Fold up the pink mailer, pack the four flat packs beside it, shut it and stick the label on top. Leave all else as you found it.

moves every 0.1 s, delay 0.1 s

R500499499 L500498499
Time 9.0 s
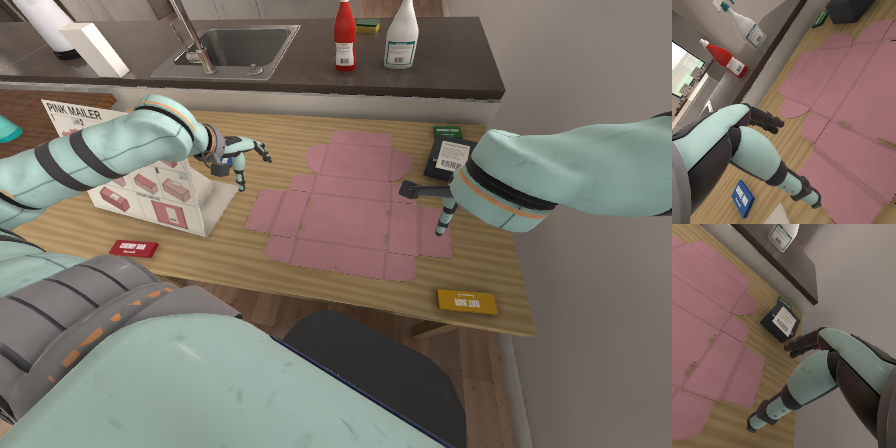C559 R542583306500600500544500590081t513490603i518589604m503590605e600518262 L446594342500600500456500410081t513510603i518411604m503411605e374552279 E527552

Lm500501500
Li498500500m500516499
R501498498 Li497500500m500537488
Li496500500m501548468
L501498498i497500500m502537463
Li498500500m501517472
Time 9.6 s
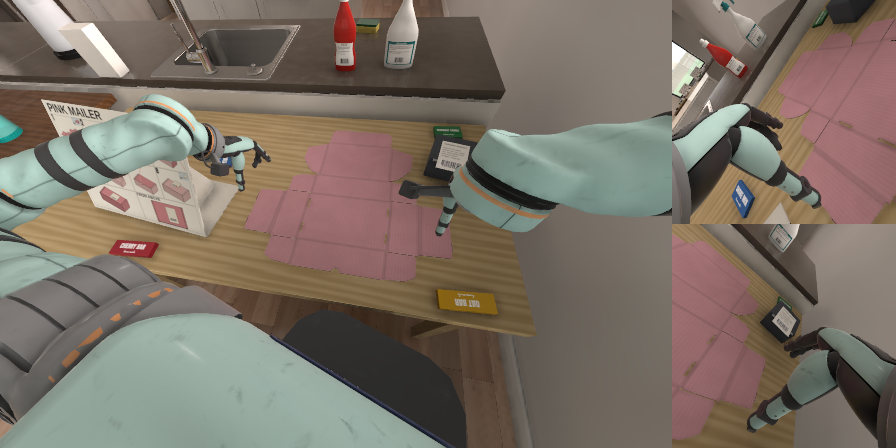C559 R542583306500600500544500590081t513490603i518589604m503590605e600518262 L446594342500600500456500410065t513510603i515411604m504454586e374552279 E527552

hold
Lm500502494
Lm500501495
L500506504499499500500
L500518513496498501500
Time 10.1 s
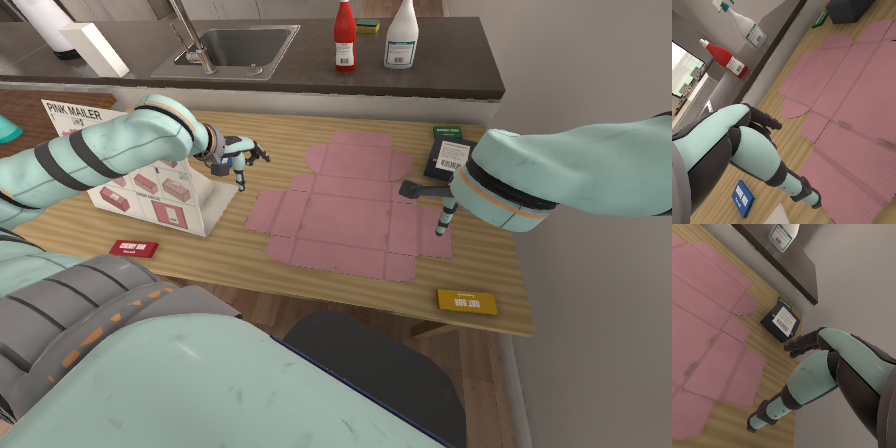C559 R543583306500600500544500590081t513490603i518589604m503590605e600518262 L446594342500600500456500410061t513511603i513411604m505464563e374552280 E527552

L500530520495497502500
Re500501501 L499541521495496502500e511496525
Re500501501 L498546518495496501500e511513522
L498546516495497501500e510529517
L499540512496497501500e511536513
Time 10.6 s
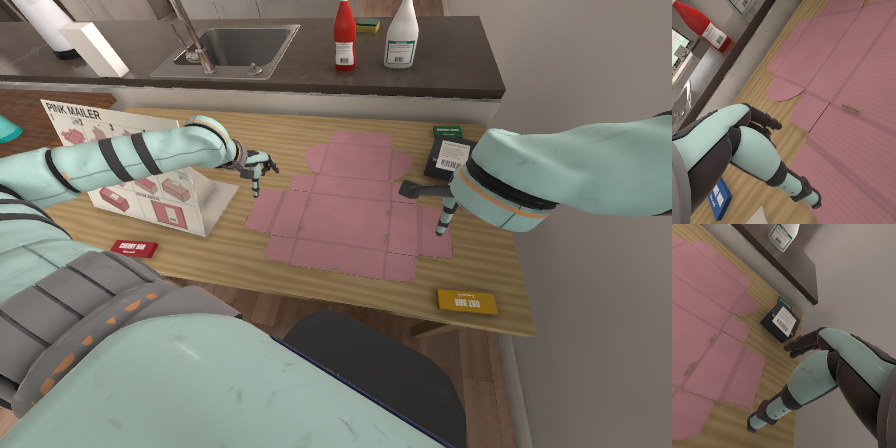C559 R542583306500600500544500590081t513490603i518589604m503590605e600517262 L445618353498599488462488408061t513511603i513411604m505464562e380554292 E527552

L501531507496497501500
L501518503497498501500
L501506500499499501500
hold
hold
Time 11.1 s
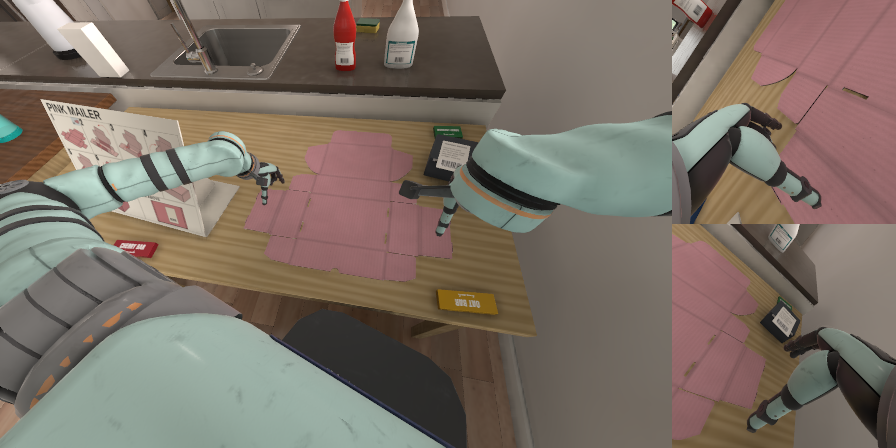C559 R542583306500600500544500590081t513490603i518589604m503590605e600517262 L445627355496598483465483408061t513511603i513411604m505464562e382563295 E527552

hold
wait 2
L500497498
hold
L501497498
hold
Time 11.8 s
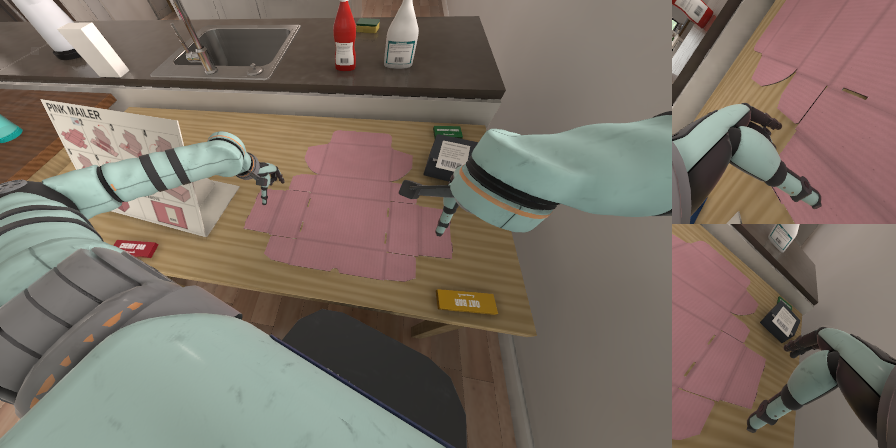C559 R542583306500600500544500590081t513490603i518589604m503590605e600517262 L445627355497599483465483408061t513511603i513411604m505464562e382563295 E527552

hold
L501502498
L502507497
L502508497
L502507497
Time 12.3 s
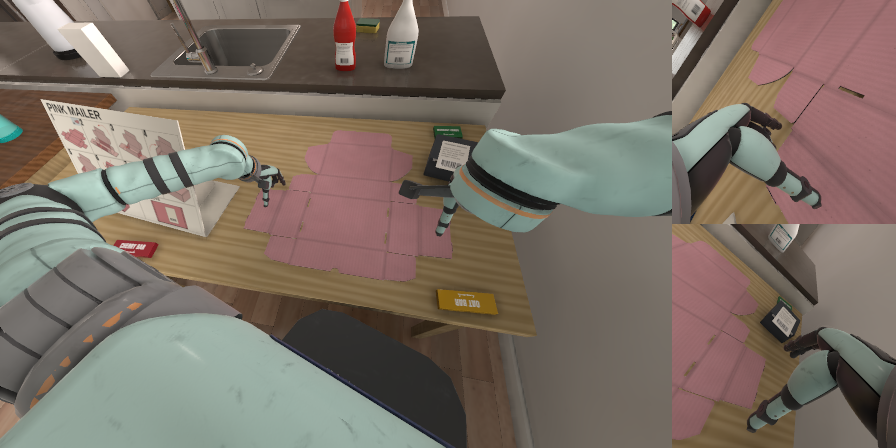C559 R542583306500600500544500590081t513490603i518589604m503590605e600517262 L446629355497599483465483408061t513511603i513411604m505464562e383564295 E527552

hold
hold
hold
L503499495
L506499491
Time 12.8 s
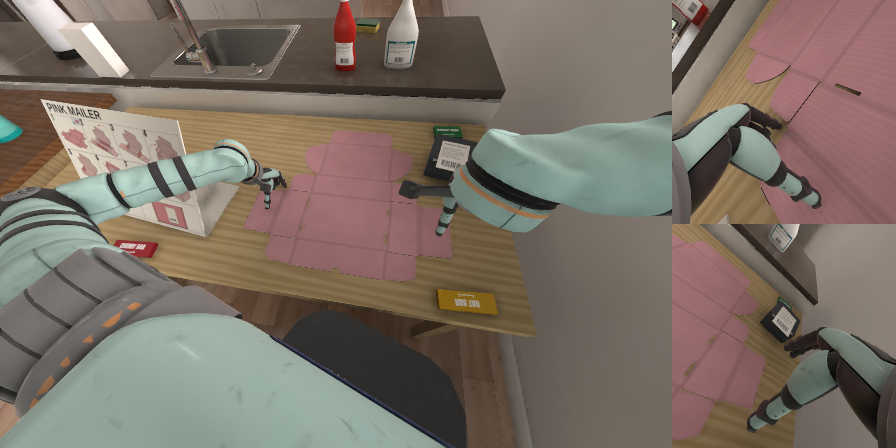C559 R542583306500600500544500590081t513490603i518589604m503590605e600517262 L446631354497599483465483408061t513511603i513411604m505464562e383566294 E527552

L508498487
L510498485
L511499485
L511499485
L511498484
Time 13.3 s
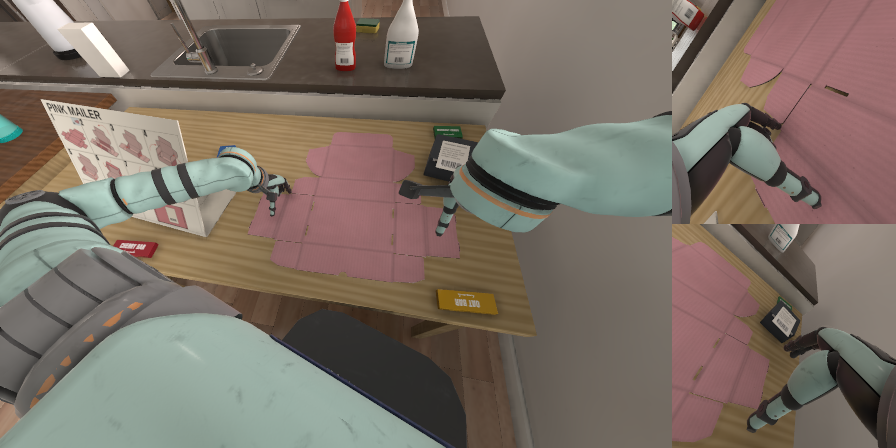C559 R542583306500600500544500590081t513490603i518589604m503590605e600517262 L452631347496599484465483408061t513511603i513411604m505464562e383568294 E527552

L511498484
L511499485
L510499486
L506498491
L502498496
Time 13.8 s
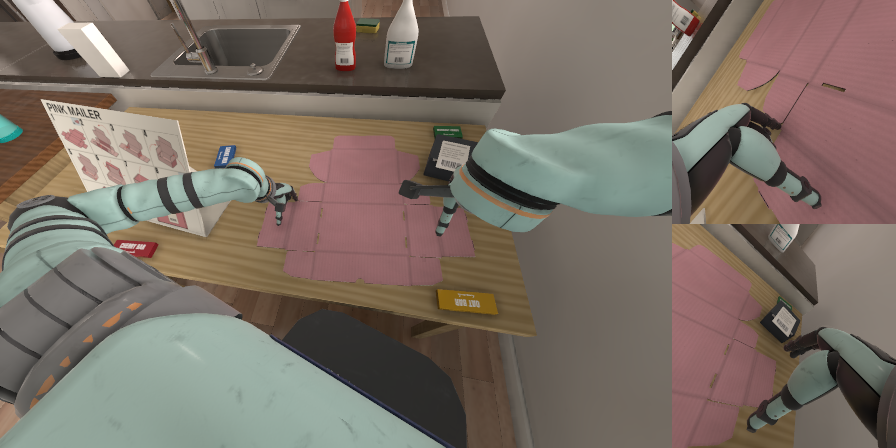C559 R542583306500600500544500590081t513490603i518589604m503590605e600517262 L457631340497599484465483408061t513511603i513411604m505464562e384570294 E527552

hold
Li501501500
L501499498
L502499495
L503498492
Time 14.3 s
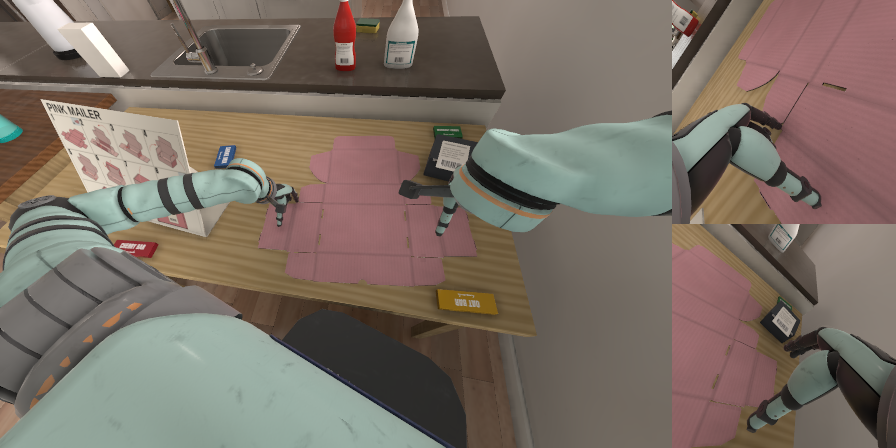C559 R542583306500600500544500590081t513490603i518589604m503590605e600517262 L457631340497599483465483408061t513511603i513411604m505464562e384570293 E527552

L504498490
L504498490
hold
Li500501500
L499497500
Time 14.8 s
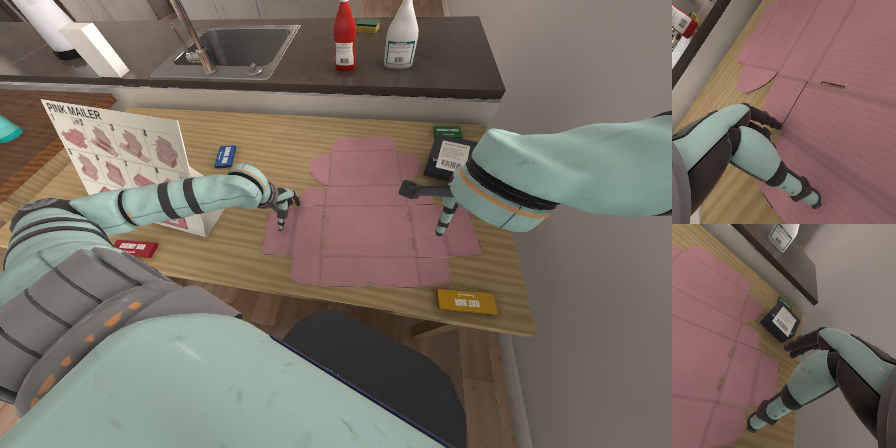C559 R542583306500600500544500590081t513490603i518589604m503590605e600517262 L458631336497599483465483408061t513511603i513411603m505464562e384571293 E527552

L498494501
L498486502i499499500
L498477503
L499467507
L501460511
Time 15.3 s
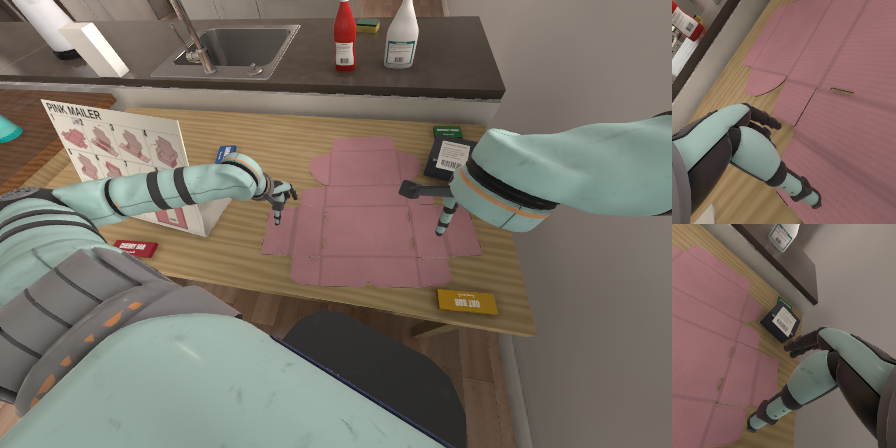C559 R542583306500600500544500590081t513490603i518589604m503590605e600517262 L457622339497599483465483408061t513511603i513411603m505464562e383562295 E527552

L503459515e504475512
L504463517e505482511
L502477510
L501491502
L500497499
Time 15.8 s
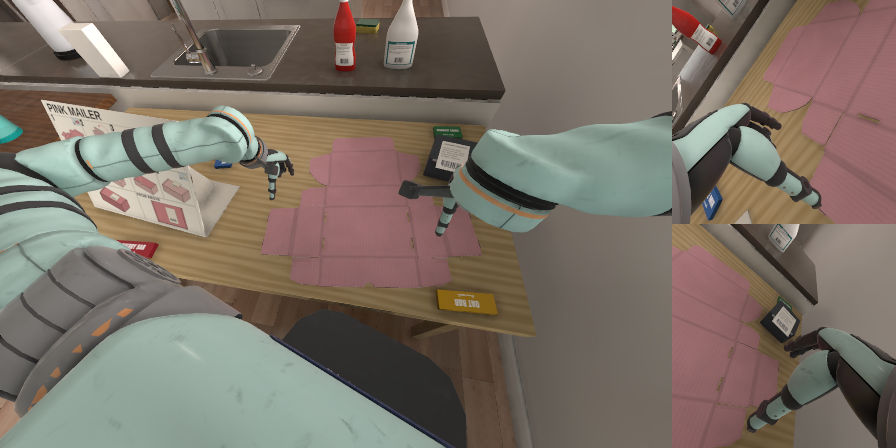C559 R542583306500600500544500590081t513490603i518589604m503590605e600518262 L458608345496599483465483408061t513511603i512411604m505464562e384553299 E527552

hold
hold
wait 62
Le501520498
Le503541495
Le507549494
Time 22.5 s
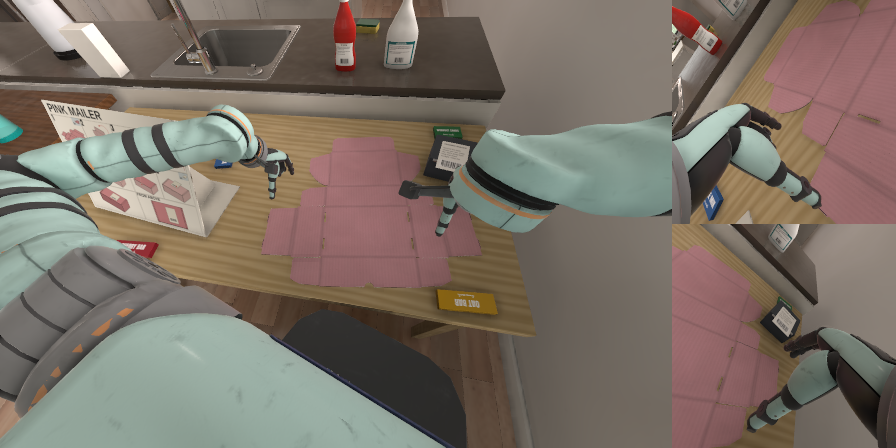C559 R542583306500600500544500590081t513490603i518589604m503590605e600518262 L458607345497599483465483408061t513511603i512411604m505464562e384562298 E527552

L500499499500500500500e511550494
Le516549494
Le520547494
Le523543494
Le517527497
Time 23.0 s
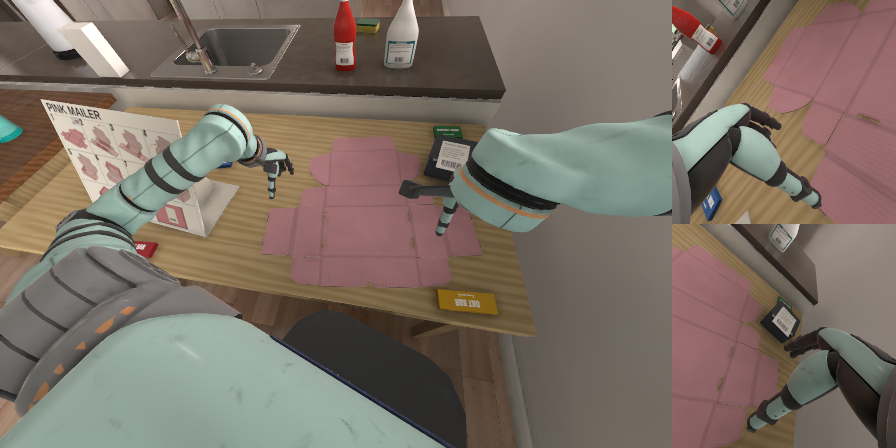C559 R542583306500600500544500590081t513490603i518589604m503590605e600517262 L458607345497598483465483408061t513511603i512411604m505464562e390583294 E527552

hold
hold
hold
hold
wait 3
R499500498500500501500
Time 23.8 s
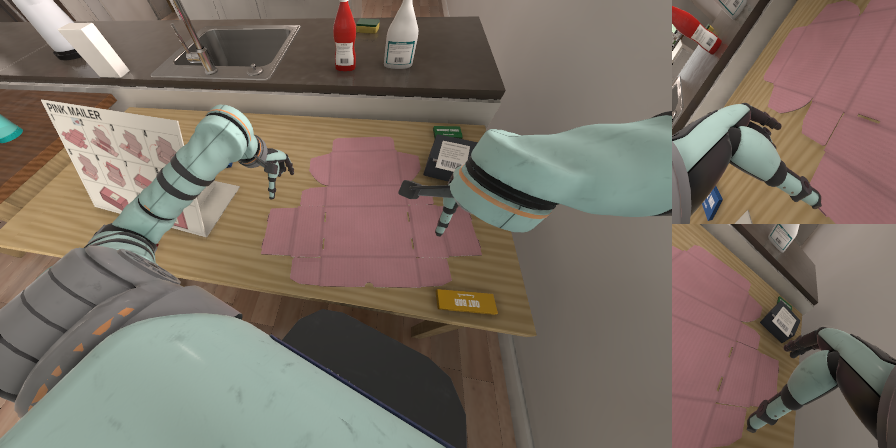C559 R542583306500600500544500590081t513490603i518589604m503590605e600517262 L458607345497598483465483408061t513511603i512411604m505464562e394589294 E527552

R496502496498501504500
R491504492496502509500e504508501
R486507489493503514500e507510499
R482508486490504518500e509517499
R477507483488506523500e510520498
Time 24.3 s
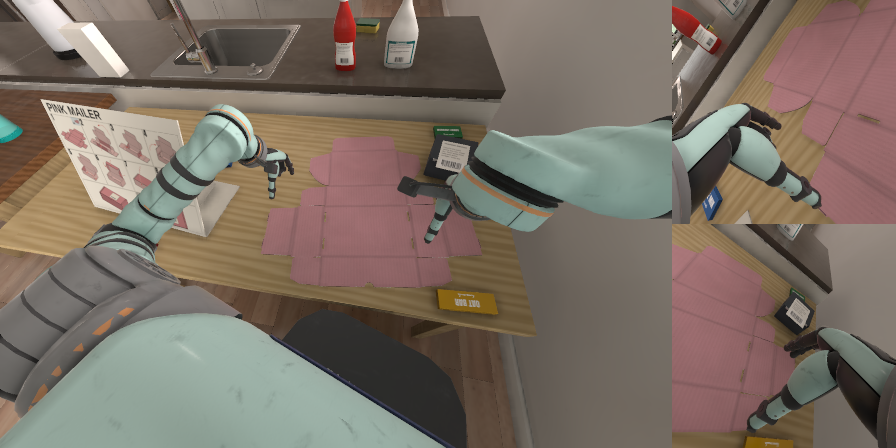C559 R535586302480597489546519586081t513490603i518589604m503590605e602523262 L458607345497598483465483408061t513511603i512411604m505464562e394589294 E527552

R471505480486508527500e512522497
R467500478483511532500e512527496
R464492477479513537500e515532493
R463482479476516541500e514535491
R465471483473520544500e515538488
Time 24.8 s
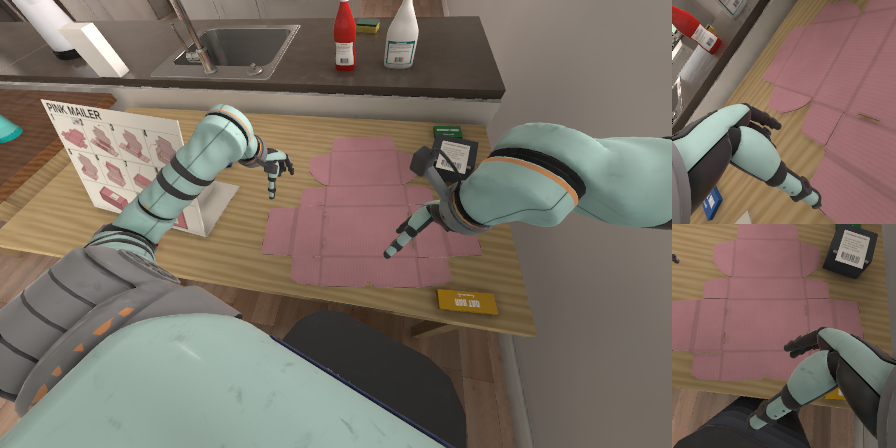C559 R515583290424559472534573560081t513490603i518589604m503590605e609537259 L458607345497598483465483408061t513511603i512411604m505464562e394589294 E527552

R471459489469523547500e515541484
R481448498465525549500e514543481
R495441510461527551500e513544477
R512439522457528553500e512545473
R532441532454529555500e511545468
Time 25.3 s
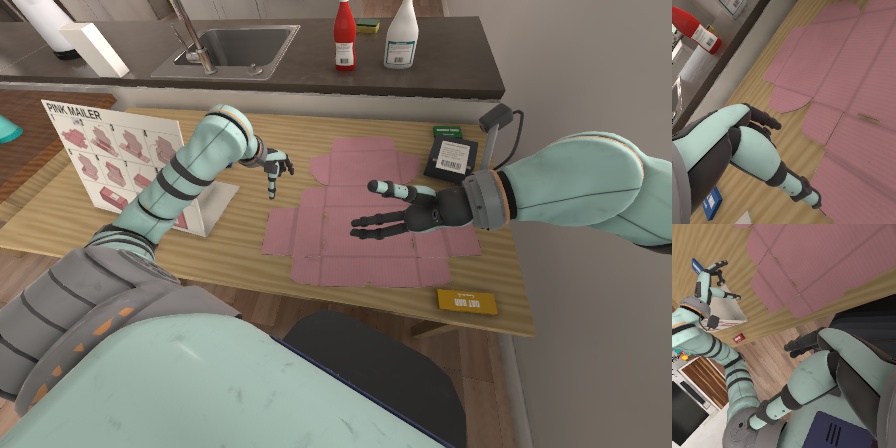C559 R507552294407465512464593494081t513490603i518589604m503590605e616558249 L458607345497598483465483408061t513511603i512411604m505464562e394590294 E527552

R553450540451529556500e508545465
R571465544450528557500e506543462
R583482542450526557500e503539461
R588499535452524556500
R585513525454522554500
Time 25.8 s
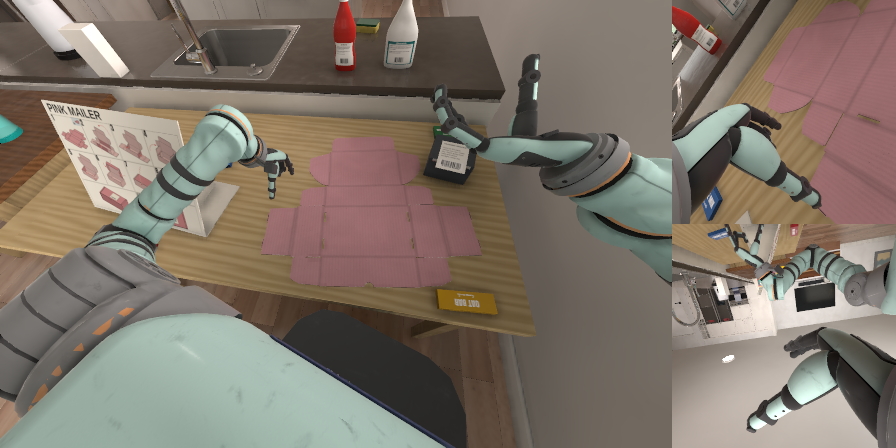C559 R548537319487459590401495484081t513490603i518589604m503590605e620576229 L458607345497598483465483408061t513511603i512411604m505464562e394590294 E527552

R576524514457520551500e500520468
R563531503459518547500e498517472
R549535493461516543500e499511476
R535536484463513538500e500506479
R523537477464511533500e501503481
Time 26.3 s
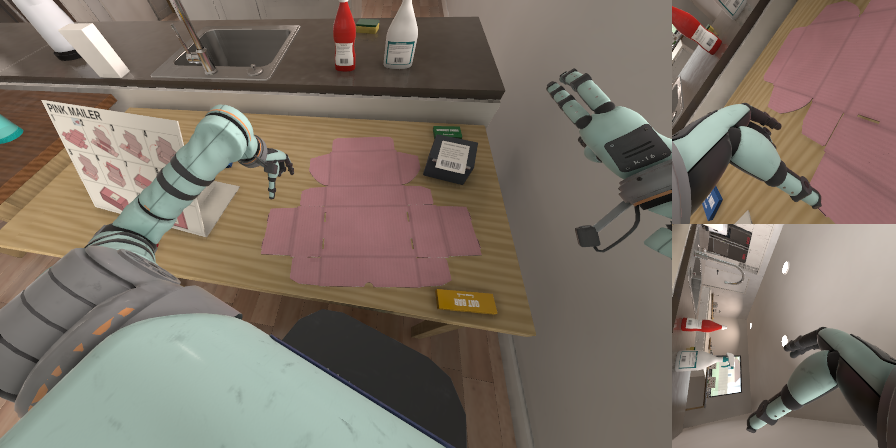C559 R581557321518542589441432544081t513490603i518589604m503590605e621582214 L458607345497598483465483408061t513511603i512411604m505464562e394590294 E527552

R513536472466510529500e501500483
R507533467468508525500e500499485
R502529464469506521500e501498486
R498525463471505517500e502496488
R496521464474504513500e502496489
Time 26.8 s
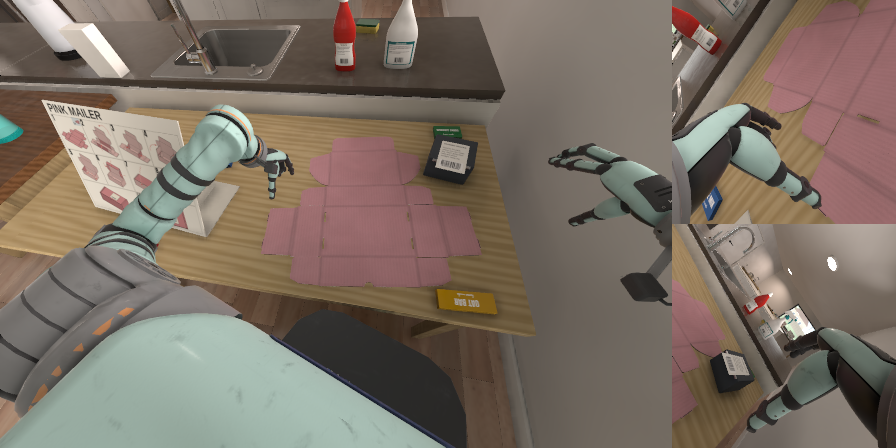C559 R584575304500586551475450583081t513490603i518589604m503590605e622582206 L458607345497598483465483408061t513511603i512411604m505464562e394590294 E527552

R495517465477503510500e502496491
R495513468480502508500e502496492
R496509472483501506500e501496493
R497506476486501505500e501496495
R497504481489500503500e502497496
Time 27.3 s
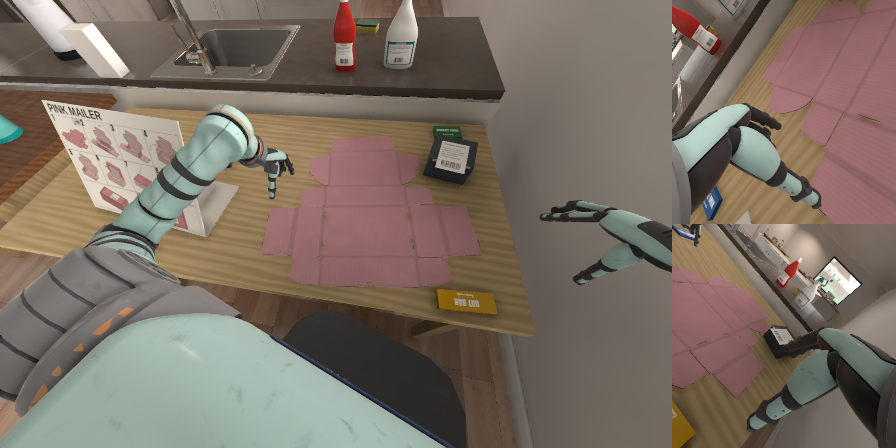C559 R581584285486598515485483597081t513490603i518589604m503590605e622581199 L458607346497599483465483408061t513511603i512411604m505464562e394590294 E527552

R498503487493500502500e501498498
R499500493496500501500e500499499
hold
hold
hold
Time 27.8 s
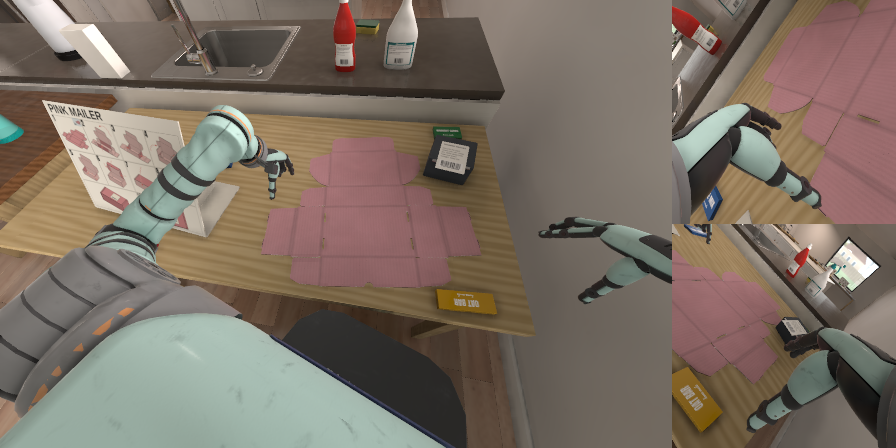C559 R581585281484598508485490598081t513490603i518589604m503590605e622580199 L458608346497598483465483408061t513511603i512411604m505464562e394590294 E527552

R500499499
hold
hold
R499498498
hold
hold
R500498499
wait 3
B500499501
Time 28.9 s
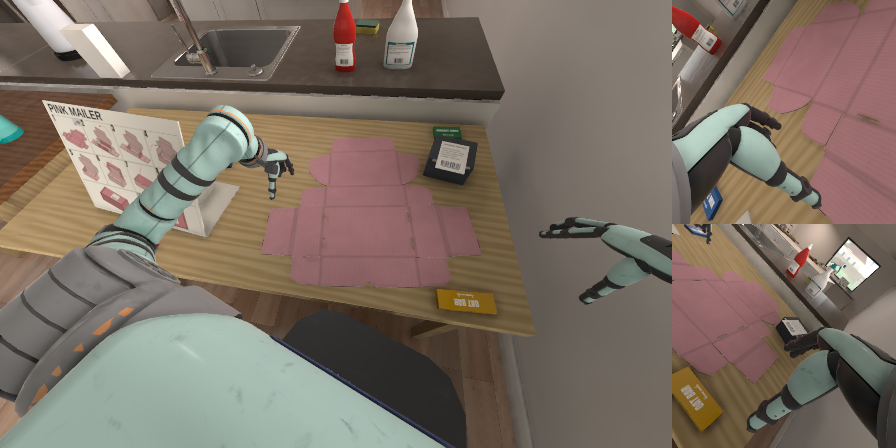C559 R581585281484598508485490598081t513490603i518589604m503590605e622580198 L458608346497598483465483408061t513511603i512411604m505464562e394590294 E527552

B503493511
B507482528
B510473541
B511471544
B509476535
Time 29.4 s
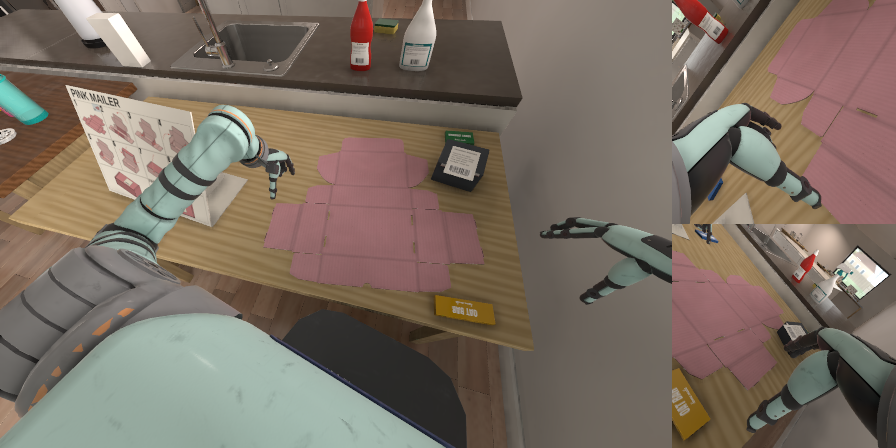C559 R581585281484598508485490598081t513490603i518589604m503590605e622580198 L458607346497599483465483408061t513511603i512411604m505464562e394590295 E527552

B504487519
hold
hold
hold
hold
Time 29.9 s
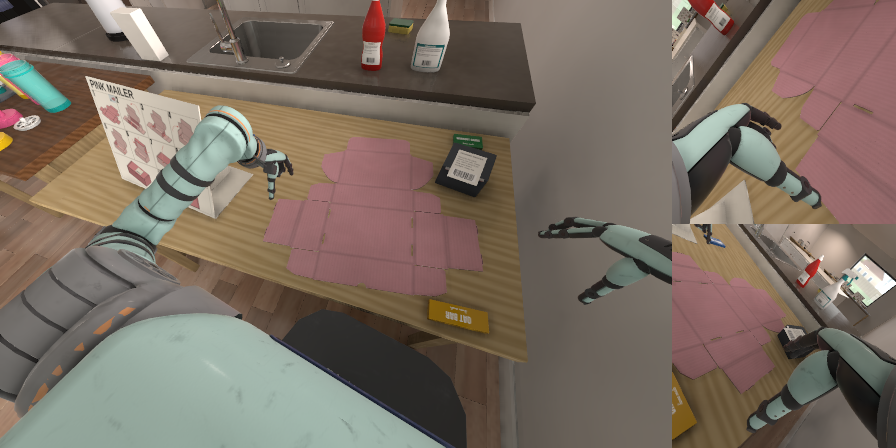C559 R581584281485599508485490598081t513490603i518589604m503590605e624580198 L458608345497598483465483408061t513511603i512411604m505464562e395590294 E527552

hold
hold
hold
hold
hold
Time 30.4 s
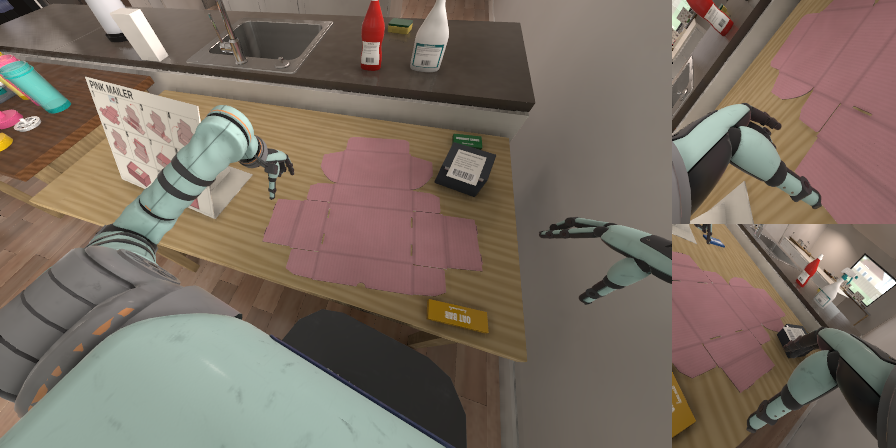C559 R581585281484598508485490598081t513490603i518589604m503590605e622580198 L458608346497599483465483408061t513511603i512411604m505464562e394590294 E527552

hold
hold
hold
hold
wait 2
E493494
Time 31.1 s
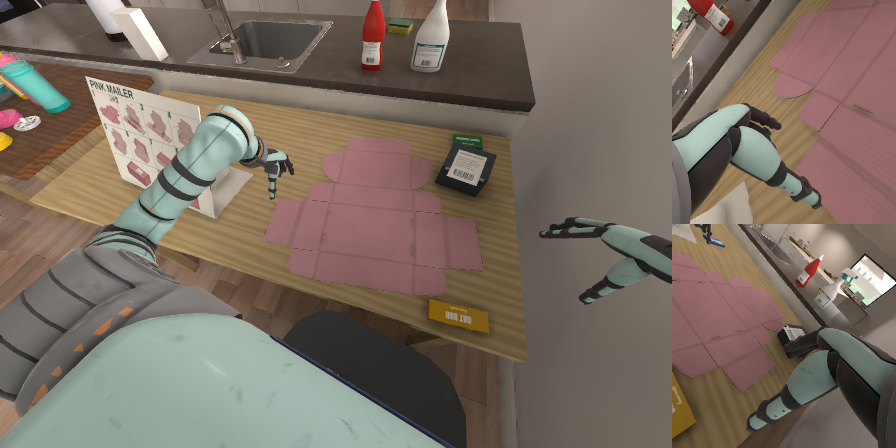C559 R581585281484598508485490598081t513490603i518589604m503590605e622580198 L458608346497598483465483408061t513511603i512411604m505464562e394590294 E527552

E477479
E462465
E462465
hold
hold
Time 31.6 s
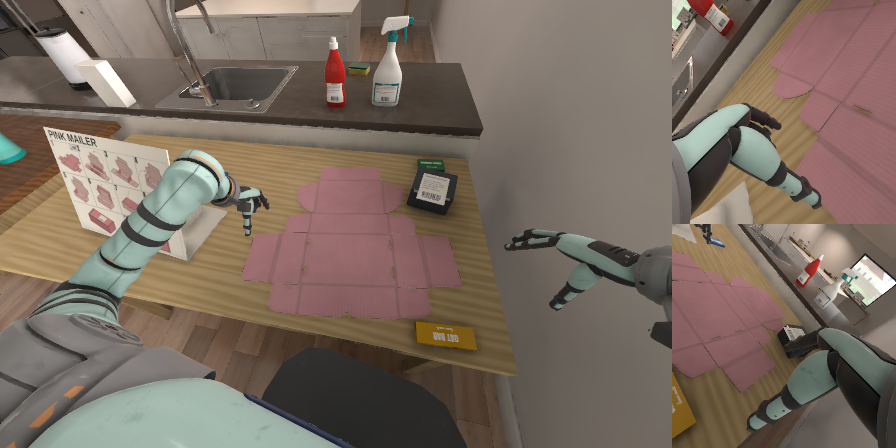C552 R572587290483598505471490595081t513490603i518589604m503590605e626582215 L441610336499598483479483404061t513511603i512411604m505464562e386592275 E519544

hold
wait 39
Rm500498500
Ri498500500m500483498
Ri496500500m500460486
Ri496500500m501452466
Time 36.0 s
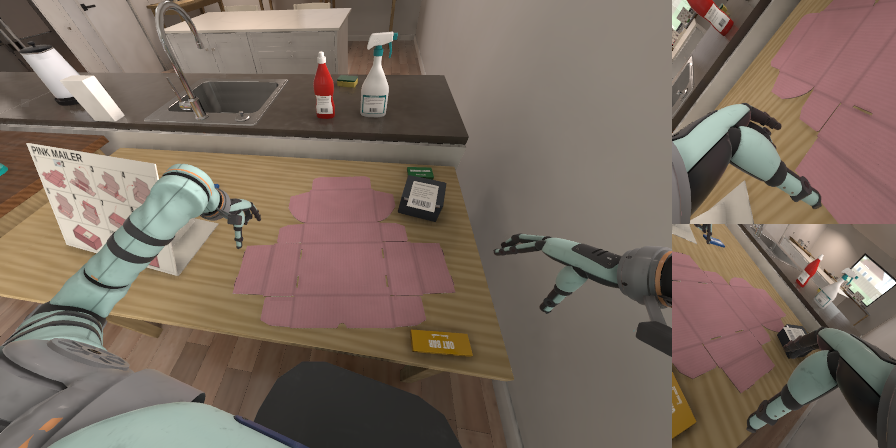C551 R572587291483598505470490595081t513490603i517589604m503580605e626582216 L440610335499598483480483403061t513511603i512411604m505464562e385592274 E518544

Ri497500500m502465461
Rm502485470
hold
hold
hold
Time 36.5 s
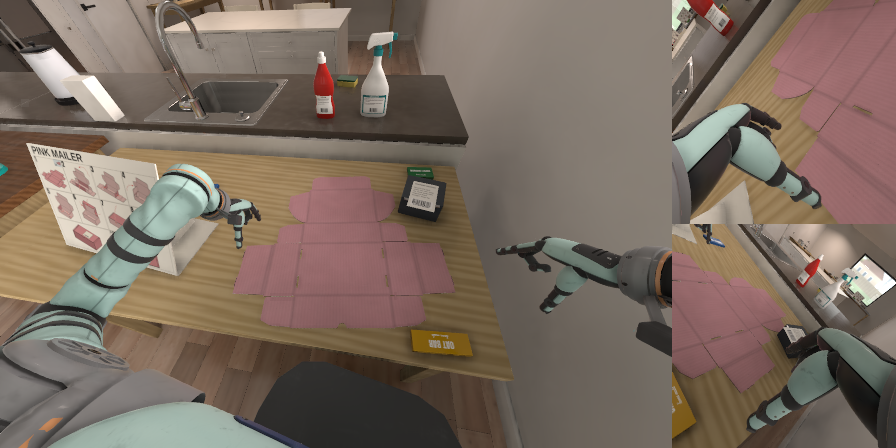C551 R572587291483598505470490595061t513490603i513589604m505537563e626582216 L440610335499598483480483403061t513511603i512411604m505464562e385592274 E518544

hold
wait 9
R487499512 L503495509502507499500t500498501i500505502
R474500525499501500500 L506493519504514497500t500493501i500512497
R467505533499502499500e487505552 L508497528505516496500t500490499i500517490
R464509536499502499500e478513553 L509502532505516496500t500488494i500513488
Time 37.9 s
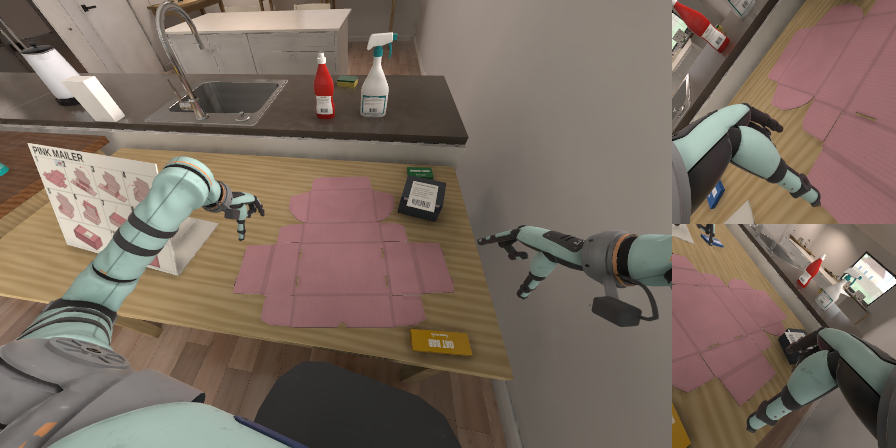C551 R562589301484599504471492595061t513489603i513589604m506537562e623583232 L442609343500599487464488407050t513506604i512424602m505464562e390595278 E518544

R463511535e474514549 L510505533505515496500i501509489
R463513534500501500500e471514544 L511506532506516496500i500503495
R464514534500502500500e468514540 L511507532506516497500t497501492i500503498
R464515534500502500500e465513536 L510509532506516497500i500503499
R464516534e463511532 L510510532506516496500t499501488
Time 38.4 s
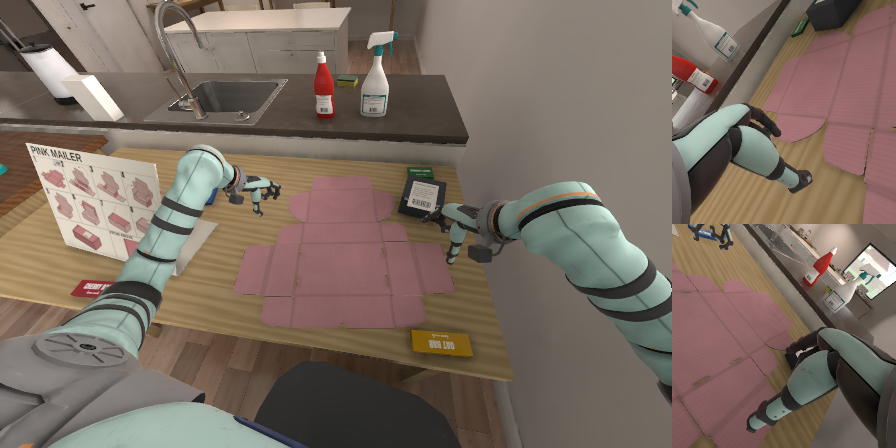C551 R544596318485599502473494596061t513489603i513589604m506537562e611588251 L447613360504600494440498420032t514492601i513432592m505464562e400600285 E518544

R464516534500501500500e462509529 L510511532506515496500t499496492
R464517534500502500500 L510513531506515497500t500496495
R465518534 L510514530506516497500t500496497
R465518534500501500500 L509514527506516497500t500500499
R465518533500502499500 L507513522506515497500t500496499i500504499
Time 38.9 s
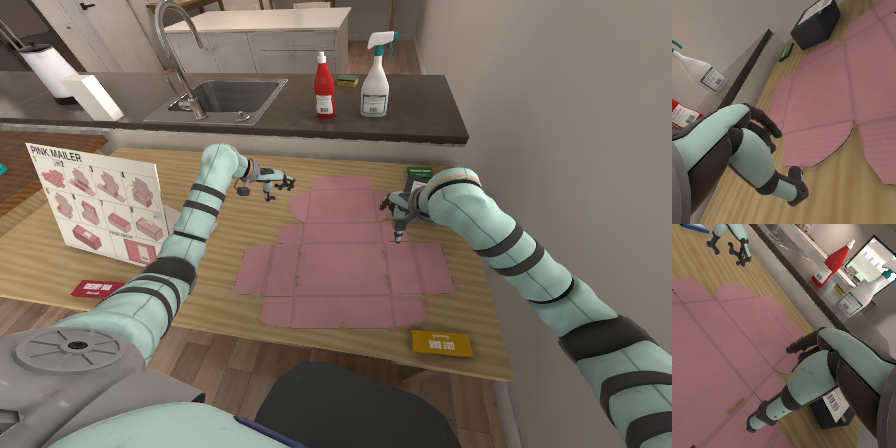C551 R523608339485599499476497597061t513489603i513589604m506537562e586591269 L453622379511599502417510445027t513489591i513435591m505464562e415599298 E518544

R465519533 L505512515506515497500t500498500i500500501
R466520532501501500500e463489520 L503510509505514497500i500499501
R467522531500502500500e465482520 L502505503503509498500
R470521530 Li500499500
R476518523501502500500
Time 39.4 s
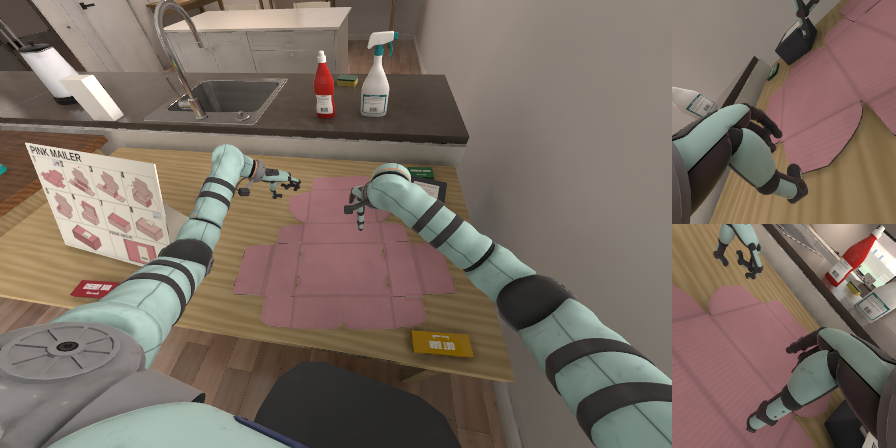C551 R504620357487599498478499598061t513489603i513589604m506537562e565584280 L455627384516598506409517464025t513487591i513435592m505464562e421595304 E518544

R484515515
R492509507501501500500
L501498499
hold
hold
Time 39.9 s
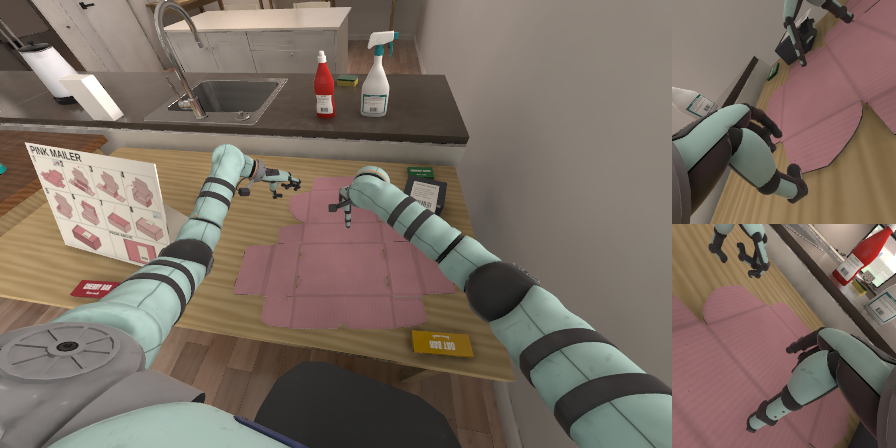C551 R500625362487599498480499598061t513489603i513589604m506537562e557582281 L455627385516598506409517463025t513487591i513435592m505464562e421595304 E518544

hold
hold
R501498498
R501497498
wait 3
R501512498 L502505498501500502500
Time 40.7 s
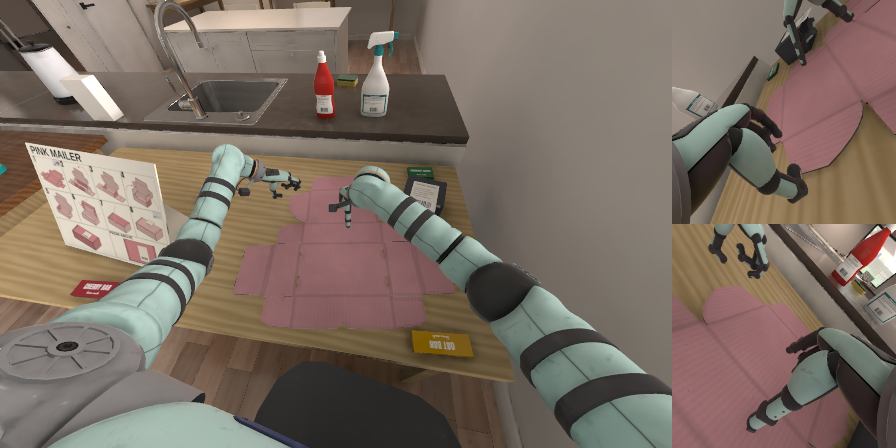C551 R500624362487599498480499598061t513489603i513589604m506537562e557583281 L455627385516598506409517463025t513487591i513435592m505464562e421595304 E518544

R502525498 L503513497501500505500
R502523498 L504516497500500506500
R501516498 L503515498500500505500
R500512498 L502508498500500504500
R500510498e496497501 L501501498
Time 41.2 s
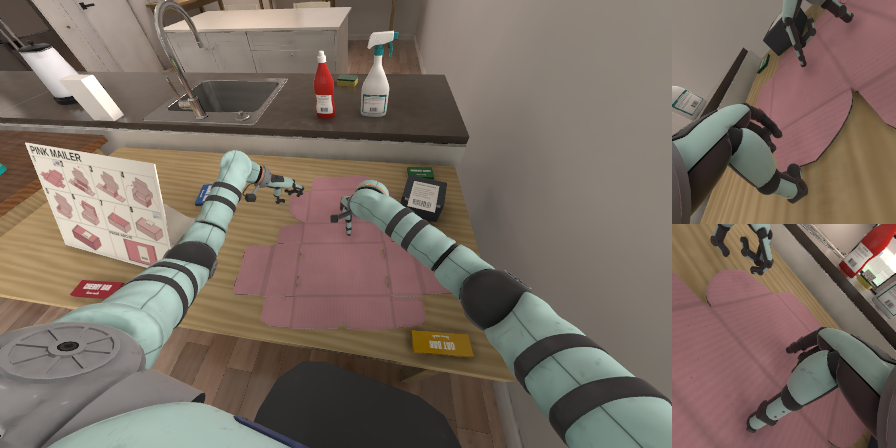C551 R500635361487599498480499598061t513489603i513589604m506537562e555586279 L456634384508599506407510464025t513487591i513435592m505464562e423597303 E518544

R501506498
R502506498500500500500
hold
hold
hold
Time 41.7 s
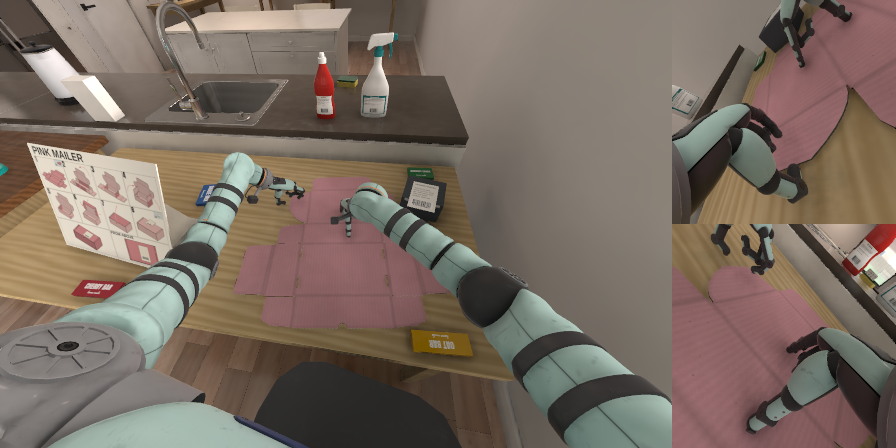C551 R500636362487599497480500598062t513488603i513590604m506537562e554584281 L456635385507600506407509463025t513487591i513435592m505464562e423597304 E518544

Rt500502501
hold
Ri500499501 L501501500
L501505500
L500507500
L500508500
Rt501503501i500499500 L501505500
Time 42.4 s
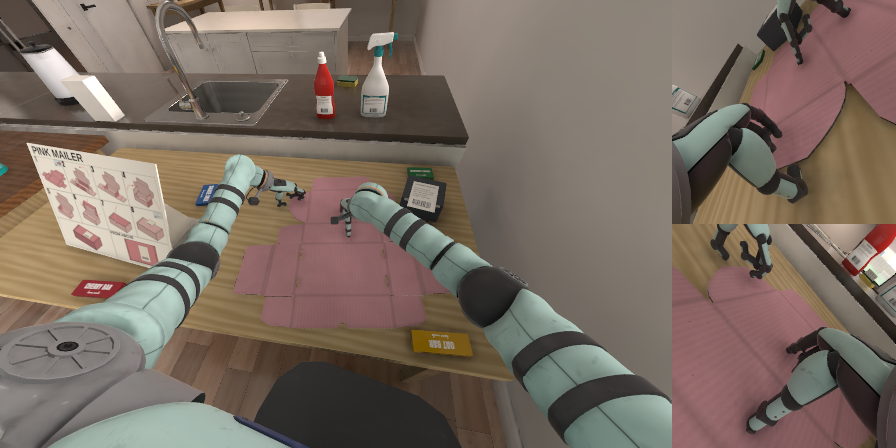C551 R500636362487599498480500598062t513488603i513589604m506537562e555584281 L456638385507600506407509463025t513487591i513435592m505464562e424597304 E518544

hold
L502500499
R500506498 L505500499
R498506498 L507500499
R498506498t501504501 L508500500t501500500
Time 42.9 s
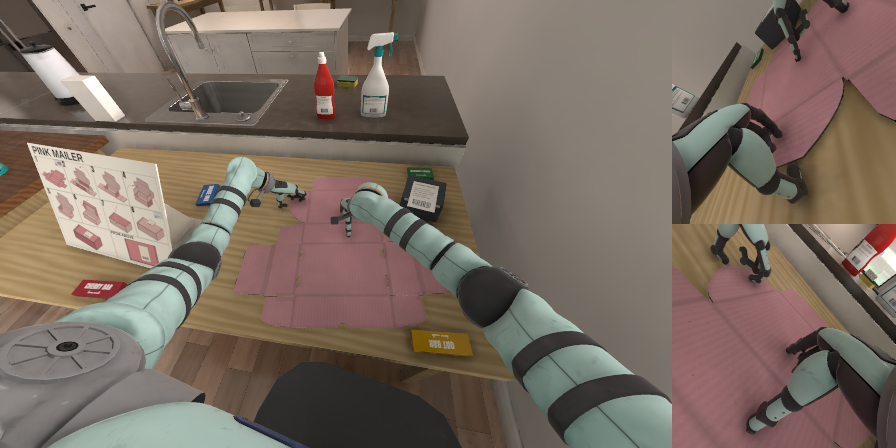C551 R500636362487599498480500598062t512488603i513588604m506537562e554584281 L457639385507600506407509463025t513487590i513435591m505464562e425597304 E518544

R498506498e499500501 L506500500
Rt502505502e500500501 L504500499t501499500
Rt504506502
Ri502501500 Lt502498500
Ri503501500
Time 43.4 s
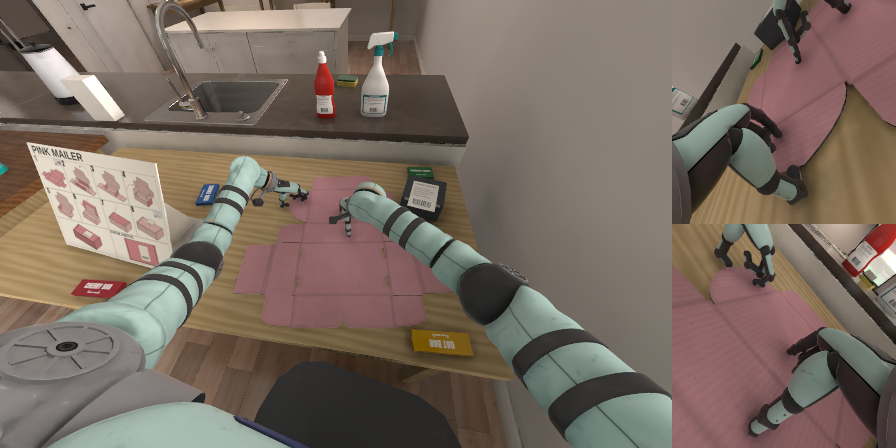C551 R499636363487599498480499598062t510488602i511588604m506537562e554583282 L458638385507600506407509463026t512488591i513435591m505464562e425597304 E518544

Rt505507503 L503500499500500498500
Rt506507502 L503499499500500495500
Ri503501500 L503499500500500493500t503497499
Rt506507502 L503499500500500493500
Rt506507503 L503498499500500493500t503496499
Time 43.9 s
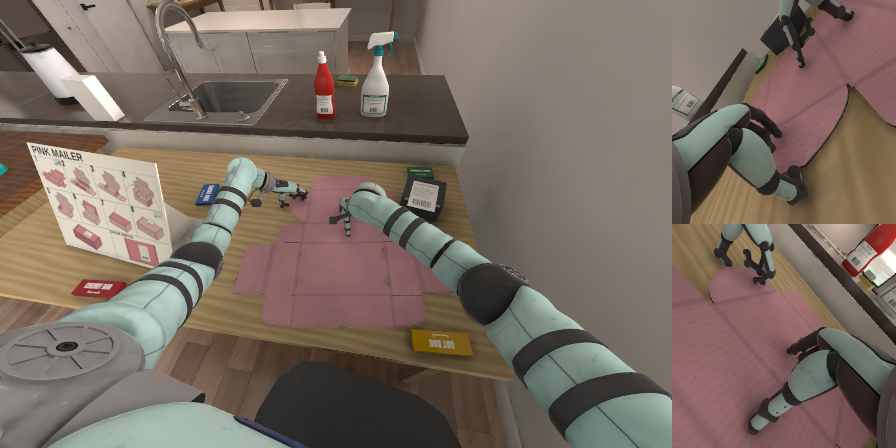C551 R500636363487599498480499598061t512489602i512589604m506537562e555583282 L458638385515599507408516464027t512488591i513435591m505464562e425598304 E518544

Ri504500500 L503498499500499493500t503496499
L503498499500499494500
L504498499500500494500t504495499
Rt506508503 L504497499500500493500t504495498
L504497499500500493500
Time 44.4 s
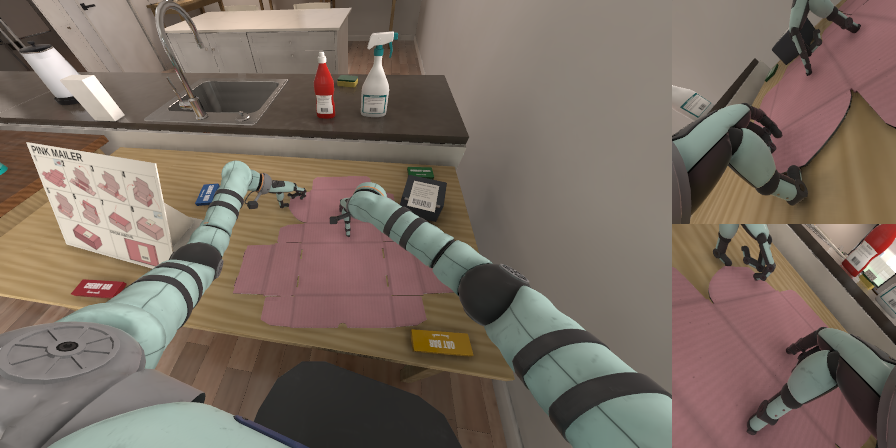C551 R500636362487599498480499598062t512488603i513588604m506537562e555583282 L458637385525597507410526464027t512488591i513435591m505464562e425598304 E518544

L504496499501500493500
L505495499501500493500t505495498
Ri503502500 L505495499501499492500
Rt507509503i503502499 L505495499501499492500t505495498
L504495499501500493500
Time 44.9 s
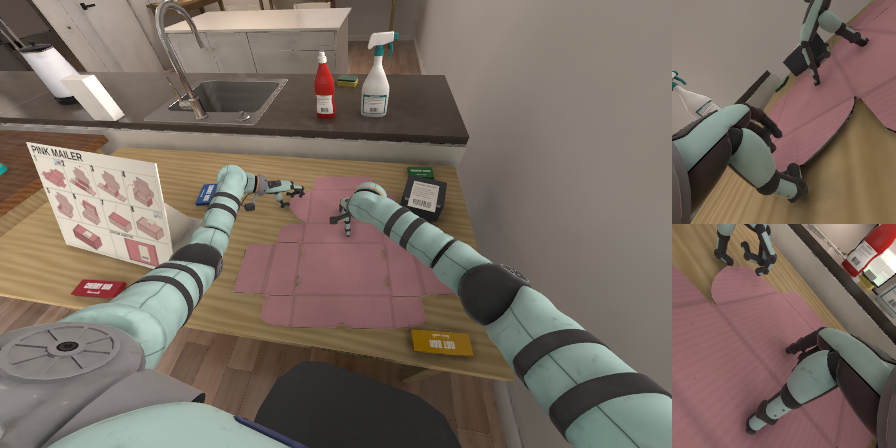C551 R500636362487599498480499598062t513488603i513589604m506537562e555583282 L459635385539592508415539465025t513486590i513435591m505464562e425598304 E518544

Rt506510503 L504495499501500493500t505496498
L505495499501500493500
Ri502502499 L505496499501500493500
Ri502502499 L506496499501500493500t505498499
Ri502502499 L506496499501499493500
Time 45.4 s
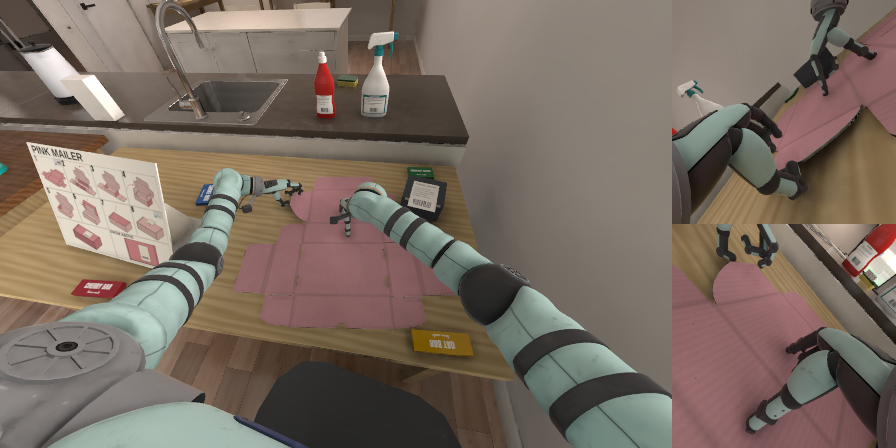C551 R500636362487599498480500598062t513488603i513588604m506537562e555583282 L459632385550586510420550466023t514484589i513435591m505464562e426598304 E518544

Rt505511503i502502499 L507494499502499493500t505500500
Ri502502499 L508492498502500494500t504500500
Ri502503498 L511492498501500499500t504501501
R499506498i501503498 L509490499500499506500t498502501
Ri501503498 L509490500500499512500t496502501
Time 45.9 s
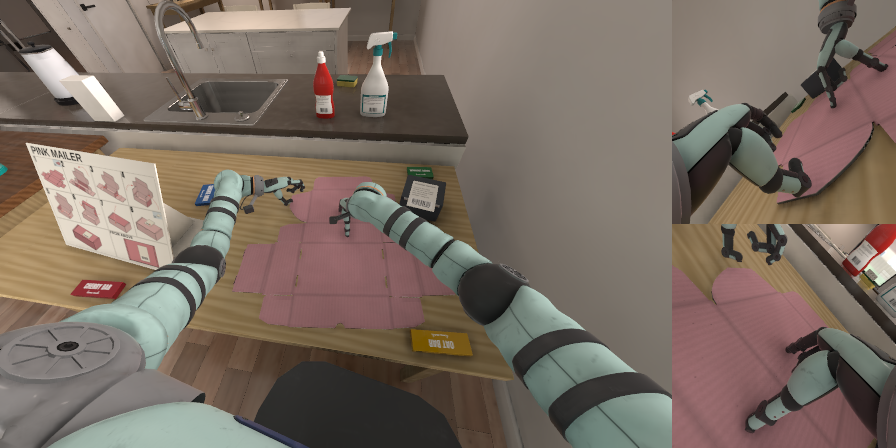C551 R499636362487599497479500598062t514489603i514589604m506537562e554583282 L462628385552585512422553467023t517485590i513435591m505464562e425600303 E518544

Rt504511502i500503498 L511492500500499516500
Ri500503498 L508492500500499515500
Ri501503498 L498491500499499511500
Rt505511503i501504498 L491491500499499509500
L489491500499500508500
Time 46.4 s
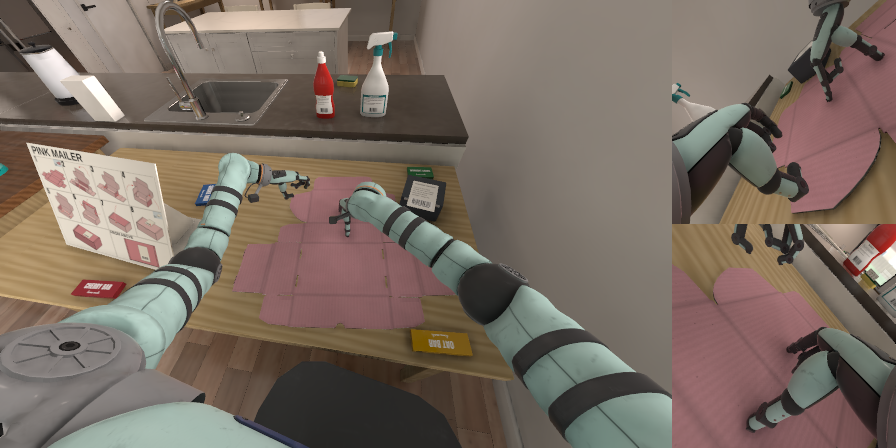C551 R499636362487599497479500598062t513489603i513590603m506537562e554583282 L462624385529595512412532465025t514486590i513435591m505464562e423599303 E518544

L492493500499500506500
Ri501503498
Rt505511503i501504498
Ri501504498
L500499500
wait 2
Ri500504497 L500500501
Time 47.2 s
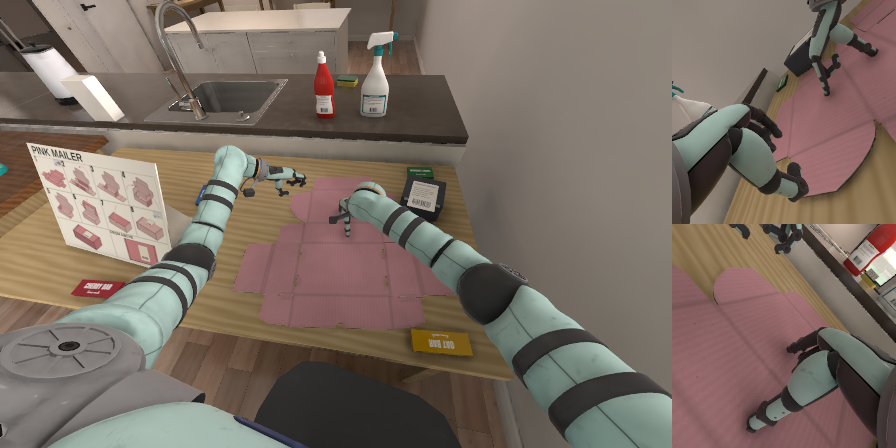C551 R499636362487599497479500598062t513489603i513590603m506537562e554583282 L460623385524596511410527465025t514486590i513435591m505464562e422597303 E518544

Rt504511503
hold
hold
L498508500499501507500
Rt505511503i502504498 L495516501498501514500
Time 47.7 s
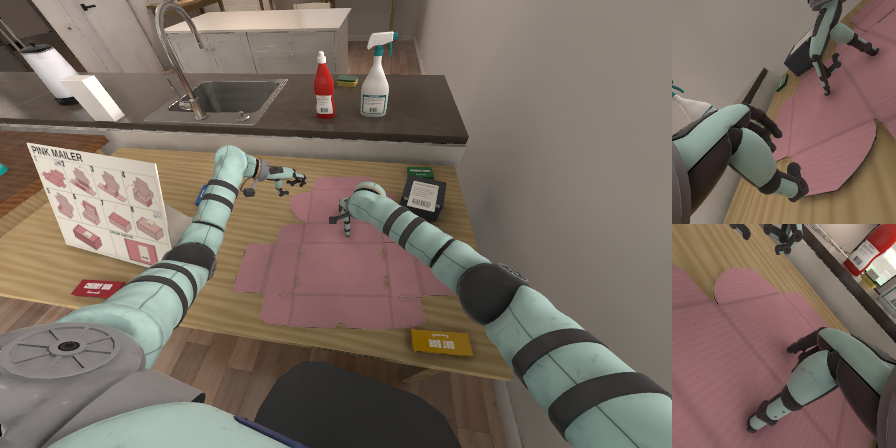C551 R499636362487599497479500598062t512490603i512591603m506537562e554583282 L460625385520597511409523465025t514486590i513435591m505464562e422597304 E518544

Ri502504498 L493519502497501517500
Ri502504498 L493518502497501515500
Ri501504498 L496517501498500505500
L498515500500500495500
L499509499
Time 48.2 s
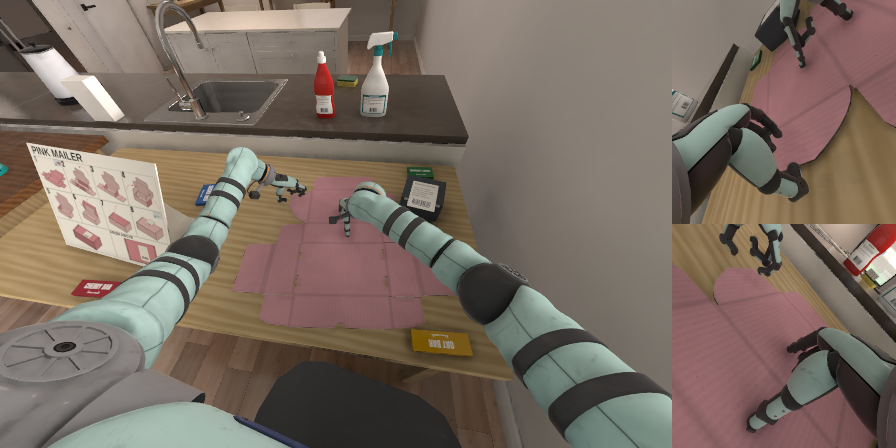C551 R499636362487599497479500598062t513489603i513591603m506537562e554583282 L456635386506600507406508466025t514486590i513435591m505464562e424595306 E518544

L500502499500500498500
hold
Ri501504498
Ri501504498 L500500500
L500505500
Ri501504498 L501510500
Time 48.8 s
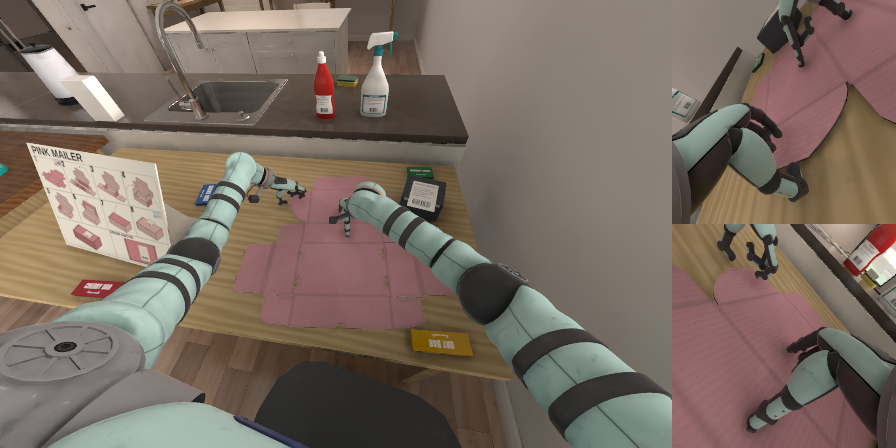C551 R499636362487599497479500598062t513490603i513591603m506537562e554583282 L456636386508599507407510466025t514486590i513435591m505464562e424596306 E518544

L501507499
Ri501504498
L503501499t500501500
R498506499 L506501500
R497506499e499498501 L507501500
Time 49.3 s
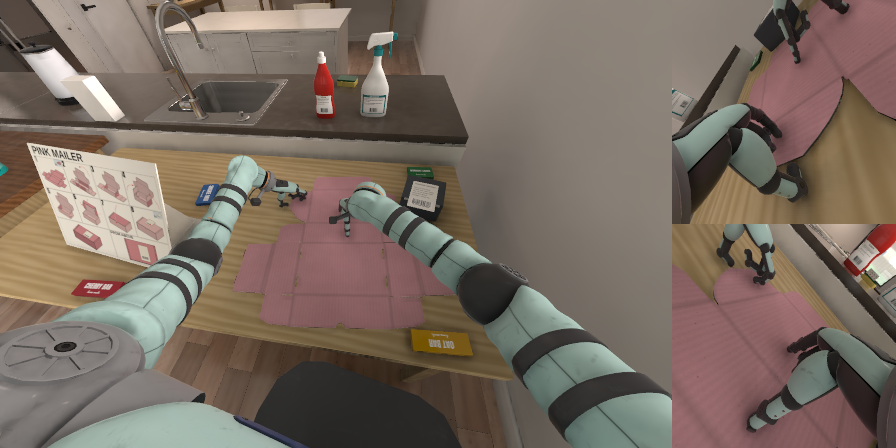C551 R499636362487599497479500598062t513490603i513591603m506537562e554583282 L458638386508599507407509466025t513487590i513435591m505464562e425596306 E518544

Ri501503498e499497501 L507501499
Ri501503498 L505501499t502500501
Rt507511503i501503498
Ri501503498
Ri501502498
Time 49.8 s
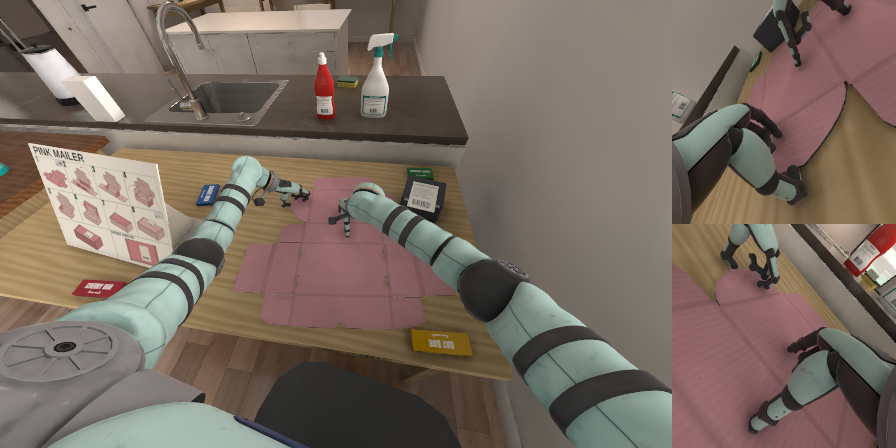C551 R499636362488599497479501598062t511490603i513591603m506537562e554582283 L459639386507600507407509466026t512488591i513435591m505464562e426596306 E518544

Rt508511503i501502498 Lt503498500
L503501500500500498500
Rt509511503 L503500500500500496500
L503500500500500495500t503497500
Ri501502499 L503500499500499495500
Rt509511503 L503500499500499495500
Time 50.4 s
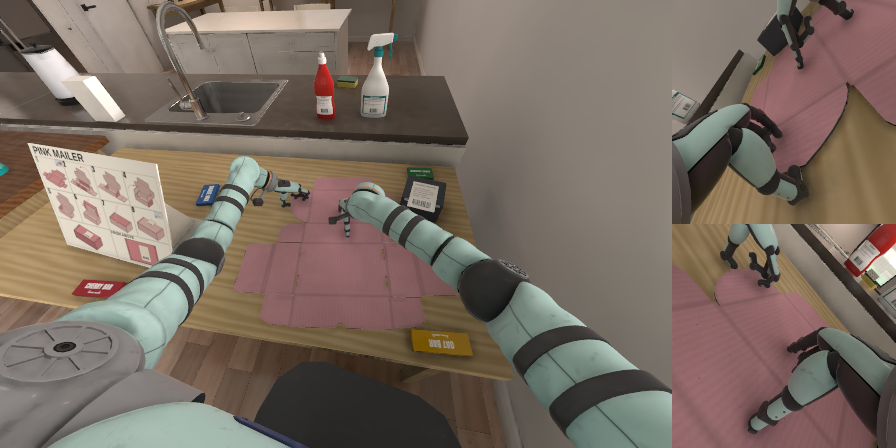C551 R499636362488599497479500598062t511489603i513591603m506537562e554582283 L459638386513599507407514466027t512488591i513435591m505464562e426596306 E518544

Rt510511503 L503500499499500494500t503496499
L503500499499500495500
Ri501502499 L503500500500500495500t504495499
Rt510511503 L504499500500500495500
L504499499500500495500
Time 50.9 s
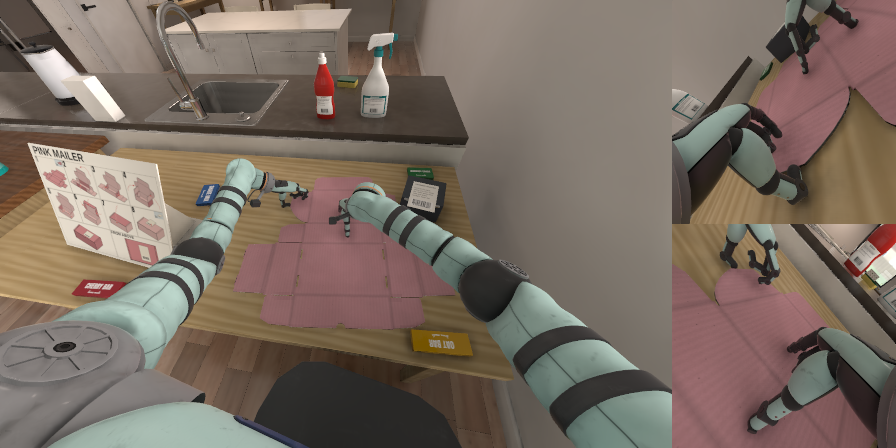C551 R499636362488599497479500598062t512489603i513591603m506537562e555582283 L459638386521598506409522466026t513488591i513435591m505464562e426596306 E518544

Ri501502499 L504499499500499495500t504495499
Rt510512503 L504499499500499496500
L504498499500500495500
L504498499500500495500
L504498499501500495500t505494498
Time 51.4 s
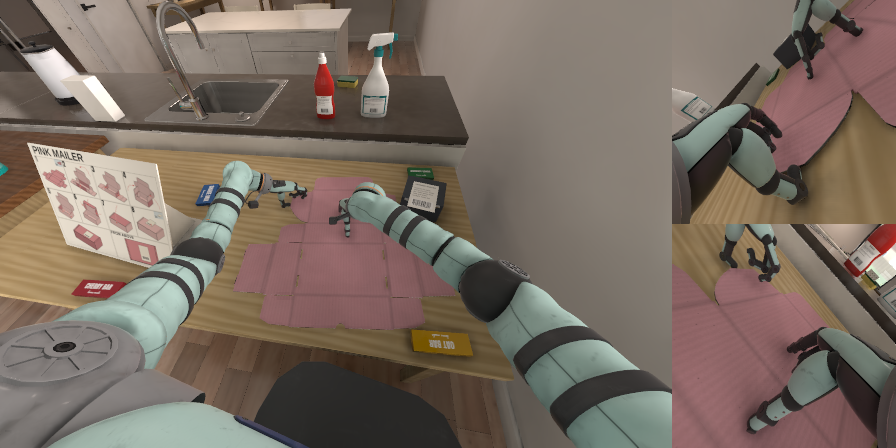C551 R499636362488599497479500598063t512489603i513591603m506537562e555582283 L460637386529596506411529466026t513488591i513435591m505464562e426596306 E518544

Rt511512503 L504497499501499495500
L505497499500499495500
Rt510513503 L504497499500500495500
L504497499501500495500
L504496499501499495500
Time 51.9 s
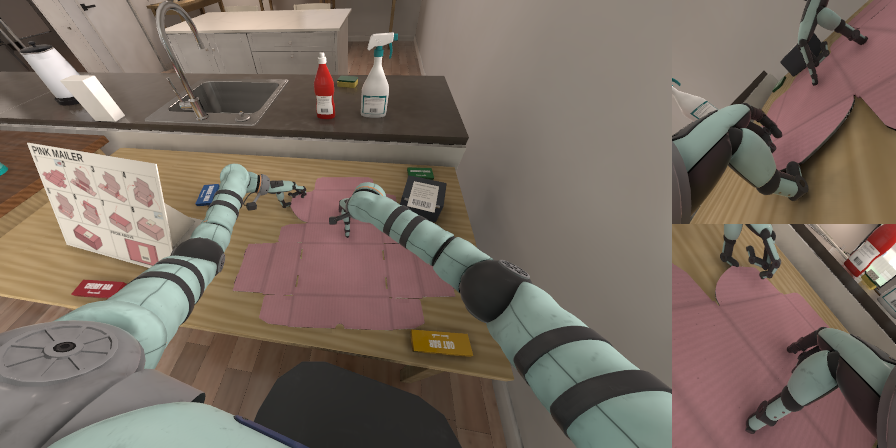C551 R499636362488599497479500598063t513489603i513590603m506537562e555582283 L460636386537593507413537466024t514485590i513435591m505464562e426596306 E518544

L504496499501500495500
L504496499501500495500t503498500
Ri501502498 L504497499500500495500
L504497499500500494500
L504496500501499495500
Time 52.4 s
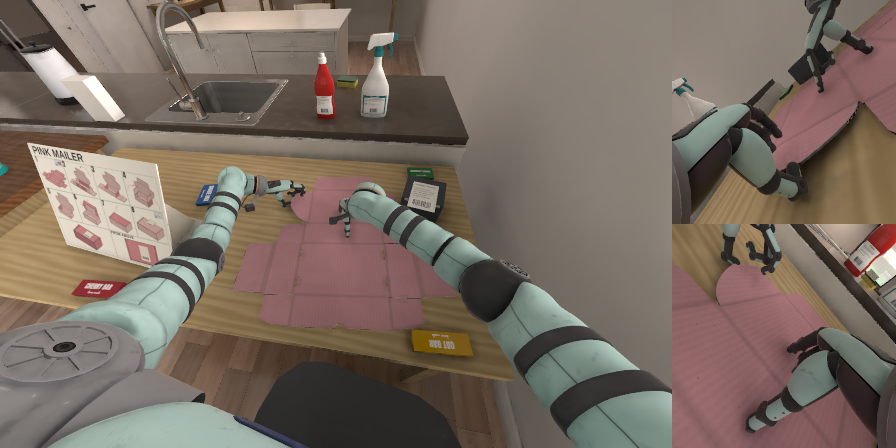C551 R499636362488599497479500598063t513489603i513590603m506537562e555582283 L460634386545589508417545467024t513486590i513435591m505464562e427596306 E518544

Rt509513503 L504496499501499495500t504498500
L504497499500500495500
Rt508512503 L504497499500500496500
L504496499501500496500
Ri501502498 L505496499501500495500
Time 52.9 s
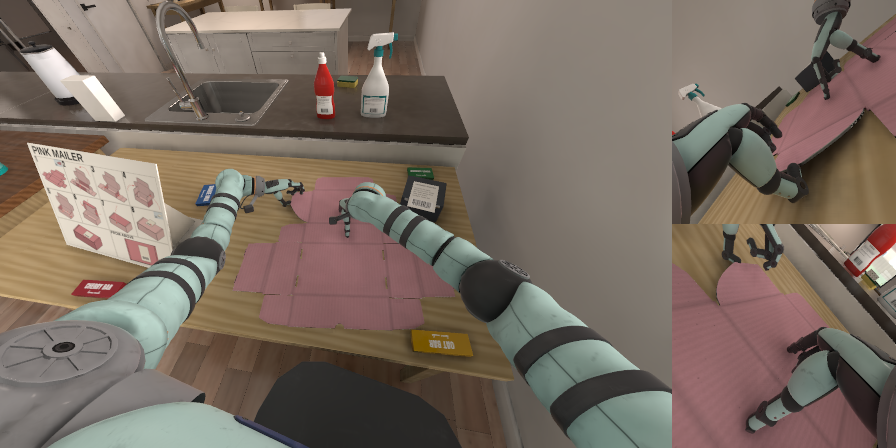C551 R499636362488599497479500598063t513489603i513590603m506537562e555582283 L460632386552585510421552468025t513487590i513435591m505464562e427596306 E518544

Ri501502498 L506494499501500495500
Ri501502498 L508491498501500496500t504497500
L511490498501499502500
Ri502503498 L514491499500499509500
Ri502503498 L517492499500499514500
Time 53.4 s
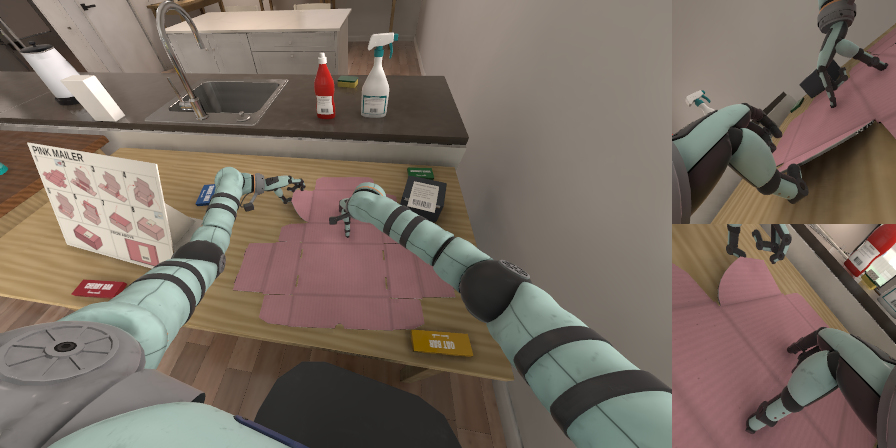C551 R500636362488599497479500598063t513489603i512590603m506537562e555582283 L462628386552585511421553469026t513487590i513435591m505464562e427597305 E518544

Rt507512503 L517494499500499516500e504506497
L509494499500499513500e502503499
L500494499499499509500t505497500
Rt505512503 L493493500499499508500
L490491500499499508500
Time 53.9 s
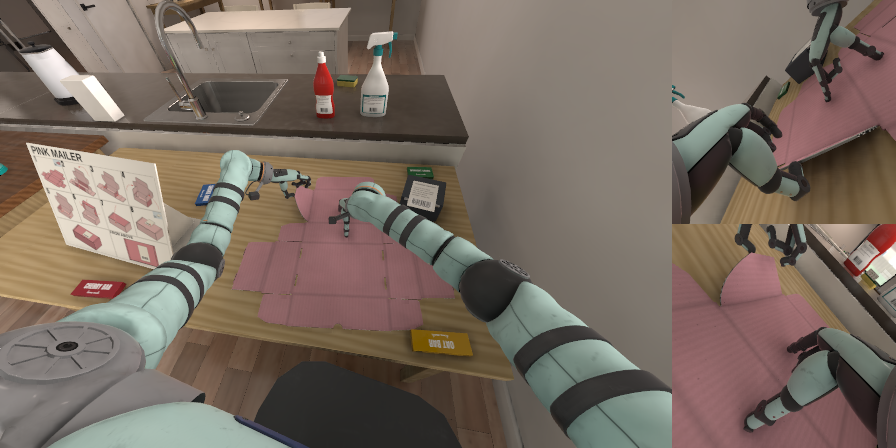C551 R499636362487599497479500598063t515489603i513591603m506537562e554582282 L463624386528595511410530467024t517485591i513435591m505464562e424598304 E518544

Ri502502498 L493493500t499500500
Rt503513502i502502498 Lt496502500
Ri502502498
Rt503513502
R498504499t502513503i501502498 L499499500499499500500t498503500i499497500
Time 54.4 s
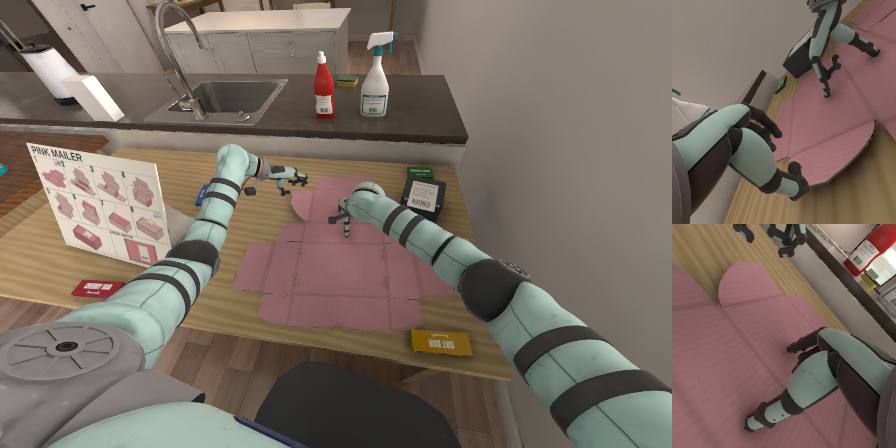C551 R499636362487599497479500598062t515489603i513591603m506537562e554582283 L461623386524596510410527467024t514486591i513435591m505464562e424597305 E518544

R498497500i501502498 L497499500495495499500t499508504i500492504
R499489499502499500500 L494499500491490497500t499510507i500492507
R501485493505494498500t500506501i500501499 L492498500489488496500i500494506
R502485484507488495500t498494499i499500500 L492497498488488496500i500496504
R504487477508485493500t497490498i499499500 L492498496488488496500t500502502
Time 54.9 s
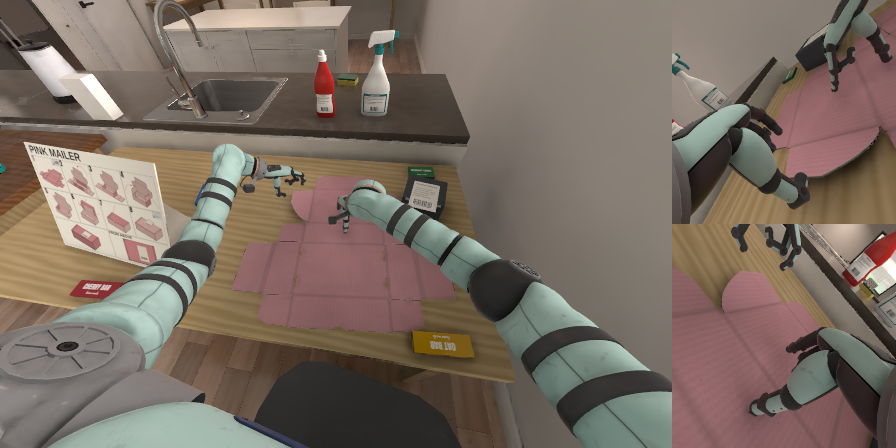C551 R499632359490600501473497596050t516500606i514589604m506537562e558582281 L459623385528596500417525450039t513496597i513426598m505464562e422596303 E518544

R505489473508484493500t497490498e528503495 L490499497489488497500i500498501
R505493470507484493500e528502494 L488501498489488497500t500501501
R505495470506485493500 L488503497488488496500
R505496470506485493500 L489504496488488496500
R505497469507484493500 L489503496489488497500
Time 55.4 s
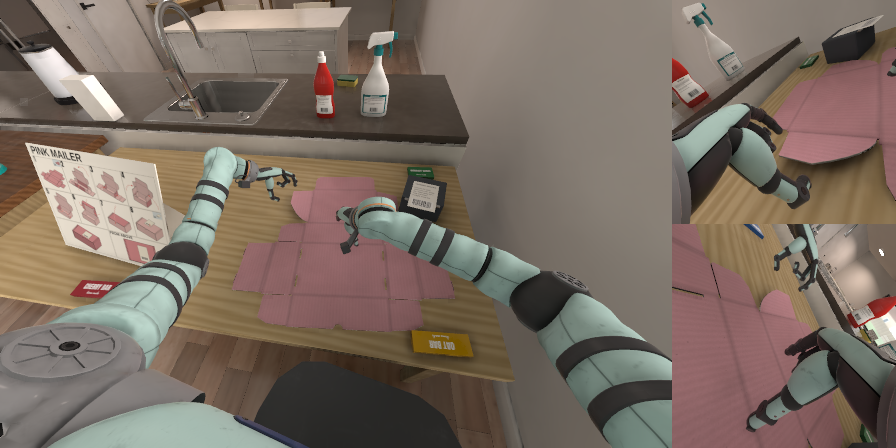C551 R502628346502599514446489583059t513490603i513585605m506537562e574584279 L453624384537592486433516428042t513498599i513423599m505464562e419596302 E518544

R506498469507484493500 L490504496489488497500
R506498469507484493500 L491505495488488496500
R506499469507484493500 L493505496488488496500
R506500469506485493500 L494505496489488497500
R506502469506485493500 L495506496489488497500
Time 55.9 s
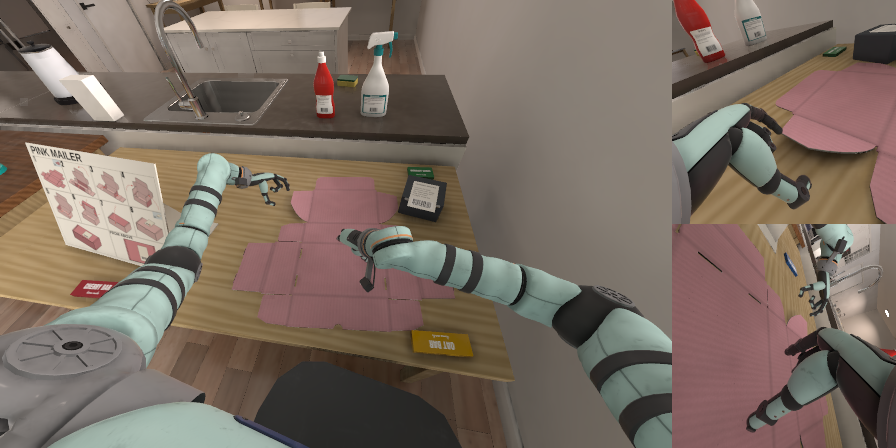C551 R505627328508595532420487559059t513490603i513585605m506537562e588586272 L448628382549584475454500411042t513498599i513423599m505464562e415597300 E518544

R506503470507484493500 L497506496488488496500
R506504471507484493500 L499505496488488496500
R506504472507485493500 L501505497489488497500
R505505476507485492500 L502504497489488497500
R504506480507484492500 L503503497488488496500
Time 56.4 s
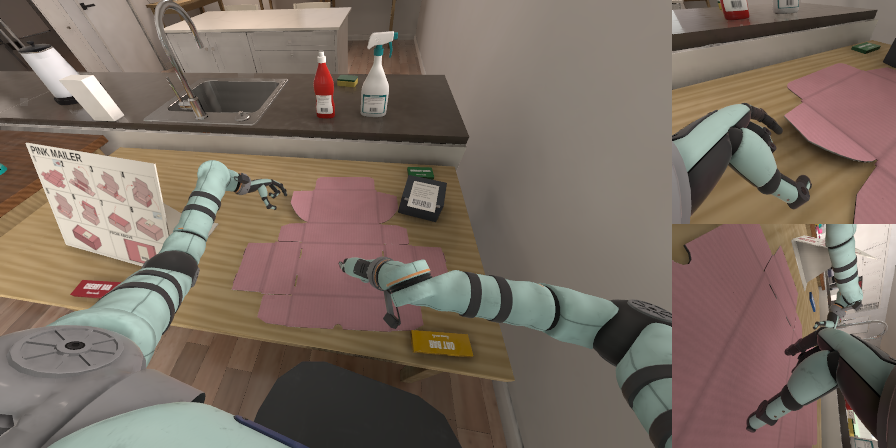C551 R508630314509588547405493532059t513490603i513585605m506537562e597585268 L447631381561573470475482405042t513498599i513423599m505464562e414598298 E518544

R503507485507485493500e508490500 L502503498488488496500
R502508490506486494500e505491502 L502502499490488497500
R502509495504491496500e502497500 L502500499494493498500
R501511497
R501511498
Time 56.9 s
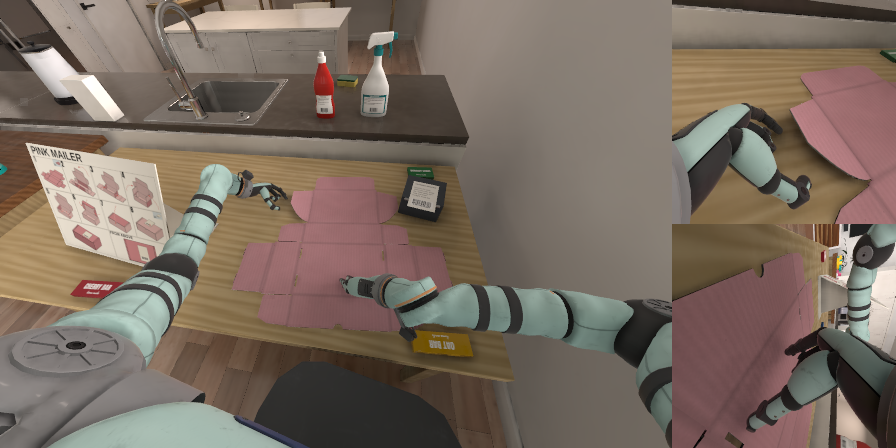C551 R509634310506582557401499512059t513490603i513585605m506537562e599583267 L448633381570565470489468406042t513498599i513423599m505464562e414599298 E518544

R500510499 L501498498
R501508499i501504499
Ri503505499
Rt505501501i504506499
Rt507501501i506505499
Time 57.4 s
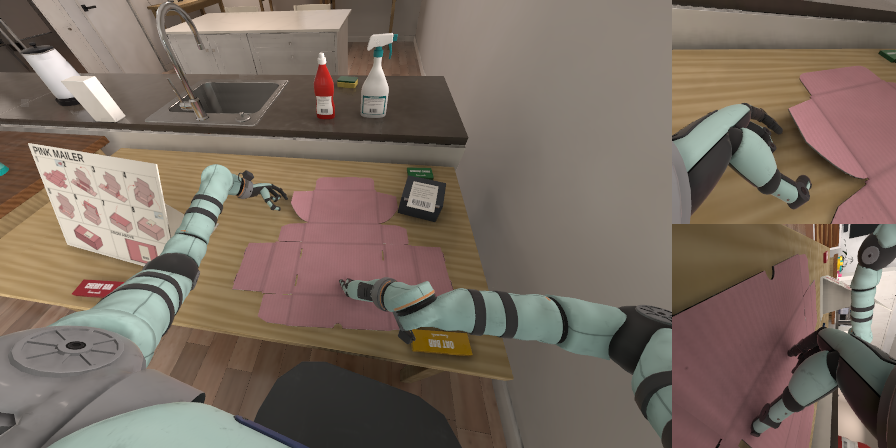C551 R509637310506582558401499512061t508489603i509587604m506537562e599585267 L449633381570565470489469406042t513498599i513423599m505464562e414599299 E518544

Rt508501501 L500499498
Rt509502501i507504499 L500498487
R501505501t510502501i508504499 L499498476
R501502501 L498498472e487515475
R501500501t511503502i508503500 L499499472e489514476
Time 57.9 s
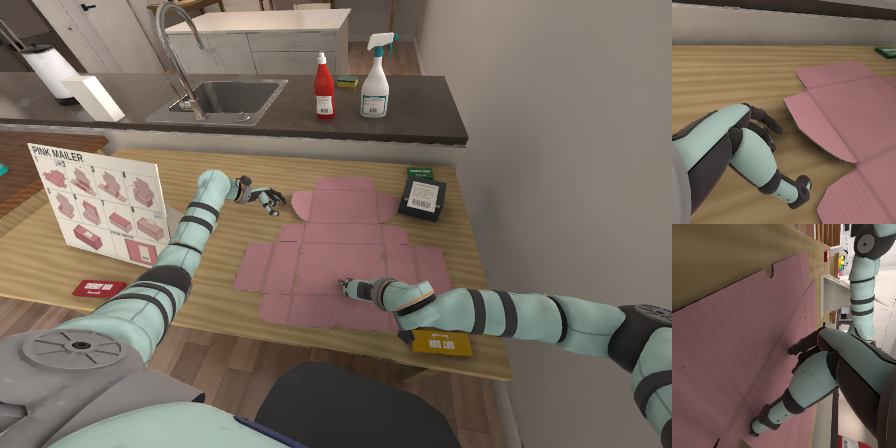C551 R509636310507582558401500512062t510488603i512589604m506537562e599585267 L448633373569566470489469406042t513498599i513423599m505464562e410603290 E518544

R501500500 L506499475
Rt509503501 L512500478
L515500479
L515501480
Ri503500500 L512502484
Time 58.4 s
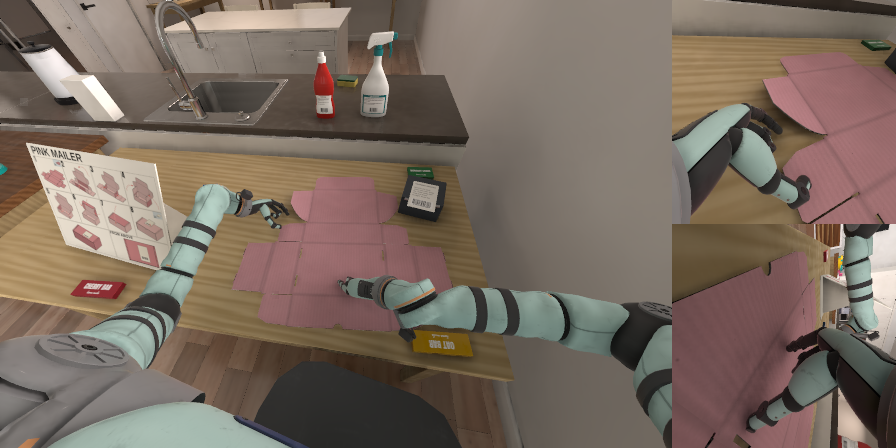C551 R509636310507582557401499512062t513489603i515591603m506537562e599584267 L453633361569566470489469406042t513498599i513423599m505464562e407608281 E518544

L509503489
Ri502499500 L505502491
Rt508503501i502499501 L502501491
L500500492i499500500
Ri501498501 L500500492
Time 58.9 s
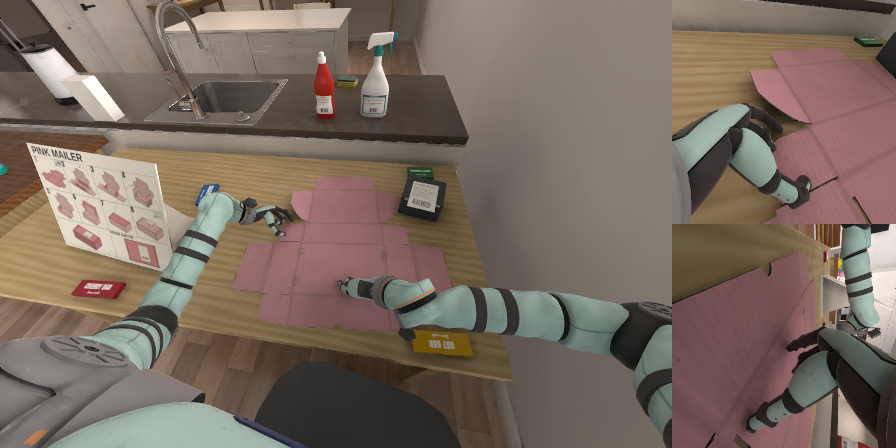C551 R509636310506582557401500512063t513489603i514591603m506537562e599584267 L456634356570566471489469405042t513498599i514423599m505464562e406611275 E518544

Ri501498501 L500500492i498500500
Rt508503501 L500500492
Ri501497501 Li498501500
L499501499i498503501
L496498506i498504501
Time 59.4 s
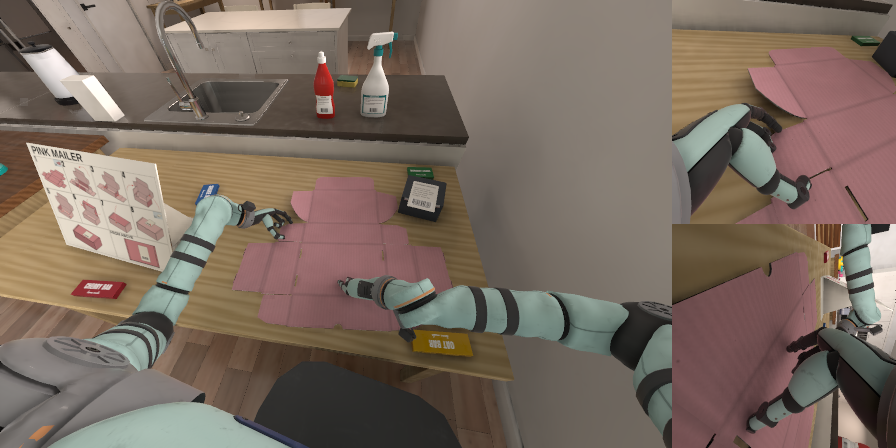C551 R509636310506582557401500512062t513489603i514591603m506537562e599584267 L456634354570566471489470405043t513498599i514421599m505464562e405611273 E518544

Rt508504501i500497501 L492495513i497504501
Ri500496502 L487494519
L483495521i501500500e504492519
L482497522
R501502499 L483497522i502499499
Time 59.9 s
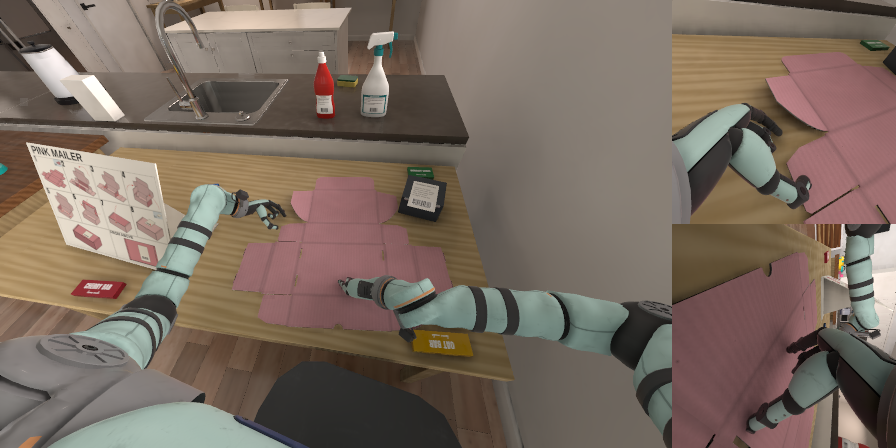C551 R509636310507582557401500511062t513488603i513589604m506537562e599584267 L449632362570565470488469406041t513498599i512425600m505464562e405608280 E518544

R501505499t507505501i501497501 L490497523
R501508499 L497498525
Rt506506501 L500499526
Rt507506501 L501499525
Rt507505500 L501499516
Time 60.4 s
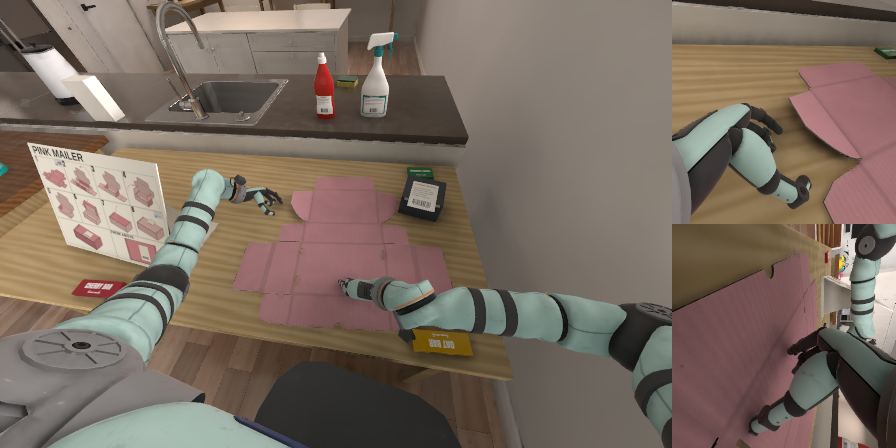C551 R509636310507581558401500512062t510489602i511589604m506537562e599585267 L445632378570565469488468406041t513498599i513424599m505464562e411600296 E518544

hold
Rt506505500i504497501
Rt505505501
Rt507505501i505497501
L501499500
Ri506497502
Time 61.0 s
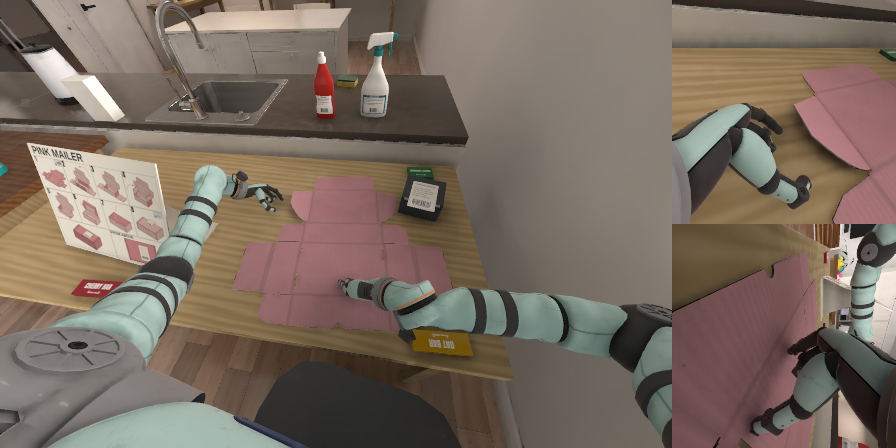C551 R509636310506582558401499512062t509489601i511589604m506537562e599585267 L445632379569565470489469406041t513498599i513424599m505464562e412599297 E518544

Rt506505502
Ri506497502
Rt507505502
Rt507505501i506497502
Ri507497502
hold
Rt507505501i507496502
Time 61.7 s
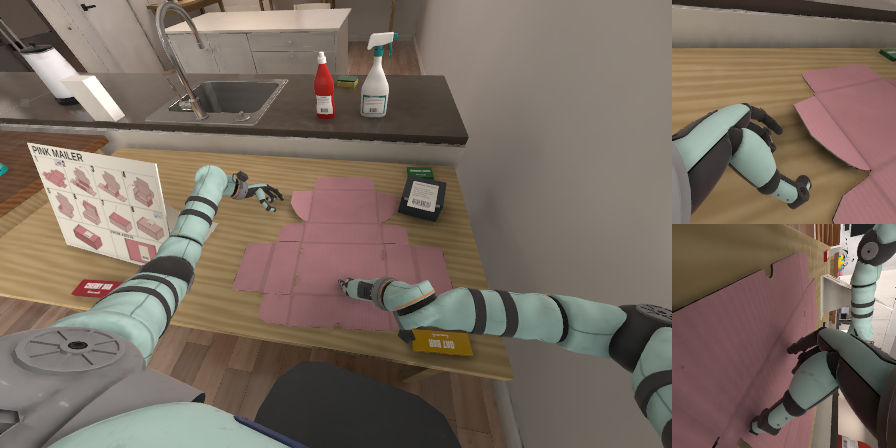C551 R509636310507581558401499513062t510489602i512590603m506537562e598585267 L445632379569565470489469406041t513498599i513424599m505464562e412599297 E518544

hold
hold
hold
Rt507505501i507495502
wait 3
Ri507494503
Rt507506502
Ri507493503
hold
hold
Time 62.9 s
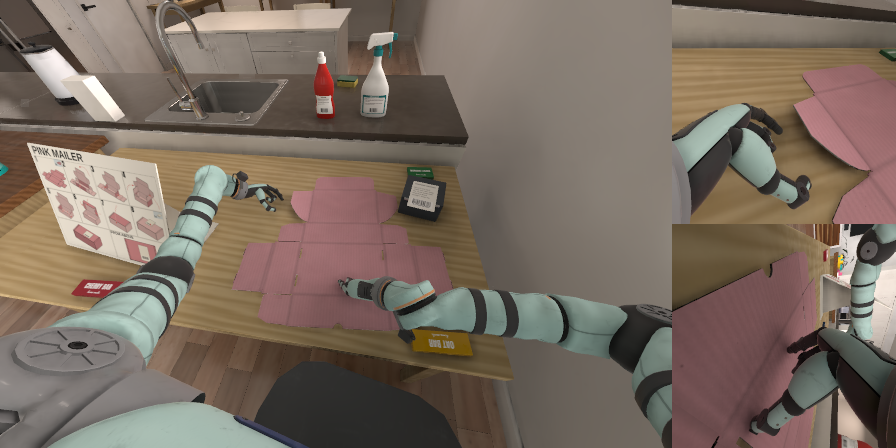C551 R509636310506581558401499513062t510489602i513589604m506537562e599585267 L445632379570565470489469406041t513498599i513424599m505464562e412599297 E518544

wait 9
Rt508506501
hold
hold
hold
Rt507505501i507493503
hold
hold
hold
hold
hold
hold
hold
R501502500
R501498500
R505495501t507504501
R509494502i505494502
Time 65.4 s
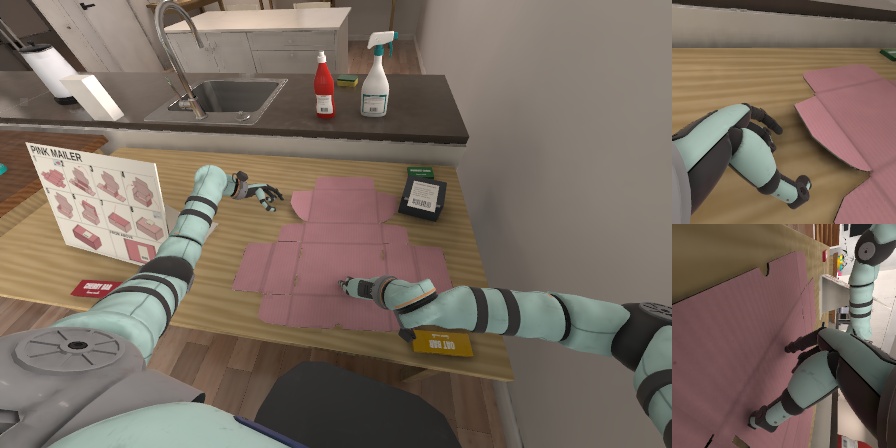C551 R509635310506582557401499512056t515493603i518587605m506537562e600583266 L445632379570565470489469406041t513498599i513424599m505464562e412599296 E518544

R511495502t502500500
R511498502t497497500i501499500
R507503501t496496500i496504498
R502507500t496497500i496506498
R500508500i496506498
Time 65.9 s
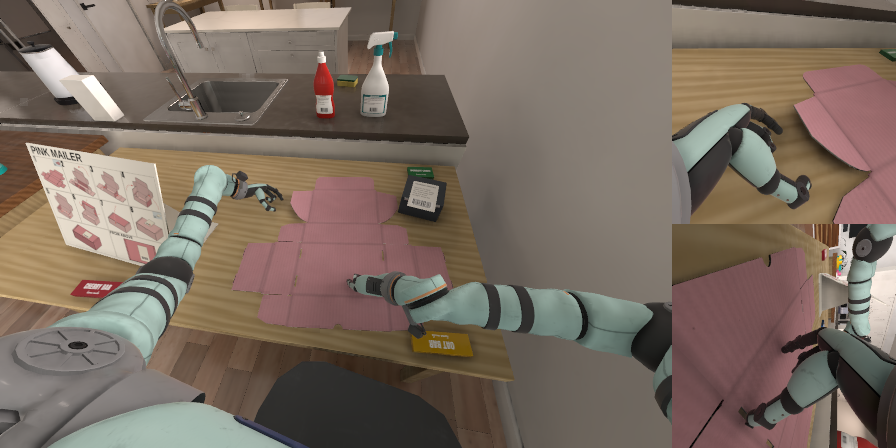C551 R513635312506582557401499512059t514490603i516586605m506537562e602582266 L445632379570565470489469406041t513498599i513424599m505464562e412599296 E518544

R500507500i497504498
Ri496502499
hold
R499503501i499502499 L501499501
R497502501t503500500
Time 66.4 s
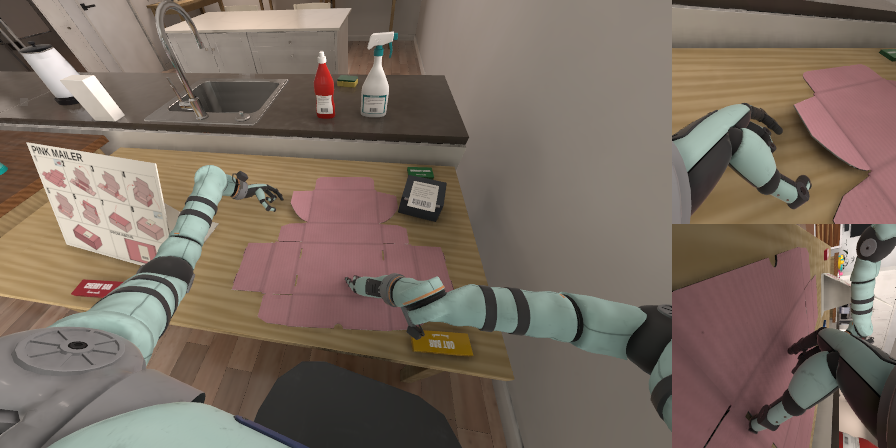C551 R513636312507582557401500512062t510489603i510589603m506537562e602583266 L445632379570565470489469406041t513498599i513424599m505464562e412599297 E518544

R495502501t504501501i502501500 L502499501
R493502501
Rt505504501i503502500 L501499500
R497502499i504501500 L500499501500499500500
R499504499t506507502i505501500 L501499501
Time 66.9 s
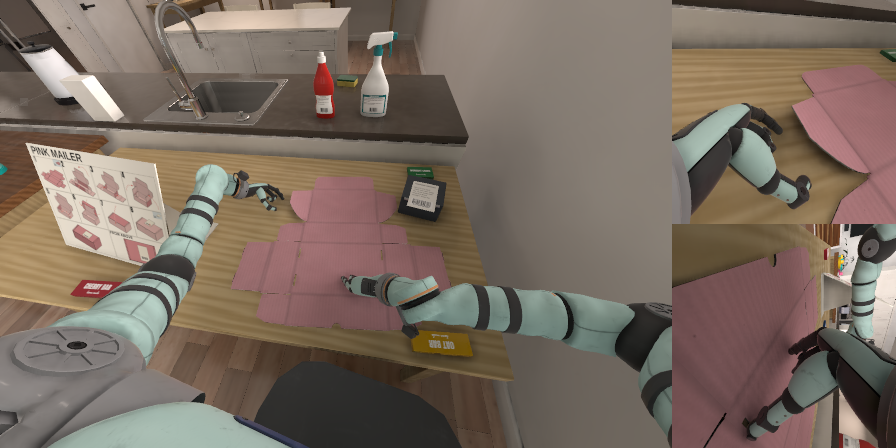C551 R511637312506582557401499512066t511485601i510590603m506537562e600584266 L446632380570565470489469406041t513498599i513424599m505464562e412598297 E518544

R500505499t506508503 L501499501
Rt507509503i505500501
Rt508510503i506499501
Rt508512503
Rt509512504i507498502
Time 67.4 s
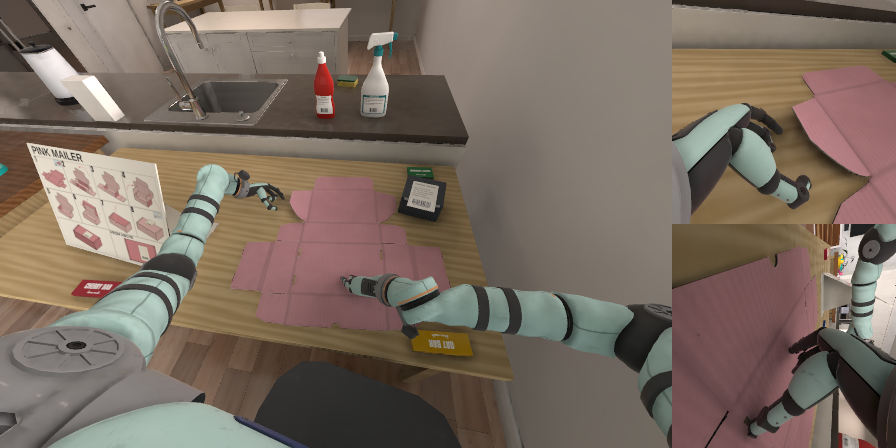C551 R511637312506582558401499512065t510487602i510591603m506537562e600584267 L446632381570565471489469406041t513498599i513424599m505464562e413598298 E518544

Rt509511503
R497505499i507495503 L503501500
R496505499t509509502 L508504501500501500500
R495505499t509509502i507496502 L516503500
R494506500t510508502i508495503 L522500498
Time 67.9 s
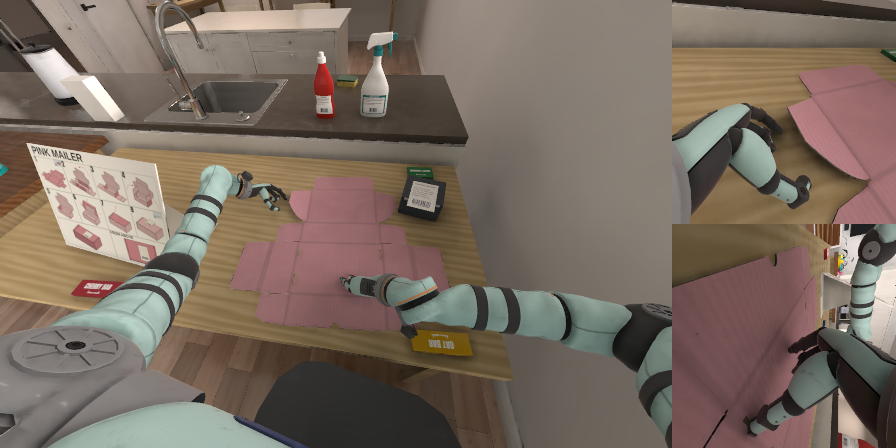C551 R510636312506581558401499512061t512490603i511590603m506537562e599584267 L450634381569565470489469406041t513498599i513424599m505464562e415599299 E518544

R496506500t508504500 L525499498
Rt508503500 L525499499
L524498498
Rt507504500 L523496498
Rt505505501i508499501 L519494498i500500501
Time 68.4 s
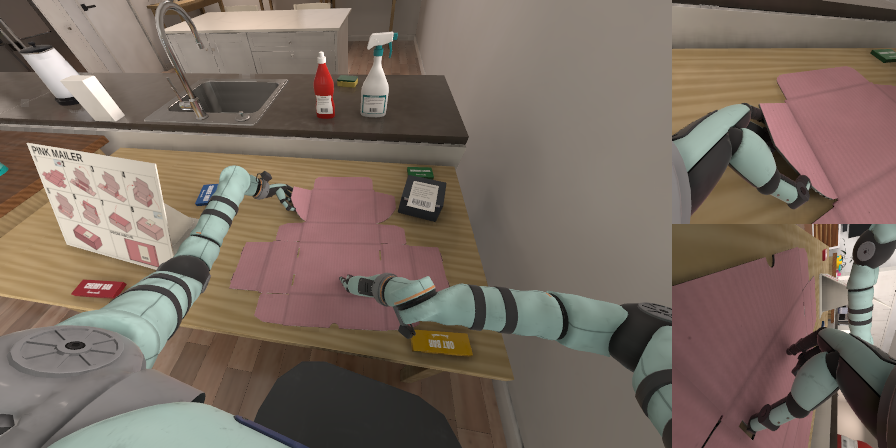C551 R509636312506581558401498512061t512488602i512587604m506537562e598585267 L462633380569565470489469406042t512498599i513424599m505464562e419601298 E518544

Rt508505501 L516492499
Rt507505501i509500501 L514489500
Rt502506502 L511483500t500499500
Rt504506502 L509471496
Ri509500501 L509459491e495495502
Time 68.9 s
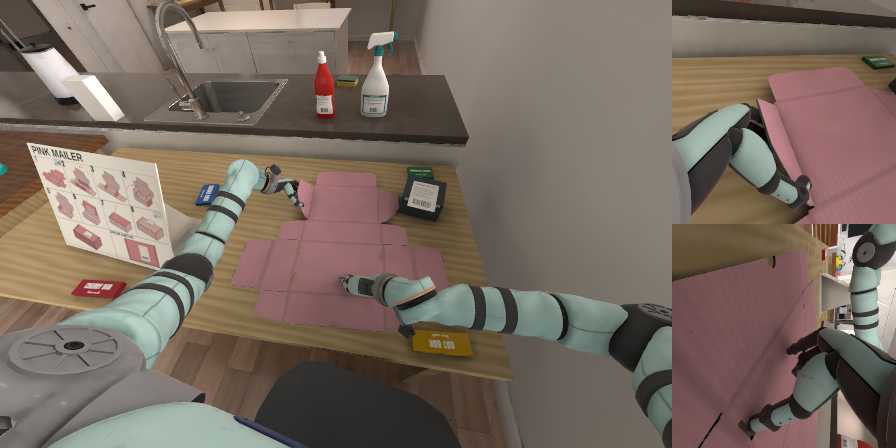C551 R509636312506581558401498513062t512488601i512588604m506537562e599585267 L469625380569566470490468406042t513498599i511423599m505464562e419600299 E518544

L506455484502502500500i503501500
Rt503506501i510501500 L502454477505504499500
Rt502506501 L499457470507505499500i504503500
Rt500506501 L499461464508506499500i504504501
Rt504506501 L498466460508507499500i505505501
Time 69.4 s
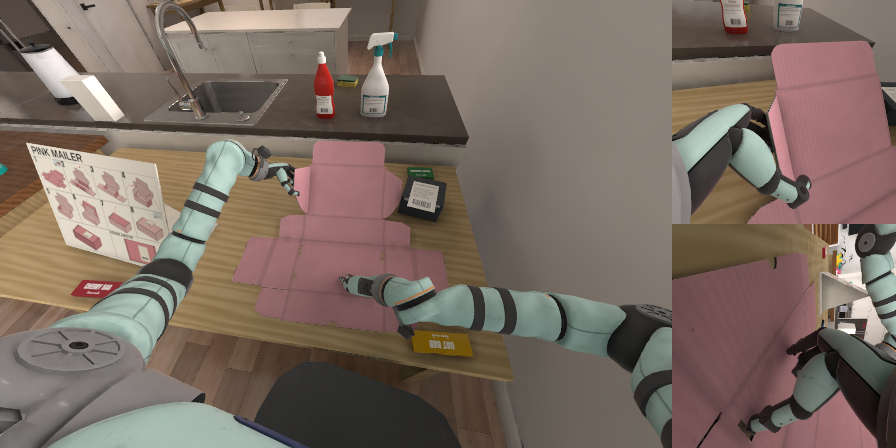C551 R509637312506581558401498513061t512488601i512588604m506537562e599585266 L469603367568569474486478404043t513497599i511420599m505464562e409599294 E518544

Rt503505501i511501500 L498470457509507498500i505506501e480504479
L498477453509507498500e482507476
Rt504504501i511502500 L498483452508507499500i504505500e483507474
Rt504505502i512502500 L498490460508509499500e489508476
Rt501505502 L498495469509511499500e496510478
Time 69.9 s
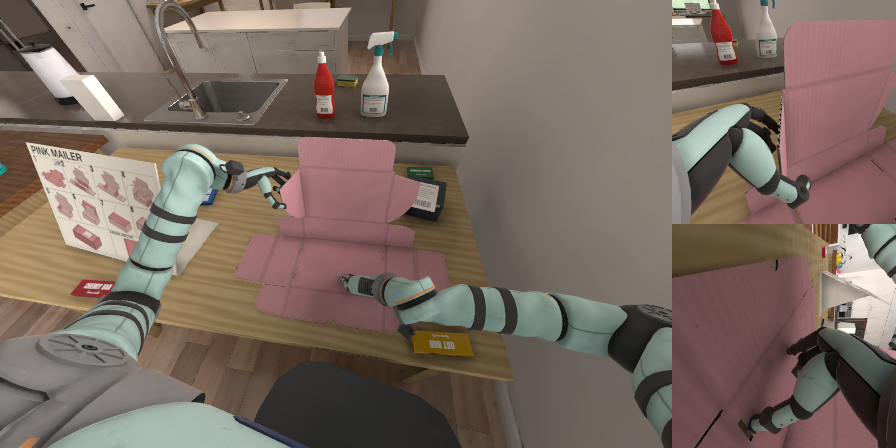C551 R509636313506581558401498513061t512489601i512588604m506537562e599585267 L467593344566572479475495403041t513497599i514425599m505464562e399603280 E518544

Rt505505502 L498499473510511498500e499512478
Rt505505501 L497500475510511498500i501501501e499512478
Rt503505501 L497502475511512499500i501500501m501499501e501511479
Rt501505501 L498504475511513500500i501498501e502511478
Rt504504501 L498505475511514500500
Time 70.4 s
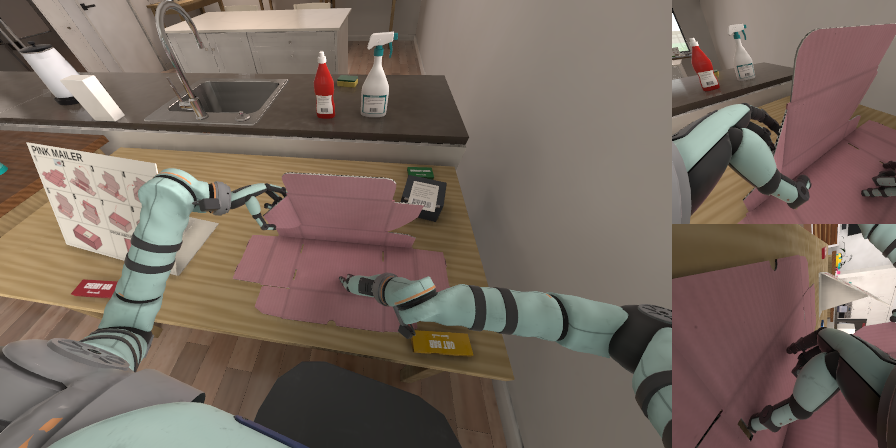C551 R509636312506581558401498513061t512489601i513589604m506537562e599585267 L465594331563576482457514411039t513497599i513428599m505463563e399609267 E518544

L498506476512514500500i501496501
Rt502505501 L499507477511513500500
Rt501505501 L500508478509513500500i502495501
Rt504504501 L500509479508513501500i503495500e505507483
L500511478508512501500i504493500
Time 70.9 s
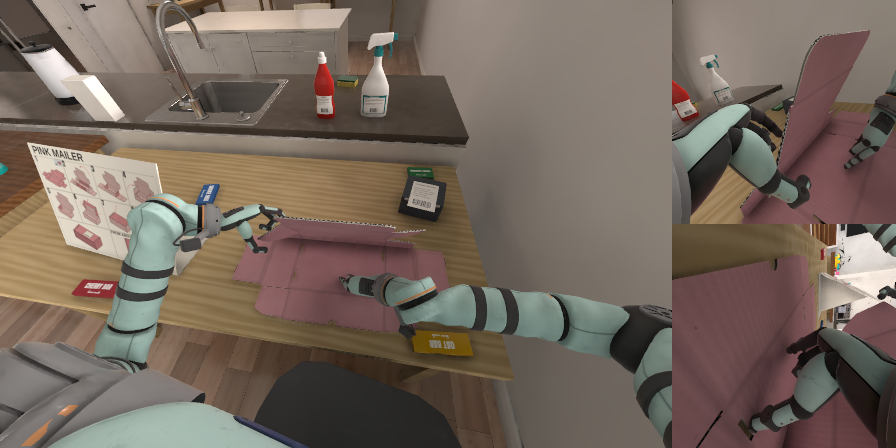C551 R509636312505581558401497513061t512490601i513589604m506537562e599585267 L462599319558580483439529426039t513497599i511428599m506463563e401614255 E518544

Rt505504501 L501516472505508500500
Ri511501500 L502519468502504500500i505491501
Rt503504501 L503512478i505489501
Rt505504501 Li505488501
Rt504504501i509500500 L505500498i506486501
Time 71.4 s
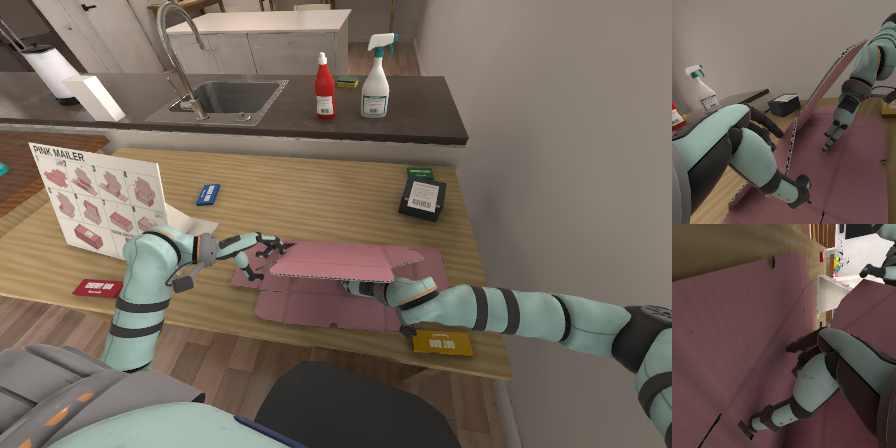C551 R509636313504581558401497512061t512490601i515590604m506537562e600585267 L461606309557580484435533431039t513497599i512430599m506463563e404616242 E518544

Rt501504501 Li506485500
Rt505504501i508500500 Li506484500
Rt504504501 Li506483500
Ri507501500 Li507483500
Li507482499
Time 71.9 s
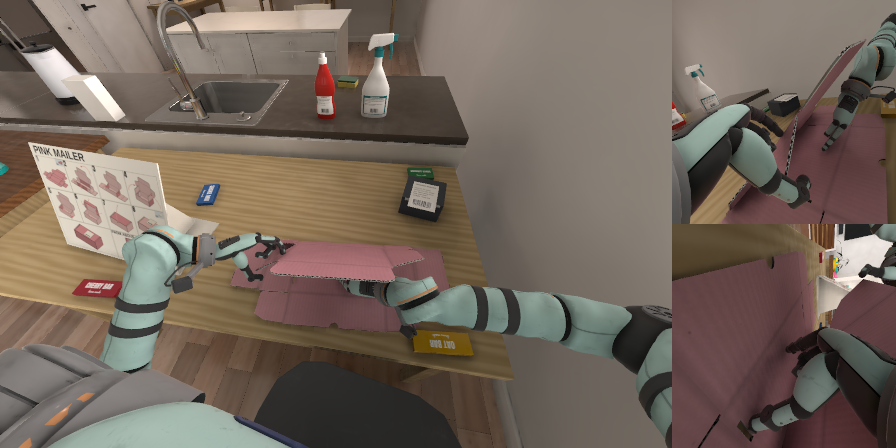C551 R509636312504582558401496511061t512489601i515589604m506537562e600585267 L461606309557580484435533431039t513497599i513428599m506463563e403616242 E518544

Rt503504501 Li507481499
Rt505504501i507500500
Rt504504501i506500499 Li507481499
Rt501505501 Li507481499
Rt505504501 Li506481498
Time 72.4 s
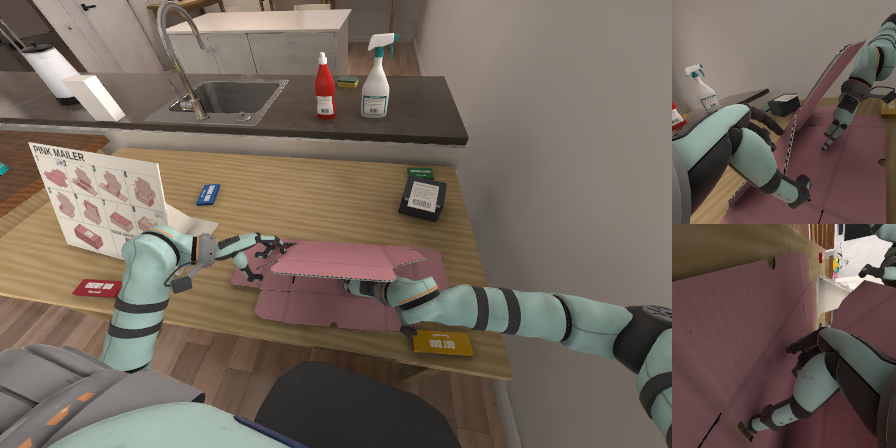C551 R510636312503582558401496511061t512489601i513589604m506537562e600585267 L461606309557580484435533431041t513497599i513425599m506463563e403616242 E518544

Rt504505501i507501499 Li506481498
Rt505505501i507502499
Ri508502499
Rt503505502i508503499
Rt505505501
Ri509504498
Rt502505501 Li506484499
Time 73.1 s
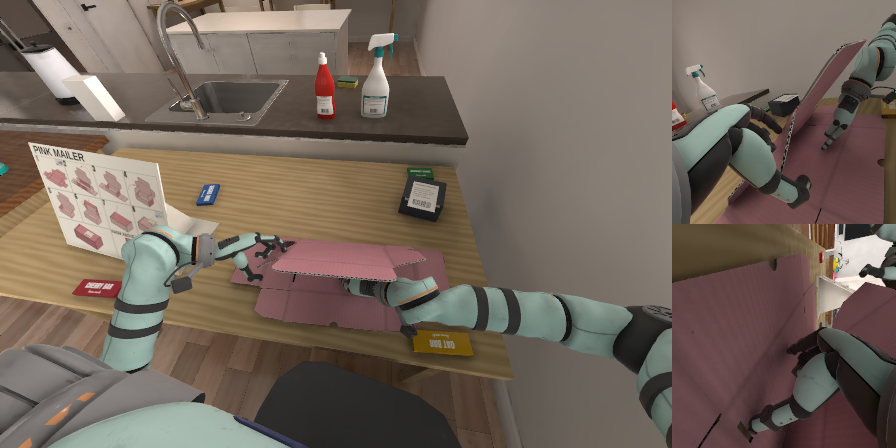C551 R510636312504581558401497511062t512489601i512589604m506537562e600585267 L461606309558580484436533431042t513497599i513422599m506463563e403616241 E518544

Rt504505501i509505498
Rt505505501i509505498
hold
Rt504505501i510506497 Li506485499
Rt503505501
Rt505504501i510506497 Li506485500
Ri510506497 Li506486500
Rt501505501
Rt505505501i511506497
Rt504505501i511506497
Rt505505501
hold
Rt503504501 Li506485498
hold
Rt501505501
Rt504505502
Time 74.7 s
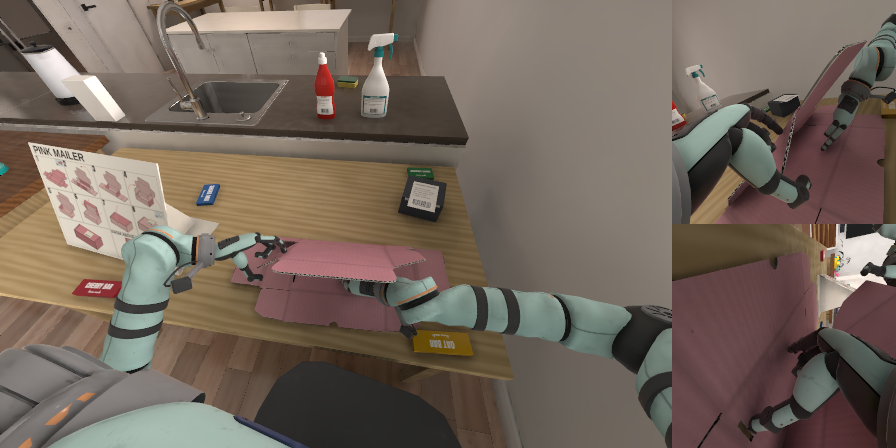C551 R510636313504581558401497512063t511489601i512591603m506537562e600585267 L461606309558580484436533431042t513497599i513424599m506463563e403616241 E518544

hold
Rt505505502i512505498
hold
Rt504505501 Li505485499
Rt505505501
L507498502500503501500
Rt501505502i511504498 L507493511500504501500e498499522
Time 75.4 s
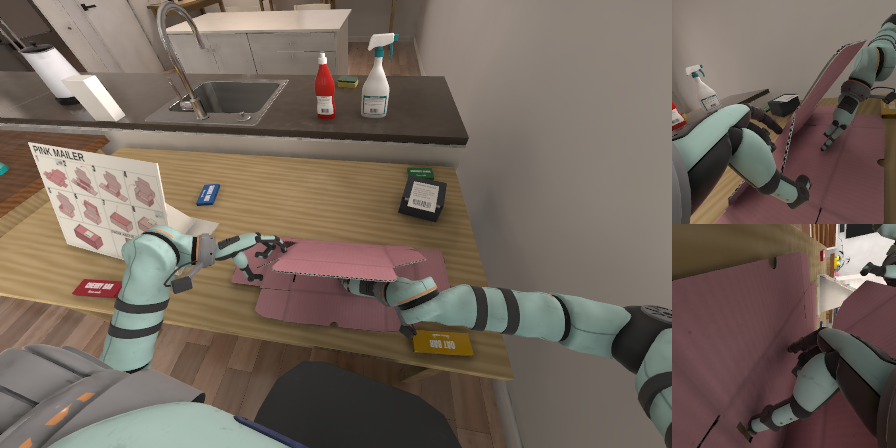C551 R510636313505581558401497512063t512489601i513592603m506537562e600585267 L461606309558580484435533431042t513497599i513423599m506463563e403616242 E518544

Rt505505501 L507488521500505501500
Rt504505501 L507486525500505501500
Rt506505502i511504498 L507487525500505501500
Rt505505501i511504498 L508489526500506501500
Rt503506502i511504498 L508491527501507501500e502492538
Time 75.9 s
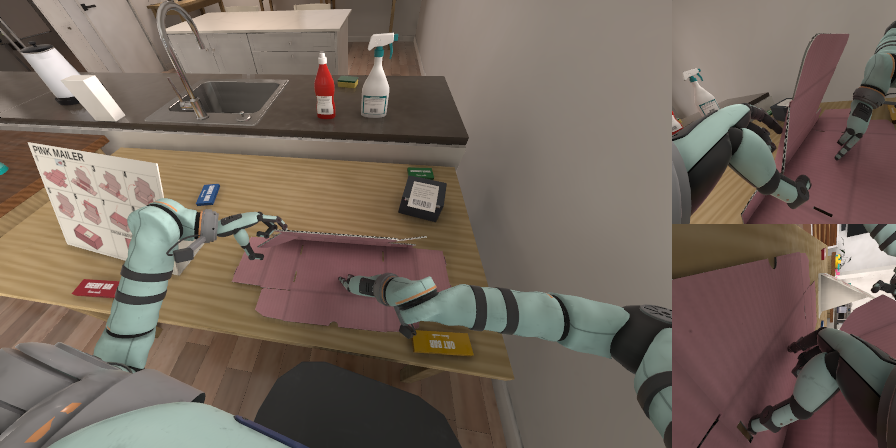C551 R510636313505581558401498513064t512488601i513591603m506537562e600585267 L461600320557580481432533434042t513497599i513423599m506463563e400613257 E518544

Rt504506501i511504498 L507491526501507501500e505491537
Rt503506502i511503498 L507492523502508501500
L506496515506511501500i503488498
Rt501507502 L505499507509514501500
Rt504507502i511502499 L504499504511515501500i502489499
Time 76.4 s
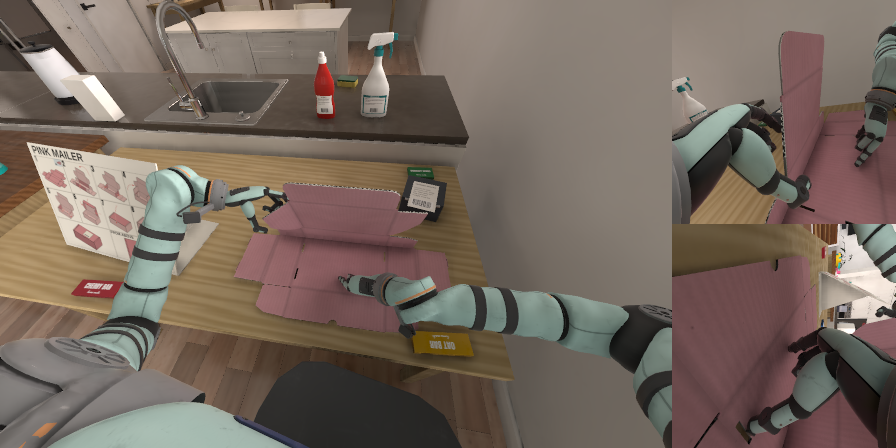C551 R510636313506581558401498513065t512487601i513592603m506537562e599585266 L462596333553582477422536448043t513497599i514421599m506463563e401607275 E518544

Ri511502499 L504499504511514501500i502489499
Rt503507502 L504499504511514501500
Rt501507502 L504499504511514501500i501488499
Rt504507502 L504500504510514500500i501488499e509497514
L504500503510515499500
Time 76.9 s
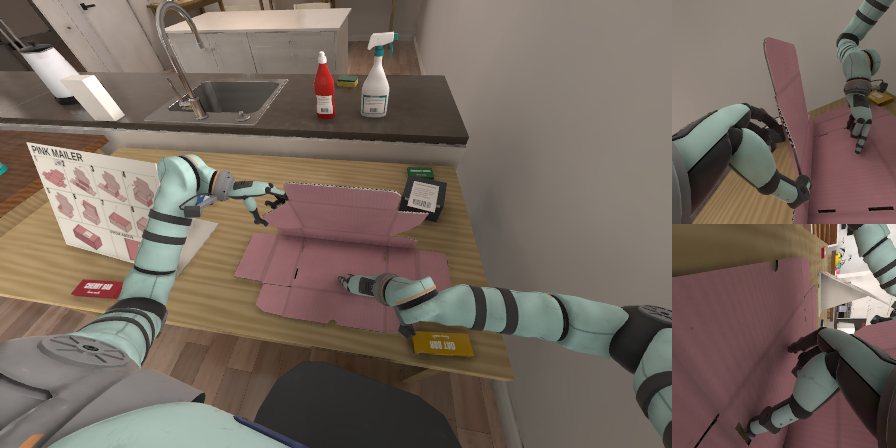C551 R510636313506581558401498513065t512486601i512591603m506537562e599585266 L462596335547586481413542474042t513498599i514423599m506463563e402605280 E518544

Rt502508502i512502499 L505499503511515499500t499500500
Rt502508502i511502499 L504499504511514499500i501497499
Rt504507502 L503500504510514499500t497497500i501502500
L503500504510514499500t495495500i501504501
Rt505506502i510500500 L504500504509513498500i501506501
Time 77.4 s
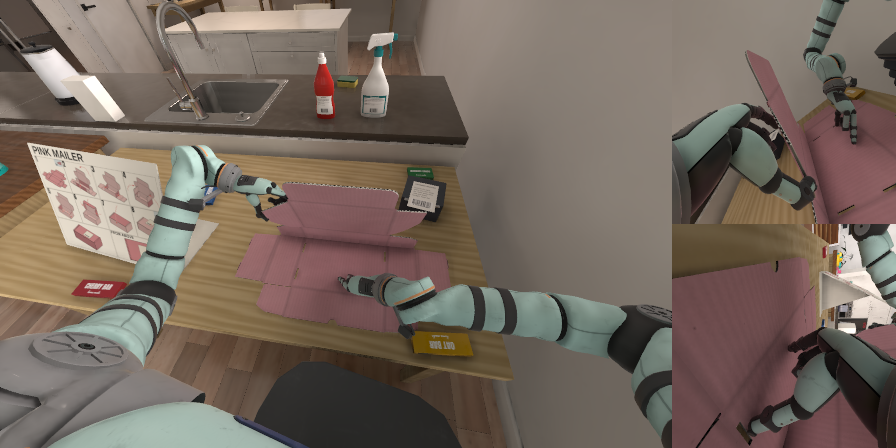C551 R509637313507581558401498514065t512487601i513592602m506537562e599585267 L463597338544589486411545508051t517502599i513413598m506463563e405602289 E518544

Ri510500500 L504500504507512497500t494494500i501508501
Rt503507502i510500500 L505500504507512497500t494493500i501509501
Rt501507502 L505500503507512496500t493492499i501509500
Ri510501499 L506501503506512496500t493491499i501507500
Rt505507502i510501499 L504501502505510498500t491491498i500505500
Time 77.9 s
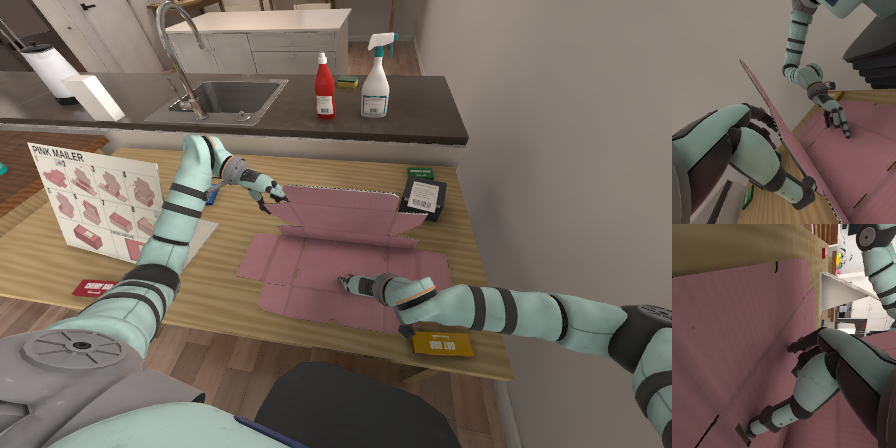C551 R510637313506581558401498513065t512486600i513591603m506537562e599585267 L463596341544589488418546533045t516501599i513423599m506463563e408598295 E518544

Ri510501499 L496501501502503503500e499497503
Rt504508502 L487501500499496507500t493494498i499499500e492497498
Rt502507502i510500500 L481500499498493509500t497497499
Rt501507502 L480499502498493509500t502501500i500498500
Rt505506502i509499500 L484497511499493509500t505505501
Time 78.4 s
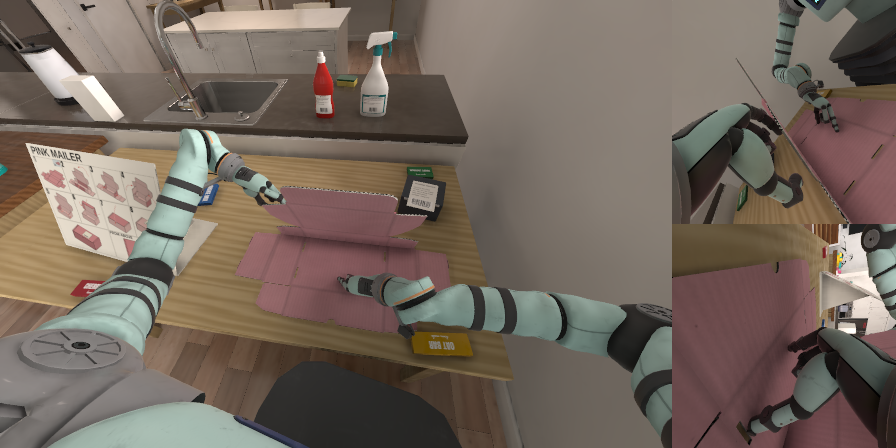C551 R509636312506582558401498513065t512487601i514592602m506537562e598585267 L456597341535593489413537533036t506492597i513424599m506463563e401594294 E518544

Ri509499500 L488496519499493509500t506505502
Rt504507502i509499500 L489495521499493509500t504504501
Rt505507502i509499500 L489496521499493509500
L488498521500493508500
Rt501507502i508499500 L487500521501492507500
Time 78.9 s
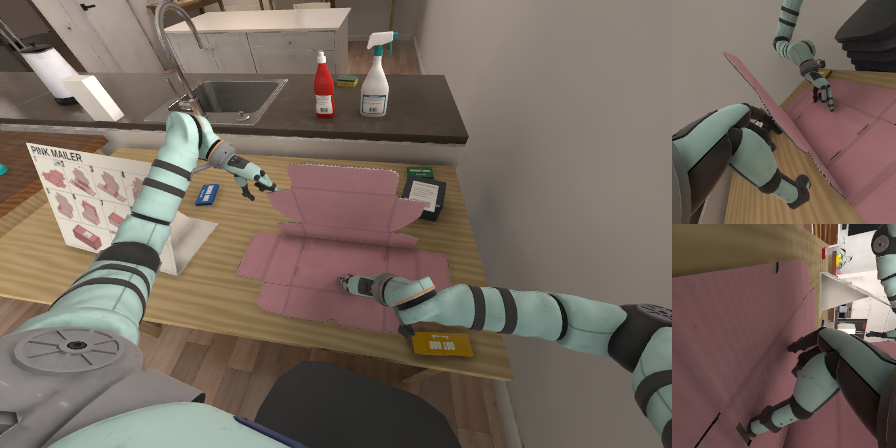C551 R509636312506582558401498513065t512487601i514592603m506537562e598585267 L449596352520597490404522520042t513497598i513424599m506463563e401586300 E518544

Ri508499500 L486500521501492507500e507493509
Rt505507502i508498500 L487500519502492507500
Rt505507502i508498500 L487499513503491506500
Rt504507502i508498500 L485500507503491505500
Rt505507502 L485500504502492504500
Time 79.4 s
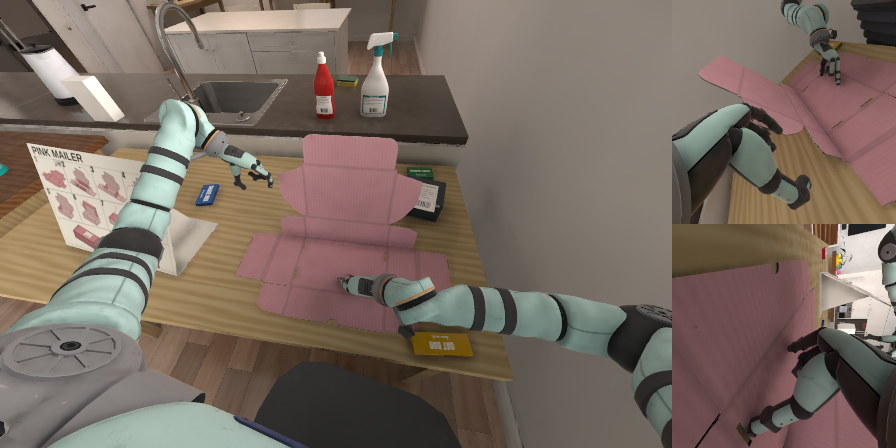C551 R509637312506582558401498513065t512487601i513592603m506537562e598585267 L441596361510599495401510504042t513498598i513424599m506463563e401583302 E518544

L488499504502493504500
Rt504507502 L494499502
Ri508498501
Rt503507502
Rt504507502
R499503499t501507502i507497501 L502500496500498500500t500497496i500504495
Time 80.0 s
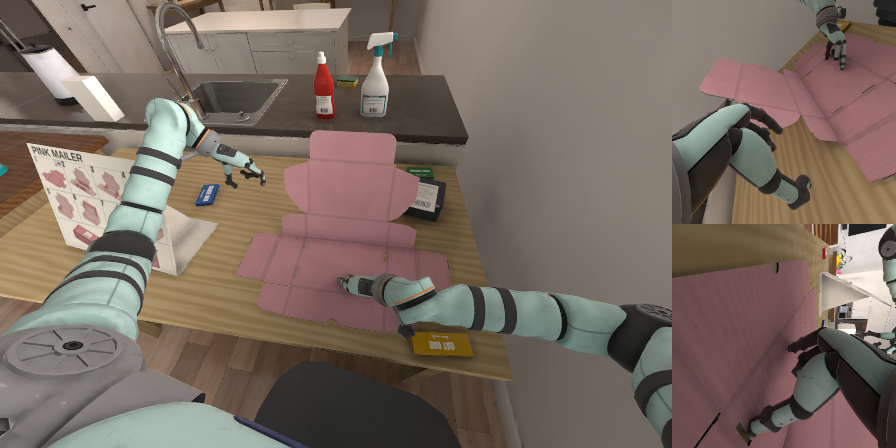C551 R509637312506582558401498513065t512487601i513592603m506537562e598585267 L437597363506600497400506497042t513498598i513424599m506463563e400583301 E518544

R499495499i507497501 L507502483501494499500t500490492i500510492
R500487499497500499500t505507502i507497501 L514505470502491498500t500493498i500504500m499501499
R505480500493502501500t503503502i505499500 L520506463501490497500t500501500i500499500e495530470
R511476500489505502500t498498501i498502499 L525507461501489497500t500499498i500502498e500531470
R519475501488506503500i495503499 L528509461501489497500i500502495e502529470
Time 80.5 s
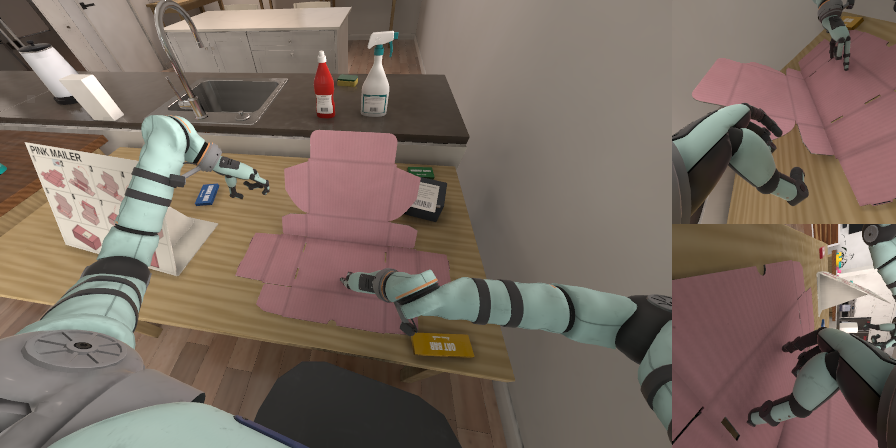C551 R510632312506585553401499514056t515493603i520586605m506537562e600580268 L443599352508600500402508485032t513491594i513429596m505463562e397592290 E518544

R526476503487506503500t499497500i494504498 L529511462501489497500i500503496e505528471
R530480504487507503500i496503499 L529512463500489497500t500496498i500503499e509527471
R531485503487507503500t500499500i497502499 L529513464500490497500t500493499i501506499e512526471
R531494503487507503500 L529515464501490497500t500499499i500501500e516526469
R527501503489506503500t499500500 L528518466501490498500t500501500e520527466
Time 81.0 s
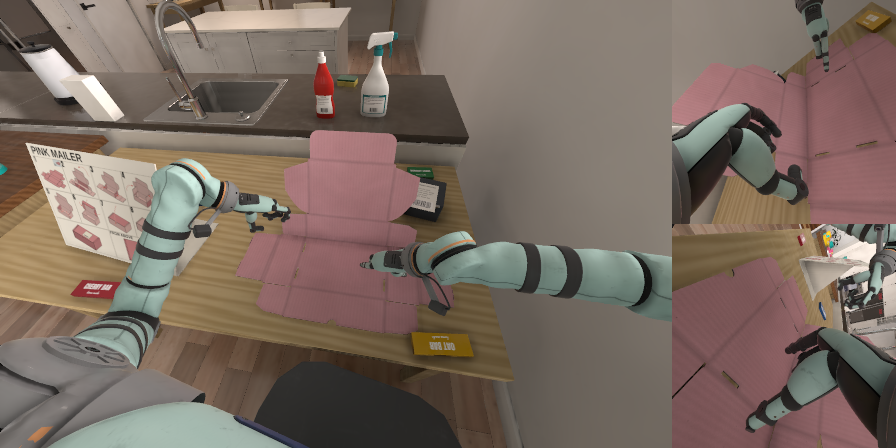C551 R523621313507595530404498527061t513489603i514588604m506537562e609562268 L459606332512599505408513464026t513487591i513435591m505464562e400608273 E518544

R515502502494503502500 L526522468501490498500t500501500i500499500e526528462
L521521474501491498500e527524462
R500499499 L511511485500495499500
L503502495
hold
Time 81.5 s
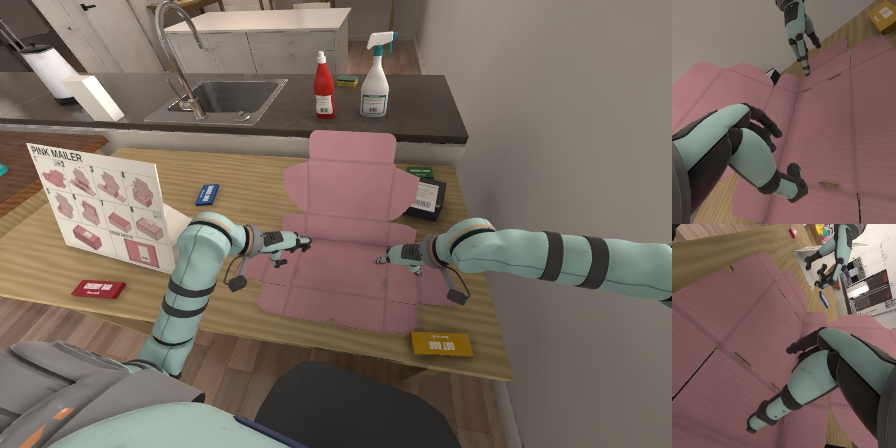C551 R531622314505598520405499532061t513489603i513589604m506537562e612558266 L470616318515599509415517449025t513486590i513435591m505464562e411620256 E518544

hold
hold
hold
R500500498
L500498498
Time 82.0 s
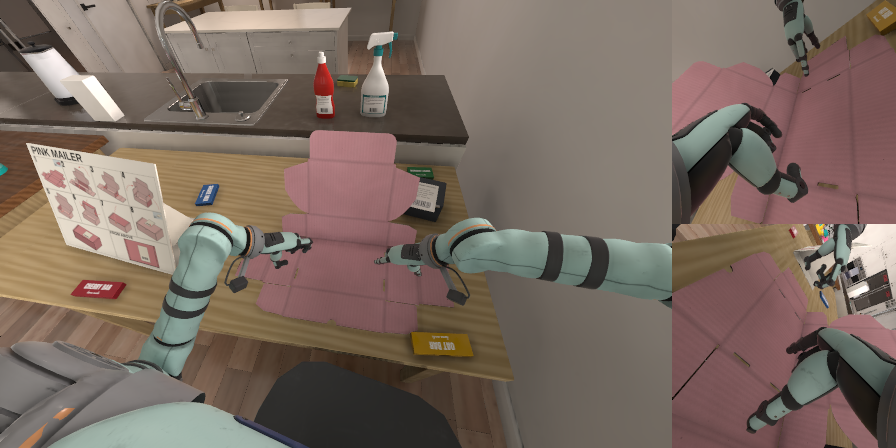C551 R531622314505598520405499532061t513489603i513589604m506537562e612558266 L471616318515599509415517450025t513486590i513435591m505464562e412620256 E518544

hold
hold
hold
R500495499e498495500 L500494499501500499500e473481507
R500486499e498490498 L500486499e439448517
R499479499500500499500e497486495 L499481499e433425523
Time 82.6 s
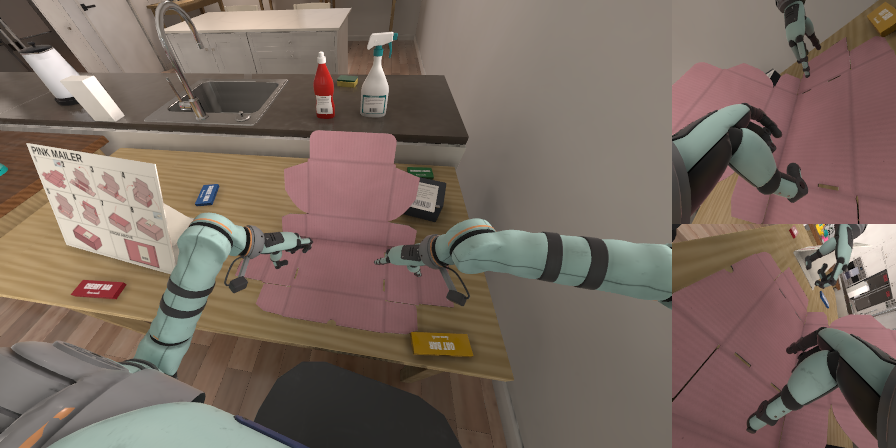C551 R531622314505598520405499532061t513489603i513589604m506537562e612557266 L471615318515598509415518450025t513486590i513435591m505464562e406617257 E518544

R499479498e496485494 L499480498e447418523
R500484498e497489494 L499484498e462424522
R501493499e498498496 L500492499499500500500e474438520
Le486464514
R501500500 L500500501
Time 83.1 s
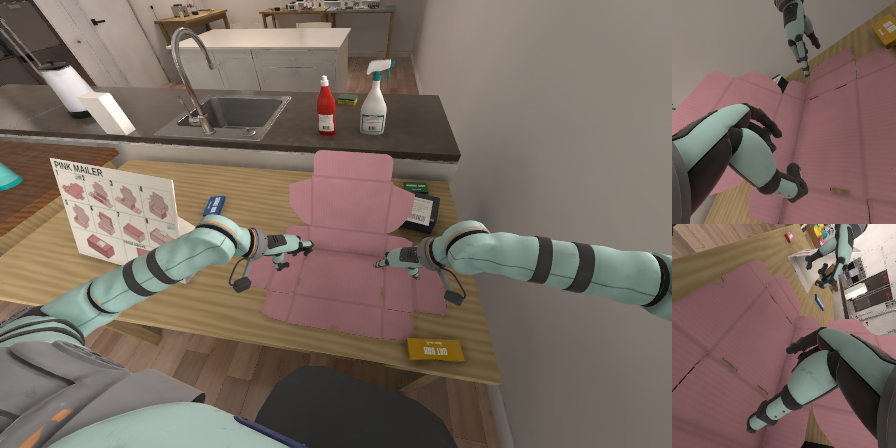C549 R532624319506598520405500533061t513489603i513589604m506537562e612562268 L472618323514599509415517450025t513486590i514435591m505464562e381585275 E518544

hold
hold
hold
B497500507
B491499521
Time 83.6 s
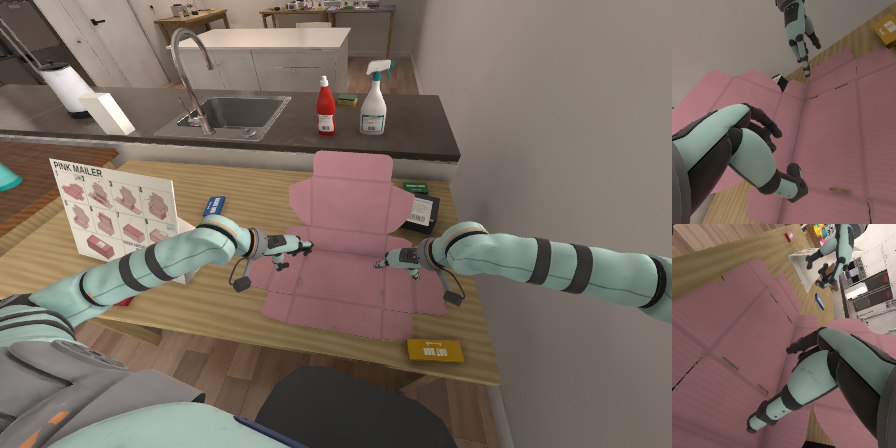C549 R532624319506598520405500532061t513489603i513589604m506537562e612562268 L472618323515598509415517450025t513486590i514435591m505464562e380585274 E518544

L500498497 B483499538
B477499551
R498497496500500500500 B475498558
B475498559
B477499551
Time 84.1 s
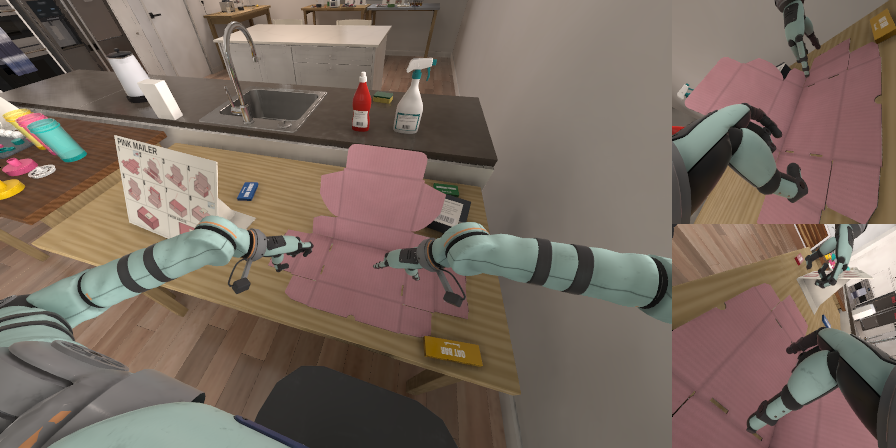C549 R532624319506598520405500532061t513489603i513589604m506537562e611562269 L472617323515598509415518450025t513486590i514435591m505464562e379585271 E518544

R503500501 B483499538
B491499521
hold
hold
hold
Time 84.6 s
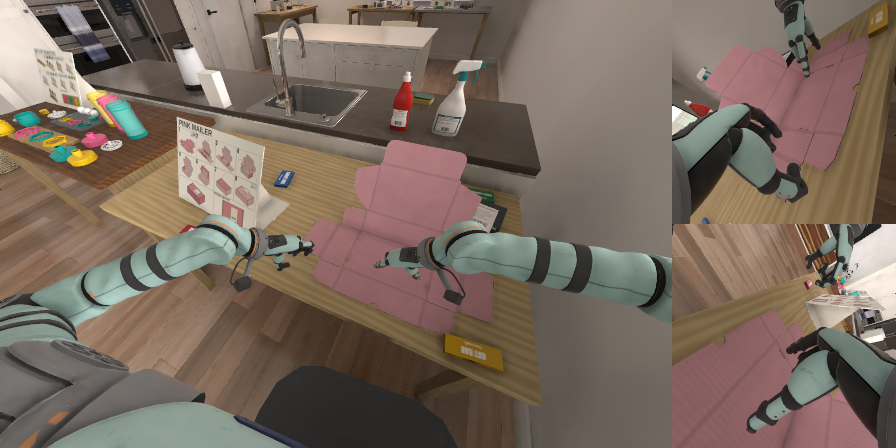C549 R532624319506598519405499532061t513489603i513589604m506537562e612562268 L472618323515598509415517450025t513486590i514435591m505464562e381585276 E518544

hold
hold
hold
hold
hold
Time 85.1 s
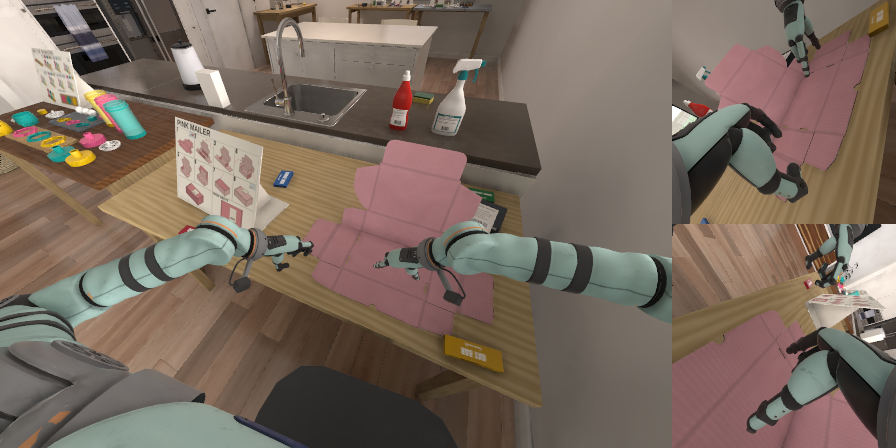C549 R532624319506598519405499532061t513489603i513589604m506537562e612562268 L472617323515598509415517450025t513486590i514435591m505464562e381585275 E518544

E497500
E479501
E454504
E434506
E434506
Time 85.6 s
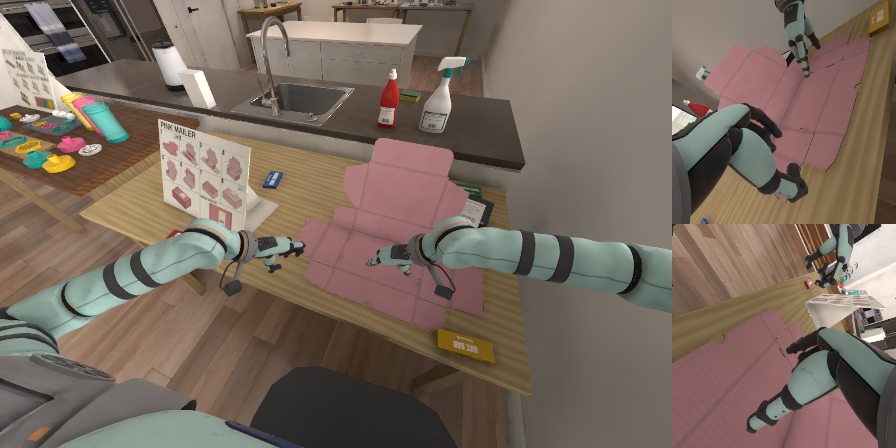C550 R522624322504598520402499521061t513489603i513589604m506537562e607562280 L462617319514598510422517440025t513486590i514435591m505464562e376584261 E511544

E454504
hold
hold
hold
hold
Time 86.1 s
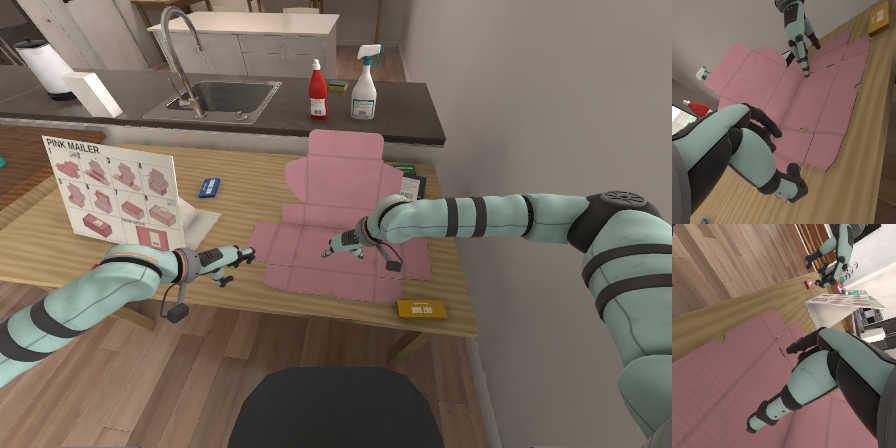C551 R503623325500598520400499502061t513489603i513589604m506537562e595561300 L445617310512598513435517426025t513486590i514435591m505464562e372584236 E500545

hold
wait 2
Re502522494
Re503543486
Re500551482
Re494552480
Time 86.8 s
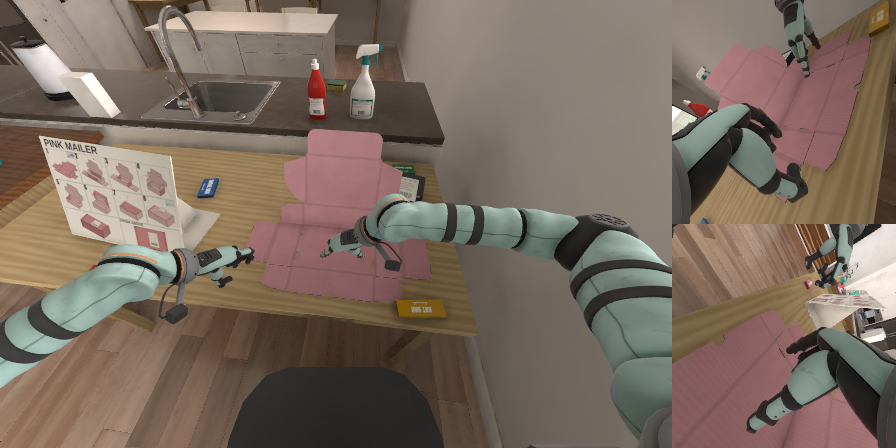C551 R503623325500598520400499501061t513489603i513589604m506537562e595576296 L445617310511598513435517426025t513486590i514435591m505464562e372584236 E500545

Re489552478
R500499499e482551476
Re475550474
Re469547473
Re462543472
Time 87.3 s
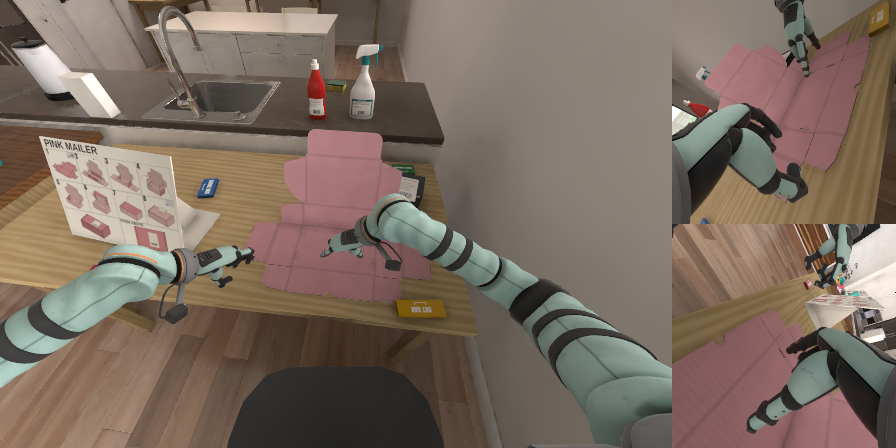C551 R503623325499598520400499501061t513489603i513589604m506537562e585603282 L445617310511598513435517426025t513486590i514435591m505464562e372584236 E500545

Re459535474
Re473519484
hold
hold
R501498499
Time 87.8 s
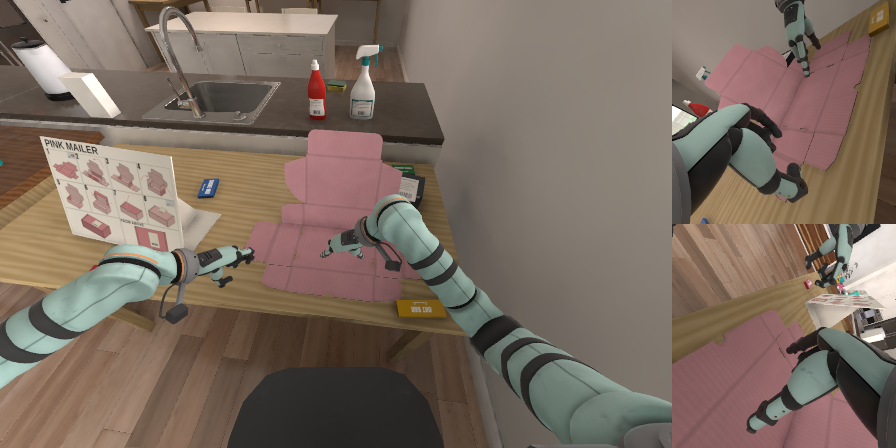C551 R503624325500598520400499502061t513489603i513589604m506537562e574613275 L445617310512598513435517426025t513486590i514435591m505464562e372584236 E500545

hold
R503499507500501500500 L508500499500502500500
R506500522500504500500 L522503499499504500500
R509507535499506500500e493495510 L532510500498506500500
R511518541499506501500e489496509 L538519500497507500500
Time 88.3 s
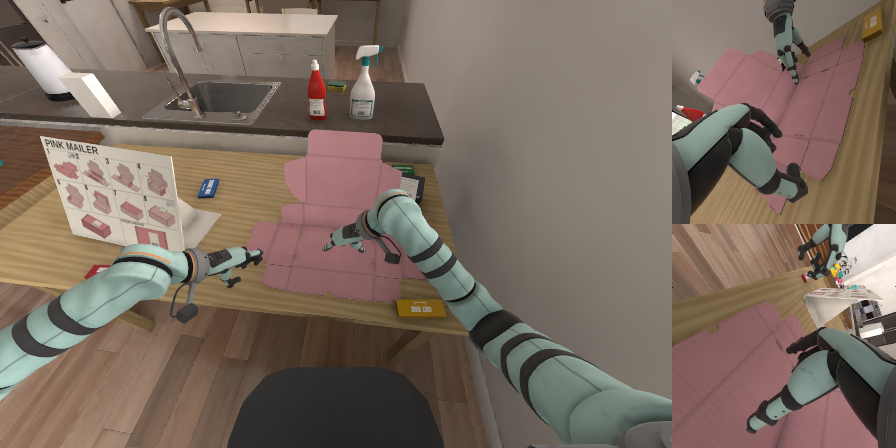C551 R505625334501598519400500507061t513489603i513589604m506537562e573611278 L453620310512599511431516429025t513486590i514435591m505464562e376589242 E500545

R512527541499506501500e489497507 L539526500498507500500
R511530537500506500500 L537529499498507500500
R509529529501506500500 L535531498498507500500
R505525519501507500500 L532532498498507500500
R503519510500505500500 L525529499498507500500
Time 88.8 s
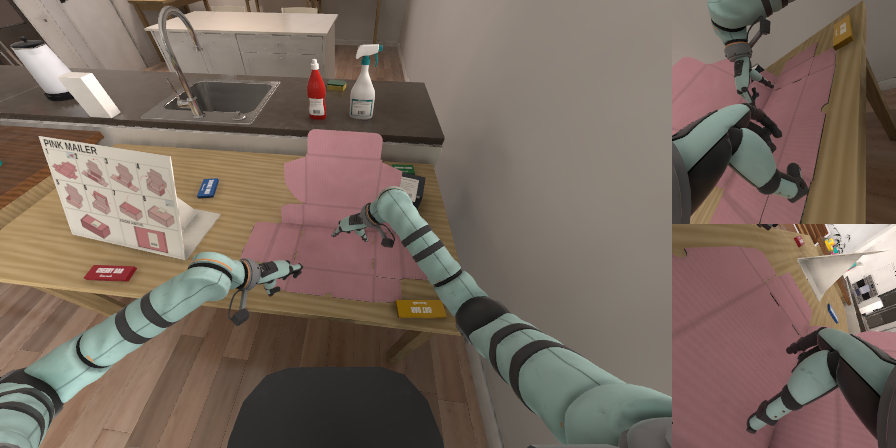C551 R509641352502599517402499518061t513489603i513589604m506537562e567609281 L472637310513599504422513439025t513486590i514435591m505464562e390604250 E500545

R502512503 L516523499498507499500
R500508499501501500500 L509515499499505499500
R500507498
R500507499
R501508499
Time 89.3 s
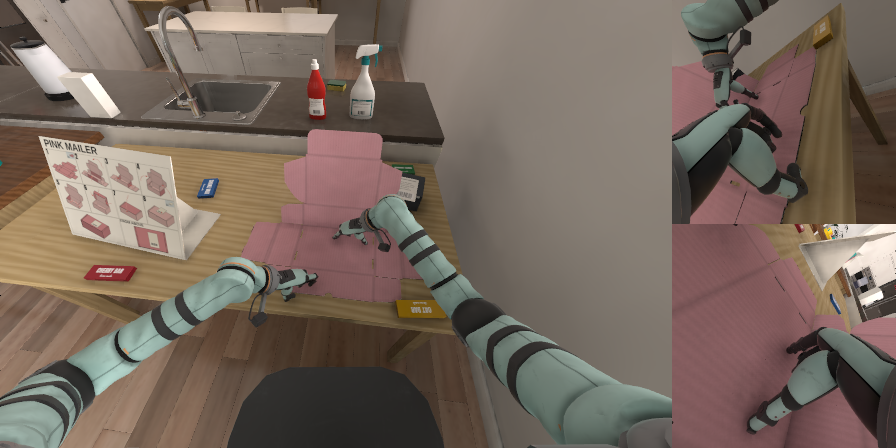C551 R510646353503599517402499520062t512488603i512589604m506537562e566610280 L477644310514599501418512444025t513486590i514435591m505464562e394607253 E500545

R502509500t502502501e502500501
R502509500e503500501
Rt503503501i502500500
Rt504504501
Rt504504502i503500501
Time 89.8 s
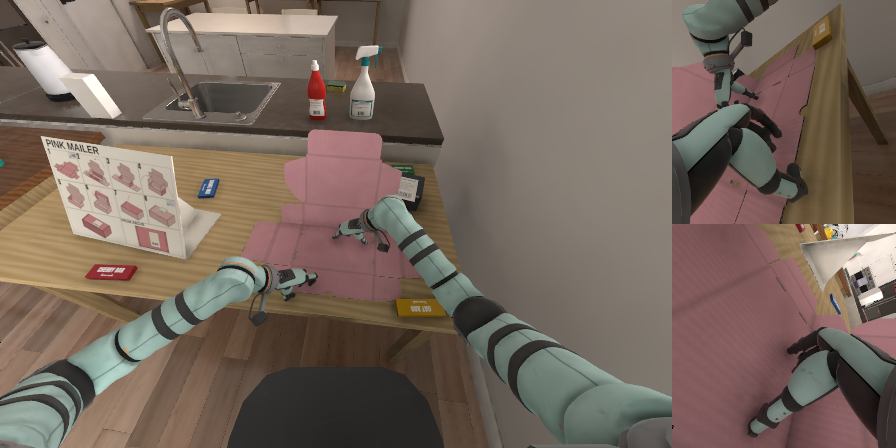C551 R509646354503598518402499520064t511487602i511589603m506537562e567609282 L477644311514599502418512444025t513486590i514435591m505464562e394607254 E500545

hold
Rt505505502
Rt505506502 L500500502
Ri503500500
Rt505507503 L501499501
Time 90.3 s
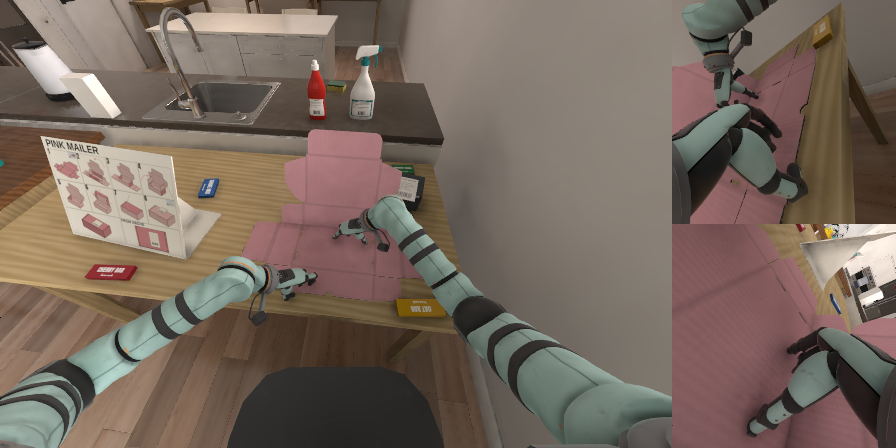C551 R509646354503598518402499520064t511487602i512589604m506537562e567609282 L477645311514599502418512444025t513486590i514435591m505464562e394607254 E500545

hold
Rt505508503
Rt506508503
Ri503500501 L501502501
Rt506509503 L501506502
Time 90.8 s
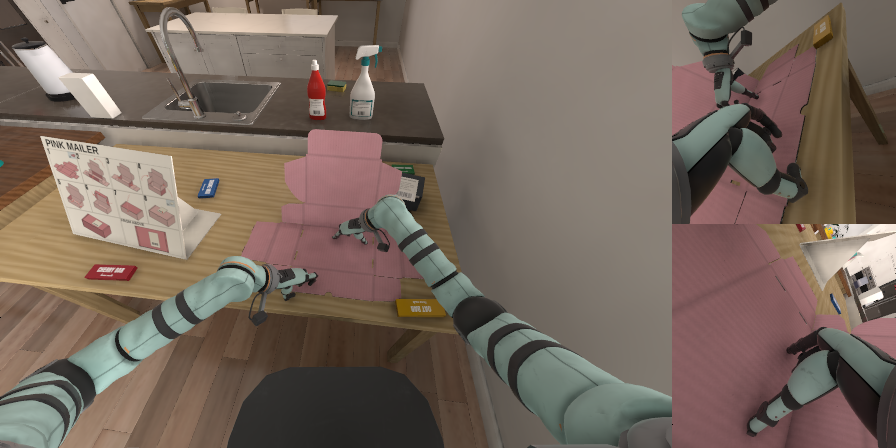C551 R509646354503598518402499520063t512487602i512589604m506537562e567609282 L477645311514599502418512444025t513486590i514435591m505464562e394607254 E500545

Rt506509503 L501508502
L501508501e504504497
Rt506509503i503498501 L500504501e503503498
L500500501e502501500
L501500504e502500502
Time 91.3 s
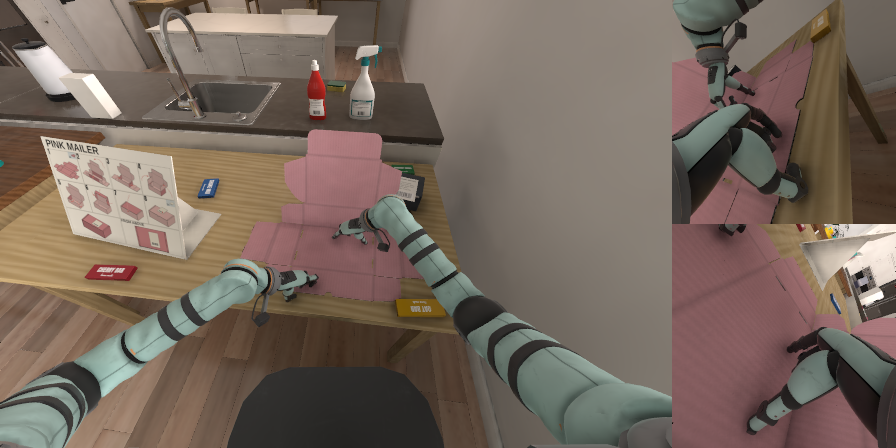C551 R510646354503598518402499520063t512488603i513590603m506537562e567609282 L477648312514599501418512444024t513486590i514435591m505464562e395608253 E500545

R501509498t507510503i503497501 L501500506e503500505
R501509497 L501500507t500501500e503500505
R500509496 L501500507e503500505
Ri503496502 Le502500503
Rt509510503 L500500502500500500500
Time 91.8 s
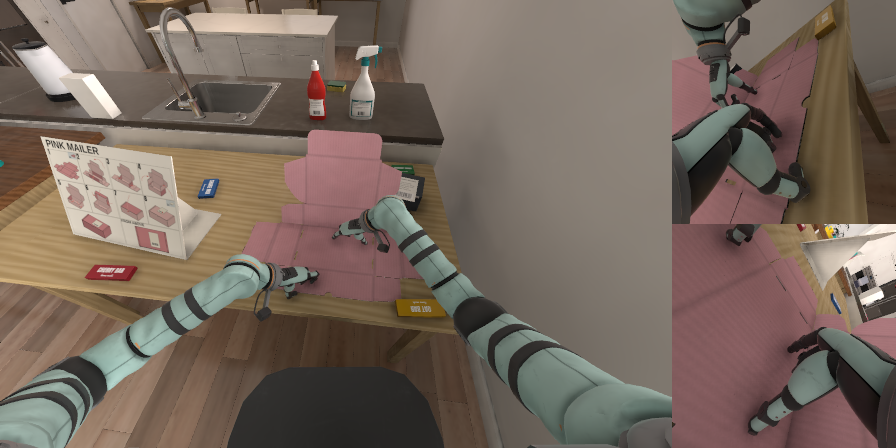C551 R509646353503598518402500520063t510488603i512591603m506537562e567610281 L477648315514599501418512444026t515488590i514435591m505464562e396608255 E500545

Ri504495502 Lt497499500
Rt510511503
Rt511511503i505495502
Ri505494502
R501509497 L501501502
Rt512512503 L501500502502501500500
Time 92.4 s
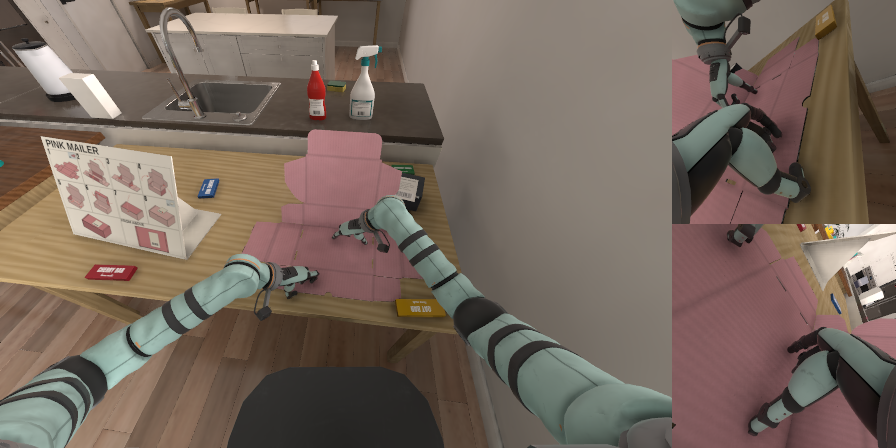C551 R509646353503598518402500520063t510488603i512591603m506537562e567610281 L477648315513599501418512444026t516488591i514435591m505464562e396608255 E500545

Ri505493503 L500500502503501500500t496498500
Rt513512504i505491503 L500500502504500499500
Rt514513504i506489504 L500500502504500499500t495497500
Ri505488504 L501500502504500499500t494497500
Ri505487504 L501500502505500499500
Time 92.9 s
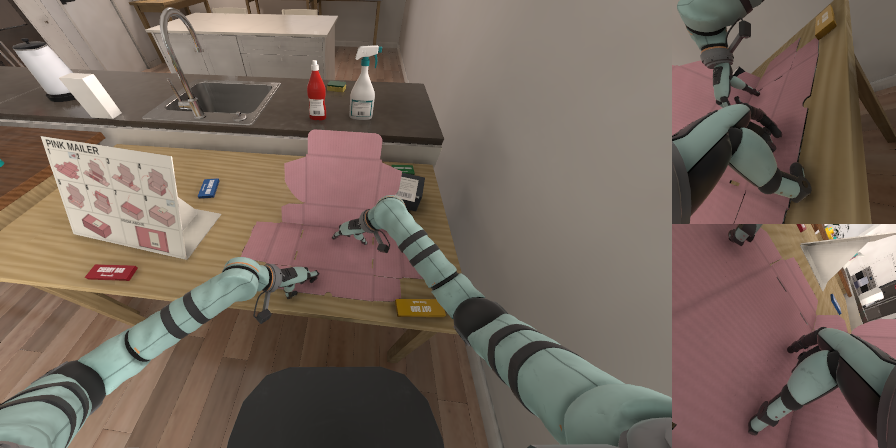C551 R510646353503598518402499520062t511489603i512590603m506537562e567610281 L477648315514599507418516445026t516488591i514435591m505464562e396609253 E500545

Rt514512504i505486504 L500500502505501499500t494496499
Ri505485504 L500500502504501499500t494496499
R501509498i505484504 L500500503504500499500t493496499
Rt514512503 L501499503505500499500
L501499503505500500500t493496499
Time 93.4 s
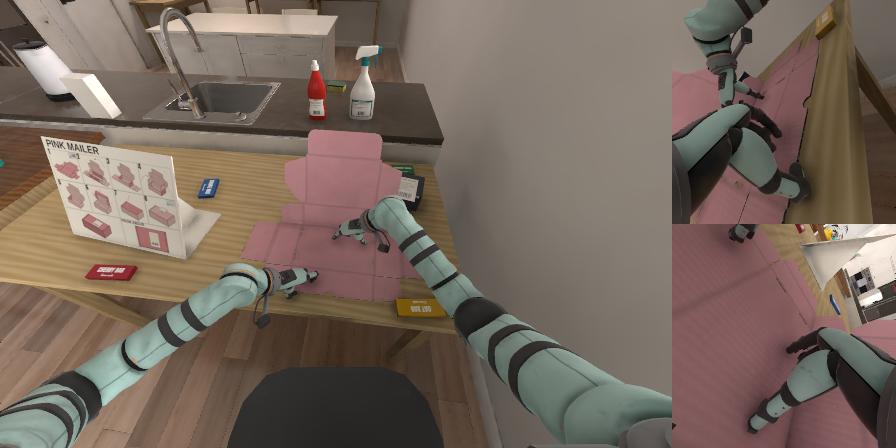C551 R509646354502598518402499520061t512489603i513589604m506537562e567610281 L477648315515598515418521446026t515488591i514435591m505464562e396610249 E500545

Rt514513503 L501499503504501500500t493495499
L501499503504501499500
Rt514513503 L501499503505500499500t493495498
L501499502505500499500t493495498
Ri504486503 L501499502504501499500
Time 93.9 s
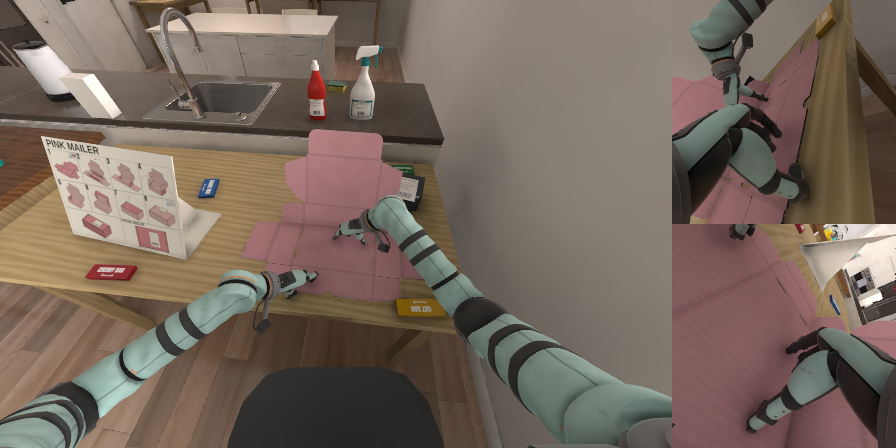C551 R509646354502598518402499520061t513489603i513588604m506537562e567610282 L477647315515596522419525448026t514488591i514435591m505464562e397611247 E500545

L502498503504501499500t493495498
L502498503505501499500
Rt513514503 L502498504505500500500
L502498504504500500500
L502498503504501499500
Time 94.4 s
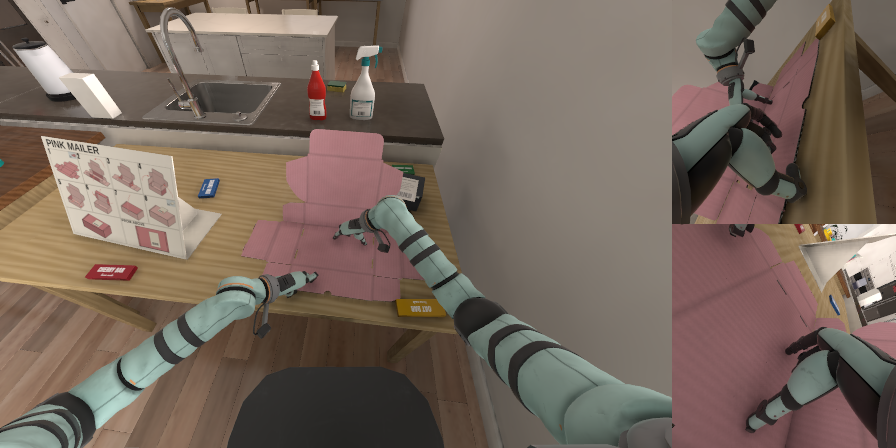C551 R509646354502598518402499520060t513489603i513587604m506537562e567610281 L477647315516594530419530450024t512486590i514435591m505464562e397613243 E500545

L502498503504501499500t496496499
L502498503505500500500
L502497503505500500500t497497499
Rt512514503 L501497503504501499500
L501497502504501499500t498497499
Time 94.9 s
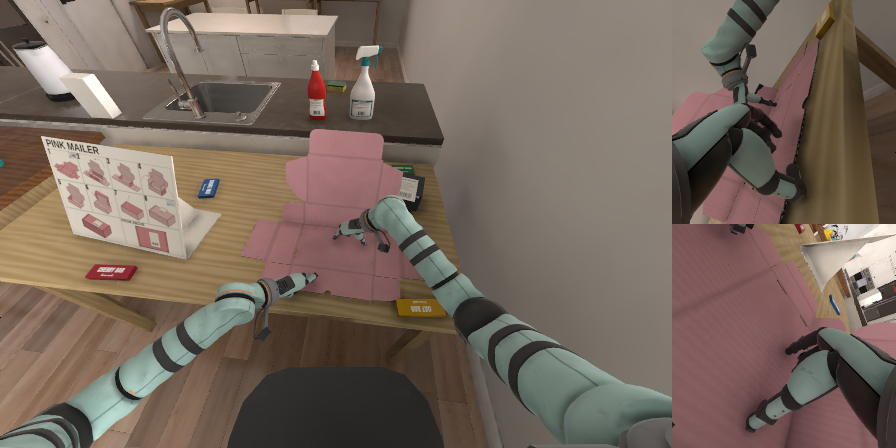C551 R509646354502598518402499520060t514489603i513587604m506537562e567610281 L477646315518591537419535453025t512486590i514435591m505464562e397613240 E500545

L502497502505500500500
L502497502505500500500t498497499
Rt511514503 L502497502504501499500t498497499
L502497502504501499500
L502497502505500499500t499497499
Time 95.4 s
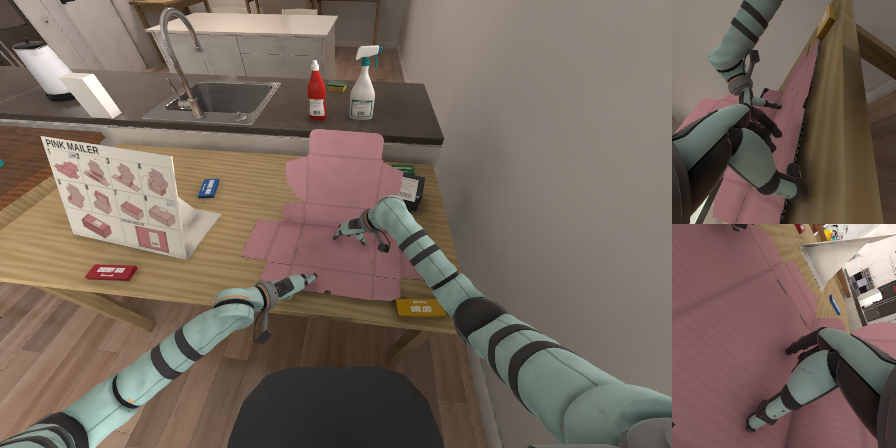C551 R509646353502598518402499520060t514489603i513587604m506537562e567610281 L477646315518588544419539456024t513486590i514435591m505464562e398614237 E500545

L502497502505500499500
L502497502504500500500
L502497502504501500500t498498499
L502496502504501499500
Rt511514503 L502497502504500499500t498498499
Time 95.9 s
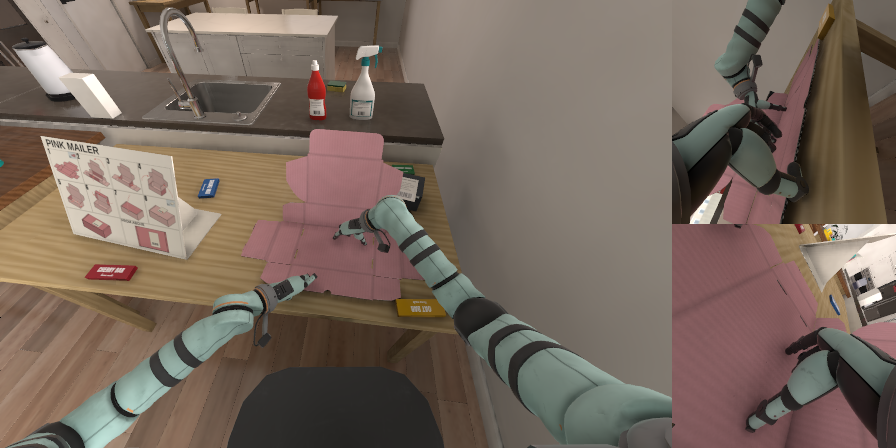C551 R509646353502598518402499520060t514489603i513587604m506537562e567610281 L477645315519584551419543459024t514486590i514435591m505464562e398614234 E500545

Rt510514503 L502497501504500500500
L502497501504500500500t499498499
L502496502504500499500
L502496502504500499500
Lt499499500
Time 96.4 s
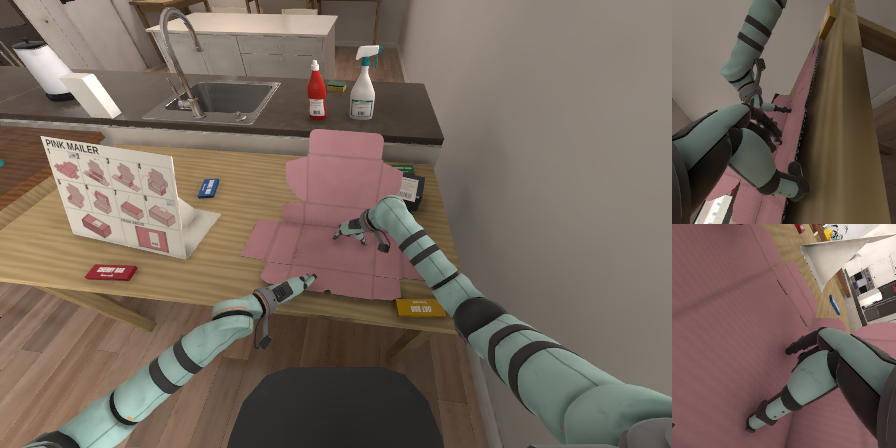C551 R509646353502598518402499520060t513489603i513587604m506537562e568610281 L477644315520580557420546462025t515486590i514435591m505464562e399615231 E500545

Rt509514503
hold
Ri503487503
Lt498498499
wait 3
L501497501502501500500
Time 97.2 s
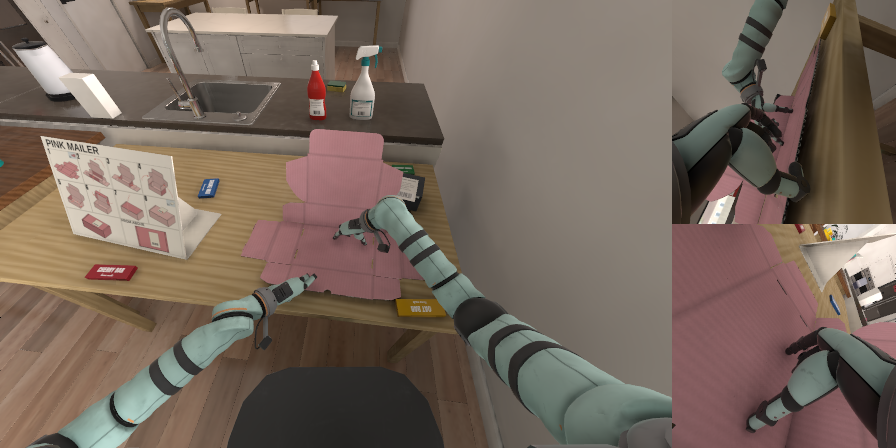C551 R509646353502598518402499520060t513489603i513587604m506537562e567610281 L477644316520580557420547462025t515487590i514435591m505464562e399615231 E500545

L501496501503501500500
L502496502503500500500
L502495502503500499500
L501495502503500499500
L501495502503500500500
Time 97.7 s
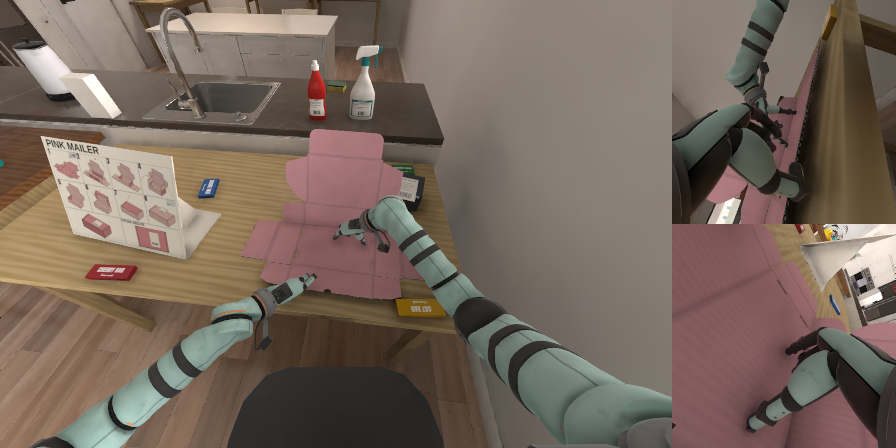C551 R509646353502598518402499520060t513489603i513587604m506537562e567610281 L477642316520577561420549465025t516487590i514435591m505464562e399615230 E500545

Rt509514504 L502492504500500500500t497498499
Ri504487503 L502489506497500500500
L502487508495500501500
L503486511493500501500
L504486514489501501500
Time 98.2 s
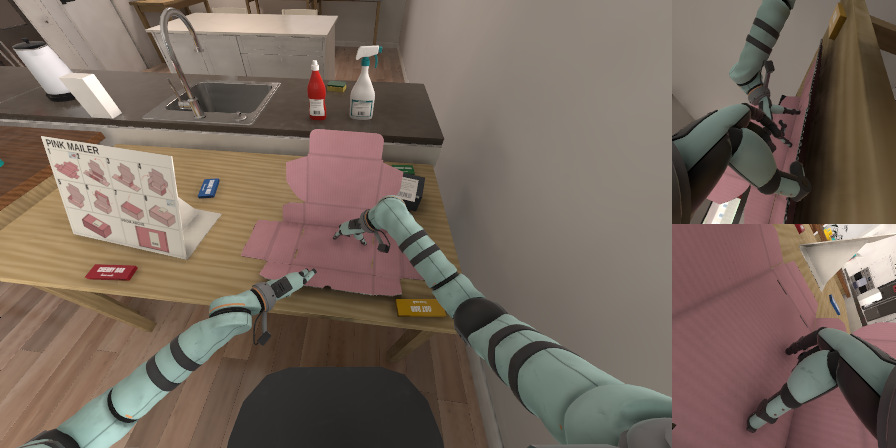C551 R509646354502598518402499520060t513490603i513587604m506537562e567610281 L478638318519581556420546461026t517488590i514435591m505464562e398615235 E500545

L504486517485501502500
Rt509513503 L504488520483500502500e500491542
L504491522483500502500t496497499e502489542
L504494523485501502500
Rt509512503 L504497523486501502500
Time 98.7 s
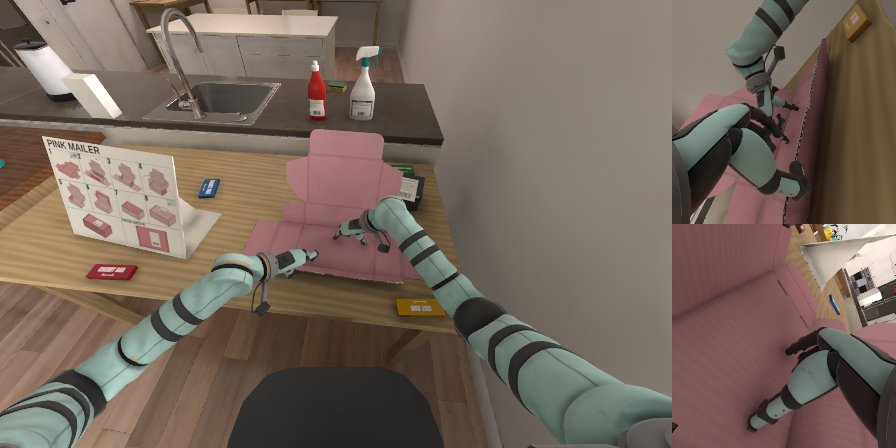C551 R509646354502598518402499520059t512490603i513586605m506537562e567610282 L479632326516594530418530451024t516486590i514435591m505464562e398609256 E500545

L504499521487500501500
Rt509512503 L503499518488500501500
L502499516490500501500t499500500
L502500515493500501500
L501502516
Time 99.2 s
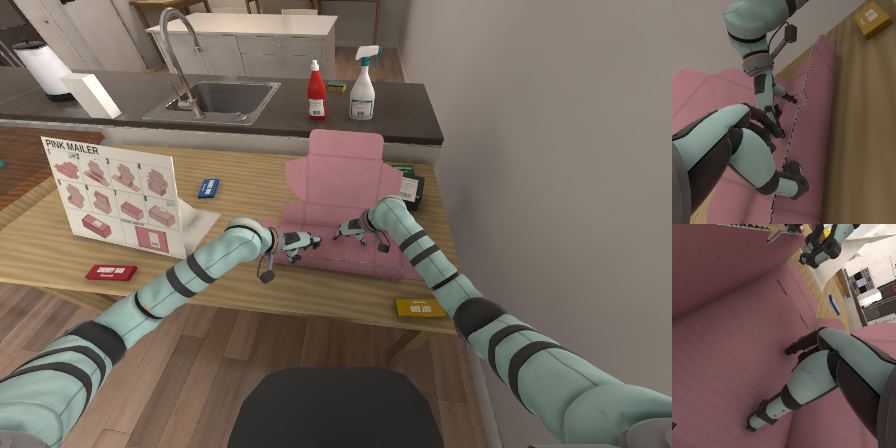C551 R509646353502598518402498520059t513490603i513586605m506537562e567610281 L480633334514598510418518445024t515486589i514435591m505464562e400603270 E500545

Rt508511503 L500503517t499500500
L500503517t499501500
L500504516
L500505515
L500507515t499501500
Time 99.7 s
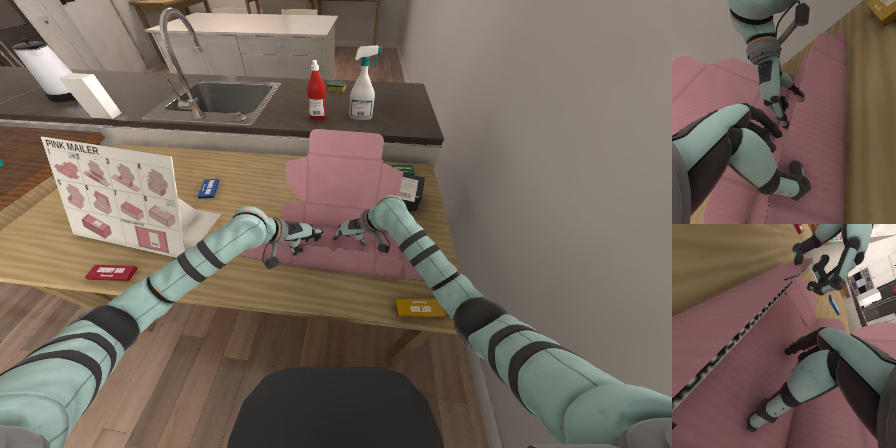C551 R509646353502598518402498520059t513490603i513586605m506537562e567610281 L480635342514599510418517446025t516487590i514435591m505464562e403602274 E500545

L499508514
Rt508510502 L499507511
L500499498t499500500
Rt508509502i503488502 L500490485
L500488478
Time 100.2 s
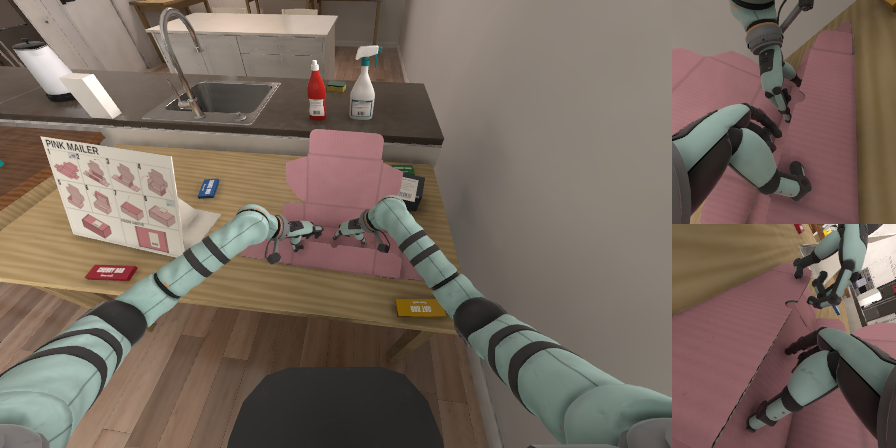C551 R509646353502598518402498520060t513489603i514586605m506537562e567610281 L479636342514599510418517445025t516487590i514435591m505464562e403602274 E500545

L499491476
L490497478499502500500e486502483
Ri502488503 L479504482499503500500e481499481
Rt507511503 L475507483500504499500e478496480
L474507485500504500500e479494480
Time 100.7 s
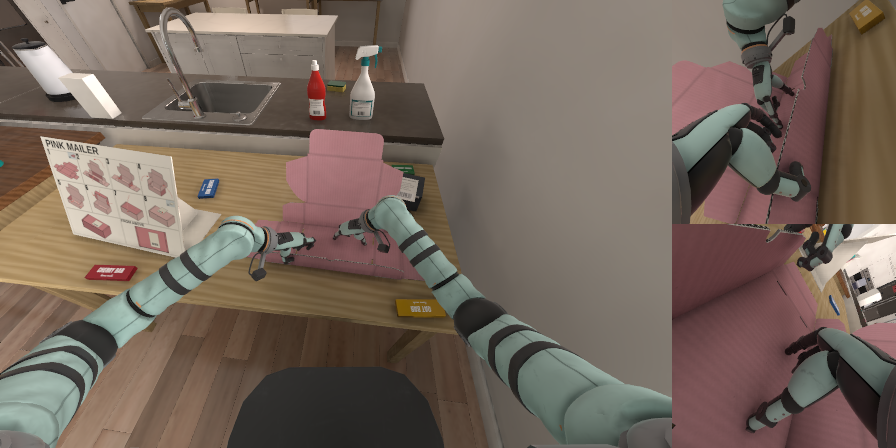C551 R509646353502598518402498520060t513489603i513585605m506537562e567610281 L472635331515598510416518449025t516487590i514435591m505464562e394601265 E500545

L475506492499503500500t499500501
L477506499499503500500t498500501
L477507503
L479506504500502500500t498500500
L488503502
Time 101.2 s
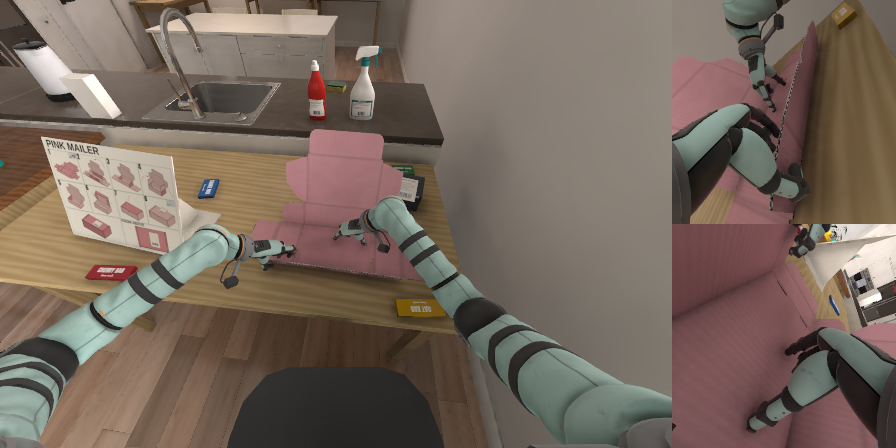C551 R509646353502598518402498520060t513489603i513585605m506537562e567610281 L459639330515598509414518453025t514487591i514435591m505464562e387598259 E500545

L496500500
hold
hold
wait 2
L502499500
L502500500
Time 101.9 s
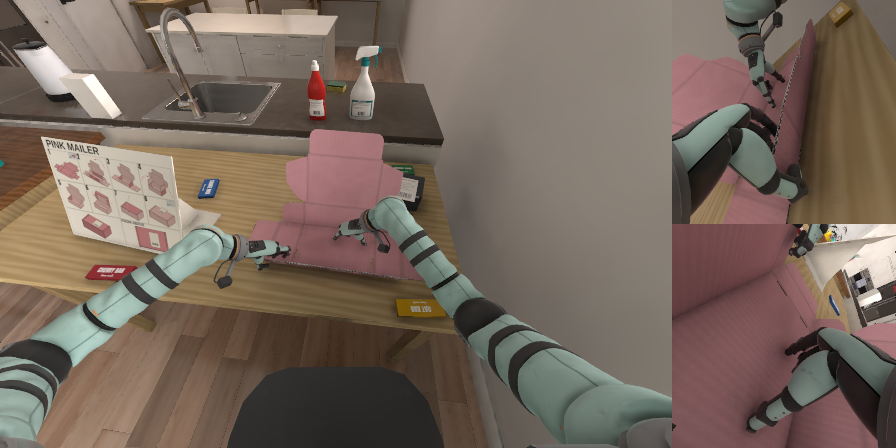C551 R509646353502598518402498520060t513489603i513585605m506537562e567610281 L458640330515598508414518453025t513487591i514435591m505464562e387597259 E500545

hold
Rt508510502
hold
hold
hold
hold
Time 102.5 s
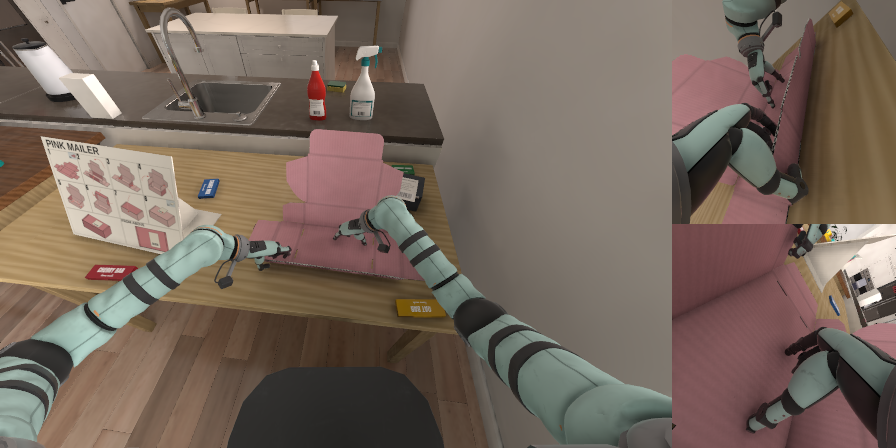C551 R509646353502598518402498519060t513489603i513585605m506537562e567610281 L458640330515598508414518453025t513487591i514435591m505464562e387597259 E500545

hold
Rt508509502
Rt507509502
hold
hold
Rt507508502
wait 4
Rt507507501
hold
hold
Rt507506501
Ri503488502
hold
Rt506505500
hold
Rt505504500
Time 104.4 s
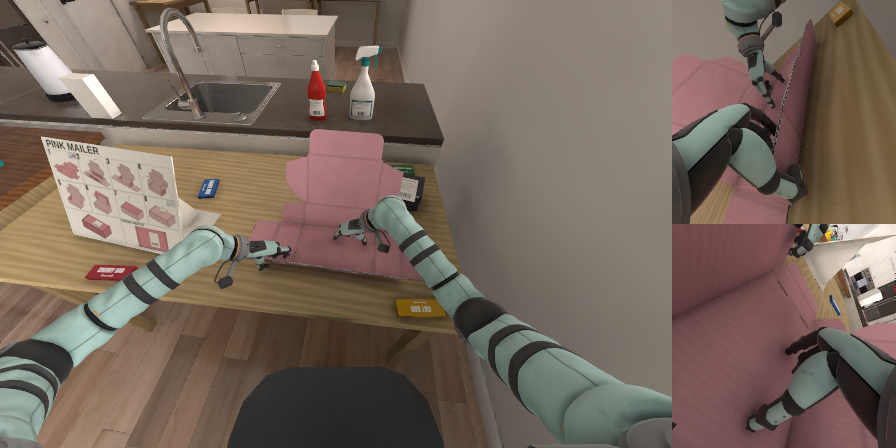C551 R509646353502598518402499520060t513489602i513586604m506537562e567610281 L458640330515598508414518453025t513487591i514435591m505464562e387597259 E500545

Rt506505501
Rt505505501
Rt504505501
hold
Rt504506501
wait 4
L500499503500501500500
L500498508500502500500
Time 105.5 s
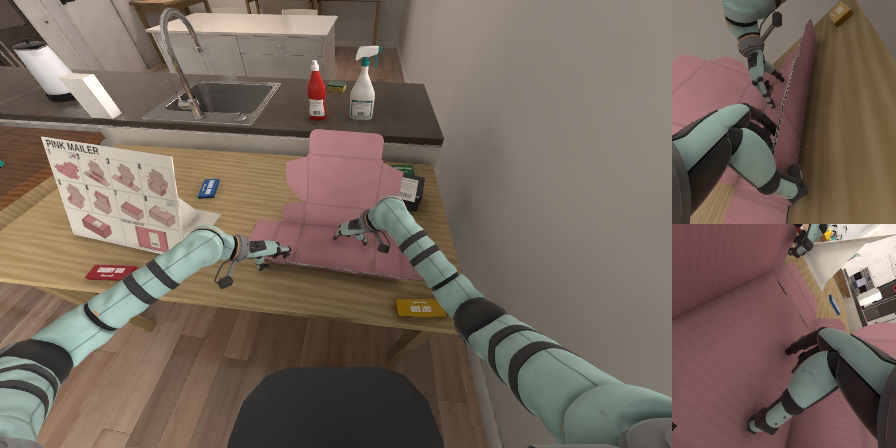C551 R509646353502598518402498520060t512489602i513586604m506537562e567610281 L458640330515598508413518453025t513487591i514435591m505464562e387597260 E500545

L503494518500499500500
L508489527500495501500
L515488529500494501500
L521489525500493500500
L526489515500493500500
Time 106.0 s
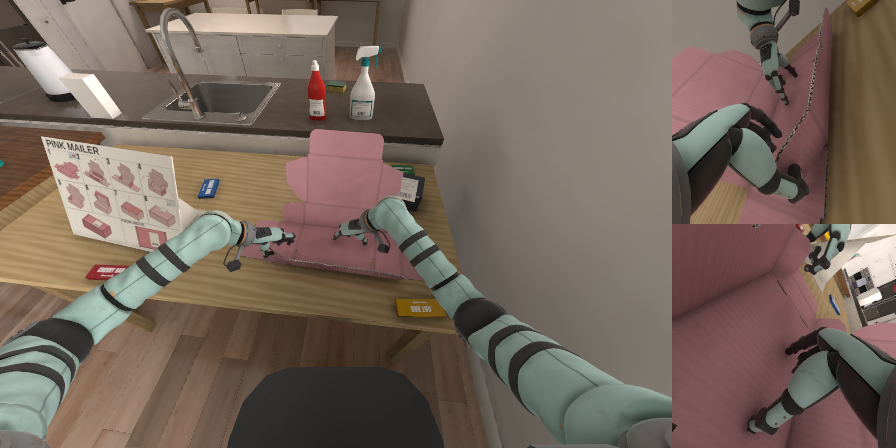C551 R509646353502598518402498520060t512489602i513586604m506537562e567610281 L461637340515599509415517449026t513488591i514435591m505464562e392597268 E500545

Rt504506501 L528491506501494500500t500499499
L527493498501494500500
L526496492500494500500
L523499488500495500500
L520502486500495500500t501499500e511515493
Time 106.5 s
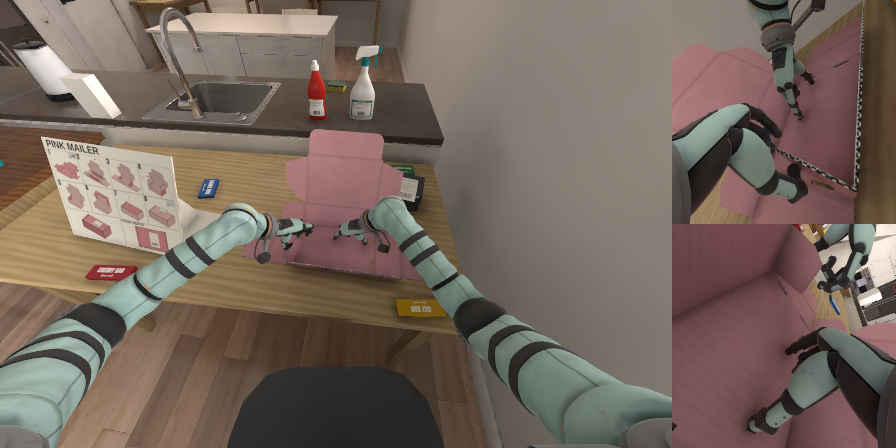C551 R509646353502598518402499520060t512489602i513586604m506537562e567610281 L476633342514598511423517439025t513487590i514435591m505464562e401600273 E500545

L516504485500495500500e511516491
Rt504507502 L513506485500496500500
L510508486500497500500
L508508487500497500500
L504504492
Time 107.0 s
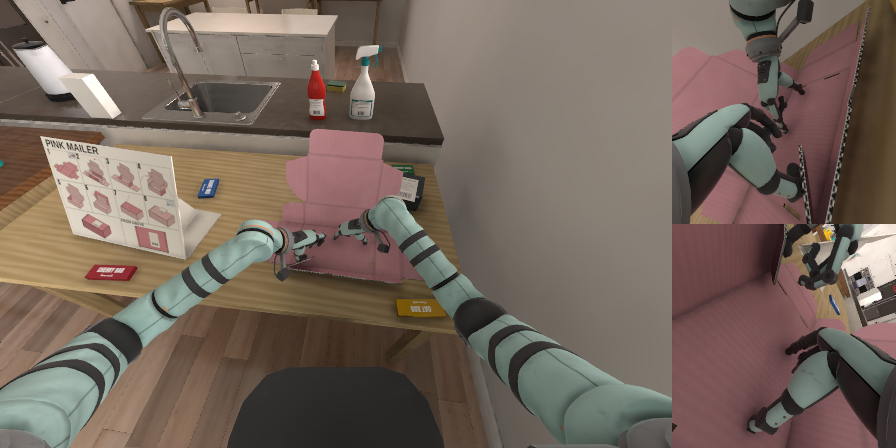C551 R509646353502598518402498520061t512488602i513586604m506537562e567610281 L483636334513598512428517433024t513486590i514435591m505464562e405608268 E500545

L500501499
L493494512500503500500
L487487522500505500500
Rt505506501 L483489521500505500500
L482494515500505500500t500501500
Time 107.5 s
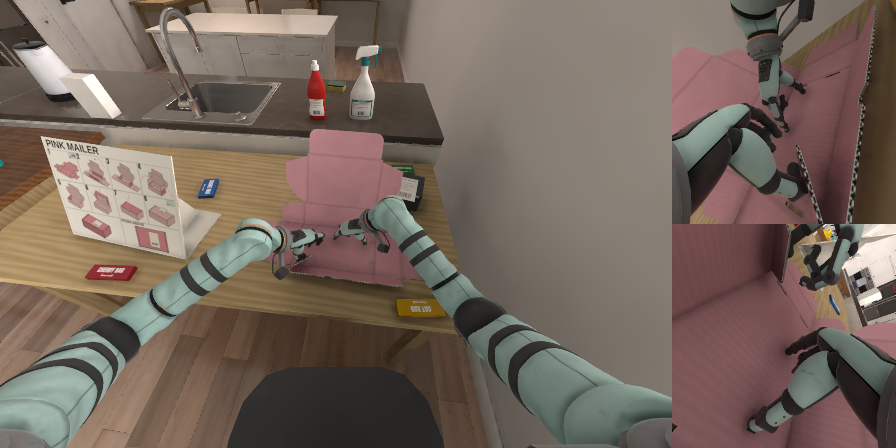C551 R509646353502598518402498520060t512489602i513586604m506537562e567610281 L480634339513598511425517436024t514486590i514435591m505464562e402602272 E500545

L482496512500504500500
Rt504505501i502488503 L482497510500503500500
L481500505500504500500
Rt504505500 L481502501500504500500
L480503499500503500500
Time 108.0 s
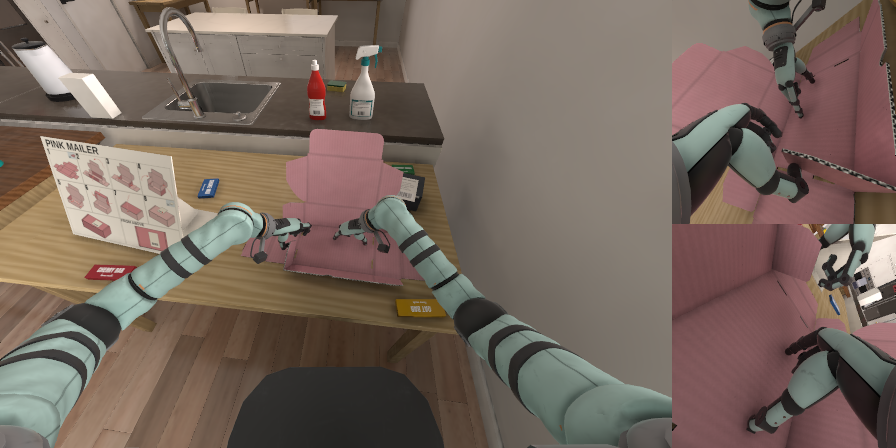C551 R509646353502598518402499520060t512489602i513586605m506537562e567610281 L469633343514598511420518442025t514487590i514435591m505464562e395597272 E500545

L481500499500503500500
L486485499500503500500
L490469499499503501500
Rt505506502 L490459497499504501500
L488456495500504500500e485477502
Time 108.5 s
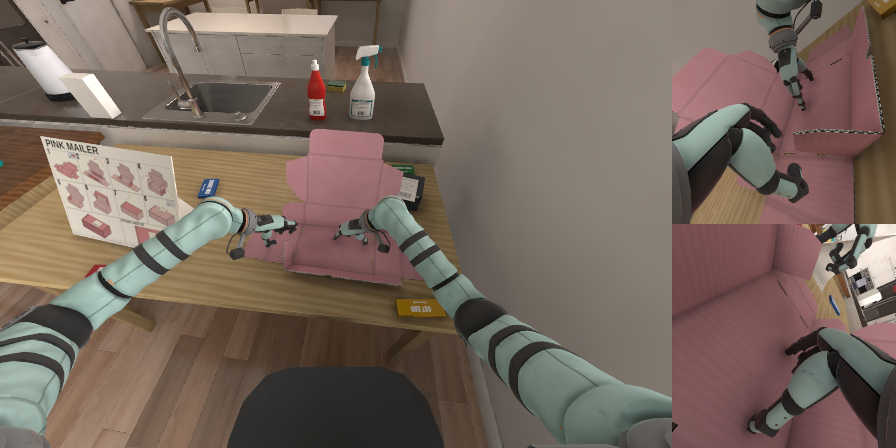C551 R509646353502598518402498520061t512488601i513586605m506537562e567610281 L461624342514599510417517447025t514487590i514435591m505464562e388588272 E500545

Rt505507502i503488502 L485456492500503500500
Rt505508502 L482460487499503500500
L478470481499503500500
L475483476499504500500
L477507476499504500500
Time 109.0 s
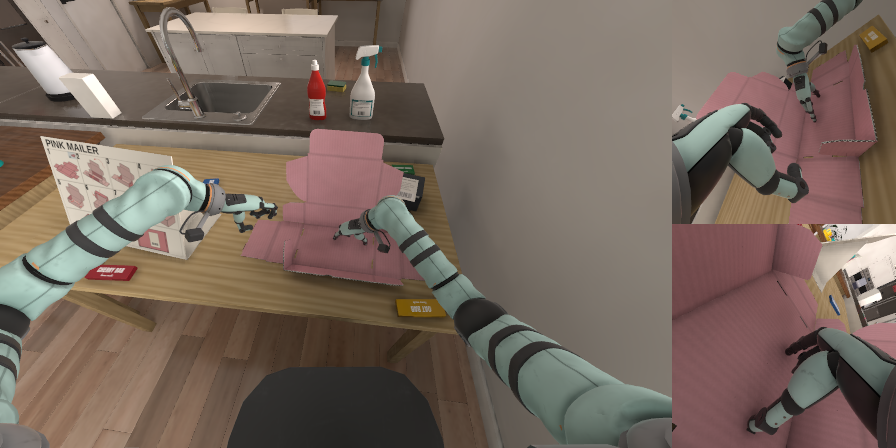C551 R509646353502598518402498520060t512489602i513586604m506537562e567610281 L451605335515598509414517452025t514487590i514435591m505464562e377576264 E500545

L482529480499503500500
L488540486499503500500
L492544490499504500500
L495545494500504500500
L498543497500503500500e511526491
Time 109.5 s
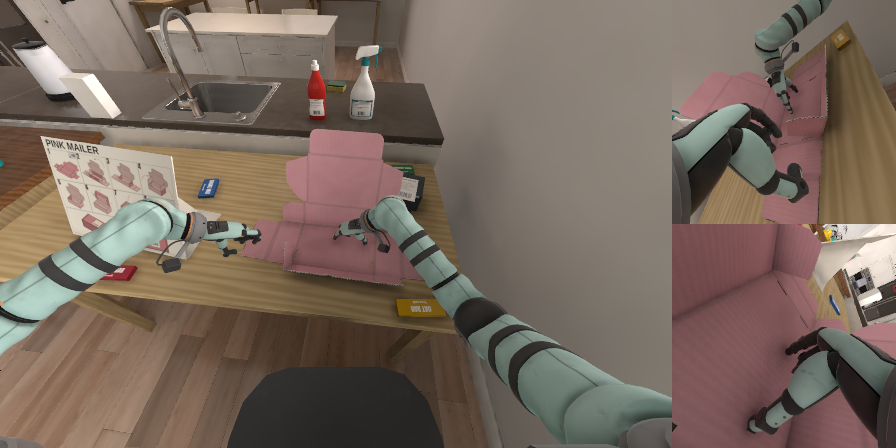C551 R509646353502598518402499520060t512489602i513586604m506537562e568610281 L443623326516598507411518458025t514487590i514435591m505464562e376585253 E500545

L500526499e508517495
Rt504508502
L501500500
hold
hold
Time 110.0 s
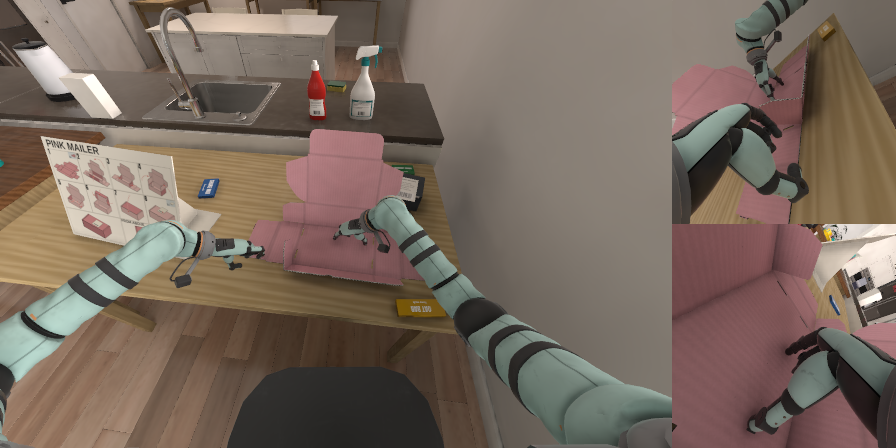C551 R509646353502598518402498520060t512488602i513586604m506537562e567610281 L442632325516598507410518460025t514487590i514435591m505464562e378589252 E500545

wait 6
Ri504488503
Rt505507501
hold
hold
Rt504506501
hold
hold
hold
hold
hold
Ri503488503
hold
hold
Rt505505500i503488502
hold
hold
Rt504506501
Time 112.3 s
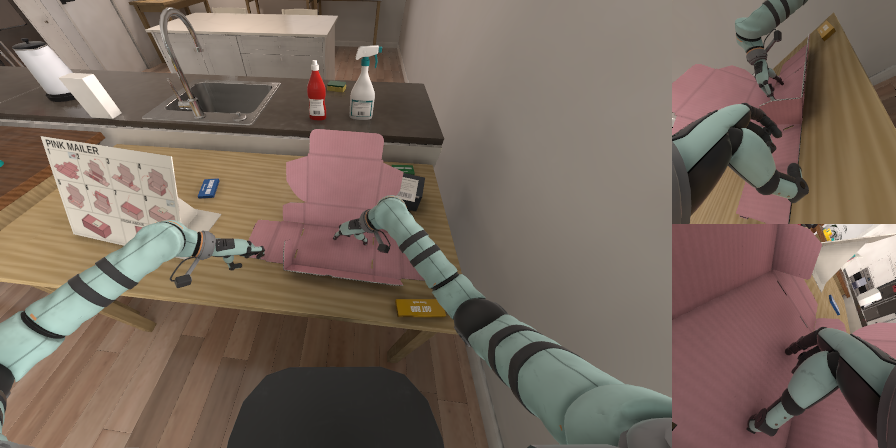C551 R509646353502598518402498520061t512488601i513586605m506537562e568610281 L442632325516598507410518460025t514487590i514435591m505464562e378589252 E500545

Rt504506502
Rt504507502
hold
Rt504508502
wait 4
Ri502488503
hold
hold
hold
Rt505508502
hold
hold
hold
Ri503489502
hold
Rt505507501
hold
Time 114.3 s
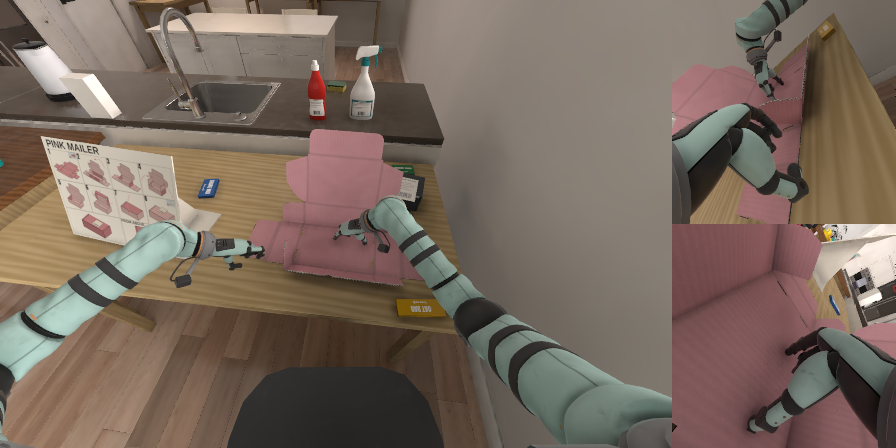C551 R509646353502598518402499520060t512489602i513585605m506537562e567610281 L442632325516598507410518460025t514487590i514435591m505464562e378589252 E500545

hold
hold
hold
Rt504506501
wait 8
Rt504505501
Rt505505501
hold
hold
Ri504488503
hold
hold
hold
hold
R502502498
R501493497
R498485491500499500500t503503500i502490502
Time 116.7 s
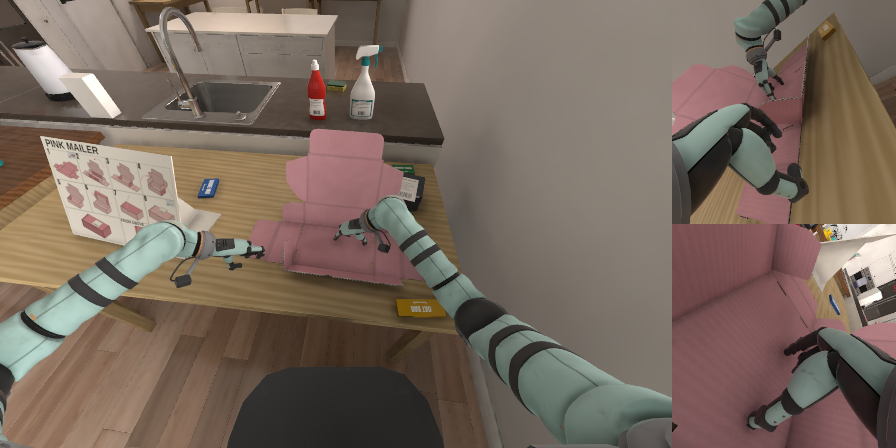C551 R509644352502599517402499520052t516493603i516579607m506537562e568610280 L442632325516598507410517460025t514487590i514435591m505464562e378589251 E500545

R493479481500498500500t498498501i500499500
R487483470500498500500t496496501i497511498
R483490463500498500500i497513497
R483498464500498500500i497511497
R485505468499498500500e495512483
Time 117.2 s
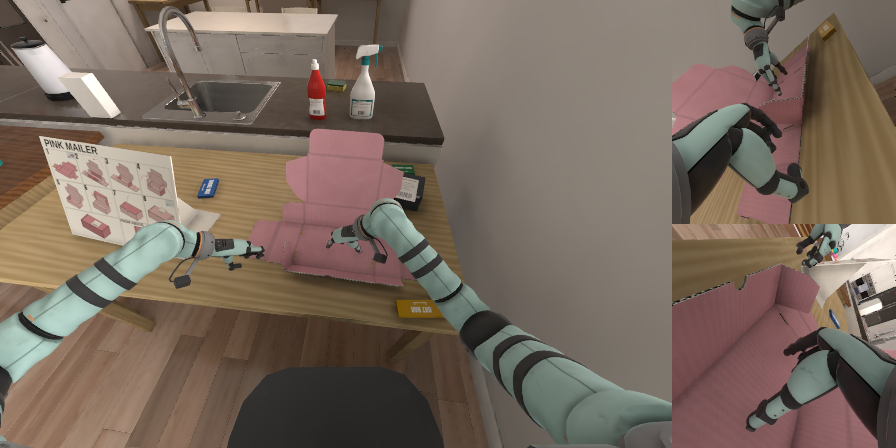C551 R502638337502598518401499517059t513490603i513587605m506537562e570614274 L442632325516598507410518460025t514487590i514435591m505464562e378589251 E500545

R490510477499497500500e494510485
R494512486e497506490
R498511493e499503494
R500508497e499502497
R501506499e499501498
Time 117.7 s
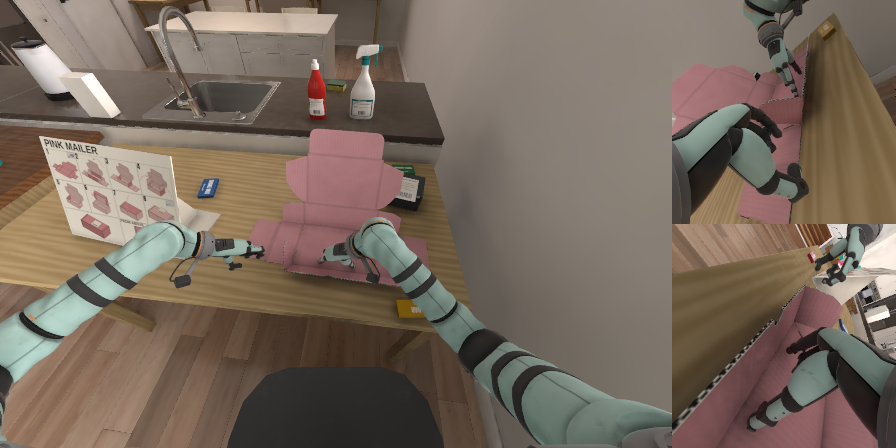C551 R499644330502598517401499514061t513490603i513589604m506537562e568617268 L442632325516598507410517460025t514487590i514435591m505464562e378589251 E500545

R502505498500499501500
R504502493500496500500
R507500487500494500500
R508500483500493500500t501499500
R508500483500492500500
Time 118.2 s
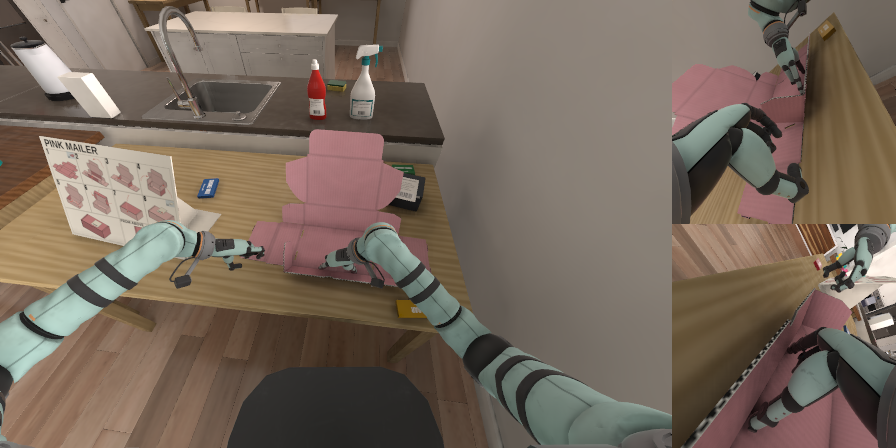C551 R501646325500598518400499507061t512490603i512589604m506537562e572618266 L442632325516598507410517460025t514487590i514435591m505464562e378589251 E500545

R507500483500492501500t502499500i501500500
R507500484499493500500
R505500490499495500500
R502499497i502501500
R501494503t502501500
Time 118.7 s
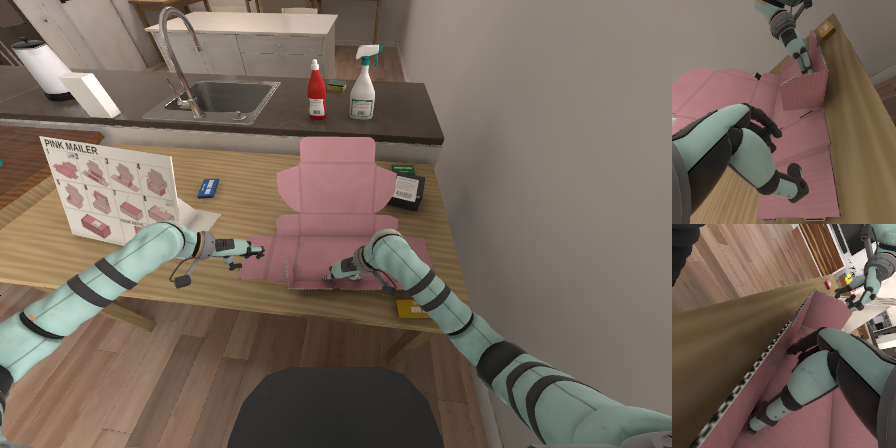C551 R503646320498598517400499496062t513488603i512588604m506537562e576618264 L442632325516598507410517460025t514487590i514435591m505464562e378589251 E500545

R502490509 L498499501
R505491521500502500500t500501500i500501500e495494514 L488501509500497501500
R509496532500503500500t499500500 L478505519500495502500
R510499537500503500500i499500500 L478515527500494503500
R511499538501504500500 L485524531501494503500
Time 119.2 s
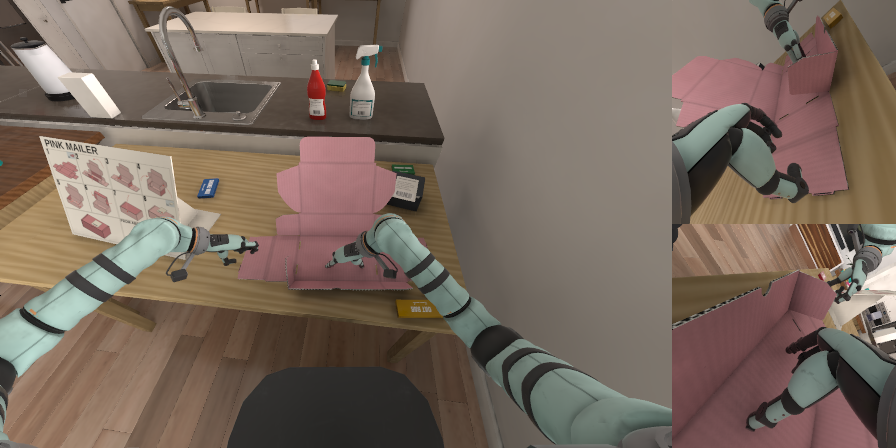C551 R506643333499599516400499499061t513490603i513588604m506537562e574614273 L434636333513599507412515454025t514487590i514435591m505464562e380590254 E500545

R511498538501504500500 L492525523501494503500
R510499534501504500500 L497520513501494503500
R507503520 L499510504501496502500
R503508505 L500502500
R500510499
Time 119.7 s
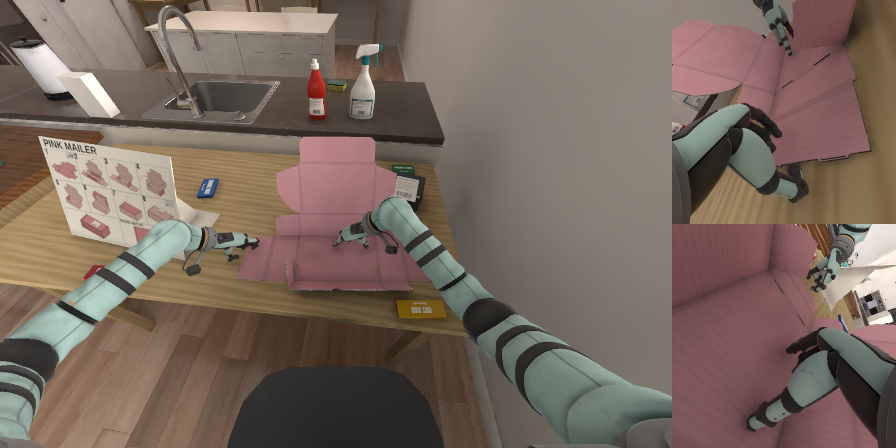C551 R510645347500599517400499504061t513490603i513589604m506537562e571609279 L432645339510599509416513448025t514487590i514435591m505464562e384594257 E500545

R500510498
R502509499
hold
Rt503503501
Ri502501500
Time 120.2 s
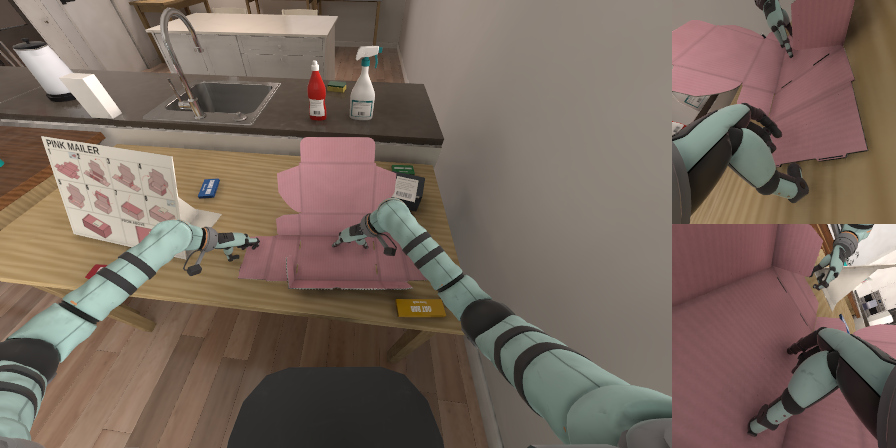C551 R510646348500598518400499505063t511488602i512589604m506537562e571610281 L432646340510599509416513448025t514487590i514435591m505464562e385595258 E500545

R502509500
Rt503504501i502501500
Rt503504502 L501498500
Rt504505502i503500500 L501498501
R502509500499500501500 L501498501
hold
Rt504506501
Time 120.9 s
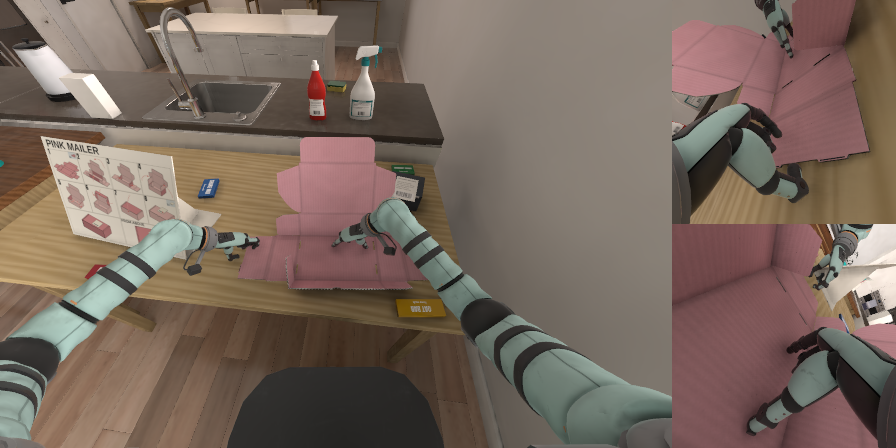C551 R510646348500598518400499505063t512488603i513589603m506537562e571610281 L432645340510599509416513448025t514487590i514435591m505464562e384594259 E500545

hold
Rt504507502
Rt505507502
hold
Rt505508502i502498501
Rt505507502
Rt505506501
hold
Ri502496501
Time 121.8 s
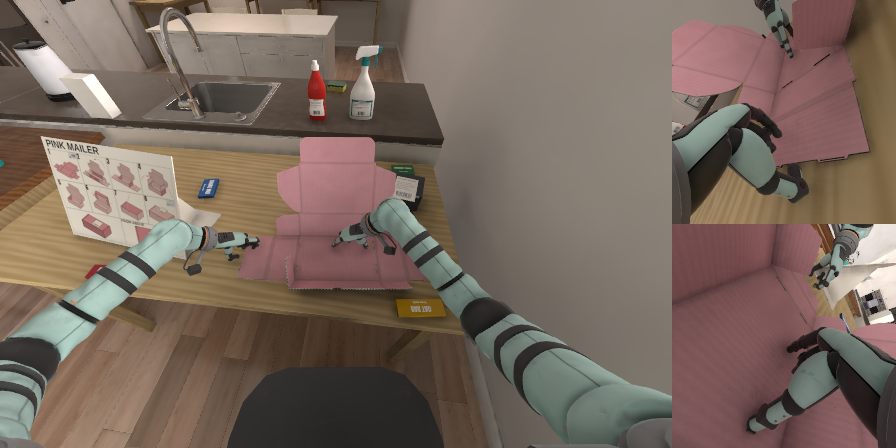C551 R510646348501598518400500505063t512488603i513590603m506537562e570609281 L432645340510599509416513448025t514487590i514435591m505464562e384594258 E500545

Rt506505501i502495502
Ri501493502
Rt505505501i501492503
Ri501490503
Ri501489503
Rt505506501i501489503
Ri502488503
Ri502487503
Ri502486503
Ri501485503
hold
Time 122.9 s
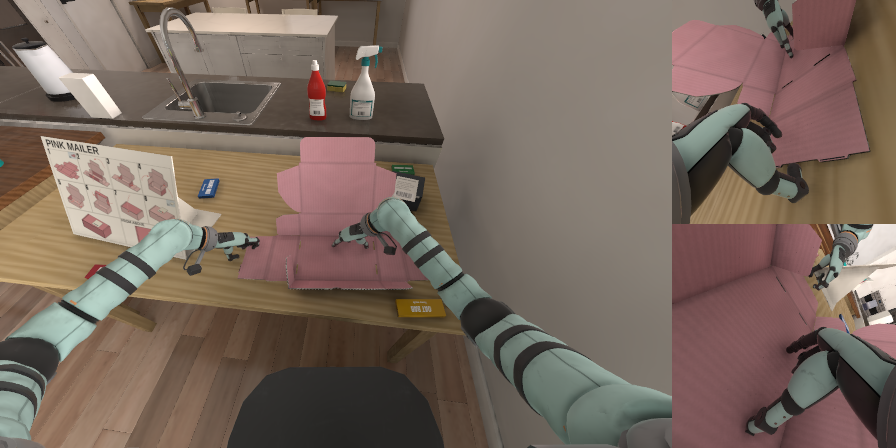C551 R509646348500598518400499504064t513487602i513589604m506537562e571609281 L432645340510599509416513448025t514487590i514435591m505464562e384594258 E500545

Rt504508502
hold
hold
Rt505508502
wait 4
Rt505509502
hold
hold
L501502502500501500500
L501506504500502500500
Ri502486503 L501507505500502500500
L501507504500502500500
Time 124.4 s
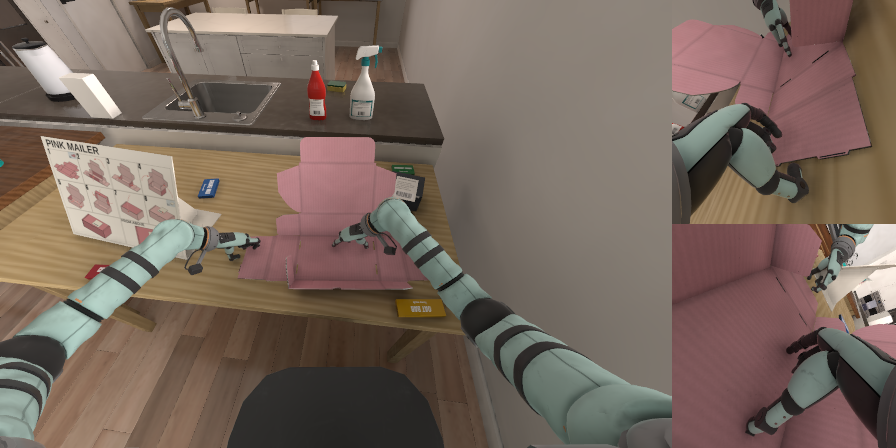C551 R509646348500598518400499504063t513487602i513588604m506537562e571609281 L432647342510599509415513450025t514487590i514435591m505464562e386596260 E500545

L501504502
Lt501500500
R501510499 L504500501
R500509499t505509502 L507500501
R499510499 L508500500
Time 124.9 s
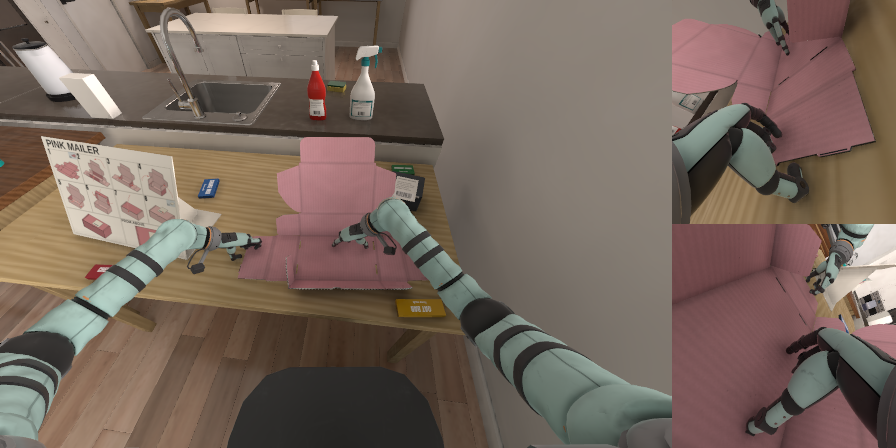C551 R509646348500598518400499505063t513487602i513588604m506537562e570609281 L433648343510599509414513450025t514487590i514435591m505464562e387596261 E500545

R498510499i502486503 L508500500
Ri502487503
R500510499t504509502
Lt502498500
hold
hold
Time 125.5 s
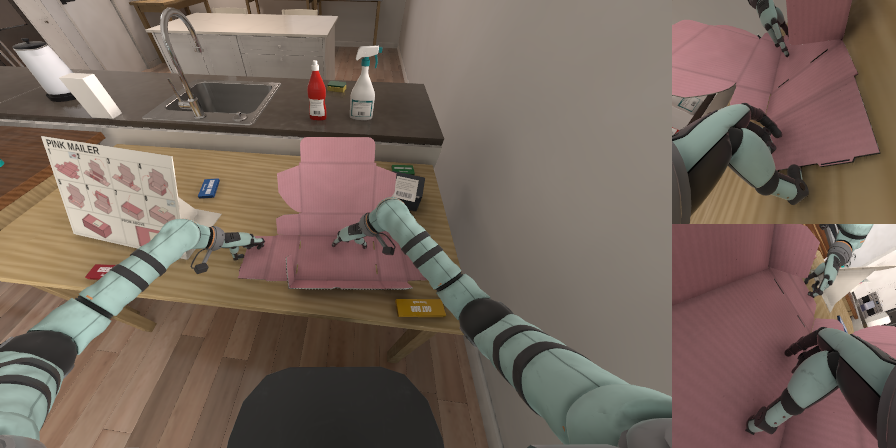C551 R508646348499598518400498505060t513488602i513584605m506537562e570610281 L434648343510599509414513451026t513488591i514435591m505464562e388596262 E500545

Ri503490502 Lt502497500
Lt501497500
hold
Lt501496499
L503500501500500498500
L503500501500500496500
L503499501500500495500t502496499
Rt504507501 L503499501500500494500
L504499501500500495500t502496499
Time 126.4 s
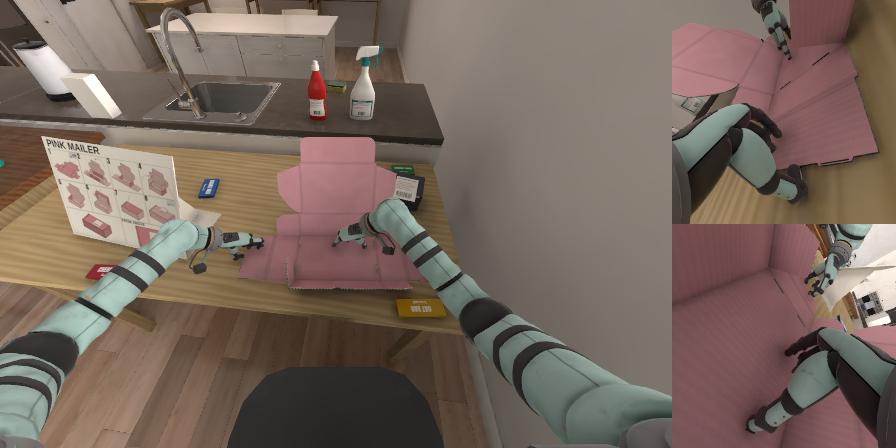C551 R508646348499598518400498505060t513488602i513584605m506537562e570610281 L434648343515598509415518451026t513488591i514435591m505464562e388597261 E500545

Ri503490502 L504499501500500495500
L504499501500499495500t502495499
L504499501500499495500
Rt503506501 L504499501500500495500
L504499501500500495500t502495498
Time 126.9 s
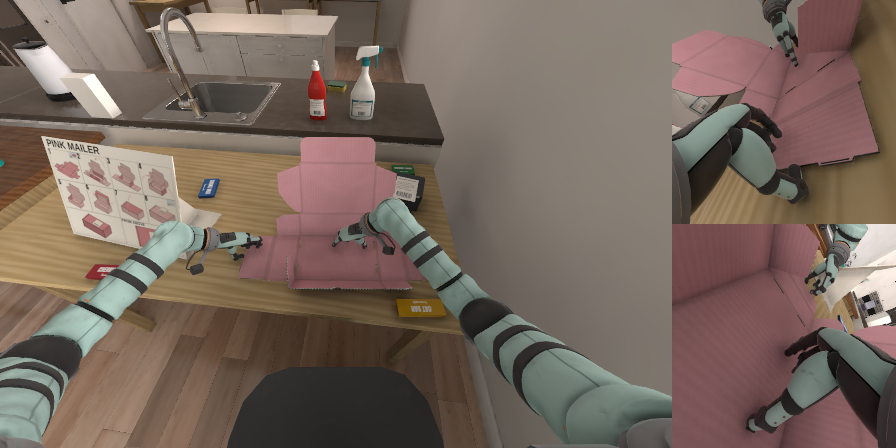C551 R509646348499598518400498505059t513489602i513584605m506537562e570610281 L434647343524597509417525451026t513488591i514435591m505464562e389599260 E500545

L504499501500499495500
Rt504505501i504490502 L504499501500499495500t503494498
L505498501500500495500
L505498501500500494500
L505498501500500494500
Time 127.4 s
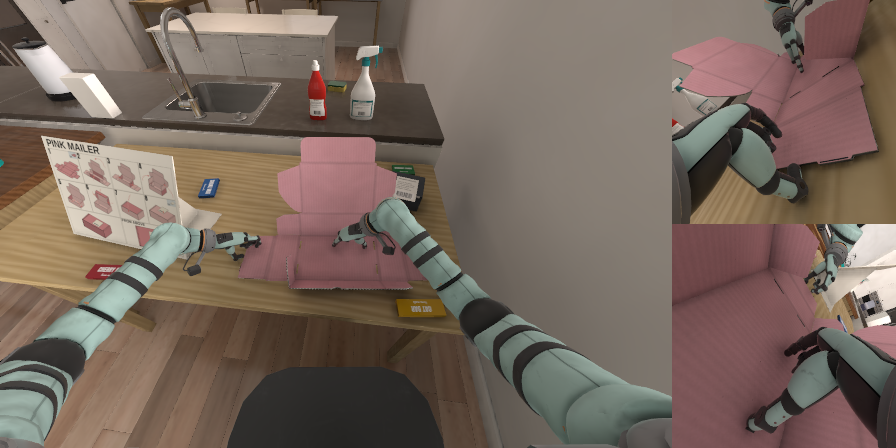C551 R509646348499598518400498505059t514489602i513583605m506537562e571610281 L434647342532594509419532451025t513487591i514435591m505464562e390600259 E500545

L505498501499500495500
Ri503491502 L505498501499499495500t504495498
L505498501500499495500
L505498501500499495500
L506498500500500494500
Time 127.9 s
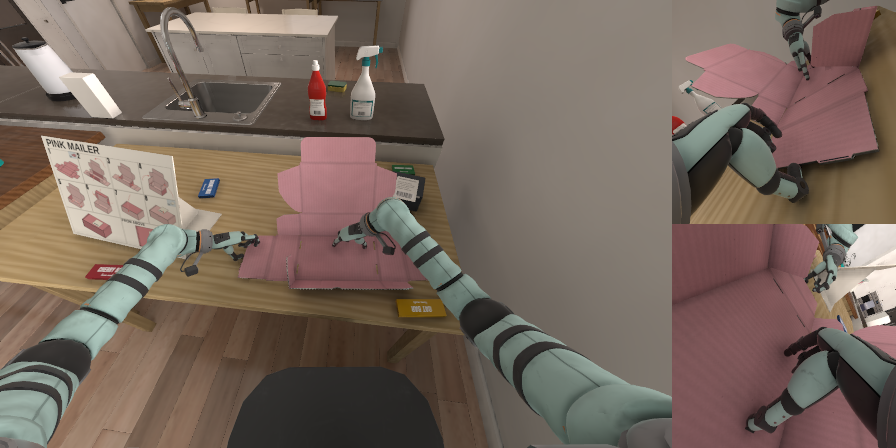C551 R509646348499598518400498505059t514489602i513583605m506537562e571610281 L434646343540591509422539451025t514487590i514435591m505464562e392602259 E500545

L506497500500500494500
L506497501500499494500
L506498501500499494500
L506498501500499494500t504496499
L507497501500500495500
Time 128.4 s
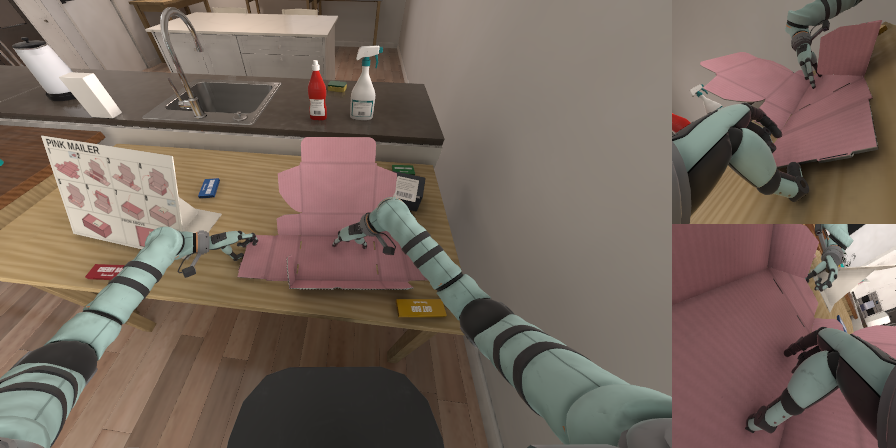C551 R509646348499598518400498505059t514489602i513583605m506537562e571610281 L434645342549586509427547451024t514486590i514435591m505464562e393603259 E500545

L507497501500500495500
L507497500500499495500
L507498500500499495500
L507498501500500495500
L507496501500500495500
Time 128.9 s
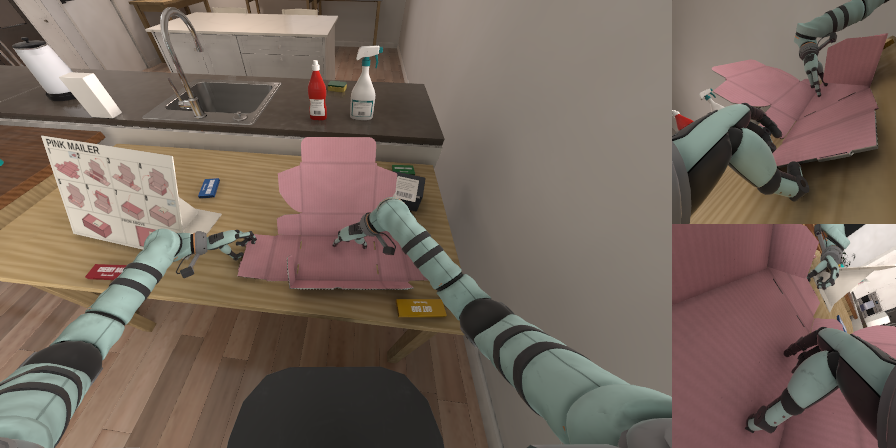C551 R509646348498598518400498505059t514489602i513582605m506537562e571610281 L434643342557582509431553451024t515486590i514435591m505464562e395604260 E500545

L509493501499499496500t503497500
L512490500
L516489500500499501500t502498500
L519489500500499503500
L521489501500500504500
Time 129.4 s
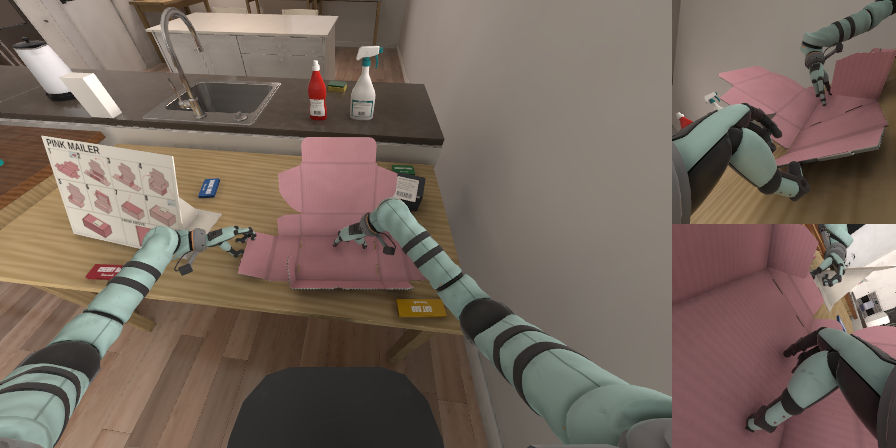C551 R509645348498598518400497505056t514490602i513580606m506537562e571610281 L437637343558581509432554451024t515486590i514435591m505464562e393603259 E500545

Ri503495501 L523491501500500505500
L525496501500499505500t502499501
L526500501500499503500
L527503500500500501500t500502502
Ri504495501 L525506501t499505503
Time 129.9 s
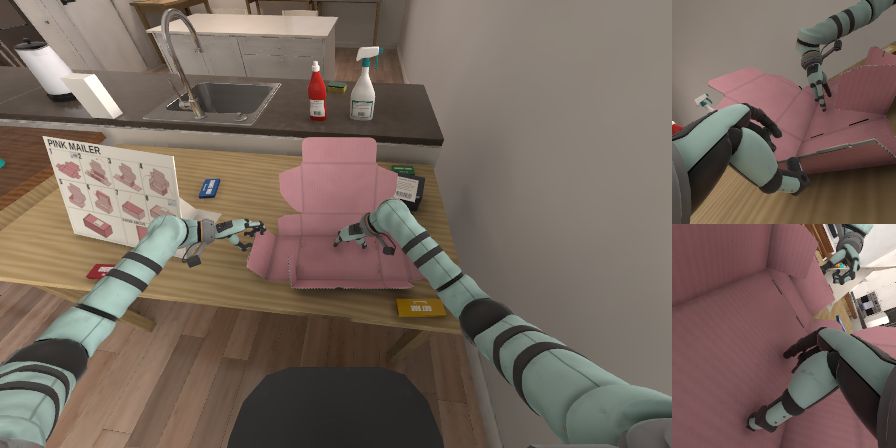C550 R509646349498598518400497505056t513490602i512580606m506537562e570610282 L445631343550586508427548451018t518480588i514435591m505464562e391601261 E500545

Ri504495501 L517507502t497510504
Ri504495501 L503502502501499500500t497507502
L486505500501499502500t497504501
Ri503495501 L475509500500500505500m501499501
L474511500500500509500t498500499
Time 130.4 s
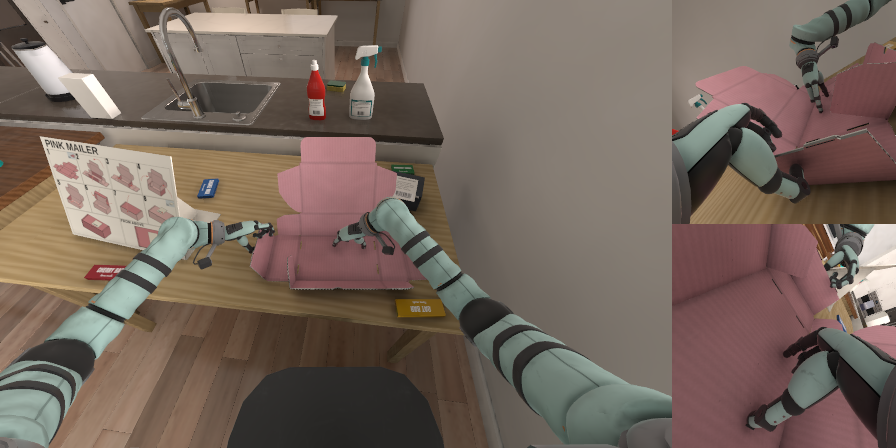C551 R508645348499598518400498505056t514491603i513581606m506537562e570610281 L446634342548587509426546451027t514489592i514435591m505464562e390601259 E500545

L477508501500500513500t499499499
L480501501500500517500t500498499
L484496501500500515500
L492496500500500508500t501498500
Ri503494501
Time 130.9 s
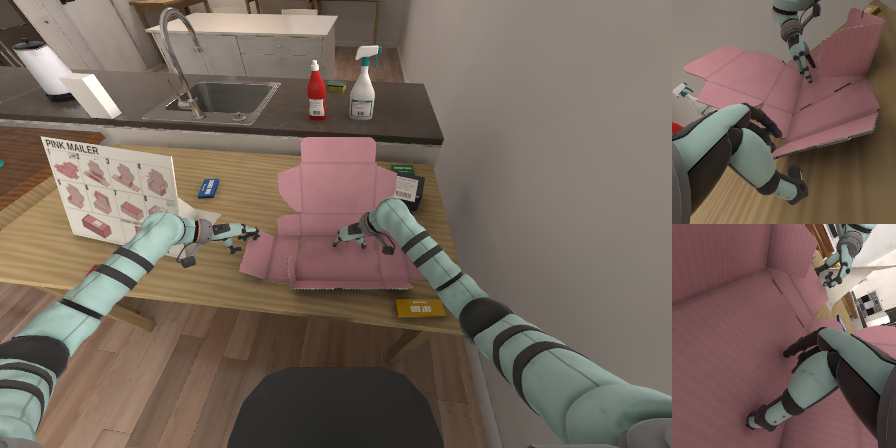C551 R508645348499598518400498505056t514490603i513580606m506537562e570610281 L434637343526596509417527451026t513488591i514435591m506463563e385595260 E500545

Lt500499500
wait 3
L501500501
hold
L500500500
Ri502494501 L500500500
hold
hold
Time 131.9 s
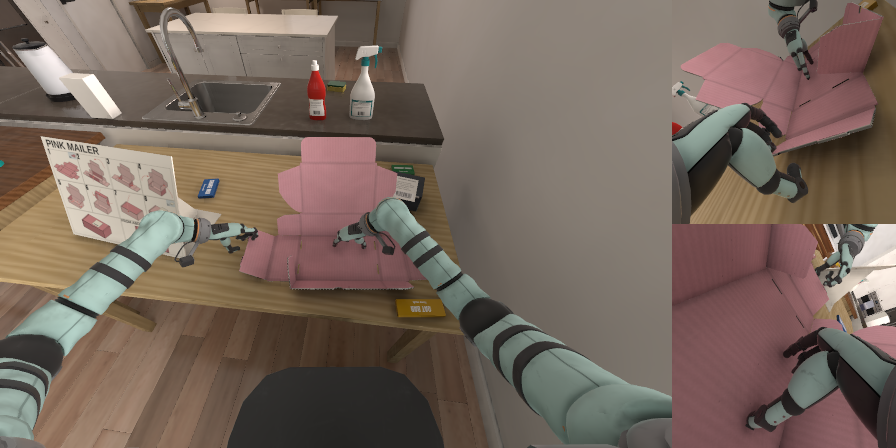C551 R508645348499598518400498505056t514490602i513580606m506537562e570610281 L434637342525596509417527451025t513487591i514435591m506463563e385595260 E500545

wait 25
L495491504495495499500t499505501i499494502
L489481508491490497500t499508504i499492504
L488476514489488497500
L490474521489488497500t500504502
Ri503494501 L495475526489487496500
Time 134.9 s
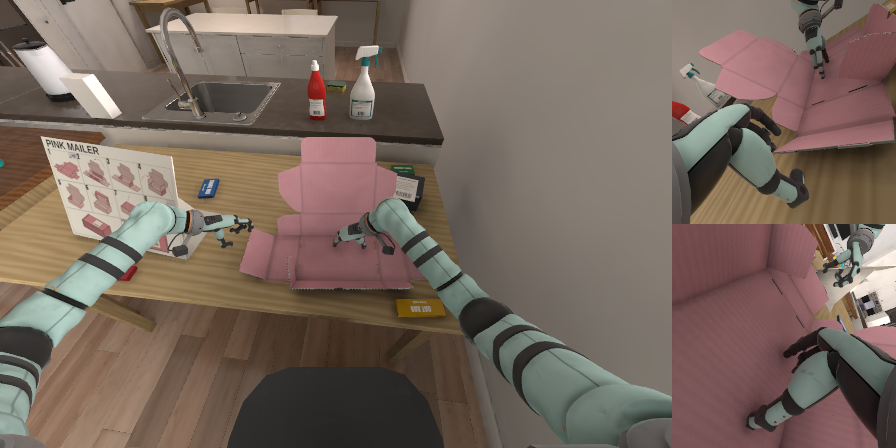C551 R508645348499598518400498505056t514490602i513580606m506537562e570610281 L430629347528596500426522436036t512493594i512427595m506463563e383587265 E500545

L501477529489487496500
Ri503494502 L507481531490488497500
L513488531490488497500
L519498526490488497500
L525508520490488497500
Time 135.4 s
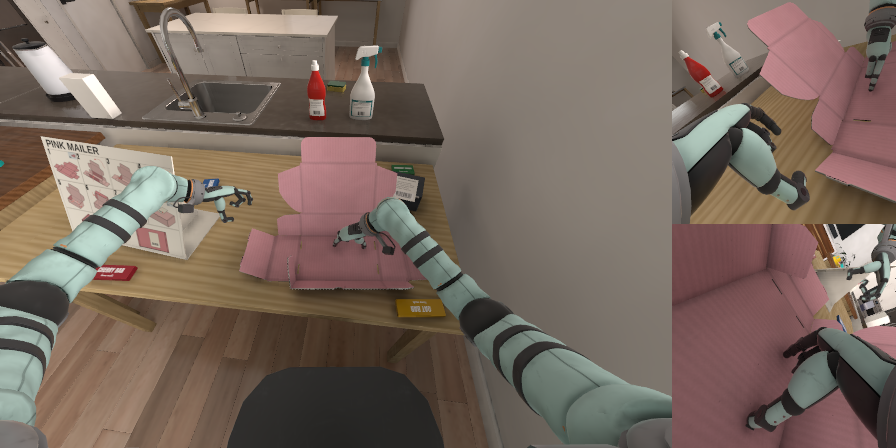C551 R508645348498598518400497505056t514490603i513580606m506537562e570610281 L433619362537592488445511417036t513494594i512427595m506463563e390581279 E500545

L526517511490487497500
Ri503495500 L526524503490487497500
Ri503496500 L524527497490488497500
Ri503497500 L522528493490488497500e506508500
L520528490490488497500
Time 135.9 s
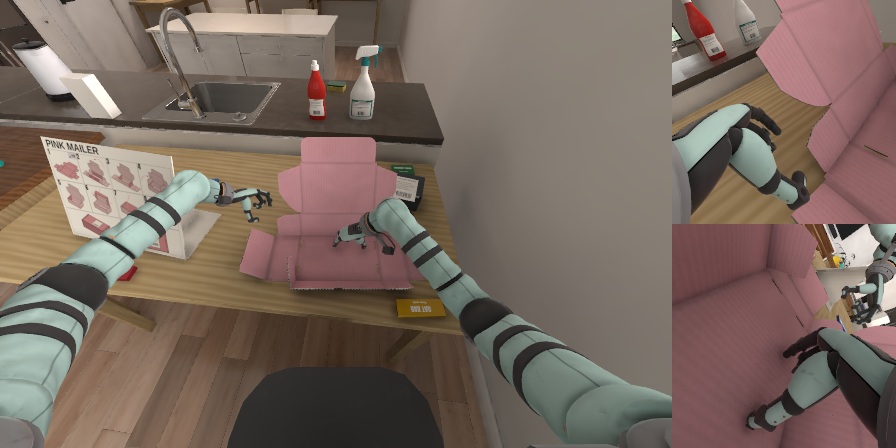C551 R508645348499598518400498505056t514490602i513580605m506537562e570610281 L446631365547586480466496406037t513494594i513427595m506463563e396585283 E500545

Ri503496501 L518526489490489497500
L514513486494493498500
Ri503495501 L510499483499497500500
Ri503494502 L507490477504501505500
L507487470507503509500
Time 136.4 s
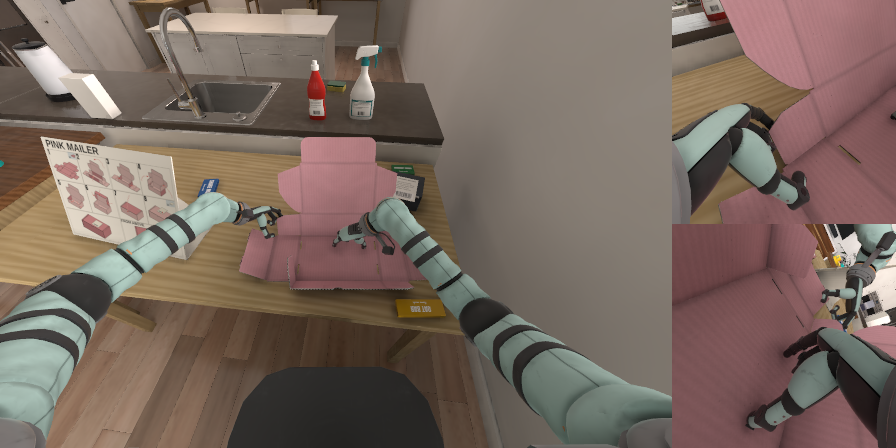C551 R508645348499598518400498505056t514490603i513581605m506537562e570609281 L454638357552583478479487403037t513494594i513427595m506463563e392586278 E500545

Ri503493502 L514491468508503512500m499501500
Ri503494501 L520496470508503512500
L525499477508503511500i501501500
L529502485508502511500i501502500
Ri503495501 L530502493507501511500
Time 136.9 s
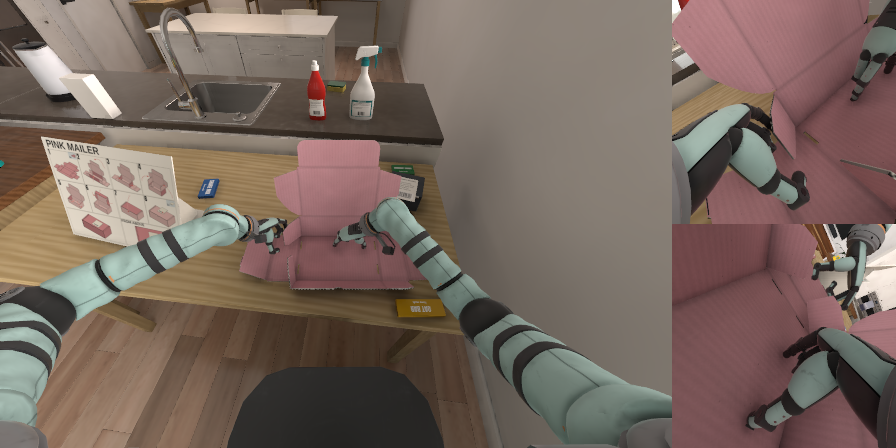C551 R508645348498598518400497505056t514490603i513580606m506537562e570610281 L464635342532594491476498403036t513494594i512426595m505464563e390588275 E500545

L529502500507501510500
L526502506506501509500i500501501
L523503510506501509500
L520505512506500508500
L517507513505500508500
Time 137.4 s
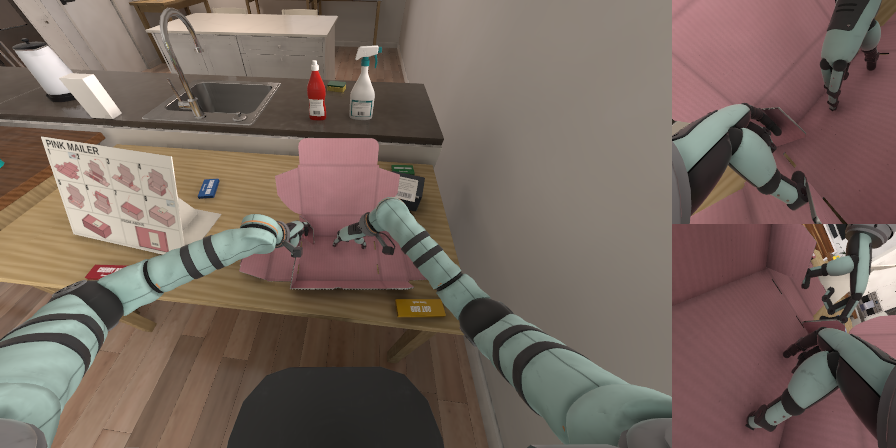C551 R508645348498598518400498505056t514490603i513580606m506537562e570610281 L477637345514599503475506403035t512494594i512428596m505464563e403594282 E500545

L513509513505500507500i501499500
L510509513505500506500
L505505508503500504500
L500500502i500498499
L495496495498500498500
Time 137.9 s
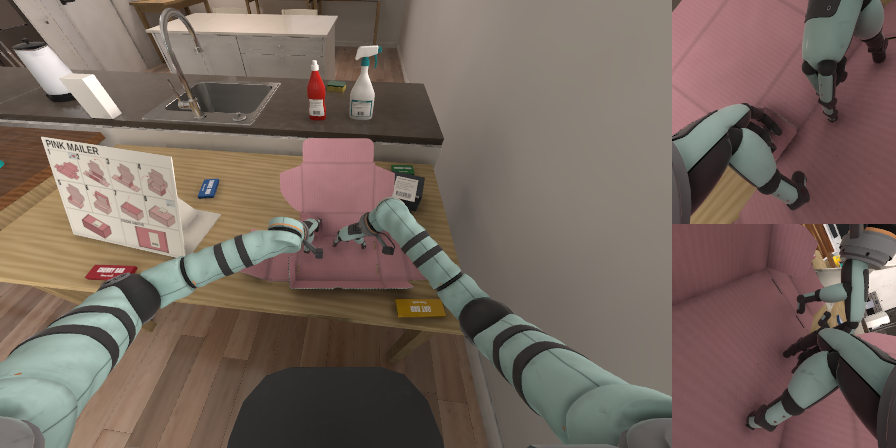C551 R508645348498598518400498505056t514490603i513580606m506537562e569609281 L482641350504599510474510404036t512494594i513428596m505464563e410596285 E500545

Ri502494501 L490492490496500495500
L488491488495500493500
L487491488495500493500
L484493491495500493500
L481495494495500493500
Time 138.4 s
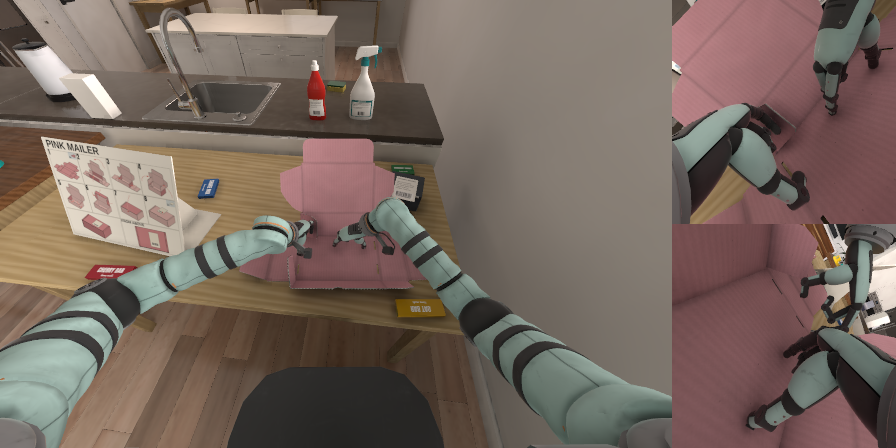C551 R508645348499598518400498505056t514490603i513580606m506537562e570609281 L476637344514599503475506403037t512494594i513426595m505464563e400593280 E500545

L479496495494500493500i499501500
L479496496494500493500i500501500
L479497501495500493500
L478499506495500494500
L478499509495500494500
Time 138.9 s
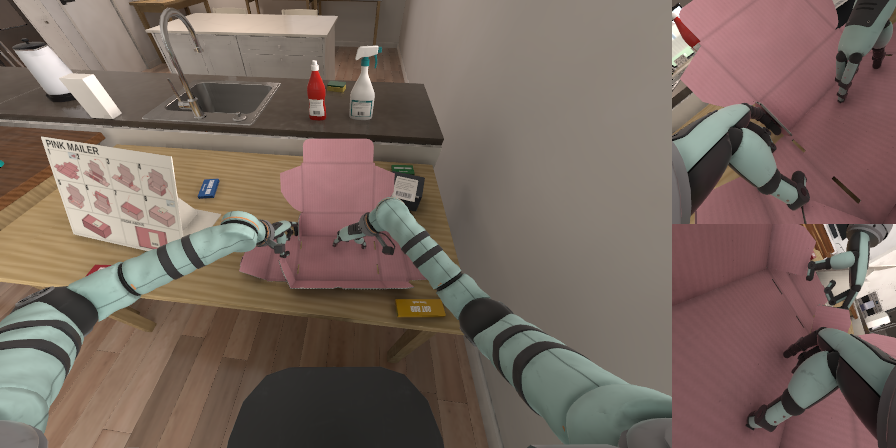C551 R508645348499598518400498505056t514490603i513580606m506537562e570609281 L465635343527596494476500403036t513494594i513427595m505464563e390588275 E500545

L480499509495499494500
L488499505497499496500
L496499502
hold
hold
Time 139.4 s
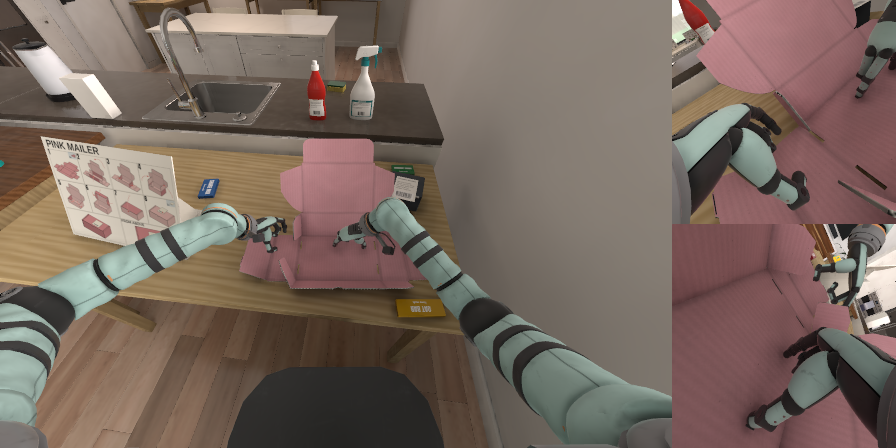C551 R508645348498598518400498505056t514490603i513580606m506537562e570610281 L459635345534593489477497403036t513494594i513427595m505464563e387585274 E500545

hold
Ri503494501
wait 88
L497497498503506502500t500498498i500503497
L494494494507511504500t500495497i500505497
L494493489508513504500i500505497
L496495484508513504500t500495498i500504499
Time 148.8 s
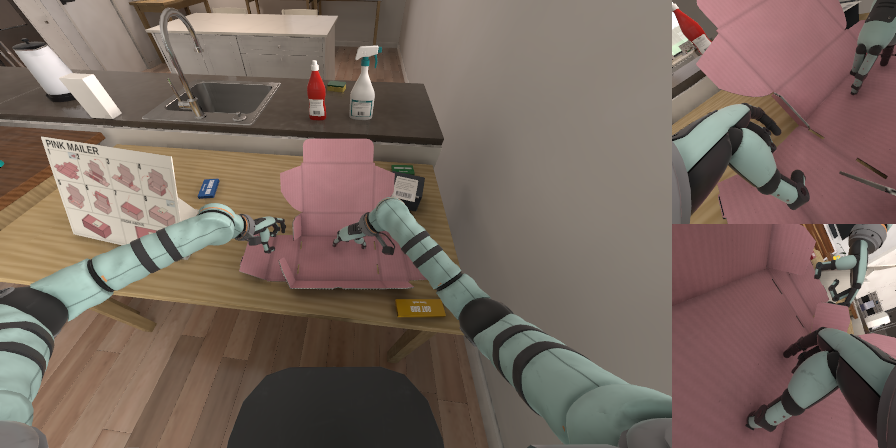C551 R508645348499598518400498505056t514490603i513580606m506537562e570609281 L457634343529595492466502406031t513491592i513431592m505464563e384583272 E500545

L500496481507513504500i500503500
L503497480507513504500t501497499i500501500
L506499480508512504500t501495499i501503499m500500499
L508500480508512504500t500499500i500501500
L510501480507513504500
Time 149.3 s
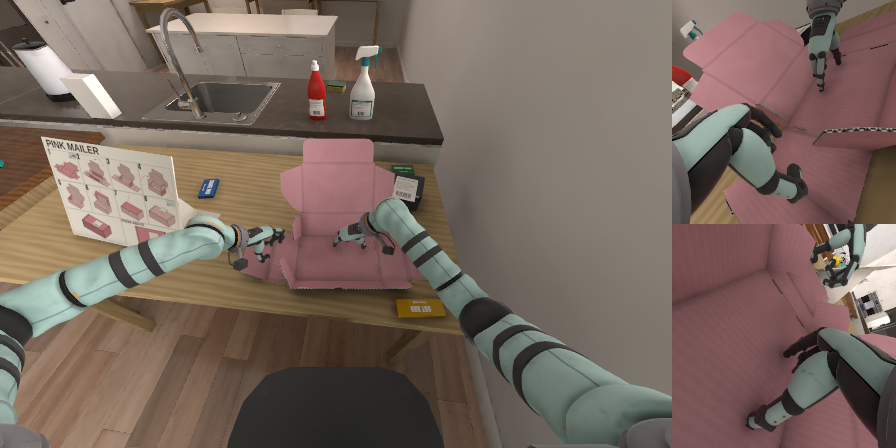C551 R508645348499598518400498505056t514490603i513580606m506537562e570609281 L458633333520598501444513418024t513485590i513435591m505464562e380581266 E500545

L512502482507513504500
L514504485508513505500t500501500m500500501
L516506490507512504500
L515502499504507502500
L514497507501501501500
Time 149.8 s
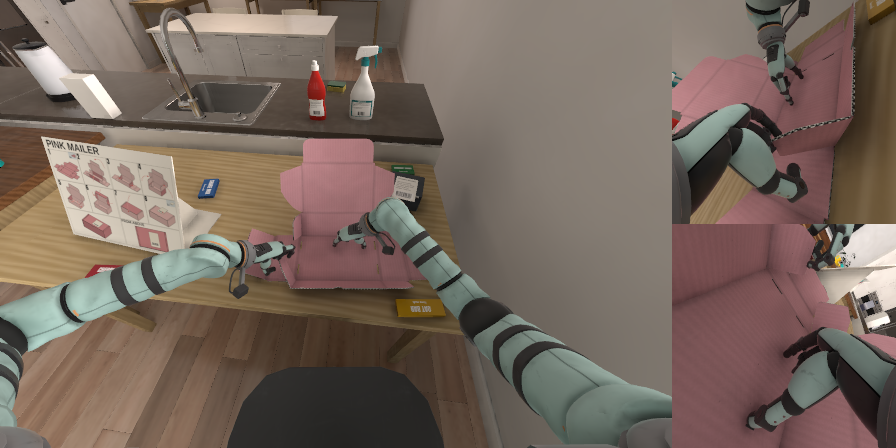C551 R508645348499598518400498505056t514490603i513580606m506537562e570610281 L465635325513598511426518435025t513486590i513435592m505464562e382584266 E500545

L519494512500496500500
L525494513500494500500
L527495508500494500500
L526498501500494500500
L524501495500495500500
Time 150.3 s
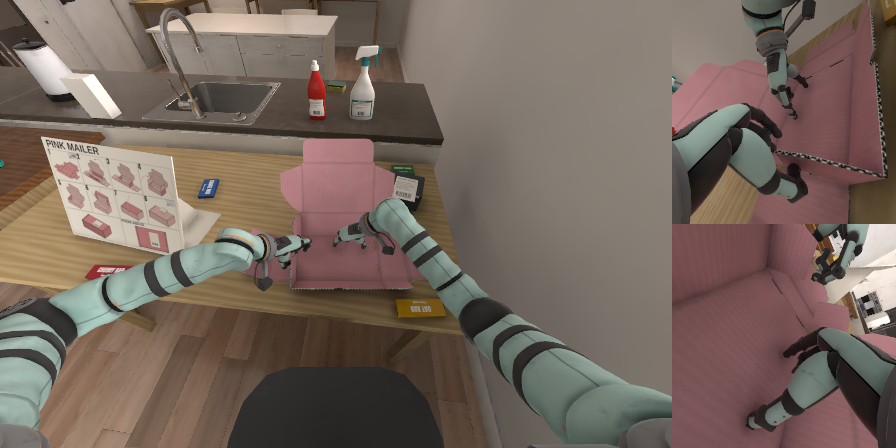C551 R508645348499598518400498505056t514490603i513580606m506537562e570609281 L475633330512598512430517431025t513487590i513435592m505464563e390590272 E500545

L521503491500495500500
L518505489500496500500
L515507488500496500500t501500500
L511508488500496500500
L508508489500497500500
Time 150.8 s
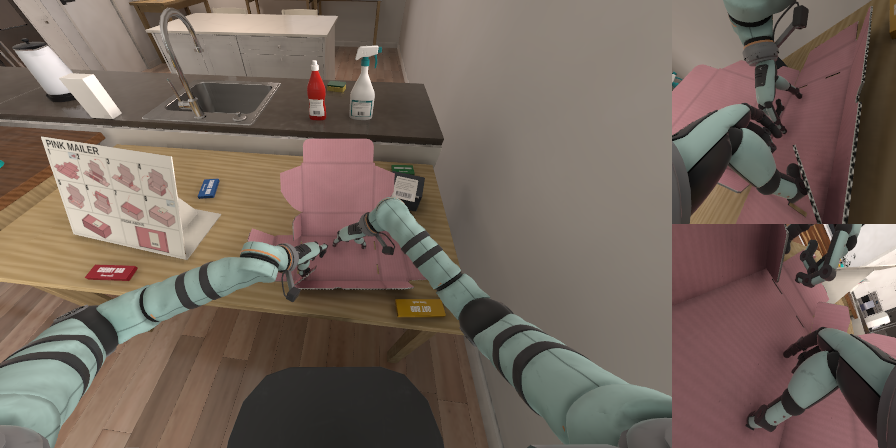C551 R508645348499598518400498505056t514490603i513580606m506537562e570609281 L486636324511599513437517424025t513487590i513435592m505464563e400602271 E500545

L505505493500498500500
L501500499
L491492511500503500500
L483486519500506500500
L480488516500505500500
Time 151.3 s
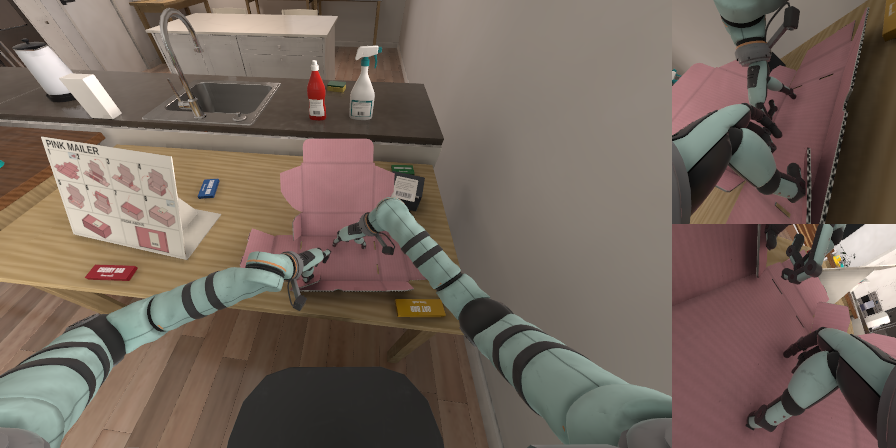C551 R508645348499598518400498505056t514490603i513581606m506537562e569609281 L486636324511598514438517424025t513487590i513435592m505464563e399602271 E500545

L480493510500504500500e481479503
L480495506500504500500
L480496504500504500500
L480499501500504500500
L481502497499503500500
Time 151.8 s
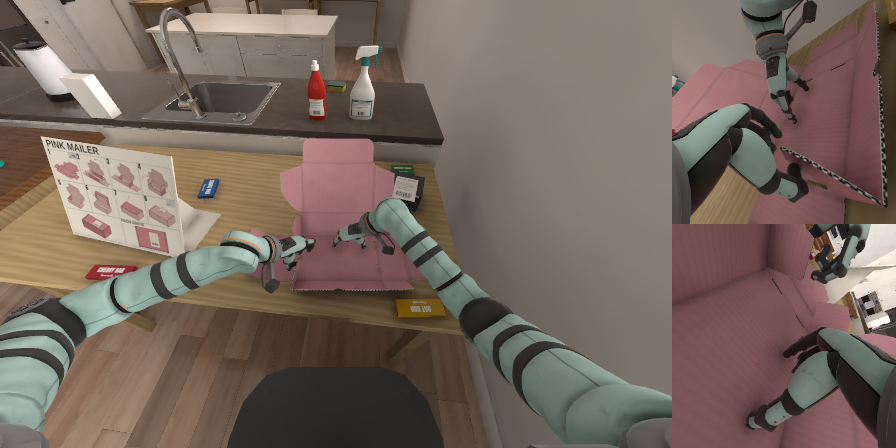C551 R508645348499598518400498505056t514490603i513580606m506537562e570609281 L474632329512598513431518430025t514487590i513435592m505464563e388589271 E500545

L481504495499503500500
L482503495500503500500
L489501497500502500500
hold
hold
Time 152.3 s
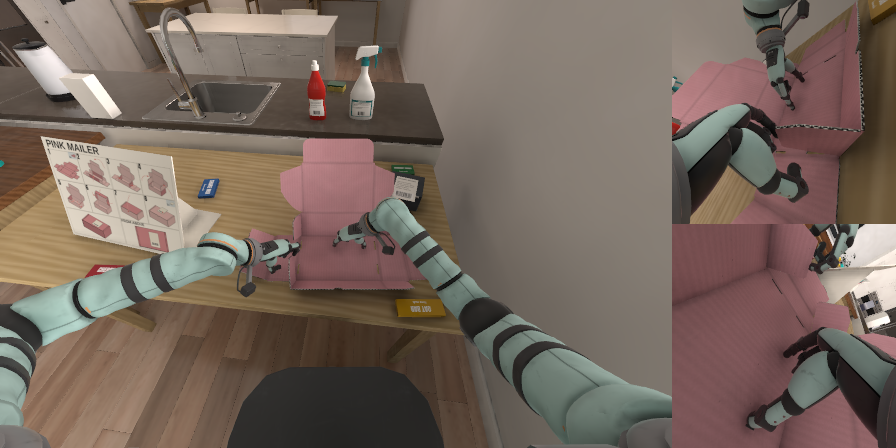C551 R508645348499598518400498505056t514490603i513580606m506537562e570609281 L466633327513598512427518434025t514487590i513435592m505464563e382584267 E500545

hold
hold
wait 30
Le503512494
Le509528484
Le515538478
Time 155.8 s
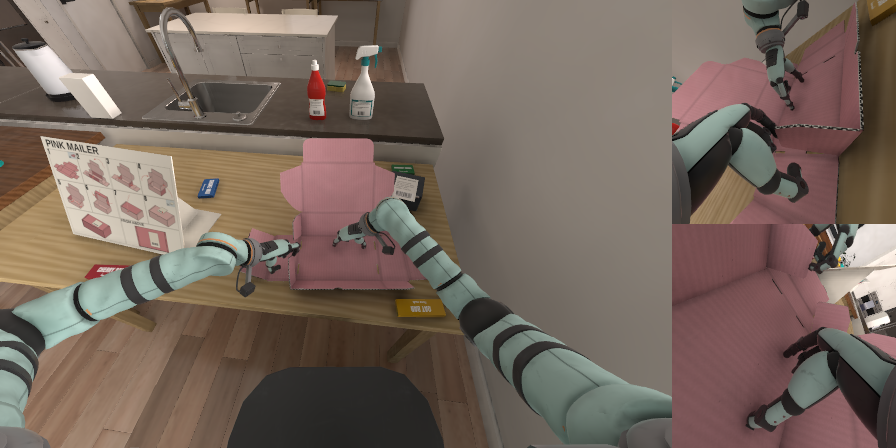C551 R508645348499598518400498505056t514490603i513580606m506537562e570609281 L466633326513598512427517434025t514487590i513435592m505464563e384590264 E500545

Le521541476
Le527543476
L501500501e533542476
Le540539478
Le546536479
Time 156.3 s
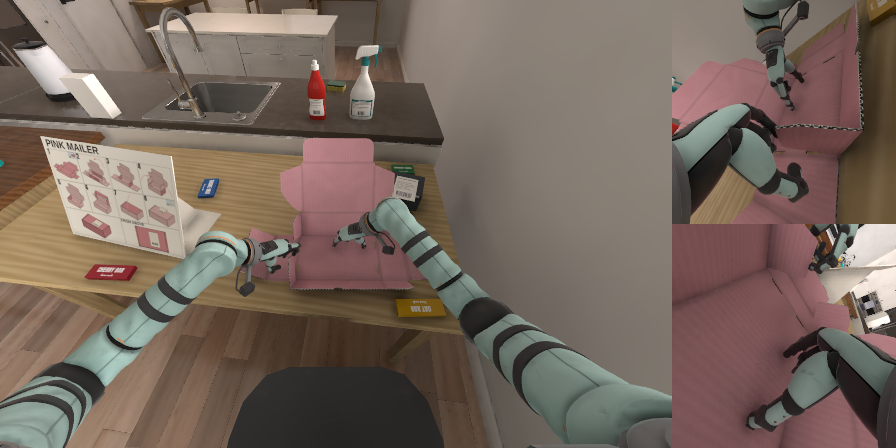C551 R508645348499598518400498505056t514490603i513580606m506537562e570609281 L466633327513598512427518434025t514487590i513435592m505464563e400612252 E500545

Le551532481
Le541522487
hold
hold
L500499501
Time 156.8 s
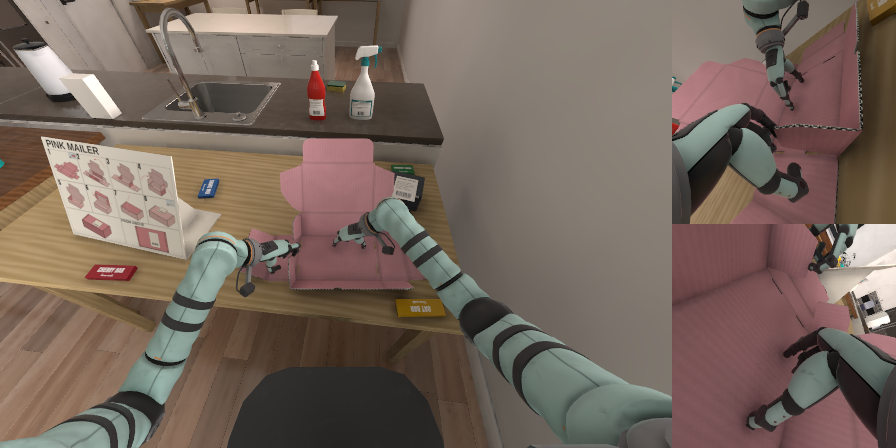C551 R508645348499598518400498505056t514490603i513580606m506537562e569609281 L466634327513598512427517434025t514487590i513435592m505464563e415622246 E500545

hold
hold
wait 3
R501503499t500507502i500496500e497502498 L492495509499507502500t499505501i499495501
R504495499499501499500t499512497i500495494 L489492519498515503500t499510507i499489507
R516491500496506501500t499511495i500495494 L506498525498517503500t499513512i499485513e500486540
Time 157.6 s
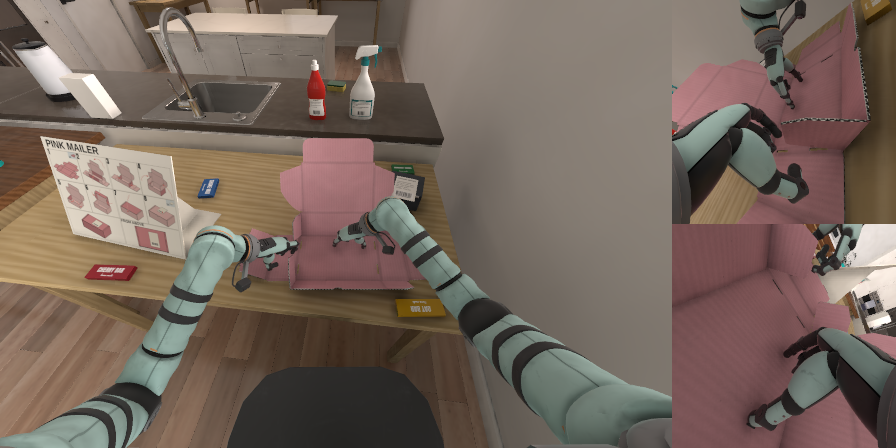C551 R509645347499599517400498506049t514496603i513577605m506537562e570610280 L464632330511599509420514442031t513491592i512430594m505464563e411618252 E500545

R530488500493512504500i499499493 L528505526499516504500t499516512i500486512e519489542
R539489499492514505500t499505494i499498494 L542510523499516505500t501514507i501490506e528489541
R543490500491515505500t500506499i500495500 L546512519499517504500t501510501i501493500e532488538
R543491501491515505500t500517498i501484498m500500497 L545514515499517504500t500505499e534488534
R542492502491515505500t500503500i500498500m500499500 L541515512499516504500e534487530
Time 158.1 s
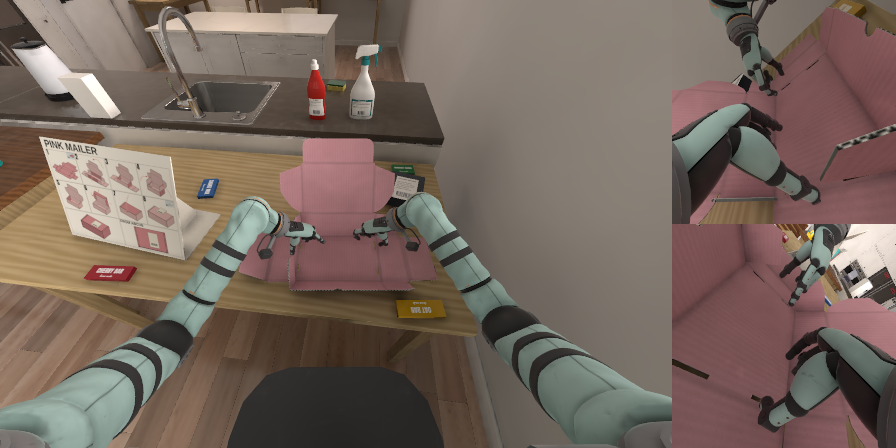C551 R529640348493600503405493532032t513509597i513569598m506537562e582609276 L483638342505600503405506470058t513509604i513413604m505464563e425612274 E500545

R541493503491515505500t500507498i501494497m500500498 L534513508499516504500
R541493503492515505500t501509497i501492497m500500497 L526510504499515503500e521484523
R542494503492515505500m500500497 L514510500500509502500e509489514
R542495503491515505500t500491499i499509500m500500502 L503510498500503501500e502496505
R541496504491514504500 L499511498
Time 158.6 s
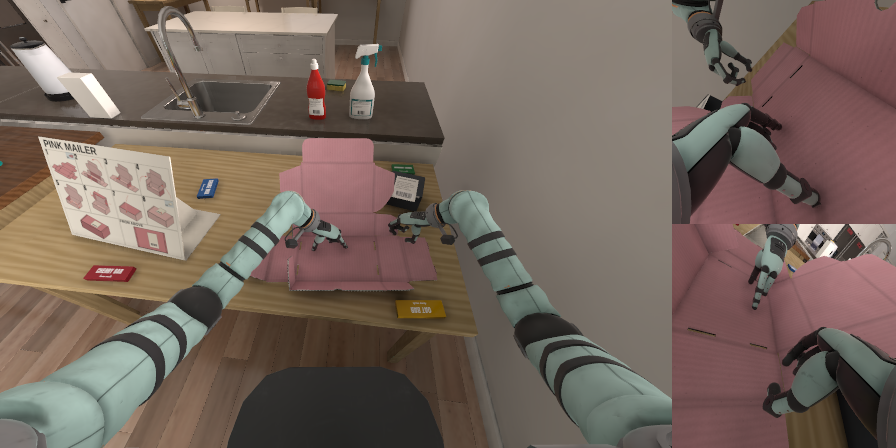C551 R551637350482598489420492559016t514519594i514560595m506537559e593606272 L494645345500600500400500491060t512510603i513412604m505464563e433606283 E500545

R541498505491514504500i499513500 L499511499
R541500508491515505500 L498511499
R538503511492515505500 Li501499500
R524509517492515504500i500501500
R507513521491515504500 Lt502498501i502498500
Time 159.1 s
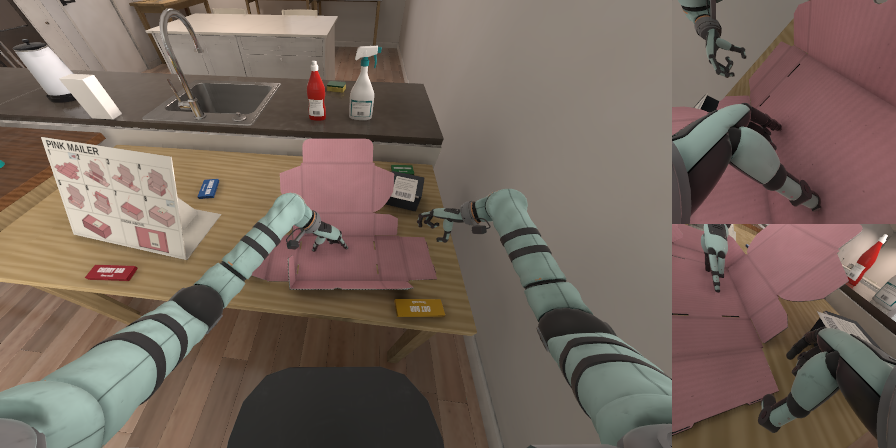C551 R571638356468593480440497580036t513506595i513572595m506537562e598601276 L495646346501600500400501490062t512512602i512412604m505464563e434606285 E500545

R485511518491515504500
R467507512492515504500 Lt501497501
R460503508492515504500
R461501506492515504500e483511500 Lt501496501
R467500505492515505500 Li501498499
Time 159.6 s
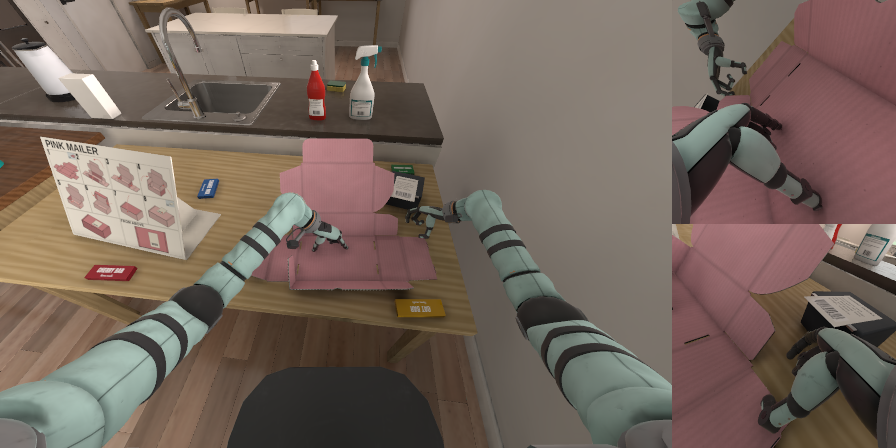C551 R556642362454585476465508593036t513506595i513573595m506537562e590603279 L495646346501600500400501490062t513512603i513412604m505464563e434605284 E500545

R474500503492514505500
R485500501495509503500 Lt501495501i500497499
hold
hold
Lt501495501
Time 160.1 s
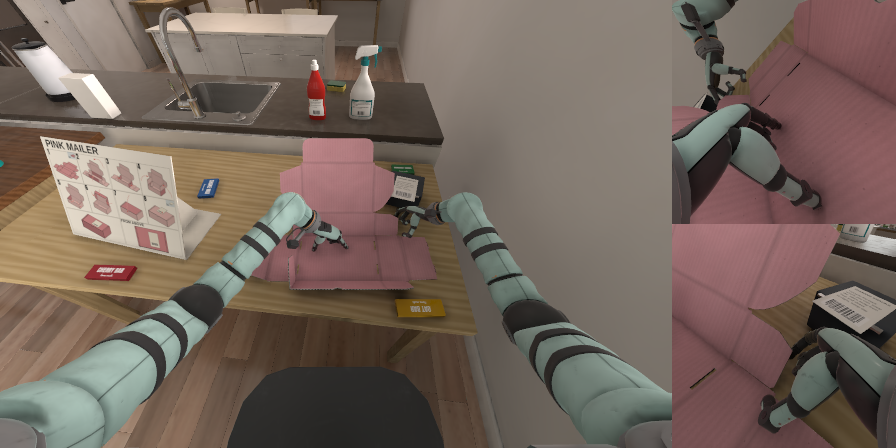C551 R549642363447581476477514596036t513506595i513573595m506537562e587605279 L495646346500600500400500491062t513511603i513410603m505464563e434605285 E500545

Lt501494501
hold
R499500502
Li501500500
Lt501495500
Li501501500
Lt501495501
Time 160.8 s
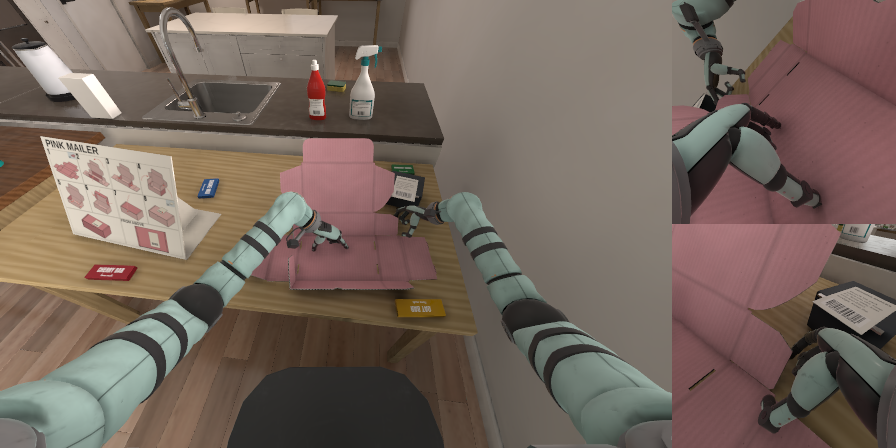C551 R549642363447581476477513596036t513506595i513573595m506537562e587605279 L495646346499600500400499491062t513511602i513409603m505464563e434605285 E500545

Lt501494502i500502501
hold
Li500502501
Li500502501
hold
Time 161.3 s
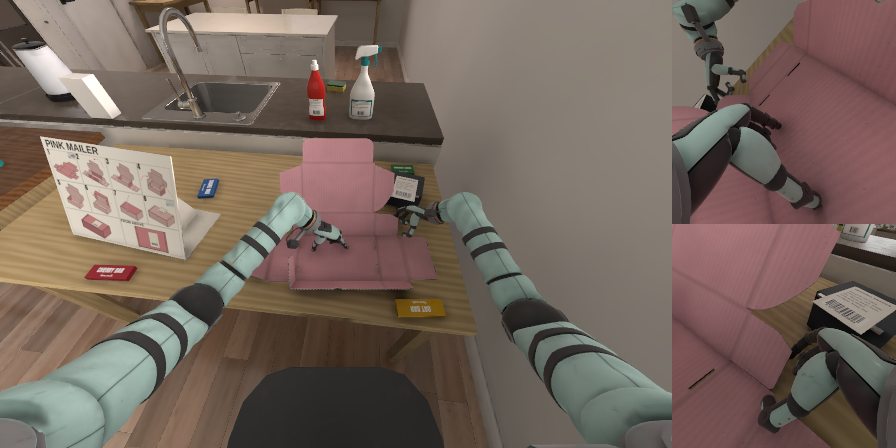C551 R549642363447581476477513596036t513506595i513573595m506537562e587605279 L495646346500600500400500491062t513512602i513410604m505464563e434605285 E500545

R499499501 Lt500494501
hold
hold
hold
Li500503501
hold
hold
hold
Li501504501
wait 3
Li500505502
hold
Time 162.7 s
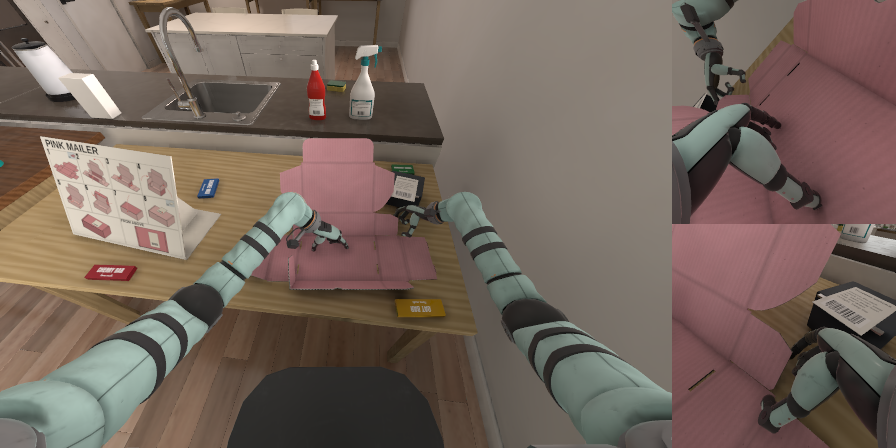C551 R549642363447581476477513596036t513506595i513573595m506537562e587605279 L495646346500600500400500491063t513512602i513410603m505464563e434605285 E500545

Li500506502
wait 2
Li501507502
Li501508502
Li501509502
Li501510503
R499498499 Li501512503
R494494494 Li501514504
R489490488501500499500 Li501515504
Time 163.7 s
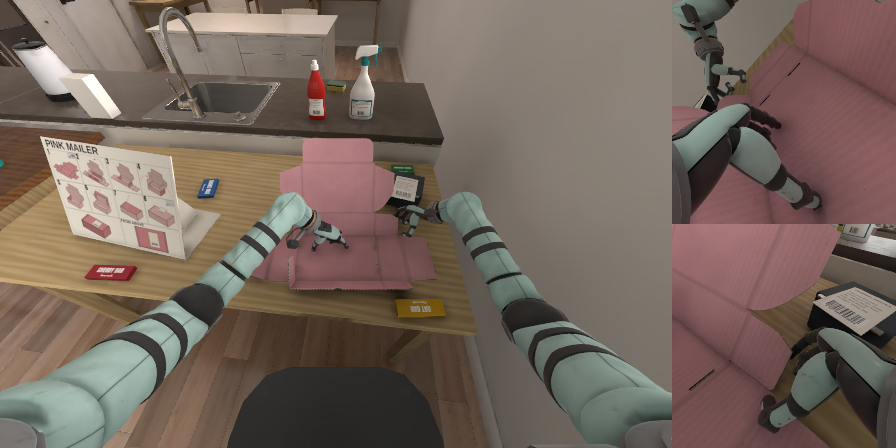C551 R548641362447581476477514596036t513506595i513573595m506537562e588606278 L495646346500600500400500491063t513512602i513410603m505464563e434605284 E500545

R490484480504499494500 Li501516504
R491481473507497490500
R484485470508497489500
R478492471508497488500m499500501
R473497477508497488500
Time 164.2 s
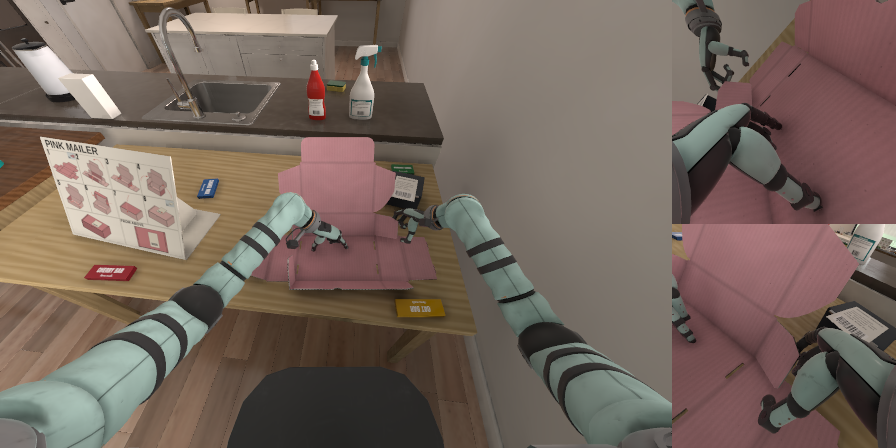C551 R542634350461591485477506597037t513506595i512574595m506537562e593610267 L495646346501600500400501490063t513513602i513412604m505464563e434605284 E500545

R470500483507498489500i501499500 Lt500493501
R469503490507498490500
R471504496507499490500i501499500
R474504503506499491500e478507505 Li501515503
R477504509506499492500i500499500
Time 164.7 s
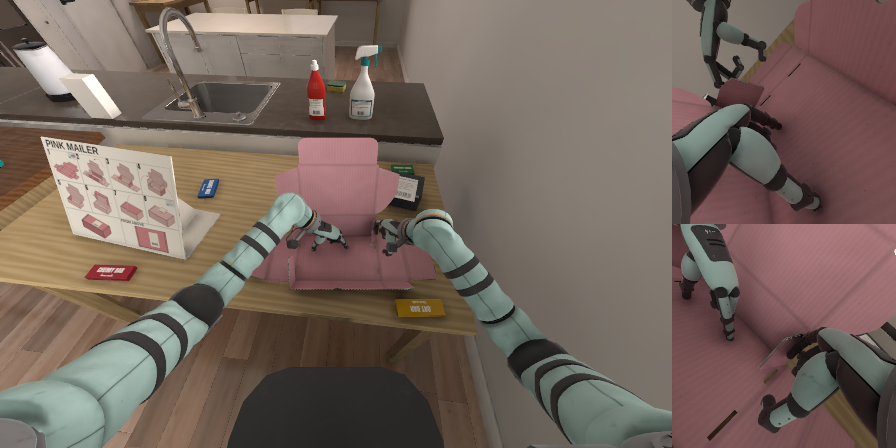C551 R528636344480598498475497597036t513506595i513573595m505537563e584615266 L495646346501600500400501490063t513513602i513412604m505464563e434605285 E500545

R480506512505500492500
R484507513505500493500
R487509513505500493500 Lt499492502
R490509512505500494500
R494505507503500497500i500501500
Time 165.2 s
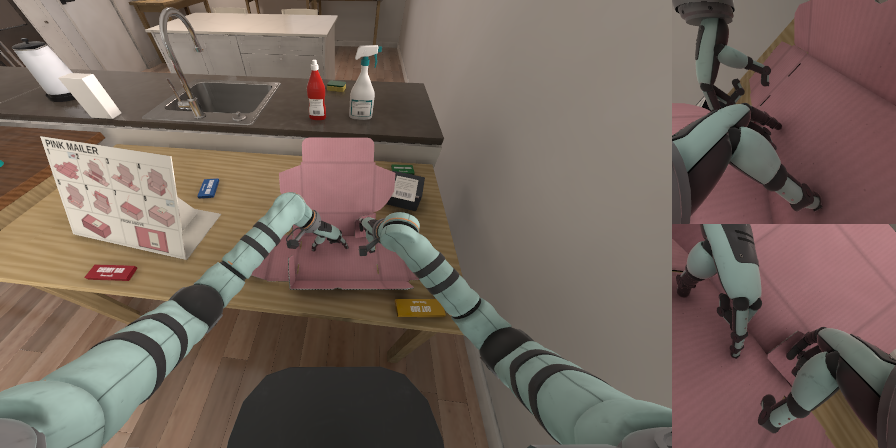C551 R519640350494600508473491596036t513506595i513572595m505537563e576615271 L495646346501600500400501490063t513513602i513412604m505464563e434605285 E500545

R501499500500500500500
R511490490496500506500
R520484483493500510500
R523487486492500510500
R522492492493500508500
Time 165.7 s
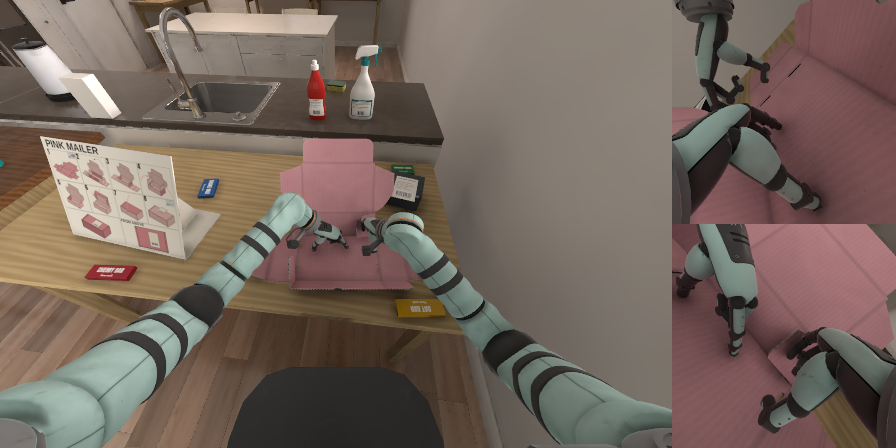C551 R524636346486599503474493596036t513506595i513573595m505537563e582615267 L495646346501600500400501490062t512513602i513412604m505464563e434605284 E500545

R521494495494500507500
R521495498495500507500 Li501514503
R521497503495500507500
R521499507495500507500
R521499510495500506500
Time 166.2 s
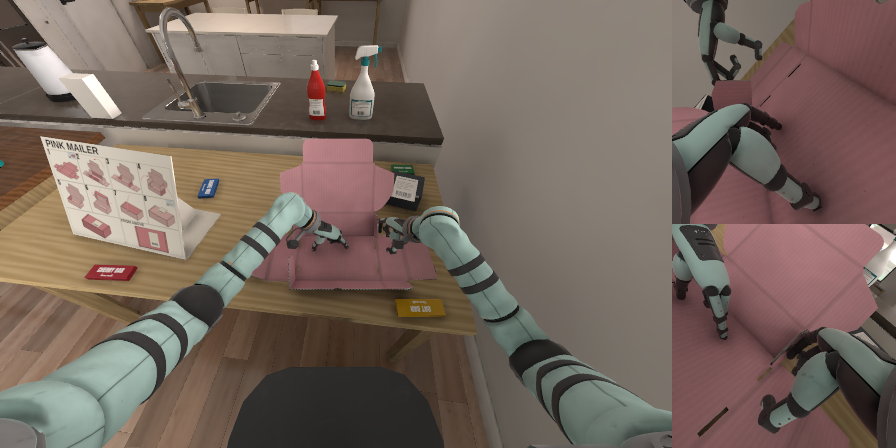C551 R536634345472596493475500597036t513506595i513573595m505537563e591612266 L495646346501600500400501490062t512513602i513412604m505464563e434605285 E500545

R521499508496499505500
R520499497501494501500
R518499485506488498500
R516501475508486496500
R514504469508486496500
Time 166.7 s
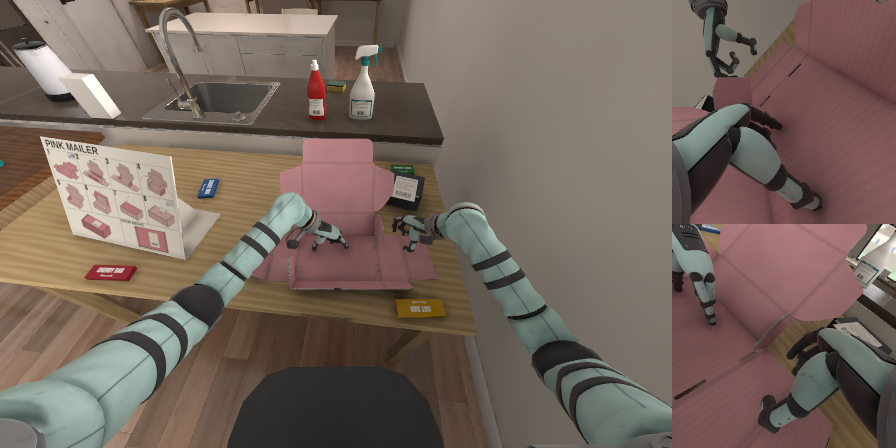C551 R546634344469595490465498594036t513506595i513573595m505537563e597610262 L495646346501600500400501490062t513513602i513412604m505464563e434605284 E500545

R511506466508485496500
R508507465508485496500e512501465
R506508464508485496500e509502465
R504510465507485496500e508500466 Lt500492501
R500510469507485496500
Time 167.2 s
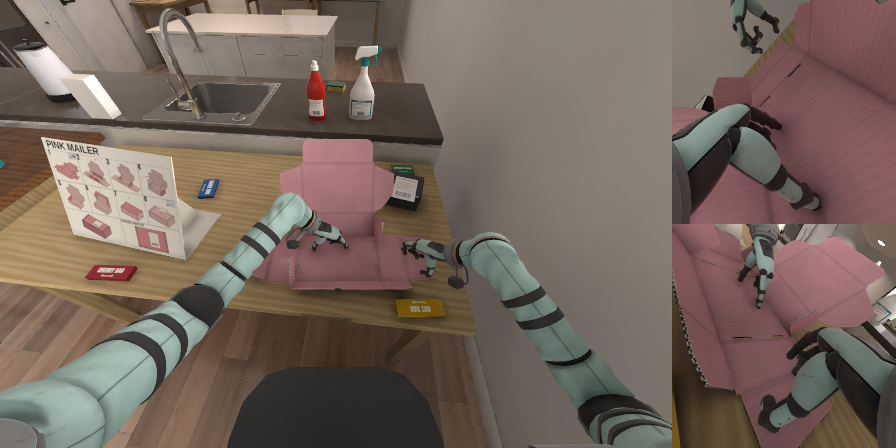C551 R553638324479598500438487578036t513506595i513573595m505537563e606611240 L495646346501600500400501490062t512513602i513412604m505464563e434605285 E500545

R497510474508485496500 Lt500493501
R494510482508485495500
R493508489507487496500
R495505495503492498500
Lt500492502
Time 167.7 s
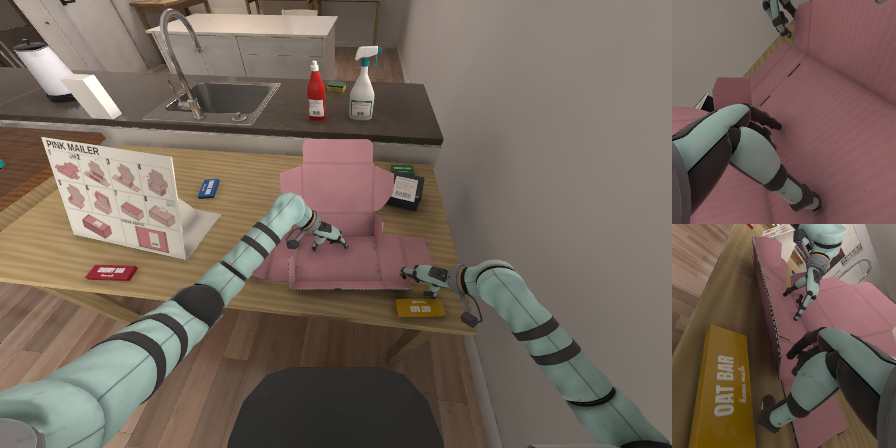C551 R551644314485598510420482557036t513506595i513573595m505537563e607611233 L495646346501600500400501490062t512513602i513412604m505464563e434605285 E500545

hold
hold
hold
Li502514503
hold
hold
hold
hold
hold
Lt501491502
hold
hold
hold
hold
hold
hold
hold
hold
Lt500492502
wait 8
Lt501493501
hold
hold
Lt500493501
hold
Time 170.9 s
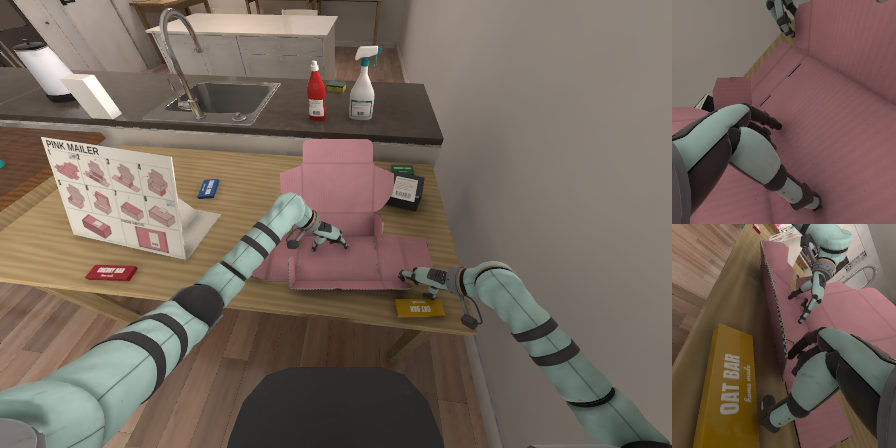C551 R551644313485598510419483556036t513506595i513573595m505537563e608610233 L495646346501600500400501490062t513513602i513412604m505464563e434605285 E500545

hold
R488498501t500503496i500495496
R477498501t500504496
R472498502e484512507
R474497502t500504499i500499500
R484496504t500506499i501495499m500500499
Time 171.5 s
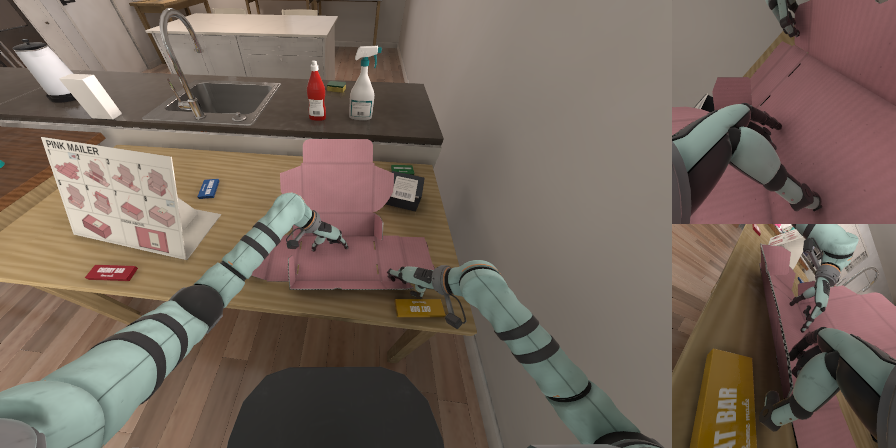C551 R541643314485598509419483556030t513510591i513568591m505537563e602615236 L495646346501600500400501490062t513513602i513412604m505464563e434605285 E500545

R494493508t500502500i500498500 Lt500492502
R498487516500503500500t500503499i500496499
R496481524500506500500t500499500i500501500
R489480527500507500500t501500500
R482482525500507500500m500500501
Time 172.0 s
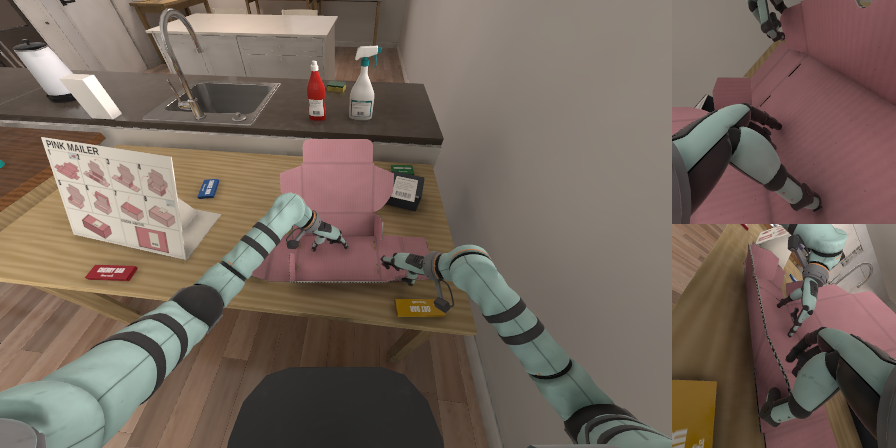C551 R537636323486598510423483562026t513512591i513565591m505537562e599615247 L495646346501600500400501490063t513513602i513412604m505464563e434606285 E500545

R477487520500506500500e478507523
R473491516501506500500
R472495508501506500500t500501499
R473497501500506500500
R475501496500505499500
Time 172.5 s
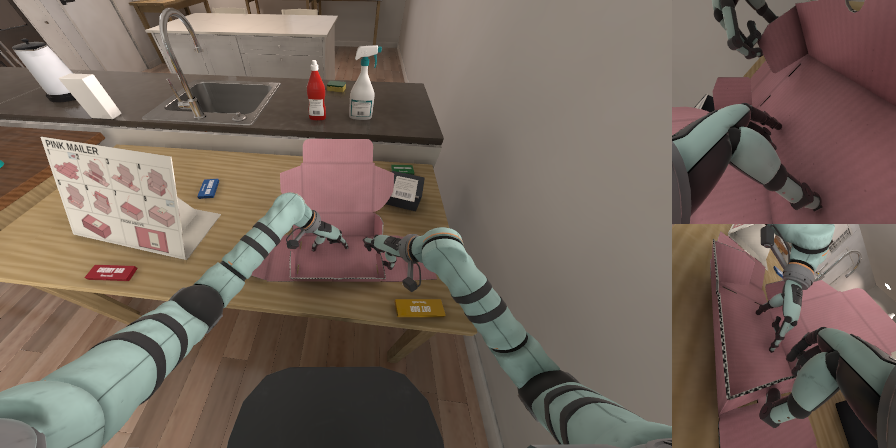C551 R523632329487598512431483570026t513513590i513566591m505537563e587618255 L495646346501600500400501490062t513513602i513412604m505464563e434605285 E500545

R478503493500505500500
R482505490500505500500t501501500
R485507488500504500500
R488509487500503500500t502501500
R490508489500503500500
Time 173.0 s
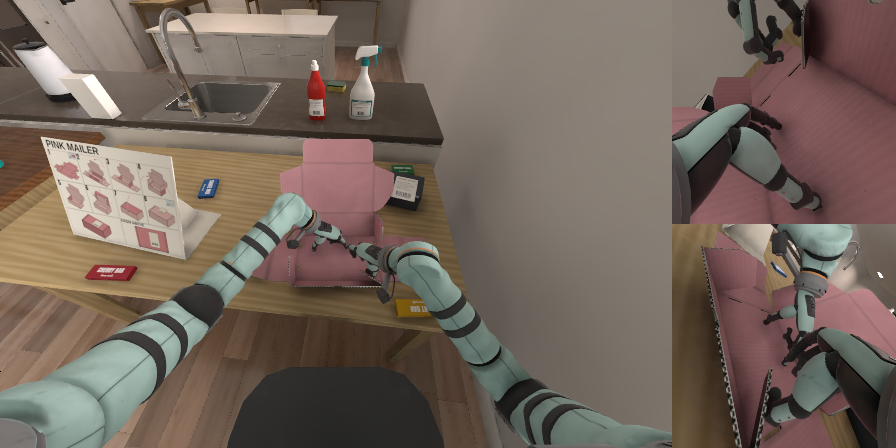C551 R514636324488598513437483575025t513514590i513566591m505537563e579623250 L495646346501600500400501490062t513513602i513412604m505464563e434605285 E500545

R494505494t501500500
R499500499
R509492510500498500500
R518486518500495500500
R520488515500494500500
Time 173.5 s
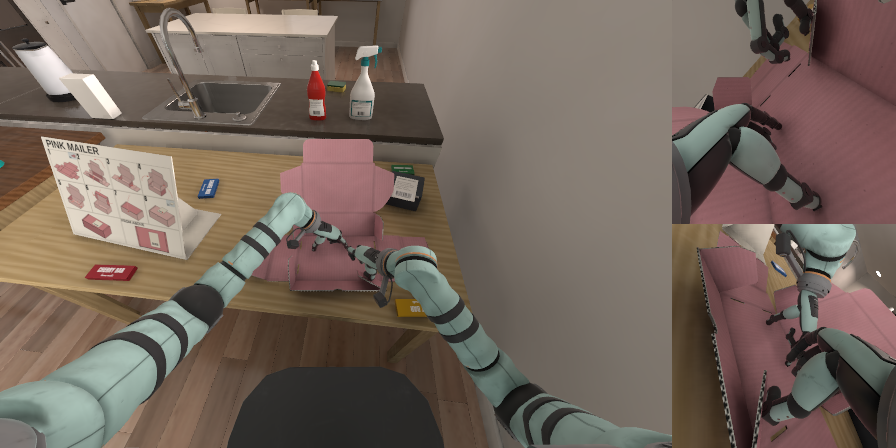C551 R517634326488598513435483574025t514514590i513566591m505537563e582621253 L495646346501600500400501490062t513512602i513412604m505464563e435605285 E500545

R520493509500495500500t499499500 Li501514503
R519495505500496500500
R519496504500497500500e515494499
R519499500500497500500e514495495 Lt500493501
R519502496500496500500e516495491
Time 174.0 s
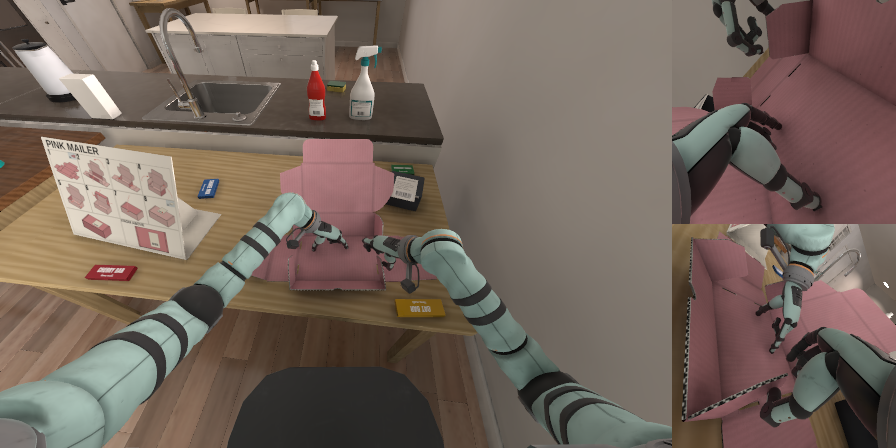C551 R528632329487598512430482569026t513513590i513566591m505537563e591617254 L495646346501600500400501490062t513512602i513412604m505464563e434605285 E500545

R519503495500496500500e516495490
R519501496500497500500
R519490500499496499500
R521477505499496499500
R528476511500496499500
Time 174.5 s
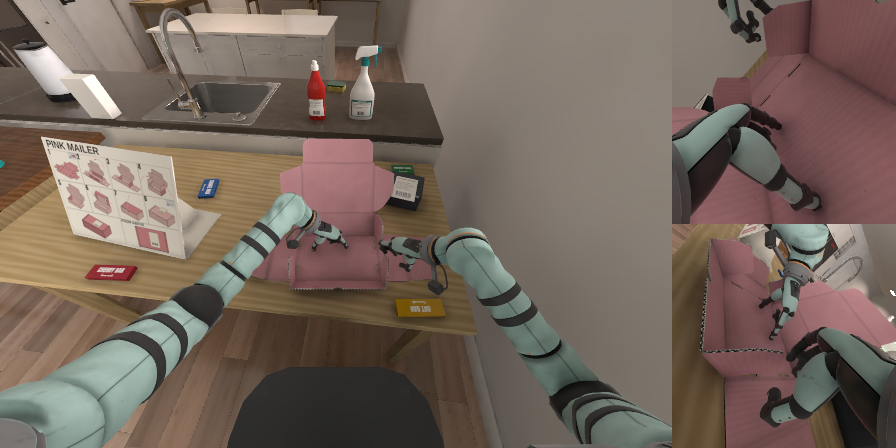C551 R538629327487599511425483564026t513513590i513566591m505537563e599614251 L495646346501600500400501490062t512512602i513412604m505464563e434605285 E500545

R535482516500495499500e521480510
R539494520499495499500e515484508
R539506521499496498500e509489506 Lt500492501
R535516521500496498500e503495505
R530525518500496499500e498501505
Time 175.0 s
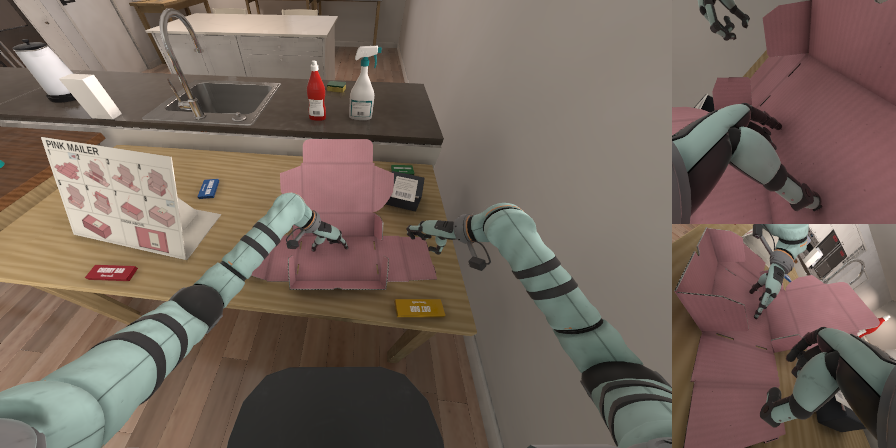C551 R559628338488599510419485556026t513513590i513566591m505537563e608604257 L495646346501600500400501490062t513512602i513412604m505464563e434605285 E500545

R524532515500496498500e493505504 Lt500492502
R517535511500496498500
R510531506500496498500 Lt500491502
R504524503500496498500
R501512501
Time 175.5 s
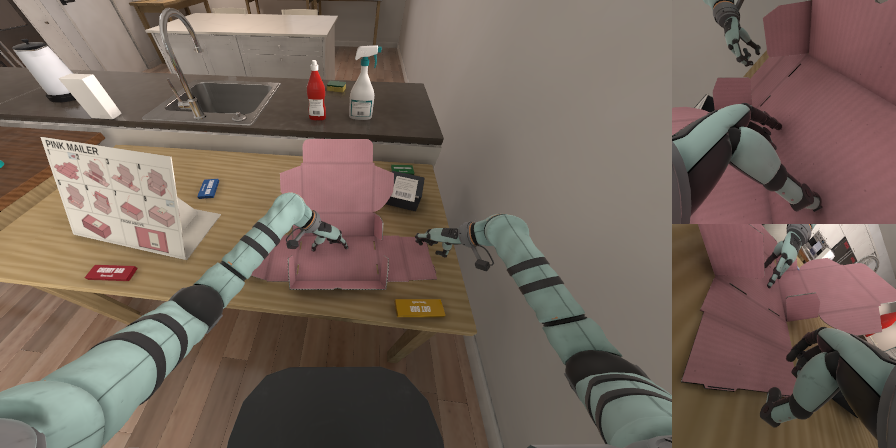C551 R568644343489599508414486549026t513513590i513566591m505537563e604607259 L495646346501600500400501490062t513513602i513412604m505464563e434605285 E500545

R500503500500499499500 Lt500490502
hold
hold
hold
R499499501
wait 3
R499499500 Lt500489502
Lt500489503
hold
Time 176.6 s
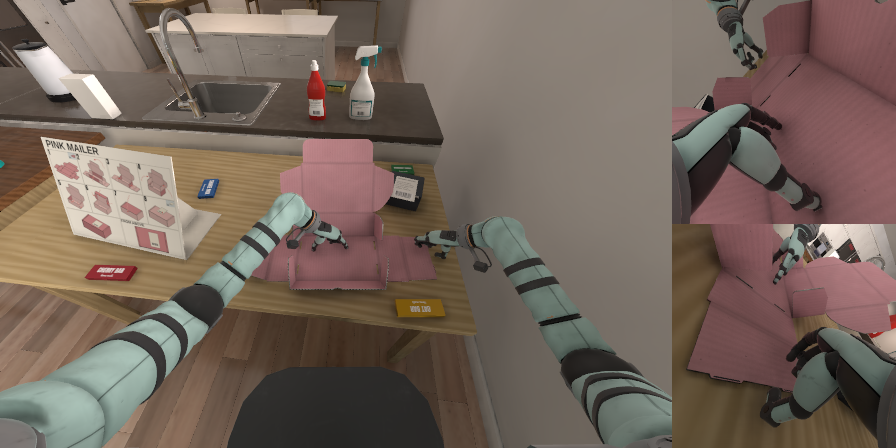C551 R568645343490599508414487549026t513513590i513566591m505537563e604607259 L495646346501600500400501490062t513513602i513412604m505464563e434605285 E500545

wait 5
Lt500489502
Lt500490502
hold
hold
Lt500491501
Li500514503
Lt499492501
hold
Lt500493501
hold
hold
hold
Li501515503
hold
R499501501
R498507501 Lt500492501
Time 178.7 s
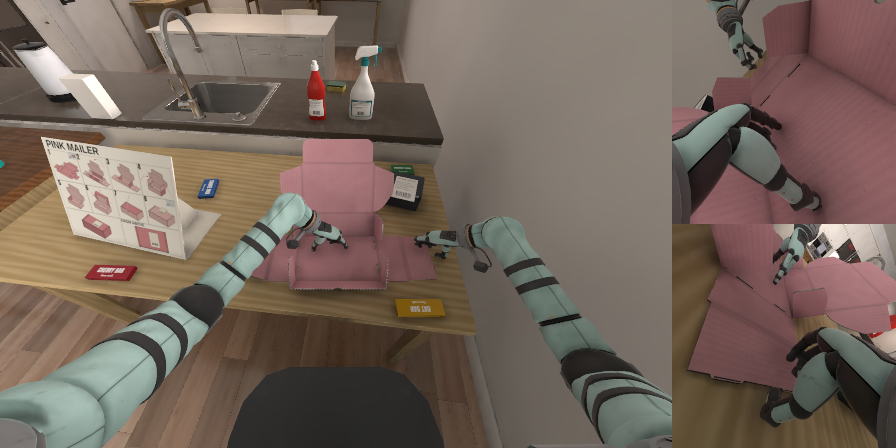C551 R568645343490599508414487549026t513513590i513566591m505537563e604607259 L495646346501600500400501491062t513512602i513412604m505464563e434605285 E500545

R498510501
R499507500 Lt500492502
R498502500 Lt500491502
R496500500t501500500 L500511499
R493500501 L501511499i501514503e498500500
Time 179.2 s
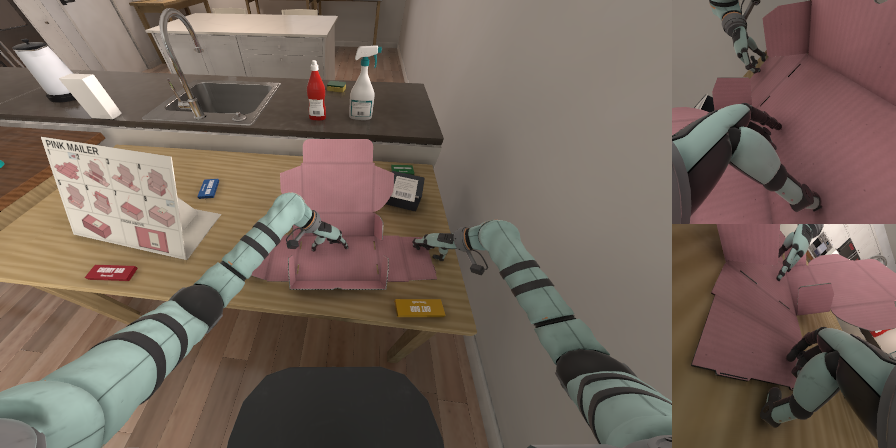C551 R568649343490599508414487549026t513513590i513566591m505537563e602608259 L495646346501600500400501491062t512513601i513412604m505464563e434605285 E500545

R492500501t502500501 L502511499t500490502e497499502
R493500501 L502511499e499499501
hold
Rt503503500 L500512499i502510502
Rt503503499
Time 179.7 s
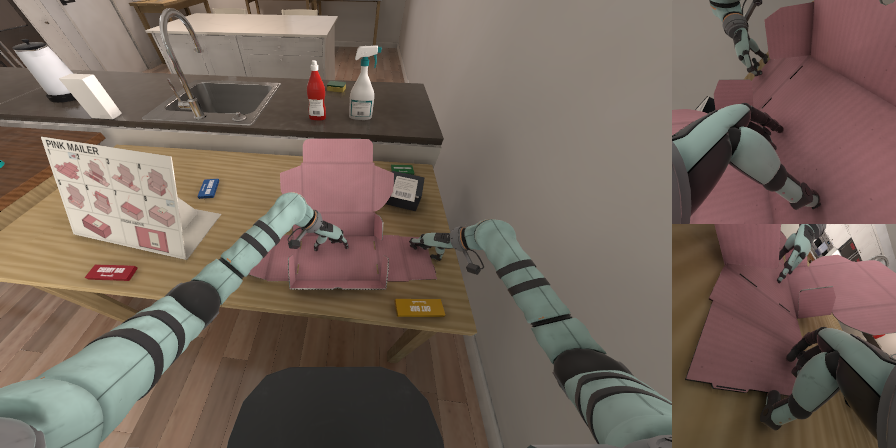C551 R565648343491599508413488548028t512511591i513566591m505537563e602608260 L496645346502600500400502490057t512511602i513418605m505464563e433604286 E500545

hold
Rt503504499
hold
Rt504505499 Lt501493501
Lt501494501
R496500501500500502500t504506498 Li502508502
R496500501500500504500 Lt501495501
R496500501500501505500
R495499501500501505500t505506498 Lt501496500
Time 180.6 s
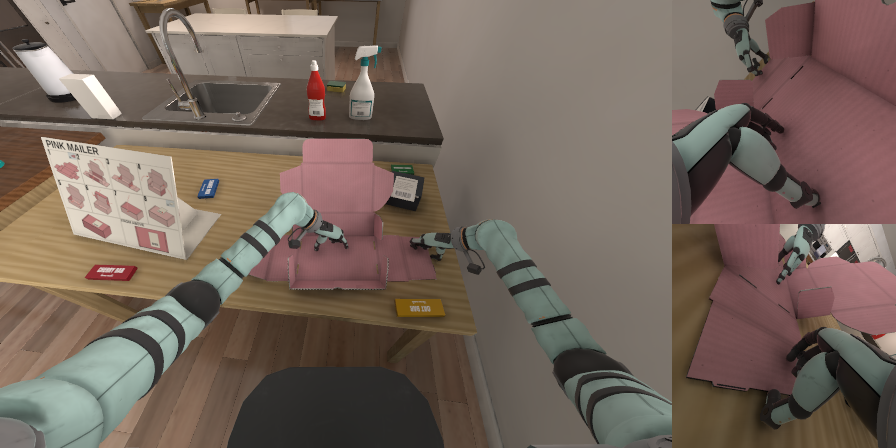C551 R566648343488599508413485548027t513512591i513566591m505537563e602608260 L496645346502600500400502490057t513510602i513418606m505464563e433604286 E500545

R495499501500500505500
R495499501500500505500
R495499501500501505500t505506497
R495499501500501505500t505506497 Li503506501
R495499501500501505500
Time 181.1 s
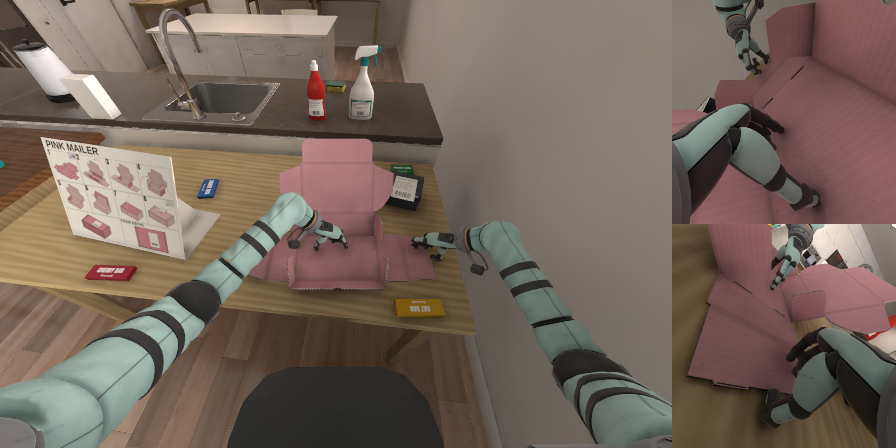C551 R565648343479597509415478548026t513513591i513566591m505537563e601609259 L496645346503600501400503490057t513510602i513419606m505464563e432604286 E500545

R494499501500501505500 Li502505501
R494498501500500505500t505505497 Lt501496501i502505501
R493498501500500506500
R493498501500501506500 Lt502495501
R493498501500501505500
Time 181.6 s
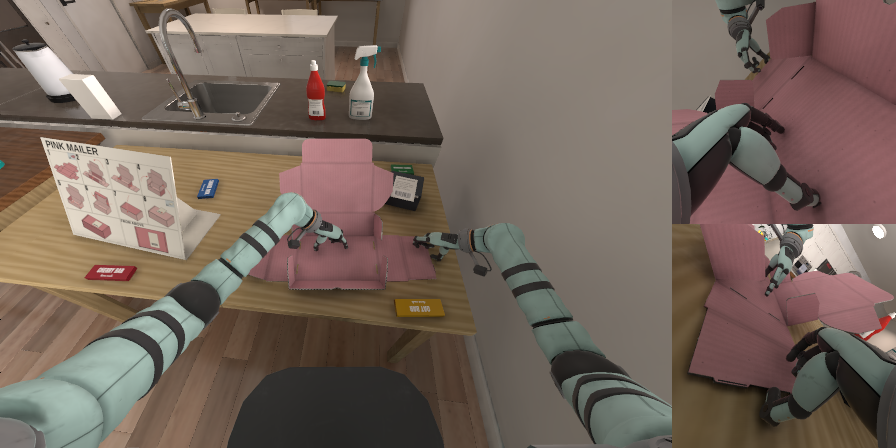C551 R566647343471595508417471548026t514513591i513566591m505537563e600609259 L496645346503600500401503490057t513510602i513419606m505464563e432604286 E500545

R493498501500501505500
R493498501500501505500t505505497
R493498501500501505500
R494498501500501505500t505505497
R494498501500501506500
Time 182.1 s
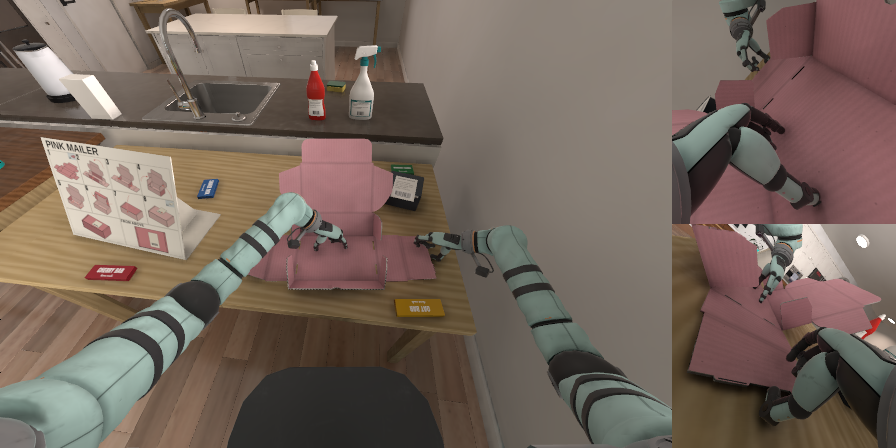C551 R565646343463593509420464548025t514514590i513566591m505537563e600610259 L496645347503600501401503490055t514510602i513420606m505464563e432604286 E500545

R494498501500500506500 Lt502497500
R494498501500500506500
R493498501499501506500t504503498
R493498501500501506500 Lt503497501i502503501
R493498501500501506500t504502499
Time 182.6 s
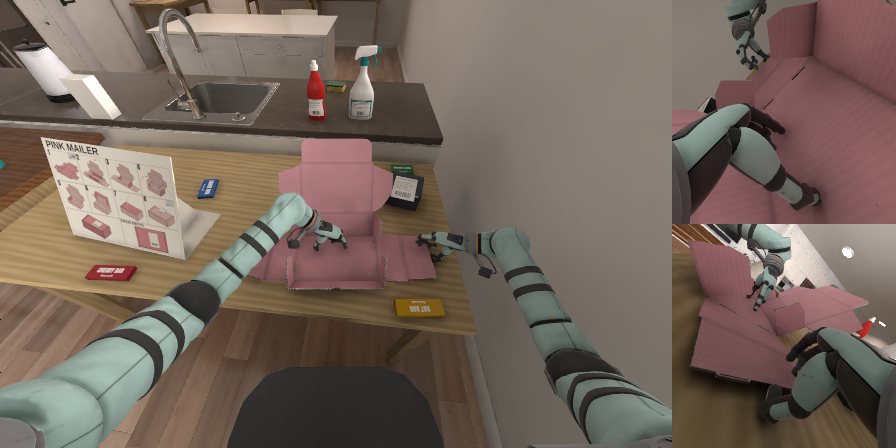C551 R566645343453588508424456548024t515515589i513566591m505537563e599610260 L496645346503600501401503491055t514509602i513421606m505464563e432604286 E500545

R493498501500501505500 Li502502501
R493497501500501505500t504501499 Li502501500
R493497501500501505500
R493498501500501505500t504501500 Li502500500
R493498501500500505500t504500500 Li501500500
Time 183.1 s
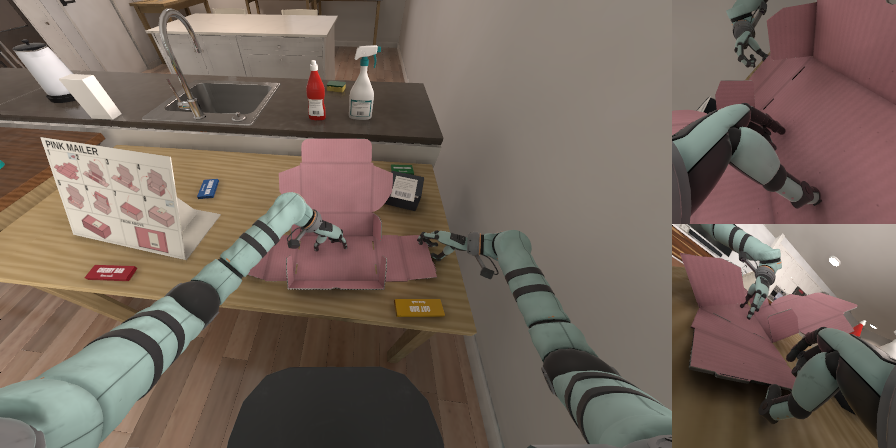C551 R565643343446584508429449548024t515515589i513566591m505537563e598610260 L496645347503600501400503491055t514509602i513421606m505464563e432604286 E500545

R493498501500500505500
R492496501500501505500
R491493501500501504500
R488490501
R484488500500501499500
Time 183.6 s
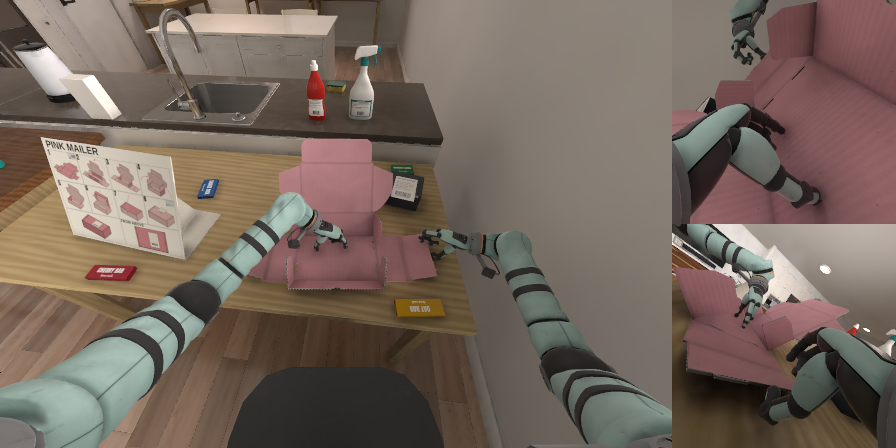C551 R565640343440579508433444548025t515514590i513566591m505537563e598610260 L496645347503600501400503491055t514509602i513421606m505464563e432604286 E500545

R481489500500501496500
R478491501500501495500t504500500
R475494501500501495500t503499501
R474498501500500495500t503497501
R474502501500500497500t502496502
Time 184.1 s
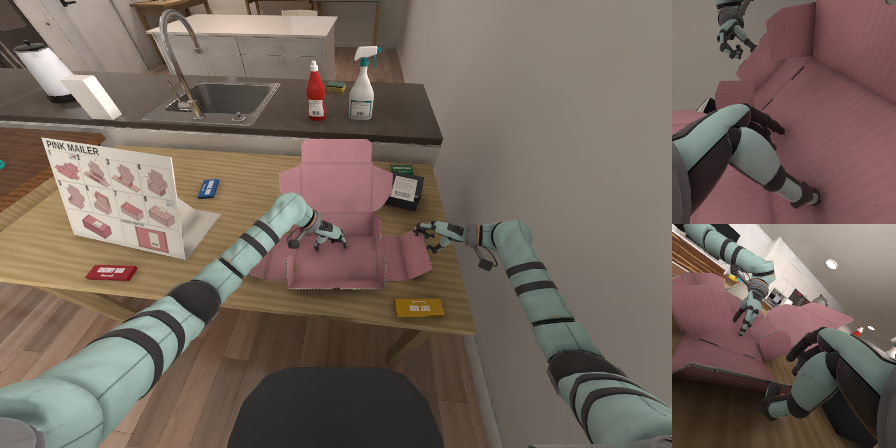C551 R558632344447585508428451548022t517517588i513566591m505537563e600609260 L496645347503600501400503491054t513509602i512420606m505464563e432604287 E500545

R474505501t501494503
R478505501t499492503 Lt504498500
R488498501 Li502502501
R502501500500501499500t498498500m501500500
R518507500500500497500t498500500
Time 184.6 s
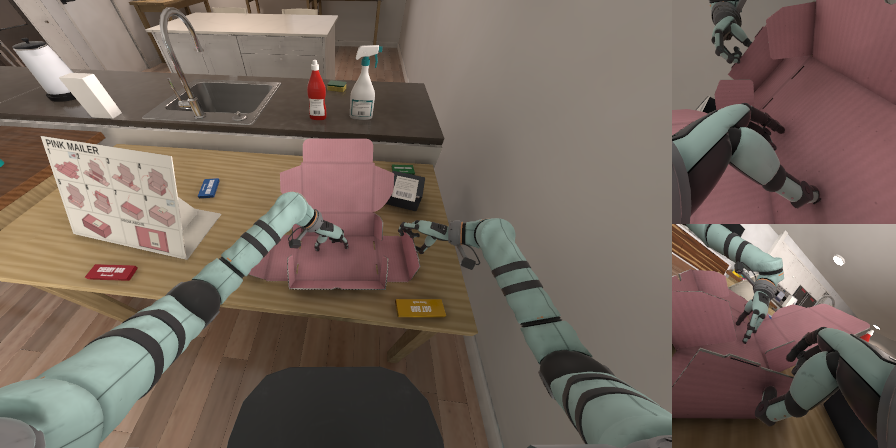C551 R549632343449586508427452548028t517511591i513566591m505537563e598611259 L497645346502600501400502491054t514508602i513419606m505464563e433604286 E500545

R527510501500500494500t498500500
R526511501500500490500t499501500
R523507500500500486500t499502500e509493500
R520499500500500484500t499502500
R515496501500501486500t499502500 Li501501500
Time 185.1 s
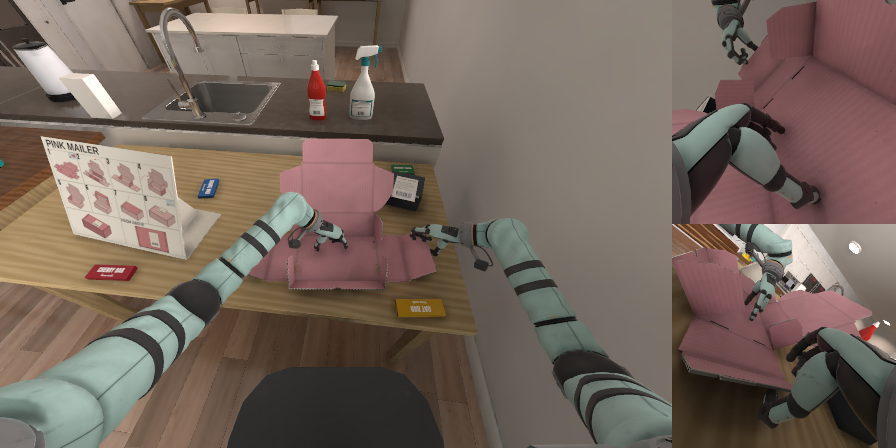C551 R561637343463592508420463548028t515511591i513566591m506537563e602609259 L497645346503600500400503491054t514508602i513420606m505464563e433604286 E500545

Rt499501499
hold
R500499501
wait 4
Li501502500
hold
hold
Li501503501
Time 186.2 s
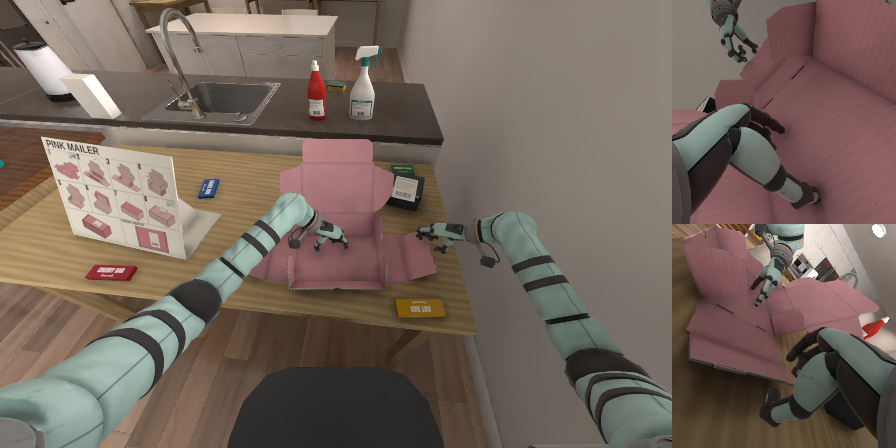C551 R566637343474596509417473549026t514513590i513566591m506537563e605606259 L497645346502600500400503491055t514509602i513420605m505464563e433604286 E500545

Li501504501
hold
Li501505501
Li501506501
hold
Li501506502
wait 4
Li501505500
Li501504500
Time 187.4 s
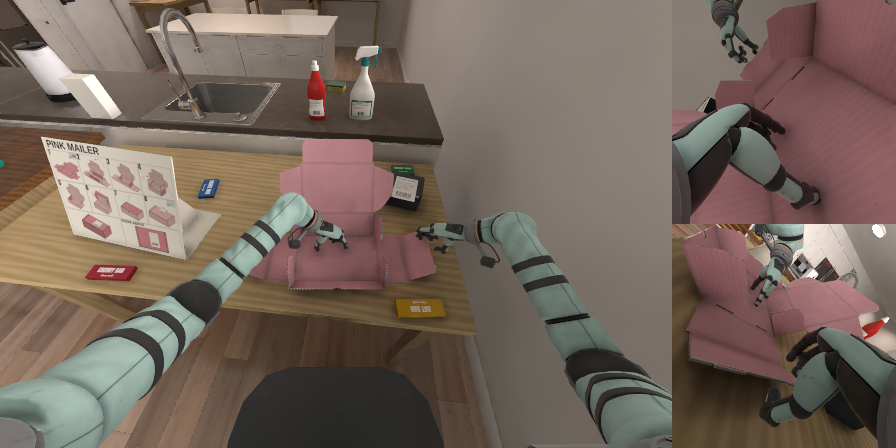C551 R566637343474596509417473549026t514513590i513566591m506537563e605606259 L497645346503600501400503491054t514509602i513420606m505464563e433604286 E500545

Li501503500
hold
hold
Li501504501
Li501505501
hold
hold
Li501506501
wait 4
R500501500
Re498497500 L498514498e504499496
Re496493500 Le506494495
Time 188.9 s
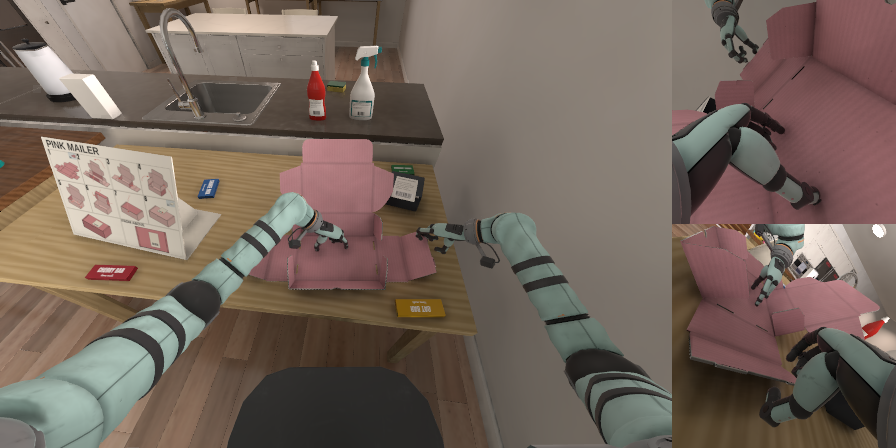C551 R566638344474596509417473549026t514513590i513566591m506537563e605606259 L497646347503600501400503491055t514509602i513420606m505464563e434604286 E500545

Re494491500 L498513498i500506501e507491495
R499499500e495492500 Le507492495
Re497495500
R500500501
R500500501
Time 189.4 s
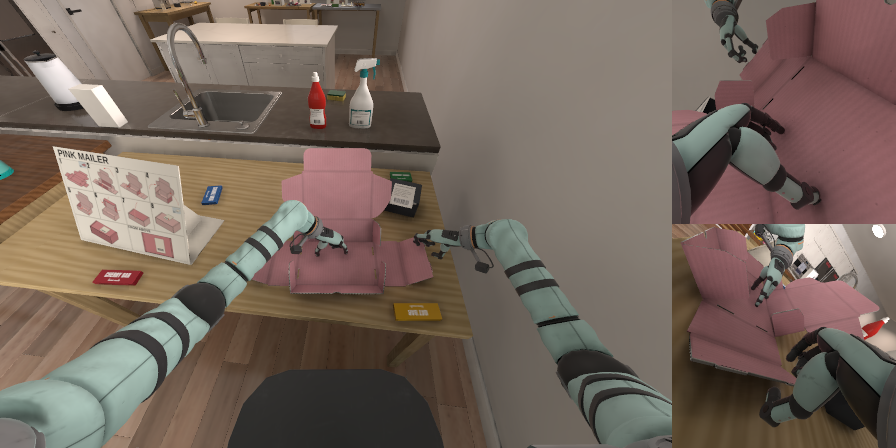C550 R566642346474596509417473549026t514513590i513566591m506537563e603608261 L497651349503600501400503491055t514509602i513420606m505464563e436604287 E500545

hold
hold
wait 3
R502489503495504502500t500499500i500502500
R503479506490509505500t500493504i499508505 Li501506501
R497476512488510506500t499488510i499513512
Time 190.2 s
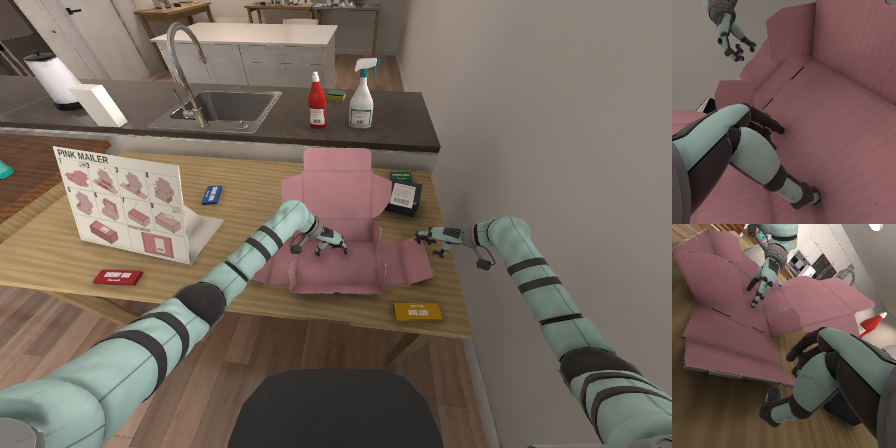C550 R566637346471596504421474556029t514512591i513568592m506537563e605605263 L497651349503600501400503491055t514509602i513420606m505464563e435604287 E500545

R489478518489510506500t499486513i499516513
R481487521489511506500t500484509i501515507
R475497521489511506500t501488504
R474507520489511506500t501492501i501504500
R474514517489511507500t499496500
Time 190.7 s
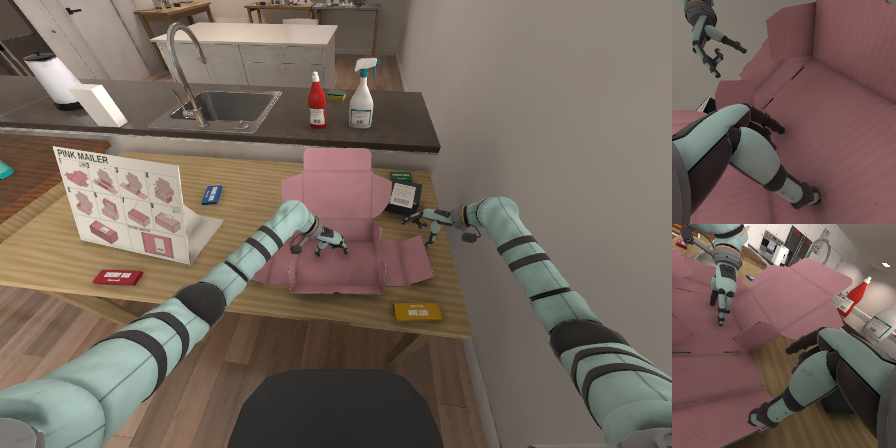C550 R555633356460591490437481576059t514491603i513588604m506537563e600602273 L497651349503600501400503491055t514509602i513420606m505464563e435604287 E500545

R475519514489511506500
R477523511490511506500
R481527507490511506500
R483528503490510505500
R483518501495506503500
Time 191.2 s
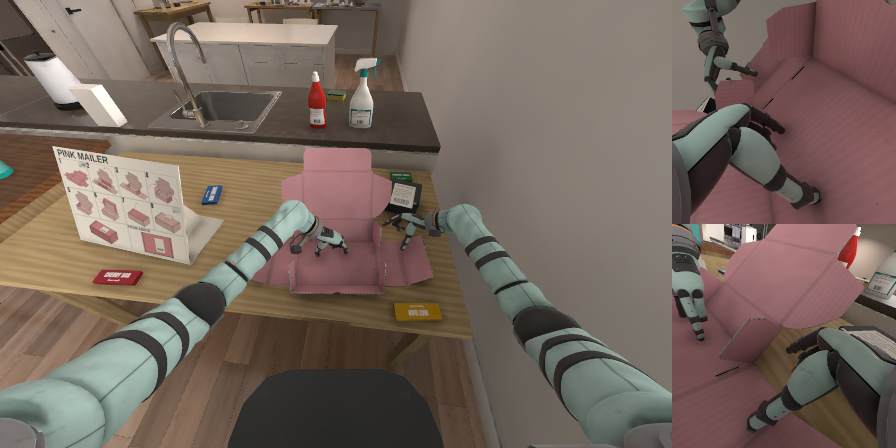C550 R543646360446582481456492589061t513490603i513589604m506537563e589606278 L497651349503600500400503491055t514509602i513420606m505464563e435604287 E500545

R482506501501502502500
R481501500
R482501499503500501500
R488499496507500502500
R495497492510500503500
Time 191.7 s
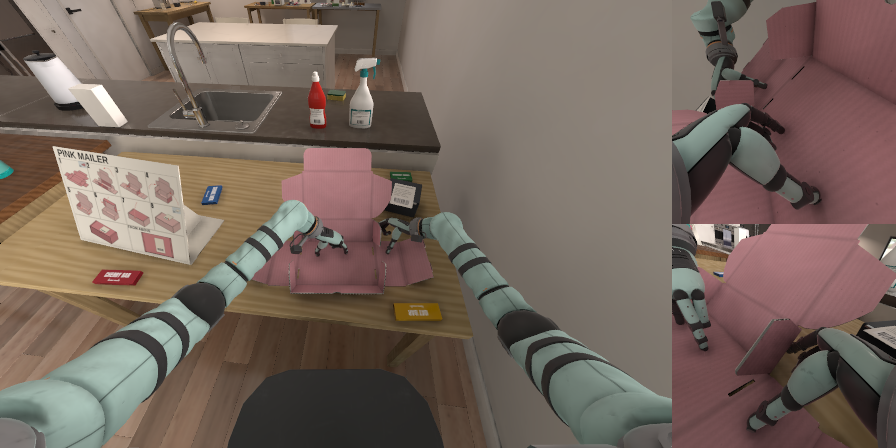C550 R534648360443581486458486589061t513489603i512589604m506537563e586610275 L497651349503600500400503491055t514509602i513420606m505464563e436604287 E500545

R496497490510499503500
R496498490508499503500
R496498491507499503500
R497498492506499503500i502501500
R498501496
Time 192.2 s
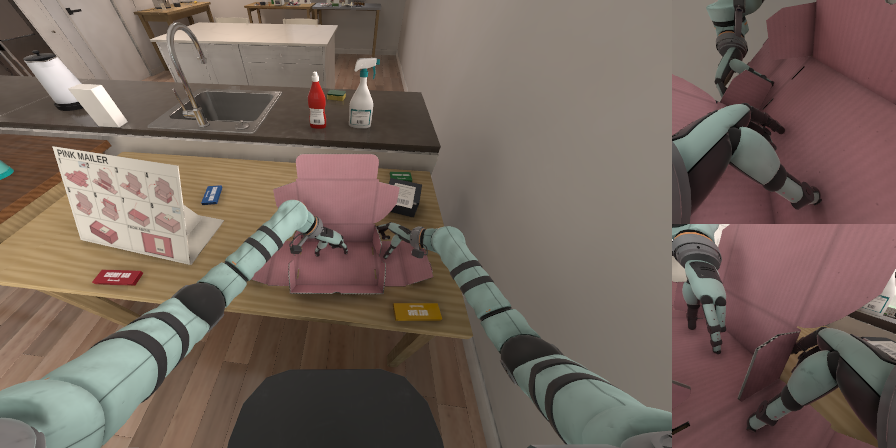C550 R533647355439579498459470586061t513489603i512589604m506537563e586615267 L497651349503600500400503491055t514509602i513420606m505464563e435604287 E500545

R498504499501499500500i502500500 Li500506501
R499505500i502500500
R499507499500499500500 L498511498
R498507499i502500500 L498504498
L497495498499498502500
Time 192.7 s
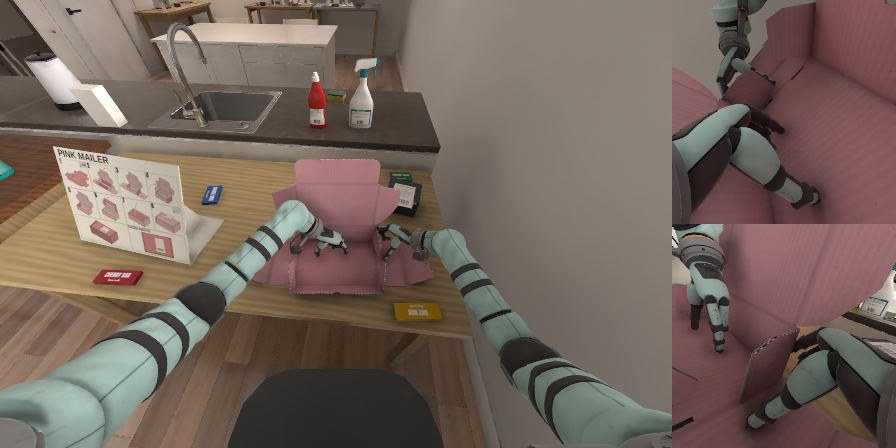C550 R533647355439579498458470585061t515489603i514590603m506537563e585615267 L496651348502600500400502491054t515508602i512420605m505464563e435604287 E500545

L488483498497492499500
Rt494501500i500499500 L478472496496486496500t498502501i501498500
Rt493501500 L469470492495484495500t497503501i500489498
Rt492501500i499499500 L463472490494483494500t496503501i499487498
Rt492501500 L460477489494483494500i499490498
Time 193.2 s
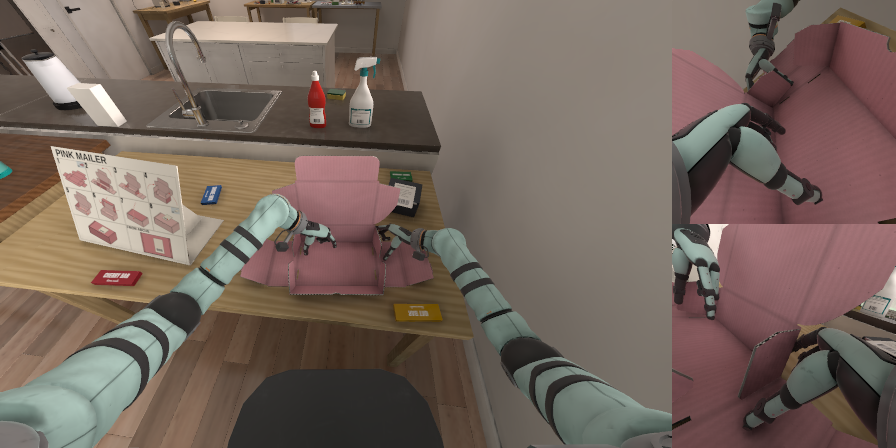C550 R533647355439579497457471586061t516489603i514589603m506537563e586615266 L484638345509599494406507467058t514510603i513416605m505464563e420606280 E500545

Rt492501500i500498501 L458482487494483494500
Rt491501500i500497501 L457486486494483494500
Ri500495502 L456489485493483494500e469504470
Rt490502500i500494502 L456492484493483494500
Ri501494502 L456495483494483494500
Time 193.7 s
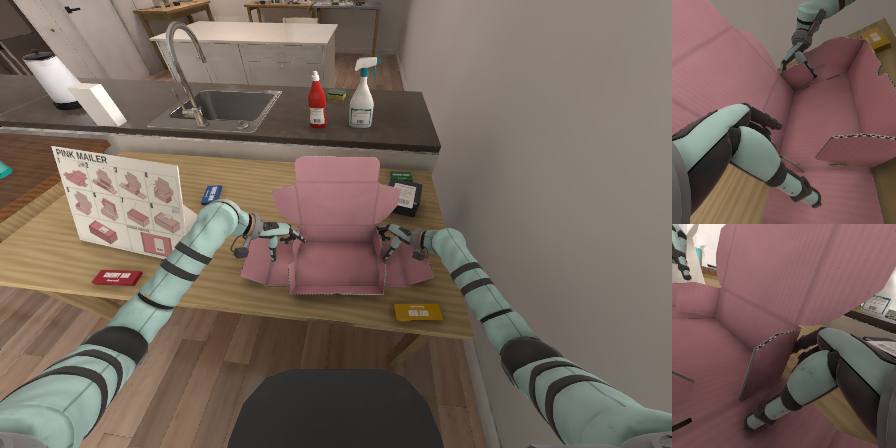C550 R533647355439579497458471586061t515489603i513586604m506537563e586615266 L461631337524597489423512438060t513510603i513411604m505464563e402608265 E500545

Rt490502500i501494501 L456498482494483494500
L457501481494483494500e479501461
Rt490503500 L458504480494483494500e483501460
Rt489503500i500498501 L458507480494483494500e486500460
Ri501497501 L460511479494483495500e490500460
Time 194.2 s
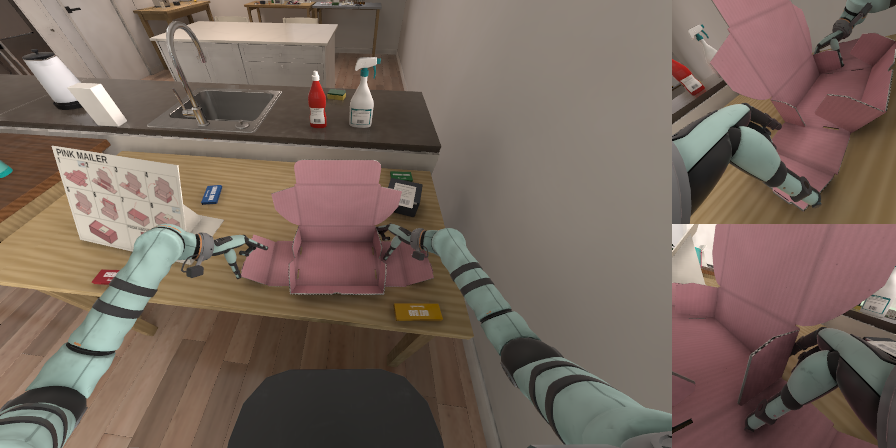C550 R533647355439579497458471586058t514489603i513582605m506537563e586615267 L438632326539592489449512415060t513510603i513411604m505464563e391608243 E500545

L464515478494483495500e495501461
Rt489503500 L472522479494483495500e502505463
Rt488504500 L481527481494484495500e509508467
L495524486494484494500
Ri500498500 L505519492495484495500
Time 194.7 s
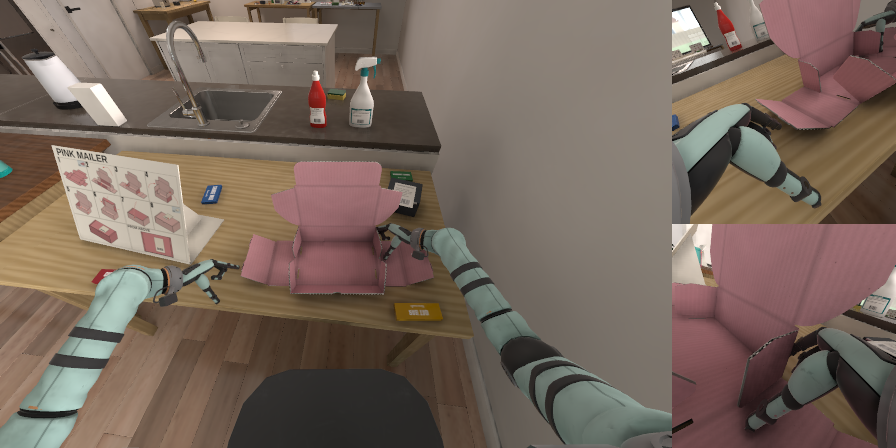C550 R533647355439579497458471586057t514489603i514580606m506537563e586615267 L426644316552585494479505402060t513510603i513411604m505464563e394611224 E500545

L506510497497490498500
Ri500498500 L503503499
Rt488504499
Ri500498501
Ri500498501 L501498500500500500500
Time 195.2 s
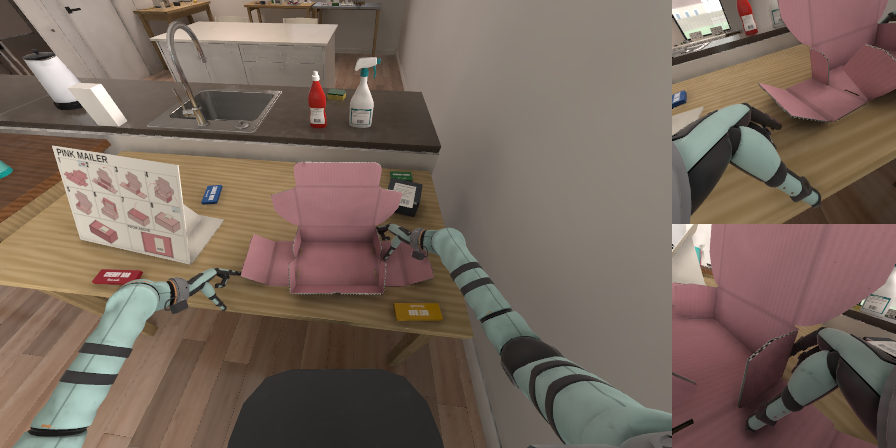C550 R533647355439579497458471586057t514488603i513579606m506537563e586615267 L427647315554584496488503401060t513510603i513411604m505464563e396613221 E500545

Rt488505500i500497501
Rt487505500 L501499501
Ri500498500
Rt487506499
hold
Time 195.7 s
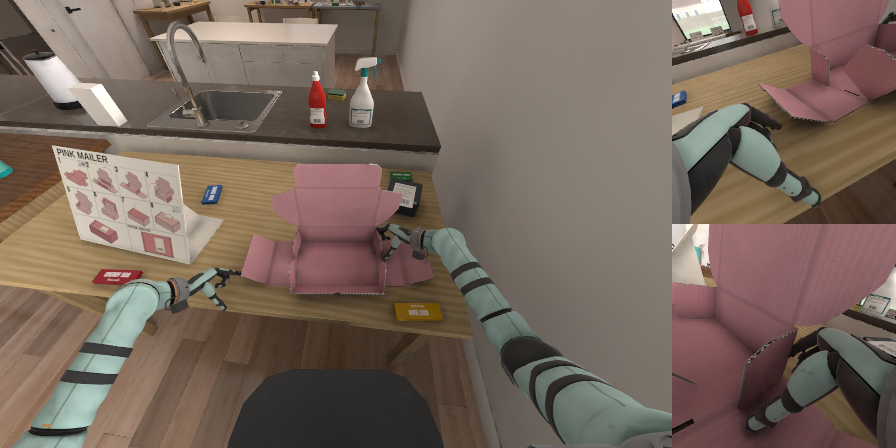C550 R533647355439579497458471586057t514488603i513578606m506537563e586615267 L427647315554584496488503401060t513510603i513411604m505464563e396613221 E500545

hold
Ri500500501
Ri500499500
Rt486506499i500499500
hold
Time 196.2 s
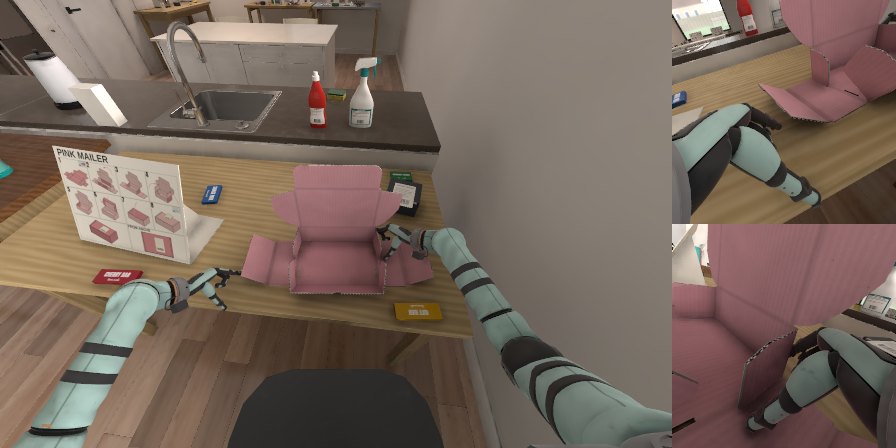C550 R533647355439579496458472586056t513489603i513579606m506537563e586615267 L427647315554584496488503401060t513510603i513411604m505464563e396613222 E500545

Ri500501500
Rt485507499
Rt485508499
Ri501499500
Rt485508499i501499500
hold
Rt484507498
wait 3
Rt486506499
hold
Rt489506500
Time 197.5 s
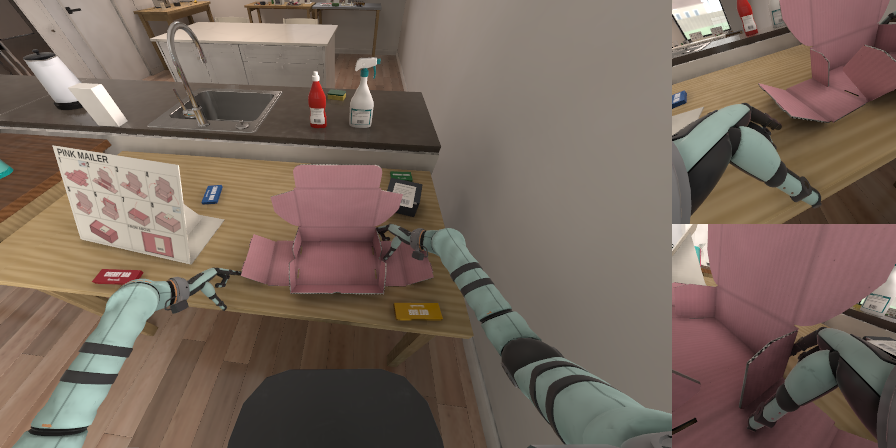C550 R533647355439579497458472586057t513490602i513580606m506537563e586615267 L427647315554584496488503401060t513510603i513411604m505464563e396613222 E500545

hold
Rt491506500i500499500
hold
Rt492506500
Rt493505500i500499501
Ri501498501
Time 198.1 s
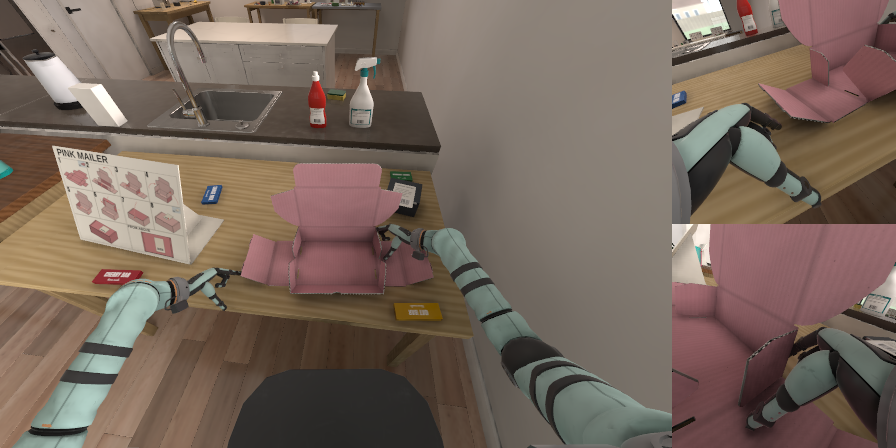C550 R533647355439579496458471586057t515490603i513581606m506537563e586615267 L427647315554584496488503401060t513510603i513411604m505464563e396613222 E500545

Rt495504500
R499505500
R499505500503502501500t496504500i500498500
R499504499503503501500t495505500
R499504499502504501500t494505500i499500500
Rt496504501
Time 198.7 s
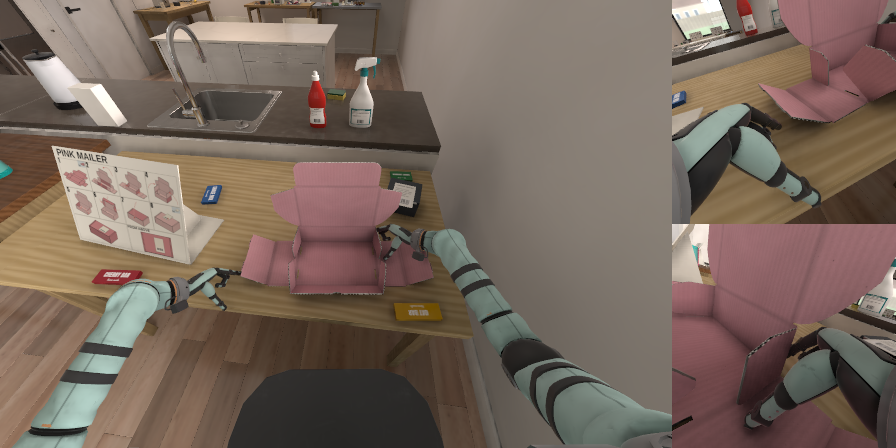C550 R533647355439580499460471587056t516490602i513579606m506537563e586615266 L427647315554584496488503401060t513510603i513411604m505464563e396613221 E500545

R499504499t494504501
R499504499502501501500
Rt494505500
Ri501500500
Ri501501500
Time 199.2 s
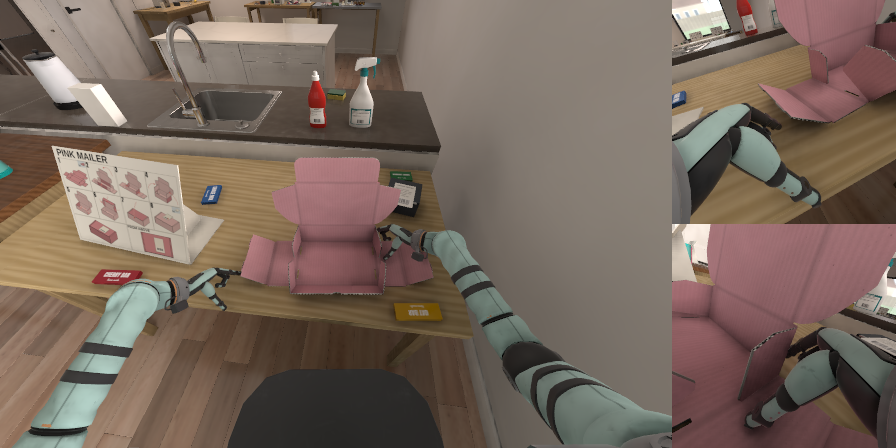C550 R534647355439579500462471588056t516490602i513580606m506537563e586615265 L427647315554584496488503401060t513510603i513411604m505464563e396613221 E500545

hold
Rt494503500
Rt493503500
Ri500500499
hold
hold
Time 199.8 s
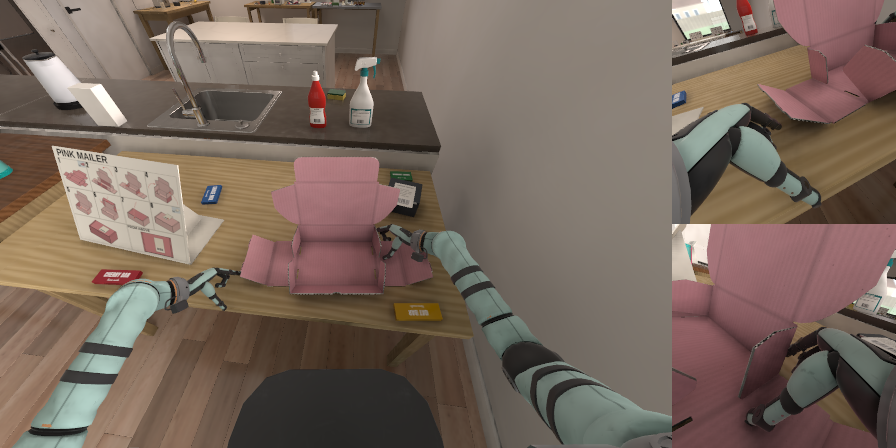C550 R533647355439579500462471588055t517492602i513582606m506537563e586615265 L427647315554584496488503401060t513510603i513411604m505464563e396613221 E500545

Rt492503500
Ri500499500
Ri500498501
Rt491503500i500497501
Ri500496501
Ri501495501
Rt491503500
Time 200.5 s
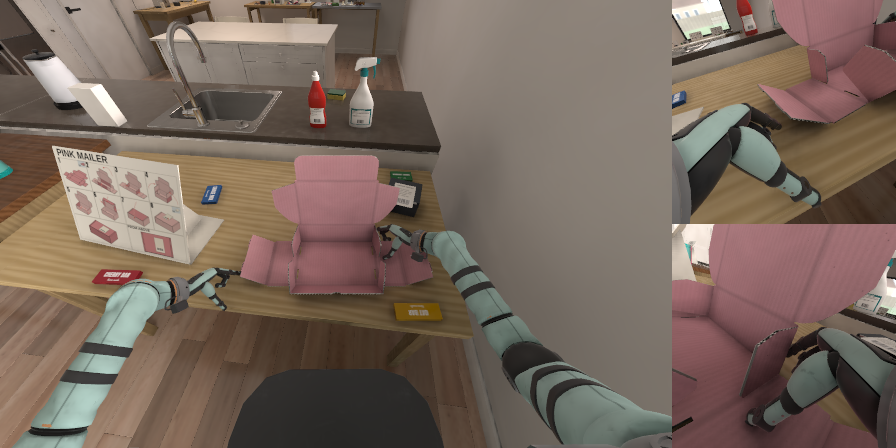C550 R533647355439579500462471588055t516492602i513581605m506537563e586616265 L427647315554584496488503401060t513510603i513411604m505464563e396613221 E500545

Rt490503500i501495501
hold
Ri501495501
Rt490504500
Rt489504500
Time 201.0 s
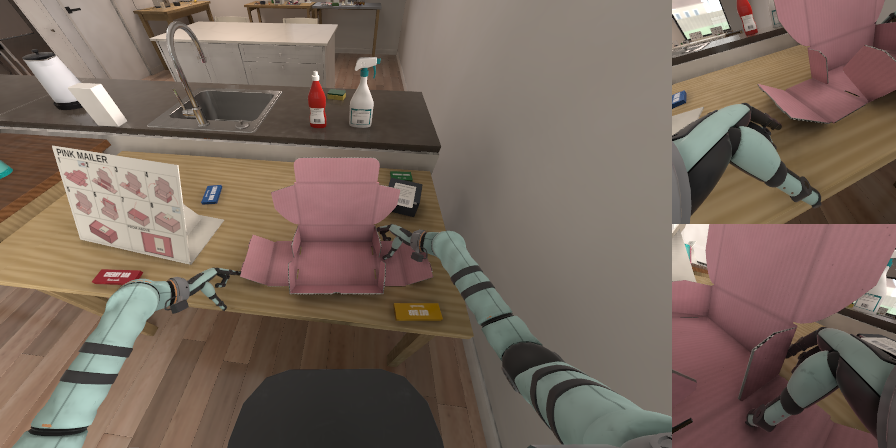C550 R533647355439579500462471588054t516492602i513579606m506537563e586616265 L427647315554584496488503401060t513510603i513411604m505464563e396613221 E500545

hold
Rt489504500i500496501
Rt489504500
Rt488504500
hold
Ri500497500
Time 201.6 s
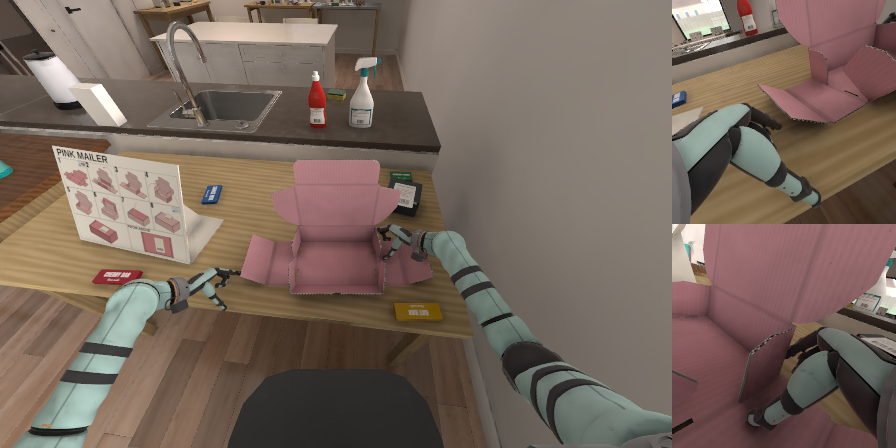C550 R533647355439579500462471588053t515492603i513578606m506537563e586616265 L427647315554584496488503401060t513510603i513411604m505464563e396613221 E500545

Rt487504499i500498500
hold
Ri500499500
Rt487504499
Rt486504499
L501499500
R499505500 L512502499
L527505498499500500500
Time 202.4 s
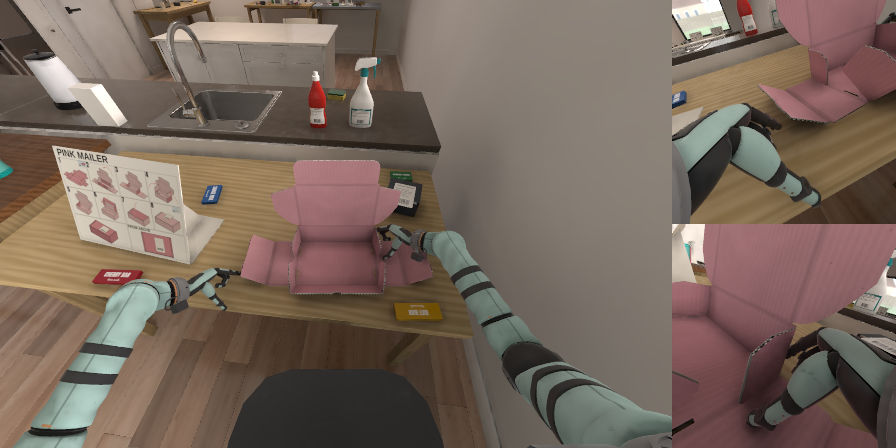C550 R533647355439579500462471588053t515492603i513579606m506537563e586616265 L429647315554584496488503401060t513510603i513411604m505464563e397614221 E500545

R498505500t486505499 L532503499
Rt485505499 L529497500499500498500e514509502
R497505500i501498500 L521489500500500498500
Ri501498501 L512482501502500499500
R498506500 L510478500503500501500i501499500
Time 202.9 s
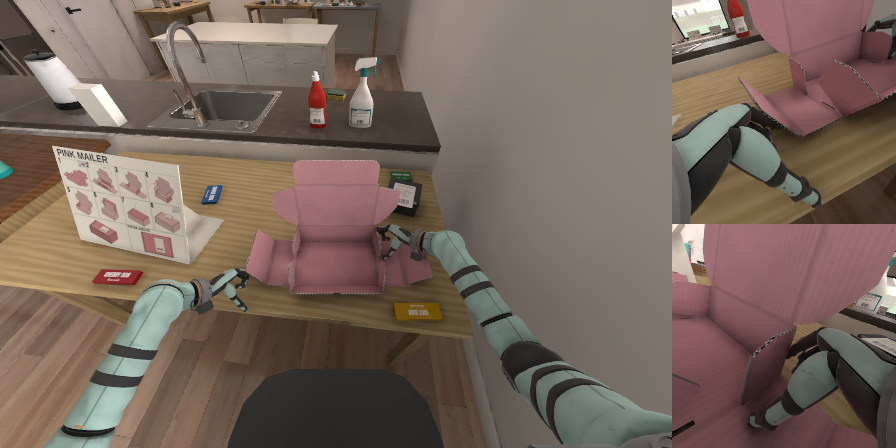C550 R533647355439579500462471588054t513492603i513579606m506537563e586615265 L442644315555583497489504401060t513510603i512411604m505464563e402617222 E500545

Ri502498501 L512476500504500503500
L516477500505500505500
Ri502499500 L520479500505500507500
L521484500506500507500
Rt486505499i501500500 L518489500506499507500i502500500
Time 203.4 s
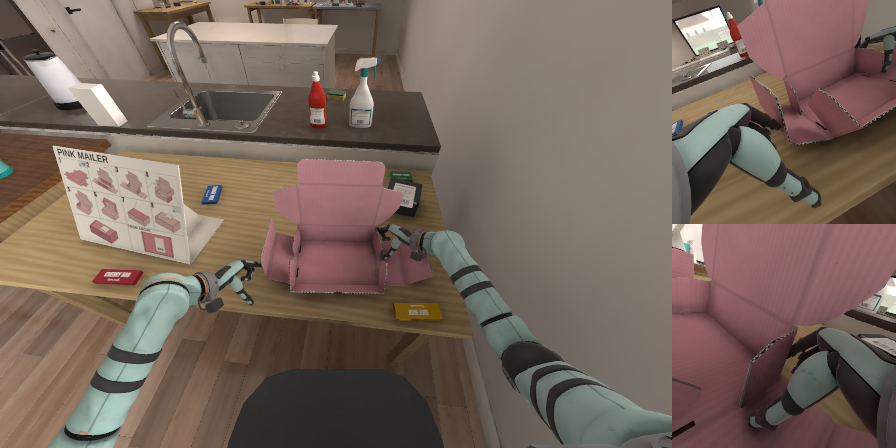C550 R533647355439579500463472588054t513492603i513579606m506537563e586615266 L450633315546589506489512401060t513510603i512411604m505464563e405619223 E500545

L516492500506499508500e518509500
L515494500506500508500i502500500e519509499
L515495500507499508500e519508497
L516497500508499509500
L517498500508499509500i502497499
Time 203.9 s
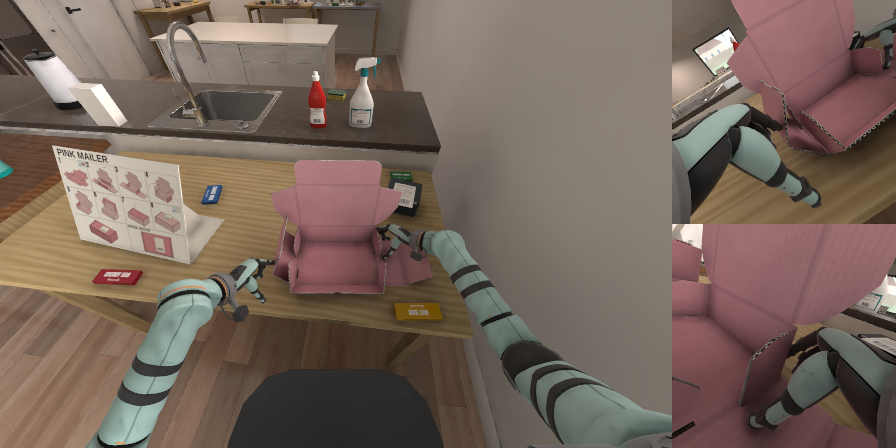C550 R533647355439579499462472588054t513492603i513579606m506537563e586615266 L458630315532593519489523403059t513510603i513413605m505464563e415623222 E500545

L517499500508498509500i502496499
Rt486505499 L517500499509498508500
L517501499509498507500i501496499
Ri501500500 L516502500509497507500i501497499
L516503500510497508500e514501489
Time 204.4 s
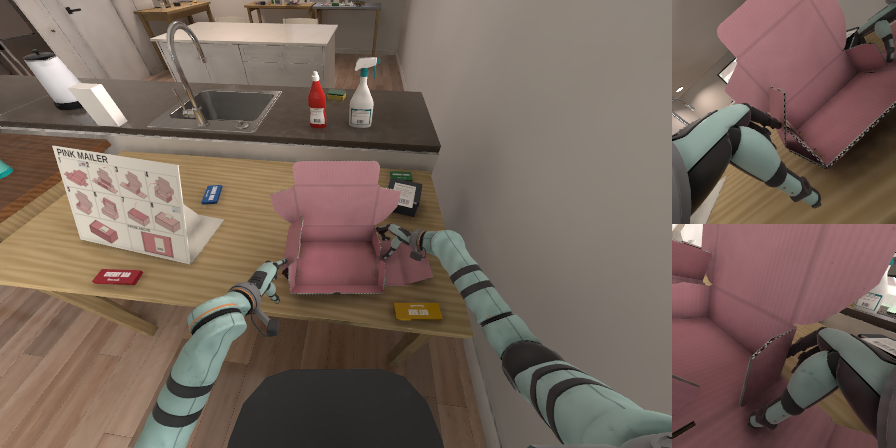C550 R533647355439579499462472588054t513492603i514579606m506537563e586615266 L465630315518593533489536407061t513510603i514410604m505464563e424625218 E500545

L517505500510497507500e506499493
Ri500499500 L518507501509498506500i501500500e503499496
L514505511505499504500i500501501e499502513
L507502524499500502500i500502501e496505533
L503500528495500501500e495504540
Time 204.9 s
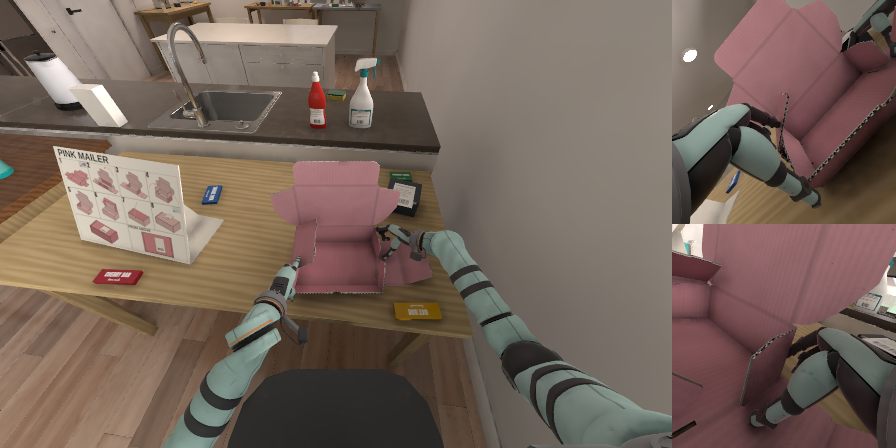C550 R533647355439579500462472588054t513493603i513580606m506537563e586615266 L473633320506589546488547412062t513511603i513409603m505464563e428626221 E500545

L502498525494500501500i500502501e499502536
L502497521493500501500i500502501e501500532
Ri500498501 L502498520493500500500e499499532
L501499515495500500500i500502501e498498524
Le499499511
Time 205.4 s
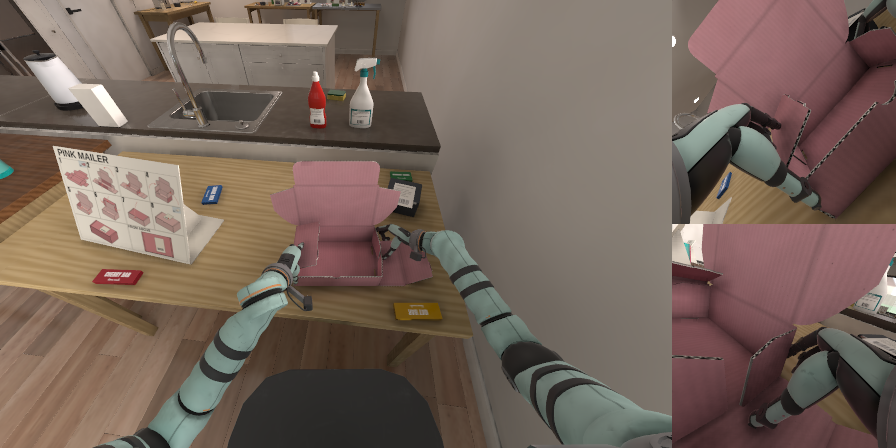C550 R533647355439579500462472588054t513492603i513580606m506537563e586615266 L474632330505593537488537408062t512511603i513411604m505464563e427626238 E500545

hold
Ri501498500 Lt501498501
Ri501499500
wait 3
Rt487505499i501500500 Lt501498501
Li501501500
hold
Rt487504499 Lt501498501
Ri500499500
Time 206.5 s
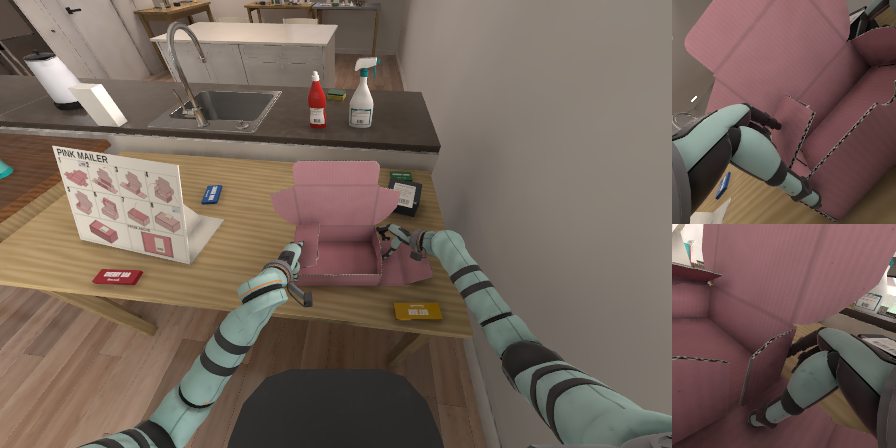C550 R533647355439579500462472588054t513492603i514580606m506537563e586615266 L474632330505593536488537408061t513511603i513411603m505464563e427626238 E500545

Li501501501
Rt487504498
hold
Lt500498501
hold
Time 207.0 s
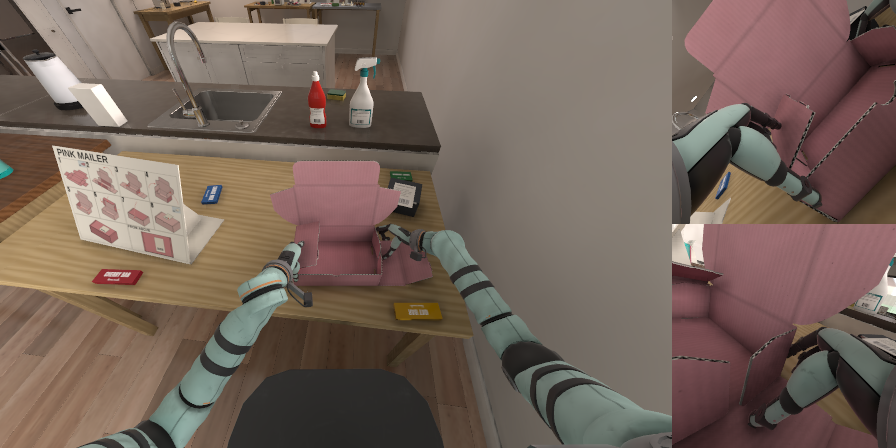C550 R533647355439579500462472588054t513492603i513580606m506537563e586615266 L474632330505593536488537408061t513511603i513411604m505464563e427626238 E500545

Rt486504499i500498501
hold
hold
Ri501498500
hold
Ri501499500
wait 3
Rt487504499
hold
hold
Li500502501
Lt499498500
hold
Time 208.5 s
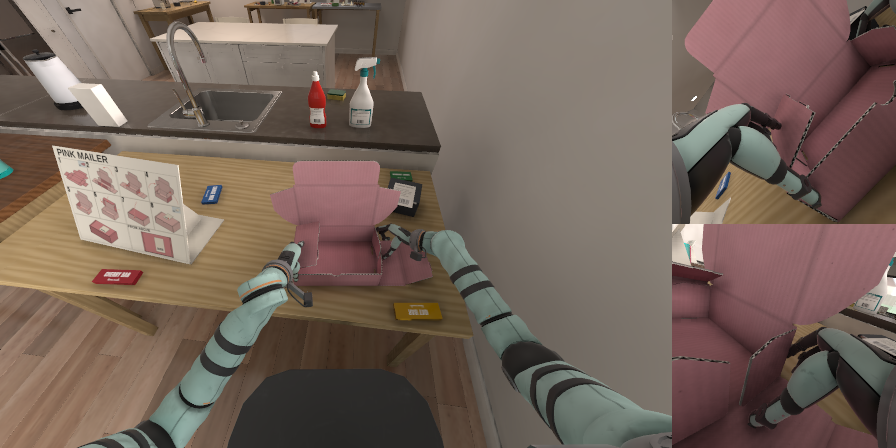C550 R533647355439579500462471588054t513492603i513580606m506537563e586615266 L474632330505593536489537408060t513510603i513411604m505464563e427626238 E500545

hold
Lt500499500
L501500502498500501500
Rt487504499 L504502504494499501500e503499513
L508504506490499501500e503497523
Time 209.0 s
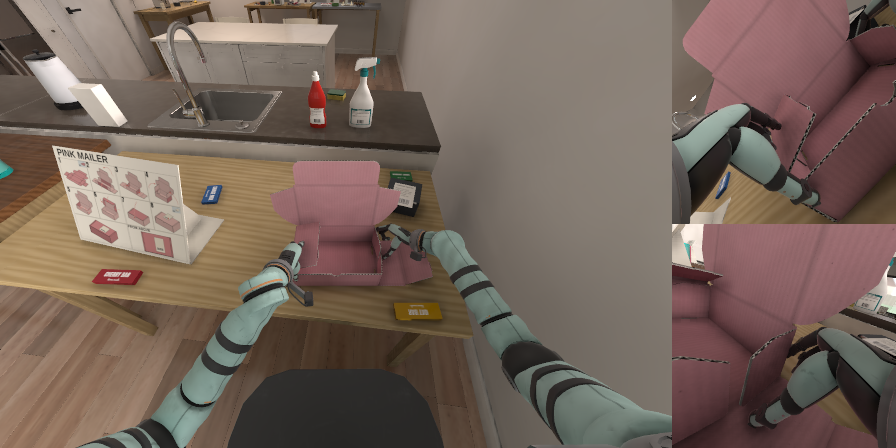C550 R533647355439579500462471588054t513492603i513580606m506537563e586615266 L475632330504594533489533406059t512510603i512412604m505464563e428626241 E500545

Rt488504499 L509505507487500502500e506496527
L508506506486500503500t501500500e508496527
L506505504488500504500i502500500e506495524
L505504503490500506500e503494522
L504505503492499507500e503494521
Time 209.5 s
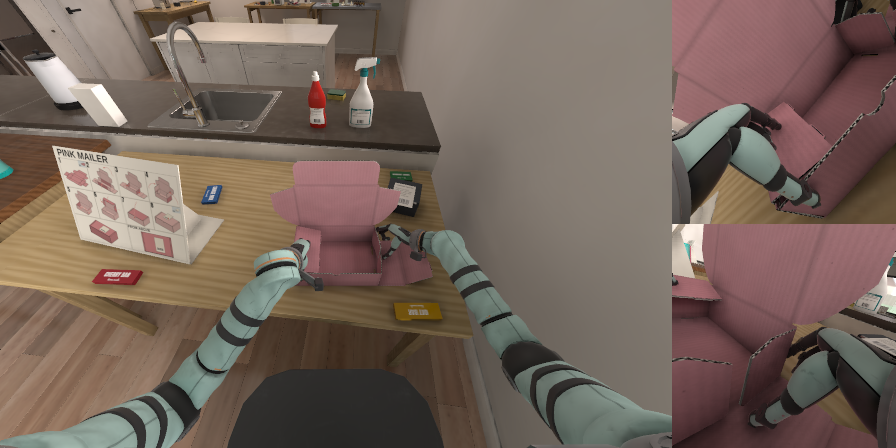C550 R533647355439579500462471588054t513492603i513580606m506537563e586615266 L478635331497599513488512401061t512510603i513411604m505464563e430624254 E500545

L503505503493499506500e503495518
L503507503494498505500e504496514
L504508503495498504500t501499500e504496511
L504509502496498504500e504497509
Ri500499500 L502510502497496504500i500502500e504497508
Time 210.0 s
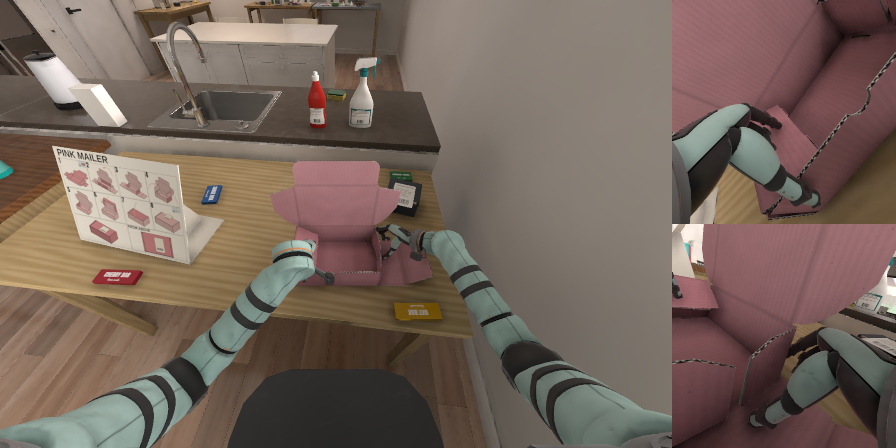C550 R533647355439579500462471588054t513492603i513580606m506537563e586615266 L480639332488599503491502400061t512510603i514411604m505464563e431621261 E500545

L500512502498493506500t502498500e504497508
Rt488504499 L498513502499492508500t502497501e503497508
L498509502500494505500t502496501i499503500e502498505
Ri501498501 Lt502495501i499505501
Lt502494502i499506502
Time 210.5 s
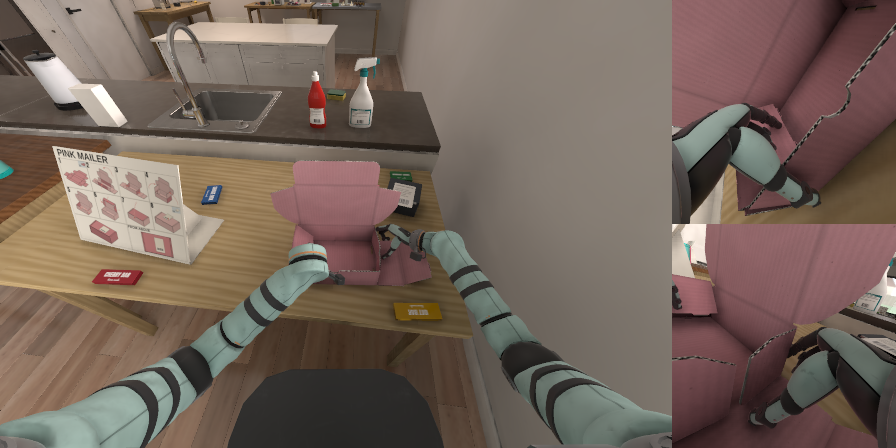C550 R532647355439579500462471588052t514494603i513580606m506537563e586616266 L479643332479598500500500400058t513508603i514412603m505464563e433620264 E500545

Ri500497501 L498502502t502495501i499508502
Lt502497501i499509503
Lt501498500i498509502
Rt487503499i501498500 Lt501500500i499508502
Li499507501
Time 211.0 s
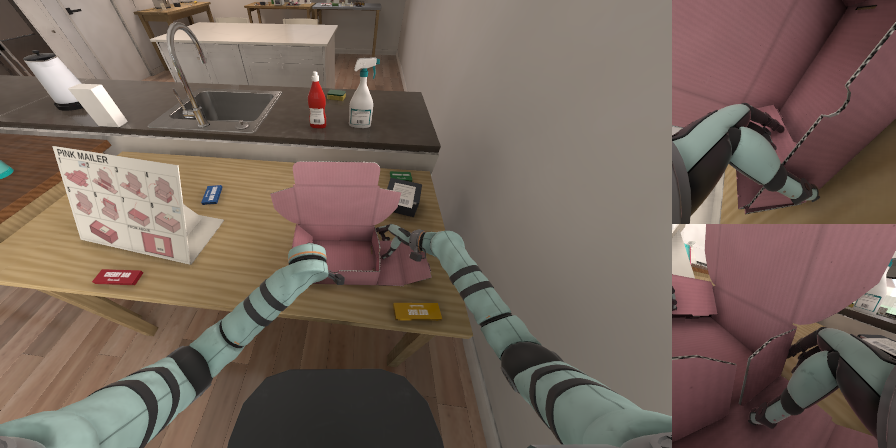C550 R532647355439579500463471588052t514494603i513580606m506537563e586616266 L479643332480598500500500400052t514506603i513419606m505464563e432620264 E500545

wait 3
Li499502500
hold
hold
Rt486503499i501498501 Li499501500
hold
Ri501497501
hold
hold
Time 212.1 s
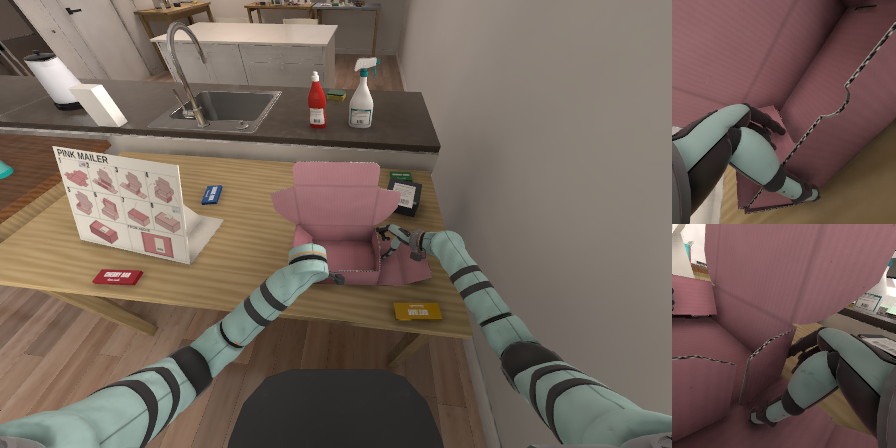C550 R532647355439579500463471588052t514494604i513580606m506537563e585616266 L479643332479598500500500400051t514506603i513422606m505464563e433620264 E500545

Rt486502498i501498500 Lt501500499i499500500
Ri501499500
Rt486503498 Lt500500499
Rt486503499
Lt502499501i500499500
hold
Lt504499501
hold
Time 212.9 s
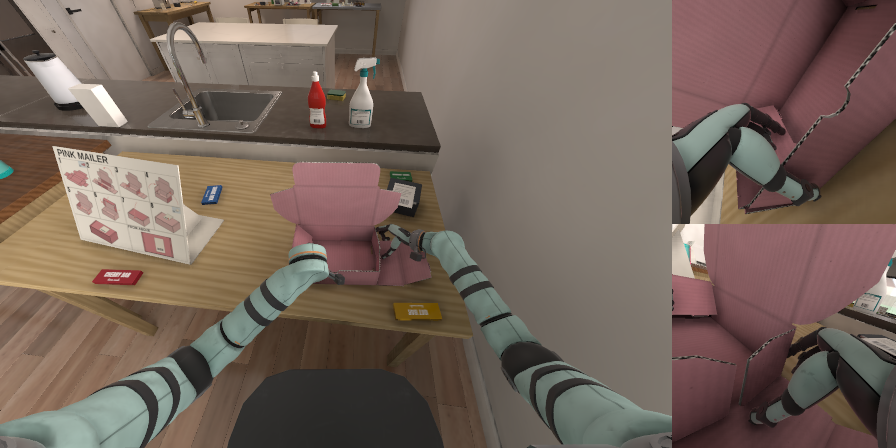C550 R533647355439579500463471588051t514494604i513580606m506537563e586616266 L479643332479598500500500400051t517506603i513422606m505464563e433620264 E500545

Li500498500
Lt502500500
Li500498499
Li499498499
Li499497499
Lt497504501i499490498
Li500491498m500500505
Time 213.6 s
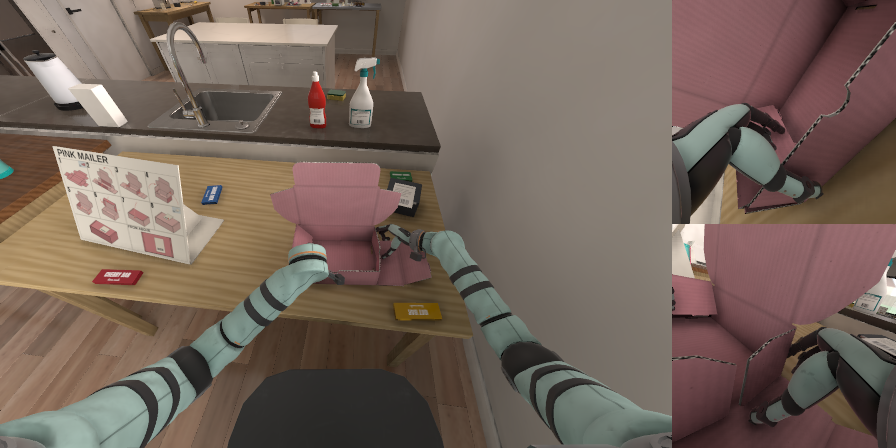C550 R533647355439579500463471588052t514494604i513580606m506537563e586616266 L479643332480598500500500400052t518506603i513419606m505464563e433620264 E500545

Li502493498m499494521
Rt485502498i500498500 Lt498501500m499473537
Li502499500m498454536
Li502500501m497457523
Rt486503498 Li503500500m500471507
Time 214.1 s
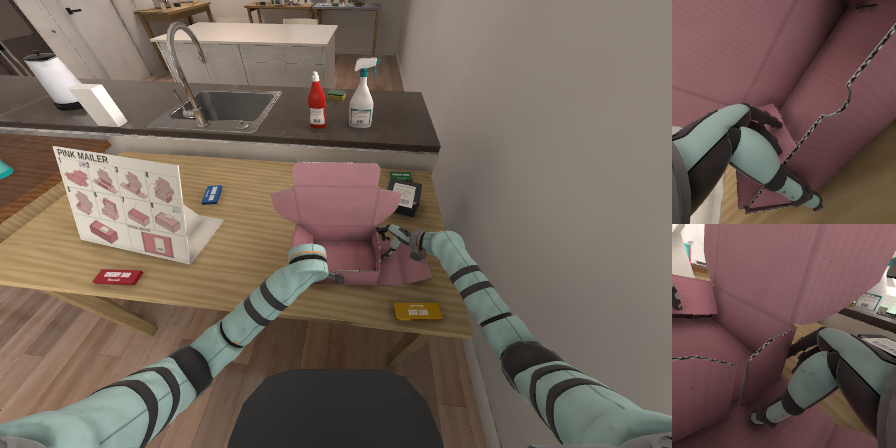C550 R532647355439579500463471588052t513494603i513580606m506537563e586616266 L479643332480598500500500400073t513513602i515411604m503444598e433620264 E500545

Lt501497501m501479499
Ri501498501 Lm501480497
Lt502496501m501483497
Rt486503499i501497501 Lt502496501i500497499m500489498
Lm499496499
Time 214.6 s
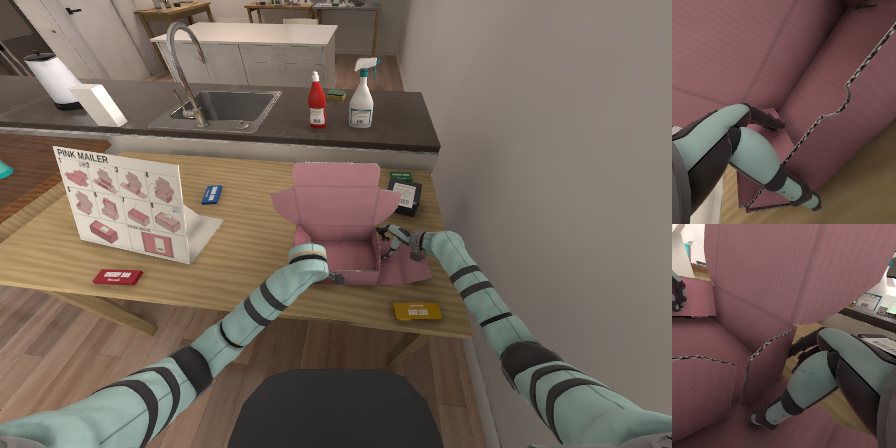C550 R532647355439579500463471588052t513494603i513580606m506537563e586616266 L479643332479598500500500400081t512511603i518414605m505402603e433620264 E500545

Lt501498501m499500501
L496503496500500500500m498503501
L492505487500502500500t501499500m498505502
Ri501498500 L490504486499507500500m498508502
L489501492497512499500t500501500m497510503
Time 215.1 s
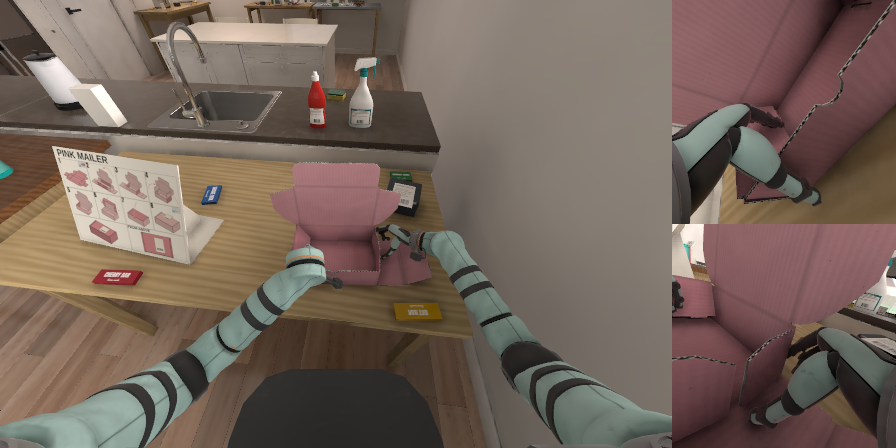C550 R532647355439579500463471588052t514494603i513579606m506537563e585616265 L477644328480598501497500400081t514508604i518412605m506400603e428621260 E500545

Ri500499500 L488500498496516498500t499502500m496512503
Rt485503498 L488499500496517497500t499502500m496513503
L489499501496517497500m496513502
L489499502496517497500m496512502e470485508
L489499502496517497500m497511501
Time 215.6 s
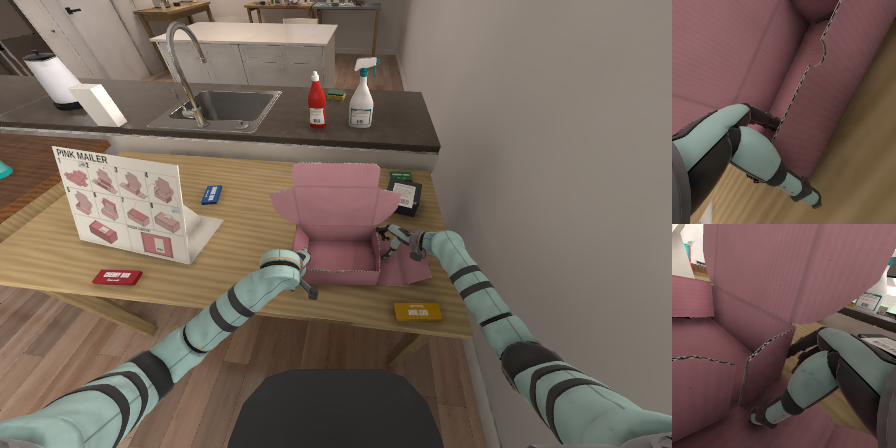C550 R532647355439579500463471588052t514494603i513579606m506537563e586616265 L473644327484599501466496406081t513511603i518412605m504408605e412615262 E500545

L489499503497517497500m497510501
L490500503497517497500
L490500503497517497500
Rt484503498i500498500 L490500504498518497500
L491500505498518497500
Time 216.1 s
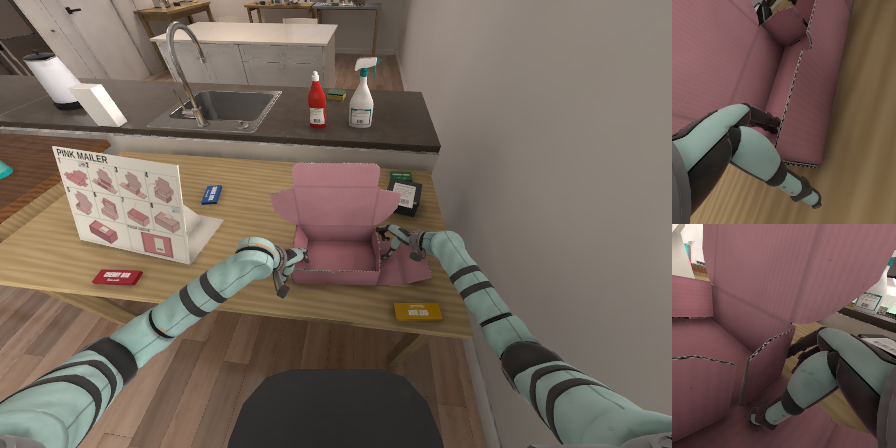C550 R532647355439579500463471588052t514494603i513579606m506537563e586616265 L469644328490599501436494424081t513511603i518412605m503411605e400607265 E500545

L493500504498512497500
Rt485503499 L496500502499505499500m499506501
Ri500498501
Ri500497501
Lm499505501
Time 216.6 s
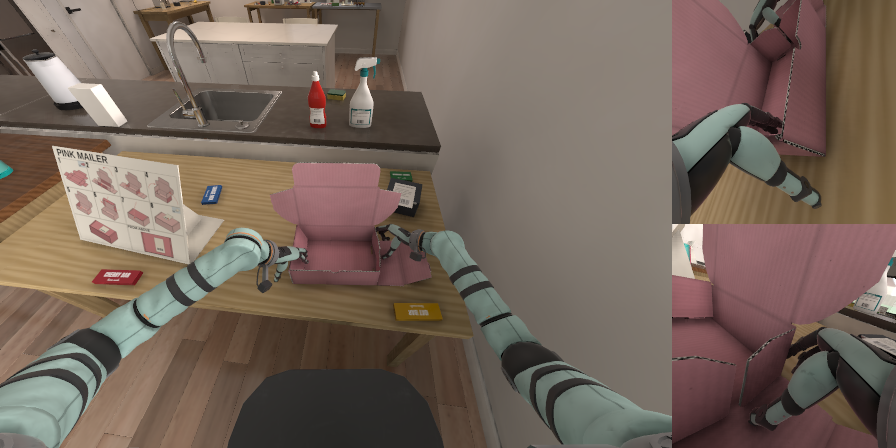C550 R532647355439579500463471588052t514494603i513579606m506537563e586616265 L467644330493600501425495435081t513511603i518412605m503412605e398604267 E500545

Rt486503498 Lm500505501
hold
Ri501498500 Lm500504501
hold
hold
Lm499504501
hold
Lm499503501
Rt486503499
hold
hold
Rt487503499i500497501
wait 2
Lm499503501
Lm499503500
Rt488503499i501498500
Ri500498500 Lm500502500
hold
Ri500499500
Rt488503499
Rt489503500 Lm499502501
hold
Ri500498501
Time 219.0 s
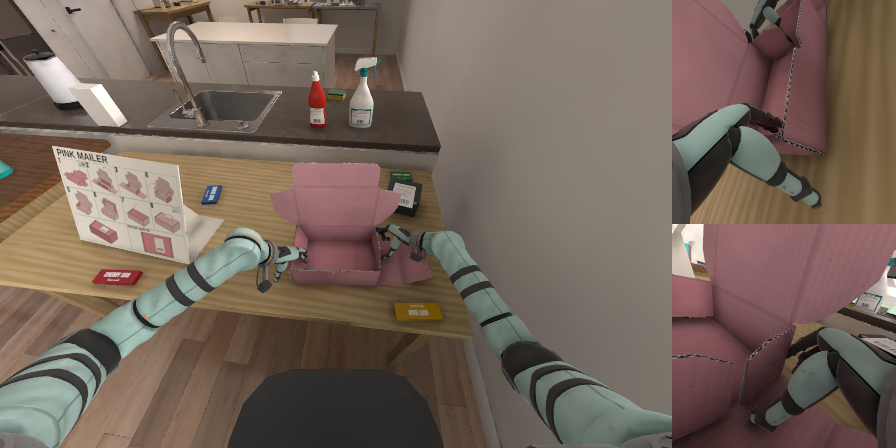C550 R533647355439579500462471588052t514494603i513579606m506537563e586616265 L467644330493600501425495434081t513511603i518412605m504410605e398604266 E500545

Rt489502499
L499500501499501500500t500496501i500504501m499501500
Rt490502499 L498500503499506499500t500491501i500510501
Ri501499500 L497501504499511499500t500489501i500512501m499500500
L498501505499513499500t500487500i500508499
Ri501500500 L498500505499514499500t500488500i500495499
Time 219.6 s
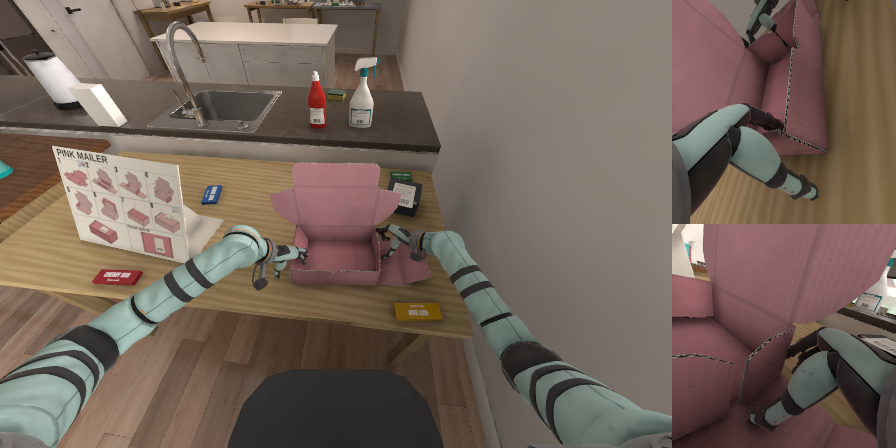C550 R533647355439579500462471588052t515494602i513579606m506537563e586616265 L466644330494600500419495442075t513503605i518420606m504410605e397603268 E500545

Rt490502500 L499500505499514499500t500488500
Ri500501500 L499500505499513499500t500496500i499505500m501503500
Rt491502500 L500500505499513499500t500487500i499516501m501508501
L500500505499514499500t500496500i500512501m500505501
Ri500500499 L500500504499514499500t500492499i500513500m500507500
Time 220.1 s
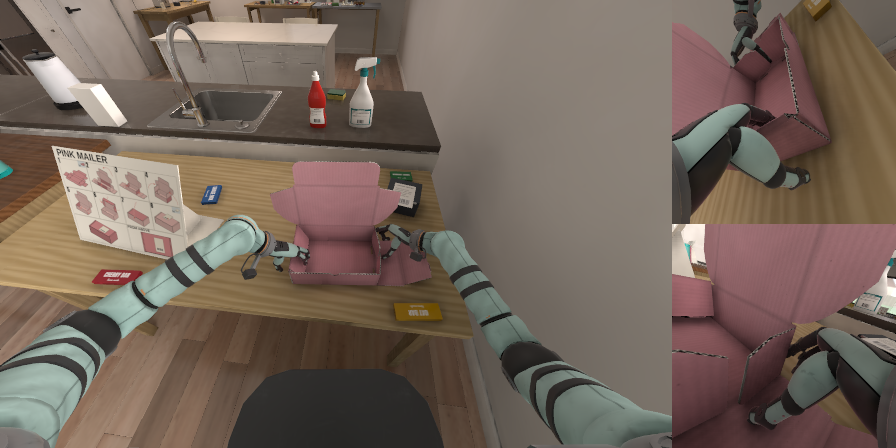C550 R533647355439579500462471588052t515494603i513581606m506537563e586615265 L466645333496600500406496467056t513486605i518422606m504414606e398599274 E500545

Ri500501499 L500500504500513499500t500495499i500512500m500507500
Ri500502499 L500500503500513498500i500512499m500506499
Rt491502500i499507499 L500500503500514499500t500496499i500511499m500504499
Ri499507499 L500500503499514499500t500496499i500511499m500504499
Ri500505499 L501500503499514499500t500495499i500511499m500504500
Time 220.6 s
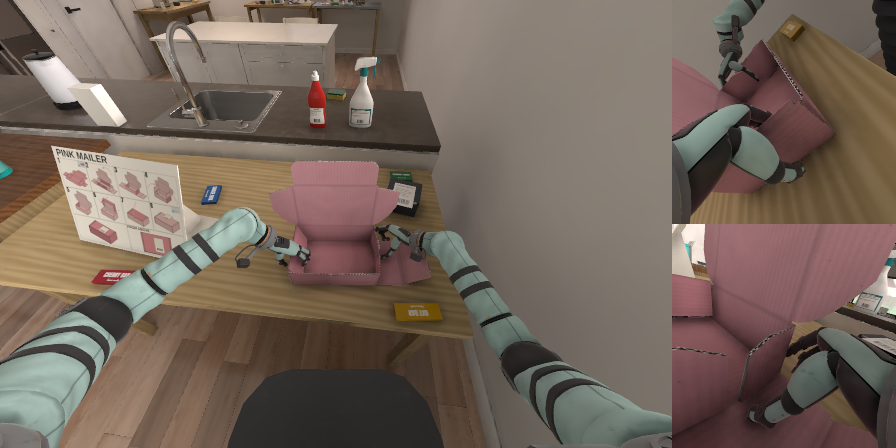C550 R532647355439579500462471588054t516495603i513586605m506537563e586616265 L467645335498600500400498493041t513480603i518429605m504422605e401597279 E500545

Ri500502499 L501500502500513499500t500494499i500512499m500504500
L501500502500512499500t501494499i500512499m500504500
Rt490500499 L501500500500507500500t500511501i500502500m500502500
L500500499t500513502i500501500m500508500
Lt499512502i500501500
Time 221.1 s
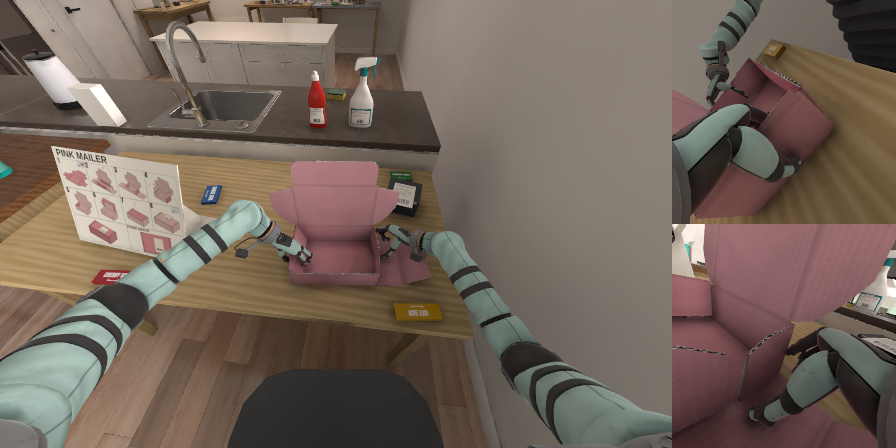C550 R532647355439579500462471588054t517495603i513586605m506537563e585616265 L468646336500600500401500512031t513475603i518434605m504427605e405596282 E500545

Rt489501499
Li500503500
hold
Rt488501500 Li500504500
Lm500502500
hold
Rt488501499 Lt500499500i500502500m500501500
Rt487501499 Lt500495500i500501500m500499500
Li501500500
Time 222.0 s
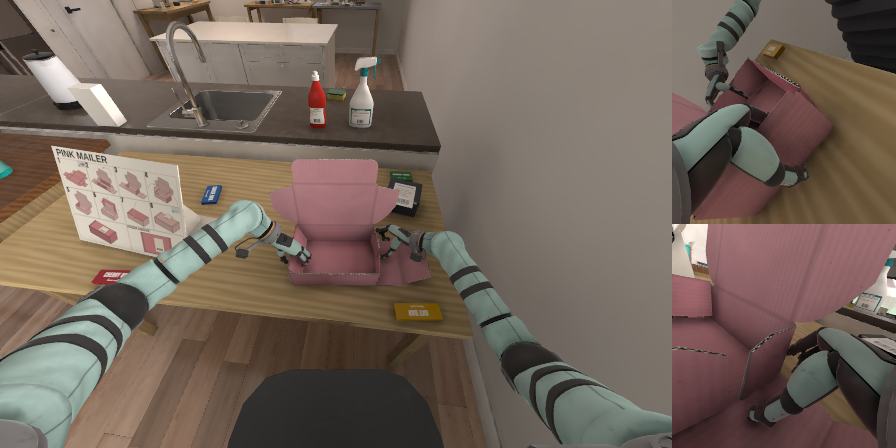C550 R532647355439579500462471588054t516495603i513586605m506537563e586616265 L468646336500600500401500512040t513486605i517433605m504434605e405596282 E500545

Rt487501499 Lt500495500
Rt487501499 Lt500495500
Lt500496500i500501500
Rt486501499 Lt500496500i500501500
Lt500496500
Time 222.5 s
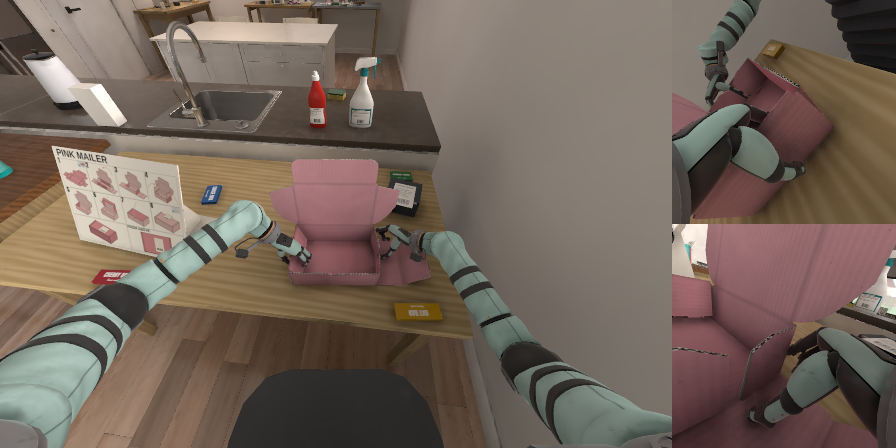C550 R532647355439579500462471588054t516495603i513586605m506537563e586616265 L468646336500600500401500511035t513479605i518432605m504433605e405596282 E500545

Lt500496500i500501500
Rt485502498 Lt500496500i500501500
Lt500497500i500501500
Lt500496500i500501500
Lt500496500i500501500
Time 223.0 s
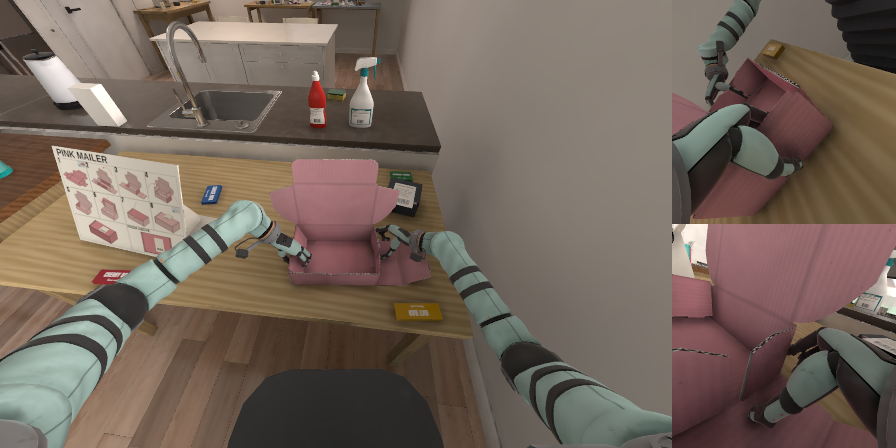C550 R532647355439579500462471588054t515495603i513586605m506537563e586616265 L468646336500600500401500511030t513475605i518431605m504433605e405596282 E500545

Rt485502499i501504499 Lt500496500i500501500
Rt484502499i500504499 Lt500496500
Lt500496500i500501500
Ri500501500 Lt500494498i500505500m500502500
Rt484502498 Lt502482492i500514498m500507498
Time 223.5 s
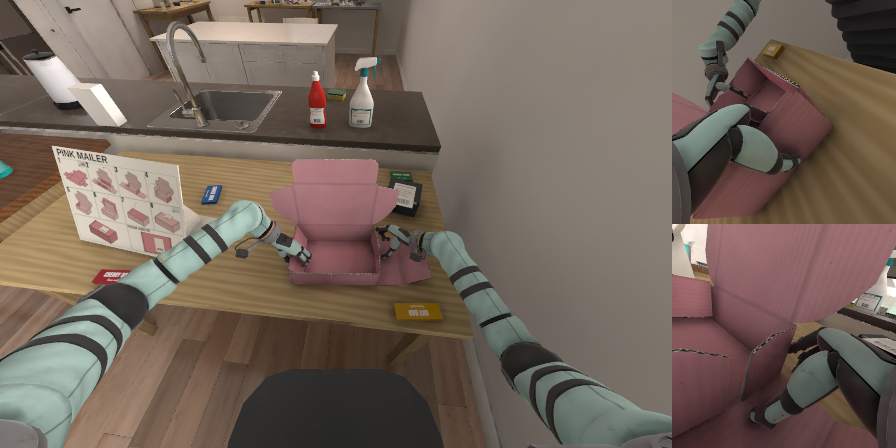C550 R532647355439579500463471588056t515495603i513590604m506537563e586616265 L468646336500600500401500511026t513470605i517431605m504432605e405596282 E500545

R500505500 Lt503472484i500522495m500512497
Rt484502498 Lt504470483i500523495m500512497
Rt484503498 Li499521495m500510498
hold
Lt503475486
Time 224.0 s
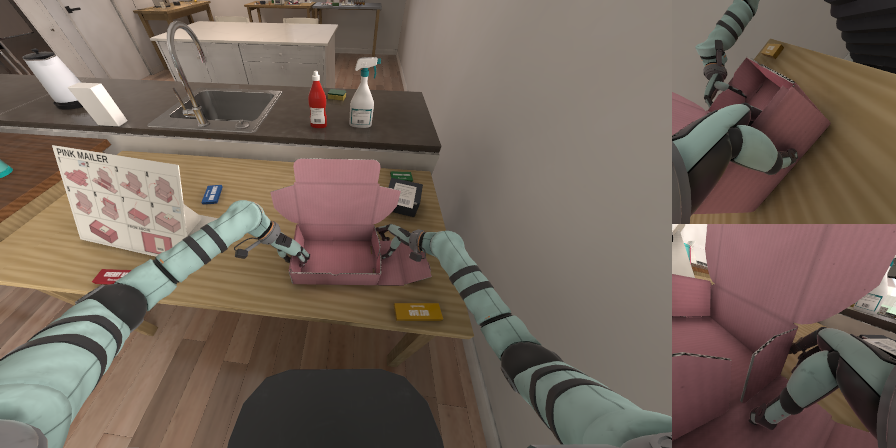C550 R533647355439579500463471588056t514494603i513588604m506537563e586616265 L468646336500600500401500511012t514464602i518439605m503440604e405596282 E500545

hold
hold
Rt484503499
hold
hold
hold
Ri500502499
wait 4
Ri500503499
hold
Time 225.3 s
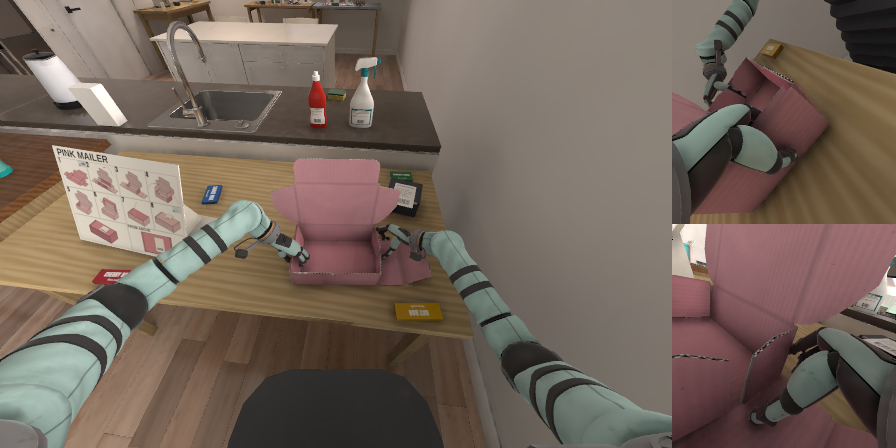C550 R533647355439579500463471588055t513495604i513588604m506537563e586616265 L468646336500600500401500512012t513464602i517439605m503440604e405596282 E500545

hold
Ri500501500
Rt484502497i500499500
Lt503476487
Rt486502498
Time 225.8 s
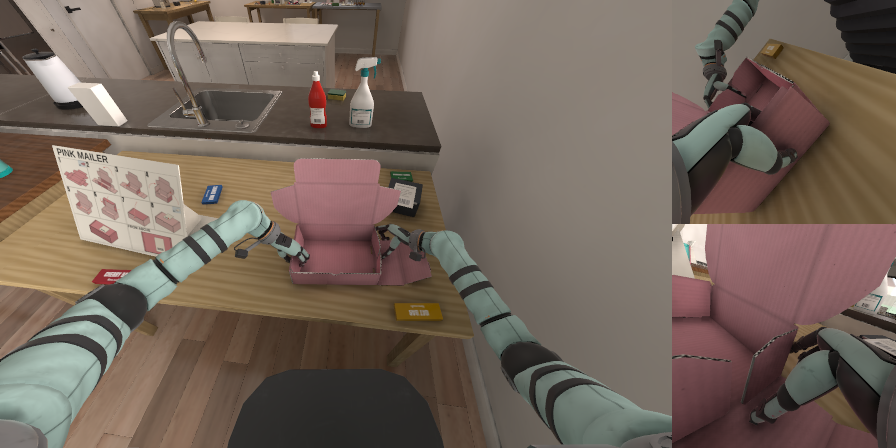C550 R532647355439579500463471588056t513495604i513589603m506537563e586616265 L468646336500600500401500512011t513463602i517439605m503440604e405596282 E500545

Rt484502497
Rt488501498
Rt486502498
Rt491501499
Rt489501498
Rt494500499
Rt491500498
Rt492500499
Rt494500499
Rt495500499
Rt496499499 Lt503477488
hold
Rt494499499
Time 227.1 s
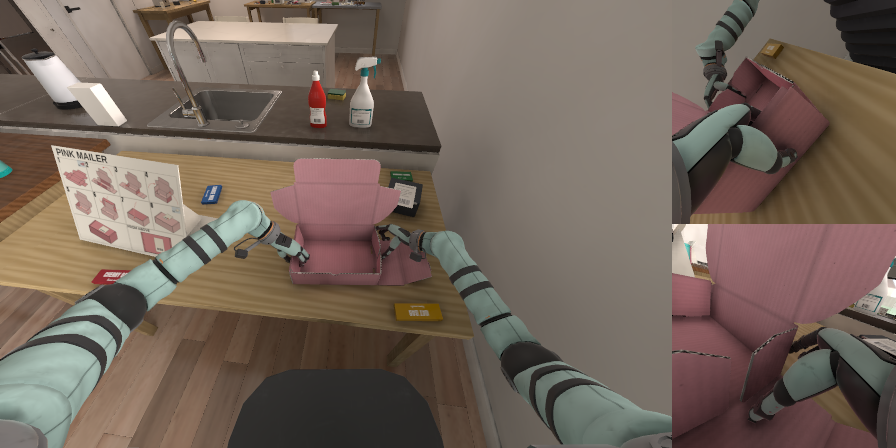C550 R533647355439579500462471588056t516495603i513589603m506537563e586616265 L468646336500600500401500512011t513463603i517439605m503440604e405596282 E500545

hold
hold
hold
hold
hold
hold
hold
Li500518494
hold
hold
hold
hold
hold
hold
hold
hold
hold
Lt503478488
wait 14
Lt502479489m500507497
hold
hold
hold
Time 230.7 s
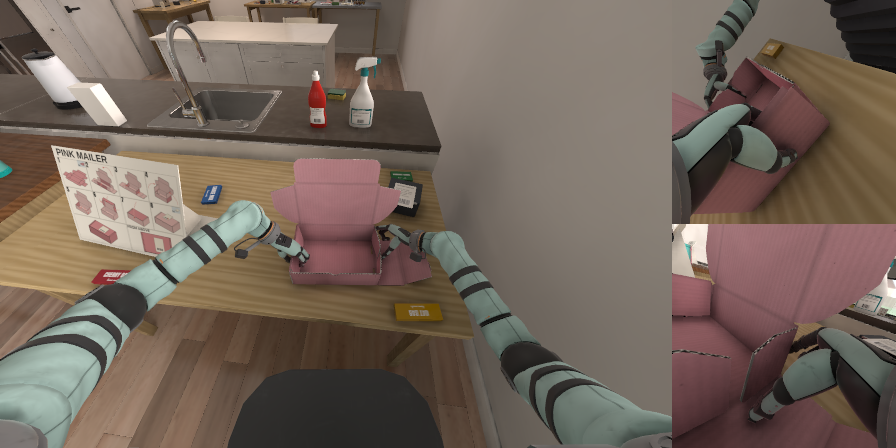C550 R533647355439579500462471588056t516495603i513589603m506537563e586616265 L468646336500600500401500511010t513463603i517441605m503441604e405596282 E500545

Lt503476488i500518493m501506498
Li500517494
hold
hold
Rt496499499 Lt502477488
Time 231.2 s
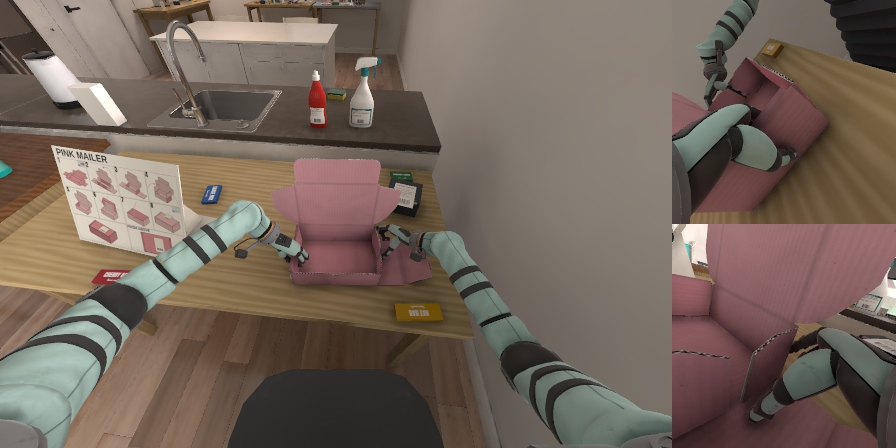C550 R533647355439579500462471588056t516495603i513589603m506537563e586616265 L468646336500600500401500511007t513462603i518443604m504443603e405596282 E500545

hold
Rt495499499
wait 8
Lt501484493i499513496m500503500
R501502499 Lt501488495i499510497m500501500
R503494505502497501500 Lt500491496i499507498m500500501
R506485511502495501500 Lt500492497i499505499m500499500
R514485508t499498501 Lt500494498i499504499
R521490502t502496501 Lt500496498i500503499
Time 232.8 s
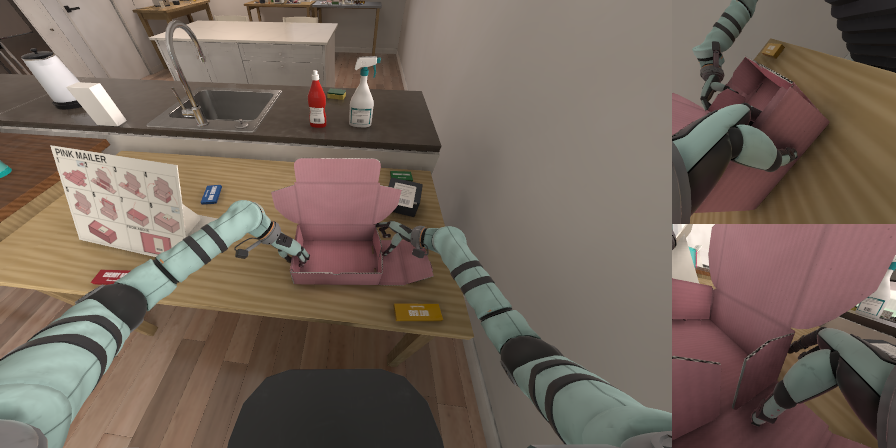C550 R534644357438579498458469586057t511494602i513589603m506537563e587613268 L468646336500600500401500511009t513463603i518441605m504441604e405596281 E500545

R524493499 Lt501495499i500504499
R524493498t500497500
R520489492e510498494 Lt500496499i500504499
R516484485t500499500e513500487
R513482481
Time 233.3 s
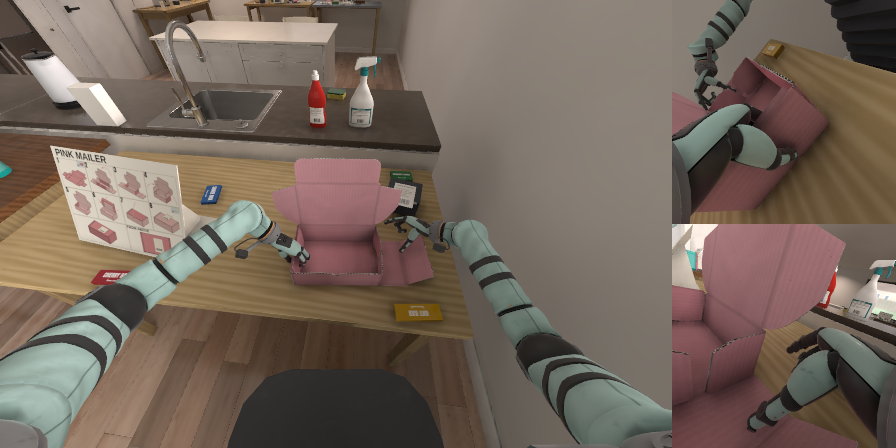C550 R546639356438579499459469585061t512489603i513589603m506537563e594612264 L468646336500600500401500512010t513463604i518440605m504441604e404596281 E500545

R512483482
R508489489
hold
hold
hold
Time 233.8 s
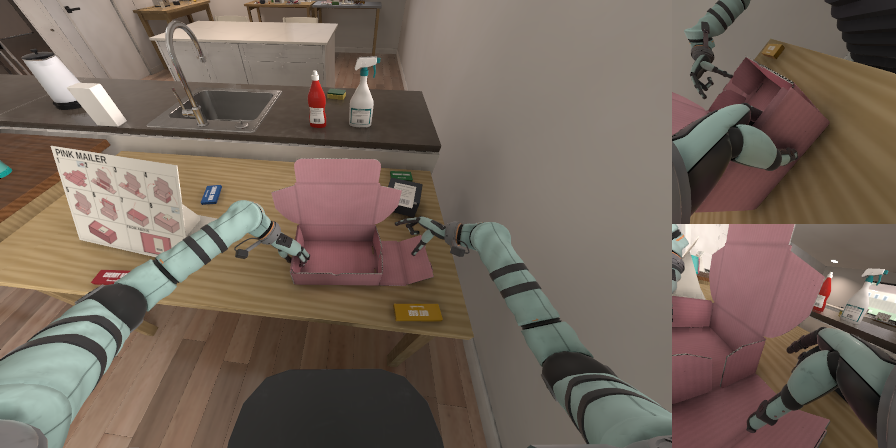C550 R551634350438579499459469585061t513489603i513589603m506537563e598611260 L468646336500600500401500512010t513463604i518440605m504441604e404596281 E500545

hold
hold
R500498497 L500498498
R499498497 L499498497
R499498498
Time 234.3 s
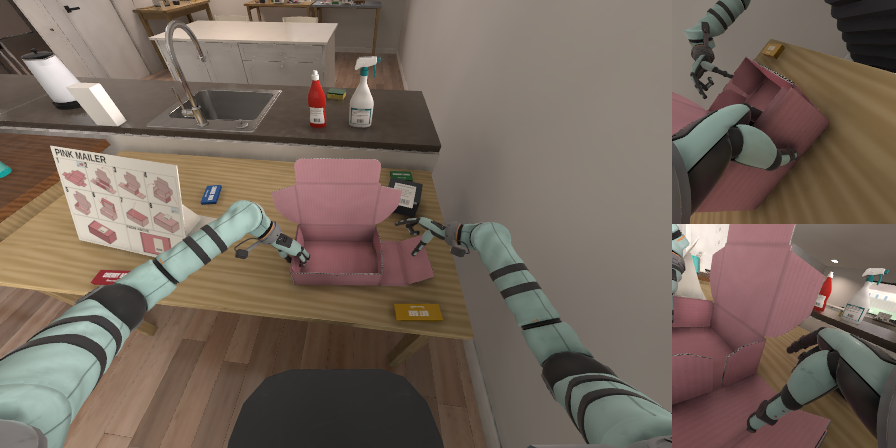C550 R550634350438579499459469586061t513489603i513589603m506537563e599611259 L468646335500600500401500511010t513463604i518440605m504441604e404596281 E500545

hold
hold
L500498499
hold
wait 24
R493484492503495497500
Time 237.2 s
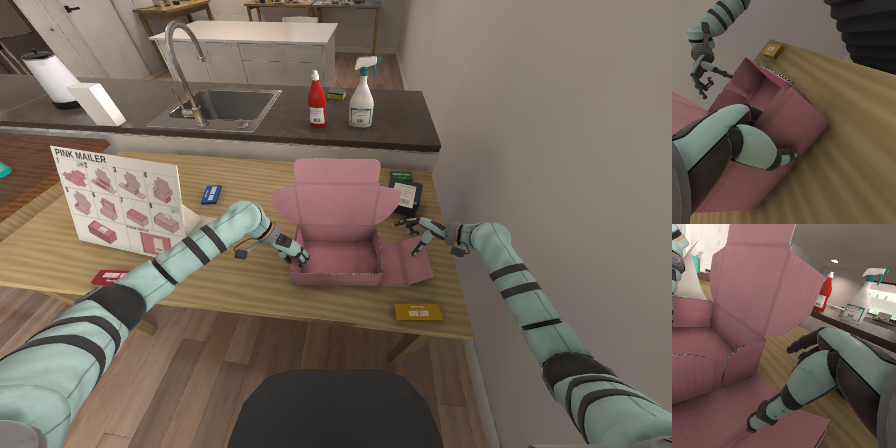C550 R550634350438579499459469585061t513489603i513589603m506537563e599611259 L468646335500600500401500512010t513463604i518440605m504441604e404596281 E500545

R484469486505489493500 Lt501496499
R473467486506487492500
R463471489506487493500
R456477493506488493500
R451483496506488493500e483498525
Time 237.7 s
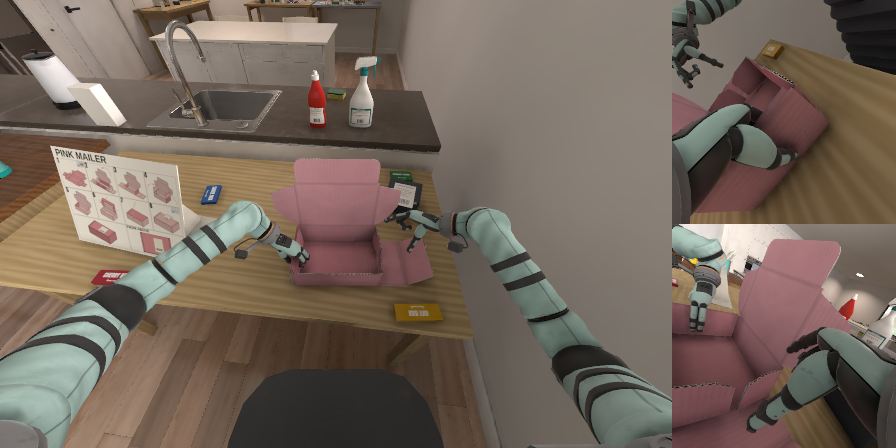C550 R537621344449586496439467572061t513489603i513589603m506537563e600606266 L468646335500600500401500512011t514463604i518440605m504441604e404596281 E500545

R450488498506487493500e476499528
R450493500506487493500
R450498501507488493500
R450501502507488493500
R450503503506488493500
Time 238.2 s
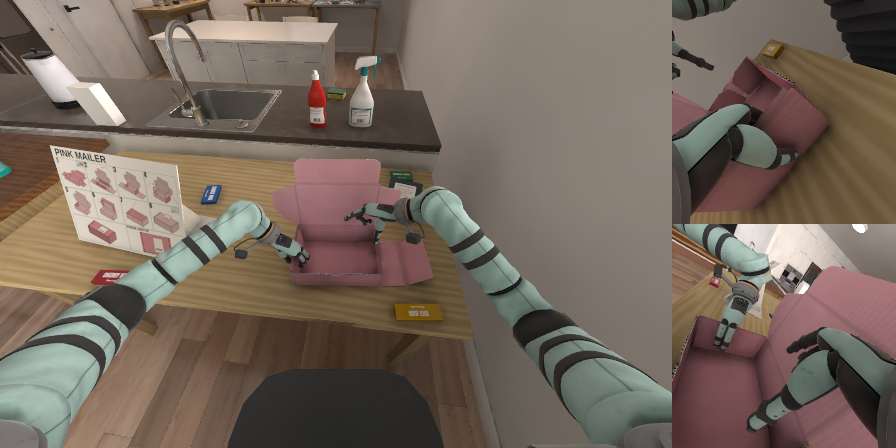C550 R510618344463593496420470551061t513489603i513589603m506537563e586605281 L468646335500600500401500512011t514463604i518440605m504441604e404596281 E500545

R451506503506488493500
R452510504507488493500
R453514505507488493500e456493517
R457518504507488493500e457492514
R462521503507488493500e466486515
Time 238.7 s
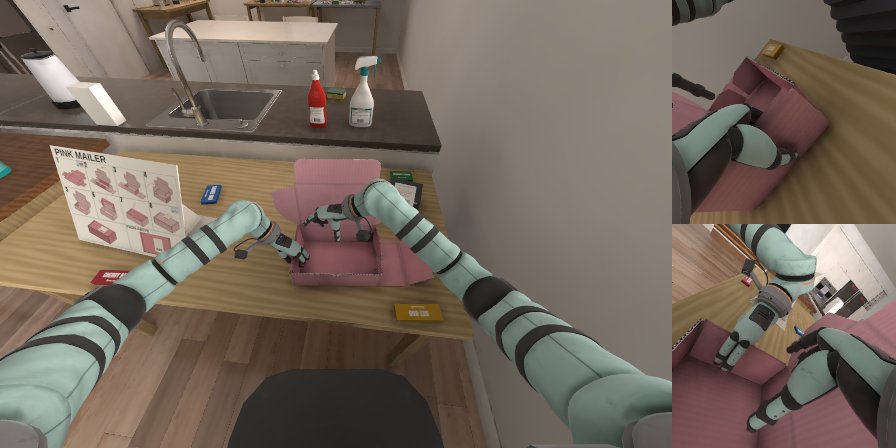C550 R484624347476597500406477527061t513489603i513589603m506537563e564600291 L468646335500600500401500512011t514463604i518440605m504441604e404596281 E500545

R473522502507488493500e474486512
R485519501506489494500
R494510499504494496500
hold
hold
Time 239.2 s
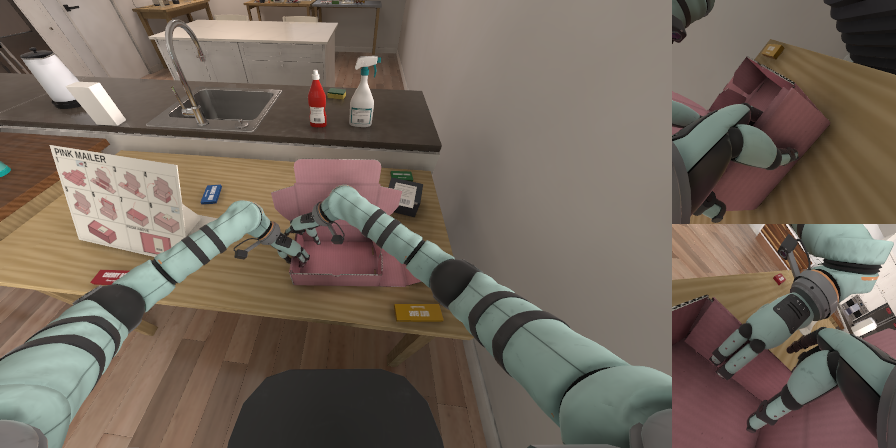C550 R473634348486599506401486508061t513489603i513589603m506537563e555596295 L468646335500600500401500512011t514463604i518440605m504441604e404596281 E500545

hold
hold
hold
R501499500
hold
hold
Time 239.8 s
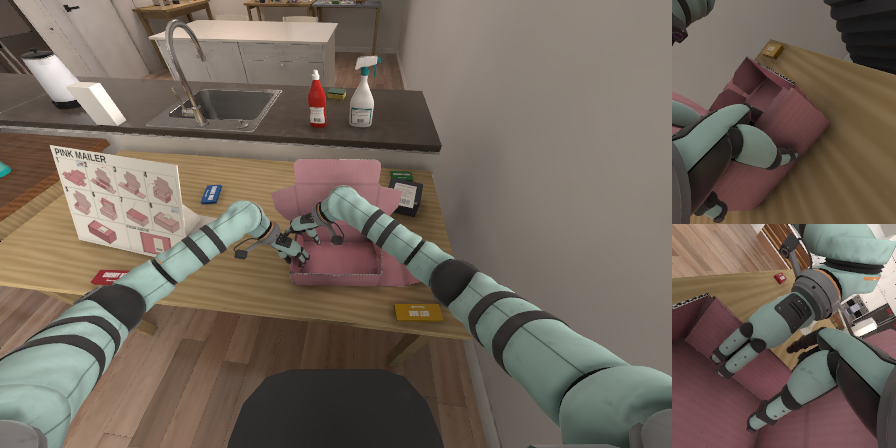C550 R474634348486599506401486509061t513489603i513589603m506537563e555596295 L468646335500600500401500512011t514464604i518440605m504441604e404596281 E500545

hold
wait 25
R502503498 Lt500492497i500505499m499502500
R502508498 Lt502482491i500512497m500505499
R501509498 Lt503472483i499520494m500509497
R501507498 Lt504473484m500509497
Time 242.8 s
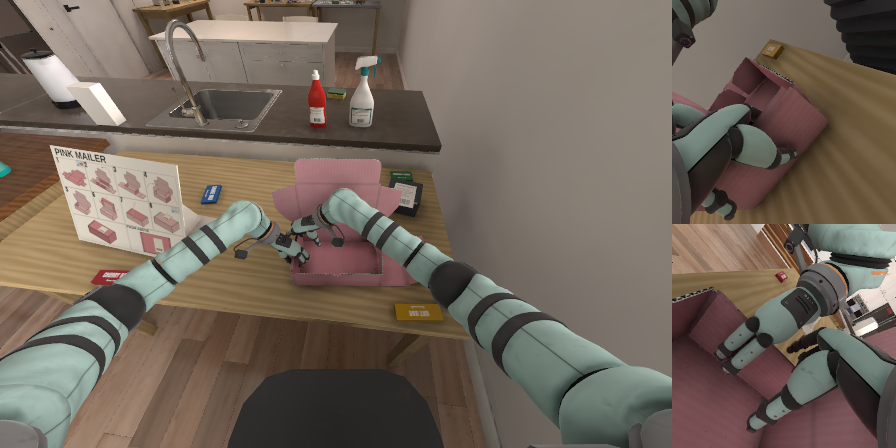C550 R474637348486599506401486509061t513489603i513589603m506537563e554597294 L468646335500600500401500512005t514459602i518442604m504443604e404596281 E500545

R501505498 Lt503476486i499519493m500509497
R502506499 Li500519493
R502507499m499500501 Li500520493
R502508500
hold
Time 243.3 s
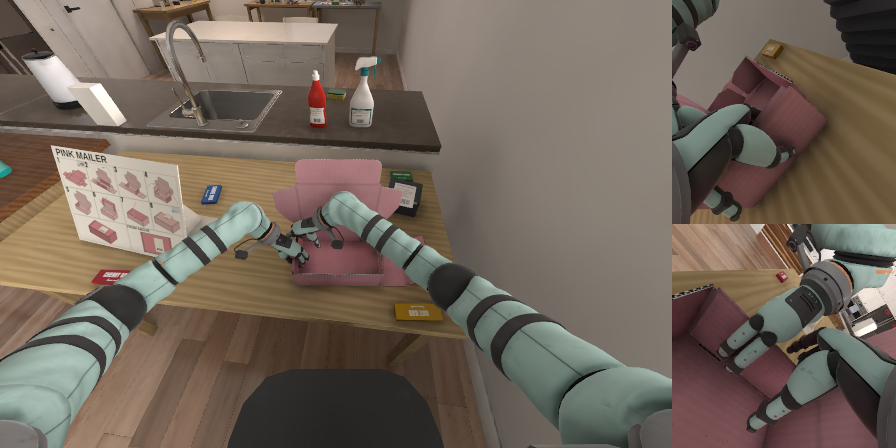C550 R473638348485599507402485508061t513489603i513589603m505537560e554598294 L468646335500600500401500511003t514459603i519443604m503444604e405596281 E500545

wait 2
Rm500499504
R503507499
hold
Rm500499504 Lt503479488i498517494m500507497
R502508500 Lt501491496i499507498m500503499
R502509500 L502496500t500501500i501500500m500499500
L503497500t500501500i501499500
R503509500m500500504 L503497500t500501499i501498500m500498500
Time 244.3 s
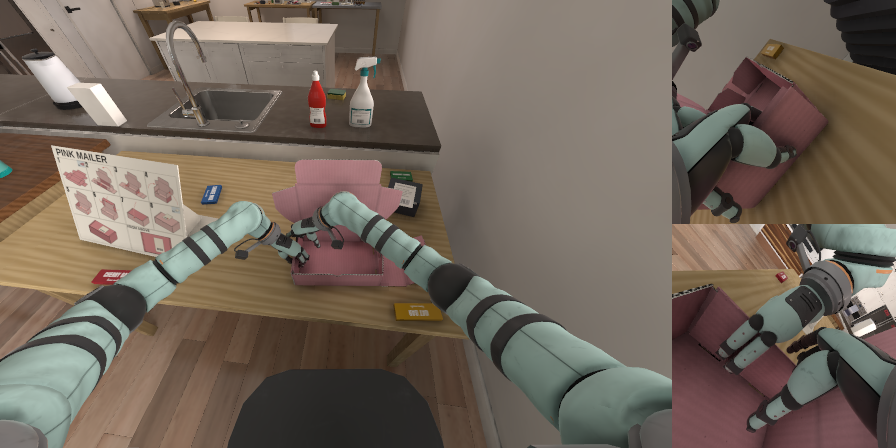C550 R473638348485599507402484508061t513489603i513589603m505536561e554598294 L468646336500600500401500511007t514462604i519442605m503443604e405596282 E500545

L503498500t500500499i500497500m500497500
Rm500500505 L503499500t500501499i500496500m500495500
Lt500501499i500497500m500498500
Li500501500m500501500
R502509500 Li500503500m500503500
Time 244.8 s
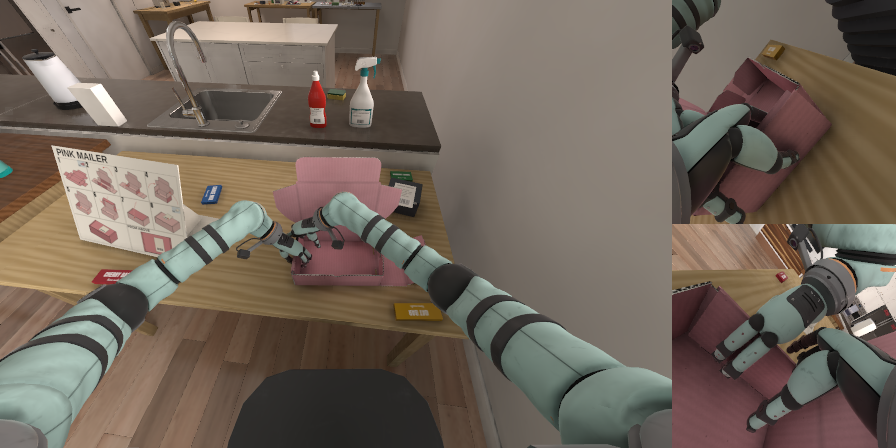C550 R473638349485599507402484508061t513489603i513589603m505536562e554598295 L469645336500600500401500512016t513467603i519438605m503439604e405596282 E500545

Rm500501504 Lt500498499i500504500m500504500
Li500504500m500504500
Lt500497499i500504500
hold
Lt500497499
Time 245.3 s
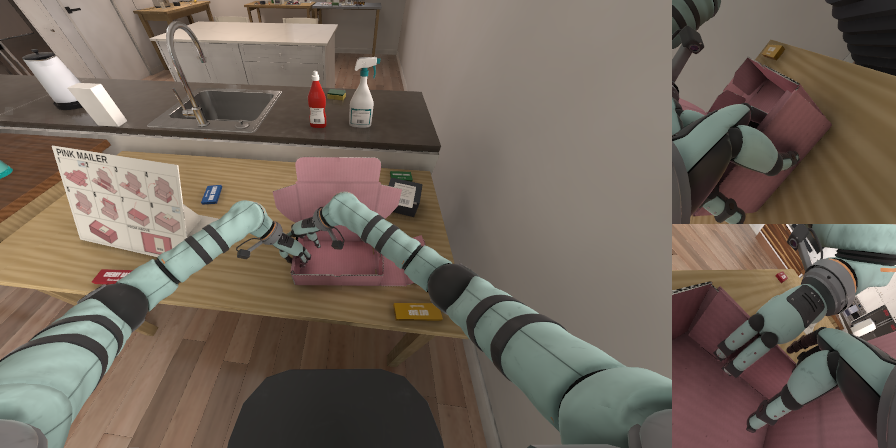C550 R473638349485599507402484508061t513489603i513589603m505536562e554598295 L469645336500600500401500512010t513467603i519444605m503444604e405596282 E500545

Lt500496499
hold
Lt501496499
L501499501i500501500
Lt501496499
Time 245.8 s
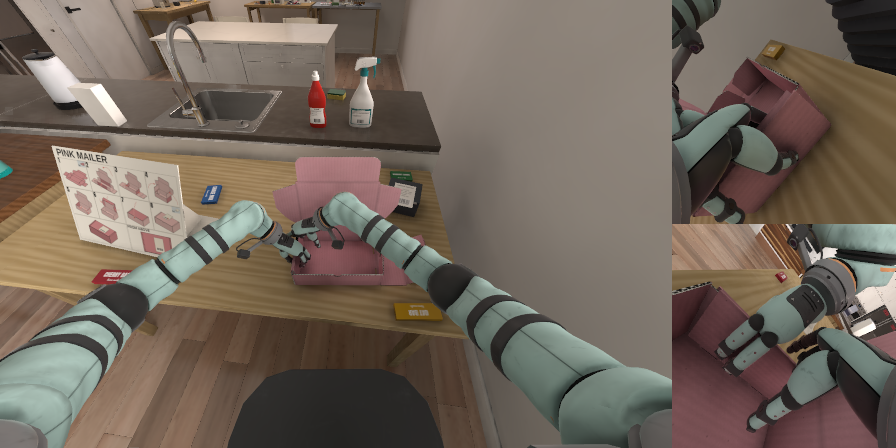C550 R473638349485599507402484508061t513489603i513589603m505536562e554598294 L469645336500600500401500512009t513466603i519444605m503445604e405596282 E500545

Li500502499
Lt500495498
Rm500501504 Li499502499
hold
hold
hold
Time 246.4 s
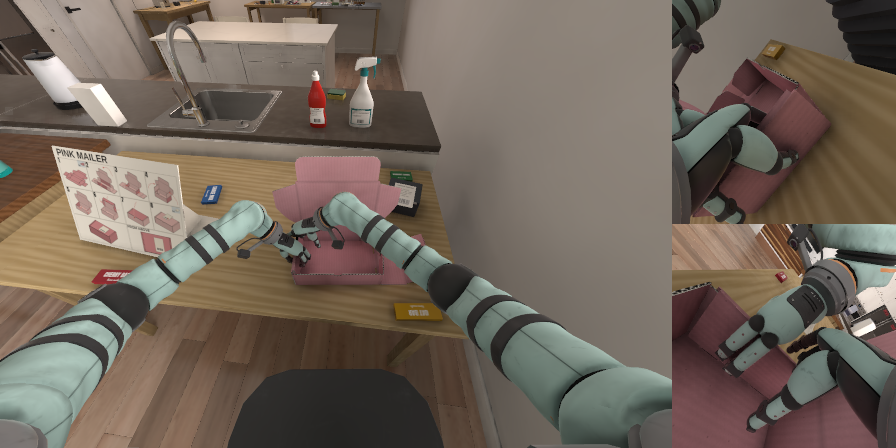C550 R473638349485599507402484509061t513489603i513589603m506536562e554598294 L469645336500600500401500512009t514466603i518444604m503445604e405596283 E500545

R502506499 Lt499503501i499498501m500499501
R501504499 Lt499505501i499497501m500503501
R501503499 Li500497501
Lm500504500
Lt500503501m500505500
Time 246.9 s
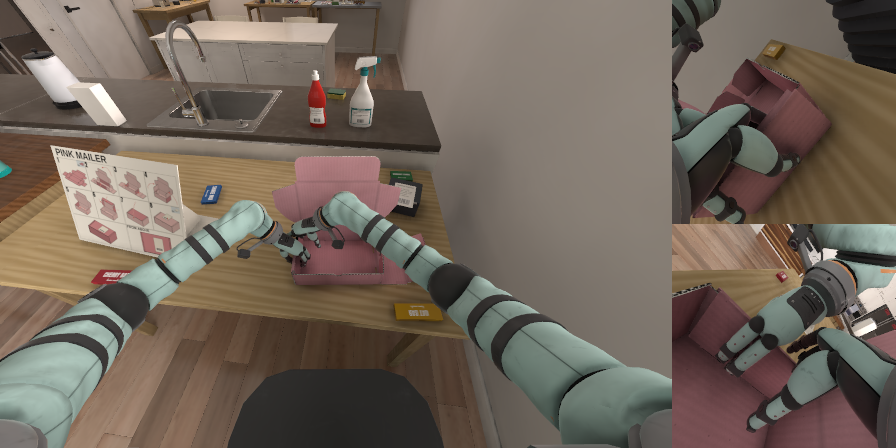C550 R474638348485599507402485509061t513489603i513589603m505537564e554598294 L469645336500600500401500512014t513470604i518441605m503447605e405596282 E500545

Rm499500502 Li500501500m500501500
Rm499500501 Lt501489496i499509498m500503498
Lt503476490i499517495m500507496
R501504499m500499500 Lt504469483i499521492m501511495
Lt503474485i500516493
Lt503474485i500516493m501511495
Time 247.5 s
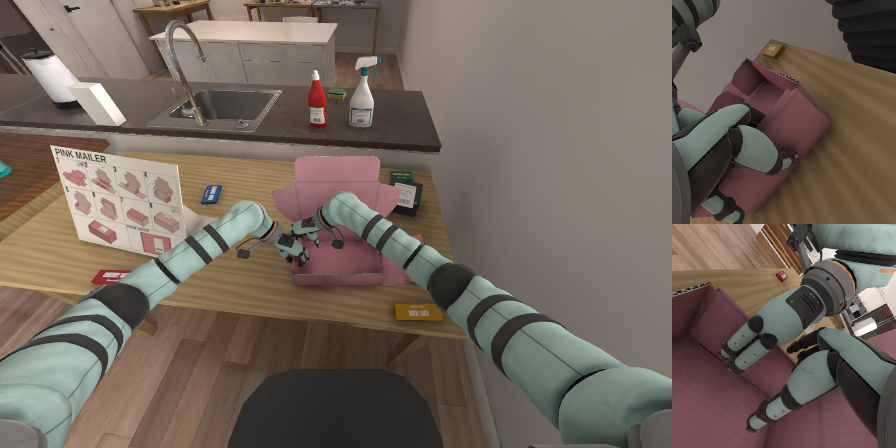C550 R474638348485599507402485509061t513489603i513589603m505537563e554597294 L469646335500600500401500512004t514465602i517448604m504450604e405596282 E500545

Lt503475486
Rm500500501
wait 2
Rm501500500
R502505499 Lt501485493i499509497m500506498
R502507499 Lt500499500i500501500m500501500
R502509499 Lt500501500i500499500m500499500
Lt500501500i500499500m500499500
Lt500501499i500498499m500498499
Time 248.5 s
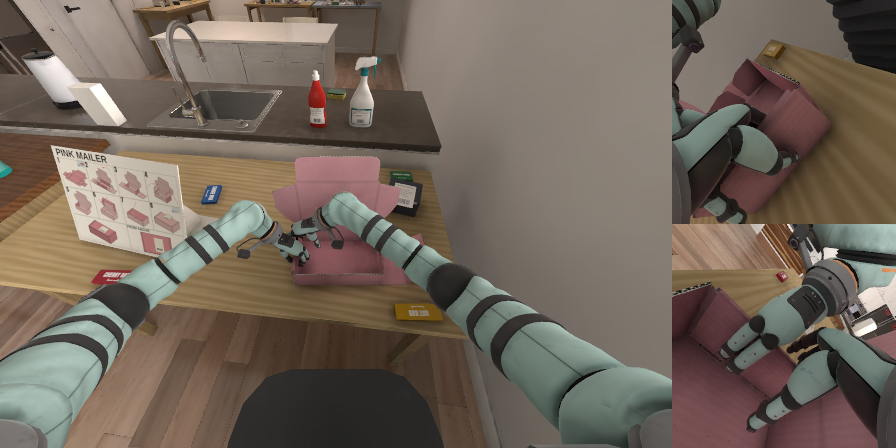C550 R473638348485599507402485508061t513489603i513589603m506537561e554598294 L469645336500600500401500511007t513467603i518447604m504448605e405596282 E500545

Rm499499503 Li500498500
hold
Lt501500500
Li500501500
Rm500499504 Li500503500m500501500
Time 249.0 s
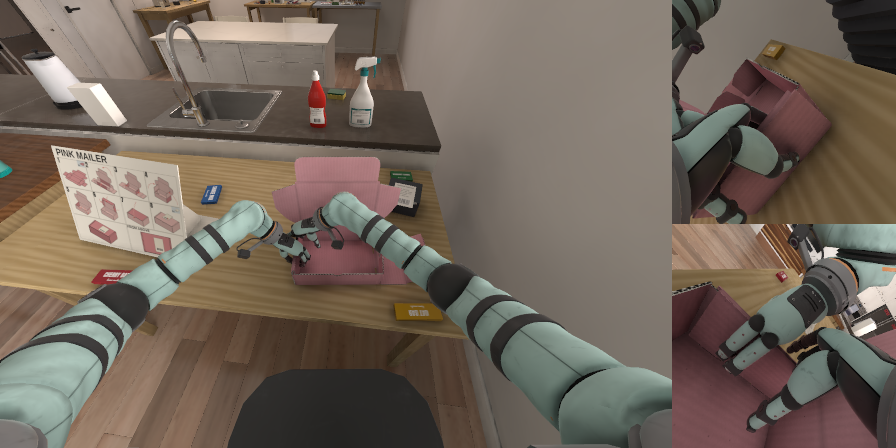C550 R473638348485599507402484509061t513489603i513589603m505537561e554598294 L469645336500600500401500512010t514468603i518445604m504447604e405596282 E500545

Li500504500
hold
Li500504499
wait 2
Li500503499
Li500504499
R502509499
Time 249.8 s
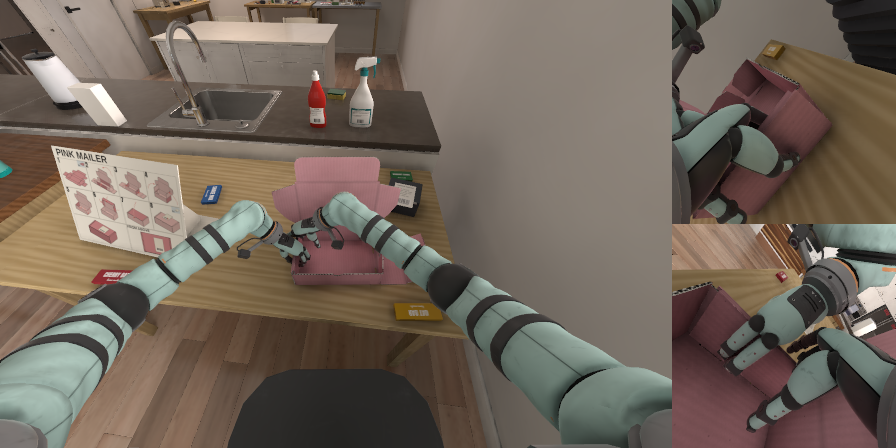C550 R473638348485599507402484509061t513489603i513589603m505536562e554598294 L469645336500600500401500512008t514469603i518448604m504448604e405596282 E500545

hold
Lt499500500
Rm499500503
Li500505498
Lt500499499
hold
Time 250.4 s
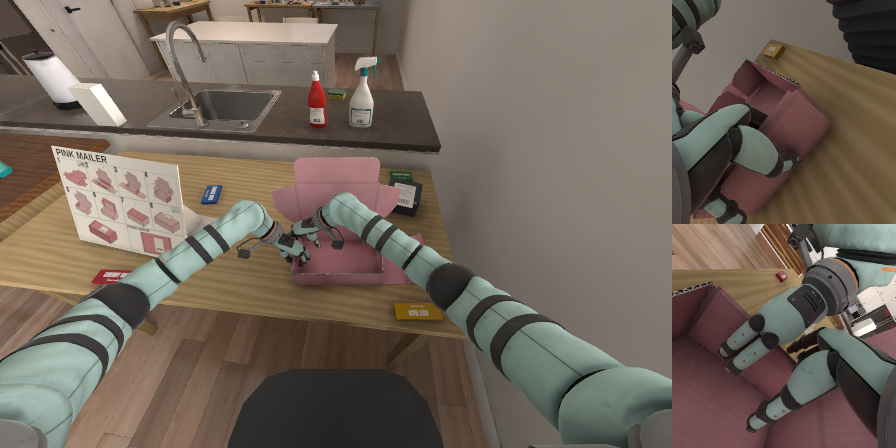C550 R473638348485599507402484509061t513489603i513589603m505536562e554598294 L469645336500600500401500512008t514469603i519448604m504448604e405596282 E500545

hold
Li499505499
hold
Lt500499500
Rm500500503 Li499505498
Lt499506502i499499500m499501501
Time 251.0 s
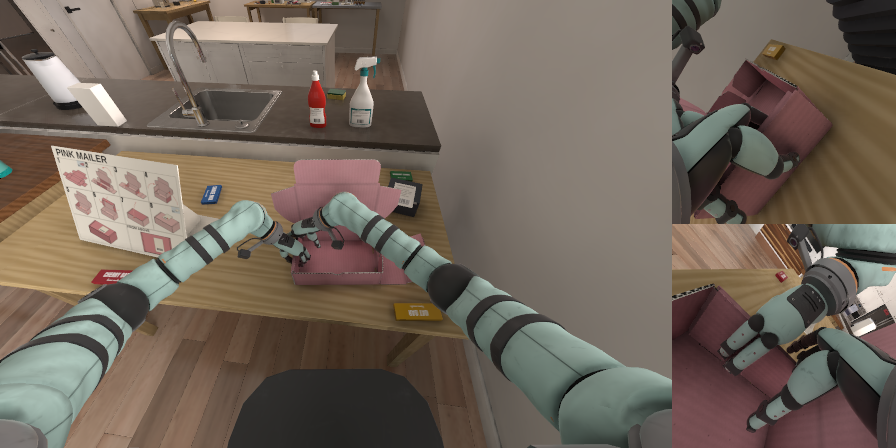C550 R473638349485599507402484509061t513489603i513589603m505536562e554598294 L469645336500600500401500512008t514469603i518449604m504448604e405596282 E500545

R502506499 Li500497501m499502501
R502504499m501501503 Lm499503501
R501503499m501500503 Li500498501m500504501
Lt501492498i500504499m500502499
Rm500500502 Lt502479493i499513496m500506497
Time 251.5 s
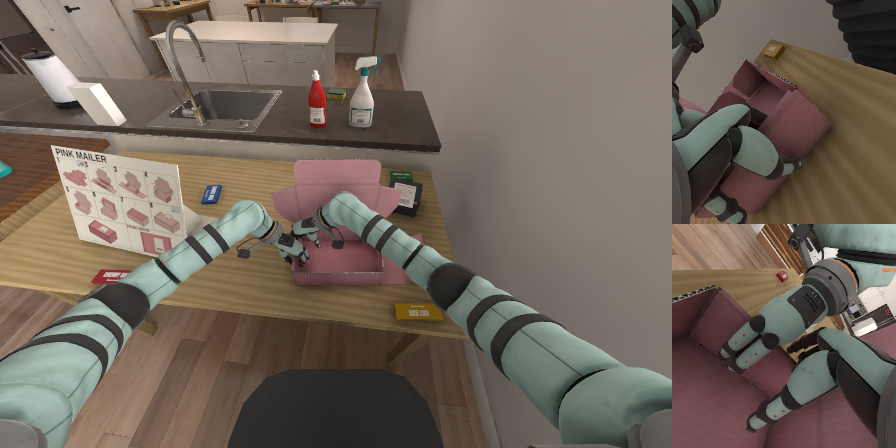C550 R474638348485599507402485508061t513489603i513589603m506536563e554598294 L469645336500600500401500512013t513473604i518446605m503450606e405596282 E500545

Lt504469485i499520491m500510494
Rm500500501 Lt503474486i499519492
Lt503474486i500519491m501511495
Rm500500501
hold
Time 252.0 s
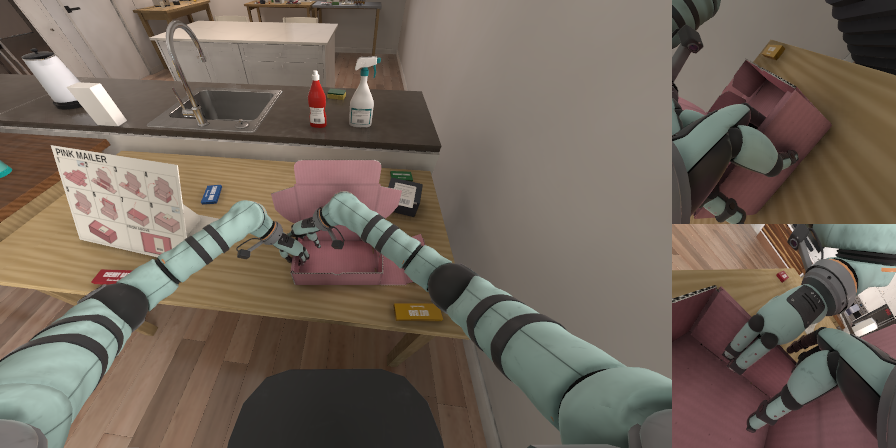C550 R474638348486599507401485508061t513489603i513589603m506536563e554598294 L469645335500600500401500512003t513466603i513450604m503451605e405596282 E500545

Rm499500500
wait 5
R502506499 Lt501485493i502512495m500506497
R502509499 Lt500499500i500501500m500501500
Rm501500501 Lt500501500i500499500m500499500
Lt500501500i499499500m500498500
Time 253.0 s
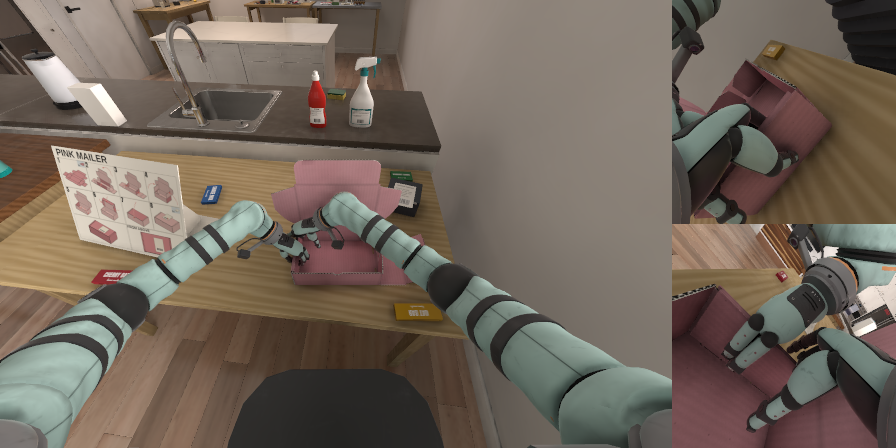C550 R473638349485599507402484509061t513489603i513589603m505537561e554598294 L469645336500600500401500512006t513468603i514449604m503450605e405596282 E500545

Lt500502500i499498500m500498500
Rm500499502 Lt500502500i499498500m500498500
Lt500510501i500492500m500493500
Lt500510501i501493501
Rm500499503 Li503495501
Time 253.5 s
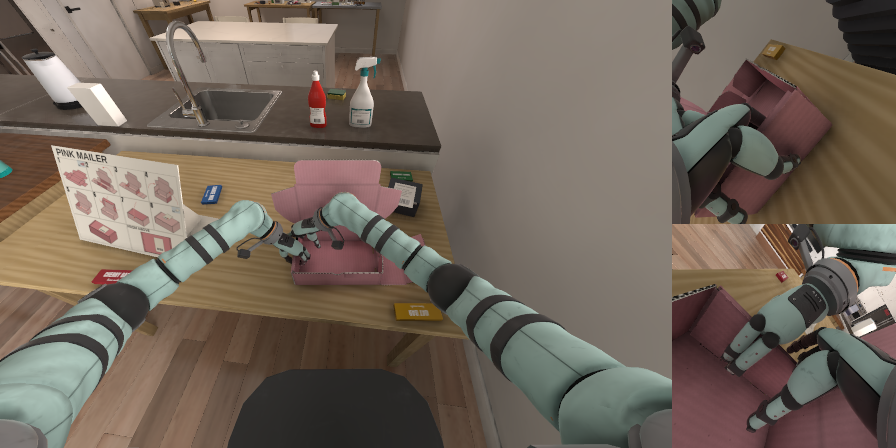C550 R473638348485599507402484508061t513489603i513589603m506537561e554598294 L469645336500600500401500512020t513475604i514442605m503443605e405596282 E500545

Lt500505501i503499501
Li503501500
Rm499499504 Li502501500
hold
R502509499m499499504
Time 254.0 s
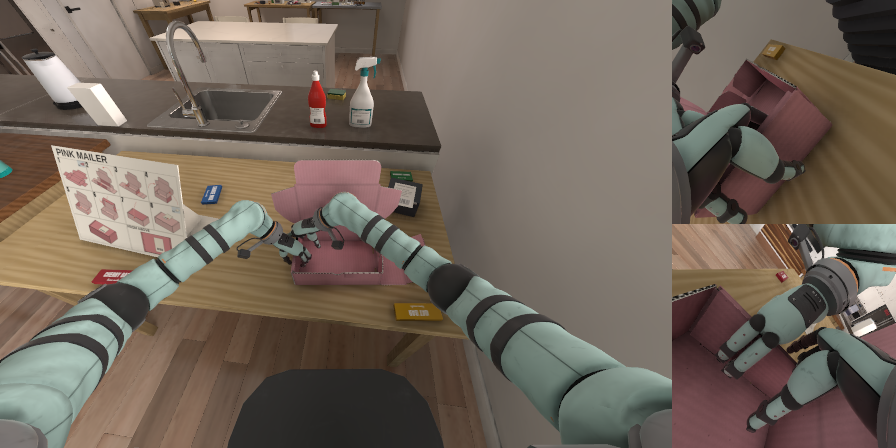C550 R473638348485599507402484508061t513489603i513589603m505536561e554598294 L469645336500600500401500512026t513480605i517441605m503441605e405596282 E500545

hold
Rm500499504
hold
hold
hold
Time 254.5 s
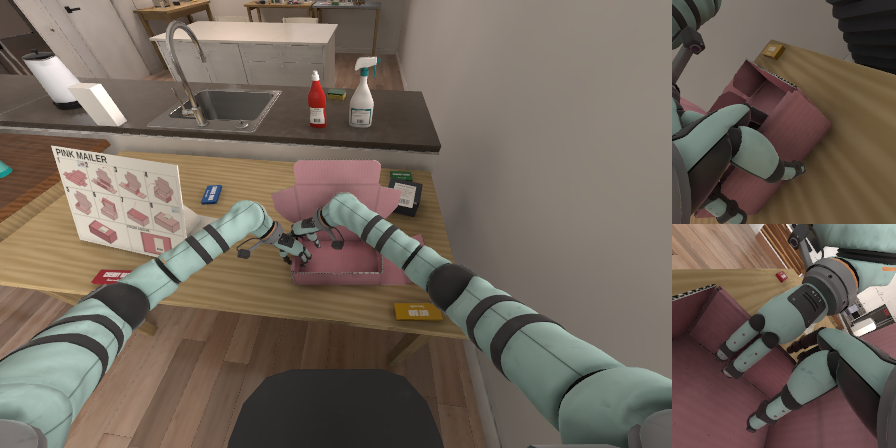C550 R473638349485599507402484509061t513489603i513589603m505536562e554598294 L469645336500600500401500512026t513480605i518442605m503441605e405596282 E500545

hold
Rm500500503
hold
hold
hold
hold
Rm500501503
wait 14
Rm499500503
hold
hold
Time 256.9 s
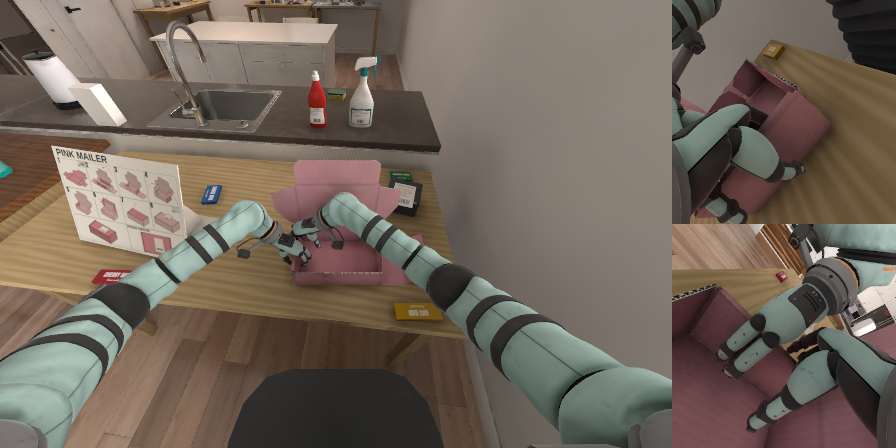C550 R473638349485599507402484509061t513489603i513589603m505536562e554598294 L469645336500600500401500512026t513480605i518442605m503441605e405596282 E500545

hold
hold
hold
Rm500500504
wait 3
Rm500500503
hold
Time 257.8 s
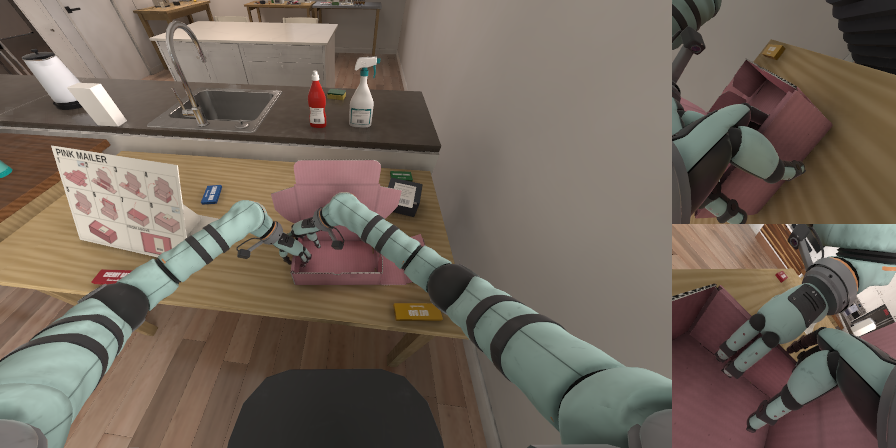C550 R473639348485599507402484509061t513489603i513589603m506536562e554598294 L469645336500600500401500512026t513480605i518442605m503441605e405596282 E500545

Rm501500503
hold
hold
hold
hold
hold
hold
hold
Rm499500503
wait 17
Rm500499503
hold
hold
hold
hold
Rm499500503
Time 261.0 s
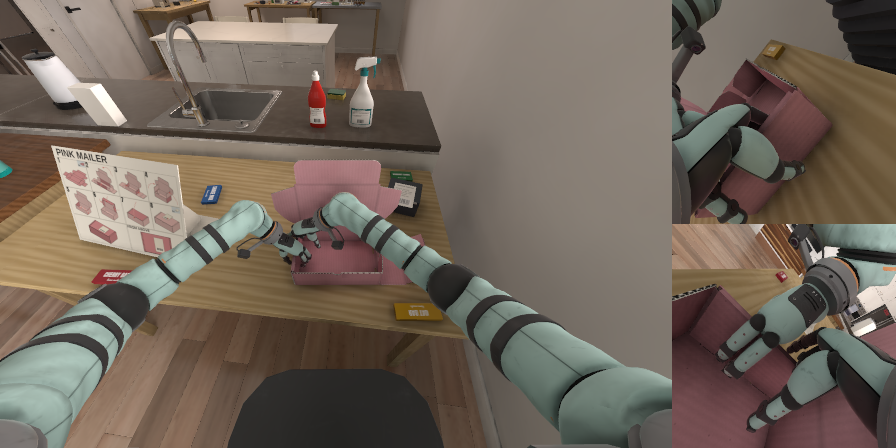C550 R473639348485599507402484509061t513489603i513589603m505536562e554598294 L469645336500600500401500512026t513480605i518442605m503441605e405596282 E500545

hold
hold
hold
Rm500501503
hold
hold
hold
Rm500500504
hold
Rm501500504
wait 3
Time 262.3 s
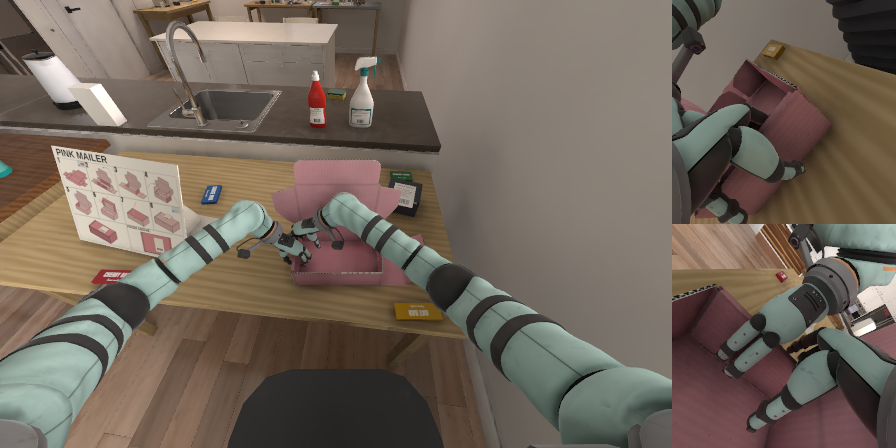C550 R473639348485599507402484509061t513489603i513589603m506536562e554598294 L469645336500600500401500512026t513480605i518442605m503441605e405596282 E500545

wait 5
Rm499500503
hold
hold
hold
hold
R502502499 Lt500504500i500496500m500496500
R502495499 Lt500509500i500490500m500490500
R501484499 Lt500515500i500485500m500486500
R504475499499501500500m500500499 Lt500518500i500483500m500483500
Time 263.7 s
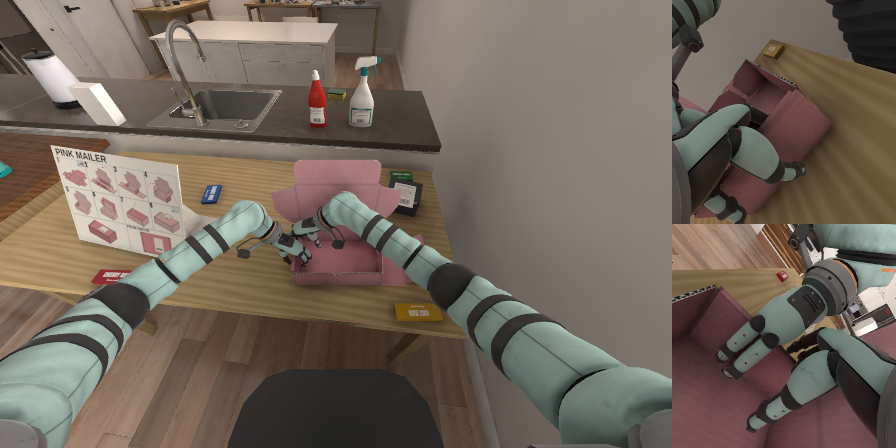C550 R474637348486599507401485509061t513489603i513589603m505536565e555597294 L469645335500600500401500512037t513485605i518436605m503435605e405596281 E500545

R519472497497506502500m500500498 Lt500519500i500482500m500482500
R536474496494511503500 Lt500518498i500484499m500482500
R547478496493514504500
R552481496492514504500m500500499 Li500495499
R554486495492514504500
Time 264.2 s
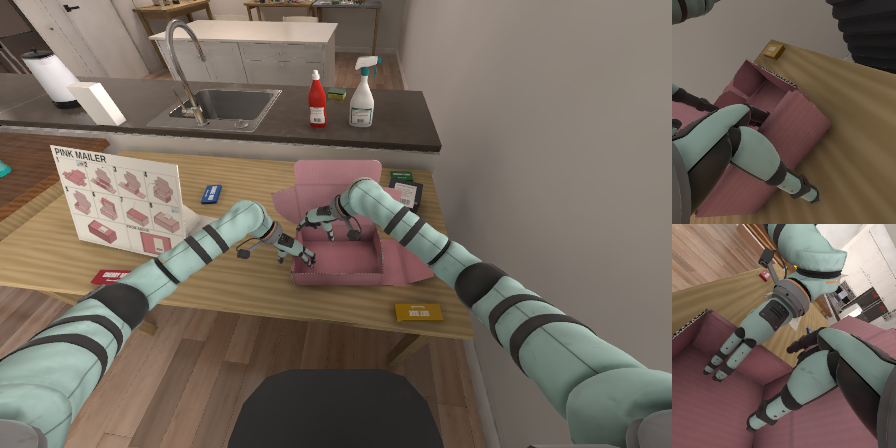C550 R490624347482598501405482527061t513489603i513589603m505536563e575597292 L469645335500600500401500512081t513509604i518412605m503411606e405596281 E500545

R554490494492514504500 L500498499
R554494493492514504500 L500494499
R555497492492514504500e538502474 L500488499
R555500492492515504500e536502472 L500479499
R555502491492514504500e534500471 L501470499
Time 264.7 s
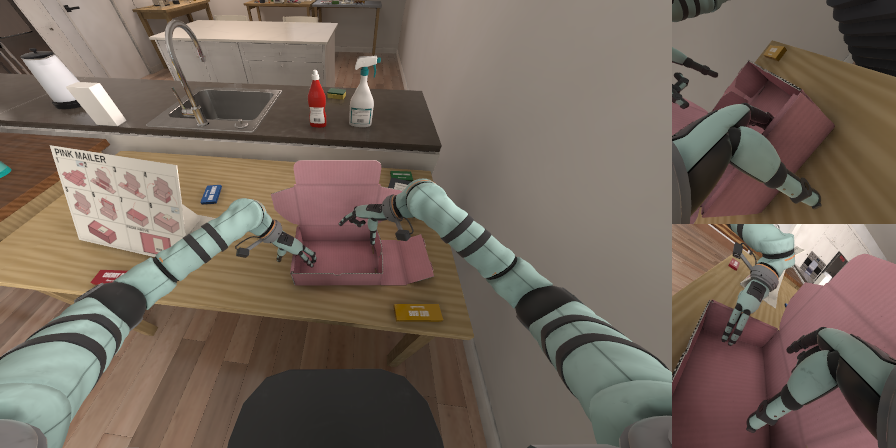C550 R519620344474596493418482554061t513489603i513589603m505536562e598599279 L469642335500600500401500512081t513511603i518412605m503410605e403594282 E500545

R555505491492514504500 L500466499
R554507491492514504500 L500465499
R553510490492514503500 L500466499
R552511489493514503500 L502468500
R551513489493514503500 L511475503501498500500
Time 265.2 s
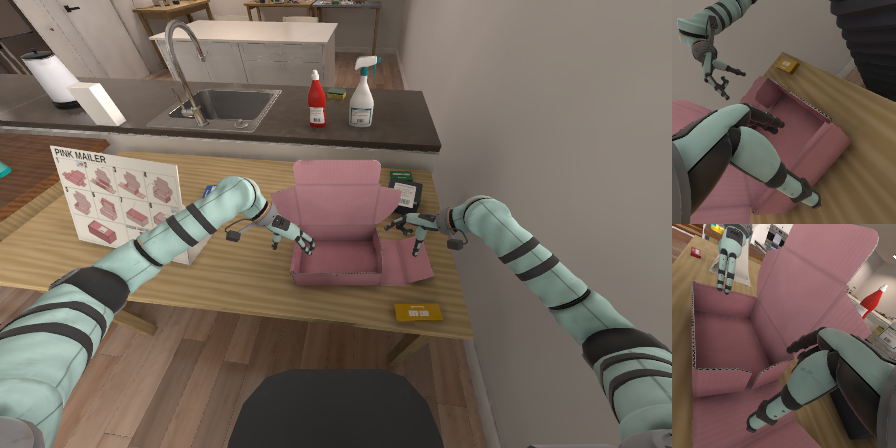C550 R549624339464593488437486576061t513489603i513589603m505536562e614596261 L469624335500600500401500511081t513511603i518412605m503410605e399585286 E500545

R550516489493514504500e513499470 L521486507502495499500
R549520488493514504500e509502471 L529503510502495499500
R546524486492515503500e507502473 L532519511503495499500
R536530485492514503500 L528531509503494500500
R522532485493514503500 L521537506503494500500
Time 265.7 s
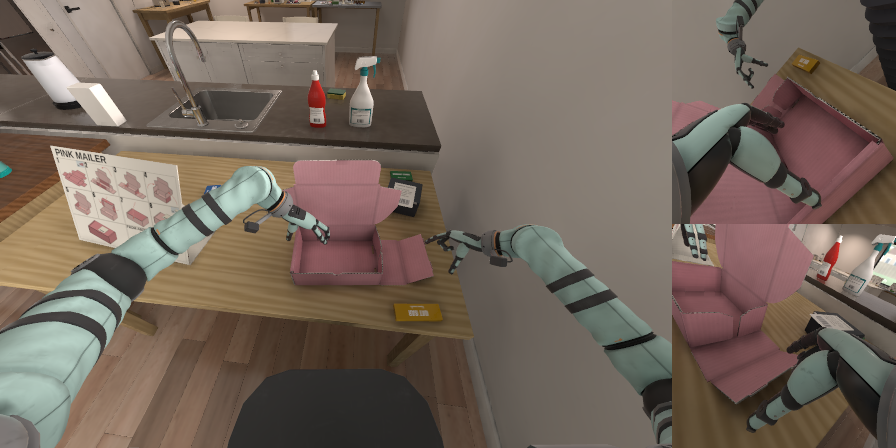C550 R575636333454588486461494592061t513489603i513589603m505536562e619597245 L483625341500600504400500503081t513511603i518412605m503410605e410589291 E500545

R500526488493514503500 L513540503504494499500e518527489
R483516493494513503500 L508540501504494499500
R484506497496508502500 L504535500504494499500
R494500499 L501527499504495499500
L500519499
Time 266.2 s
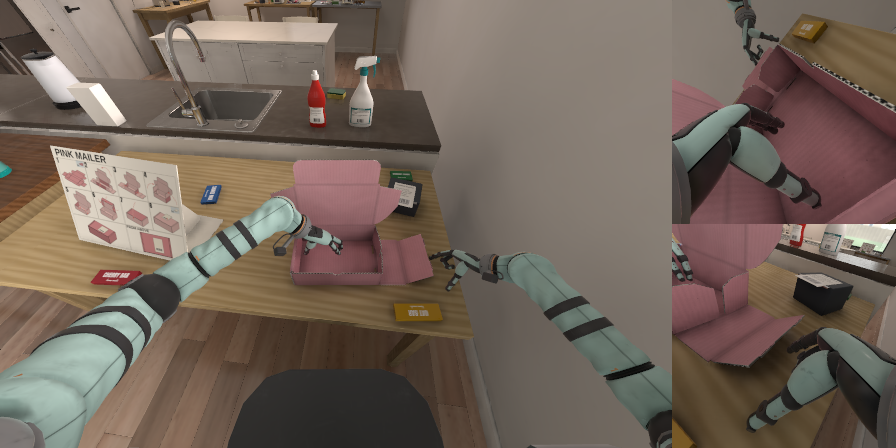C550 R574646329447584488481503598061t513489603i513589603m505536562e617601241 L489645343501600509400501492081t513511603i518412605m503410605e417600285 E500545

L500513499501499500500
L499510499
L499509498
L498508498
L498508499m501500500
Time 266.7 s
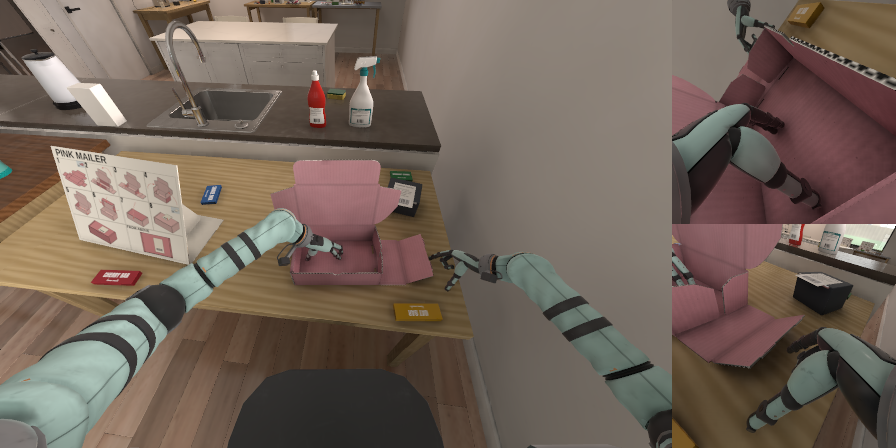C550 R574646329447584488481502598061t513489603i513589603m505536562e617601241 L490650344502599511401503490081t512512603i518412605m502410605e418602284 E500545

Lt502499501m502500501
Lt502498501i500498499m502500501
hold
Li500497499m502500501
R499499500 Lt502497501
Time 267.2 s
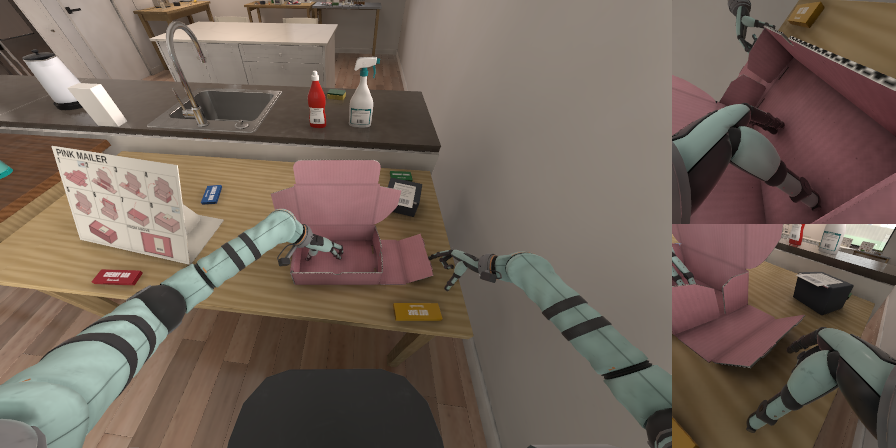C550 R574646330447584488481503598061t513489603i513589603m505536562e617601242 L490650344502599511401503490081t512512603i518413605m503410605e418602285 E500545

R498499501 Li501496499
hold
Li500499500m502500502
Lt502496501i500501500
hold
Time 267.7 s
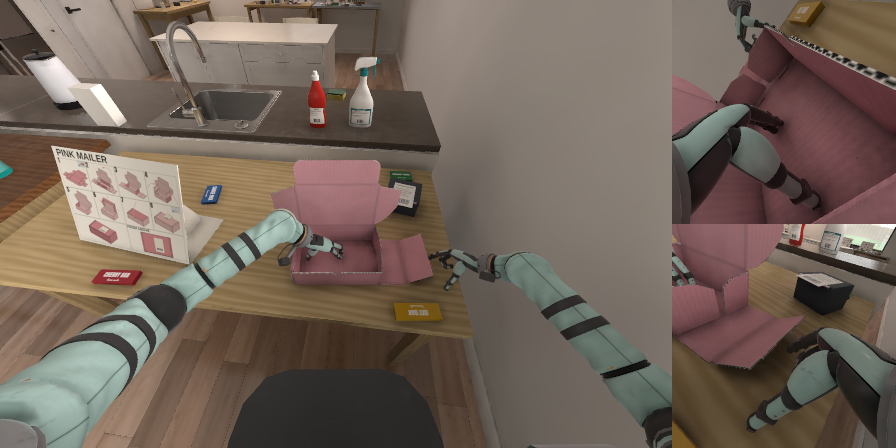C550 R573646330447584488481503598061t513489603i513589603m505536562e617601242 L489650344502599511401503490081t512512603i518410604m503410605e418602285 E500545

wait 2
Lt502495501
hold
Ri501500501m500500502
Ri502500501m500502515 Lt503495501
Ri504500501m499518534
Ri504499501m498538539 Lt503494501m502502501
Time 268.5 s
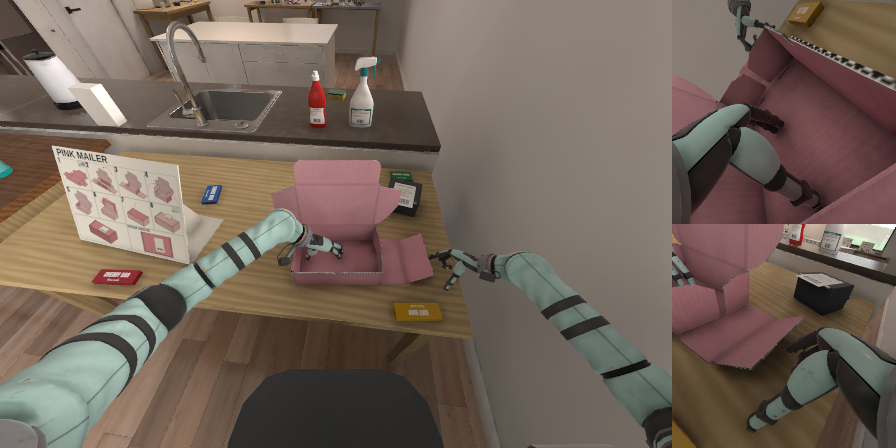C550 R573646330447584488481502598062t513489603i515590604m505538578e617601242 L489650344502599511401503490081t513511603i518411604m503409605e418602285 E500545

Rm499546528
Rm500538511 Lt503493502
Ri501500500m500521501 Lt503494501
Rm500510499 Lt503495501m502503501
hold
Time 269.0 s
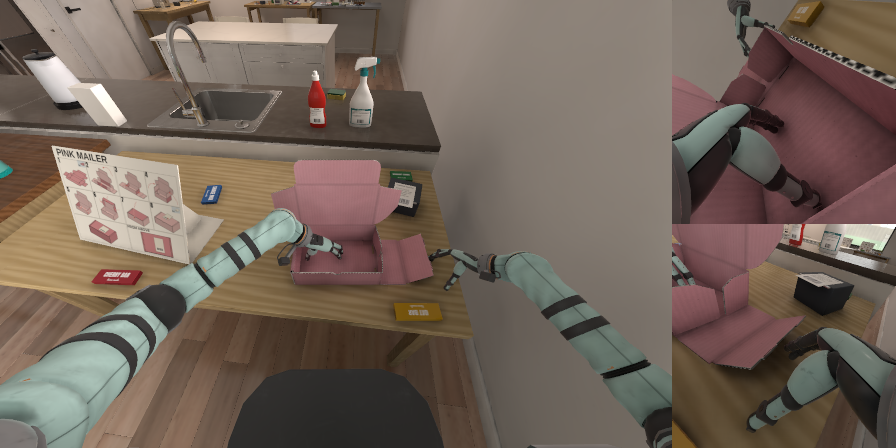C550 R573646330447584488481502598081t513489603i518588605m503588605e617601242 L489650344501599511401502490081t513511603i518411604m504409605e418602285 E500545

Lt502495501m501503501
Lm501504501
hold
hold
hold
hold
Lm501504502
hold
Lm501505502
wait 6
Lm502506501
hold
Lm502506502
Lt503494501
hold
hold
hold
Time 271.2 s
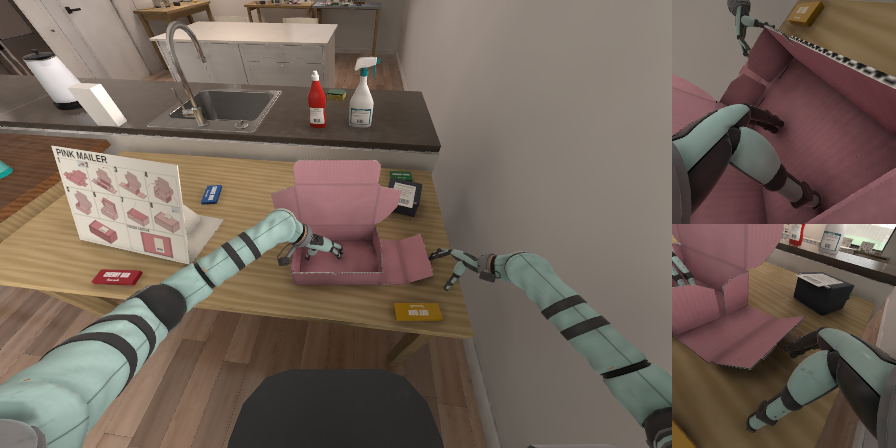C550 R573646330447584488481502598081t513489603i518588605m503589605e617601242 L489650344502599511400503490081t513511602i518411604m503410605e418602285 E500545

Lm501507502
hold
hold
hold
hold
hold
Lt502494501m501508501
hold
hold
Lm501508502
hold
hold
hold
hold
hold
hold
Lm502509502
hold
hold
hold
Lm502509503
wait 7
Lm501509501
hold
hold
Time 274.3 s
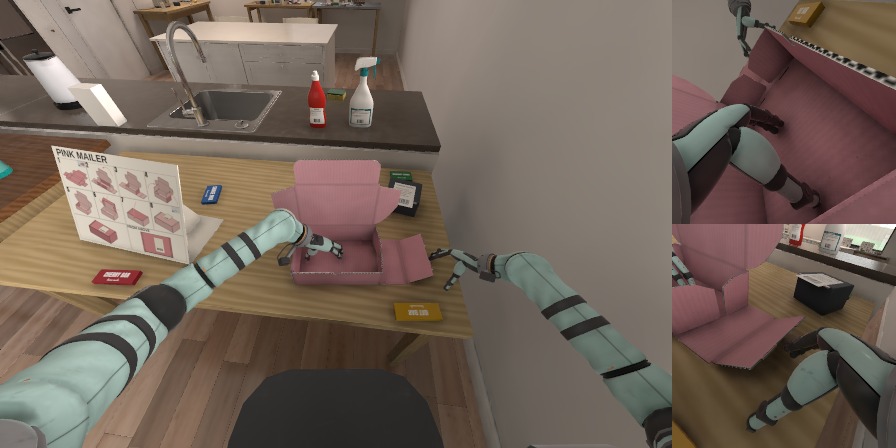C550 R573646330447584488481502598081t513489603i518588605m503589605e617601242 L489650344502599511401503490081t513511602i518411604m503410605e418602285 E500545

hold
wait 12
R484503499500499501500t500502501i500497501m500497500
R470506499501497502500t500508501i500491500m500491500
R470503499503494503500t500511501i500488500m500488500
R475497499506491504500t500512501i500490500m500488500
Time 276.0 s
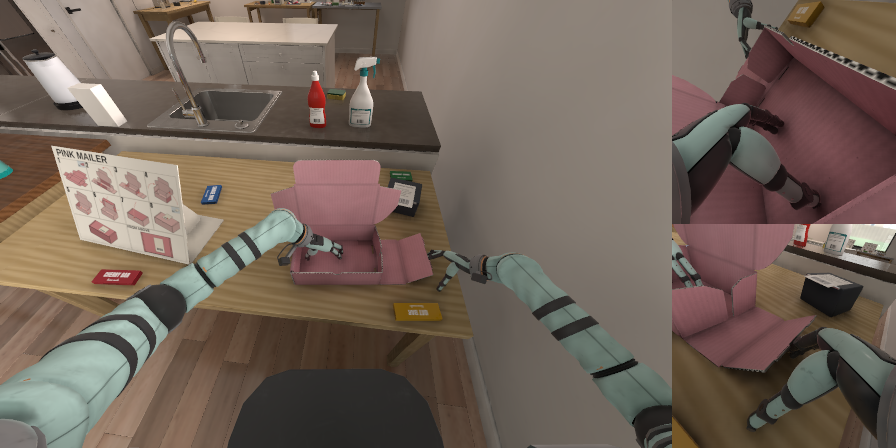C550 R565648329445583487478501597078t513493604i518581606m503584605e613604243 L489650344501599511400503490081t513511602i518411604m503410605e418602285 E500545

R485489500507489503500i500497499m500495500
R492483501508489502500t500506499i500496500m500495500
R495483501508490502500t500504498m500496500 Lm502508502
R495486501508490502500t500499500i500495500m500496500
R495488502509490501500t500511500i500489500m500493500
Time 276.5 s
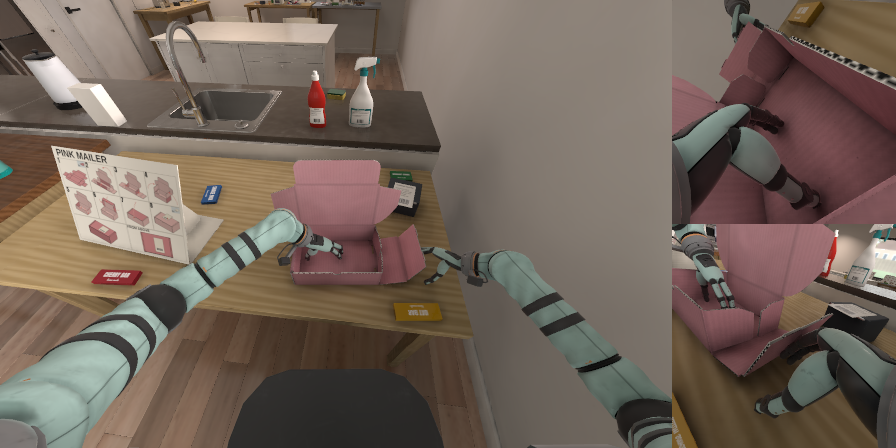C550 R559642329444582487460486590055t513506605i517572605m503573605e612605245 L489650344501599511400502490081t513511602i518411604m503410605e418602285 E500545

R494489502509490501500t501522498i500484499m500491499
R493489502510489502500t501520498i500488499 Lt501495501
R492490503512488501500t499493499i501510500m500504500
R491491503512487501500i502518501
R491491503512487501500t499485501i502520500
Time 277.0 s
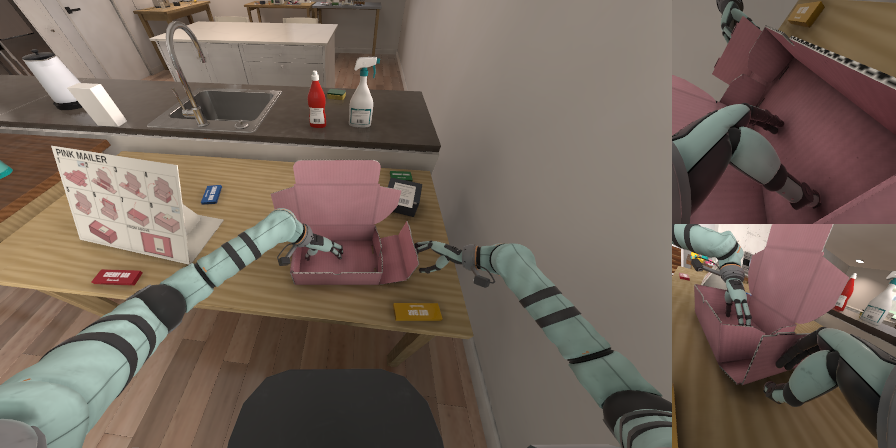C550 R556637331444583492444470577028t514522604i517558604m504566604e610606247 L489650344501599511401503490081t513511602i518411604m504410605e418602285 E500545

R491492503511488501500i502515499
R492494503509489501500i501511499
R492495504508490500500
R491495503509491500500
R491495503509490500500i500502500
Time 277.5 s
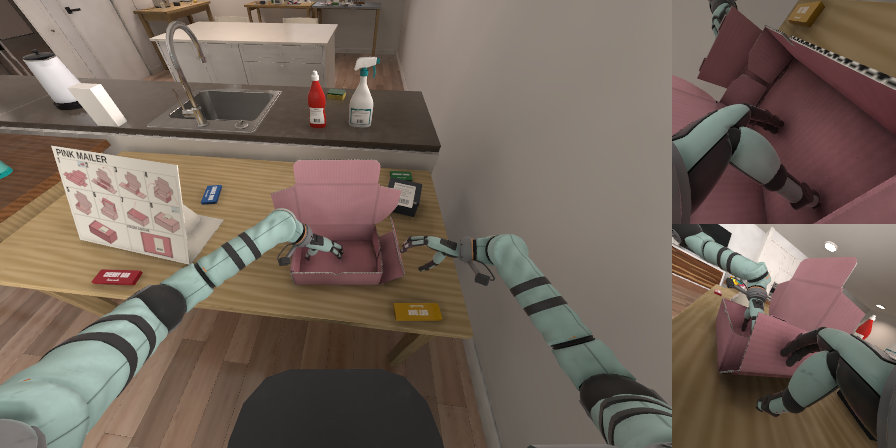C550 R552634333444583496429454554056t513507605i519578605m503572605e606608254 L489650344501599511401503490081t513511602i518411604m504410605e418602285 E500545

R491495503508490500500i499500500
R490496503508490500500i500498500
R490497503508490500500i500497500
R490497504507490500500i500497501
R489496503507490500500i500496501
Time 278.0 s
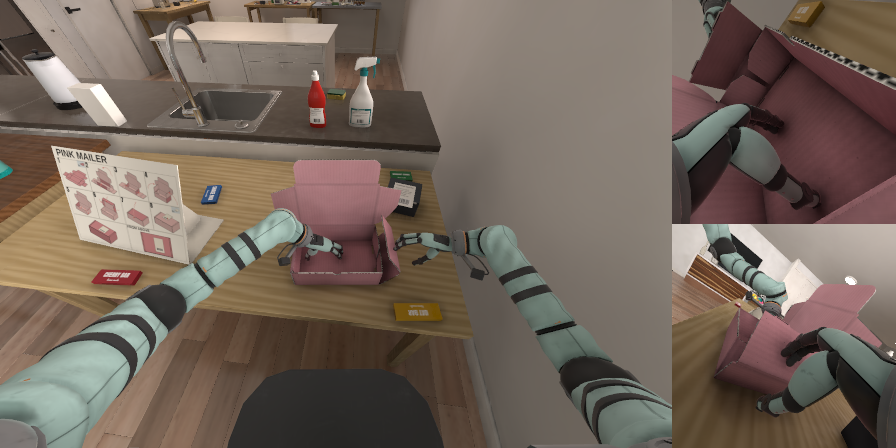C550 R547632335444583499421447531055t513507605i518576605m503572605e602608260 L489650344501599511401503490081t513511602i518411604m504410605e418602285 E500545

R489496503508490499500
R489497503508490499500i501497500
R488498503507490500500i501498500
R486498504507489500500i501498500
R485499504508489499500
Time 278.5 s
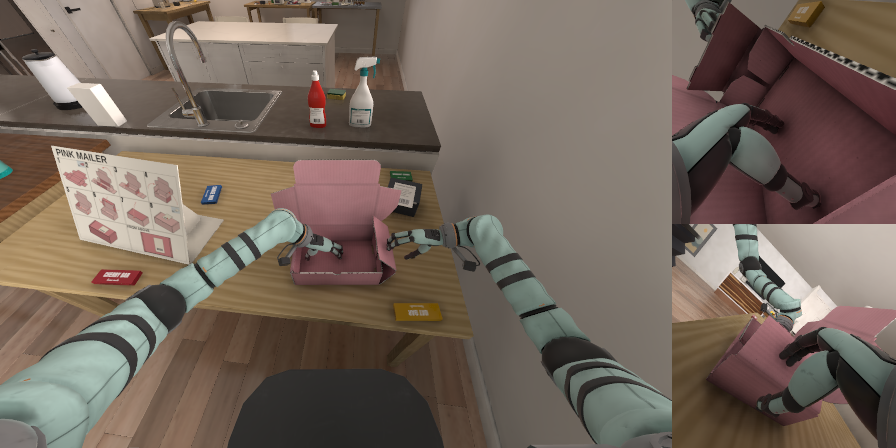C550 R541630336443582500418444507053t513507605i518572605m503572605e597608268 L489650344501599511401503490081t513511602i518411604m504410605e418602285 E500545

R484500504507490499500
R481500502505493500500
R478500501502496502500
R477501500501498502500i500499500
R478501500501499501500
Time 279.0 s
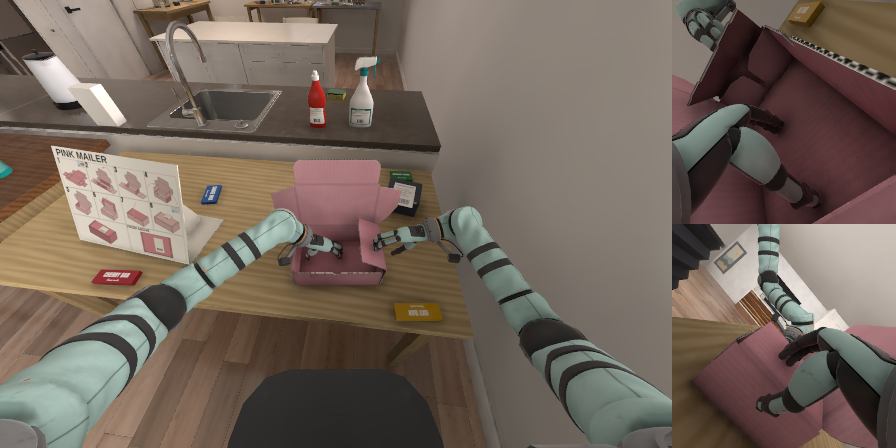C550 R532631338442582499419443491053t513507605i518572605m503572605e592608273 L490650344501599511401503490081t513511602i518411604m504410605e418602285 E500545

R485501500501499495500m500500501
R492502500501500489500
R496503500500500487500 Lm501508503
R496503500500500486500i499501500 Lt501495501
R496503500500500487500
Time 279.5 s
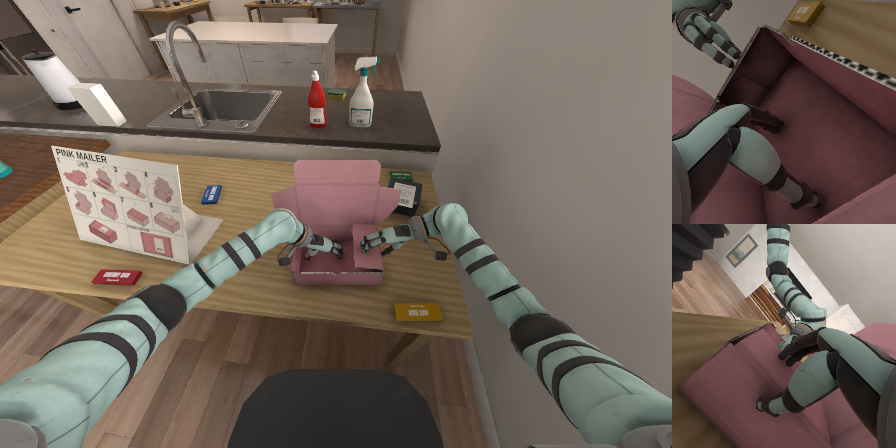C550 R526632338455589500411455489053t513507605i518571605m504572606e590606276 L490650344502599511401503490081t513511602i518411604m504410606e418602284 E500545

R497504500500500488500 Lm501508502
R497504501500500488500
R498504501500500489500
R499502500 Lt502495501m501508501
R499500500500500498500
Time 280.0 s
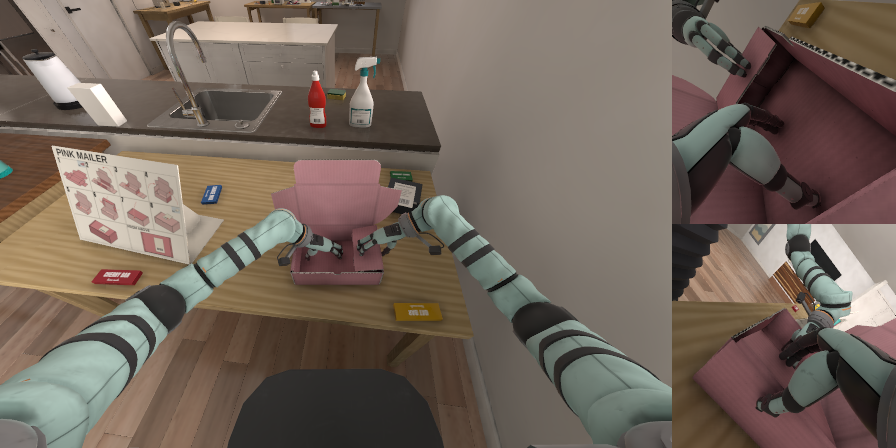C550 R525635338475597500404475489053t513507605i517572605m504572606e591604280 L490650344502599511401503490081t513510602i518411604m503410606e418602285 E500545

Ri501500500
hold
hold
Rm500500499 Lm502508501
R500500500
hold
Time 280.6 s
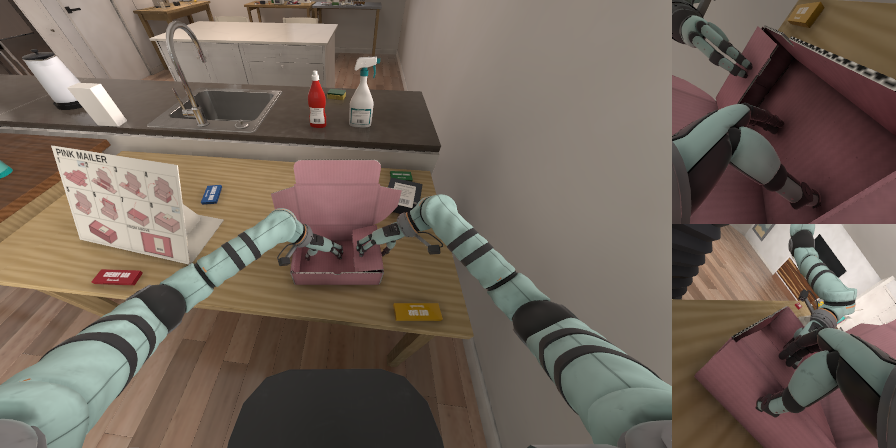C550 R525635338476597500404476489053t513507605i518572605m504572605e591603280 L490650344501599511401503490081t513510602i518411604m503410605e418602285 E500545

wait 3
Ri499500500
Rm499499501
hold
hold
Rm500499500 Lm502509502
hold
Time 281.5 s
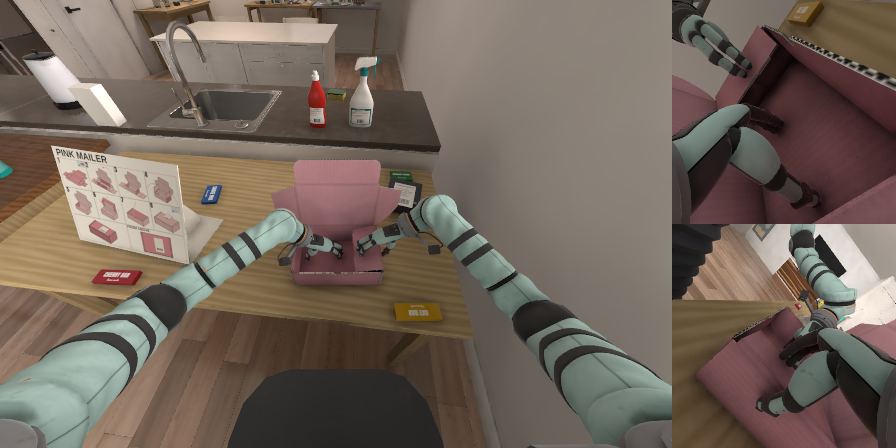C550 R525635338475597500404476489053t513507605i517572605m503572605e591603279 L490650344501599511401502490081t513510602i518411604m504410605e418602285 E500545

hold
Ri501500500
hold
Rm501499500
hold
Ri500499500 Lm501509503
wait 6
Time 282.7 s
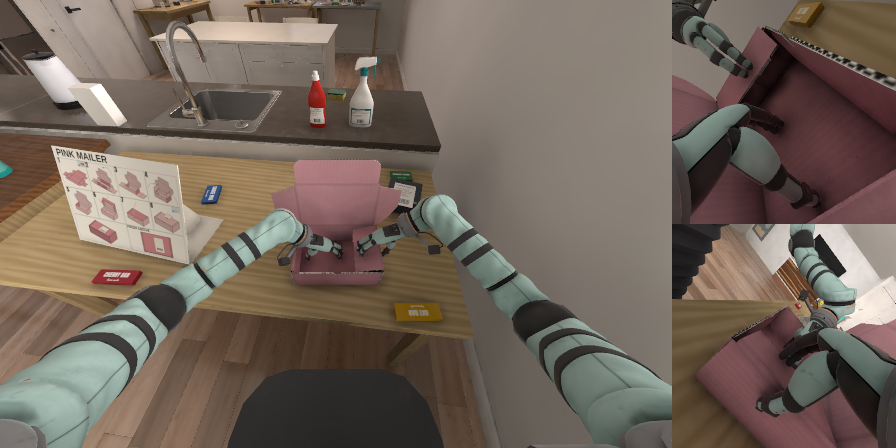C550 R525635338476597500404476489053t513506605i518572605m504572605e591603279 L490650344502599511401503490081t513510602i518411604m503410606e418602284 E500545

R499501499500500498500m500499500 Lm501509501
R497508497500500486500t500504500i500495500m500495500e496497506
R496515496500500476500i499500500m499500500
R498513497500500482500i500501500m500501500 Lm502509501
R501509499t500506500i500496500m500499500
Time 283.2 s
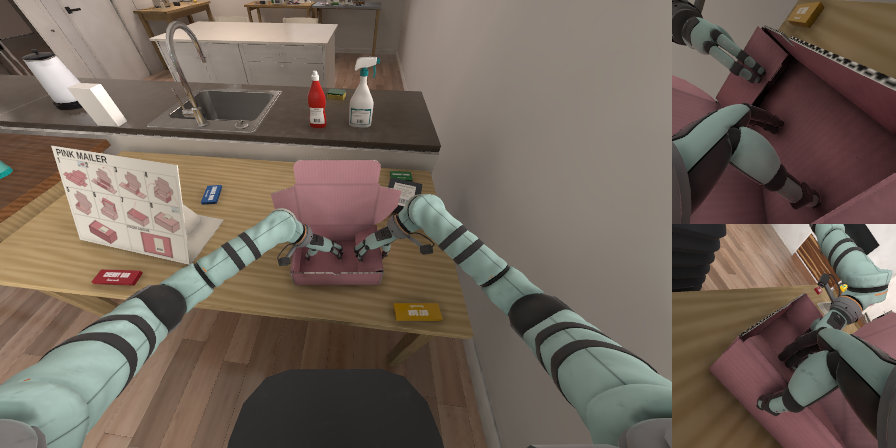C550 R525640336499600500401499489050t513509605i517571605m503571605e589601283 L490650344501599511400503490081t513511602i518411604m503410605e418602285 E500545

R503507500t500505500
R504506500i500493500m500496500
R503505500t500505499i500494499m500496499
R503504500t500505499m500496499
R503503500t500506499i500495499m500496499
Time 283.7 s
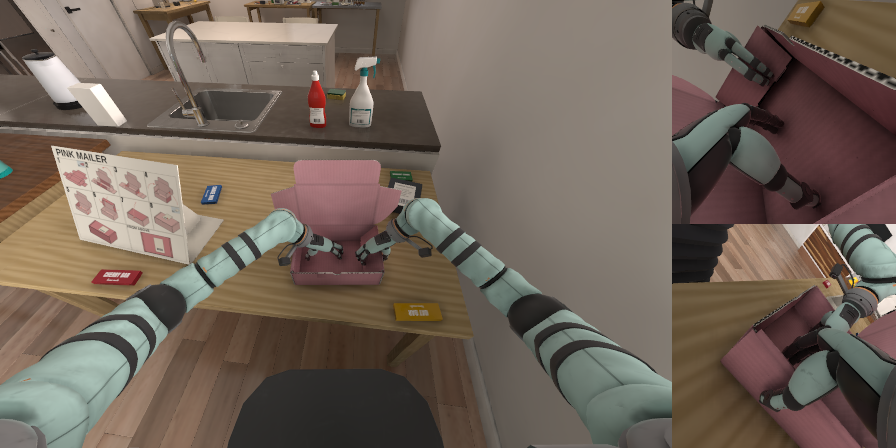C550 R526643336500600500401500489038t513515604i518565605m504566605e589602282 L490650344501599511401502490081t513511602i518411604m503410605e418602285 E500545

R503503500m500496500
R503503500t500504500i500495500 Lm502509502
R503503500i500495500m500497500
R503502500t500503500i500495500
R504502500i500494500m500497500
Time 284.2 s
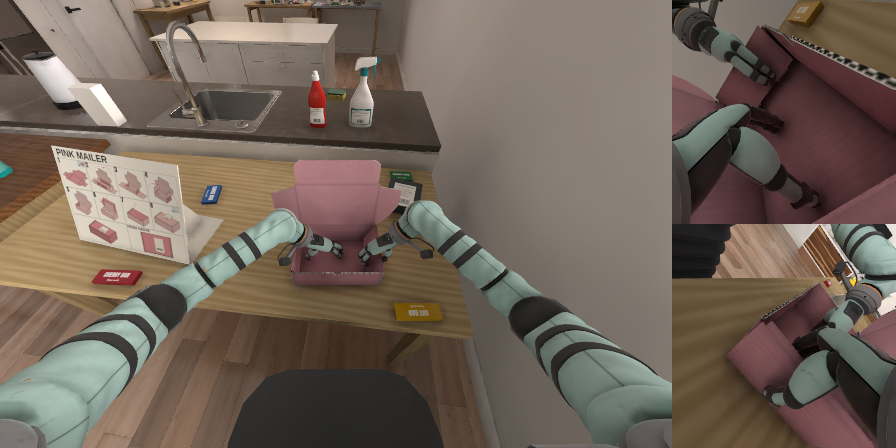C550 R528645336500600500401500489030t513520604i518563605m504562605e590603281 L490650344501599511401502490081t513510602i518411604m504410605e419602285 E500545

R504502500
R504502500
R504502500m500498500
Rt500501500 Lm501510503
Rt500502500
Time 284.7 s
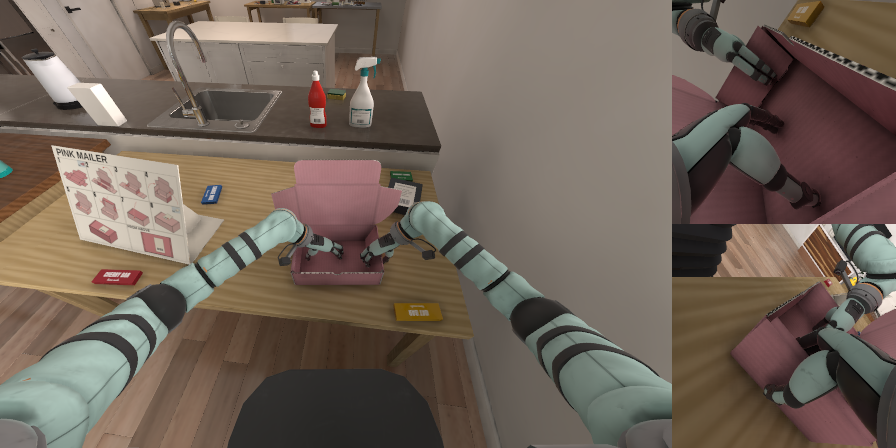C550 R529645336499600500401499489029t513521604i518563605m504562605e590603281 L490650344501599511401502490081t513510602i518411604m504410605e419602285 E500545

R500499500500500500500t500503499i499493499m500497499 L500499500500500500500
Rt500504499i499492499
Rt500507498i500490498m500494499 Lt501499501m501508501
Rt500508498i500490498 Lt499503501m500504500
Rt501509498i500490498m500495499 Lm500503499
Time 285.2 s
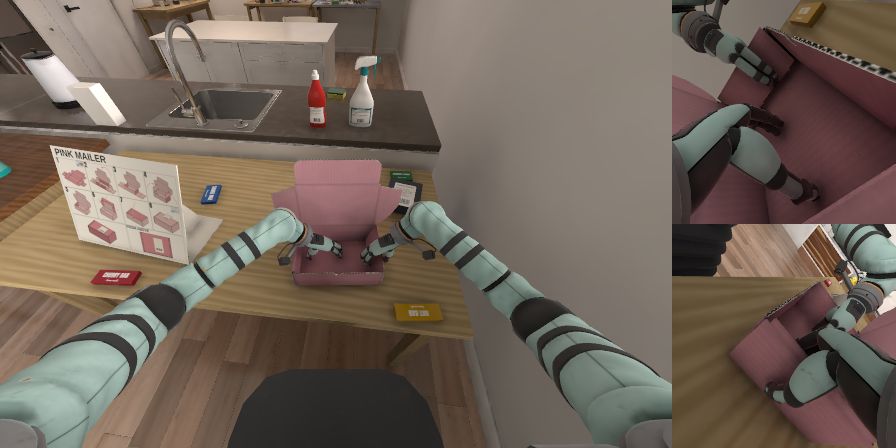C550 R529645336499600500401499489023t513524603i518559605m503559605e590603280 L490650343502599511401503490081t514507604i518411604m504416607e418602284 E500545

Rt501509498i499489498m500495499 Lt499503500m500501500
Rt501511497i499489497m500495499 Lt499503499m500501500
Rt501512497i499488497m500494499 Lm500499500
Rt501514496i500487497 Lm500498500
Rt502515496i500487497m500494499 L499502499m500497499
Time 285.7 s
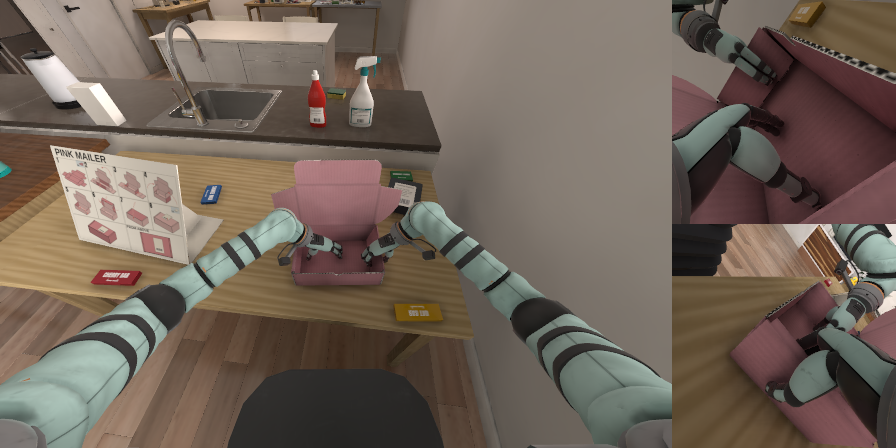C550 R529645336500600500401500489020t513525603i517557605m503557605e590603280 L490650343502599511401503490081t513511603i518411604m504415606e418602284 E500545

R501500499t502517495i500486496m500494498 L498506497499500501500
R502501499500500499500t502518494i499485496m500493498 L497511496499500502500t500499500m499496499
Rt502519493i499484495m501492497 L497511496m500496500
R501500499 L497511497m500496501
Rt503519493i500483494m501491497 Lt503500500m502496501
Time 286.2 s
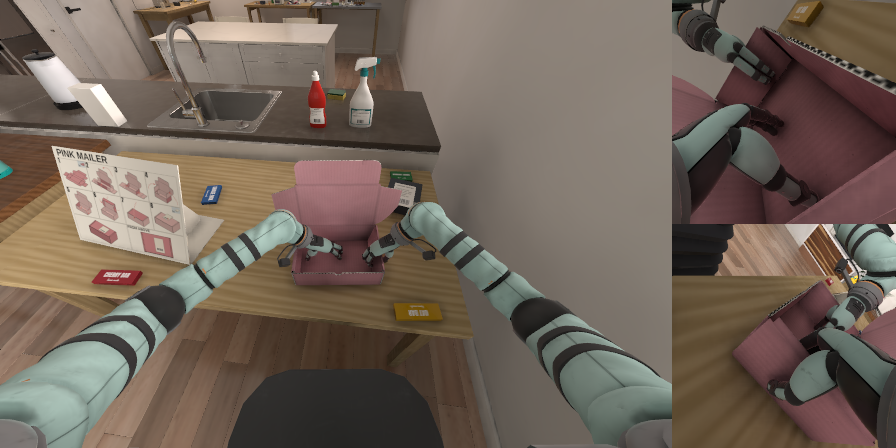C550 R530646336500600500401500489015t512528603i517556605m504555605e590603281 L489651343501599512401502490081t510511603i518411604m502413604e418602284 E500545

Rt503520492i500482494 Lm502495501
Lt504500500
Rt504522491i499481493m500491497 Lt504500500m503495501
Rt504523490 Lt505500500m503494501
Lt505499500
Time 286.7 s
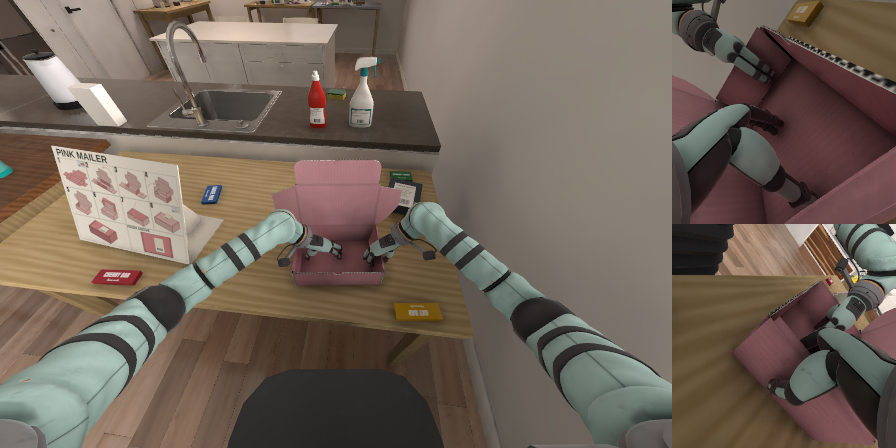C550 R530646336501600500401501489013t512528603i517554605m504553605e590603280 L489650343501599512401502490081t511510602i518411604m503412605e418602284 E500545

Rt504525489i500481492m500491496 Lt506498501
Lm503493501
Rt505526488i499479492m500490496 Lt506496501
Lt506495501
Rt505527486i497479490m501490495 Lt506495501m503492500
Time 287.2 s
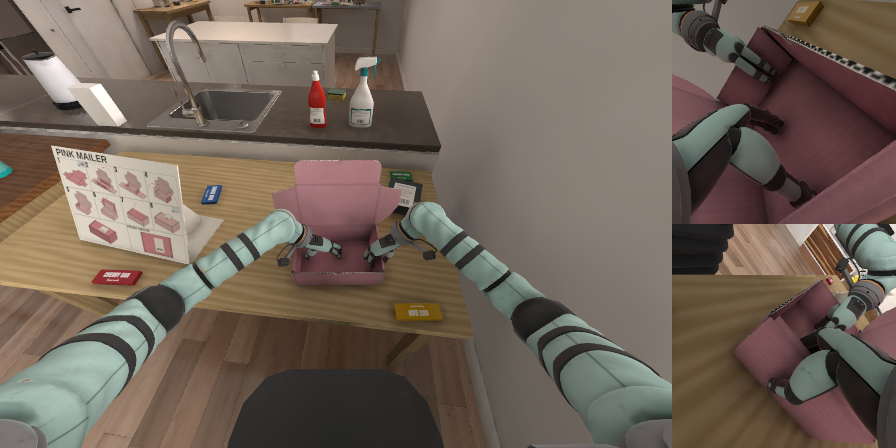C550 R530646336501600500401501489011t513529603i519553605m503552605e591603280 L489650344501599512401503490081t512510603i518411604m503412605e418602284 E500545

Lt507495501
Lt507496501
Ri493482491m500494497 Lt507497501
Lm501495500
Lt507498500
Lm500496500
hold
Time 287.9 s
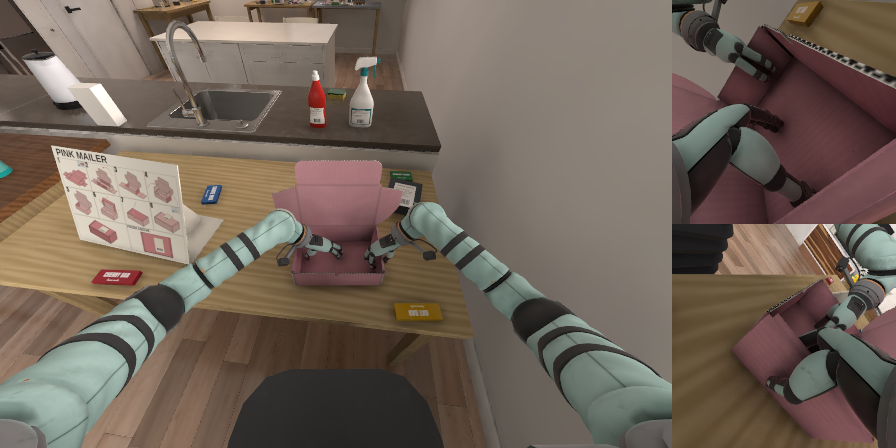C550 R530646336501600501401501489007t515530603i525550604m504549603e591603280 L489650343501599512401502490081t512509602i518411604m505409605e418602284 E500545

Ri492481491
hold
Lt508498501
Lm500497501
Ri500483492
Lm500497500
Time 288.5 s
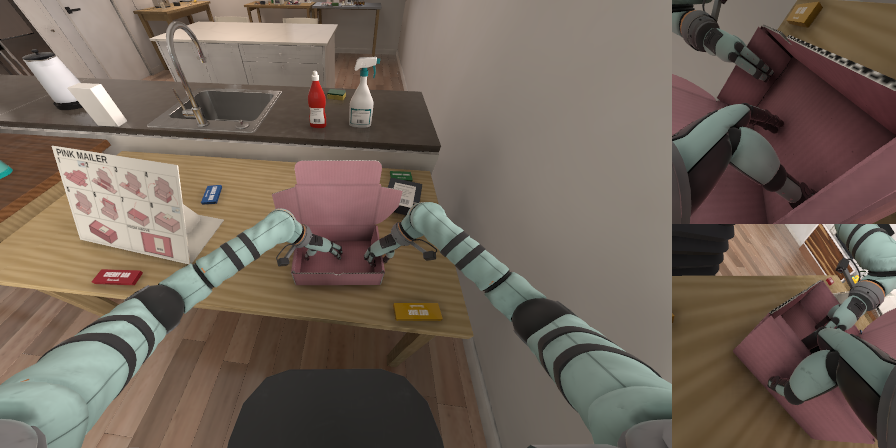C550 R530646336501600500401501489007t514530602i517550604m504549603e591603281 L489650344501599512400503490081t512510602i518411604m504410605e418602284 E500545

hold
Ri496482491m500495498 Lt509497500
hold
Lt509497500
hold
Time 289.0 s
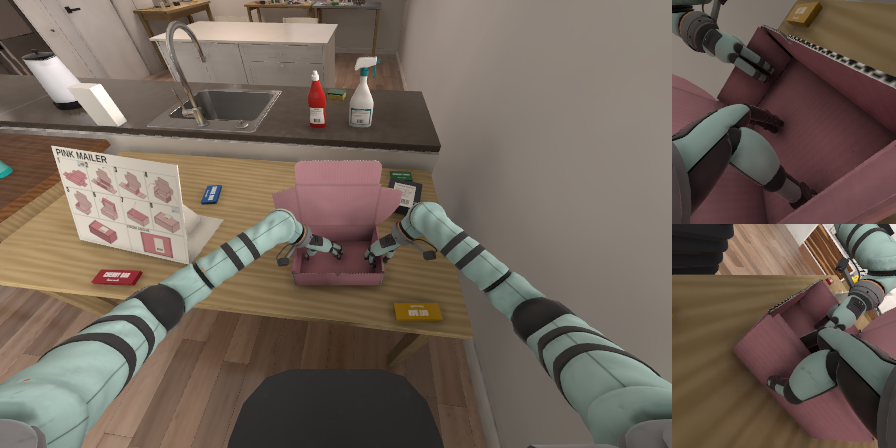C550 R530646336501600500401501489006t515530602i522549604m504548603e591603280 L489650343501599511400502491081t512509602i518411604m504409605e418602284 E500545

Lt510497501
Lm499498501
Ri494482490
Lm499498501
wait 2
Lm499498501
hold
Rt503522490i497484493m500497499
Rt502516494i497488495m500499500
Rt501512496i496490496m500501500 L500510498
Rt501509497i496492496 L501502497m499499501
Rt501508498i498495498m500501500 L502492497t509497500
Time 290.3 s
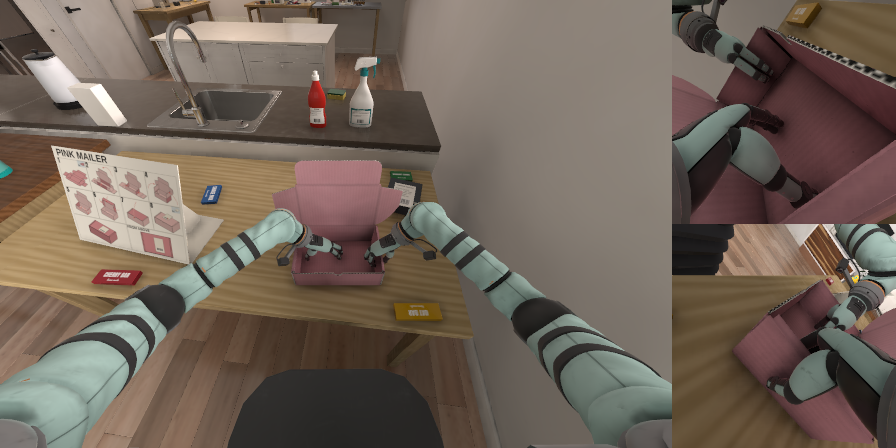C550 R530646336501600500401501489008t514529603i517549604m504550604e591603280 L489650343501599511400502491081t517509603i518411604m502410606e418602284 E500545

Rt501507499i500497499m500501501 L502477499499500501500t504498500
Rt501505499i500497499 L501463499t496502501m501501500
Rm500501500 L500456498t492503501
Rt501507498i500494499m500498500 L500459499t493503500m501501499
L500475499
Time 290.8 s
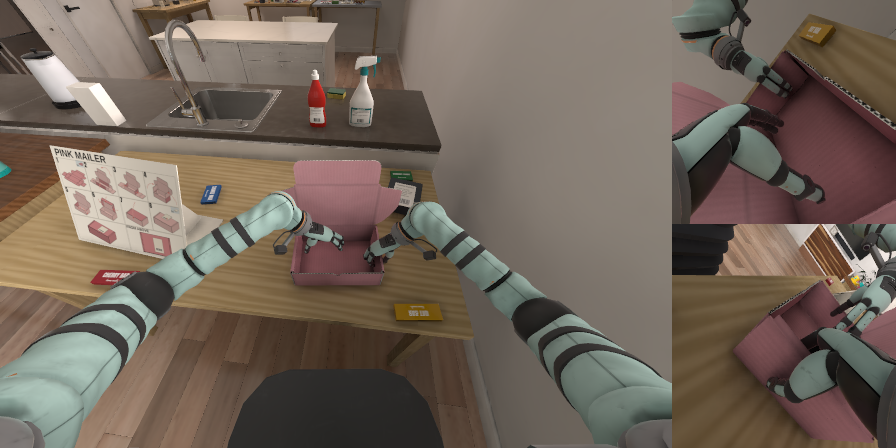C550 R530646336500600500401500489010t514529603i517552605m504551605e591603280 L490632342500599511400501491081t515510603i518411604m503410606e414594288 E500545

Rt500506499
Ri499495498 Lt499500500
hold
hold
hold
Rt500505498 L499499499
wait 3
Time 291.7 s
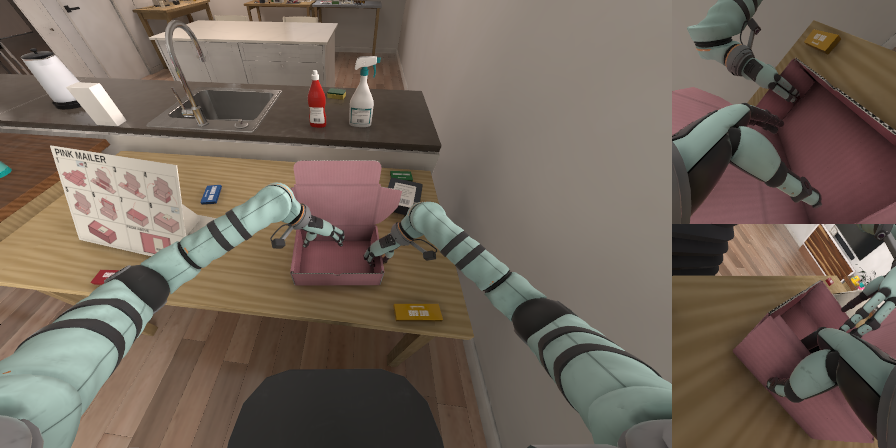C550 R530646336500600500401500489009t514529603i517551605m503550605e591603280 L490630342500599510400501491081t513510603i518411604m503410605e413593289 E500545

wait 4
Lm500501500
Li498500500m500513500
Li497500500m500540488
Li496500500m501547471
Li497500500m502538460
Li498501500m502517468
hold
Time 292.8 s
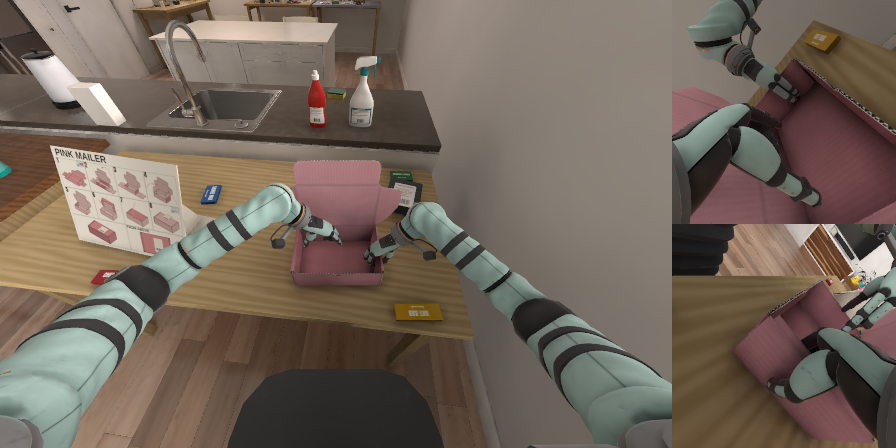C550 R530646336500600500401500489009t514529603i517551605m503550605e591603280 L490630342500599510400501491062t513510603i514410604m505461573e413593289 E500545

Li499500500
hold
Rt499505499i501496499m500499499
hold
L494491499
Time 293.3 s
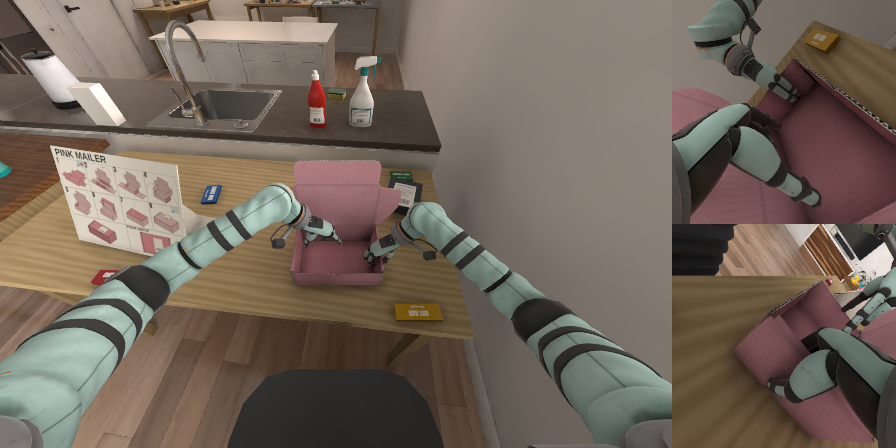C550 R530646336500600500401500489009t513529603i517551605m503550605e591603280 L490630342500599510400501491061t513510603i513410604m505463563e413593289 E500545

L483478500500500499500
L477466502499500498500
L476458503499500498500
L483454503499500498500
L492452504499500498500
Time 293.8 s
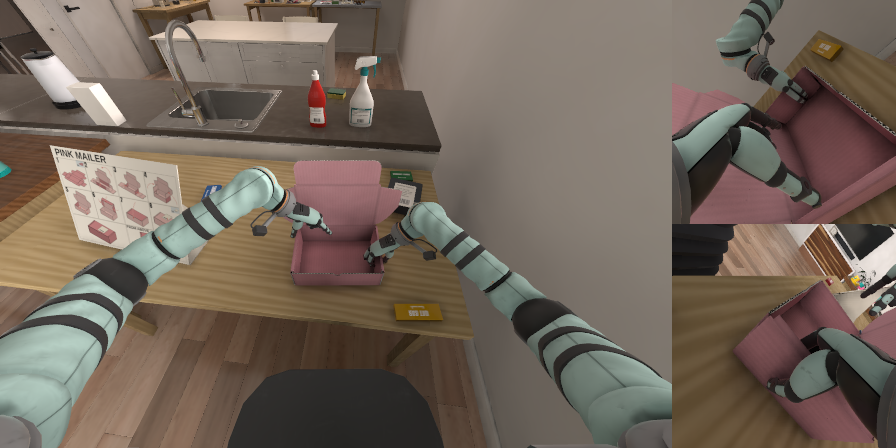C550 R530646336500600500401500489009t513529604i518551605m503550605e591603279 L480615343502599510400503491061t513510603i513411604m505463563e404583290 E500545

L508459505499500498500
L528472506499500498500
L540489506499500498500e533499517
L544507504500500498500
L543521501500500498500
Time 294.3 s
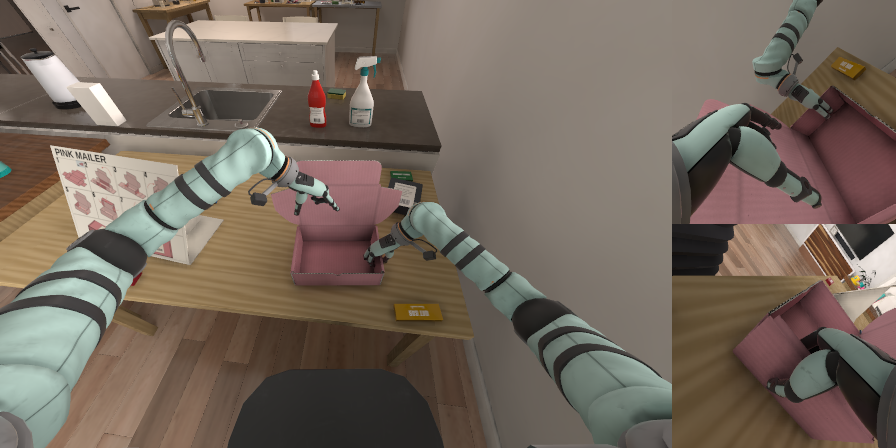C550 R530646336500600500401500489009t513529604i518551605m503550605e591603279 L492601347506600508401507491061t513510603i513411604m505463563e415579298 E500545

L539529500500500498500
L536533500500500498500
L534535500500500497500
L532537499
L530539499501500498500
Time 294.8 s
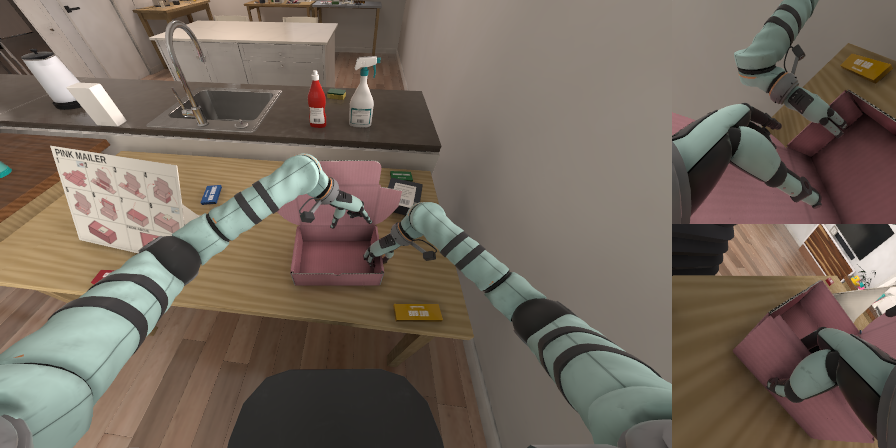C550 R530646336500600500401500489009t513529604i518551605m503550605e591603279 L513618348510599506401510491061t513510603i513411604m505463563e432588298 E500545

L527537499500500498500
L522534499500500498500
L515524499501500498500
L506511498
Rt499506498m500498500
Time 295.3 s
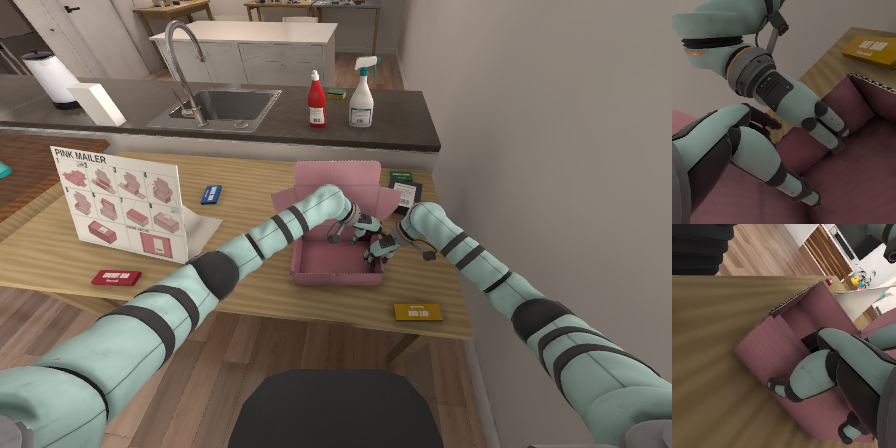C550 R529646336500600500401500489009t513529604i518551605m503550605e590603279 L525635348513599506401513492061t513510603i513411604m505463563e443593295 E500545

L499499499
hold
hold
Rt501514495i499490497m500496498 L500501499
Rt502524489i499483493m501492496 L500504500
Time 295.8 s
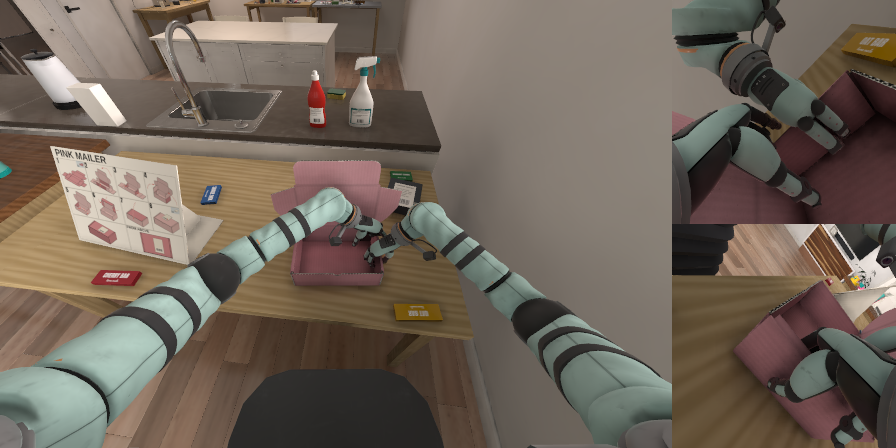C550 R530646336500600500401500489008t513530603i518550605m503550605e590603279 L525636348513599506401513492061t513510603i513411604m505463563e444593295 E500545

Rt503529484i499480491m501490495 L499506500
L499506499
Ri499480491 L499505499
Rt504526486 L499506499
Rm500491496 L498508499m500501501
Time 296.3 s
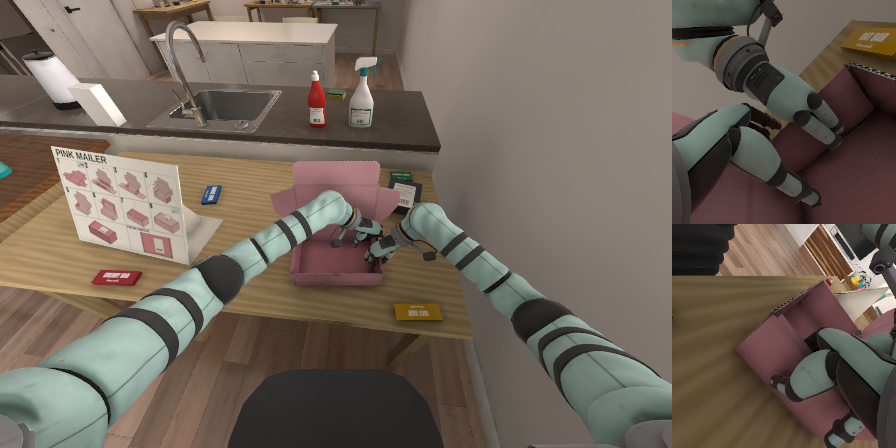C550 R530646336500600500401500489003t512533603i515549605m504548604e590603280 L525638349514599507401514492061t513510603i513411604m506463561e445594295 E500545

hold
L498508499m499501502
hold
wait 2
Rt502515494i501490496m500495498 L497509498m500501503
Rt499500500i500499500m500499500 L497510498
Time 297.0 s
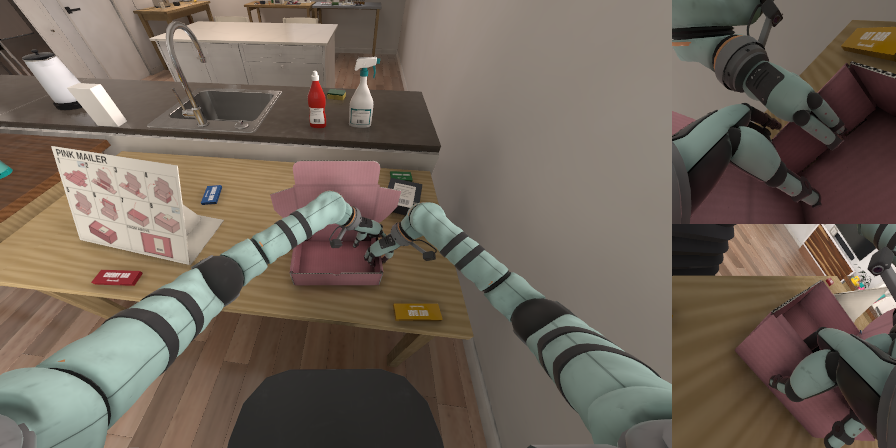C550 R530646336500600500401500489003t513533603i515549605m504548604e590603280 L526638349514599507402515491061t513510603i513411604m505463561e445594295 E500545

Rt500499500i500501500m500501500
Rt500499500i500502500m500502500 Lm500501504
Rt500499499m500502499
Rt500498500i499503500m500503500
Rt500493500i500506500m500506500
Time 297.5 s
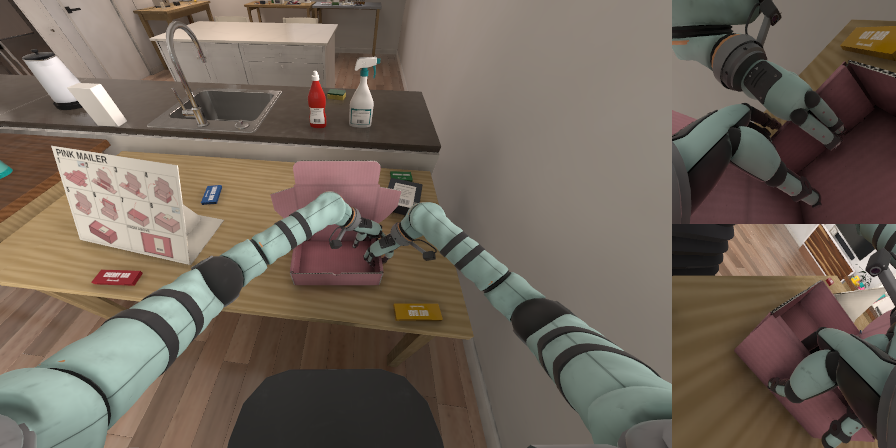C550 R530646336500600500401500489009t512529603i515551605m504551604e591603280 L525638349515599507402515491061t513510603i513411604m505464562e445594295 E500545

Rt500491501i501506500m500506501
Rt500493501
Ri502502500
hold
Ri502500500
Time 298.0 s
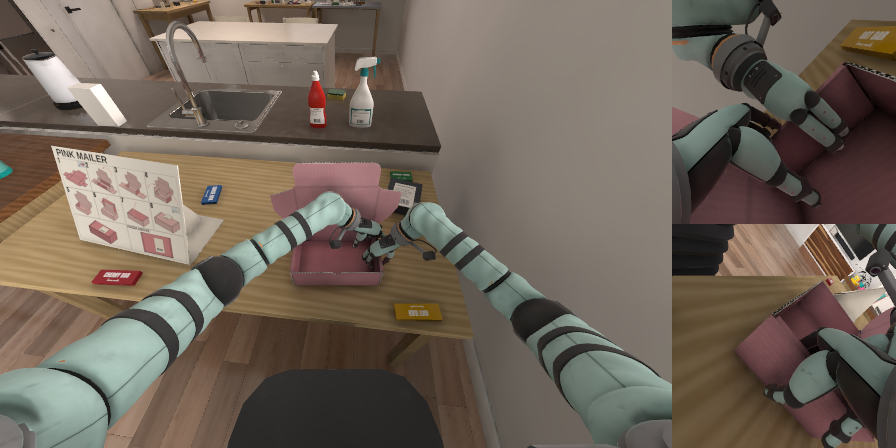C550 R530646336500600500401500489024t512521604i517557605m504557605e591603280 L525638349515599507402515491060t513510603i513411604m505464562e445594295 E500545

Lm500500503
L499509498
L499510498m499499503
Lm499499503
hold
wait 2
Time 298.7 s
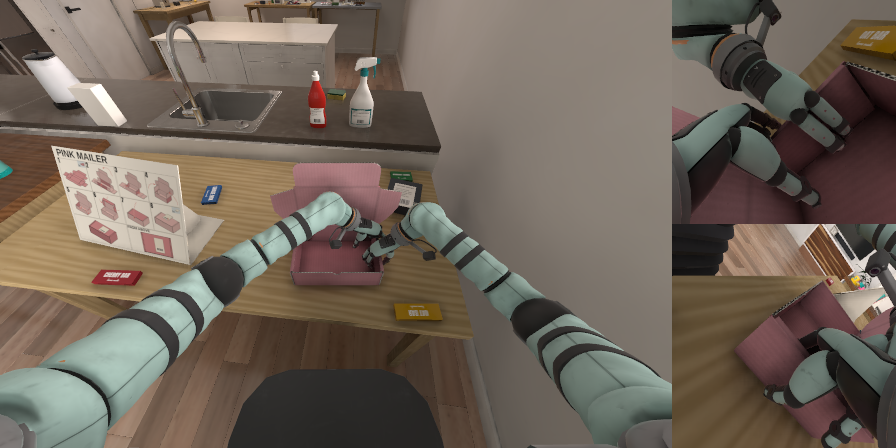C550 R530646336500600500401500489024t512521604i518557605m504557605e591603280 L526638349515599507402515491061t513510603i513411604m505464562e445594295 E500545

Lm500500503
Rt500504500i500496500m499495500 L499508498
L499505498
Rt500504500m500495500 L499504498
Rt500504500i500496500m500495500
Ri500496500m500495500
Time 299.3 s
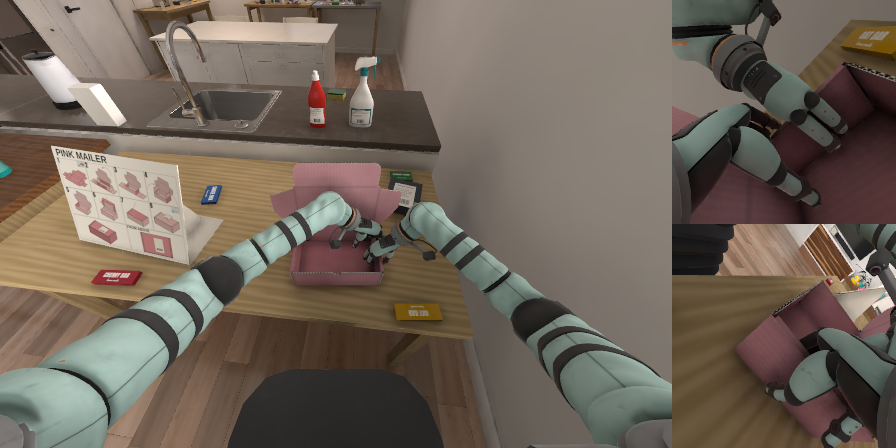C550 R530646336500600500401500489016t512524604i518553605m503552605e591603280 L525638349514599507401515491061t513510603i513411604m505464563e445594295 E500545

Rt500503500i500496500m500495500 L499504498
Rt500503500i500496500m500495500
Rt500504500m500500499
Ri500501500m500500499
Rt500499500i500499500m500498499
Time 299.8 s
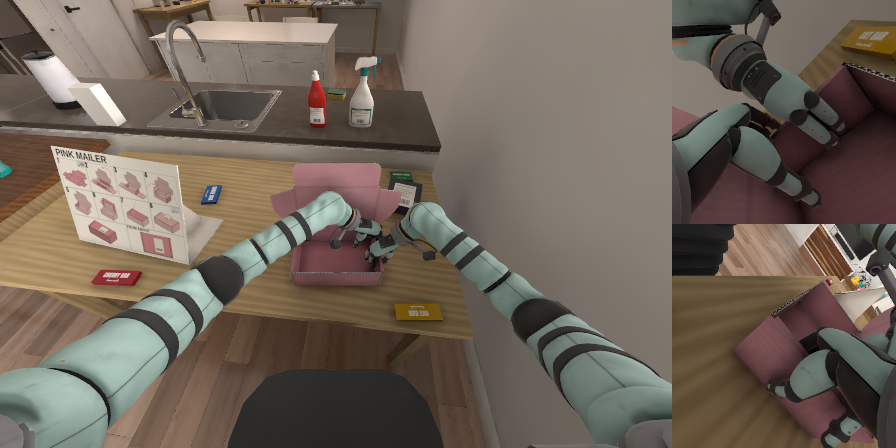C550 R530646336500600500401500489008t513529604i518549606m503548606e591603280 L525638348514599507401515491061t513510603i513411604m505464563e445594295 E500545

Rt501511496i499491497m501493498 Lm500500501
Rt503523490i499482493m501489496
Rt504531483i498478489m501486493
Rt502516494i498490496m500494497 L499505499
Rt499499500i498501500m499502500 L499508499m500500501
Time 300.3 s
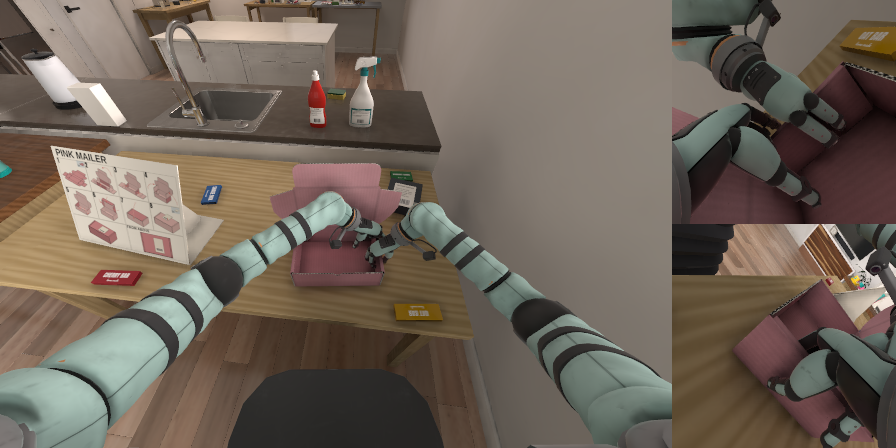C550 R530646336500600500401500489004t514530604i520547605m505546605e591603280 L525638348514599507401515491061t513510603i513411604m505464563e445594295 E500545

Rt499498500i500503500m499502500 L499509499
Rt500497500i500503500m499503500
Rt500498500i499503500m500503500 L498509499
Rt500497500i499504500m499503500
Rt500497500i500504500m500505500
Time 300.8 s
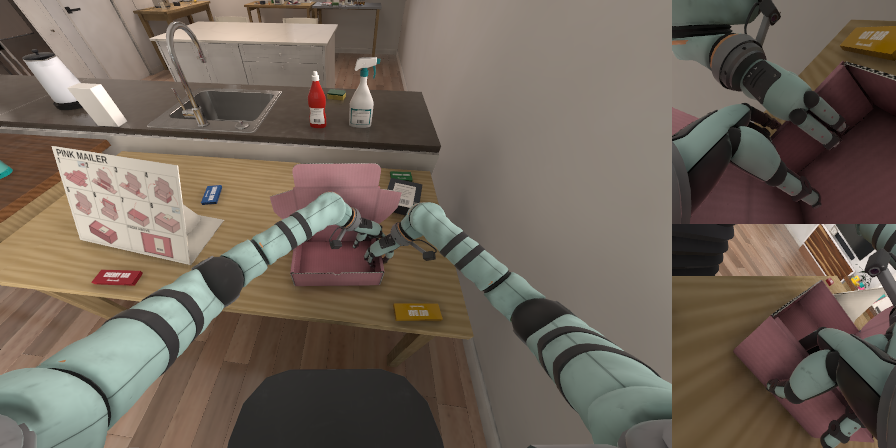C550 R530646336500600500401500489012t513527604i518552605m504551606e591603280 L526639349515599507402515492061t513510603i513411604m505463561e445594295 E500545

Ri500503500
hold
hold
hold
Rt500496501i500503500m500503500 L499503499m499501503
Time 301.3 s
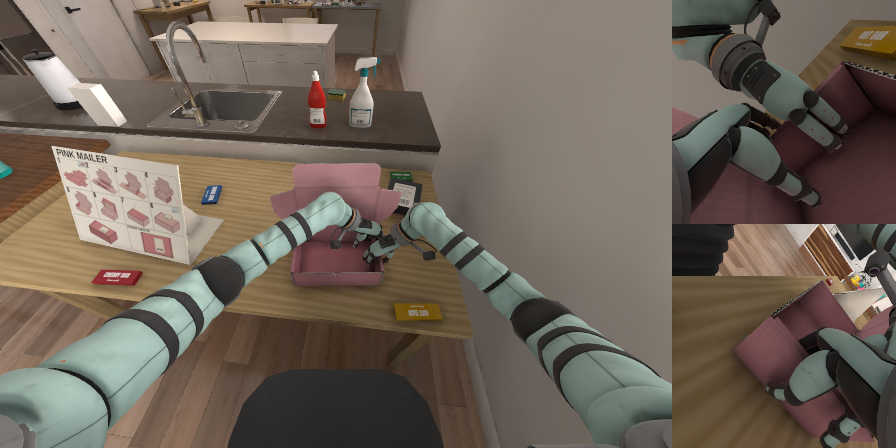C550 R530646336500600500401500489017t513525604i518555605m504554606e590603280 L526639349515599507402515492061t513510603i513411604m505463561e445594295 E500545

Rt500491501i500509500m500509500 L499496499
Rt500489501i500510500m500511500 L499485499
Rm500508500 L499474499
Rt500495500 L499469498m501499499
L496470497m501499498
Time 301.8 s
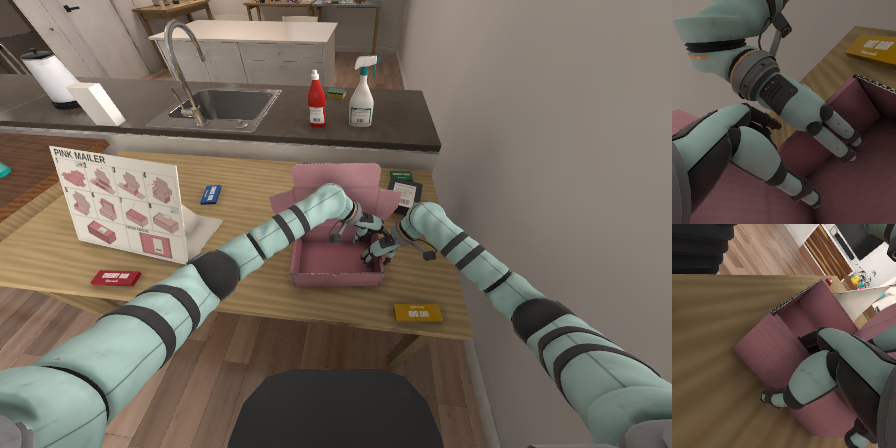C550 R529646335500600500401500489038t512514605i518565605m504565606e590603279 L525629348513599507401513491060t513510603i513411604m505464564e442591296 E500545

L482480496500500501500
R499498499 L467490496500500502500
R499494500 L457494494500500503500
R499488499 L452493493500500503500
R499478499 L451492492500500503500
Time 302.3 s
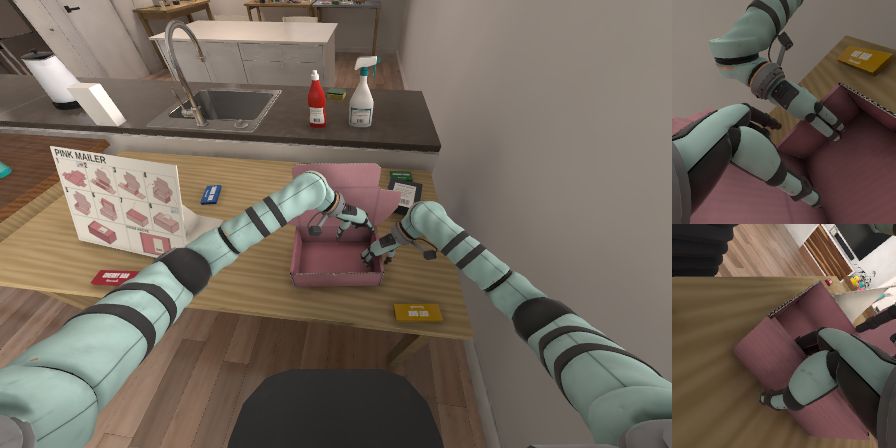C550 R529644335500600500401500489039t512513605i518565605m504565606e591602280 L508623346509599508401510491061t513510603i513411604m505463562e426590295 E500545

R500470499 L452491491500500503500
R500467498 L452491491500500503500
R500466499 L452490491499500503500
R500465499 L453489491499500503500
R499468499 L454491490500500504500
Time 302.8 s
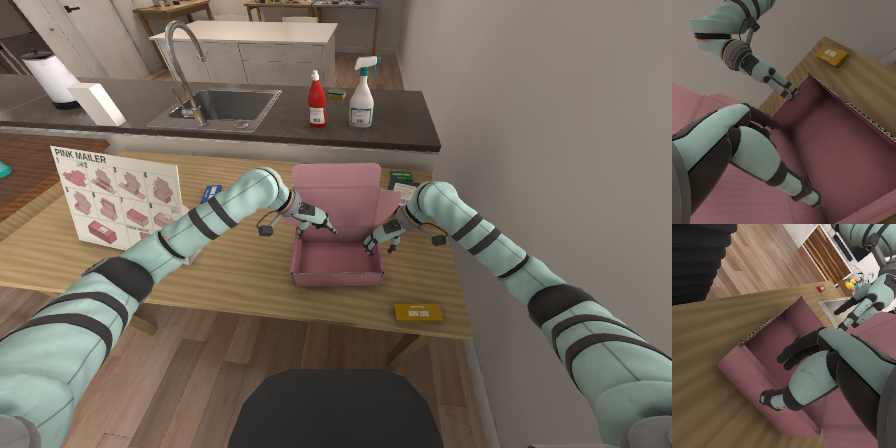C550 R530626335501600501401501489039t512513605i518565605m504565606e596594284 L482618341504600508401504490061t513510603i513411604m505463562e404587288 E500545

R500480499 L464497487500500504500
L476503486500500503500
L488503492
hold
R500499500 L500499499
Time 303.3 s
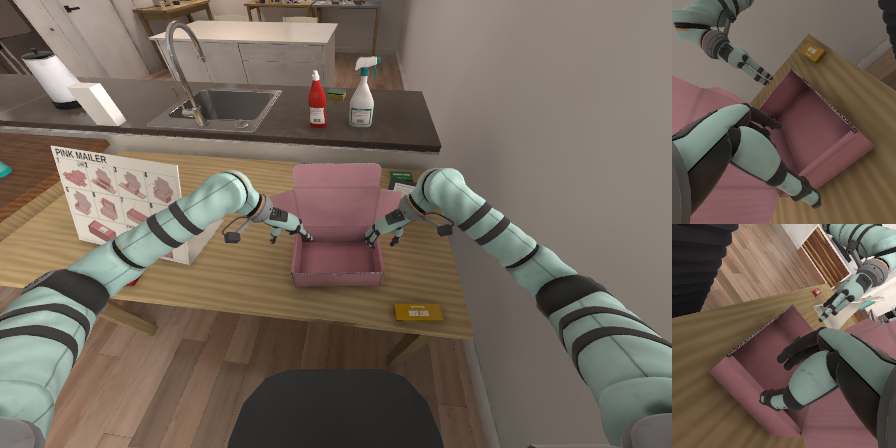C550 R530621336500600500401500489039t512513605i518565605m504565606e598591286 L470618337500600509400501490061t513510603i513411604m505463562e395585283 E500545

hold
hold
Li501500500m500500503
Li502500500m499499517
Li504500500m498481535
Li504499500m498454539
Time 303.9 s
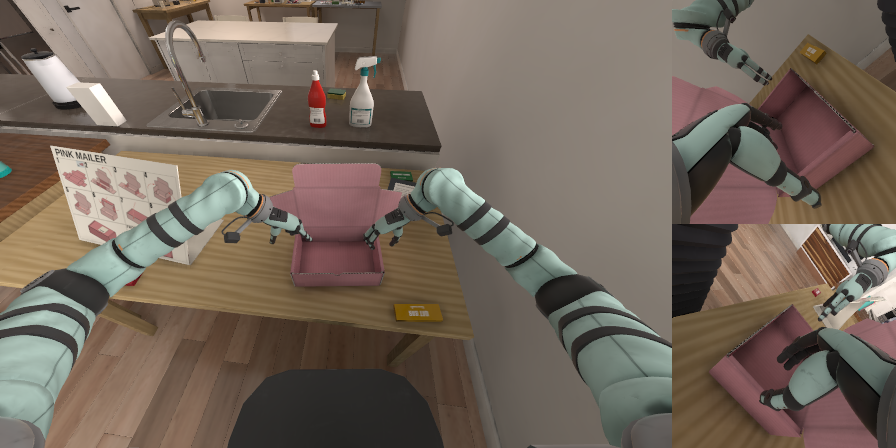C550 R530621336500600500401500489039t512513605i518565605m504565606e597591286 L470618336500600509400500490060t513510603i515413605m504462580e395585283 E500545

Lm499454526
Lm500464509
Lm500482500
hold
R501498498500502500500t500499500i500502500m500502500 L498498498
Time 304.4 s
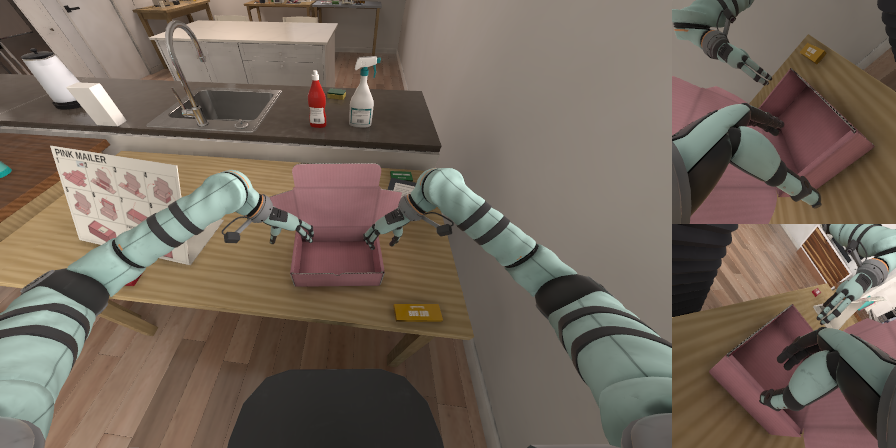C550 R530621336500600500401500489039t512513605i518565605m504565606e597591286 L470618336500600509400500490081t513510603i517412605m503412606e395585283 E500545

R505495492500512500500t500493500i500507500m500507500 L490492495500497498500
R509493485500522500500t500487500i500513500m500512500e518507479 L480486492499493496500
R513497479500526500500t500487500i500512500m500512500 L469489488499491495500e476499475
R516502475500527501500i500508500 L462496486499491495500
R517506474500527501500 L460503485499492495500
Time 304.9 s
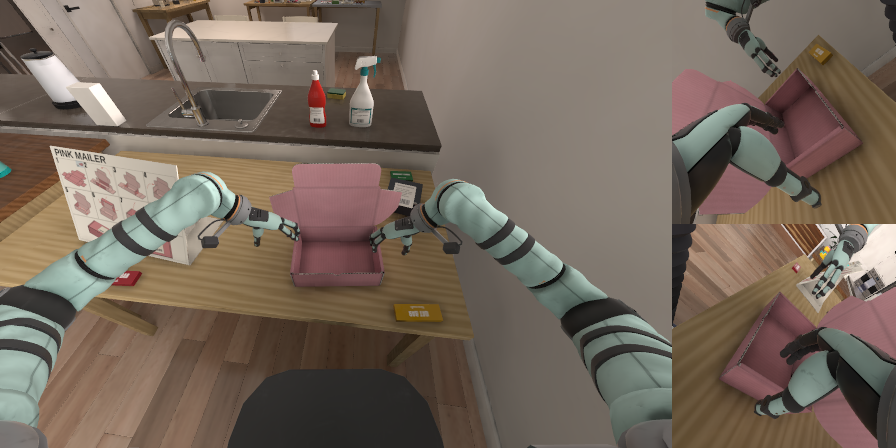C550 R535621327500600500404500527065t512500605i518578605m504578606e608594273 L457614332506600508403507478081t513510603i518412605m503410605e385584271 E500545

R517508474500527500500 L461509486500492495500
R517510475500527500500e514510462 L464516487500492495500
R516512476500527500500e508513461 L469520489499492496500
R516513475500527500500e505512461 L482513493499495498500
R516513475500527500500e501513460
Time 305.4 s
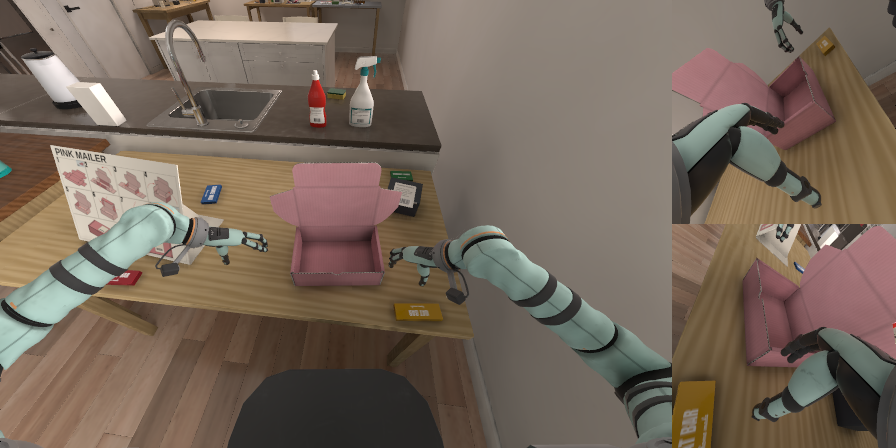C550 R545627314500600501430499572068t512499605i518579605m504579606e616600251 L441622326513599509407515465081t513510603i518412605m503410605e376585254 E500545

R516515477500527500500e496515461 L500500499500500500500
R515516479499527499500e490517462 L501499500
R513515481499527499500e484519465
R509514485500527499500
R506513489500527499500
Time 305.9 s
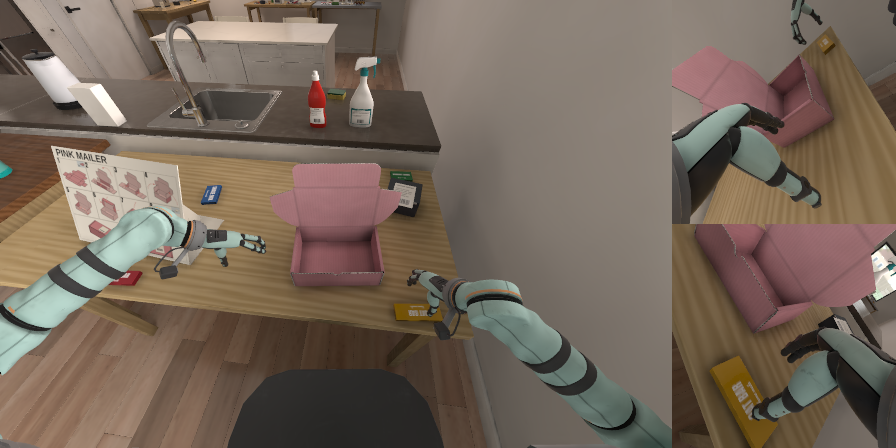C550 R552635304500600500476500597068t512499605i518579605m504579606e609609231 L441622326513599509407515465081t513510603i518412605m503410605e376586254 E500545

R504510493500525499500
R502506496500516499500
hold
hold
R500499500
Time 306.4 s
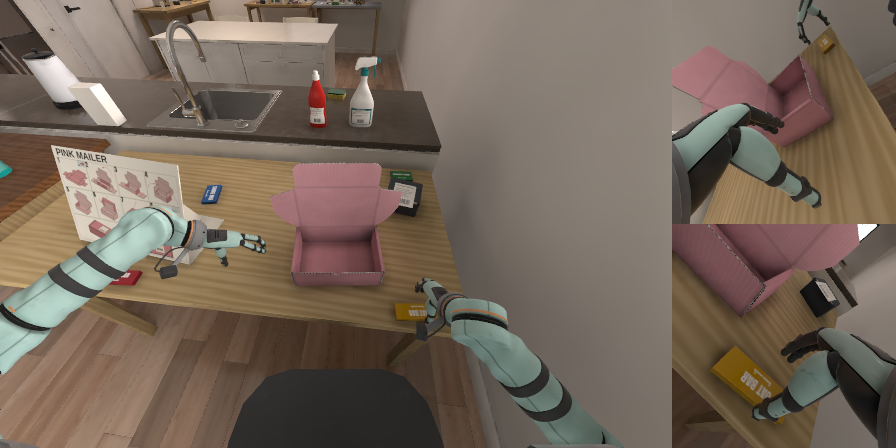C550 R553638302500600500500500600068t512499605i518579605m504579606e601615225 L441622326513599509407515465081t513510603i518412605m503410605e377585254 E500545

hold
hold
hold
L501498499
R501499499
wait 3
R500517499
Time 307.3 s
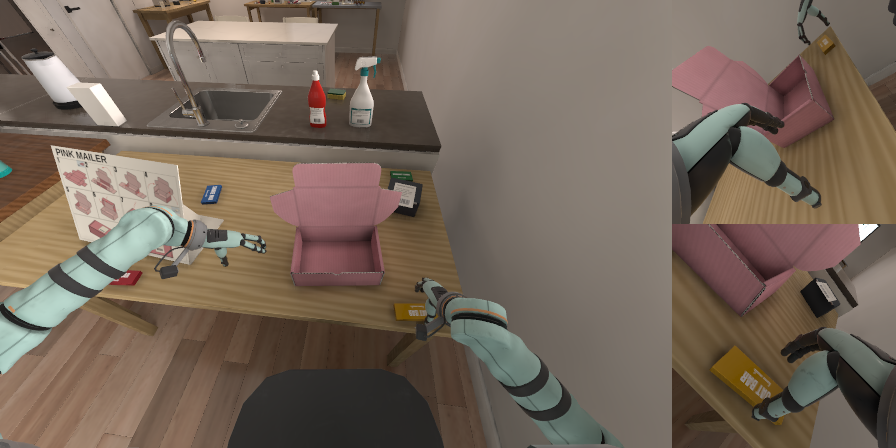C550 R553638302500600500500500600068t512499605i518579605m504579606e601615226 L441622326513599509407515465081t513510603i518412605m503410605e376585254 E500545

R500533499
R500528498
R500516498
R501506499
hold
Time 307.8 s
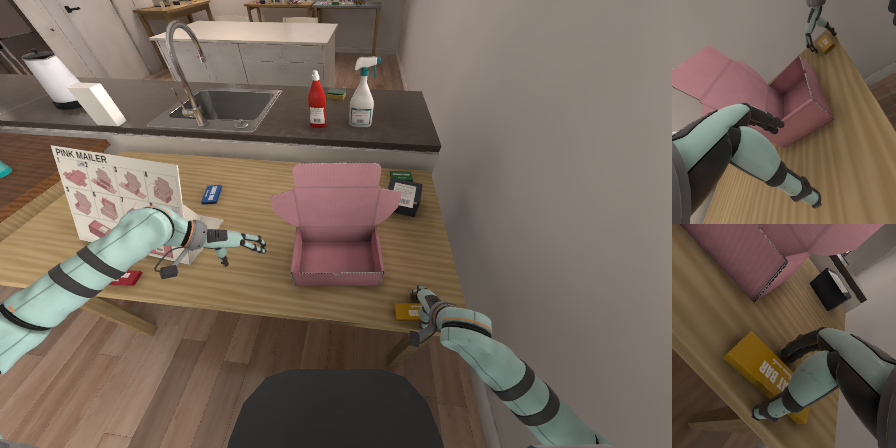C550 R553650302501600500500500600068t512499605i518579605m504579606e602615222 L441622326513599509407515465081t513510603i518412605m503410605e376585254 E500545

hold
Rt500501500i500498500m500498500
Rt500503500i500496500m500496500
Ri500496500m500495500
Rt500503500i500496500m500495500
Rt500503500i500495500m500495500
Rm500495500
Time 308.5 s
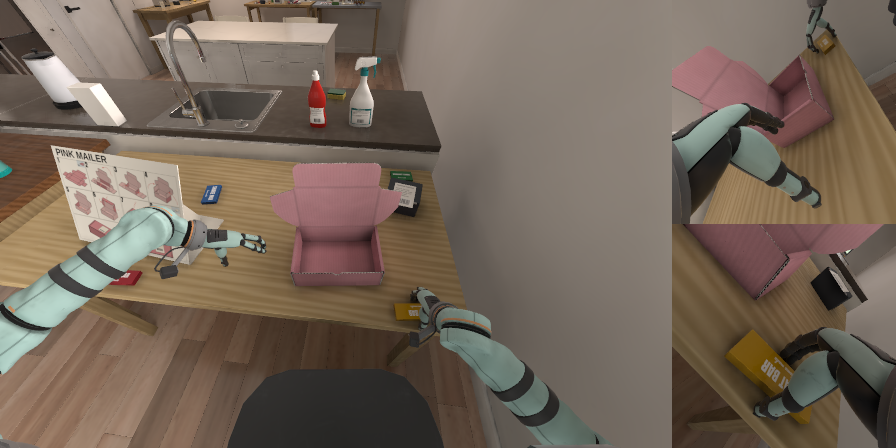C550 R553650302500600500500500600060t513502605i518575605m504574606e602615222 L441622326513599509407515465081t513510603i518412605m503410605e376585254 E500545

Rt500503500i500495500m500495500
Ri500495500m500495500
Rt500503500i500495500m500495500
Ri500495500m500495500
Rt500503500i500495500m500494500
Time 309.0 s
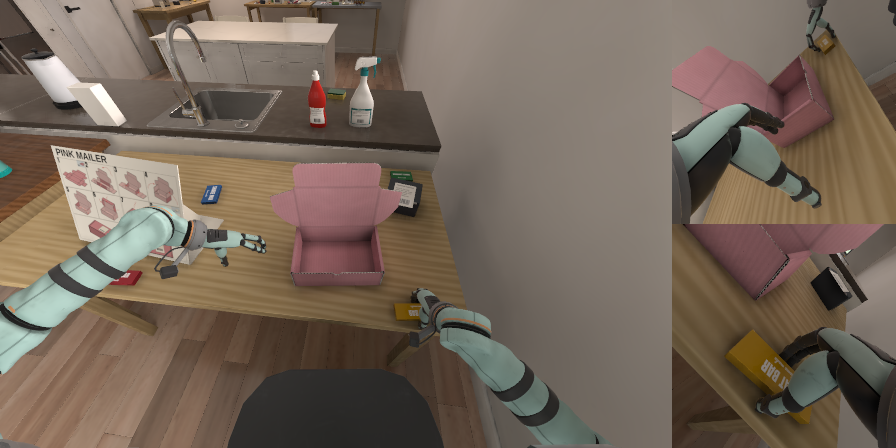C550 R553650302500600500500500600049t513506605i518567605m504567606e602615222 L441622326513599509407515465081t513510603i518412605m503410605e376585254 E500545

Rt500503500i500495500m500494500
Ri500495500m500494500
R500499499t500503500i500494500m500494500
Rt500499500i500494500m500499500
Ri500497500m500500499
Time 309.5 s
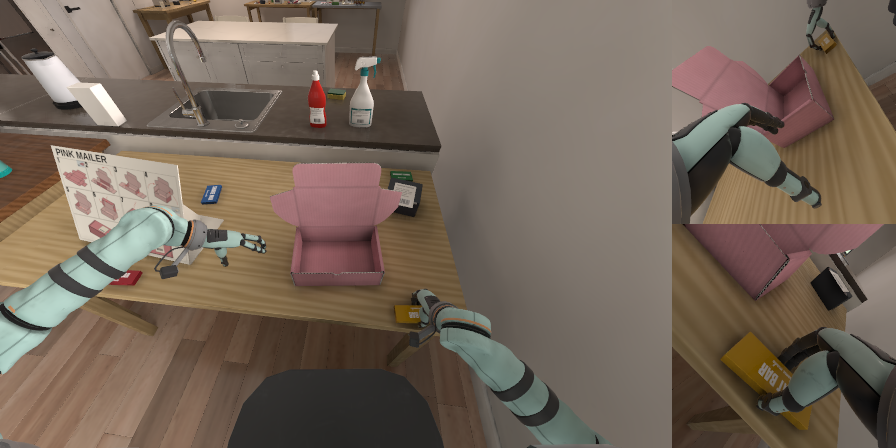C550 R553650302501600500500500600040t513508605i518560606m504560606e602615222 L441622326513599509407515465081t513510603i518412605m503410605e376585254 E500545

Rt500507500i500496499m500497499
Rt501516498i500493498m500494498
Rt501522497i499489497m500492498
hold
Rt501521496i499487496m500491497
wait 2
R500494499
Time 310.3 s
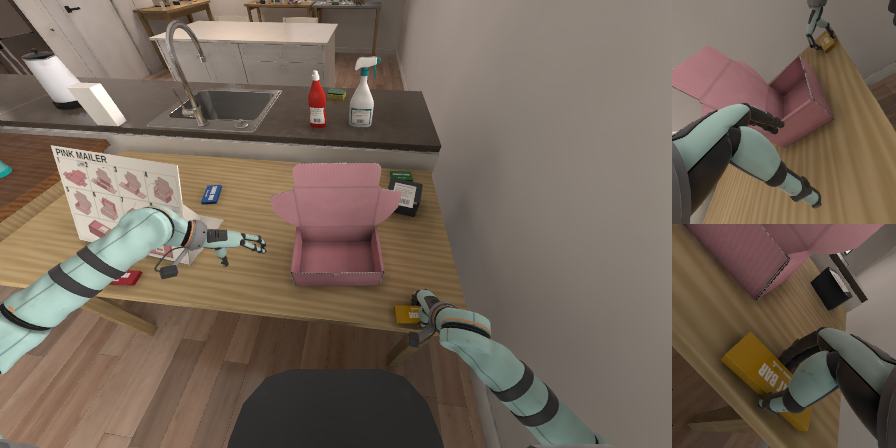C550 R553650302500600500500500600037t513509604i517558605m503558605e602615222 L441622326513599509407515465081t513510603i518412605m503410605e376585254 E500545

R500488499
R500480500
R499473501500498500500e502500510
R493472506500489500500e509496522
R485473513500480500500e514492535
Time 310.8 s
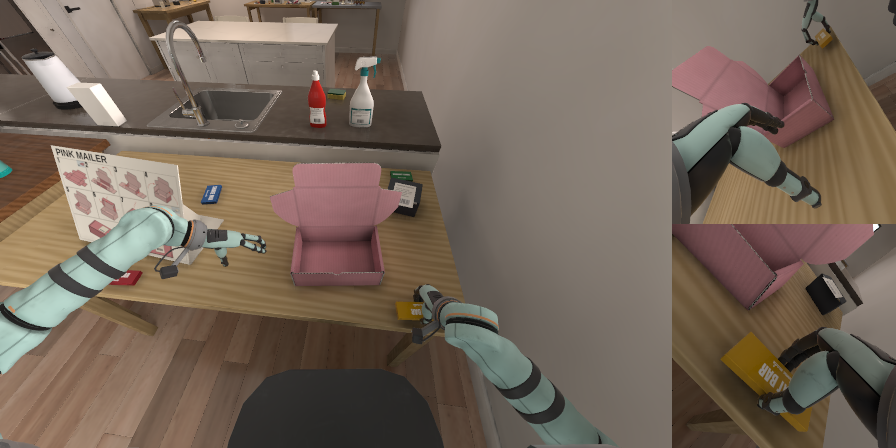C550 R552641303500600500496500600037t513509604i517558605m503558605e603614228 L441622326513599509407515465081t513510603i518412605m503410605e376585254 E500545

R479473519500475500500e512490545
R476472522500474501500
R474473524500474501500
R473474525500474500500
R472476525500474500500
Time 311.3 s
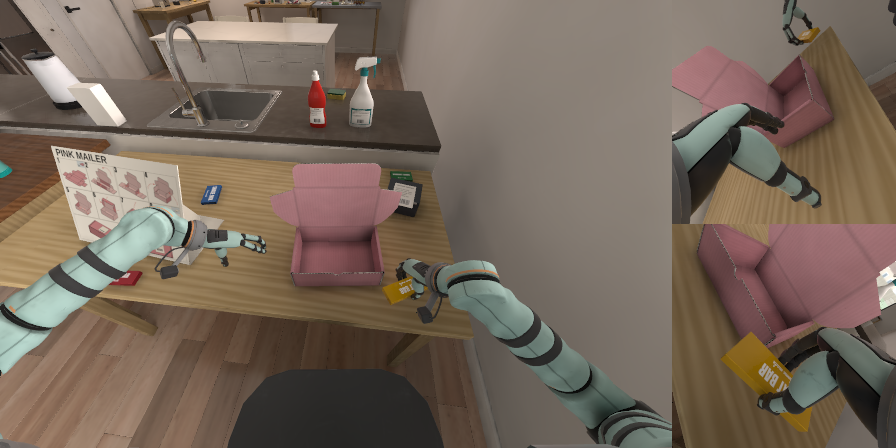C550 R540627314501600500451500587037t513509604i517558605m503558605e606608255 L441622326513599509407515465081t513510603i518412605m503410605e376585254 E500545

R471479526500474501500
R470482527500474501500e482488546
R469485528500474501500e476489543
R468490529500474501500e472489540
R469497528500474501500e469490535
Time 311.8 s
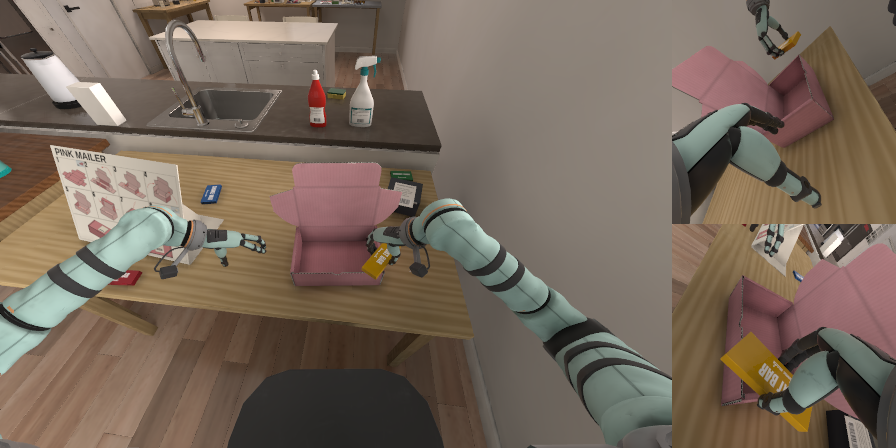C550 R523618329501600500415501553037t513509604i517558605m503558605e595600279 L441622326513599509407515465081t513510603i518412605m503410605e376585254 E500545

R472508524500474501500e468495527
R477517520501474501500e468498520
R486521513501474500500e474499513
R493519505501476500500
R498510501501485501500
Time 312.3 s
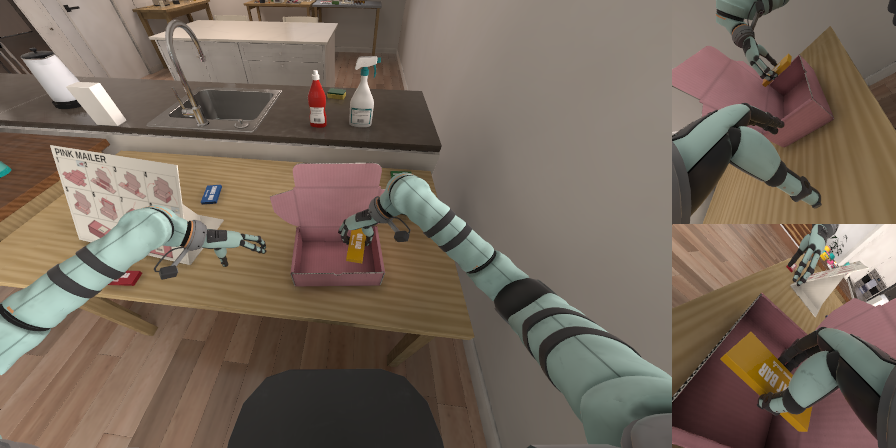C550 R512625339500600500401501511037t513509604i517558605m503558605e583599288 L441622326513599509407515465081t513510603i518412605m503410605e377585253 E500545

R500502500
R501499499500500500500
hold
R501500499t500521497i500488497
R502510500
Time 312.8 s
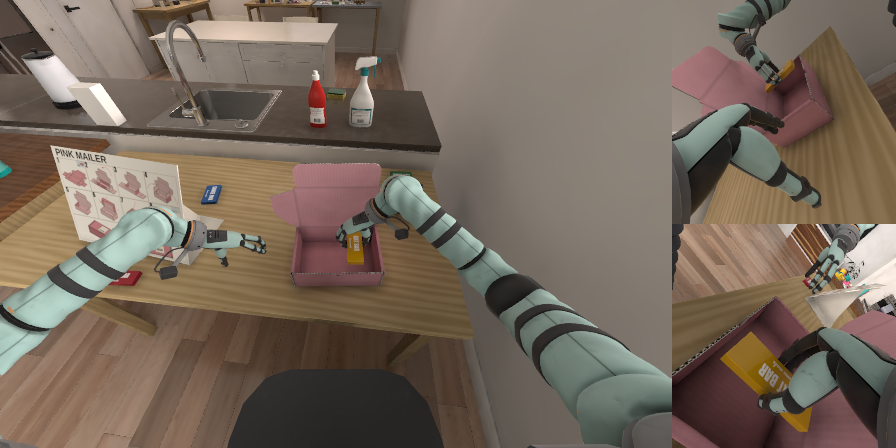C550 R511628340500600500400500498037t513509604i517558605m503558605e580599289 L441622326513599509407515465081t513510603i518412605m503410605e376585253 E500545

R502520500
R502526500
R501528499
R501529499
R501528499
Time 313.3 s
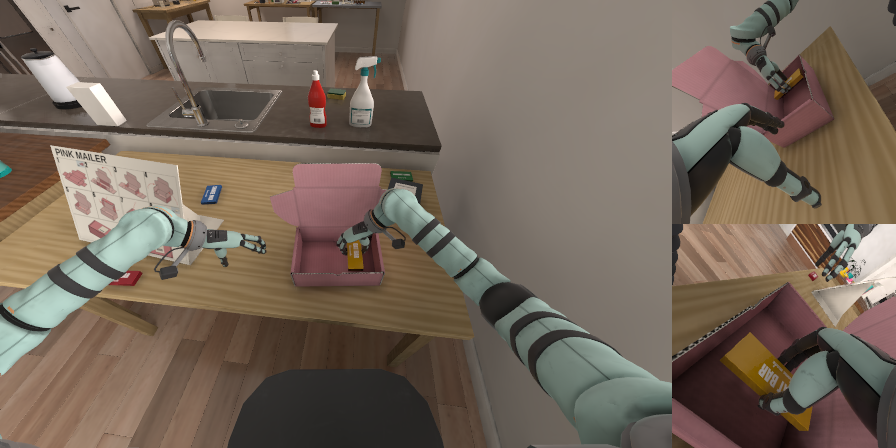C550 R511641340500600500400500498037t512509604i518558605m503558605e577604285 L441622326513599509407515465081t513510603i518412605m503410605e376585253 E500545

R501520499
R501513499
R501505499
R501500499
hold
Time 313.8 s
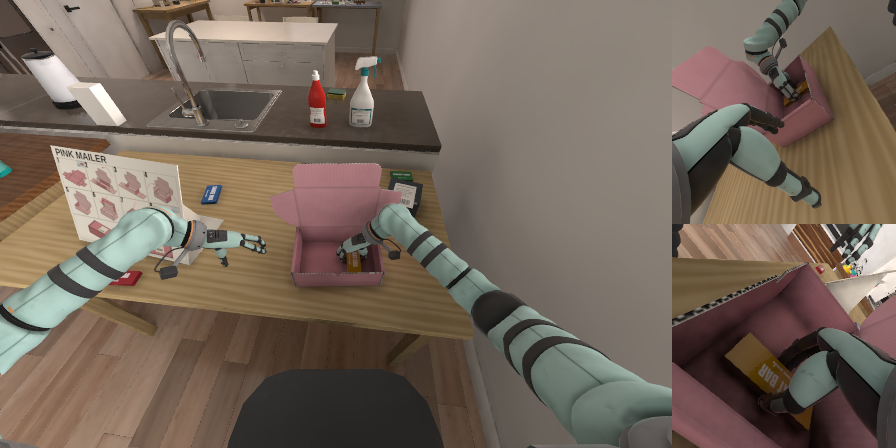C550 R511650341500600500400500498037t512509604i518558605m503558605e576606284 L441622326513599509407515465081t513510603i518412605m503410605e376585253 E500545

hold
Rt500511499i500494499m500495499
Rt501500500i500499500m500499500
Rt500499500i500501500m500501500
Rt500499500i500502500m500502500
Rt500499500i500503500m500503500
Rt500498500i500503500m500503500
Rt500493500i500514500m500514500
Ri500518499m500517499
Rt500497500i500519499m500518499
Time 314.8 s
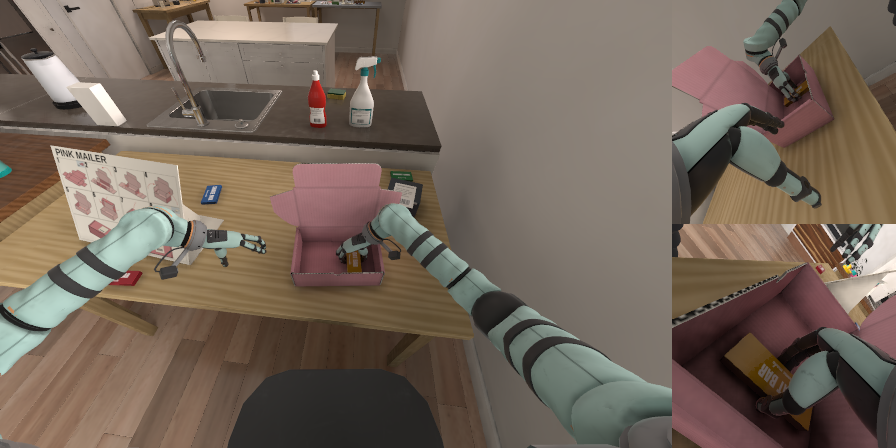C550 R511650341500600500400500498051t512503604i518566606m503567605e576606284 L441622326513599509407515465081t513510603i518412605m503410605e376585254 E500545

Rt501501500i500508499m501513498
Rt501504500i500499500m500501500
Rm500496501
R500496499t500502500i500496501m500494501
R500491499
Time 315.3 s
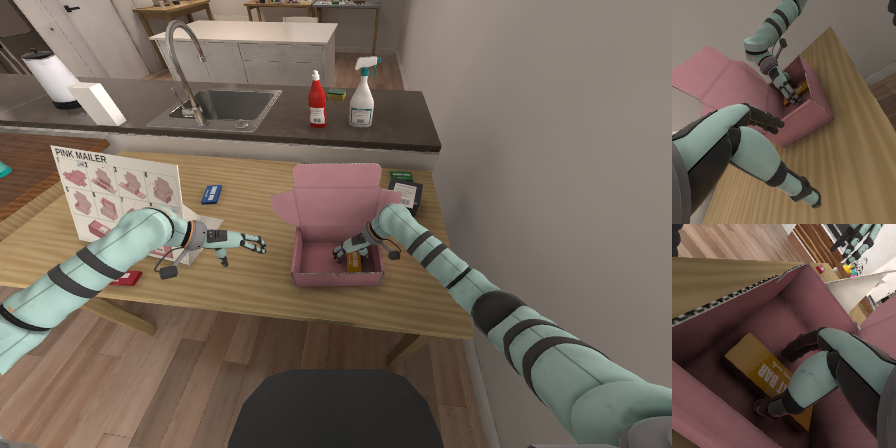C550 R511650341500600500400500498061t513503604i518576605m503577605e576606284 L441622326513599509407515465081t513510603i518412605m503410605e376585253 E500545

R501482499
R501470499
R501459499e507489510
R501453499
R500462499
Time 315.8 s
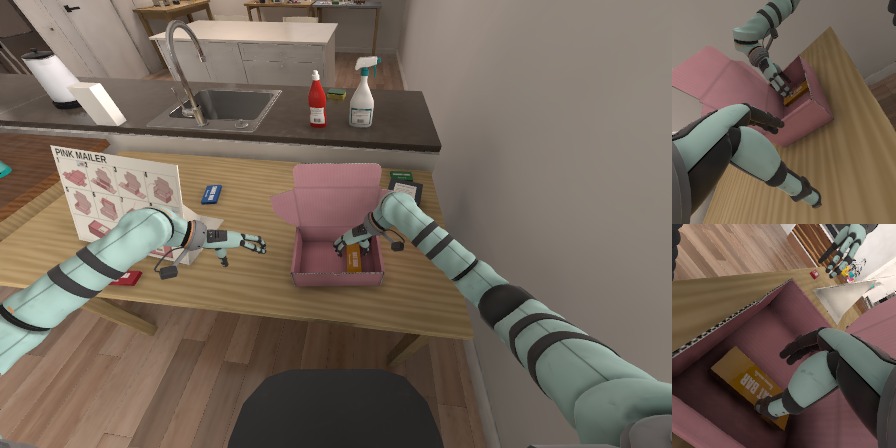C550 R511635340500600501400500498059t513504604i518574606m504575605e580600288 L441622326513599509407515465081t513510603i518412605m503410605e376585253 E500545

R501482499
R501495499
hold
hold
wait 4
R515490495501504502500 L484495499500493501500t500496501i500505501m500505500
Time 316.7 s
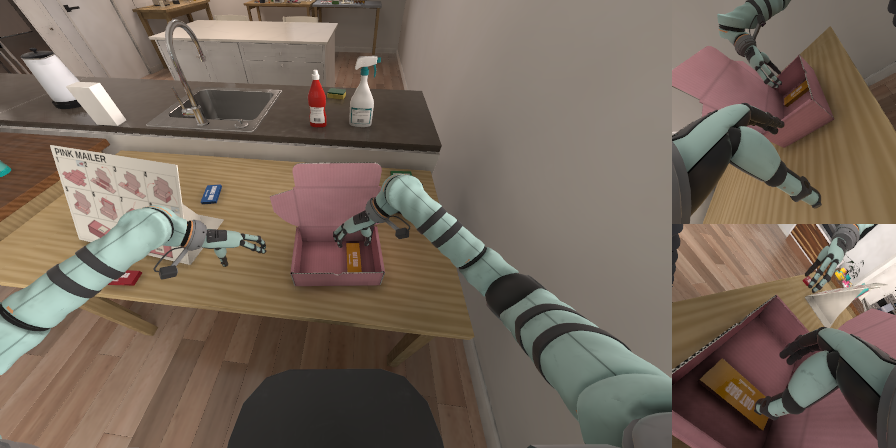C550 R511628340500600500400500498059t513504604i518574606m504575605e580598289 L441622326513599509407515465081t513510603i518412605m503410605e376585253 E500545

R529481491501508503500 L467492499500487503500i500505501
R539482488501508504500 L458494498500485504500t500494501i500505500m500505500
R546486487502508504500e536503473 L453497498500484504500t500494500i500500499m500505500
R549490486502509504500e535503468 L451500499500484503500m500505500
R550493486501509504500e534501466 L450503500499485503500e494490480
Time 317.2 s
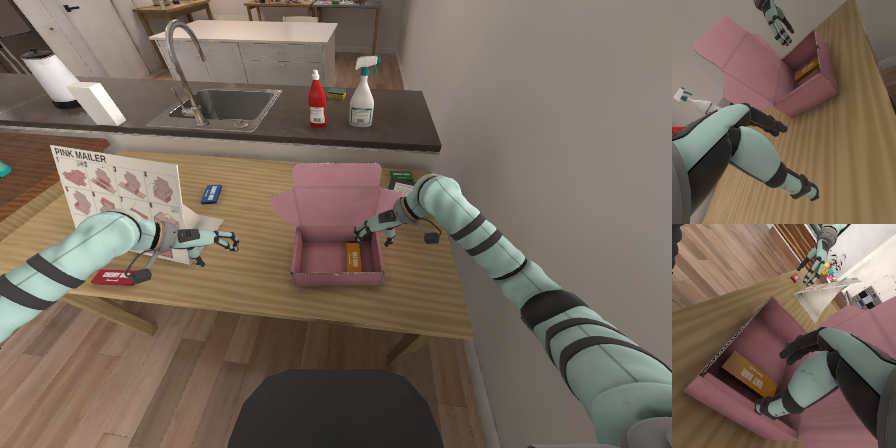C550 R529620336494600504401493512059t513504604i518574606m504575605e599599277 L420620326506599511418511443072t513503605i517421607m503417605e369576241 E500545

R550496487501509504500e531500464 L450504500499485504500e495492482
R549500487501509504500e527500463 L450504500500484504500
R547507487501509504500e521503461 L450505500500484504500t500496501i500494499m500501500
R543512488501508503500e515505464 L450506499500485505500t500491501i500497499m500503500
R527508492500505502500 L450506500500485505500t499500500i501498498m500501500
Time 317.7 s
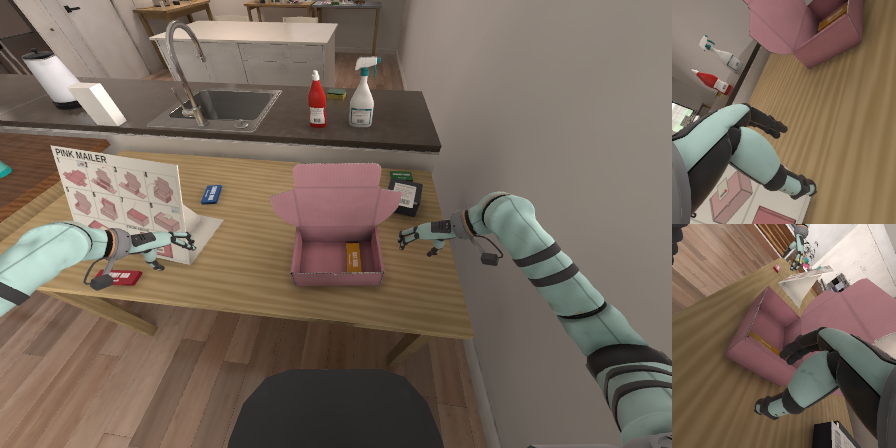C550 R555621330487599508405485528059t513504604i518574606m504575605e613601256 L392623326497599510438506422068t513500605i517418606m503420605e367572233 E500545

R509502497 L450507500500484504500t500503500i500501499
L449508500500484504500i500502499m500499500
L449509500499484504500i500502500m500499500
L451509500499484504500
L452510500500484504500
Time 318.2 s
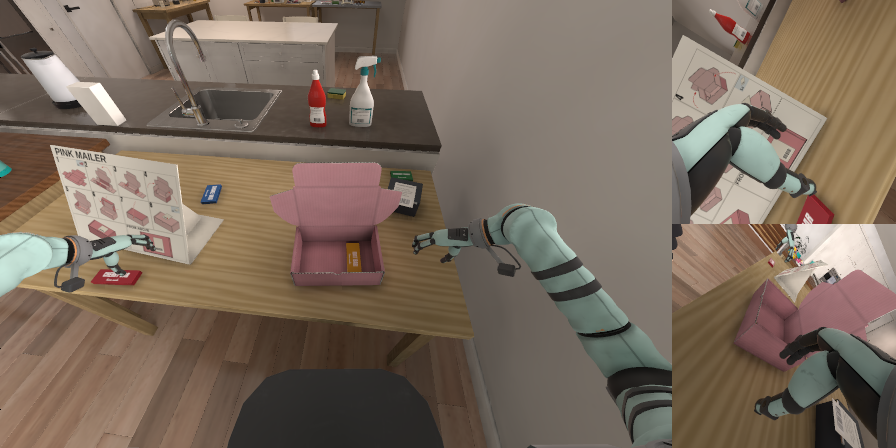C550 R560623328486599508406484531059t513504604i518574606m504575605e614600254 L366627326489599507460502408068t513501605i517420605m503421605e367571231 E500545

L453512500500484504500
L456513500500484505500
L465513499500485505500
R501499499 L476511500500486504500
L488506500500491503500
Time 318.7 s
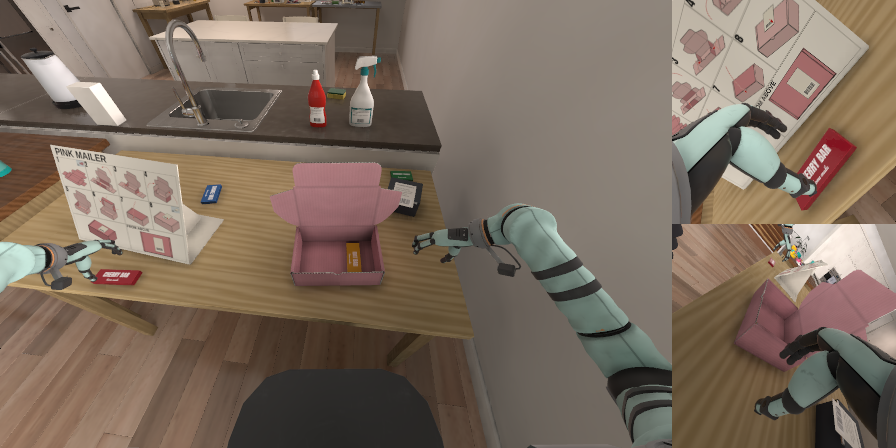C550 R560623328486599508406484531059t513504604i518574606m504575605e614600254 L340635326480598501491500400068t513501605i518421605m503421605e368575235 E500545

hold
hold
hold
L501510499
L501520499
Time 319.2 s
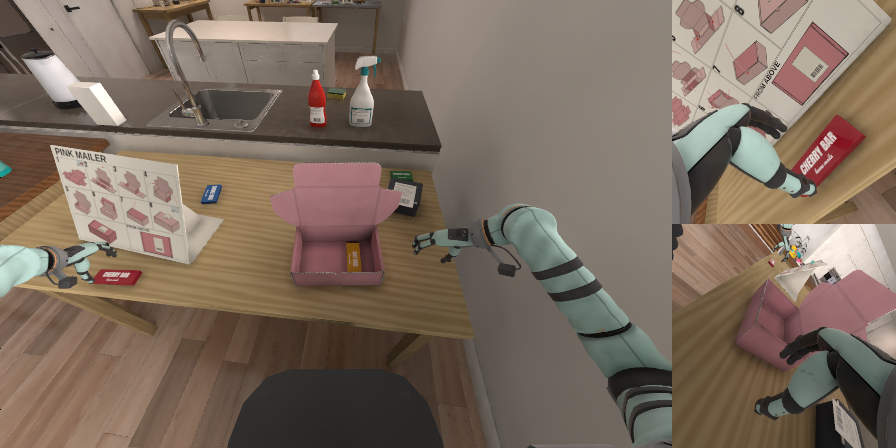C550 R560623328486599508406484531059t513504604i518574606m504575605e614600254 L338637326478598500497500400068t513501605i518420605m503421605e369577236 E500545

L500523500
L500523499
L501517499
L501511499
L501505499
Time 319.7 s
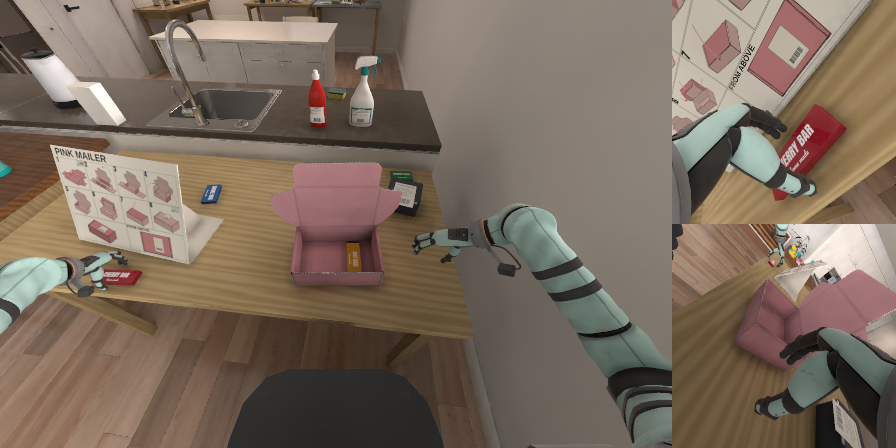C550 R560623328486599508406484531059t513504604i518574606m504575605e614600254 L338649326479598500496500400068t513501605i518421605m503421605e372584239 E500545

L501500499
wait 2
Lt500498500i501502500m500503500
Lt500496500i501505500m500505500
hold
Lt500497500i500505500m500505500
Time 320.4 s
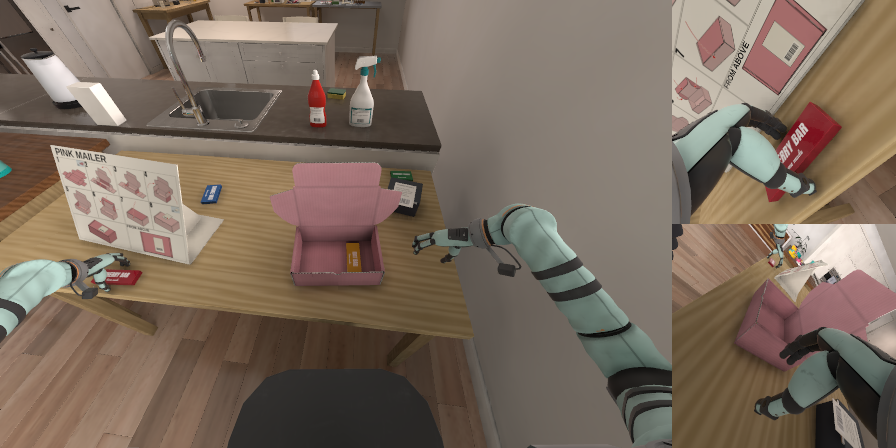C550 R560623328486599508406484531059t513504604i518574606m504575605e614600255 L338650326479598501497500400064t513499605i517421605m503424605e372584239 E500545

Lt500497500i500506500m500505500
Lt500497500i500506500m500505500
Lt500497500i500506501m500505500
Lt500497500i500507501m500505500
Lt500497500i500506500m500505500
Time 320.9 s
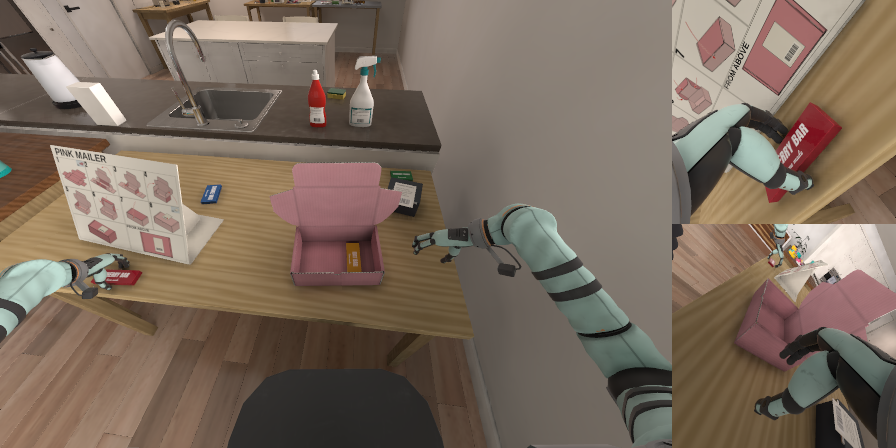C550 R560623328486599508406484531059t513504604i518574606m504575605e614600254 L338650326479598501497500400054t513495605i517426605m503431605e372584239 E500545

Lt500497500i501504500m500505500
Lt500497500i501504500m500505500
Lt500496500i501505500m500505500
Lm500505500
Lt500496500i500505500m500505500
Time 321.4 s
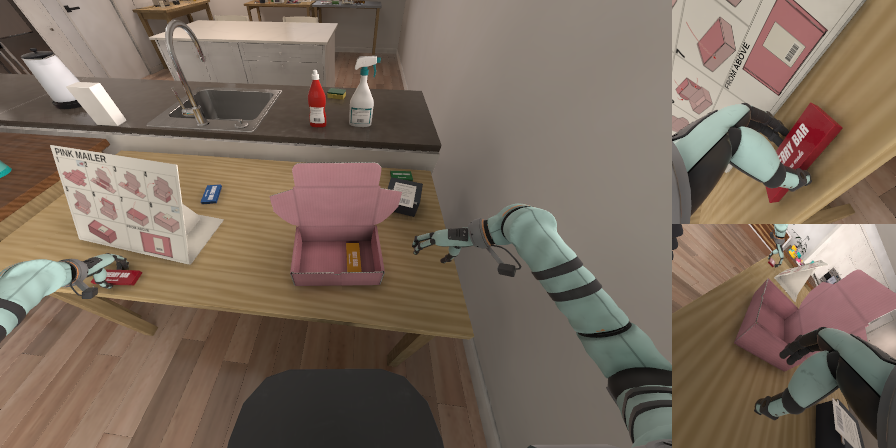C550 R560623328486599508406484531059t513504604i518574606m504575605e614600254 L338650326479598501497500400044t513491605i518430605m503438606e372584239 E500545

Lt500501500i500505500m500500499
Li500505500
Li500505500
hold
Li500505500
Lm500499501
Li500505500
Li500505500
Li500505500
Li500506500
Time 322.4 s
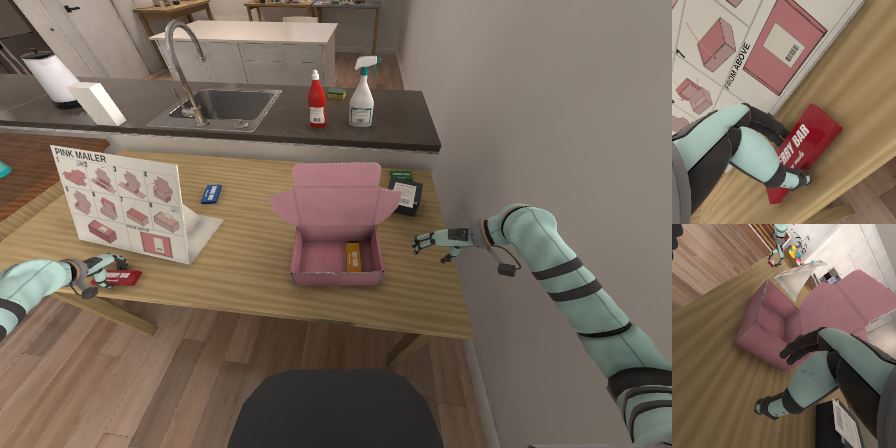C550 R560623328486599508406484531059t513504604i518574606m504575605e614600254 L338650326479598501497500400043t513492605i517436606m503437606e372584239 E500545

hold
Li501506500
Li501506500
Li501507500
Li500507500
Lt500499499i500504499m500501499
Lt500491499i500507498m500504499
Lt501483498i500511496m500506498
Lt501480497i500514496m500506498
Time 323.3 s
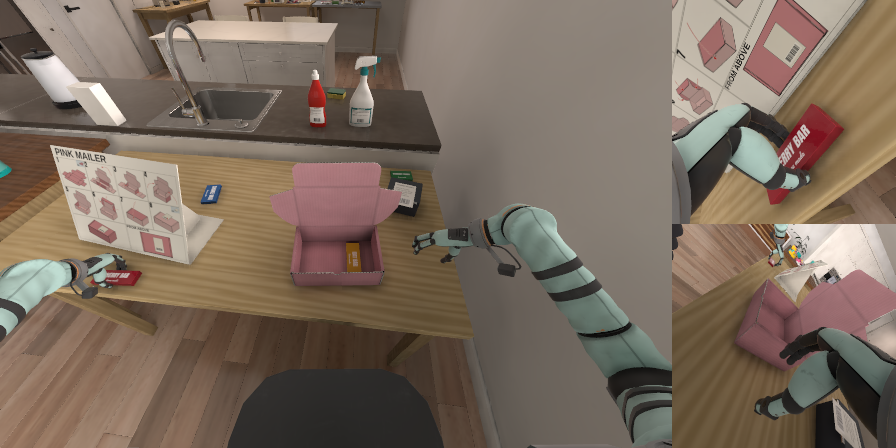C550 R560623328486599508406484531059t513504604i518574606m504575605e614600254 L338650326479598501497500400038t513490604i518440605m503439605e372584239 E500545

hold
Lt501480497i499515497m500506499
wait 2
L499495498i500515496
L499489498
L500480499t501483498i500513497
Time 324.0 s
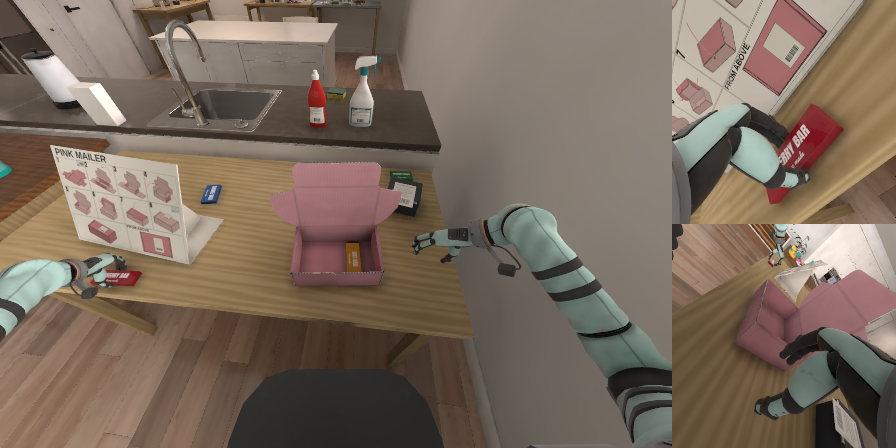C550 R560623328486599508406484531059t513504604i518574606m504575605e614600254 L338649326479598501497500400037t513490604i517441606m503440605e372583238 E500545

L503473499t501486498i499511497m500504499
L516470501t501485498i499512497
L530472502t501483498i499513497m500505499
L541477503t501480497i500514496
L548481503t502479497m501506498
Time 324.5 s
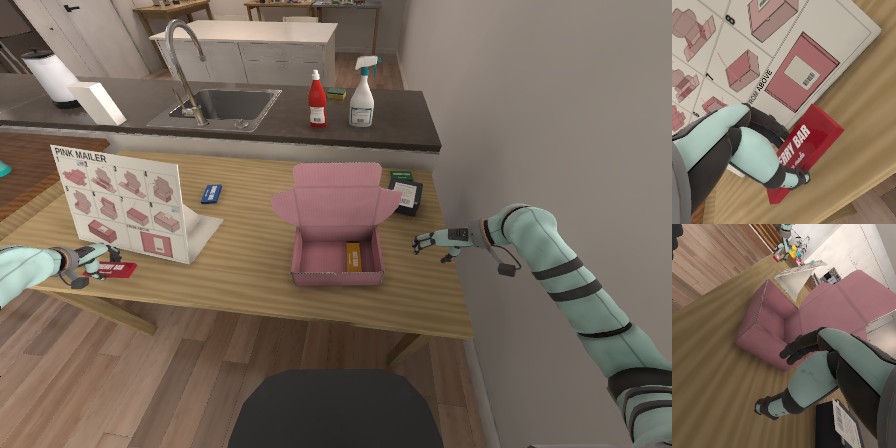C550 R560623328486599508406484531059t513504604i518574606m504575605e614600254 L347635327478598500497500400037t513490604i518441606m503440605e368573234 E500545

L551485503
L552487504i499514496
L553489504500505499500e503508506
L553491503500512499500
L552492503500518499500
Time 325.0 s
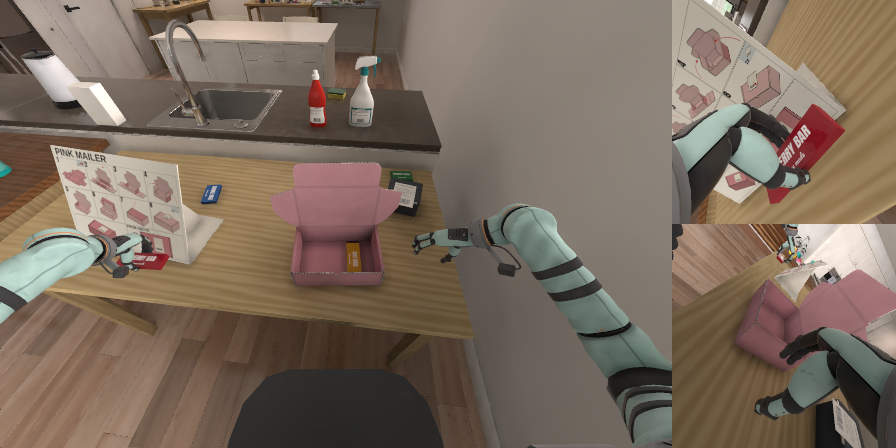C550 R560623328486599508406484531059t513504604i518574606m504575605e614600254 L375629329478598502491500400037t513490605i518441606m504440605e368574235 E500545

L553493503500523499500
L553493503500526499500
L553494503499527499500
L552495503499526499500
L552495503500526499500
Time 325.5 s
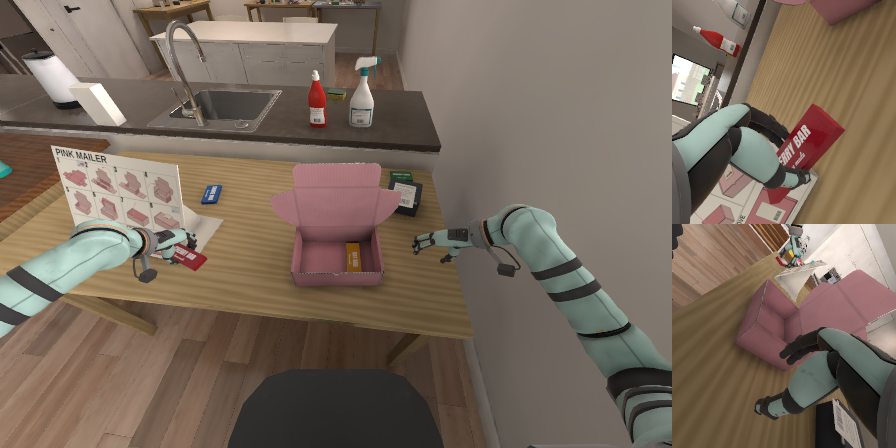C550 R560623328486599508406484531059t513504604i518574606m504575605e614601254 L404627332481598510449499414037t513490605i518441606m504440605e369575243 E500545

L552495503500527499500e511514525
L553496504500527499500
L553496504500526499500
L553497503500526499500
L552497503500526499500
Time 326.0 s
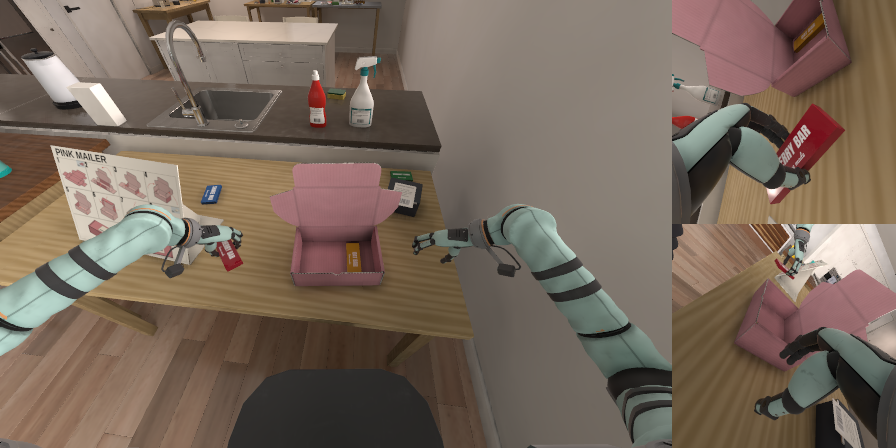C550 R560623328486599508406484531059t513504604i518574606m504575605e614600254 L430625334487598517417499444037t513490605i518441606m504440605e375581255 E500545

L552498504500526499500
L552498504500526499500
L552498503500524500500
L552500503500517500500e534511532
L552501503500509500500e536512527
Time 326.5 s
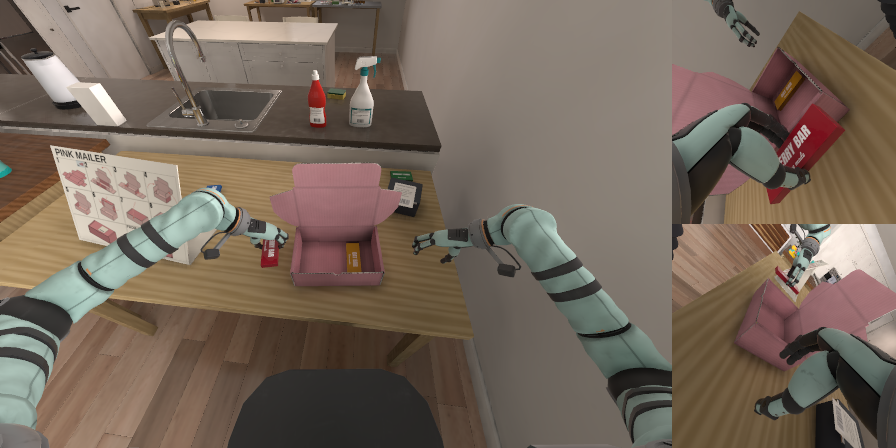C550 R560623328486599508406484531059t513504604i518574606m504575605e614600254 L462625337497598520400499493037t513490605i518441606m504440605e392588278 E500545

L550502503
L548502503
L539504502
L528505501
L514503500
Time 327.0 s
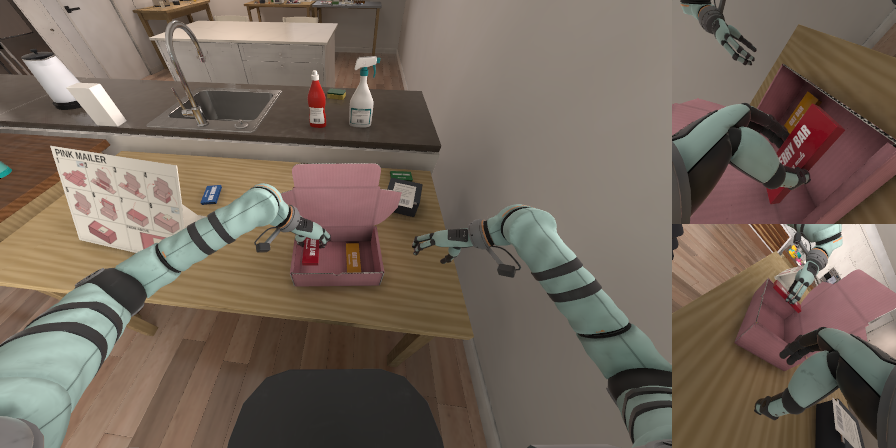C550 R559623328486599508406484531059t513504604i518574606m504575605e613601254 L485628339498598520400498498037t513490605i518441606m504440605e406591287 E500545

hold
Lt502482497i500512497m499505498
Lt502485498i500510498m499504499
hold
hold
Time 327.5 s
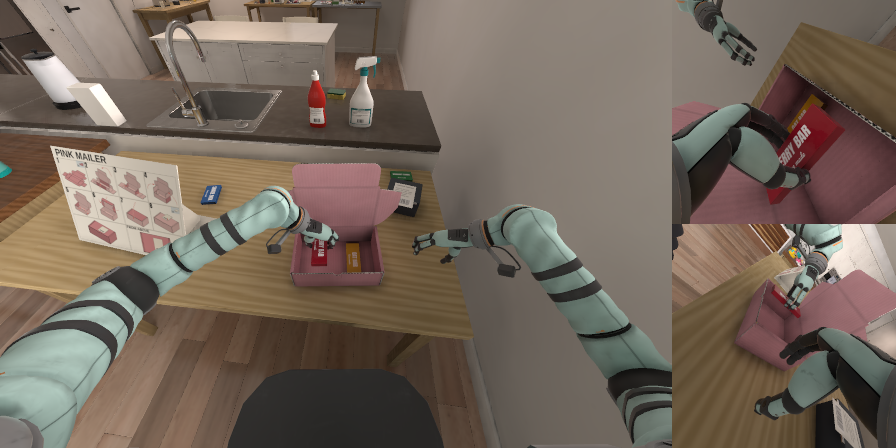C550 R559623328486599508406484531059t513504604i518574606m504575605e614601254 L489629340498598520400499498037t514490605i518441606m503440605e410592288 E500545

hold
L498498499
hold
hold
hold
L499508499
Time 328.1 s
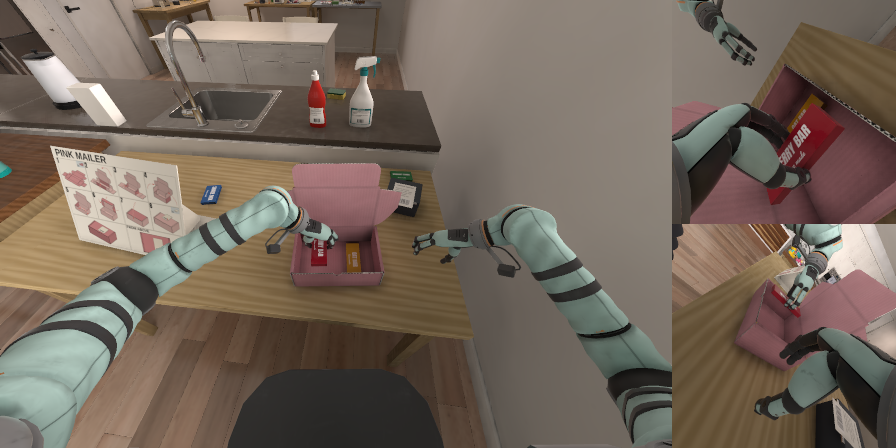C550 R559623328486599508406484531059t513504604i518574606m504575605e613601254 L489629340498598520400499498037t514490605i518441606m503440605e409592288 E500545

L499518499
L499524498
L499527499
L499528499t500484498i499511497
L500528498t500482497i499512496m501505498
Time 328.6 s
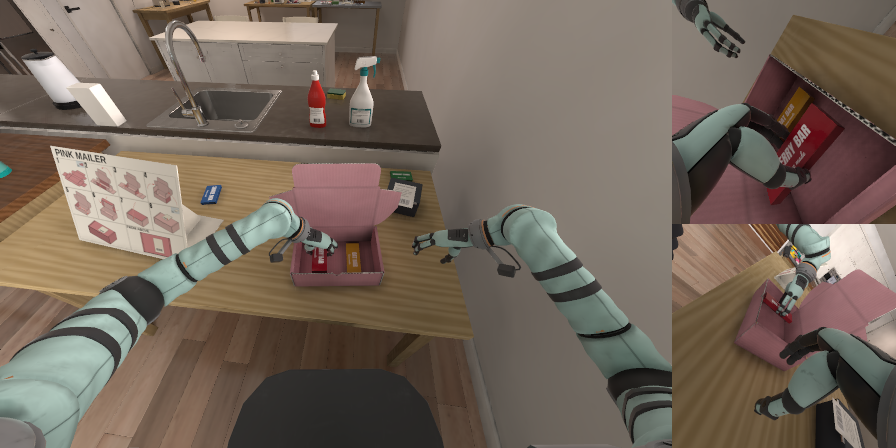C550 R559623328486599508406484531059t513504604i518574606m504575605e613601254 L488641340498598520400499498037t514490605i518441606m503440605e412598284 E500545

L499521498t501480497i499514496m501506498
L499512499t501479497
L499505499t501482497i499512497m500505498
Lt501485498i499509498m500504499
Lt501483498i500511498
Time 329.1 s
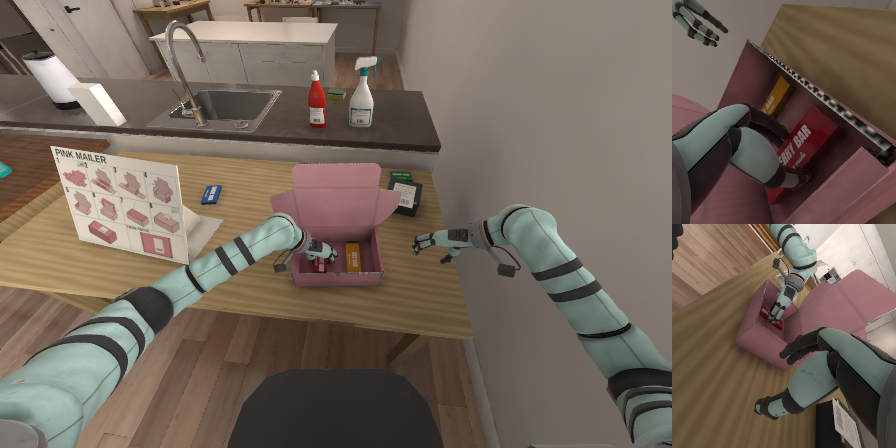C550 R559623328486599508406484531059t513504604i518574606m504575605e613601254 L488649340499598520400499498037t513490605i517441605m504441605e413601283 E500545

Lt501481497i500512497
Lt501484498i500509498
L499501499t500495500i500503500m500501500
Lt500501500i500499500m500499500
Lt500501500i500498500
Lt500501500i500497500m500498500
Lt500502500i500496500m500497500
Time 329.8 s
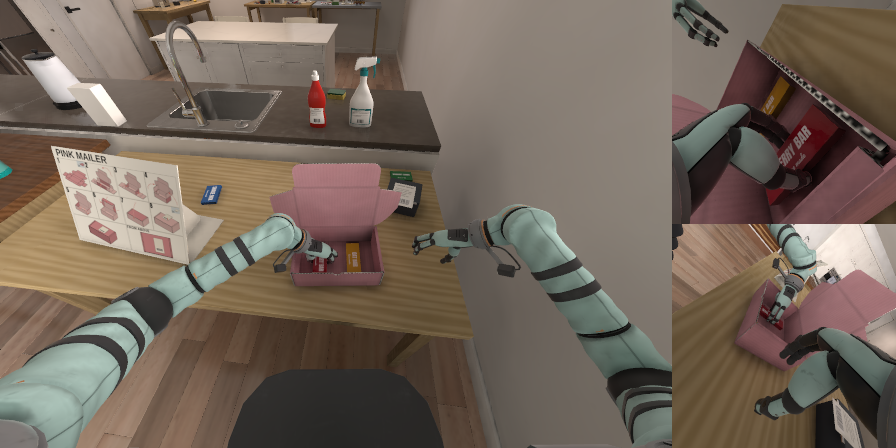C550 R559623328486599508406484531059t513504604i518574606m504575605e613601254 L488649340499598520400499498041t513493605i517441605m504440605e413601283 E500545

Lt500504500i500491500m500492500
Lt500508499i500481500m500487500
Lt500506500i500478500
Lt500501500i501479499
Lt500497500i501485498
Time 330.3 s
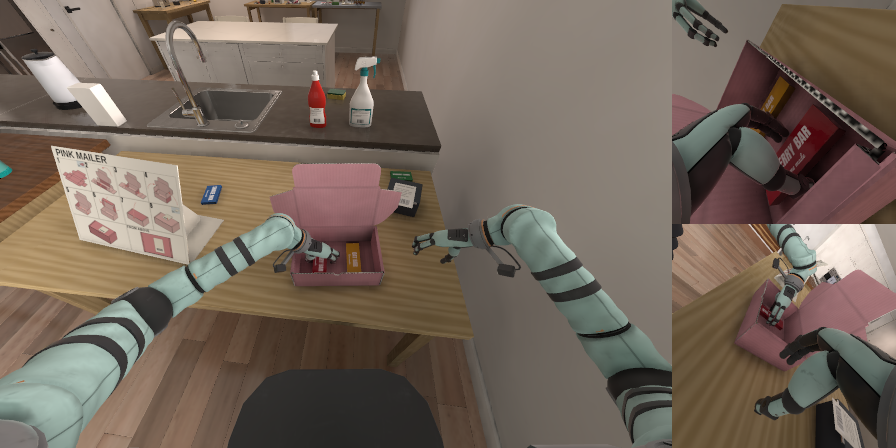C550 R560623328486599508406484531059t513504604i518574606m504575605e614601254 L488649340499598520400499498061t513500604i517426605m503427605e413601282 E500545

Lt500496500
L500498499i501496500
L500494499i501500501
L500487499t500499500i500507501
L499475499i500509501
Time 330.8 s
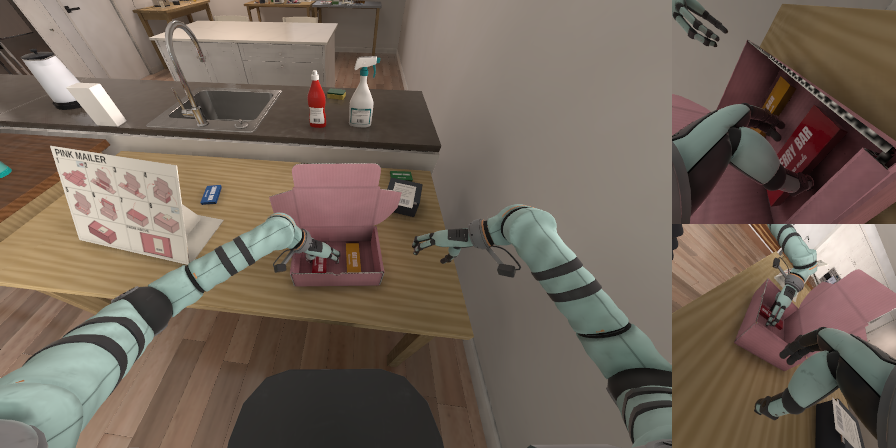C550 R559623328486599508406484531059t513504604i518574606m504575605e613601254 L488647340498598521400499498063t513497604i518417604m503426605e413600283 E500545

L499464500i499508501e494489508
L500456500
L500455499
L500471499i500501500
hold
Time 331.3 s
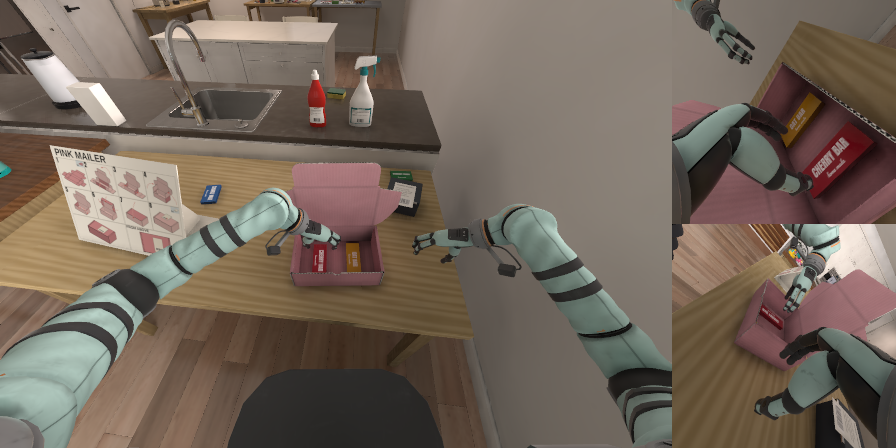C550 R559623328486599508406484531059t513504604i518574606m504575605e614600254 L488628340498598521400499498058t513496604i517425605m504426605e409593287 E500545

L499498499
hold
R499497501500502500500t500497500i500503500m500503500 L499497498
R501488513499512499500t500492500i500509500m500508500 L495487494
R504479528497523499500t500488499i500510500m500512500 L492477490
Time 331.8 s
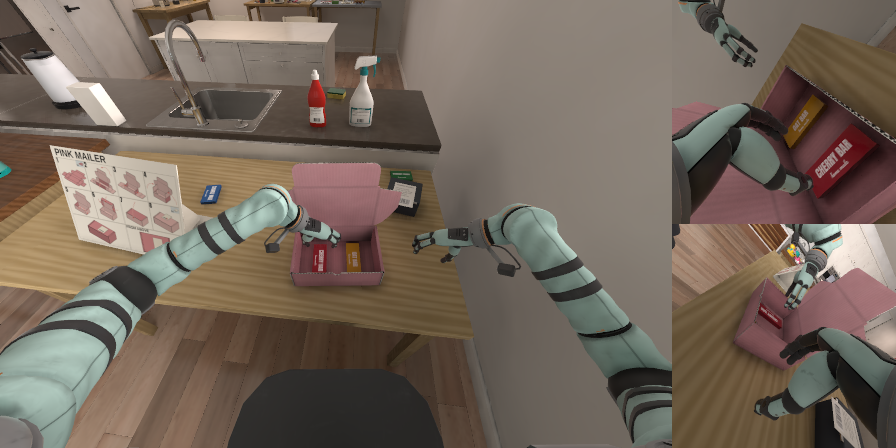C550 R560621331487599508409485539064t513501604i518578606m504578605e614599255 L487625339498598521400499498058t513496604i518425605m504426605e407591288 E500545

R505477539497528499500 L491473489
R506480546497529498500i500505499e491491531 L490473489
R508482549497529498500t500498500e487491534 L490473488
R507483549497529498500e485489536 L491475489
R507484550498529498500e481488537 L494484493
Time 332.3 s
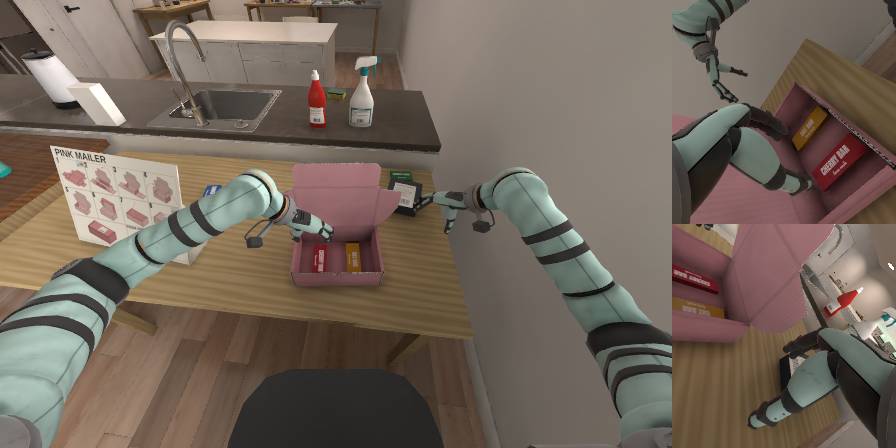C550 R564611356494600506442492581081t513491604i518587605m504587605e609593272 L483611333498598521400499498058t513496604i518425605m504426605e400583288 E500545

R508486551498529498500
R508489551498529498500 L499498499
R507492551498529498500
R507497551498529498500
R507501546498527498500
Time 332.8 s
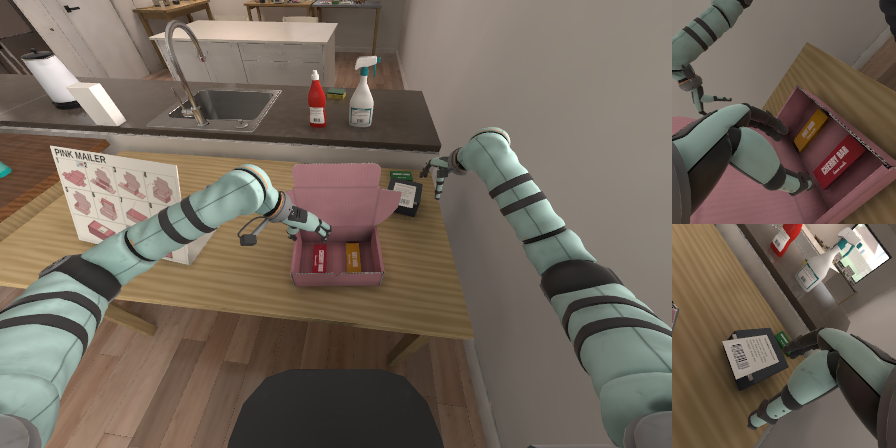C550 R568608384498600501492499600081t513492604i518587605m504587605e594583293 L482610332498598521400499498058t513496604i518425605m504426605e399582288 E500545

R504501527499517498500
R501499508501506498500 L500498498
hold
hold
R500499498
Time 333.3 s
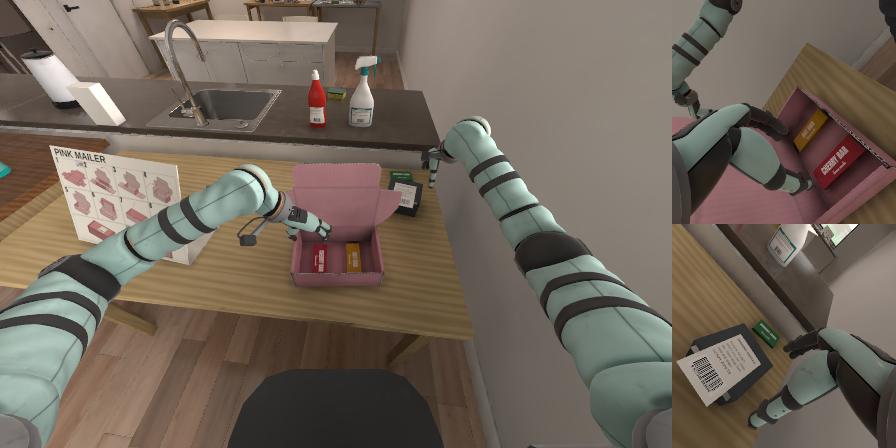C550 R570608392500600500507500600081t513492604i518587605m504587605e588580298 L482610332498598521400499498058t513496604i518425605m504426605e399582288 E500545

hold
R500499499
R501498498 B500500501
R503498497500501500500 B500500502
R504498496 B501500504
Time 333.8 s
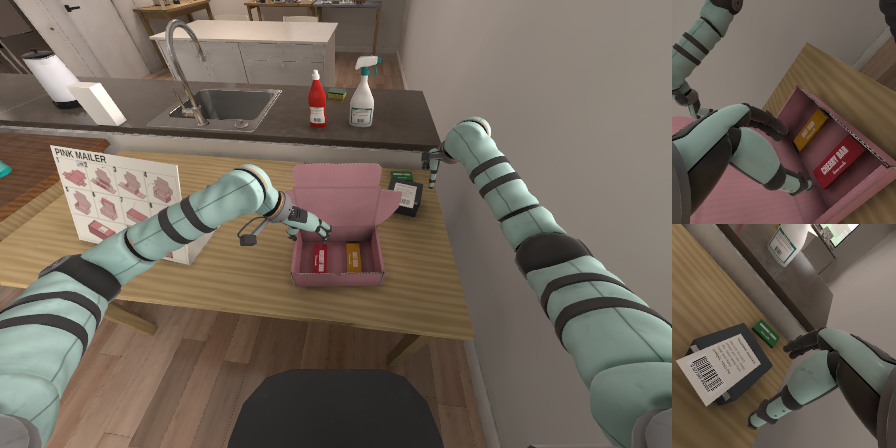C550 R570608391500600500508500600081t513492604i518587605m504587605e588580298 L483610332498598520400499498058t513496604i518425605m504426605e400582288 E500545

R505498495500501500500 B501500505
R506499495500501500500 B501499506
R507499494500502500500 B501499507
R509498493 B501500508
R511498492500502500500 B501500509
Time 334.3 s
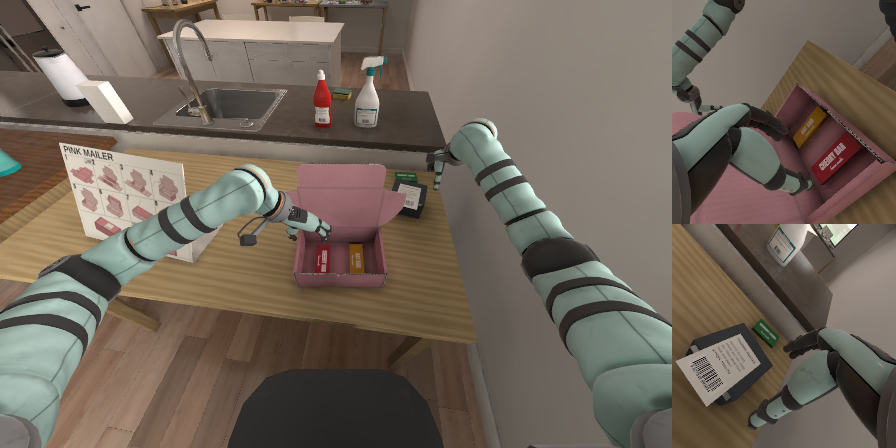C550 R574608389500600500510500599081t513492604i518587605m504587605e591581296 L482610332498598520400499498058t513496604i518425605m504426605e399582287 E500545

R510498492500502500500 B501499510
R511498491500502500500 B502499512
R514498490500502500500 B502499513
R515499490500503500500 B502499513
R515499488500503500500 B502499514
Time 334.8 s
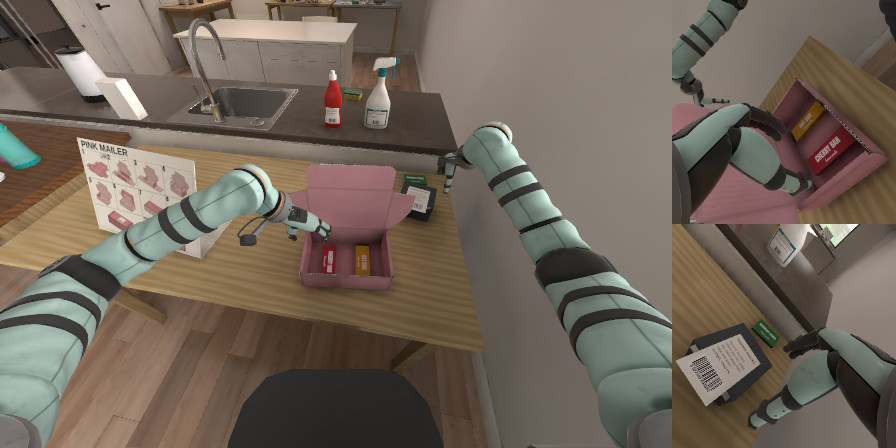C550 R581608385500600500515500599081t513492604i518587605m504587605e597583292 L482610332498598520400499498058t513496604i518425605m504426605e399582288 E500545

R516498487500503500500 B502499515
R516498487500503500500 B502499517
R517498486500504500500 B502499518
R518499485499504500500 B503499518
R519498484499504500500 B503499518
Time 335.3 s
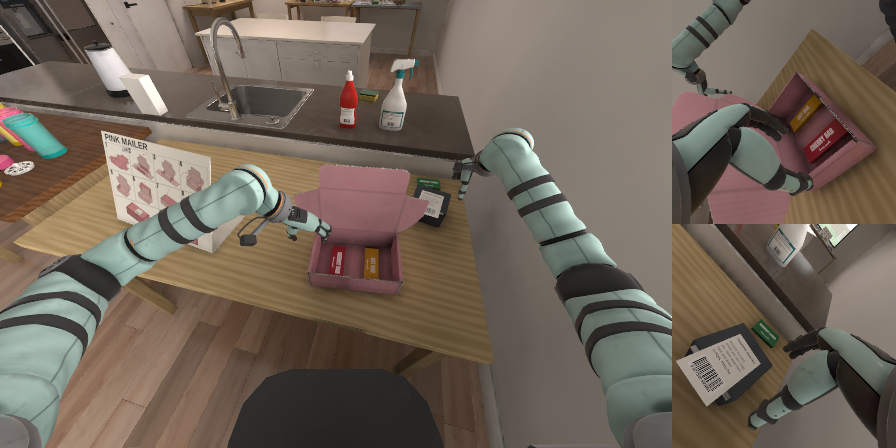C550 R590608379500600501521499598081t513492604i518587605m504587605e603585286 L482610332498598520400499498058t513496604i518425605m504426605e400582288 E500545

R519499484500504500500 B503499519
R519498482500504500500 B503499521
R520498481500504500500 B503499521
R520498481500504500500 B503499521
R520498480500504500500 B503498522
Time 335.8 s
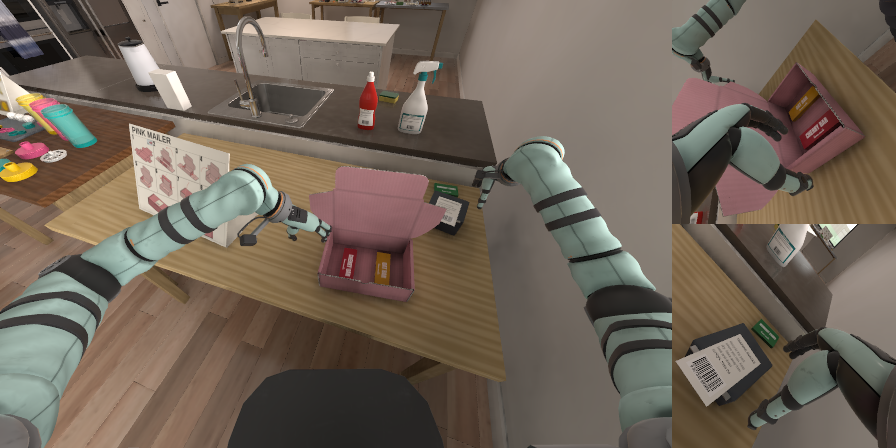C550 R601608369500600501528499596081t513492604i518587605m504587605e610586277 L482610332498598520400499498058t513496604i518425605m504426605e400582288 E500545

R521499479499504500500 B503498523
R521499479499505500500 B503499523
R520498478500505500500 B503499523
R519498477500505500500 B503498524
R520499476500505500500 B503498524
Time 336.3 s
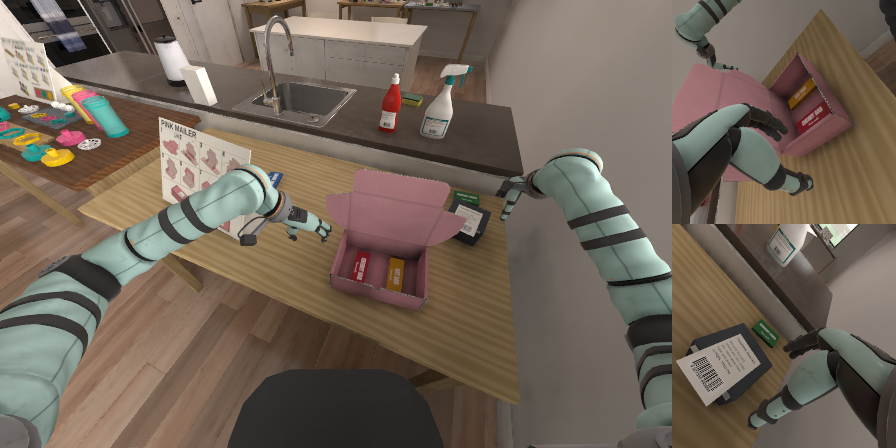C550 R614608357500600501537500593081t513492604i518587605m504587605e619586265 L482610332499598520400499498058t513496604i518425605m504426605e399582288 E500545

R521499476499505500500 B503499524
R520498476499505500500 B504499525
R518498475500505499500 B504498525
R518498475500505499500 B503498524
R518498474500505500500 B503499524
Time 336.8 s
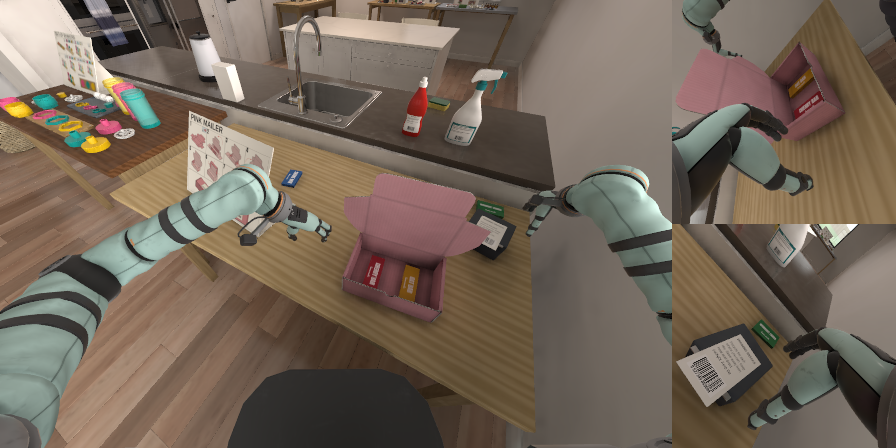C550 R625608344500600501546499589081t513492604i518587605m504587605e625584251 L482610332498598520400499498058t513496604i518425605m504426605e399583288 E500545

R518498473499505500500 B504499525
R517498474499505500500 B504499525
R516499475500505500500 B503498524
R515498474500504500500 B503498523
R516498473499504500500 B503499523
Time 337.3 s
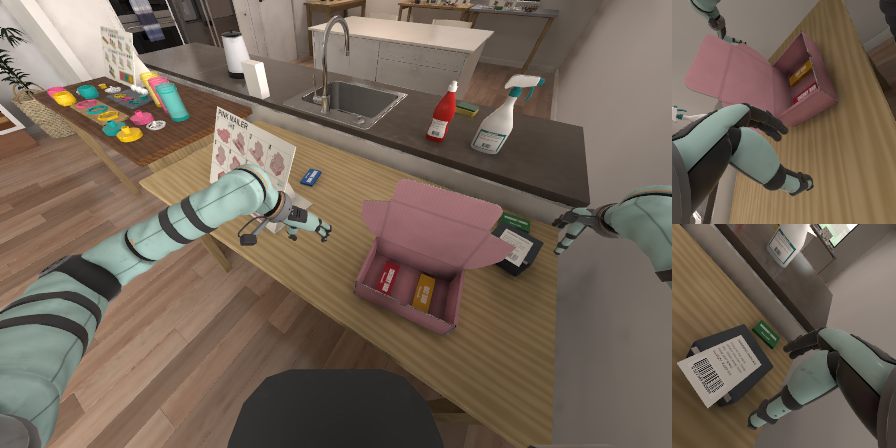C550 R635608330500600501554499584081t513492604i518587605m504587605e629582237 L482610332498598520400499498058t513496604i518425605m504426605e399583288 E500545

R514498474499505500500 B503499523
R513498474500505500500 B503498523
R512499474500504499500 B503498523
R512499475499504499500 B503499522
R512498476499505500500 B503499521
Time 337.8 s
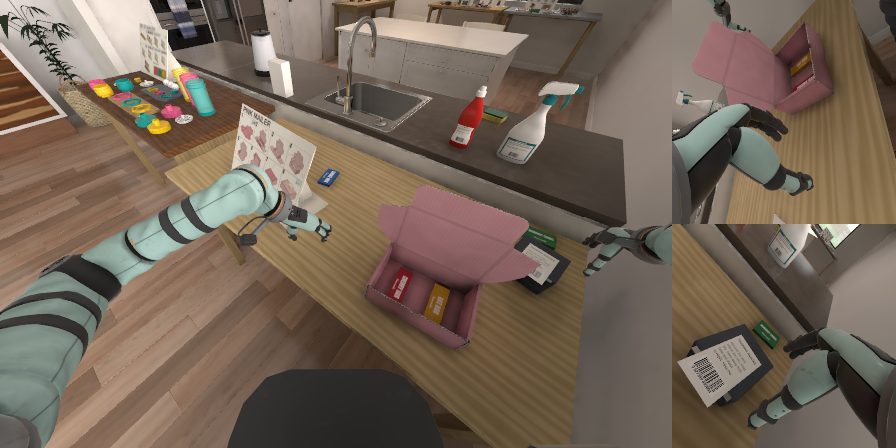C550 R643609316500600500560500580081t513492604i518587605m504587605e629581225 L482610332498598520400499498058t513496604i518425605m504426605e399583288 E500545

R510498476500505500500 B503499521
R509498476500504500500 B503499520
R509498476500503500500 B503499519
R509499478500503500500 B503499518
R508499479499504500500 B502499518
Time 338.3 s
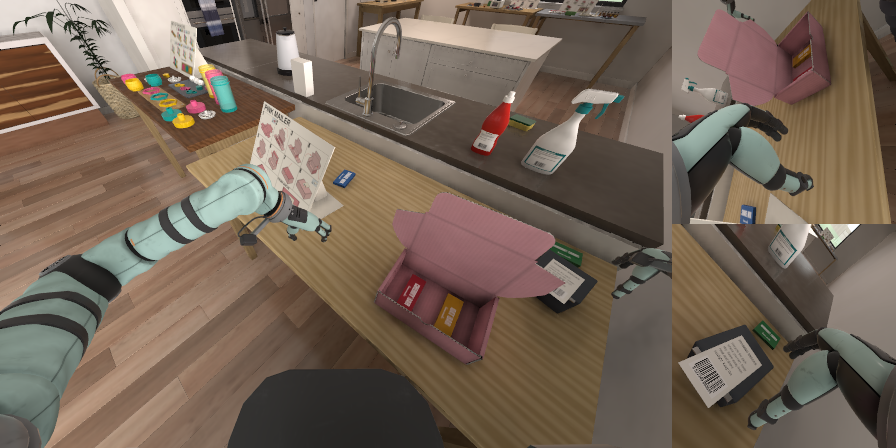C550 R649608305500600501566500575081t513492604i518587605m504587605e628581215 L482610332498598520400499498058t513496604i518425605m504426605e400583289 E500545

R507498479499504500500 B502499517
R506498480500503499500 B502499516
R505499481500503499500e494505488 B502499515
R505498483500503500500 B502499514
R505498484500503500500 B502499513
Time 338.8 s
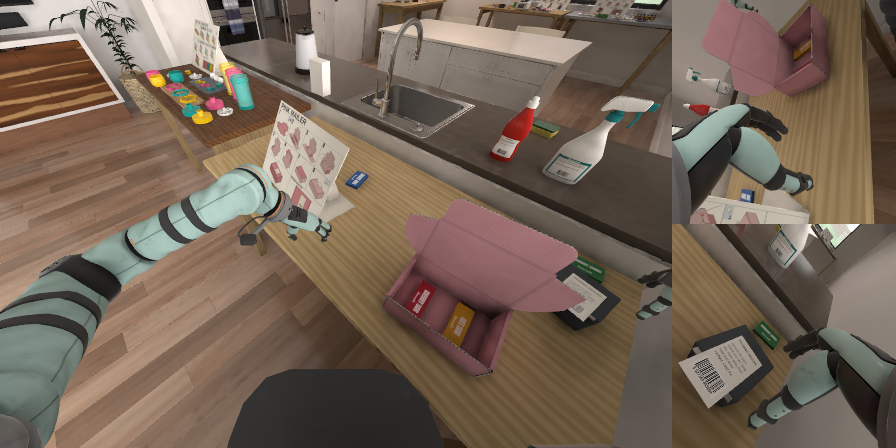C550 R653608294500600501571499571081t513492604i518587605m504587605e625583206 L482610332498598520400499498058t513496604i518425605m504426605e399582288 E500545

R504498485499502500500 B502499512
R503498486499502500500 B502499511
R503499487500502500500 B501499510
R503499488500502500500 L499499499 B501500509
R502498489 B501500508
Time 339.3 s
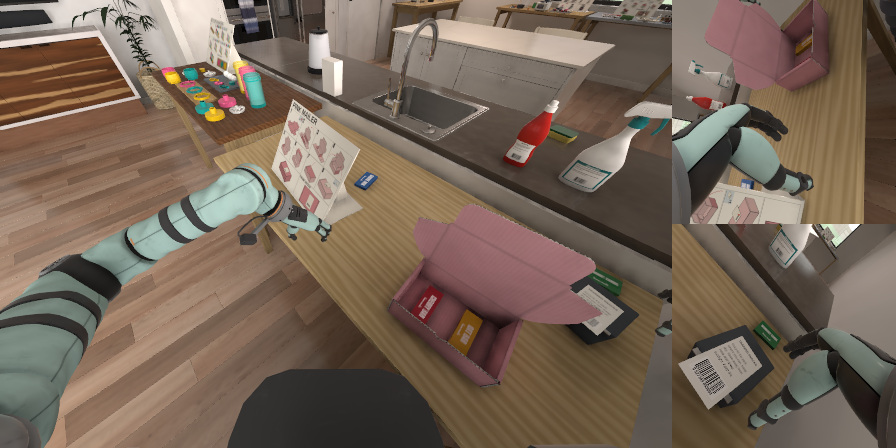C550 R656608287500600500573500568081t513492604i518587605m504587605e623583201 L482610332498598520400499498058t513496604i518425605m504426605e399582288 E500545

R501497491500501500500 B501499506
R501498493500501500500 B501499505
R501499495500501500500 B501500504
R500499496 B500500503
R499498497
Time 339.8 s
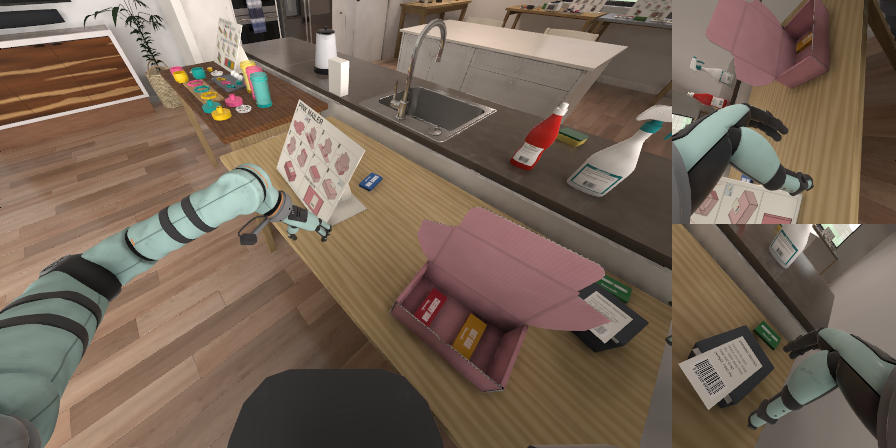C550 R657608284500600500575500567081t513492604i518587605m504587605e621583198 L482610332498598520400499498058t513496604i518425605m504426605e399582288 E500545

hold
R499498498
hold
hold
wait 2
E491500
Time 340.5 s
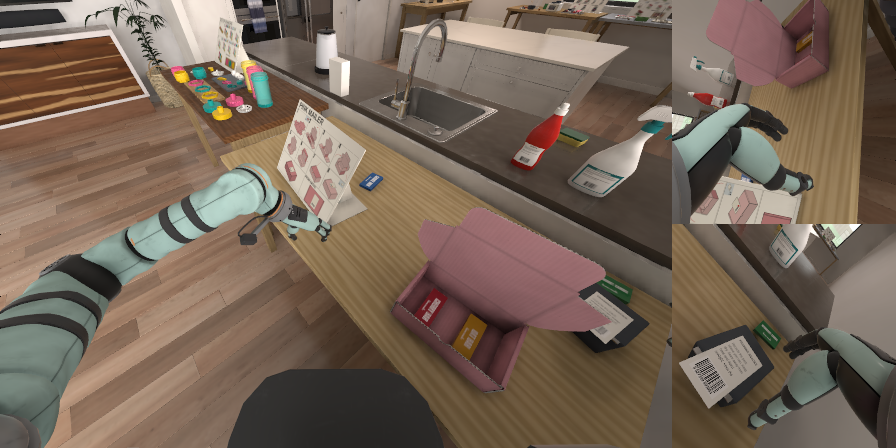C550 R657608283500600500575500566081t513492604i518587605m504587605e621583198 L482610332498598520400499498058t513496604i518425605m504426605e399582288 E500545

E468499
E436498
E403497
E378496
E364496
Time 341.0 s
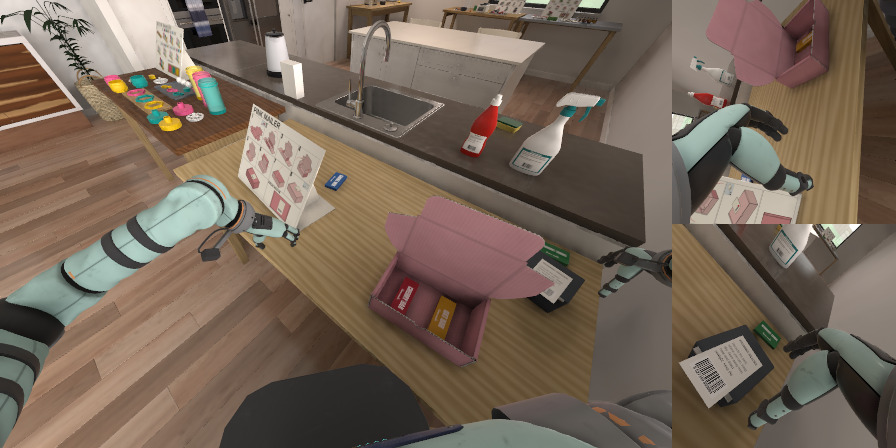C549 R634608326500600500552500585081t513492604i518587605m504587605e625583234 L453610323492598519405499469058t513496604i518425605m504426605e387583257 E483545

E364496
E378497
E404497
E440498
hold
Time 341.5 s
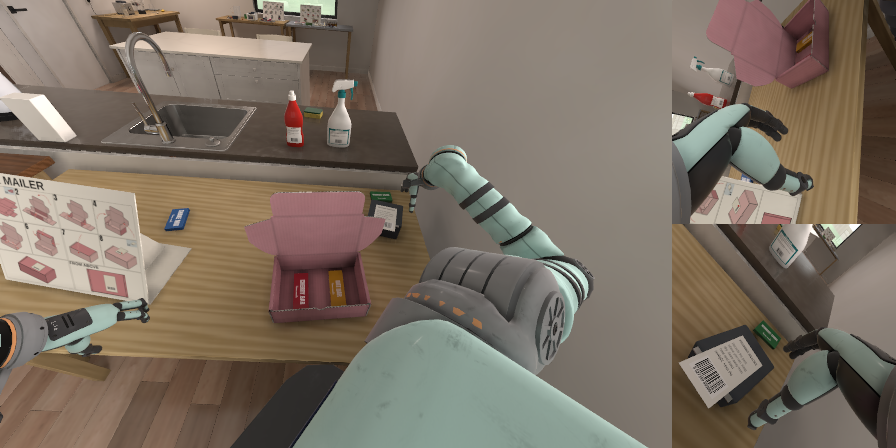C546 R547609388500600500489500599081t513492604i518587605m504587605e596584310 L406611275482598511444499417058t513496604i518425605m504426605e394584181 E445543

hold
hold
hold
hold
hold
R496497517
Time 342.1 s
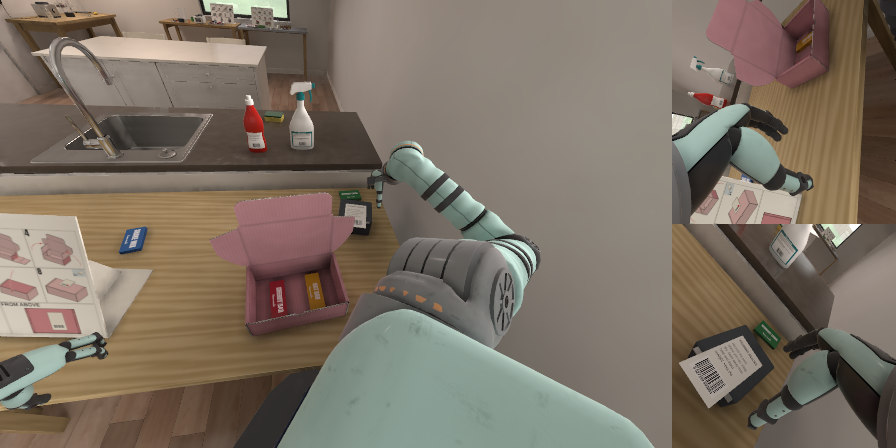C546 R537610391500600500483500598081t513492604i518587605m504587605e591584316 L403611268482598509450499414058t513496604i518425605m504426605e397584174 E441543

R491496535
R489496542
R489496542
R489495541501499500500
R490495541
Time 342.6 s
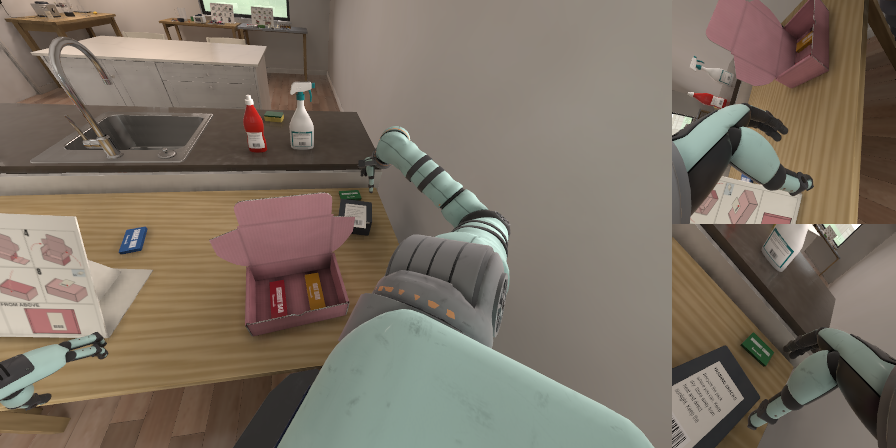C546 R531609413500600499482501598081t513492604i518587605m504587605e579580332 L403611268482598509450499414058t513496604i518425605m504426605e397584174 E441543

R490495541
R489495541
R489495541
R490495538
R494496523
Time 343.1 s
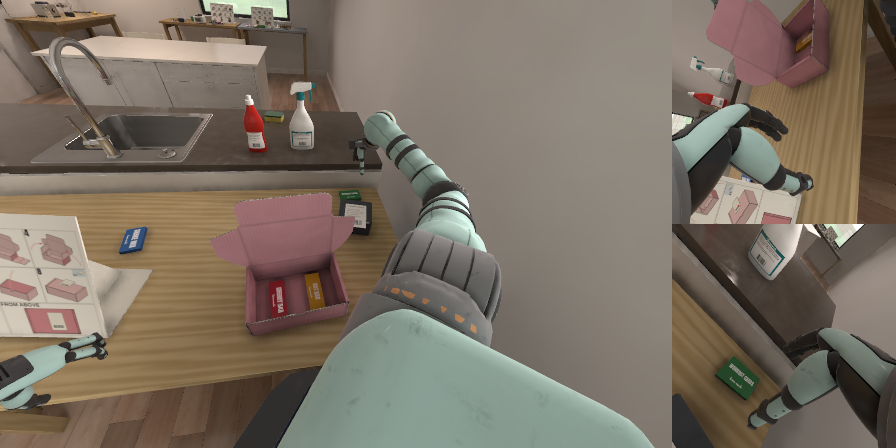C546 R526608434500600498482502598081t513492604i518587605m504587605e564576344 L403611268482598509450499414058t513496604i518425605m504426605e397584174 E441543

hold
hold
hold
hold
hold
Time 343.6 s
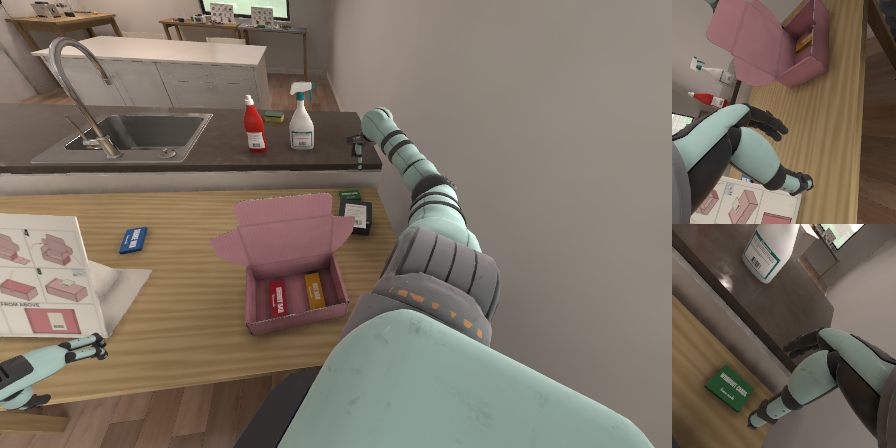C546 R524607438500600500482500598081t513492604i518587605m504587605e558574348 L403611268482598509450499414058t513496604i518425605m504426605e397584174 E441543

R499498499
R499498499
R499498498
hold
hold
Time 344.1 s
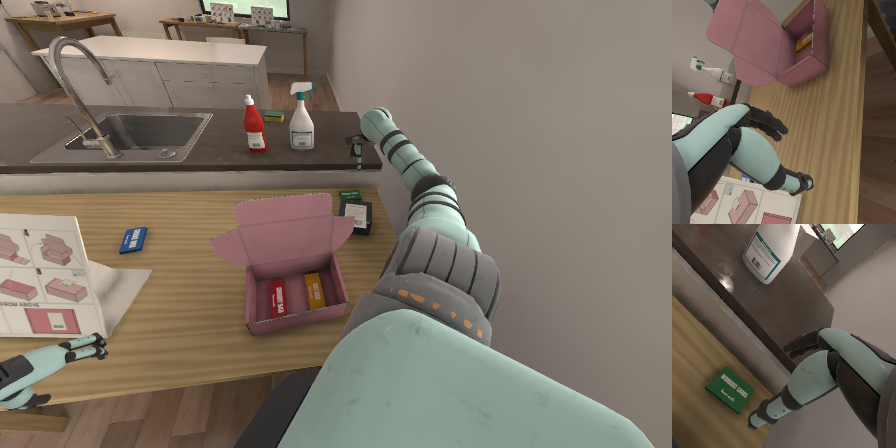C546 R524607437500600500482500598081t513492604i518587605m504587605e558574348 L404611268482598509449499414058t513496604i518425605m504426605e398584174 E441543

hold
R501501499 L500501499e498499500
R500507499e498510501 L500508499e493498499
R500516499e499518501 L500517499e490503499
R500522499500499499500e500522501 L500523499500500499500e489509499
R500524499e500523501 L500526499e490512500
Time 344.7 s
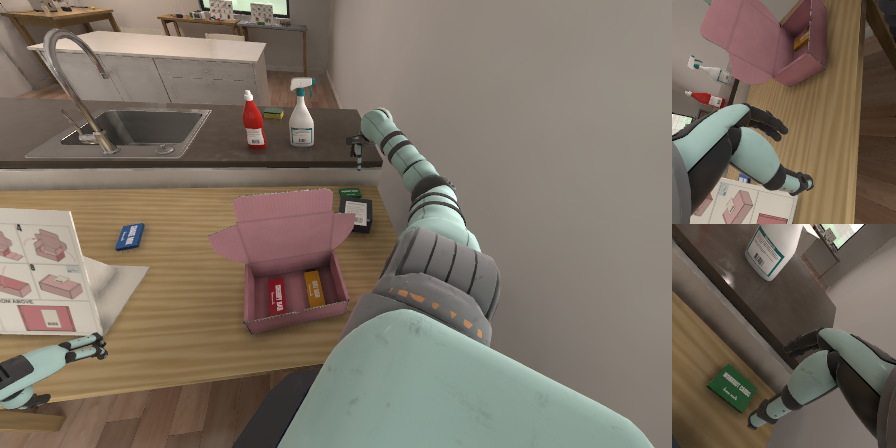C546 R526608437500600500482500598081t513492604i518587605m504587605e560576347 L405612267482598509450499414058t513496604i518425605m504426605e396580172 E441543

R500523499e501521501 L500524499e491513500
R500519498e502519501 L500519498e491513501
R501516498e502518501 L501516498e490512501
R501511498e502517501 L501512498e489509502
R501504498500500501500e502509501 L501504499500500501500e491502502
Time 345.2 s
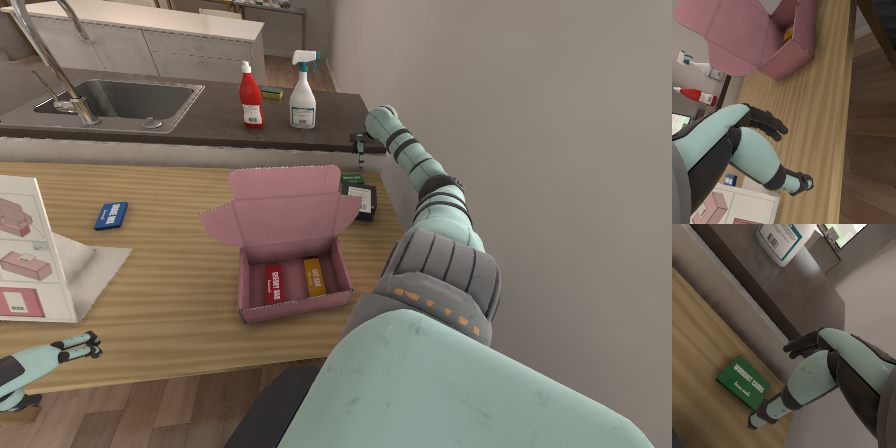C548 R533607433501600500481500598081t513492604i518587605m504587605e568573343 L411611264482598509449499414058t513496604i518425605m504426605e396573168 E441543

R501498498 L500498499e496497501
R501496498 Le500497500
hold
hold
R499517505
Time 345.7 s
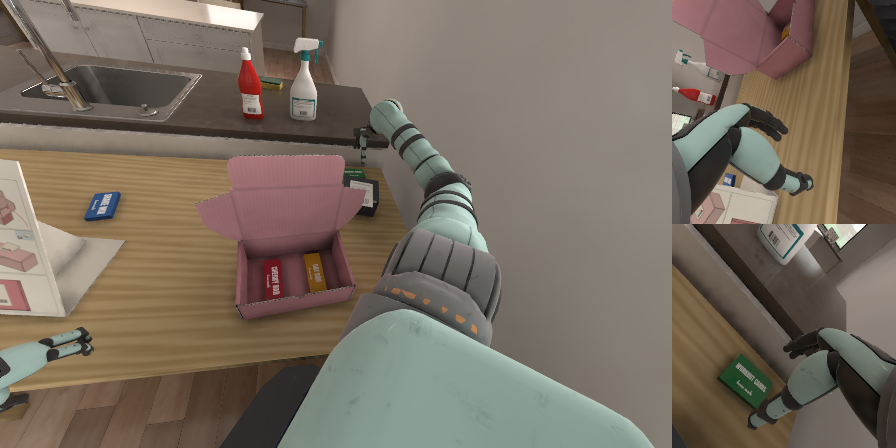C548 R534605432500600500481500598081t513492604i518587605m504587605e569570343 L413609263481598509449499414058t513496604i518425605m504426605e396570168 E441543

R498535511
R498540514501501500500
R499539512
R499531506501500500500
R500522501
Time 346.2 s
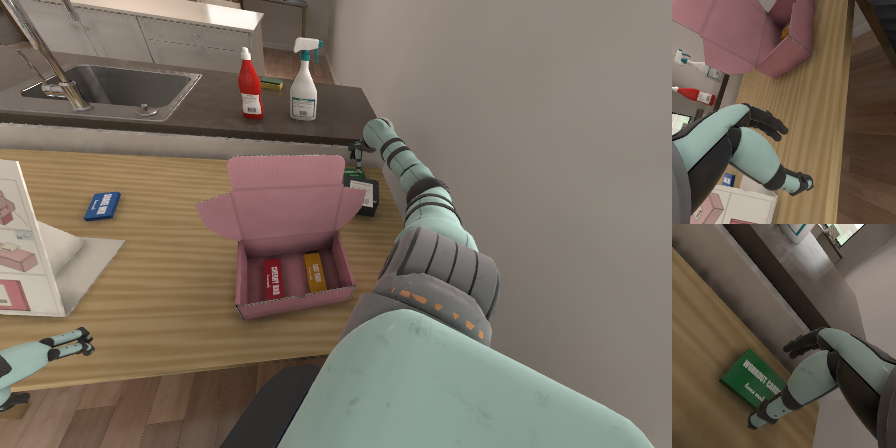C548 R533623438500600499482500598081t513492604i518587605m504587605e560578345 L413609263482598509449498414058t513496604i518425605m504426605e397570168 E441543

R500515499
R500510498
R500505498
hold
hold
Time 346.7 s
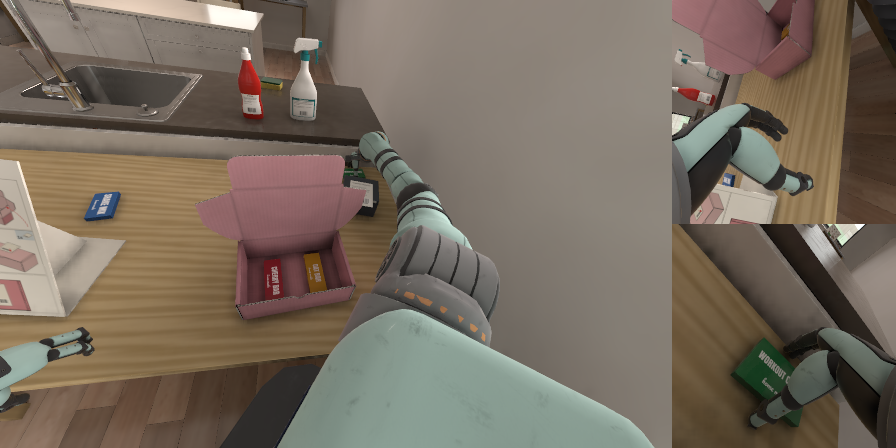C548 R533630438500600500482500598081t513492604i518587605m504587605e558581345 L413609263482598509449498414058t513496604i518425605m504426605e397570168 E441543

hold
hold
R501498498
R502498498
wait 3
Rt500507501i500493501m500494501
hold
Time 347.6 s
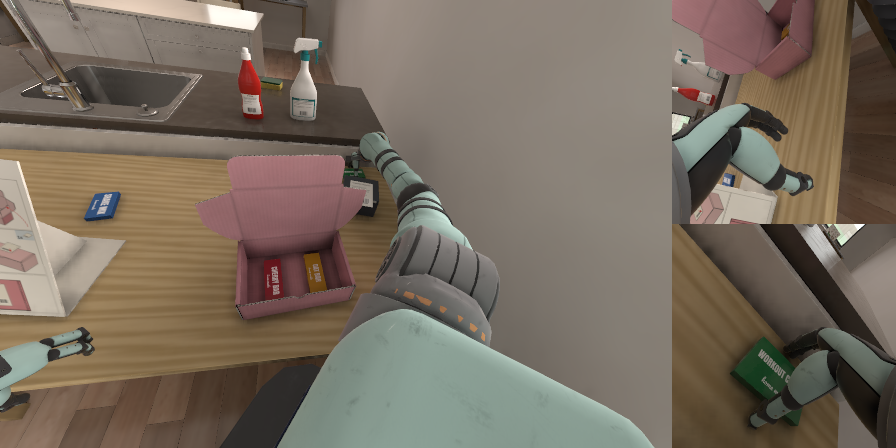C548 R534630438500600500482500598081t513492604i518587605m504587605e558581345 L413609263482598509449499414058t513496604i518425605m504426605e397570168 E441543

Ri500494500m500495500
Rt500504500i500496500m500496500
Ri500496500m500496500
Rt500503500i500496500m500495500
Rt500503500i500496500
Rt500503500i500496500m500495500
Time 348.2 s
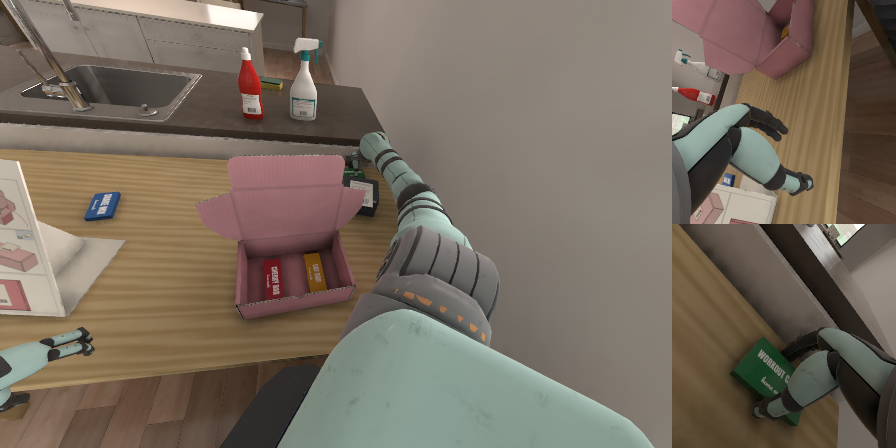C548 R534630438500600500482500598065t513501605i518576606m504580605e558581345 L413609263482598509449499414058t513496604i518425605m504426605e397570168 E441543

Rt500503500i500496500m500495500
Rt500503500i500496500m500495500
Rt500503500i500496500m500495500
Rt500498500i500501500m500495500
Ri500501500m500495500
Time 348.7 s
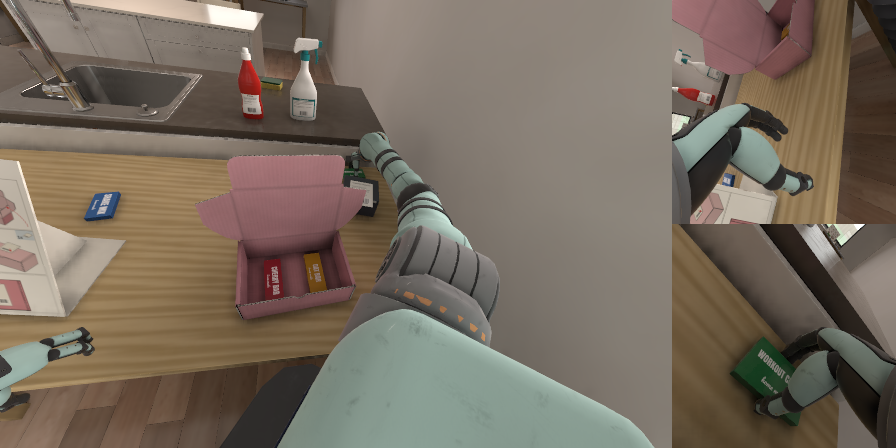C548 R534630438500600500482500598057t513504605i518572605m504574605e558581345 L413609263482598509449499414058t513496604i518425605m504426605e397570168 E441543

Rm500495500
Rt500498500m500495500
Rm500495500
Rt500504500i500498500m500499500
Rt500512500i500493500m500498500
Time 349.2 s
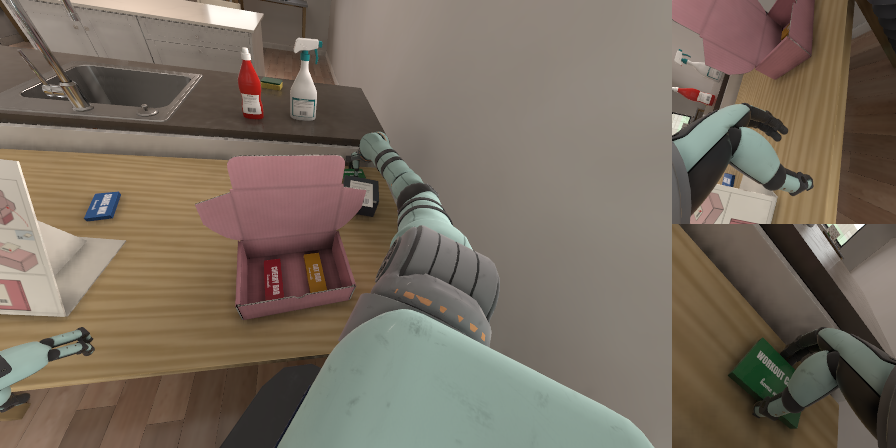C548 R534630438500600500482500598058t513500605i518573605m504570605e558581345 L413609263482598509449499414058t513496604i518425605m504426605e397570168 E441543

Rt501520499i500488499m500495499
Ri500489499m500494499
Rt501519499i500488499m500490499
Ri500488499
hold
Rt500519498
hold
R500495498 L501495498
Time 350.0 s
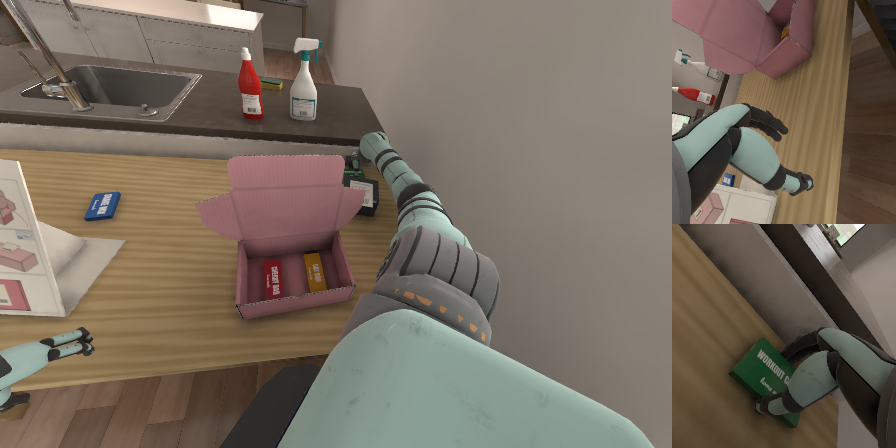C548 R534630438500600500482500598053t513504605i518569605m504570605e558581345 L413609263482598509449499414058t513496604i518425605m504426605e397570168 E441543

R500487498500500501500e498492500 L501488498e501484499
R500478499e496483499 L501479499501500501500e503472499
R501473498e495478500 L501473499e504468500
R501474497e495479500 L501475498e504472500
R500477498e493480500 L500479498500500499500e505475501
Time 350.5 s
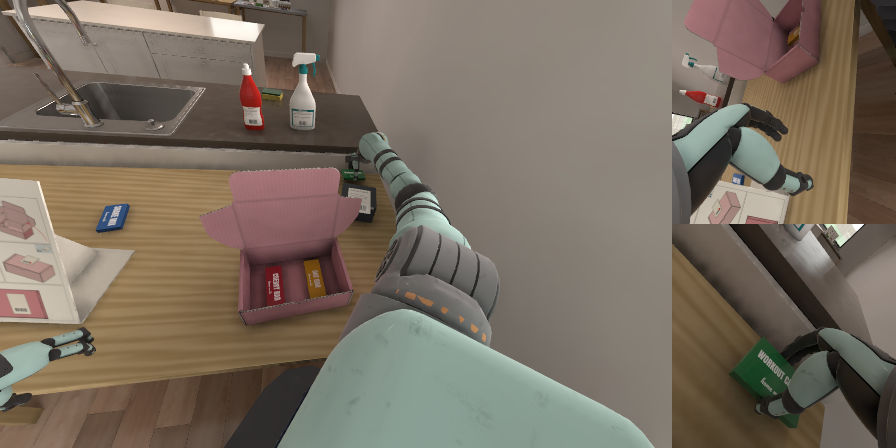C547 R529629441499600500482499598053t513504604i518569605m504569606e553581347 L409607265481598510449499414058t513496604i518425605m504426605e394565169 E441543

R500483499500500499500e491481500 L499486499e506479501
Re490487500 L499493500e505487502
L500499499
hold
L500498499500500500500
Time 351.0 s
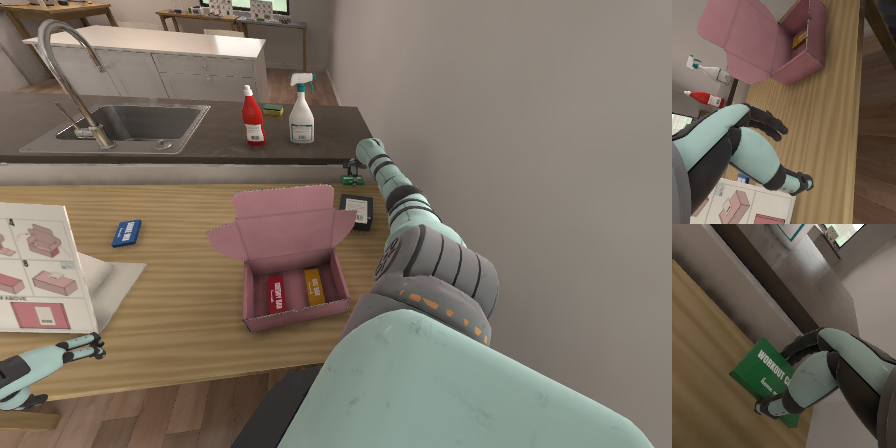C546 R526633443500600500482500598053t513504604i518569605m504569606e547583348 L406612267482598510449499414058t513496604i518425605m504426605e393566171 E441543

hold
R500497498
L501498498 B499501493
B497503477
B494506460
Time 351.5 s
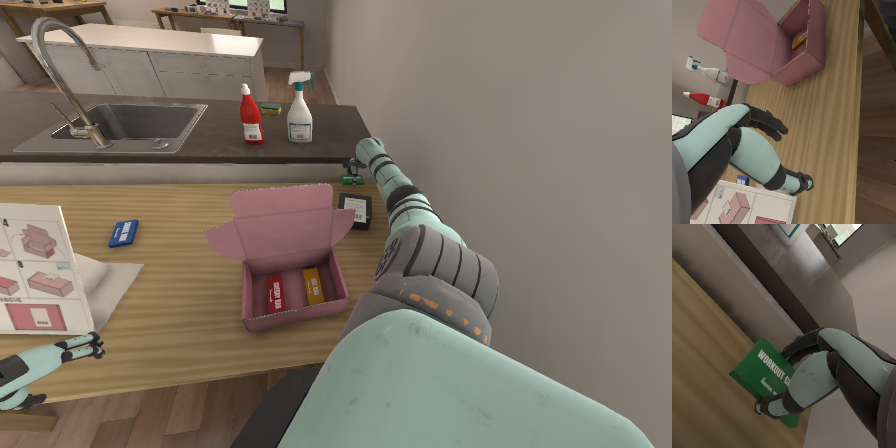C546 R526632442500600500482500598053t513504604i518569605m504569606e548583348 L406611267482598509449499414058t513496604i518425605m504426605e393566171 E441543

B492508450
B492509448
B493507455
B496505470
hold
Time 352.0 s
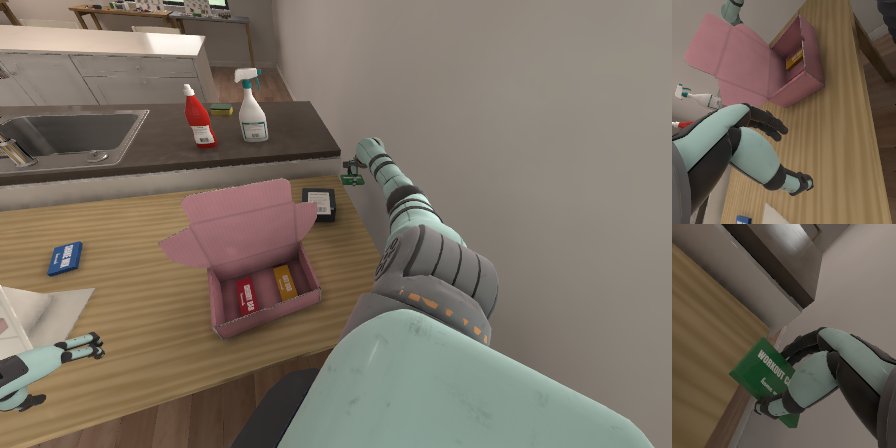C546 R525632443499600501482499598053t513504604i518569605m504569606e546583349 L405611267481598510449499414058t513496604i518425605m504426605e392566172 E441543

hold
hold
hold
hold
hold
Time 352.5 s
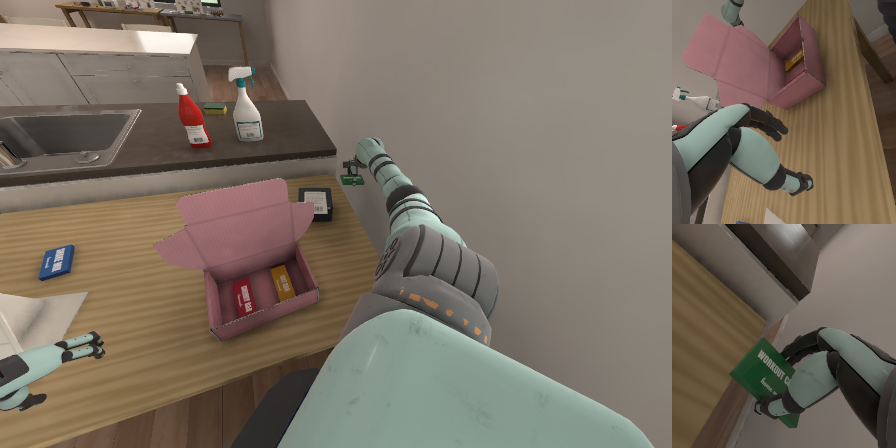C546 R526632442500600500482500598053t513504604i518569605m504569606e548583348 L406611267482598509449499414058t513496604i518425605m504426605e393566171 E441543

hold
hold
R500498499
hold
R505496494
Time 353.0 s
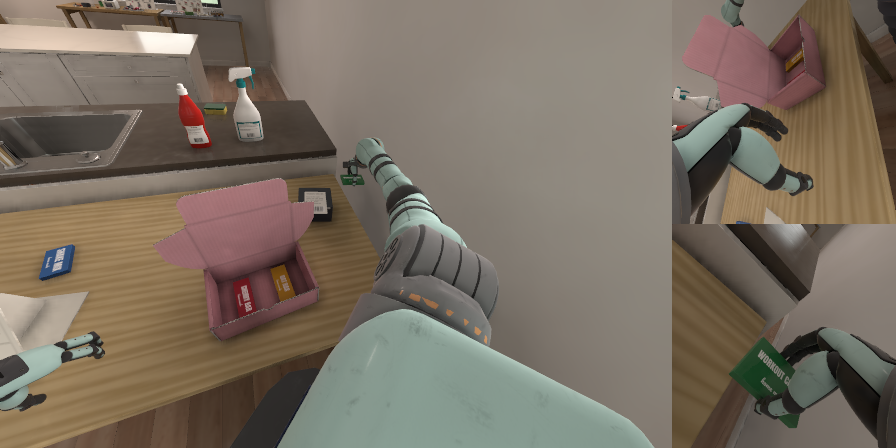C546 R526632442500600500482500598053t513504604i518569605m504569606e548583348 L406611267482598509449499414058t513496604i518425605m504426605e393566171 E441543

R519493483
R530490471
R531489461
R525489453
R516489448
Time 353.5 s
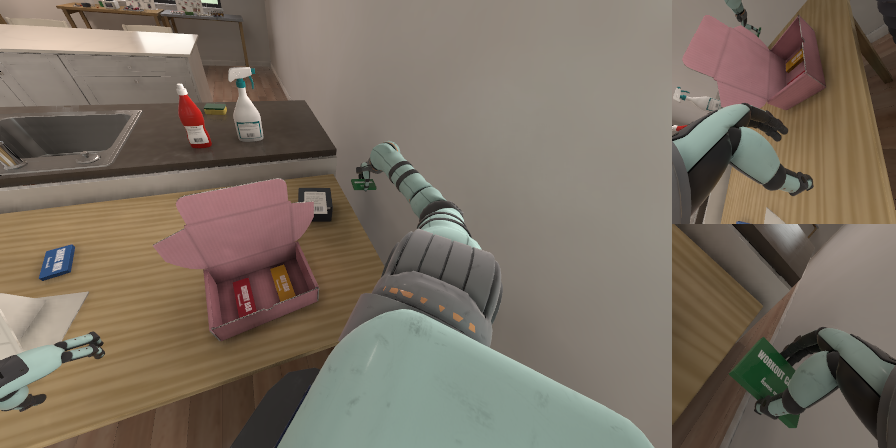C546 R538628426500600501482499598053t513504604i518569605m504569606e572586335 L406611267482598509449499414058t513496604i518425605m504426605e392566171 E441543

R509490447499498500500
R503491448499491500500
R498492449499484500500
R495493451499478500500e523498470
R493493453499474500500e519497473
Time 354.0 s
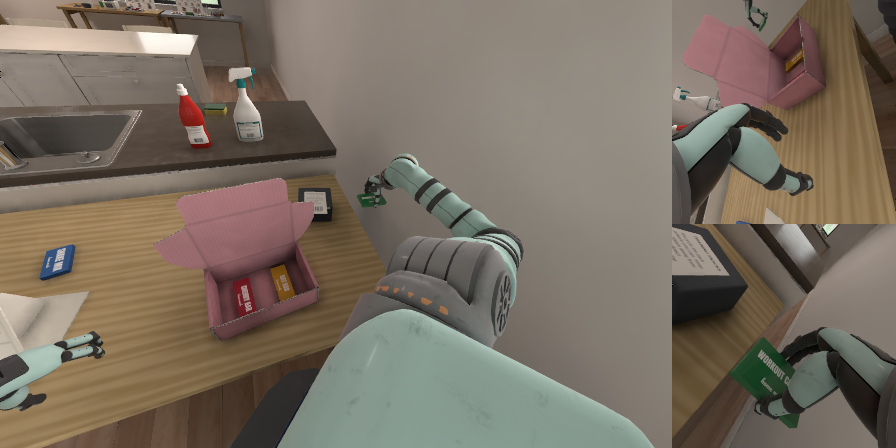C546 R540624399500600502461499592053t513504604i518569605m504569606e590585316 L406611267482598509449499414058t513496604i518425605m504426605e393566171 E441543

R489494454499473500500e516494477
R487494455498473500500e513493481
R485494456498472501500
R483495457499472501500
R481495457499472500500t501521499i499489499m500491498
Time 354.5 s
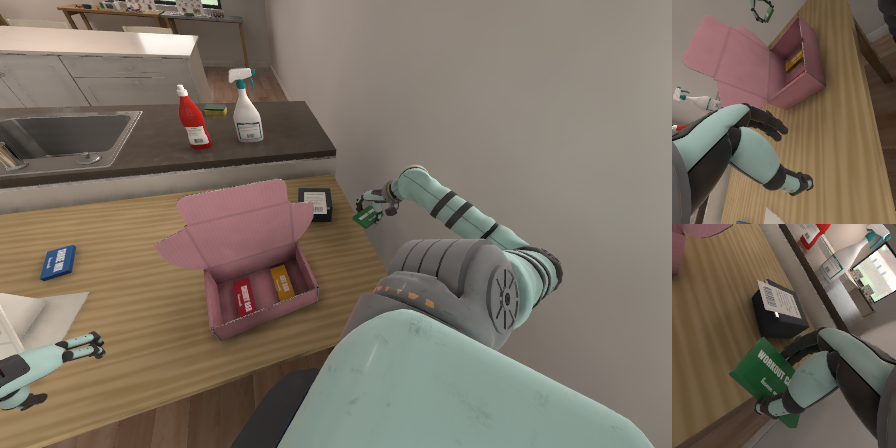C546 R532622375500600501421500561053t513504604i518569605m504569606e597582305 L405611267482598509449499414058t513496604i518425605m504426605e392566172 E441543

R479496458499472500500
R477496459499472500500e502499498
R476496460499472501500
R474496461499472501500
R472497462499472500500
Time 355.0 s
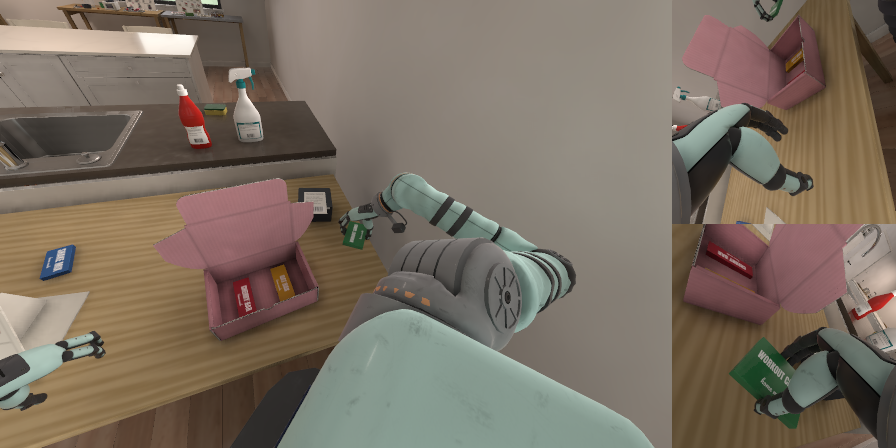C546 R520621353500600501401500513053t513504605i517569605m504569605e598580305 L405611267482598509449499414058t513496604i518425605m504426605e392566172 E441543

R470498464499473500500
R468498465499473500500
R466498467500472501500e482503530
R464498470499475501500e476505534
R460499472499482500500e471505537
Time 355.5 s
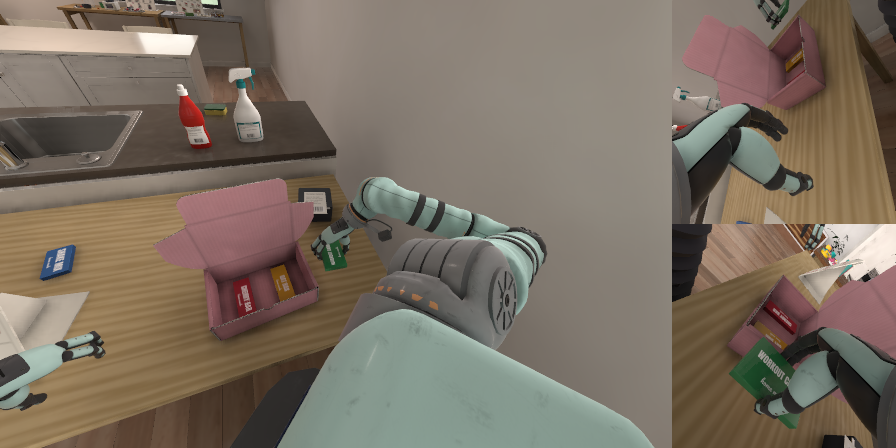C546 R504621337500600501405501468053t513504605i517569605m504569605e593580316 L405611267482598509449499414058t513496604i518425605m504426605e392566172 E441543

R455500475500490500500
R451501480500496501500
R451502487e456515530
R457502494
R467501499
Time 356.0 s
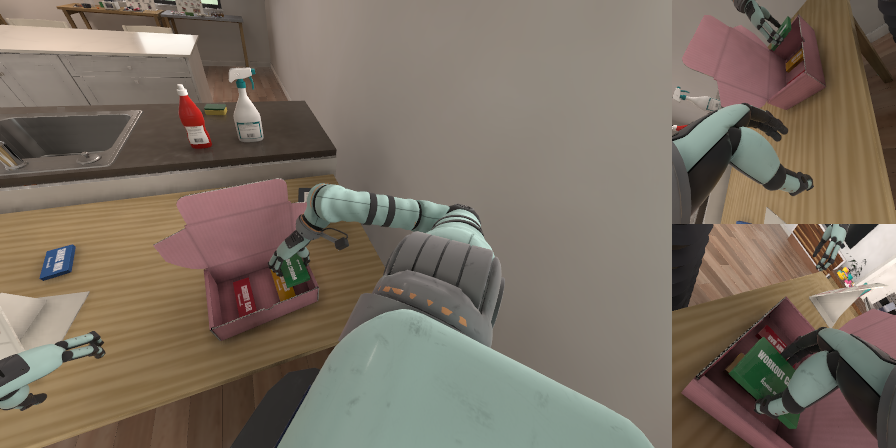C546 R478623326501600500410501456053t513504605i517569605m504569605e569585337 L406611267482598509449499414058t513496604i518425605m504426605e393566171 E441543

R483500500
hold
hold
hold
R499509499
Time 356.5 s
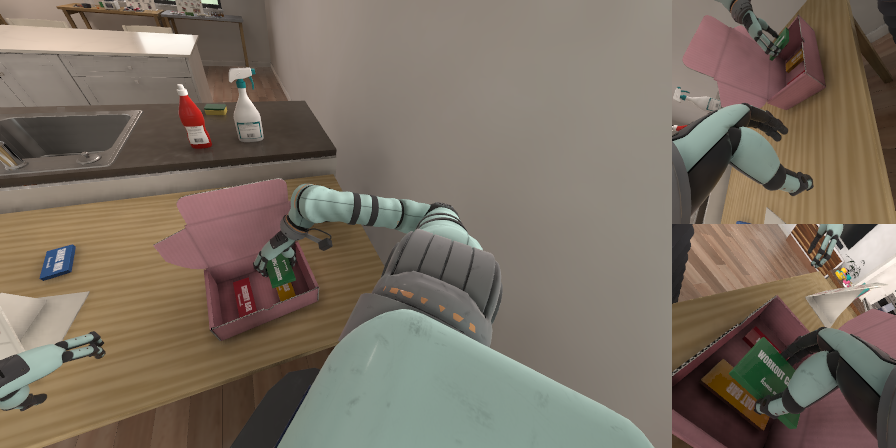C546 R473623326500600500410500456053t513504605i517569605m504569605e565587339 L406611267482598510449499414058t513496604i518425605m504426605e393566171 E441543

R499520499
R500523499
R501522499t500521499
R501521499e499516489
R500520499e498516489
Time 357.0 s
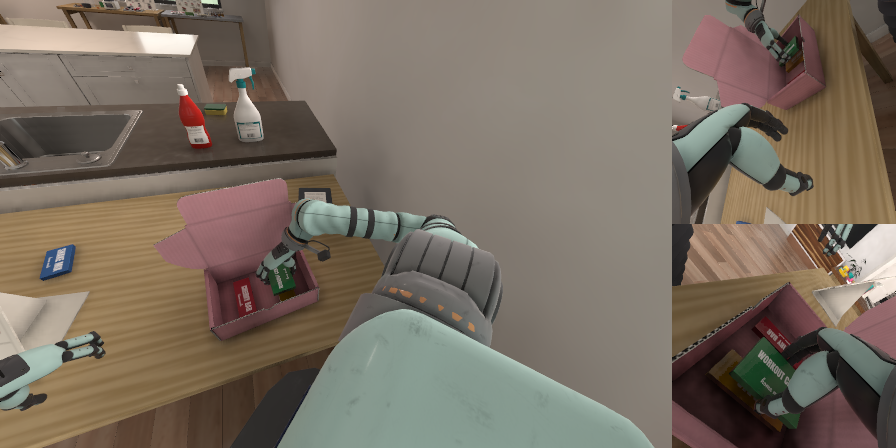C546 R473636327500600500410500456053t513504605i517569605m504569605e565595334 L406611267482598509449499414058t513496604i518425605m504426605e393566171 E441543

R500516499
R501511499
R501505499
hold
hold
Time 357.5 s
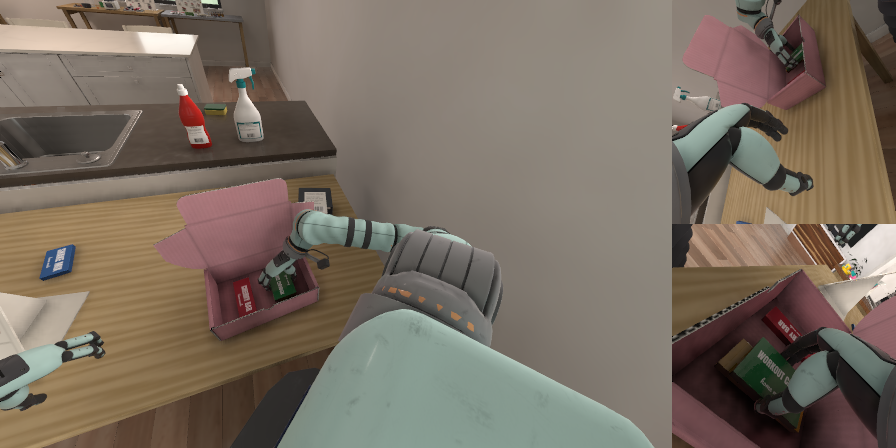C546 R473642326500600500410500456053t513504605i517569605m504569605e565598331 L406611267482598509449499414058t513496604i518425605m504426605e393566171 E441543

Rt499516499i500492499m501493498
Rt500505500i500497500m500498500
Rt500499500i500501500m500501500
Rt500499500
Rt500499500i500502500m500502500
Rt500498500i500503500m500502500
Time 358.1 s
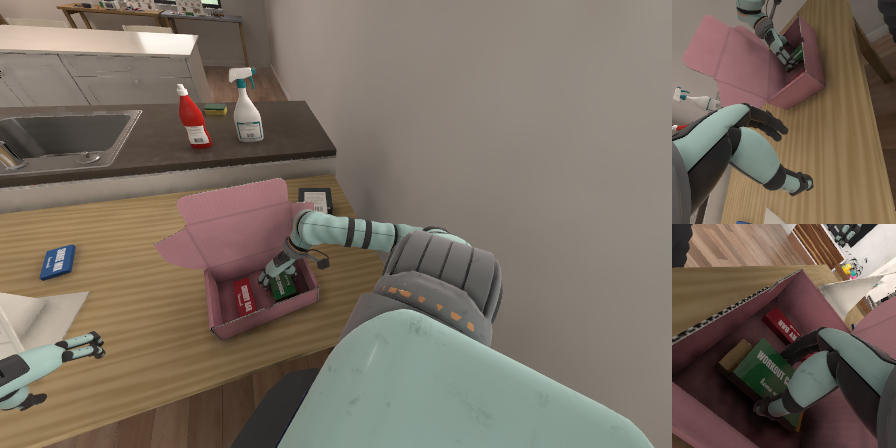C546 R473642326500600500410500456057t513501605i517570605m504571606e565598331 L406611267482598509449499414058t513496604i518425605m504426605e393566171 E441543

Rt500494500i500508500m500507500
Rt500492500i500511500m500511500
Rt500495500
Rt500499500
Rt500502500
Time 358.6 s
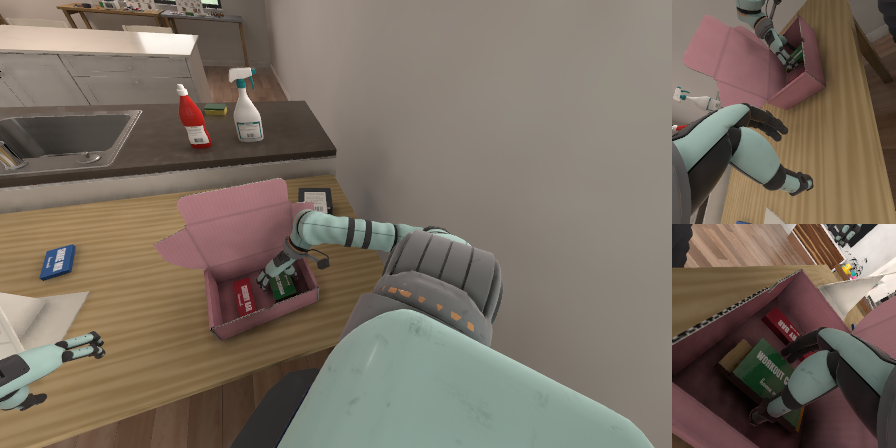C546 R473642326500600500410500456075t512494605i517582606m504581606e565598331 L406611267482598509449499414058t513496604i518425605m504426605e393566171 E441543

hold
hold
R500494499
R500487499
R501475500
R501465500
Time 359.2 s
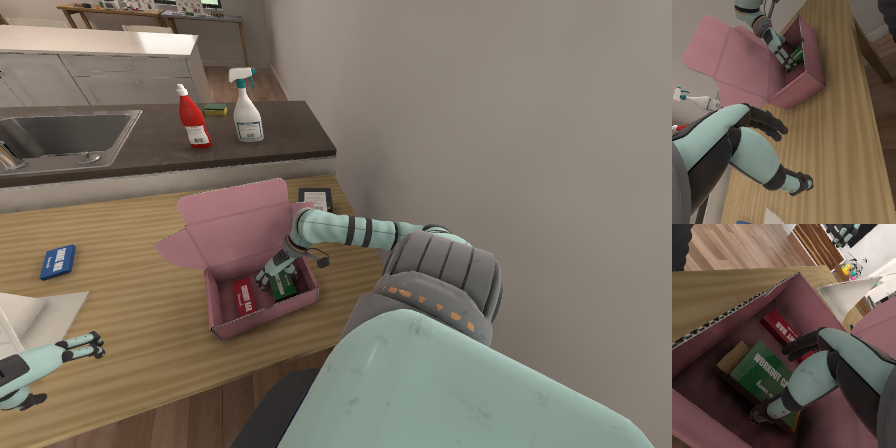C546 R473638326500600500410500456074t512496605i517582606m504582606e565595334 L406611267482598509449499414058t513496604i518425605m504426605e393566171 E441543

R500463499e498482514
R500467499
R500480499
hold
hold
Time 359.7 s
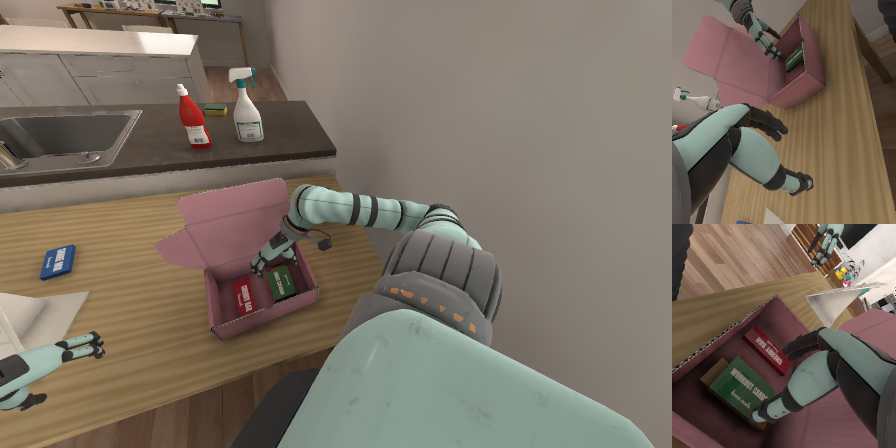C546 R473623327500600500410500456074t512496605i517582606m504582606e565587339 L406611267482598509449499414058t513496604i518425605m504426605e393566171 E441543

hold
hold
R502484496t500497500i500503500m500504500
R503469493t500496500i500505500m500505500
R504465493
R503465493e499478510
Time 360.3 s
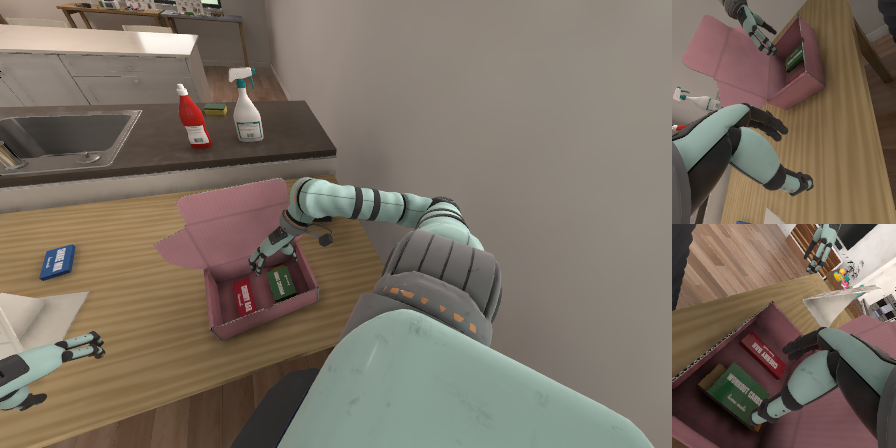C546 R474615325500600500410500456081t512493604i518586605m504586606e565580343 L406611267482598509449499414058t513496604i518425605m504426605e393566171 E441543

R502461495t500499500e497475511
R501457498e496470512
R500456500e495468511
R500455500e495468509
R500455499e495469507
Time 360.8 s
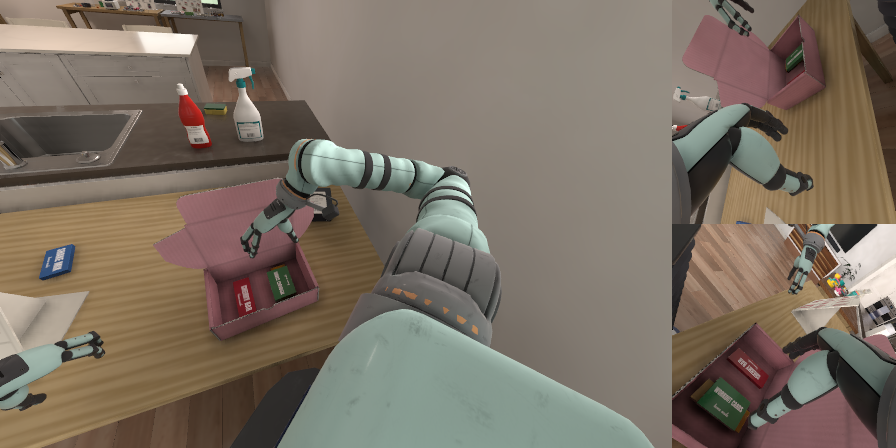C546 R474595324500600501410500456081t512492604i517585605m504587606e564567347 L406611267482598509449499414058t513496604i518425605m504426605e393566171 E441543

R500454499e494470506
R500454500e495468504
R500455499e495470502
R501454500
R501460499
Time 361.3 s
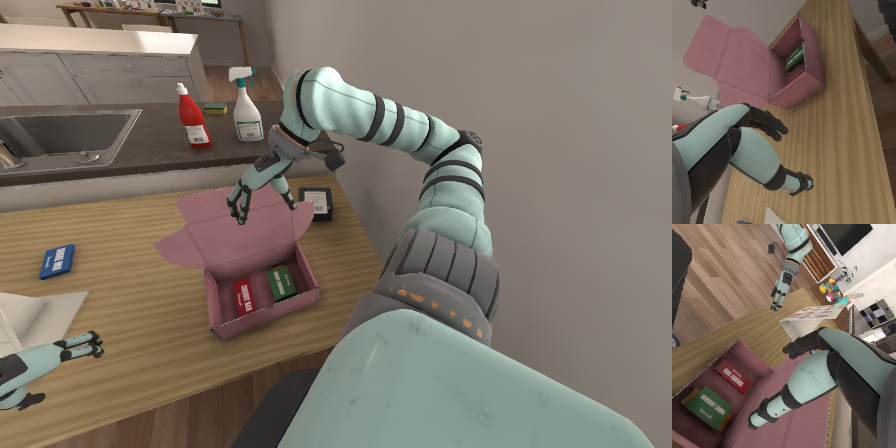C546 R474568324500600500410500456081t512492604i517585605m504587606e561546350 L406611267482598509449499414058t513496604i518425605m504426605e393566171 E441543

R500474499
hold
R501498499
hold
hold
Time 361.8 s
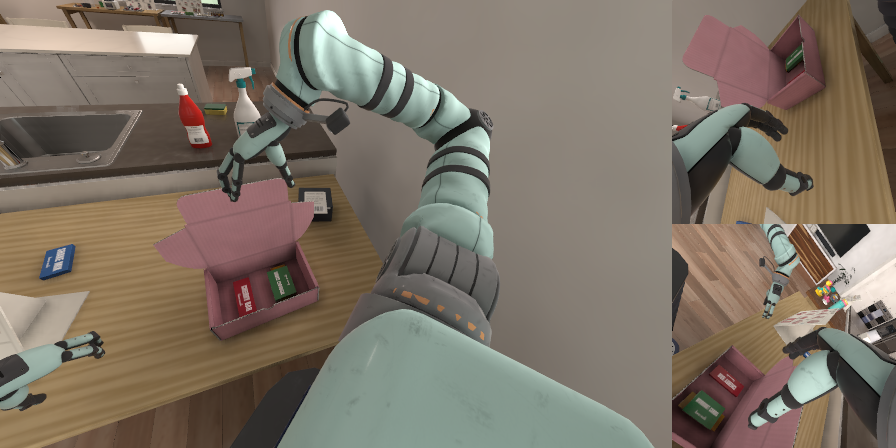C546 R474559324500600500410500456081t512492604i517585605m504587606e560541349 L406611267482598509449499414058t513496604i518425605m504426605e393566171 E441543

B503503500
B507509500
B512516500
B517522501
B521528501
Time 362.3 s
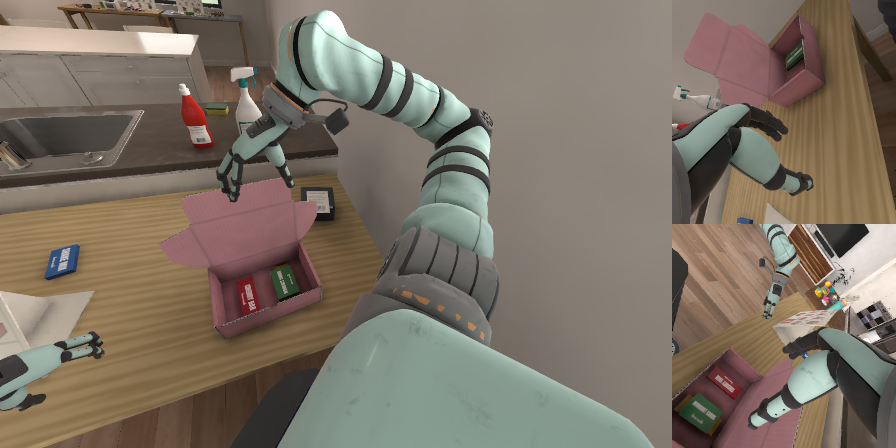C546 R473559324500600500410500456081t512492604i517585605m504587606e557540348 L405611267481598509449499414058t513496604i518425605m504426605e389566170 E441543

B525533501
B530538502
B533543502
B536546501
B539550501
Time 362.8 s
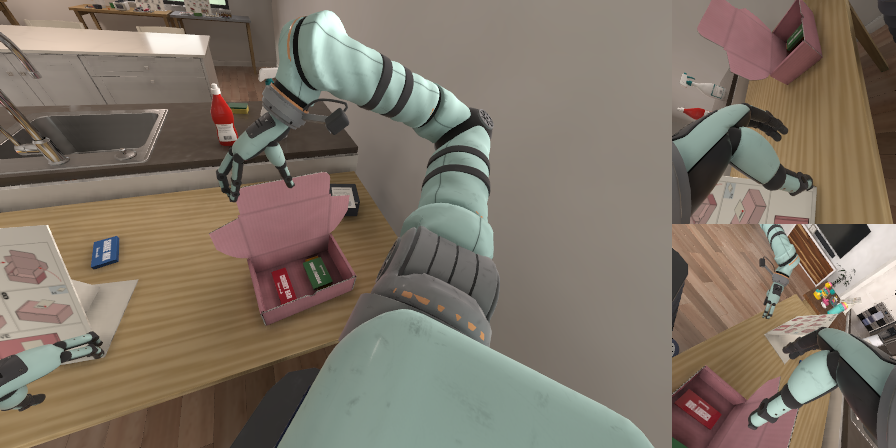C546 R473559324500600500410500456081t512492604i517585605m504587606e556541348 L405611267481598509449499414058t513496604i518425605m504426605e389566170 E441543

B540552502
B541554502
B543555502
B543555502
B542555502
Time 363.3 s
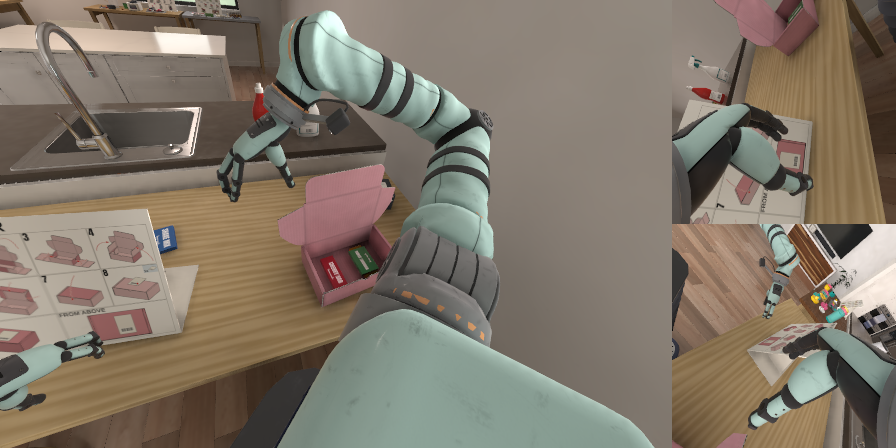C546 R474559324500600500410500456081t512492604i517585605m504587606e560541349 L406611267482598510449499414058t513496604i518425605m504426605e393566171 E441543

B541553502
B540551502
B537548501
B534545501
B531541502
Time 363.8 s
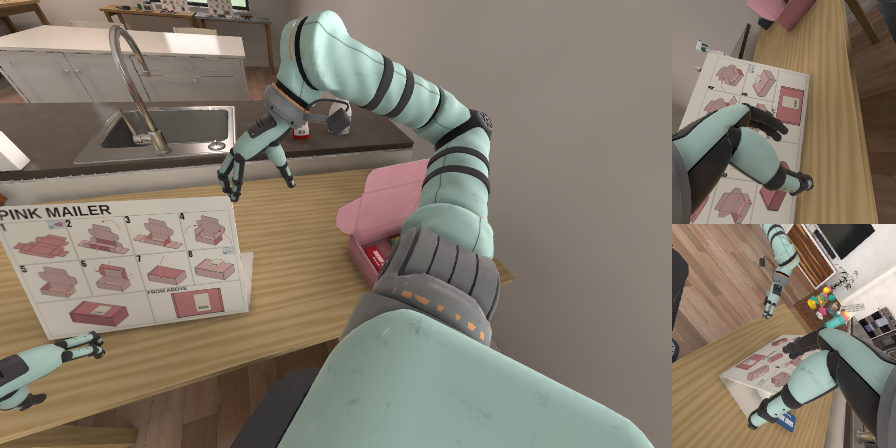C546 R474559324500600500410500456081t512492604i517585605m504587606e558541348 L406611267482598510449499414058t513496604i518425605m504426605e391566170 E441543

B528536502
B524530501
B519524500
B514519500
B510512501
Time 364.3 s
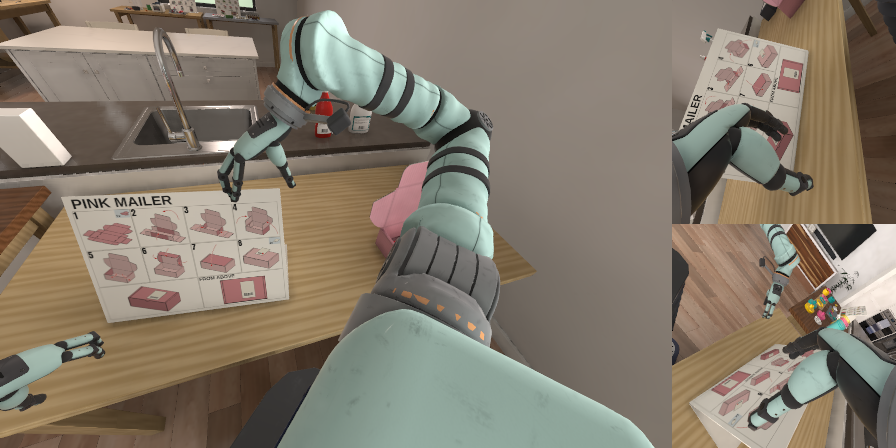C546 R474559324500600500410501456081t512492604i517585605m504587606e562542350 L406611267482598510449499414058t513496604i518425605m504426605e394566172 E441543

B505506500
hold
hold
hold
hold
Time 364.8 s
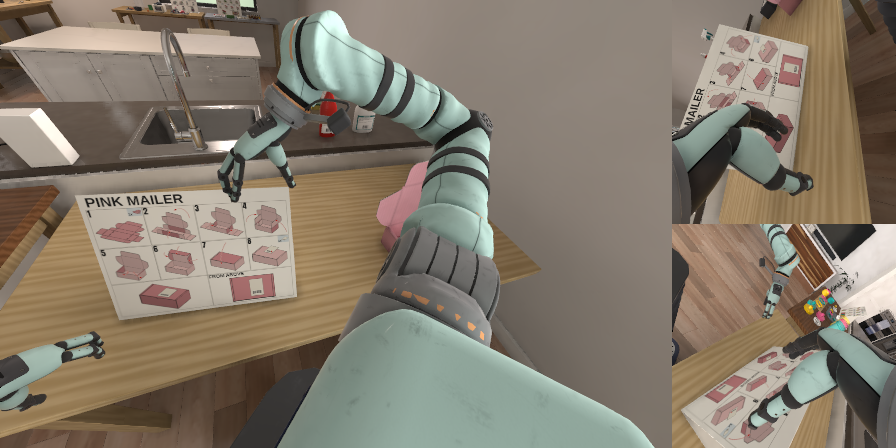C546 R474559324500600500410500456081t512492604i517585605m504587606e560541349 L406611267481598510449499414058t513496604i518425605m504426605e393566171 E441543

hold
hold
hold
hold
hold
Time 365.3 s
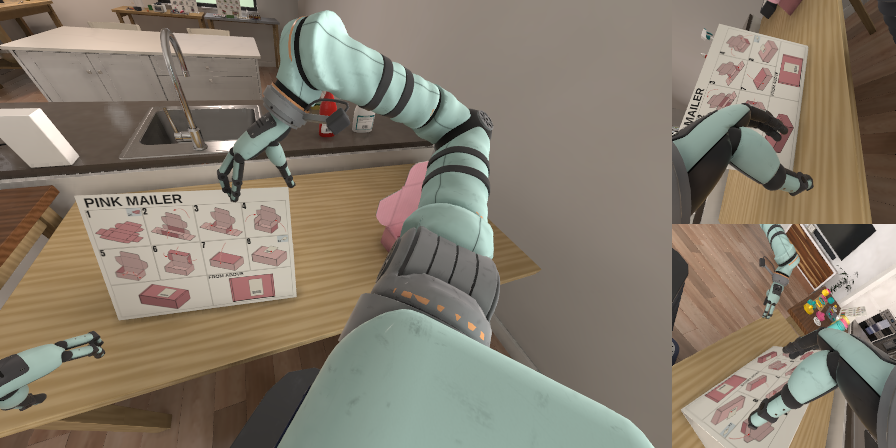C546 R474559324500600500410500456081t512492604i517585605m504587606e561541349 L406611267482598509449499414058t513496604i518425605m504426605e393566171 E441543

E510496
E529489
E545483
E544484
hold
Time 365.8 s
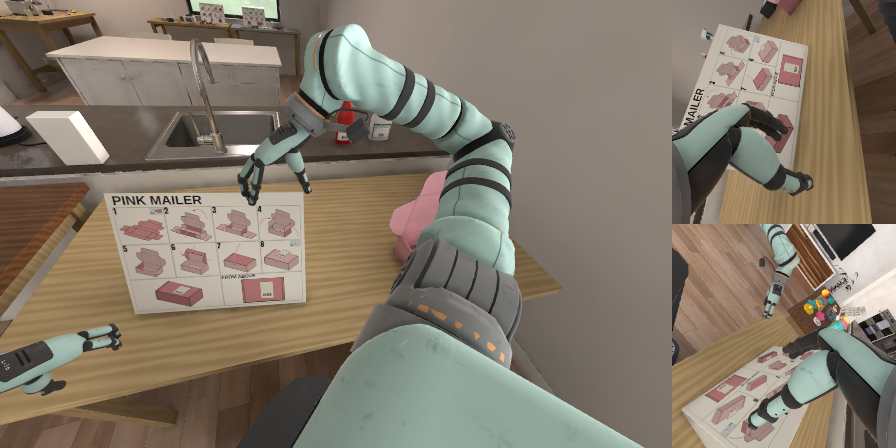C545 R483560326500600500406500465081t512492604i517585605m504587606e572542343 L410611275483598511441499419058t513496604i518425605m504426605e388567182 E447541

hold
hold
hold
hold
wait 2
R496500517503499501500
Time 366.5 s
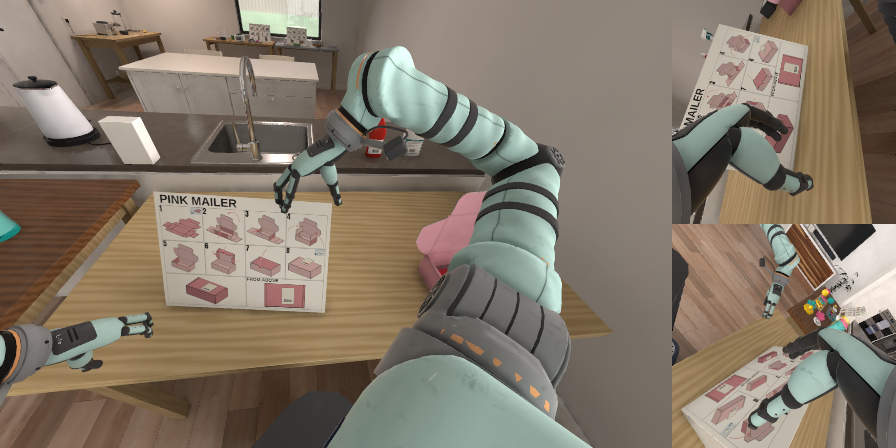C543 R493561327500600500403500474081t512492604i517585605m504587606e583542334 L415612284484598513434499425058t513496604i518425605m504426605e384567193 E452539

R491501535506499502500
R489502541508499502500
R489502542508499502500e491486503
R489501542508499503500e486502510
R489501542508498503500
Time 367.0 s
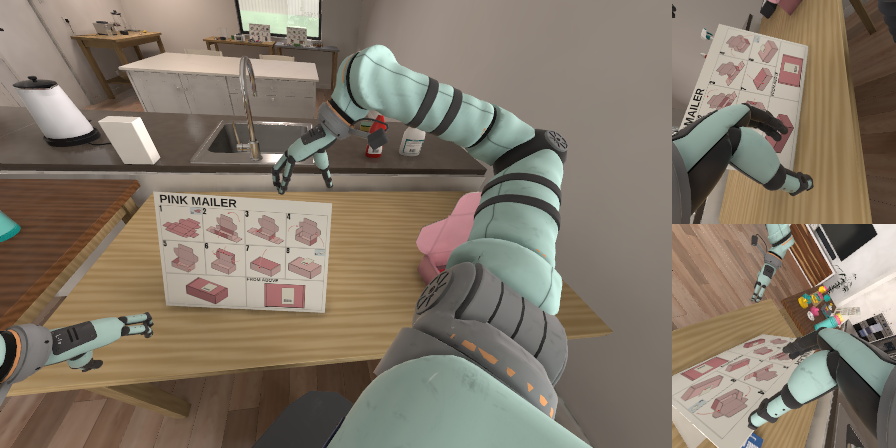C543 R487562347497599510404500472081t512492604i517585605m504587606e578538337 L415612284484598513434499425058t513496604i518425605m504426605e384567193 E452539

R489502542508498502500
R489503541509499502500
R490509536509499503500
R492514531508499503500
R492517529507499502500
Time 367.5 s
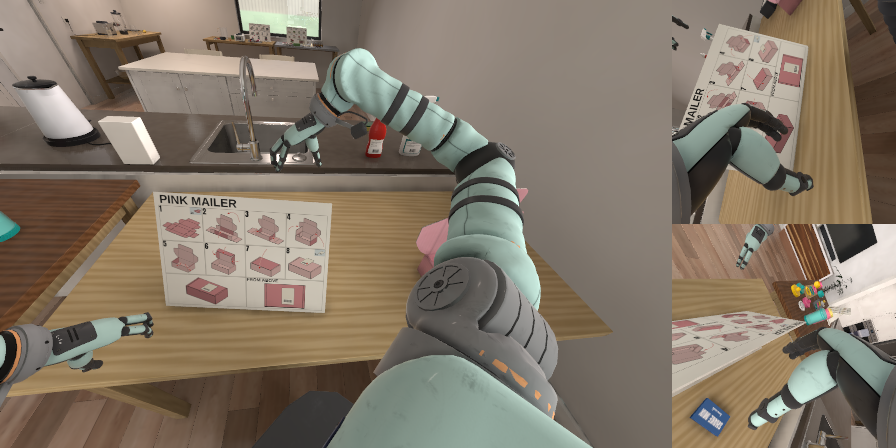C543 R481566369492597524405499469081t512492604i517585605m504587606e569550343 L415612284484598513434499425058t513496604i518425605m504426605e384567192 E452539

R492518528507499502500
R492518528508499502500
R492518528508499502500
R494524521
R496531513
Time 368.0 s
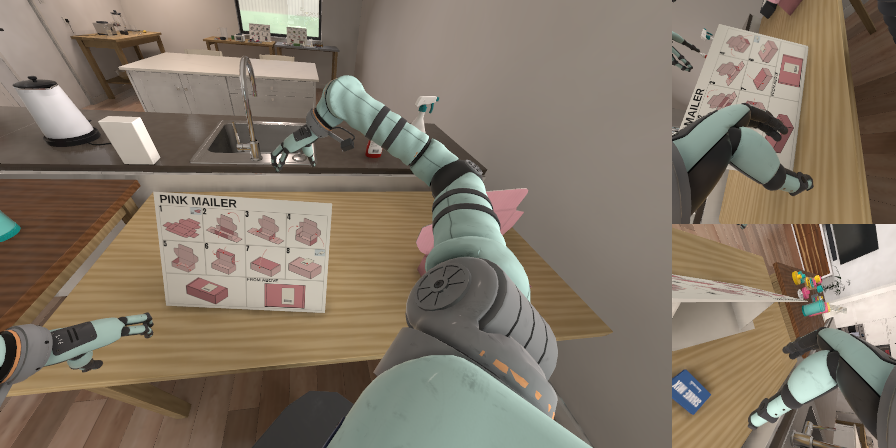C543 R477577385487593534406500466081t512492604i517585605m504587606e562560346 L415612284484598513434499425058t513496604i518425605m504426605e384567192 E452539

R497534510
R498534510
R498534510
R497531510
R498518505
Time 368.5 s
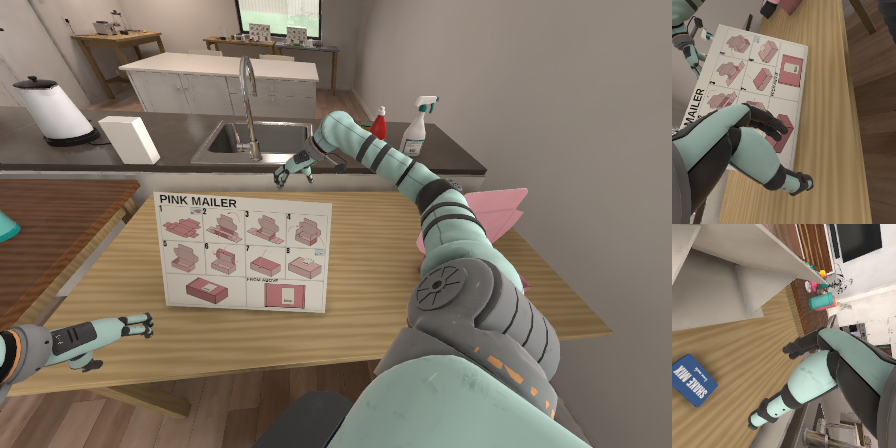C543 R475596392487593535406500467081t512492604i517585605m504587606e558571345 L415612284484598513434499425058t513496604i518425605m504426605e384567192 E452539

R499505500
hold
hold
hold
hold
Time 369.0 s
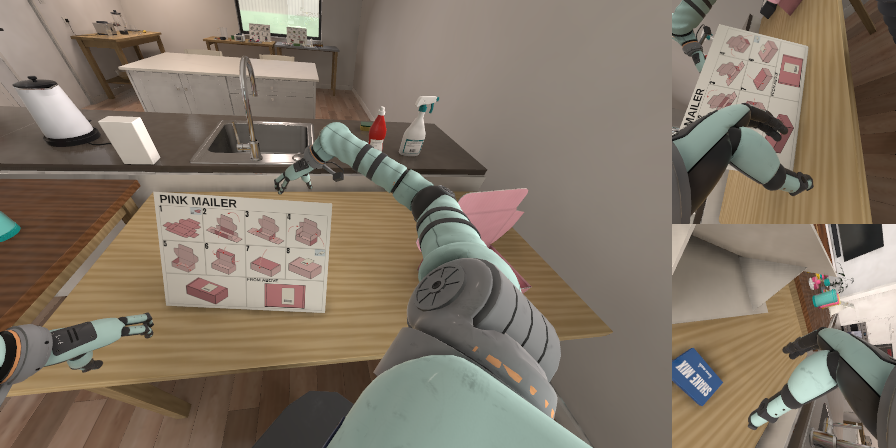C543 R474600393487593535406500467081t512492604i517585605m504587606e558572345 L415612284484598513434499425058t513496604i518425605m504426605e384567192 E452539

R500515499
R499532500
R499537500
R499538500
R499538500
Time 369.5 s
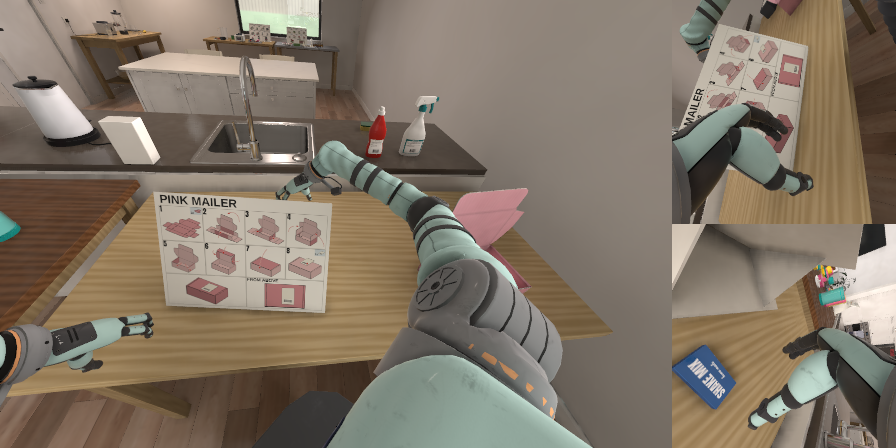C543 R474616394487593535406500467081t512492604i517585605m504587606e556580342 L415612284484598513434499425058t513496604i518425605m504426605e384567192 E452539

R499537499
R499537499
R499534500
R500520500
R500505499
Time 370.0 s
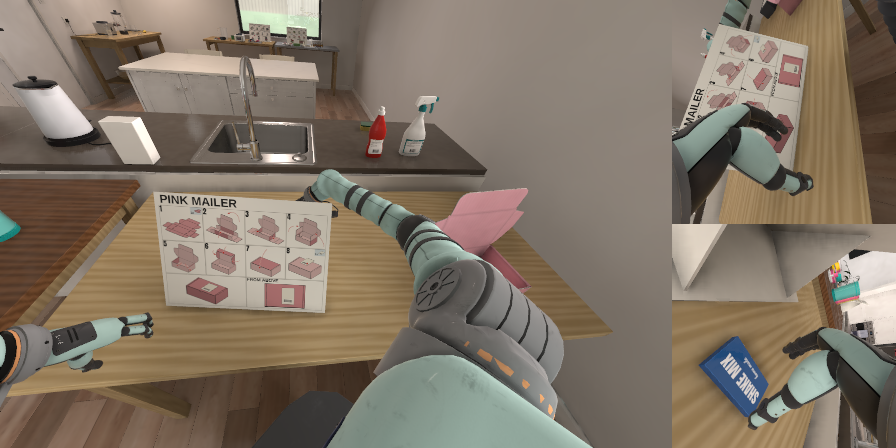C543 R473634395487593535406500467081t512492604i517585605m504587606e553589339 L415612284484598513434499425058t513496604i518425605m504426605e384567192 E452539

hold
hold
R501507499
R501517499
R500520499
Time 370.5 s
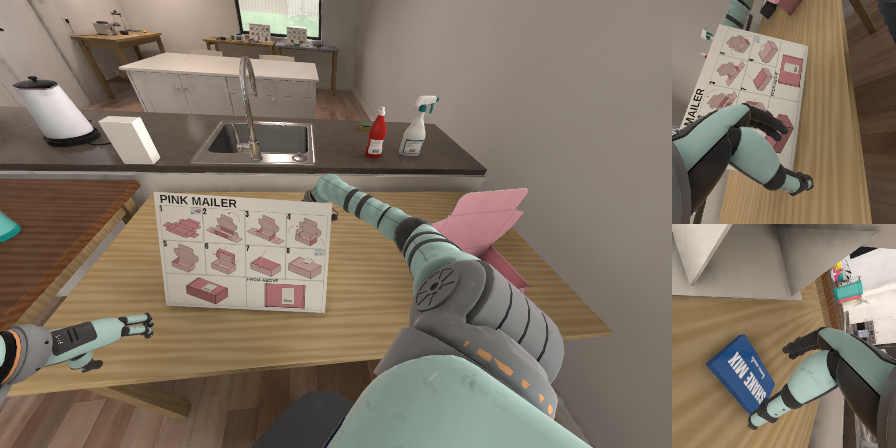C543 R473639395487593535406500467081t512492604i517585605m504587606e551591338 L415612284484598513434499425058t513496604i518425605m504426605e384567192 E452539

R500518499
R501514499
R501510498
R500505498
hold
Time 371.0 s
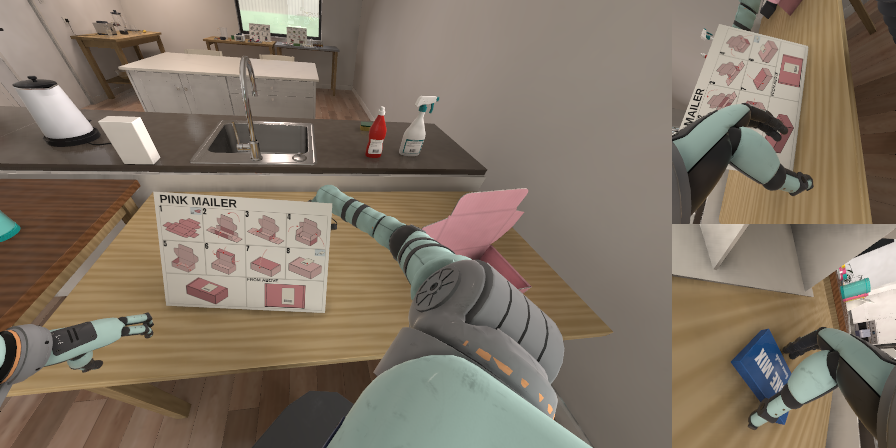C543 R474647395487593535406500467081t512492604i517585605m504587606e549595337 L415612284484598513434499425058t513496604i518425605m504426605e384567192 E452539

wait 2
Rt500505501i500497500m500496500
Ri500497500
R501498499t500505501i500498500m500496500
Rt500504500i500501499m500496500
Ri501503499m500496500
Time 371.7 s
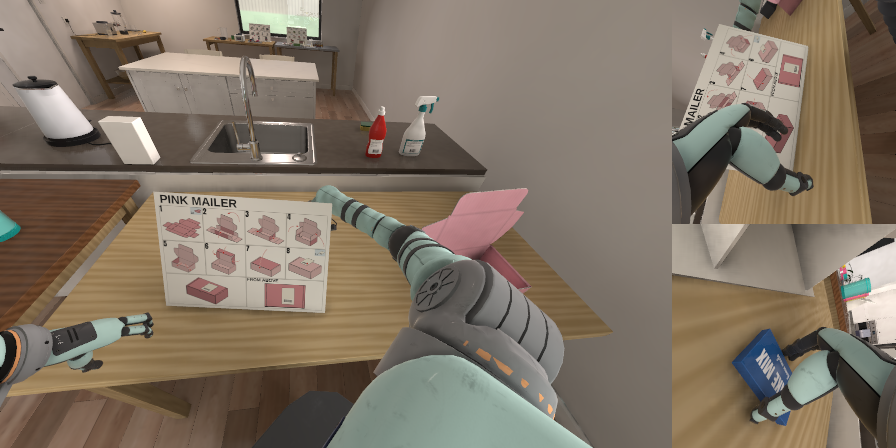C543 R474647395487593535406500467072t513497605i517580607m504583606e549595337 L415612284484598513434499425058t513496604i518425605m504426605e384567192 E452539

Rm500496500
Rt500502500i501508498m500495500
Rt500503500i500508498m500495500
Rm500495500
Rt500503500m500495500
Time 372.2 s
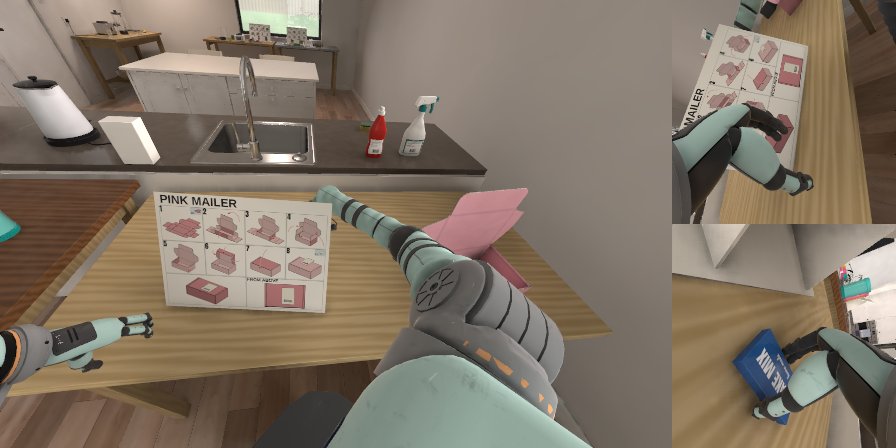C543 R474647395487593535406500467067t513501605i518586605m504576605e549595337 L415612284484598513434499425058t513496604i518425605m504426605e384567192 E452539

Rt500502500m500495500
Rt500502500m500495500
Rt500502500m500495500
Rt500502500m500495500
Rt500501500i500498501m500499500
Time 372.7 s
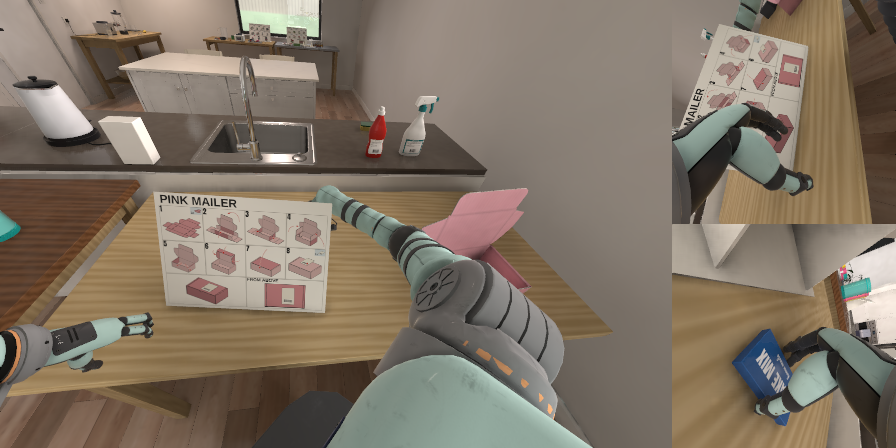C543 R474647395487593535406500467063t513503605i518587605m504570606e549595337 L415612284484598513434499425058t513496604i518425605m504426605e384567192 E452539

Rt500509500i500493502m500498499
Rt500517500i500489503m500495499
Rt501519499i500488503m500494499
Rm500490498
Rt500514498m500487497
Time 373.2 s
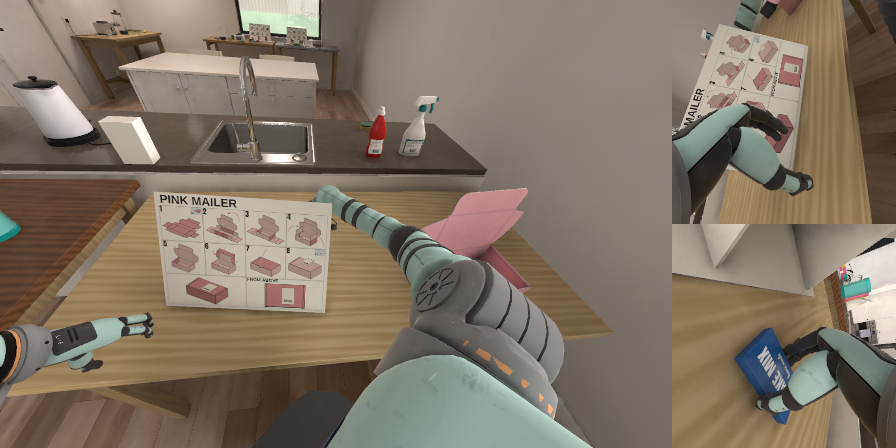C543 R474647395487593535406500467054t513509605i517579607m503572606e549595337 L415612284484598513434499425058t513496604i518425605m504426605e384567192 E452539

Rm500485497
Rt498514498
Rt498515498i500496500
R500496499 L496499493500499499500
R500492499 L489499481501496497500
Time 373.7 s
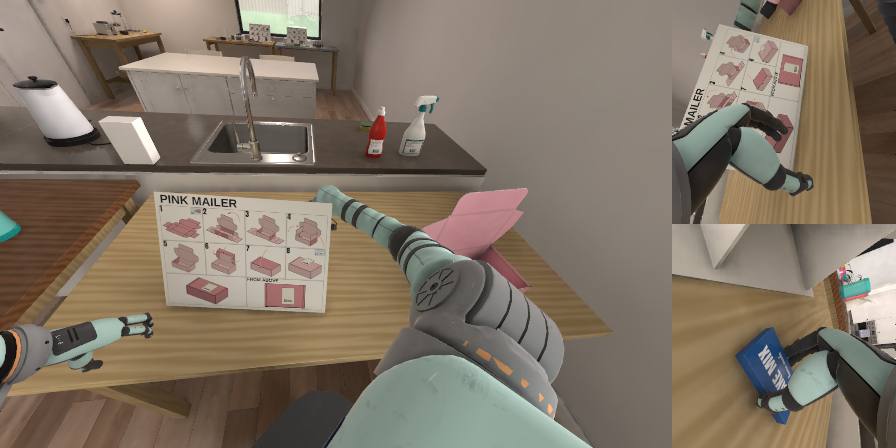C543 R473647395487593535406499467052t514509605i517575608m503572605e549595337 L415612283484598513434499425058t513496604i518425605m504426605e384567191 E452539

R500482499t498516498m501485498 L484499473501494496500
R500471498 L482500470501494496500
R500463498 L482500471501494496500
R501459498 L482500471501494495500
R502457499 L483500472501495495500
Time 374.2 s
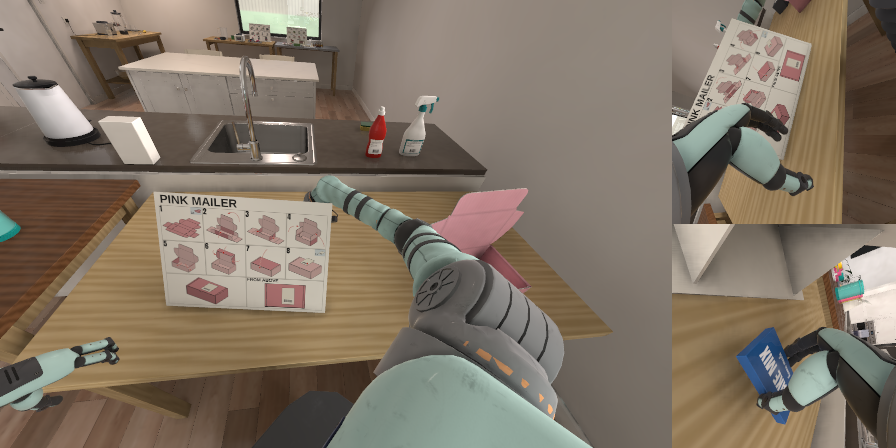C543 R474634395488593536406500467052t513509605i517574607m503572606e554588340 L406612269490599514442505418058t513496604i518425605m504426605e385565172 E452539

R501456499 L483500472501495496500
R501456499 L483500472500494496500
R502457498 L482499471500494496500
R501457498 L482499471501494495500
R501456498 L483500471501494495500
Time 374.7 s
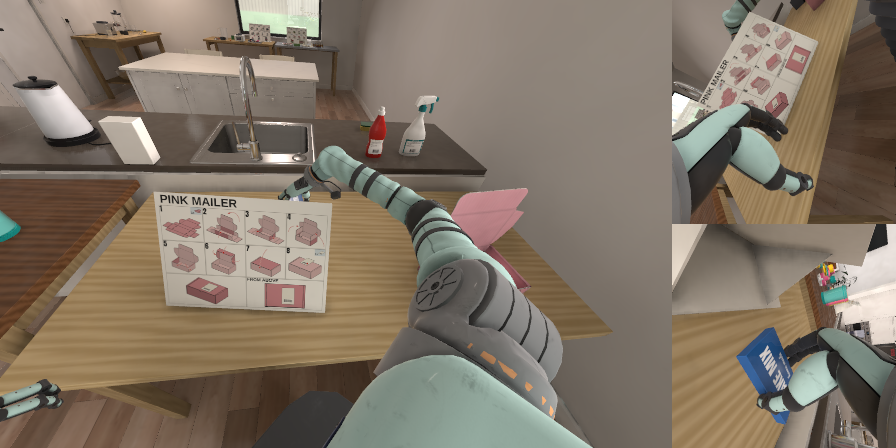C543 R474610394487593536406500467052t513509605i517574607m503572606e557577344 L397613254497599515452511413058t513496604i518425605m504426605e390559155 E452539

R503457496 L483501472501494496500
R506459492 L482500472501494496500
R507459489 L486499478500496497500
R508459487 L495499490500498499500
R508459488t497516498i500499500m501484497
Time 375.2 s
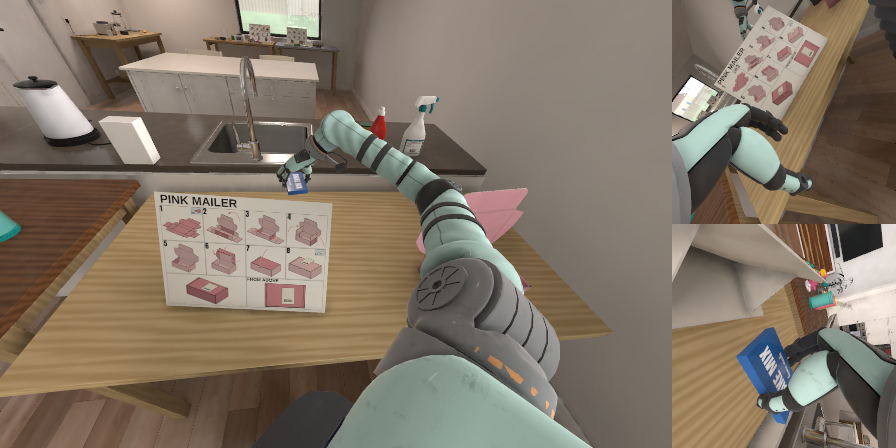C543 R476588391487593536406500467052t513509605i517574607m503572606e561564346 L388613241502599516462516409058t513496604i518425605m504426605e394555146 E452539

R508460489
R511464483 L500499499
R515471474
R518476468
R520478466 L501498499500500500500
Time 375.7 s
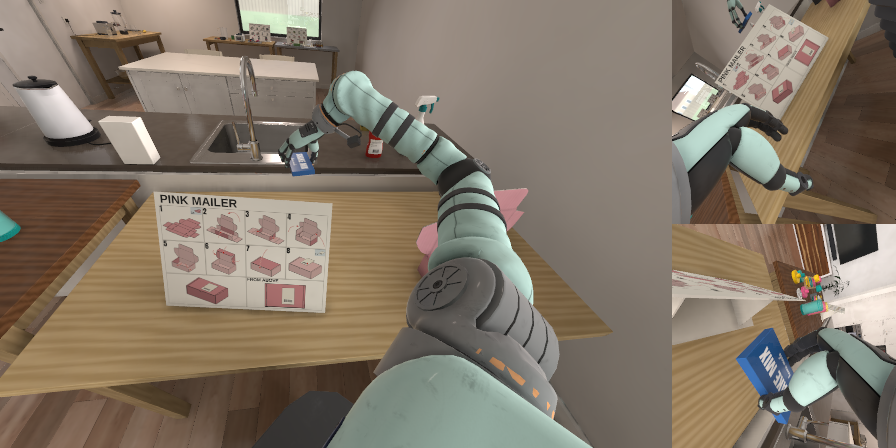C543 R483569380487592536406500467052t512509605i517574607m503572606e571552342 L388614241502599516462516409058t513496604i518425605m504426605e395555145 E452539

R520479466e526479484
R519479466e524482483
R514484473
R507492487
R502497497t500516498
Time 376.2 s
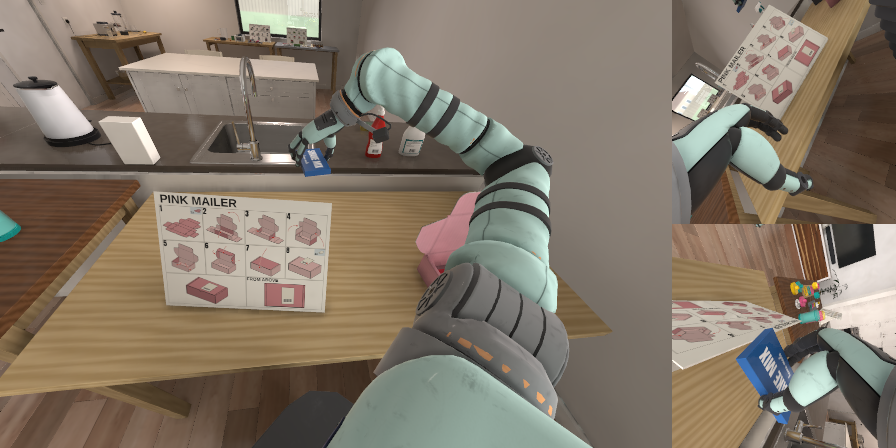C543 R491559365487592536406500467052t511509605i517574607m503572606e581544336 L388613241503599516462516409058t513496604i518425605m504426605e394555146 E452539

hold
hold
hold
hold
R502499499 L502499498
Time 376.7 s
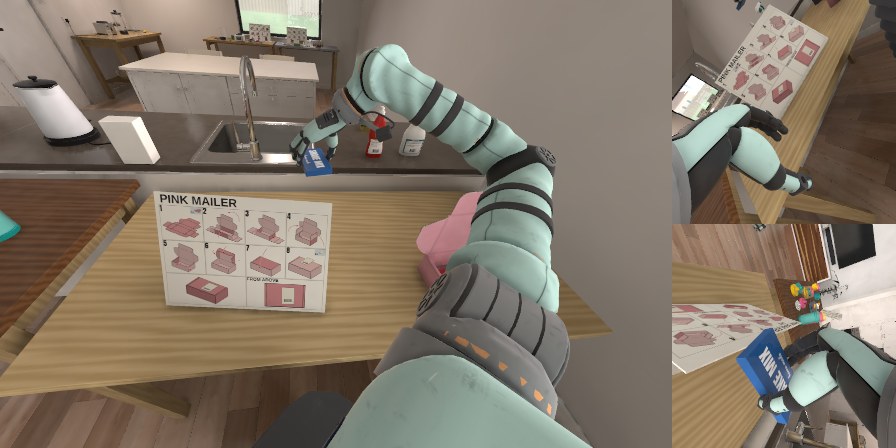C543 R491559365487593535406500467052t512509605i517574607m503572606e581544336 L388613241503599516462516409058t513496604i518425605m504426605e394555146 E452539

R502499499
hold
hold
hold
B498497498
B495491493
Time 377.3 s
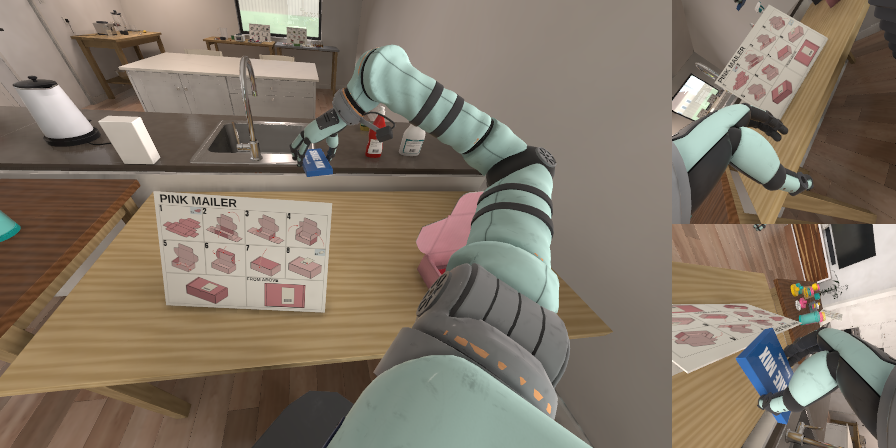C543 R492559365488593535406500467052t512509605i517574607m503572606e582544336 L389614241503599516462516409058t513496604i518425605m504426605e395554146 E452539

B491483488
B487477484
B483471480
B479465475
B476459471
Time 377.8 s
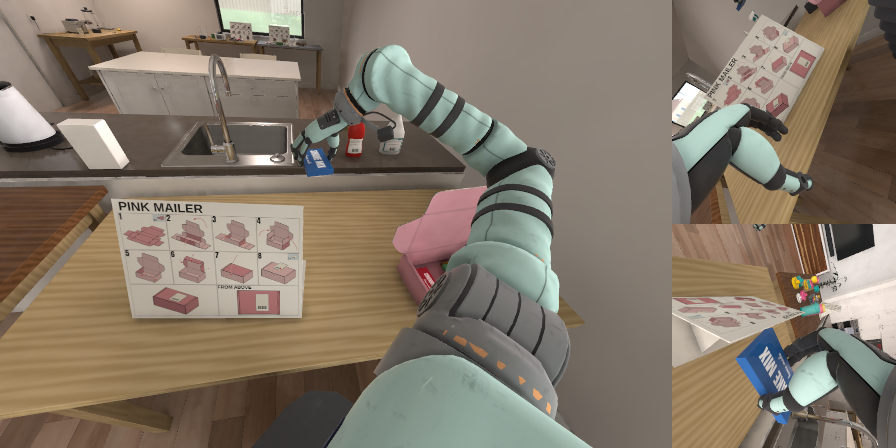C543 R492559365488593535406500467052t512509605i517574607m503572606e579545336 L389613241503599516462516409058t513496604i518425605m504426605e394554144 E452539

B473455468
B470451464
B468448462
B466445460
R503499499t501517498 B465442458
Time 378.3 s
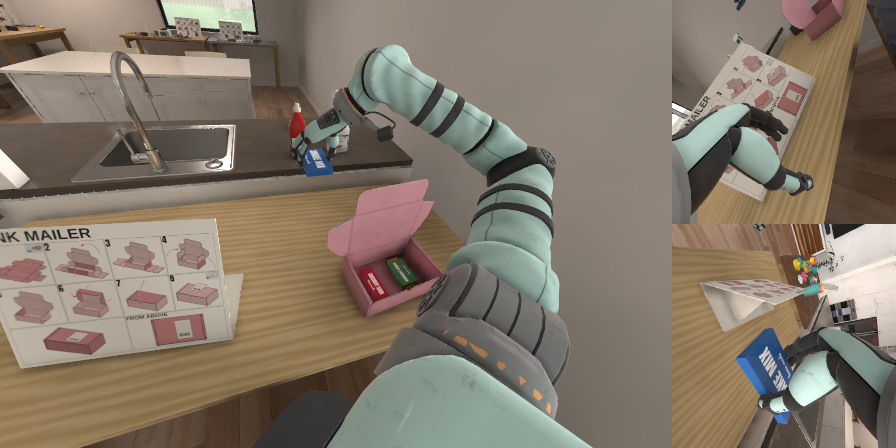C543 R492559365488593535406500467052t512509605i517574607m503572606e582544335 L389613240503599516462516409058t513496604i518425605m504426605e395554145 E452539

B464441457
L501498500 B463440457
B463440457
B464441458
B465443459
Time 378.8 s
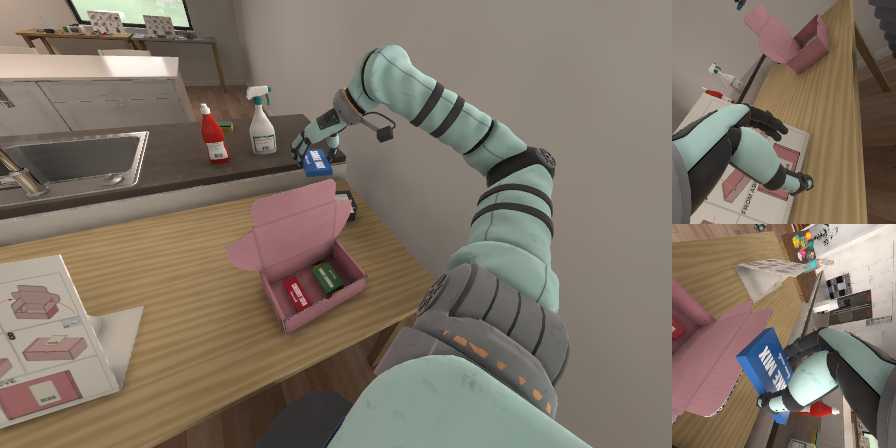C543 R492560365487593535406500467052t513509605i517574607m503572606e581544335 L388613240502599516462516409058t513496604i518425605m504426605e394554145 E452539

B467445460
B468448462
B471452465
B474457469
Rt498517498m501485497 B477461472
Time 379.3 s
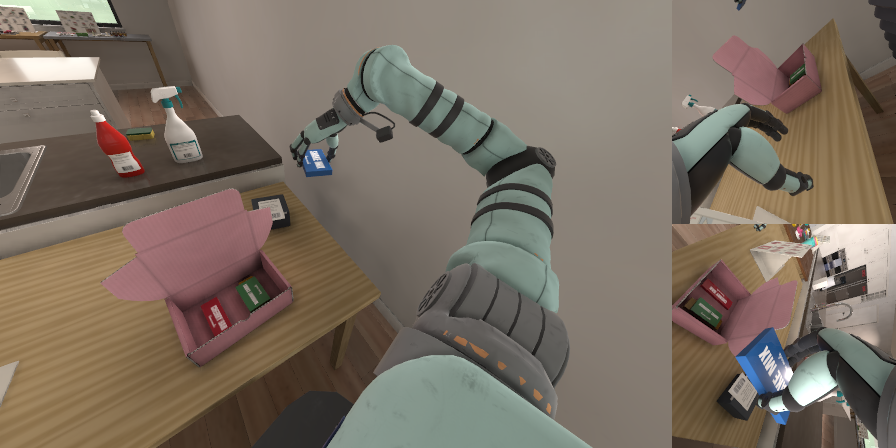C543 R491560365487593535406500467052t513509605i517574607m503572606e580544335 L388613240502599516462516409058t513496604i518425605m504426605e393555145 E452539

B480466476
B483472480
B487479485
B492485489
B496492494
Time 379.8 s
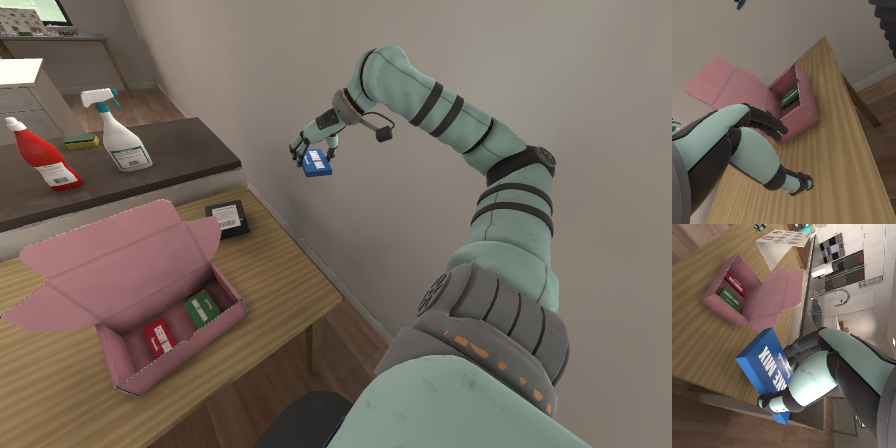C543 R491560365487593535406499467052t513509605i517574607m504572606e580544336 L388613241502599516462516409058t513496604i518425605m504426605e393555145 E452539

hold
hold
hold
hold
hold
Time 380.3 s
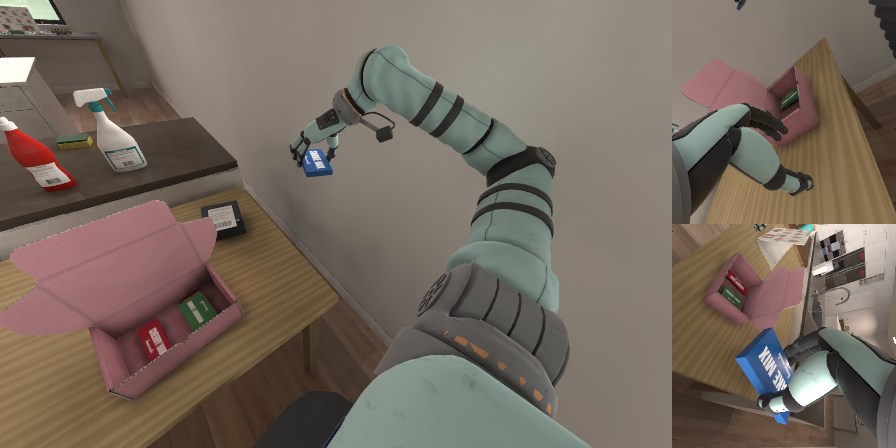C543 R492560365488593535406500467052t513509605i517574607m504572606e582544336 L389613241503599516462516409058t513496604i518425605m504426605e395555146 E452539

hold
hold
L500499499
hold
hold
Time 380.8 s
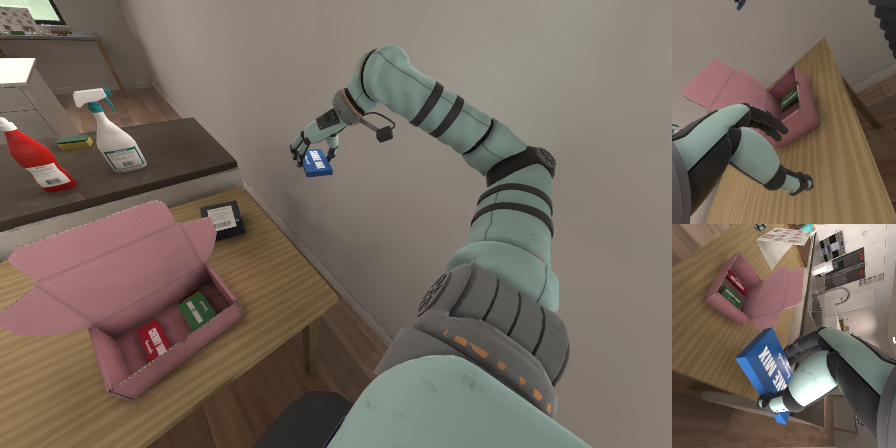C543 R492560365487593535406500467052t513509605i517574607m504572606e582544336 L388613241503599516462516409058t513496604i518425605m504426605e394555146 E452539

E507501
E529503
E561506
E593510
E617512
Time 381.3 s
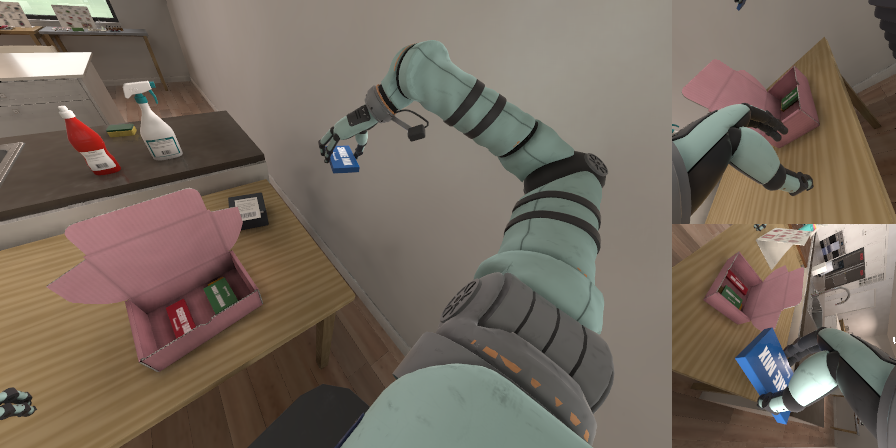C545 R521559364495593537401500488052t513509605i517574607m504572606e602544316 L393612264506599515444516419058t513496604i518425605m504426605e379554170 E465541

E626513
E618512
E594510
E559506
hold
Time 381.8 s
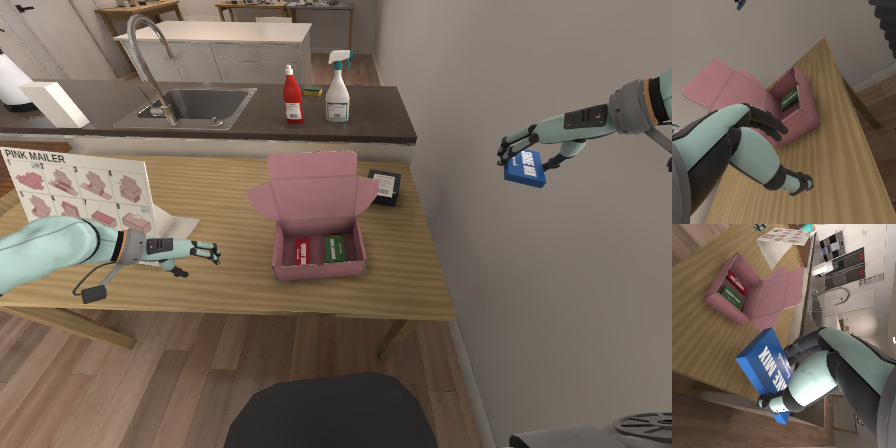C550 R591557331516593534410500543052t513509605i517574607m504572606e633542247 L430611317513599510409516463058t513496604i518425605m504426605e367552246 E498544

hold
hold
hold
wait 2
R483503501500498500500
R467508504500495500500
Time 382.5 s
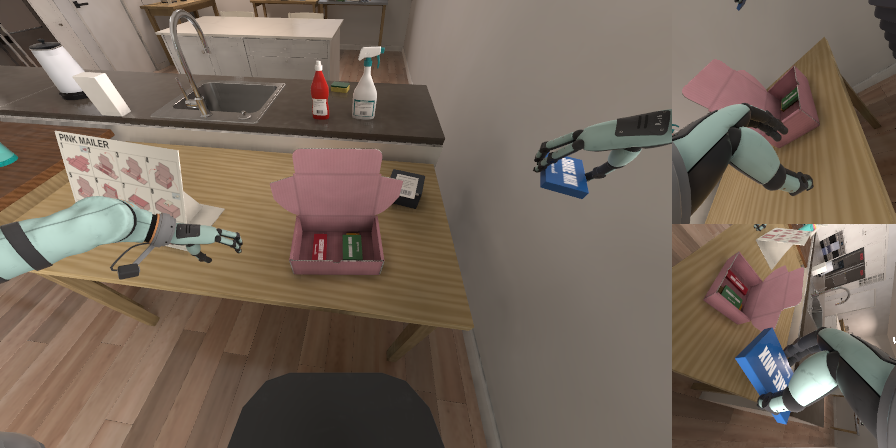C550 R595557328517593533412500547052t513509605i517574607m504572606e634542242 L433611320514599509407516466058t513496604i518425605m504426605e367552251 E500544

R460513506500495500500e497500520
R456518507500495500500
R454520507501494500500
R455521506501494501500
R456522506501494501500
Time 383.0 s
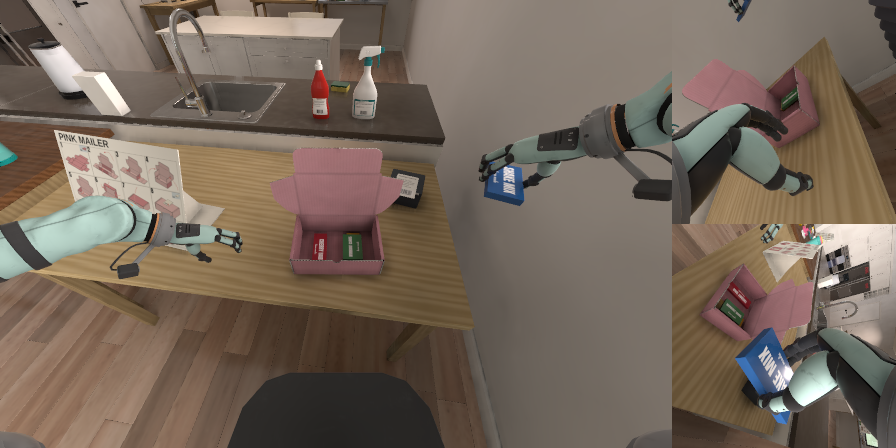C550 R571567332515593534407501538052t513509605i517574607m504572606e631547258 L433611320514599509407516466058t513496604i518425605m504426605e367552251 E500544

R456523506501494501500
R455524505500495500500
R456524506500495500500
R456524506501494501500
R456524506501494501500
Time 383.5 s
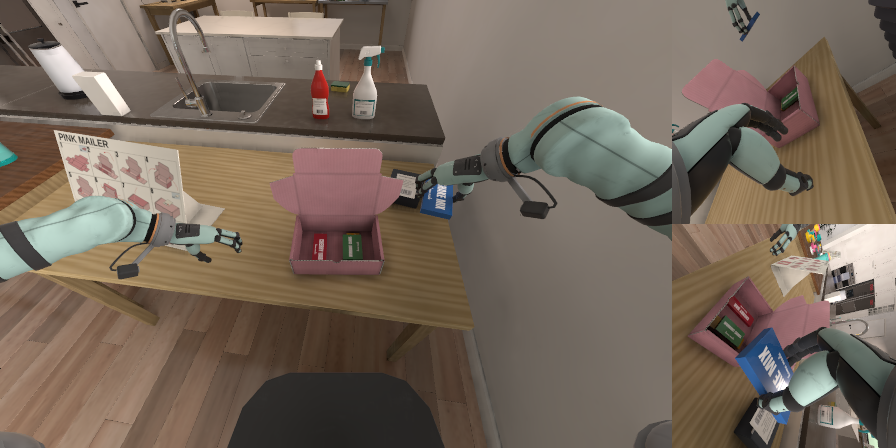C550 R546581336511593535404500528052t513509605i517574607m504572606e620561277 L433611320514599509407516466058t513496604i518425605m504426605e367552251 E500544

R457525506501494500500e470529528
R457525506500495500500
R458526505500495500500
R458526505501494501500
R458526506501494501500
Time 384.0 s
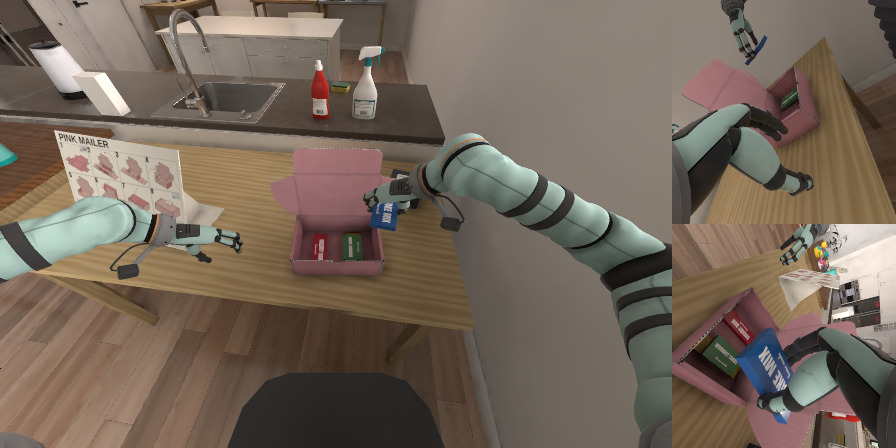C550 R525594339508593536402501519052t513509605i517574607m504572606e607572288 L433611320514599509407516466058t513496604i518425605m504426605e367552251 E500544

R459527506501495500500
R459527506501495500500
R459527505501495500500
R461528505501494501500e463521505
R464528505501494501500e465520503
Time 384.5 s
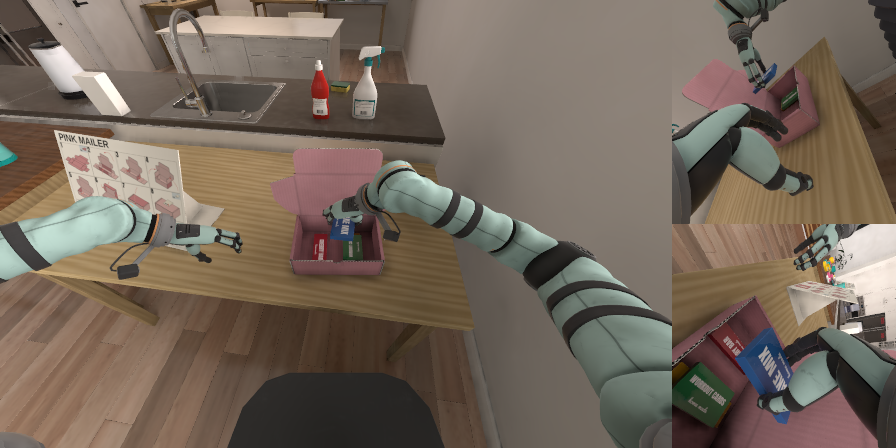C550 R500611343503593537400501508052t512509605i517574607m504572606e584585296 L434611320514599509407516466058t513496604i518425605m504426605e368552251 E500544

R472524503501495500500e472514502
R482518502500495500500
R491509500
R498502499501499501500
R501499499
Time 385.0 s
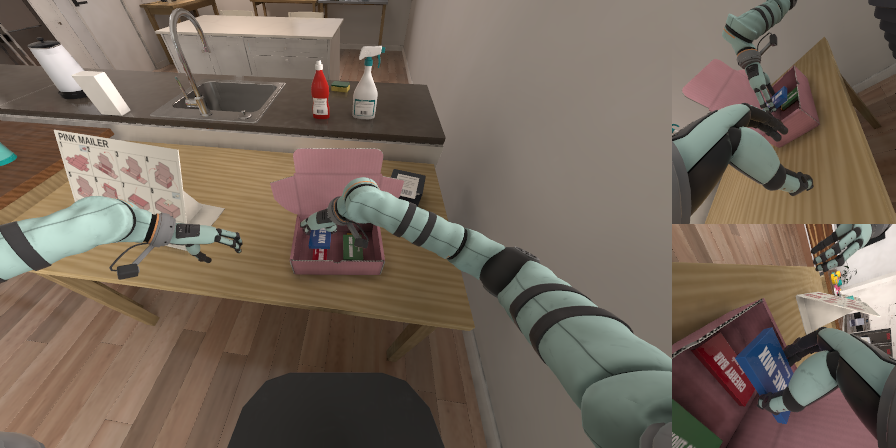C550 R489621345500593537400500500052t512509605i517574607m504572606e575589296 L434611320514599509407516466058t513496604i518425605m504426605e368552251 E500544

hold
Rt500517498i500500499
hold
R502499500
hold
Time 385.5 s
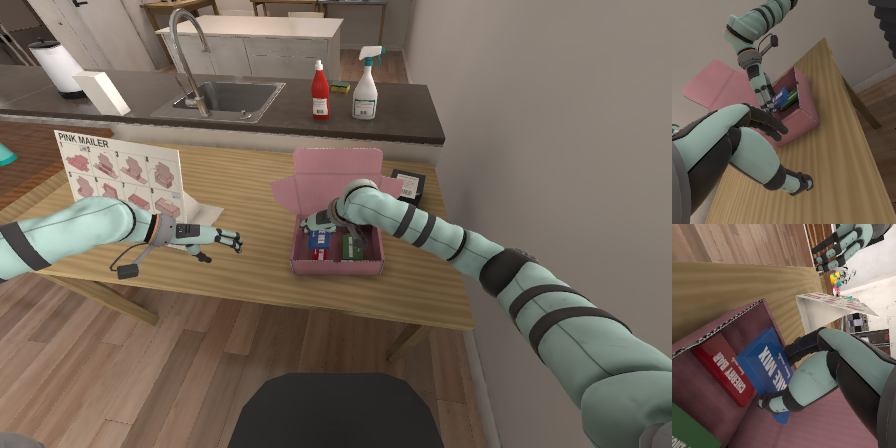C550 R488621345500593538400500500052t513509605i517574607m504572606e575589296 L434611320514599509407516466058t513496604i518425605m504426605e368552251 E500544

Rt499516498i500495501m500487498
hold
R501498499
Ri500497500m501486497
R501504499
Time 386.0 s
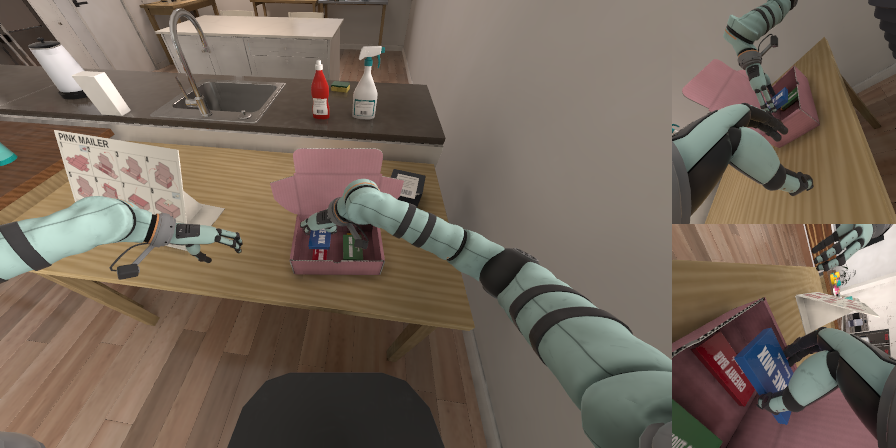C550 R489622345500593538400500500051t513509605i517573607m503572606e575589296 L434611320514599509407516466058t513496604i518425605m504426605e368552251 E500544

R502515498
R502521498
R501522498
R501522498
R501521499
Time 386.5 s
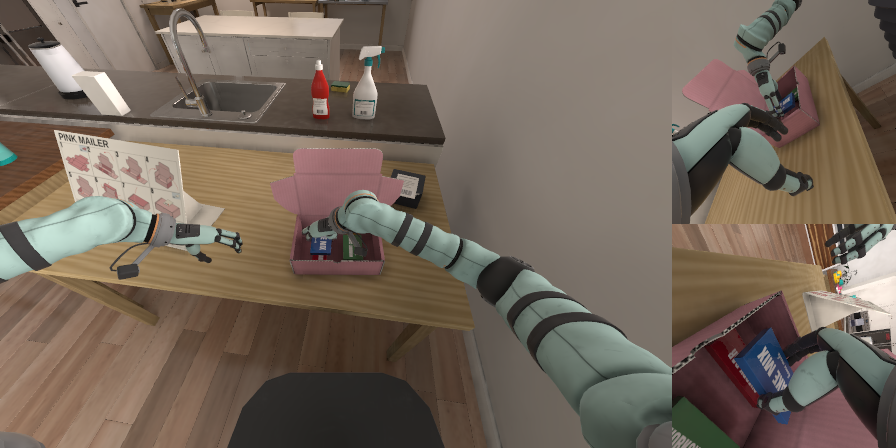C550 R489632345500593537400500500051t513509605i517573607m504572606e575594293 L434611320514599509407516466058t513496604i518425605m504426605e368552251 E500544

R501518499
R501514499
R501508499
hold
R500499498
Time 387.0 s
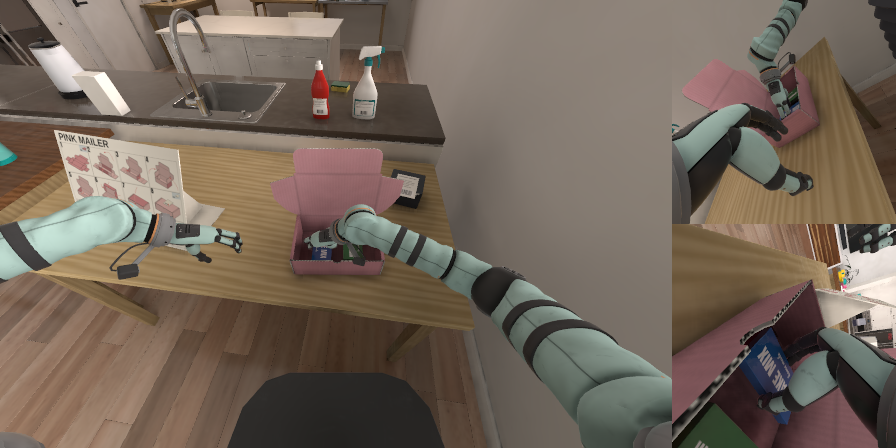C550 R489640345500593538400500500051t513509605i517573607m504572606e574597291 L434611320514599509407516466058t513496604i518425605m504426605e368552251 E500544

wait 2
Rt500509499i500499500m500493499
Rt500501500i500501500m500499500
Rt500499500m500501500
Rt500499500i500502500m500502500
Rt500498500i500502501m500502500
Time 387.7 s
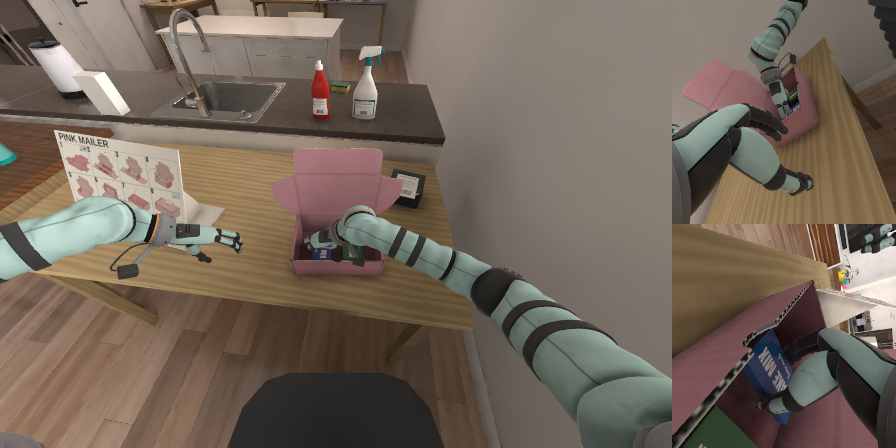C550 R489640345500593538400500500054t513507605i517574607m504573606e573597291 L434611320514599509407516466058t513496604i518425605m504426605e368552251 E500544

Rt500498500i500503500m500503500
Rt500490500i500508499m500509500
Rt500491500i500508498
Ri500509498
Rm500502499
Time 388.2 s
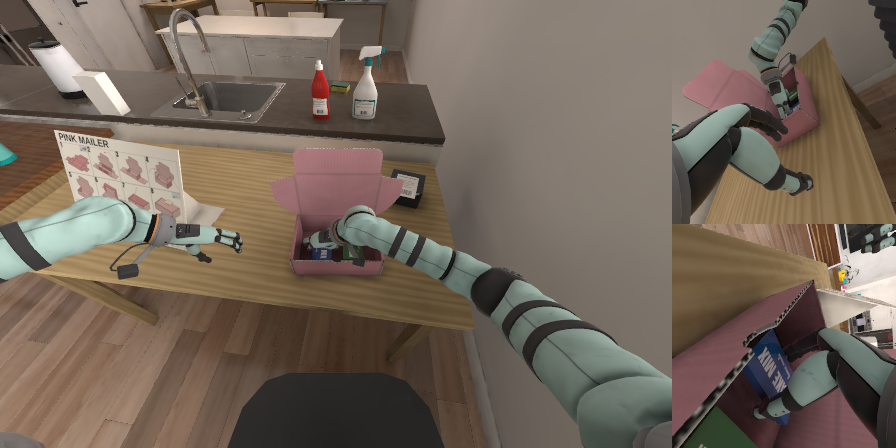C550 R489640345500593538400500500073t513497605i518583606m504582606e573597291 L434611320514599509407516466058t513496604i518425605m504426605e368552251 E500544

Ri500502499
Ri500499500
R501496499i500497500
R501491499
R501481499
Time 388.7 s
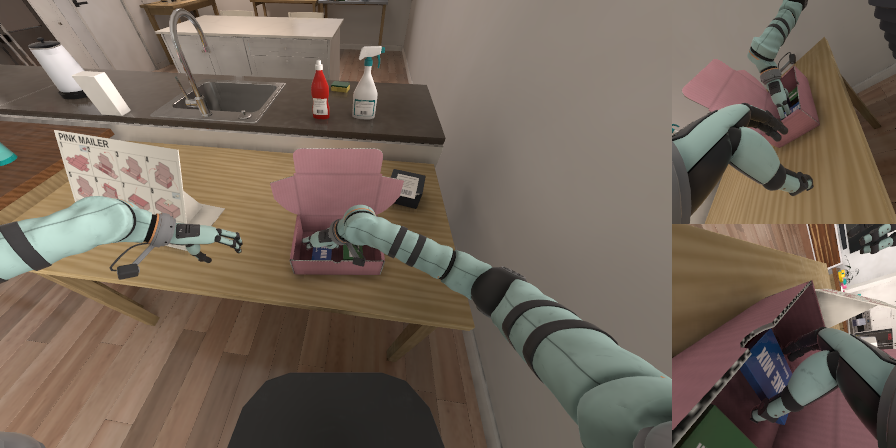C550 R489638345500593538400500500074t513496605i517582606m504583605e574597291 L434611320514599509407516466058t513496604i518425605m504426605e368552251 E500544

R501469499
R501463499
R501464499
R501473499
R501487500
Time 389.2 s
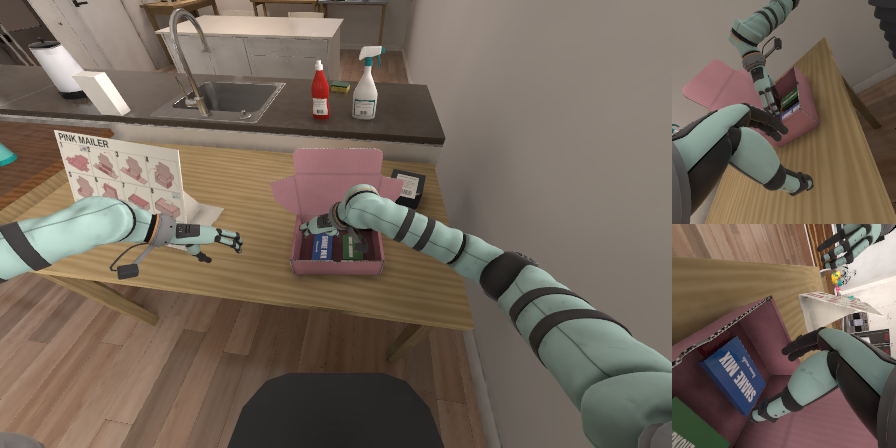C550 R489622345500593538400500500073t513496605i517582606m504583605e576589296 L434611320514599509407516466058t513496604i518425605m504426605e368552251 E500544

hold
R501498499
hold
Le500508499
Le500522496
Le501533494
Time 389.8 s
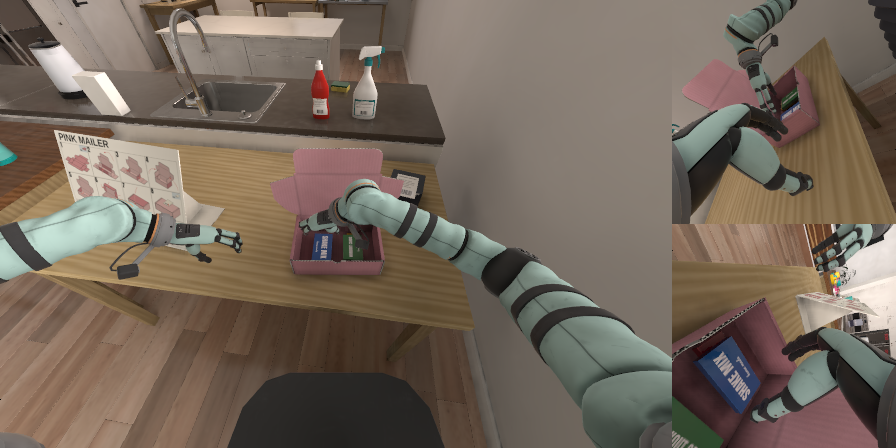C550 R489622345500593538400500500073t513496605i517582606m504583605e576589296 L434611320514599509407516466058t513496604i518425605m504426605e368556250 E500544

L501499499e504540494
Le507544494
Le511548494
Le516550497
Le521549499
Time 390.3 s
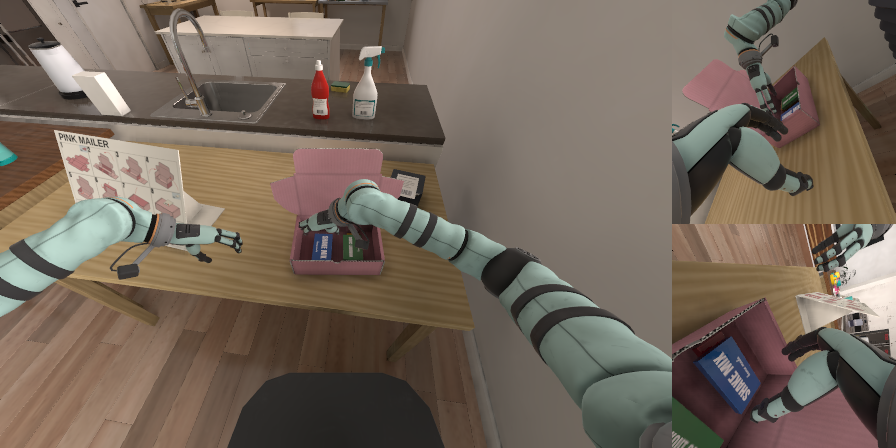C550 R489622345500593538400500500073t513496605i517582606m504583605e576589296 L434611320514599509407516466058t513496604i518425605m504426605e372580246 E500544

Le526548502
Le531545504
Le524531505
hold
hold
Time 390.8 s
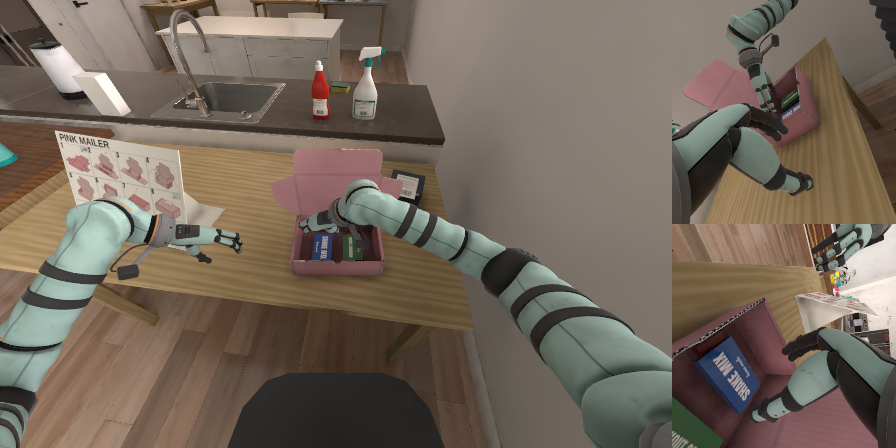C550 R489622345500593538400500500073t513496605i517582606m504583605e576589296 L433611320514599509408517466058t513496604i518425605m504426605e384599247 E500544

hold
hold
R500498499e492513494
Re482529484
Re474535478
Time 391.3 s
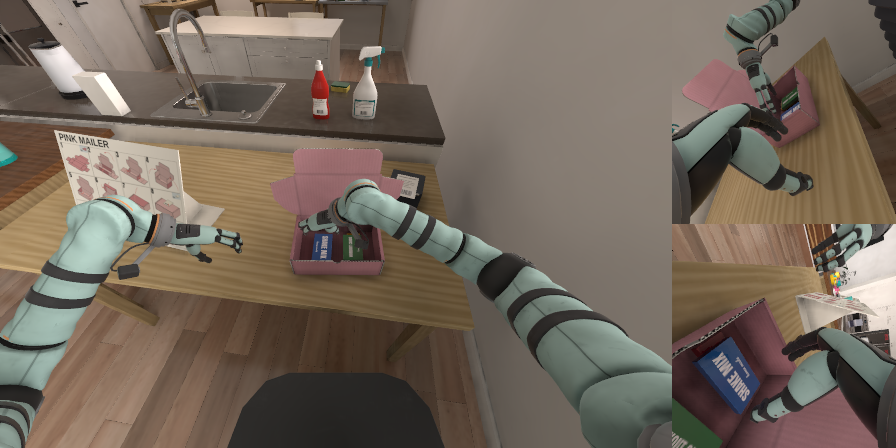C550 R489621345500593537400500500073t513496605i517582606m504583605e572595293 L434611320514599509407516466058t513496604i518425605m504426605e383599247 E500544

Re469534476
Re464530475
Re460525475
Re457519475
R501499499e463512480
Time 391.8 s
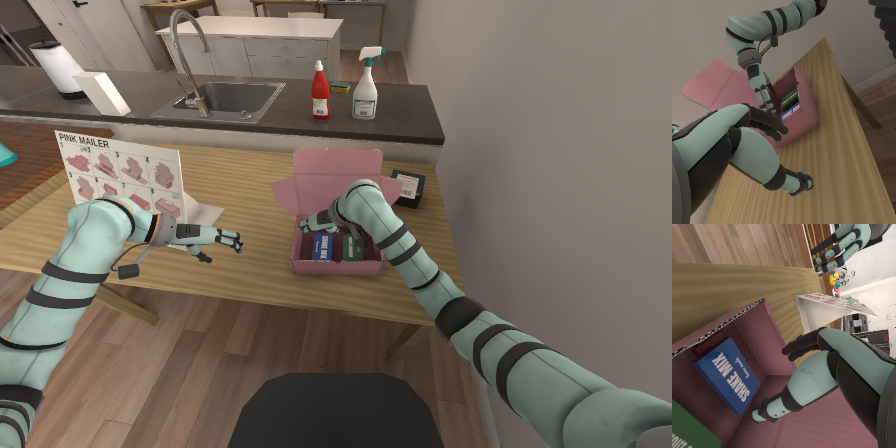C550 R489622345499593537400499500074t513496605i517582606m504583605e553610279 L434611320514599509407516466058t513496604i518425605m504426605e384599247 E500544

Re480505490
hold
hold
R512500494497504500500t500498500i500502500m500502500e511502499 L497497503496495496500t500501500i500499500m500498500
R521504489494507501500t500493499i500507499m500507500e524504498 L494496507492490491500t500507500i500493500m500493500
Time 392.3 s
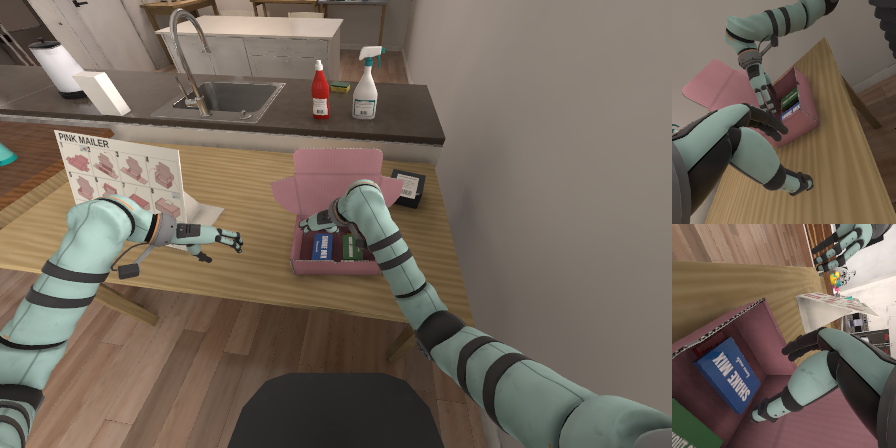C550 R491622344501593536400500502074t513496605i517583606m504583605e550612276 L433611320516598507409517463058t513496604i518425605m504425605e384598247 E500544

R523516488493507502500e533505497 L495496511490489489500t500512500i500488500m500488501
R521527489492507502500e537504497 L498496515490488489500t500513499m500487501
R515527493492507502500e529501499 L501497518490488490500i500493499m500491500
R509522496492506502500e518498500 L503498520491488490500i500497499
R504515498495504501500e511497501 L503498520491488489500
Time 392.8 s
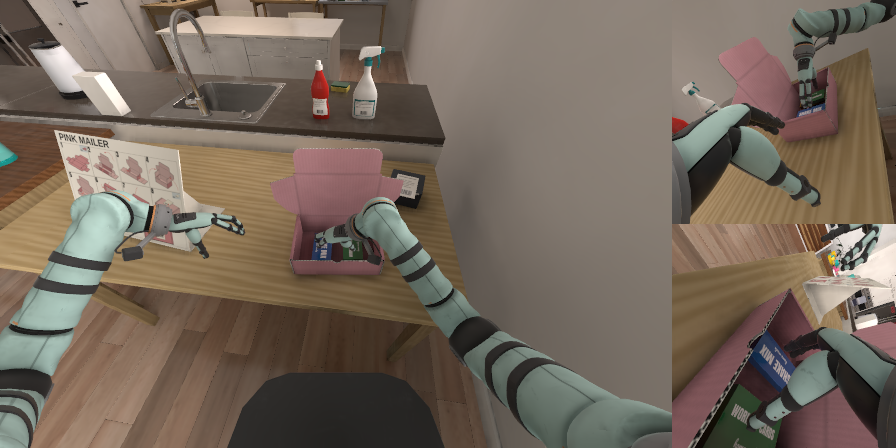C550 R500634339502598522401498516081t513490603i518589604m504589605e566613275 L432609329536593494424526440081t513510603i518412605m503411606e385598252 E500544

R501509499e507498502 L504498519491488489500
R501507499e506499502 L505498518491489490500
R501507499e505498502 L506498518491489490500
R501504499e503498501 L507498518491488490500
L507499519491487490500
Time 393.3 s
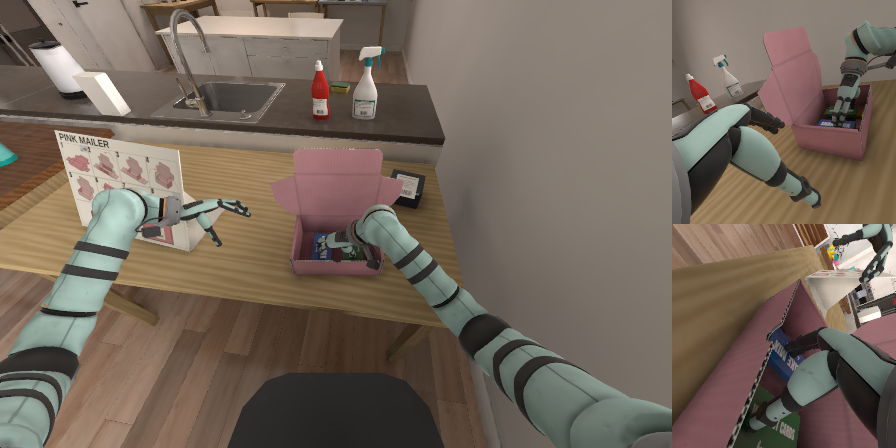C550 R500638340501598521402498517081t512489603i517589604m503590605e569613276 L435609340557582488445526420081t513510603i518412605m503411605e389600259 E500544

Ri501500500 L507500519491488489500
L507500518491488489500
Rm501500501 L508500518490488490500
L509499517490488490500
Rt501501500i501499500 L511499516491488490500
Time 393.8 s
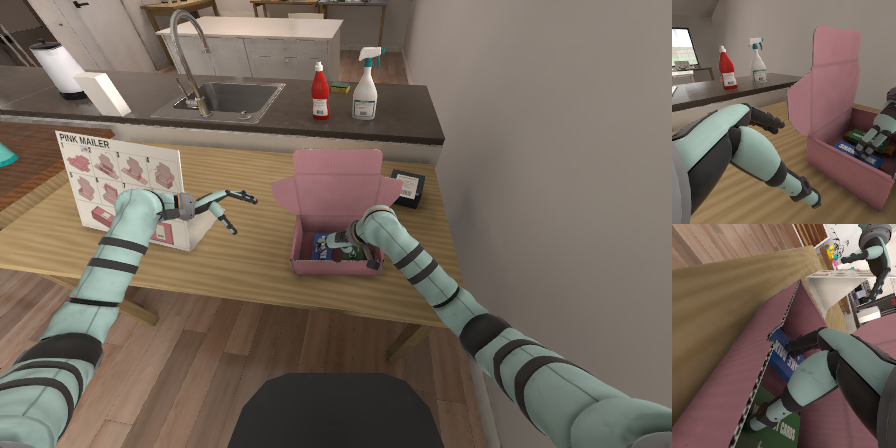C550 R500638340501598521402497517081t512489603i518590604m503590605e569613276 L440609351575565489470518406081t513510603i518412605m503411605e394602264 E500544

L512500515491488490500
Rt502501500 L513500514491488489500
L513499512492489490500e512508503
L509499507495493494500
hold
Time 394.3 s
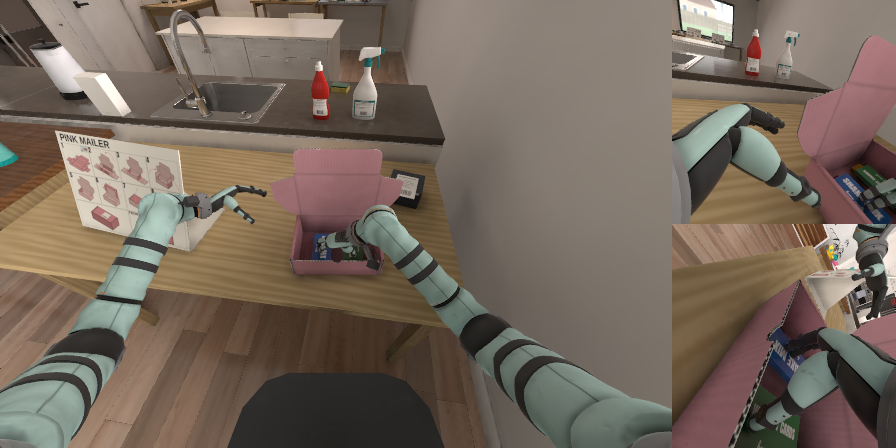C550 R500638340501598521402497517081t512489603i518589604m503590605e569612276 L446609358586550495490507401081t513510603i518412605m503411605e399604265 E500544

hold
Rt502502500i500499500
Ri500497500m501499501
Rt502503500i500496501
Rt503504501i500494502 L501499500
Rt503505502i500494502 L501499501
Rt503506502i500492502
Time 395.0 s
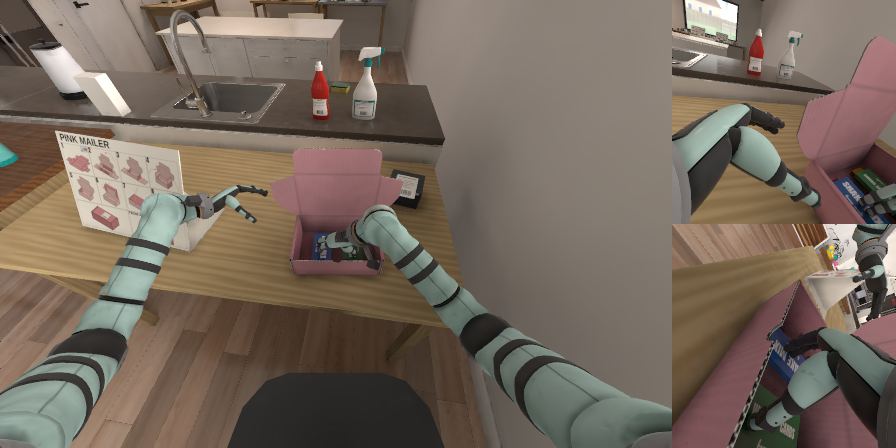C550 R500638340501598521402497517081t513490602i518588604m503590605e569612276 L446609358587550496491507401081t513510603i518412605m503411605e399605265 E500544

Ri499491502 L501498500
Ri499490502
Rt502505501i499489503m501500500
Rt502504500i500488503
Rt502503500
Rt502503500
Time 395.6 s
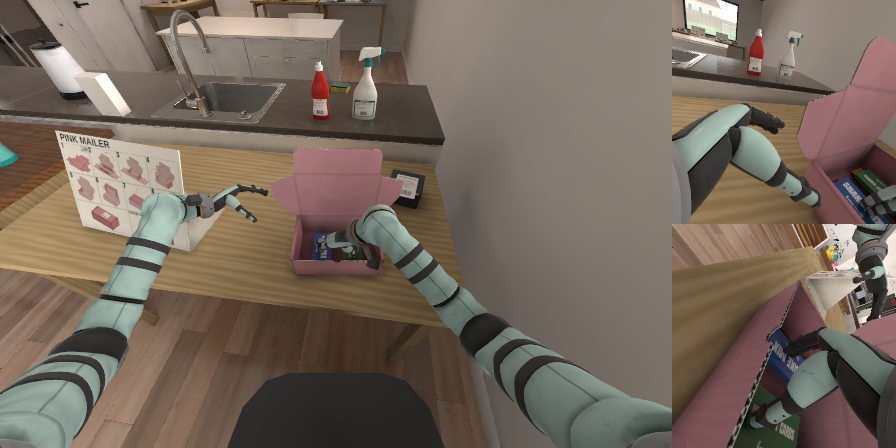C550 R500638340501598521402497517081t513491603i517585605m504589606e569612276 L446609358587550496491507401081t513510603i518412605m503411605e400605266 E500544

Rm499500500
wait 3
Ri501490501
hold
hold
Ri502490502
Ri502489502
hold
Ri502490502
hold
Rt501502500
hold
hold
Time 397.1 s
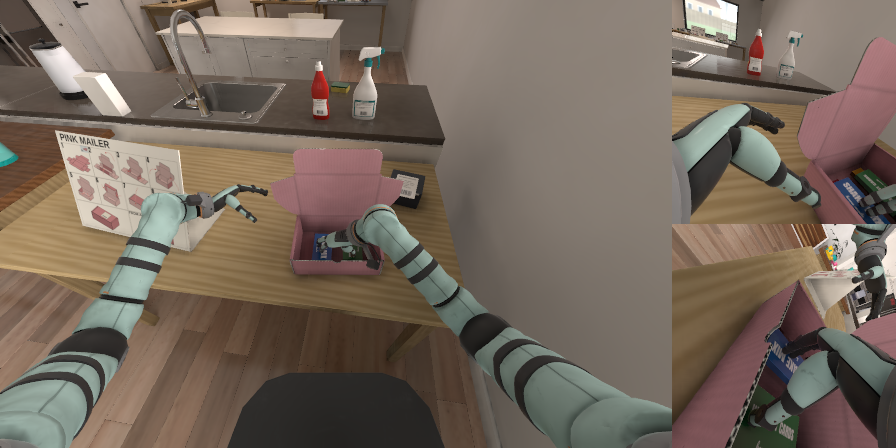C550 R500638340501598521402497517081t514492602i518584605m503589606e569612276 L446609358587550496491507401081t513510603i518412605m503411605e400605266 E500544

hold
Rt500501501i501490502
hold
hold
Rt500502500
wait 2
L509499499
L518499498
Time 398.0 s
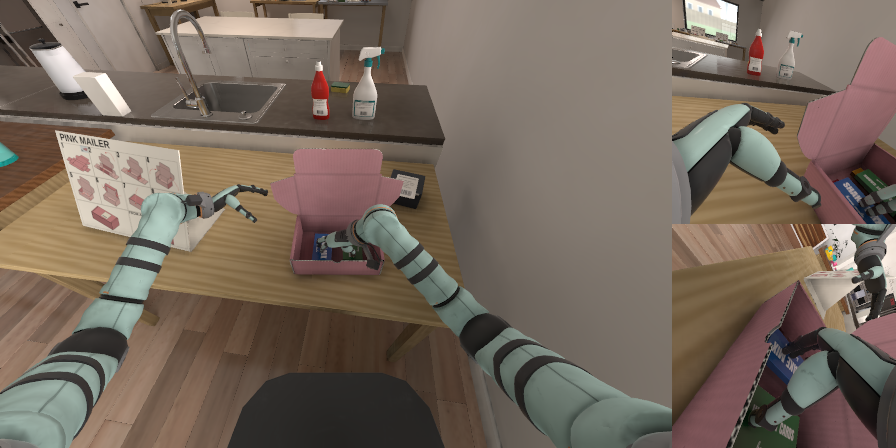C550 R500638340501598521402497517081t513492603i517583606m503589606e569612276 L447609358587550496491507401081t513510603i518412605m503411605e400605266 E500544

L521499497
L519499495
L511500484504501501500
L505502471508502501500
L505504469509503502500
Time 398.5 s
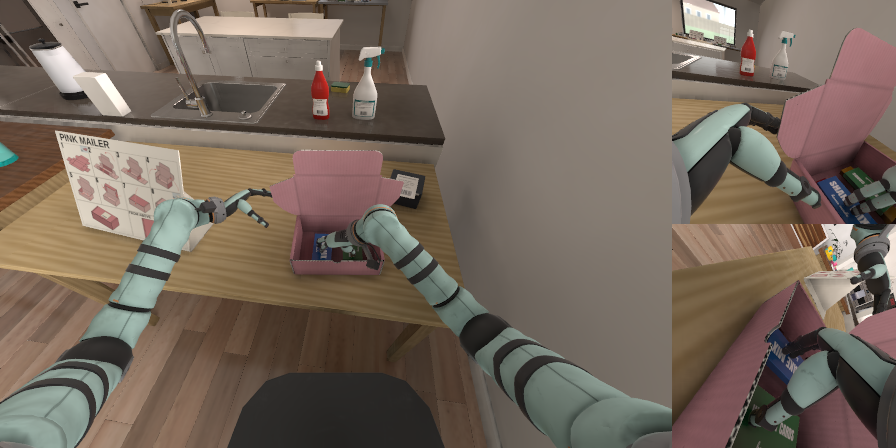C550 R499638340500598521402497517081t513493603i517583606m503589606e569612276 L455610351586551498490513401081t513510603i518412605m503411605e401609259 E500544

L508505473510503502500i500498499
L512505478512504502500
L517505482514505503500e517516483
L522504489516505504500i501499500
L524502495517505504500i502499500
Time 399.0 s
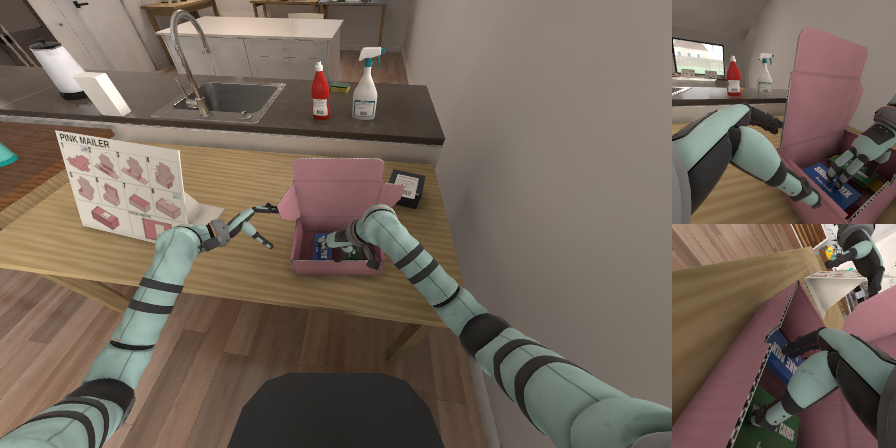C550 R500638340500598521402497517081t513493603i517583606m503589606e569612276 L461613341583555504483533407081t513511603i516411604m503411605e405616250 E500544

L521502500516504504500
L517501504514503503500i503500500
Ri502492501 L515501505513502503500
L515501506513502504500
L516499506513501504500
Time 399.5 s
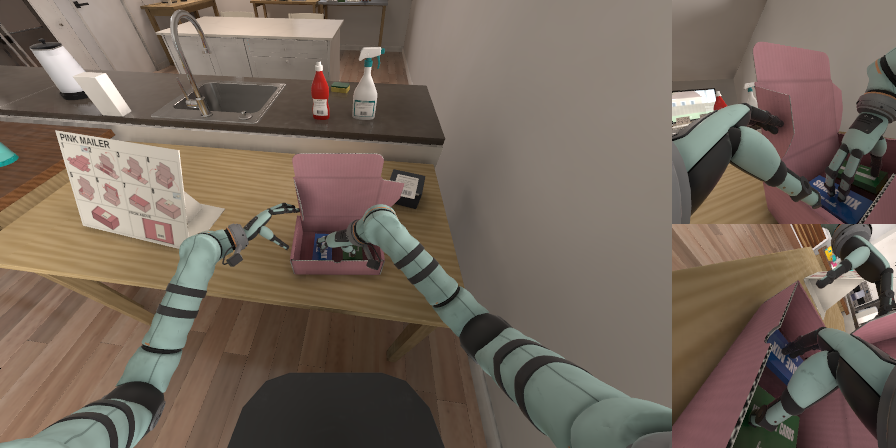C550 R500638340500598521402497517081t513493603i518583606m503589606e569612276 L471615343579558517474558423081t513510603i518410604m503411605e417621250 E500544

L517498506512501504500
Rt501501500i501491501 L517497506512501504500
Ri501491502 L516497508513501504500
L516500516514500504500i499500500
Ri501490502 L515503524515499505500m500498500e512496519
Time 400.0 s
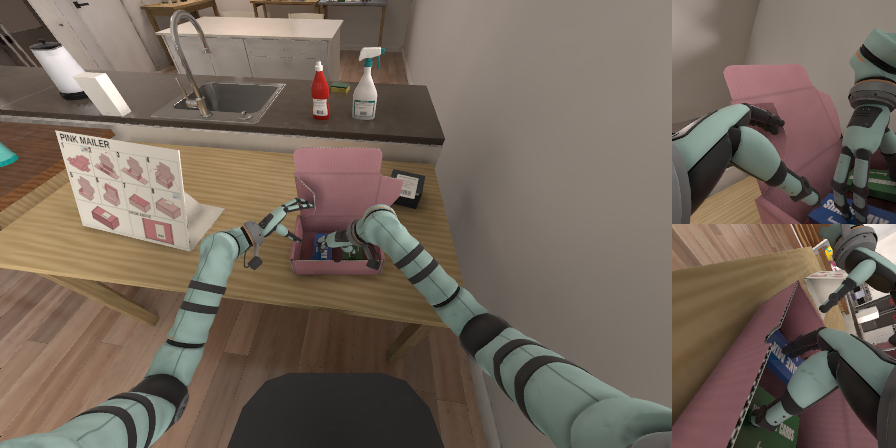C550 R500638340500598521402497517081t513493602i518583606m503589606e569612276 L479614349575558531469573439081t513510603i519410604m503412605e426622254 E500544

Ri501491501 L512505528515499505500e504492523
L506506526514498505500m500497500e502492521
L497504507509498503500e497498504
L490501486
Ri501491502 L486499476m500498499
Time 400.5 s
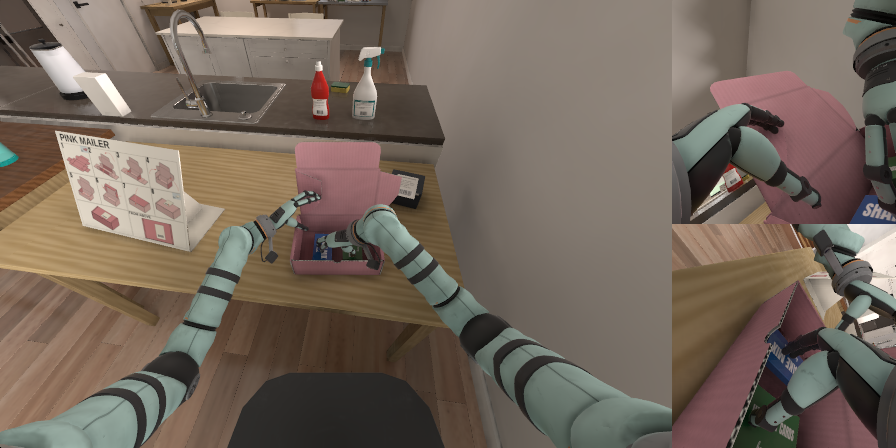C550 R499638340500598521402496517080t513493602i518582606m503589606e569612276 L480617356571555544465582454081t513511603i518411604m504410605e425621257 E500544

L484499475
L478501481
Ri502492501 L470502487m499500500
L464502490t496507498
L466503491t494512496m500501500
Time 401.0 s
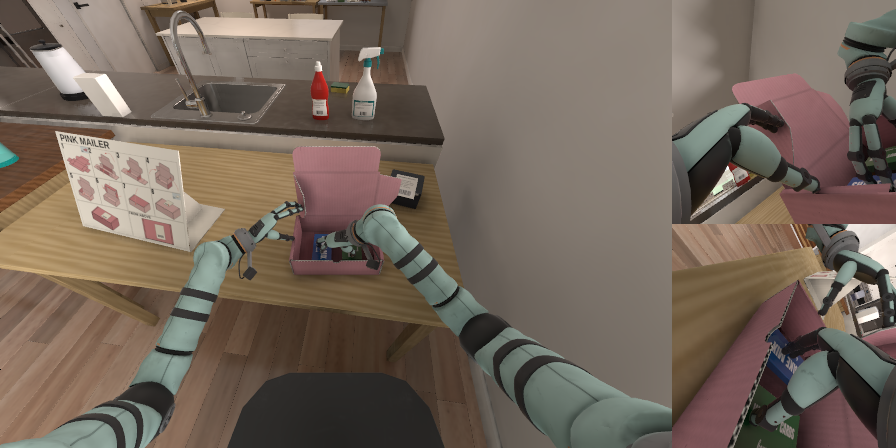C550 R499638340500598521402497517080t513494602i518583606m503589606e569612277 L466618347571555544465582454081t514507604i518411604m503409605e416622247 E500544

L480501495t498504498
Lm500501500
Ri501491502 Lt501499500
Lt501499501
Ri501492501
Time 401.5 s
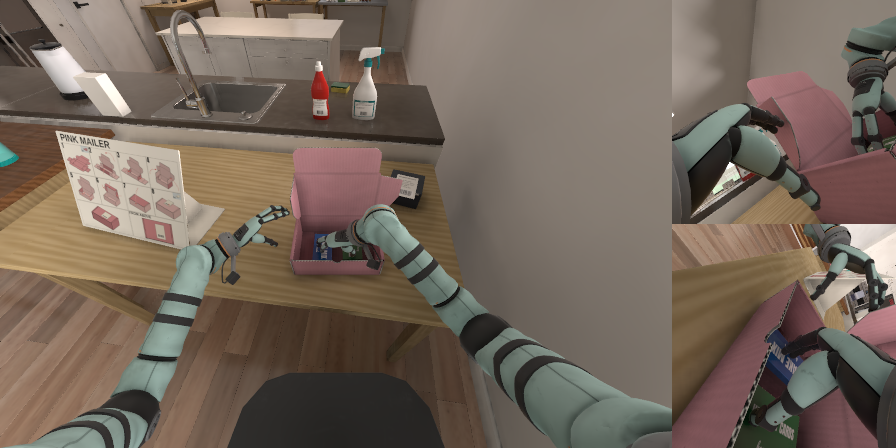C550 R499638340500598521402496517080t513493602i518582606m503589606e569612276 L461618345571555544465582454081t512511602i518411604m503410605e414621246 E500544

hold
hold
Ri500492501
Ri500491502
hold
hold
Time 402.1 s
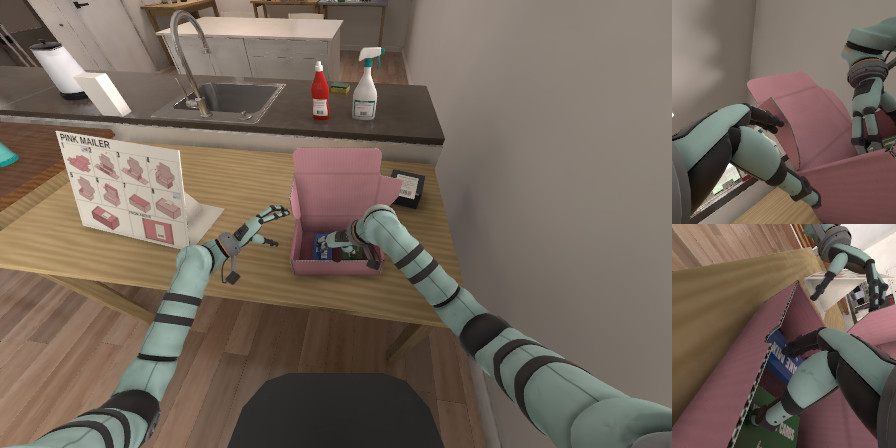C550 R499638340500598521402496517080t513493602i517582606m503589606e569612276 L461618345571555544465582454081t513511603i518411604m503410605e414621246 E500544

Ri501492501
hold
Ri501493501
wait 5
Ri501492501
hold
hold
Rt502500500
Ri500491502
hold
Ri500492502
Ri501492501
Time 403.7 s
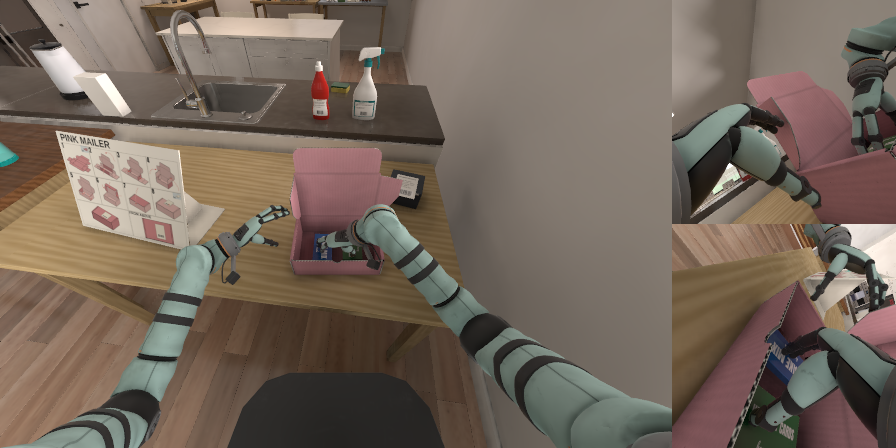C550 R499638340500598521402496517080t513493602i517582606m503589606e569612276 L461618345571555544465582454081t513511603i518411604m503410605e414621246 E500544

Ri501493501
hold
Ri501494501
hold
hold
Rt502500500
hold
hold
Rt503500500
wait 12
R506490502498502505500 L500498487499503507500
R512476504496504512500t501501500 L500497474499506515500
R518466505495504516500t498498501i500505499 L509494468499507517500
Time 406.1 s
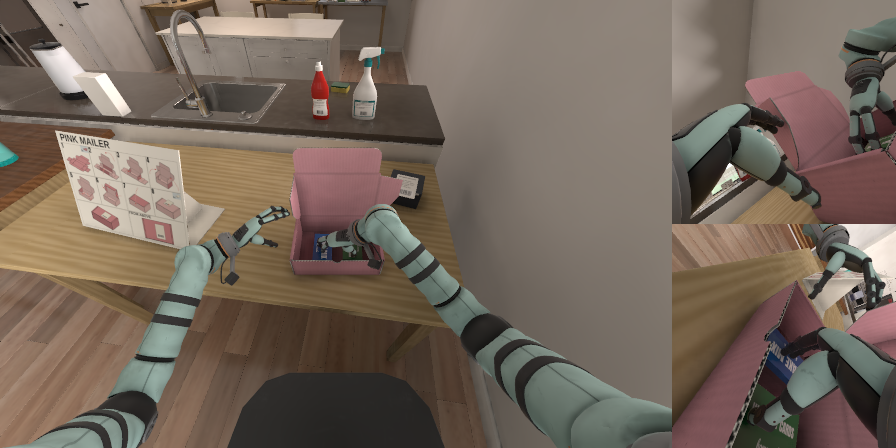C550 R500636340497598519402493518078t516493602i518578607m503589606e570612276 L461618343569559542461580454081t513511603i518411604m503410605e412620244 E500544

R524463506495504517500t497497501i500511498 L519492469499508517500
R529465508496504517500i499512498 L530492479499508517500e487490512
R532469510496504516500t498498500 L538493492499508516500
R535473512495504517500t499499500e515496498 L540496502499507516500
R536475512495504517500e513497498 L540499507499507517500
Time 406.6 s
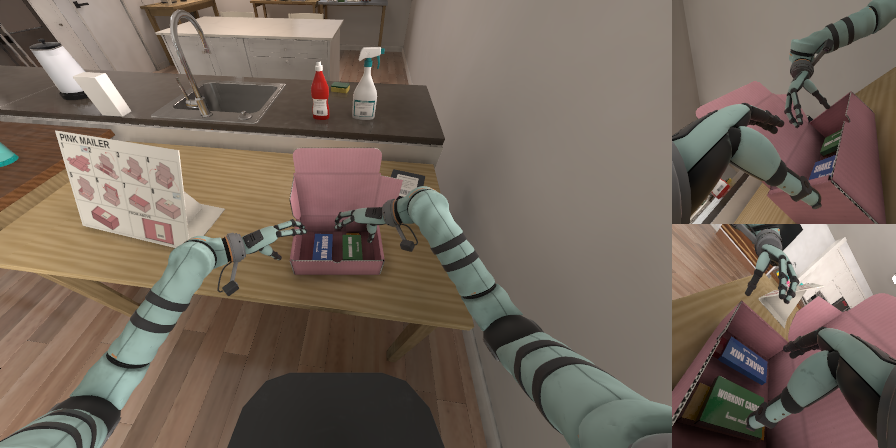C550 R514617345465593511411464529081t513490603i518587605m503589606e582610275 L474616331550581532430559461081t513511603i518411604m503410605e403614251 E500544

R536476512495504517500e513496499 L539503509499507517500
R537477512495504517500e512495500 L537508510499507517500
R537478512495504517500 L534514510499507516500
R537479513496504517500 L530520510499507516500
R537480515496504517500 L523525508499507517500
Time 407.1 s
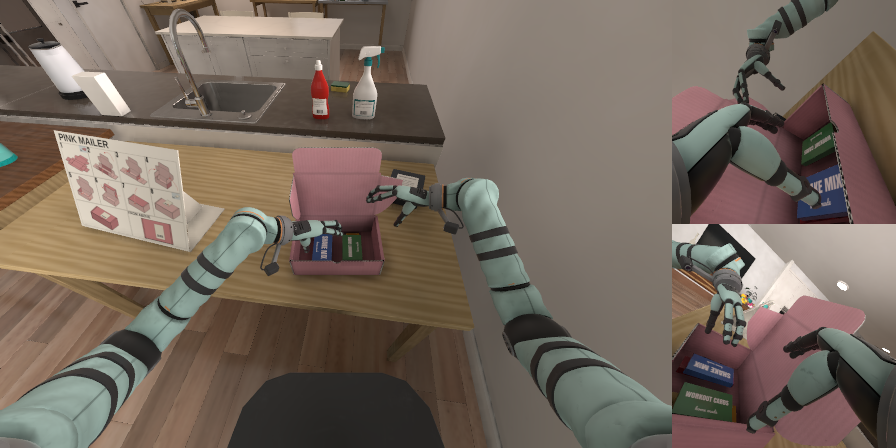C550 R533604352438578506430441540081t513489603i517587605m503589606e589607274 L494622337526593525410532470081t513511603i518411604m503410605e414609272 E500544

R535481515495504516500 L516527505499507517500
R533479517495504516500 L510524502499507516500
R528479519496504516500 L506518500499507515500
R512479520496504516500 L502513499499504509500
R493480519495504516500 L499509498500501503500
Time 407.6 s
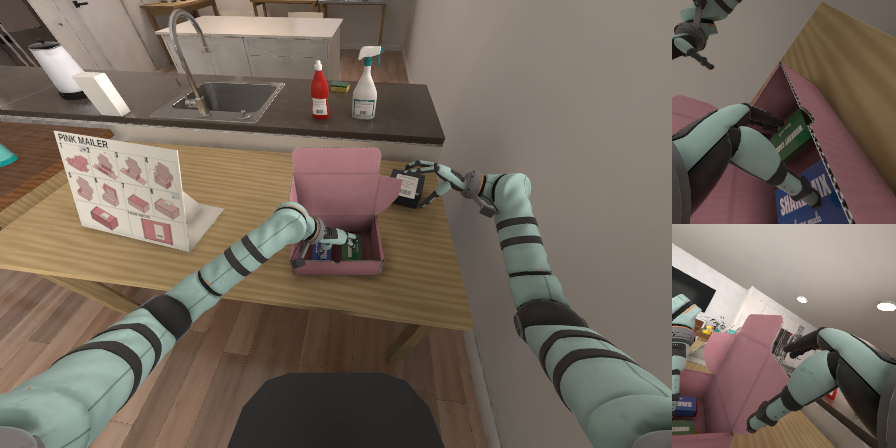C550 R550593362417555505454426550081t513489603i517587605m503589606e590601281 L500635339499598521402503482081t513511603i518411604m503410605e422605281 E500544

R473486513495505516500 L498507498
R463492506496505515500 L499506499
R475497501497503509500 L499504499
R491499500499501503500
L499504500t502498501
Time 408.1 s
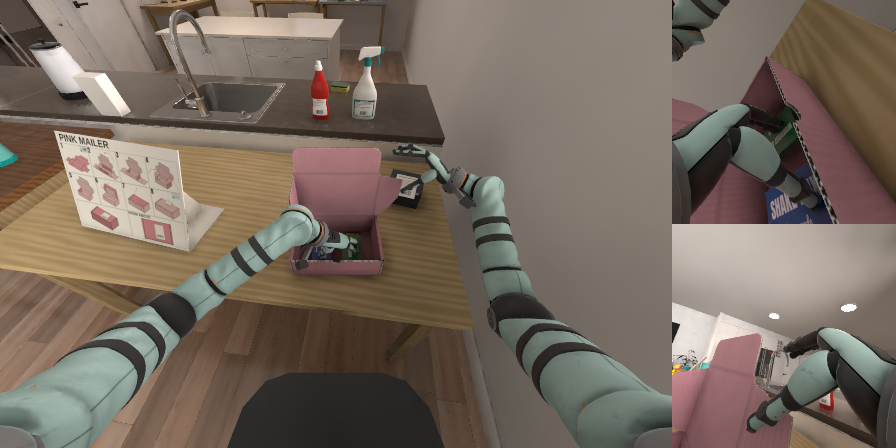C550 R539587368406534507476422558081t513489603i517587605m503589606e581604282 L500638339498598521402502482081t511512603i518410604m503410605e423605282 E500544

R499499500 Lm501501501
Lt503498501i500501500
Lt503497501
R498499500
R497499500
Lt504496502m501501501
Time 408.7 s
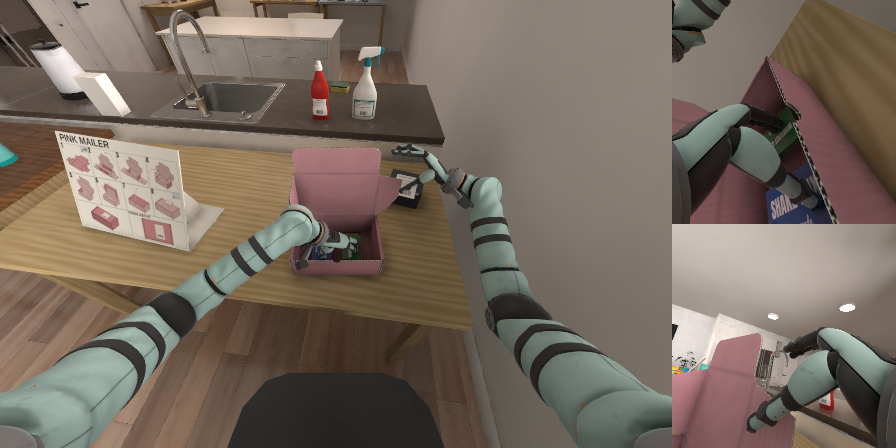C550 R539587368406534508476422558081t513489603i517587605m503589606e580605282 L500638340498598521402502482081t512512602i518411604m503410605e423605282 E500544

Li500501500
Lm501502501
Lt504496502i500502501
R493499499501500500500 Li500504501
R477499499503499500500 Lt504495502i500505502
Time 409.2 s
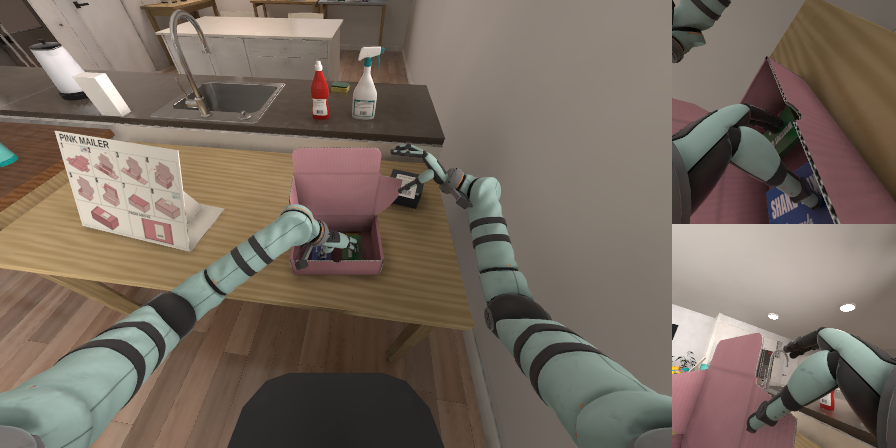C550 R537587368406534508476422557081t513489603i517587605m503589606e579605282 L500638340498598521402502482081t512512603i518412604m504410605e423605282 E500544

R465499500505498500500 Li500505501m500502500
R460500500506498499500 Li500506501
R466500500508497499500 Li500507501
R483499500512496499500 Lt504494502i500508502
R496498500515495499500 Li500511503
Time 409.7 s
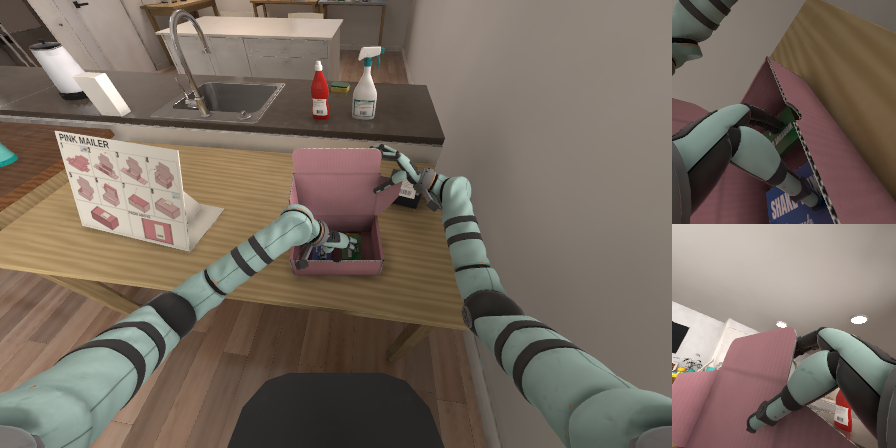C550 R521588368406534508473414544081t513489603i517587605m503589606e570605285 L500638339498598521402502482081t512512603i517413604m504411605e423605282 E500544

R501498500517494498500 Lt505494502i500512503
R501498499517494498500 Lm500499500
R501498496516497498500 Li500512502
R501499494516499497500i501502499 Lt505493502
R501499493516500497500
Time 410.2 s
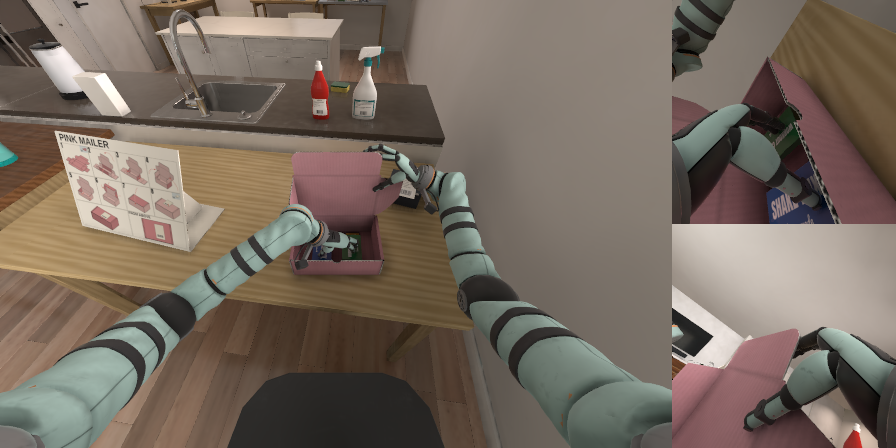C550 R522588367407534512467406513081t517489603i517588605m503589606e568601289 L500638339499598521402503482081t513511603i517416605m504411605e423605282 E500544

R501500493516500498500t494500500i501503499 Li501510502
R501502493516500497500t492500500i502503499
R501503493515500496500t489500499i502503499
R501504493515500496500t487499499 Lt505493502i502509502
R501505494515500496500t486497499
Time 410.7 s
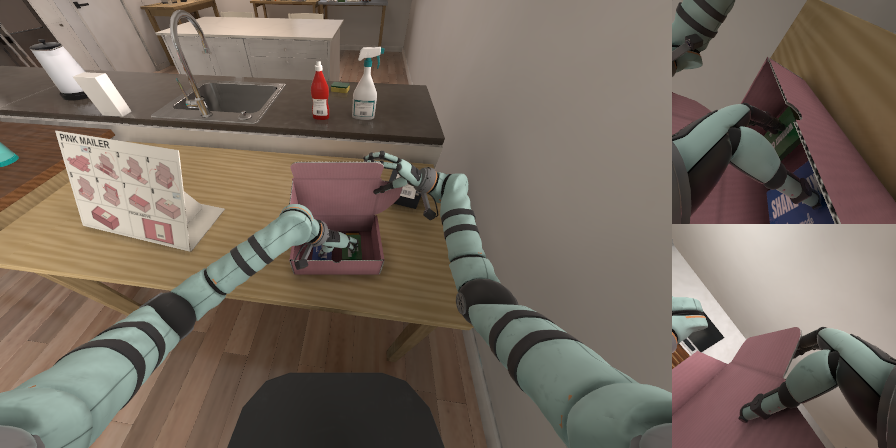C550 R522589363409534521463408488081t523493604i517591603m503589606e568602288 L500638340499598521402503482081t512511603i517417606m504411605e423605282 E500544

R501507495513501496500t484495498
R502509495512502497500t483493497i503499501
R501510495511502497500t480492496i503498501
R501513493507504497500t480492495i503497501
R501520490500509500500t481491494
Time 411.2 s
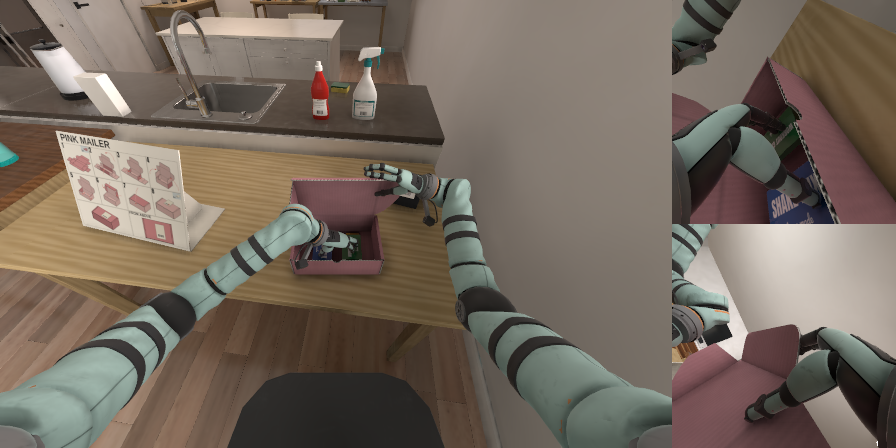C550 R523593360412535531457413474081t515494605i518591604m503589606e568606284 L500638340499598521402503482081t513511603i517417606m504411605e423605282 E500544

R500524490493511503500t484491494i502497501 Li502509501
R498519492490510505500e493520473 Li502508501
R497514494489509506500t506500502i500496502e498516476
R496512495488508506500t511503503i499495502e501513478
R496512495487508506500t512504504m500498500e502512478
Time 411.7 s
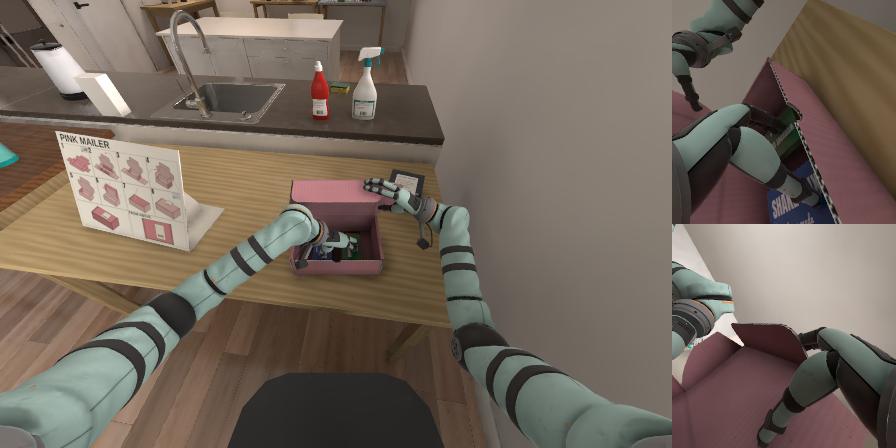C550 R523601356415534540461408496081t503486600i520593603m503593605e565616272 L500638340499598521402503482081t513511603i517418606m504411605e423605282 E500544

R496512496487509506500i499493502e503511478 Li502509502
R496512496487508506500i499492503m500492501e504510479 Le503504496
R496511497487507506500i499491503m500488502e504508481
R496510498486507506500t501500500i499491503m500484503e505507483 Lt505493501i502508501
R496509499486507506500i499491503m499481504e507506484 Lt504494501
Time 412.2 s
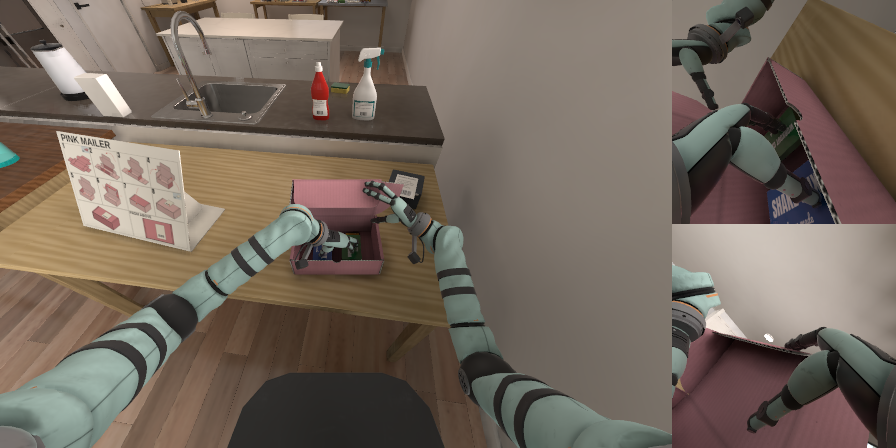C550 R521606354417533545476406524081t512489603i519589604m505599602e568622260 L500638340499598521402503482081t513510603i517418606m504411605e424606282 E500544

R496507499486507507500i499493502m498481504e509504486 Lt504495500
R496506499486506507500i499497501m498482504e508503487 Lt504496500
R496505498486506507500i500504499m498485502e504503488
R496505498486507507500i500506498e501504488 Li502508502
R496504499487507507500m498494501e502503489 Li502508502
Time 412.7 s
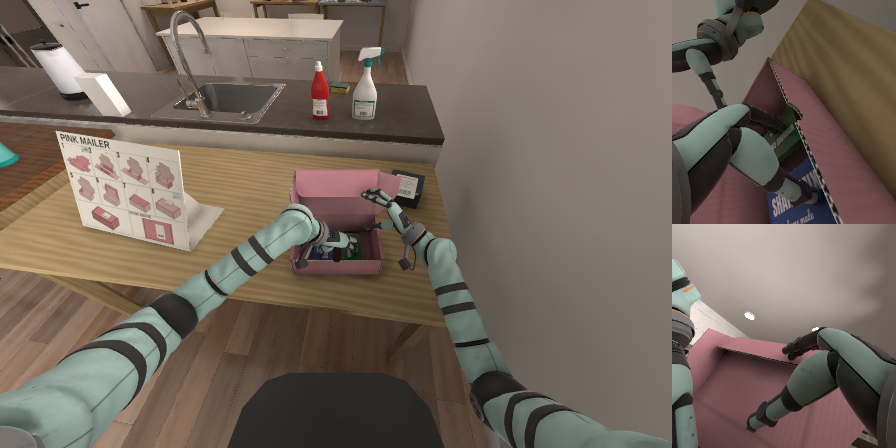C550 R519609353418534546492413549081t513490603i518586605m504582606e571624253 L500638340499598521402502482081t514509603i518419606m504411605e424606282 E500544

R496502500487506508500m498497501 Lt505498500
R496501501487505508500m498500501 Lt504498500i502507501
R496500501487505507500m498501500
R496500501486505507500m498503500e522494503 Li502506501
R496500502487505507500m498504499e519494505 Lt503497501i502505501
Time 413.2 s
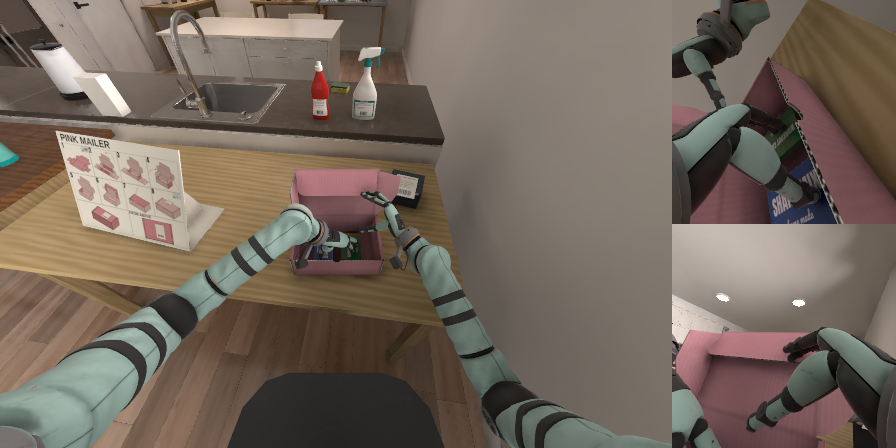C550 R517610353418534546509428569081t513489603i517586605m503583607e577623251 L500638340499598521402503482081t514509602i518419606m504411605e424606282 E500544

R496498502488505507500m498504499e498501499
R496497502488505507500m499504499
R499499500489505506500m499504499 Li501504501
R506499492m499504499e484506485 Lt502497500i501504500
R512497486498501501500m499504499e507502485 Li501503500
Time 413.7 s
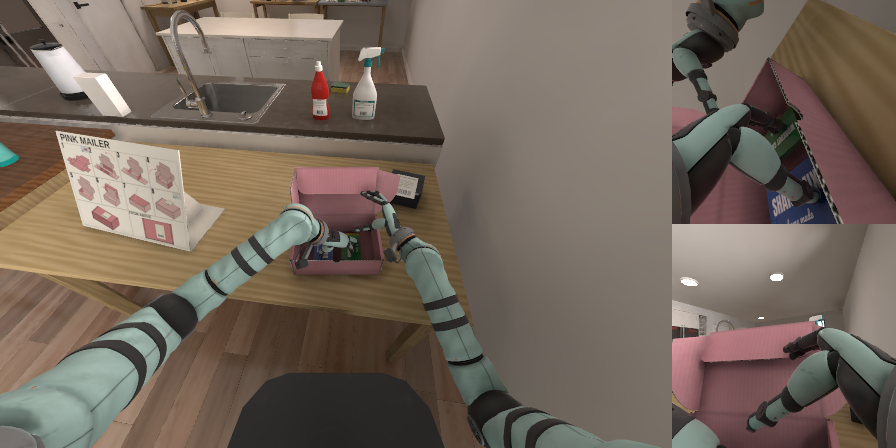C550 R517609352418534546521443579081t513489603i518586605m503587605e569626246 L500637340498598521402502482081t514508603i518418606m504411605e424606282 E500544

R515497484m499504499e512501484
R517497484m501503500
R522496486m501500500 Li501505501
R526496488 Li501504501
R527497489 Li501505501
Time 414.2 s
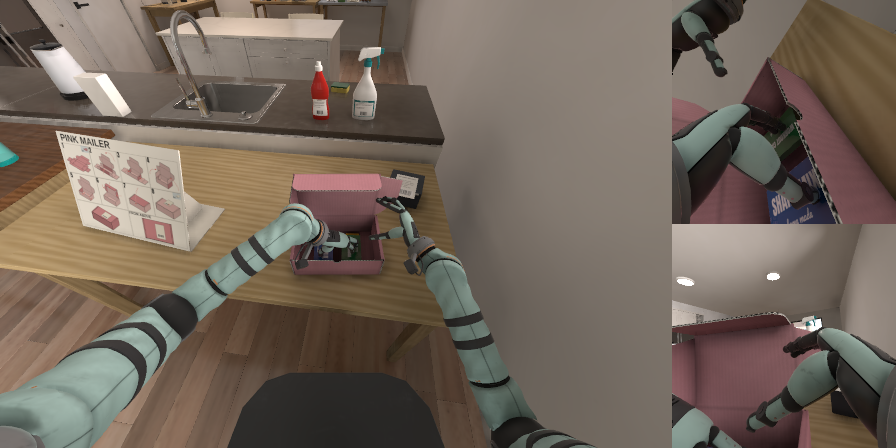C550 R528608344418534547522444580081t513489603i518587605m503590605e579625238 L500638340498598521402502482081t514508602i518418606m504411605e424606282 E500544

R523497491 Li501506502
R512498495 Li501506501
R503498498
Lt502498501
Li501505501
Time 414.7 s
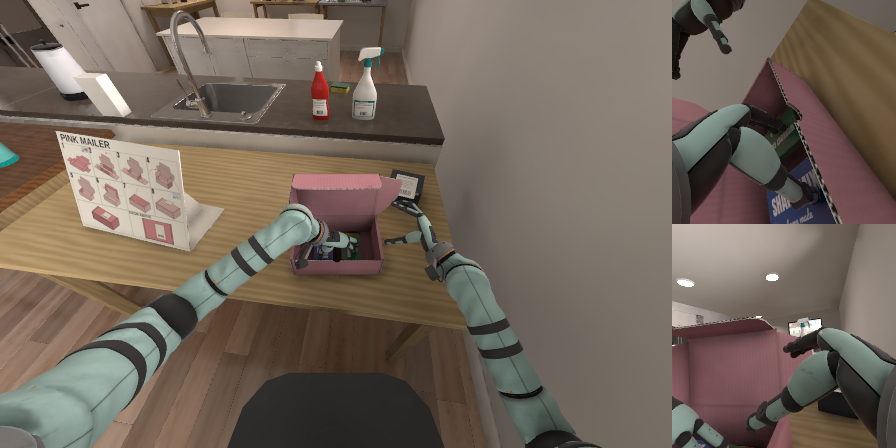C550 R534607342418534546522444580081t513489603i518587605m503590605e586623236 L500638340499598521402503482081t513509602i518419606m504411605e424606282 E500544

hold
Lt501497500i501505501
R500499501
R501499501
hold
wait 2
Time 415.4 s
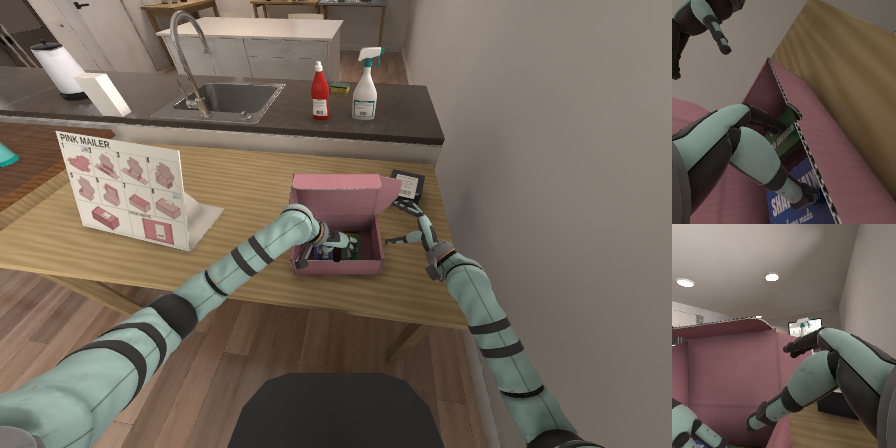C550 R534607342418534546522443580081t513489603i518587605m503590605e586623236 L500638340499598521402503482081t513509602i517419606m504411605e424606282 E500544

Lt502498501
hold
hold
hold
hold
hold
hold
hold
hold
Lt503498500
hold
hold
hold
hold
hold
hold
hold
hold
hold
hold
hold
hold
hold
hold
Li501506501
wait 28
Li501507501
hold
hold
hold
hold
hold
hold
hold
hold
R501499500499499500500 Li500507501
R508498502494496499500e507497506
R516497506489493499500e518491513
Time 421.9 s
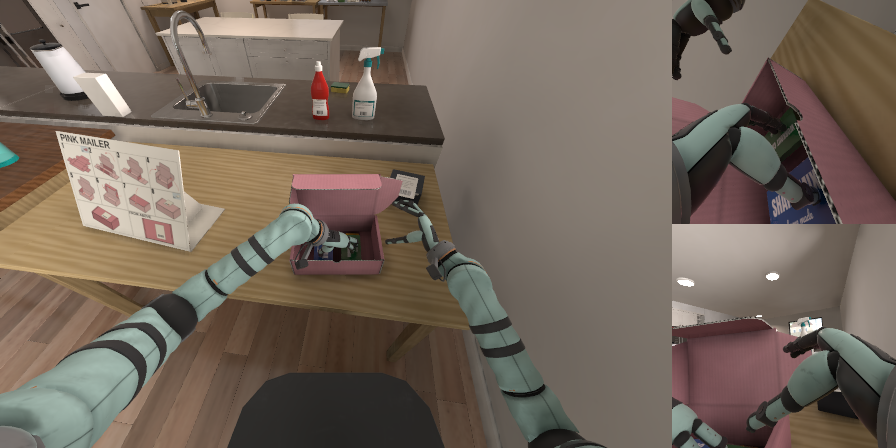C550 R536607342417536543519447582081t513489603i518587605m503590605e588622237 L500638340499598521402503482081t513509602i517419606m504411605e424606282 E500544

R520497511486492499500e530483521
R523499517485492499500e534478527 Li501507501
R523500521486492499500e530476531
R521500523486492498500e524475533
R519501525486492498500
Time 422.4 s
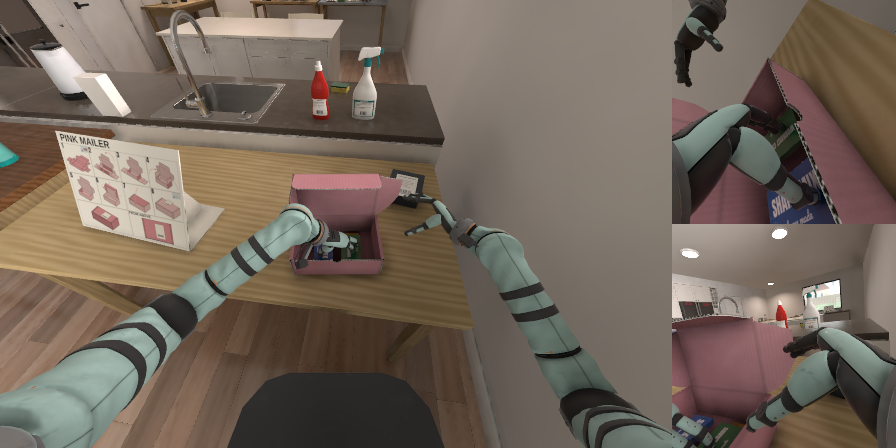C550 R546607350413545521506468594081t513489603i518587605m503590605e601613249 L500637340499598521402503482081t513509602i517419606m504411605e423606282 E500544

R515502527486492498500
R508502528486492498500
R500502525487493499500
R491500513492496499500
R483499501
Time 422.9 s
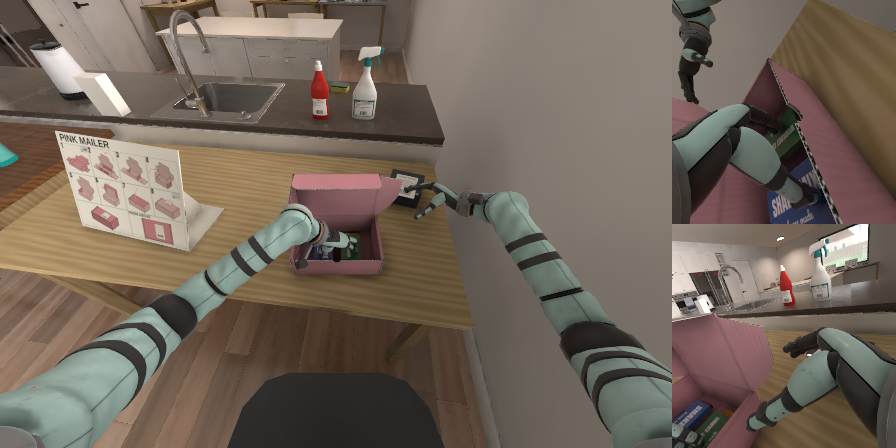C550 R551609363413549496491492599081t513489603i518587605m503590605e604600269 L500637340499598521402503482081t514509602i517419606m504411605e423606281 E500544

R481499495
R482499493
R490500487502499499500
R498501479504499499500
R501501475504499499500 Li501507502
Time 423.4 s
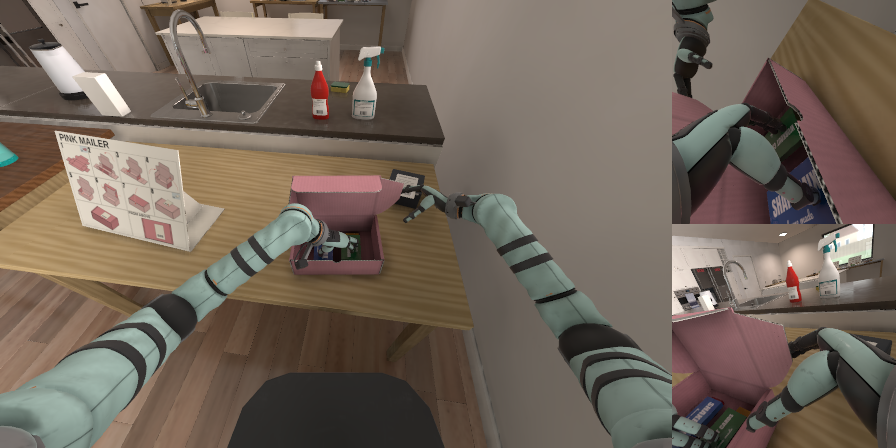C550 R544609356414551496490490599081t513489603i517588605m503590605e605602266 L500637340499598521402503482081t514509602i517419606m504411605e423606281 E500544

R500501475505498499500i501502499
R497503476507497499500 Li501507501
R493505476509497499500i501503499 Li501506501
R487506478512496498500 Li501504500
R482506482515496497500 Li502503500
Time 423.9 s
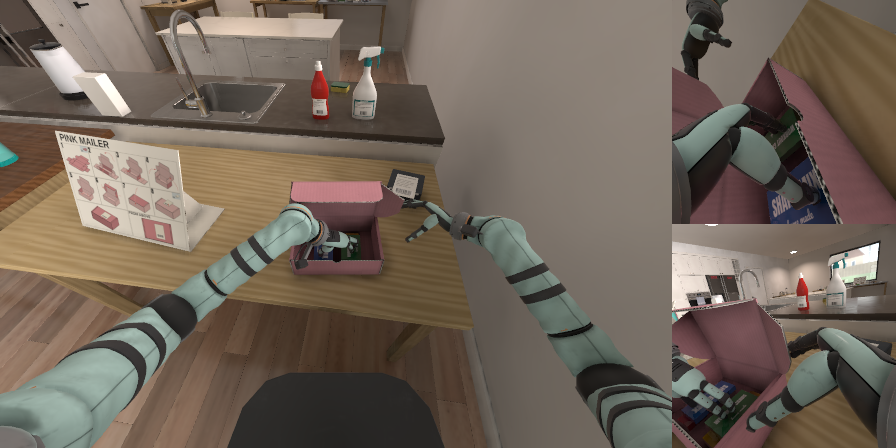C550 R541612344415553500485475596081t513489603i517591603m503590605e605608253 L500637340499598521402503482081t514509602i517420607m504411605e423606281 E500544

R478504489516495496500
R476502496516495496500i501498501
R479501501515496496500i501497501
R483501504514497496500i502497501 Li501503501
R485501505514498496500
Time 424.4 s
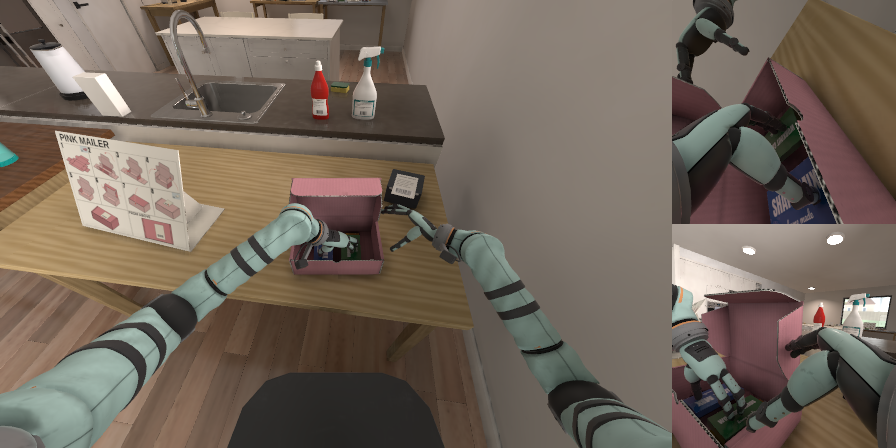C550 R531614342419558511476450583081t513489603i517590604m503590605e596615251 L500637340499598521402503482081t514509602i518419606m504411605e423606281 E500544

R486501506513498496500i502498501 Li501504501
R485499507512499496500
R484498507512499496500e480507505
R483498507513499496500
R483498508513499496500 Li501503500
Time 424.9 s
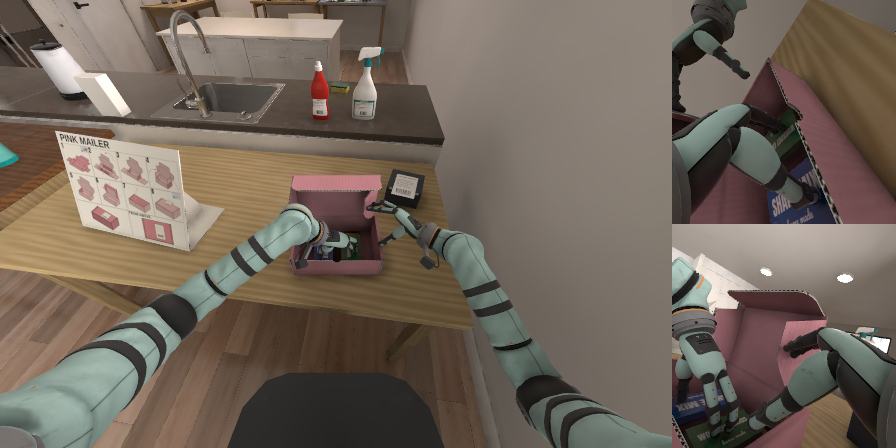C550 R523614346423559524470433568081t513489603i519588605m503589605e586619253 L500638340499598521402503482081t514509602i517419606m504411605e423606282 E500544

R485500516514500495500i499501500m501501501
R486502524515501495500
R488505529515501495500 Li501504501
R493506527514502495500m501502500 Li501506502
R502504507508502497500
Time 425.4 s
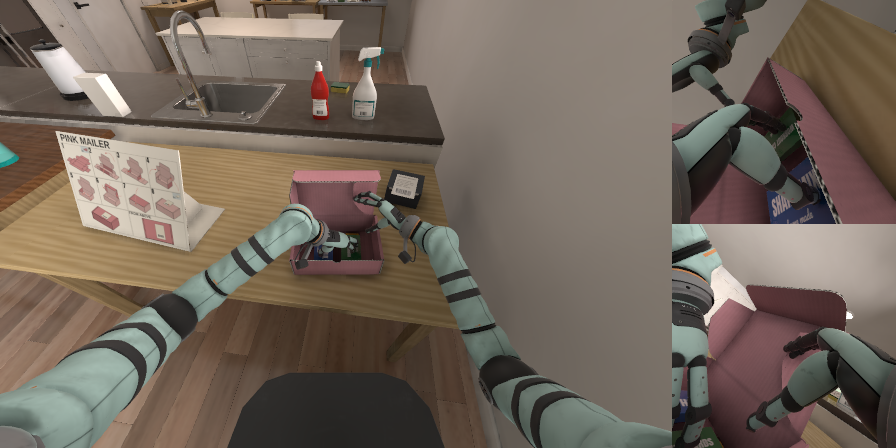C550 R517616358427556539465420549081t513490603i518588605m504589606e576620260 L500638340499598521402502482081t514509602i517419606m504411605e424606282 E500544

R510501485m500502499 Li501505501
R514499475 Li501504500
R516500475500500500500m499501499 Li501503500
R523501481 Li502503500
R530502488m499501500 Li502504501
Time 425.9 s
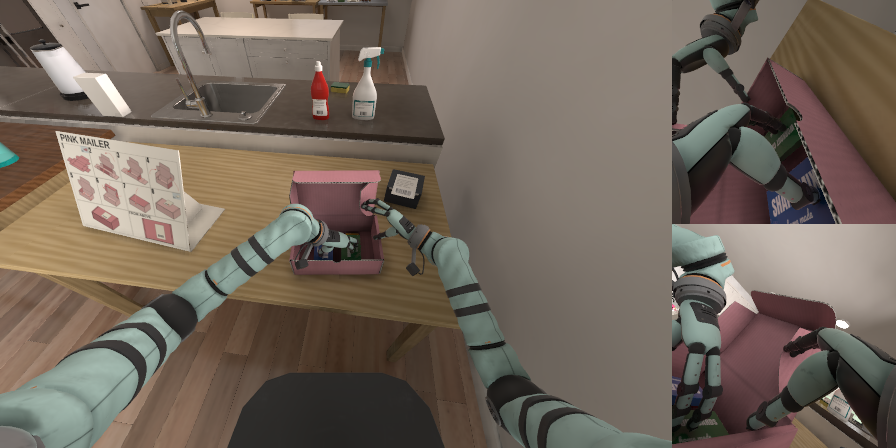C550 R525617349429555543465418546081t517495605i518588605m504590605e579622251 L500638340499598521402502482081t513508602i518418606m504411605e424606282 E500544

R535502490
R534504491t495490497m499500500 Li501506502
R520501494t498496499m500499501 Li501505501
Rt499499500
Rm500499500
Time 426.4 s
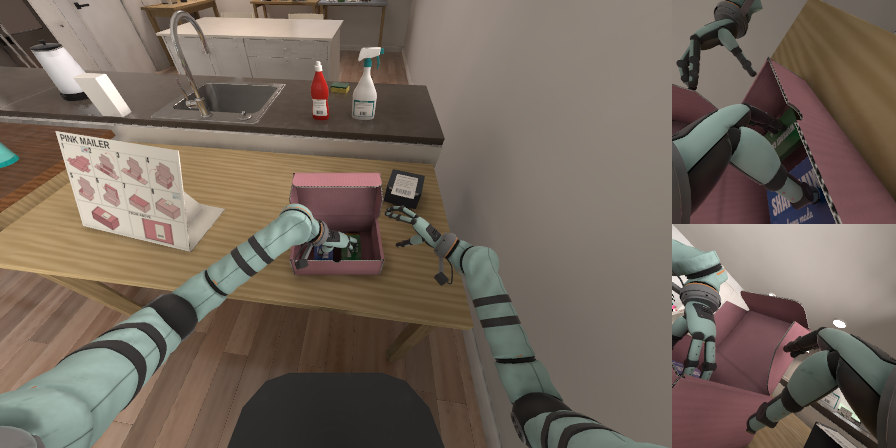C550 R538618345429555543465419546081t512488603i518588605m503591605e585622247 L500638340499598521402503482081t514508602i518419606m504411605e423606282 E500544

Li501504500
hold
hold
Li500506502
Li500507502
hold
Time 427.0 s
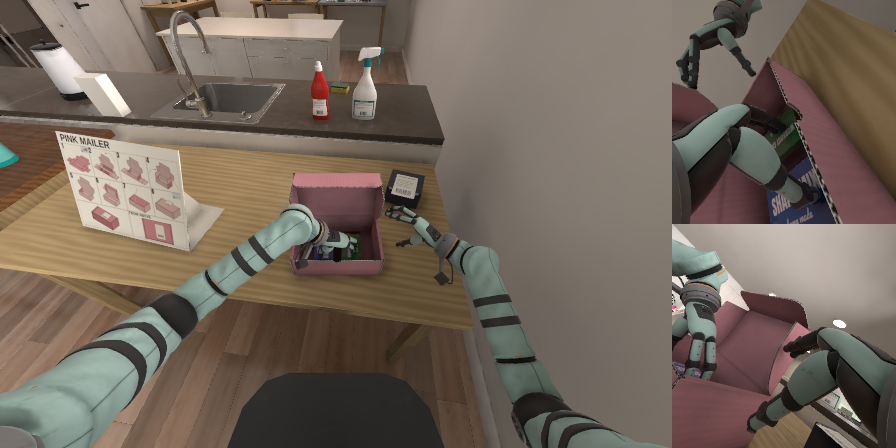C550 R538618345429555543465419546081t512489603i518588605m503590605e585622247 L500638340499598521402502482081t514508602i518419606m504411605e424606282 E500544

Li501505501
hold
Li501504500
hold
Li501503500
Li501504501
Li500506502
hold
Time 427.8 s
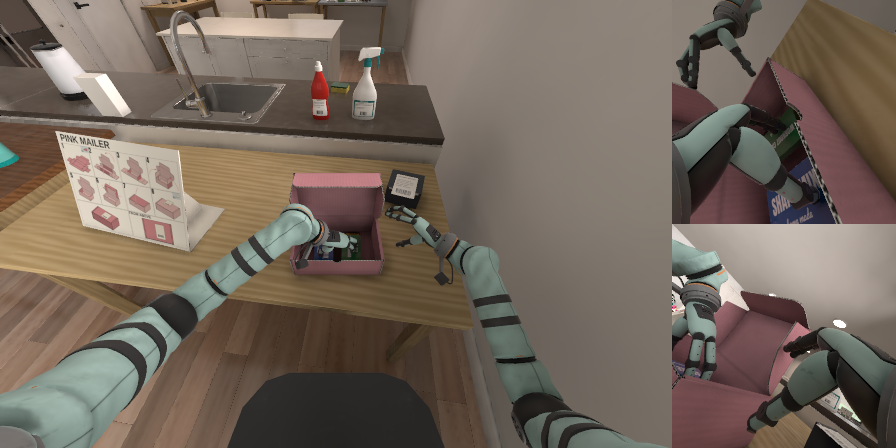C550 R538618345429555543465419546081t512489603i518588605m503590605e585622247 L500638340499598521402502482081t514508602i518418606m504411605e424606282 E500544

Li500505501
Li501504500
Li501503500
Li501502500
hold
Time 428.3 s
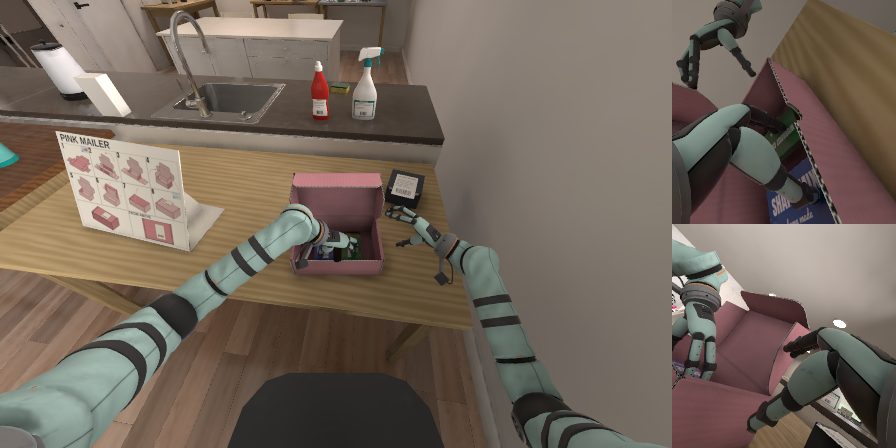C550 R538618345429555543465419546081t512489603i518588605m503590605e585622247 L500638340499598521402502482081t514508602i517418606m504411605e424606282 E500544

Li501503501
Li501504501
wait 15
Li500503500
hold
hold
hold
Li501504501
Li501505501
Li501506502
hold
Li501507501
Rt500503501i500499500m500499500 L498506500
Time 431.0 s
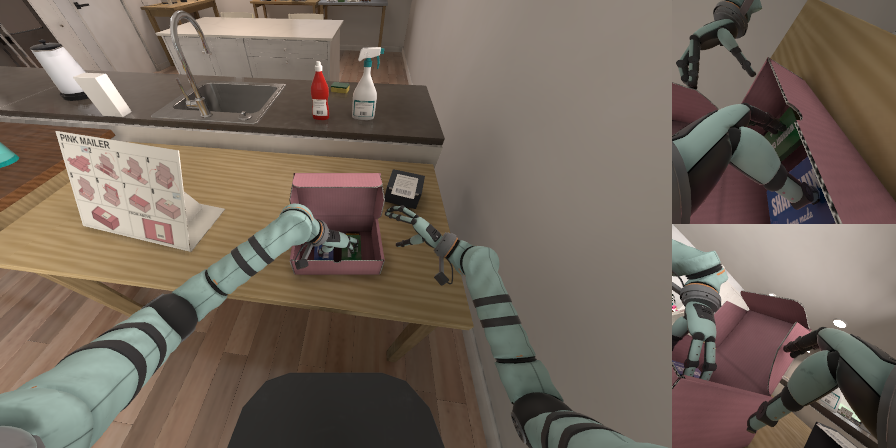C550 R538618345429555543465419546081t512489603i518588605m503590605e585622247 L500638340499598521402502482081t513508602i517419606m504411605e424606282 E500544

R501496501495500500500t500510501i500494500m500493500 L495496499500498499500i501506501
R503492503488501501500t500516501i500489500m500488500 L491480498499495497500
R503487504483502502500m500487500 L484464496499493495500t500501501i500498500
R502485504482503502500t500502500i500499500m500499500 L476459492500493495500t498503501i500490498
R502483505482503502500t501510500i500493500m500495500 L469463490500493495500t497503501i499488497
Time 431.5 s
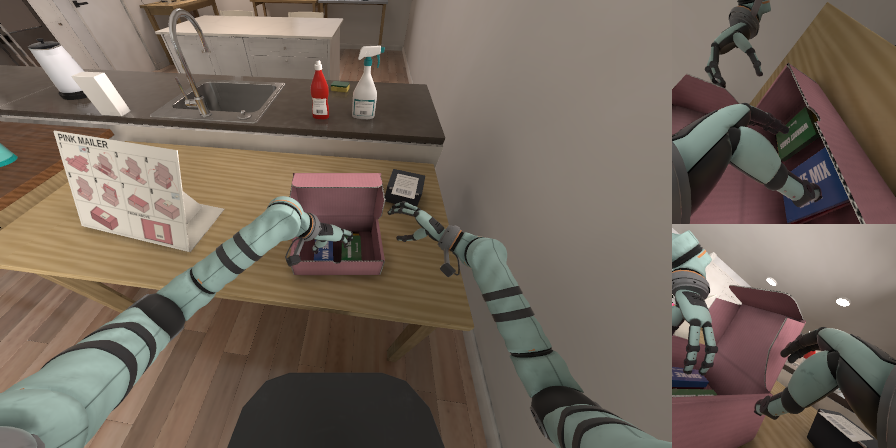C550 R539614346428563531468431565061t512504605i518577605m503578605e595616249 L493625337502598520404508473081t515509603i518420607m504411605e415603280 E500544

R501482506482502502500t500502500i500496500e520481519 L463468489499493494500e468495487
R500482508482502502500t500502500i500496500 L459474488499492494500i500495499e466495482
R499482509482502502500t500503500i500498500 L456479488499492495500e465494478
R499482509482502502500t500498500i501500500m500498500 L454483487499493495500i500499500e465493473
R499482509482502502500 L453487487499493495500e466493469
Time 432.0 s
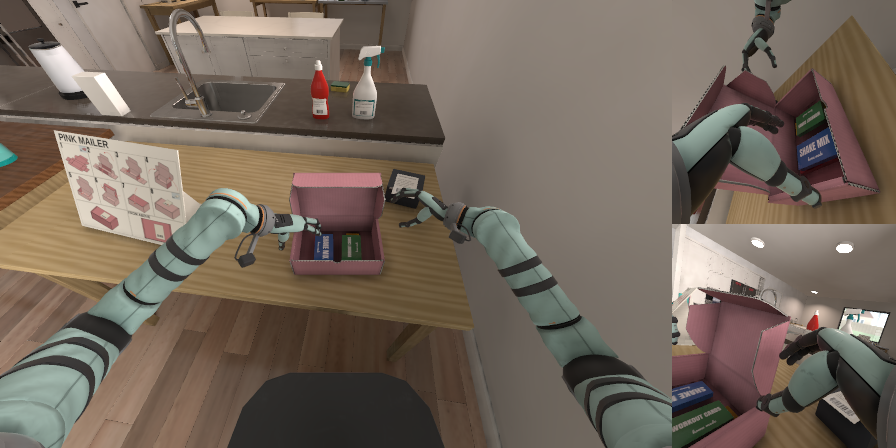C550 R540605351427568511472456586053t513508605i518572605m503574605e605604261 L472612331510597521410517460081t513510603i518411604m504411605e396600268 E500544

R498482509482502502500i500501500 L453491486499493495500e468493465
R498483509482503502500t500499500 L452494486499493495500e471494462
R498483509482503502500 L452500486499493495500e476496458
R497483509482502502500 L454508487499493495500e483498457
R496483510483502501500 L467508491499495497500e490499468
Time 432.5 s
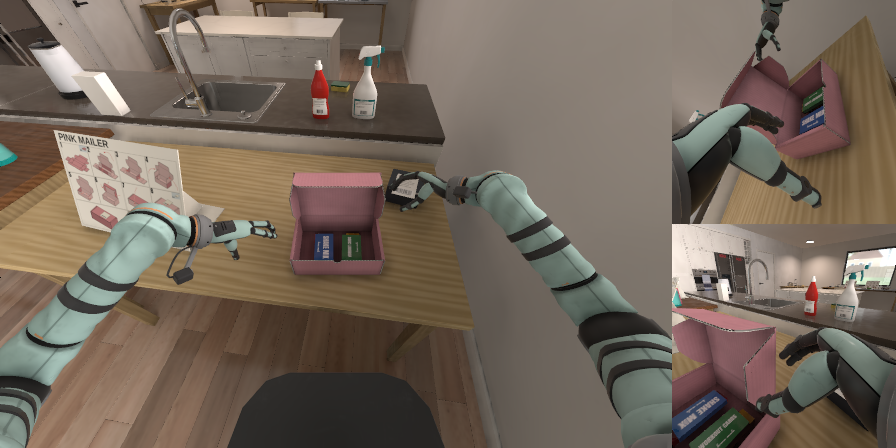C550 R538597355425566493477485596055t513506605i518573605m503573605e609594271 L449610325516596521417525449081t513510603i518411604m504411605e384598251 E500544

R497484510483502501500 L485503495
R497485510482502502500 L497500498500499500500
R497485510482502502500
R496484510482502502500
R494484509482503501500
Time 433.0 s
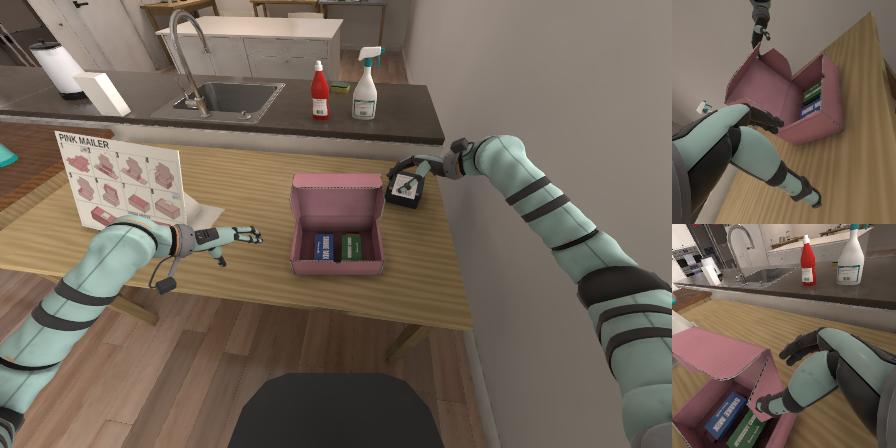C550 R536589361422557474480518596055t513506605i518573605m503573605e606581284 L442612323517596521420526446081t513510603i518411604m504411605e381598242 E500544

R494486509483503501500
R494487508483502502500
R494489507483502502500
R494492507482502501500
R494493506482502502500
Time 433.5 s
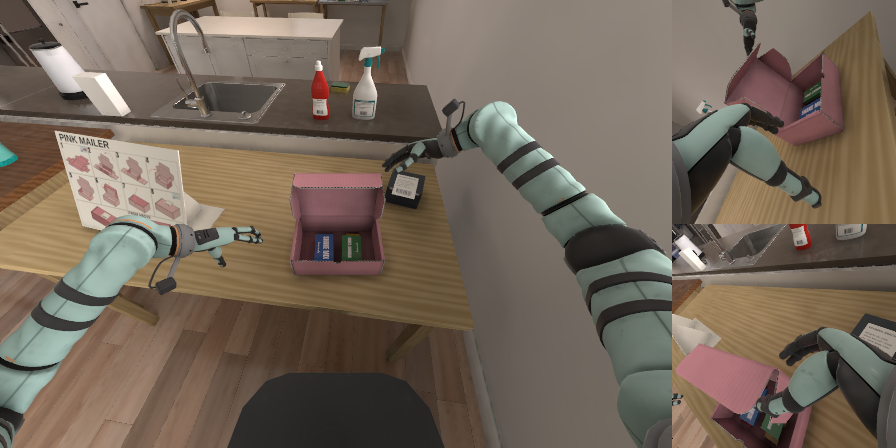C550 R532582366419541458483552584055t513506605i518573605m503573605e598568296 L443612323517596521420526446081t513510603i518411604m504411605e381598242 E500544

R494494505483503502500
R495496504483503501500
R495498502482502501500
R496499501487501501500
hold
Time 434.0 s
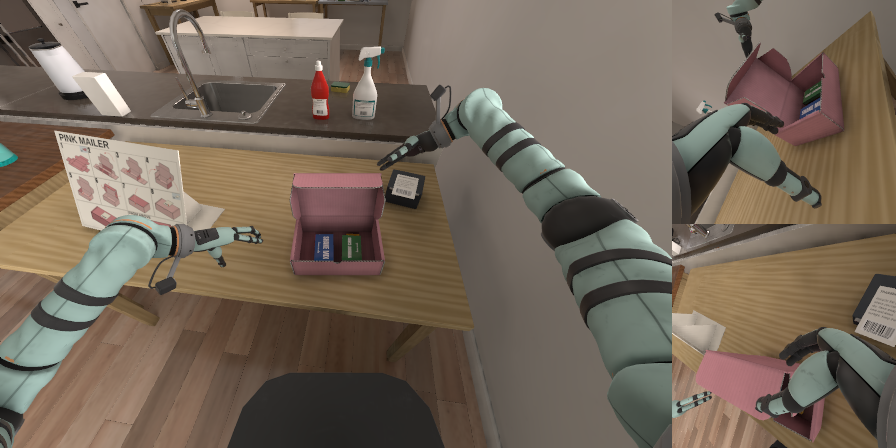C550 R529580368416524451484576564055t513506605i518573605m503573605e588563302 L443612323517596521420526446081t513510603i518411604m504411605e381598242 E500544

hold
R501498498
hold
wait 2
R501498498
hold
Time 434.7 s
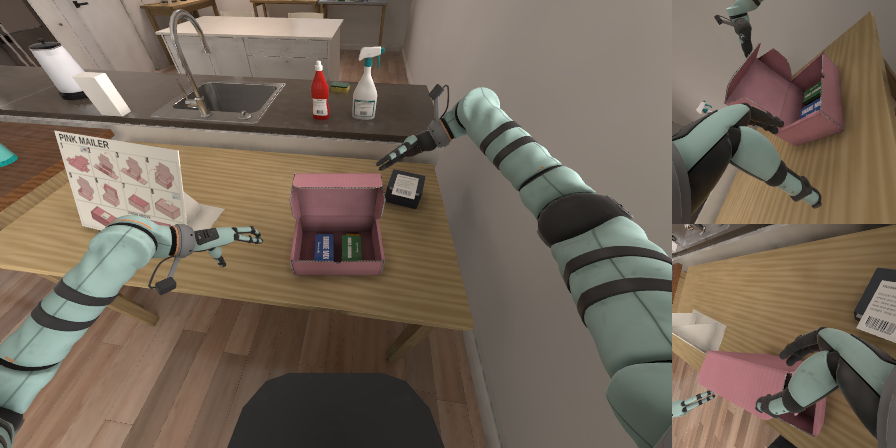C550 R529580368416524451485576563055t513506605i518573605m503573605e588562302 L443612323517596521420526446081t513510603i518411604m504411605e381598242 E500544

hold
R499500498
R492505498
R485511498
R482513498
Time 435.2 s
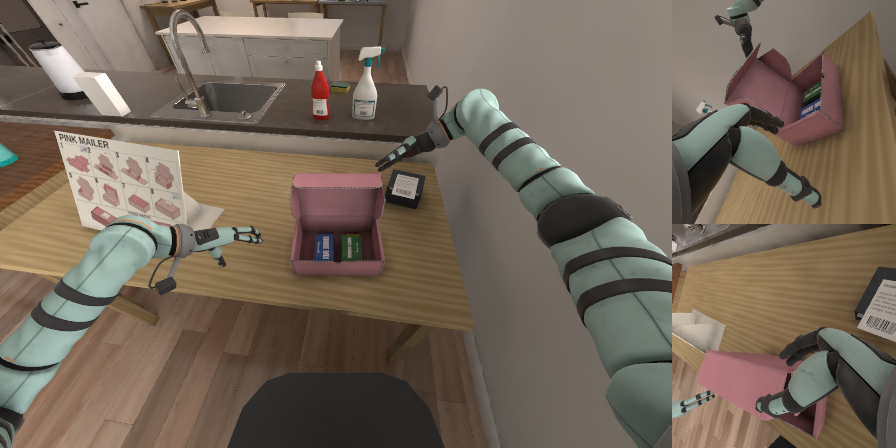C550 R527582368416524451484576563055t513506605i518573605m503573605e587564303 L443612323517596521420526446081t513510603i518411604m504411605e381598242 E500544

R481514498
R481514498501500500500
R483513497502500499500
R490512492507498497500
R497510486512495496500
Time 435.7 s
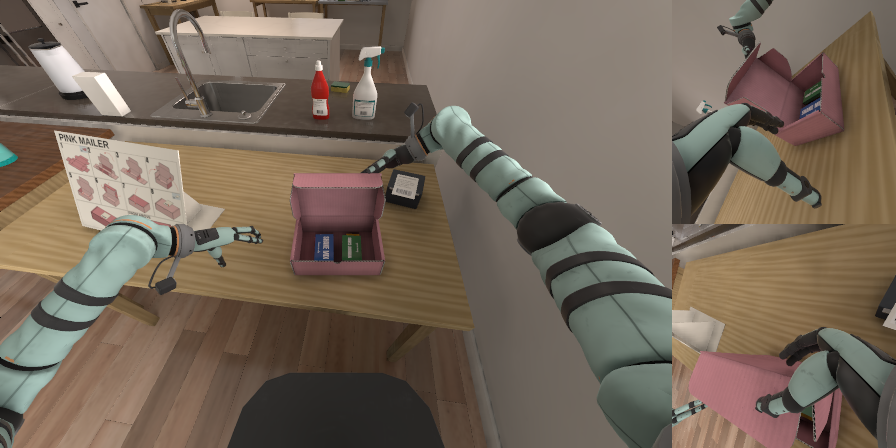C550 R517590367417527451485574565055t513506605i518573605m503573605e584569302 L443612323517596521420526446081t513510603i518411604m504411605e382598242 E500544

R501507483514495495500 L501498499
R501504482515496495500
R501503482515496496500
R500503483514496496500
R500503483514497495500t498501499
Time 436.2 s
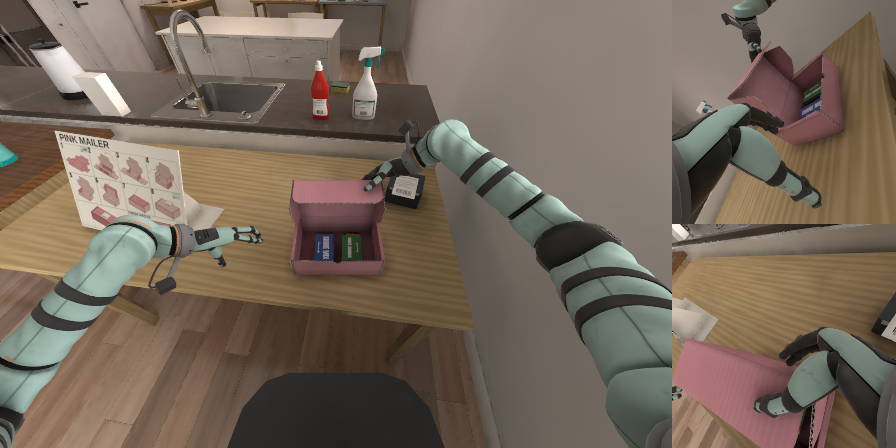C550 R517595358424547454485555582056t514505605i518573605m503573605e595574296 L443612323517596521420526446081t513510603i518411604m504411605e381598242 E500544

R500504484514497494500t497502499
R500505484514496494500
R499505483514496494500
R500507484514498493500t497501500
R500509485513498493500
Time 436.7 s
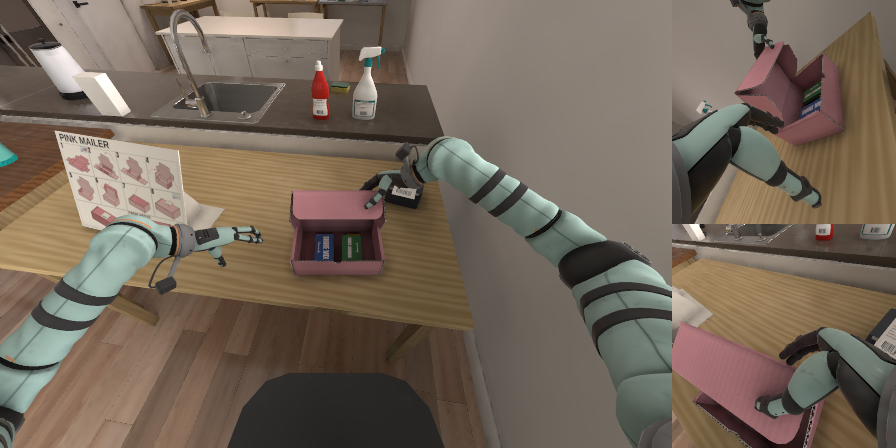C550 R517598350433566466485532593055t514506604i518573605m504574605e602577290 L443612323517596521420526446081t513510603i518411604m504411605e381598242 E500544

R500510484513498494500t497501501
R500510484514499495500m500498501
R500512485515499495500
R500514485516499496500t497502500 L503498500
R500515485516500497500t499504500i500498500 L513498504499500500500
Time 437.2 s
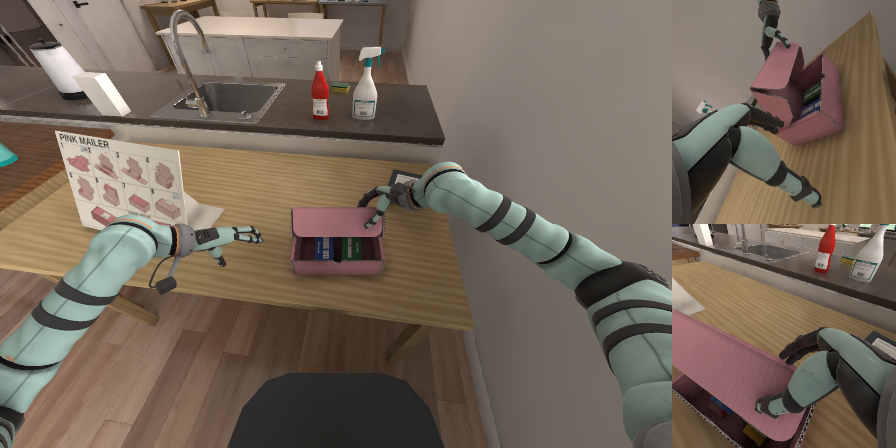C550 R517605343442580486485506599056t513505605i518573605m504574606e607583283 L443612323517596521420526446081t513510603i518411604m504411605e382598243 E500544

R500515486516500498500t500508500i500496500m499498499 L525497508499500501500
R500515488515500500500t501507500i500496500 L530495511499500501500
R501515490514500501500i500497500m500497499 L531495511499500501500e516506529
R501514491514499502500t500504500 L531496510499500501500e518506528
R500514491513499502500 L530495510499500501500e518504527
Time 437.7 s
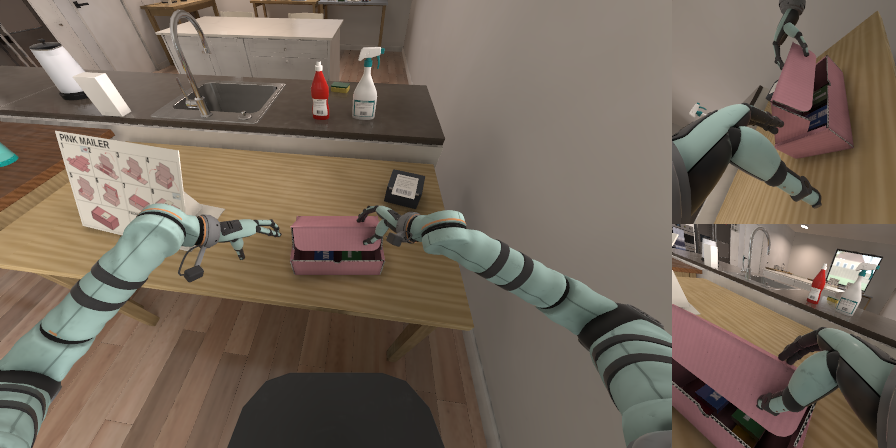C550 R517612337442581510485477596051t513508605i518570605m504574605e608596270 L456611328516597519419523446081t513510603i518411604m504411605e388600257 E500544

R500515491513500502500t499502500i500499500 L530495510e520503526
R500516491513500503500t499500500i500501500m500498501 L531496508500500501500e521503525
R501515492512499503500t500499500 L532499503e522505520
R500513492511499503500t500498500i500502500m500499500 L533503499e523509514
R500508495506499502500 L533504497e524510511
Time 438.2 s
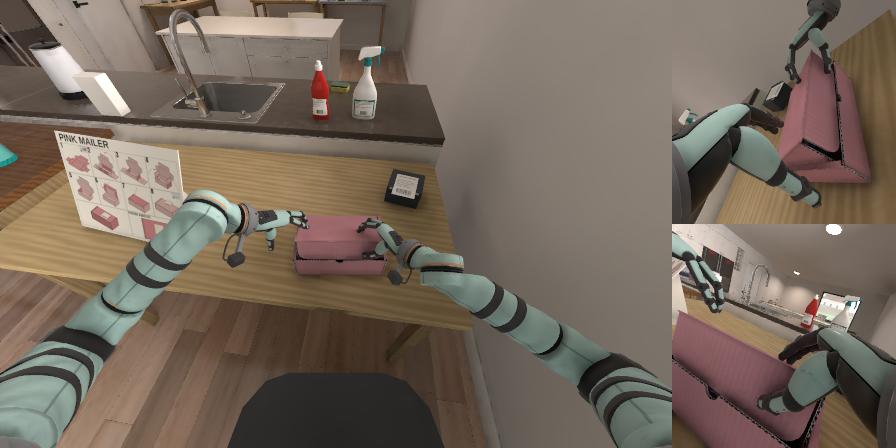C550 R517619333438573529485453587053t513508605i518571605m504575606e605608254 L474611333514597518419521445081t513510603i518411604m504411605e400602269 E500544

R500503498t499498500 L531504496
R500501500500500500500t499500500i500499500m500497500 L519502498
Rt499503500i500498500m500495500
Rt499505500i500497500
hold
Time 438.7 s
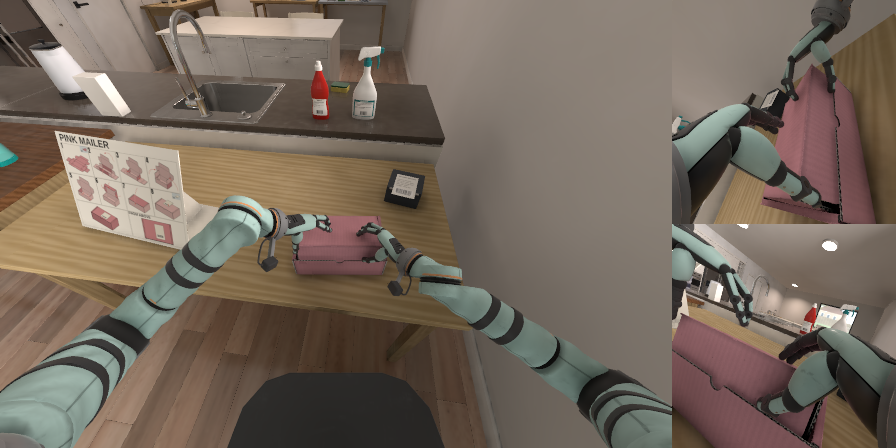C550 R517621333437571531485450585055t513506605i518571605m504575605e605608253 L484613332514597518419521445081t513510603i518411604m504411605e406605272 E500544

Rt499505500i500497500
hold
hold
Rt500503500i500499500m499497500 L499499499
Rt500501500i500501500
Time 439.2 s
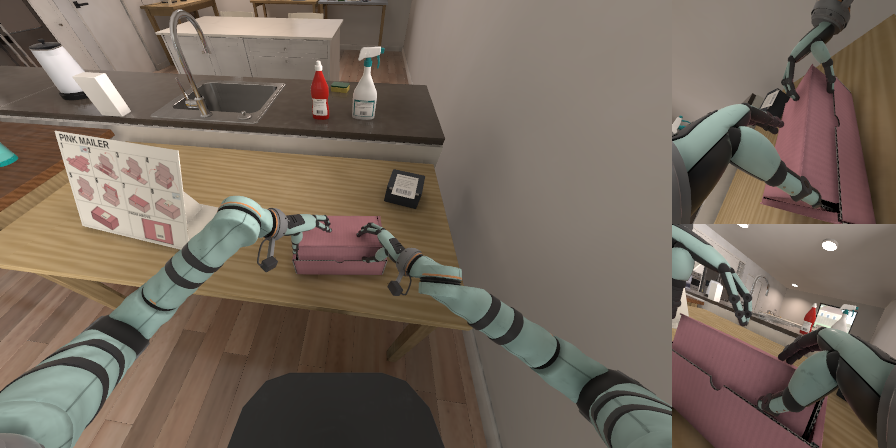C550 R517621333437571531485450585052t512507605i518569605m504575605e605608253 L484613332514597518419522445081t513510603i518411604m504411605e406605272 E500544

hold
Rt500500499i500502500m500498500
Ri500501500
L501502498
Rt499500500 L502507496
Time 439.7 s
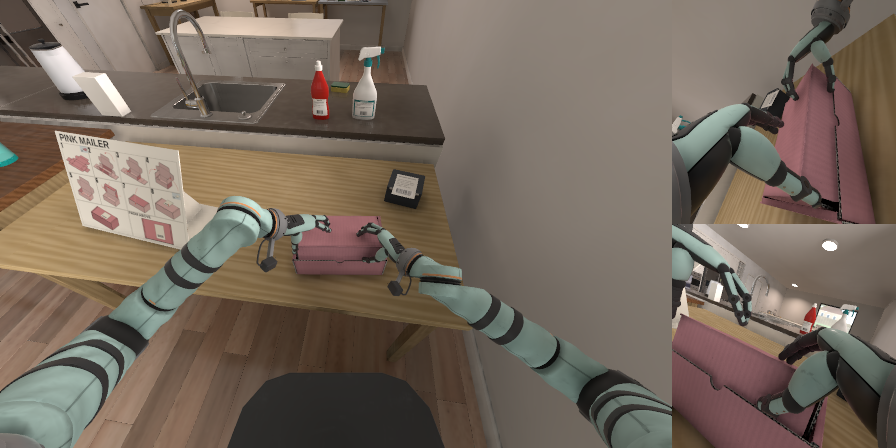C550 R517621333437571531485450585055t513506604i518571606m504575605e605608253 L484613332514597518419522445081t513510603i518411604m504411605e406605272 E500544

Ri500501500 L503510494
Rm499498500 L503510494
R500496496 L502509495
R500490490 L501507496
R504485488t501500500i500501500 L501508496
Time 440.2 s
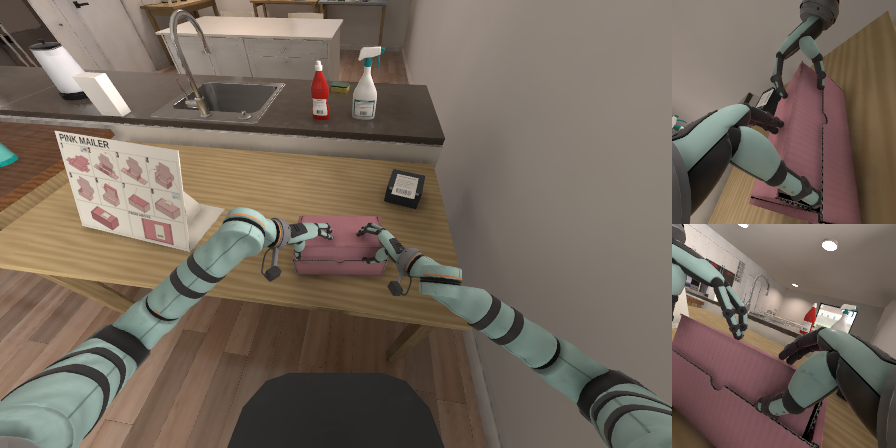C550 R517620332437571531485450585054t512506604i518572606m503574605e606608252 L485619330514597518419522445081t513510603i517410604m504411605e407608268 E500544

R510483491 L500510495
R520485501 L500512495
R531489513 L501512496i501501500
R539493523 L500513497
R543497529 L500514498
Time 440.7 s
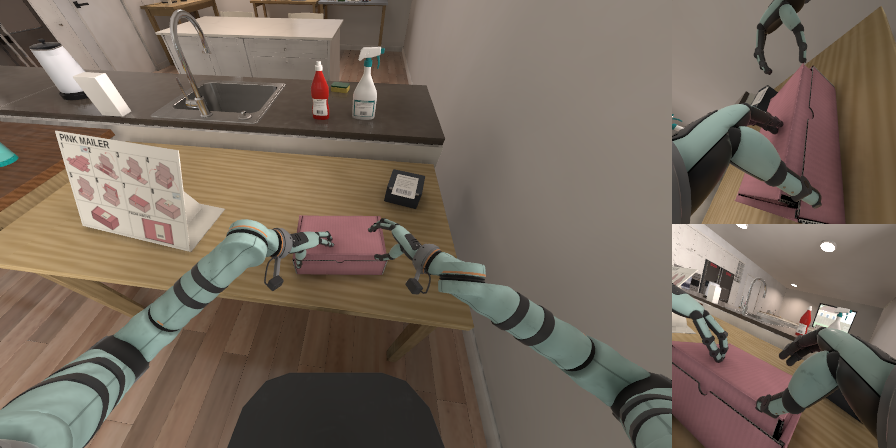C550 R526613332437571531485450585055t513506604i518573606m503573605e614600252 L485624328514597518419522445081t513510603i517410604m503410605e407610265 E500544

R535498524 L500511499i501501501
R517498511 L500505499i501500500e503503497
L499498499i500500501e502501501
L499490499e500498505
L500484499e499495508
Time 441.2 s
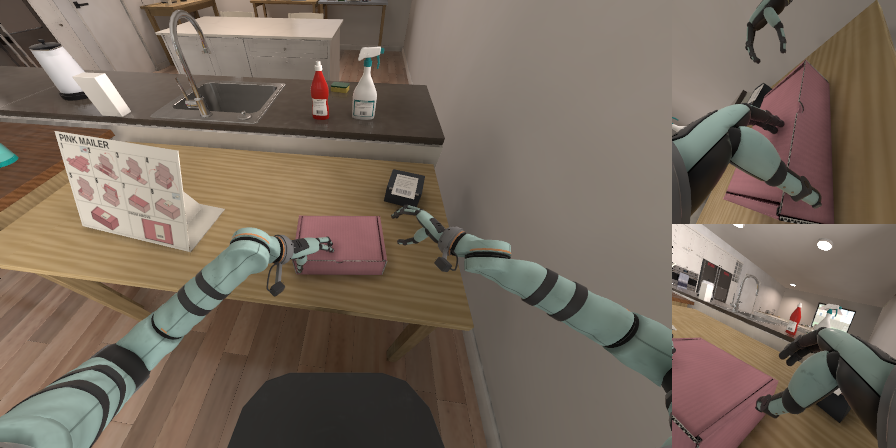C550 R539613341437571531485450585055t513506604i518573606m503573605e621588256 L485628328514597518419522445081t513510603i518411604m503410605e407612263 E500544

L500482499e499494509
L499482499e499494509
R499499499 L499482499i500498499e499494510
L500486499e499494508
L500493499e500497504
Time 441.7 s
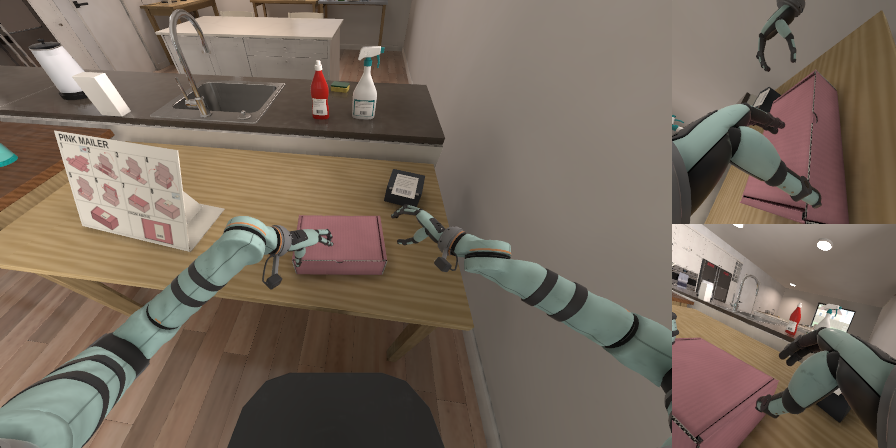C550 R539613341437571531485450585055t513506604i518573606m503573605e621589255 L485619328514597518419522445081t513510603i518414605m503410605e406609267 E500544

Le501499501
hold
hold
Re502495504
Re505486508
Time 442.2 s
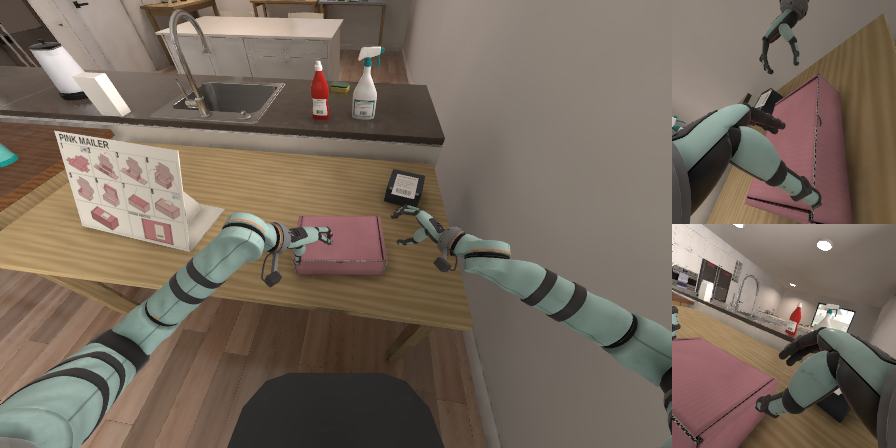C550 R539613341437571531485450585055t513506604i518573606m503573605e622588256 L485618328514597518419522445081t513510603i518414605m503410605e406609267 E500544

Re506480511
Re506479511
Re505479512
Re504479512
Re503479512
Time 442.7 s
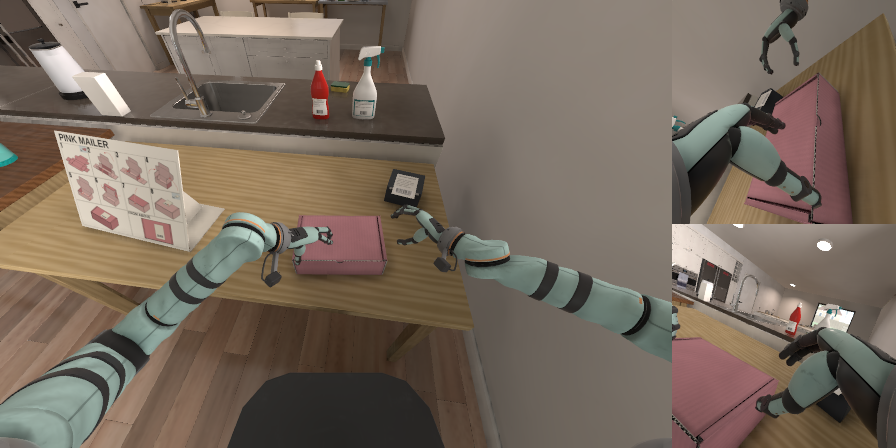C550 R539613341437571531485450585055t513506604i518573606m503573605e624577261 L485618328514597518419522445081t513510603i518414605m503410605e406609267 E500544

Re502477513
Re501476514
Re499474516
Re499481512
hold
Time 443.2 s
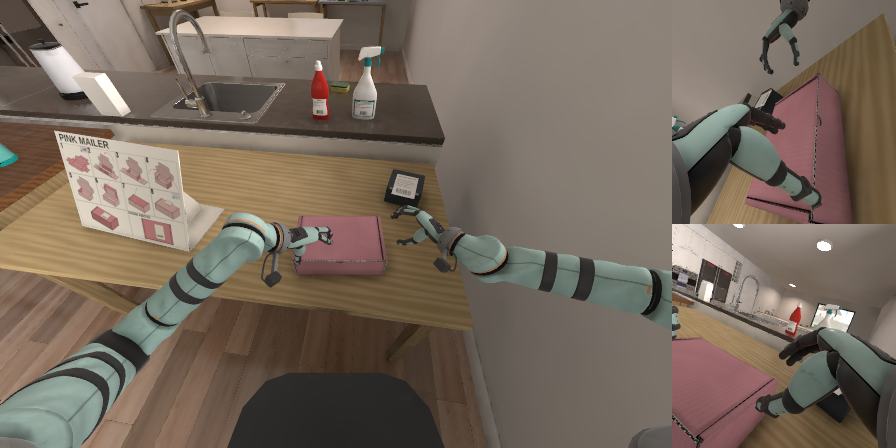C550 R539613341437571531485450585055t513506604i518573606m503573605e625565268 L485618328514597518419522445081t513510603i518414605m503410605e406609267 E500544

hold
hold
R505495509505504496500t500502500i500499500m500499500
R511493519510509493500t500507500i500494500m500493500
R515499526511510492500t500513500i500489500m500488500
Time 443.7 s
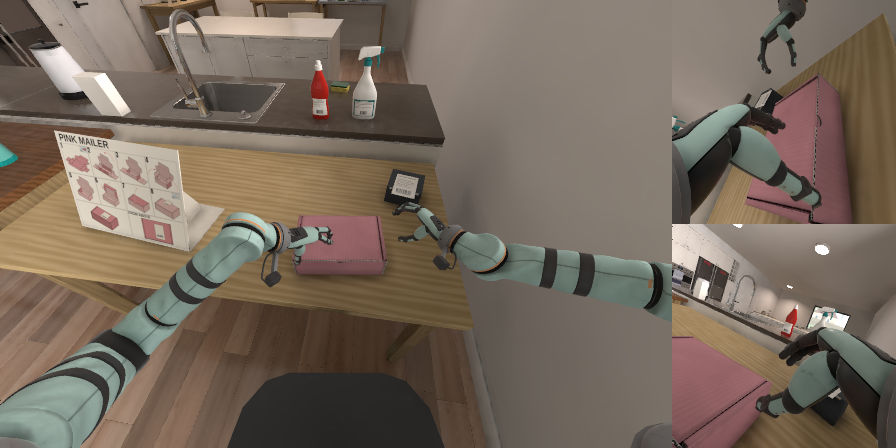C550 R542612346443572540487444582051t513508604i518571606m503572605e624564270 L485618328514597518419522445081t513510603i518414605m503410605e406609267 E500544

R517506531512510492500t500512500i500489500m500488500e492513509
R518511533512510492500t500504500i500498500m500499500e489518510
R518513532512510492500t501514497i500491498m500496499e487522510
R517515531512511492500t500501500i500497500m500497500e484525510
R515517531512511492500t500507499i500493499m500495499e481527511
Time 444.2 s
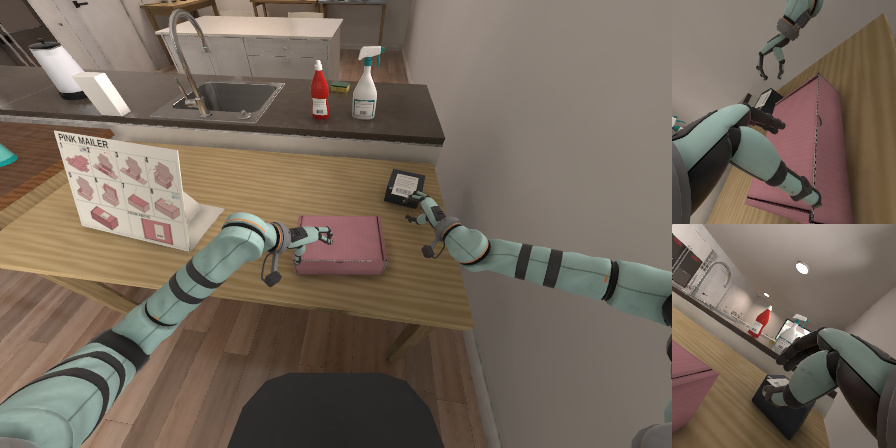C550 R552618365463567564492429570024t513523603i518558605m503561605e618574274 L485618328514597518419522445081t513510603i518414605m503410605e406609267 E500544

R512518529512511492500t501516495i499487497m500492498e478528512
R509519526512511492500t499500500i500499500m500499500e475529511 L499499499
R504517520512511492500t499494502i500504501e474528509
R500513513511510493500
R499507505507506496500
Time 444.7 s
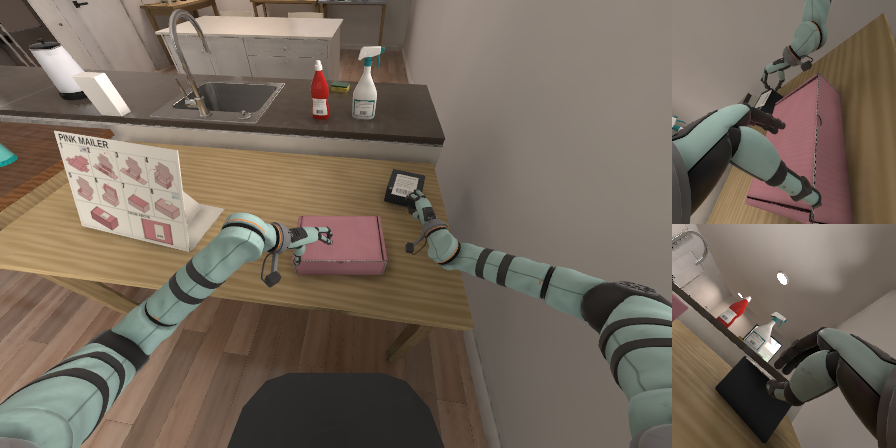C550 R557627379486554583493416554023t512522604i518557605m503558605e606588279 L485618327514597518419522445081t513510603i518414605m503410605e406609267 E500544

hold
hold
R499499499
R499499501
R498499507
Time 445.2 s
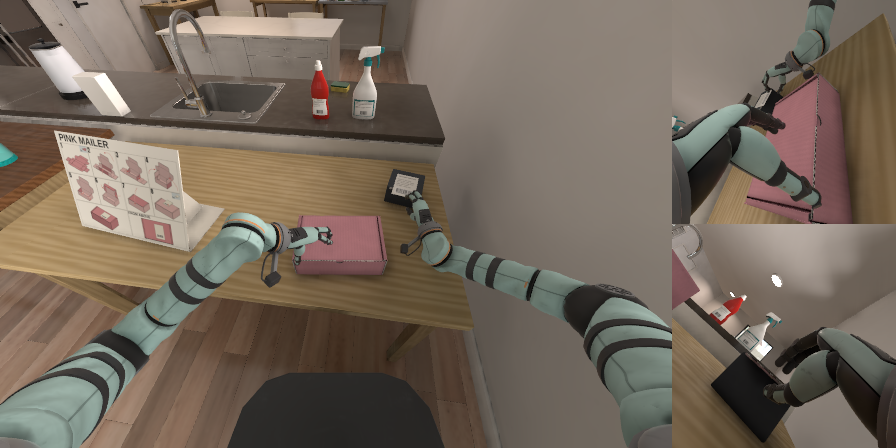C550 R557628380488553584493415552026t512520605i518558605m503559605e604590280 L485618328514597518419522445081t513510603i518414605m503410605e406609267 E500544

R497498514
R496498517500501499500
R495498517
R497498515
R498498512
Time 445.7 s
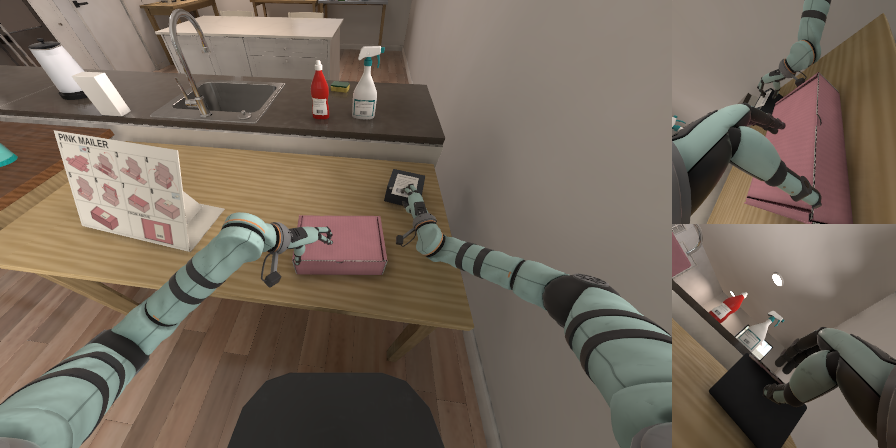C550 R555628388489553584493415552026t512520605i518558605m503559605e597590285 L485618327514597518419522445081t513510603i518414605m503410605e406609267 E500544

R499497506
R500497501
hold
hold
Rt501507499i500495500m500496500
hold
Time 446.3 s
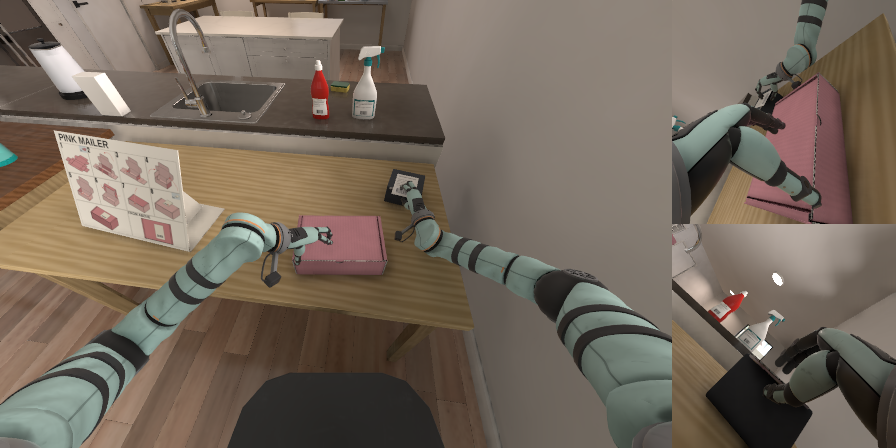C550 R555628390489553584493415552024t512521605i518558605m503558605e596590286 L485618327514597518419522445081t513510603i518414605m503410605e406609267 E500544

Rt500507500i500495500m500496500
Rt500504500i500495500m500495500
Rt500503500i500495500
Rt500504500i500495500m500495500
Rt500504500i500494500m500495500
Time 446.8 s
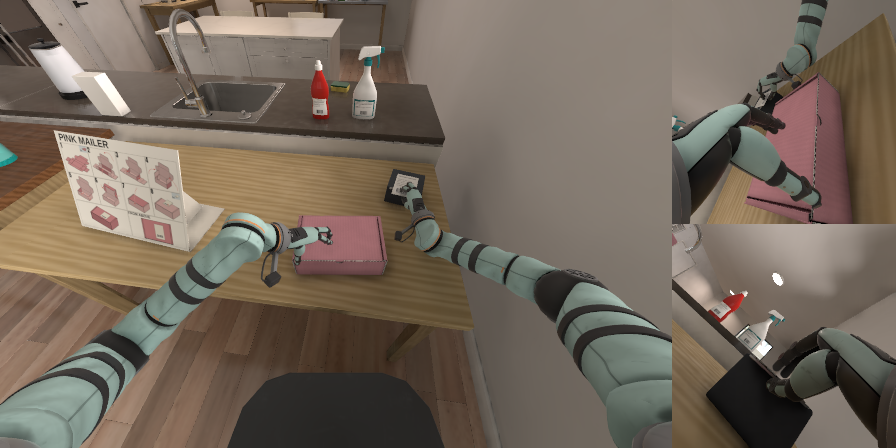C550 R555628390489553584493415552009t513529604i518550605m503551605e596590286 L485618327514597518419522445081t513510603i518414605m503410605e406609267 E500544

Rt500504500i500495500m500495500
Rt500505500i500494500m500495500
Rt500505500i500498500m500495500
Rt500503500i500498499m500499500
Rt501508497i499493497m500498498
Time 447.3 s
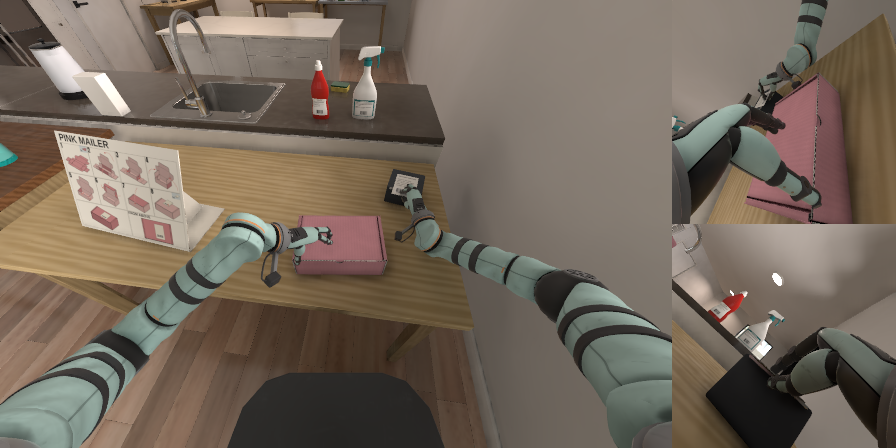C550 R555628390489553584493415552003t513531605i518546606m503546606e596590286 L485618328514597518419522445081t513510603i518414605m503410605e406609267 E500544

Rt501513494i499489495m500496497
Rt502517493i499487495m501494497
hold
Rt501514495i499487495
hold
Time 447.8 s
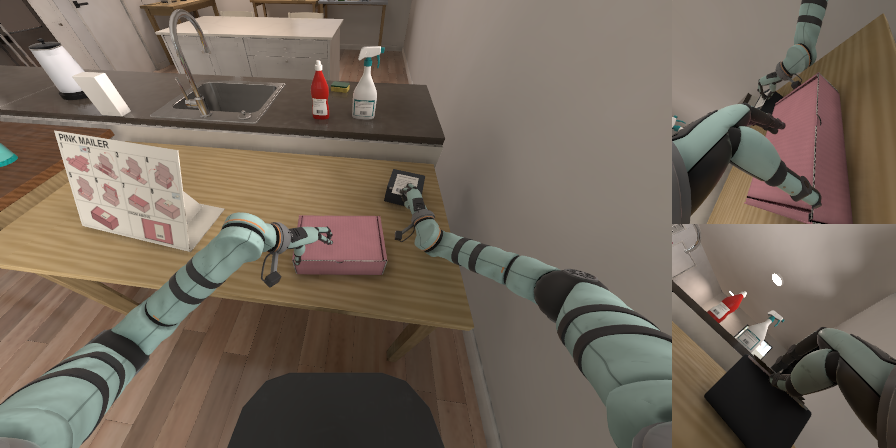C550 R555628391489552584493415552000t513535604i519545606m504546605e596590286 L485618328514597518419522445081t513510603i518414605m503410605e406609267 E500544

hold
R499496501 L493488510495501506500t500495501i500504500m500506500
R500492502 L486479522490502512500t500489501i500509500m500511500
R501487504 L480479531488502515500t500488501i500509500m500512500
R501484505e504489505 L475484537488502515500t500487500m500512500
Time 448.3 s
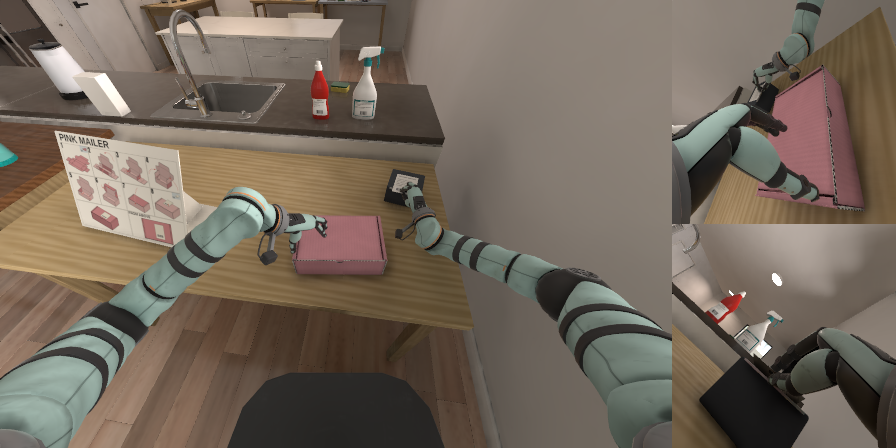C550 R555625391489553584493415552000t514534604i520544606m504542604e597589287 L479612336499600506416503446067t513501605i518423607m504420605e405596281 E500544

R501481506t501514494m499500500 L474490539489502514500t500489500i500506499m500512500
R501479506 L475498536489502514500t500488500i500509499m500512500
R502477506t500514494m500500499 L481505526489502515500t500487500i500510500m500512500
R502477506t500512495m500497498 L489509516490502514500t500489500i500511500m500511500
R502477505 L495505508495501509500t500498500i500502500m500501500
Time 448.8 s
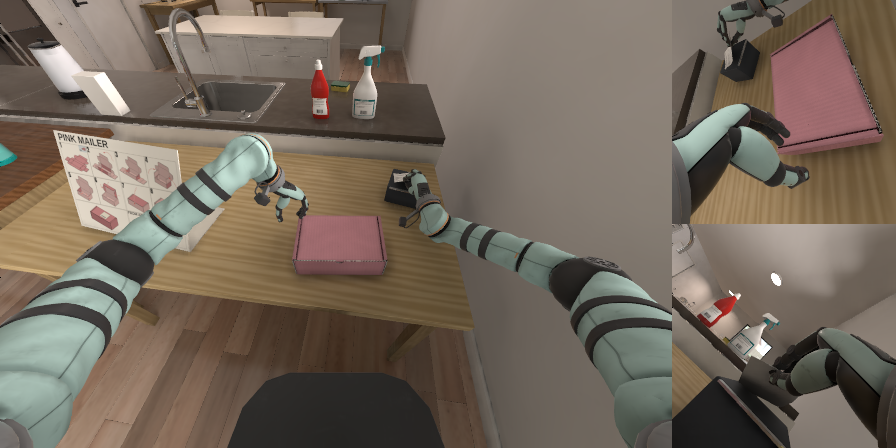C550 R557615395489553584493415553000t514536604i520543605m503545604e600582288 L467613351473595484418468453035t513484605i518435606m504437605e412580295 E500544

R502477504 L499500501t501487497i500510498m500505498
R502476504m501494497 Lt500498500i500504500m500503500
R502477505e501486506 Lt500493498i500506499m500504499
R502476506 Lt501484495i500512497m500507498
R501475505 Lt500499500i500502500m500501500
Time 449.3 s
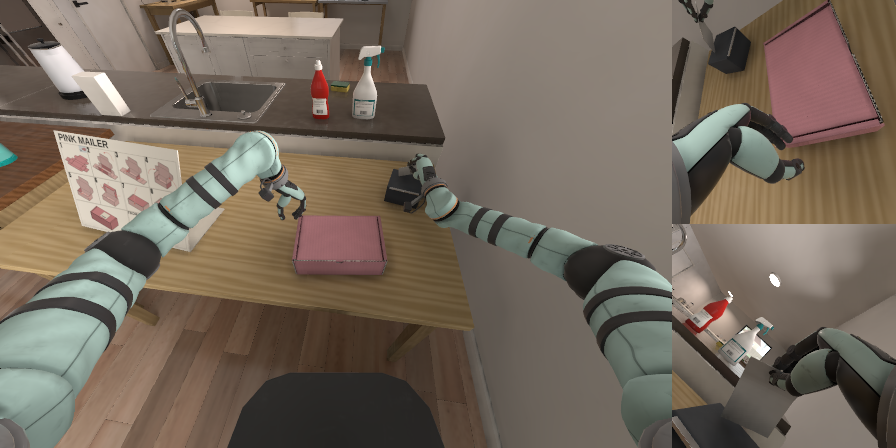C550 R558603398489553584493415552000t514535604i520543605m504545604e602576290 L467613352470594483419466453018t513474603i518445604m504443604e413579296 E500544

R491479495500499500500 Lt500493499i500505499m500502500
R480483483500497500500 Lt499511503i500493502m500497502
R474486476500497500500e506495497
R470489473500497500500e503497499
R469492473500497500500e500501499
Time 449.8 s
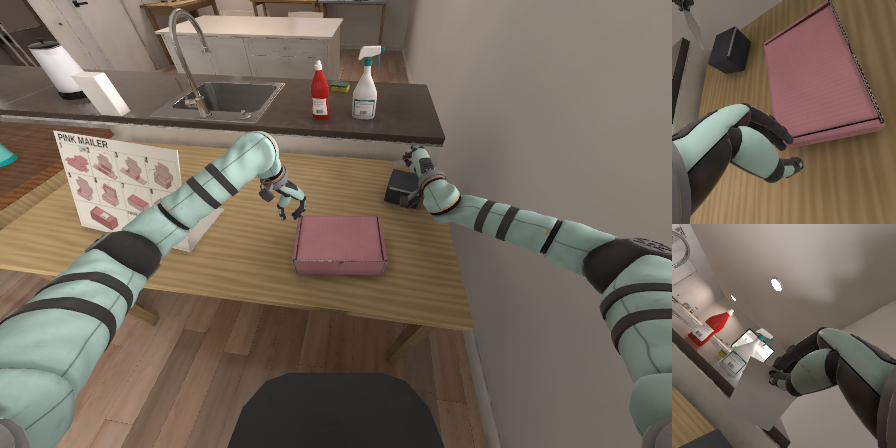C550 R547595390486553583491415552000t514535604i520543605m504545604e605572289 L467613352470594483419466453024t513478604i518442605m504442605e413579296 E500544

R469494473500497500500e498504500
R469495473500497500500e497505501
R469497473500497500500t501512495m500493496e495506502
R469497473500497501500e494507502
R469497473501497500500e492509502
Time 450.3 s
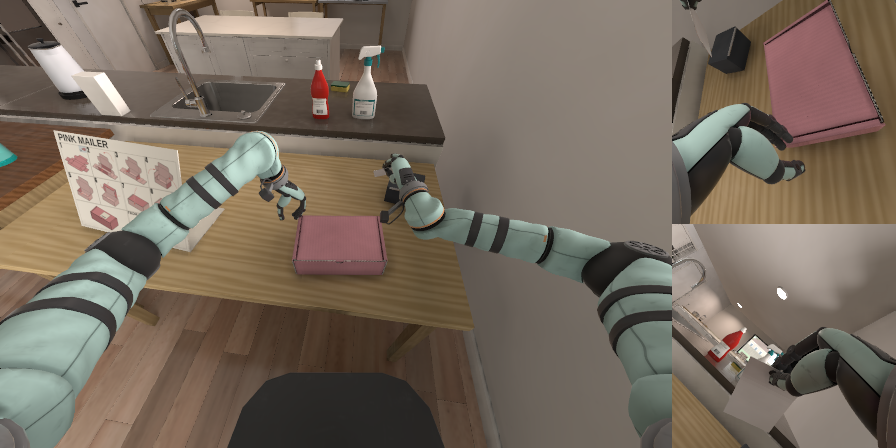C550 R531593375481553582488415552000t514535604i520543605m504544604e604575289 L467613352470594483419466453025t513480604i518442605m504442605e413579296 E500544

R469498472501497500500e491510503
R469498473500497500500
R469499473500497500500
R470500473500497500500
R470501473500497500500e485512503
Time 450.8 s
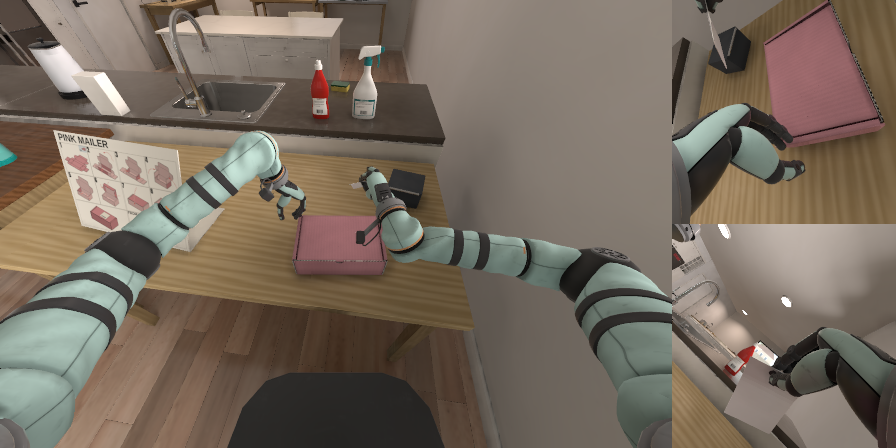C550 R514593360477553582485415551000t513535604i520543605m504544604e598581290 L467613352470594483419466453025t513480604i518442605m504442605e413579296 E500544

R469501473500497500500e483512504
R469503473500497500500e481515503
R471505474500497500500e482516501 L500499499
R477507479500497500500e485512500
R484508485500497500500
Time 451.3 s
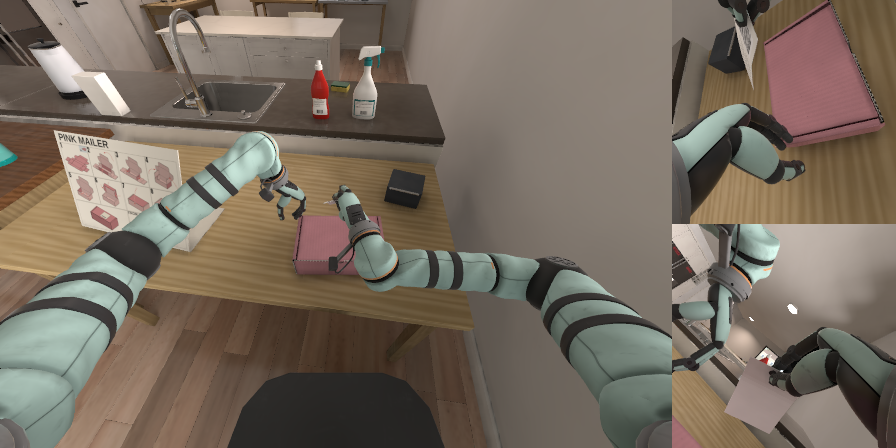C550 R498596347472553580482415550000t513535604i520543605m504544604e589589291 L467614352470594483419466453025t513480604i518442605m504442605e414579296 E500544

R492504491
hold
hold
hold
Rt501511496m500493496
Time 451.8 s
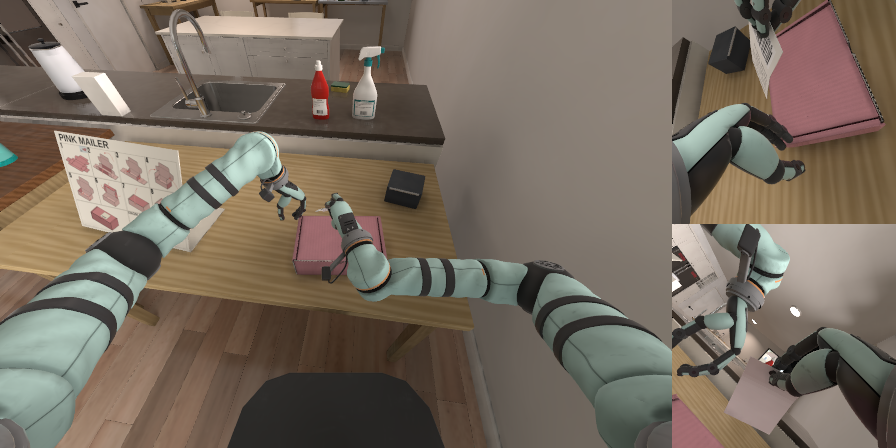C550 R496598345471553580482415550000t513535604i520543605m504544604e587591291 L467614352470594483419466453025t513480604i518442605m504442605e413579296 E500544

R501501499
R504509497
R506516494
R505516495
R502514496
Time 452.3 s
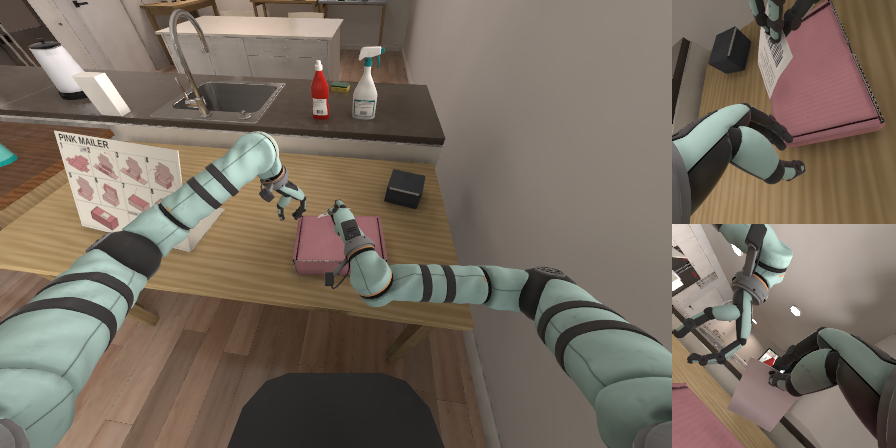C550 R498603343471553580482415550000t513535604i520542605m503543603e589593289 L467614352470594483419466453025t513480604i518442605m504442605e414579296 E500544

R503514491e502505496
R505515485 L502499499
R506517483 L515500499
R505518484 L529501498e524503507
R505519487 L536501498
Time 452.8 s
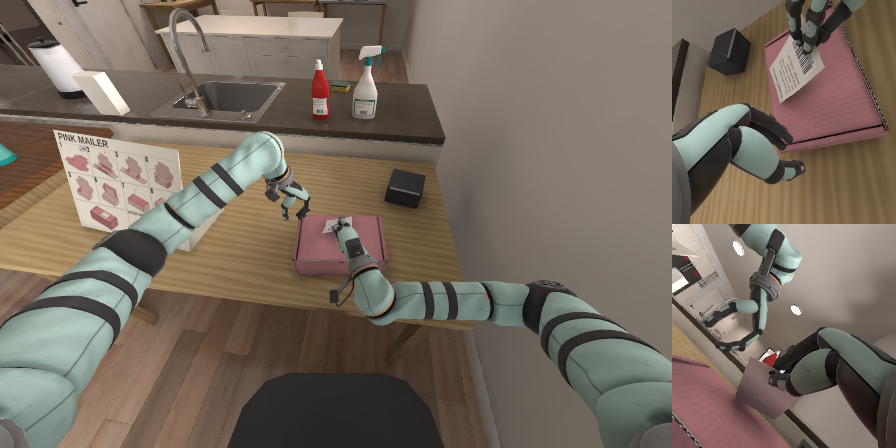C550 R500613337471553580482415550000t513535604i520542605m503543603e591598283 L474614352470594483419466453025t513480604i518442605m504442605e419580298 E500544

R504518490 L536502498
R502511493 L535503498
L534502498
L535502498
L532503498
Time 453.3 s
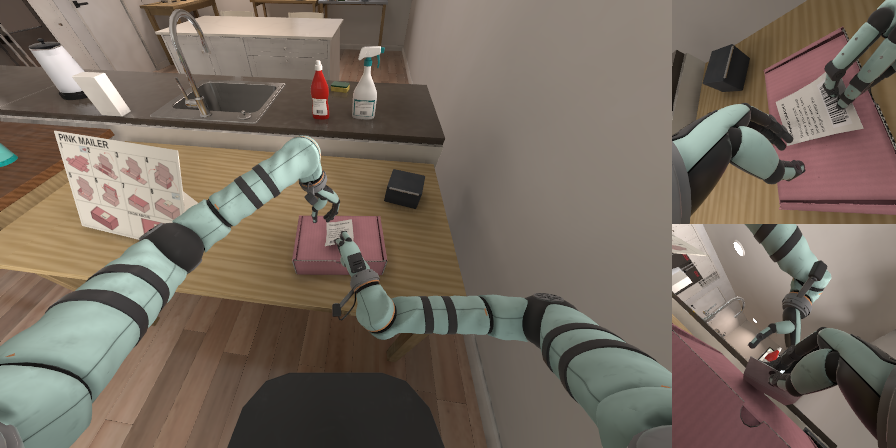C550 R501619334471553580482415550000t513535604i520542605m503543603e591601280 L493617352470594483419465453025t513480604i518442605m504442605e433579302 E500544

L520510499
L506518499
L499517498
L498511499
L499505499
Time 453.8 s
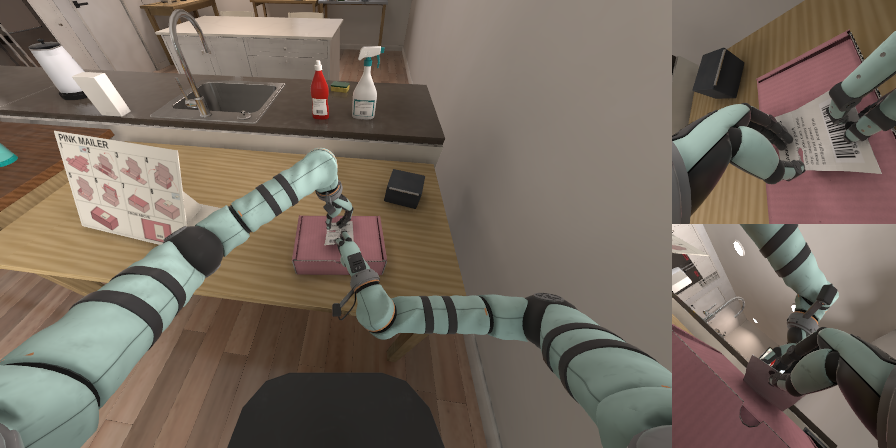C550 R501619334471553580482415550000t514534604i520542605m503541602e591601280 L498624352470594483418466453024t513480604i518444605m504443605e438582301 E500544

Rt501514494m501497498 Li500497501
Li500496501m500498501
Li500495501m500497501
Li500494501m500496501
Li500493501
Rt500507498i498495498m500499500 Lm500495501
Rt500501500i500499500m499500500 Li500492502m500495502
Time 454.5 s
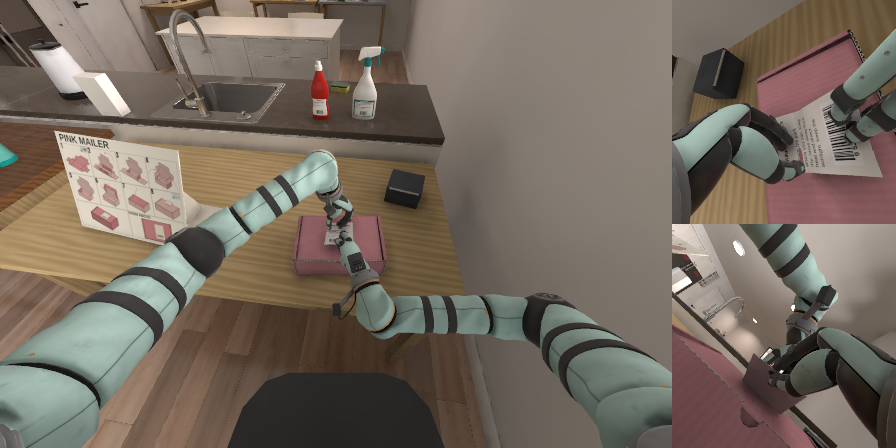C550 R501619334471553580482415550000t514534604i520542605m504541602e591601280 L498624353471594484418466453023t513480604i518445604m504444604e438582301 E500544

Rt500499500i500501500m500501500 Li500492502
Rt500498500i501502500m500502500 Li500491502
Rt500498500i500502500m501503500 Lm500495502
Rt500497500i501503500m500503500 Li501490502
Rt500492500i500510500m500509502
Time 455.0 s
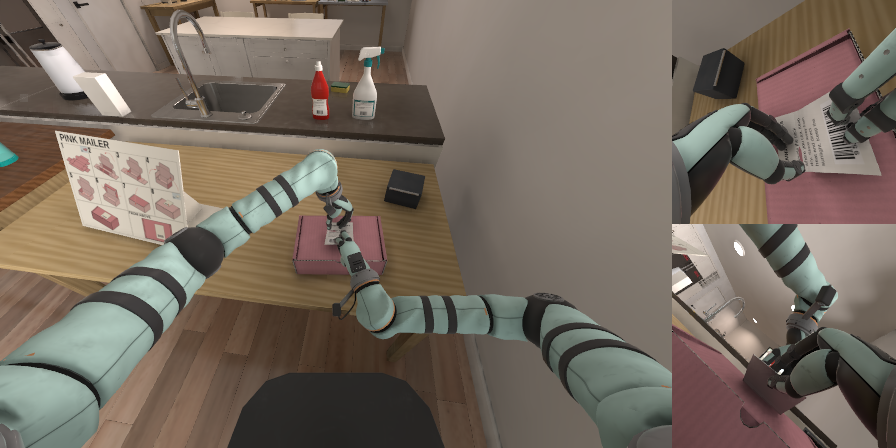C550 R501619334471553580482415550001t513531605i520545606m504544602e591601281 L498624353471594484418467453024t513480604i518444605m504443605e438582301 E500544

Rt500491500i499509500 Lm499495502
Rt499491499m500508502 Li500489502
Ri498503500 Lm499495501
hold
Rm499501501 Lm500495501
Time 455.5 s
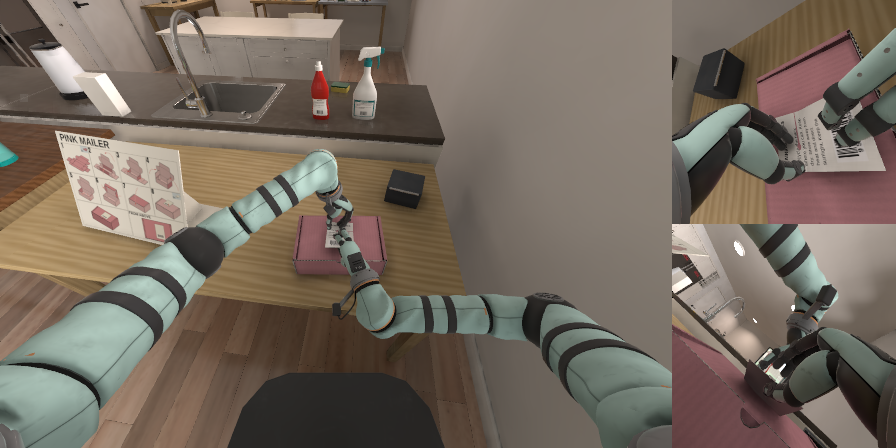C550 R501619335471553580482415550021t513521604i518554605m504553605e591601281 L499623353471594484418467453025t513480604i518443605m503442605e438582301 E500544

R500498499t499500500 Li501489501
R500496499t500501500
R501495499t500502500
R501496498t500503500 Li500488501
R502497494
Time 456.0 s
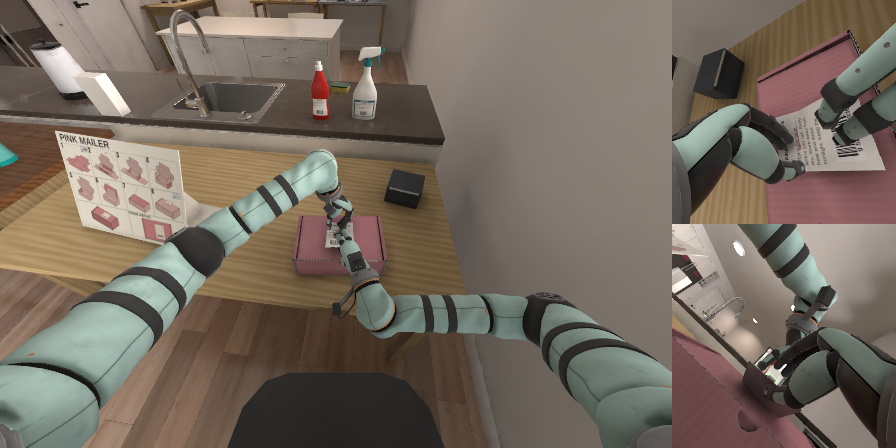C550 R501618335471553580482415550021t513520604i518554605m503554606e591601281 L498623353471594484418467453025t513480604i518443605m503441605e438582301 E500544

R504498490t500503501e504499498
R505499486e506500496
R506499482e508502492 Li500488501
R509499476t500501500e510504488 Lm501497502
R511499469e513505483
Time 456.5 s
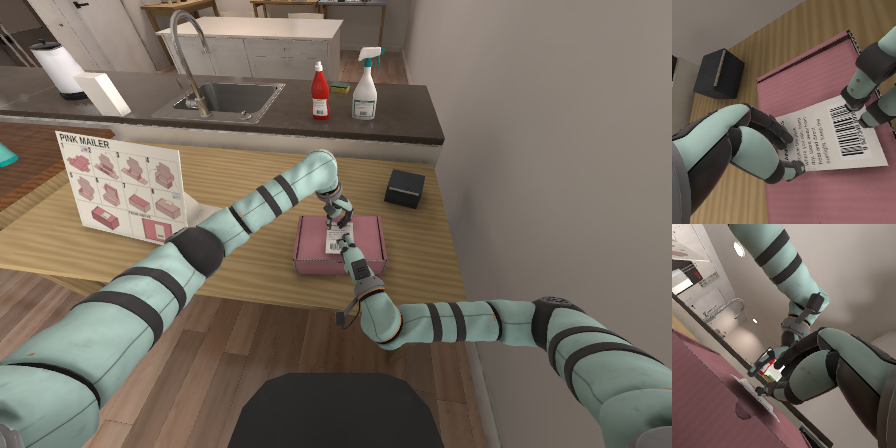C550 R504617327471553580482415550018t513524605i518554605m503554606e595601277 L498624353471594484418467453026t513480604i518442605m503441605e438582302 E500544

R521498476e521498484
R536495494e533482489 L499504499
R545493507e539470491
R548492511e538465489 Lm500497501
R548492511e535463487
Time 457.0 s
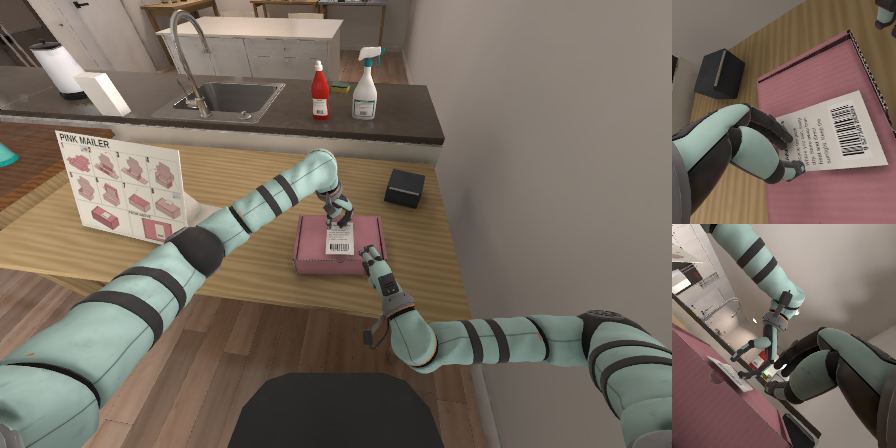C550 R521615321471553579482415550017t513524605i518554605m503554606e613591270 L498623353471594484418467453026t513480604i518442605m504441606e438582302 E500544

R547492511e532462486
R547492511e528462484 Li501488501
R547492511e524463483
R536493508e516472487
R516496504
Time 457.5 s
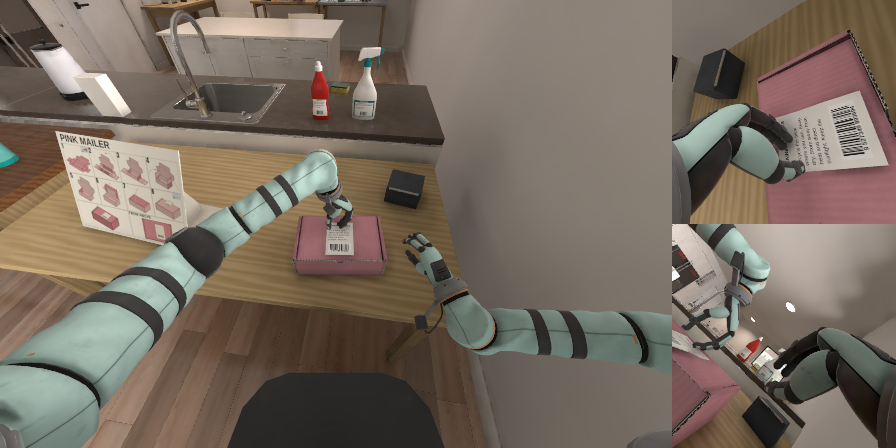C550 R547612328471553579481415550017t513524605i518554605m503554606e627571262 L498623353471594484418467453026t513480604i518442605m504442605e438582302 E500544

R503498501 Li501488502
hold
hold
hold
Lm499497501
R498500501
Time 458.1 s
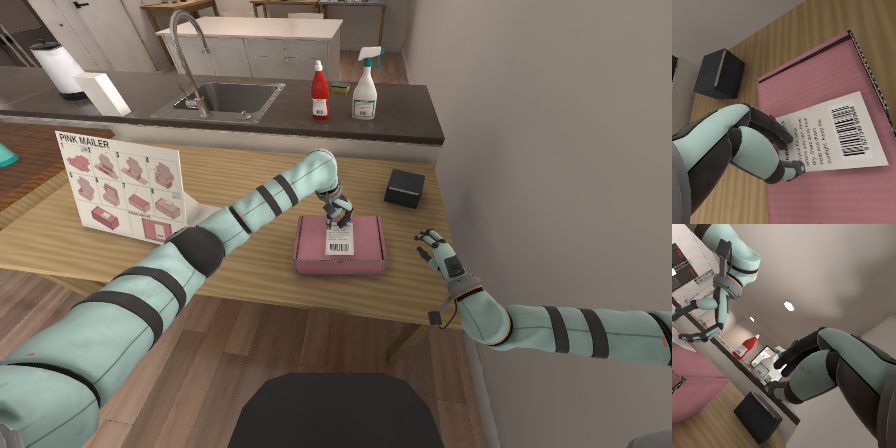C550 R550611328471553580482415550017t513524605i518554605m503554606e627570261 L498623353471594484418467453026t513480604i518442605m504441606e438582302 E500544

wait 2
Lm500497500
Li501487501
Rt500498500i500502500m500502500 L498503499t500502500i501484500m500494500
Rt500492500i500508500m500508500 L498497499t500506500i501480500m500491500
Rt500487500i500513500m500513500 L499492499499501500500i501479499m500491500
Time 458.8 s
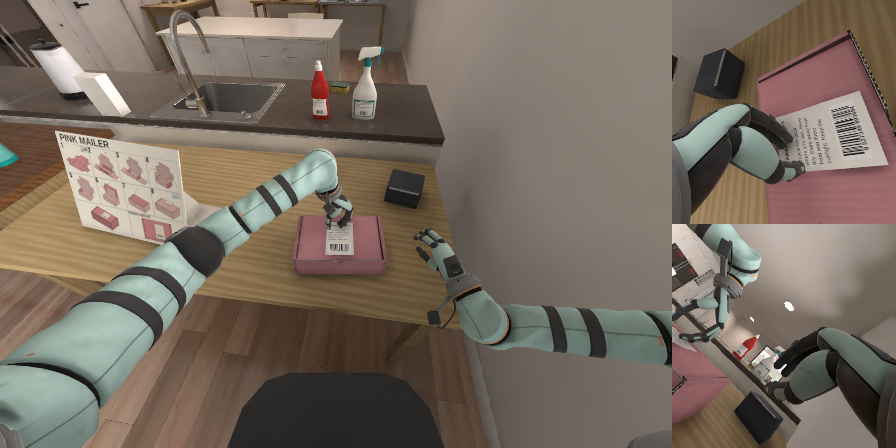C550 R549611328471553580482415550021t513522605i518556605m503556606e627570261 L498623353471594484418466453033t513482604i518436606m503437605e438581302 E500544

L500493499500506496500t500504500m500497500
L501496500502511493500i500495499m500502500
L501499499503513492500i499510501
L501500499503513491500i499513501
L501500500502514491500i499512500m500501500
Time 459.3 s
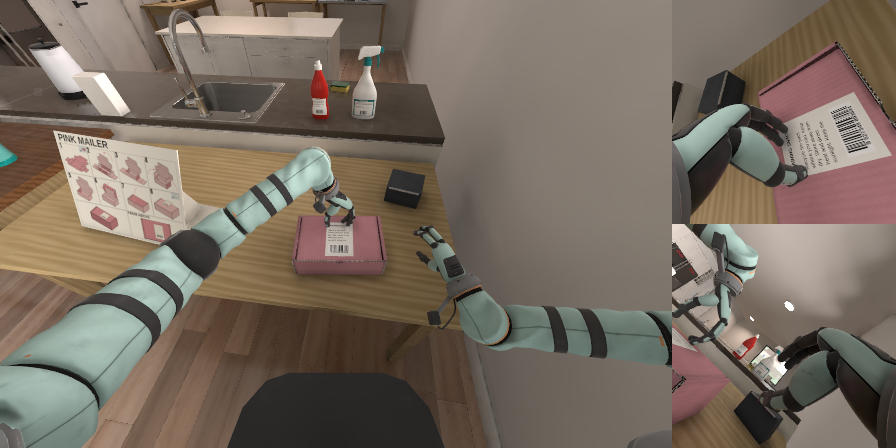C550 R549611328471553580482415550043t513511605i518567605m503567606e627570261 L499622353480598492408478469041t513486604i518430606m503435605e436584300 E500544

L501500501502514491500
L501500501502514491500
L501501500502513491500i500501500
L501500500502513491500
R499498499 L501499500502513491500
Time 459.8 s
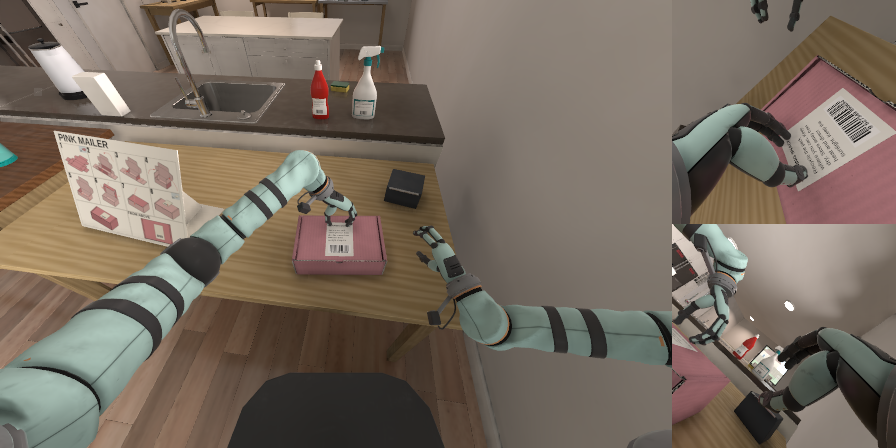C550 R549611328471553580482415550044t513511605i518567605m503567606e627570261 L501622354495600499400495494038t513486604i517436605m503435605e436586298 E500544

L500501499502508495500
L499505499
L499507499500500500500
L499507499
L499505499
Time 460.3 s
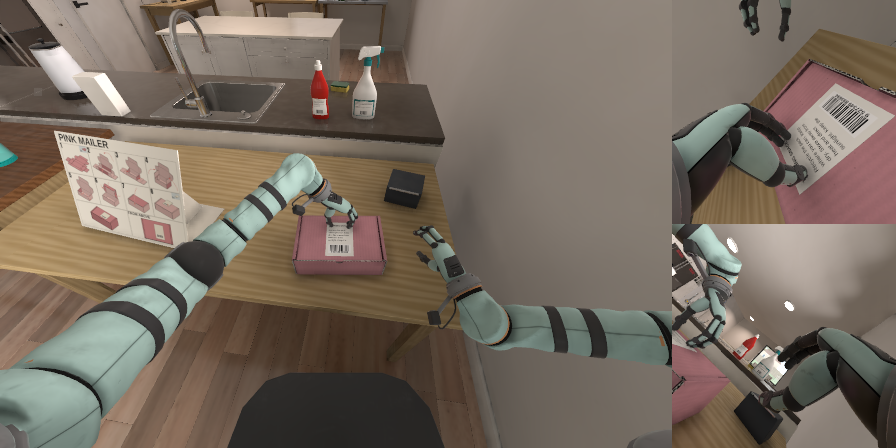C550 R549611328471553580482415550044t513511605i518567605m503567606e627570261 L502625355500600500400500501037t513486604i517436605m503436605e437588298 E500544

L498504499
L498500499
L498496499
L499491499m501500501
L499489496
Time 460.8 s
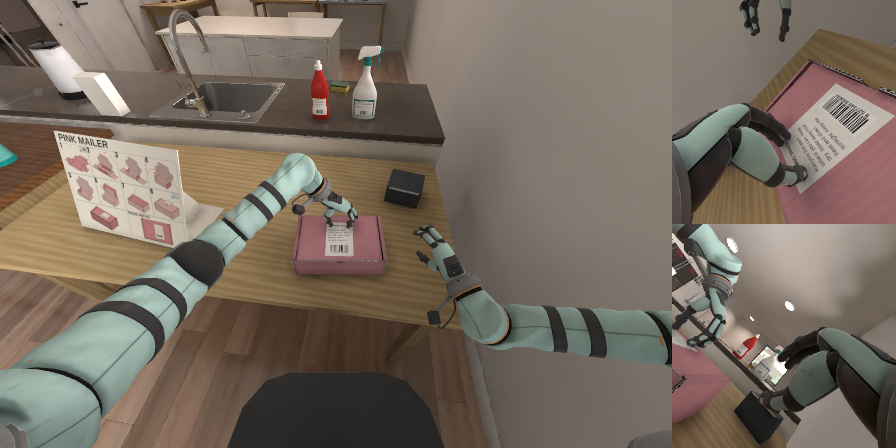C550 R549611328471553579482415550044t513511605i518567605m503567606e627570261 L502623354500600500400500501037t512486604i517436605m503435605e437587298 E500544

L499494484
L499500474
L498504481
L498506493
L499507499
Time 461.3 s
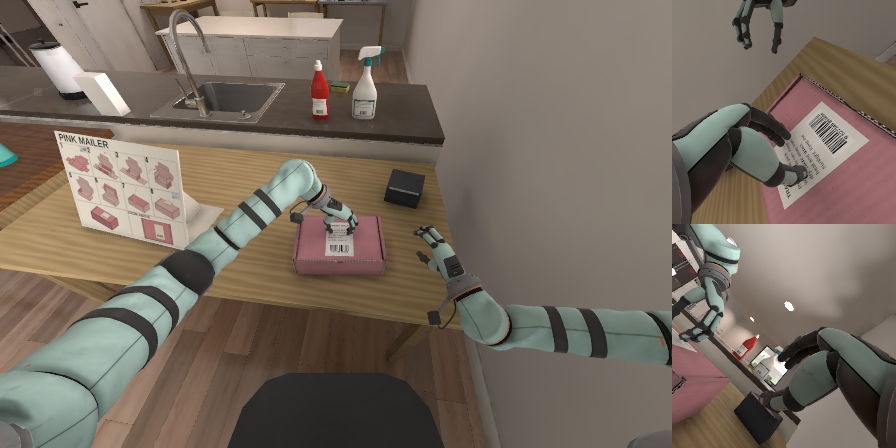C550 R549611328471553580482415550044t513511605i518567605m503567606e627570261 L501624347500600501400500501037t512486604i518436605m504436606e432592295 E500544

L500507499
L499505499m499500500
L499504499m499499500
L498500499
L498496500
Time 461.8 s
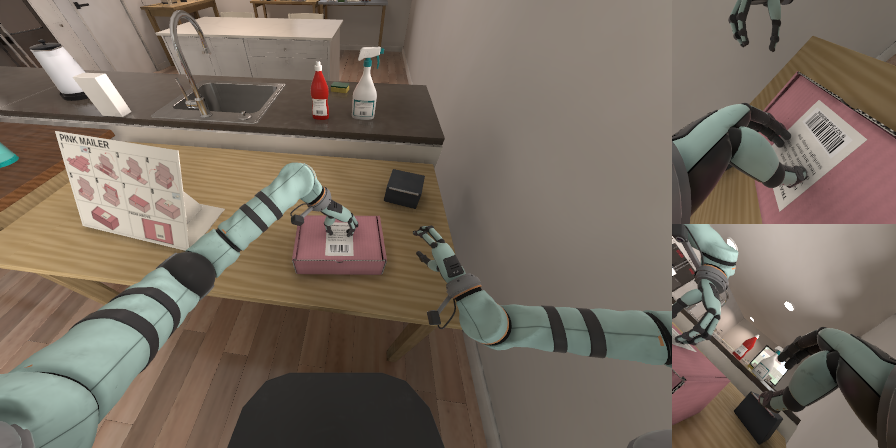C550 R549611328471553580482415550044t513511605i518567605m503567606e627570261 L501625347500600500400500501037t512486604i517436605m503436605e432592295 E500544

L499491500m500499501
L500489496
L499494484
L498499475
L498500482e494510492
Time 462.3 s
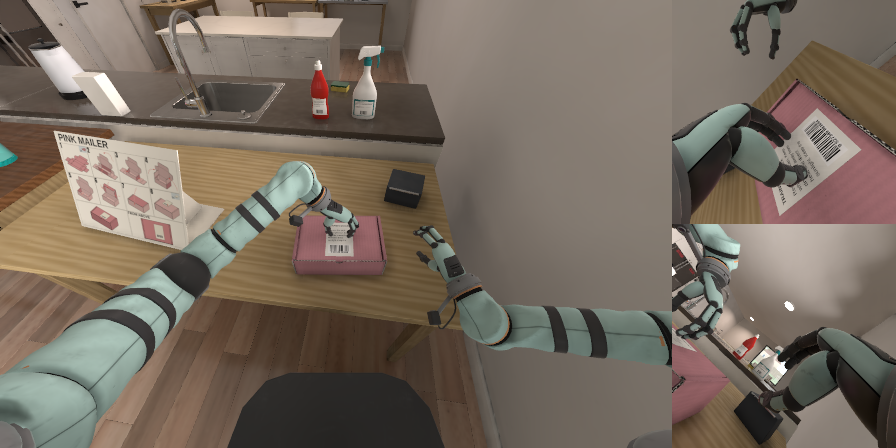C550 R549611328471553580482415550044t513511605i518567605m503567606e627570261 L501623341500600501400500501038t512486604i518436605m503435606e428593293 E500544

hold
hold
L500499499
hold
L499502499
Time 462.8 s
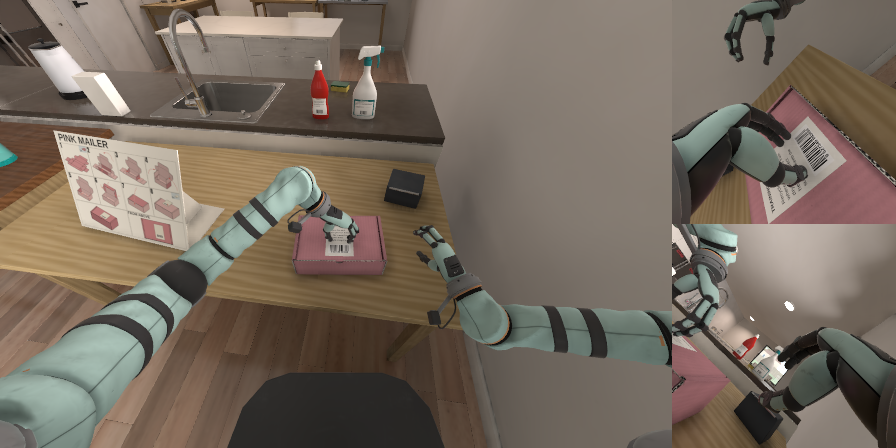C550 R549611328471553580482415550044t513511605i518567605m503567606e627570261 L501623340500600500400500501038t512486604i518436605m503435606e428594292 E500544

L498505499
L499507499
L500507499
hold
hold
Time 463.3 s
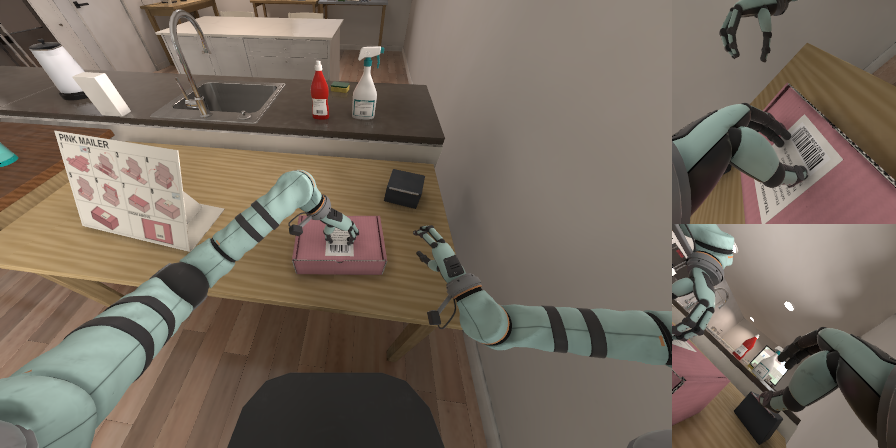C550 R549611328471553580482415550044t513511605i518567605m503567606e627570261 L502625341500600501400500501037t512486604i517436605m503437605e429596292 E500544

L498500499
L498496499
L499491499
L499489497
L498494485
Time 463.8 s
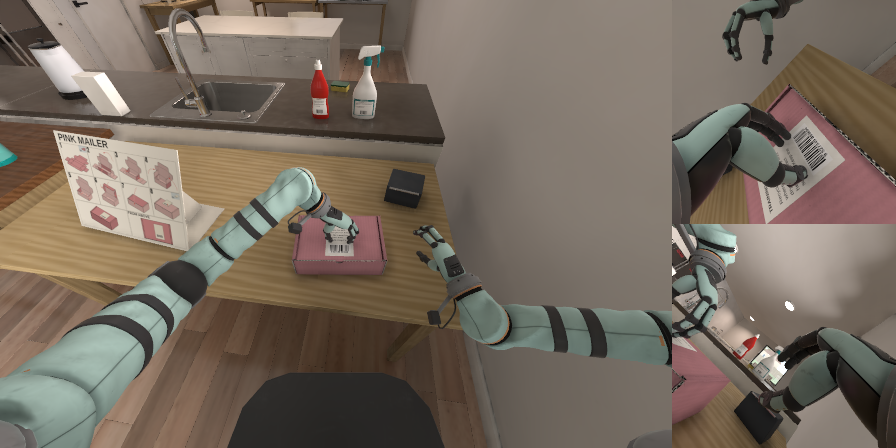C550 R549611328471553579482415550044t513511605i518567605m503567606e627570261 L501623340500600500400500501037t512486604i518436605m503435606e428595292 E500544

L498500474
L499504481
L499506493
L499507499
L500507499
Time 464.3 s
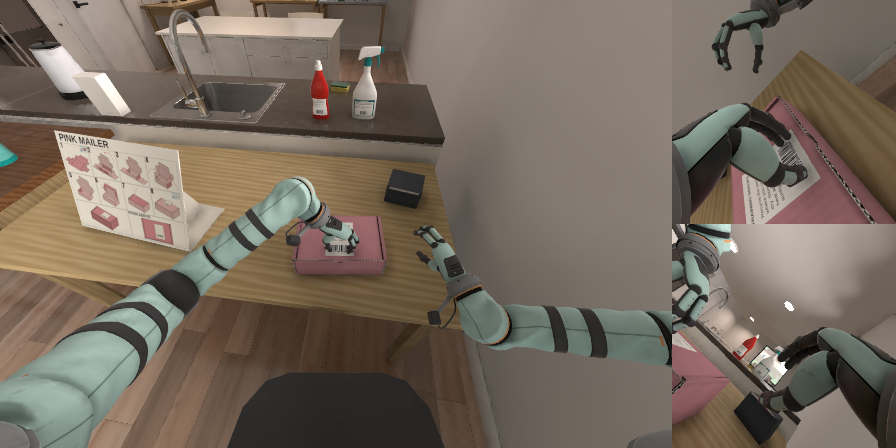C550 R549611328471553580482415550044t513511605i518567605m503567606e627570261 L501625333500600500400500501037t512486604i518436605m503436605e425598289 E500544

L499505499
L498504499
L498500499
L498496500
L499491500
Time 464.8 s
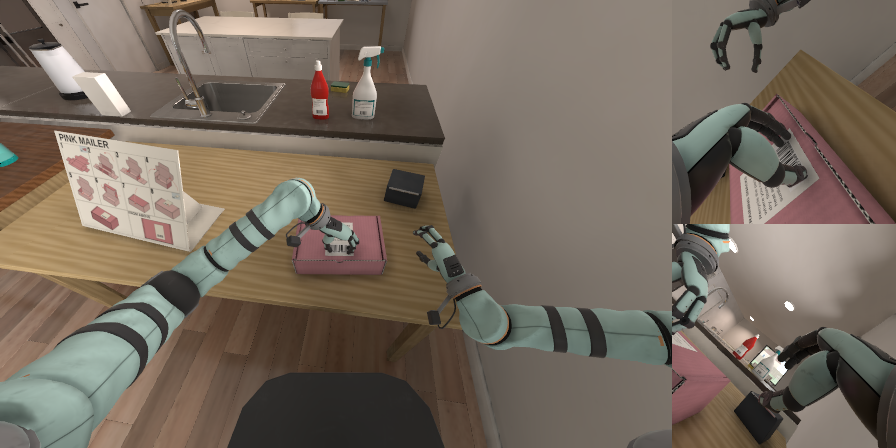C550 R549611328471553579482415550044t513511605i518567605m503567606e627570261 L501625333500600500400500501037t512486604i518436605m503436605e425598289 E500544

L497487499500499500500
L487483499499494498500
L475479501499488497500e478499493
L464480502499485496500e471500488
L457482503498485496500e466498485
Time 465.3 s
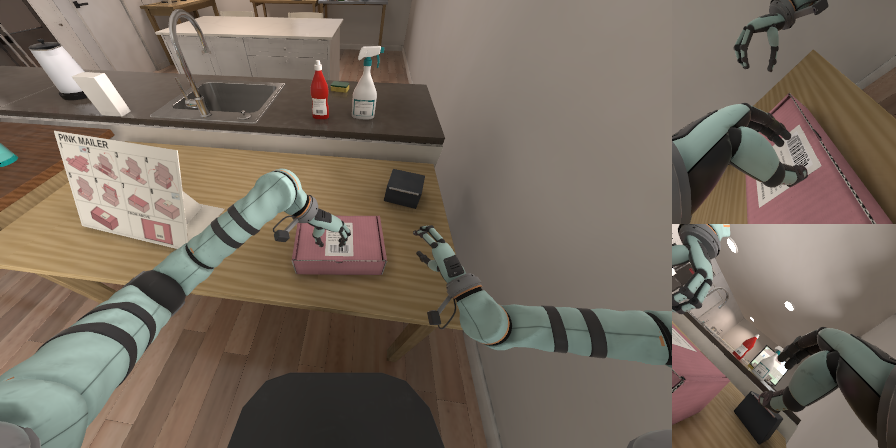C550 R549611328471553580482415550044t513511605i518567605m503567606e627570261 L491616334504600500401504485037t512486604i518436605m503435606e415596287 E500544

L454485503498485496500e465497484
L453487503498485497500e466497481
L453489503498485497500e468497480
L453490503499485497500e470496478
L453492503499485497500e473497477
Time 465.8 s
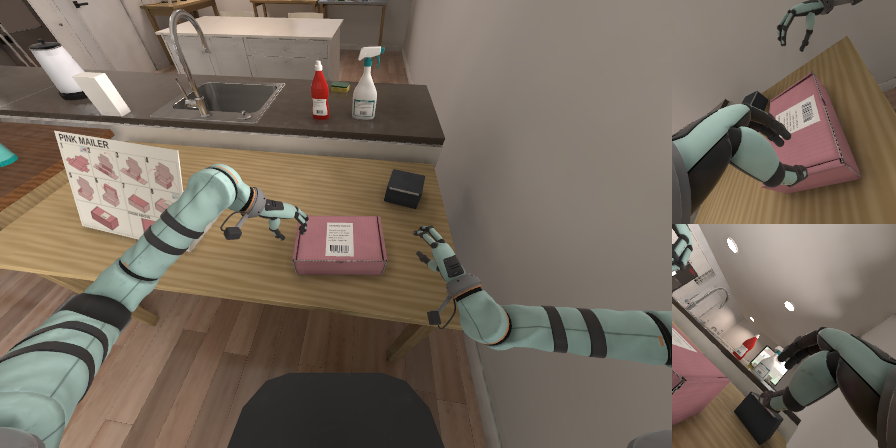C550 R549611328471553580482415550044t513511605i518567605m503567606e627570261 L466610335511599499410510457037t512486604i518436605m503435606e397595275 E500544

L453494503498485496500
L454501503498485496500
L458506503499486497500
L474505502499491499500
L491501500
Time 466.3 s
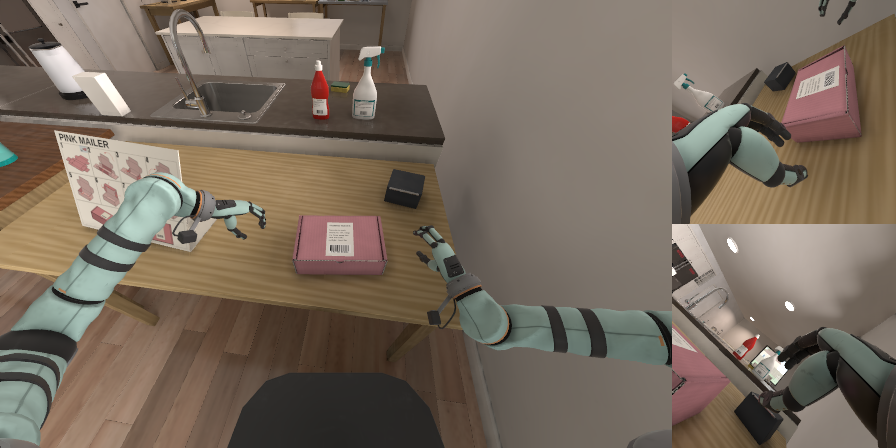C550 R549611328471553580482415550044t513511605i518567605m503567606e627570261 L445610337518598500424514436037t512486604i518436605m503435606e387594263 E500544

hold
hold
hold
hold
R500498498
hold
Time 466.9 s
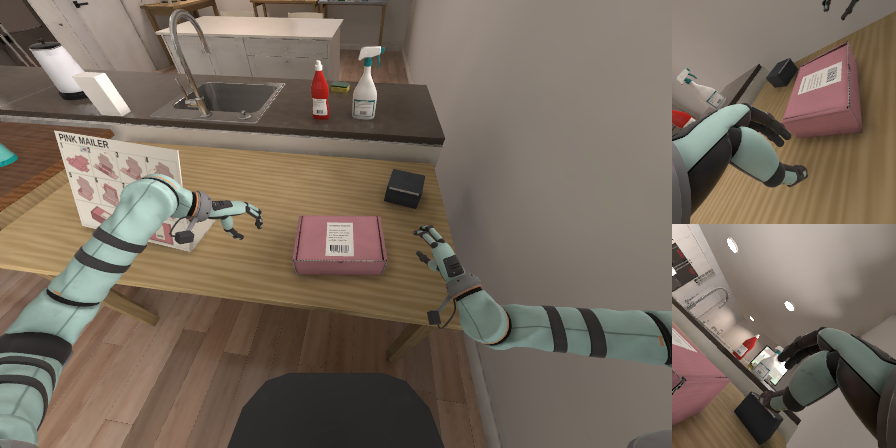C550 R549611328471553580482415550044t513511605i518567605m503567606e627570261 L444611337517598500425513436037t512486604i518436605m503435606e386594263 E500544

hold
hold
hold
hold
hold
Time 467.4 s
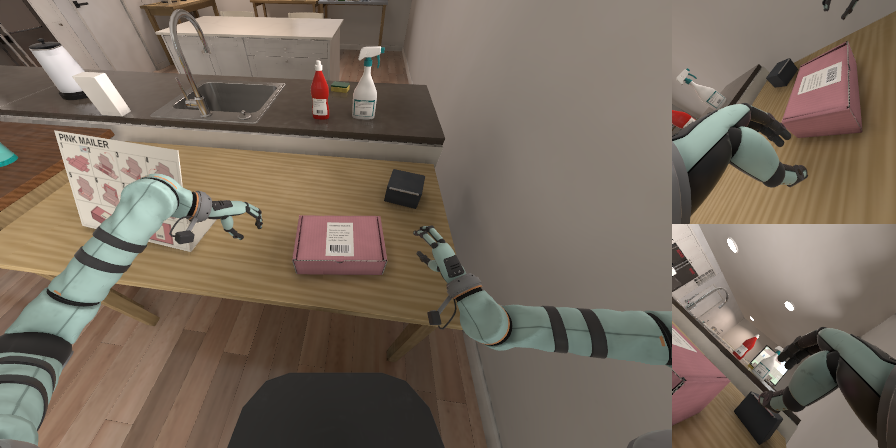C550 R549611328471553580482415550044t513511605i518567605m503567606e627570261 L444611337517598500424513436037t512486604i518436605m503435606e386594263 E500544

hold
hold
hold
hold
hold
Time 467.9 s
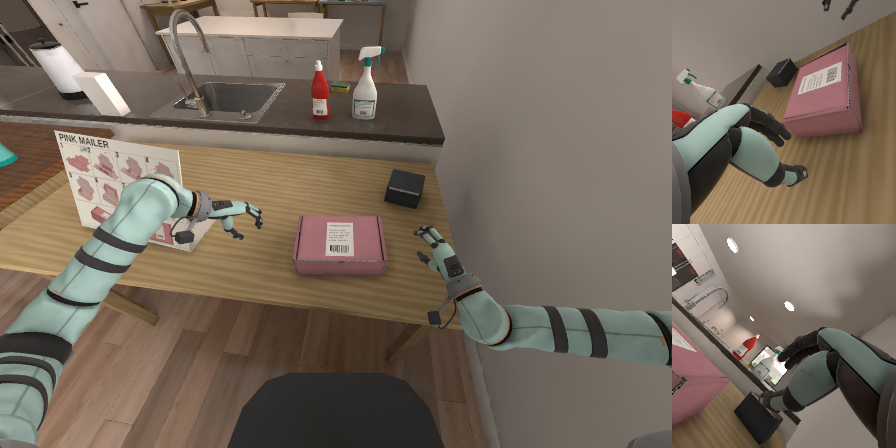C550 R549611328471553580482415550044t513511605i518567605m503567606e627570261 L444611337517598500424513436037t512486604i518436605m503435606e386594263 E500544

done
